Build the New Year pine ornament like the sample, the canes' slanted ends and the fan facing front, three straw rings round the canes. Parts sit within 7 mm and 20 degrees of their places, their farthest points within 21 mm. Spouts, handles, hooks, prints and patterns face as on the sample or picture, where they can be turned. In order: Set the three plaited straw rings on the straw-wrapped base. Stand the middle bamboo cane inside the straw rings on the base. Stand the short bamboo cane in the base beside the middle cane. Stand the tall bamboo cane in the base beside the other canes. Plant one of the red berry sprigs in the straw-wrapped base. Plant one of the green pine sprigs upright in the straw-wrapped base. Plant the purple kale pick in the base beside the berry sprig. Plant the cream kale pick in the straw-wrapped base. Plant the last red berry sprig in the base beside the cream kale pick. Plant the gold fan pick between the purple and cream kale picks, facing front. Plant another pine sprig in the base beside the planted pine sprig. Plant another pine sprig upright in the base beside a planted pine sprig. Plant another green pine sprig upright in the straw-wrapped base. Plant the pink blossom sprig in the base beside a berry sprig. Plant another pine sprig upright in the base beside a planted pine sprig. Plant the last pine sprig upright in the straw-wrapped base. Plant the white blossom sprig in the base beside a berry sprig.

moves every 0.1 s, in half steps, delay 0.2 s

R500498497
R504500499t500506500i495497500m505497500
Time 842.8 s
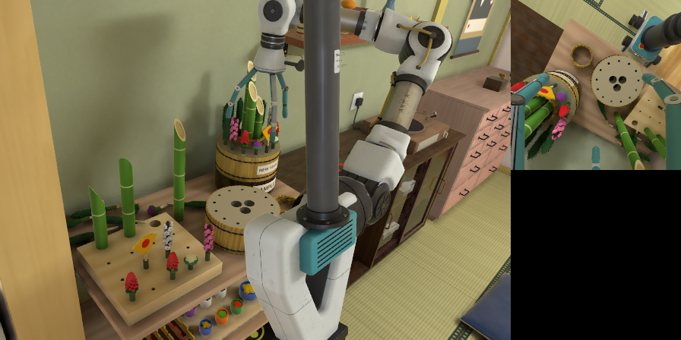C531 R514609499500600500429499429175t500404700i583548700m417548700e602546482

R511502500500498500500t500512500i490494500m510494500
R520510503500496500500t500512500i490494500m510494500
R527516505500494500500t500511500i491495500m509495500
R531526506500492500500t500511500i490495500m510495500
R532534508500492500500t500511500i491495500m510495500
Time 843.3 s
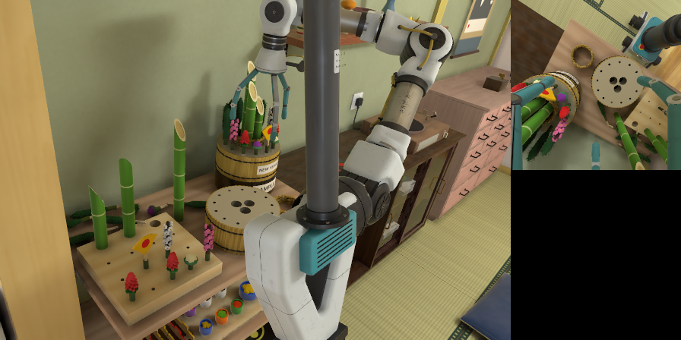C531 R516610500500600499430499429157t500415700i574542700m426542700e603547482

R535542508501490499500t500503501i496498501m504498501
R537546509501490499500t500515501i481489501m519489501
R539548509501490499500t500502499i497498499m502498499
R539548509500490500500t500511500i487492500m513492500
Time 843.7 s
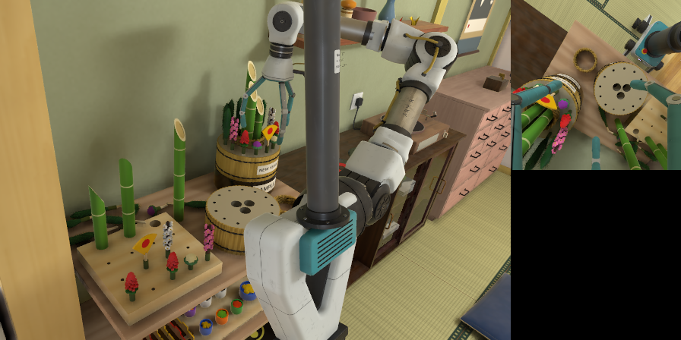C531 R521615502500600499433499425133t500427700i563537700m437537700e609552484

R539550509500490500500t500494499i508504499m492504499
R539550509500490500500e541564522
R538550510500490500500i508505499e539566520
R539550509501490499500e538572522
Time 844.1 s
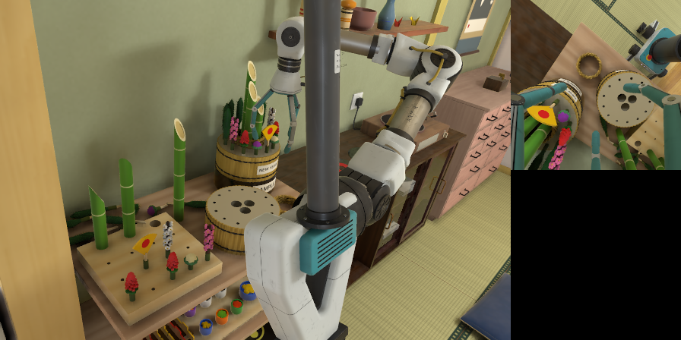C531 R528624504500600500438499421111t500436700i553530700m447530700e615560487

R537550509501490499500e537570517
R538550508501490499500
R534548509500490500500
R531546506500490500500
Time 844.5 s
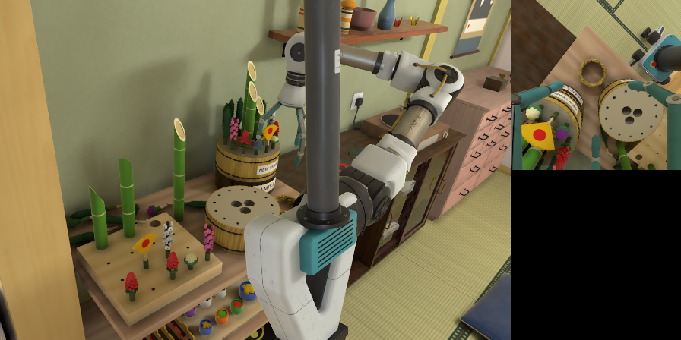C531 R534632506500600500442500418127t500430700i561535700m440535700e622571490

R525542506500492500500
R520536503501492499500
R514530500
R507524499501496499500
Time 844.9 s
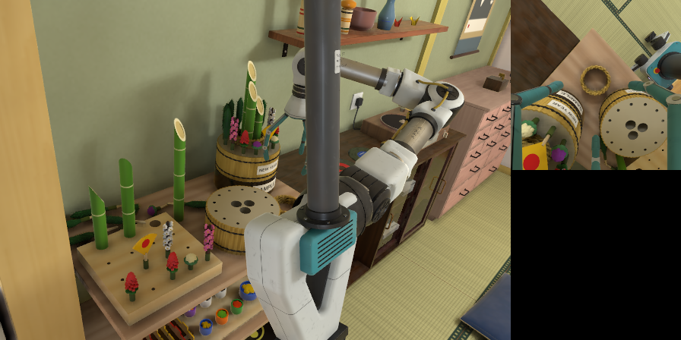C531 R540642508499600500448499415127t500430700i561535700m440535700e627583492

R504516499
hold
hold
hold
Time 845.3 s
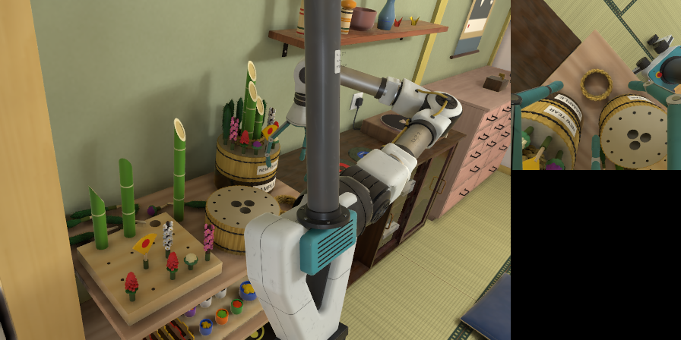C531 R542646508500600500450500413127t500430700i561535700m440535700e629588493

hold
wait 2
R497494494
hold
hold
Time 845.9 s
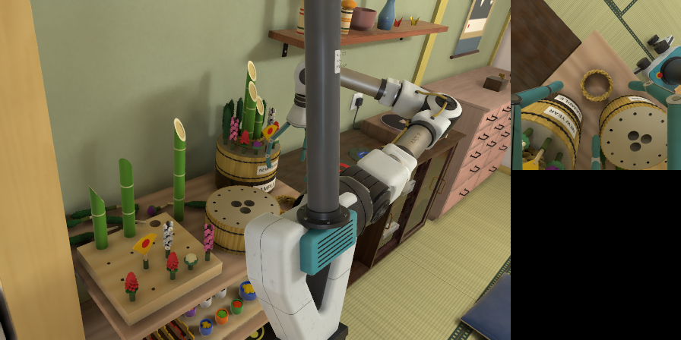C531 R542647508500600500450500413127t500430700i561535700m440535700e629589493

hold
hold
R500520497
R501542496
R501572496
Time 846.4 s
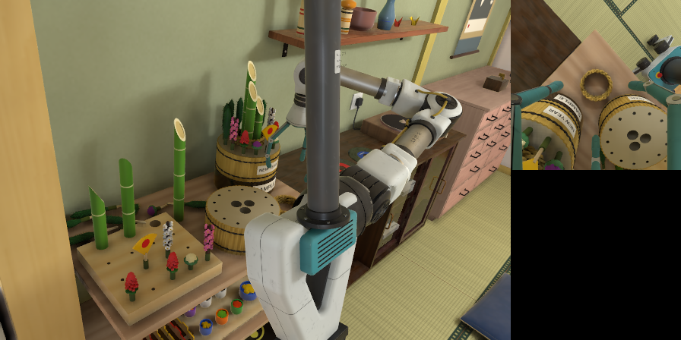C531 R542647508500600500450500413127t500430700i561535700m440535700e629588493

R503586497e510570510
R501598496e513550502
R500598497e510524496
R499598496
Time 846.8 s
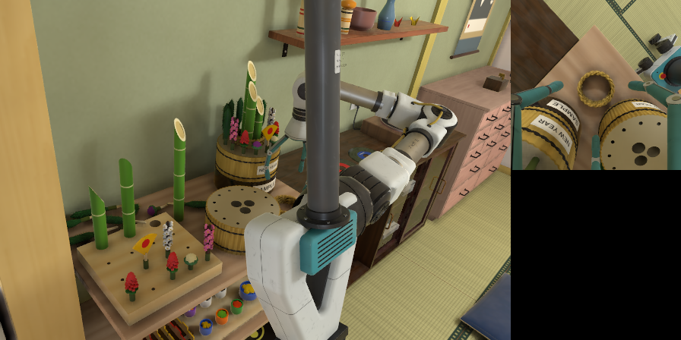C531 R543659508500600500450500413127t500430700i561535700m440535700e630597495

R497596497
R497584497
R499568496
R500542497
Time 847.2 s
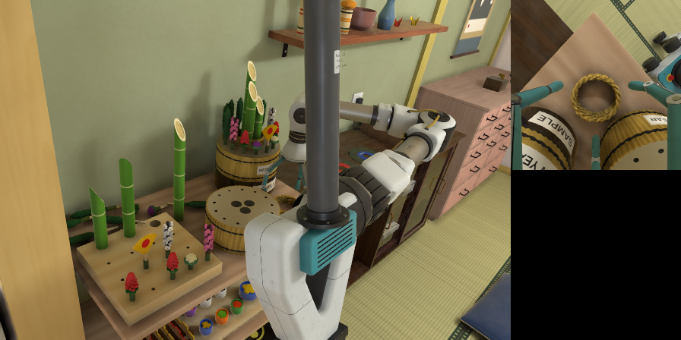C531 R543676507500600500450500413127t500430700i561535700m440535700e631601494

hold
R499502499
hold
hold
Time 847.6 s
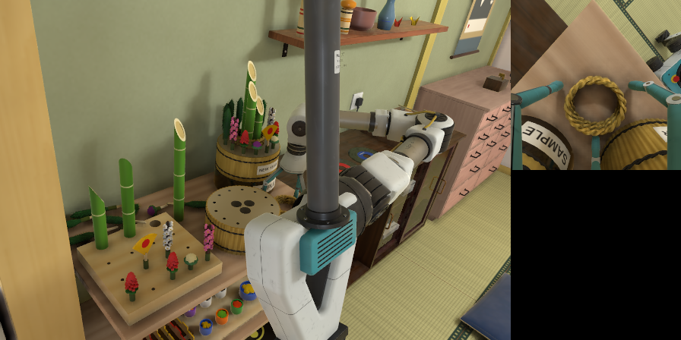C531 R543684507500600500450500413127t500430700i561535700m440535700e631602495

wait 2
R497500497
R497504497
R499508499
R500510497
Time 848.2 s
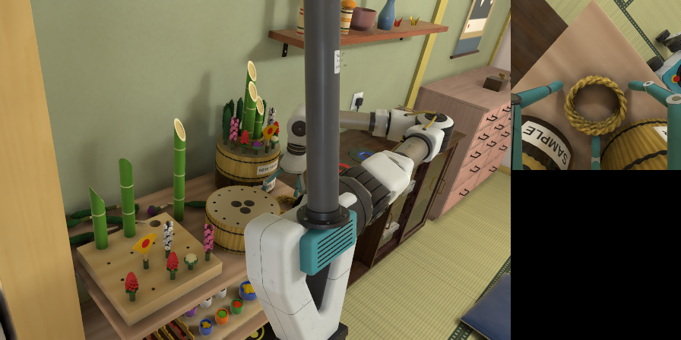C531 R543684508500600500450500413127t500430700i561535700m440535700e631602495

R500512497
R499512496
R497512497
R499496499m499501500
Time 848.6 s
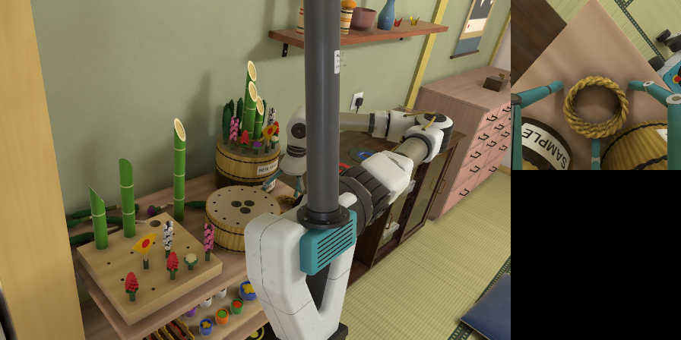C531 R543686508500600500450500413127t500430700i561535700m440535700e630603495

hold
R500496497
Rm499501500
hold
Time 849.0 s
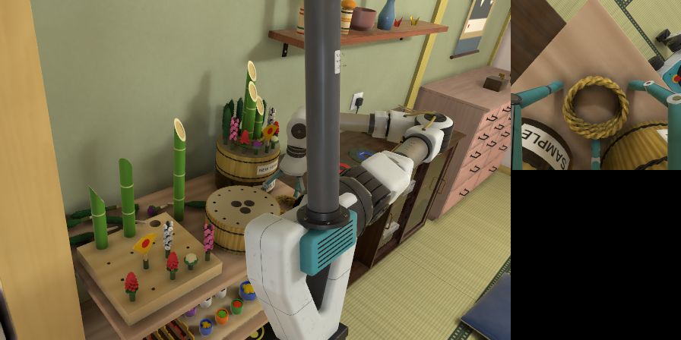C531 R543686508500600500450500413128t500430700i561535699m439535700e630603495

hold
Rt500505500i495497500m504498500
hold
Rt500505500m504497500
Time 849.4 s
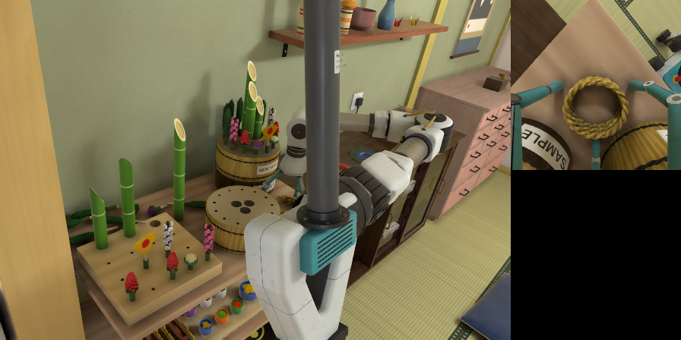C531 R543686508500600500450500413128t500430700i561535699m439536700e630603495

Rt500505500i495497500m504497500
Rt500505500i495497500m504497500
Rt500505500i495497500m505498500
Rt500505500i495497500m505498500
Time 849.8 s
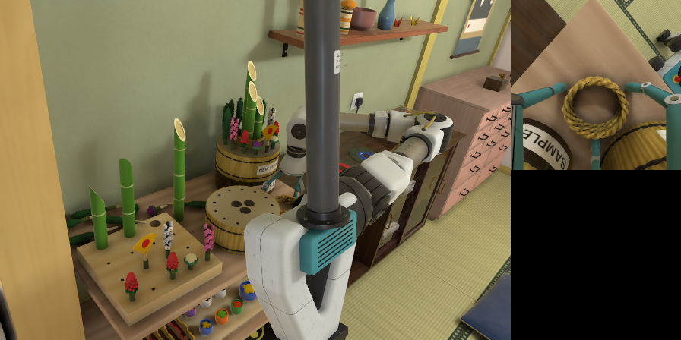C531 R543686507500600500450500413114t500437699i554531699m444532699e630603495

Rt500505500i495497500m505498500
Rt500505500i495497500m504497500
Rt500505500i495497500m504497500
Rt500505500m504497500
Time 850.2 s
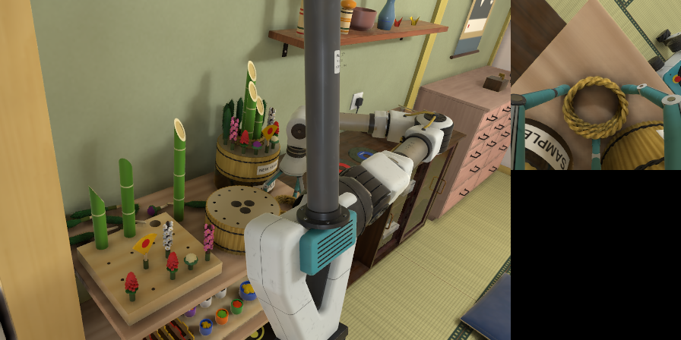C531 R543686507500600500450500413101t500444699i548528699m450530699e630603495

Rt500499500i500500501m505497500
Rt500505500i494496500m506496500
Rt500511499i486492499m513493499
Rt500517499i480488498m518490499
hold
Rt500514499m518489499
hold
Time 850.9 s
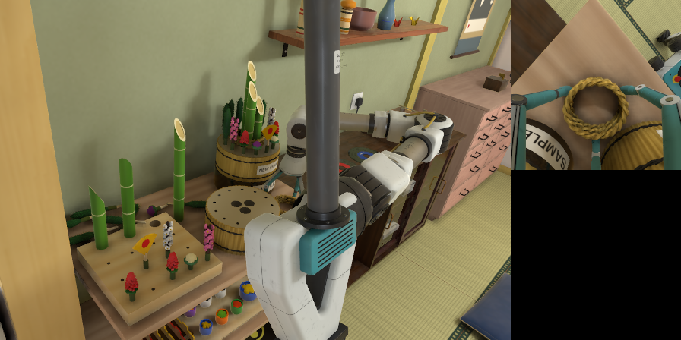C531 R543686507500600500450500413094t500447699i546527699m453528699e630603495

R499488499m518489498
R499468499500498500500
R499438499500486500500
R497404497500462500500
R494386494500442500500
R492384491500434500500e491504508
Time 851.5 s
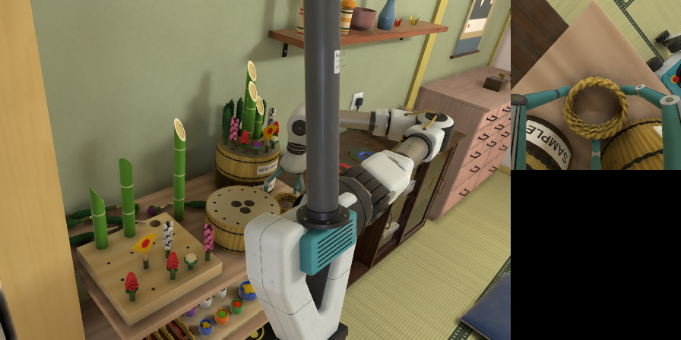C531 R543682508500600500452500412094t500447699i546527700m453528699e631602495

R489392489500434500500e487470504
R473400476500432497500
R448404455501424499500
R420424432501416499500
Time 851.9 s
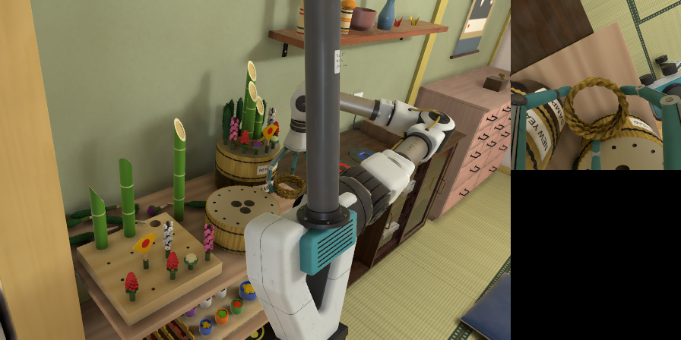C531 R542663507499600500485500401094t500447699i546527700m453528699e630600495

R399450417500412500500
R391478411497412500500
R388496408497412500500
R395516412497414503500
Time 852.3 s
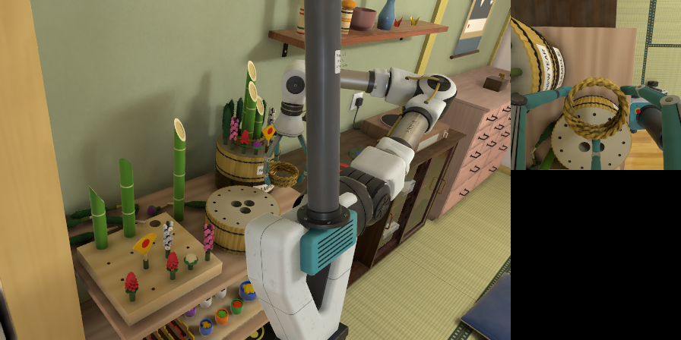C531 R531650498501600501531501405094t500447699i546527700m453528699e619574494

R405538420497418503500
R430554440499432504500
R459560464500452503500e442510529
R485548484500474503500e477522525
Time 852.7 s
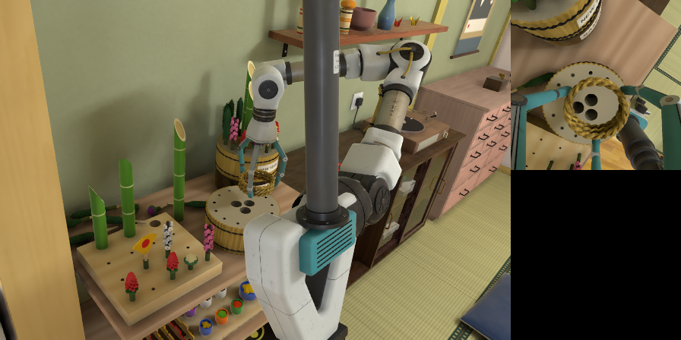C531 R513652483501600500574499432094t500447699i546527700m453528699e597558496

Re497522517
hold
R500500497
hold
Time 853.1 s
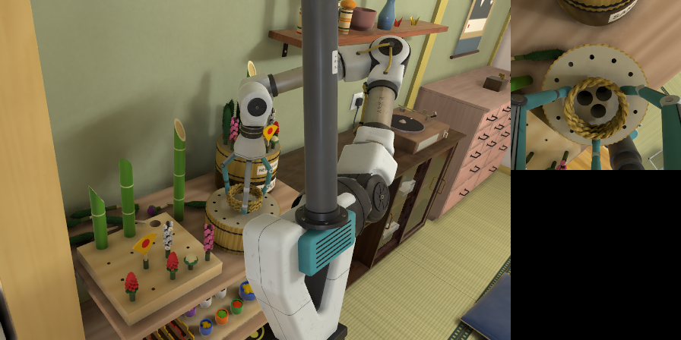C531 R508660479501600500587500450094t500447699i546527700m453528699e589559500

hold
R500500497
R500504497
R500510497
R499512499
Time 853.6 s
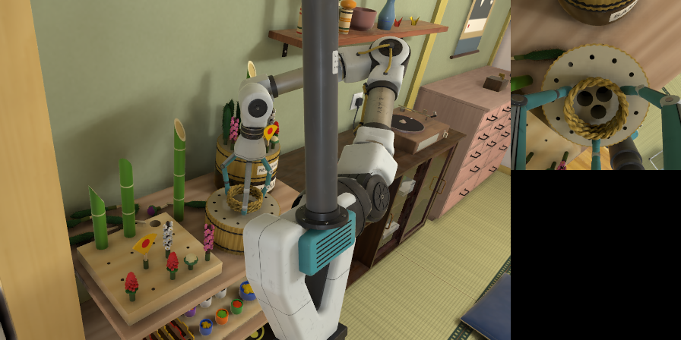C531 R508661479500600500587500450094t500447699i546527700m453528699e589559500

R499512499
R500512497
R500510497
R500498497
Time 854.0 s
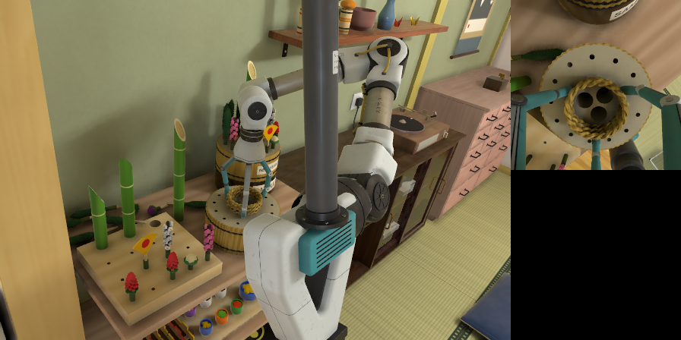C531 R507663479500600500586500450094t500447699i546527700m453528699e588559500

hold
hold
hold
hold
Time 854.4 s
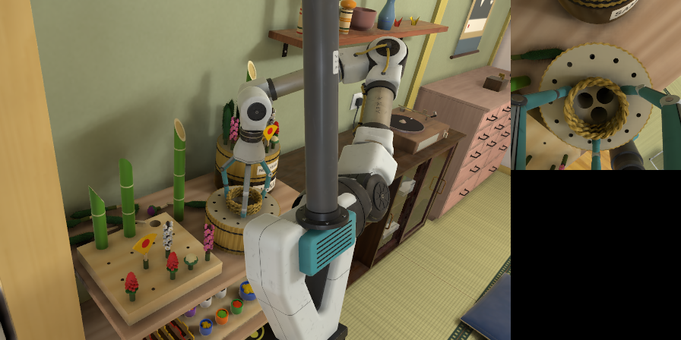C531 R507663479500600500586500450094t500447699i546527700m453528699e588559500

hold
R501496499t500509500i487492499m511493500
Rt500502500i497498500m503498500
R501494499t500499500i501500500m499500500
R500490497t500499500i501501500m499501500
R500472497t500498500i502501500m499501500
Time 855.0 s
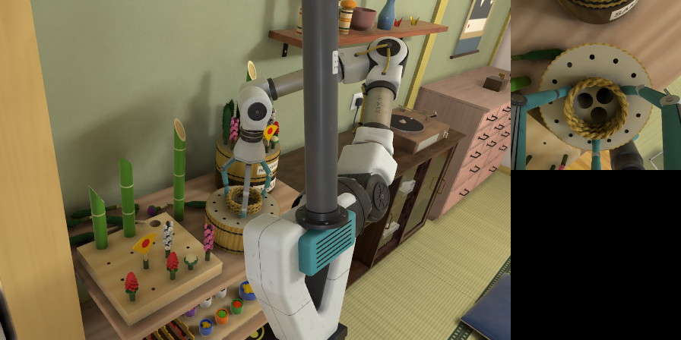C531 R507663479500600500587500450095t500446699i546527700m452528699e588559500

R499454496t500498500i502501500m498501500
R499436496t500493500i506503500m495503500
R499432496t500490500i508505500m492504500
R500448497t500492500i507504500
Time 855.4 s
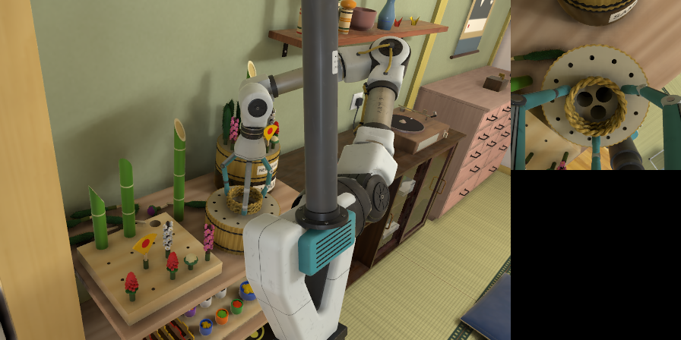C531 R508660479500600500587500450100t500444699i548528700m451529699e589559499

hold
hold
hold
hold
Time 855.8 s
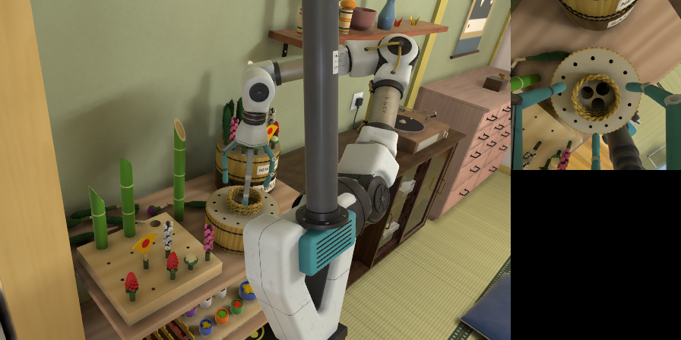C531 R508651479500600500587500450118t500435699i556533700m443533699e592557497

R500494497
R500486497e506490494
R500474497e507468485
R500462494501500501500e507448476
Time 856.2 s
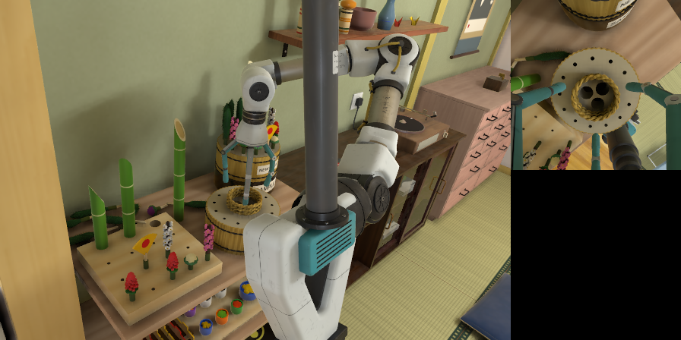C531 R508650479500600500587500450118t500434699i556533700m443533699e592557497

R502452493e506436472
R501442496e507432470
R500438497e506432472
R500442497e505436476
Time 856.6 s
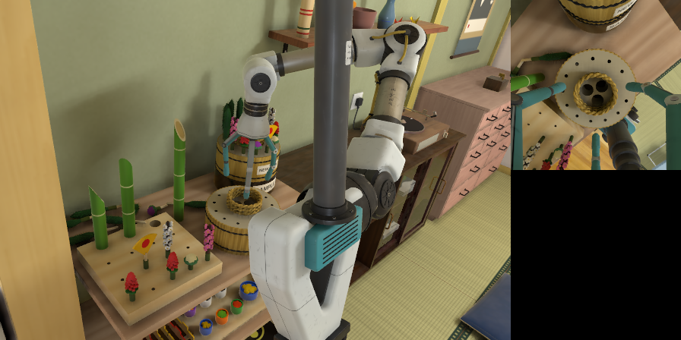C531 R508644479499600501587501450118t500434699i556533700m443533699e593549493

R500446497e503440480
R500448497e503442483
R500446497e503442483
R500448497e503442486
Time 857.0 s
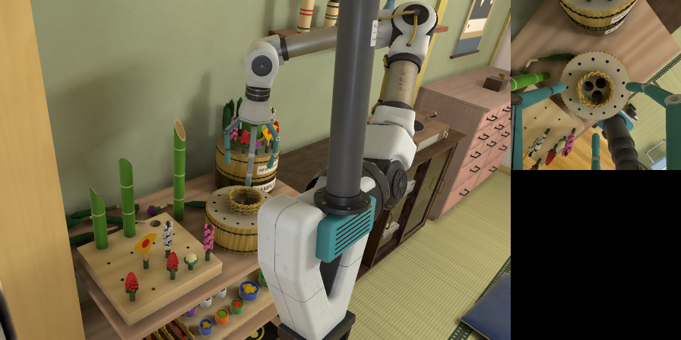C531 R508634479500600501587501450118t500434699i556533700m443533699e593537488

R500448497e503442486
R500450497e502442487
R499446499e502442487
R499444499e502442487
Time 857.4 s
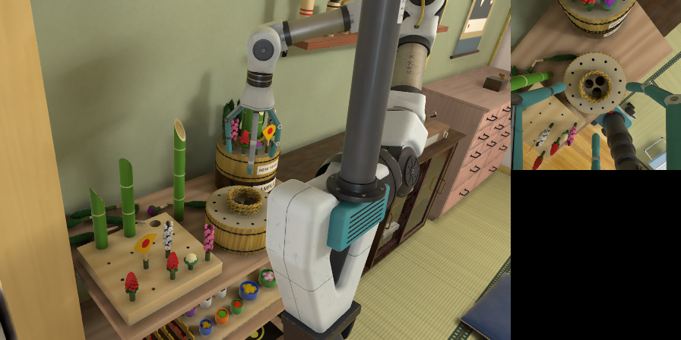C531 R508625479500600500587501450118t500434699i556533700m443533699e593526484

R500446497e502442487
R500448497e500444489
R499448496e500446492
R497446497e500446492
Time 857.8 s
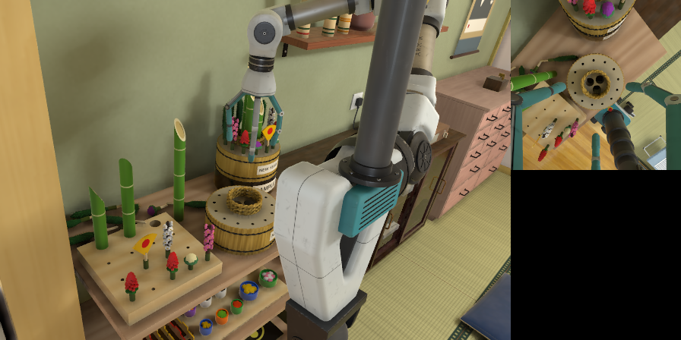C531 R508616479500600500587501450118t500434699i556533700m443533699e592515481

R499448499e502446493
R500448497e500444492
R500450497e500444494
R500446497e499442493
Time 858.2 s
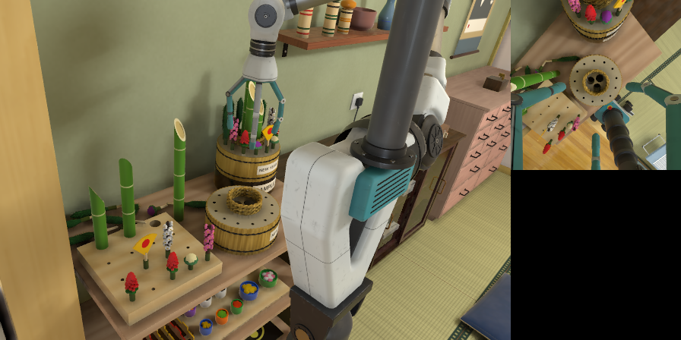C531 R508608479500600501587501450118t500434699i556533700m443533699e592505479

R499444499e500442494
R499442499e499440493
R499444499e497440494
R499452496499500499500e496442496
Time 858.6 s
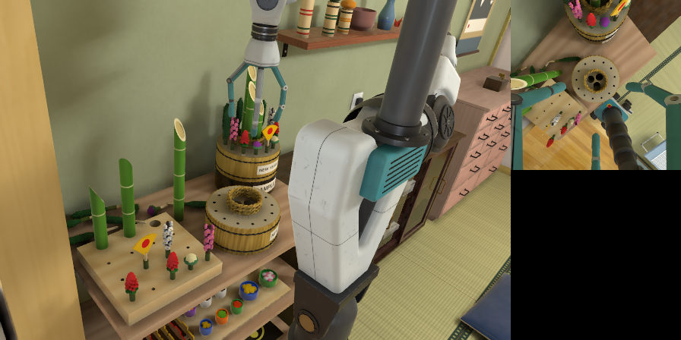C531 R508600479500600501586501450118t500434699i556533700m443533699e591495478

R499462496e494452497
R500476497e497466497
R500486497
hold
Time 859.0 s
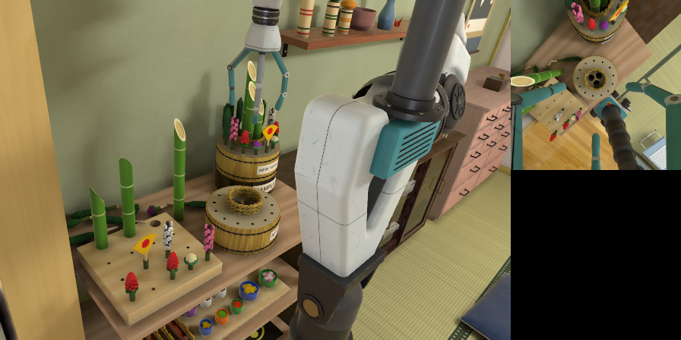C531 R507591479500600500586500450118t500434699i556533700m443533699e589484476

hold
hold
B500502500
B500511500
B500527500
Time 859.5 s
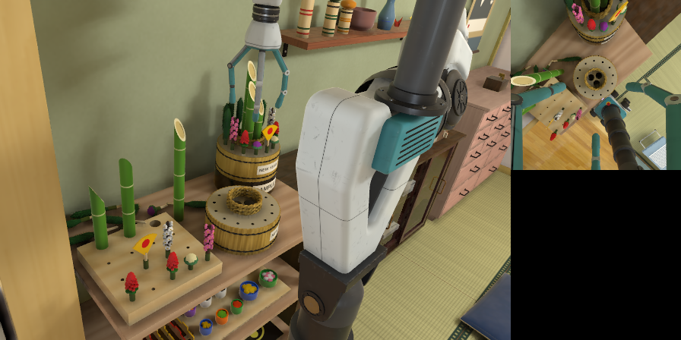C531 R508591479500600500587500450118t500434699i556533700m443533699e589482475

B500541499
B500546499
B500540500
B500523500
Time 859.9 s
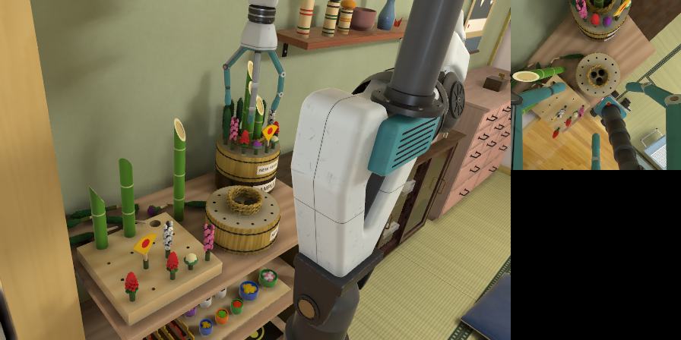C531 R503591474500600499586500450118t500434699i557533700m443533699e581481469

hold
hold
hold
hold
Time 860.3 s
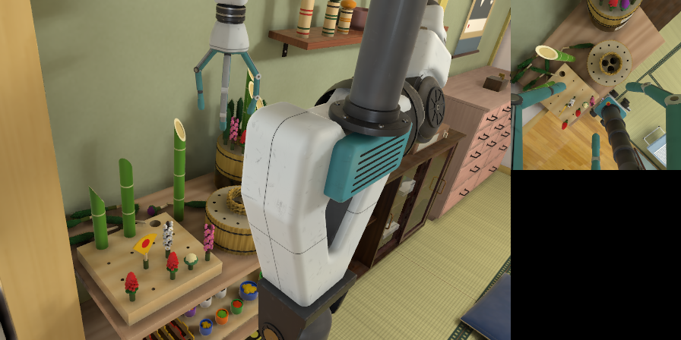C531 R490590461502600501587499450118t500434699i557533700m443533699e575482460

hold
hold
hold
hold
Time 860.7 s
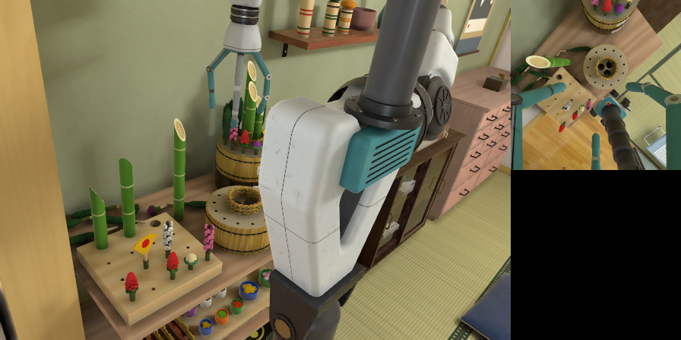C531 R496591467500600499586500450118t500434699i557533700m443533699e577482462

hold
hold
hold
hold
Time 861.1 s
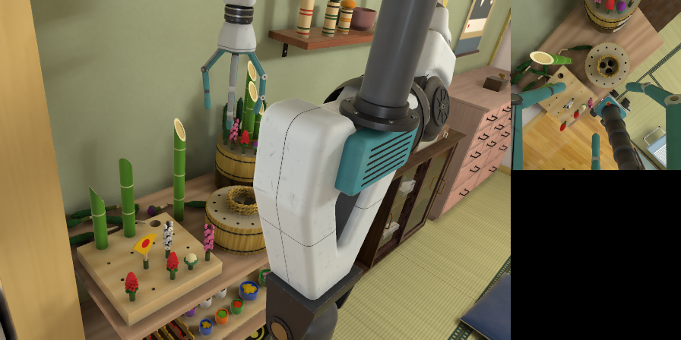C531 R493590464500600500586500450118t500434699i557533700m443533699e575481461

B500500500
R501496499
R504494501501502501500
R510490510501504501500
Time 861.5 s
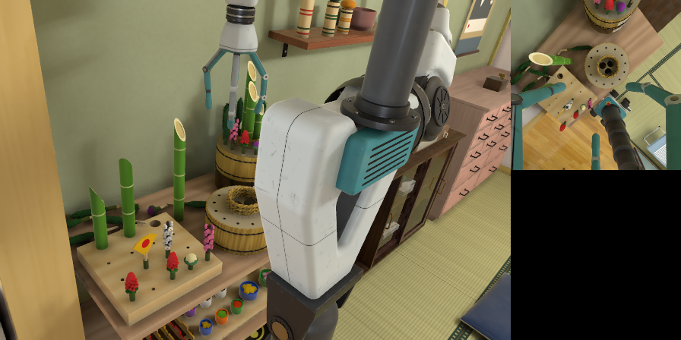C531 R494591465500600500586500450118t500434699i557533700m443533699e576482461

R517486517503508503500
R525480526503510503500
R534478532503512506500
R541474536501514507500
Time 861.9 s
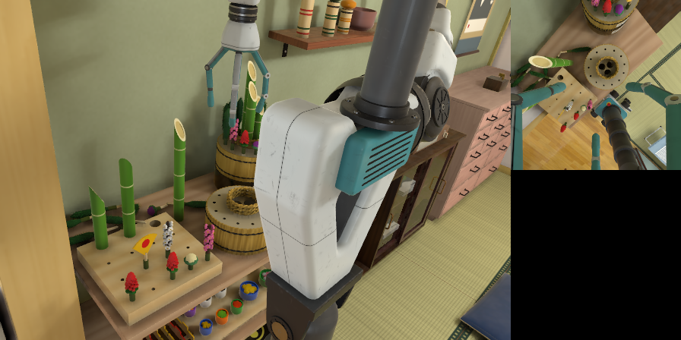C531 R495590467499600500585501448118t500434699i557533700m443533699e578482461

R548474540501516507500
R555472544501518507500
R560474545501520510500
R565476543500522511500e593534487
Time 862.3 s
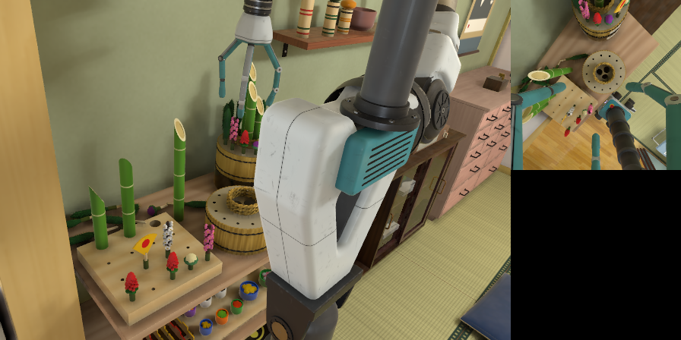C531 R501586473496600501581504441118t500434699i557533700m443533699e588484460

R567480540497522511500
R570486538497520511500
R569494533494520511500
R566502528493518513500
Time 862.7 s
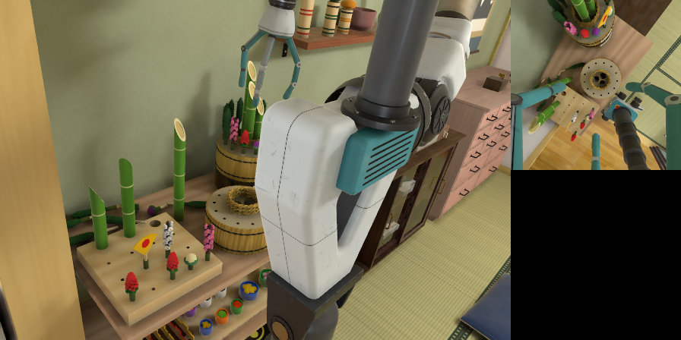C531 R512582482489599502573509432118t500434699i557533700m443533699e604489458

R562508521491518514500e592590500
R552516513489514514500e586602505
R542524506487512515500e576612509
R531532500484508515500e563616513
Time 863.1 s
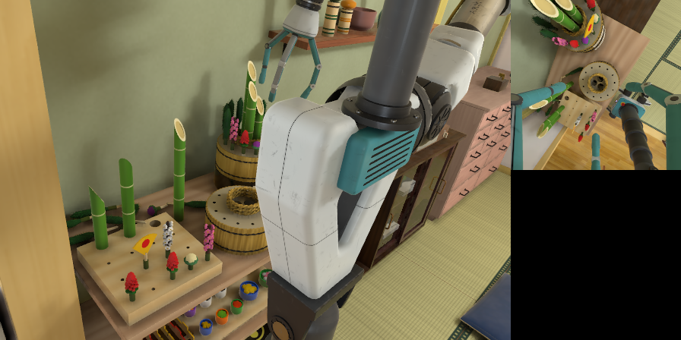C531 R523582487481598499564511424118t500434699i557533700m443533699e619500457

R518538493484504515500e551622518
R503542486483500514500e534622526
R488544479484494513500e518624533
R471544473483490511500e501622541
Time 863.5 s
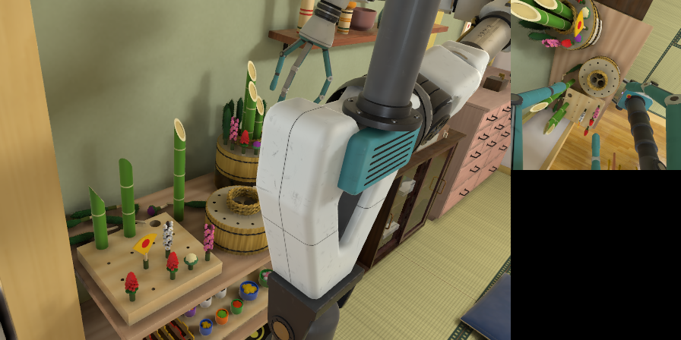C531 R529587488471595492558511419118t500434699i557533700m443533699e631519459

R458542466484486510500e485618545
R448538461487482507500e468606551
R438532457490478507500
R430526454493476504500
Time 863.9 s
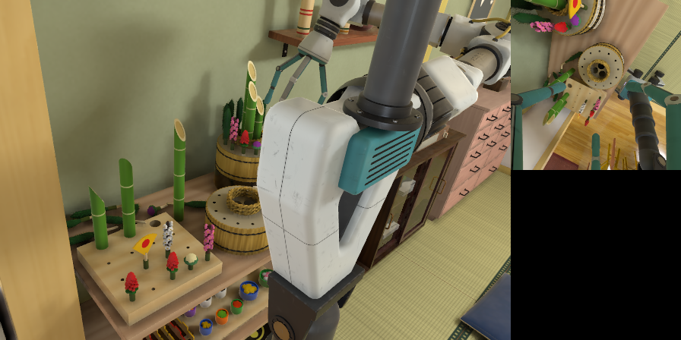C531 R525595483465592481561507421118t500434699i557533700m443533699e632541465

R426522450496472501500e431570556
R424516448500470500500e420546556
R424508448503468497500e417522553
R426504447506468497500e412516550
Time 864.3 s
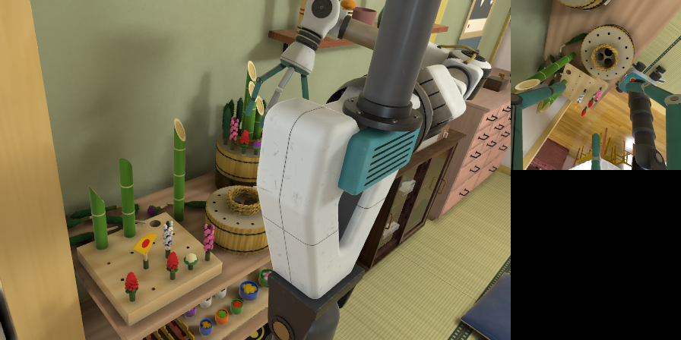C531 R516599477465590472570505428118t500434699i557533700m443533699e622558475

R430498448509468494500e409508547
R435496451513470493500e405496543
R441492454517470492500e406484539
R447492457518472490500e409474533
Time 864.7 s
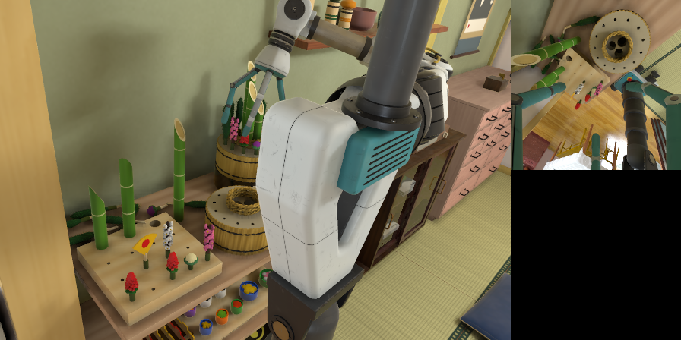C531 R502602467473591468583505445118t500434699i557533700m443533699e606562485

R452488463518472490500e415468527
R459488467521474490500e419458520
R465486473523476489500e426456516
R471486476523480489500
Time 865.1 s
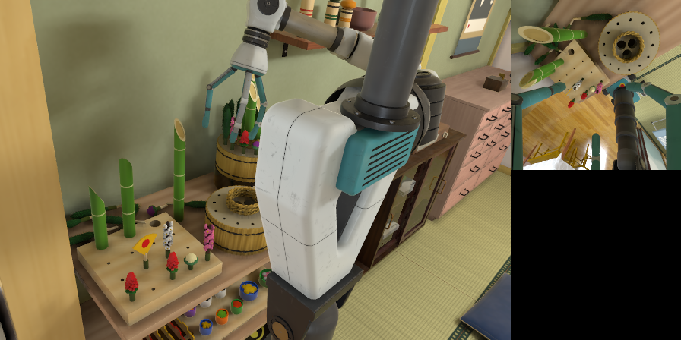C531 R493601460484595473592505460118t500434699i557533700m443533699e588558491

R475488480521482490500e441456508
R478488486521486490500e450454504
R482486490520488492500e459452501
R486488491518490493500e462462498
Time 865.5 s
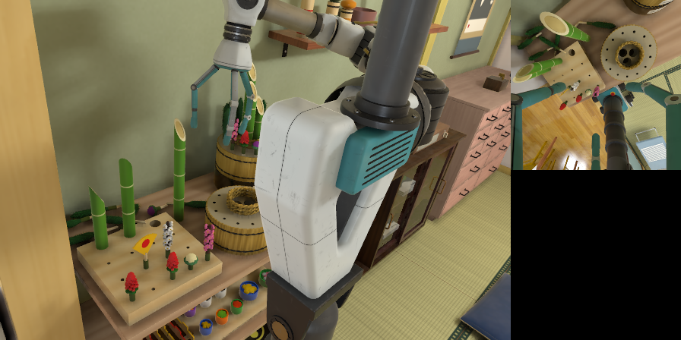C531 R488600457493598484596503473118t500434699i557533700m443533699e575551494

R487488493516490493500e470466498
R492490494514492495500
R493490496510494496500
hold
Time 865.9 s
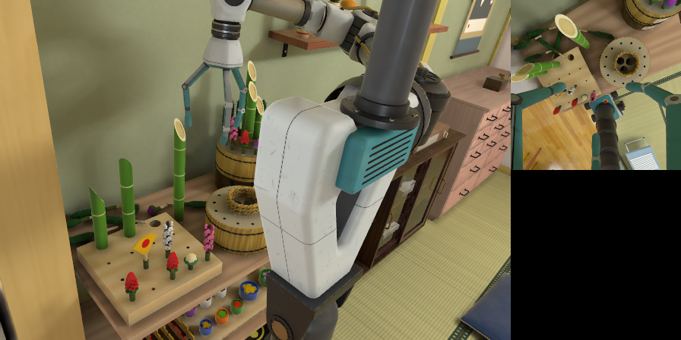C531 R486598457498600495598501480118t500434699i557533700m443533699e567543494

R499496496504498499500
hold
hold
hold
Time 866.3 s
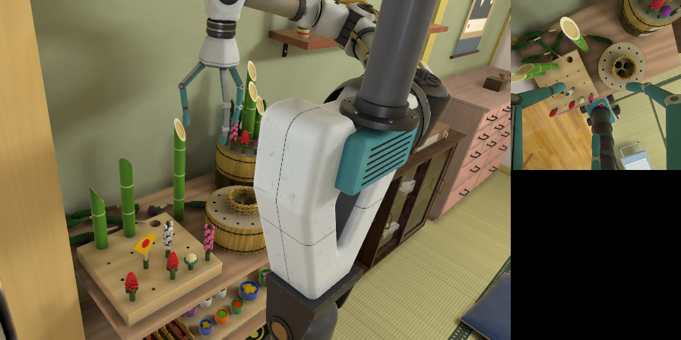C531 R485597457500600499599500483118t500434699i557533700m443533699e564541494

hold
R492494497t500503500i498499500m503498500
R482492496500498500500t500509500i493496500m508496500
R472492494500496500500t500512500i490494500m511494500
R463498494500494500500t500512500i490494500m511494500
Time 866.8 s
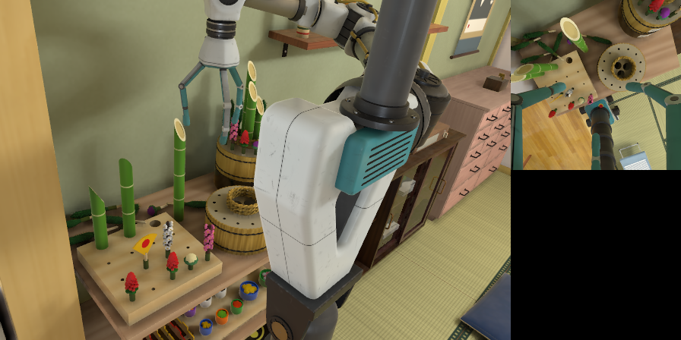C531 R485597457500600500599500483117t500435699i556533700m444533699e563540494

R455504494500494500500t500512500i490494500m511494500
R448510492500492500500t500512500i490494500m510494500
R444514491500492500500t500512500i490494500m510494500
R441516491501492501500t500512500i490494500m510494500e456502495
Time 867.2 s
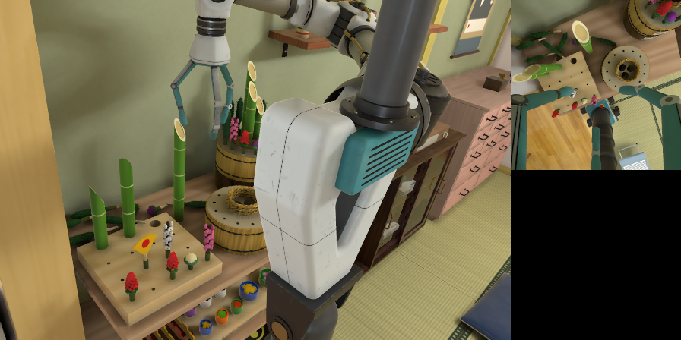C531 R479597457500600500599500486088t500450699i544526700m457525699e557540493

R439518492501492501500t500512500i490494500m510494500e455502494
R438518494501492501500t500505500i490494500m509495500e453504492
R436518492500490500500t500505500i495497500m504497500e453508492
R436518492499490501500t500501500i499499500m501499500
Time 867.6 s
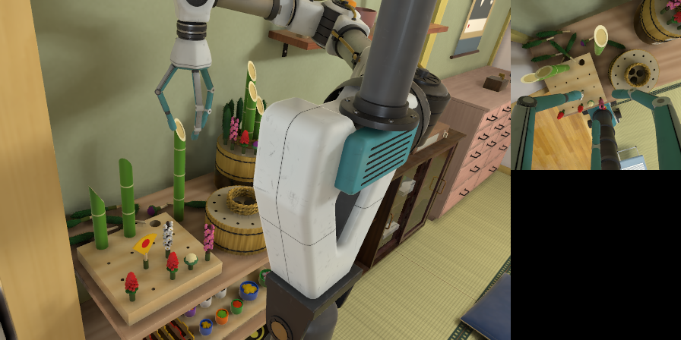C531 R469600456500600500600500491057t500466699i532518700m470518699e548540492

R438518491499490501500t500507499i494497499m506497499
R439520492501492501500t500501500i498499500m501499500
R439520492501492501500t500505499i493496498m506497499
R439520492501492501500t500498500i502501500m498501500
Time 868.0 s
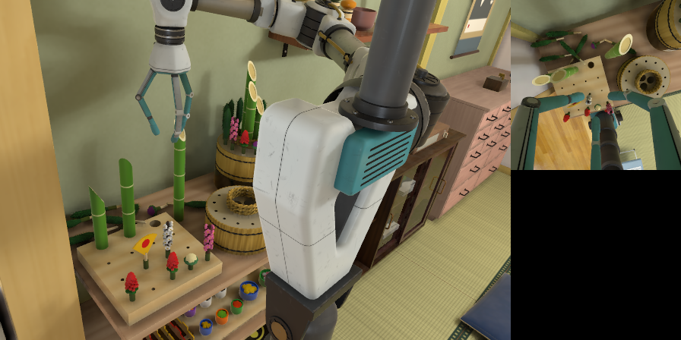C531 R458603455500600499600500496046t500471699i526515700m475514699e539541490

R439520492501492501500
R439520492501490501500t500497501m497502501
R439522492501490501500
R441524491500490500500
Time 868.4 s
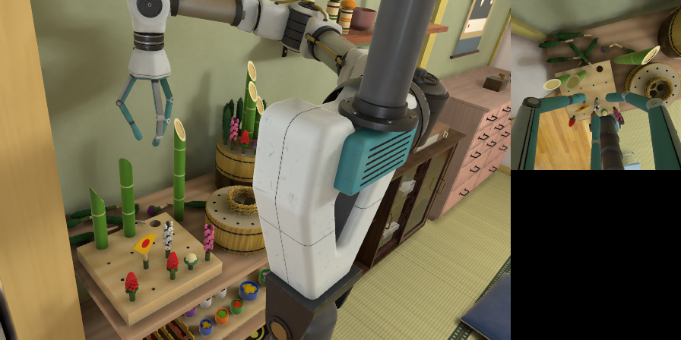C531 R448607454500600500600500501042t500472699i524514699m477514699e530543488

R445530492500492500500
R451536492500492500500
R468548495
R483556497
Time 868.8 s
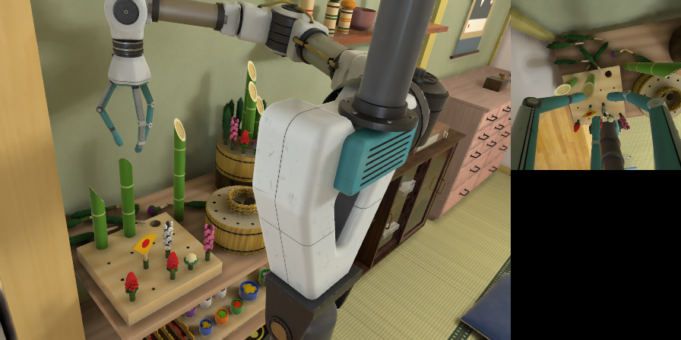C531 R438611453501600499600499507045t500471700i525514699m475515700e521545484

R497562497
R500562497
R503560497
R500556497
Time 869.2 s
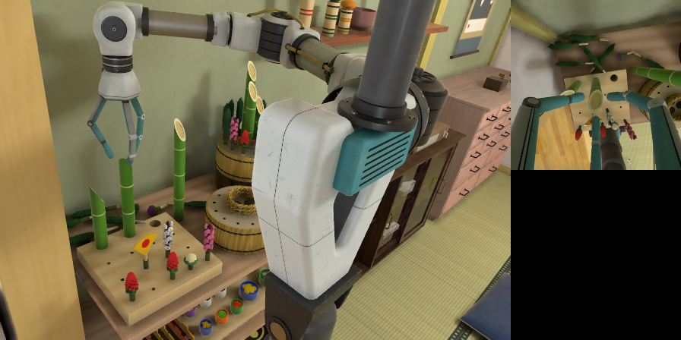C531 R433620453501600500600499509045t500471700i525514699m475515700e517550482

R500548497
R500540497
R500534497
R500532497
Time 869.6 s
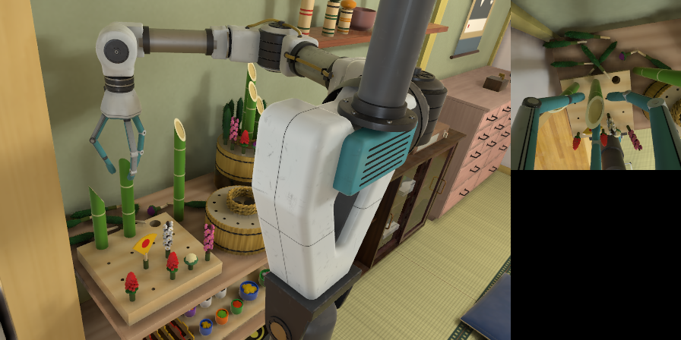C531 R434631453500600500600500509045t500471700i525514699m475515700e518555483

R500522497
hold
hold
hold
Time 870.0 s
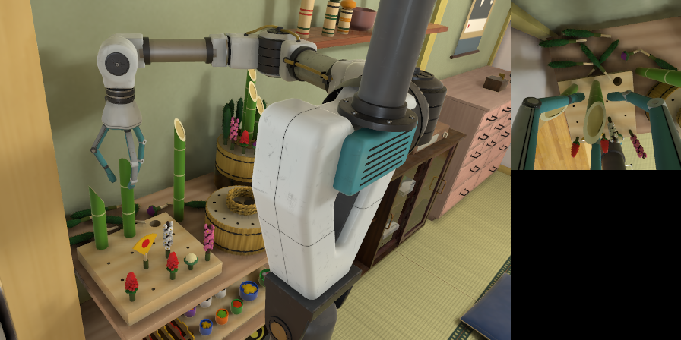C531 R434636453500600500600500509045t500471700i525514699m475515700e517558482

R501498496t500503500i498499500m503498500
R501498493t500505500i496498500m504497500
Rt500505500m504497500
Rt500505500i496498500m505497500
Rt500505500i497498500m505498500
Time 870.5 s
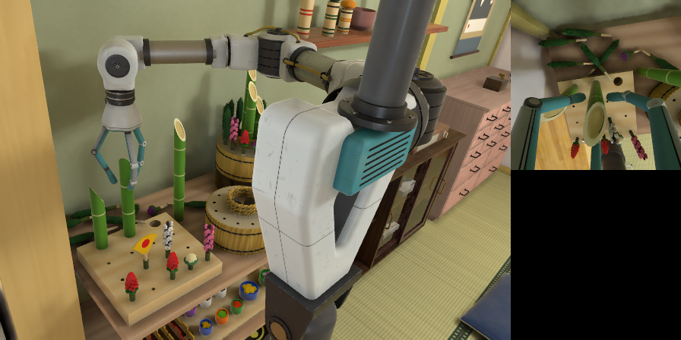C531 R434637453500600500600500509040t500474700i523513699m478513700e517558482

Rt500505500i497498500m505498500
Rt500505500i497498500m505497500
Rt500501500i501500500m501499500
Rt500508497i490494497m511493496
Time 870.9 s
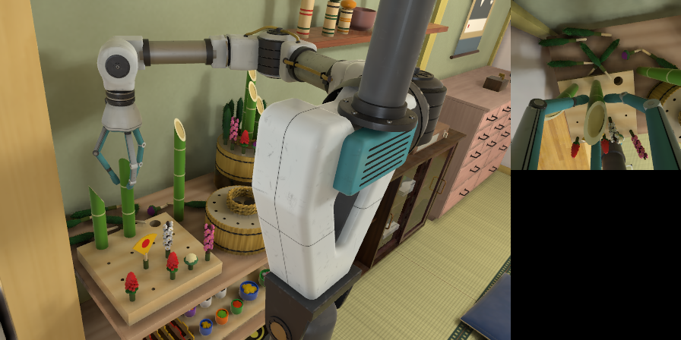C531 R434637453500600500600500509029t500480700i519511699m483510700e517558482

R500494497t500517494i479488492m521487491
R500478497t500524491i470483487m529483486
R503454497501502501500
R516428502501512501500t500522492
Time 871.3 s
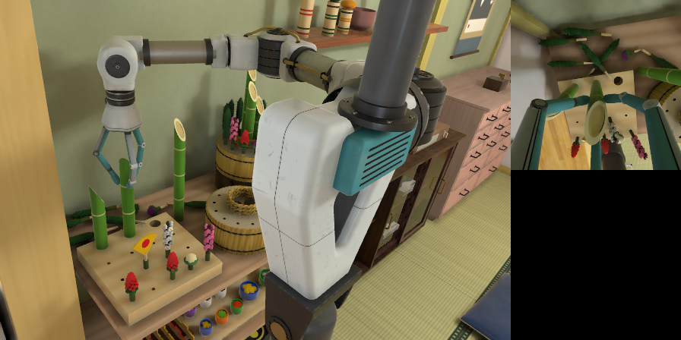C531 R434637453500600500600500509025t500483699i518511699m484509699e517558482

R532414507501526501500t500521492m529483487
R563420516500548500500
R590434524500566500500
R609448528499578499500
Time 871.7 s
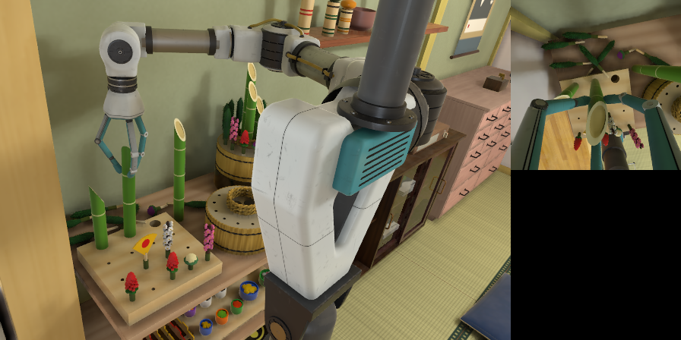C531 R436627453500600500600500503023t500484698i517511699m485509699e520553484

R616452530500580500500e613472538
R617456528499582499500
R618458527499582499500
R618458527499582499500
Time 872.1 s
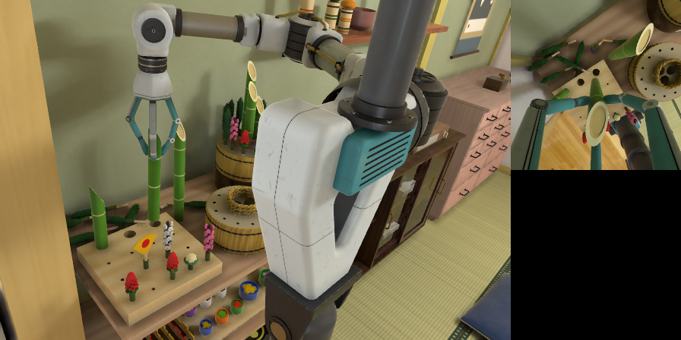C531 R452618458499600500593501463023t500484698i517511699m485509699e536549490

R617458528500582497500
R617458528500582497500
R618460527500582497500
R618460527501580499500
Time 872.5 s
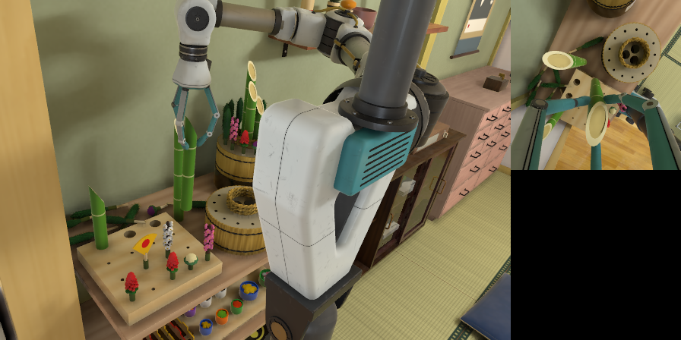C531 R472611464499600500565501424023t500484698i517511699m485509699e556545494

R618460527500580500500m529484487
R614466525499578499500e628496479
R606476525499574499500
R579498518500556497500
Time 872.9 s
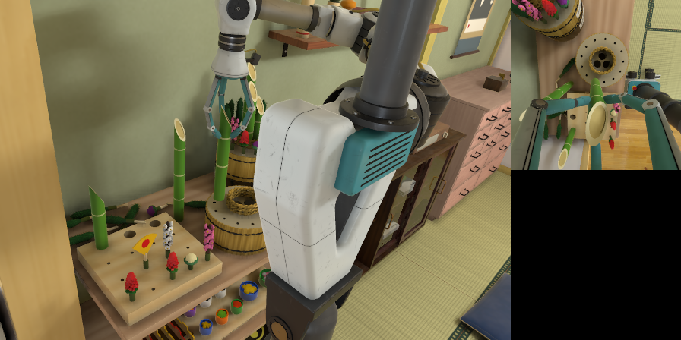C531 R493604469499600500523501403023t500484698i517511699m485509699e577544493

R549518510500536497500
R521522502
hold
hold
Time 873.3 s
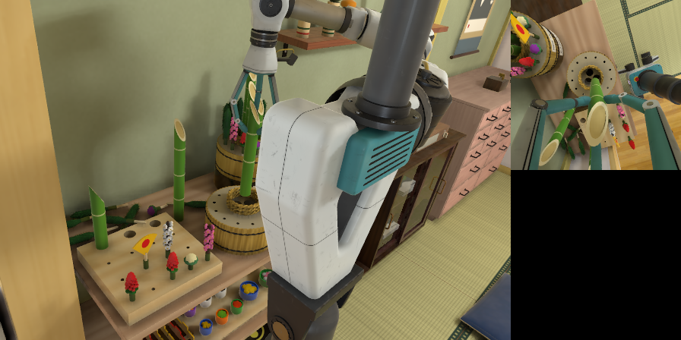C531 R508603473499600500487500401023t500484698i517511699m485510699e593545490

hold
R500496497
hold
R497498497t500520493i471482487m530484486
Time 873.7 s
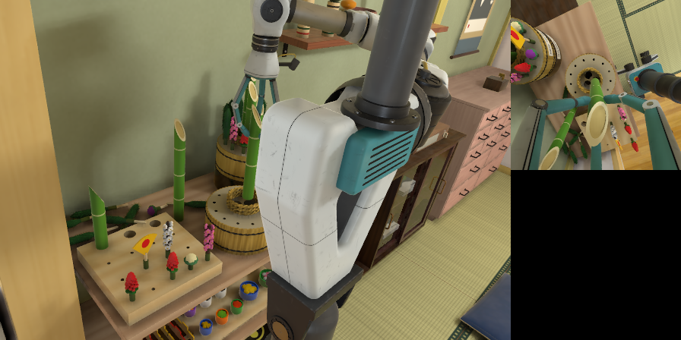C531 R509605473500600500484500401023t500484698i517511699m485510699e594545489

R496504493
R496518493
R497534494
R499544496
R500544497
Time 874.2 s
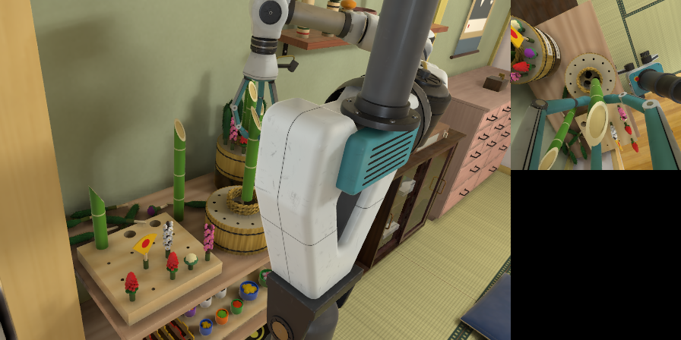C531 R508607473500600500484500401023t500484698i518511699m485510699e594546490

R500530497
R500514497501500501500
hold
hold
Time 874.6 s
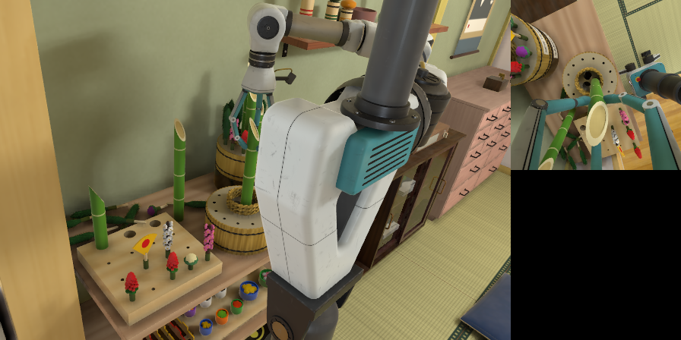C531 R508614473500600500484500401023t500484698i518511699m485510699e594548490

hold
R499498496
R500500494
R501504493
R501508493
R500510494
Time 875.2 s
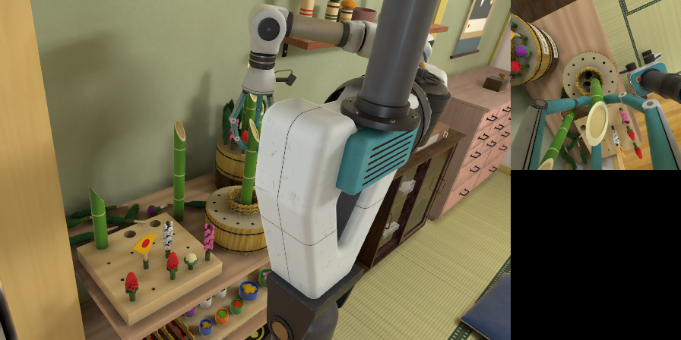C531 R508614473500600500484500401023t500484698i518511699m485510699e595548490

R501512496
R500512497
R501512496t500519494i470483487
R500514497
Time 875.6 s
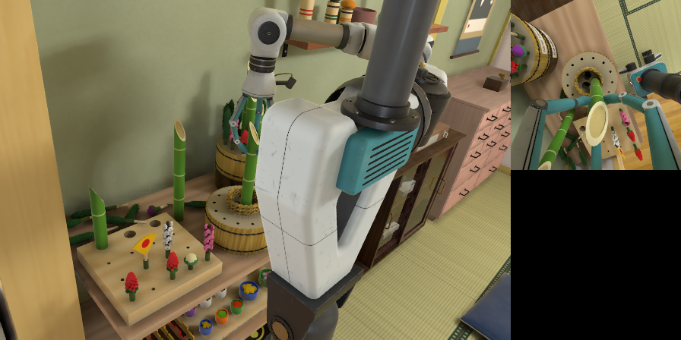C531 R508616472500600500484500401023t500484698i518511699m485510699e595549490

R500516497
R500520497
R501522499
R501524499
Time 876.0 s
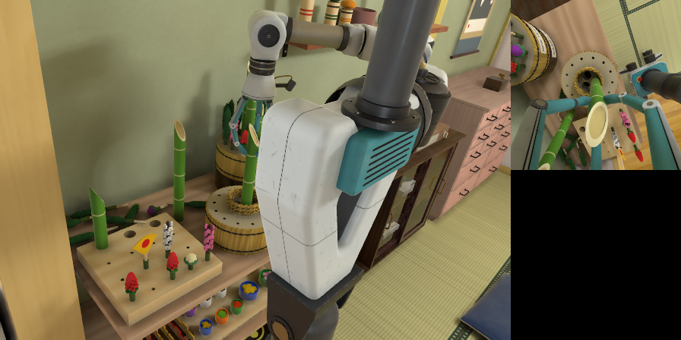C531 R508618472500600500484500401023t500484698i517511699m485510699e595550490

R501524499
R501524499
R501524499
R501524499
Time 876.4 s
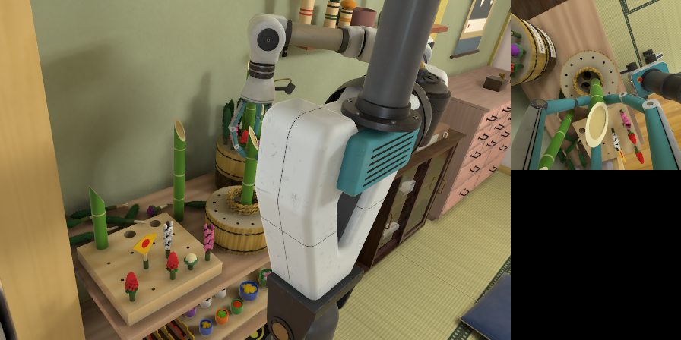C531 R508620472500600500484500401023t500484698i517511698m485510699e595550490

R501524499
R500524497
R500524497
R500526497
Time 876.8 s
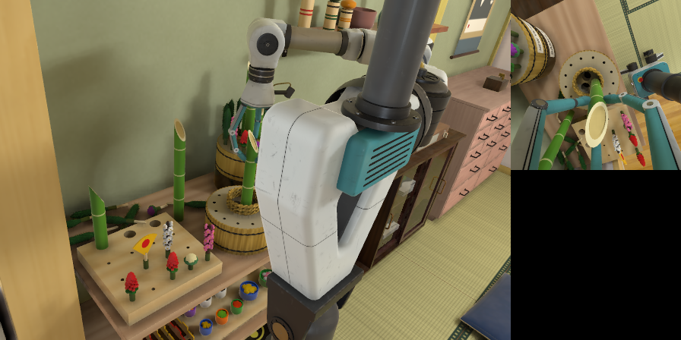C531 R508622472500600500484500401023t500484698i517511698m485510699e595551490

R503526497
R503526497
R503524497
R501526499i470484487m529484487
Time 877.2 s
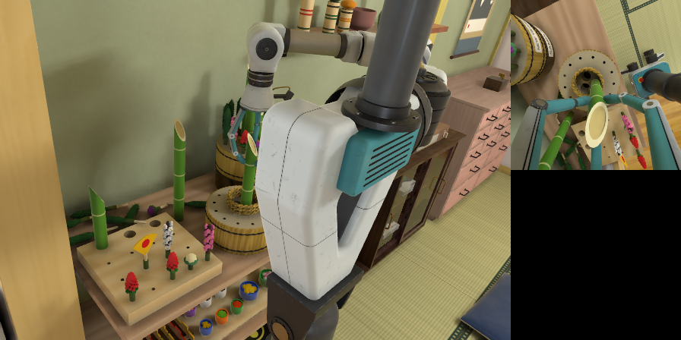C531 R508625472500600500484500401023t500484698i517511698m485510699e595552490

R499496499
R500492497
hold
hold
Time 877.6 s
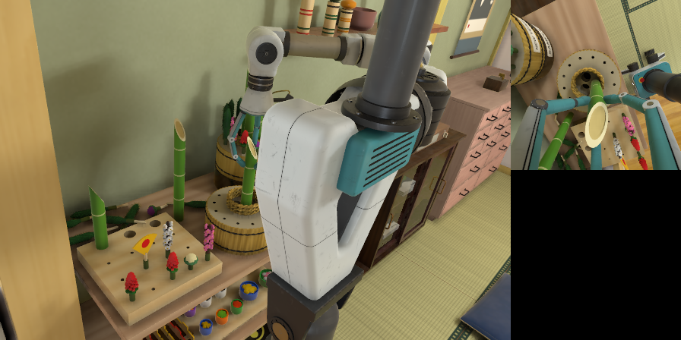C531 R508626472500600500484500401023t500484698i517511698m485510699e595553490

hold
hold
Rt500524491i466481483m534482483
R499498496t500528489i461478480m539479479
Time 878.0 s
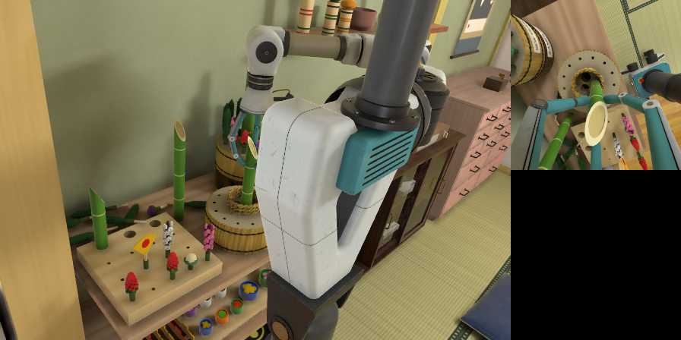C531 R508626472500600500484500401023t500483699i517511699m485509699e595553490

R499502496i460478479m540479479
R500508494t500528489
R501512496
R501516496
R500520497
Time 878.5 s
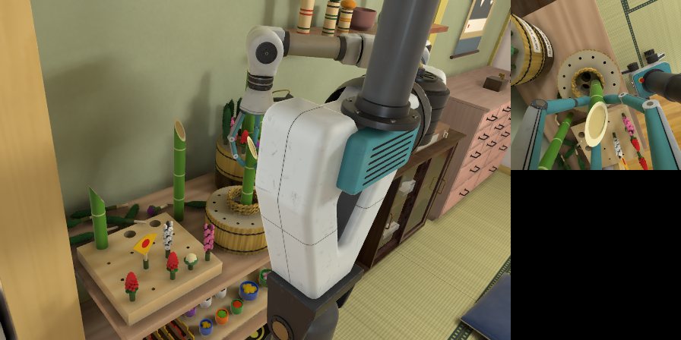C531 R508626472500600501484500401023t500484698i517510698m485509699e595553490

R500524497
R501528499499502499500t500530487i462477481m539477479
R503532497
R503534497
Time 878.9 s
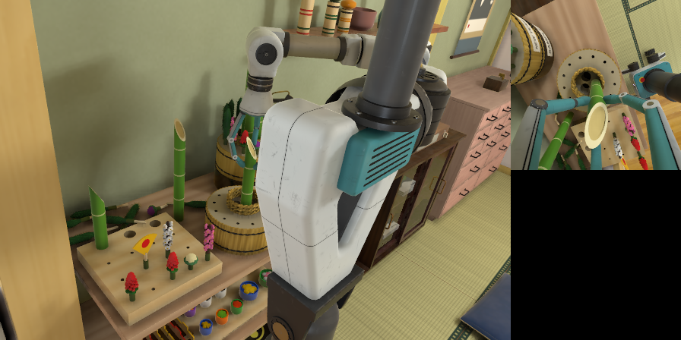C531 R508627472499600501484501401023t500484698i517510698m485509698e595553490

R503534497499500499500
R503534497
R501534496
R503532494
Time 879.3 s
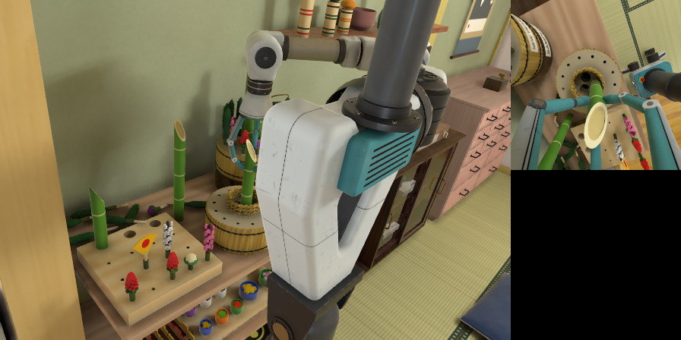C531 R508629472499600500484500401023t500483697i517510698m485508698e595554490

hold
R499498499500500500500
R500498497
hold
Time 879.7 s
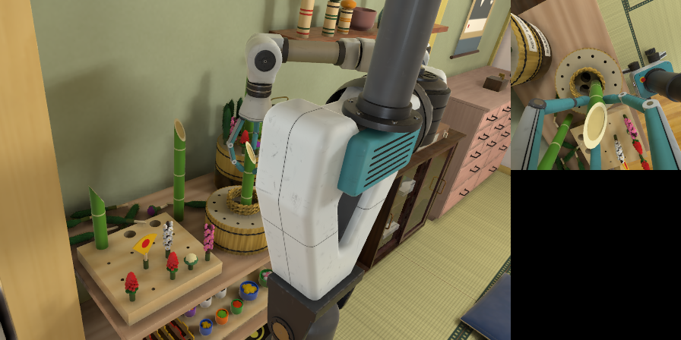C531 R508631472499600500484500401023t500483697i517509697m485508698e595554490

hold
hold
hold
R504500493t500528490i466480484m535480483
Rt500513496i484491494m516491494
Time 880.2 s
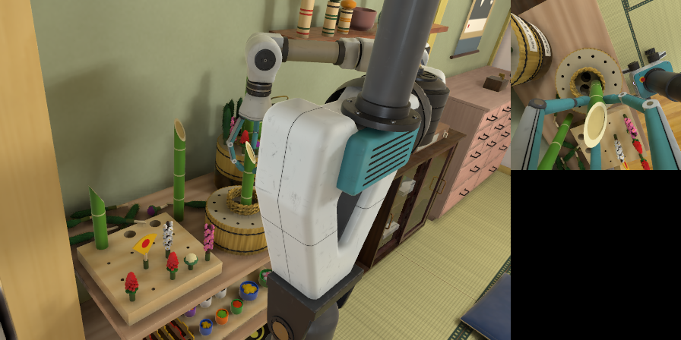C531 R508630472499600500484500401023t500483697i517510698m485508698e595554490

R503498494t500499500i500500501m501500500
R501492496500500497500i501501500m500501500
R501472496t500499500i501501500m499501500
R500446497t500499500i501501500m499501500
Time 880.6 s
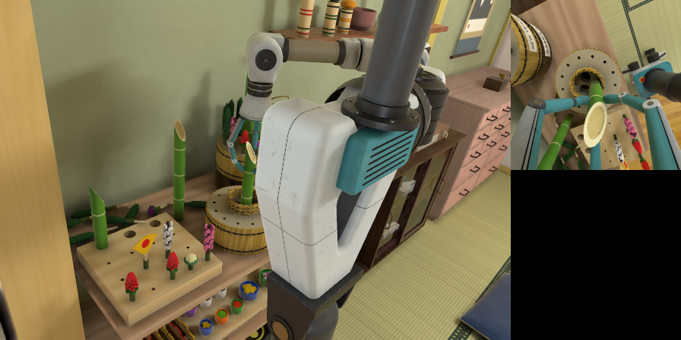C531 R508630472499600500484500401026t500481698i518510699m484508699e595554490

R500412497t500497500i503502500m497502500
R496390496500498500500t500492500i507504500m493504500
R473398487500492500500t500493501i506503501m493504500
R442420475500482500500t500495501m495503500
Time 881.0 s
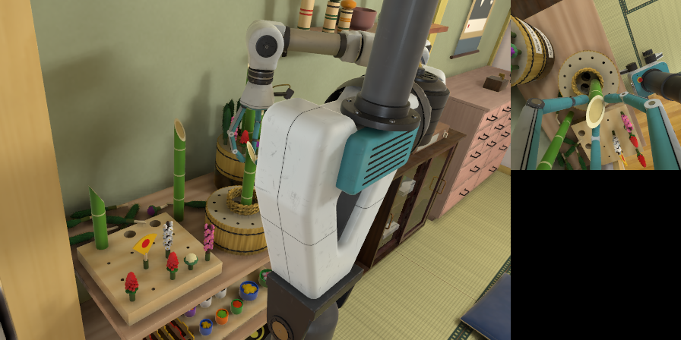C531 R508621472500600500484500401032t500478698i520512699m481510699e595552490

R408460464500474500500t500498501e404474522
R387492456500466500500e381486521
R376516450501464499500e370496518
R375524449500462500500e366502508
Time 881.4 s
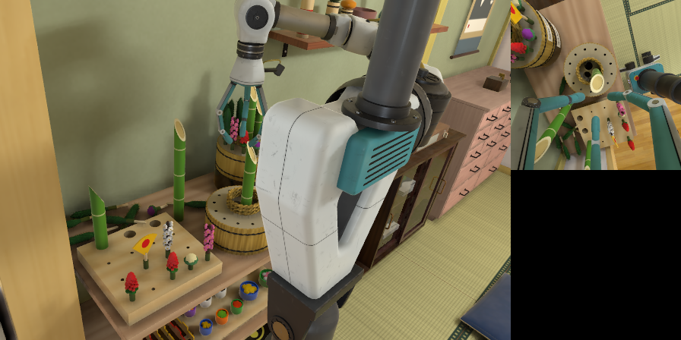C531 R498609468500600500494500400045t500471699i526515700m475514699e585548492

R373526448500464500500
R375526449501464501500
R375528449501462501500
R375528449501462501500
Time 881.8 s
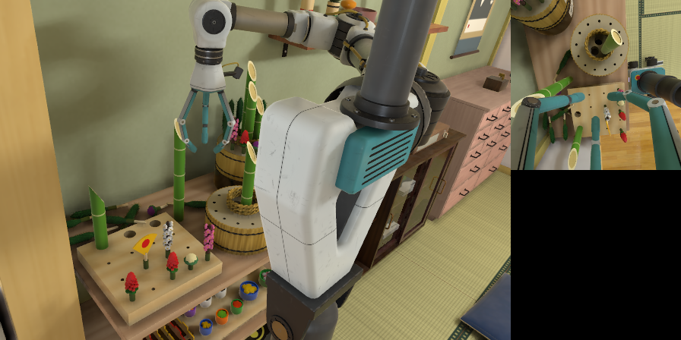C531 R477613460501600500516500401045t500471699i526515700m475514699e560546494

R375528449500462503500
R375526449500464503500
R376526450501464501500
R376526450501464501500
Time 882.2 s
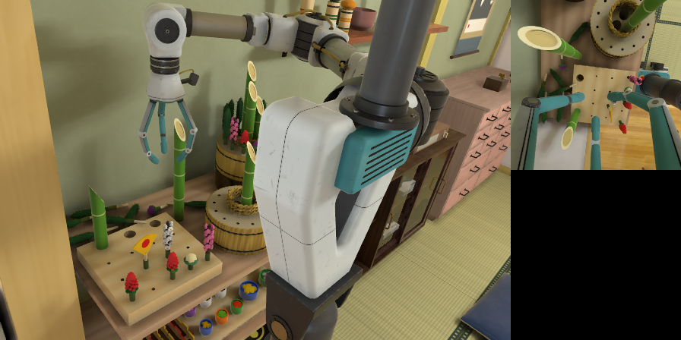C531 R455618452501600500538500407045t500471699i526515700m475514699e537548491

R375528449501462501500
R379532451500462503500
R394552458501468501500
R418576468501474501500
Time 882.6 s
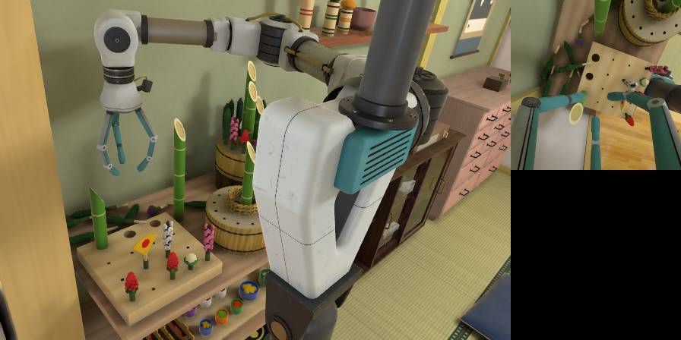C531 R434623444501600500557500418045t500471699i526515700m475514699e517551482

R452600480501484501500
R479612490
R496604496
R501588499
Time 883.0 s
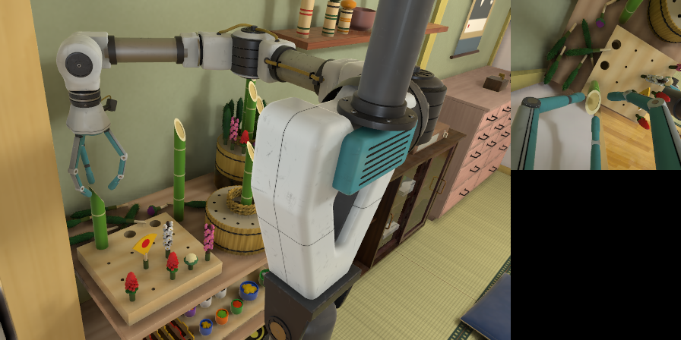C531 R421636439501600501568500427045t500471699i526515700m475514699e503557472

R503554497
hold
hold
R500498497
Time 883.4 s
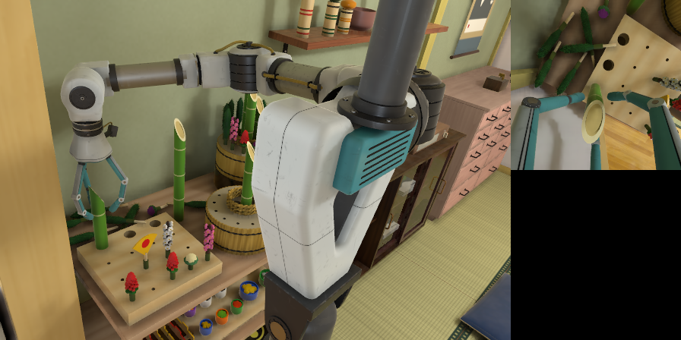C531 R421650439501600501568500427045t500471699i526515700m475514699e502565471

hold
Rt500502500i498499500m502499500
R497498497t500504500i496497500m504498500
R496498499t500504500i496497500
Rt500504500i496498500m504498500
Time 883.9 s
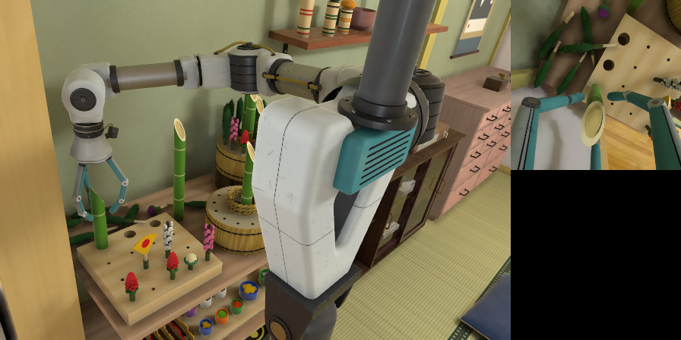C531 R421650439500600501568500427045t500471699i525515700m475514699e503566471

Rt500504500i496498500m504498500
Rt500504500i496498500m504498500
Rt500504500i496498500m504498500
Rt500504500i496498500m504498500
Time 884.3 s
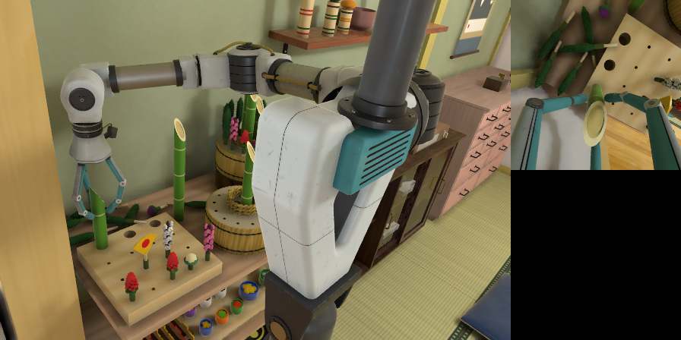C531 R420650439500600501568500427033t500477699i520511699m480511699e502566471

Rt500499500i499500500m499500500
Rt500511496i485491494m514492495
R500494497t500523491i470482486m529483487
R500476497t500533486i460476479m540478479
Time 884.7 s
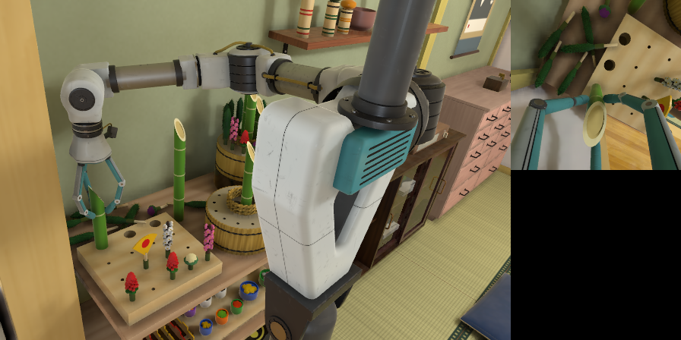C531 R420650439500600501568500427028t500480700i518511700m482510700e502566471

R500448497t500531488i462477480
R500412497500504500500i462476480
R500384497500508500500t500529489
R500364497500512500500
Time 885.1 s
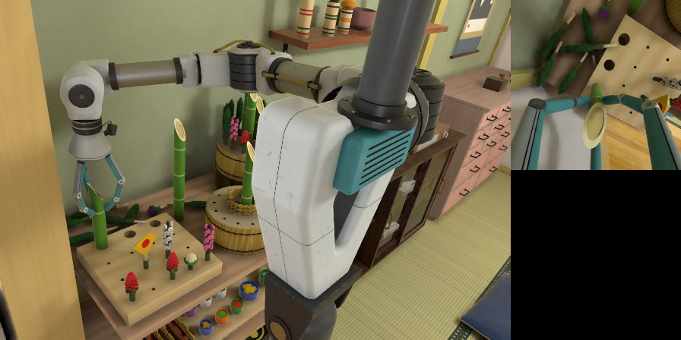C531 R420647439500600501568500427023t500483698i515510699m484509699e502564471

R503356497500516500500
R503352497500518500500
R501352496500518500500
R501350496500518500500
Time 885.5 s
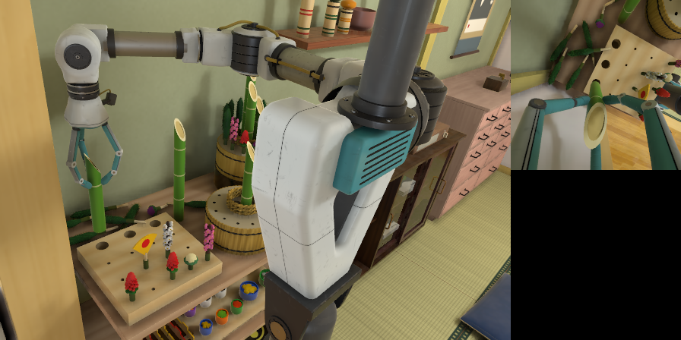C531 R420627439500600500564500423023t500483698i515510699m484509699e503554472

R500350494499518499500
R501350496500520500500
R501352496500520500500
R507354499501518499500e506408475
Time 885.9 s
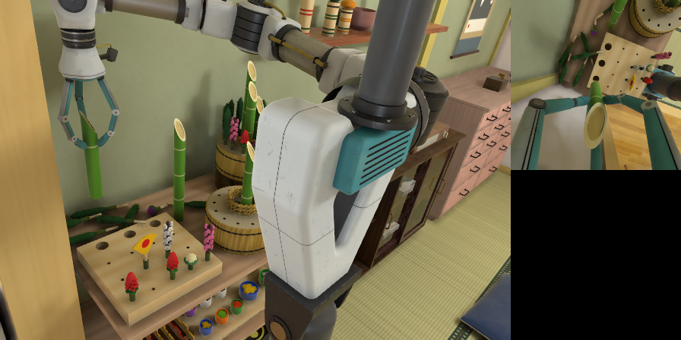C531 R420602439500600500555500417023t500483698i515510699m484509699e503541471

R517356503501518499500e514398475
R539366515501518499500e541394488
R565380526500520500500e568402506
R594416542500520500500e596424532
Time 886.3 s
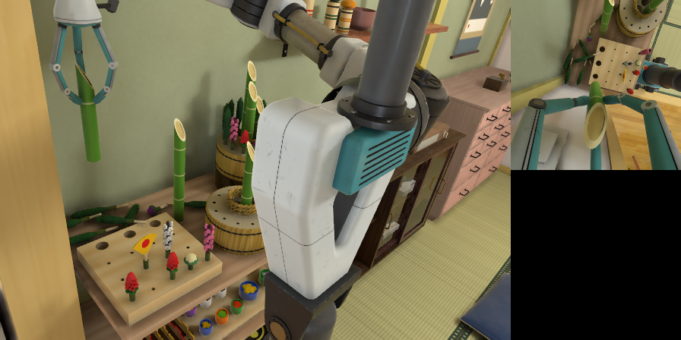C531 R421577440500600500546500411023t500483698i515510699m484509699e503526467

R615448552500520500500e613456552
R628478557499518499500e621486564
R632490558499518499500
R632496558499518499500e628498554
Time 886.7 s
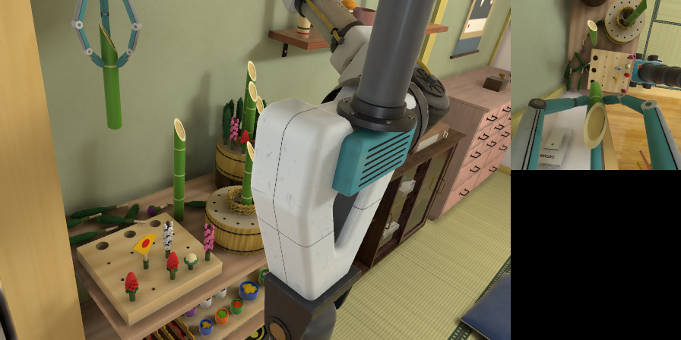C531 R435561446500600501535501406023t500483698i515510699m484509699e517511471

R631498557500518500500t500528489i463475479m540478479e635494544
R632498555501518499500e635498536
R632498555500518497500e634512531
R631498557500520497500e633524527
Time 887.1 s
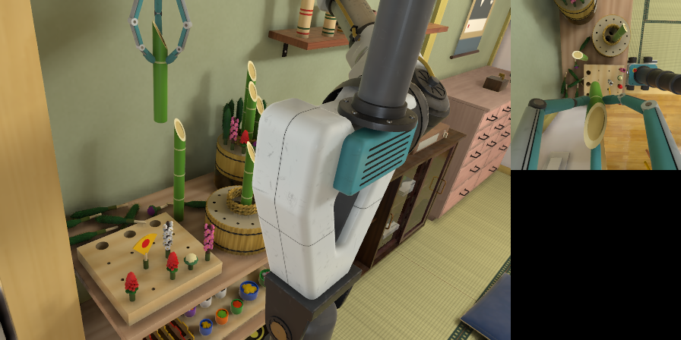C531 R457560457500600500525500403023t500483698i515510699m484509699e540511481

R629498558499520499500e633530521
R631498557500520500500
R631502557499518499500
R628516554500518497500
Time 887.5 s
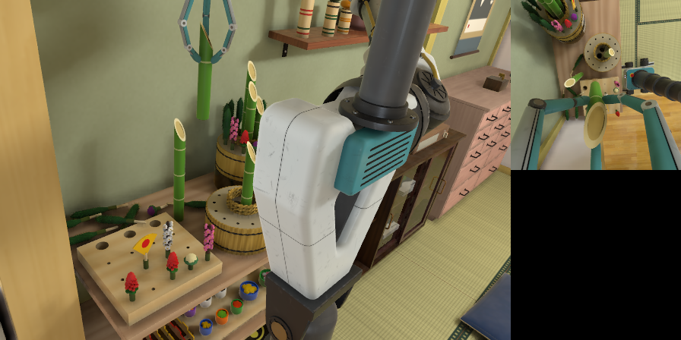C531 R480560467500600500513500401023t500482698i516509699m485509698e563513486

R618538552500518497500
R597570542501520499500
R573600529501520499500
R544622516501518499500e569566497
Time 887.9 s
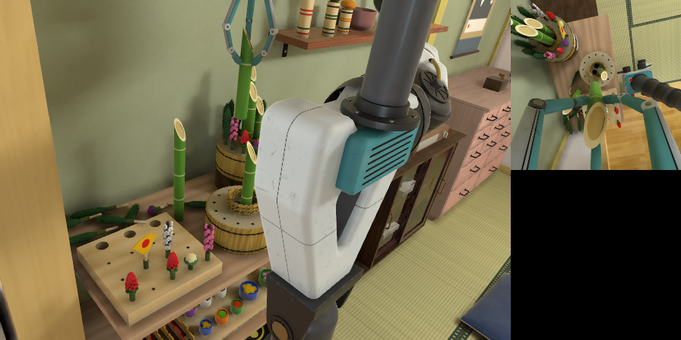C531 R502563477500600500503500400023t500482698i516509699m485509698e584521487

R520636506500518497500e551556498
R504640499500518500500
R499642496500518500500
R500638494500518500500
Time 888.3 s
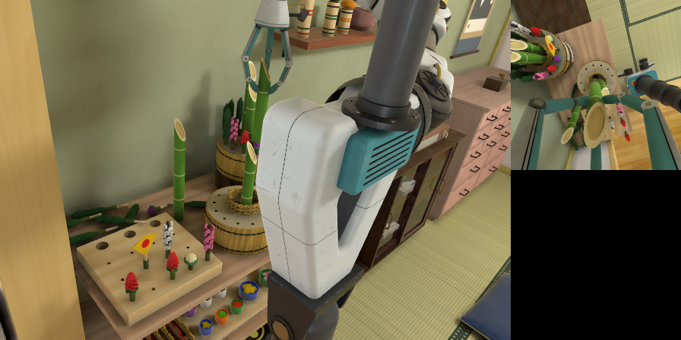C531 R512582482500600500491500400023t500482698i516509699m485509698e597532486

R501628496500516500500i461476479
R501586496500512500500
R500542497
R499508496
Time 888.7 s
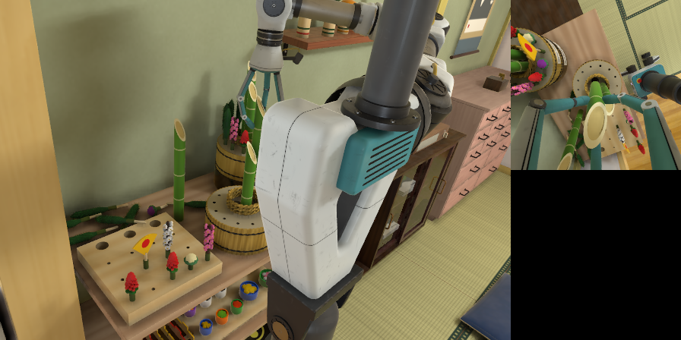C531 R512606482501600500481500402023t500482698i516509699m485509698e599540487

hold
hold
R500522497501502501500
R499542499501504501500
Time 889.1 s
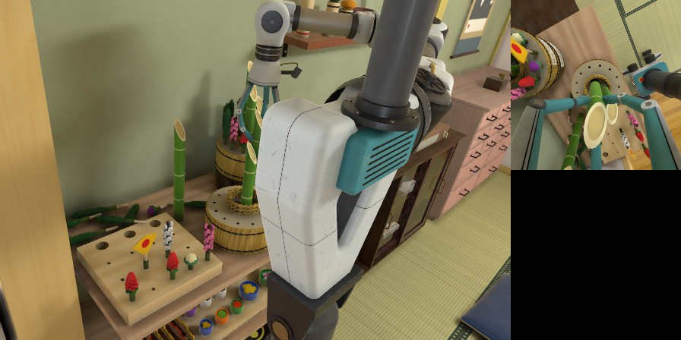C531 R512612482501600500478500402023t500482698i516509699m485509698e599542487

R500542497
R500522497
hold
hold
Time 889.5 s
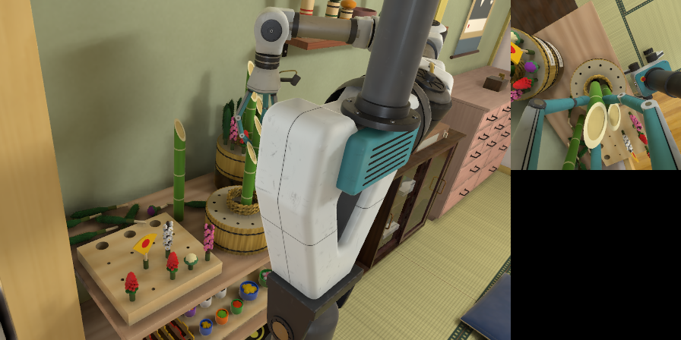C531 R511618482500600500477500403023t500482698i516509699m485509699e600543487

hold
R499498496
R497504494
R497518494
R497534494
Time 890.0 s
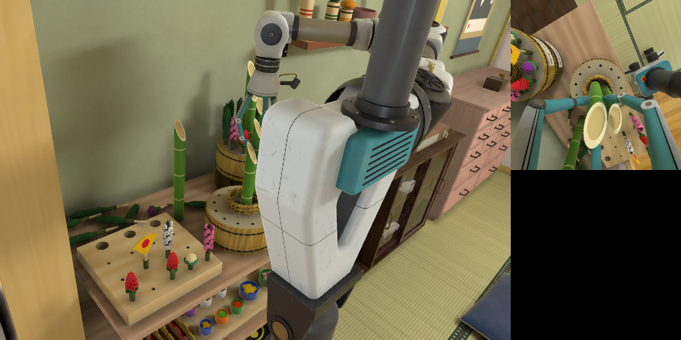C531 R512619482500600500476500403023t500482698i516509699m485509699e600544487

R499544496
R500544497t500527490i461477479m539478478
R500530497
hold
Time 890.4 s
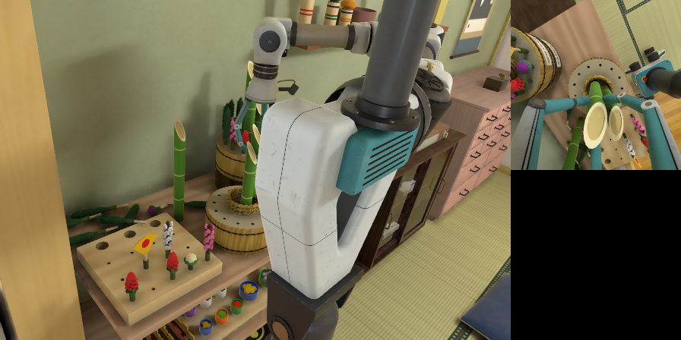C531 R511624482500600500476500403023t500482698i516509699m485509699e599545488

hold
hold
hold
R501498496
R501502496
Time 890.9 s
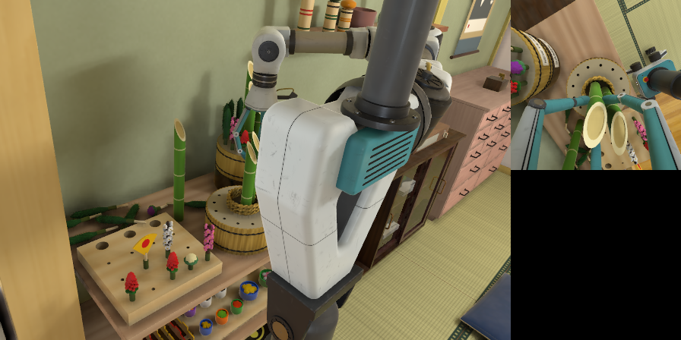C531 R511628482500600500476500403023t500482698i516509699m485509698e599546488

R503504497
R503508497
R500510497
R500512497
R500512497
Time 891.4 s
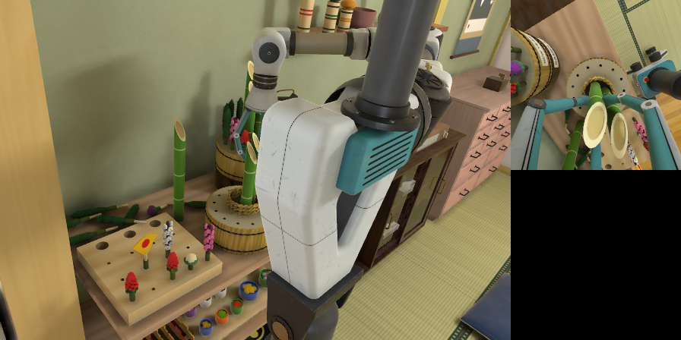C531 R512629482500600500476500403023t500482698i516509699m485509698e599547488

R500512497
R500514497
R500518497
R500520497
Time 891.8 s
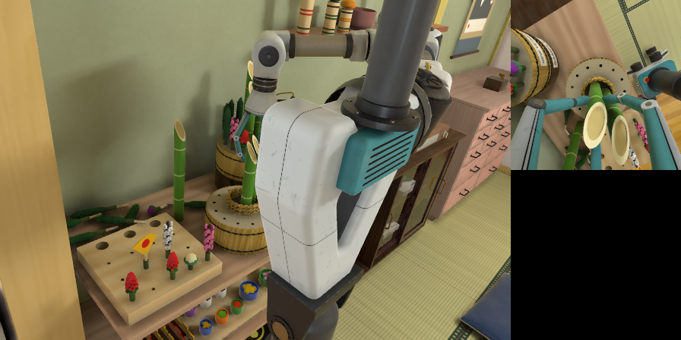C531 R512631482500600500476500403023t500482698i516509699m485509698e599547488

R500522497
R501522499
R503522497
R503522497
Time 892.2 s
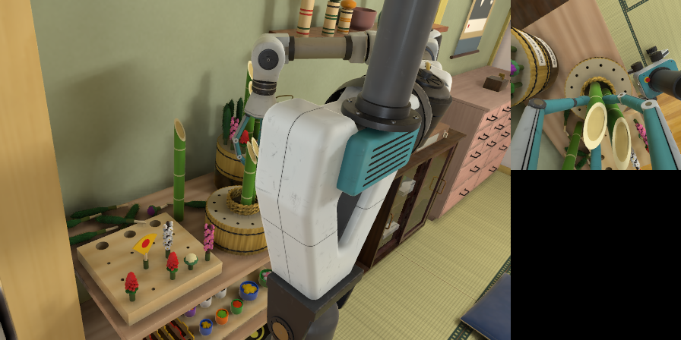C531 R511632481500600500476500403023t500482698i516509698m485509698e599548488

R503524497
R501524496
R500524497
R500522497
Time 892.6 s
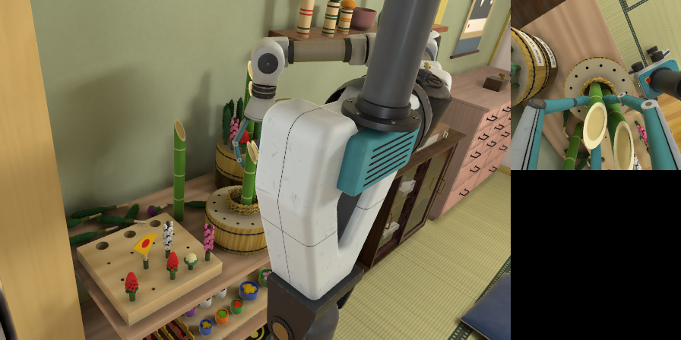C531 R511635482500600500476500403023t500482698i516509698m485509698e599549488

R503524497
R503524497
R503524497
R501522496
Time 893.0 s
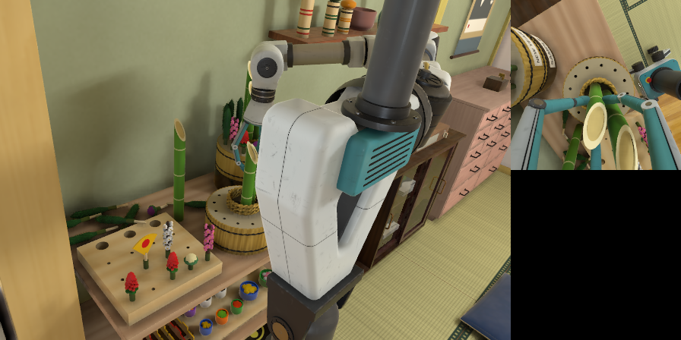C531 R511637482500600500476500403023t500482698i516509698m485509698e598549488

R501522496e500502500
R501522496
R501524499
R501524499
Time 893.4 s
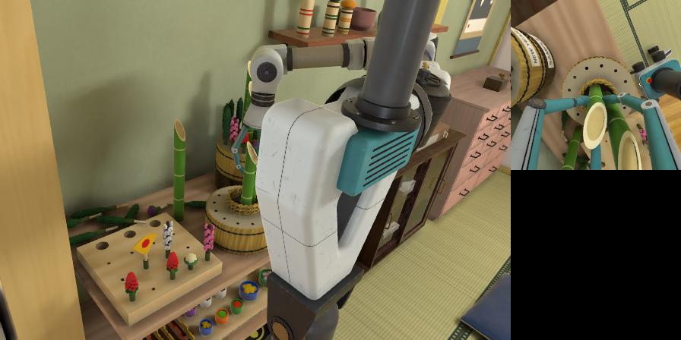C531 R511640482500600500476500403023t500482698i516509698m485509698e598550488

R501524499
R501524496
R501524496
R501524496
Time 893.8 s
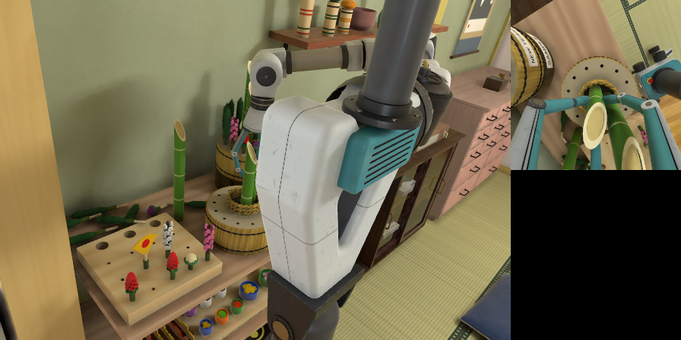C531 R511642482500600500476500403023t500482698i516509698m485509698e598550489

R503524497
R503524497t500530488i462478480m537478481
R503526497
R500498500500500500500
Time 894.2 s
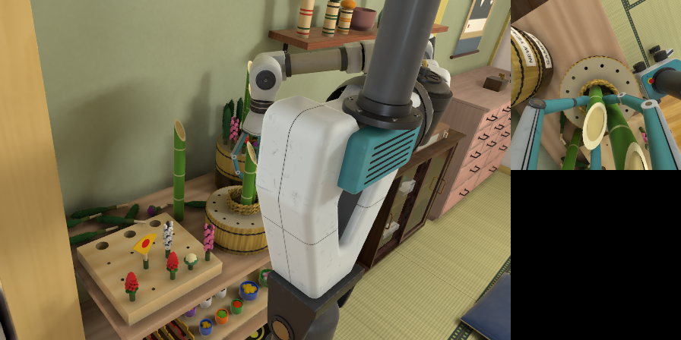C531 R511644482500600500476500403023t500482698i516509698m485509698e597551489

R501498499
hold
hold
hold
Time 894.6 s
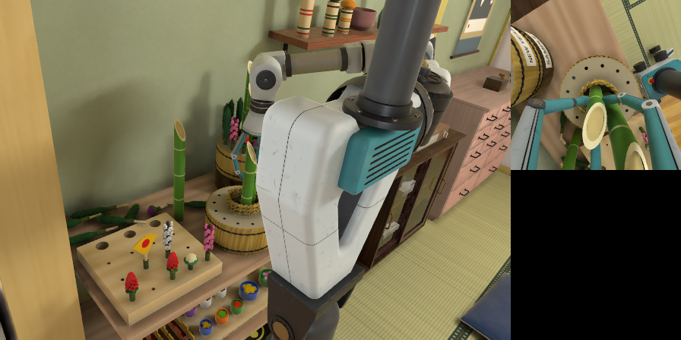C531 R511644482500600500477500403023t500482697i516509698m485509698e598551489

hold
R503500494499500499500t500524492i469481486m531482486
Rt500509497i488493496m512493496
R501498496t500499500i501500500m500501500
R501492496i501501500m499501500
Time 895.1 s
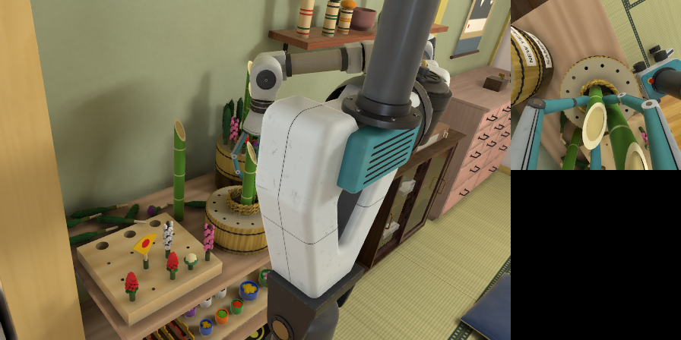C531 R511644482499600500477500403023t500482698i516509698m484508698e598551489

R501470496t500499500i501501500m499501500
R501444496t500499500i501501500m499501500
R500410497t500495500i505503500m496503500
R500386497501498499500t500488501i510505501m489506501
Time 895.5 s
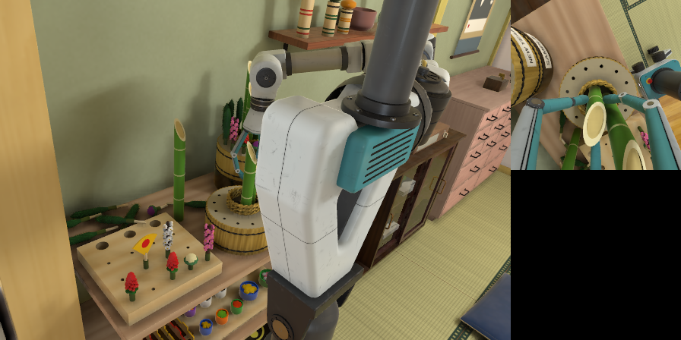C531 R512642482500600499477500403029t500479698i517511698m482510699e598551488

R494368497501484499500i509505501m491505501
R484364498500468497500i507503500e492458500
R459374498499450499500t500498501i503502500m498501500
R431388501499438499500m499501500
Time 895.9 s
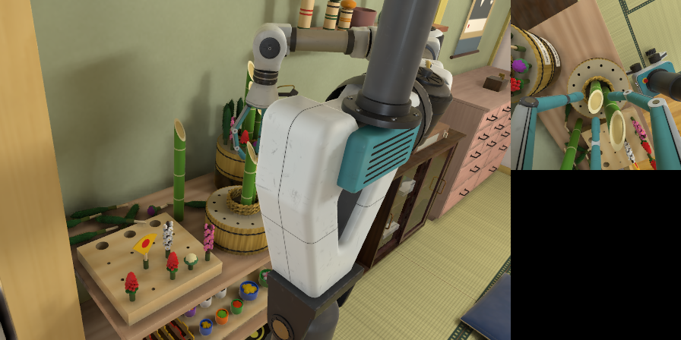C531 R511623482500600500481500402050t500468699i527516699m472516700e600547488

R401416502500430500500
R381442504501428499500
R368464506501428499500
R363478505501434499500
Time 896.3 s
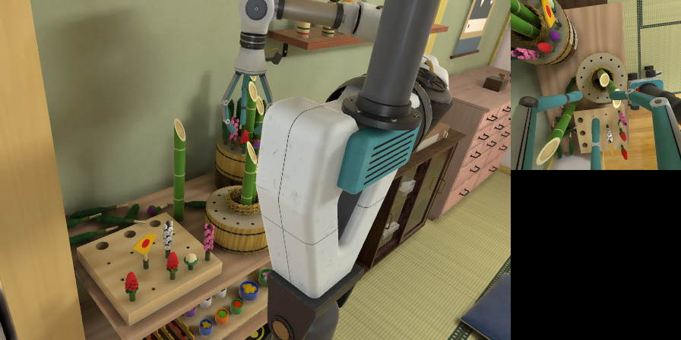C531 R499605482500600500517500401054t500467700i529517699m471517700e589539490

R361484504500452500500e370480504
R366494506
R384520504501490501500
R407552505
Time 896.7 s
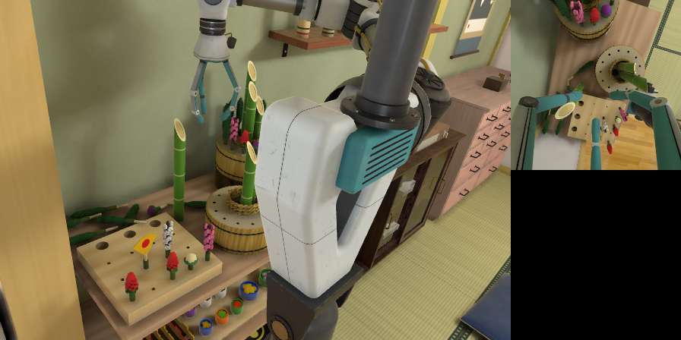C531 R476601484502600500550499413054t500467700i529517699m471517700e566534493

R443586502
R473606498
R494604497
R501588496
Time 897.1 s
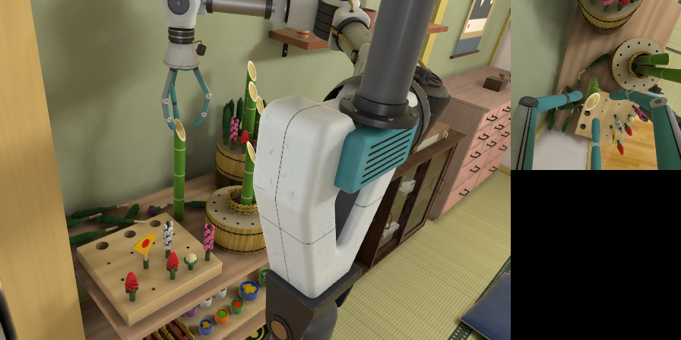C531 R461611485502600500552499415054t500467700i529517699m471517700e549536492

R501554499
R501526496
hold
hold
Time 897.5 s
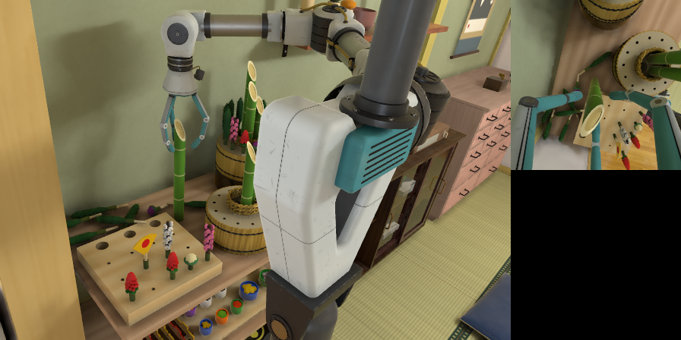C531 R461625485501600500552500415054t500467700i529517699m471517700e548543493

hold
R499498499t500503500i498499500m503498500
R496498499t500505500i496498500m504497500
Rt500505500m504497500
R497496497t500505500i496498500m505498500
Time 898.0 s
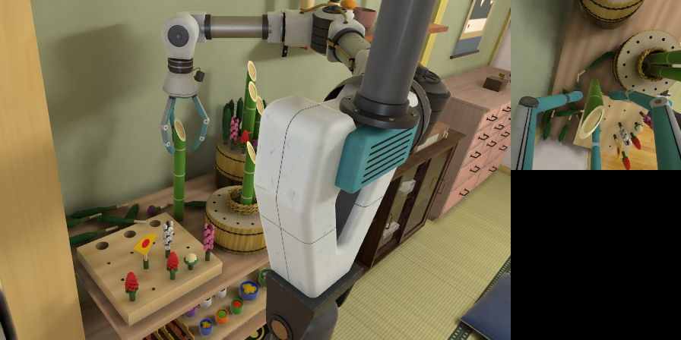C531 R461626485501600500552500415053t500467700i529517699m472516700e548544493

Rt500505500i496498500m505498500
Rt500505500i497498500m505498500
Rt500505500i497498500m504497500
Rt500505500i497498500m504497500
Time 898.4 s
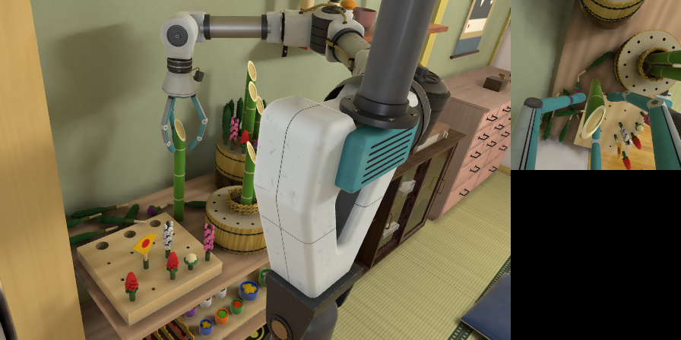C531 R460626485501600500552500415039t500474700i523514699m478513700e548544493

Rt500505500i497498500m504497500
R500498497t500505500i497498500m504498500
Rt500501500i497498500m501500500
Rt500511496i486492496m514492495
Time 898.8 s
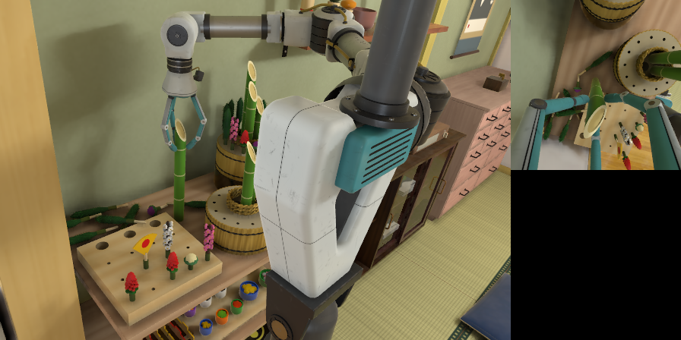C531 R460626485501600500552500415029t500480700i520512699m483510700e548544493

Rt500523491i471483488m529483487
R500494497t500528488i466480483m535480482
R500474497t500521492i472483487m528484487
R500448497m528484487
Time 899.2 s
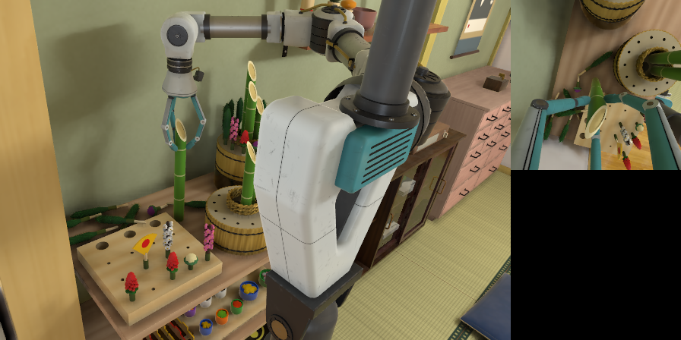C531 R460626485501600500552500415024t500484698i518511699m485509699e548544493

R501414496499498501500t500519493i472483487m529484487e511464497
R509388494500494500500e514448495
R528372492500490500500t500522492i468480485m533482484
R551374489500488500500t500526490i464478482m537480481
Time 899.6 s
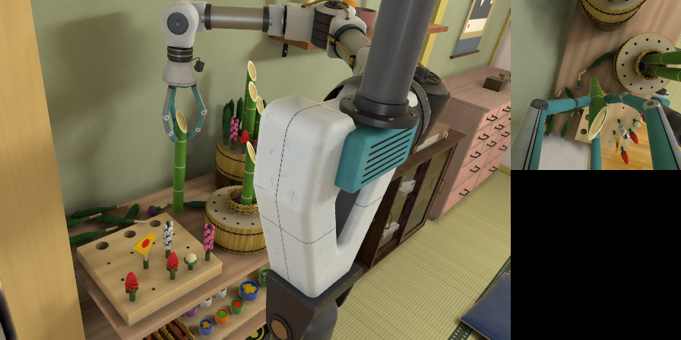C531 R461617485501600500553500415023t500485698i518511699m485509699e548541492

R582390487500486500500t500529488i460476479m540478478
R606410483500486500500i460477479
R625434482500484500500
R632450480499484499500t500528489m540479479
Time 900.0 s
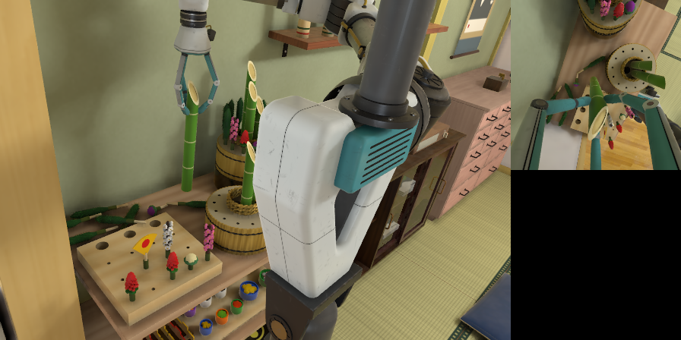C531 R470597484500600500559500419023t500485698i518511699m485508699e556532492

R633466479499484499500
R626478480500486497500
R595504483500490497500
R558522488500492497500
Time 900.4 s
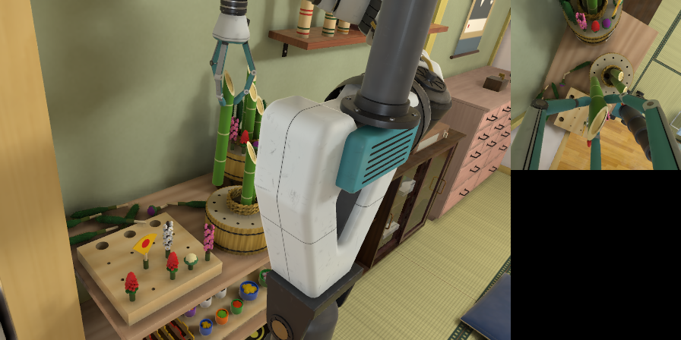C531 R492589481500600500566500425023t500485698i518511699m485508699e576531491

R524526493
Rm541480479
hold
hold
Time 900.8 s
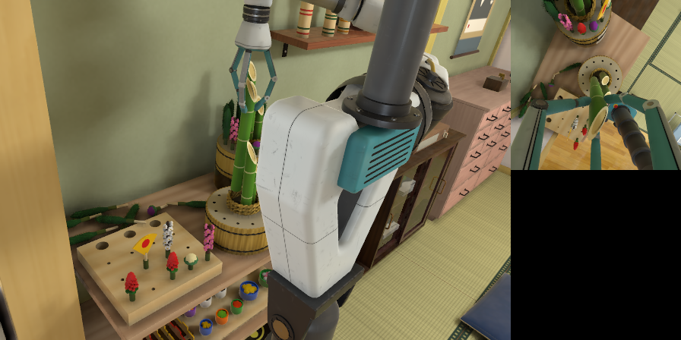C531 R502592480501600500569500428023t500485698i518511699m485508699e588535490

hold
R496500499499500496500e497494500
R492504500496500493500
R492518500496500493500
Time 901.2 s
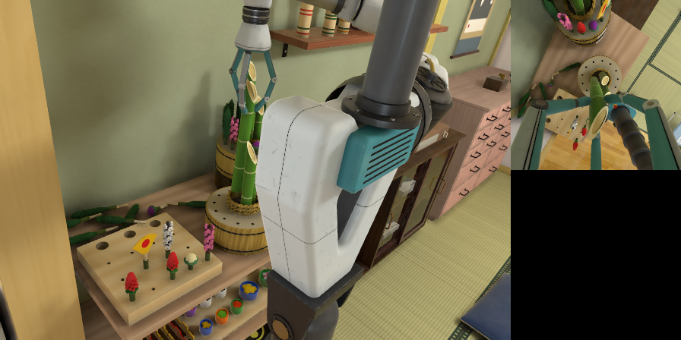C531 R502592480501600500569500428023t500485698i518511699m485509699e588535490

R493534499t500527489i459477478
R499544496
R501544496
R501530496
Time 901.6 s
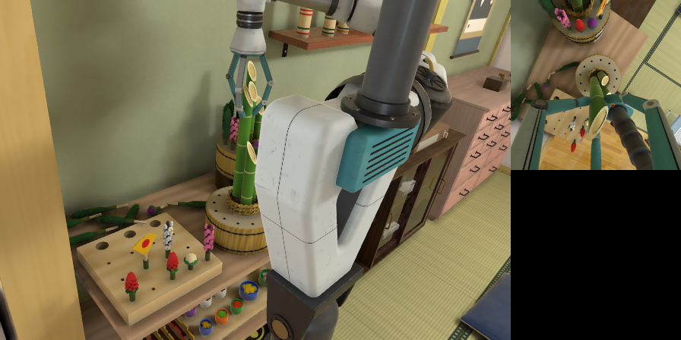C531 R501595480505600498569496428023t500485698i518511699m485509699e585535490

Rm542481478
hold
hold
hold
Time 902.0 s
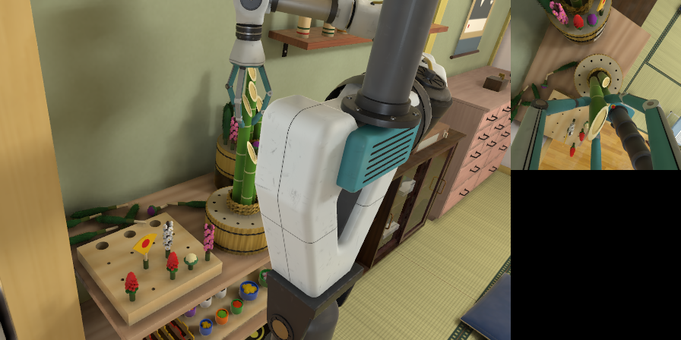C531 R501602480504600498569495428023t500485698i518511699m485509699e586537491

hold
R499498496t500526490i459478479
R500502494
R500506494
R500510494
R500512497i458478478
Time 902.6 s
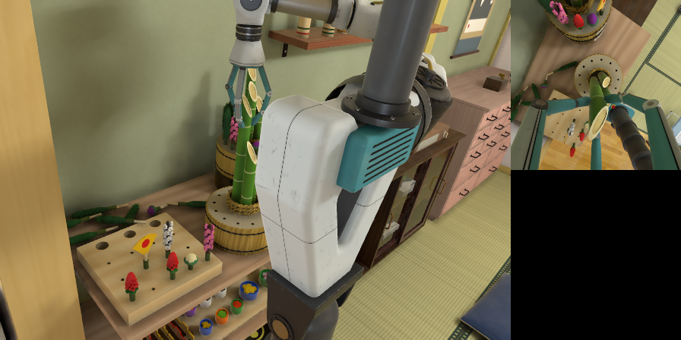C531 R501602480504600498569496428023t500485698i518511699m485509699e586537491

R500512497
R500512497
R499514496
R500514497
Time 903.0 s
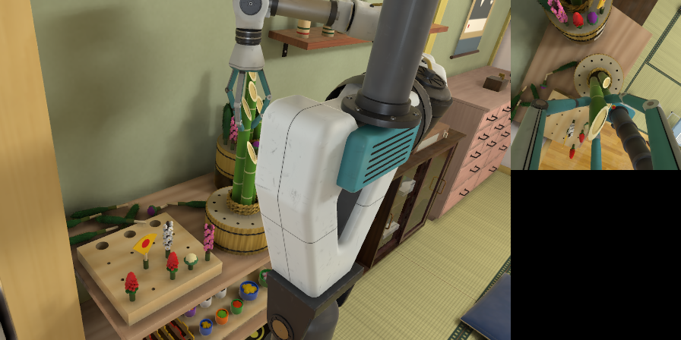C531 R501604480504600498569496428023t500485698i518511699m485509699e586538491

R500516497
R500518497
R500520497
R500518497
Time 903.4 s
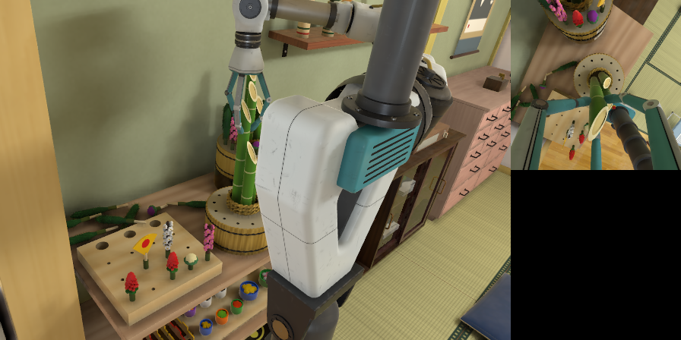C531 R501606480504600498569496428023t500485698i518511699m485509699e586539491

R501518499
R503518497
R503520497
R501520496
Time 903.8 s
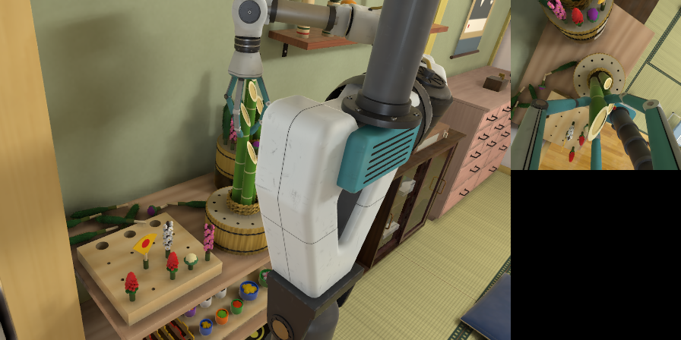C531 R501609480504600498569496428023t500485698i518511699m485509699e586540491

R500520497t500525491i458479478m543482478
R500518497
R500518497
R500518497
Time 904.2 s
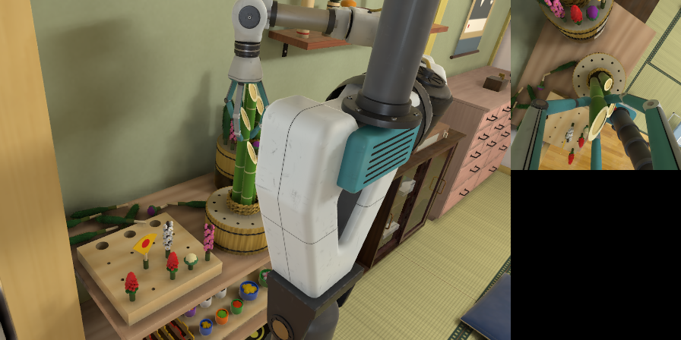C531 R501611480504600498569496428023t500485698i518512699m485509699e586541491

R500518497
R500518497
R501520496
R501520496
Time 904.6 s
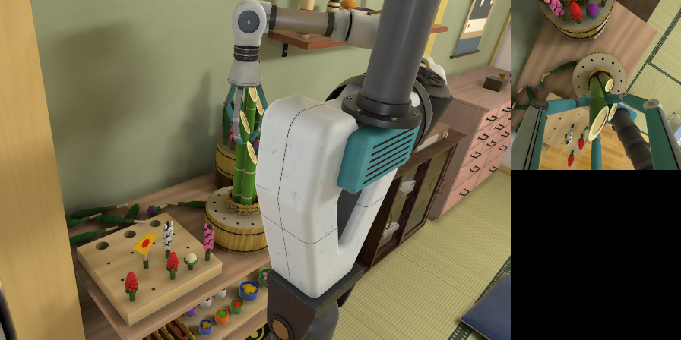C531 R501614480504600498569496428023t500486698i518512699m486510699e586542491

R501520496
R500518497
R500518497t500524491i457479477
R501518499
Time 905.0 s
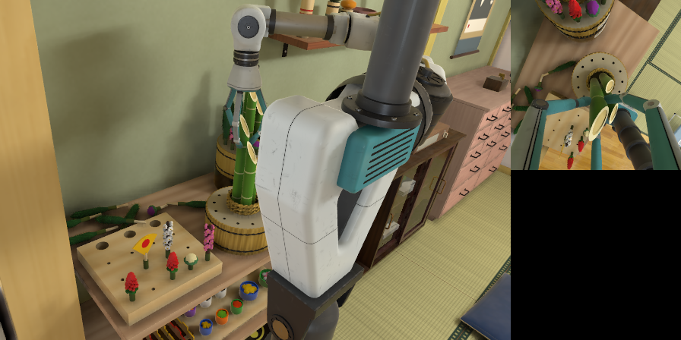C531 R501616480504600498569496428023t500486698i518512699m486510699e586543492

R501518499e504504499
R503520497e504504499
R501524496t500523492i457479478m542482478e504502499
R501526496t500529488i461476482m538477480e506510500
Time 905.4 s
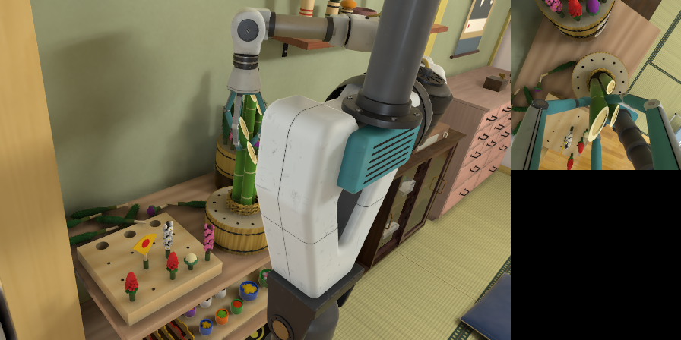C531 R501618480504600498569496428023t500486698i518512698m486510699e586543492

Re506510500
R500498500
hold
R501498499
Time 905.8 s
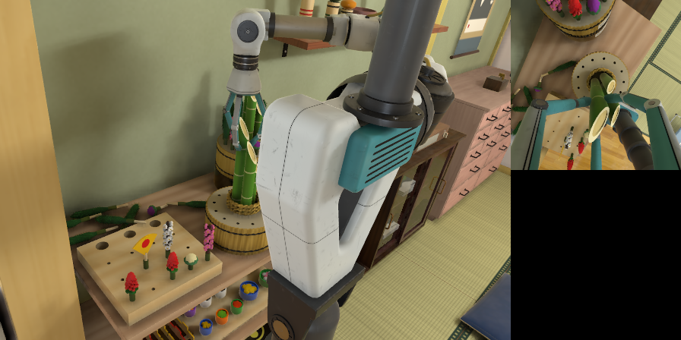C531 R501618480504600498569496428022t500486697i519511698m486509698e586543492

hold
hold
hold
R501498496t500514495i479488492m520488492
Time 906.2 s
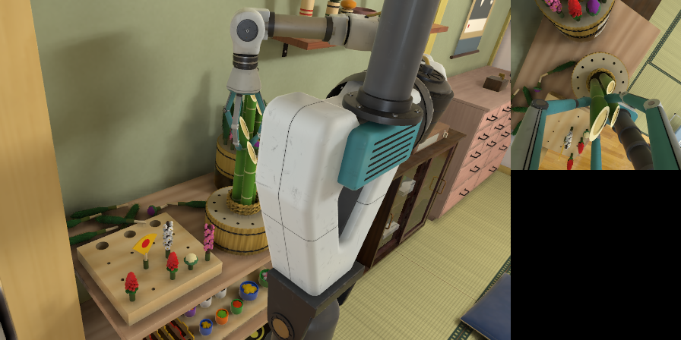C531 R501618480504600498569496428022t500486697i519511699m486509698e586543492

Rt500499500i500500501m500500501
R501496496i501500500m499500500
R501492496t500499500i501501500m499501500
R500472497t500499499i501501499m499501499
R500444497t500498500i502501500m499501500
R500410497t500490501i506504500m492505500
R500386494t500490502i505503501
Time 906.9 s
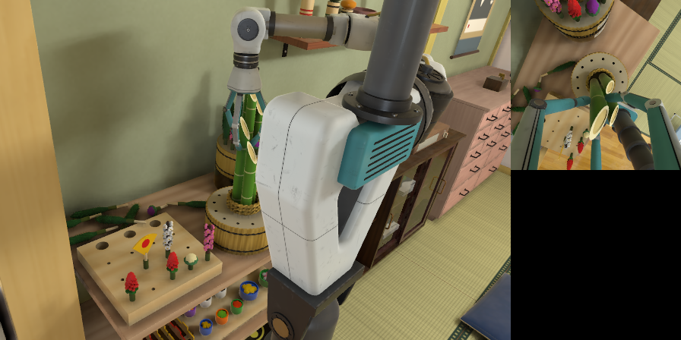C531 R501617480504600498569496428028t500483697i522513699m483510699e586542492

R497370491t500492501i503502500e496454493
R493372482t500496501i499499500
R476414453m499500501
R461470423500500500500
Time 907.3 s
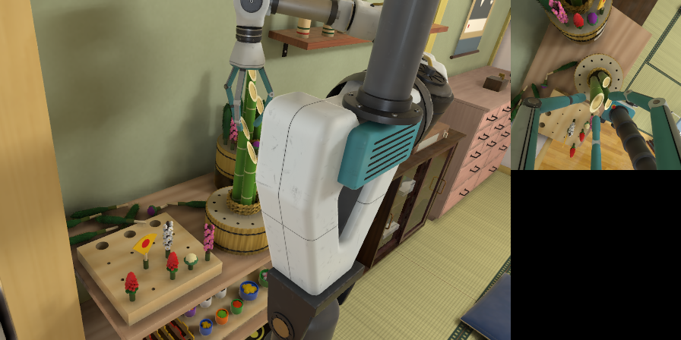C531 R501600480504600498569496428045t500473699i527516699m476515699e586537491

R453530406
R452568405501500501500
R454588408
R456596409500500503500e439522509
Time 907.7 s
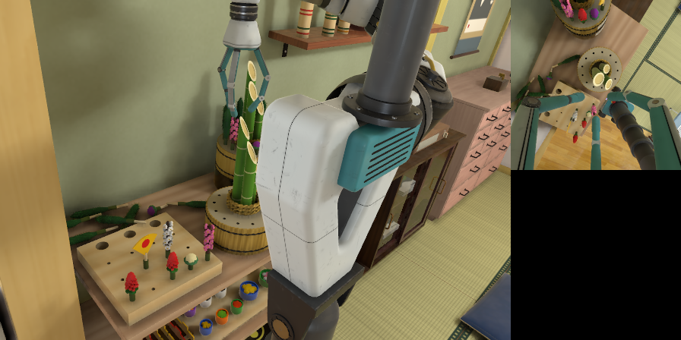C531 R496591470504600498569496428046t500471699i525515699m475515700e578532491

R456596409e431520506
R454596410500500503500
R456596409
R457596410500500503500
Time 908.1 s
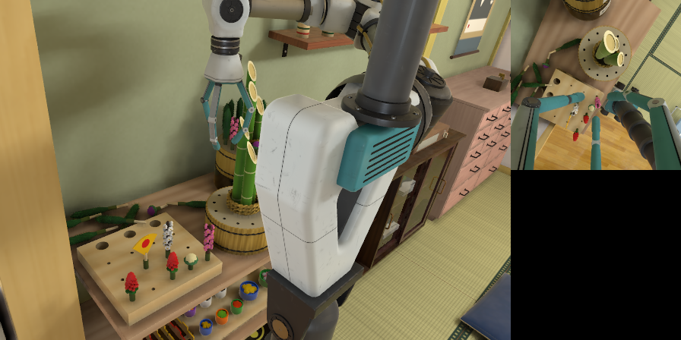C531 R488607455503600499569497428046t500471699i525515699m475515700e566535493

R457596410
R456596412500500503500
R456596412501500504500
R456596412
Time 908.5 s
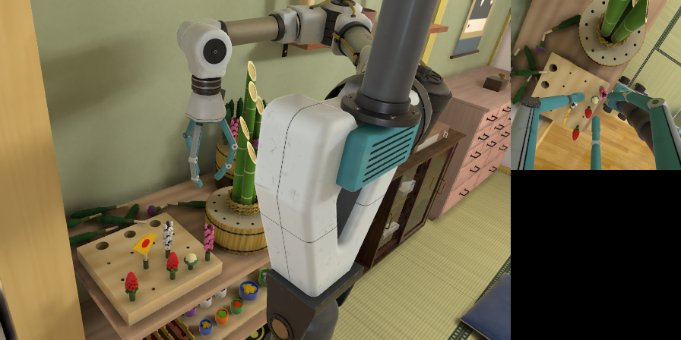C531 R481624440503600499569498428046t500471699i525515699m475515700e549540492

R457598413e406554472
R461602418500500503500e408554466
R468606436e428560469
R479610453
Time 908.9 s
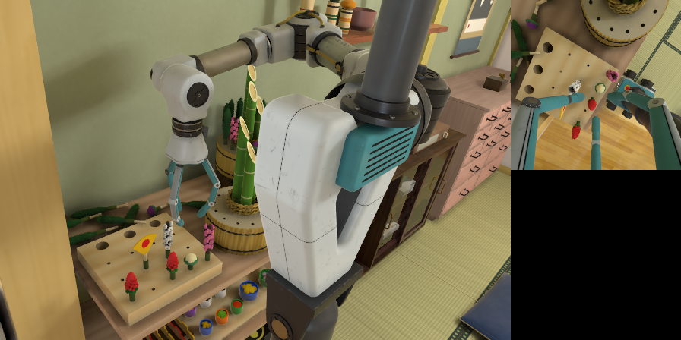C531 R473641426502600500569499428046t500471699i525515699m475515700e531549489

R490598476
R497580489
R500548497
R500522497
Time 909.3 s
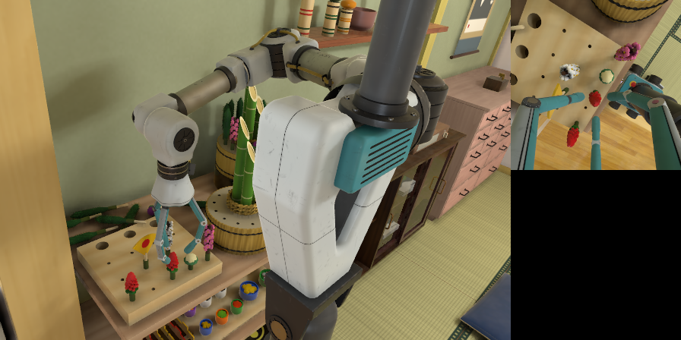C531 R469659417501600500569499428046t500471699i525515699m475515700e520559483

hold
hold
hold
R499498499t500502500i498499500m503498499
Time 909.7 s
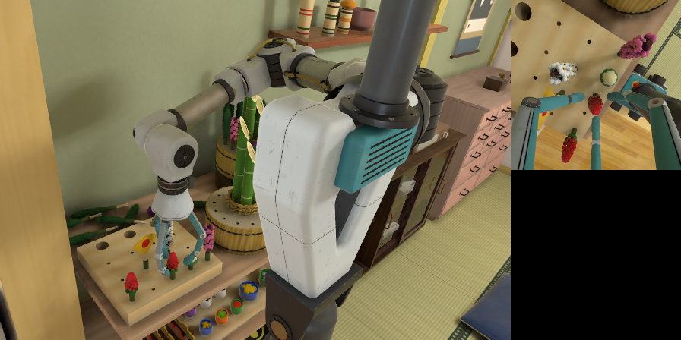C531 R469665416501600500569499428046t500471699i525515699m475515700e519563483

R497498500t500505500i496498500m505497499
Rm505497500
Rt500505500i496498500
Rt500504500i496498500m503498500
Rt500504500m504497500
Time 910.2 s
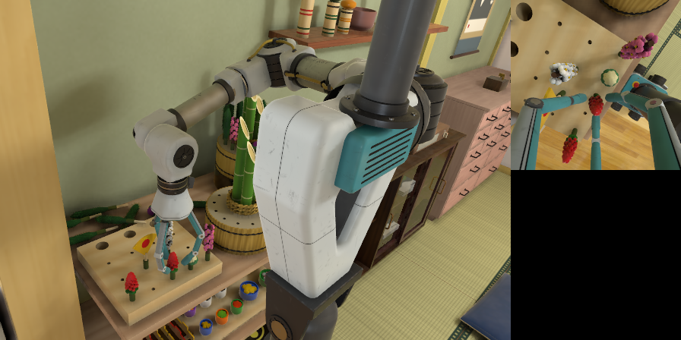C531 R468665417500600500569499428036t500476699i522513699m479512699e519563483

Rt500504500i497498500m504497500
Rt500504500i497498500m504498500
Rt500504500i497498500m504498500
Rt500499500i496498500m501500500
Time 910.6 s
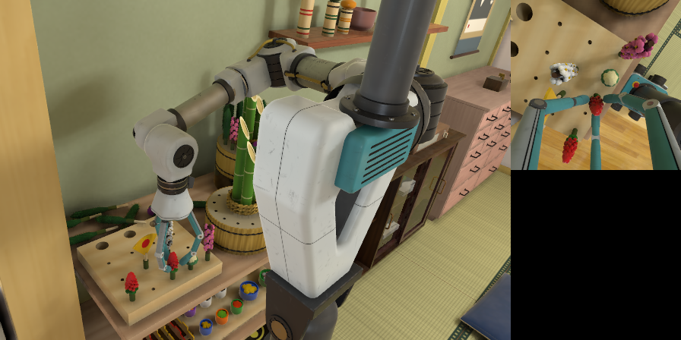C531 R468665417500600500569499428026t500481699i518510699m484509699e519563483

Rt500504499i495497499m505497498
R500494497t500511496i487492495m514492494
R500478497t500518494i481489492m521488491
R501454499501502501500t500513496i484491494m517490494
R504420499501512501500m516490494
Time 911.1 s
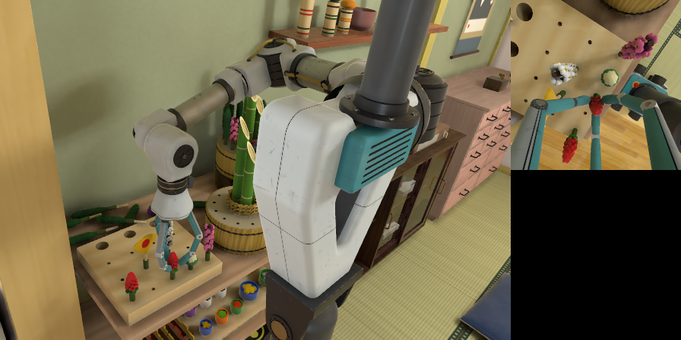C531 R468665417501600500569499428022t500483699i516509699m485508699e519563483

R511396500500524500500e522438514
R535388507500540500500m515490494
R565396515500554500500
R596420524500564500500
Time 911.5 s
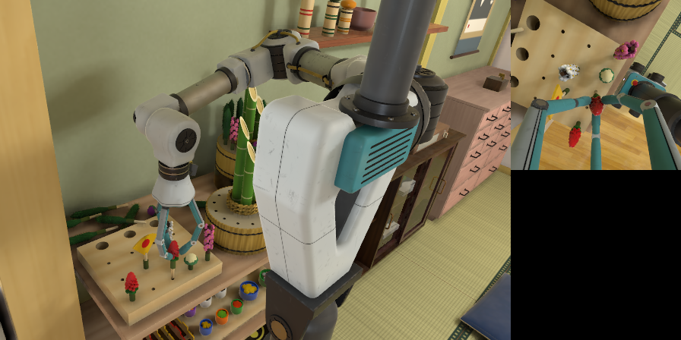C531 R469654417500600500565500424020t500484698i515509699m487508699e521557484

R616444532499566499500t500512496i484490493m517490493
R623466545499566499500t500514495i482489492m519489492
R620476559500566497500t500512496i484490493m517490493
R609480575500568497500t500511496i486491494m515491494e674492520
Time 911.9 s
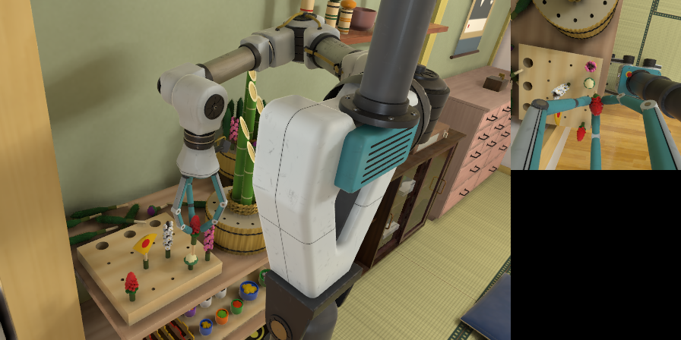C531 R482640421499600500536500407019t500484698i515509699m486508699e535548490

R597482590500568497500e685492506
R579484604501566499500t500511497e684496494
R565488612501566499500e674504481
R552500614501564499500e654514475
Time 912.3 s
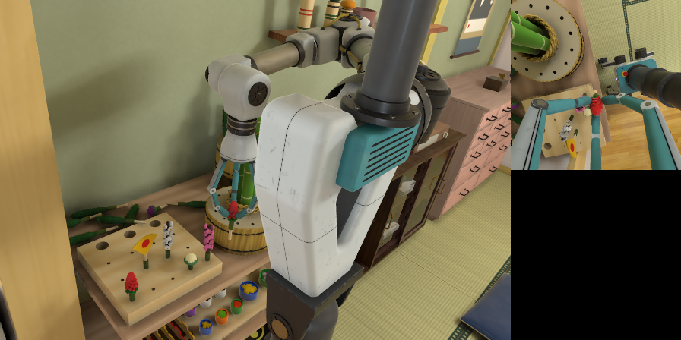C531 R502636433500600499497499400019t500485698i515509698m486508699e564547494

R544518605501560499500e626520472
R530536574501546499500e581520480
R518546541501530499500
R505536514
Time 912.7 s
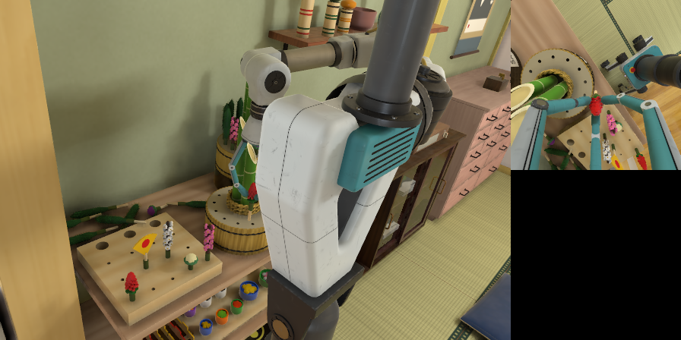C531 R512636453500600499460499408019t500484698i515509698m486508699e590549491

hold
R499504496
hold
hold
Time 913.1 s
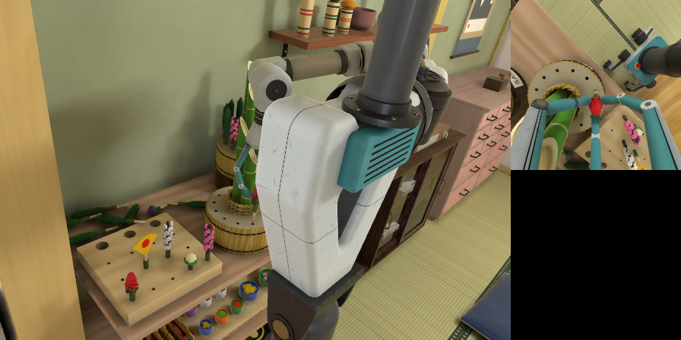C531 R514642458500600500448500415019t500484698i515509698m486508699e594551490

R500500497
hold
R500504497
R499506499
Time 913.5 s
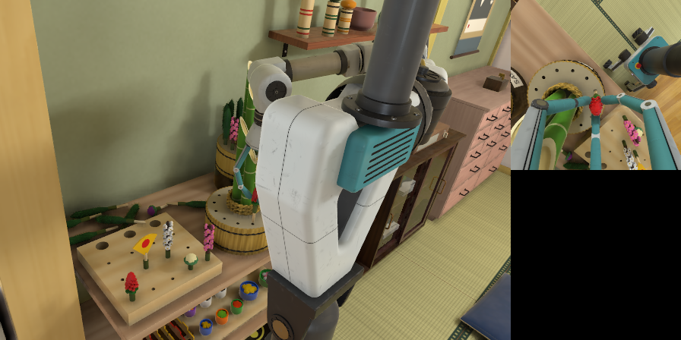C531 R514643458500600500448500414019t500484698i515509698m486508699e594551490

R500510497
R500512497
R500512497
R500512497
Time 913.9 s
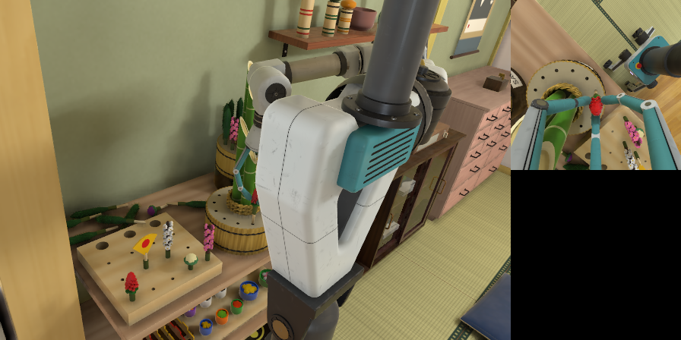C531 R514644458500600500448500414019t500484698i515509698m486508699e594551490

R500512497
R500514497
R500514497
R500514497
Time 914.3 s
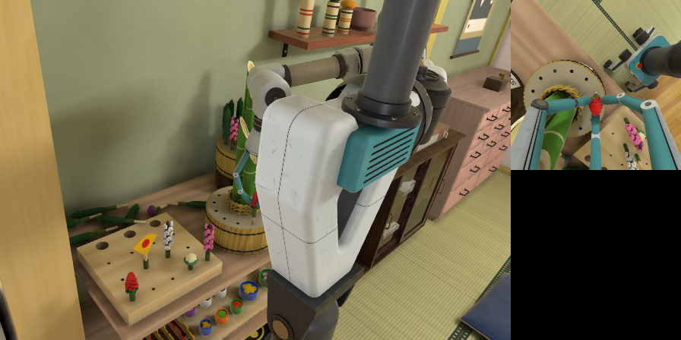C531 R514647458500600500448500414019t500484698i515509698m486508699e594552490

R500512497
R499512496
R499514496
R500514497
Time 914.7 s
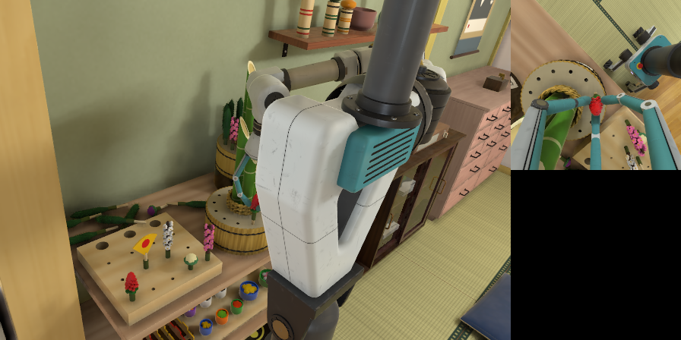C531 R514649458500600500448500414019t500484698i515509698m486508699e593553490

R500514497
R500512497
R500514497
R500514497
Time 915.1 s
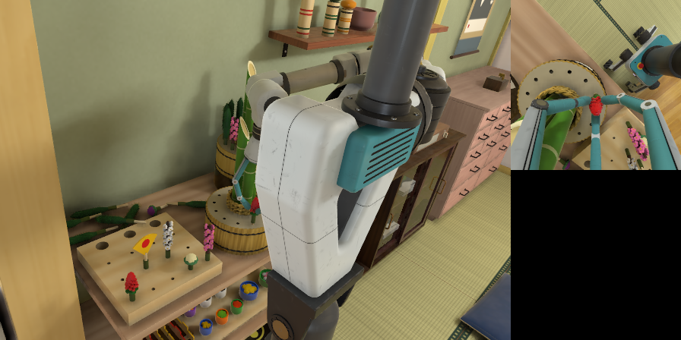C531 R514652458500600500448500414019t500484698i515509698m486508699e593554490

R500514497
R500498497t500513496i483489494m518490494
Rt500514495i482488493m519490493
hold
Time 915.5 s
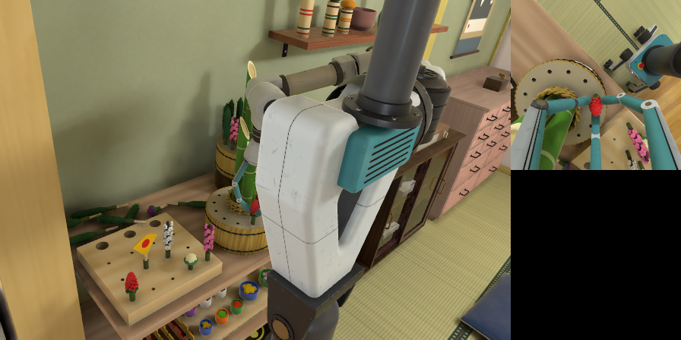C531 R514653458500600500448500414019t500484698i515509698m487507698e592555490

Ri482489493
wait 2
R500498497t500511496i485490494m516491494
R500496497t500505499i493496498m507496498
R500494497t500499500i501500500m499500500
R500490497t500499500i501501500m499501500
R500472497t500499500i501501500m499501500
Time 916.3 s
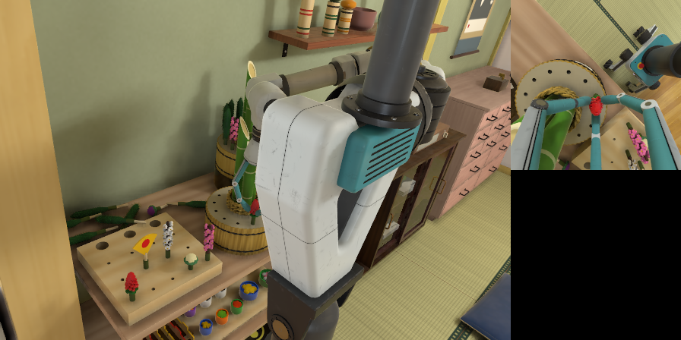C531 R514653458500600500448500414019t500484698i515508698m487508699e592555490

R499448496t500498500i501501500m499501500
R496416484500498500500t500496500i504502500m496502500
R492398469500492497500t500490500i509505500m490505500
R485408433500486494500t500491501i507504501m491505500
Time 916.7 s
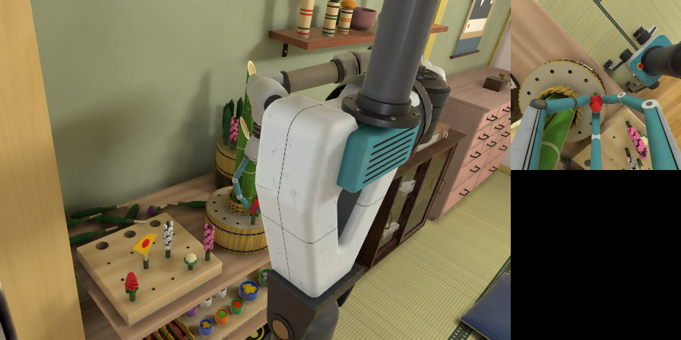C531 R514649458500600500448500414023t500482698i516510699m485509699e593554490

R474434405500482492500t500493501i505503501
R450466400500480492500
R429484424500480492500e357476517
R415496488500480492500
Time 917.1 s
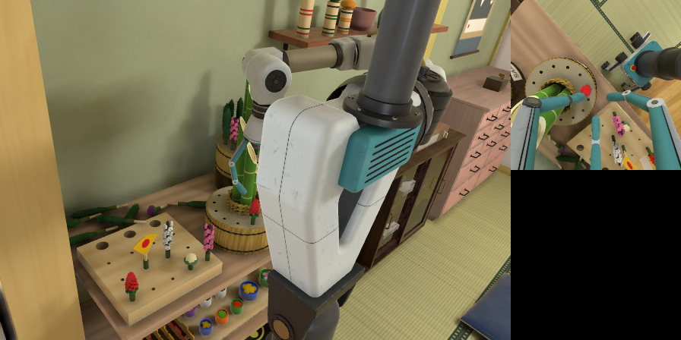C531 R512634450502600500454501411044t500472699i525514699m475514699e587549492

R413498548500480492500
R420498595499480493500
R425498615499480493500
R428498621499480493500e477500500
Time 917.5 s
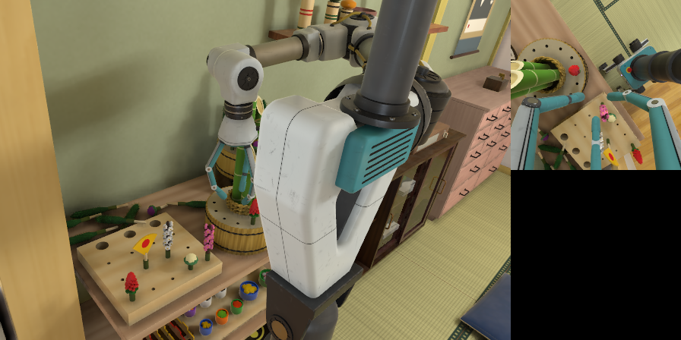C531 R499633444508600501465504407045t500471699i525515700m475515699e565546494

R427498619499480493500e465496498
R427500617500480492500
R427502617500480492500
R428510615500480492500
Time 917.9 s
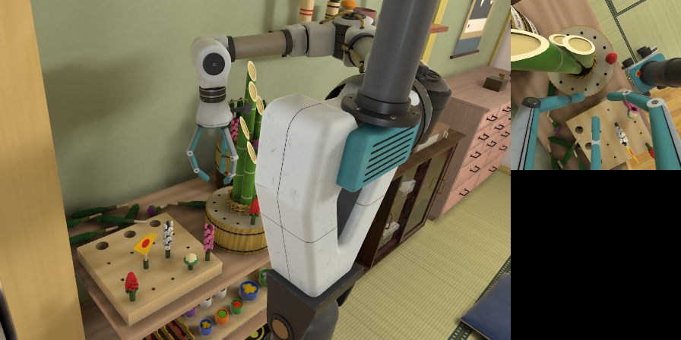C531 R489633462512599500475503403045t500471699i525514700m475515699e560546494

R432526611500480494500
R445558596500480494500
R460588576500480494500
R478616546499480493500
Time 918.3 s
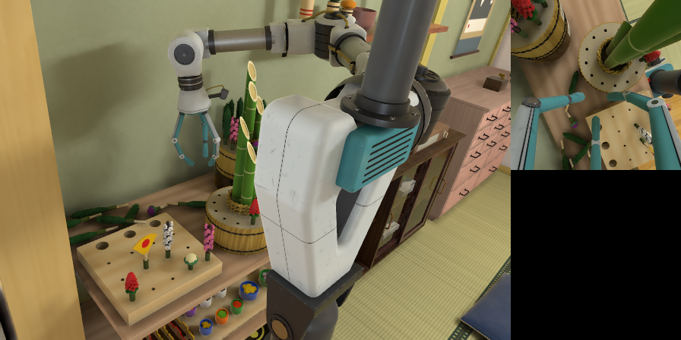C531 R475635485518598501488503401045t500471699i525514700m475515699e549547493

R493630524499480493500
R503632509499480493500e465562487
R507626499499480493500
R509608497500484494500
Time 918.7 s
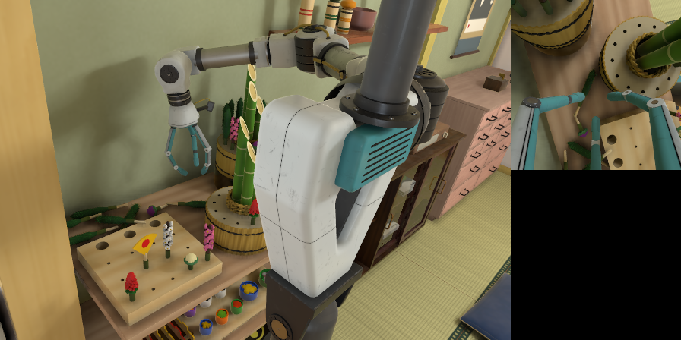C531 R470652496522598501499501400045t500471699i525514700m475515699e540556491

R507584496500488497500
R503550497
hold
hold
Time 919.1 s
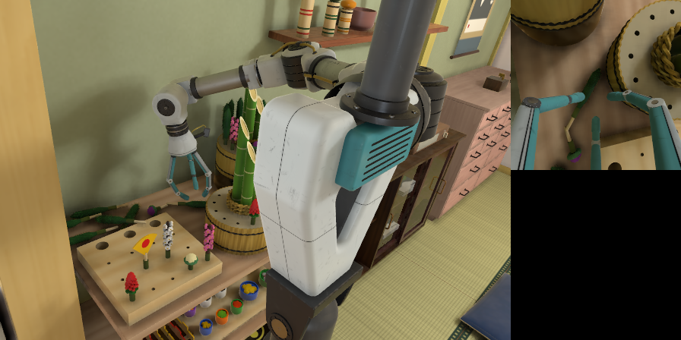C531 R471672496526597502510500400045t500471699i525515700m475515699e535566489

R500498497500500500500
hold
hold
Rt500490500i493496500m506496500
Rt500490501i495497502m504497502
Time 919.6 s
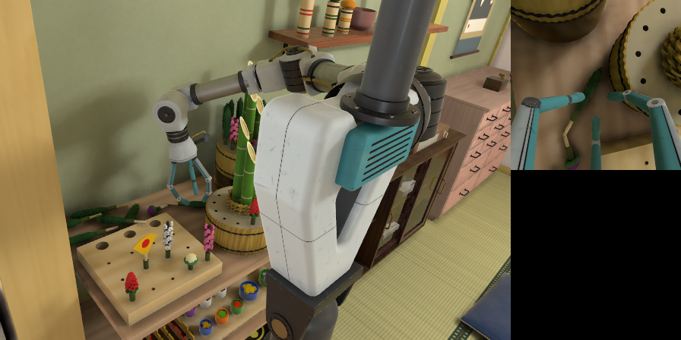C531 R471675496526597503511500401045t500471699i525515700m475515699e534567489

Rt500490501i495497502m504497502
Rt500491500i494497501m506497501
Rt500492499i492495499m508496499
Ri491495498m508496499
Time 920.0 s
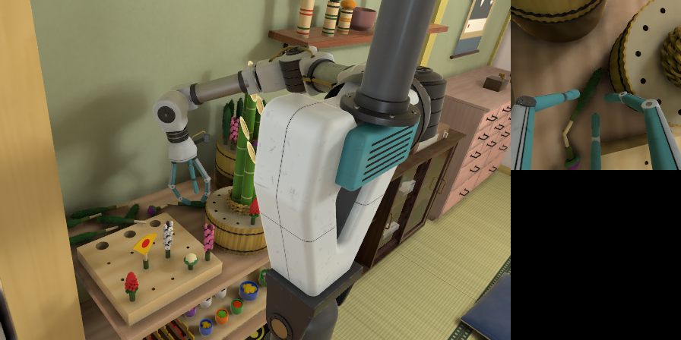C531 R471675496526597503511500401045t500460700i520511701m479511701e534567488

Ri492495499m508496499
Ri495497499m507496499
hold
Rm502499500
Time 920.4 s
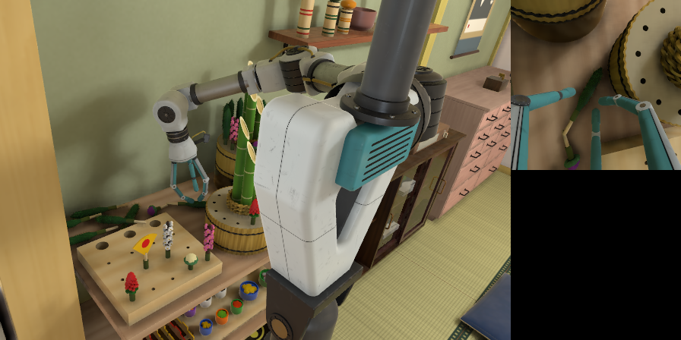C531 R471675496526597503511500401034t500453699i509505700m490506700e534567488

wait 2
R503510497
R504522499
R506534497
R504536499
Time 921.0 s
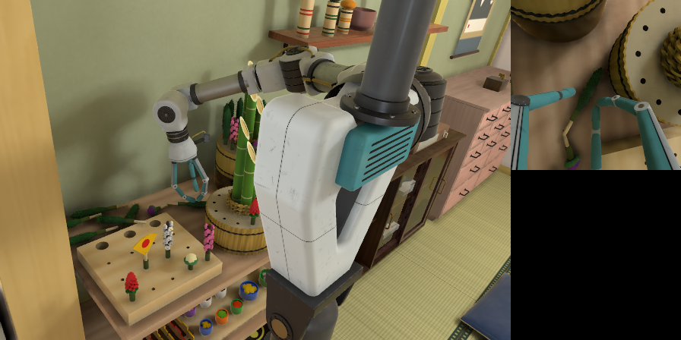C531 R471675496526597503511500401030t500453699i508504699m493504700e534567488

R504536496
R503532497
R503520497
hold
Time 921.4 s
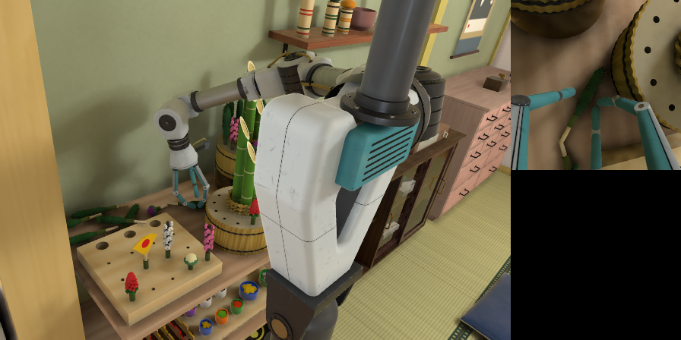C531 R472681496526597503511500401030t500453699i508504699m493504700e534571488

hold
hold
Rt500503500m499500500
Rt500508500
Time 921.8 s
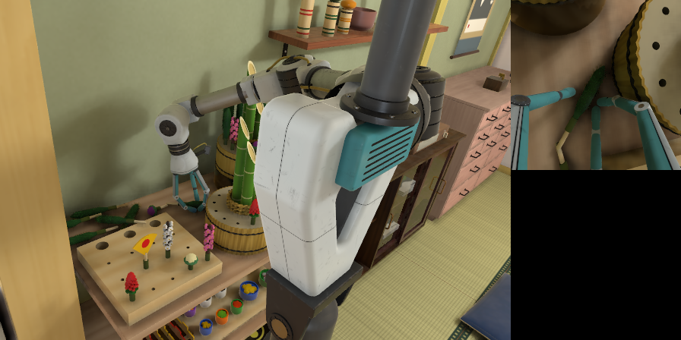C531 R473684496526597503511500401030t500453699i508504699m493504700e533572487

Rt500512500
Rt500512500
Rt500512500
Rt500502499i495497498m505497498
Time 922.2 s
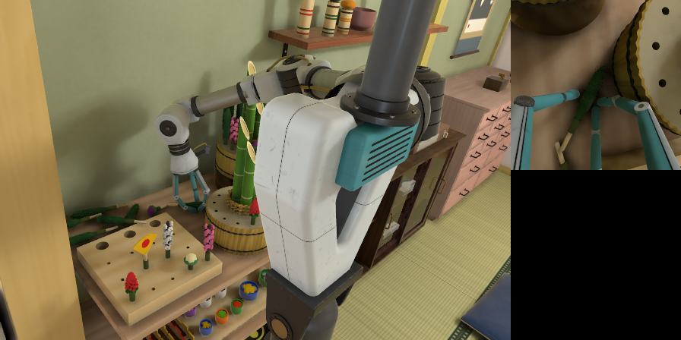C531 R473684496526597503511500401024t500463699i508504699m492505700e533572487

Rt500507498i486490494m515490493
Rt500514496i478485489m524485488
Rt500519495i479486489
Rt500520495i478487489m522488489
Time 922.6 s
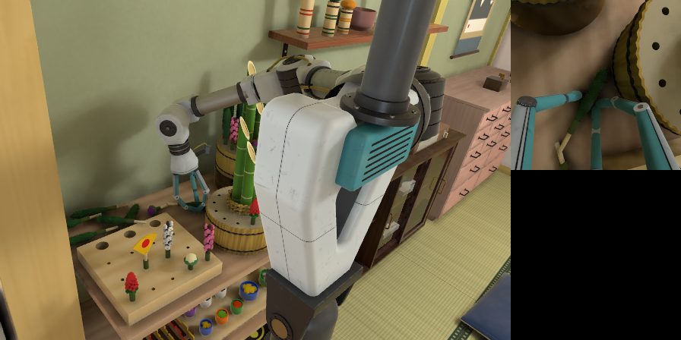C531 R473684496526597503511500401018t500465699i504503698m495503698e533572487

R499492499
R500476497
R500450497
R500416497499492501500
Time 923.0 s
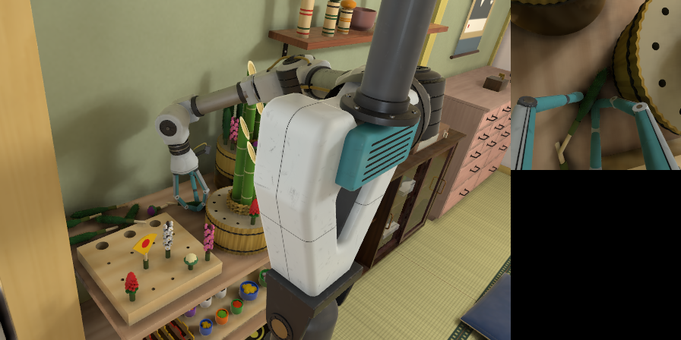C531 R473684496526597503511500401014t500468698i504502698m496502698e533572487

R500384497499482501500
R501364496497472503500
R501354496499468501500
R501352496499468501500
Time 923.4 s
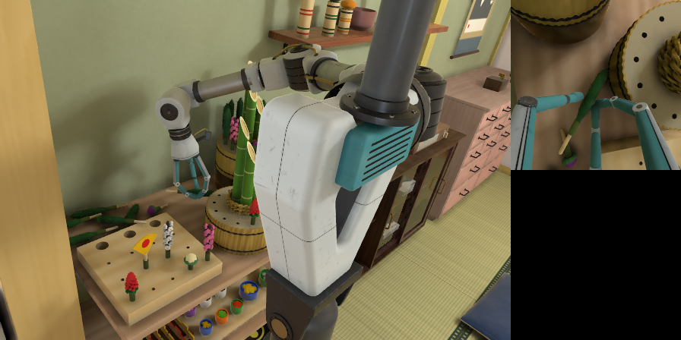C531 R473670496524597504517500401014t500469698i504502698m496502698e536566489

R500350494499468501500e528422509
R501352496499468501500e530422507
R501352496499468501500
R504352496499468501500
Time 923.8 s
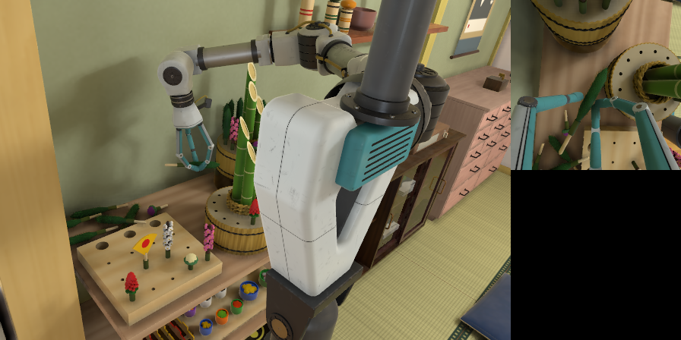C531 R472645496522597507535499406014t500469698i504502698m496502698e543553492

R509352497499468501500
R525356503500468500500
R547368510500468500500
R579396521500466500500
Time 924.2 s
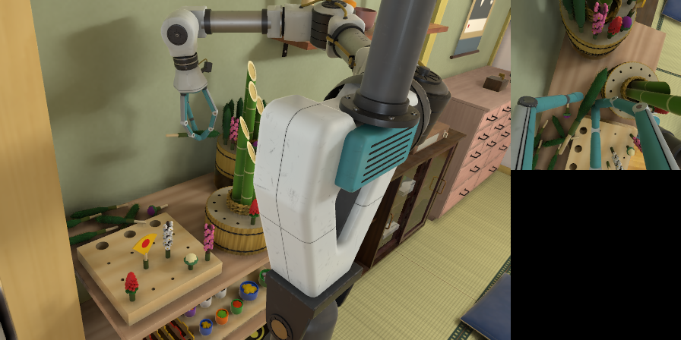C531 R473620496518598511552500415014t500469698i504502698m496502698e548540492

R609428531500466500500
R628460537501468499500e641498499
R637480537501468499500e646508492
R641492524501468499500e649520483
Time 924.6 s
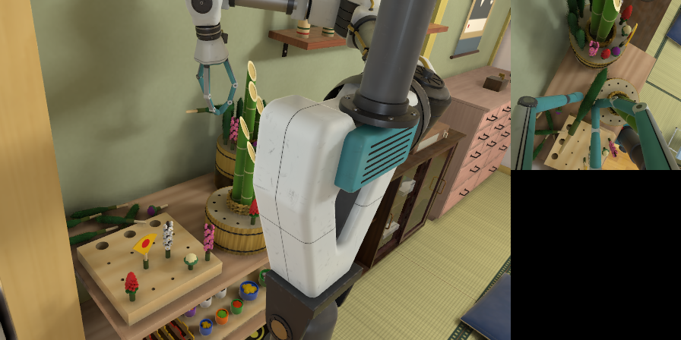C531 R487604501515598514568500427014t500469698i504502698m496502698e562533492

R643496512501468499500e653528473
R644498493501468499500e656536462
R645498479503468497500e653540451
R642500462503468497500
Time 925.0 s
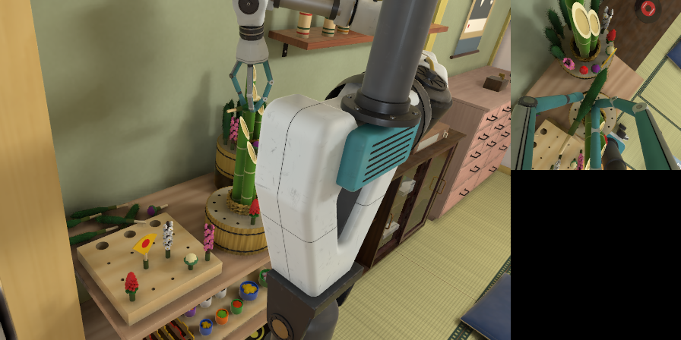C531 R510602506512598518581501441014t500469698i504502698m496502698e587536490

R636504451503468497500
R629520444503468497500
R621540443501468496500
R595576454501472496500
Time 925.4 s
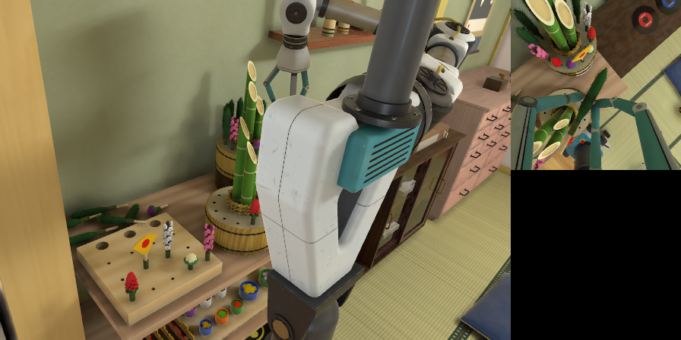C531 R534603501509597522591502458014t500469698i504502698m496502698e613543481

R567606465501478496500
R536628479
R514638489501494499500
R506642494e510516485
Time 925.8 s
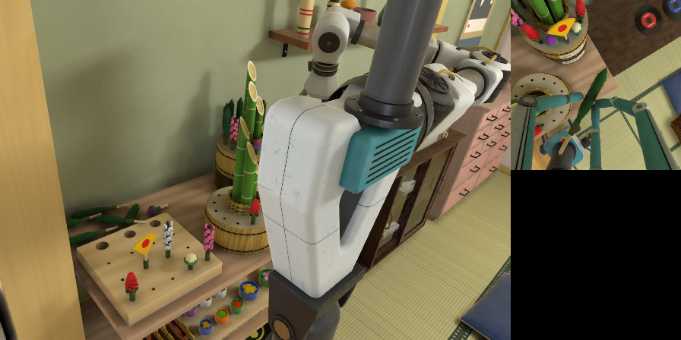C531 R550617494507597525596500473014t500469698i504502698m496502698e631554467

R501644496
R500642497
R499642496
R500642497
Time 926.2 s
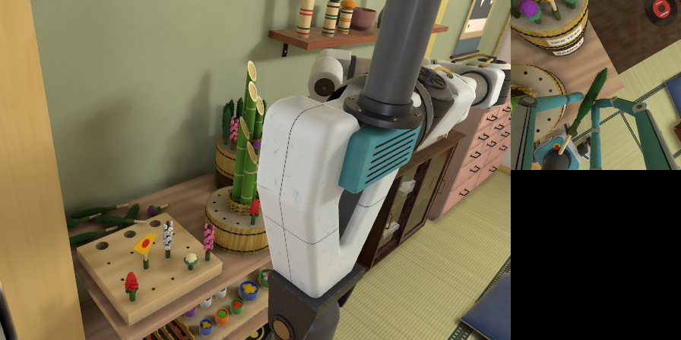C531 R552641493507597525597500474014t500469698i504502698m496502698e634557465

R500642497
R500638497
R500630497
R500606497
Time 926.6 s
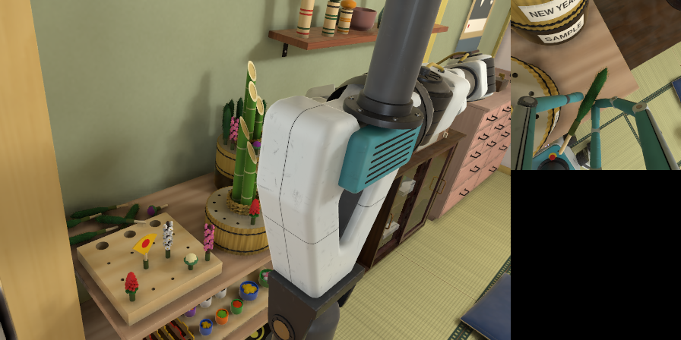C531 R552666493507597525596500474014t500469698i504502698m496502698e627556471

R501578496
R500542494
hold
R499502499
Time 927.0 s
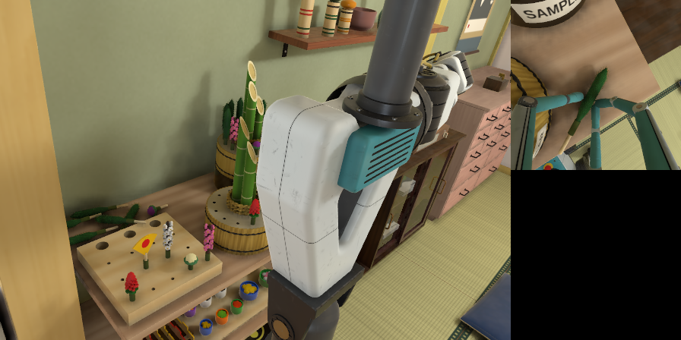C531 R552684493507597525597500474014t500469698i504502698m496502698e617558478

hold
hold
Rt500490501i504502502m496503502
Rt500489501
Rt500487501
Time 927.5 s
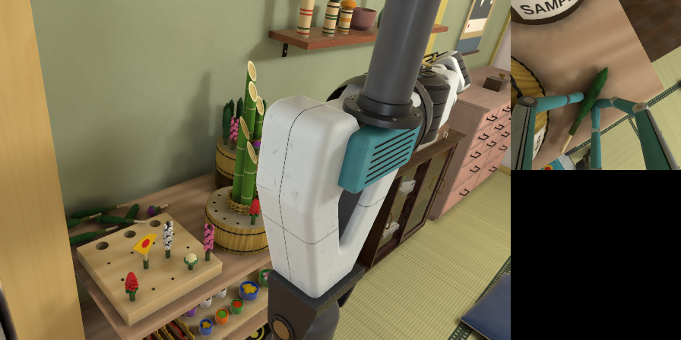C531 R551685493506597525597500474013t500469698i504502698m496502698e616559479

Rt500491500
Rt500498500m497502501
Rt500503500m496503502
Rm495503502
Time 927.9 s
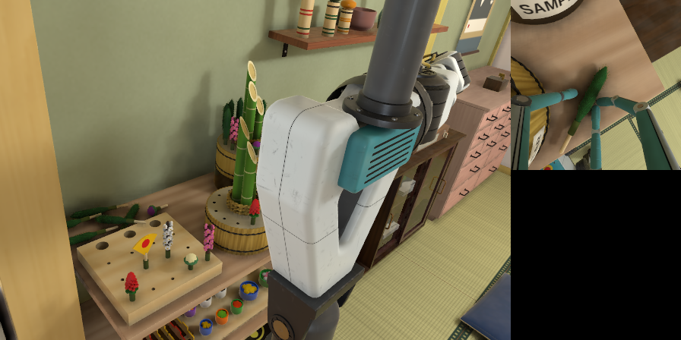C531 R551685493507597525597500474027t500456699i507504700m494504699e616559479

Rm495503502
Rm495503502
Rm495503502
hold
Rm495502502
hold
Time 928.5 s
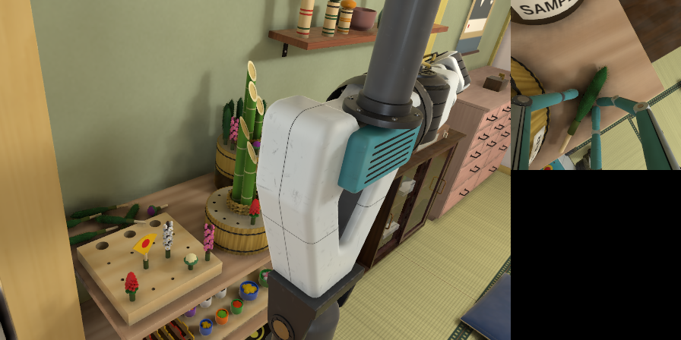C531 R551685493507597525597500474027t500458699i508504700m492505700e616559479

R501498496
R503498494m495501502
R506494494
R503474494m496501501
R499450493497500500500m498502501
R496436499486500503500t500499500m502500499
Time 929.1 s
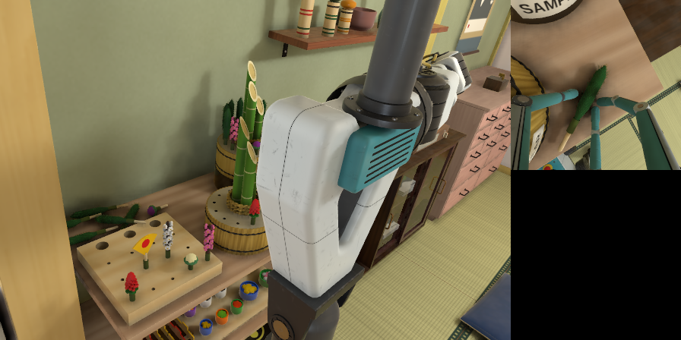C531 R552685493507597525597500474028t500458699i508504700m490504701e617559479

R497438503473500507500t500497501m503499499
R503452514457500511500t500496501m503499499
R507466521447500515500
R511480528443500516500t500498500
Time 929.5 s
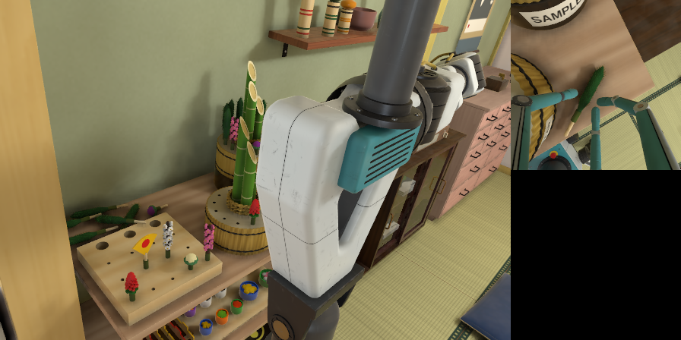C531 R552676492505599516597499474029t500456699i508504700m491505700e623557475

R512486533442500518500
R514492534443500516500
R512498533443500516500
R511506528443500516500
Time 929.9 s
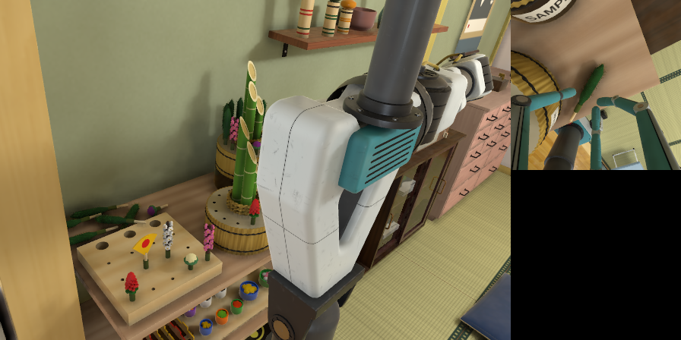C531 R553672495496598483597499474030t500454700i508504700m492505700e626557472

R510512524446502516500
R505516517457502514500
R501516507470500510500
R499512499484500507500
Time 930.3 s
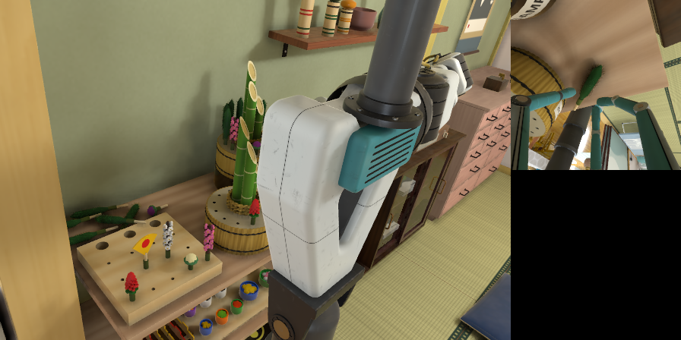C531 R555673498488587452597499474030t500454700i508504700m492505700e617559478

hold
hold
hold
hold
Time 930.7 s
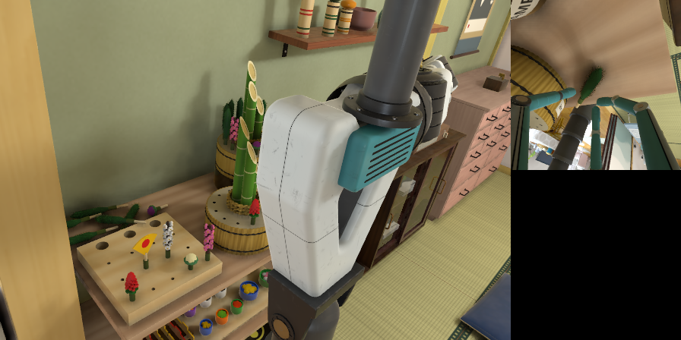C531 R555675499485581443597500474030t500454700i508504700m492505700e611563482

R494508497500498500500
R493520496
R492532491
R496536490501498499500
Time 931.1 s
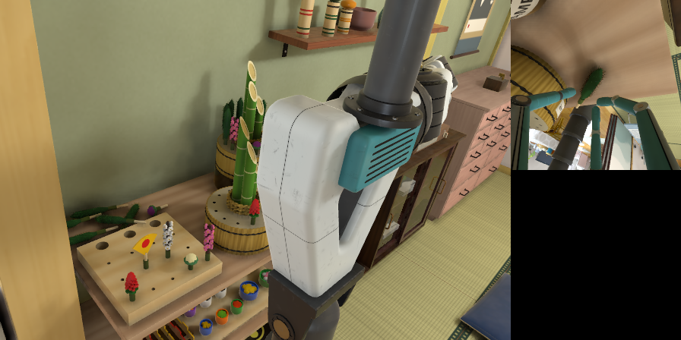C531 R554676499485581443597500474030t500454700i508504700m492505700e611563482

R497536489
R497530489
R499520490
R500508494
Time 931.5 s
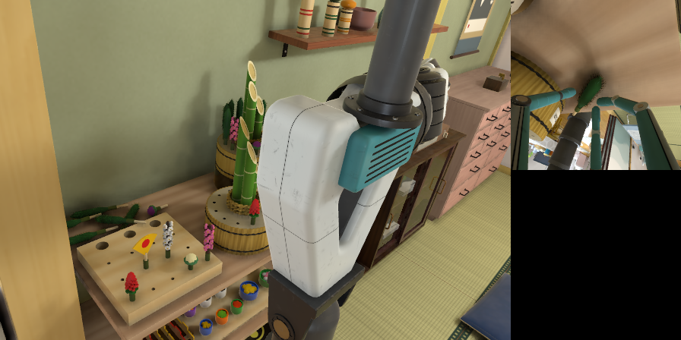C531 R553682497486581443597500475030t500454700i508504700m492505700e608566483

hold
hold
Rt500503500
Rt500508500
Rt500512500
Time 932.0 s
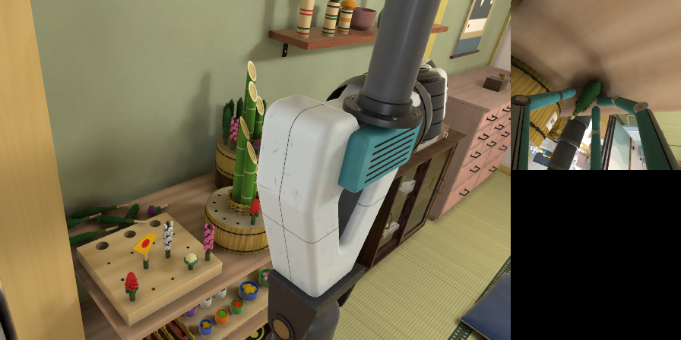C531 R553684497486581443597500475030t500454700i508504700m492505700e607567484

R500492497t500512500
R500474497t500512500
R500450497501502499500t500502499i495497498m505496498
R497414494509504489500t500507497i485490493m515490493
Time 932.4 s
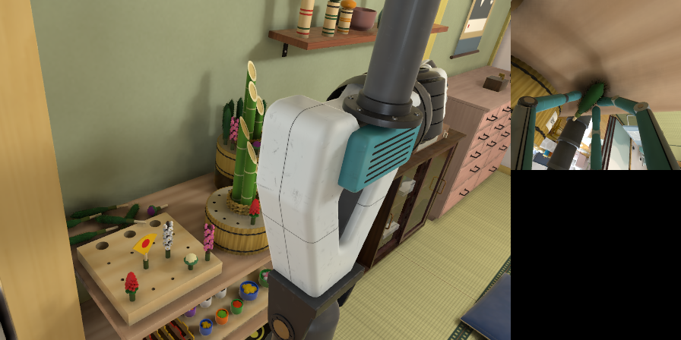C531 R553684497486581443597500475022t500466700i508505700m492506700e607567484

R494386491517508478500t500514495i477485488m523484488
R488364479524512468500t500520495i478487489m522486489
R483360463529514461500
R471372436532514461500m522487489
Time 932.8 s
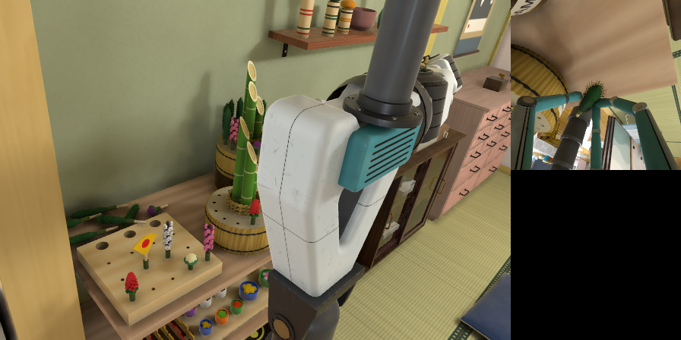C531 R553670497490585448596494472016t500467698i504502698m496503698e613561481

R460392410533516459500t500517496i478488489
R450422386533516462500
R444446371534518464500
R439464361536518465500
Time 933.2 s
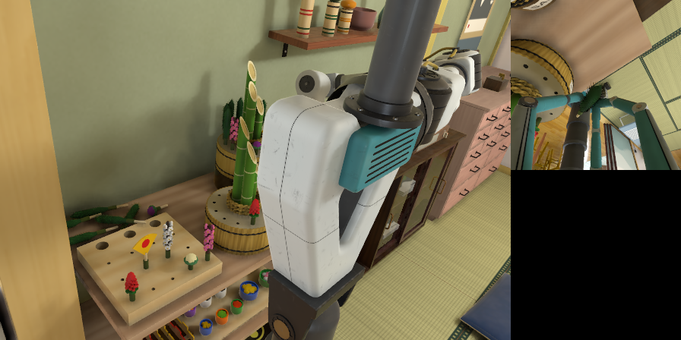C531 R549650487507594466590479461014t500469698i504502698m496503698e622556476

R437472358536518465500e392486564
R437476358537518466500e352480575
R437478358539518468500e307472577
R434476363539518471500e267474562
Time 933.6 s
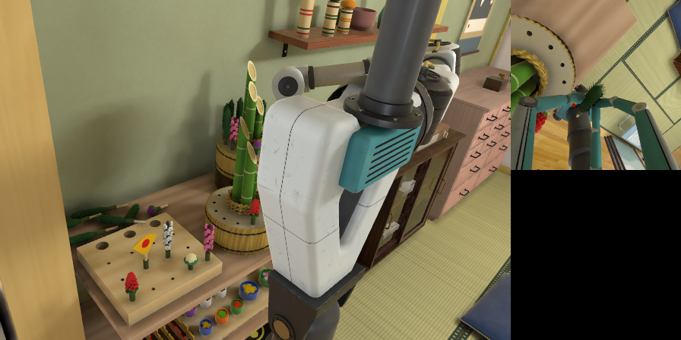C531 R540644465524596485580472448014t500469698i504502698m496503698e611554482

R428474375539518471500e239480539
R409470410540516472500
R390466451541516474500
R378464501543516475500
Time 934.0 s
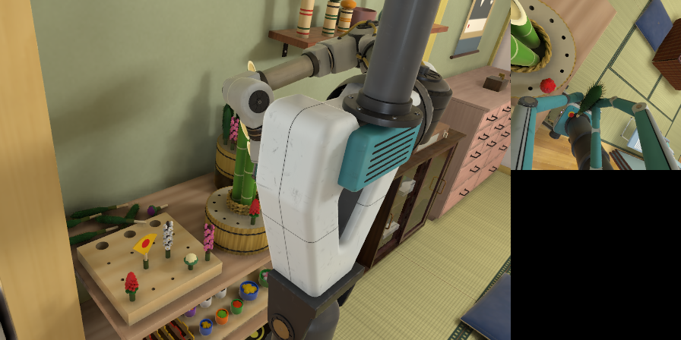C531 R530640445541591504569472434014t500469698i504502698m496503698e573549494

R379466543543516475500e334448450
R385470571544514476500e354434439
R390474585546512478500e368440433
R394486584546510478500e375454426
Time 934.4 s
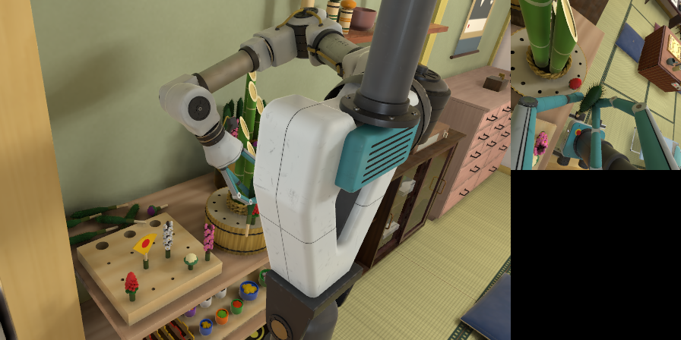C531 R511634447555581521559480422014t500469698i504502698m496503698e534546489

R402504579545510481500e382484425
R424528560536506485500
R453542538527504490500
R480540517
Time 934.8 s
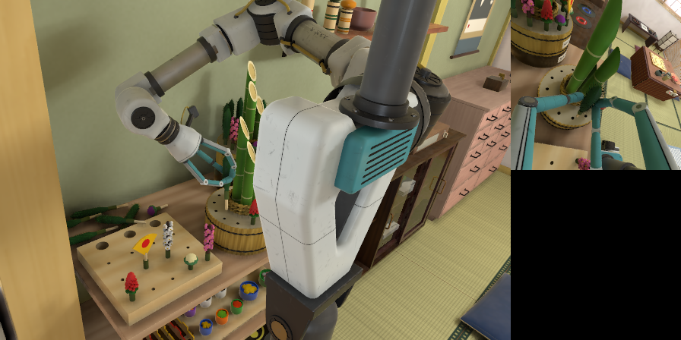C531 R494632462567565536551494414014t500469698i504502698m496503698e512537477

hold
hold
hold
hold
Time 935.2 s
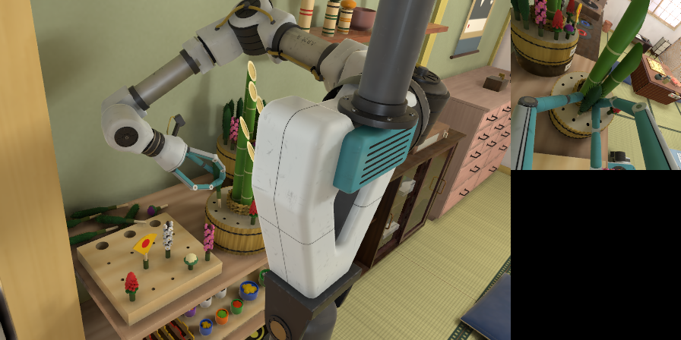C531 R490637466570559540550500413014t500469698i504502698m496503698e503542472

R501498496499498507500
R504498496498500513500
R506496497497500517500
R507496499497500517500
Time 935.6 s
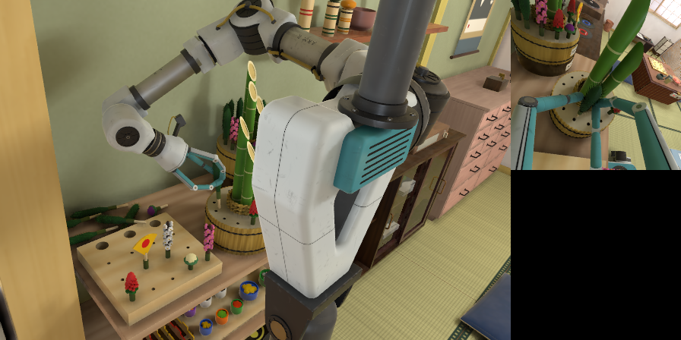C531 R490638466569560540551500414014t500469698i504502698m496503698e503542472

R504496499497500511500
R501498499499500507500
R499498496
R499498496
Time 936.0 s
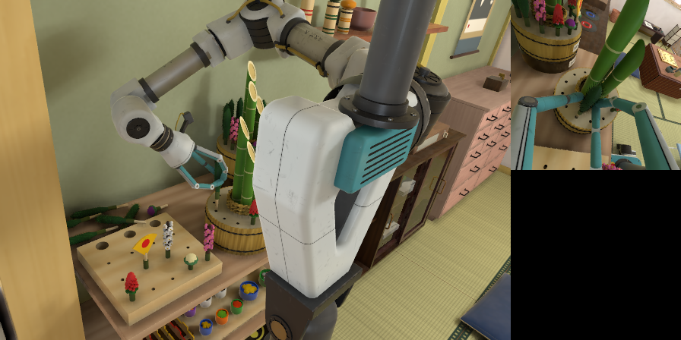C531 R490638466563567539551503414014t500469698i504502698m496503698e508539475

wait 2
R501500496
R501502496
R501506496
R500510497
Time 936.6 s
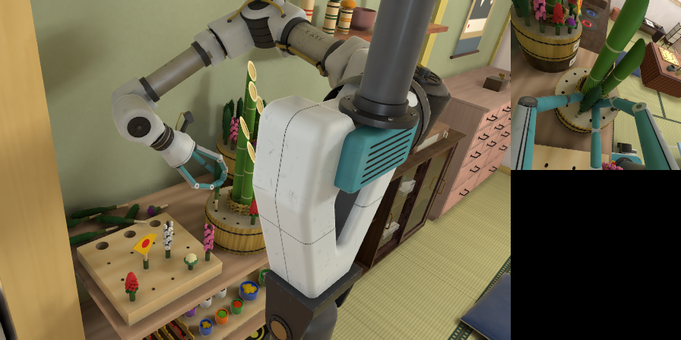C531 R490638466562568539551503414014t500469698i504502698m496503698e509539475

R500512497
R500512497
R500512497
R500512497
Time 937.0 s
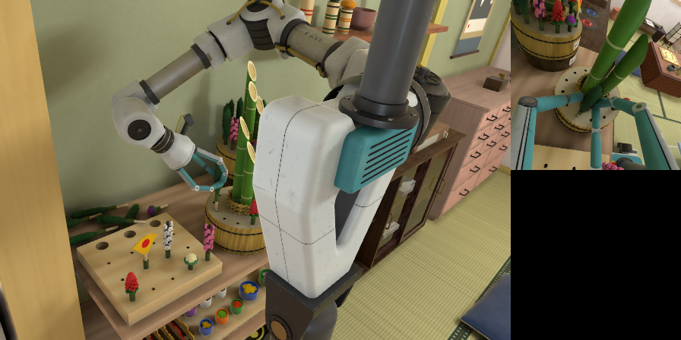C531 R490640466562568539551503414014t500469698i504502698m496503698e508540475

R500514497
R500514497
R500514497
R500512497
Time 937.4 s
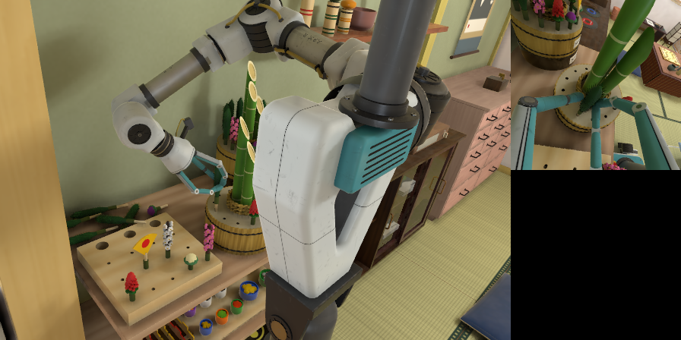C531 R490642466562568539551503414014t500469698i504502698m496502698e508541475

R500512497
R500512497
R500514497
R500514497
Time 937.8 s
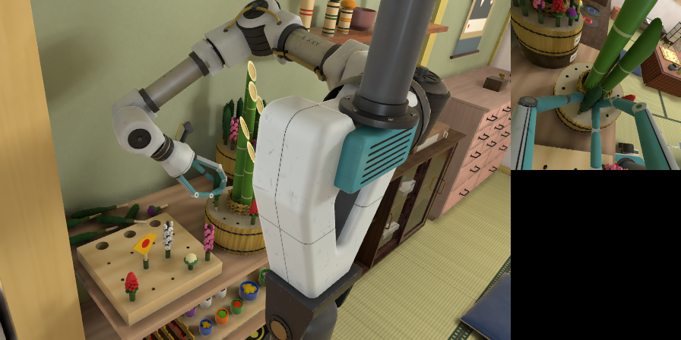C531 R490644466562568539551503414014t500469698i504502698m496502698e507543475

R501514499
R501512499
R500512497
R500512497
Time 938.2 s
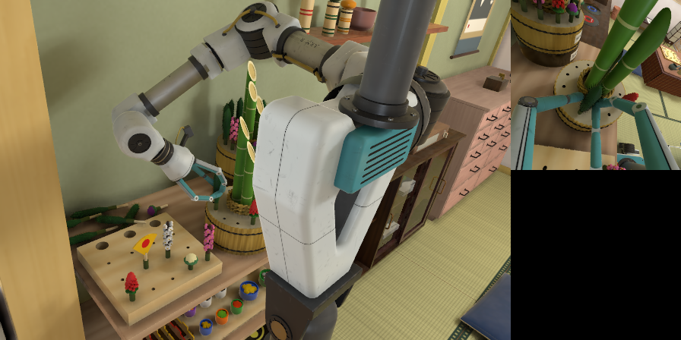C531 R490647466562568539551503414014t500469698i504502698m496502698e506545475

R500512497
R500498497
hold
hold
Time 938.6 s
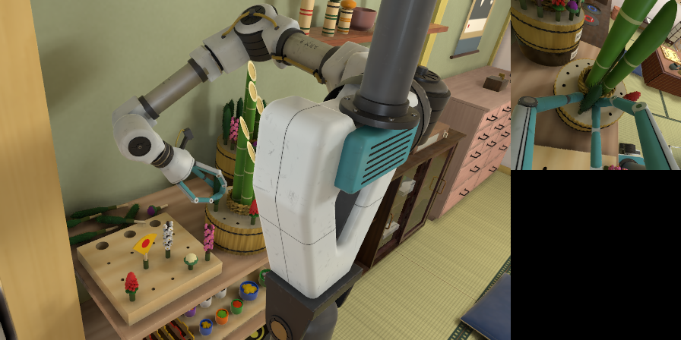C531 R490648466562567540551504414013t500469698i505501698m497502698e506546475

hold
hold
hold
Rt500490500i503503501m496502501
Rt500489501
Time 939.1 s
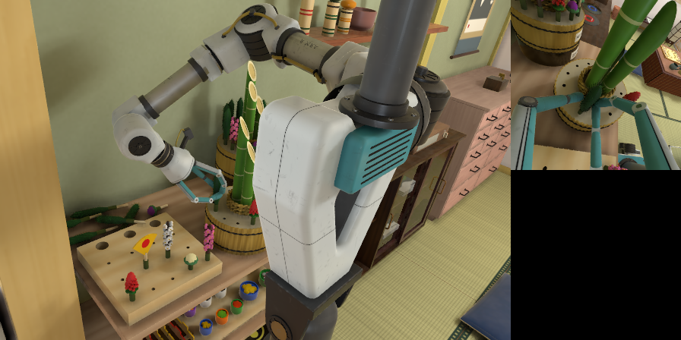C531 R490648466562568539551504414013t500469698i504501698m497502698e506546475

Rt500488501
Rt500491501m498501501
Rt500497501
Rt500501500
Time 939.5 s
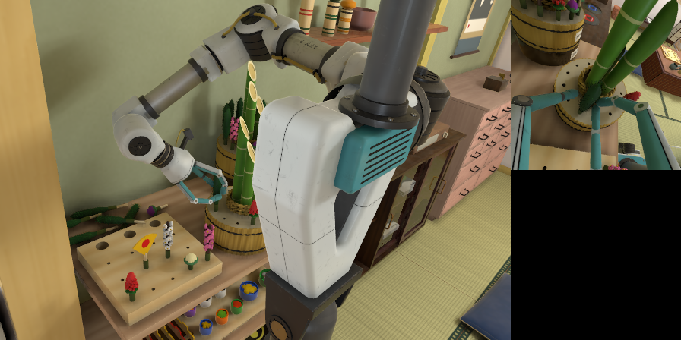C531 R490648466562568539551503414026t500457699i507504699m493504699e506546475

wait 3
R503498494
R504492490
R504470490
R501442493t500499501
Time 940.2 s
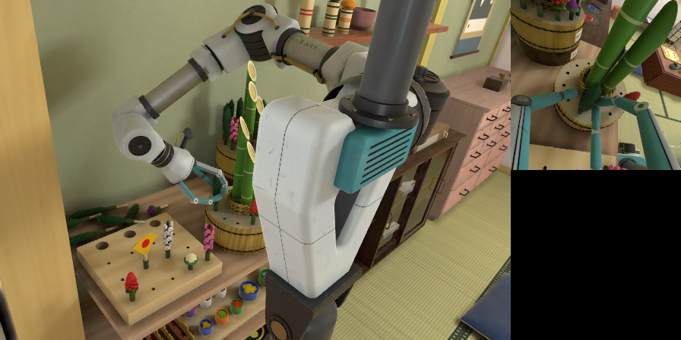C531 R490648466562568539551503414027t500457699i507504699m492504700e506546475

R500408497
R494390500497498500500
R466400514482482496500
R439428526468466493500
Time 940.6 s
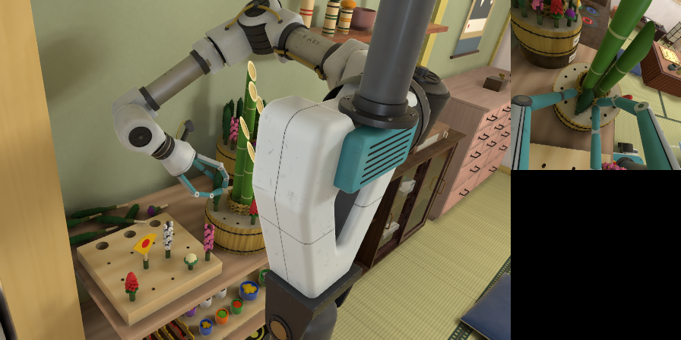C531 R491641465562568539551503414028t500456700i507504699m492504700e508541475

R440462525468468493500
R464484515482480496500
R489494503
hold
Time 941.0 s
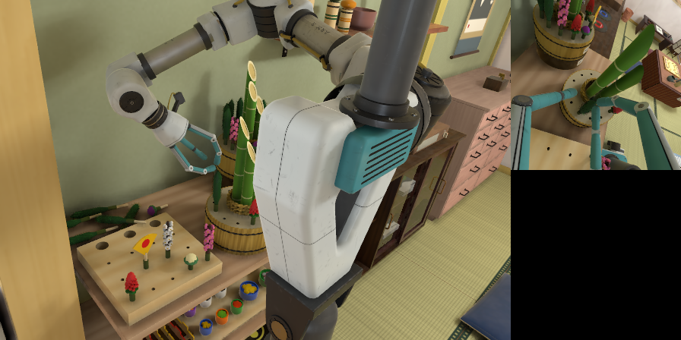C531 R483627468559572538562490422028t500456700i507504699m492504700e511533476

hold
R476496507490488498500t500517500i516510501m484509500
R450496521477474497500
R419494534463454494500i513508500
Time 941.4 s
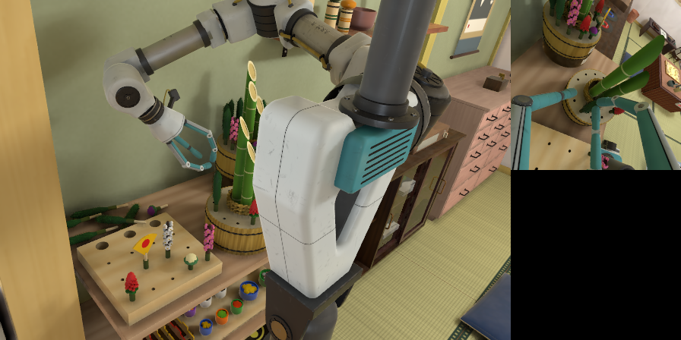C531 R482627469558572538564488424028t500456700i507504699m492504700e511533476

R399496546455442494500
R385496551451432492500
R381500555451428492500
R383516552452424494500
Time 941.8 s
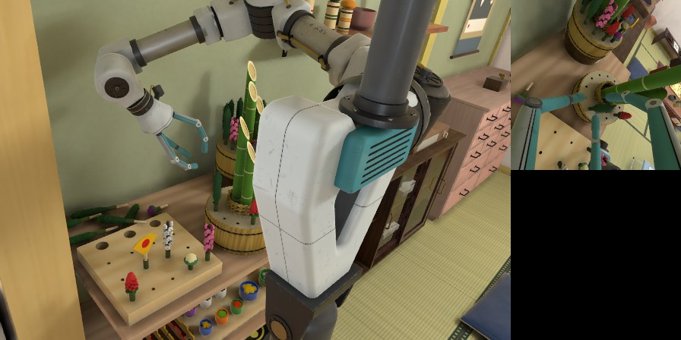C531 R470627474552577536578474443041t500472700i523514700m477513700e509534475

R393538548453422495500
R415572539458420497500
R440600528460418497500
R467622515462416498500
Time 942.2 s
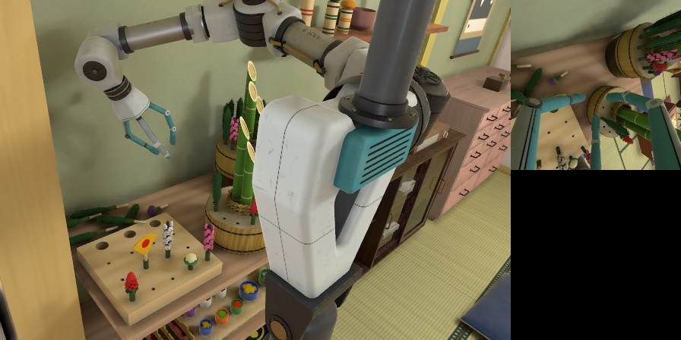C531 R449630483541585532591460490042t500472700i523514699m477513700e503539472

R487630504466416500500
R499630499467418501500
R503624497472422503500e531560523
R503606497479434501500
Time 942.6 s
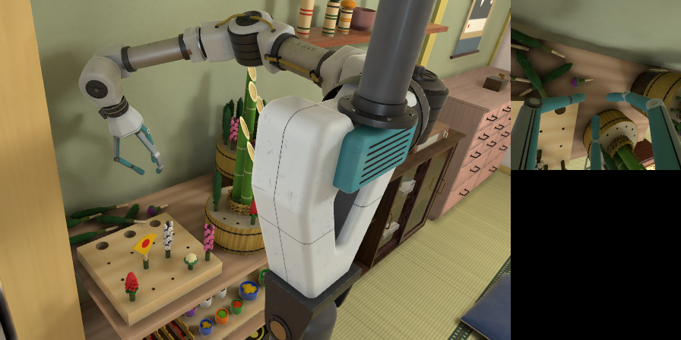C531 R440649487529592528582461542042t500472700i523514699m477513700e503550473

R503584497486450503500
R503550494493470501500
hold
hold
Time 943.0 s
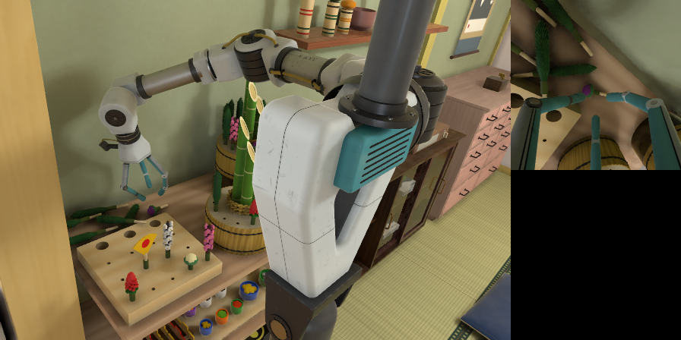C531 R440669487518595524558470576042t500472700i523514699m477513700e507560476

hold
hold
R499512499
R500526497
R499538496
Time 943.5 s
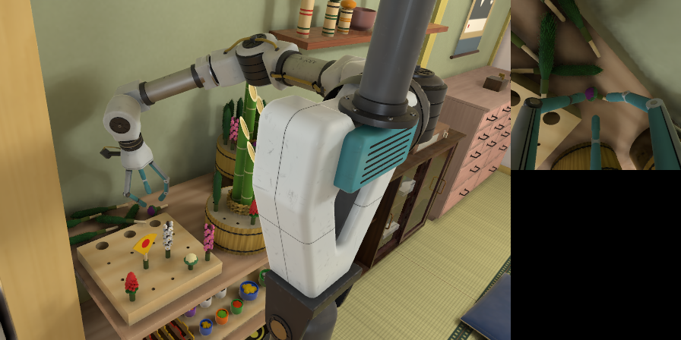C531 R440672487516596524554471579042t500472700i523514699m477513700e508561476

R499540496500500500500
R499538496
R500534497
R500522497
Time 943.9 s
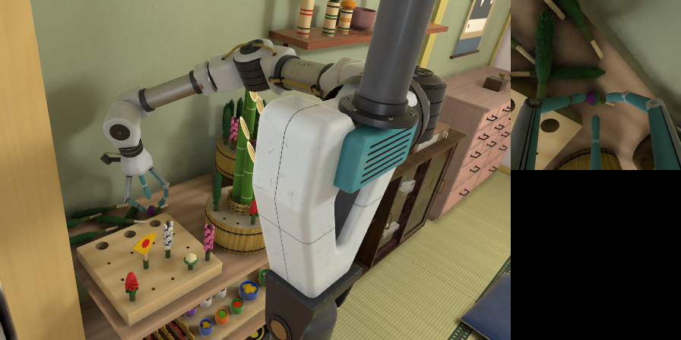C531 R440677487516596524554471579042t500472700i523514699m477513700e507565475

hold
hold
hold
Rt500504500i498498500m503499500
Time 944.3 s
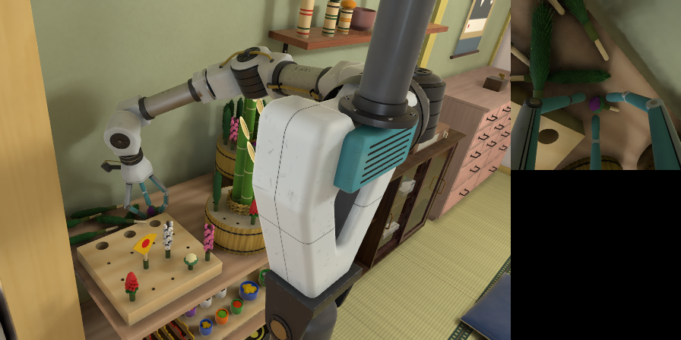C531 R440682486516596524554472579042t500472700i523514699m477513700e506568474

Rt500510500i493496500m508496500
Rt500513500i490494500m511494500
Rt500513500i490494500m511494500
Rt500502499i498499499m502498499
Rt500511495i486491494m515491493
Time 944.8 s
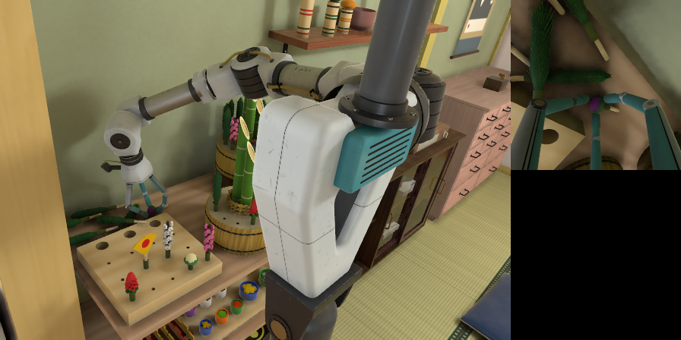C531 R440682486516596524554472579028t500481700i518511700m482510700e506568474

Rt500521490i473484487m527483486
Rt500529488i466480483m535479482
Rm533480484
Rt500526490
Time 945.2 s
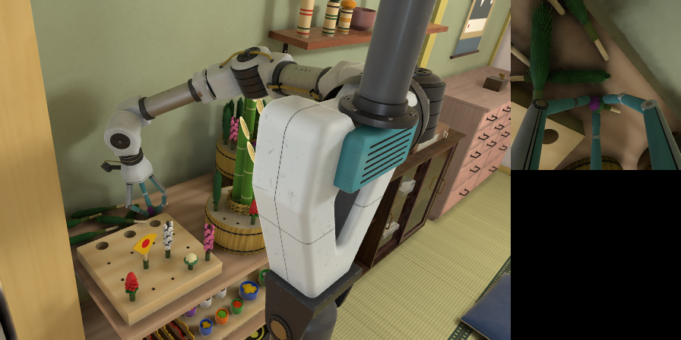C531 R440682486516596524554472579024t500483699i517510699m485510699e506568474

R500494497m532479484
R500476497
R500450497499500501500
R501414499494504511500
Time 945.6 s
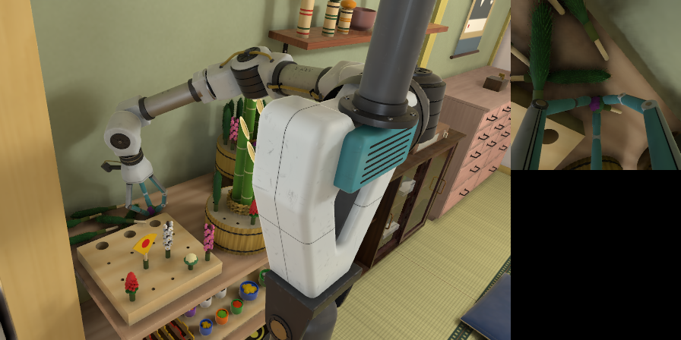C531 R440682486516596524554472579022t500484699i516510699m485510699e506568474

R506386500488508522500
R508364503483512534500
R510356502478512538500
R510352502476512538500
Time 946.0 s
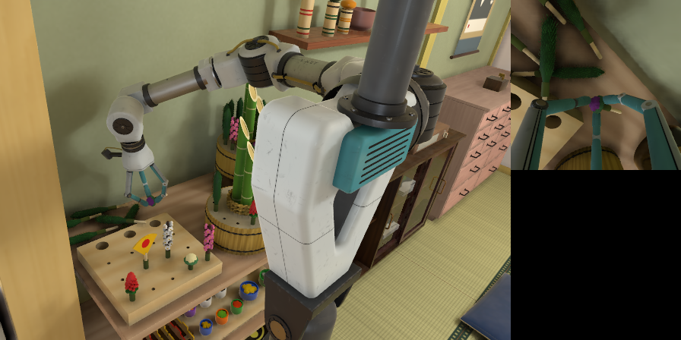C531 R440671486511597521557477579022t500484699i516510699m485510699e512560479

R507352501476512538500e617450545
R507352501474514536500e614460537
R507354501474514536500e610466527
R511354497473512535500
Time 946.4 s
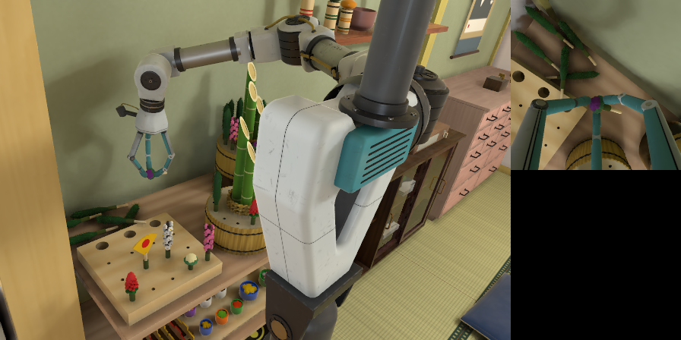C531 R440647486490599508565500576022t500484699i516510699m485510699e533549489

R517360489473512535500
R533370468473512535500
R552390444471512536500i467480484m532478484
R574422419470512535500
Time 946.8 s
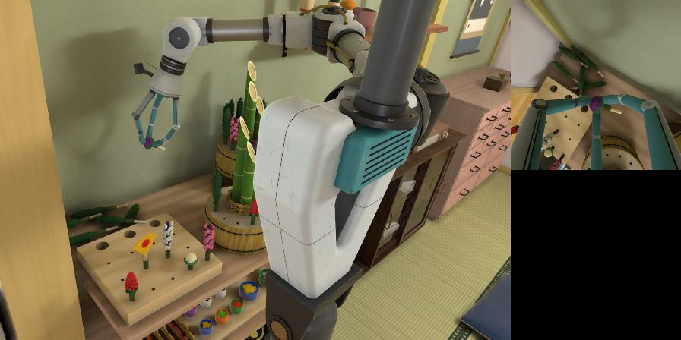C531 R440622486469595495568526569022t500484699i516510699m485510699e551544493

R587454403470510535500e659534490
R596482392469510534500e661540479
R599498389469508534500e664542465
R603502391467508532500
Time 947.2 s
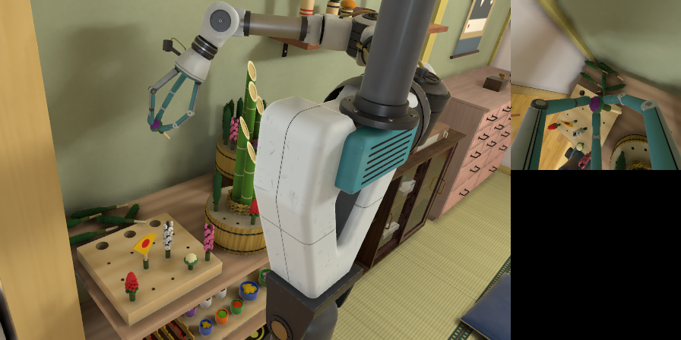C531 R450606474449584483564550558022t500484699i516510699m485510699e575546494

R610504401467508532500
R621506424464506532500
R634506451464506532500
R640506486466504531500
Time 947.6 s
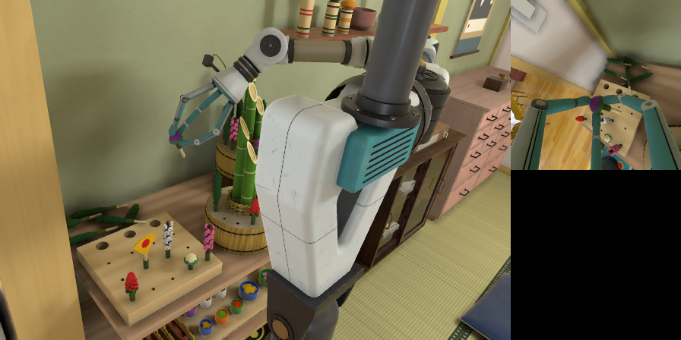C531 R466605456433569472555571543022t500484699i516510699m485510699e603553487

R641504516467506529500
R638504538473504524500e626478369
R634502551480504520500e599484378
R629508552489502514500e573494395
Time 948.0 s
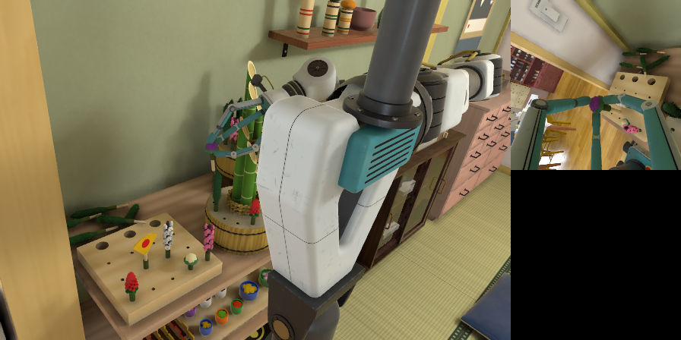C531 R489605450421549463542587526022t500484699i516510699m485510699e633554466

R625522551
R611552542
R590582535
R559614520i468479483
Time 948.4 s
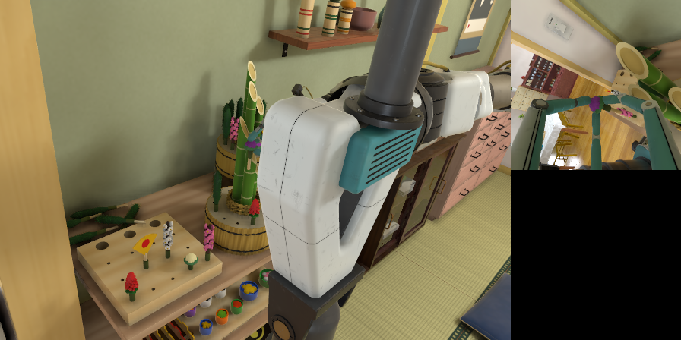C531 R511607459416538460534592516022t500484699i516510699m485510699e647552447

R531630512
R511636503e464512560
R503630500e452508572
R500614497e453504572
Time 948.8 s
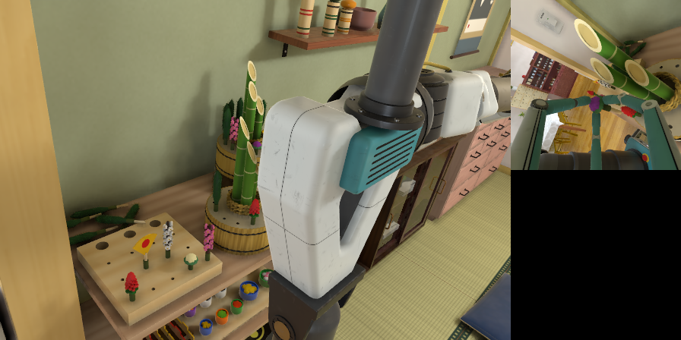C531 R524623464416537460534593516022t500484699i516510698m485509699e648553446

R500590497e460508559
R500556497
hold
hold
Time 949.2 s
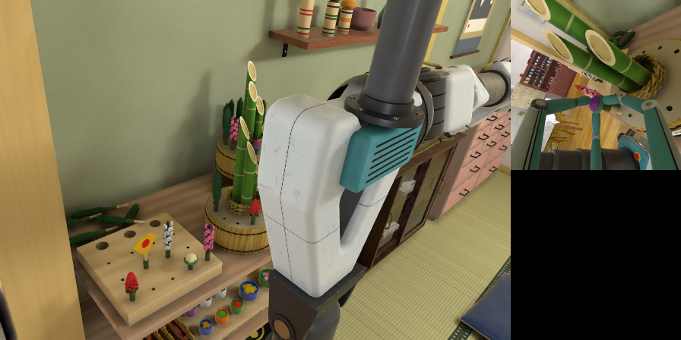C531 R524644464416537460534593516022t500484699i516510698m485509699e641554457

hold
hold
R499498499t500527490i467478483m534477482
R496502499
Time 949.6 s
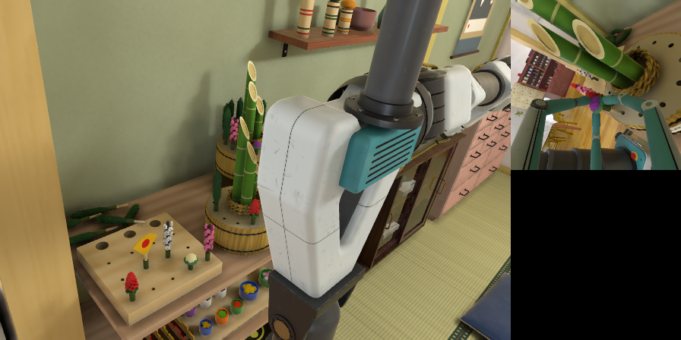C531 R524647465417538460534593516022t500484699i516510698m485509699e639555459

R496506499t500528489i466477482m535476481
R496510499
R499512499
R500512497
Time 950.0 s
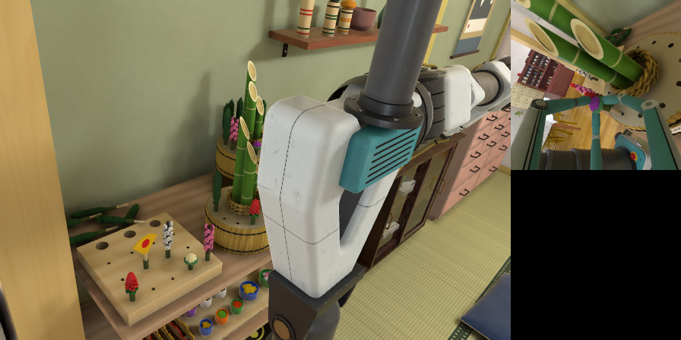C531 R524648465417538460534593516022t500483699i516509698m485509699e638555460

R500512497
R500512497m535477481
R499514499t500532487i464477481m537477480
R499516499
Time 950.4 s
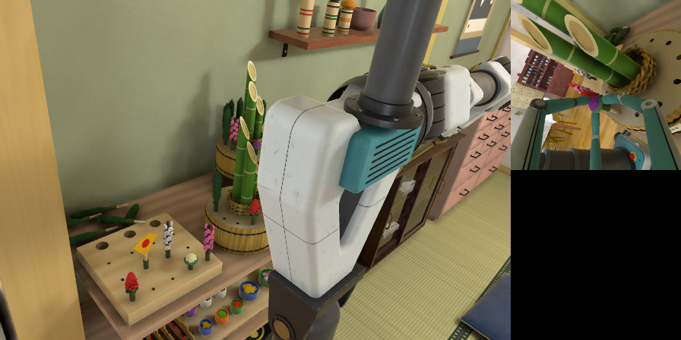C531 R524650465417538460534593516022t500482699i516508698m485508699e637556461

R500516497
R501516499
R501516499
R500516497
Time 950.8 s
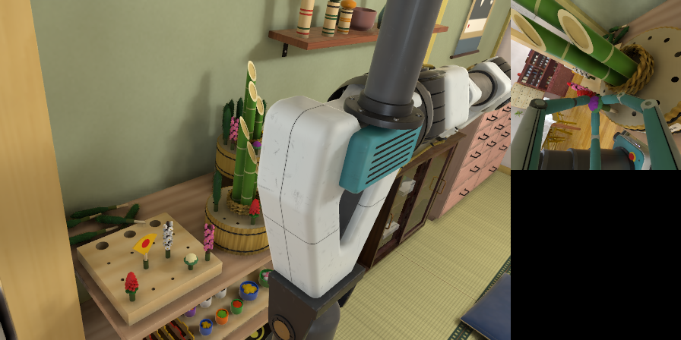C531 R524653465416538460534593516022t500482699i516508698m485508698e636557463

R499516499
R499516499
R499516499
R500516497
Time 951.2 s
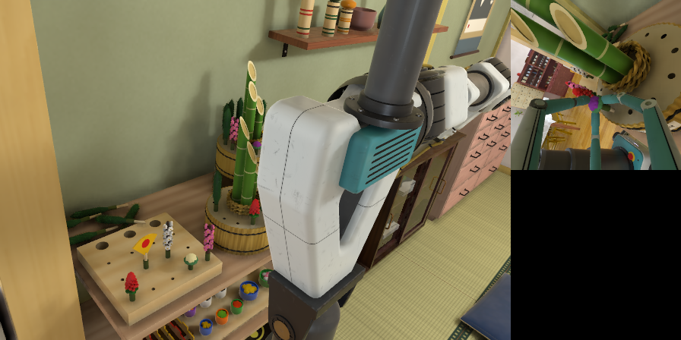C531 R524655465416538460534593516022t500482699i516508698m485508698e635557464

R500516497
R499516499
R499516499
R499518499
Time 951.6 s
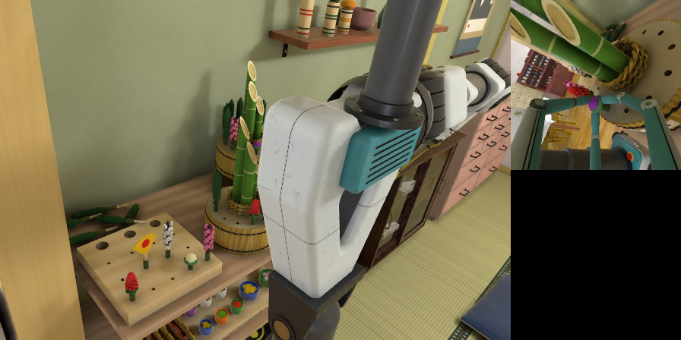C531 R524658465416538460534593516022t500482699i516508698m485508698e633558465

R499518499
R499496499i465481483m536481482
Rt500538486i463483482m538482481
hold
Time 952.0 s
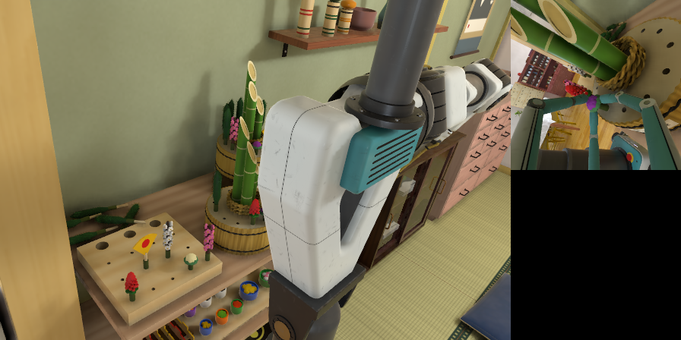C531 R524659465416537460533593516023t500478699i515504697m485504698e632559466

Rt500535486i462479480m539479479
hold
R499500499500500500500
Rt500517495i480488492m521488492
Rt500500501i500500501m500500501
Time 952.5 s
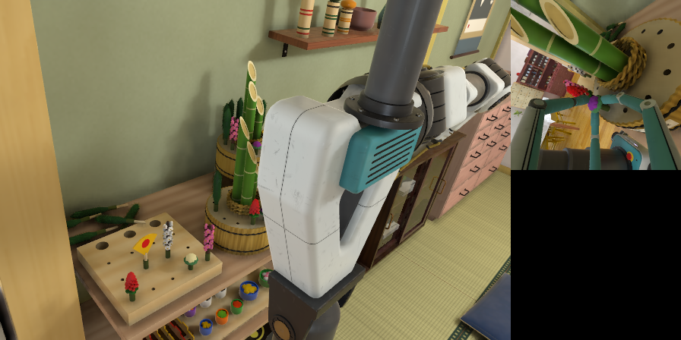C531 R524658465416538460534593516022t500481699i515507698m485507698e633558466

R499498499501500499500t500499500i501501500m499501500
Rt500499500i501501500
R497498497t500499499i501501499m499501499
Rt500499500i502501500m499501500
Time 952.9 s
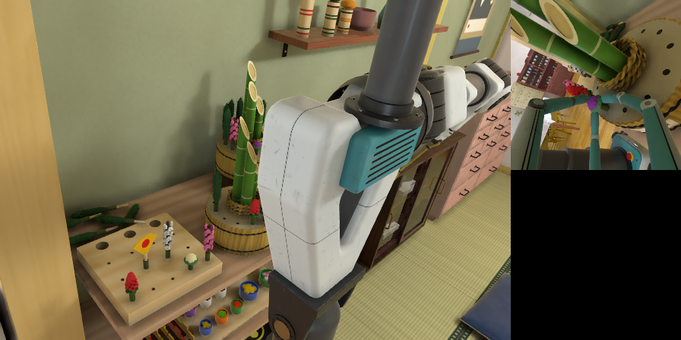C531 R524658465416537460534593516026t500478700i517508699m483507699e633558466

Rt500492499i508505500m491506500
Rt500486500i511507501m489508501
Rt500490500i509507501
Rt500497501
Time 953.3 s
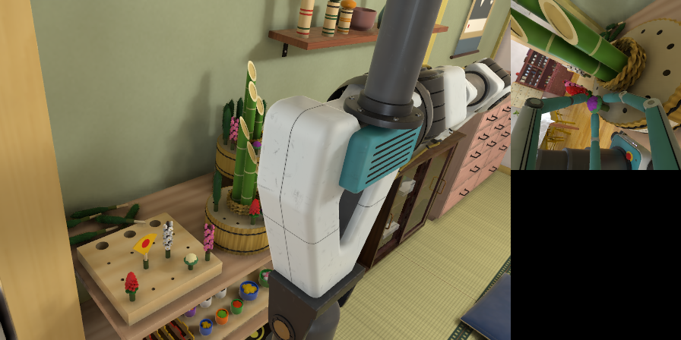C531 R524658465417538460534592517038t500473699i522511699m478511699e633558466

hold
hold
R507486501
R520466506
R532434513
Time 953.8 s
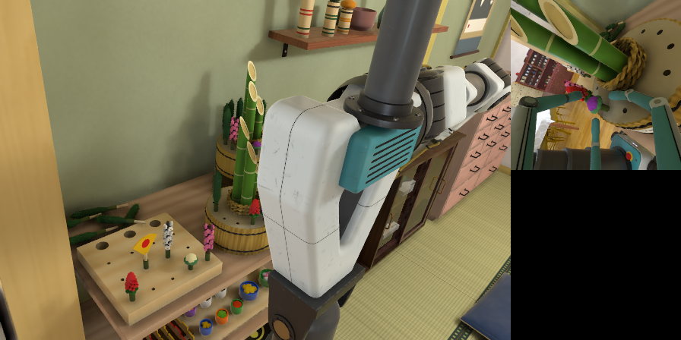C531 R524658465417538460534592517053t500466700i528516699m472516699e633558466

R542402517
R546380519e552448433
R549368519e550446428
R542364509
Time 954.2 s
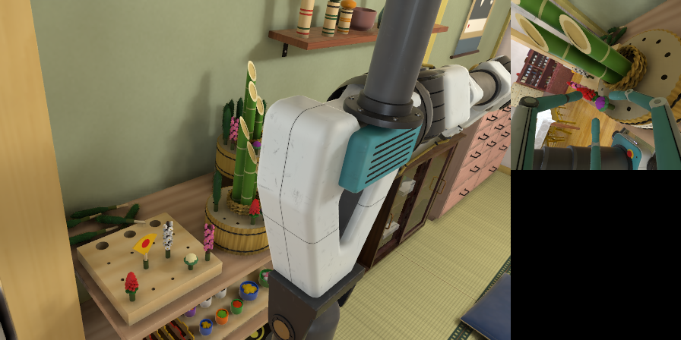C531 R527652467417538460534592517053t500466700i528516699m472516699e639554459

R531362495
R507376465
R478404429500498500500
R449436399509496494500
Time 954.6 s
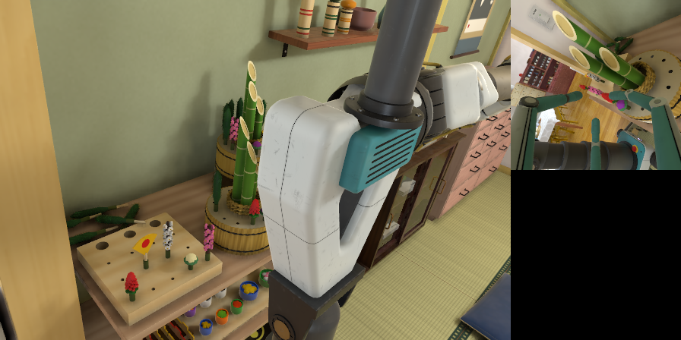C531 R535630470417539461535592517053t500466700i528516699m472516699e648545446

R428460383520492486500e512474466
R412474382533488479500e499474493
R401482387538486474500e478472532
R396486403540484472500e460478573
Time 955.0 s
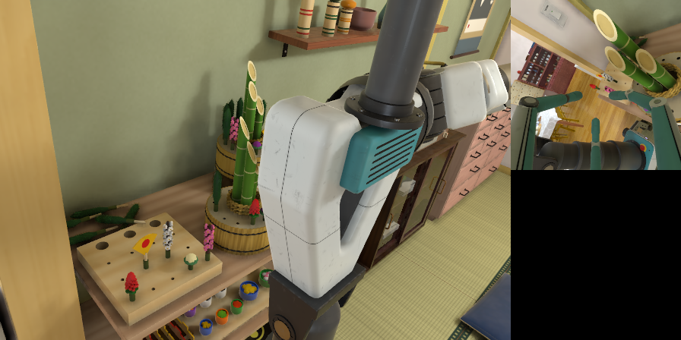C531 R532615458418541461536591520053t500466700i528516699m472516699e651538437

R398488421536484474500e442506604
R402490437531484478500e429544622
R404492451527484479500
R407494462526486480500
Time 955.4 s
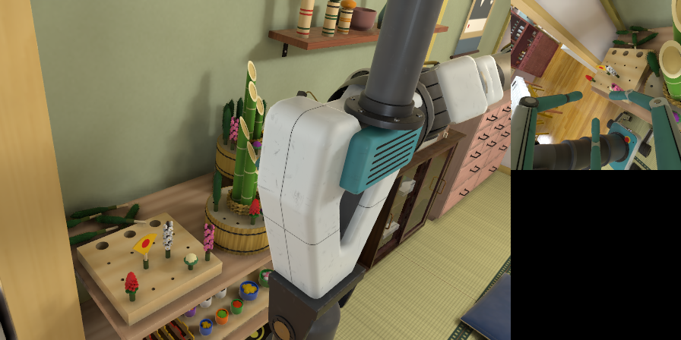C531 R514613438431563466548576544053t500466700i528516699m472516699e646534447

R406494472524488479500
R401498476524490479500e322648632
R398508473526488478500e291620621
R397520469527484476500e270572599
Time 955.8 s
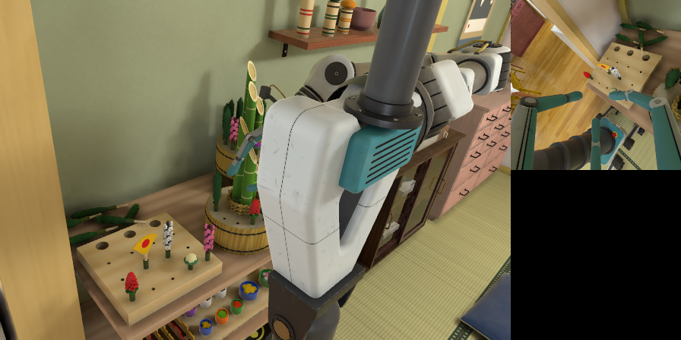C531 R500613431442576470551562560053t500466700i528516699m472516699e628553471

R407550468529480472500e276548571
R420580469531476469500e290538543
R445612475531474466500
R466628483532472464500
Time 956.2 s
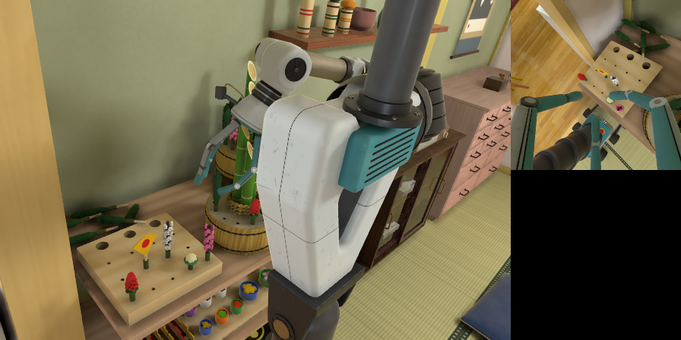C531 R483617428455587478552546572053t500466700i528516699m472516699e589570490

R485636490529472464500
R492638491527472462500
R493638493524472465500
R493634493522474465500
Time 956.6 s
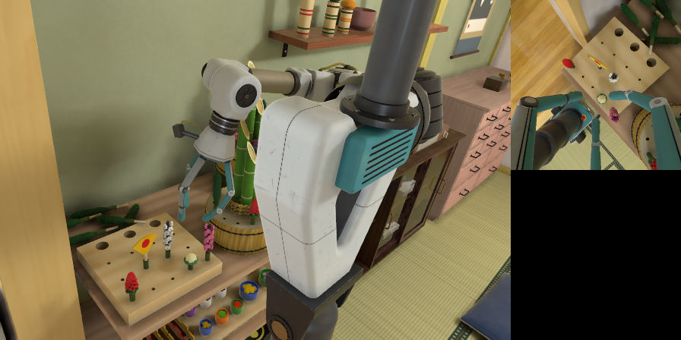C531 R477638426477597488546521586053t500466700i528516699m472516699e560578491

R496616496514480475500
R499592496
R501558499504496496500
R503528497
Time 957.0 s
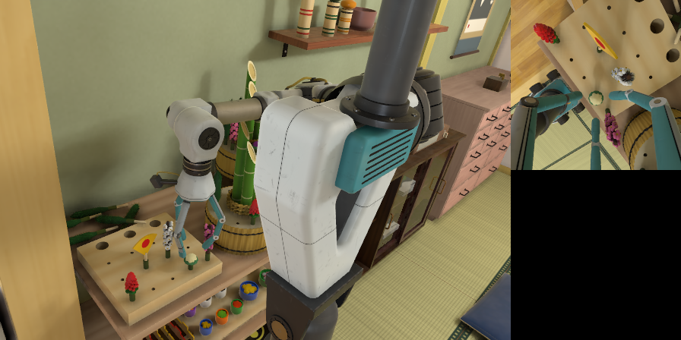C531 R477662426499600499535502594053t500466700i528516699m472516699e544587486

hold
hold
hold
Rt500502500i499499500m502499500
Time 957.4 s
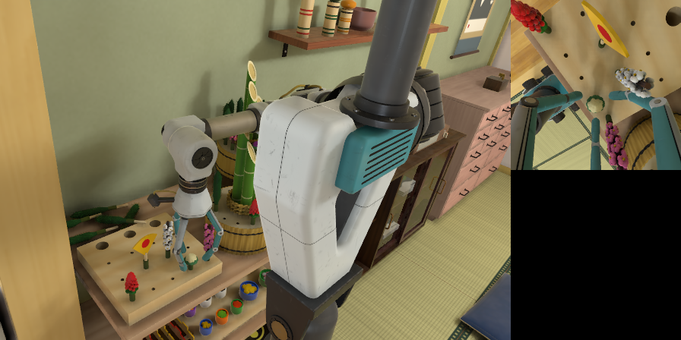C531 R478670426501600501533499594053t500466700i528516699m472516699e543590485

Rt500506500i496498500m504498500
Rm504498500
Rt500506500i496498500m504498500
Rt500506500i496498500m504498500
Rt500506500i496498500m504498500
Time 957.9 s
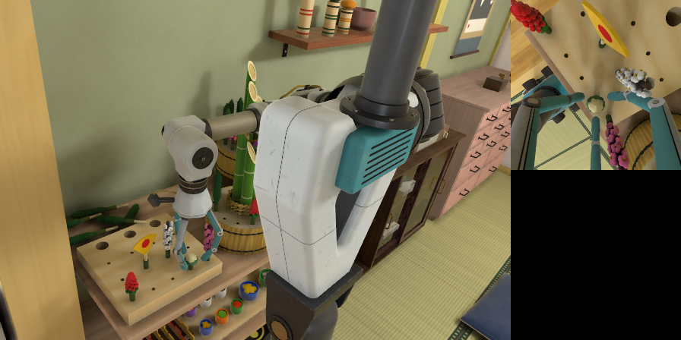C531 R478669426500600501533499594045t500472700i525515699m475514699e543590485

Rt500506500i496498500m504498500
Rt500506500i496497500m504498500
Rt500506500i496497500m504498500
Rt500501499i496498500m500499500
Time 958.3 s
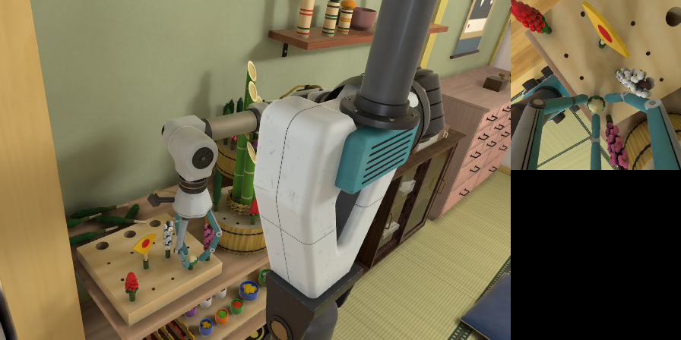C531 R478669426500600501533499594033t500479700i521512699m479512699e543590485

R499498499t500504498i497498499m504497499
Rt500513496i486492495m515491495
Rt500522493i476486490m526485490
Rt500525491i472483488m530483487
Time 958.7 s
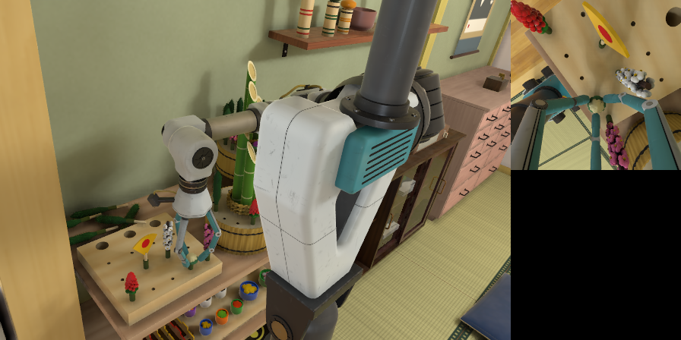C531 R478669426500600501533499594029t500481700i518511700m480511700e543590485

Rm529482487
R500480497i473484488
R500456497
R500418497
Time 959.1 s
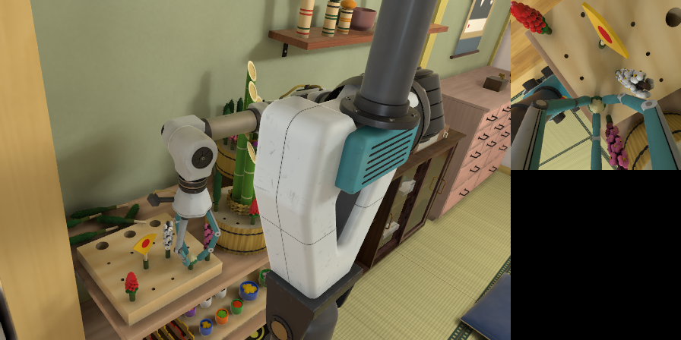C531 R477669426500600501533499594025t500484699i516510699m483511699e543590485

R500390497
R500368497
R500358497e486426520
R504354499
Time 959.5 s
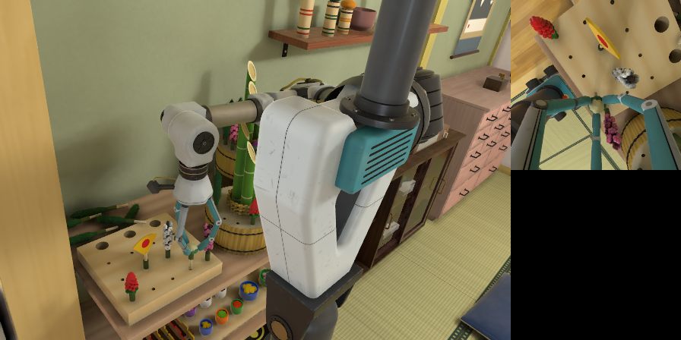C531 R477659426500600501533499594024t500484699i516510699m482511699e542585486

R511354503
R534366515499504499500e531412526
R562382529499510499500t500522492m529481487e569410530
R591414545500520500500e610428530
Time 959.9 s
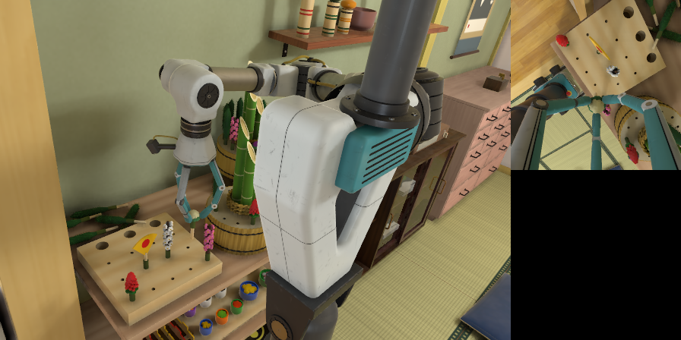C531 R478634426500600501533499594024t500484699i516510699m482511699e539573489

R614448554500530500500e650460524
R624476564500538500500e677482512
R624490572499540499500e692488497
R614496585500540497500
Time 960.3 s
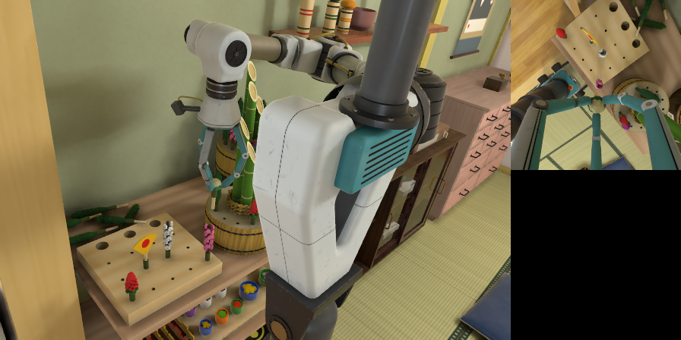C531 R491618433500600500542500591024t500484699i516510699m483511699e554560494

R602498596500542497500
R586498608501542499500
R574498618501540499500m529480486
R561506625501528499500
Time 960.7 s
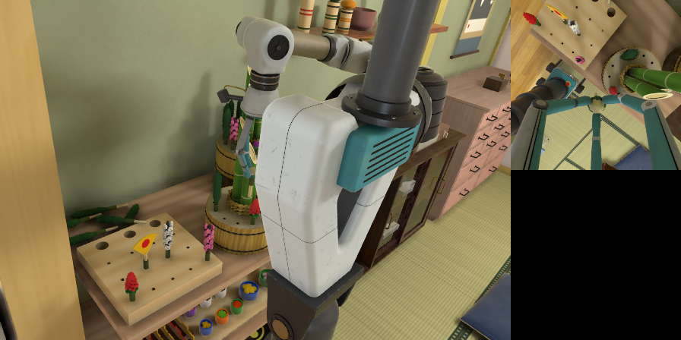C531 R511617447500600500562501578024t500484699i516510699m483511699e586558492

R552518628
R544546616
R538576597
R525604565
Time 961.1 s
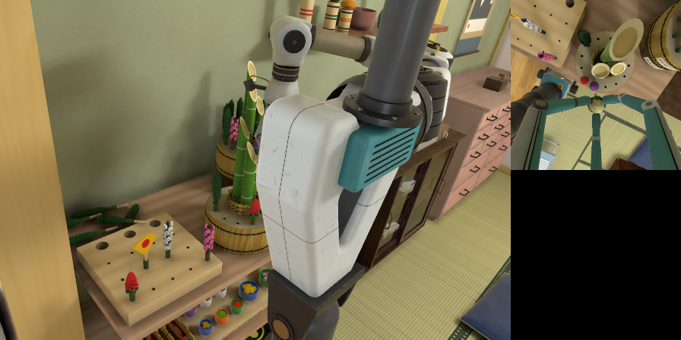C531 R522618468500600499576500565024t500484699i516510699m482511699e609556484

R514620537
R504612513
R501592501
R501558496
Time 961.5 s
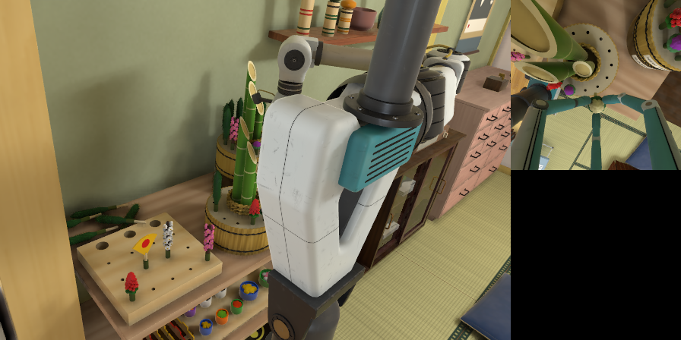C531 R528634482500600499576500565024t500484699i516510699m482511699e616558480

R500528494
hold
hold
hold
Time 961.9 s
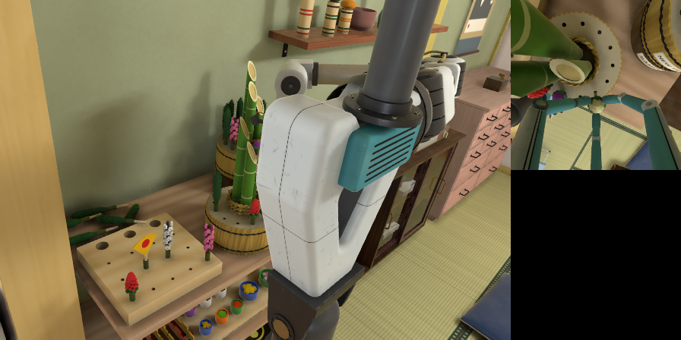C531 R528647483500600500576500565024t500484699i516510699m482511699e615560480

hold
R497498497503500497500
R494498494504500493500
R493502493
R494506494t500521493i472484488m529479486
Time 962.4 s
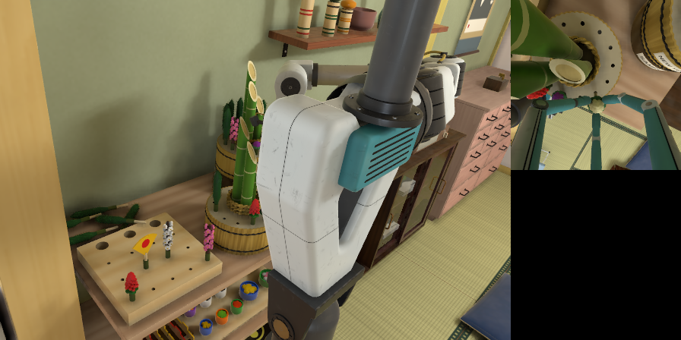C531 R528647483501600501576499565024t500484699i516510699m482511699e615560480

R499510496
R501512496
R500514497
R500514497
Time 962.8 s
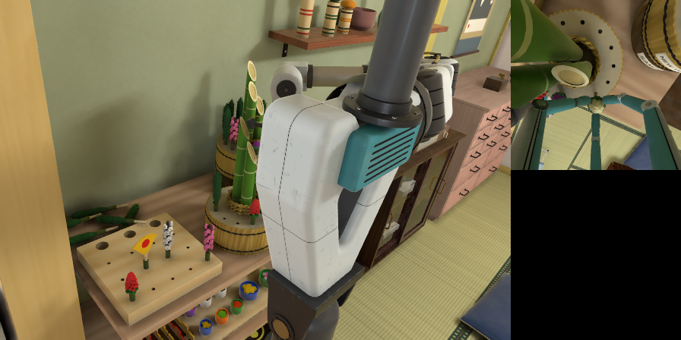C531 R527648482503600502576496565024t500483699i516510699m482510699e612562481

R500514497
R500514497
R500514497
R500514497
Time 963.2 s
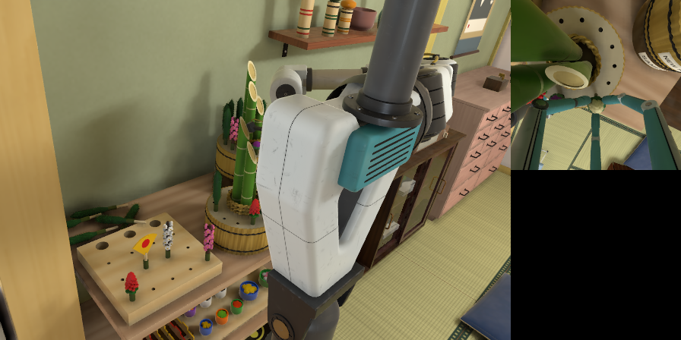C531 R527651482503600502576496565024t500483699i515510699m482510699e612562481

R500514497
R500514497i474484488m530481486
R500514497
R500514497
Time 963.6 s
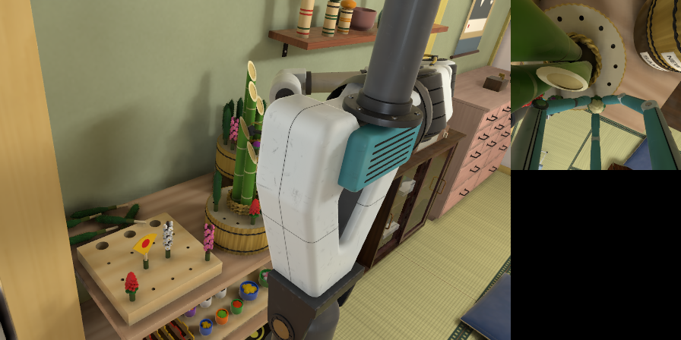C531 R527653482503600502576496565024t500483699i515510699m482510699e612563481

R500514497
R500514497
R500514497
R500514497
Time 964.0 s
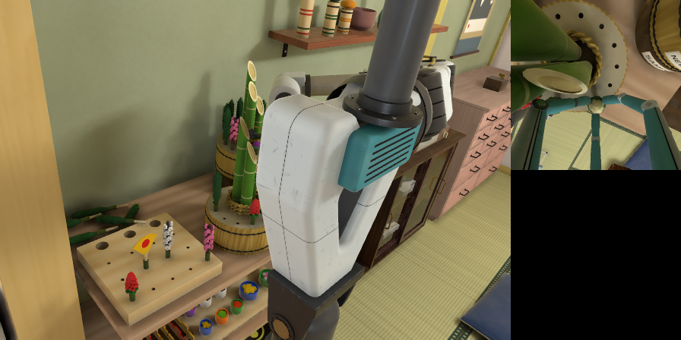C531 R527656482503600502576496565024t500483699i516510699m482510699e611564482

R500516497
R500498497
hold
Rt500524491m529483488
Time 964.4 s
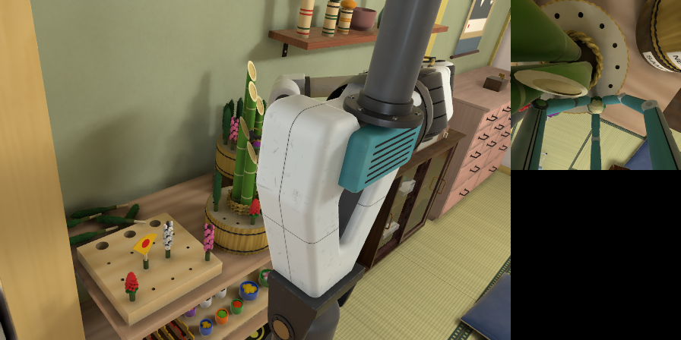C531 R527657482503600502576496565025t500483699i515510698m482510699e611564482

hold
hold
hold
R501498499t500521493i476485490m526484489
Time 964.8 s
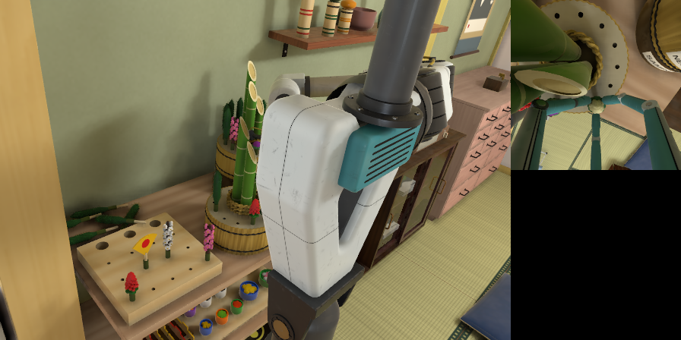C531 R527657482503600502576496565024t500484699i515510698m482511699e611564482

R501496499t500509497i489493496m512493496
Rt500499500i500500501m500500501
R500490497i501500500m499500500
R500476497t500499500i501501500m499501500
R503460500t500499500i501501499m499501499
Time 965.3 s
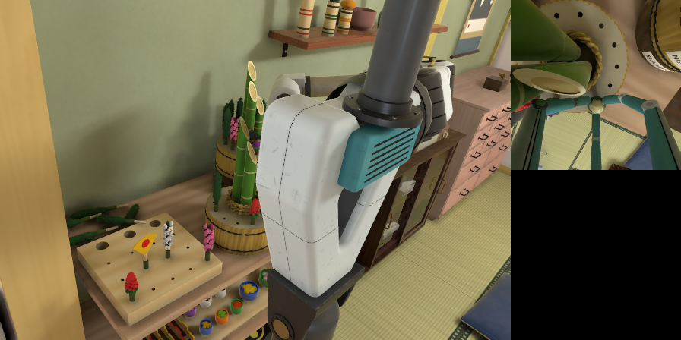C531 R527656482503600502576496565028t500482699i517511699m481512700e612564481

R522452520t500496500i503502500m497502500
R546456544499500501500t500490500i507504500m493503500
R567464563497500503500m495502500
R574470570497500506500t500494500i505502500
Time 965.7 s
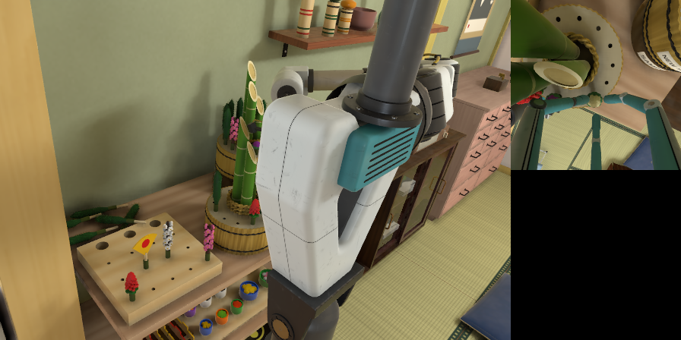C531 R529651484503600502576496565033t500479699i519512699m479513699e613562481

R566476562
R550482549
R529488527499500501500
hold
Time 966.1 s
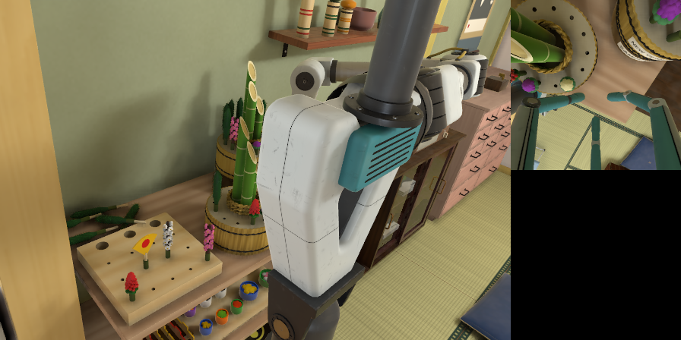C531 R541646496501600500576499565045t500471699i525515699m474515699e624556474

hold
hold
R496470493503500500500t500502500i499499500m502499500
R492442483t500503500i496497500m505497499
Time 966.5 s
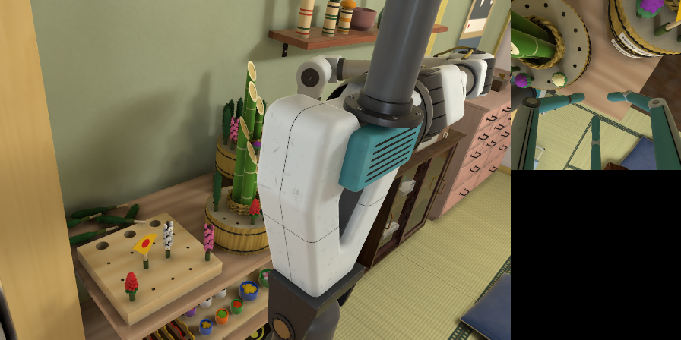C531 R543645498500600499576500565046t500471699i525515699m474515699e626555472

R479416462t500510498i487492497m514492496
R465412436503500500500t500501500i499499500m502499500
R447428412504500499500t500497501i503502501m496502501
R436454392504500499500i507504502
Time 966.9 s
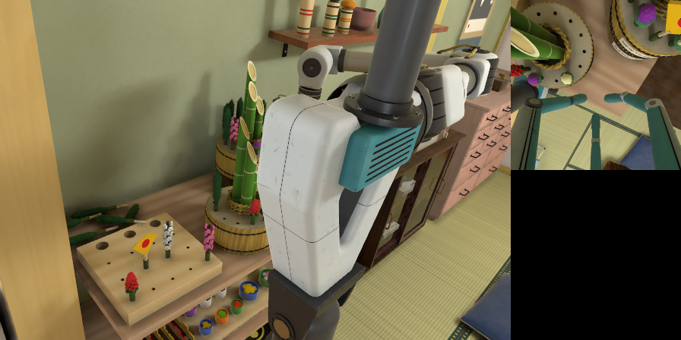C531 R541636495500600501576500565028t500478698i517510697m483509697e627554472

R429478382504500499500
R428490378503500500500
R429496376503500500500e417528550
R429498376503500500500e398528553
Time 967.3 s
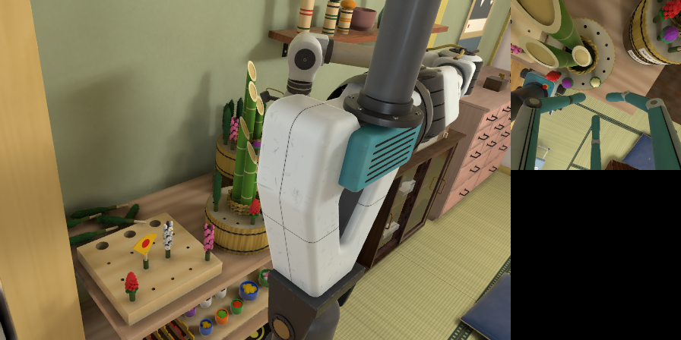C531 R531629478500600504576497565041t500473700i523513699m477513699e621556476

R429498376503500500500e382530554
R425498378503500500500e361536552
R422498380503500500500e342538545
R415498384503500500500
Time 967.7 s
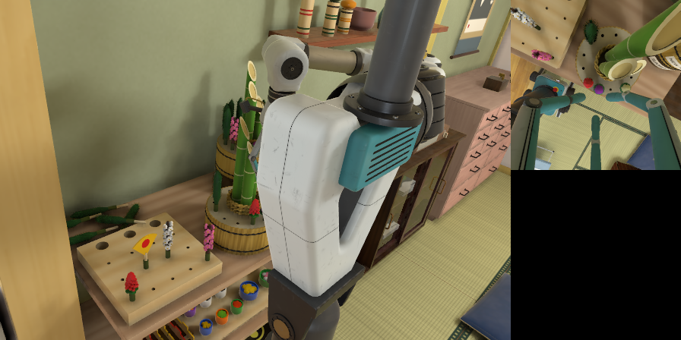C531 R519628457500600506576496565041t500473700i523513699m477513699e602561486

R411498389503502500500e317520522
R404498396504502501500e312498508
R396498403e315468494
R392498410504500501500e323468480
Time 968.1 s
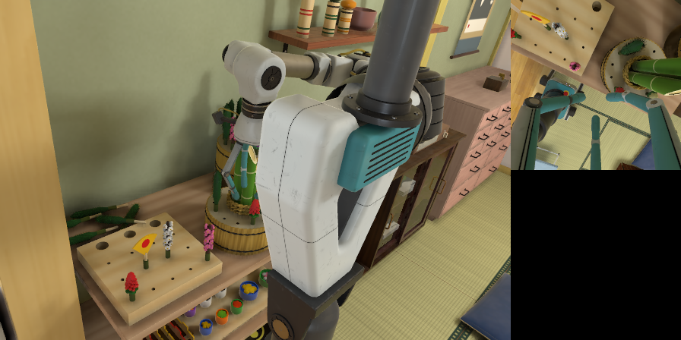C531 R504628439500600508576495565041t500473700i523513699m477513699e571568493

R388498414e335460466
R388498414503500500500e345466453
R388498417503500500500e358470446
R385498417504500501500
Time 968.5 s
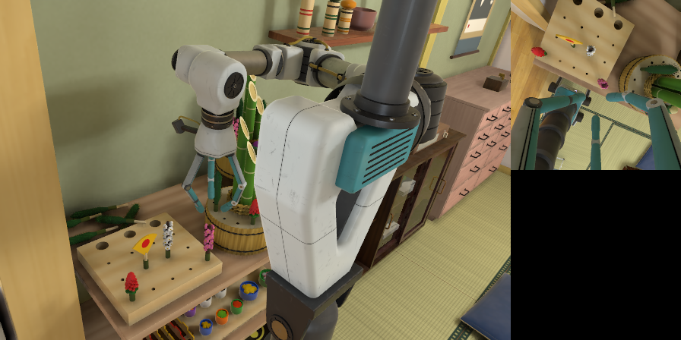C531 R486628424500599510576493565041t500473700i523513699m477513699e538563490

R386504418
R388510420504498501500
R396534425
R409562432504500501500
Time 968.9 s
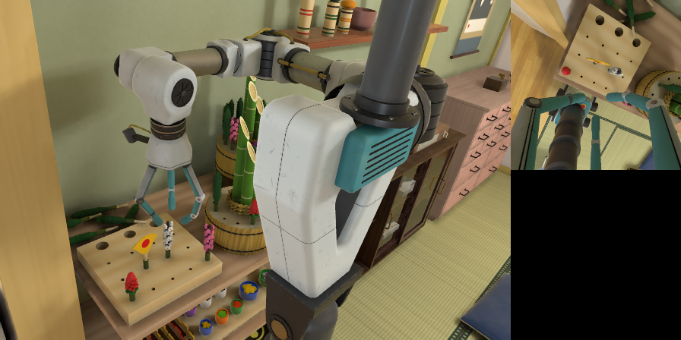C531 R466629410501599513576491564041t500473700i523513699m477513699e512559479

R433594448
R457614467503500503500
R480626483503500503500
R493626493
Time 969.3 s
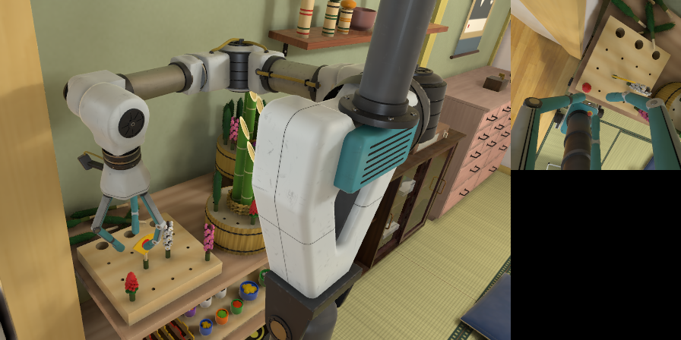C531 R452640400501599515576489564041t500473700i523513699m477513699e497563466

R500608497
R501584499
R501550499
hold
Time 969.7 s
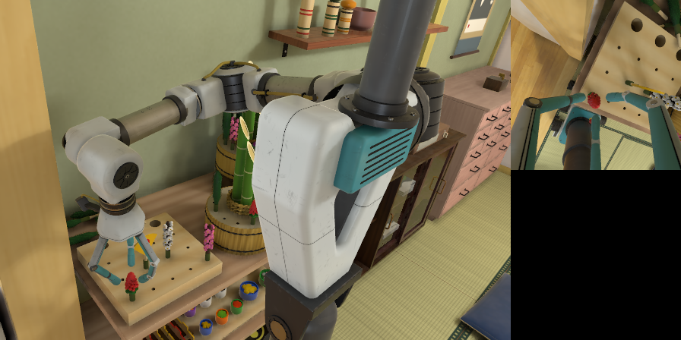C531 R450660399501599516576489564041t500473700i523513699m477513699e495574462

R500506497
hold
hold
Rt500503500i498499500m501500501
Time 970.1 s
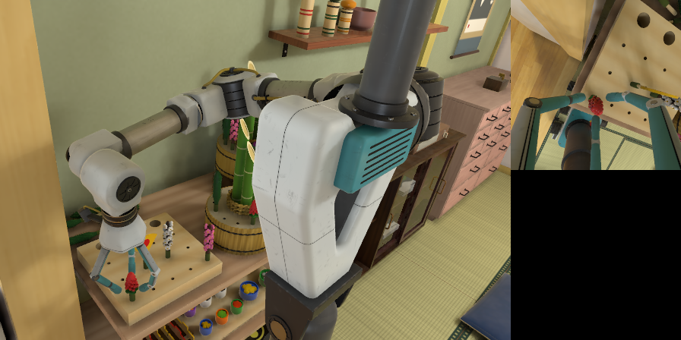C531 R450665399500599516576490564041t500473700i523513699m477513699e496578462

Rt500505500i496498500m503498501
Rt500505500m504498500
Rt500505500i496498500m505497500
Rt500505500i496498500m505497500
Rt500505500i496498500m504498500
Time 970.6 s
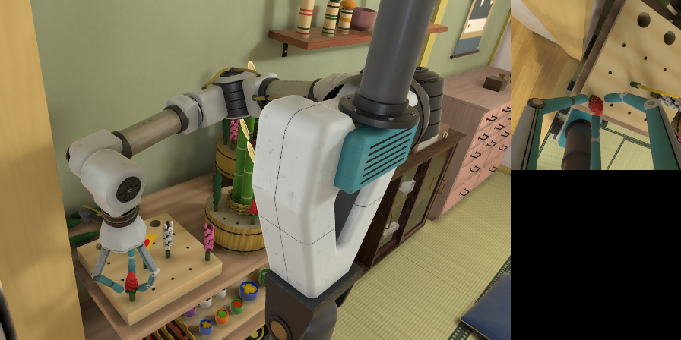C531 R450665399500599516576490564033t500478700i520512699m480511700e496578462

Rt500505500i496498500m505498500
Rt500505500i496498500m505497500
Rt500503499i496497499m505497499
Rt500510496i487492495m513492494
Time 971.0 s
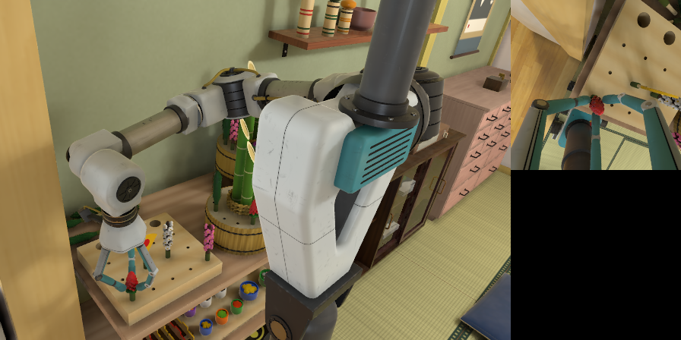C531 R450665399500599516576490564024t500483700i516510700m484509700e496578462

Rt500517493i478487490m522487490
Rt500519493i476486489m524486489
R500494497
R500476497t500516494
R500450497
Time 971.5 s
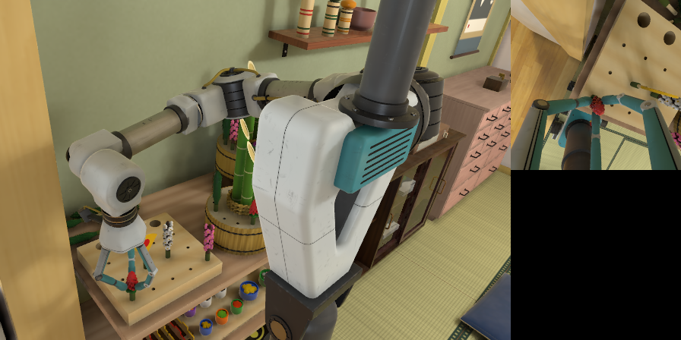C531 R450665399500599516576490564019t500486698i514509699m486508699e496578462

R499416499i478486491
R500388497
R500368497
R501358496
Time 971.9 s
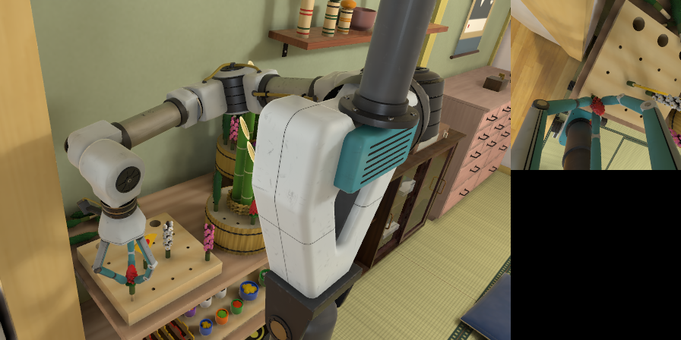C531 R450659399500599516576490564018t500486698i514509698m486508699e496574462

R500354497501498499500e493406507
R500354497e494390503
R504354499e501372504
R516358502e514370506
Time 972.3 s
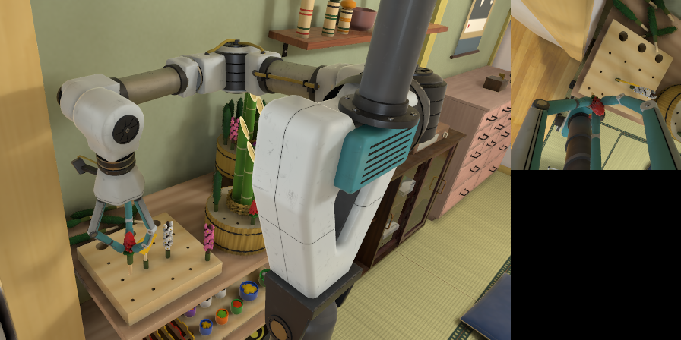C531 R450636399500599516576490564018t500486698i514509698m486508699e495561464

R538370513e534390520
R563386525500502500500e559392535
R593418538499508501500e580418550
R614446548499516501500
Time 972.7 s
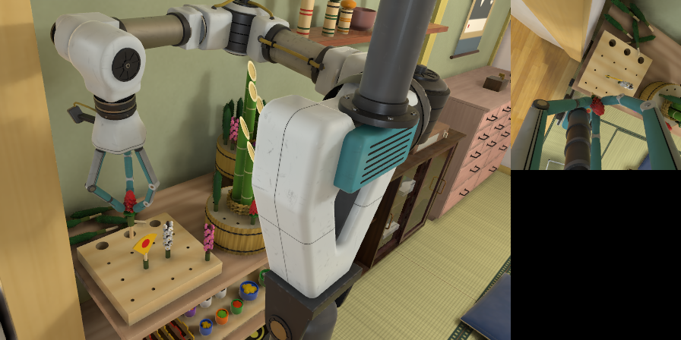C531 R452612400500599516576490565018t500486698i514509698m486508699e496540465

R628474554497526503500
R629490558497534503500
R629498561496540504500
R625498565494542503500
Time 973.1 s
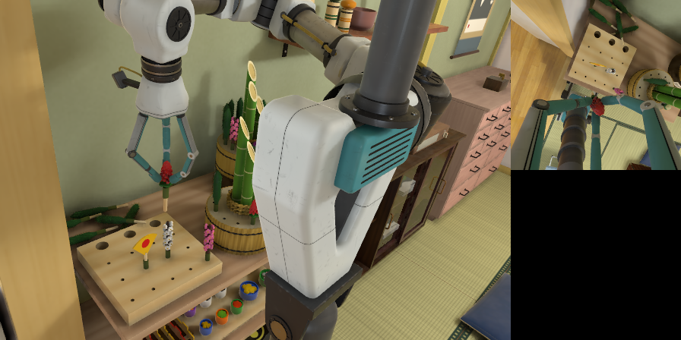C531 R469600407499599515580492559018t500486698i514509698m486508699e511529475

R619498576494542503500
R609498589496542501500
R594500604497542503500t500515495i479485491m524488490e699528543
R578498614497542503500
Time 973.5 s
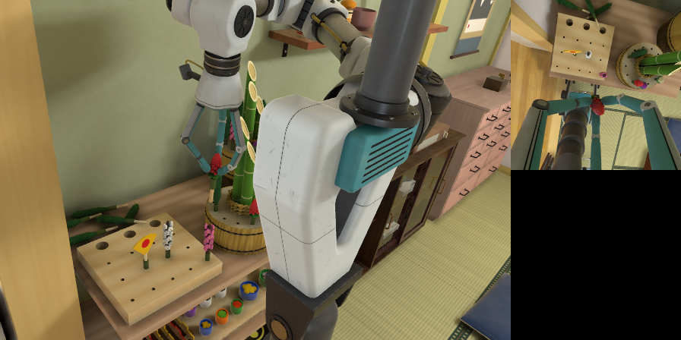C531 R491600419499599512592496539018t500486698i514509698m486508699e535531487

R562498624497542503500
R554498629496540501500
R548498632496540501500
R545498635497540503500
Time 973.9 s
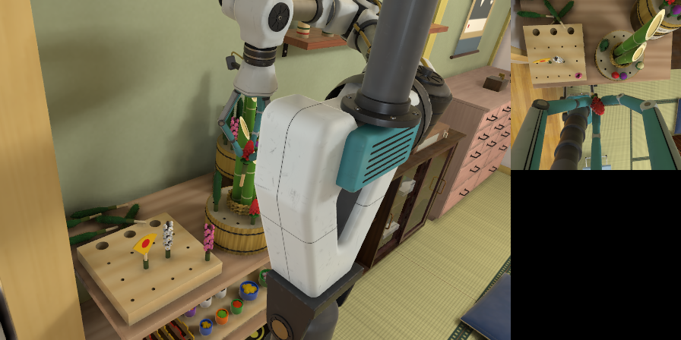C531 R506600438499600509599499515018t500486698i514508699m487508699e568537493

R545498632497542503500
R545500635499542501500
R544508633499542501500
R542522629499542501500
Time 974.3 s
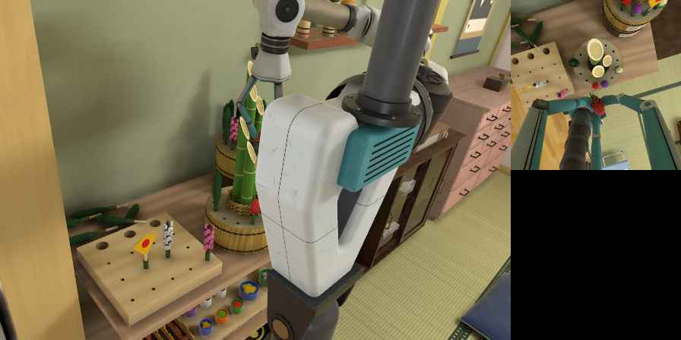C531 R514601461500600506600501491018t500486698i514508699m487508699e594543489

R538554611499542501500i477486490m522487490
R530584588497542503500
R521614555499540501500
R511628531497540500500
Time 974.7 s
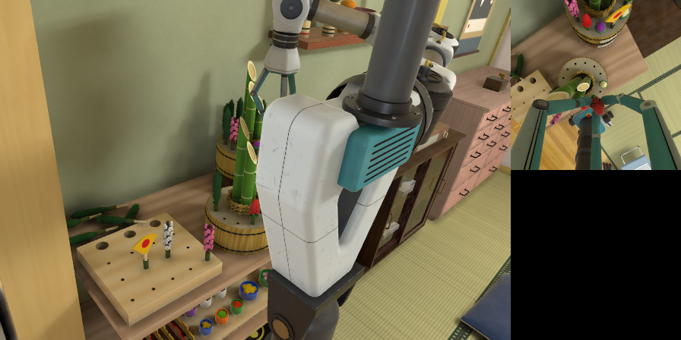C531 R521604484500600504594501466018t500486698i514508698m487508699e608548484

R504634510497540500500
R500628503497538500500
R500610497499530501500
R499586496499520501500
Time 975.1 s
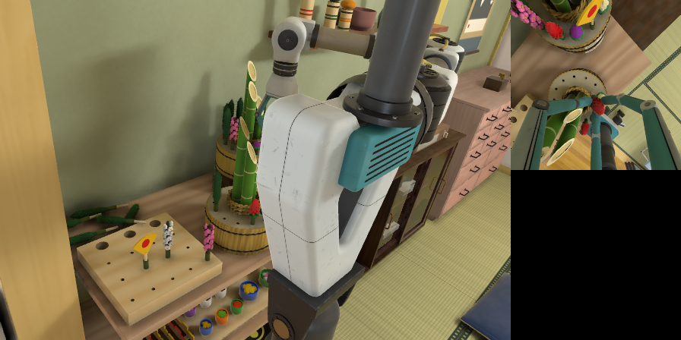C531 R524625492501600501583500445018t500486698i514509698m487508699e611553482

R499552496e504506499
Re504498499
R500504497
hold
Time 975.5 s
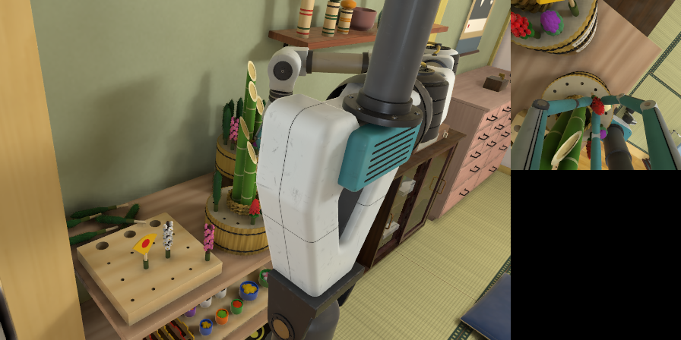C531 R524642492501600499575499433018t500486698i514509698m487508699e611556483

hold
R497488497503496494500
R496480496504490490500
R490476496506482480500
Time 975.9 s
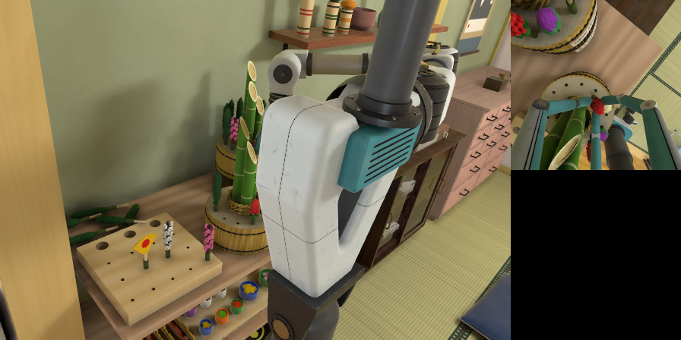C531 R524643492500600499575499433018t500486698i514509698m487508699e611556483

R487482496506478477500
R489500497504482479500
R494518497
R500520497501496493500
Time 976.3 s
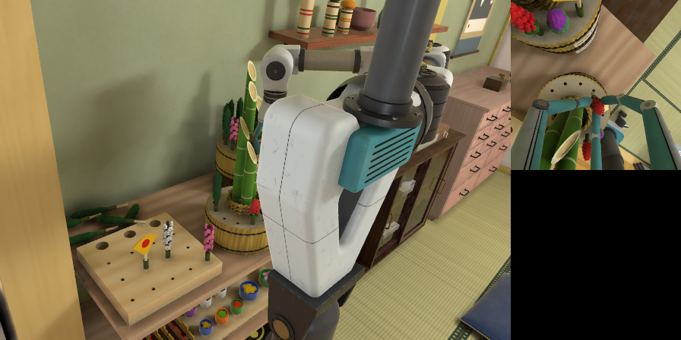C531 R523640492509600502580494440018t500486698i514509698m487508699e604555486

hold
R500502497
hold
hold
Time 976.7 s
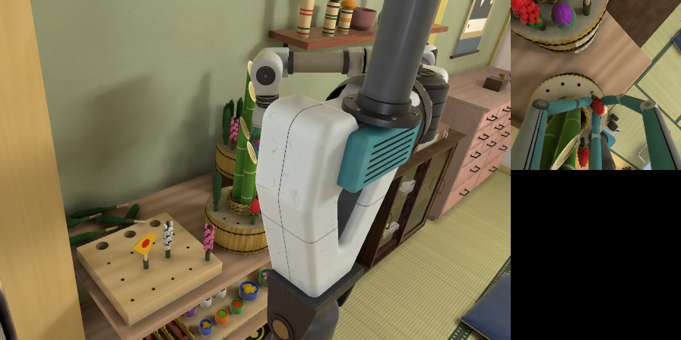C531 R523643492515599504582490443018t500486698i514509698m487508699e600556488

hold
R501500496
R501502496
R501506496
R500510497
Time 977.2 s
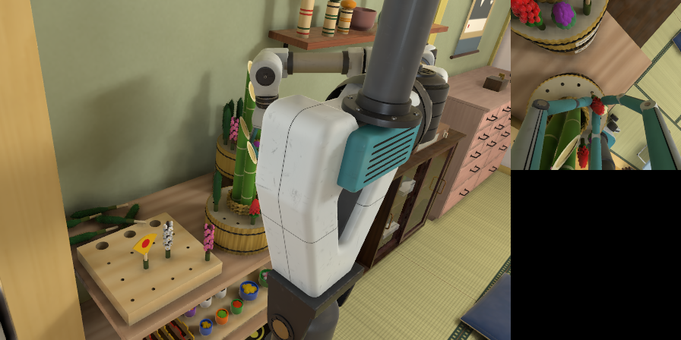C531 R523643492515599504582490443018t500486698i514509698m487508699e600556488

R500512497
R500512497
R500512497
R500512497
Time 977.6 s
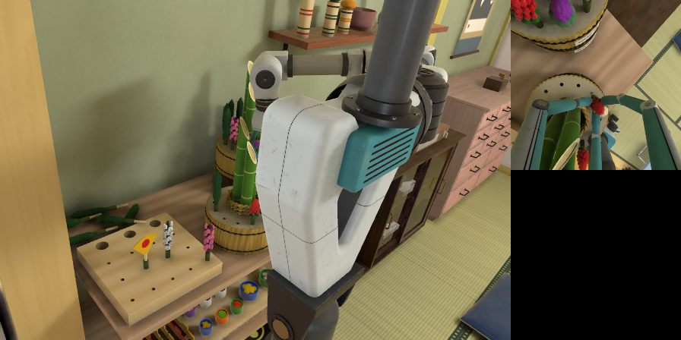C531 R523645492515599504582490443018t500486698i514509698m487508699e600557488

R500514497
R500514497
R500514497
R500512497
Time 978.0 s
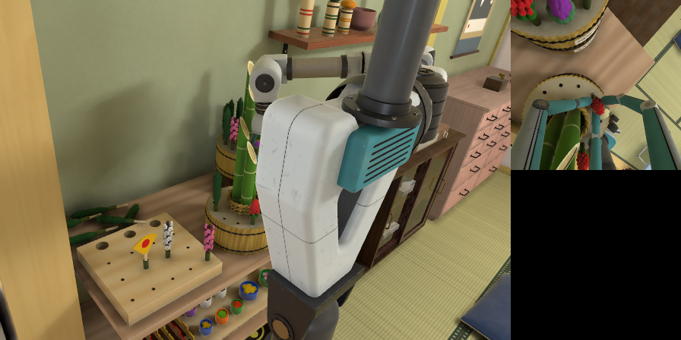C531 R523647492515599504582490443018t500486698i514509698m487508699e599557488

R500512497
R500512497t501514496
R500514497
R500514497
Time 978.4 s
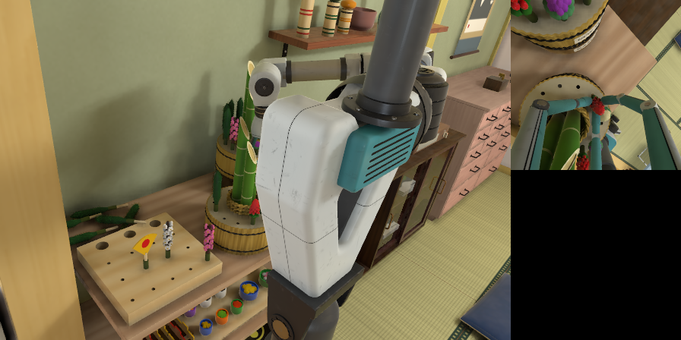C531 R523650492515599504582490443018t500486698i514509698m487508699e599558488

R499514496
R499512496
R501512496
R501512496
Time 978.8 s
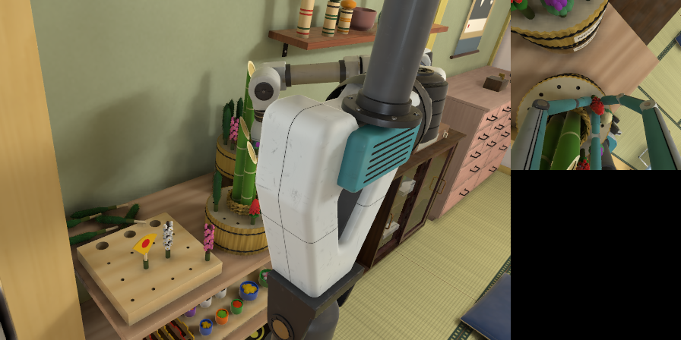C531 R523652492515599504582490443018t500485699i514508698m487507699e599559488

R500498497
hold
hold
hold
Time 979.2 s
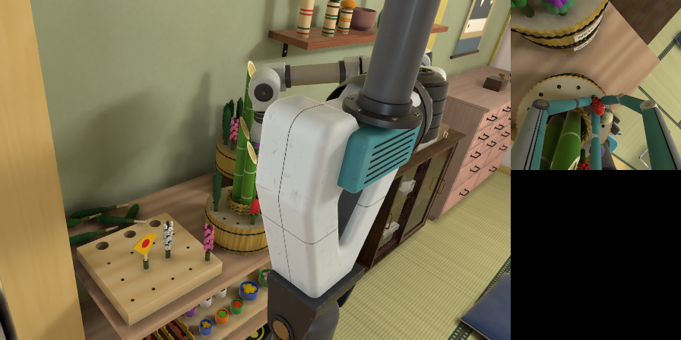C531 R523653491515599505582491443018t500485699i514508698m487507698e598559488

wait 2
R501498496t501514495i480488491m520489491
R501496496t500506498i491494497m509495497
R501494496t500499500i500500501m499500500
R500490497t500499500i501501500m499501500
R500470497t500499500i501501500m499501500
R500444497t500498500i501501499m499501500
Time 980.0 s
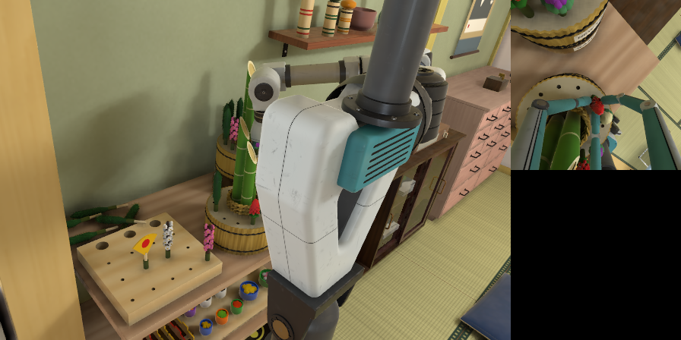C531 R523653492515599504582490443020t500484699i515508699m486507699e599559488

R500410497501504501500t500496500i503502500m498502500
R500384497501510501500t500490500i509505500m492505500
R500366497501516504500t500490500m491505500
R500358494501520504500m493504500
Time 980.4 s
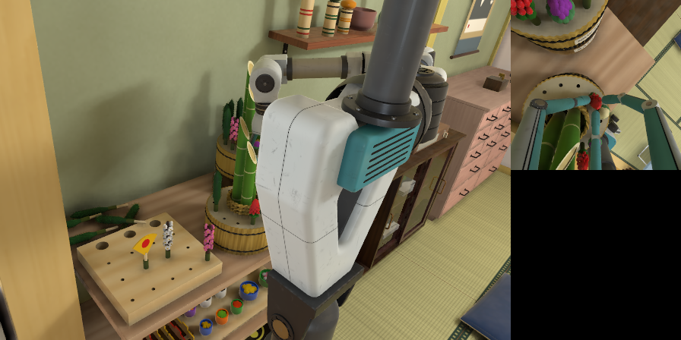C531 R523645492515599504582490443025t500481699i517510699m484509699e600557488

R499358487501522504500t500497501i502501501
R496362473503524503500
R488378445501524501500e489466503
R481400415501524501500e477468508
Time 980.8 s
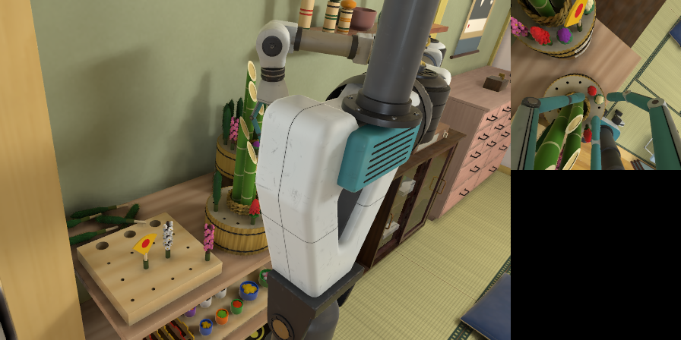C531 R523622491512599504575493435044t500471699i525514699m475514699e603552487

R474432388501522501500e470474512
R470460370501522504500e460482514
R469482362501524504500i501500500e452486516
R468492358500524503500e435486519
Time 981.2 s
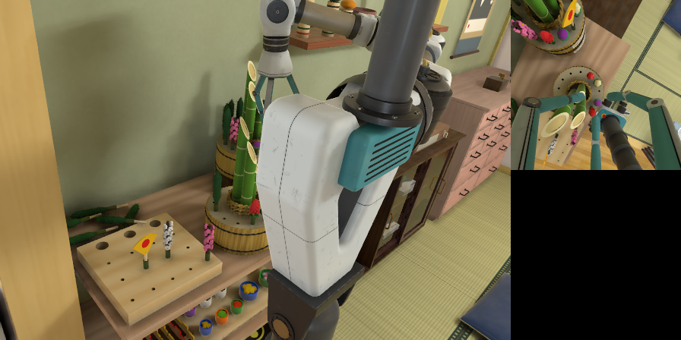C531 R520604480511599504566496425045t500471700i525514700m475514699e599547488

R463498360500524503500e419482520
R456498361500524503500
R441498371499524504500
R424498382499524504500
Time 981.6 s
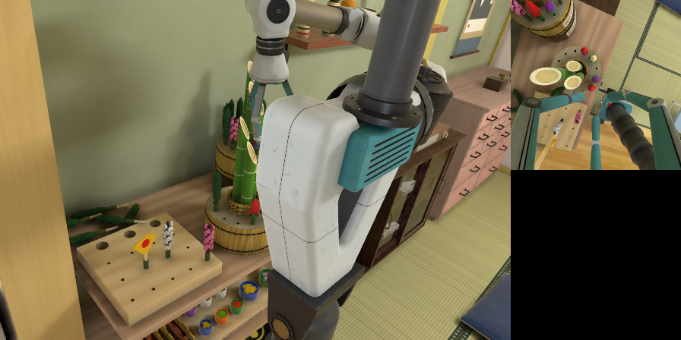C531 R515602456509600504555498417045t500471700i526514700m475514699e586543492

R401498404499524504500
R385498425499524504500
R372498446500524506500e374482483
R366500460500524506500
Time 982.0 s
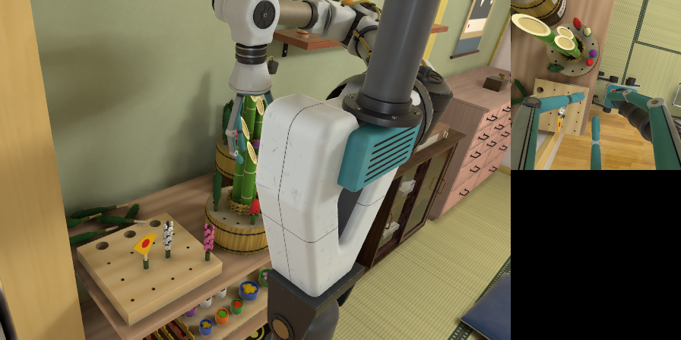C531 R503602436507600503543499410045t500471700i526514700m475514699e561539494

R362500467500524506500
R360502472500524506500
R365516473500524506500
R372534474500524506500
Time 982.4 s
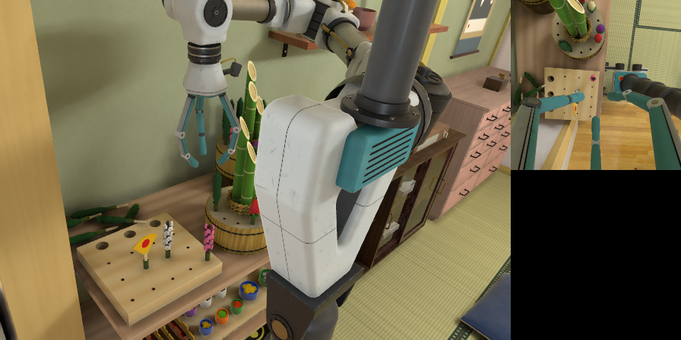C531 R480602428506600502530500405045t500471700i526514700m475514699e538536489

R394568478500524506500
R420596484500524506500
R452620488500524506500
R477632494500524506500
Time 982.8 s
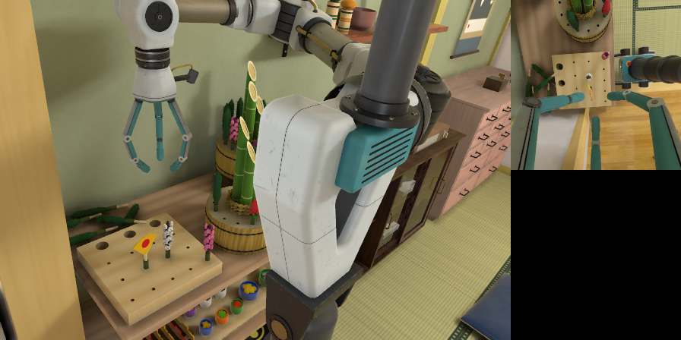C531 R458608424504600501516500401045t500471700i526514700m475514699e521539483

R494638497500524506500
R500640497500522506500e503570503
R503638497501520504500
R501632496501518504500
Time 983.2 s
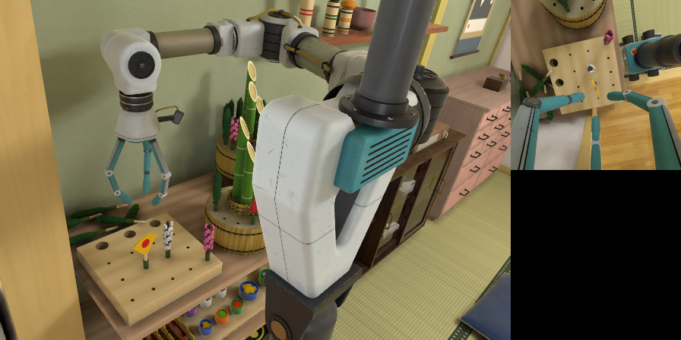C531 R451629423502600500501500400045t500471700i526514700m475514699e516550482

R501612496500512503500
R501586496
R500550497
hold
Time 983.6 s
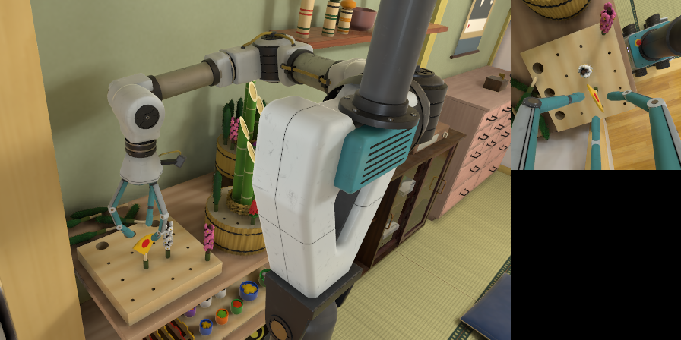C531 R452652423500600500491500400046t500471700i526514700m475514699e516562481

hold
R500498497
hold
Rt500504500i497499500m502499501
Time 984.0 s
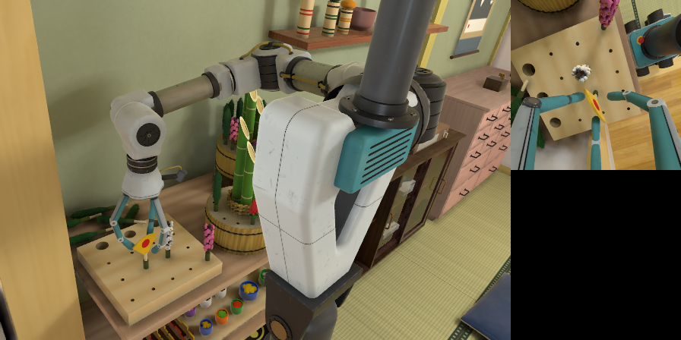C531 R452659423500600500490500401046t500471700i526514700m475514699e516565481

Rt500506500i495498500m504498501
Rt500506500m504498500
Rt500506500i495497500m505497500
Rt500506500i495497500m505497500
Rt500506500i495497500m505497500
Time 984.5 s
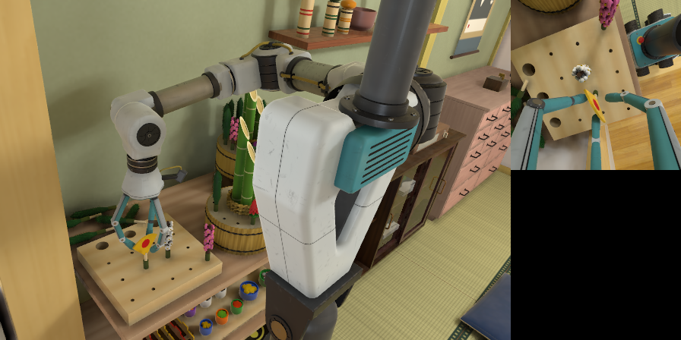C531 R452659423500600500490500401036t500476700i522513700m478513700e516565481

Rt500506500i495497500m505497500
Rt500506500i495497500m505497500
Rt500506500i495497500m505497500
Rt500506500i495497500m505497500
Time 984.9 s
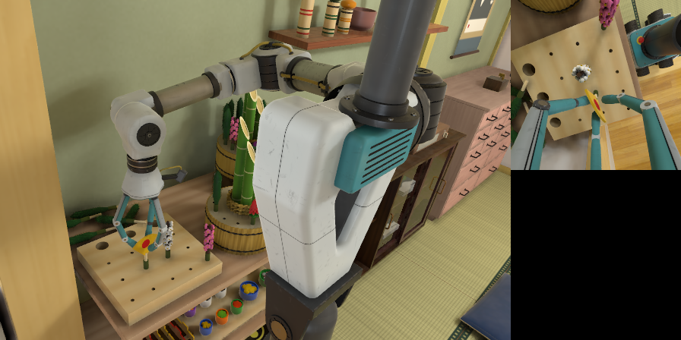C531 R452659423500600500490500401020t500485700i515509700m485509700e516565481

Rt500506500i495497500m505497500
Rt500501500i495497500m505497500
Ri495497500m506497500
Rt500499499i499499499m506497499
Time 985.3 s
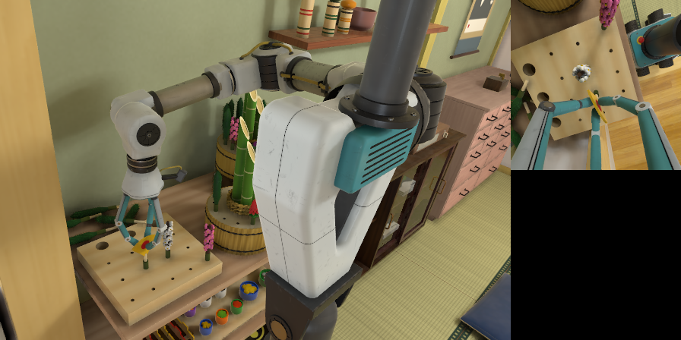C531 R451659423500600500490500401007t500491700i509505700m490505700e516565481

Rt500503499i497499499m503499499
Rt500510497i490495496m510496496
Rt500516494i482490492m517492492
Rt500515494i480489491m519491491
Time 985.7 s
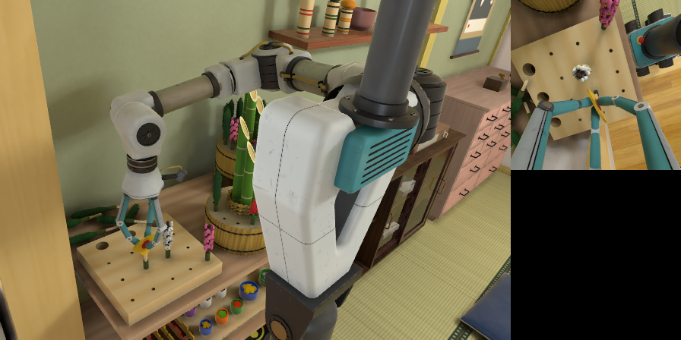C531 R451659423500600500490500401005t500491700i508504700m492503700e516565481

R501494496i479487490
R501474496t500515494i477486489m520492491
R504450496i478486489
R521424496500498500500t500512495i482487491m517495493
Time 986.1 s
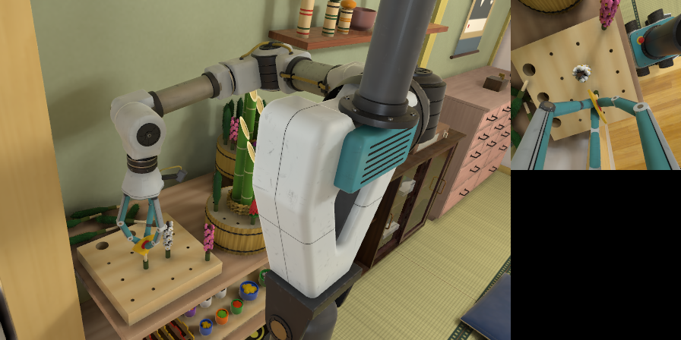C531 R452659423500600500490500401000t500494699i506504699m495501699e516565481

R547414496501496499500t500509497i486489493m514496495
R582418495501492499500m514497495
R612434491501490499500i484488492e572458536
R632450492500488500500e587462538
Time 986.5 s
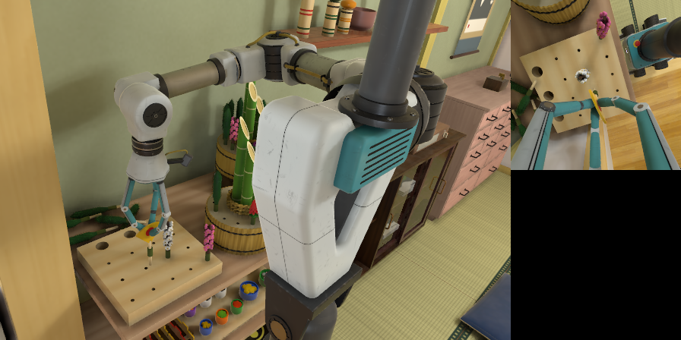C531 R456647423500600500491500400000t500494699i507505700m495501699e519560483

R639458490500488500500e594468536
R640460492499488499500t500511496i482487491m517496493
R640460495500488497500t500513495i480485489m519495492
R639458507500488497500t500514494i478484488m521495491
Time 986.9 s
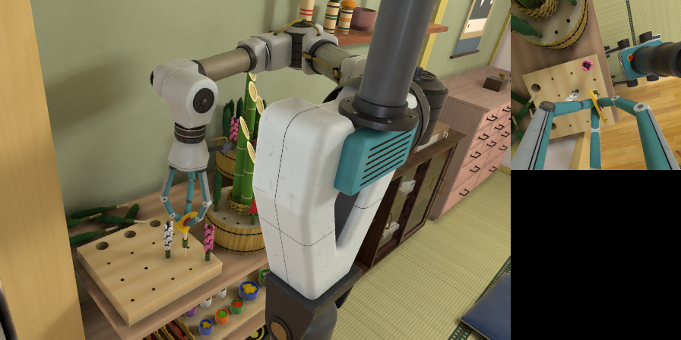C531 R478638422499600500498500400000t500494699i507504700m495501699e532553489

R633458524500488497500
R620456551500488497500i479485489
R604456578500488497500t500512496i481486490m519496492e701484499
R584458600500488497500t500508498i485488493m515499495e710486483
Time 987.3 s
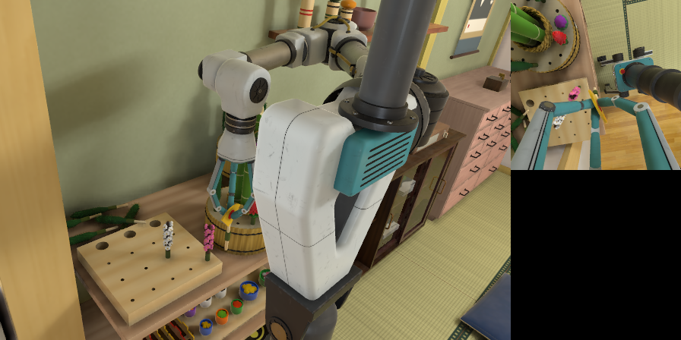C531 R501631425499600500505500400000t500494698i507504699m495502699e552550494

R568460615501488499500e698492465
R558462622501488499500i484487492
R554464626501488499500i482487491
R551476626501488499500t500510496i484491493m513493494
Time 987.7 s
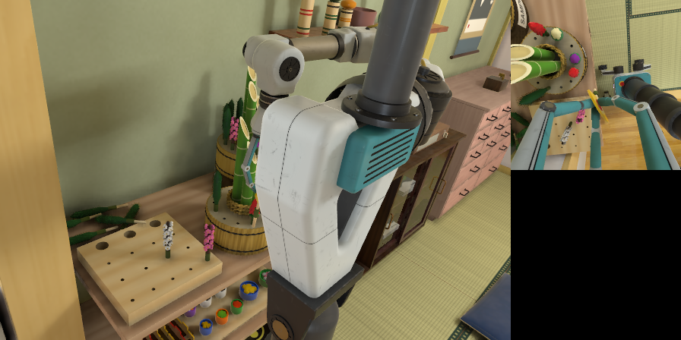C531 R516624442499600500512500401000t500494699i508504700m495502699e585547492

R551494624501488499500
R543532604501488499500
R532568578501490499500
R518584544501492499500
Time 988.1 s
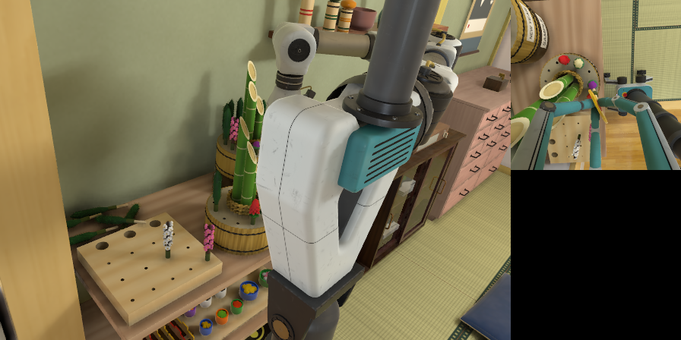C531 R524621464500600500519500402000t500494699i507505700m495502699e609549483

R507578521503494500500
R503550506t500511496i483488492m516493493
Rt500510496i485489493m515494494
hold
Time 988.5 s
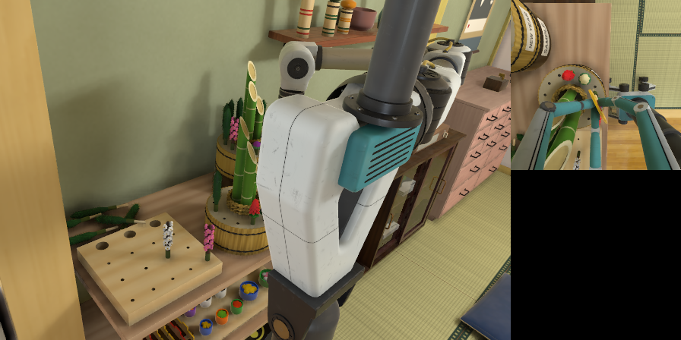C531 R528634472500600500524500403000t500494699i507505700m495502699e615553480

hold
hold
R496496499499500496500
R489496500496500487500
R487498501493500484500
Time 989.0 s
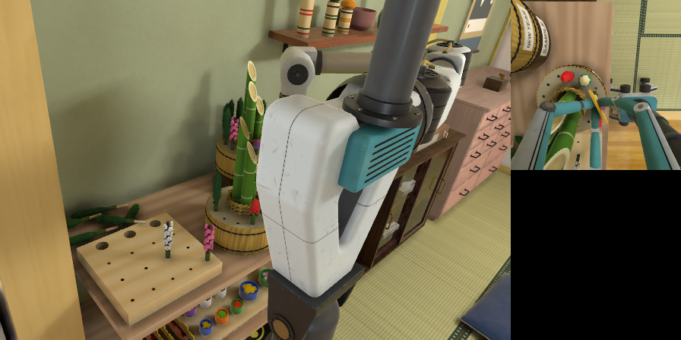C531 R528636473500600500524500403000t500494699i507505700m495502699e616553480

R489502500
R496504499497500494500i485488493m515495494
R501508496
R501510496
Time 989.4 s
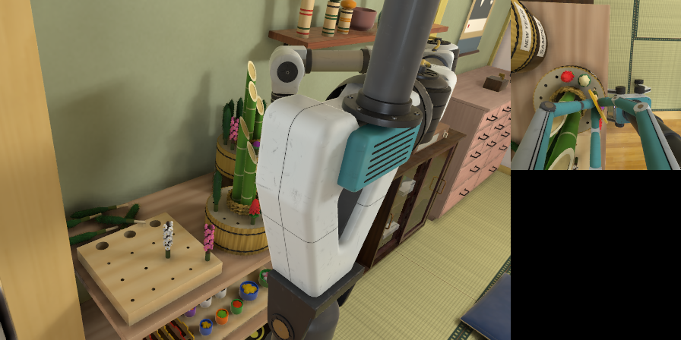C531 R526636473507600497524496403000t500494699i507505700m495502699e609553483

R500512497e504496499
R499512499
R500512497
R500514497i484488492m516495493
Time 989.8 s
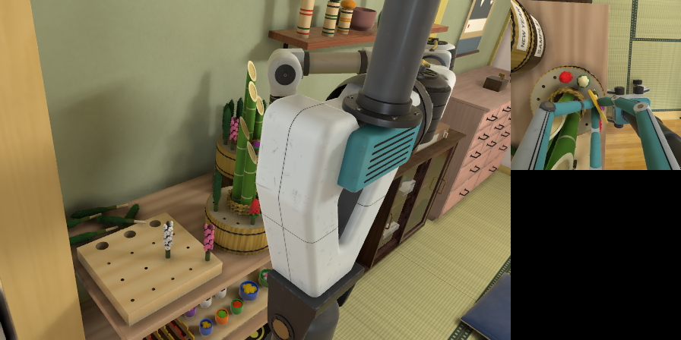C531 R527638473507600497524495403000t500494699i507504700m495502699e609554484

R500516497t500511495i482487491m518494492
R500516497t500513495i480485490m520493491
R500516497t500514494i479485489m521493490
R500516497t500514495m521493491
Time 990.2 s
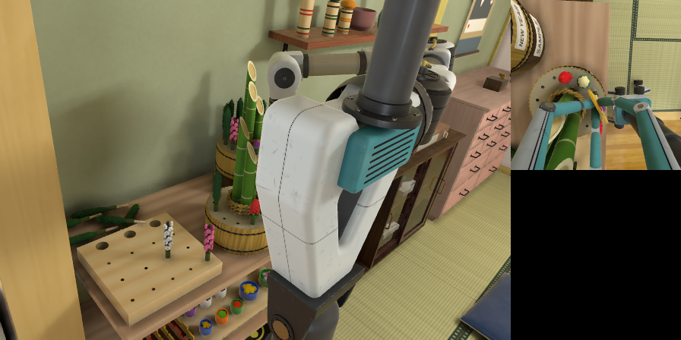C531 R527640473507600497524495403000t500494698i507504700m495502699e608553484

R500518497
R501518496
R501518496
R500516497
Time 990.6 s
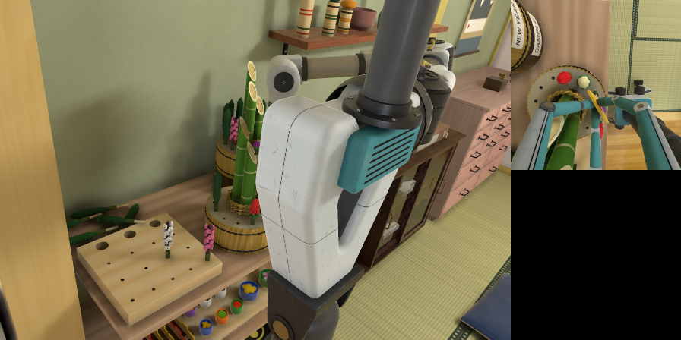C531 R526643473507600497524495403000t500495698i507504699m496502698e608554484

R500516497m519490491
R500516497
R501518496
R501518496
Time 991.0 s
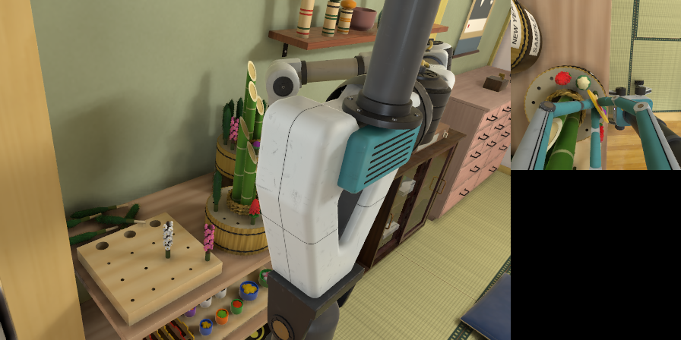C531 R526645473507600497524495403000t500494698i507504699m496501698e607554484

R501514499
R500498497
hold
hold
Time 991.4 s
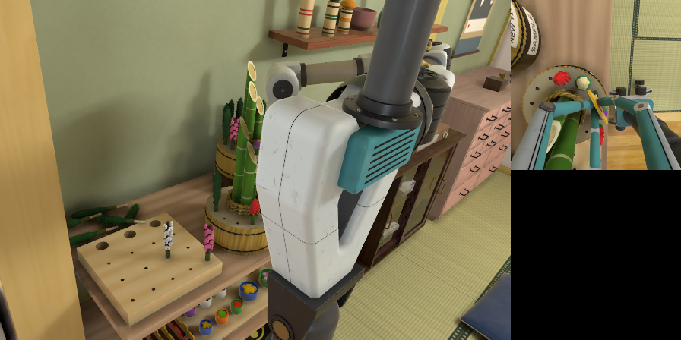C531 R526647473507600497524496403000t500494698i507503699m496501698e607555485

hold
hold
hold
R501498499t500511496i484490493m514493494
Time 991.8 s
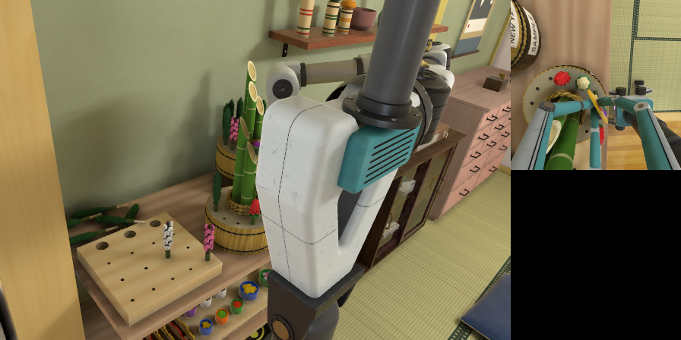C531 R526646473507600497524495403000t500494698i507503699m496501698e607555485

R501496499t500504499i494497498m505498498
Rt500499500i501500500m499500500
R500490497t500499500i501500500m499501500
R500472497t500498500i501500500m499501500
R500444497t500498500i501501500m498501500
R499410496t500494500i504503500m494504500
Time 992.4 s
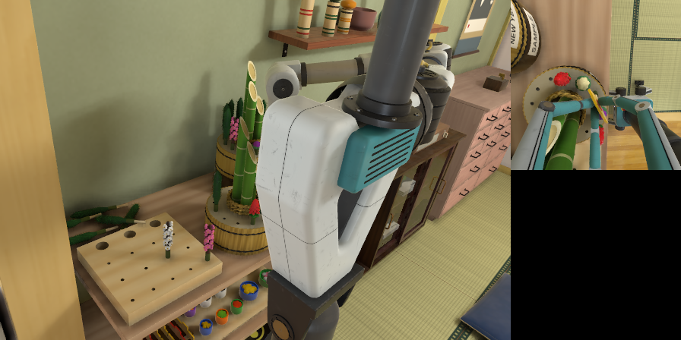C531 R527646473507600497524495403004t500492699i509505700m494502699e607555484

R500382494501498501500t500488500i509506499m489507500
R499364496501496501500t500484501i513508500m486510501
R500356497501494501500t500486501i512507500m487509501
R500354497501494501500t500491500
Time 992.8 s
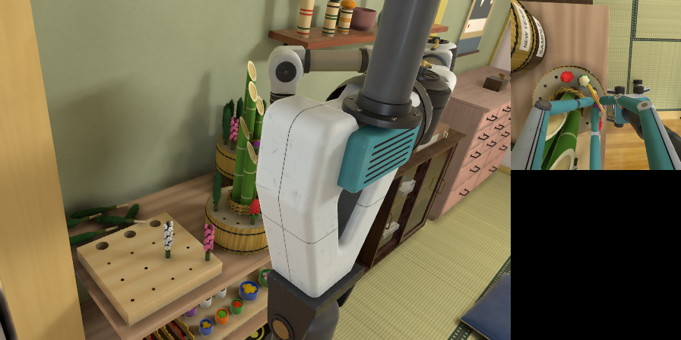C531 R527634473507600497524496403016t500485699i514508699m488505699e609552483

R501354496501494501500t500496500e504466496
R501354496501494501500e496462499
R500354494501494501500
R497354494501494501500
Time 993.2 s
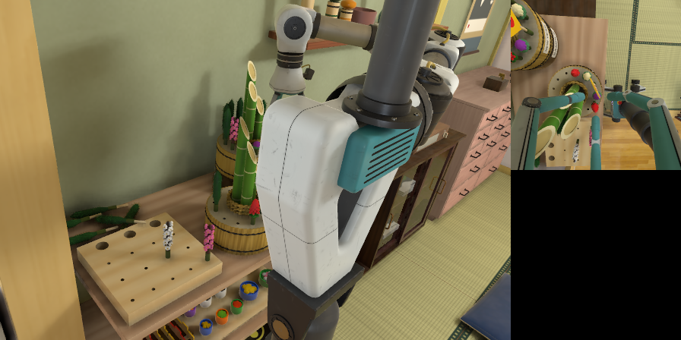C531 R527609473505600499527497404045t500471699i525515699m475514700e610548483

R493356493501494501500
R480362486504494501500
R463370477504494501500e442442515
R435392460504494501500e425428515
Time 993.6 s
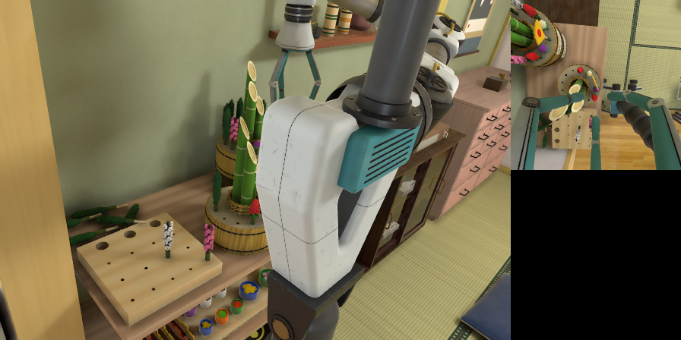C531 R526585473504600500531498405046t500470700i526515699m475514700e606540484

R410418448501494501500e416410506
R390450437501494501500e409410502
R381472432501494501500e400422500
R376488428503494503500e388442500
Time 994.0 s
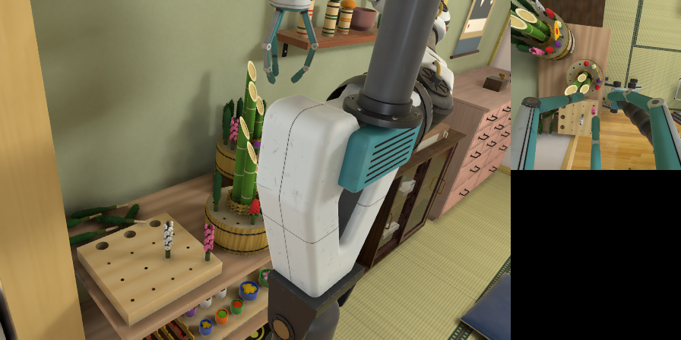C531 R517566468503600502534501406046t500470700i526515699m475514700e593528487

R374496428e383454497
R372498429501496504500
R372498435501494504500
R369498449503494506500
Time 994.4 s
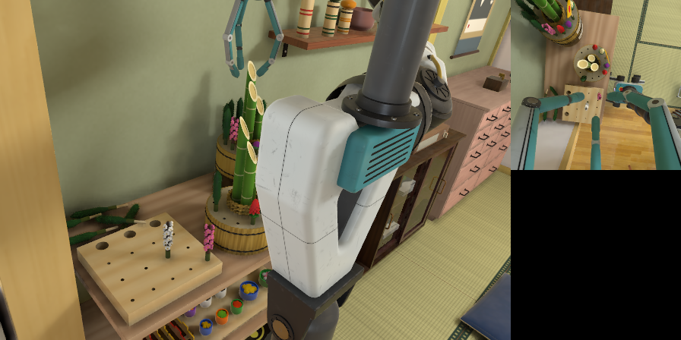C531 R496562457502600503537502407046t500470700i526515699m475514700e573515486

R365500467503494506500
R361498496503494506500
R364500521503494503500e403494475
R369498547503494503500
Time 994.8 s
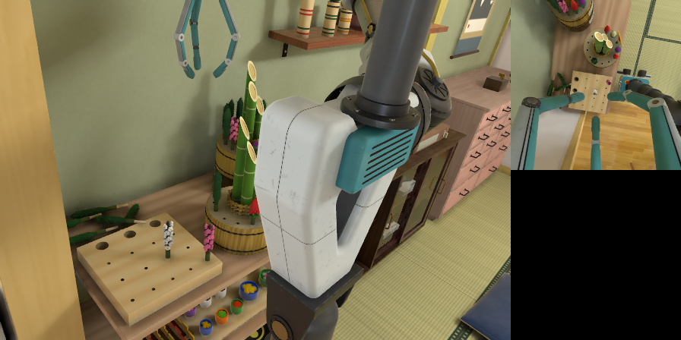C531 R474562448500600504540504409046t500470700i526515699m475514700e551510483

R375498561504494504500
R379498571504494504500
R380502575504494504500
R385510576504494504500
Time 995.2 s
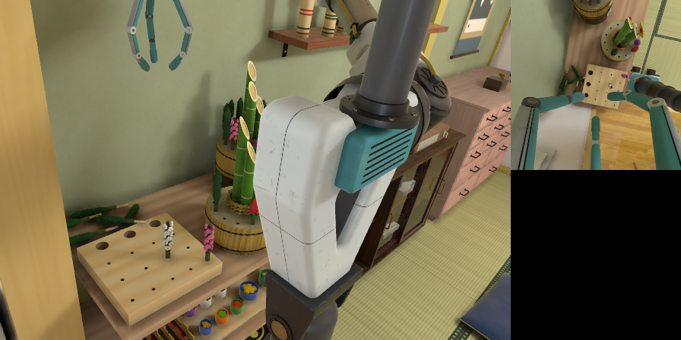C531 R451562454499600505543505410046t500470700i526515699m475514700e534509478

R387522574504494504500
R399546568504494504500
R414572558504494504500
R437602545
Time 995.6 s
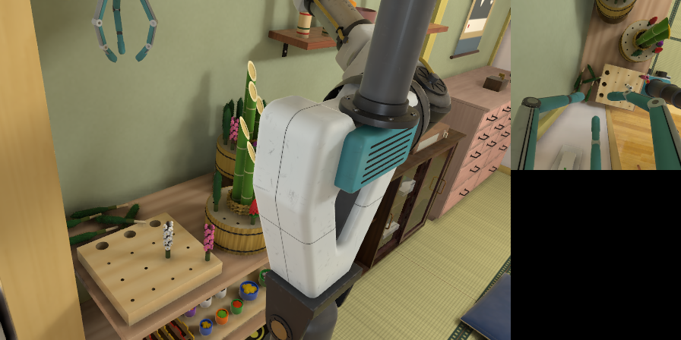C531 R431564468498600506546507412046t500470700i526515699m475514700e519512473

R460622531504496504500
R479634518504496504500
R489640511
R494640508
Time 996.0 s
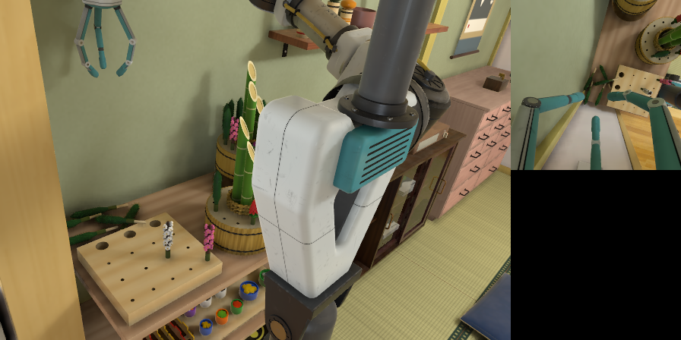C531 R418579477496600508549508413046t500470700i526515699m475514700e509521471

R496642507
R494640506
R494642506
R494640506
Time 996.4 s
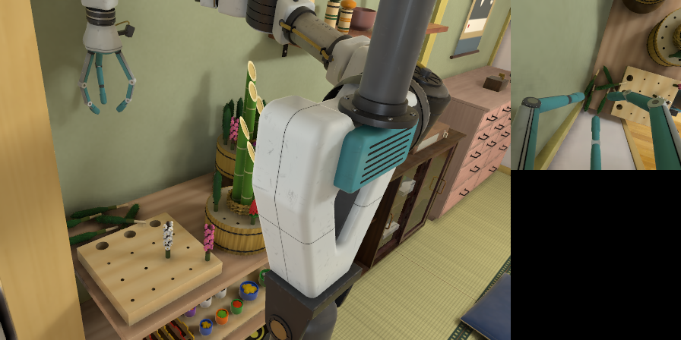C531 R416604479495599509550510414046t500470700i526515699m475514700e510532475

R494634506
R497594503
R500548500
hold
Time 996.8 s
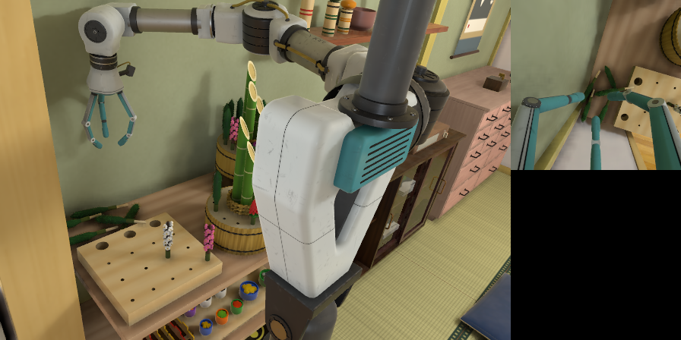C531 R415628481495599509550510414046t500470700i526515699m475514700e508545476

hold
hold
R497544500
R496592504
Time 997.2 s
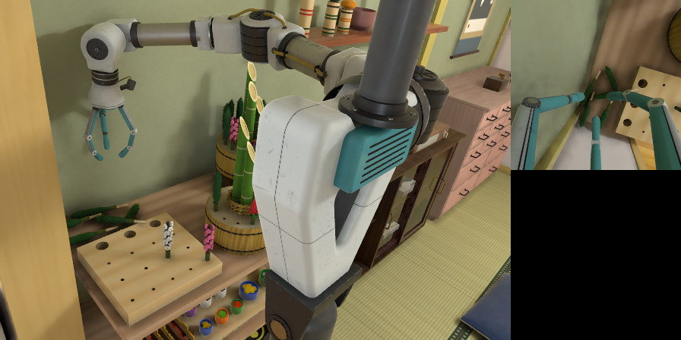C531 R415634481495599509550510414046t500470700i526515699m475514700e508548476

R494634506
R494640508
R494636506
R497628506
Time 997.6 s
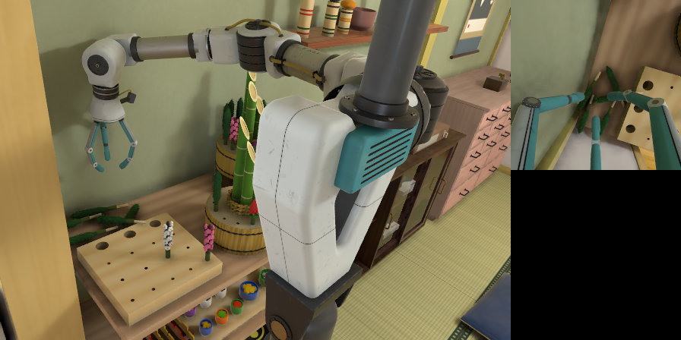C531 R414646482495599509550510414046t500470700i526515699m475514700e506555475

R497614506
R496596504
R499560501
R499528499
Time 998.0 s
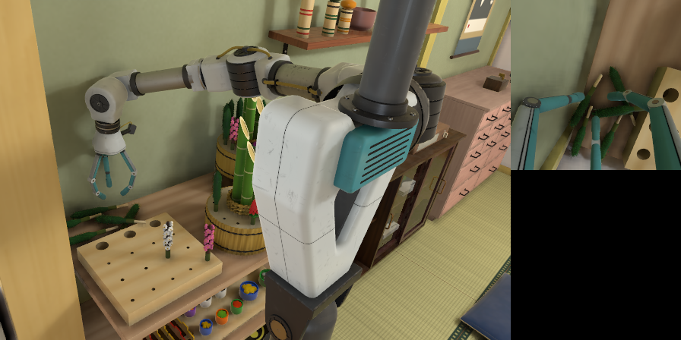C531 R414669483495600508550510414046t500470700i526515699m475514700e502569470

hold
hold
hold
Rt500501500i496498502m504498502
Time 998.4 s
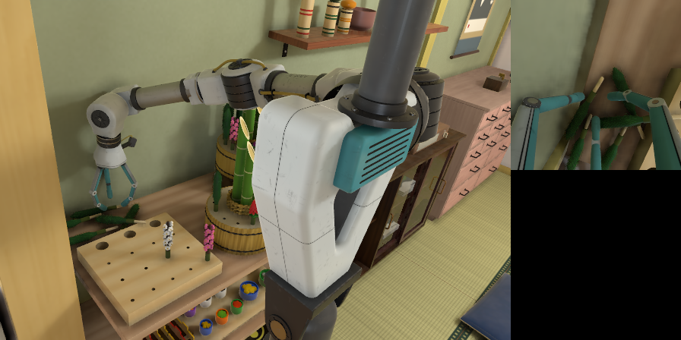C531 R413677484494599509550510414046t500471700i526515699m475514700e501574468

hold
Ri496498501m505497501
Ri493496500m507496499
Ri493496499m508496499
Ri493496499m507496499
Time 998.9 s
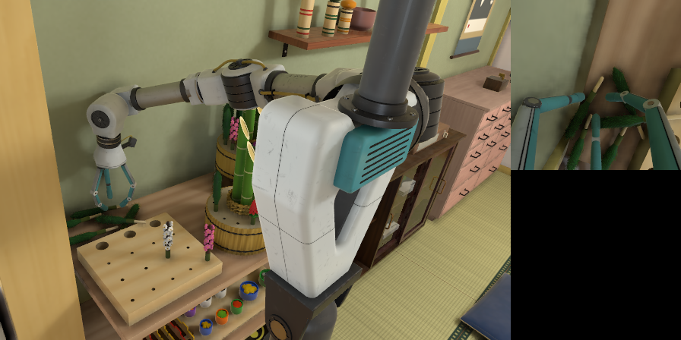C531 R413677484494599509550510414040t500471700i522513701m478513702e501574468

Ri493496499m507496499
Ri493496499m507496499
Ri494496499
hold
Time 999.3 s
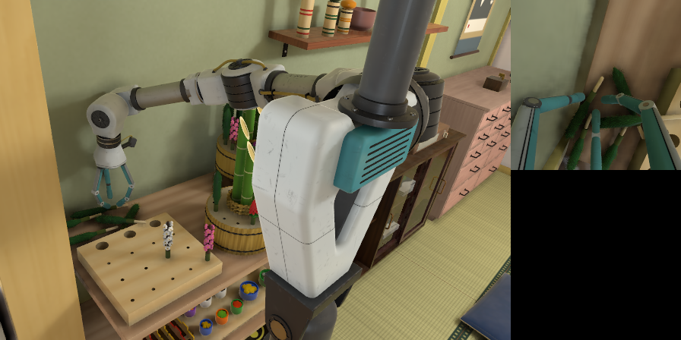C531 R413677484494599509550510414026t500471700i514508700m488507700e501574468

hold
Ri499500500
hold
R500500497
R500512497501498499500
R500526497
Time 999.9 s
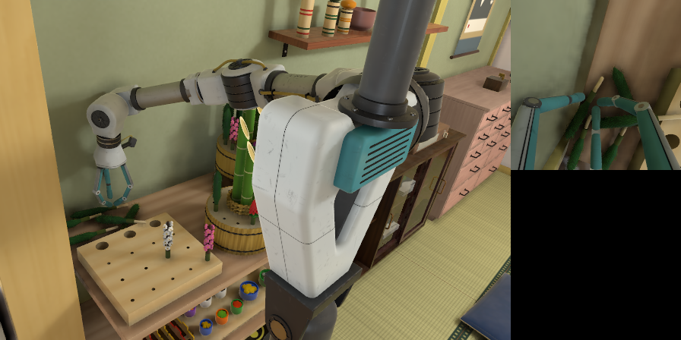C531 R413677484494599509550510414018t500471700i508504699m493504699e501574468

R499538499
R499538501
R500526500
R500512500t500498500
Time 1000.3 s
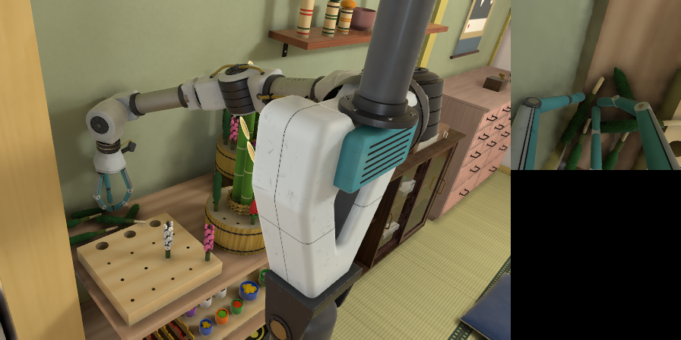C531 R413682484495599509551510414017t500472700i507504699m493504699e500576466

Rt500497500
hold
Rt500496499
Rt500503500i501500500m499500500
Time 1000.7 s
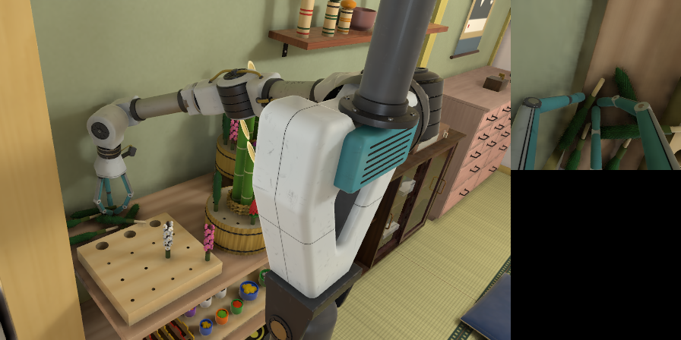C531 R413685484495599510550511414018t500471700i507504699m493504699e499579464

Rt500509500
Rt500511500
Rt500512500
Rt500511500
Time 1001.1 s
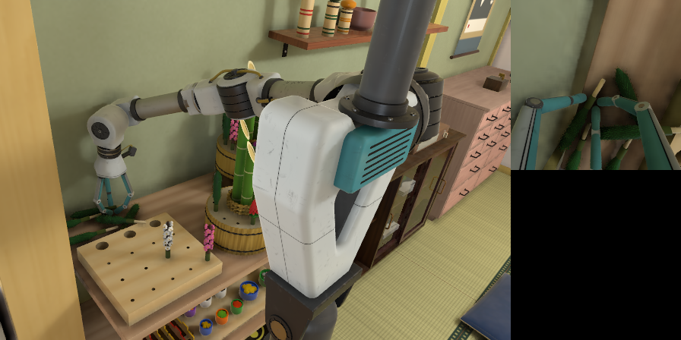C531 R413685485494599510550511414015t500477699i508504699m492504699e499579464

Rt500502499i494496498m506497498
Rt500505496i487491494m513491494
Rt500509495i482488492m518488492
Rt500511496i485491493m515491493
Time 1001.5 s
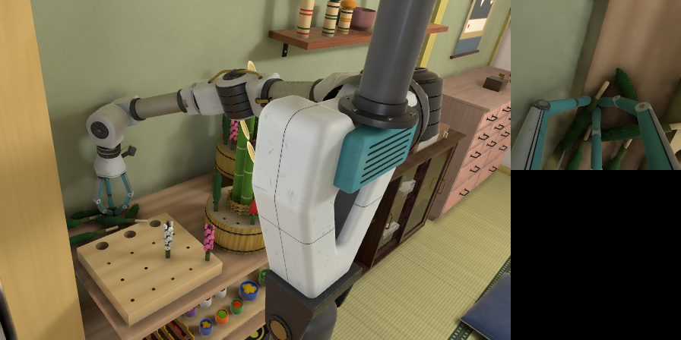C531 R413685484495599509550511414009t500483700i507505699m494505699e499579464

hold
R501494499t500511497
R501478499
R503460494500498500500
R512446480500480500500
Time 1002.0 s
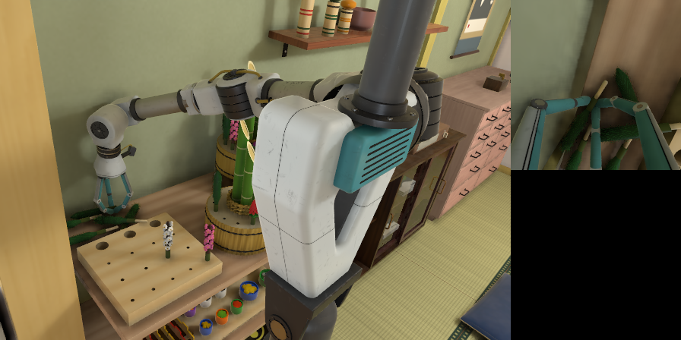C531 R413685484495599509551510414005t500483698i504502698m496502698e499579464

R522444462499460499500
R536450442497440497500
R543460427497428497500
R549470419497422497500
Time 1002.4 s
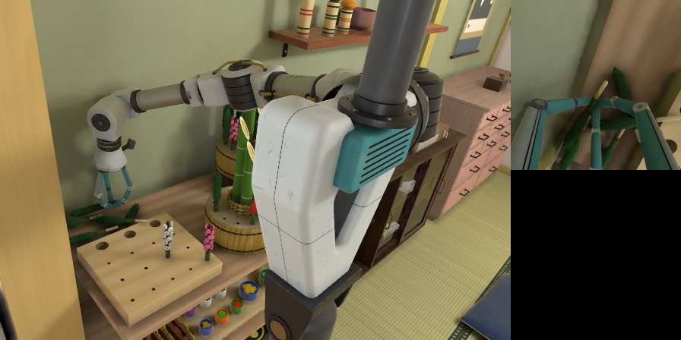C531 R414677482494599509558510419004t500484698i504502698m496502698e502573469

R550476414499420499500
R550478414499420499500
R551480411499420499500e532478524
R549482413497420500500
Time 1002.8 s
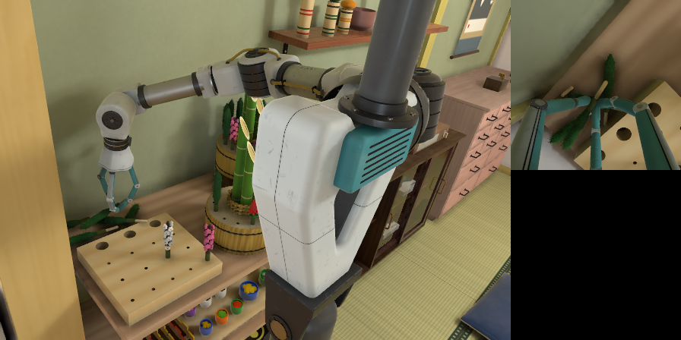C531 R422672470492600505587509452004t500484698i504502698m496502698e510568477

R549484416499422501500
R546496421499426501500
R540510433500436503500
R526528455499456501500
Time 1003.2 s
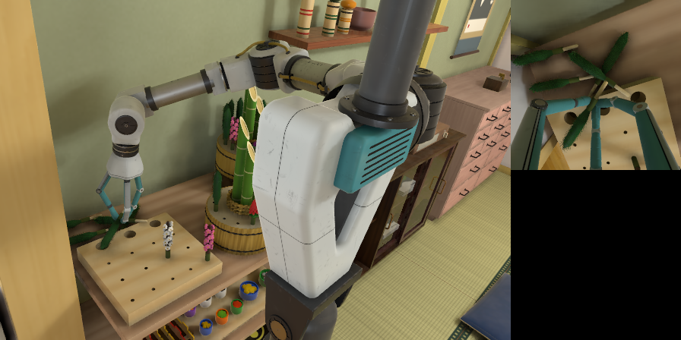C531 R430669455491600500599509497004t500484698i504502698m496502698e516564481

R513536476
R504530493
hold
hold
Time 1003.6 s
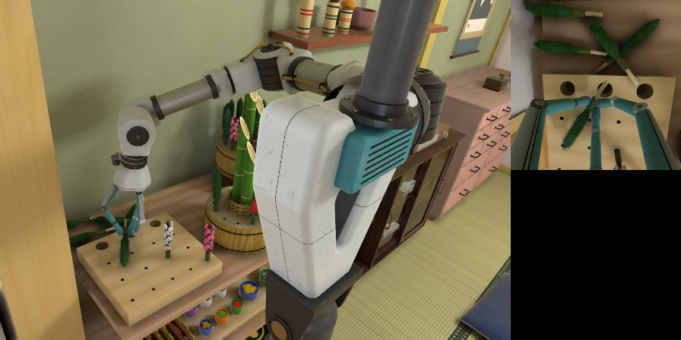C531 R435672446490599497596511526004t500484698i504502698m496502698e518566482

hold
Rt500495500i503502502m497502502
R500498497t500496500
Rt500497499
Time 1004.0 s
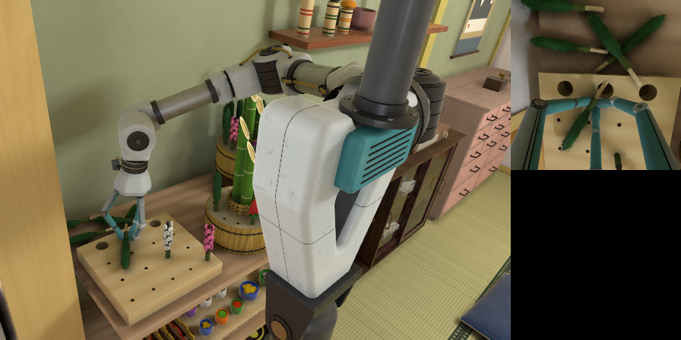C531 R435675446490599497596511526004t500484698i504502698m496502698e518567481

Rt500496499
Rt500493501
Rt500493502
Rt500495502
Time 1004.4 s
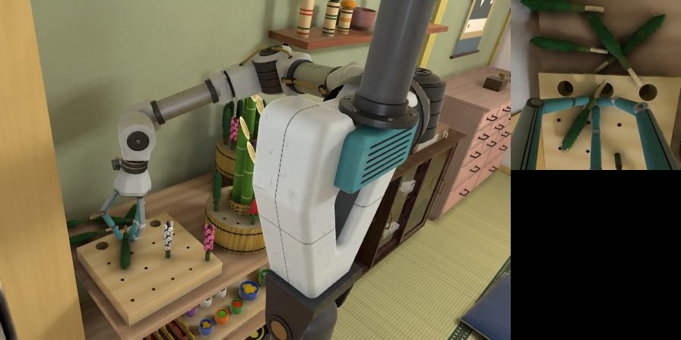C531 R435675446490599497596511526012t500479697i507504700m493504700e518567481

hold
hold
R504498499
R507494499
R506472500
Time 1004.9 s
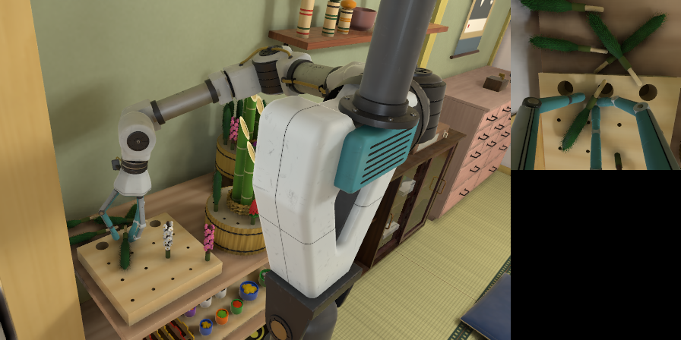C531 R435675446490599497596511526017t500472699i507504700m493504700e518567481

R504446496504500501500
R504428482518502502500
R512428461535502505500
R518436441548502506500
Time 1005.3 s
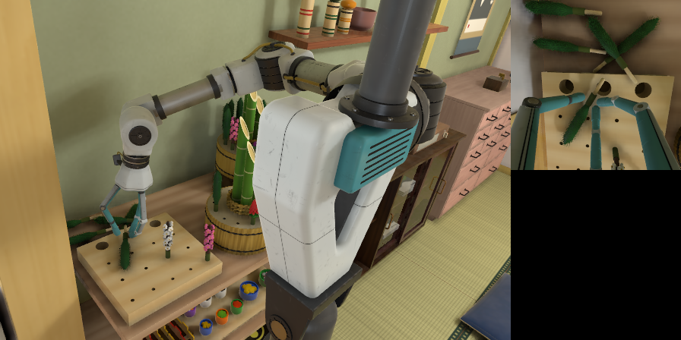C531 R436670446489599498596511526017t500472700i507504700m493504700e519565482

R522444431555502508500
R525452425559504509500e393432420
R526460424561504508500
R526482424561504508500
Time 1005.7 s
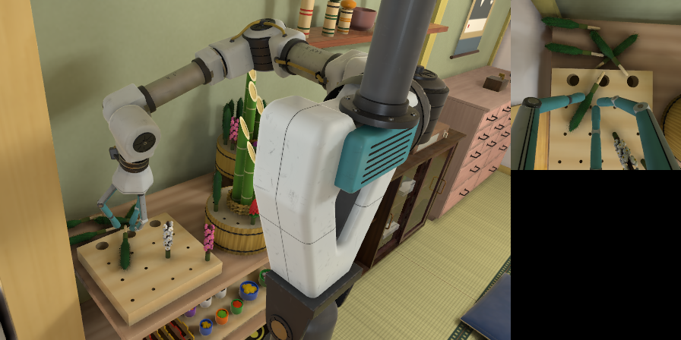C531 R439659439485596524596508528017t500471700i507504700m493504700e510553478

R526508430559504509500
R518538449559504509500
R510558470555502511500
R503562489544502508500e445582403
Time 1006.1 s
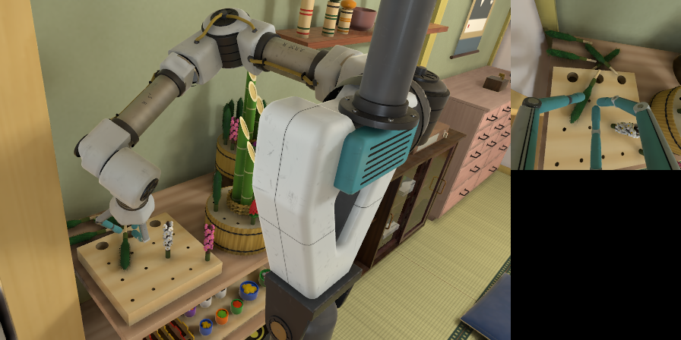C531 R443656429482581556596503527017t500471700i507504700m493504700e490547459

R500552500532502505500e474584442
R500532503520502503500e493562476
R501516501
hold
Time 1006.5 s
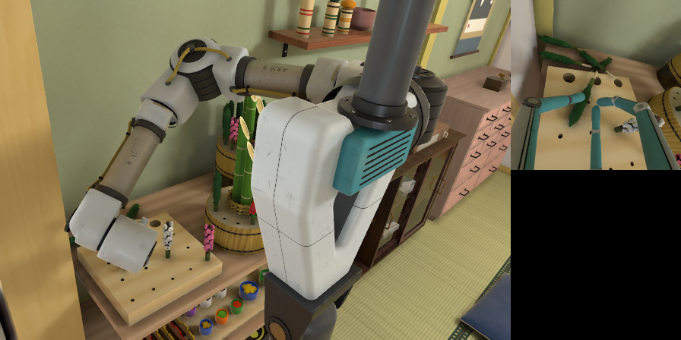C531 R444665428480563575597500526017t500471700i507504700m493504700e478560441

hold
hold
hold
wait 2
R501500499
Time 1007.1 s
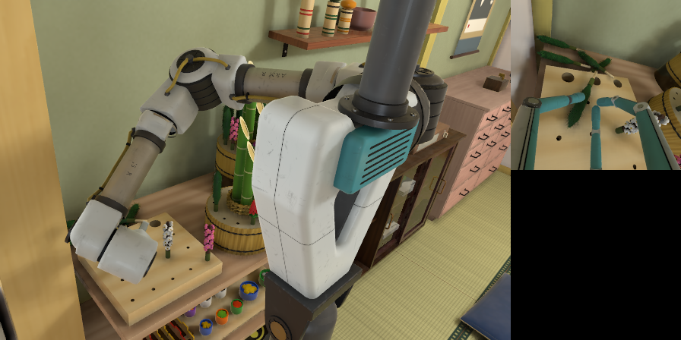C531 R444666429479561576597500526017t500471700i507504700m493504700e478564439

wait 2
Rt500492501
hold
Rt500492501
Rt500494500
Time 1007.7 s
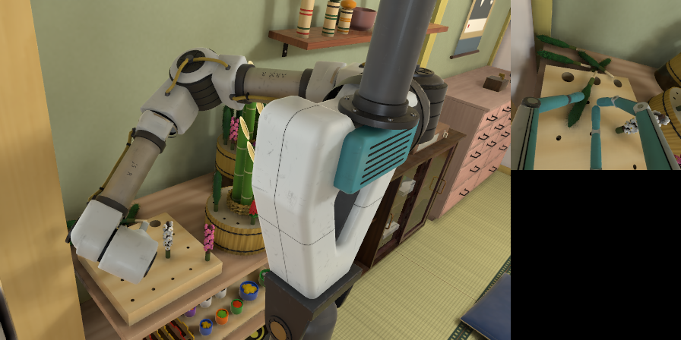C531 R444666429479561576597500526020t500467700i507504700m493504700e478564439

Rt500494500
Rt500495499
Rt500495499
Rt500495499
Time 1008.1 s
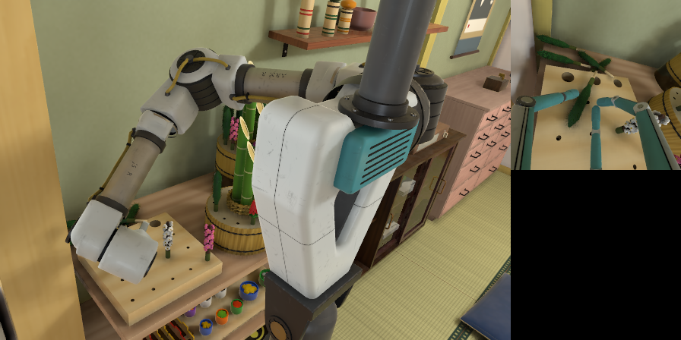C531 R444666429479561576597500526026t500459700i507504700m493504700e478565439

hold
hold
hold
R499510501
R496522504
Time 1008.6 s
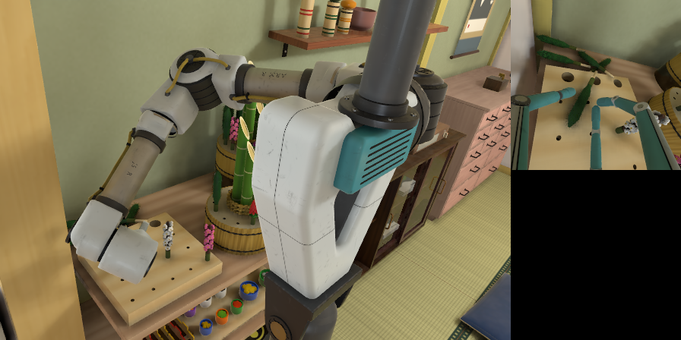C531 R444666429479561576597500526029t500453699i507504700m493504700e478564439

R496532507500498500500
R496536510
R497534508
R497532508e511532511
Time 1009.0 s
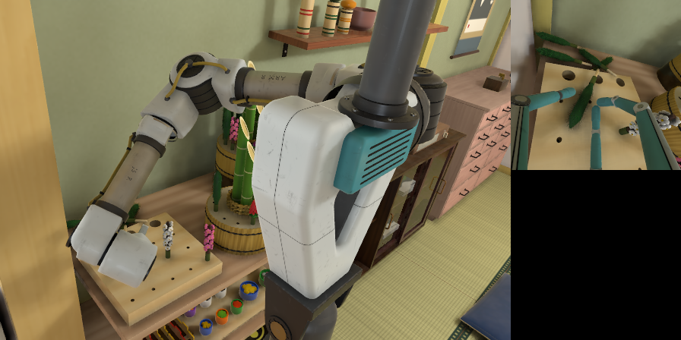C531 R443670430479561576596500527029t500453699i507504700m493504700e478566439

R499520504
hold
hold
Rm497500500
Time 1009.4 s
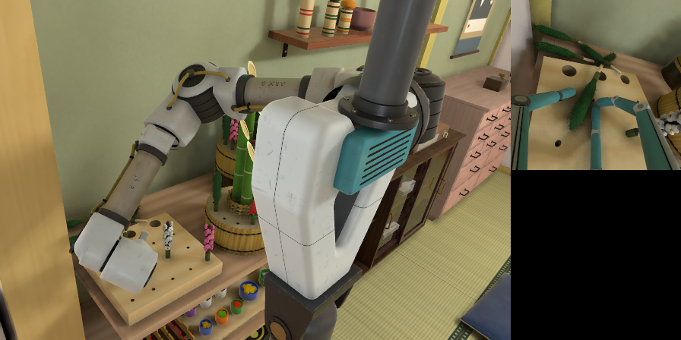C531 R443675431479561576596500527029t500453699i507504700m494504700e479571440

Rm496500500
Rt500503500i501500500m498500500
Rt500508500
Rt500512500
Rt500512500
R500496500t500512500
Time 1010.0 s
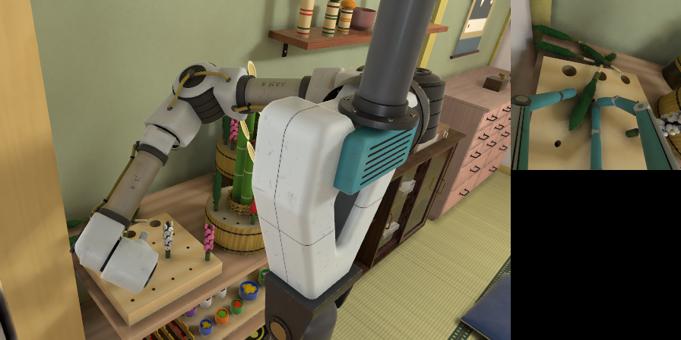C531 R443675431479561576596500527027t500456699i508504700m494504699e479572440

R500480500t500502499i495497498m503498499
R501456499t500507498i486491494m512492495
R500424497t500510497i481487491m519488491
R500398497t500512497i485490493m516491492
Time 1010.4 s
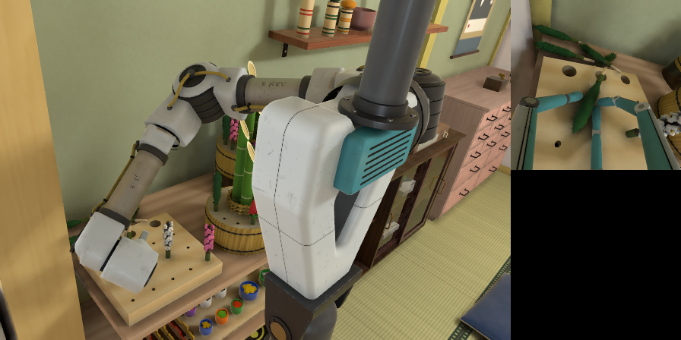C531 R443675431479561576596500527021t500467700i507506700m493505699e480571440

R499376499t500514497i484491493m516492493
R500366500
R504362501t500512498m515491494
R508364506497502497500m515491493
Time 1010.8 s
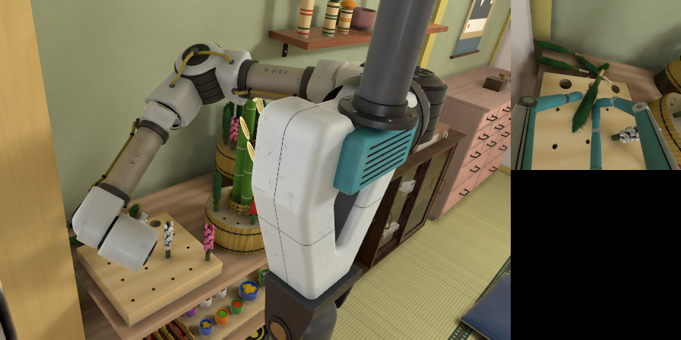C531 R442660431478562576596500527016t500467698i505503699m496502698e480560444

R517376520485500487500e543378547
R525392534469498477500t500512497i483490492m516491492e577380582
R538414553458496471500t500514497i481489491m519489491e610398610
R550436563451494470500t500516496i478487489m521488489e637444632
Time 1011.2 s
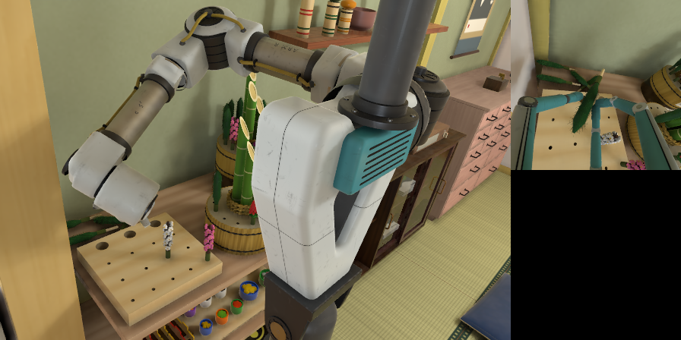C531 R443640432479563575596500527015t500468698i505503699m496502699e484543450

R557458573449492468500t500517496i477487488m522487489e650476630
R560474578448492470500e657498621
R561486580449490471500
R561490580449490471500
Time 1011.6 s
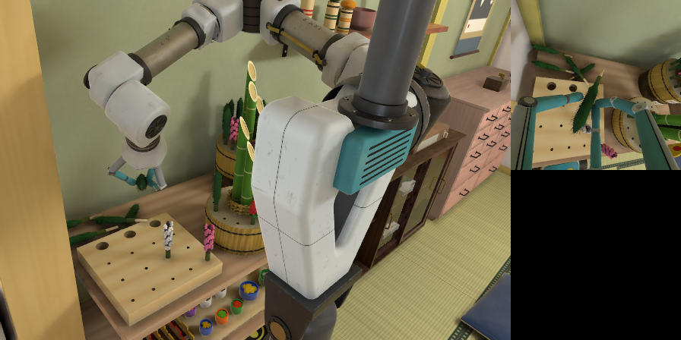C531 R452626441491584554594490532014t500469698i504502699m496502698e504530470

R560494578448490473500
R558496580448490473500
R560498581447490474500
R560498581448490475500
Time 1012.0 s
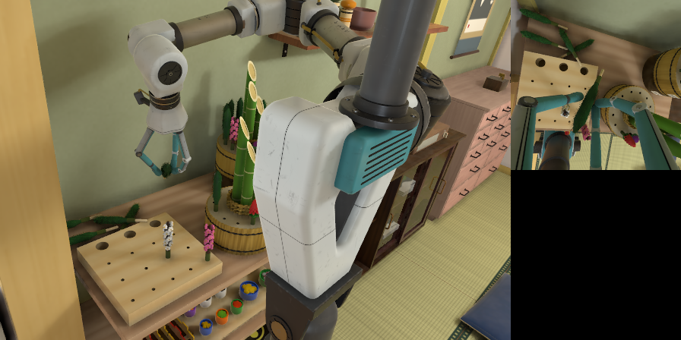C531 R463625454504596526590485541014t500469698i504502699m496502698e529533486

R563500581448490475500
R561504580447490477500
R561512580445490478500
R559520577446490480500
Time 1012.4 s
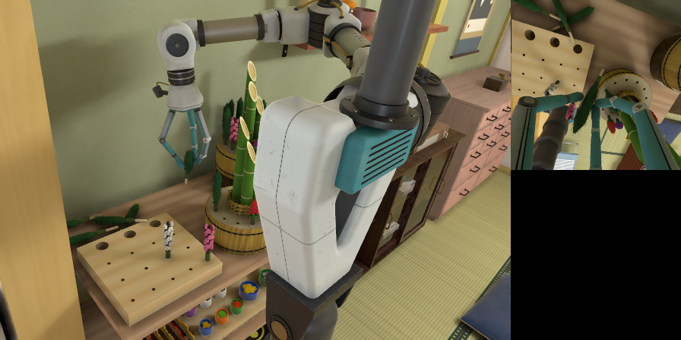C531 R474625466518598496585487550014t500469698i504502699m496502698e546541492

R552536567448490481500
R542550554452490482500
R525558534462494487500e466552494
R513556519475496491500t500513497i481489491m518490491
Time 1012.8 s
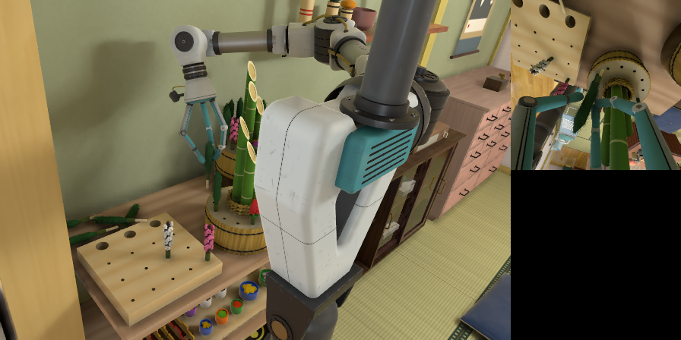C531 R485628478530589467581494558014t500469698i504502699m496502698e551550494

R506536506t500510498i484491493m515492493
R503518497
hold
hold
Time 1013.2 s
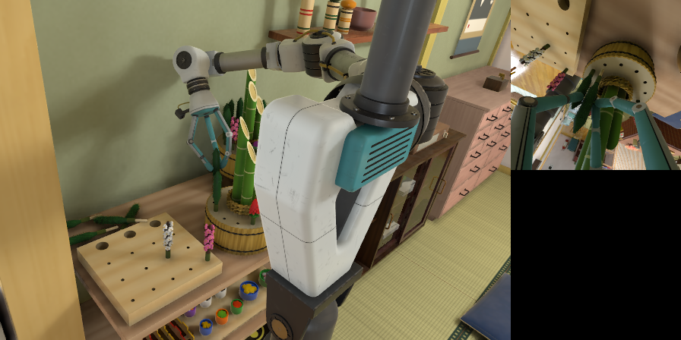C531 R489637482537579451579500561014t500469698i504502699m496502698e546558493

R500498497
R500498497501500501500
R501496499508500509500
R503496497513500516500
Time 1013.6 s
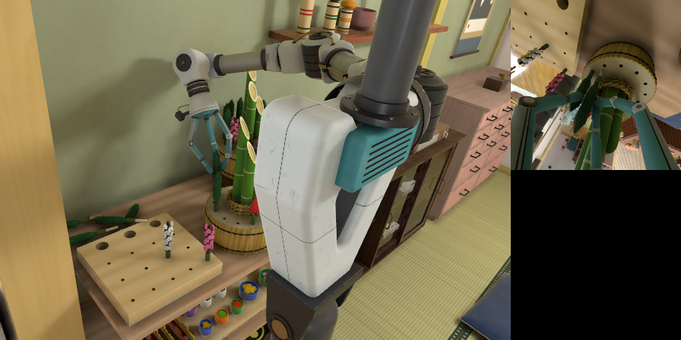C531 R489638482537579452579500561015t500468698i505502699m496502698e546558493

R504498496513500516500
R503504494
R500510497
R497514497
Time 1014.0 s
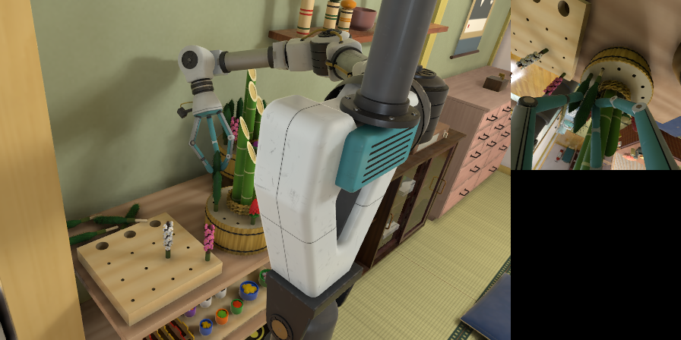C531 R489638482531584456579503561015t500468698i505502699m496502698e551557494

R500514497
R501514496t500513497i482490491m517490491
R500498497t500516497i480488490m521489490
Rt500517497i478487489m523488489
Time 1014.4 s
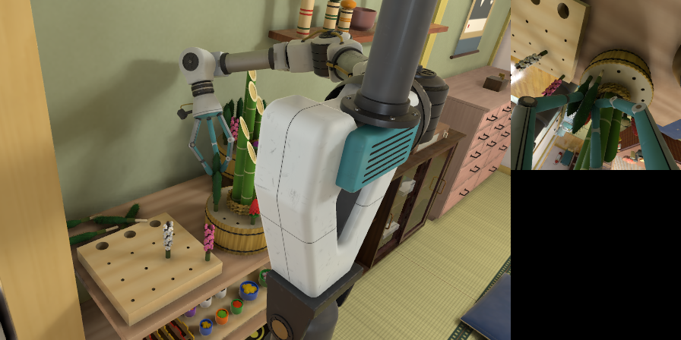C531 R489640482530585457579503561015t500468698i504502699m495502698e552557494

Ri479487489
hold
Rt500516496
hold
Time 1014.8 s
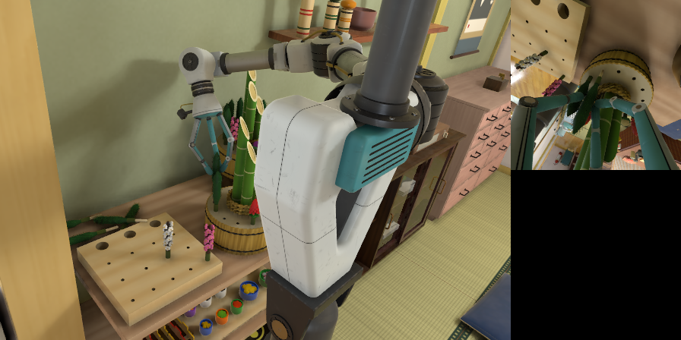C531 R489640482530585457579503561014t500469698i503502698m496502698e552557494

Rt500515497i480488490m520489490
R503502497t500513497i482489491m518490491
R503506497m519490491
R503510497t500514497i481489490
R501514496t500517496i478487488m523488488
R500520497t500519496i476485487m526486487
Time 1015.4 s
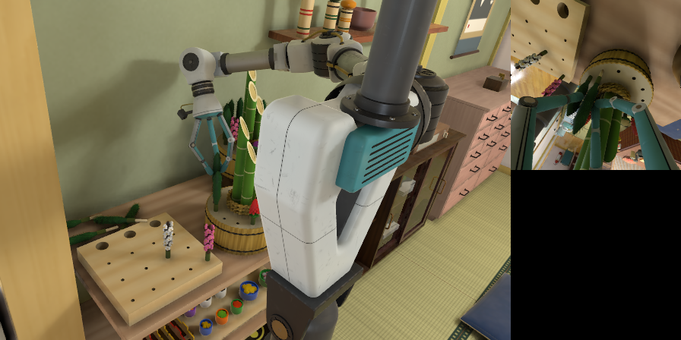C531 R489640482530585457579503561014t500469698i503502698m495502698e552557494

R500522497t500520495i474484486m528485486
R500498497500500500500t500520495
R501494499501500499500
hold
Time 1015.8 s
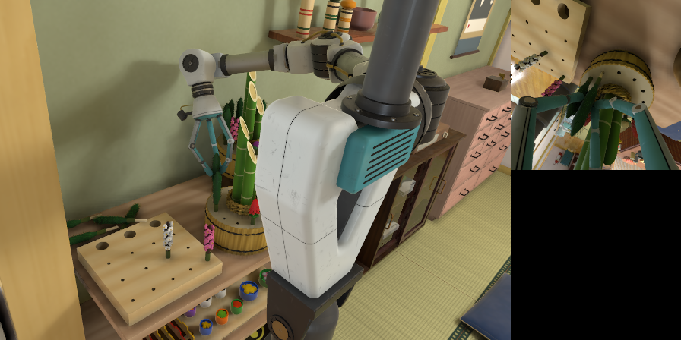C531 R489641482530585456579504561013t500469698i501502697m494501698e551558494

Rt500520495m528486485
hold
hold
R501498496t500517496i479487488m524488488
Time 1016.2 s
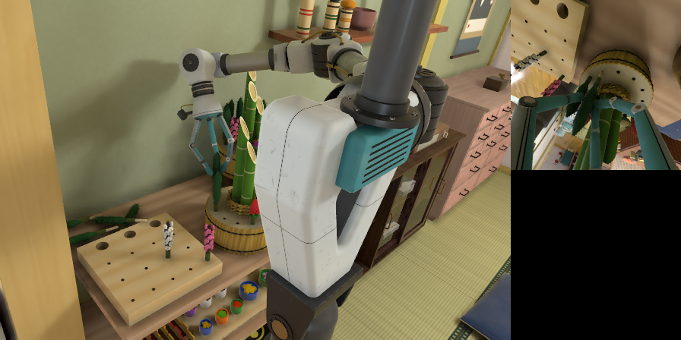C531 R489640482530585457579503561013t500470698i502502698m495501699e552558494

R501502496t500513498i483489492m520490491
R501506496i483489491
R501510496t500513497
R500512497
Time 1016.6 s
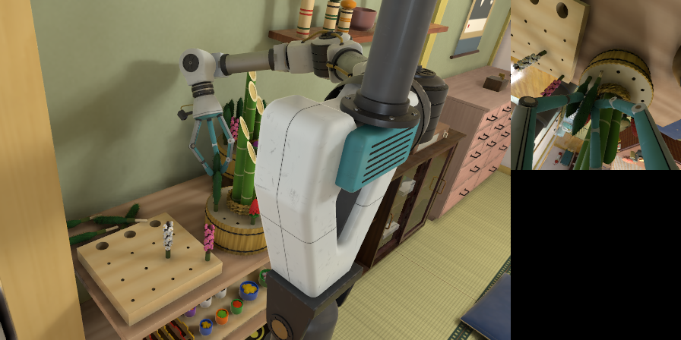C531 R489641482530585457579503561013t500469698i503502698m495501699e552558494

R500514497
R500514497
R500514497501500499500
R500514497
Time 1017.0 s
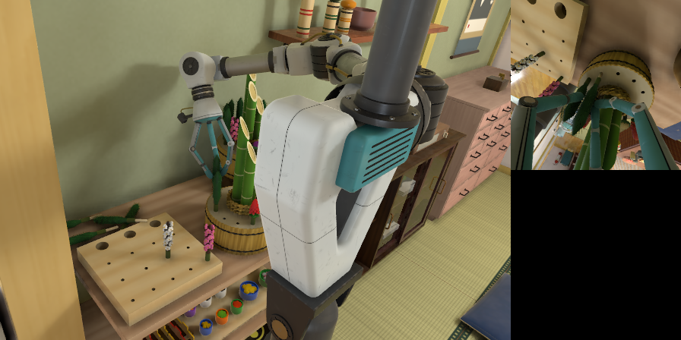C531 R489643482531585457579503561014t500469698i503502698m495501699e552559494

R499514496
R500514497
R500512497
R500512497
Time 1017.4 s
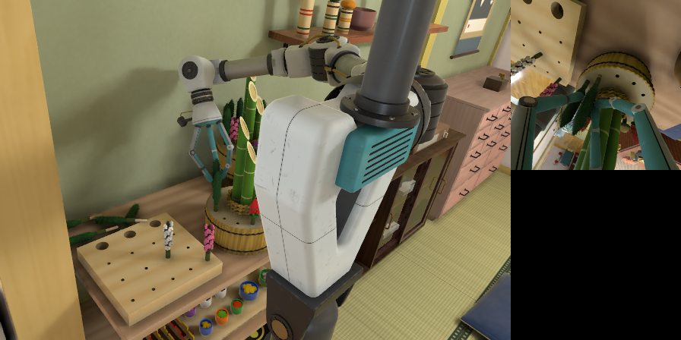C531 R489645482531585457579502561014t500469698i503502698m495501699e551560493

R499514496
R501514496
R501514496
R500512497
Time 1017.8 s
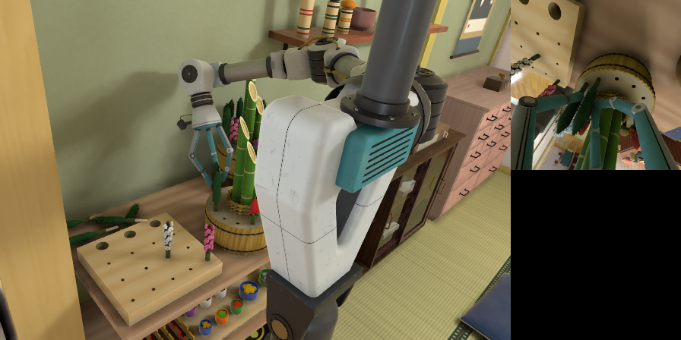C531 R489648482531585457579502561014t500469698i502502698m495501699e550561493

R500514497500500500500t500516497i480488490m523489489
R500518497t500519496i478486488m526487487
R501520499t500521495i476485486m529486485
R503520497
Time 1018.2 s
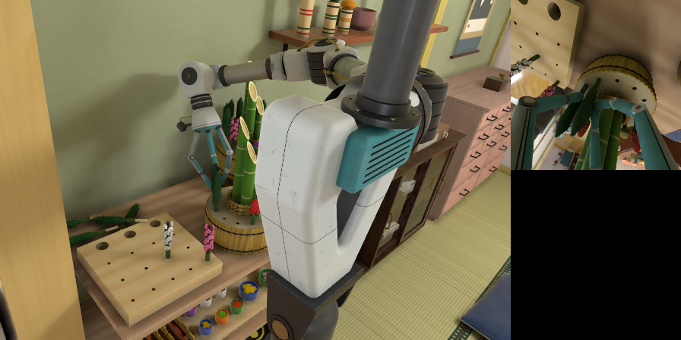C531 R489649482531585457579503561014t500469698i501502698m494501699e550562493

hold
hold
hold
R504504499
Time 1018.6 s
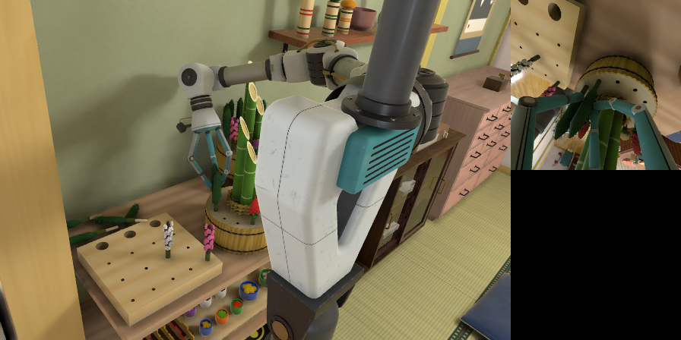C531 R488650482530585456579504562013t500470698i500502696m493500699e550563493

R504494499i478485488
R504492499
hold
hold
Rt500517496i480487489m525488487
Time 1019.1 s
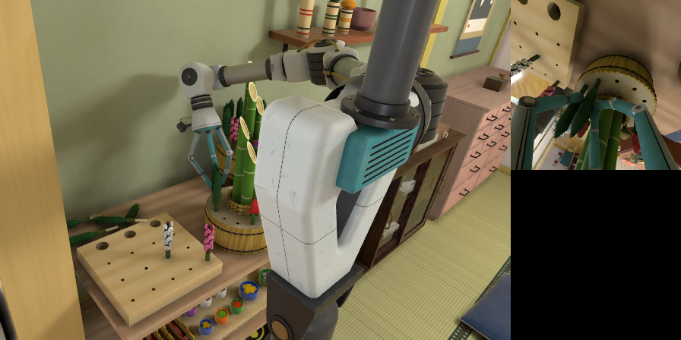C531 R489649482531585456579503562013t500470698i501502697m494500699e550563493

Rt500513497i484490492m521491490
hold
hold
R499496496i484489492
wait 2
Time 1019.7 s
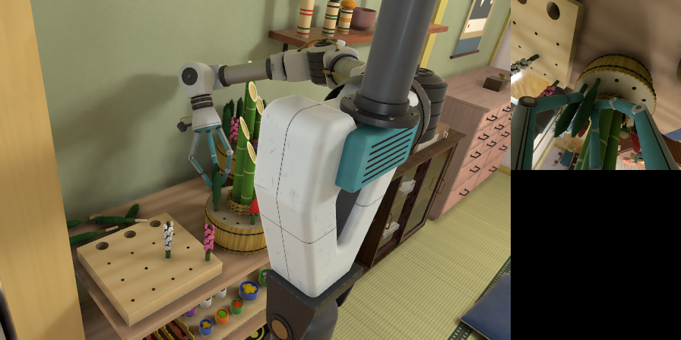C531 R489649482531585457579503561013t500469698i501502697m494501699e550562493

Rt500488501i506502502m498503501
Rt500487501
Rt500487501
R500496497t500493500
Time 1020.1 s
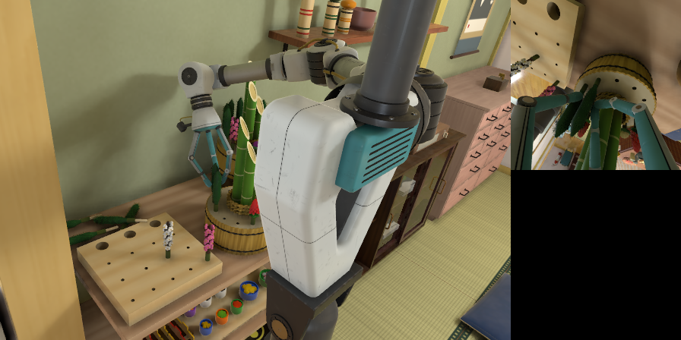C531 R489649482531585457579502561019t500464698i504503698m494502699e550562493

Rt500499500
hold
Rt500501501
hold
hold
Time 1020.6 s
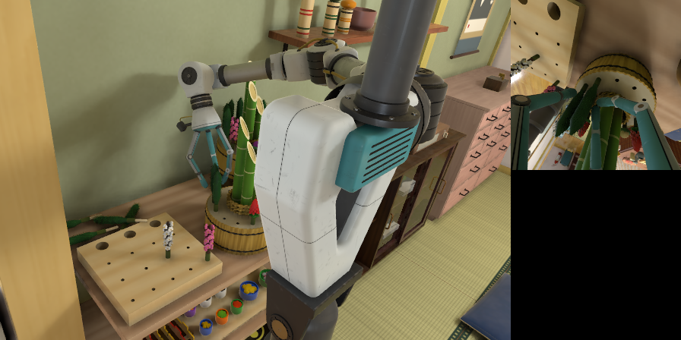C531 R489649482531585457579502561028t500455699i507504699m492504700e550562493

R504498499
R506494500
R506470500
R503438500
R500402497
R499380496504506499500e516446504
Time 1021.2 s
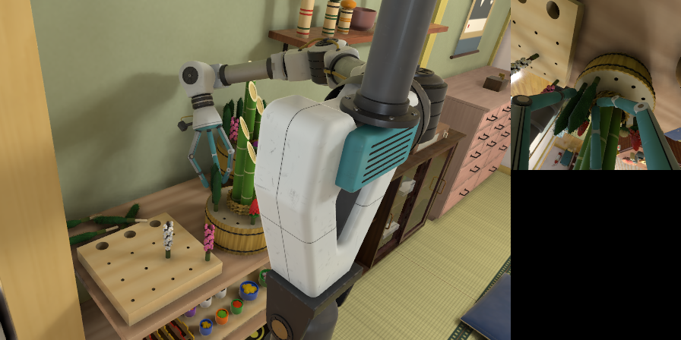C531 R490648482531585457579502561028t500455700i507504699m492504700e551562493

R487370493514526492500e508434503
R470380490527550485500
R438428479536568479500
R410482473538576479500
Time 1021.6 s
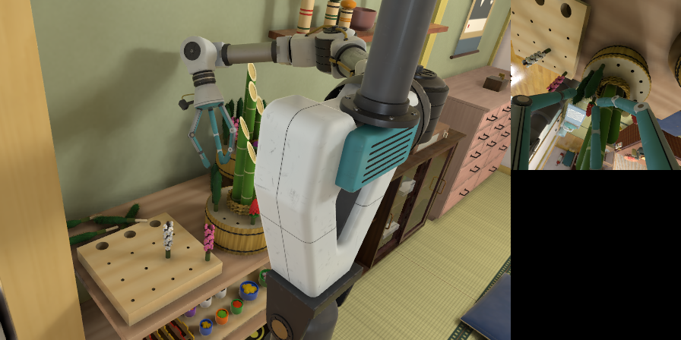C531 R489630482530586458581500558028t500455700i507504699m492504700e554553494

R394530469537578481500
R390554470537580483500
R394566469534580486500
R397570469534582489500
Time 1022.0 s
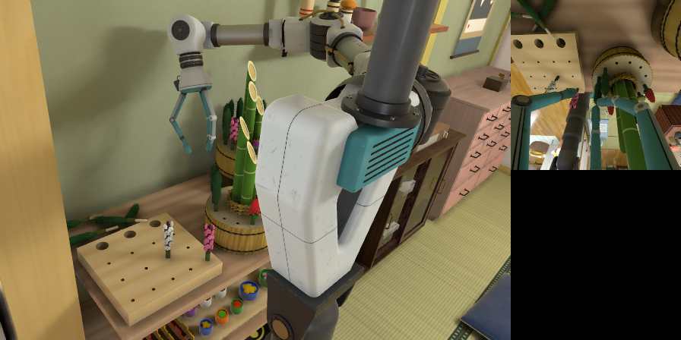C531 R476623480524591465596481519028t500455700i507504699m492504700e546547493

R397572469533582490500e422516475
R396572471531584492500e421518471
R396570471531584495500e420516467
R396570471528584497500
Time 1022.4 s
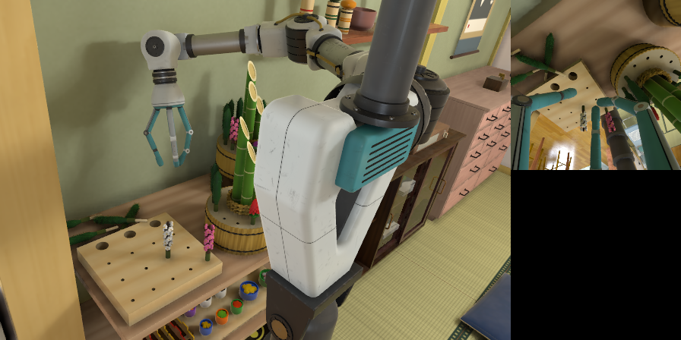C531 R457636475518595474591474468028t500455700i507504699m492504700e533550489

R397572469527586499500
R397572469524586502500
R399572471523586503500
R399572471523586506500
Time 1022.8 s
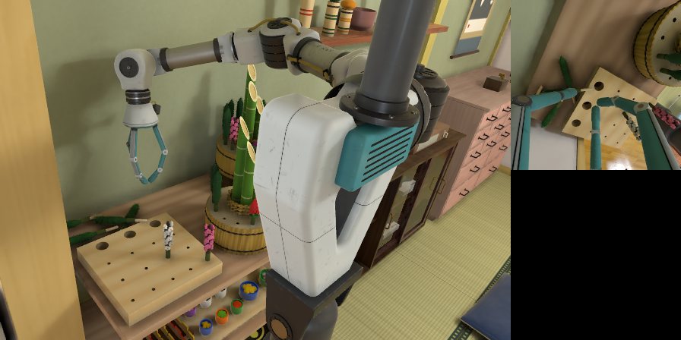C531 R439648472510598483564480425028t500455700i507504699m492504700e518553483

R403574472521584507500
R411576472518580510500
R432568477514566509500
R456558484510550507500
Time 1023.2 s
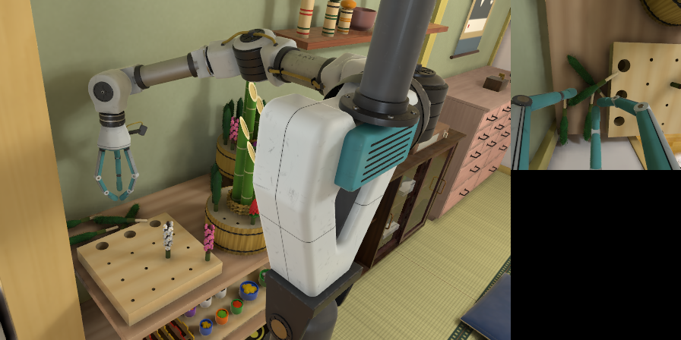C531 R421661468503600493519492402028t500455700i507504699m492504700e504559473

R480536491506530506500
R493518496
hold
hold
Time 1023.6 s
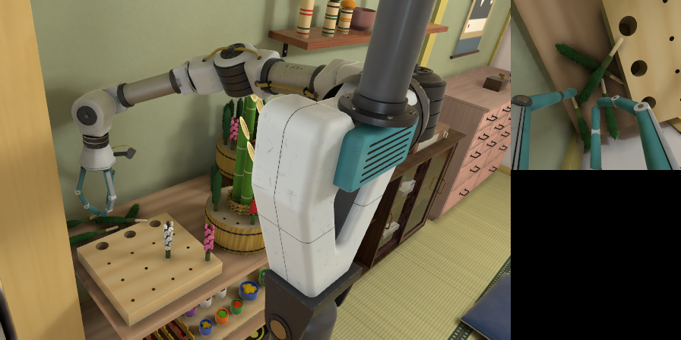C531 R411672465497600499487499401028t500455700i507504699m492504700e497566466

hold
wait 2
R503508497
R504520496501498501500
R506534494
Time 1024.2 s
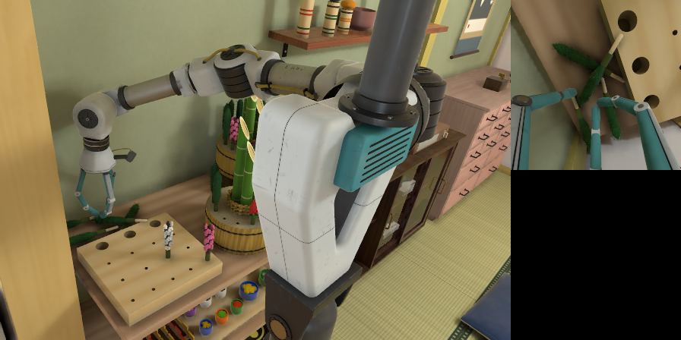C531 R411673465496600499485499401028t500455700i507504699m492504700e497566466

R504536496
R506536497
R506532497
R504522496
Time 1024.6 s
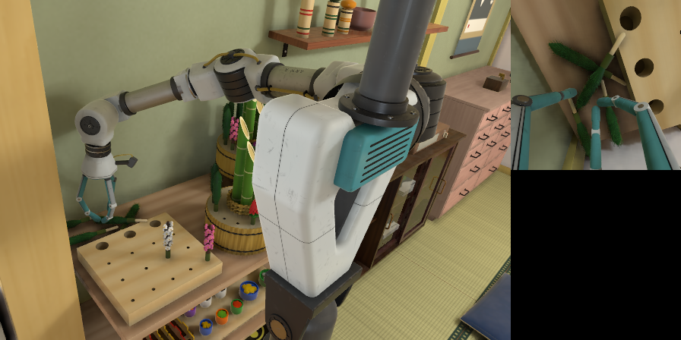C531 R412678465496600500486499401028t500455700i507504699m492504700e497569465

hold
hold
hold
Rt500503500i501500500
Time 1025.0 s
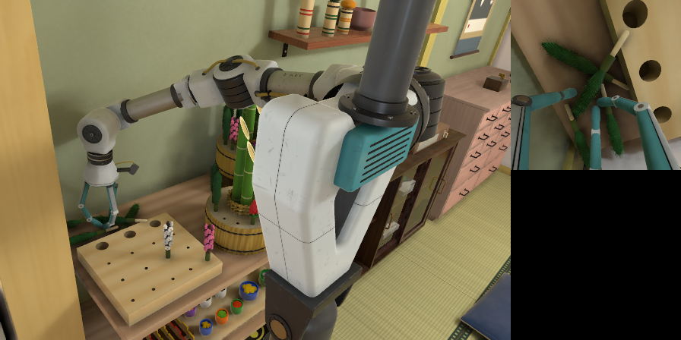C531 R412682465496600500486499401028t500455700i507504699m492504700e497572465

Rt500508500
Rt500512500
R500494497t500512500
R499476499t500501500i499499500m502499499
R497456497500496497500t500505498i489493495m512491494
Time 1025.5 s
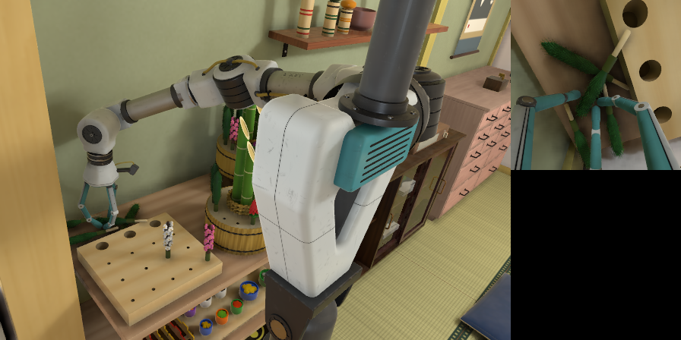C531 R412682465496600500486499401024t500463700i508504700m492504700e497572465

R500448492500476497500t500512497i480487491m521486490
R507452482497452494500t500520494i477487488m523486488
R516464470496430493500t500520495i478488489
R522470465494418494500i477488489m522487489
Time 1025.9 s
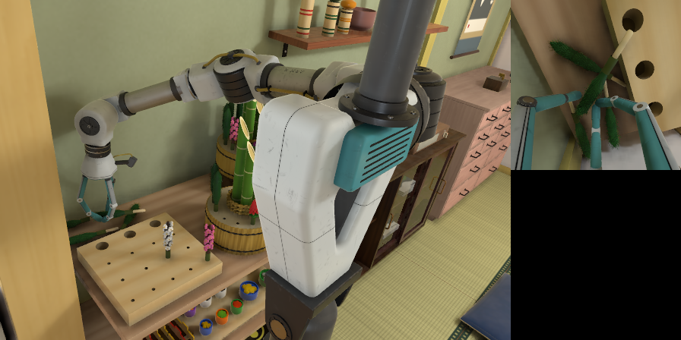C531 R412676464497600500493499400017t500465699i505502698m497502698e497569465

R525478459494414494500
R527482456493414496500
R527484456490414496500i478488489e501490504
R527484456490412496500e504490504
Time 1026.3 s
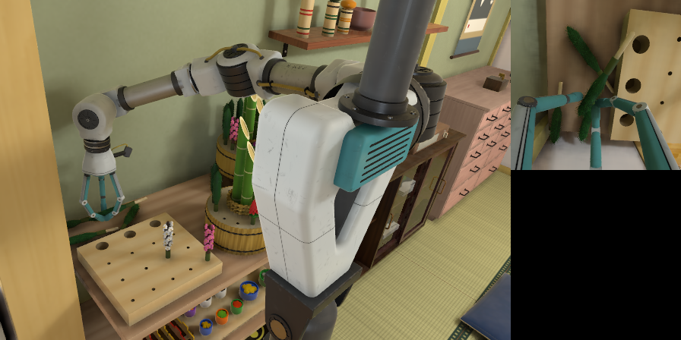C531 R416672459501600496539496408014t500468698i504502698m497502698e498566467

R529484458489412497500
R527484456487414498500
R527486456486414500500
R527486456486414500500
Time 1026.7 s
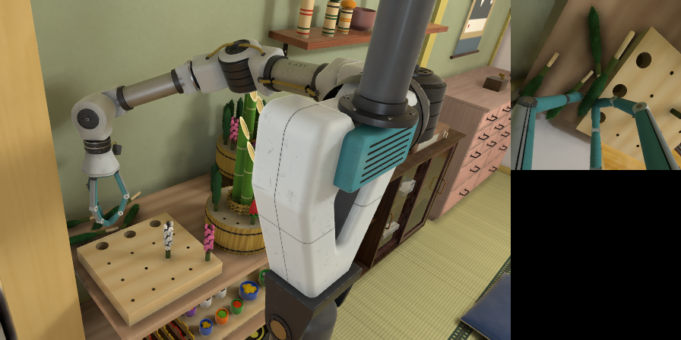C531 R420670452505600493575491434014t500468698i504502698m497502698e499564468

R526486455484414501500
R527486456484414501500
R527488456483414503500
R527490456484414504500
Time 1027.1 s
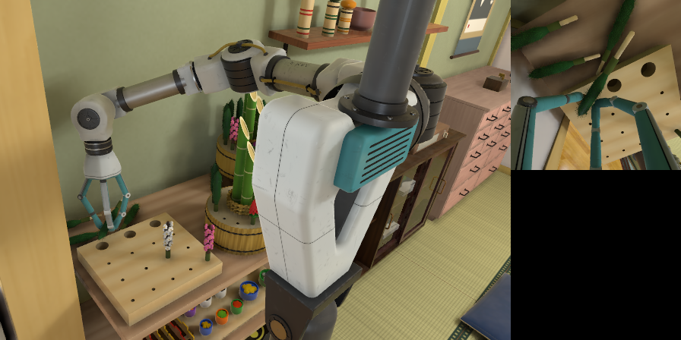C531 R426667444511599488598488486014t500468698i504502698m497502698e500564469

R527492456483414505500
R527494456480416505500
R526500461480418505500
R522508465480426505500
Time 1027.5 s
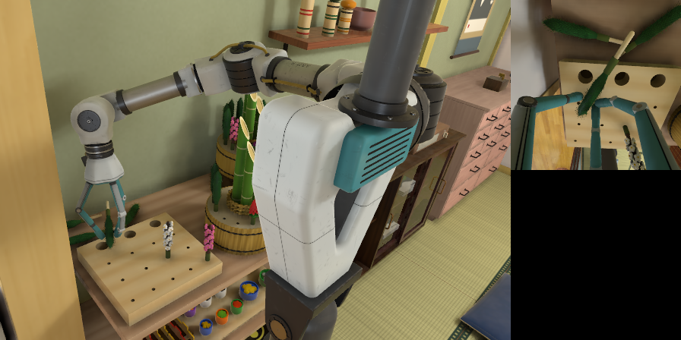C531 R431666437515598485593491536014t500468698i504502698m497502698e501565470

R516526476487448504500
R507536485
R503532494
R500518497
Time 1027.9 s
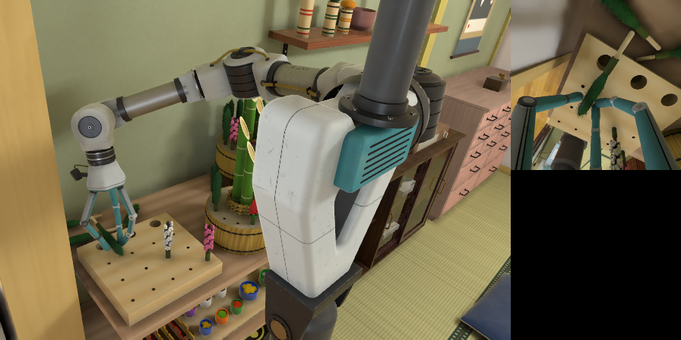C531 R435668432519597482572499570014t500468698i504502698m497502698e502568470

hold
hold
hold
Rt500489501i503503502m496503502
Rt500488501i503503501
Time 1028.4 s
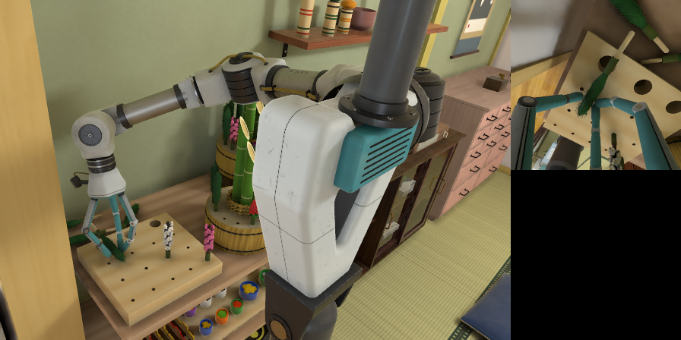C531 R435672431519596482571499571014t500468698i504502698m497502698e501570469

Rt500487501
Rt500492500i501501500m498501500
Rt500497500
hold
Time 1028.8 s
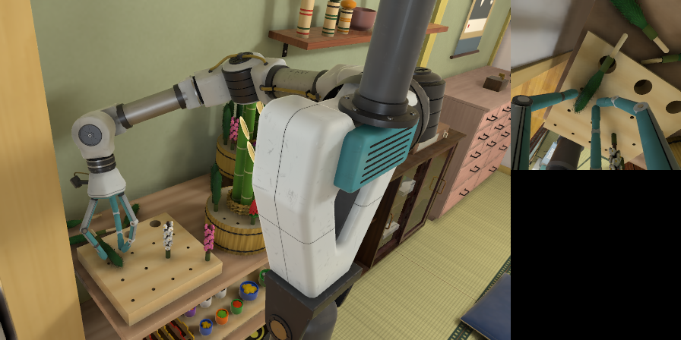C531 R435672431519597482571499571027t500457699i507504699m493504700e501570469

hold
hold
hold
R503498500
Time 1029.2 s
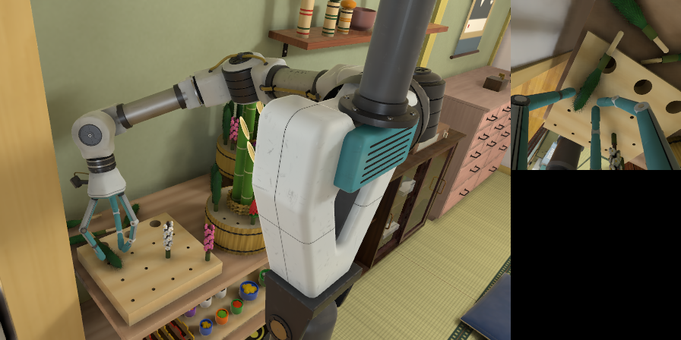C531 R435672431519597482571499571029t500453699i507504699m493504699e501570469

R506494503
R503474503
R497448500501500501500
R493418496510500510500
R496402493518500519500e517414526
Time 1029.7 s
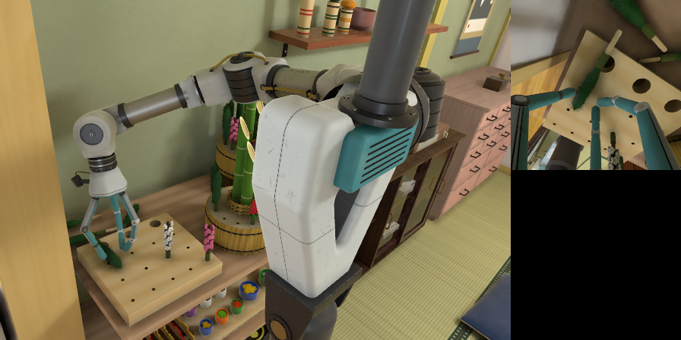C531 R435671432519597482571499571029t500453699i507504699m493504699e502570470

R500394492528498529500
R506394492534500534500
R510396487538500539500
R519402482539500540500
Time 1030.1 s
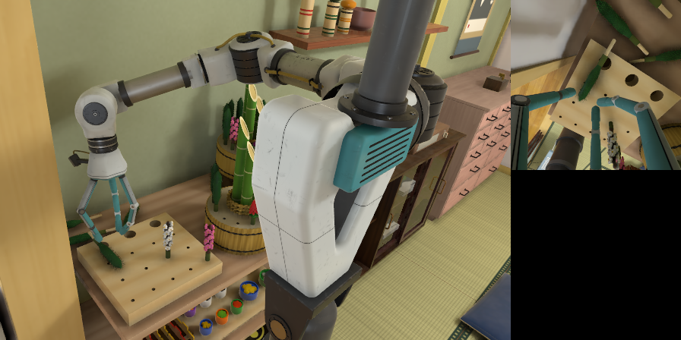C531 R434656432510599490571500571029t500454699i507504699m493504699e504557474

R536426468541500539500
R549460458541500539500
R546516461541500539500
R533560474541500539500
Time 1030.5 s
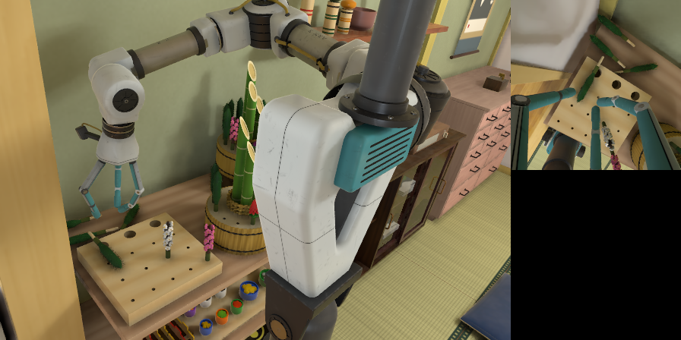C531 R435640432487598513571500571029t500454699i507504699m493504699e509538475

R516592487541500539500
R500602497539500540500
R491600503539500540500e415590430
R490594504536500537500e426602430
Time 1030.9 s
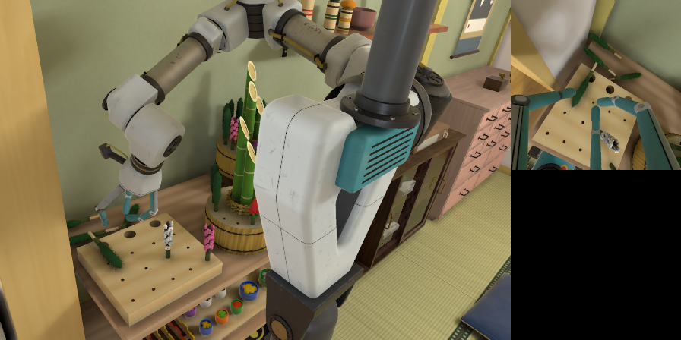C531 R440646429465587536570499571029t500454699i507504699m492504699e501534468

R490578504531500531500e441592437
R490560504522500523500
R494536503514500514500
hold
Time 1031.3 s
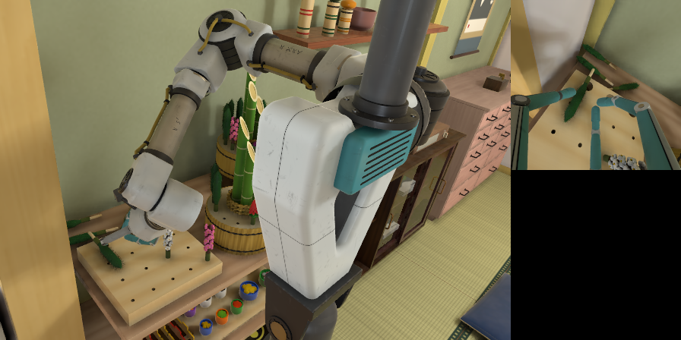C531 R438661431448568552571499571029t500454699i507504699m492504699e488550457

hold
hold
hold
hold
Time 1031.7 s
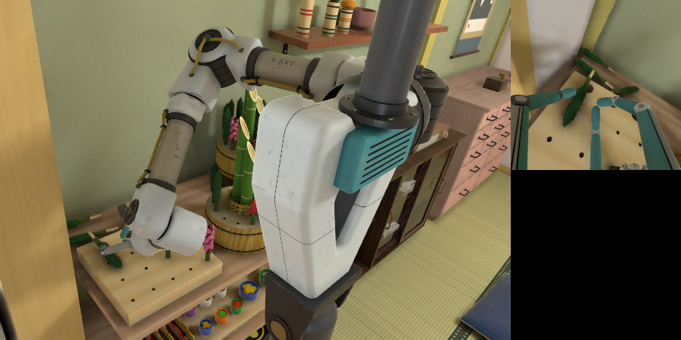C531 R436666432444561556571500571029t500454699i507504699m492504699e485556453

hold
R493508490
R487518484500498500500
R483530486
R484536496
R487538504
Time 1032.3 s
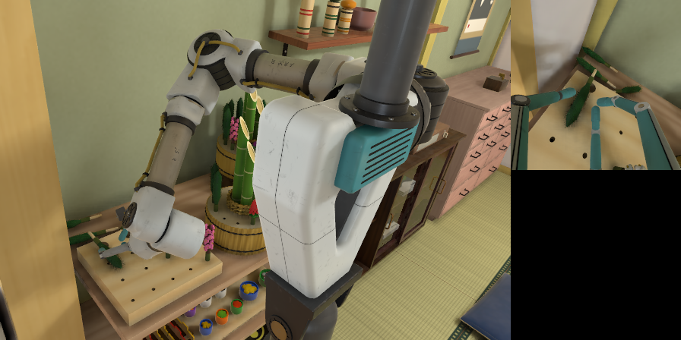C531 R435668430444562556570500571029t500454699i507504699m492504699e485558452

R490534507
R494522506
R499512501
hold
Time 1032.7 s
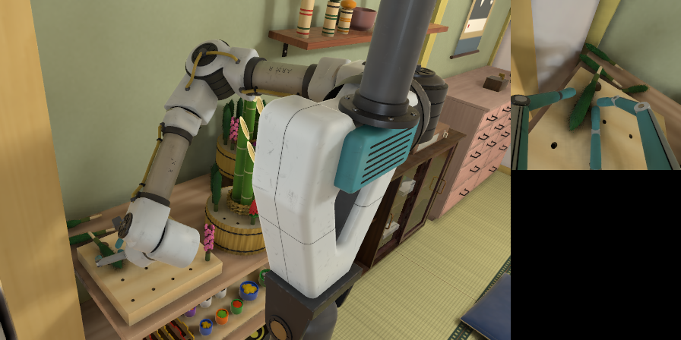C531 R433674431444562555570500571029t500454699i507504699m492504699e484562451

hold
R500498497m499501500
Rt500503500i501500500
Rt500508500
Rt500512500
Rt500512500
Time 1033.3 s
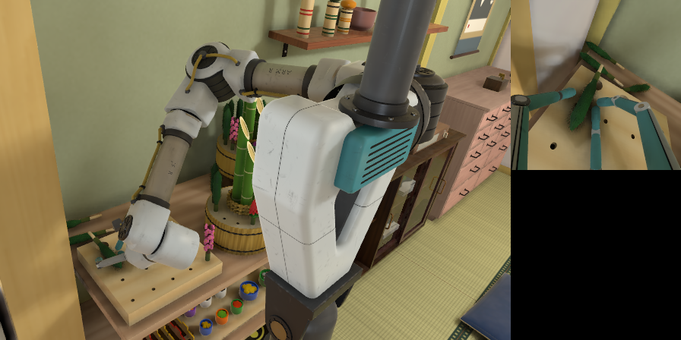C531 R433675431444562555570500571029t500454699i507504699m493504699e484564451

R500494497t500511500
R500478497t500501500i497498499m503498499
R500456500499500499500t500505498i488492495m512492495
R499424507489502491500t500511497i481488491m519487491
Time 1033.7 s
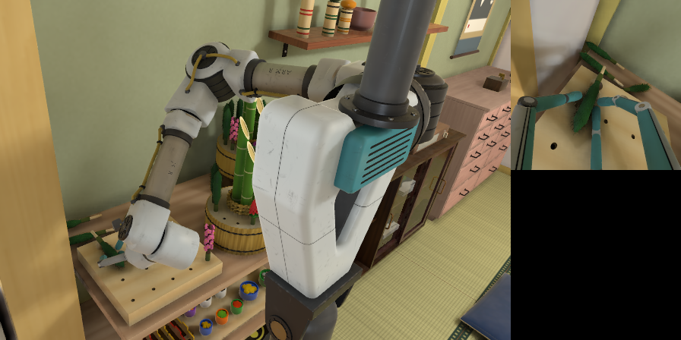C531 R433675431444562555570500571022t500467699i508505699m493506699e484564451

R500398520479502481500i485491493m515490493e546382567
R499384545469502474500t500514497i486492494e581360591
R503386569462502470500t500514497i484491493m515492493e615360606
R507406596459502467500t500515497i482490492m517490492e637386609
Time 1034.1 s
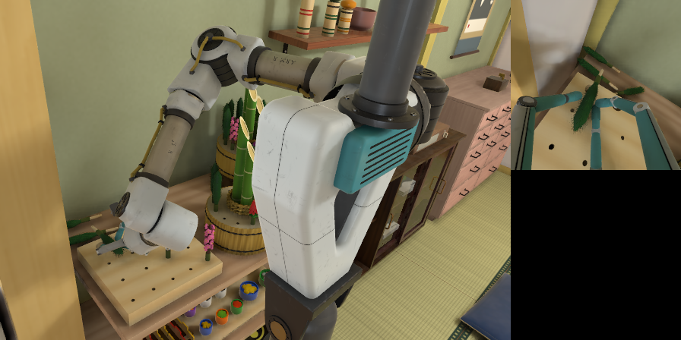C531 R433665432447567552571500571016t500466699i505503698m496502698e487553456

R507426616458502466500t500517496i480488490m520488490
R506446629458502466500t500517496i479488489m521488490
R504458636457502467500
R510464636457502467500t500513497i482490491m517490492
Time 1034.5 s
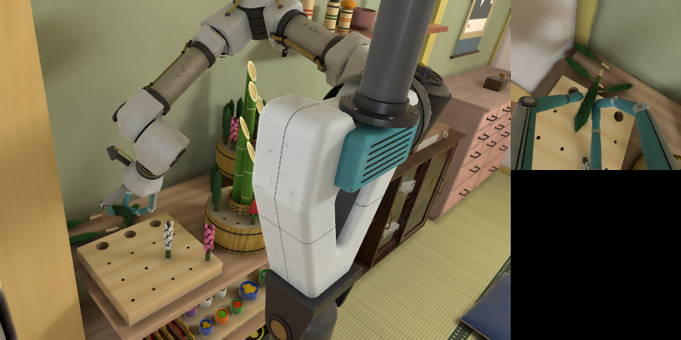C531 R435650446462585536572502570015t500468698i504503698m496503698e508532473

R517466635458502466500t500511498i484491493m515491493
R538466625458502466500t500510498i486492494m514492494
R557466612459502464500
R584466589459502464500
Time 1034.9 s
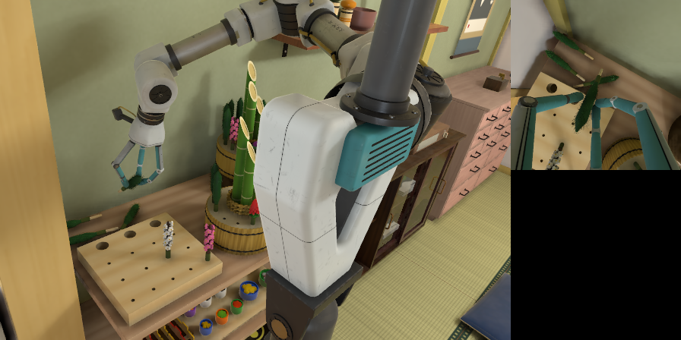C531 R438644468481597514574504567014t500469698i505502698m496502698e527533485

R601466566459502464500t500512498i484491493m515491493
R615470547461502463500t500514497i482490491m518489491
R623472534461502463500t500516497i480488490m520488490
R626474525461502463500t500517496i479488489m521487489
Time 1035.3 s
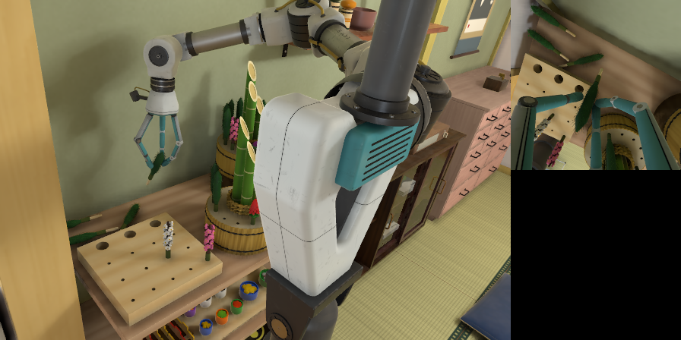C531 R451639484502600490576505565015t500469698i505503698m496503698e536540489

R626478523462502461500
R620484523464502463500t500516496
R612496520466502466500
R585516515473502473500e499534501
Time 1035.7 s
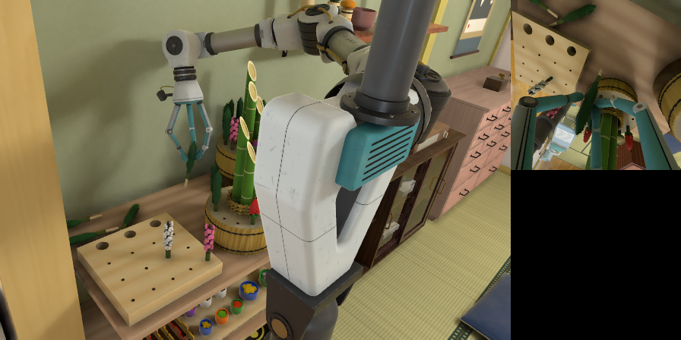C531 R474634489522592468578503563014t500469698i505502698m496503698e542544492

R555528508483502483500t500509498i486492493m514491493
R525526500493500490500
R509512497
hold
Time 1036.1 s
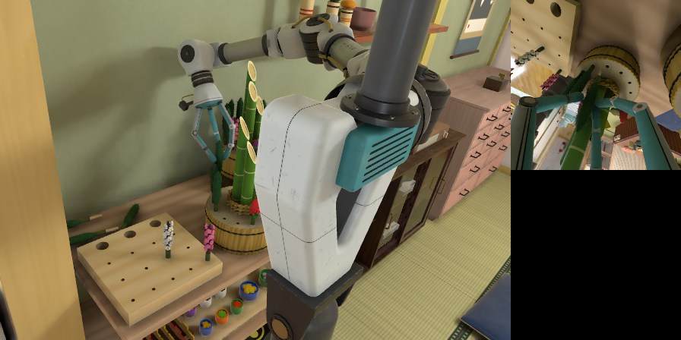C531 R491635491536580452579501562014t500469698i505502698m496503698e544549492

hold
hold
hold
R500500497508500506500
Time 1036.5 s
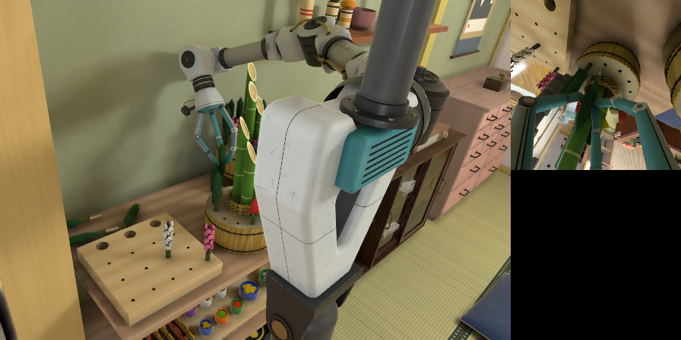C531 R492637491538579452579500562015t500468698i505502698m496502698e543550492

R500502497515500510500
R500504497515500510500
R500506497
R500512497
R500512497
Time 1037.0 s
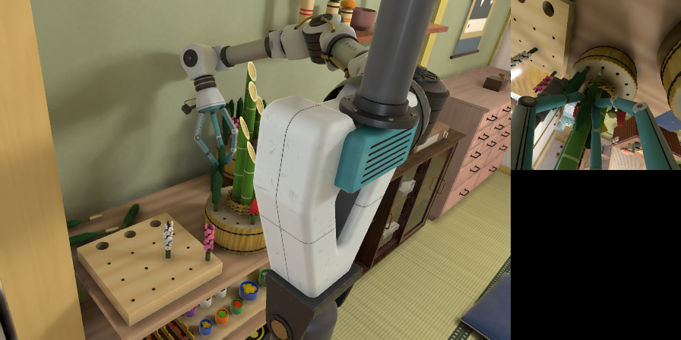C531 R492638492535583456579500562015t500468698i505502698m496502698e547548493

R500514497
R501512496
R500514497
R500512497
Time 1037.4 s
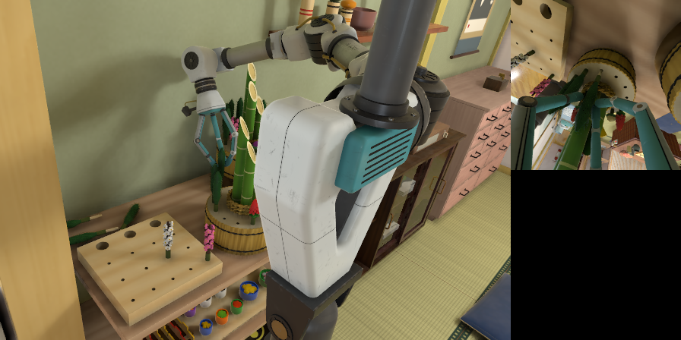C531 R492640492534584458579499562015t500468698i505502698m496502698e547549493

R500512497
R500512497
R501514496
R501514496
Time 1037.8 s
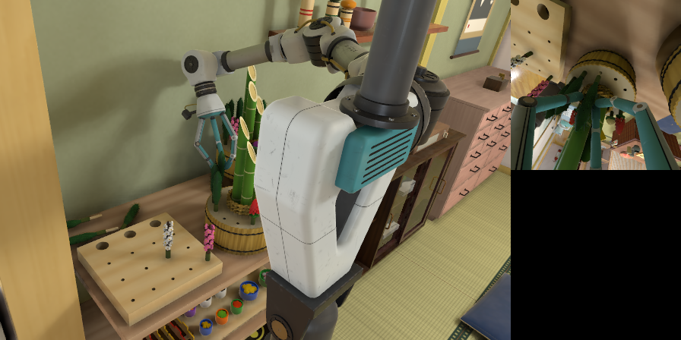C531 R492643492534584458579499562015t500468698i505502698m496502698e546550493

R501514496m515491492
R500512497
R500512497
R500512497
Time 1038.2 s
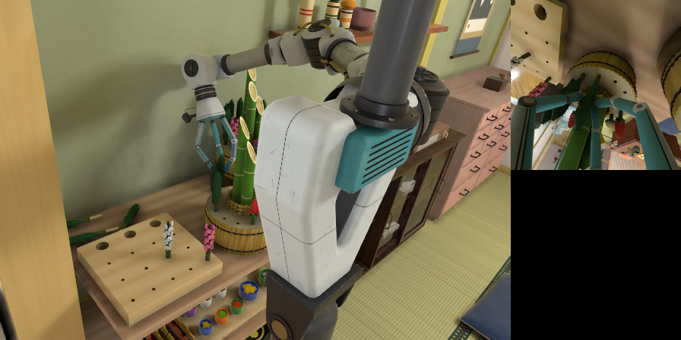C531 R492645492534584458579499562015t500468698i505502698m496502698e546552493

R500512497
R500514497t500511498i485492493m517490492
R500498497t500514498i482490492m521489490
Rt500516497i480488490m521488490
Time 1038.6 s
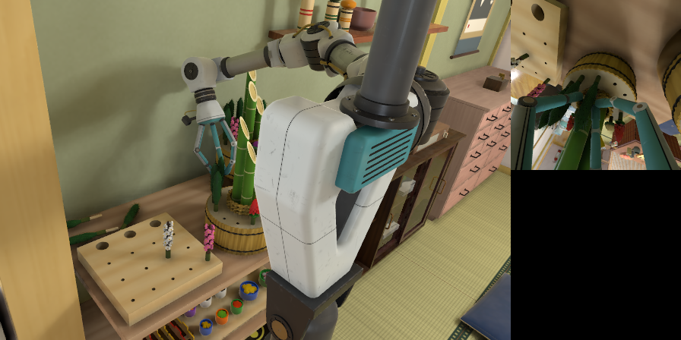C531 R492647492534584458579500562015t500468698i504502698m496502698e546553493

hold
hold
hold
hold
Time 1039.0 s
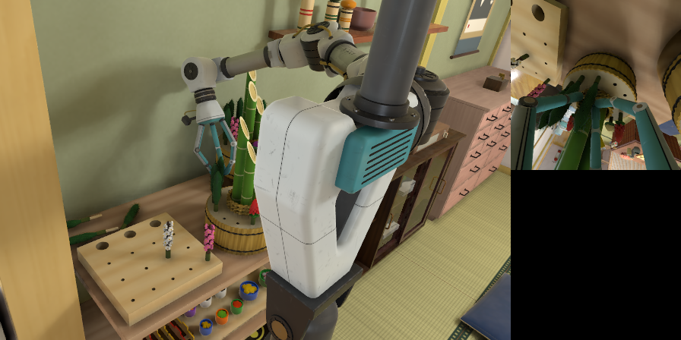C531 R492647492534584458579500562014t500468698i504502698m496502698e546553493

R501498499t500509498i486493494m514492494
Rt500490501i503503502m496503502
Rt500489501
Rt500488501
Rt500493500
Rt500498500i501500500
hold
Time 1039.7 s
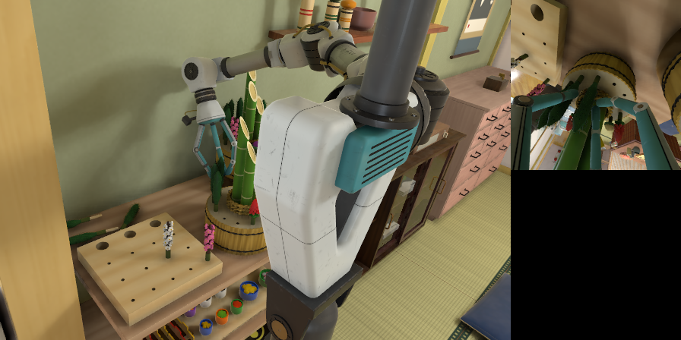C531 R492647492534584458579499562025t500459699i506504699m493504699e546553493

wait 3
R504498499
R506492500
R506468500
R503438500
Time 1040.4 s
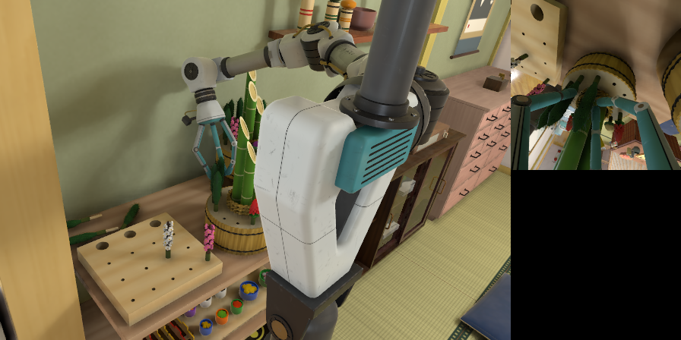C531 R492647492534584458579499562028t500455699i507504699m492504700e546553493

R499404499501502501500
R489390494501506501500
R455424488506522509500
R418480479508538514500e493496499
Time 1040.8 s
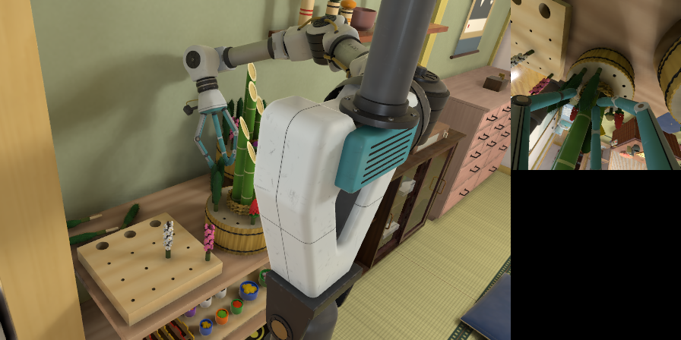C531 R492637493533585458579499561028t500455699i507504699m492504700e548549493

R394532475508552520500e486522503
R386558475507556521500
R386568475504558521500
R387572473501558521500
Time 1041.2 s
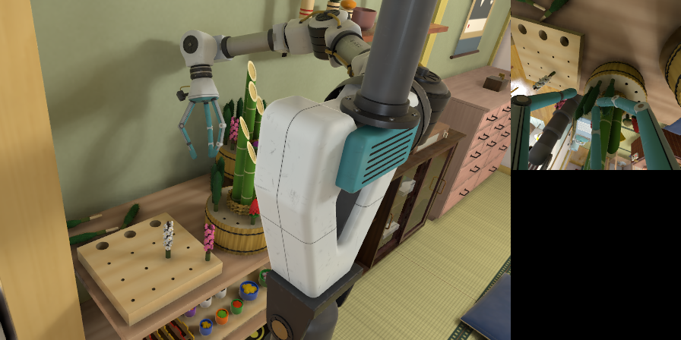C531 R478634490517588456590504543028t500455699i507504699m492504700e548546493

R387572473497558523500
R389576472493558521500
R393584473493548518500
R401594473494536514500
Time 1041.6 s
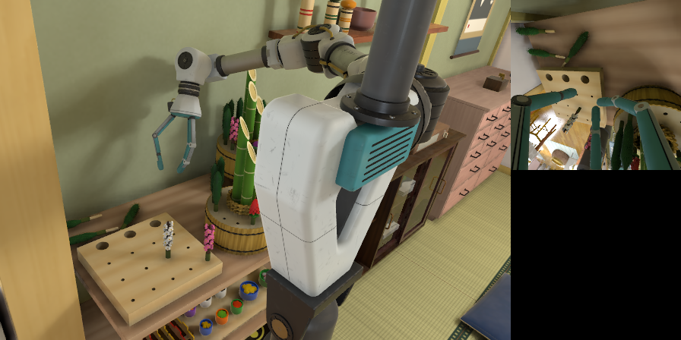C531 R457646486491589455598515511028t500455699i507504699m492504700e546554493

R414604475e438576474
R431608475e430576468
R452598480e438568468
R470578484
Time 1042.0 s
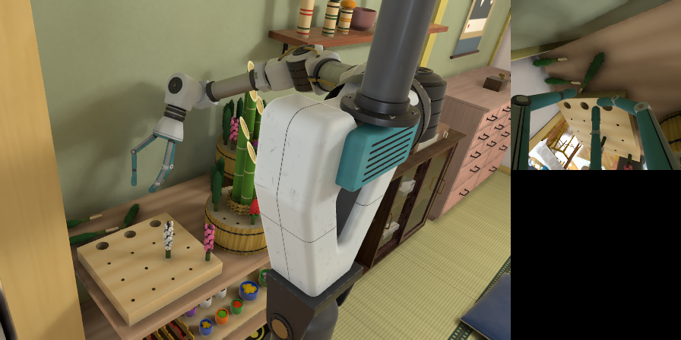C531 R440663482477586455597522491028t500455699i507504699m492504700e539566490

R486546491
R494520494
hold
hold
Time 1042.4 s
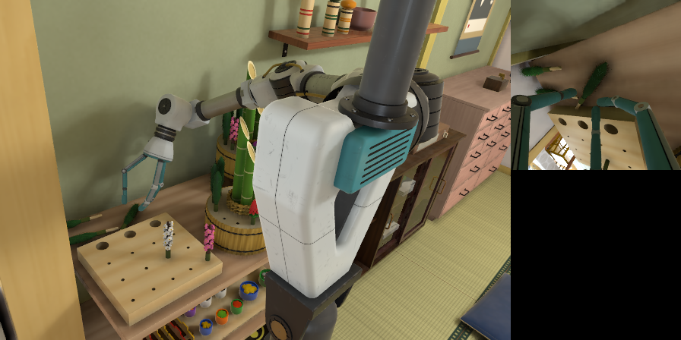C531 R434675480476586455597522491028t500455699i507504699m492504700e530576485

R501498496
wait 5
R500500497
R500506497
R499510496
R499512496500502500500
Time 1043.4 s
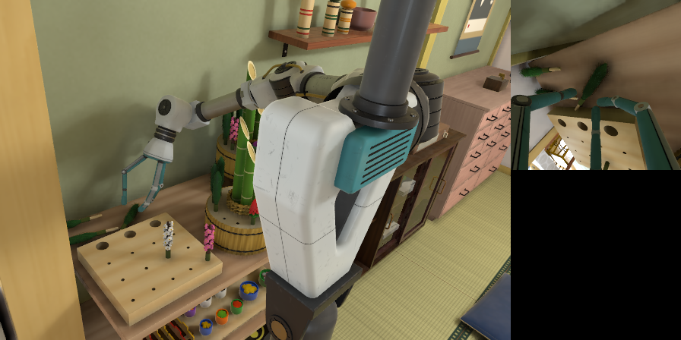C531 R434676480476586455597522491028t500455699i507504699m492504700e530577485

R499510496
R497510497
R496510496
R496512496
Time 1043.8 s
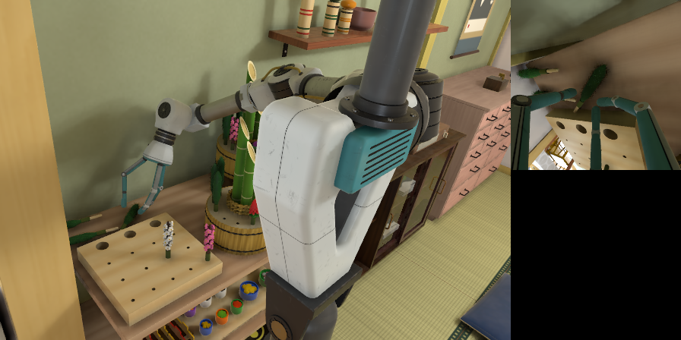C531 R434678479476586455597522490028t500455699i507504699m492504700e529578485

R497512494
R499512496
R497512494
R497512494
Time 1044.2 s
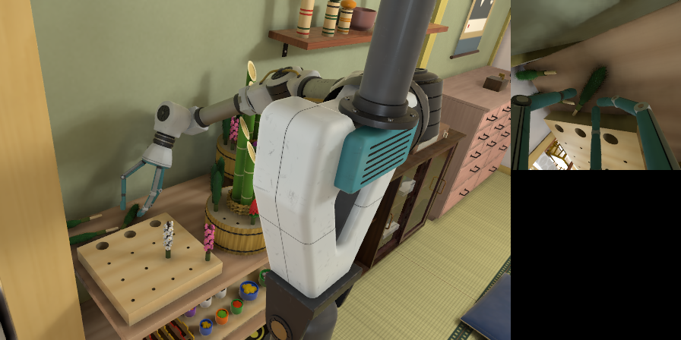C531 R433680479475586455597522490028t500455699i507504699m492504700e528580484

R496510493
R497510494
R496510496
R499510496
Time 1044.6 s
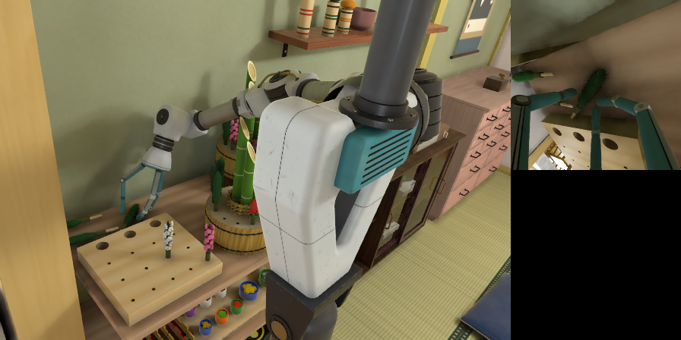C531 R433683479475586455597522490028t500455699i507504699m492504700e527582483

R499506496
hold
hold
hold
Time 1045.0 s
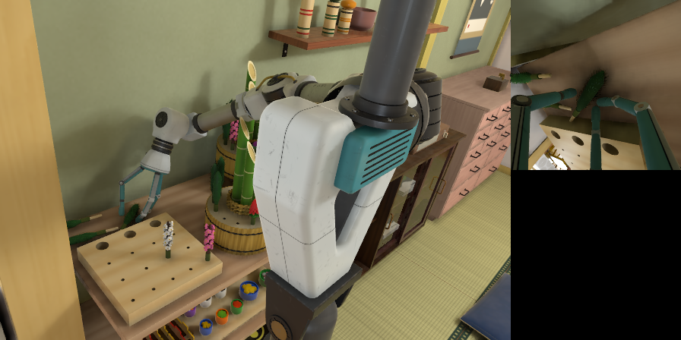C531 R432685478475586455597522490028t500455699i507504699m492504700e526583482

Rt500504500
Rt500509500
Rt500512500
R500494497t500512500
R500476497t500501500m501499500
R501454496503500500500t500505499i491493496m510493496
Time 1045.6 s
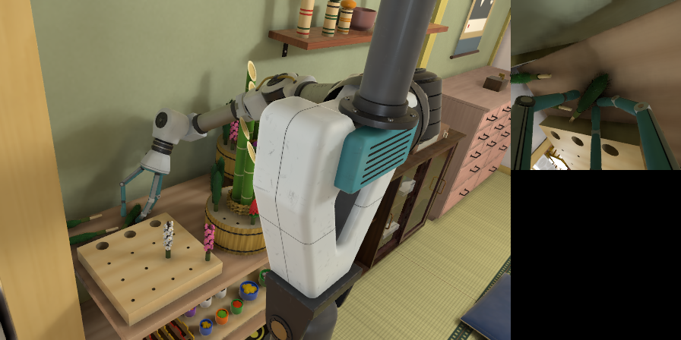C531 R432685478475586455597522490023t500464699i507504699m492504700e526583482

R506422492517500500500t500512497i482487492m519488491
R514400483534498500500t500519495i477486488m523486488
R530388468549498502500t500519495i479488490e549342544
R549394452557498501500t500519495i478487489m522487489e539324529
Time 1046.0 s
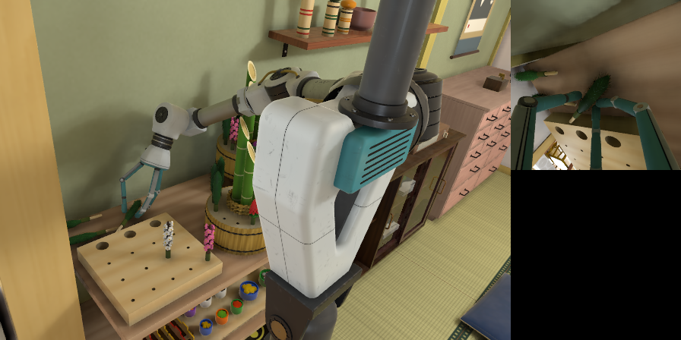C531 R432681478475586456597523490018t500465700i505503699m495503699e529578484

R569410436559498501500
R583430425559496498500e521374502
R594450419561496496500e513418496
R597462419561498496500e504460496
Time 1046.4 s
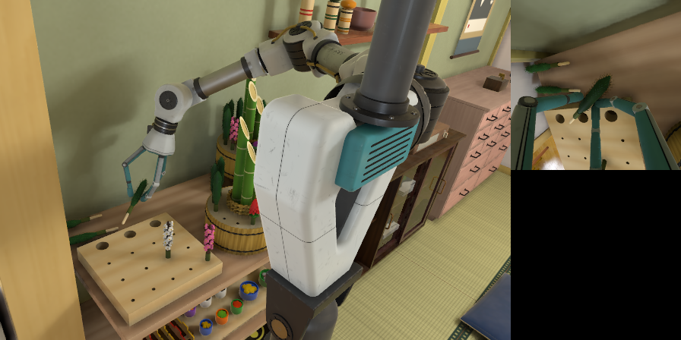C531 R439662474474596486597526499014t500469698i504502698m496502698e535549490

R597466422562498498500e466468483
R597468419562500498500e431468470
R598470421564500496500e396474454
R601470426564500496500e369488438
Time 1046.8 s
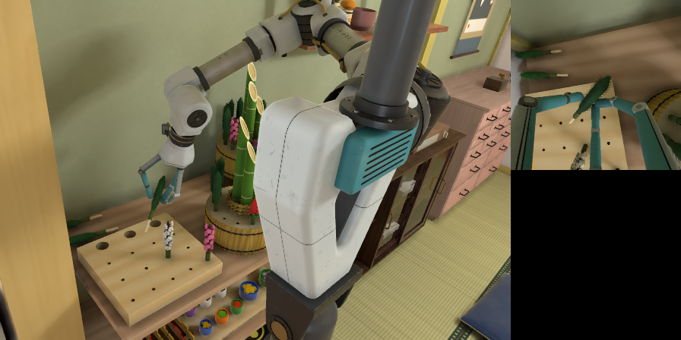C531 R455655463475595519597523509014t500469698i504502698m496501698e536537489

R604466440564500494500e359506425
R605460456564500494500e355518412
R605456481564502494500e365526405
R602452507564502494500e384532410
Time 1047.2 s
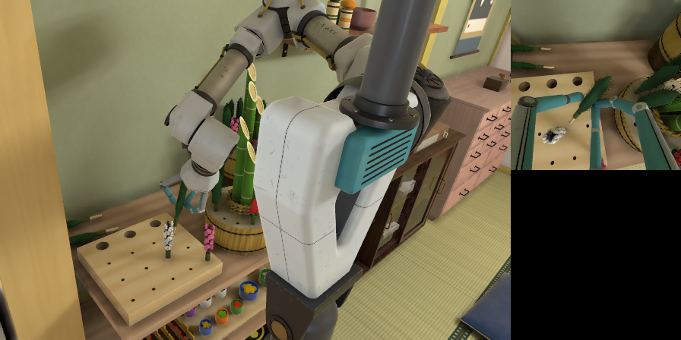C531 R473649453476582552597518518014t500469698i504502698m496501698e517533480

R594454531561502494500e398530404
R584466541558502494500e402530400
R560490536545502495500e416534406
R537514523531502495500
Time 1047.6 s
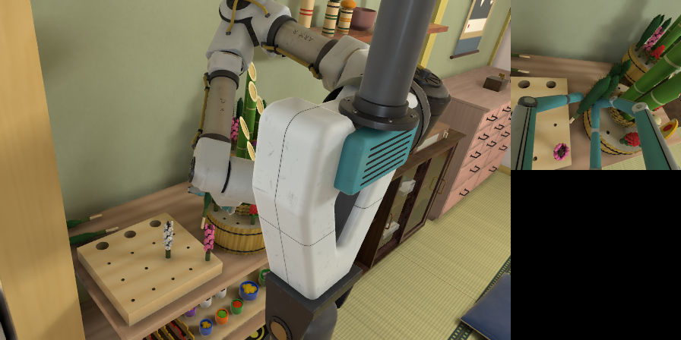C531 R488642454478563575597509522014t500469698i504502698m496501698e496538464

R518520510517504497500
hold
hold
hold
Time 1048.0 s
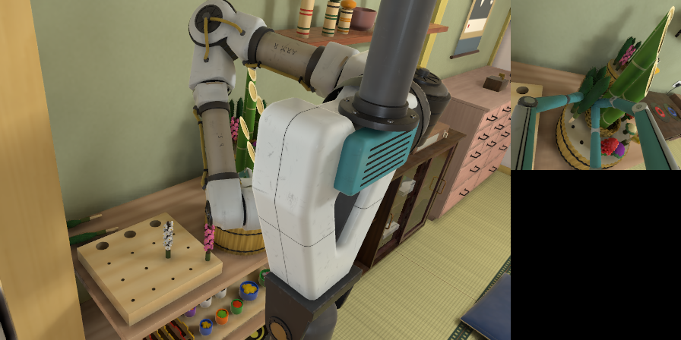C531 R498639461479543588597501523014t500469698i504502698m496501698e485544452

hold
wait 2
R499494499497500494500
R499492499493500490500
R497488500492500486500
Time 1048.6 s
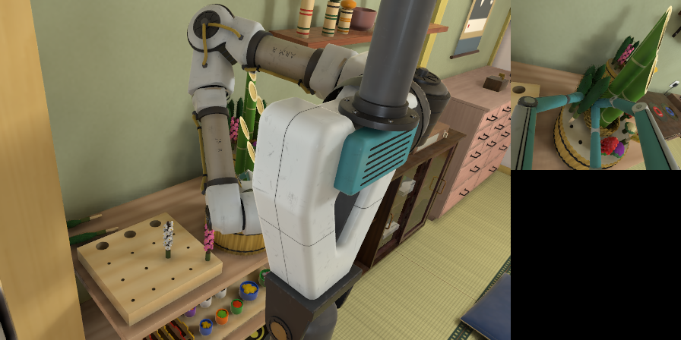C531 R499640461480541589598500521014t500469698i504502698m496501698e484546452

R499488499492500489500
R499490499494500491500
R500494497
hold
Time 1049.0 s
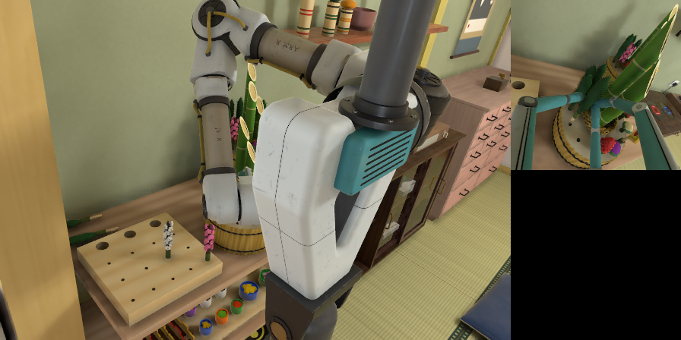C531 R499639462483546587598495522014t500469698i504502698m496501698e486540453

hold
R500500497
R501502499
R501506499
R501508499
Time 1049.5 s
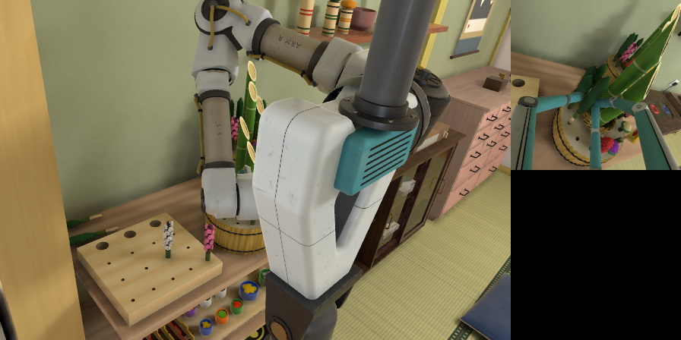C531 R499639462484548586597493522014t500469698i504502698m496501698e487538454

R500510497
R500512497
R500512497
R500512497
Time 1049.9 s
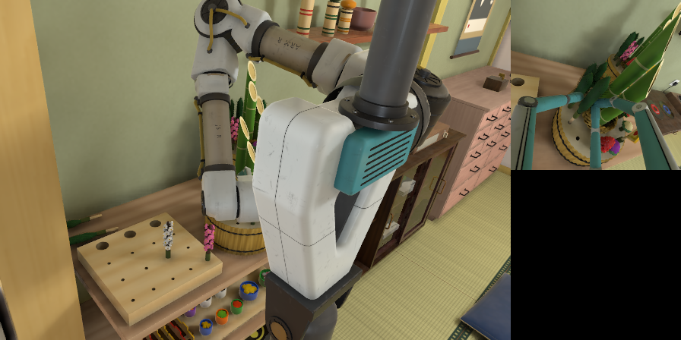C531 R499641462484548586597494521014t500469698i504502698m496501698e487540454

R500512497
R500514497
R500514497
R500514497
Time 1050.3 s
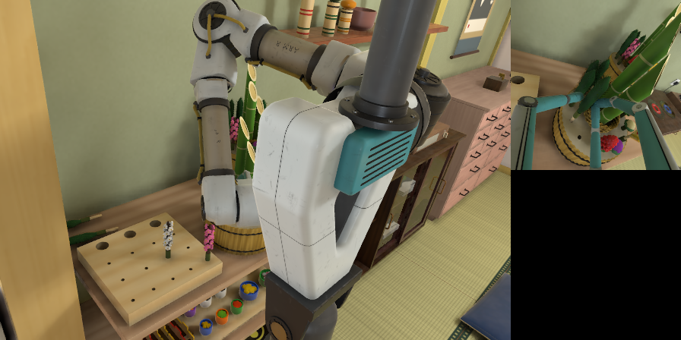C531 R499643462484548586597494522014t500469698i504502698m496501698e486542454

R500512497
R500512497
R500514497
R500514497
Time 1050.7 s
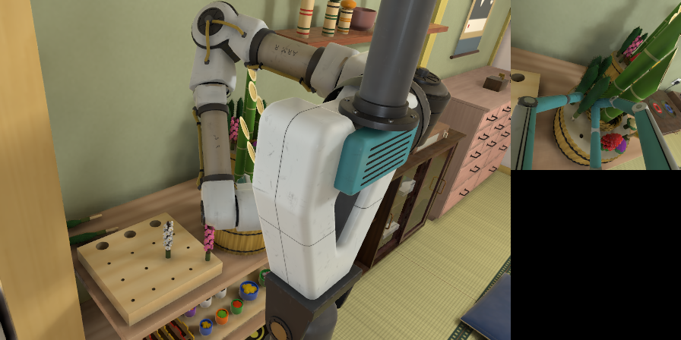C531 R499646462484548586597494521013t500469698i504502698m496501698e486545454

R500514497
R500512497
R500512497
R500512497
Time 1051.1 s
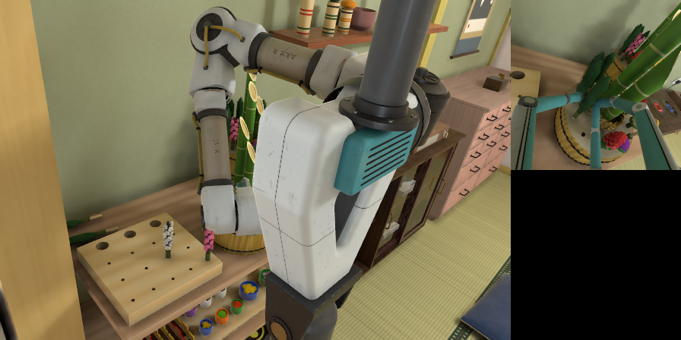C531 R499648462484548586597494522013t500469698i504502698m496501698e486547454

R500514497
hold
R500498497500500500500
hold
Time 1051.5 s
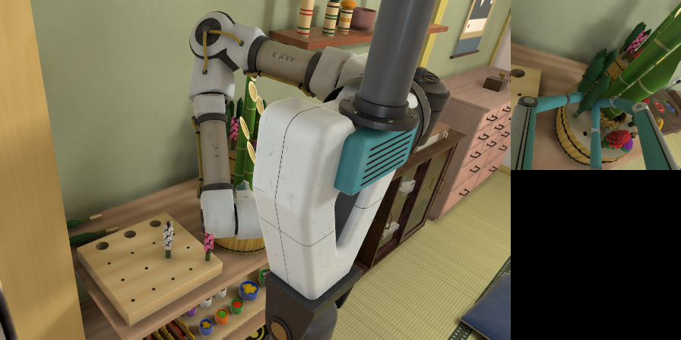C531 R499650462484547587597494521013t500469698i504502698m497501698e485550453

hold
hold
hold
hold
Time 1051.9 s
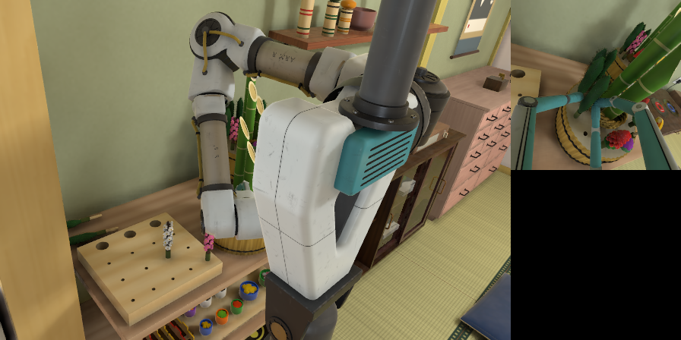C531 R499650462484547587597494521013t500469698i504502698m497501698e485550453

Rt500510498i484492493m515492493
Rt500490500i503503501m496503501
Rt500489501
Rt500488501
Rt500492501
Rt500497500
Rt500500501
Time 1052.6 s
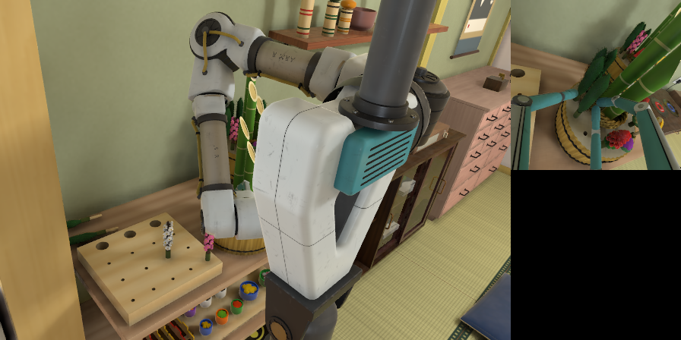C531 R499650462484547587597494521027t500457699i507504699m493504699e485550453

Rt500501500
Rt500501500
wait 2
R504498499
R507492499
R507470499
R504442499
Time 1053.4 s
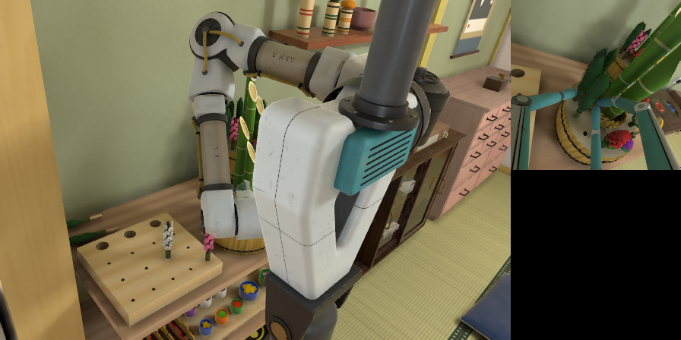C531 R499650462484547587597494521028t500456699i507504699m493504699e485549453

R503410497
R500390494499500499500
R495392486487500496500
R488410476476500495500
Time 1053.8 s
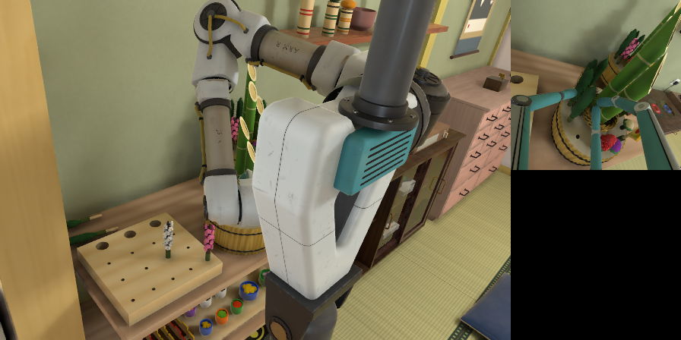C531 R500640462484548586597494522028t500456699i507504699m493504699e487543455

R489442477477500497500
hold
hold
hold
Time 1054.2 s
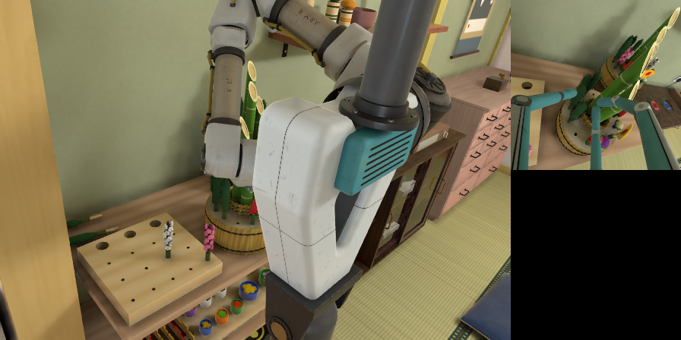C531 R498627459485557580597494522028t500456699i507504699m493504699e497521460

hold
hold
hold
R493494484489500497500t500505500i514508500m486508500
R485492470477500494500t500511500e549458525
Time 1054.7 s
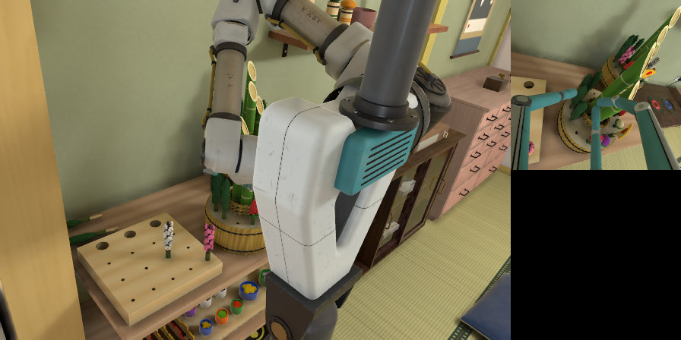C531 R498627458485558580597494522028t500456699i507504699m493504699e499519460

R475490454462500492500t500512500e582442543
R470494443452500491500t500512500e598450555
R465500436444500491500t500501500i499499500m501499500e612468566
R463508436439500489500t500504499i491494498m509494498
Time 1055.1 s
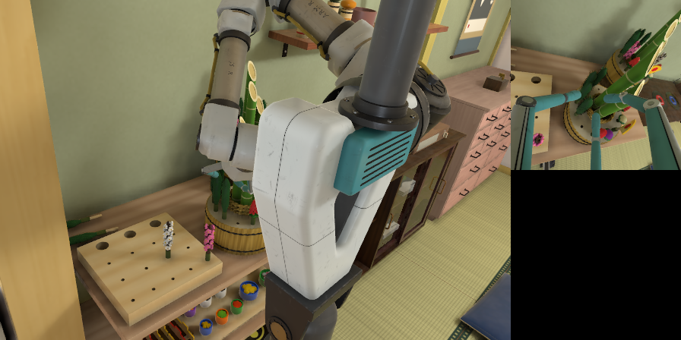C531 R496627454487567574597494523041t500466699i520512699m480512699e505514463

R464522440439500489500t500504500i501500500m499500500
R467536449439500489500t500504501
R474554462439498489500t500503500
R479566476441500491500t500501500
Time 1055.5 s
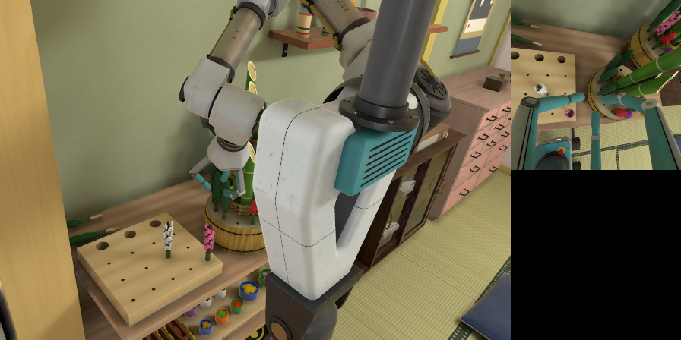C531 R491629442492588547597496524030t500472699i516509698m484509698e522511474

R487576487444500491500e591592568
R493582496451500492500e579592555
R496580499468500495500e546578536
R499572499e517562520
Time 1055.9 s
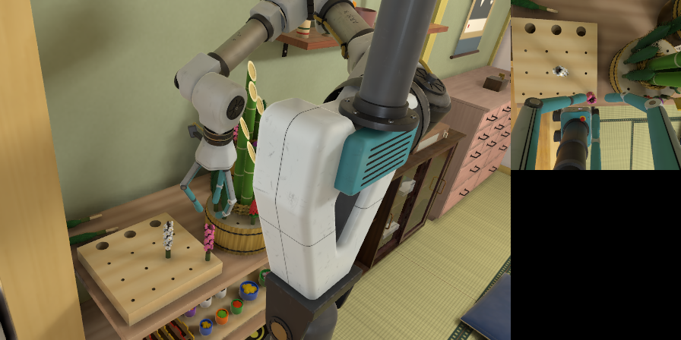C531 R487640435498599515597498525037t500475699i521512699m479512699e536525486

R501548496494500500500e501536507
R500524494
hold
hold
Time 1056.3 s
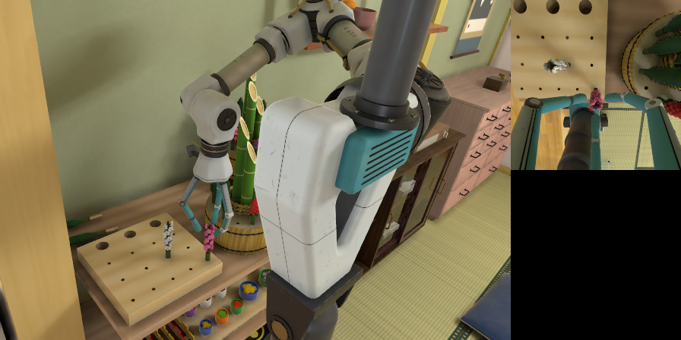C531 R487652435500600500597500525037t500475699i521512699m479512699e540536490

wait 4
R499498499
hold
hold
hold
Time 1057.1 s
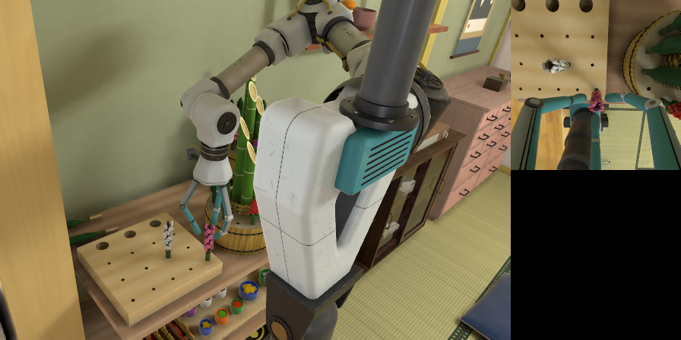C531 R487654435500600499597500525037t500475699i521512699m479512699e540536490

Rt500502500i498499500m502499500
Rt500504500i496498500m504498500
Rt500504500
Rt500504500i496498500m503498500
Rt500504500i497498500m503498500
Rt500504500i497498500m503498500
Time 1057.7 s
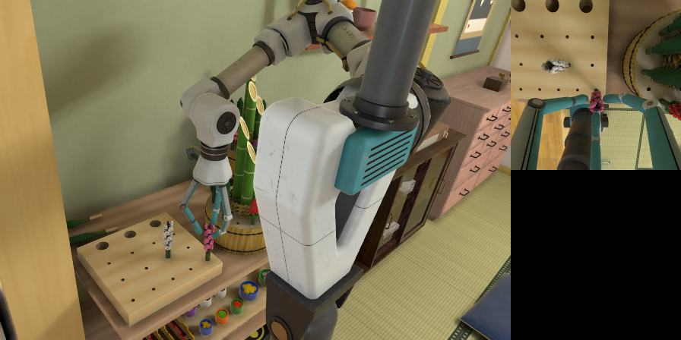C531 R487654435500600499597500525029t500479699i518510699m482510699e540536490

Rt500504500i497498500m503498500
Rt500504500i496498500m504498500
Rt500499500i500501500m500501500
Rt500506498i491495497m509495497
Rt500514495i482490493m518490493
Rt500519493i476486490m524487490
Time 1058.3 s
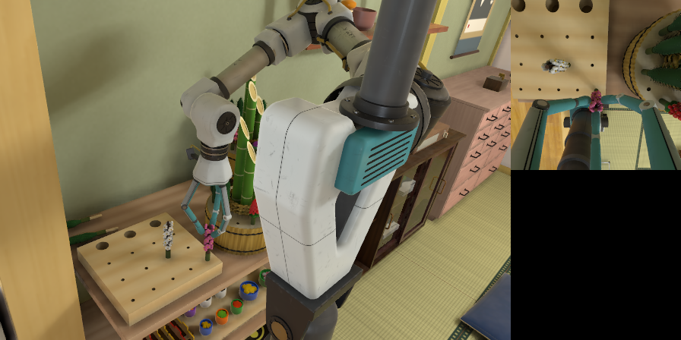C531 R487654435500600499597500525021t500484700i515508700m485508700e540536490

R500494497
R499478496t500514495i481489492m519489492
R500458497501498501500t500510497i485491494m515491494
R506432503501490501500
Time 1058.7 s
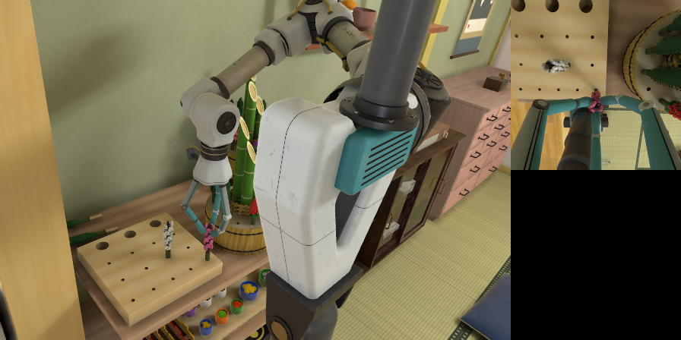C531 R487654435500600499597500525016t500486698i513508699m487508699e540536490

R514416514501478501500
R529414536500458500500i485492494m515492494
R545424557501440499500e617472508
R556434571501428499500e636484507
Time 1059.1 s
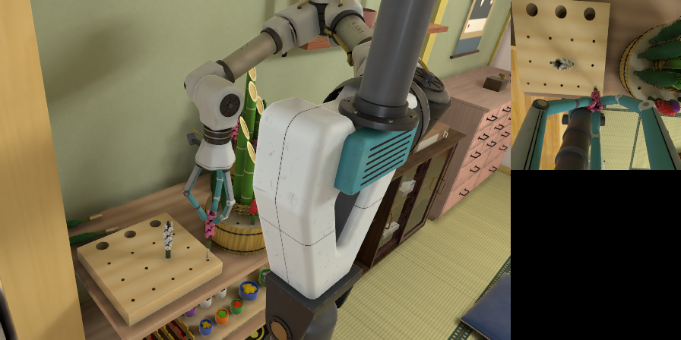C531 R488643436499600500595501533016t500486698i513507699m487507699e545531490

R561440577500424500500e643498500
R561450577499424499500t500511496i483491493m516491493e639510496
R559462571500430497500t500513496i481490492m519490492
R542488551501448499500t500515495i479488491m521488491e585534495
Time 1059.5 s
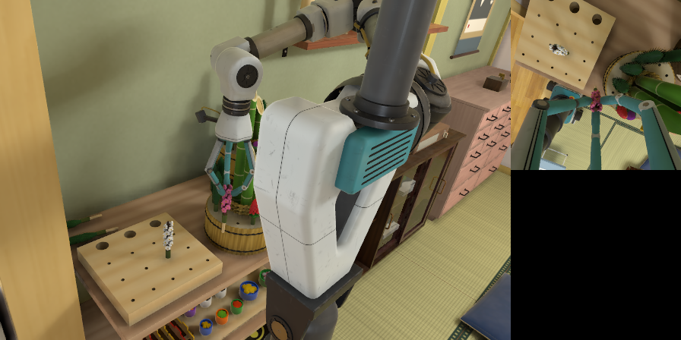C531 R497632449499600500574501567017t500486698i513507699m487507699e566527491

R524512530501468499500t500513496i481490492m519490492e552544502
R508520511501484499500t500510497i485492494m515492494
hold
hold
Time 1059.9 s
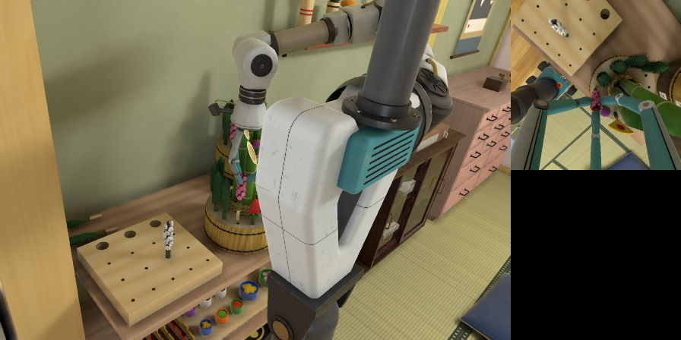C531 R504630457500600499552501586016t500486698i513507699m487507699e582532490

hold
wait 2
R500500497
R503502497
R503506497
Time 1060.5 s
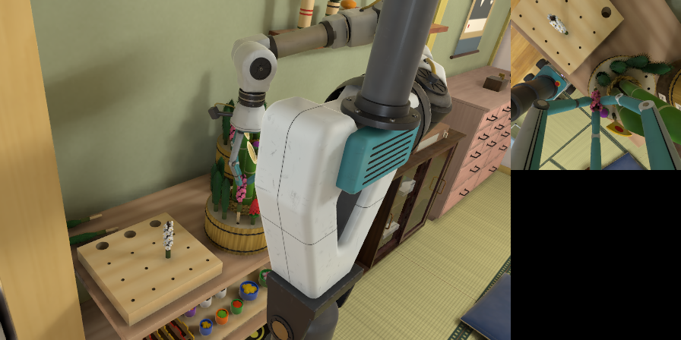C531 R504631458500600500550500587016t500486698i513507699m487507699e582534491

R503510497
R500512497
R500512497
R500512497
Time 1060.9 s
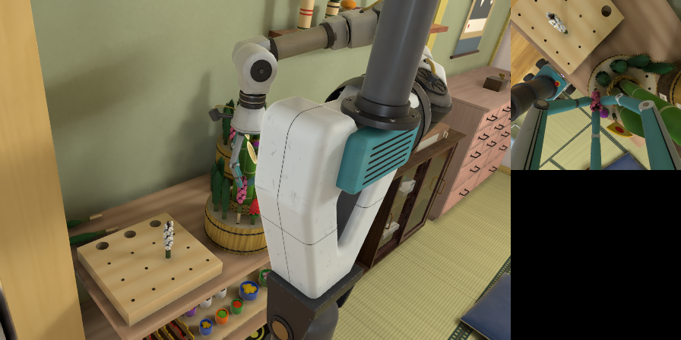C531 R505633458500600500550500587016t500486698i513507699m487507699e582534491

R500512497
R500512497
R500514497
R500514497
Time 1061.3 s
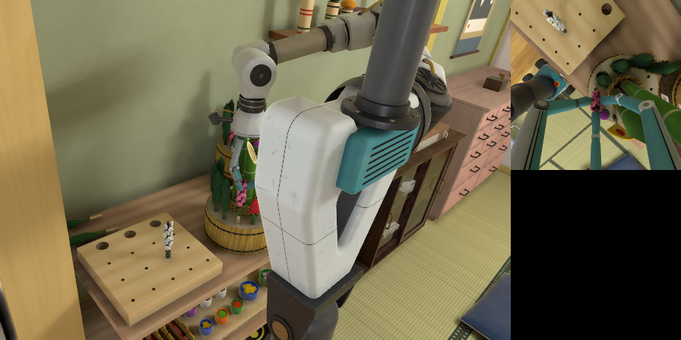C531 R505635458500600500550500587016t500486698i513507699m487507699e582535491

R500514497
R500512497
R500512497
R500514497
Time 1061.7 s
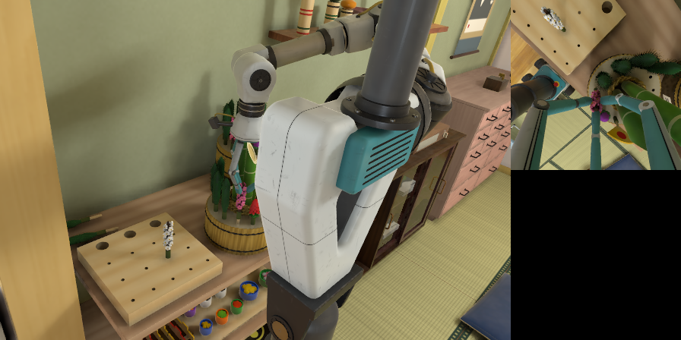C531 R505638458500600500550500587016t500486698i513507699m487507699e581536492

R499514496i484492494
R499514496
R499514496
R500514497
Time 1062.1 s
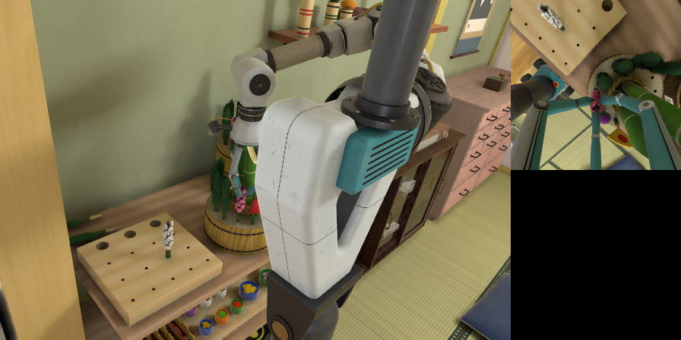C531 R505640458500600500550500587016t500486698i513507699m487507699e581537492

R500512497
R500512497i483492493m517491494
R500498497t500512496i480490492m519490492
hold
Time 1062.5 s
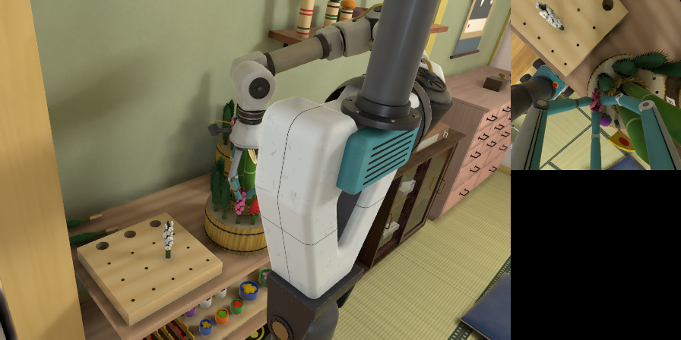C531 R504642458500600500550500587016t500486698i513507699m487507698e580538492

hold
Ri481491492
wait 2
R500498497t500506498i490495496m510495496
R500496497t500499500i500500501m500500501
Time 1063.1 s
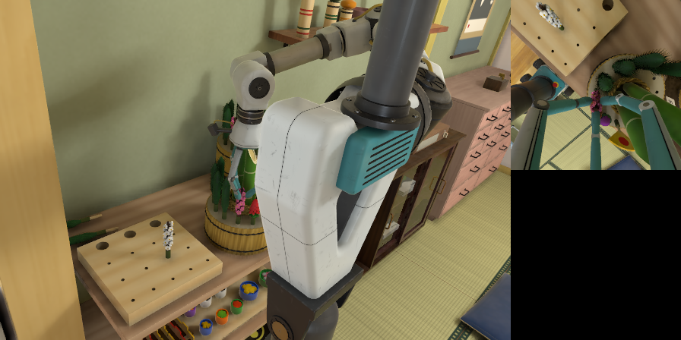C531 R504642458500600500550500587016t500486698i513507698m487507698e580538492

R500494497i501500500m499500500
R500490497t500499500i501501500m499501500
R500472497t500499500i501501499m499501499
R499448499500502500500t500498500i501501500m498501500
R492414497500516503500t500490500i508504500m493504500
R477396497500532506500t500488501i510505501m491505501e523464489
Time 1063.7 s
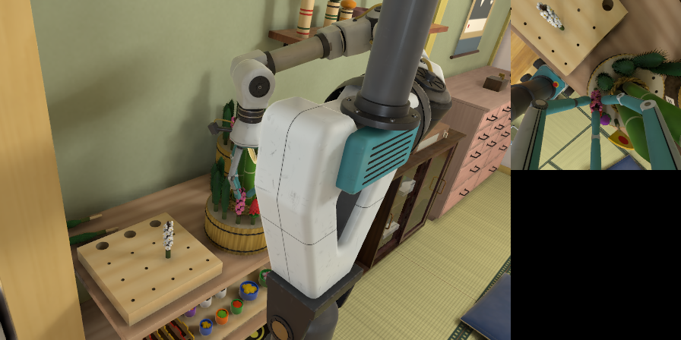C531 R505640458500600500550500587021t500483698i515509699m485509699e581538492

R442412495500548508500m492505501e480460494
R405450495498554510500e438464502
R380498494498558510500
R371532494497558511500i501501500
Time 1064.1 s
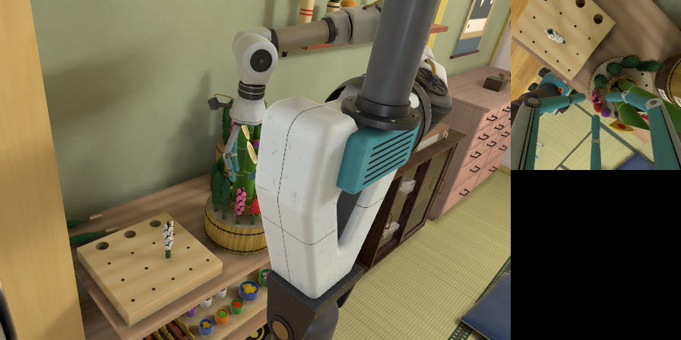C531 R502627458498600500559501581040t500473699i523513699m478513699e582532491

R374552494497558511500
R377558494496558513500
R377560494494558511500
R376562496493558513500e398530493
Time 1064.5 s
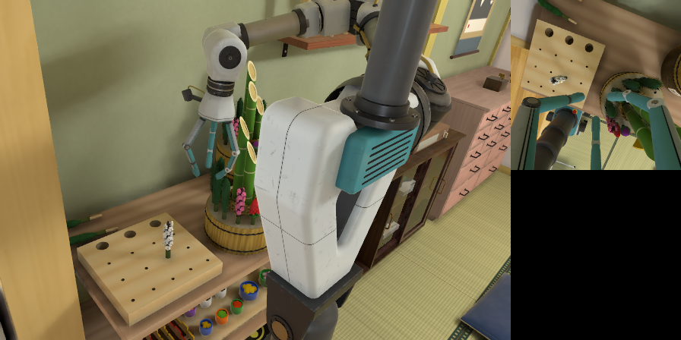C531 R480628458492600500585507553045t500471699i525515700m475514700e563530492

R377562494493558513500
R377562494493558513500
R377560494493558513500
R376560496491556514500
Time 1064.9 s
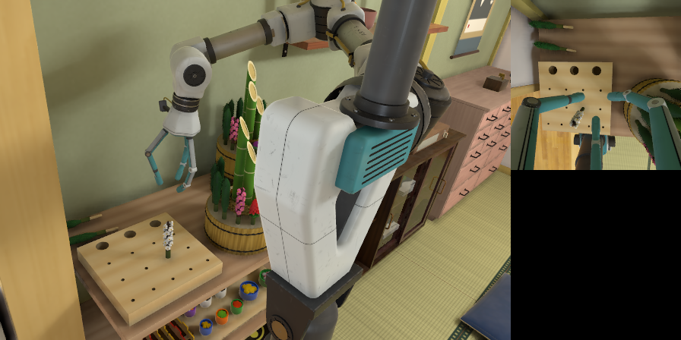C531 R458639457486599500597513521045t500471699i526515700m475514700e544535491

R377560497490556513500
R378560496489556514500
R377560494487556513500
R377560494487556513500
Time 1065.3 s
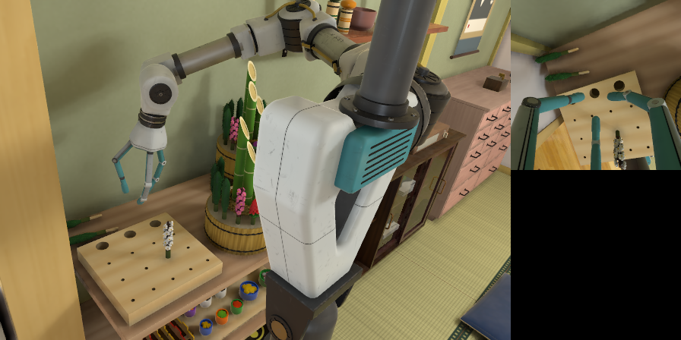C531 R437650457480598500597520487045t500471699i526515700m475514700e527543487

R377560494487556513500
R378562496487556513500
R381562496487554513500
R390564496487552513500
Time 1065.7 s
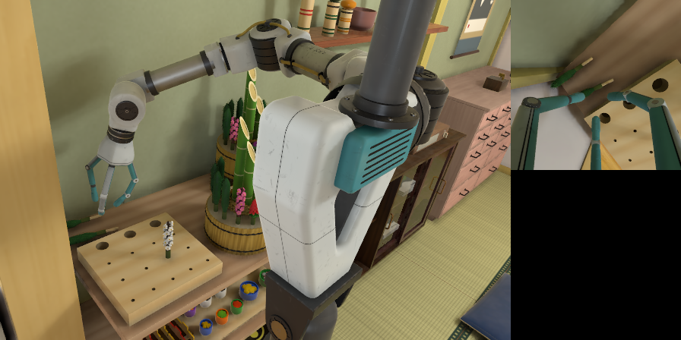C531 R415660456474597500586523454045t500471699i526515700m475514700e512554479

R414562498489542511500
R441554499491532508500
R470534501494518506500
R489516500
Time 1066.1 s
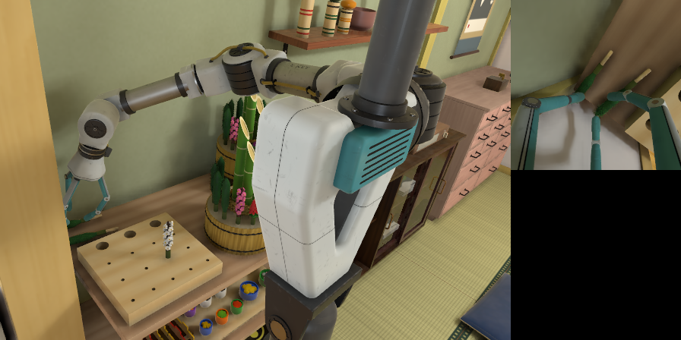C531 R398670456469595501569523431045t500471699i526515700m475514700e500567469

hold
R500498497501500501500
hold
hold
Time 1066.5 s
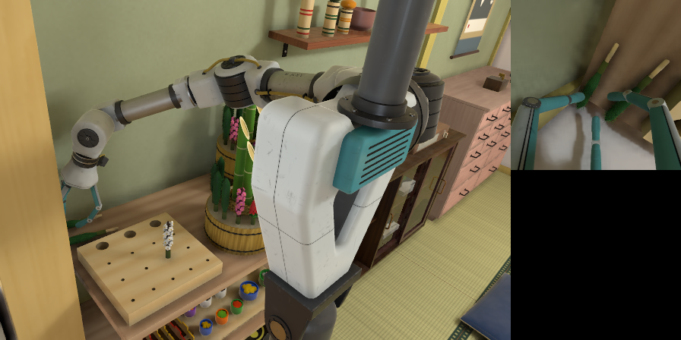C531 R392676456467594501560522423046t500471699i526515700m475514700e498572465

Rt500490500i493496500m507496500
Rt500490501i495497502m505497502
Rt500490500i495497501m505497501
Rt500490500i494496501m506496501
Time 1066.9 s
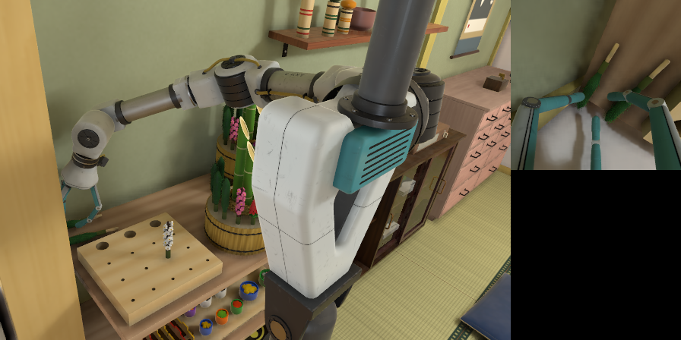C531 R392676456466594501560522423045t500469699i524514700m476514700e498572465

Ri492496499m508495499
Ri492496499m508495499
Ri492495499m508496499
hold
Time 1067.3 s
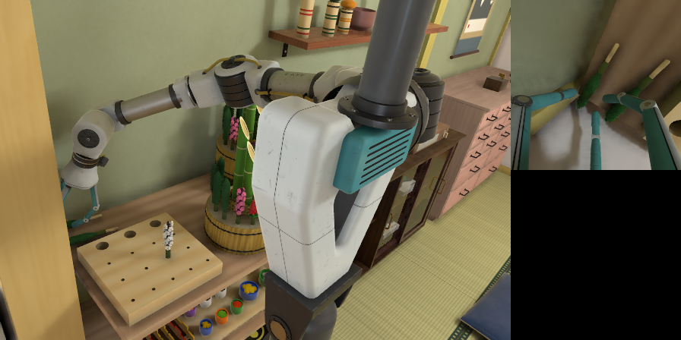C531 R392676456466594501560522423042t500454700i516509701m485509701e498572465

hold
hold
hold
R500500497
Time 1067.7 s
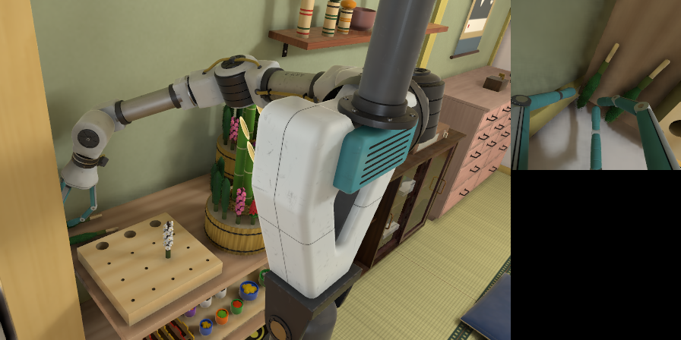C531 R392676456466594501560522423030t500453700i508504700m492505700e498572465

R499506499
R497510497
R496512499
R496512499
R496512499
R497512497
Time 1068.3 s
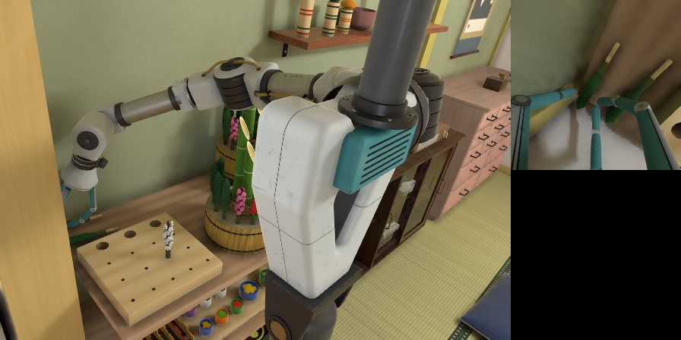C531 R391677456467594501560522423030t500453700i508504700m492505700e497573464

R496510499
R497512500
R497512500
R499512499
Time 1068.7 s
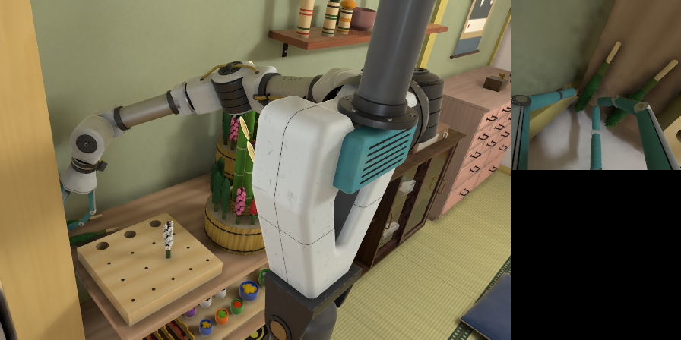C531 R390680457467594501560522423030t500453700i508504700m492505700e496575463

R497510500
R499512499
R499512499
R499512499
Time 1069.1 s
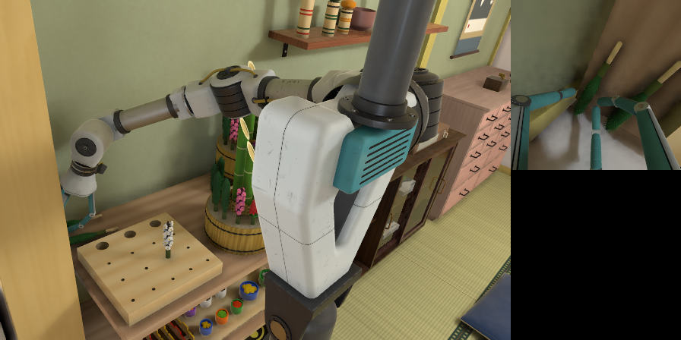C531 R390682457467594501560522423030t500453700i508504700m492505700e496577462

R497510500
R497508497
hold
hold
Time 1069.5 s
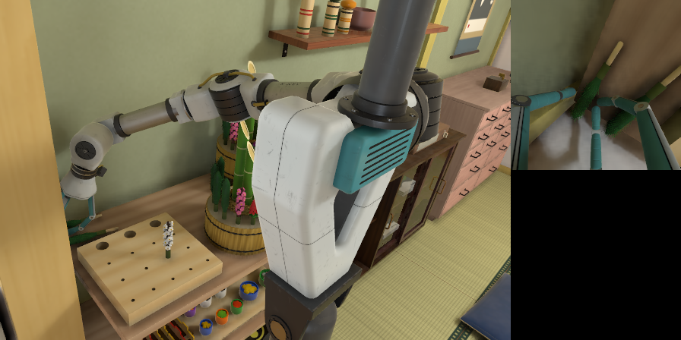C531 R390685457467594501560522423030t500453700i508504700m492505700e495579461

Ri500501500
hold
Rt500503500i501501500m499500500
Rt500508500
Rt500512500
Rt500512500
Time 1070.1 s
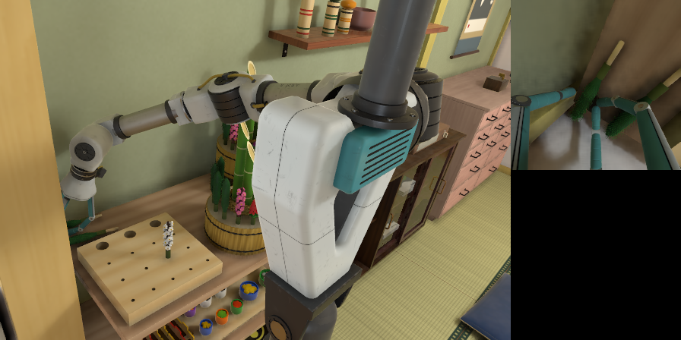C531 R389685457466594501560522423029t500454700i507504699m492505700e495579460

Rt500512500
Rt500503499i496498499m505497498
Rt500508497i487491494m515491493
Rt500515495i478486489m524485488
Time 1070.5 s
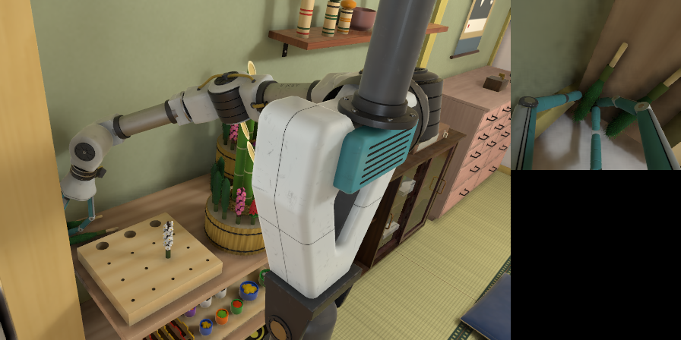C531 R389685457466594501560522423022t500466700i507505699m492505700e495579460

Rt500519495i479487489m522487489
Rt500512498i486492494m514491494
R500492497t500511498
R501476499
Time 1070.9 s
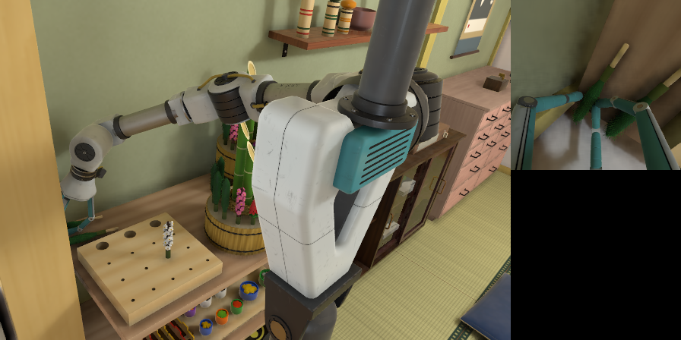C531 R389685457466594501560522423015t500468698i504502698m496502698e495580460

R506456503
R531448520e528456546
R559452540500496500500e550452566
R588466565500494500500e577460581
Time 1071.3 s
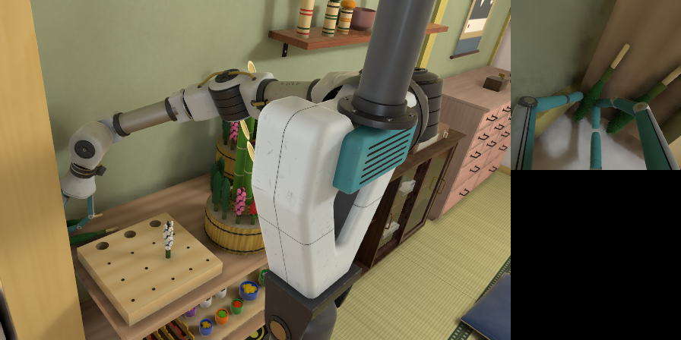C531 R389682458466594501560522423015t500468698i504502698m496502698e496577461

R605480576500492500500
R614492582499492499500
R615498581499492499500
R614498582499492499500
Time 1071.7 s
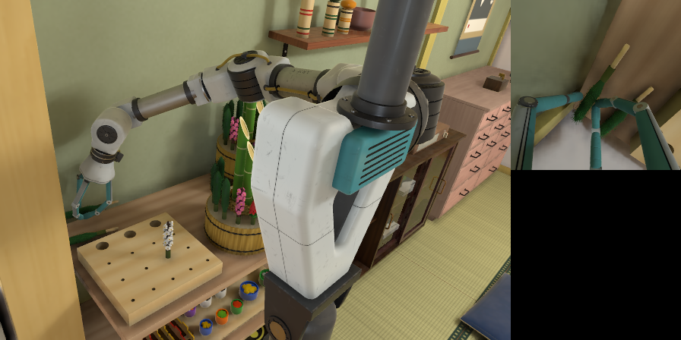C531 R401676467466594501562523425015t500468698i504502698m496502698e507569474

R612498581500492500500
R614500582500492500500
R612504581500492500500
R605514576
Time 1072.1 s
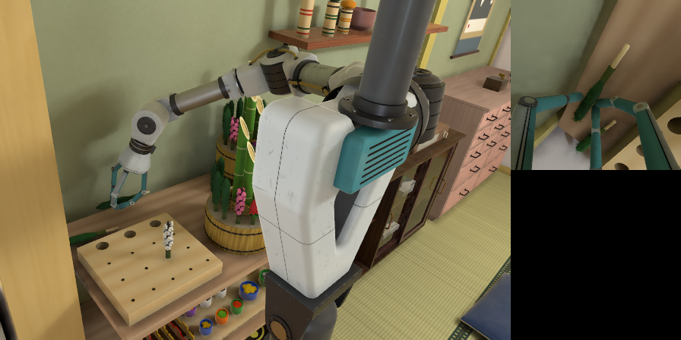C531 R421676481466594499565523428015t500468698i504502698m496502698e526568485

R593524566499494499500
R563536542
R531542520
R508532503
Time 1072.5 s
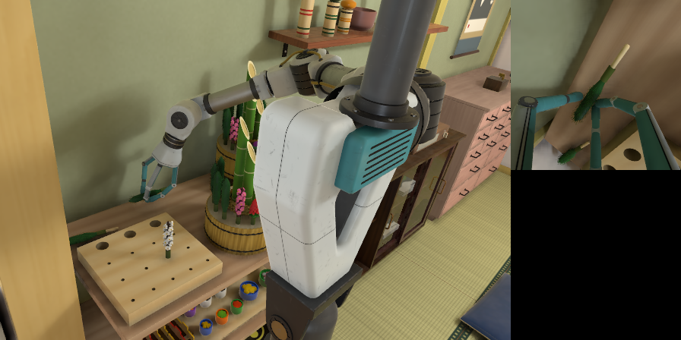C531 R439678495466594497568523430015t500468698i504502698m496502698e543569491

R497516497
R499502496503500500500
hold
hold
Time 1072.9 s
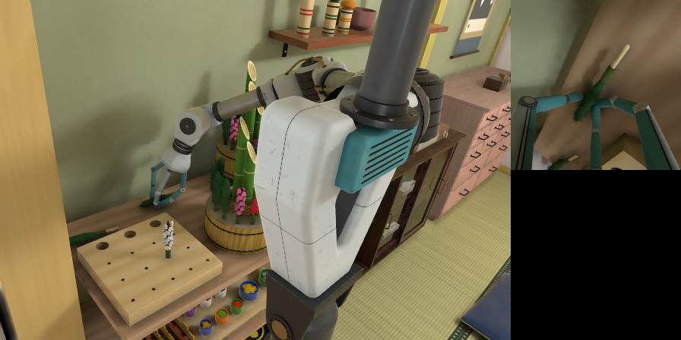C531 R443685498467594496569522431015t500468698i504502698m496502698e545573491

hold
Rt500490500i503502501m497502501
Rt500488501i503502502
Rt500487501m497502501
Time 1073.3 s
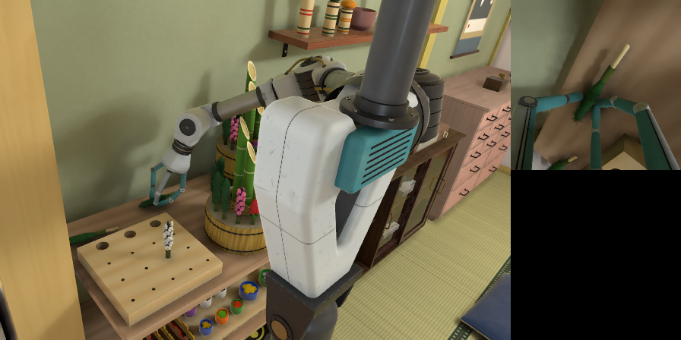C531 R443685497467594497569523431015t500468698i504502698m496502698e545573491

Rt500490501
Rt500497500
hold
hold
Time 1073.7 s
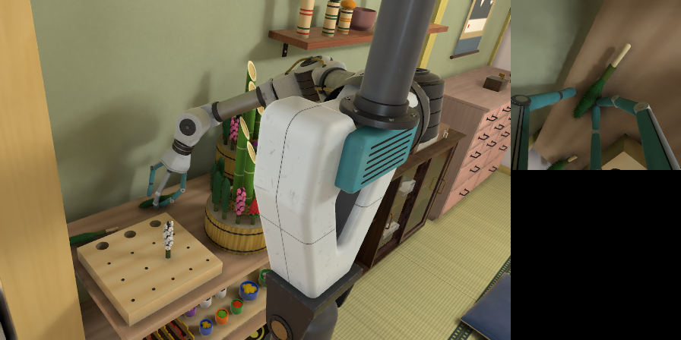C531 R443685497467594497569523431030t500452700i507504700m493504699e545573491

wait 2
R503498494e500500500
R507496493e504496501
R509476492e511484506
R510454493e517472509
R507430493507502493500
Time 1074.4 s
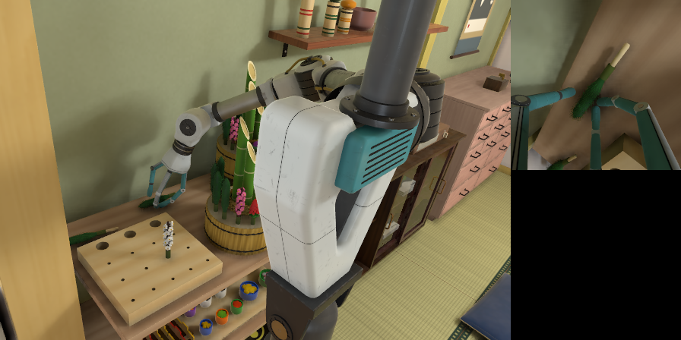C531 R443685497467594497569522431030t500453699i507504700m493504699e545572491

R507422490513504485500
R504422487523508475500
R502430484529510466500
R496438479534512464500
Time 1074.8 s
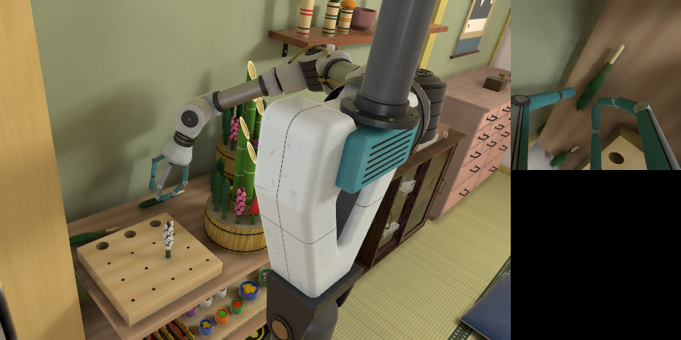C531 R445677497468595499569523431030t500453699i507504700m493504699e546564492

R492454474537512461500
R485488473537512461500
R480522474539512462500
R479546479537512464500
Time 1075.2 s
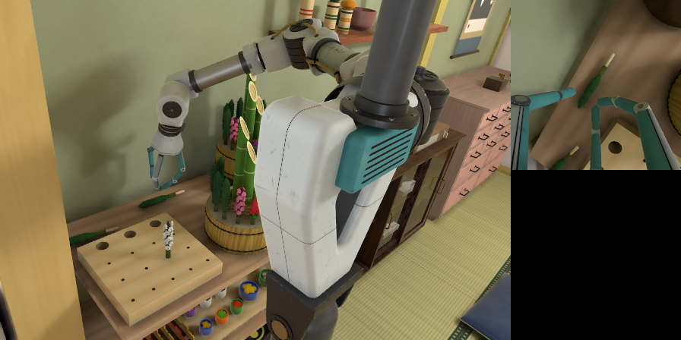C531 R446666495489598519569522431030t500453699i507504700m493504699e532551489

R480552483536510468500
R486546489529508475500e413560437
R492538494520506483500e444558454
R499524499511504492500e475544477
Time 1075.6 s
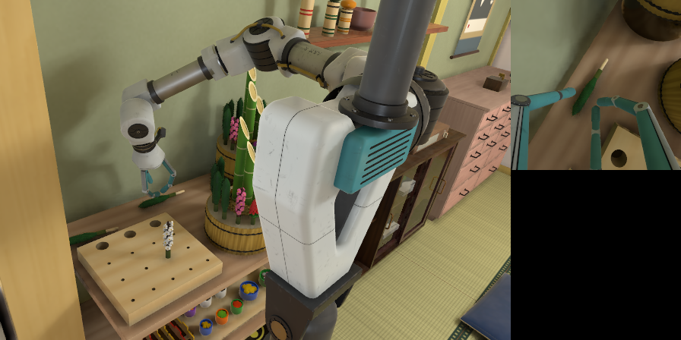C531 R444671493511591539569521431030t500453699i507504700m493504699e509553477

hold
R500500497
hold
hold
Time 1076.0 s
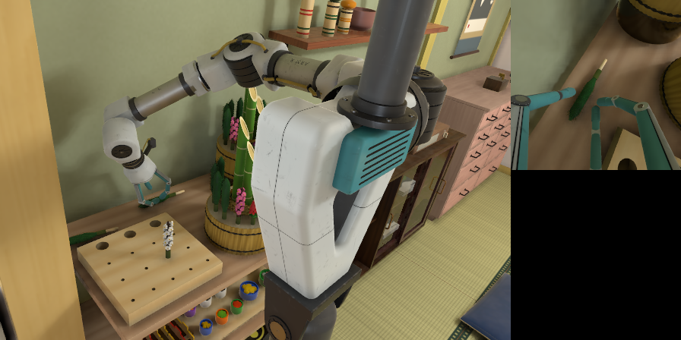C531 R444676493519586547568522431030t500453699i507504700m493504699e502561471

hold
R497502500501502499500
R496506501501504499500
R496510501501506499500
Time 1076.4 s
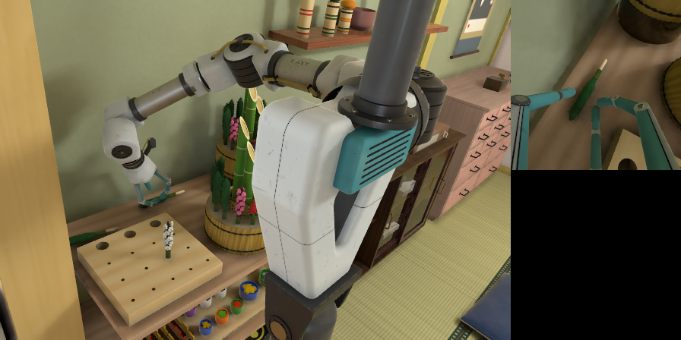C531 R444676493519586547569523431030t500453699i507504700m493504699e502561471

R497510503500508500500
R497510503
R497512503
R499512501
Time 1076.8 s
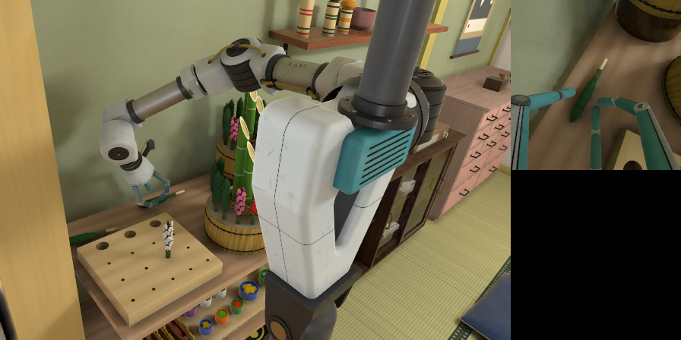C531 R443677494521586547567522429030t500453699i507504700m493504699e500563470

R500512500
R501512501
R500512503
R500512503
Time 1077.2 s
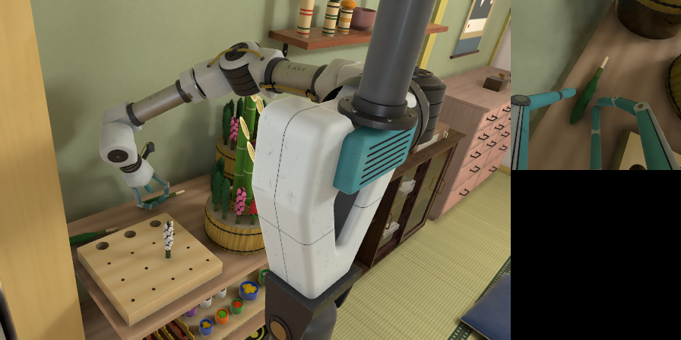C531 R443680495522586546565522428030t500453699i507504700m493504699e500565469

R499510501
R500510500
R500510503
R501512501
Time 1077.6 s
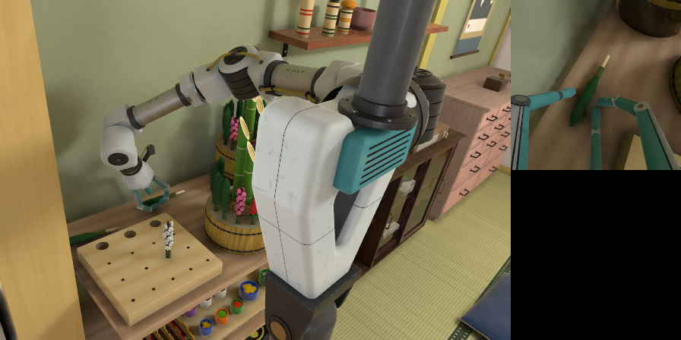C531 R443682495522586546565522428030t500453699i507504700m493504699e500567468

R501510501
hold
R500500500
hold
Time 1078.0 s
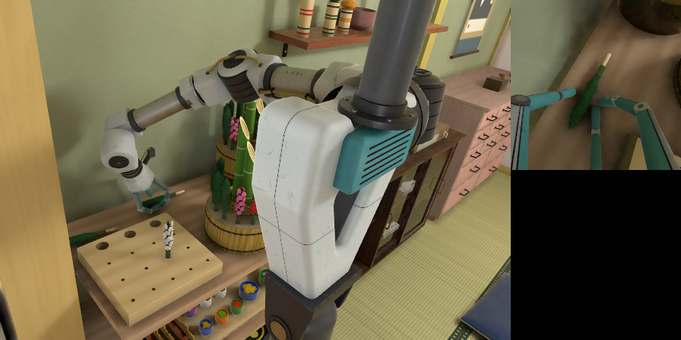C531 R443685496522586546565522428030t500453699i507504700m493504699e500569468

hold
R500498497
Rt500504500i501500500m499501500
Rt500510500
Rt500512500
Rt500512500
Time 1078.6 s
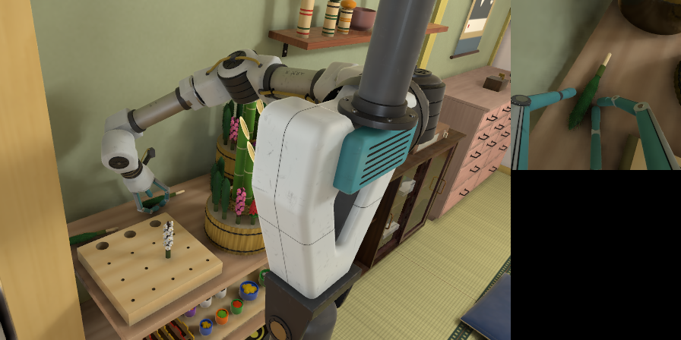C531 R443685496521586546565522428029t500455699i508504700m492504699e499569468

R500490497t500512500
R500472497t500503499i493496497m505497498
R501446499497502503500t500508497i483489492m515490493
R503412500491502514500t500514495i475483487m523484488
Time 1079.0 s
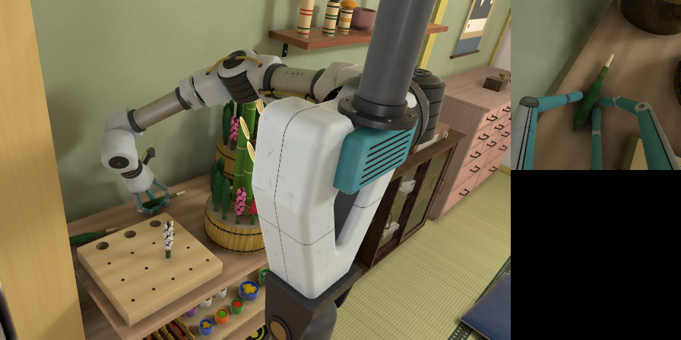C531 R443685496521586546566522428022t500468700i509506700m492506699e499569468

R507386501483502525500t500519495i479486489m521487489
R508366503474502536500i479487490m521488490
R511356503470502541500
R508352503468502542500
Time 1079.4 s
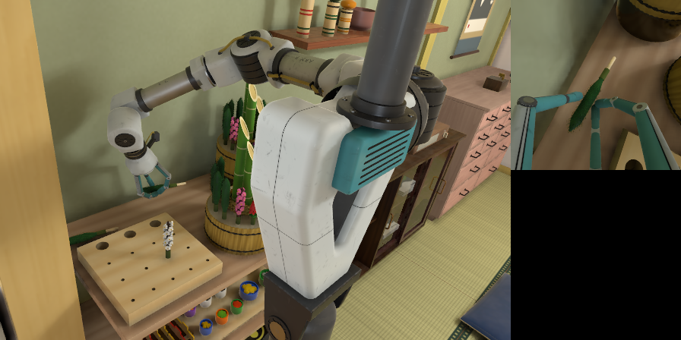C531 R443670496514590541563524426015t500468698i504502698m496502697e506559475

R508354503468502542500i479488489e642434557
R510356502468502542500
R518358502467502543500
R535364502466502542500
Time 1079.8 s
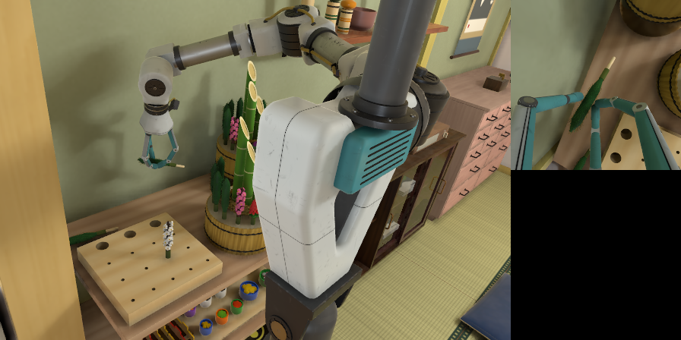C531 R443647496491597524556525421014t500469698i504502698m496501697e529545488

R561378502466502542500
R593408501466502542500
R620438500466502542500
R640470497464502541500
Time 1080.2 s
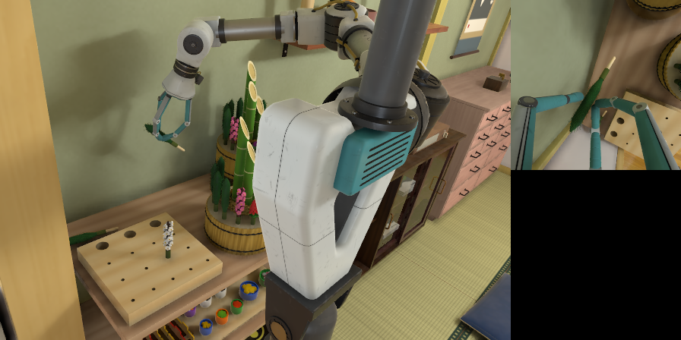C531 R448624496467594506549522416014t500469698i504502698m496501697e556541493

R647488496464500541500
R647502496464500541500
R644510496464500541500
R641524496464500538500
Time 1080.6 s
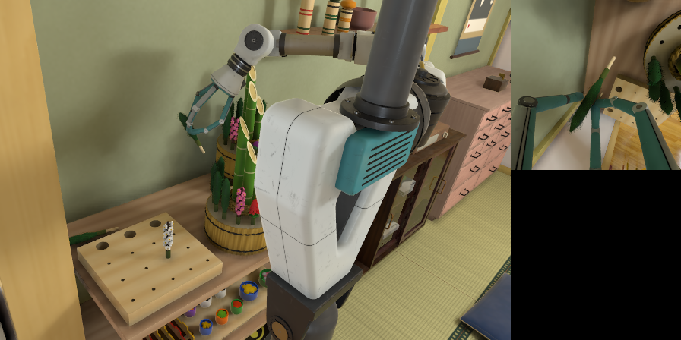C531 R470618495445583488543516411014t500469698i504502698m496501697e593550490

R630544496464500538500
R603574497466500539500
R572594499468500536500
R540594503478500527500
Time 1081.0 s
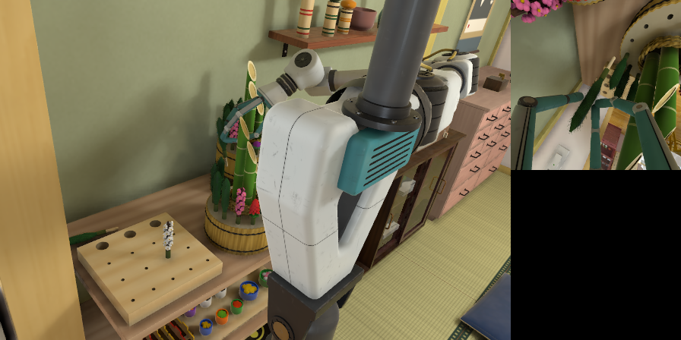C531 R492622493428564472541506409014t500469698i504502698m496501697e621557476

R517576503486500517500
R504544499
hold
R500500497501502501500
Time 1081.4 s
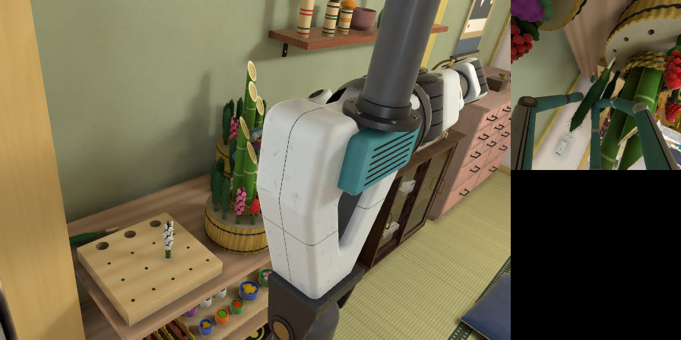C531 R499636493420548464541500409014t500469698i504502698m496501697e624560473

hold
hold
hold
R500498497503500497500
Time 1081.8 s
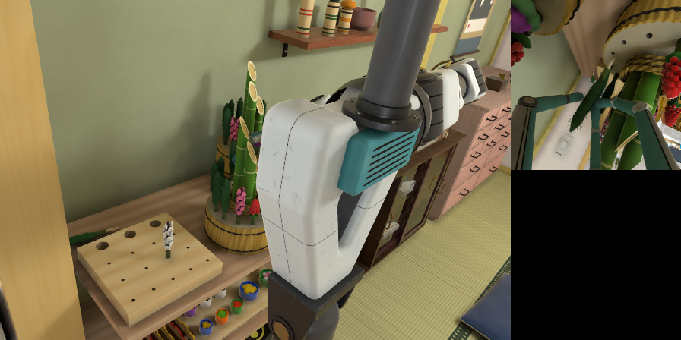C531 R499638493419547465540500408014t500469698i504502698m496501697e624561474

R497496497511500494500
R494496497517500495500
R496500496514500495500
R499506496
R500512497
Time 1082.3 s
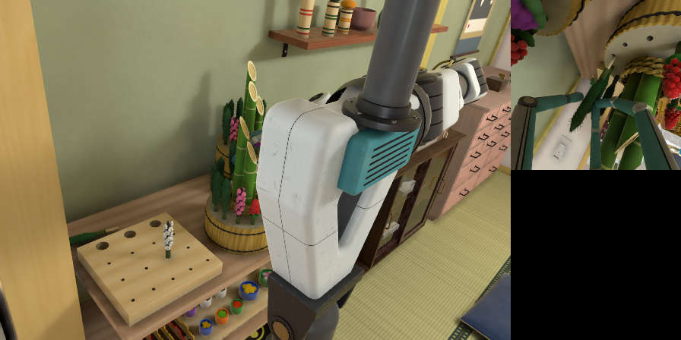C531 R499638494420551467540503408014t500469698i504502698m496501697e625560473

R500514497
R500512497
R500514497
R500518497
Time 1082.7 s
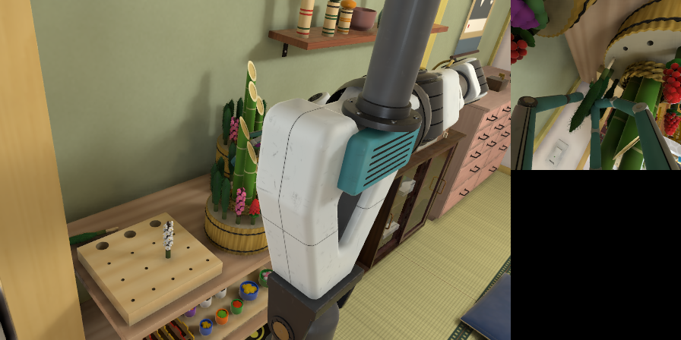C531 R498640494421553469540506409014t500469698i503502698m496501698e624560473

R500496497500500500500i480488490
hold
hold
hold
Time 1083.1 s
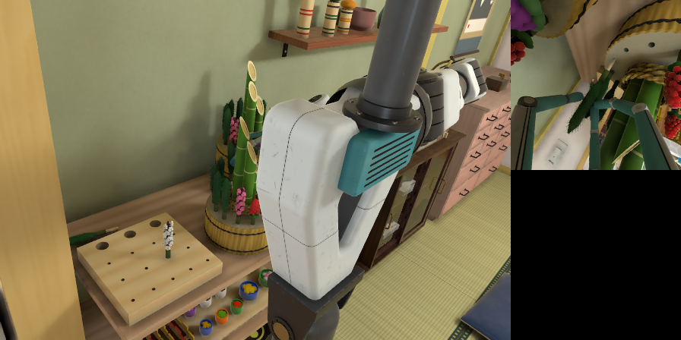C531 R498640494421552469540507409014t500469698i501502697m494501698e624561474

hold
hold
R501492496
R501486496
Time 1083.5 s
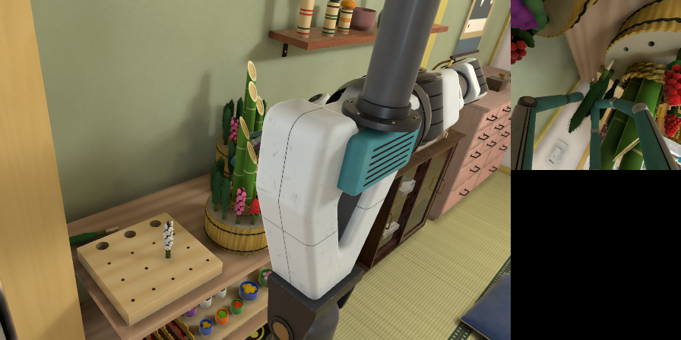C531 R498640494421552469540506409013t500469698i502502698m495501698e624560473

hold
R500490497
hold
hold
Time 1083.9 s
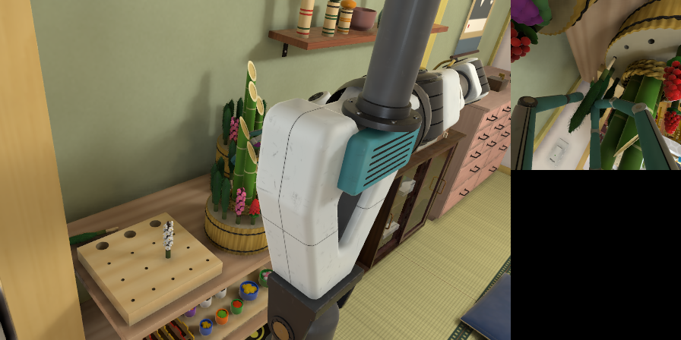C531 R499638494421552469540506409013t500469698i502502698m495501698e625560473

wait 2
R500502497499498501500
R501506496497500506500
R501512496497500506500
R501512496
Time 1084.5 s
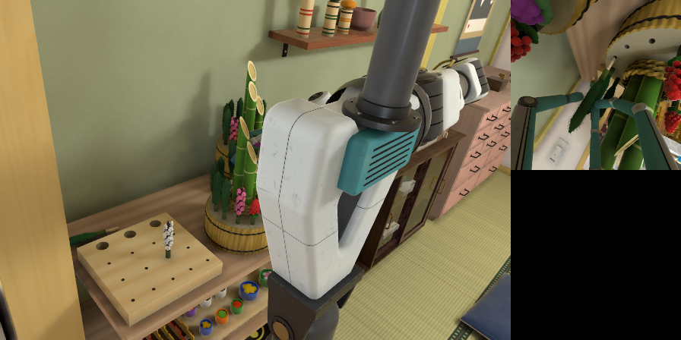C531 R498638494421552468540506409013t500469698i502502698m495501698e625560473

R500512497
R500512497
R500512497
R500512497
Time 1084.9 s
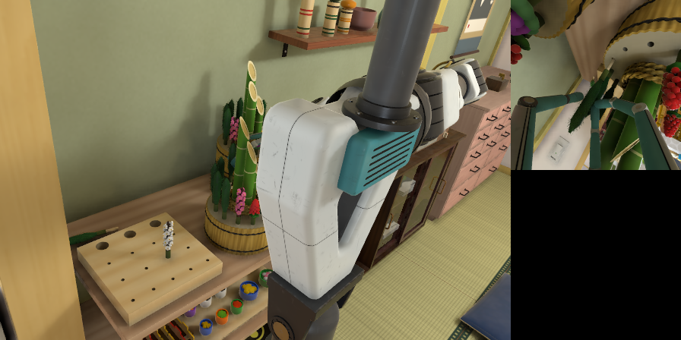C531 R499641494419550468540506409013t500469698i502502698m495501698e624561473

R500512497
R499514496
R499512496
R500512497
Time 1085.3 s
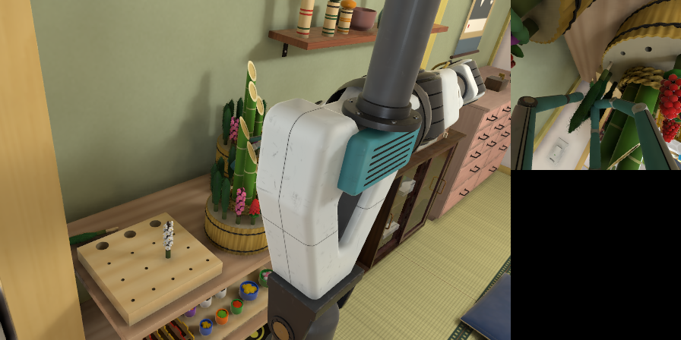C531 R499643494419550468540506409013t500469698i502502698m495501698e623562474

R500512497
R500514497
R500510497
hold
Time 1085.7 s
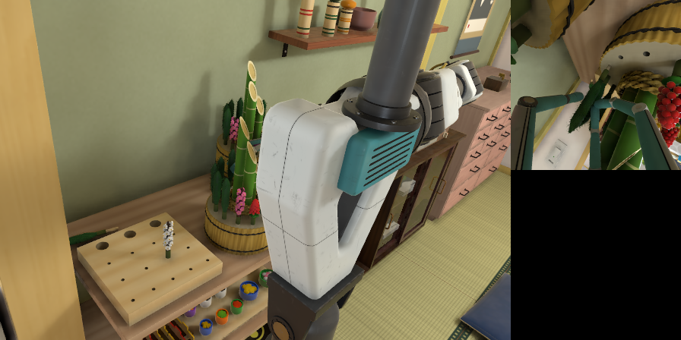C531 R499646493419550468540506409013t500469698i502502698m495501698e623562474

hold
hold
Rt500491501i505502502m498503502
Rt500490501
Rt500489501
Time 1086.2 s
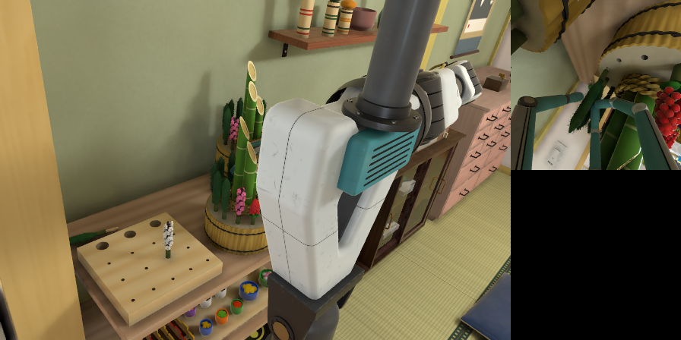C531 R499647493419550468540506409013t500469698i502502698m495501698e622563475

Rt500493500
Rt500499500
Rt500503500
hold
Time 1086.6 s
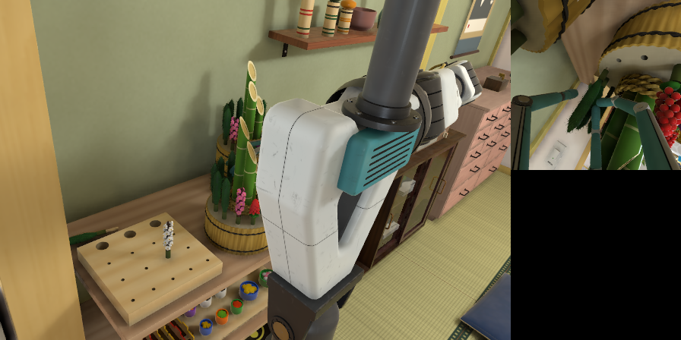C531 R499647493419550468540506409026t500457699i507504699m493504700e622563475

hold
hold
R500498494
R502494490
R502472490
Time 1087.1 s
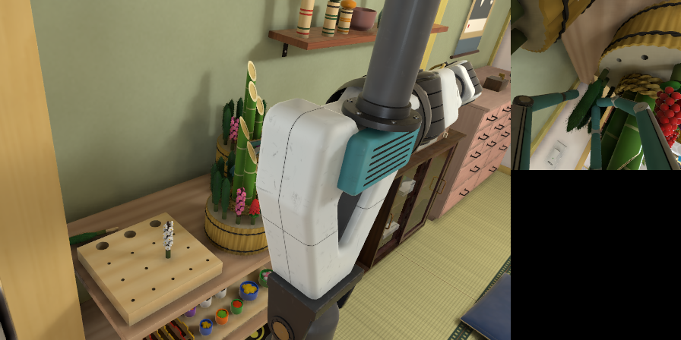C531 R499647493419550468540506409024t500460699i507504700m493504700e622563475

R501440493t500499500
R501404496t500497500
R500388494501498499500
R497402494506498483500t500497501
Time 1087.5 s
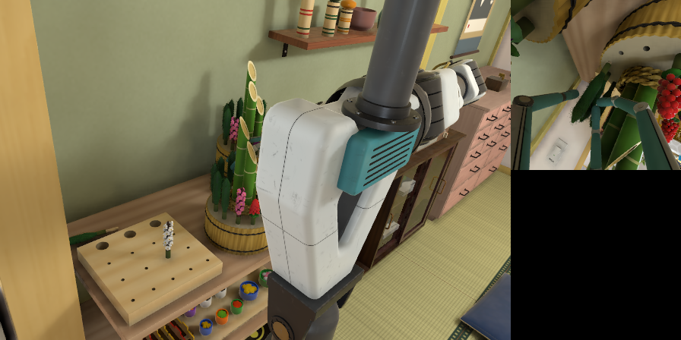C531 R499641493419550468540506408025t500459699i507504700m493504700e624561474

R494434494512498469500
R494466497512500469500
R497488500
hold
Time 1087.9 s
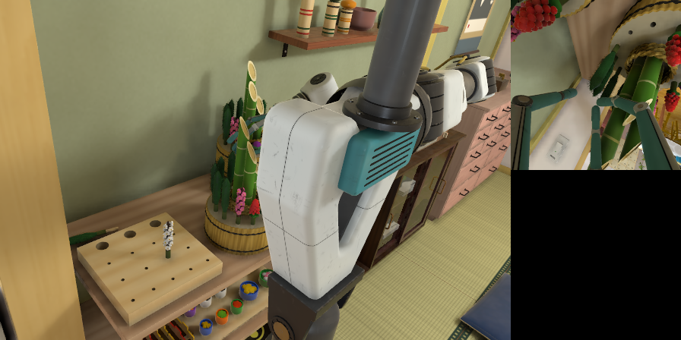C531 R499627492425559470541506409027t500456700i507504700m493504700e628558471

hold
hold
R497492497503500492500t500503500i497499500m503498500
R496488496507500482500t500505500i495498500m505497500
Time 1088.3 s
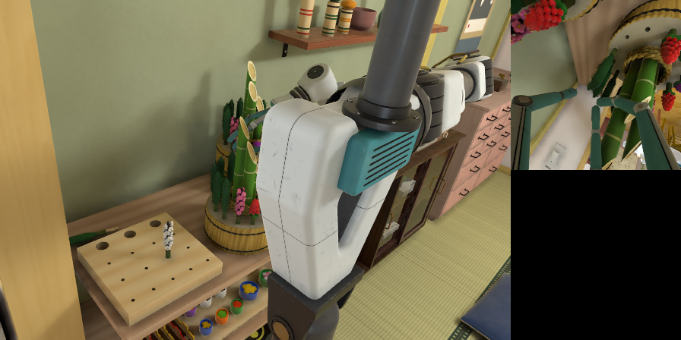C531 R499627493428563471541505409027t500456700i507504700m493504700e627557471

R490480496513500470500t500505500i495497500
R489478497517500461500t500506499
R486476500519500454500t500506500
R484478504520500449500t500505500
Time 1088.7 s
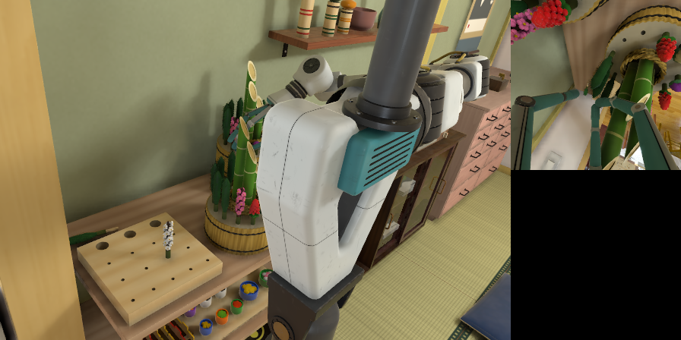C531 R499626493436572474542505409020t500461700i505502700m495502701e625557473

R483478505520500449500t500505500e419484554
R483480505520500449500t500505500m503500499
R482482504520500449500t500505500
R480488503520500449500t500505500
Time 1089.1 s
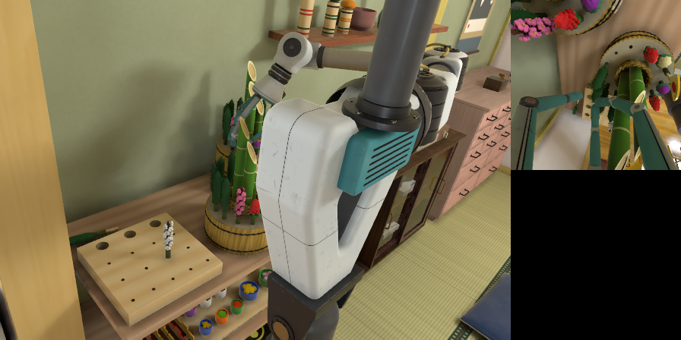C531 R498624494459589483543503410016t500468700i505502701m495501701e615556480

R482496501520502449500t500505500
R484504501519502454500t500505500
R490512498515500463500t500505500
R494516497510500476500t500505500
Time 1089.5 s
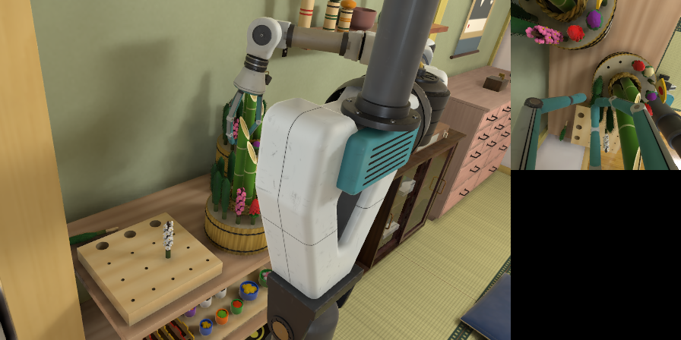C531 R496623496486599494543501410011t500475700i505502701m495501701e597552489

R499514496t500505500
Rt500505500
Rt500505500
Rt500505500
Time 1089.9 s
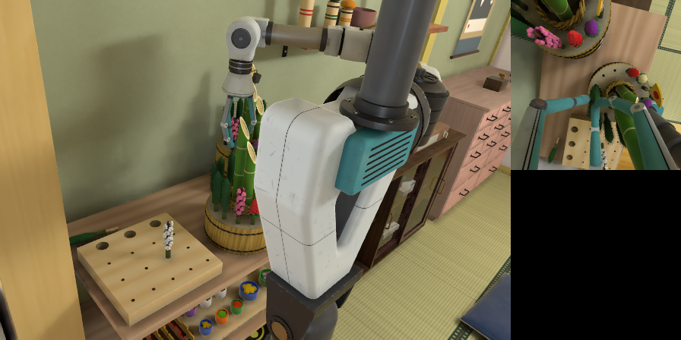C531 R496626496500600500543500410007t500481700i505502701m495501701e585550492

Rt500505500
Rt500505500
R499502496t500505500
R497506497t500505500
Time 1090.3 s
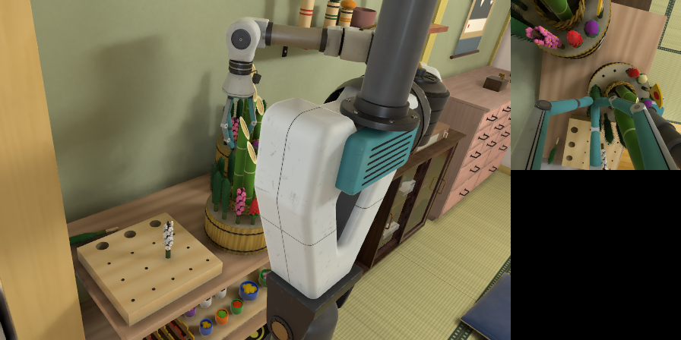C531 R496626496500600500543500410002t500488700i505502701m495501701e585551492

R497510497t500505500
R496512499t500506500
R497512497t500503499i495498498m506498498
R500512497t500505497i492495496m509496496
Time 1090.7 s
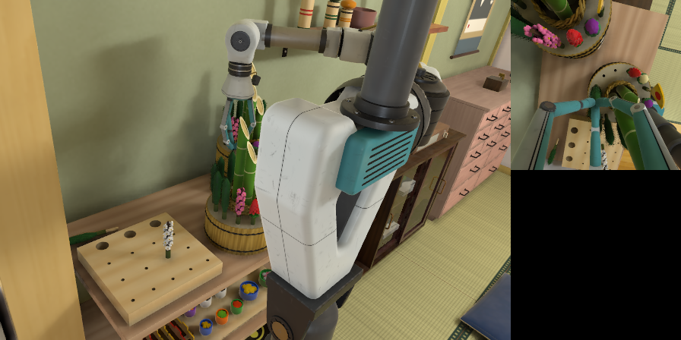C531 R496628496500600500543500410000t500493700i505502701m495502701e585551492

R501510496
R504510496t500505498i491495496m510495496
R504510496i491495497
R501512496
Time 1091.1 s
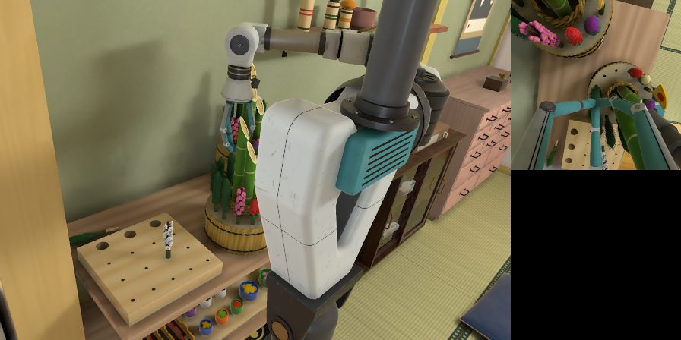C531 R496630496500600500543500410000t500493699i504502700m495502700e584552492

R500514497
R500518497t500508497i487494495m513494495
R501520499
R500494497
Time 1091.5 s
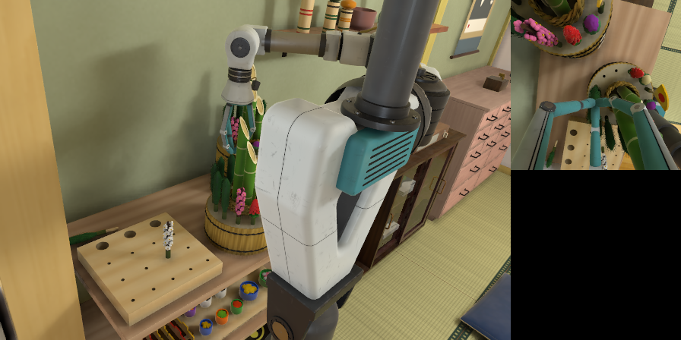C531 R496631496500600500543500410000t500493699i504502700m495502700e585552492

Rt500508498
hold
R500494497t500509498
Rt500510497i486492494m514493494
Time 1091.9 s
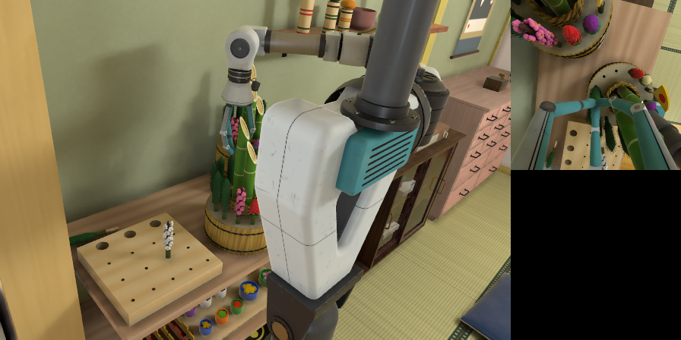C531 R496631496500600500543500410000t500494699i504502700m496502700e585553492

Rt500511496i485491493m516492493
Rt500509496i487492494m513493494
R500496497t500502498i495497496m505498496
Rt500494500i505503499m495503499
R500494497t500491501i508505500m492505500
R497484494t500493501
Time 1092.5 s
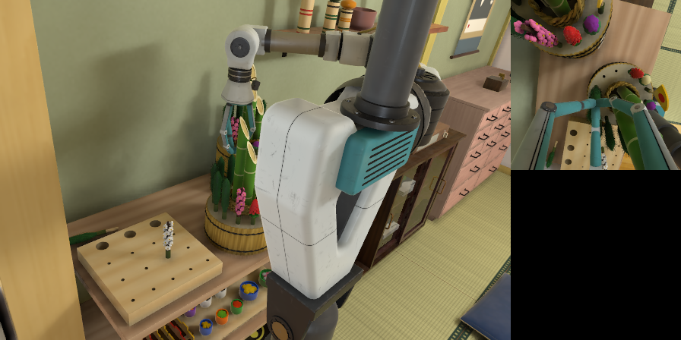C531 R496631496500600500543500410000t500494699i504502700m495502700e585552492

R493466493m496503500
R473462481500498500500
R440476464
R407500448501496499500
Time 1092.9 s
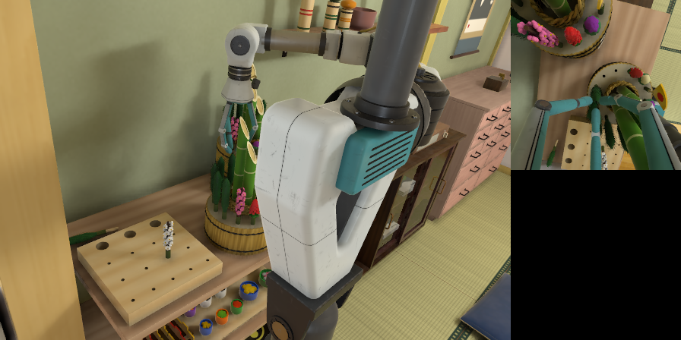C531 R496629496500600500543500410015t500486700i512507700m488507700e584552492

R388520439501496499500
R385532436500494500500e383508506
R386538435
R388540436501496501500
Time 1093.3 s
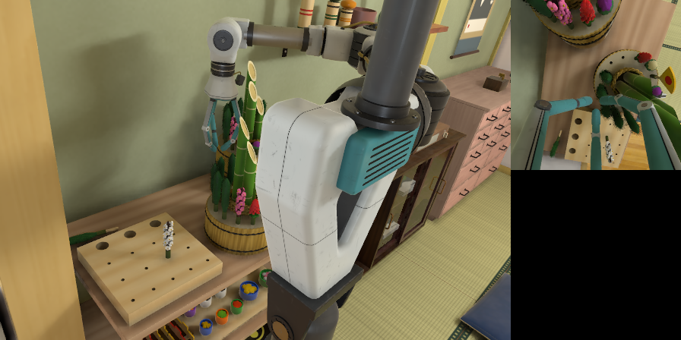C531 R483627490501600500545500411015t500486700i512507700m488507699e571551494

R385540436501496501500
R385540436501494501500
R386540435
R386540435500496503500
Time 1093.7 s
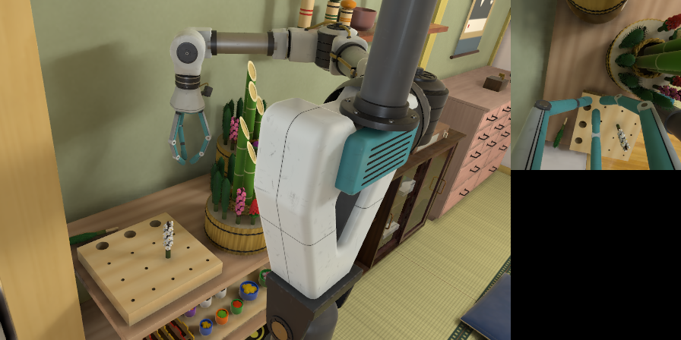C531 R464634479501600500547500412015t500486700i512507700m488507699e550554494

R386540435501496501500
R386540438501494501500
R385540436
R388540436500496503500
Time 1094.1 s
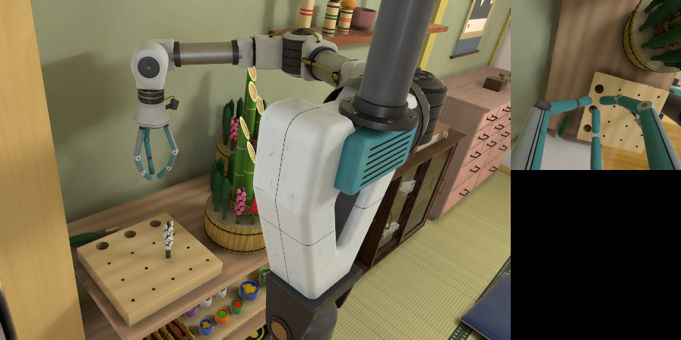C531 R444642469501600500550499413015t500486700i512507700m488507699e530558488

R386542435500496503500
R392550438501494501500
R399564442501494501500
R413580451
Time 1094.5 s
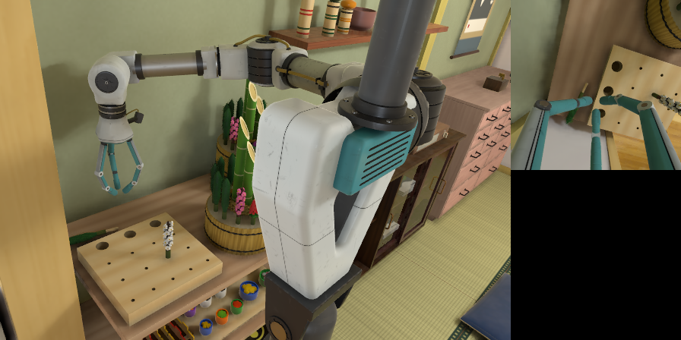C531 R424649458501600500552499415015t500486700i512507700m488507699e510563477

R433596462501496501500
R455596474501496501500
R476586484
R490560493
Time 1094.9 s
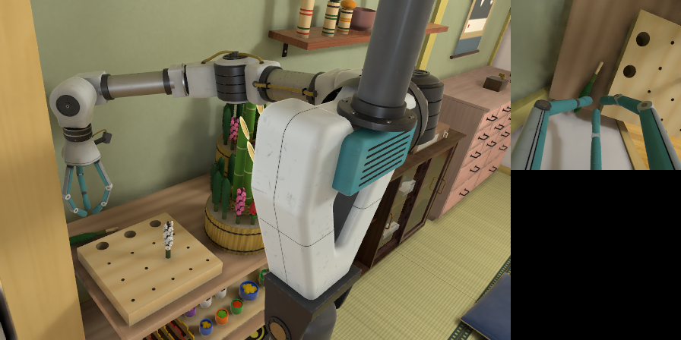C531 R409662450501600500554499416015t500486700i512507700m488507699e495571463

R499532496
hold
hold
hold
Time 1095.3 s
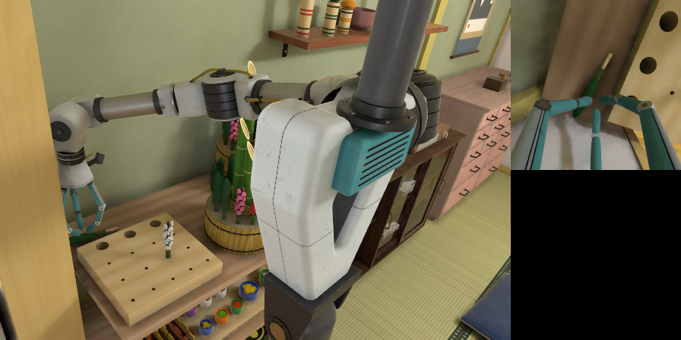C531 R405674448501600500556500417015t500486700i512507700m488507699e491578456

Rt500489500i495497500m505497501
Rt500488500m505497500
Rt500487500
Rt500486501
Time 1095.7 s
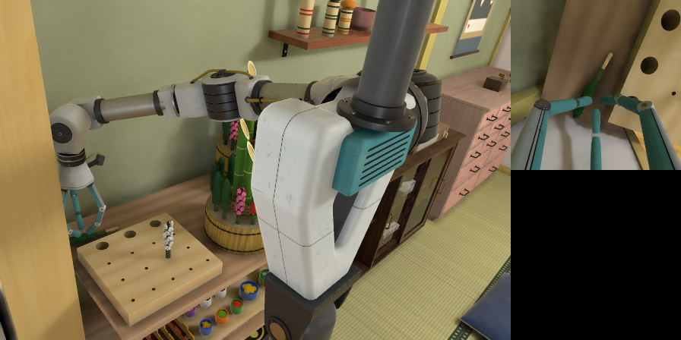C531 R405674448500600500556500417016t500483700i511507700m488507700e491578457

Rt500486500
Rt500486500
Rt500489499
hold
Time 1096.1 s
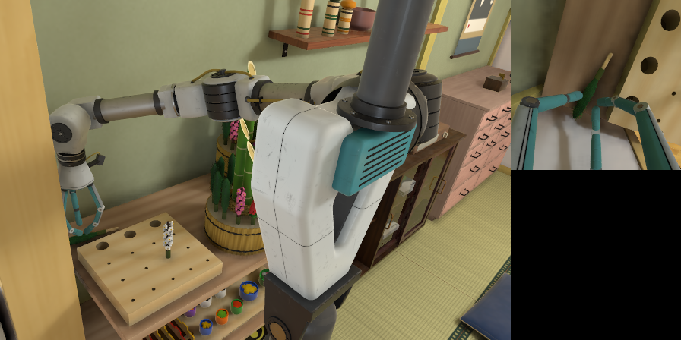C531 R405674448500600500556500417023t500464700i507504700m492505699e491578457

hold
hold
hold
R501510496
R503522494500498500500
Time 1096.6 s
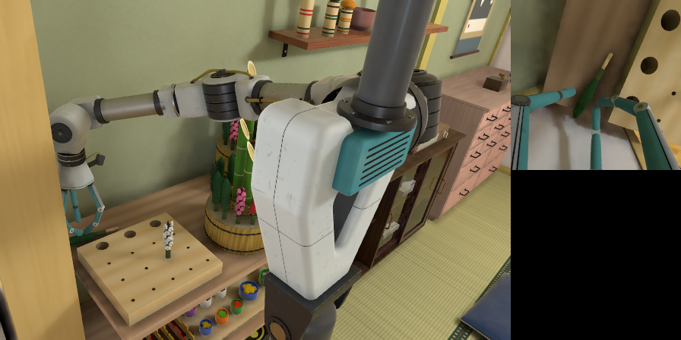C531 R405674448500600500556500417030t500453699i507504700m492505699e491578456

R503536494
R501538496
R501538496
R500532497
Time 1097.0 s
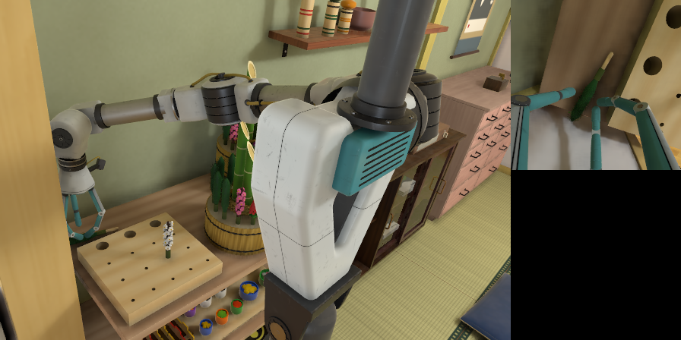C531 R406678448500600500556500417030t500453699i507504700m492505699e491580456

R501522499
hold
hold
hold
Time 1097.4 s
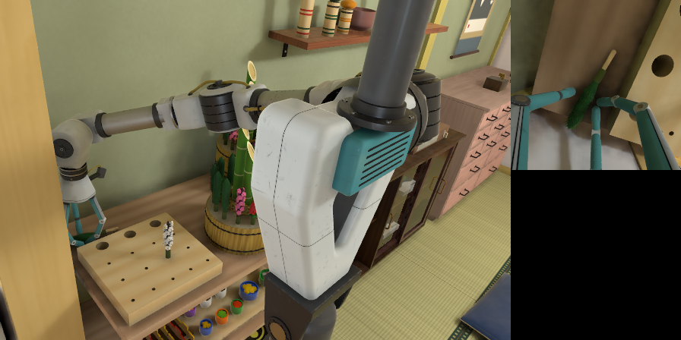C531 R406684448501600500556500417030t500453699i507504700m492505699e490583453

hold
Rt500506500i501501500m499500500
Rt500511500
Rt500512500
Rt500512500
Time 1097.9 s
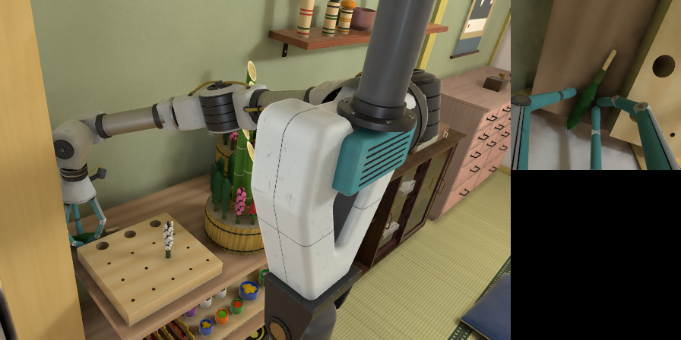C531 R406684448500600500556500417028t500456700i507505700m492505699e491583453

Rt500507500
Rt500505499i490493496m509494497
Rt500511497i481487491m519488492
Rt500517495i475483487m524485488
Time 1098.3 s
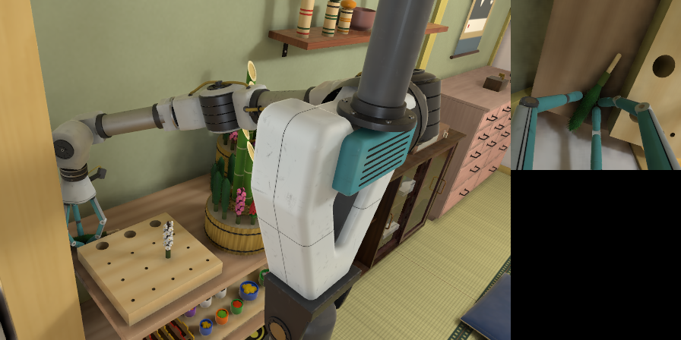C531 R406684448500600500556500417023t500467700i508507700m492506700e491583453

Rt500519495i480487490
Rt500520495i477486489m522487489
R500488497
R500470497t500518496
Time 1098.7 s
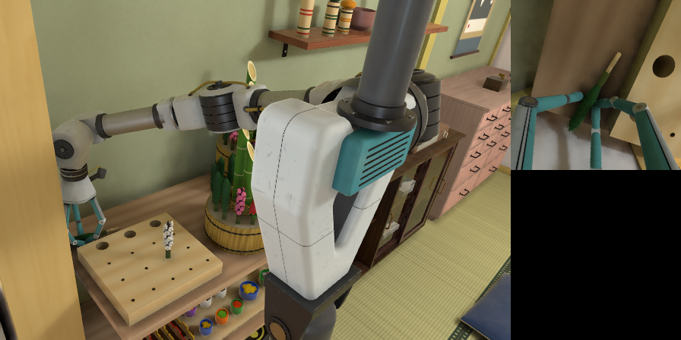C531 R406684448500600500556500417015t500468699i504503698m496502698e491583453

R503450497500490500500
R511432497500474500500
R527426496500454500500
R545430492500438500500
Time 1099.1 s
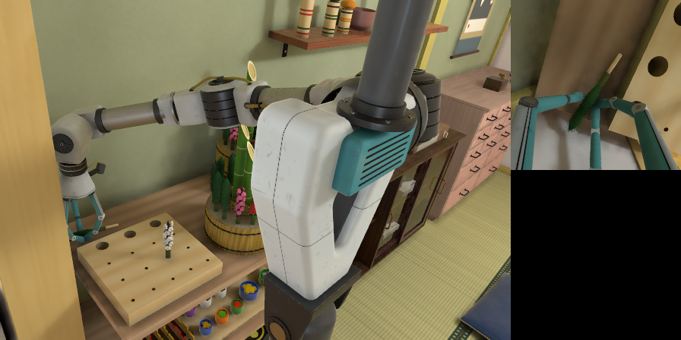C531 R406679448500600500558500419014t500469698i503502698m495502698e491581455

R568444489500428500500
R582460487499424499500
R589474485499422499500
R591484484499422499500e564478557
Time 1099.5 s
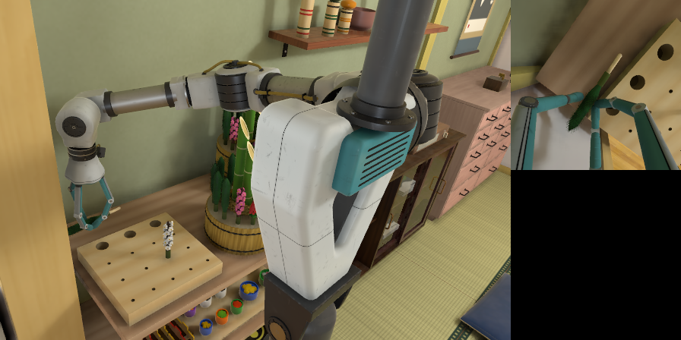C531 R414668447499600501583501445014t500469698i503502698m495502698e497574465

R592492483499422499500
R592500483499424499500
R585516484500428497500
R567534488501434499500
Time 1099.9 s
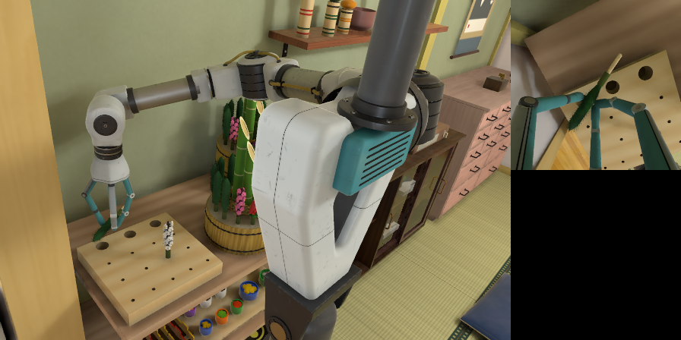C531 R429666445499600500599501488014t500469698i503502698m495502698e509570475

R543548492501450499500
R521550493499470499500
R509540497
hold
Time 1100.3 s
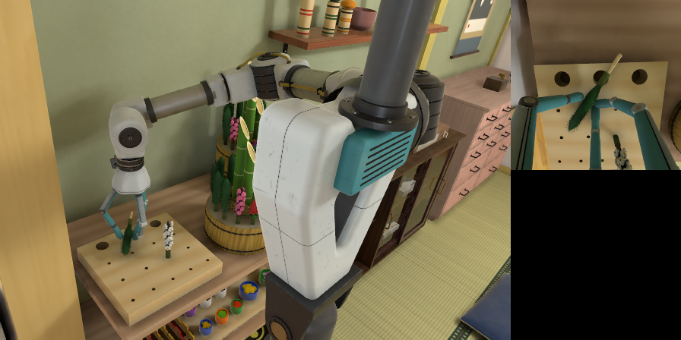C531 R440672443500600501597500524014t500469698i503502698m495502698e516571480

R500508497
hold
hold
Rt500489501i505502501m497502501
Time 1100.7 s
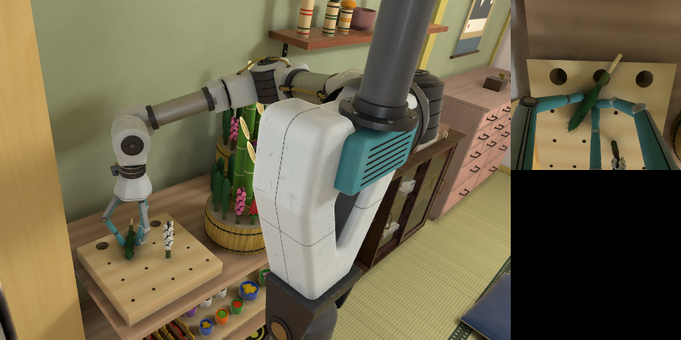C531 R441675443500600500596500527013t500470698i503502698m495502698e517574480

Rt500487501
Rt500487502
Rt500489501
Rt500496500
Rt500498499
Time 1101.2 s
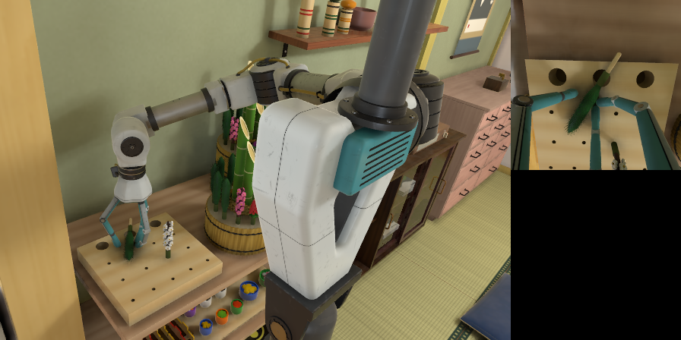C531 R441676443500600500596500527027t500457700i507504699m493504699e517574479

Rt500501499
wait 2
R504498499
R506494500
R504474499
R500452497503500500500
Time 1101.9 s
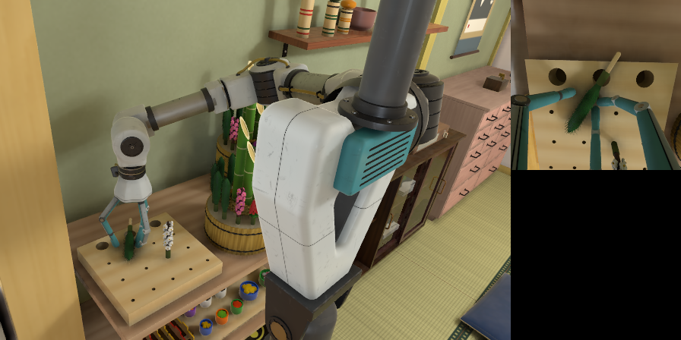C531 R441676443500600500596500526029t500453699i507504699m492504699e517574479

R497430491511500503500
R499422484523500506500
R505424473535500510500
R510432462545500512500
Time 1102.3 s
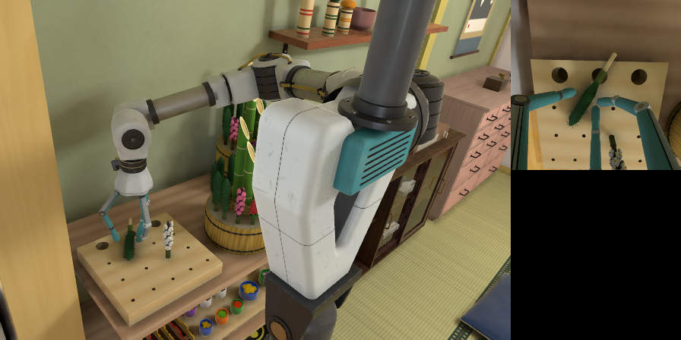C531 R441670443500600501596500526029t500453699i507504699m492504699e517570481

R516440454549500513500
R518450449552500513500
R517484458552500513500
R515518466552500513500
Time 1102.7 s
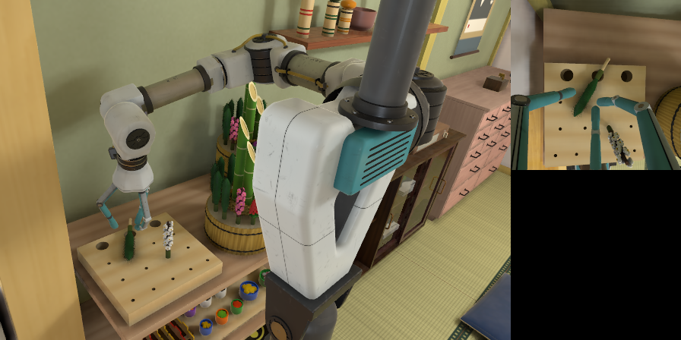C531 R442658440493597524596500526029t500453699i508504699m492504699e510559478

R509548480551500512500
R503558492548500512500
R500554497538500510500
R500542500527500507500
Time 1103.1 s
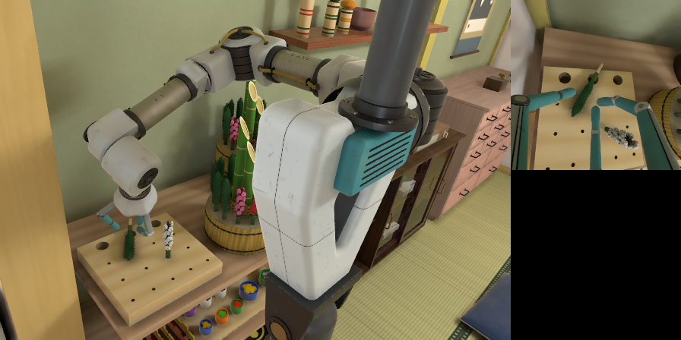C531 R444658436486584552596500526030t500453699i508504699m492504699e496558466

R500526500516500504500
hold
hold
R501498499
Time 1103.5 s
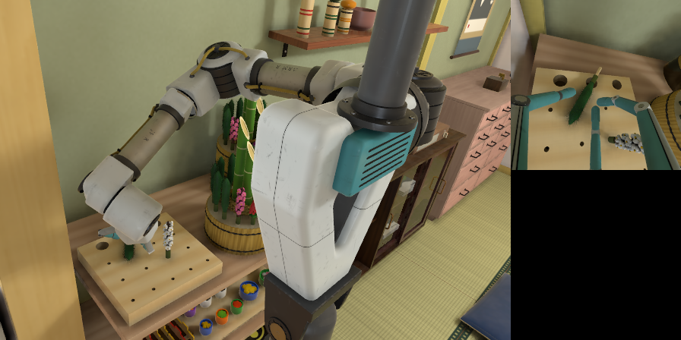C531 R444665437482573566596500526030t500453699i508504699m492504699e488564457

hold
R500500497
R499510499500502500500
R494522500500504500500
R494532503
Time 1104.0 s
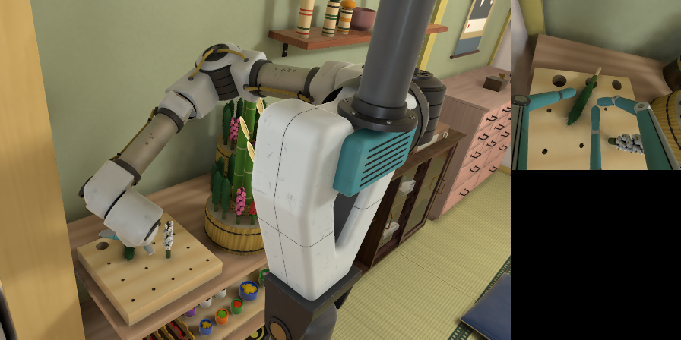C531 R444666437482572567596500526030t500453699i508504699m492504699e488565456

R496534507e497518491
R497534508500502500500
R499532507
R499522504
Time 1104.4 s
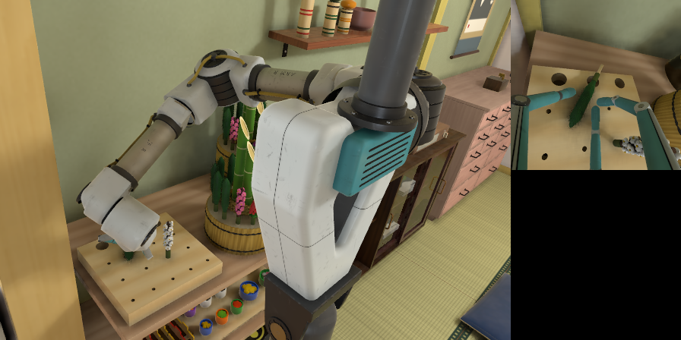C531 R443670438483572567597500525030t500453699i508504699m492504699e488568455

hold
hold
R500498497
hold
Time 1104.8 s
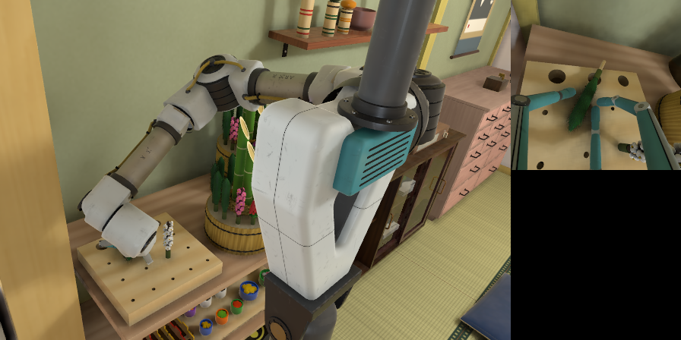C531 R443675439483572567597500524030t500453699i508504699m492504699e488570455

Rt500503500m499501500
Rt500508500
Rt500512500
Rt500512500
R500494497t500511500
R500476497t500501500i495497498m504498499
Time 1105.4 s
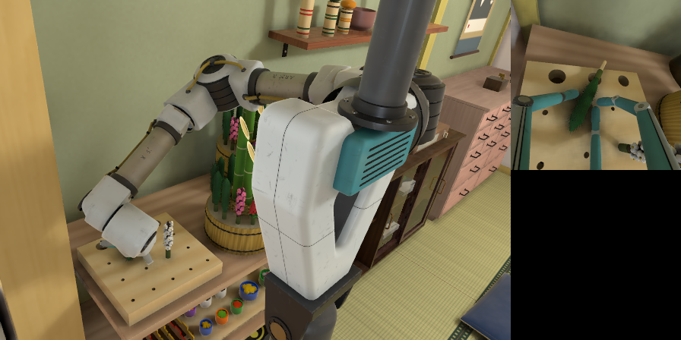C531 R443675439483572567597500524025t500461699i508504699m492504699e488570455

R500452497499500501500t500506498i486490493m514492494
R500416500491504508500t500513496i478485489m522487490
R501388501484508515500t500519495i480486490m521488490
R503364503477514522500t500519496i478487490m521488490
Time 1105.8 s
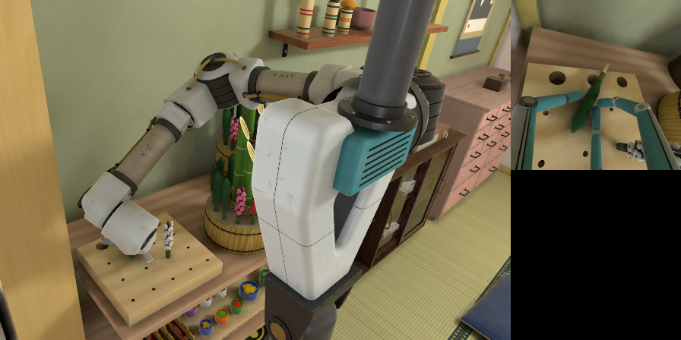C531 R443672439483572567597500524019t500465699i505504698m494504698e488568455

R504356501471516525500t500515497i482489492m517490492
R503352503470516527500t500511498i486491494m514492494
R503350503470518527500t500512497i484490492m516491492
R501350501469518525500t500515497i481488491m519490491
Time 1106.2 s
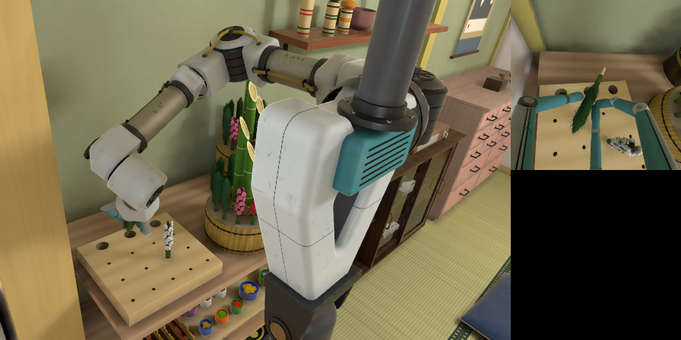C531 R443655439480577561598511519015t500468698i504503698m496502698e496555466

R501352501467518524500t500511498i486491493m514492494e587436555
R503352503467518524500e590440549
R510354507467518524500e596448546
R525362520466520522500e618458552
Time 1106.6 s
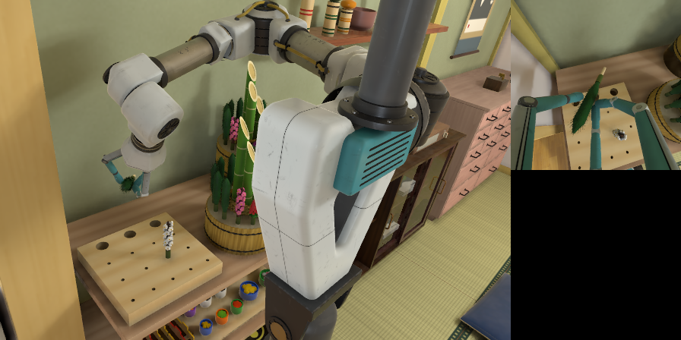C531 R443627439472584546595530503015t500469698i503503698m495502698e510542477

R543374539464520521500
R569402562466520519500i485490493m516491493
R588432579464520518500i486491493m515492493
R602464590464520518500
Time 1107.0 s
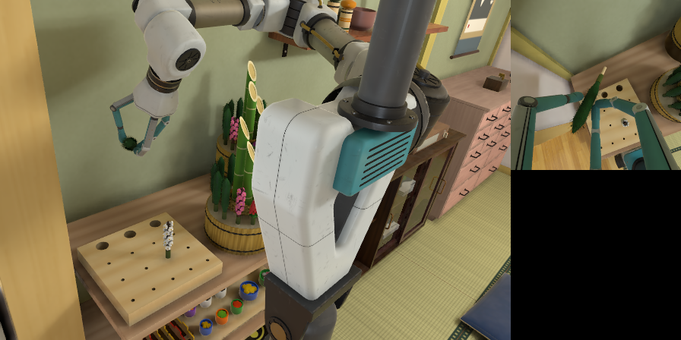C531 R446604441465588533590542485015t500468698i503503698m495502698e529534485

R608484596463520517500
R609494597464520515500e733558501
R609498597464520515500
R608498596463520514500
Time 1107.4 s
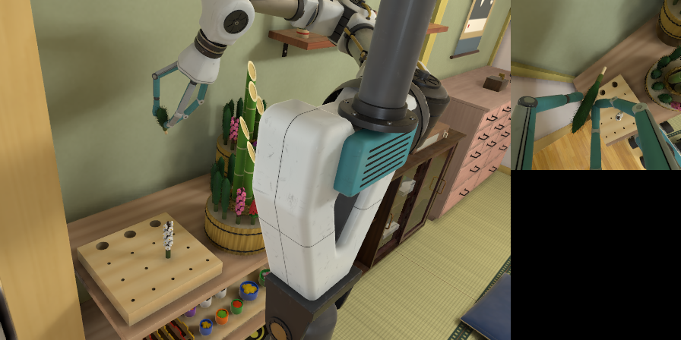C531 R461595455458589518582546465015t500468698i504503698m495502698e563540494

R609500595462518512500
R609500597463518511500
R609502597463518511500
R608510596462520509500
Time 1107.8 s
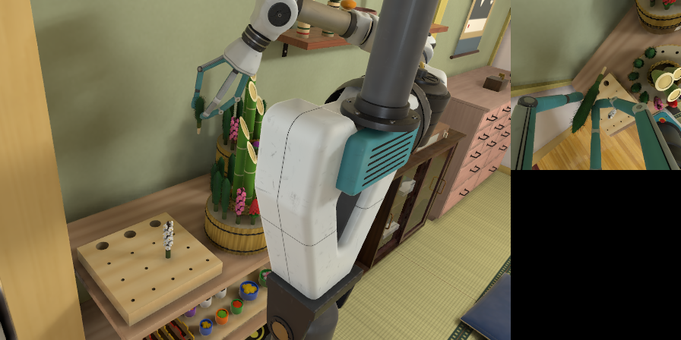C531 R480595471452588504573542447015t500468698i504503698m495502698e599549488

R602526593460520508500
R591556582460518508500
R574586567460518508500
R549616544459518507500
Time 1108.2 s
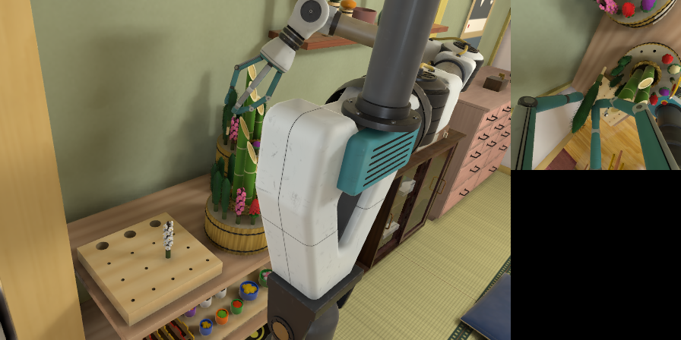C531 R496596486447584491565534432015t500468698i504503698m495502698e621553476

R527632524460518505500
R511638511462516504500
R504634504465514504500
R503614500472512503500
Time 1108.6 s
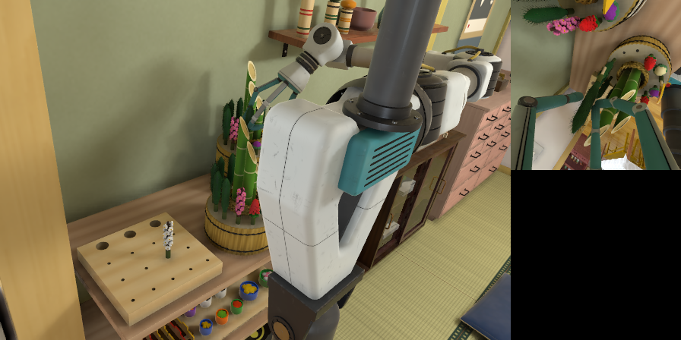C531 R508614496441577475555516418015t500468698i504503698m495502698e628555470

R500590497482508501500
R500552497490504501500
R499524496497502500500
hold
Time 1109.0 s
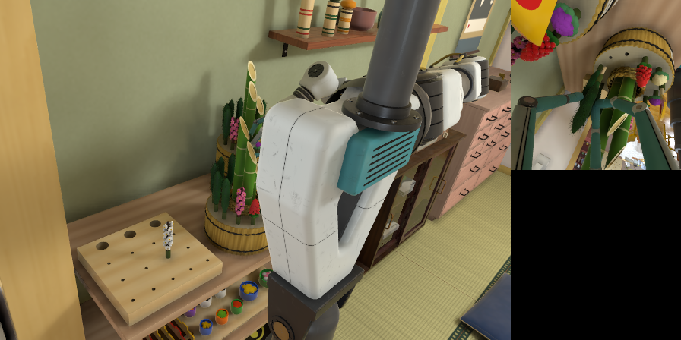C531 R508634497438570466549501413015t500468698i504503698m495502698e625558473

hold
hold
hold
hold
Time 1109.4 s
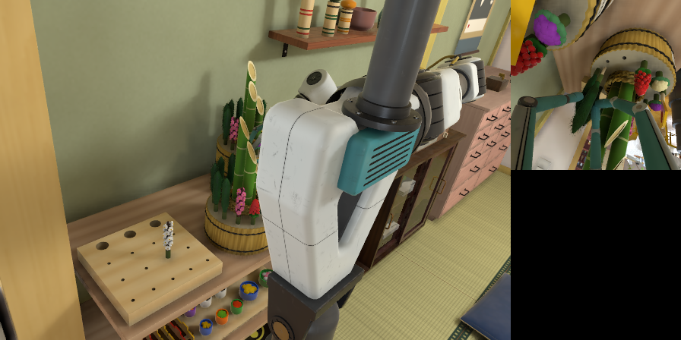C531 R508638497437570465548500413015t500468698i504503698m495502698e624559474

R500494497
R499494496
hold
hold
hold
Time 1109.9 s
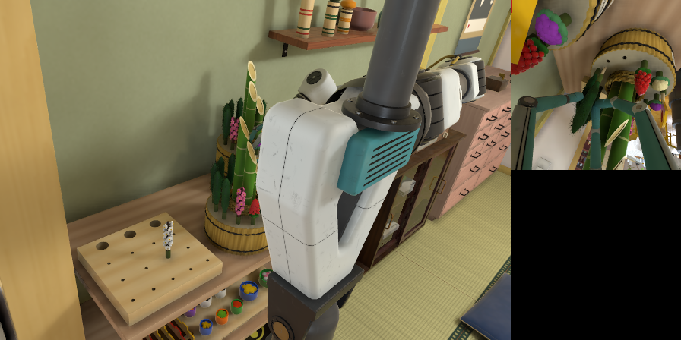C531 R508637497438570465548500413015t500468698i504503698m495502698e624559474

R499496496503500497500
R499496496506500492500
R499494496510500487500
R499496496513500485500
R499496496513500485500
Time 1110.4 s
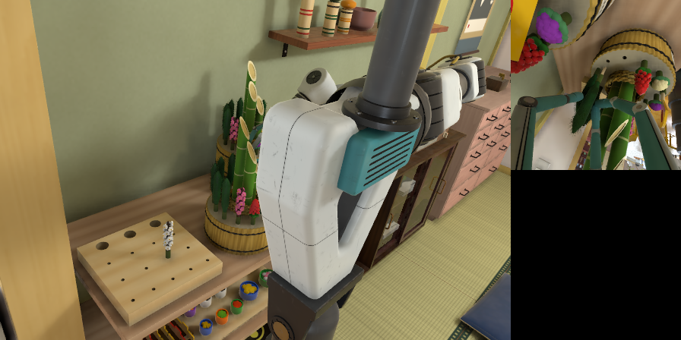C531 R508637497439571466548500412015t500468698i504503698m495502698e624559474

R499496496510500487500
R499496496507500493500
R500496497
R500496497501500499500
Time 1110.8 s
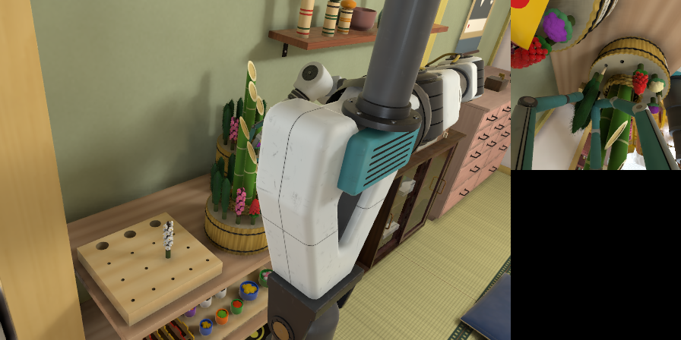C531 R508638497445578471549502413015t500468698i504503698m495502698e623558474

hold
hold
R500498497
R500500497
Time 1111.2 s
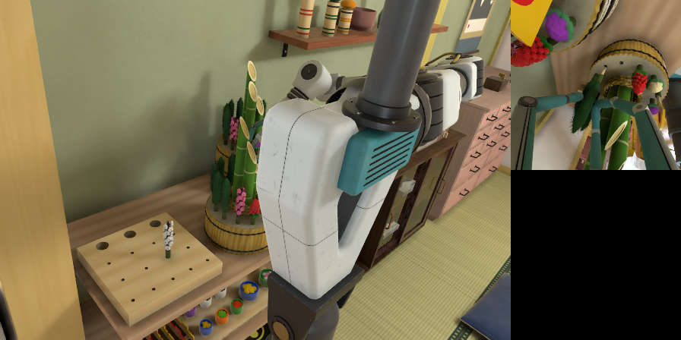C531 R508638497446580473549503413015t500468698i504503698m495502698e623558474

R500504497
R499508496
R499510496
R499510496
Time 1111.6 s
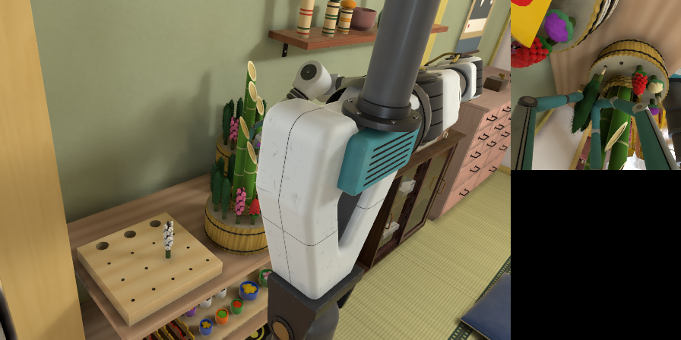C531 R508638497446580473549503413015t500468698i504503698m495502698e623558474

R500512497
R500512497
R500512497
R500512497
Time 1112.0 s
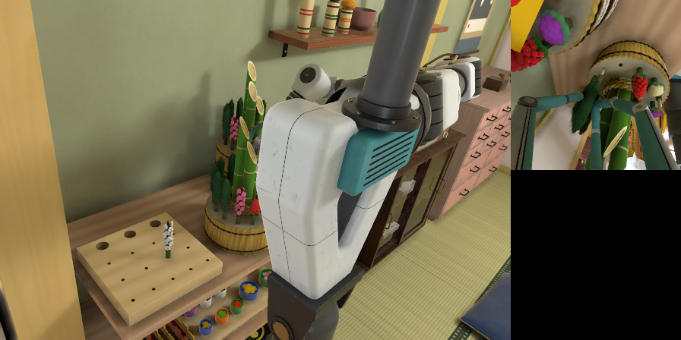C531 R508640497446580473549503413015t500468698i503503698m495502698e623559475

R499512496
R499512496
R499512496
R500514497
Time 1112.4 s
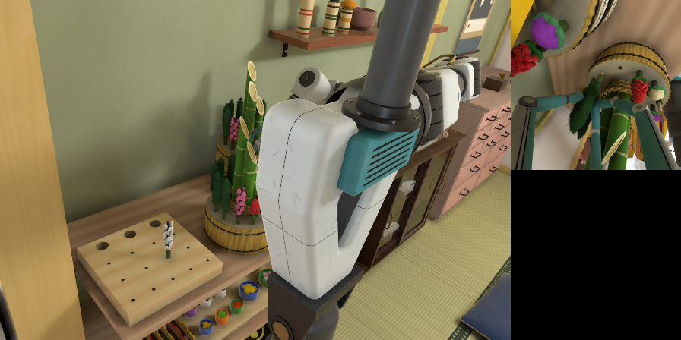C531 R508643497446580473549503413015t500468698i503503698m495502698e622559475

R500514497
R500514497
R500512497
R500512497
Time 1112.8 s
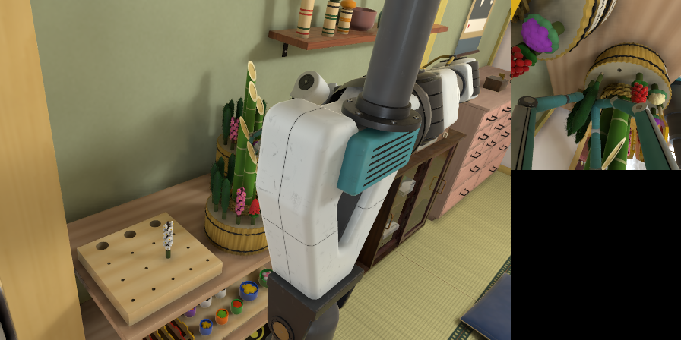C531 R508645497446580473549503413015t500468698i503503698m495502698e622560475

R500512497
R500512497
R500514497e494500506
R500514497t500514497i483489491m518490491e494496506
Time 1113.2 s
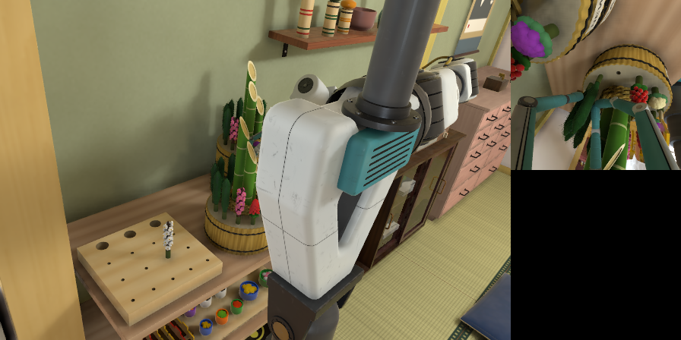C531 R508648497446580472549503413015t500468698i503503698m495502698e621561476

R499496499t500516496i481488490m521489490e500500497
R500494497t500517496i481487490m522489489
hold
hold
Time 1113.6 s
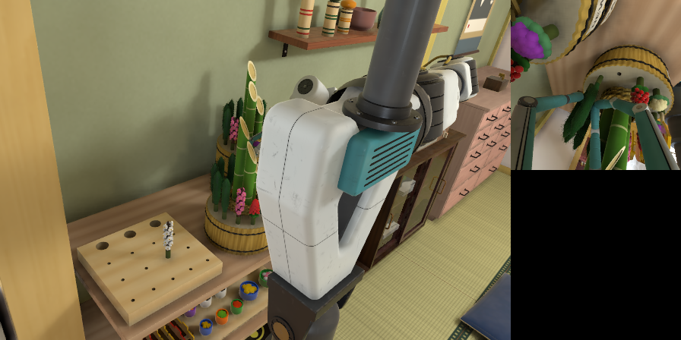C531 R508648497446580473549503413014t500469698i502503697m495502698e621560476

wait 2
Rt500490500i505502502m498503501
Rt500489501m498503502
Rt500488501
Rt500492501
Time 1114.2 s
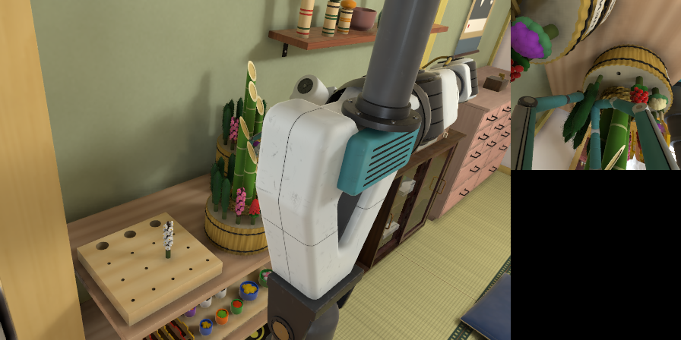C531 R508648497446580473549503413015t500468698i503502698m495502698e621561476

Rt500497500
Rt500500501
Rt500502500
hold
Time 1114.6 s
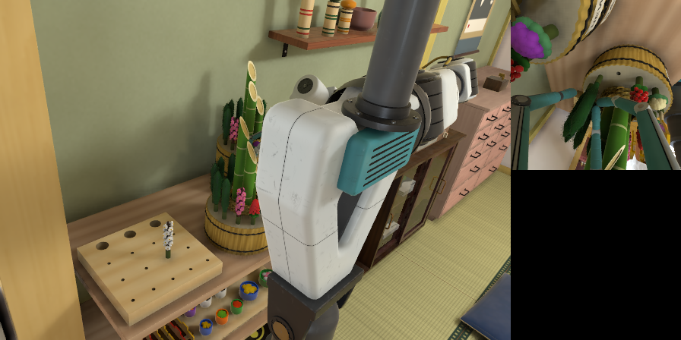C531 R508648497446580473549503413028t500456699i507504699m493505700e621560476

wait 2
R501496493
R503492492
R503468492
R501438493t500499500
R500402494
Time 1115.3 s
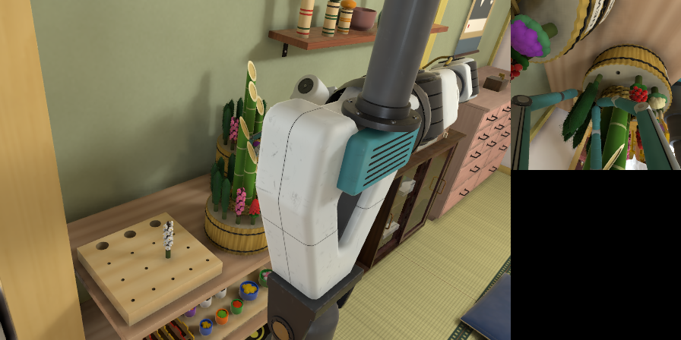C531 R508648496446580473549503413027t500457699i507504699m493505700e622560476

R500378494
R500362494503500494500
R499362493504500490500
R500400494504500490500t500499501
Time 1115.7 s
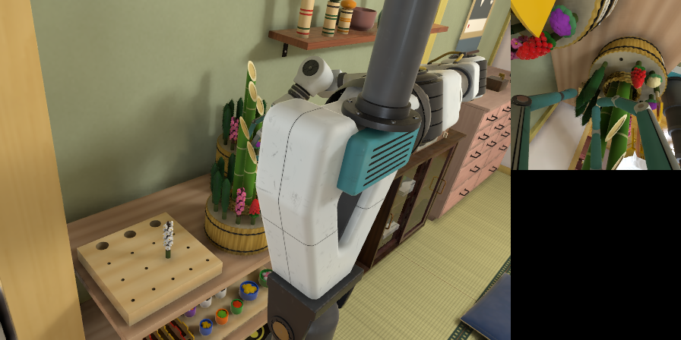C531 R508635496446580473548503413028t500456699i507504699m493505700e624558474

R500446494
R500484497
hold
hold
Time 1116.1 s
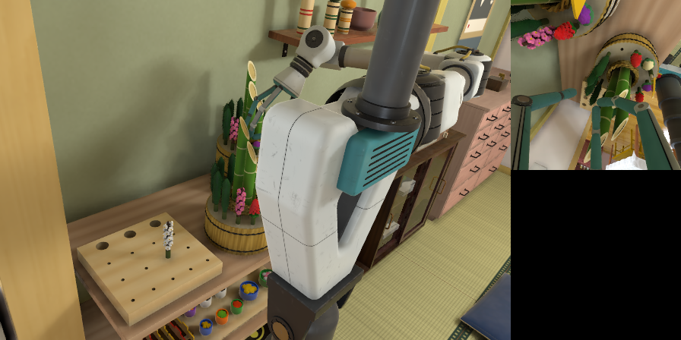C531 R509616495450583475548503412028t500455700i507504699m493505700e625555473

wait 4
R499498496
hold
hold
R500470494503500497500t500506500i514508500m486508500
R499440493504498493500t500511500
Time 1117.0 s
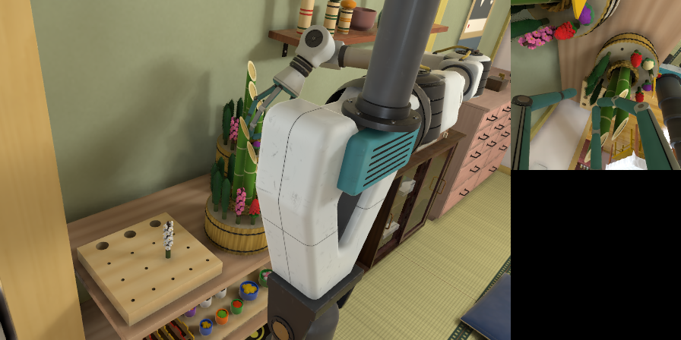C531 R508617495450583475549502413028t500455700i507504699m493505700e625555474

R495404486507498490500t500512500
R486388474507500487500t500513500
R468388453506500486500t500502499i497498499m503498499
R451400430506500486500t500506497i489493496m511493496
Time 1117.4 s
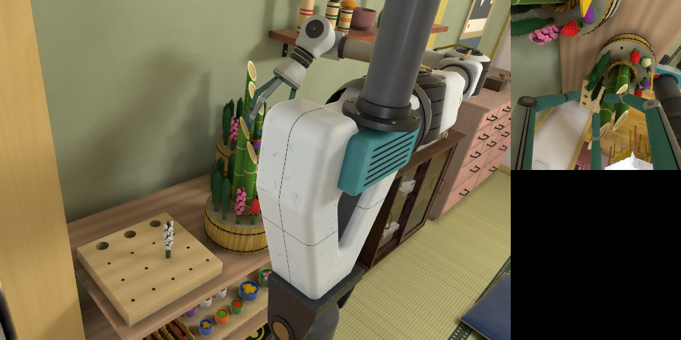C531 R508609495452585476549503413042t500465700i520512699m480512700e623555475

R433430412507500485500t500502500i501500500m500500499
R422456397507500485500t500509499i496498499m504497498e416484549
R415478390507500485500t500502501i507504502m492504502e403482550
R414488386507500485500m495503502e395480547
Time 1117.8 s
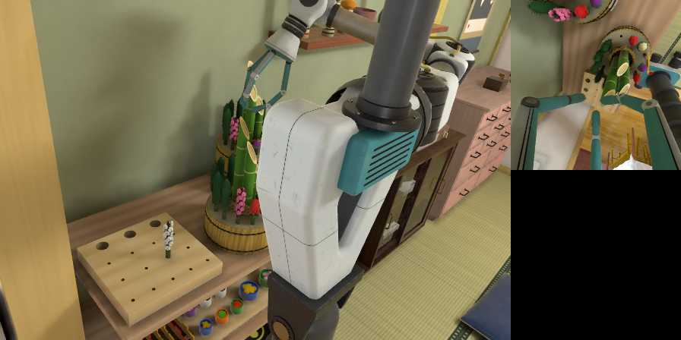C531 R502593486459589479549502413027t500473698i514508697m486508697e614553481

R414496386507500485500t500498501e381480544
R414498386509500486500
R412496387507500487500
R414498386507500487500
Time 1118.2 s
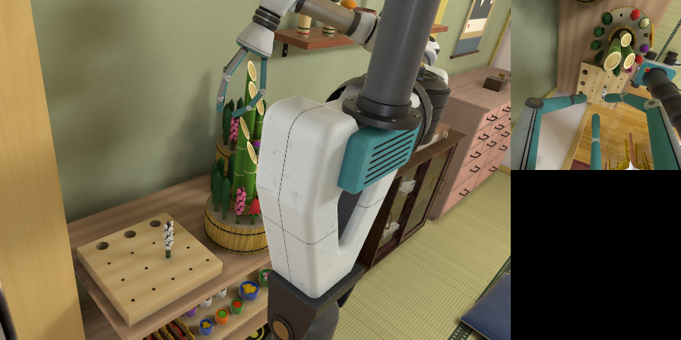C531 R488590468468593484549502413035t500476699i521512699m479512700e595550490

R415508387506500486500
R418524390507500485500e350476501
R426550404507500485500e363486491
R440578422509500486500
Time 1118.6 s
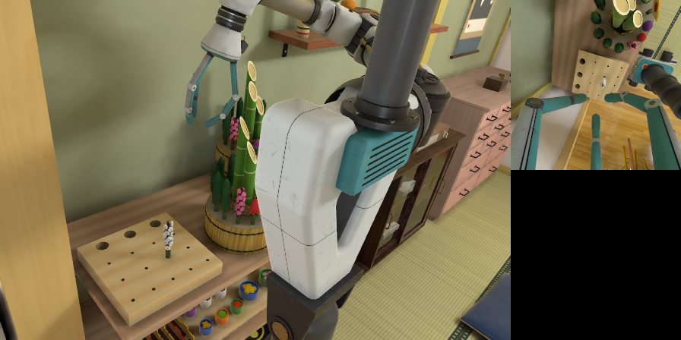C531 R474591449476596488549501413036t500475699i521512699m479512700e568545494

R460606447507500487500
R478622469507500487500
R490632484507500487500
R496634493507500487500
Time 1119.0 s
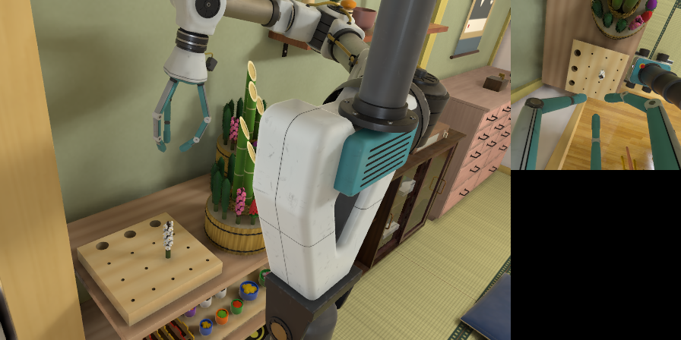C531 R463603435485599492550501413036t500475699i521512699m479512700e545544492

R497636494507500487500
R497636494507500487500
R497632494507500487500e469558488
R499626496506500489500e469552485
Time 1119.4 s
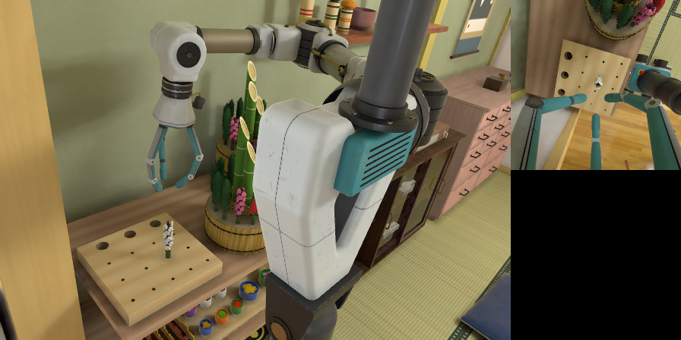C531 R462626434493600496549500413036t500475699i521512699m479512700e537554491

R499606496
R501582496
R500546497
R501520499
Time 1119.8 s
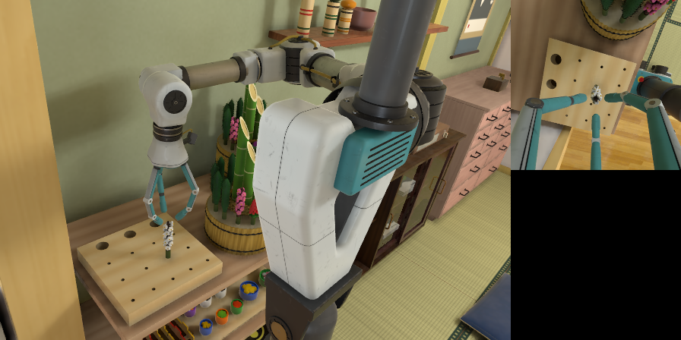C531 R462648434500600499550499413036t500475699i521512699m479512700e531563488

hold
hold
hold
hold
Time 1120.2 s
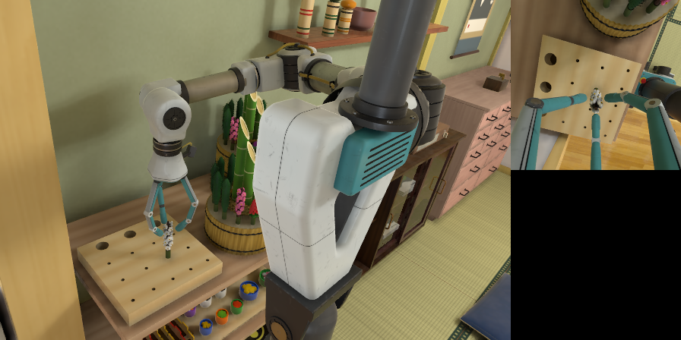C531 R462654434500600500550500413036t500475699i521512699m479512700e531566488

Rt500503500i498499501m503498500
Rt500505500i497498501m505497500
Ri496498500
Rt500505500i495497500m505497500
Rt500505500i495497500m505497500
Rt500505500i495497500m505497500
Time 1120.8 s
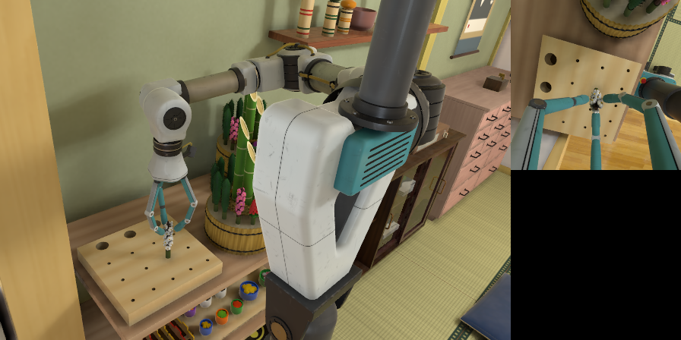C531 R462654434500600500549500413027t500480699i518510700m483510700e531566488

Rt500501500i499500500m501499500
Rt500506498i490495496m509494496
Rt500514495i481489492m518489492
Rt500519492i475485488m525486488
R500496497i476486489
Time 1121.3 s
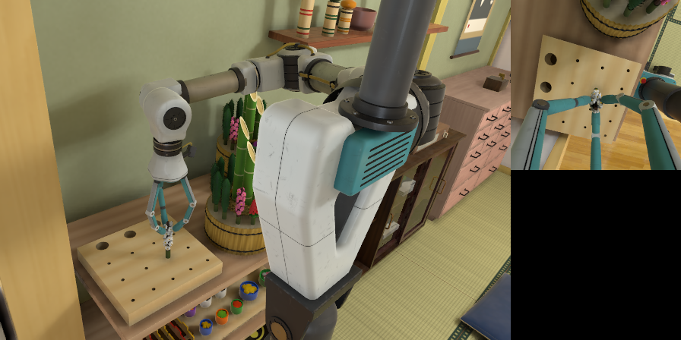C531 R462654434500600500549500413020t500484700i515508700m486508700e531566488

R500476497t500517494
R500450497501500499500
R500416497m523486490
R500390497501502499500
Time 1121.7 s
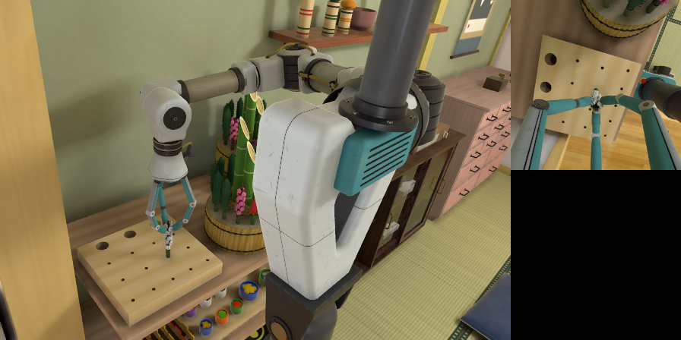C531 R462653434500600500549500413016t500486698i513507699m488507699e532566488

R500370497500506500500
R500360497500508500500
R500356497500508500500
R500356497500508500500
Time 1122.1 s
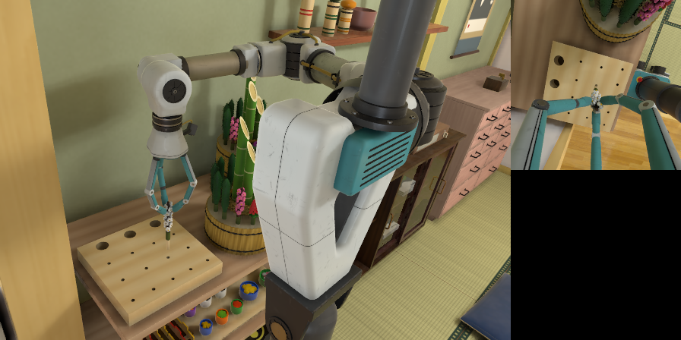C531 R462637434500600500548500413015t500486698i513507699m488507699e532558489

R500356500500508500500e504426496
R500358508501508499500e511424497
R501366533501508499500
R502384559501510499500
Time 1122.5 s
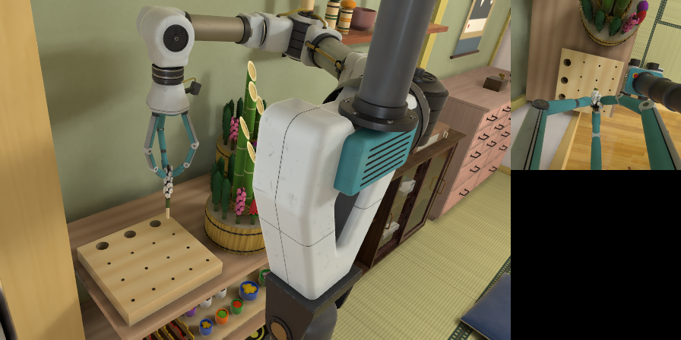C531 R462613434500600500544500410015t500486698i513507699m489507699e532546489

R503412592499510499500
R504444616500510500500
R504472633500508500500
R507488639500508500500
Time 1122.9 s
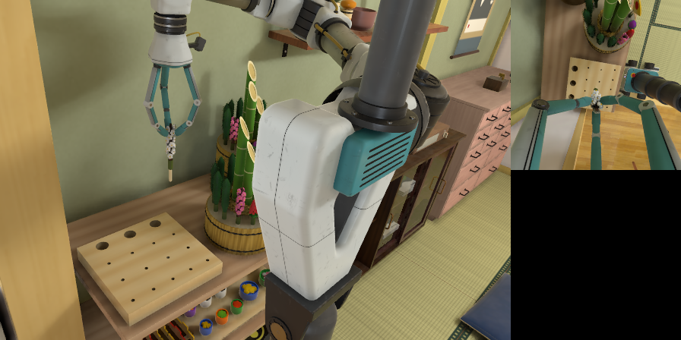C531 R462594441500600500540500408015t500486698i513507699m489507699e537536489

R513496639501508499500
R525498635501508499500
R548498624503508500500
R574498610501508501500
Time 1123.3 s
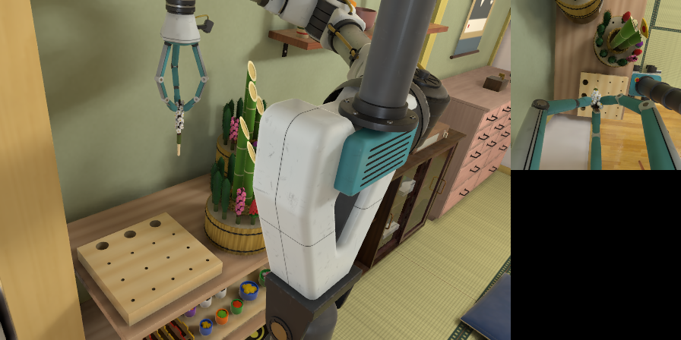C531 R464589466500600499535499406015t500486698i513507699m489507699e546537491

R602498585501510501500
R620496562503510500500
R631498543503508500500e633512496
R637500531501506499500e636510487
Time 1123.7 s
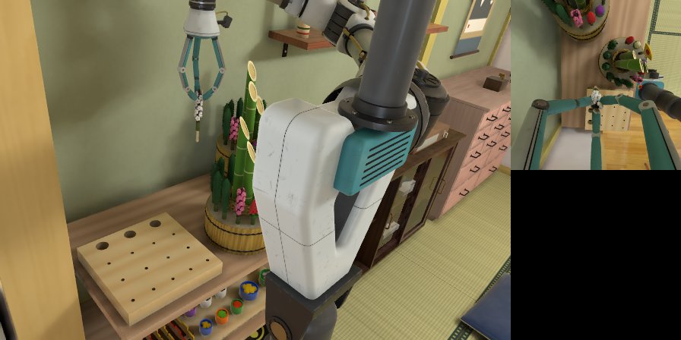C531 R474589487500600499530499405015t500486698i513507699m489507699e560539493

R637510526
R631524523
R613556521
R590586515
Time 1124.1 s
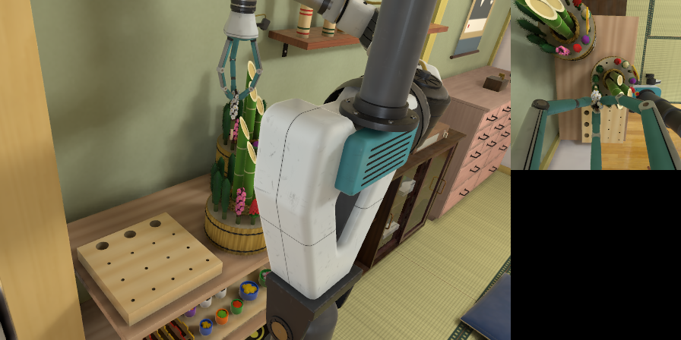C531 R497590494500600500526500403015t500486698i513507699m489507699e583541492

R558614508
R530628502
R510634499
R501628499
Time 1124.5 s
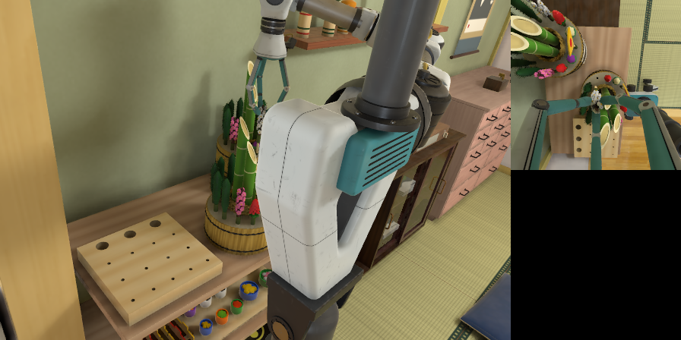C531 R514603498500600500526500403015t500486698i513507699m489507699e600548487

R500610497
R501584496
R500550494
hold
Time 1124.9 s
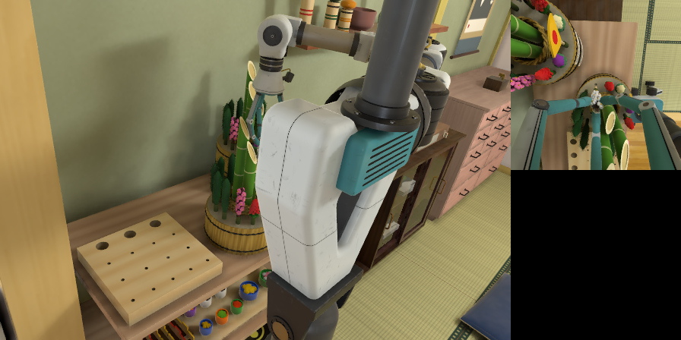C531 R516625498501600500526500403015t500486698i513507699m489507699e603554486

R499504496
Rt500516495m522485490
hold
hold
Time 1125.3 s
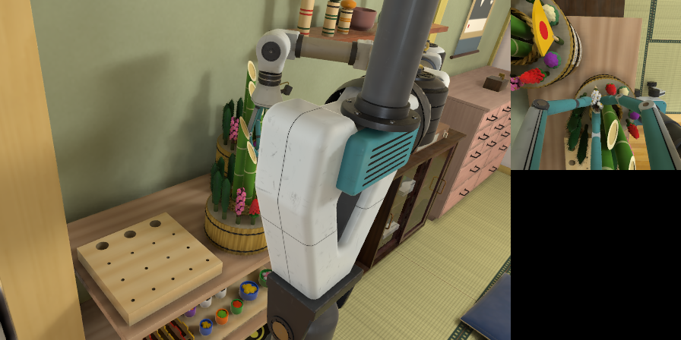C531 R516632498500600500526500403015t500486698i513507699m489507699e603556486

hold
R500498497
R499500496
R499504496
R499508496
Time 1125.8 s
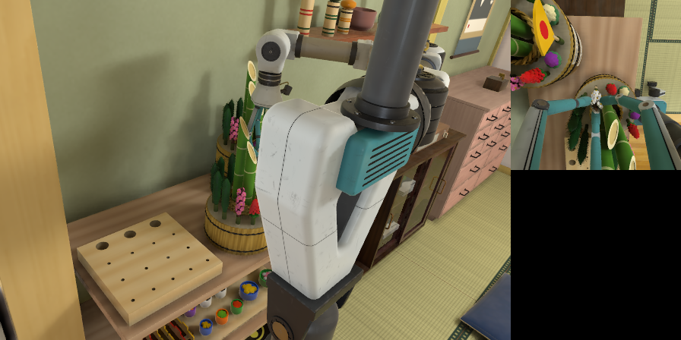C531 R515632498500600500526500403015t500486698i513507699m488506699e603556486

R500510497e504496499
R500512497
R500510497
R499512496
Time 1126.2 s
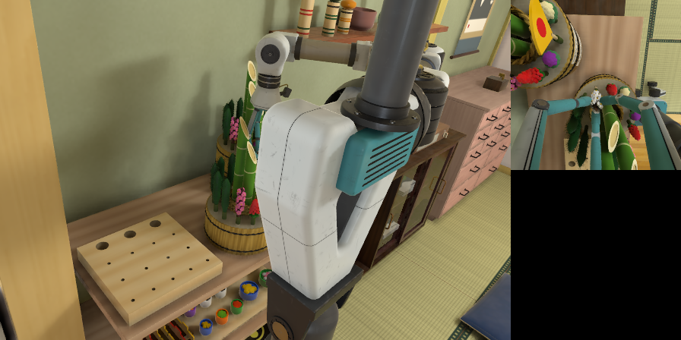C531 R515633498500600500526500403015t500486698i513507699m488506699e603556486

R500512497
R500512497
R500512497
R501514496
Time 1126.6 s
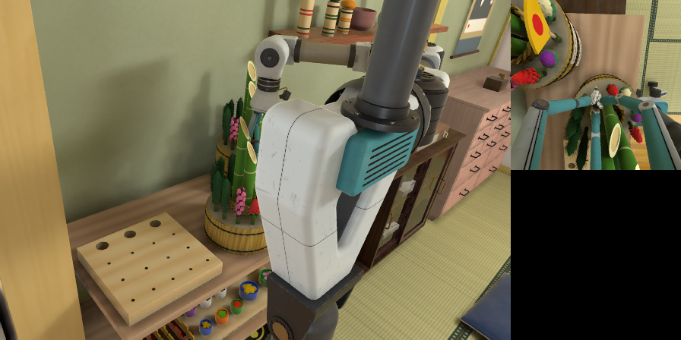C531 R515636498500600500526500403015t500486698i512507699m488506699e603556487

R500514497
R500514497
R500512497
R500512497
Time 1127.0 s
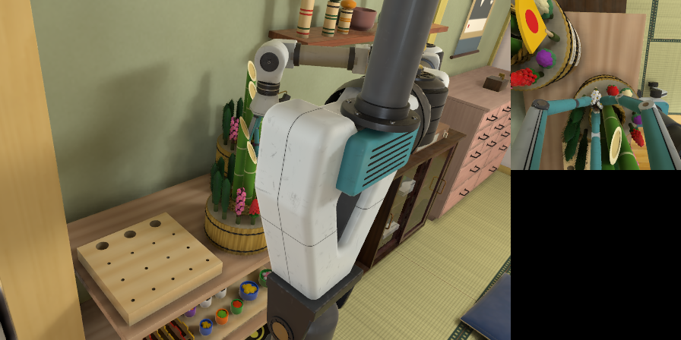C531 R515638498500600500526500403015t500486698i512507699m488506699e603556487

R500512497
R500512497
R500512497
R500512497
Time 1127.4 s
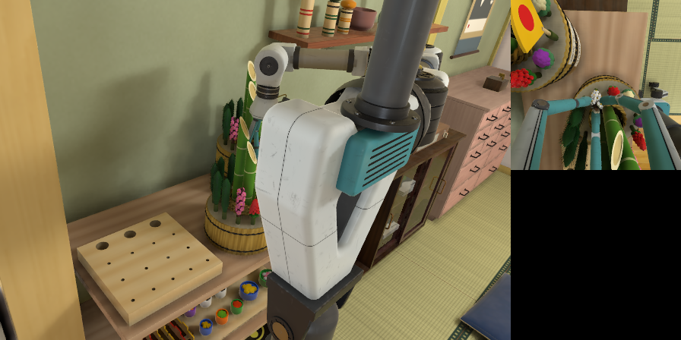C531 R515641498500600500526500403015t500486698i512507699m488506699e603557487

R500510497
R500510497
R500498497
hold
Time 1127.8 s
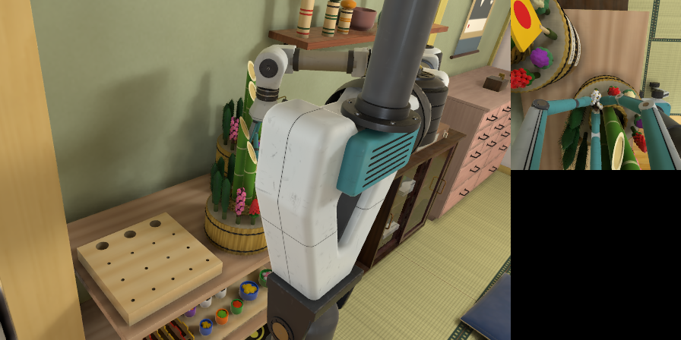C531 R515642498500600500526500403015t500486698i512507698m488506698e602557487

hold
Ri479487491m523487490
hold
hold
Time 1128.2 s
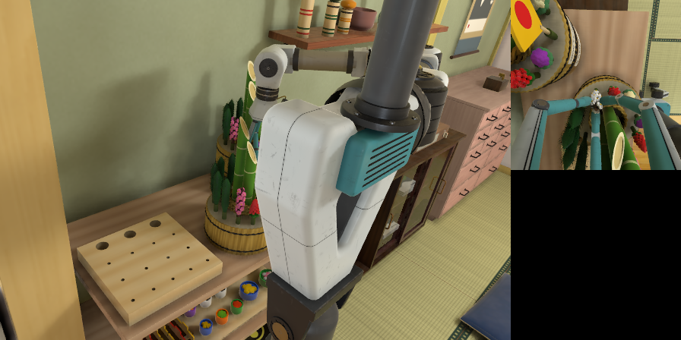C531 R515642498500600500526500403015t500485698i512507698m488506699e602557487

R500498497t500509497i488492495m513492495
R501496496t500501500i499499500m501499500
R500494497t500499500i501500500m499500500
R500490497t500499500i501501500m499501500
R500472497t500498500m499501500
R504450499t500498500i501501500m499501500
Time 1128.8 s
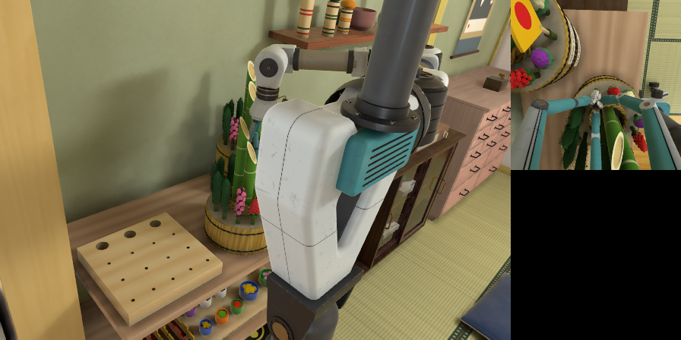C531 R515641498500600500526500403020t500484699i515508699m486508699e603557487

R525428506t500492500i507504500m492505500
R552418516t500486500i512507500m487508500
R583422528t500482501i515509500m484509500
R607430532t500482501i516509500m484509500
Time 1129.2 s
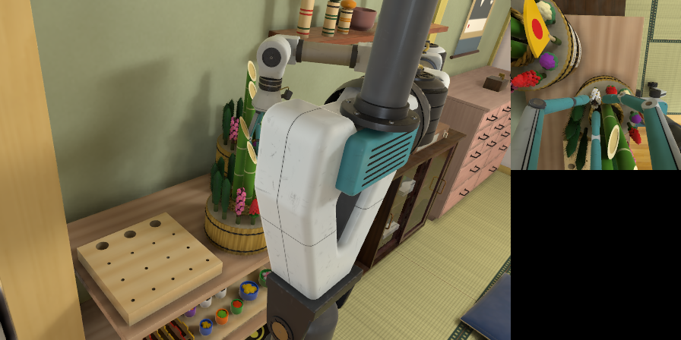C531 R517633498500600500526500403031t500478699i519511699m481511699e604556486

R618436527t500485500i514508500m487508500
R622438510
R618438483
R614440459
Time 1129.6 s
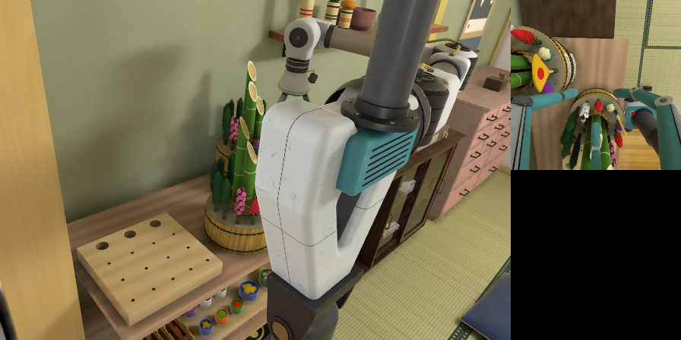C531 R535622504500600500526500403075t500455699i538522699m462522699e618554478

R604444438m499500500
R594452428e580510416
R577468433e566512424
R559484446e552514436
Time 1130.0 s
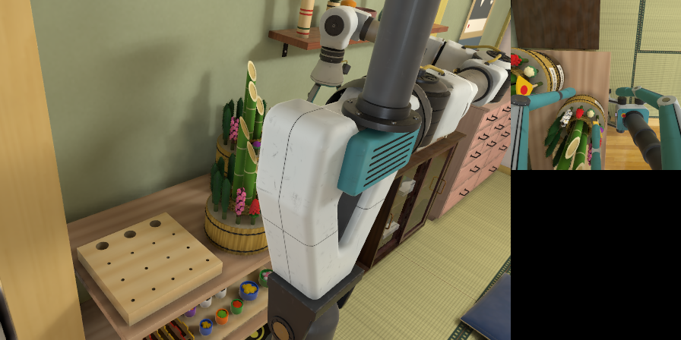C531 R554612498500600501526501403080t500453699i540523699m460523699e634553465

R534496466
hold
hold
hold
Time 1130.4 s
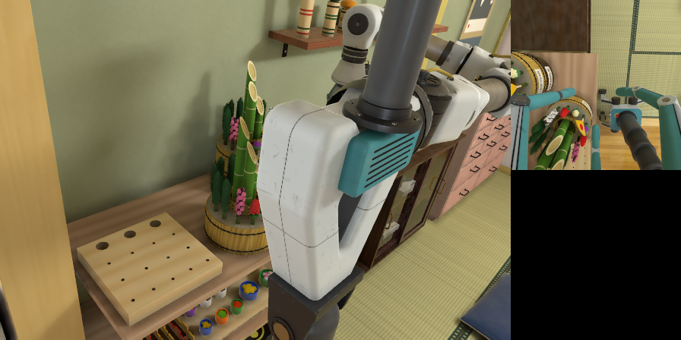C531 R564609489500600501526501403080t500453699i540523699m460523699e643555454

hold
hold
hold
hold
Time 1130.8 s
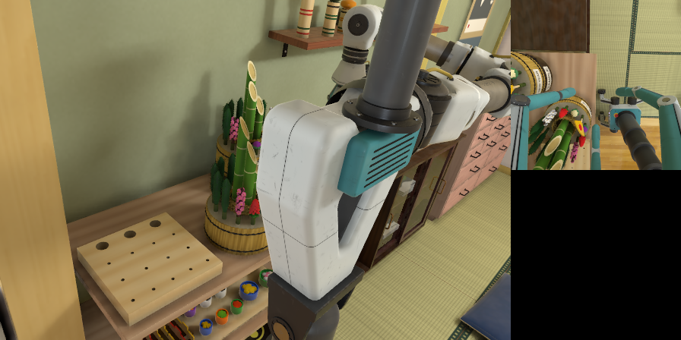C531 R564609489500600500526500403080t500453699i540523699m460523699e643555454

hold
hold
hold
hold
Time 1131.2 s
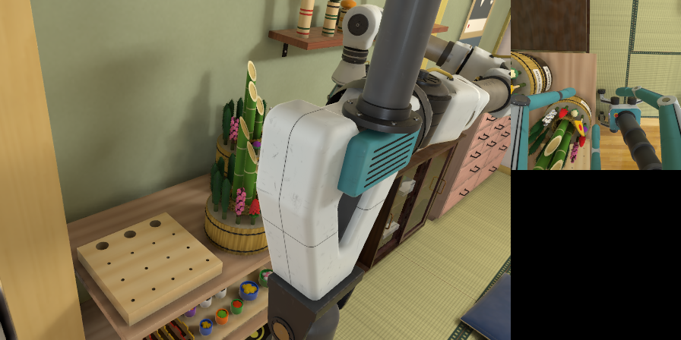C531 R564609489500600500526500403080t500453699i540523699m460523699e643555454

hold
hold
hold
hold
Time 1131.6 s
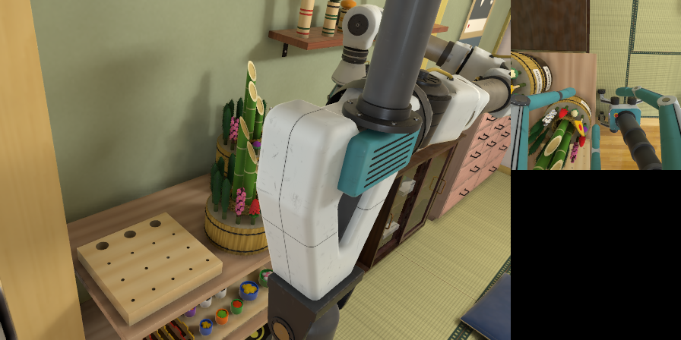C531 R564609489500600500526500403080t500453699i540523699m460523699e643555454

done
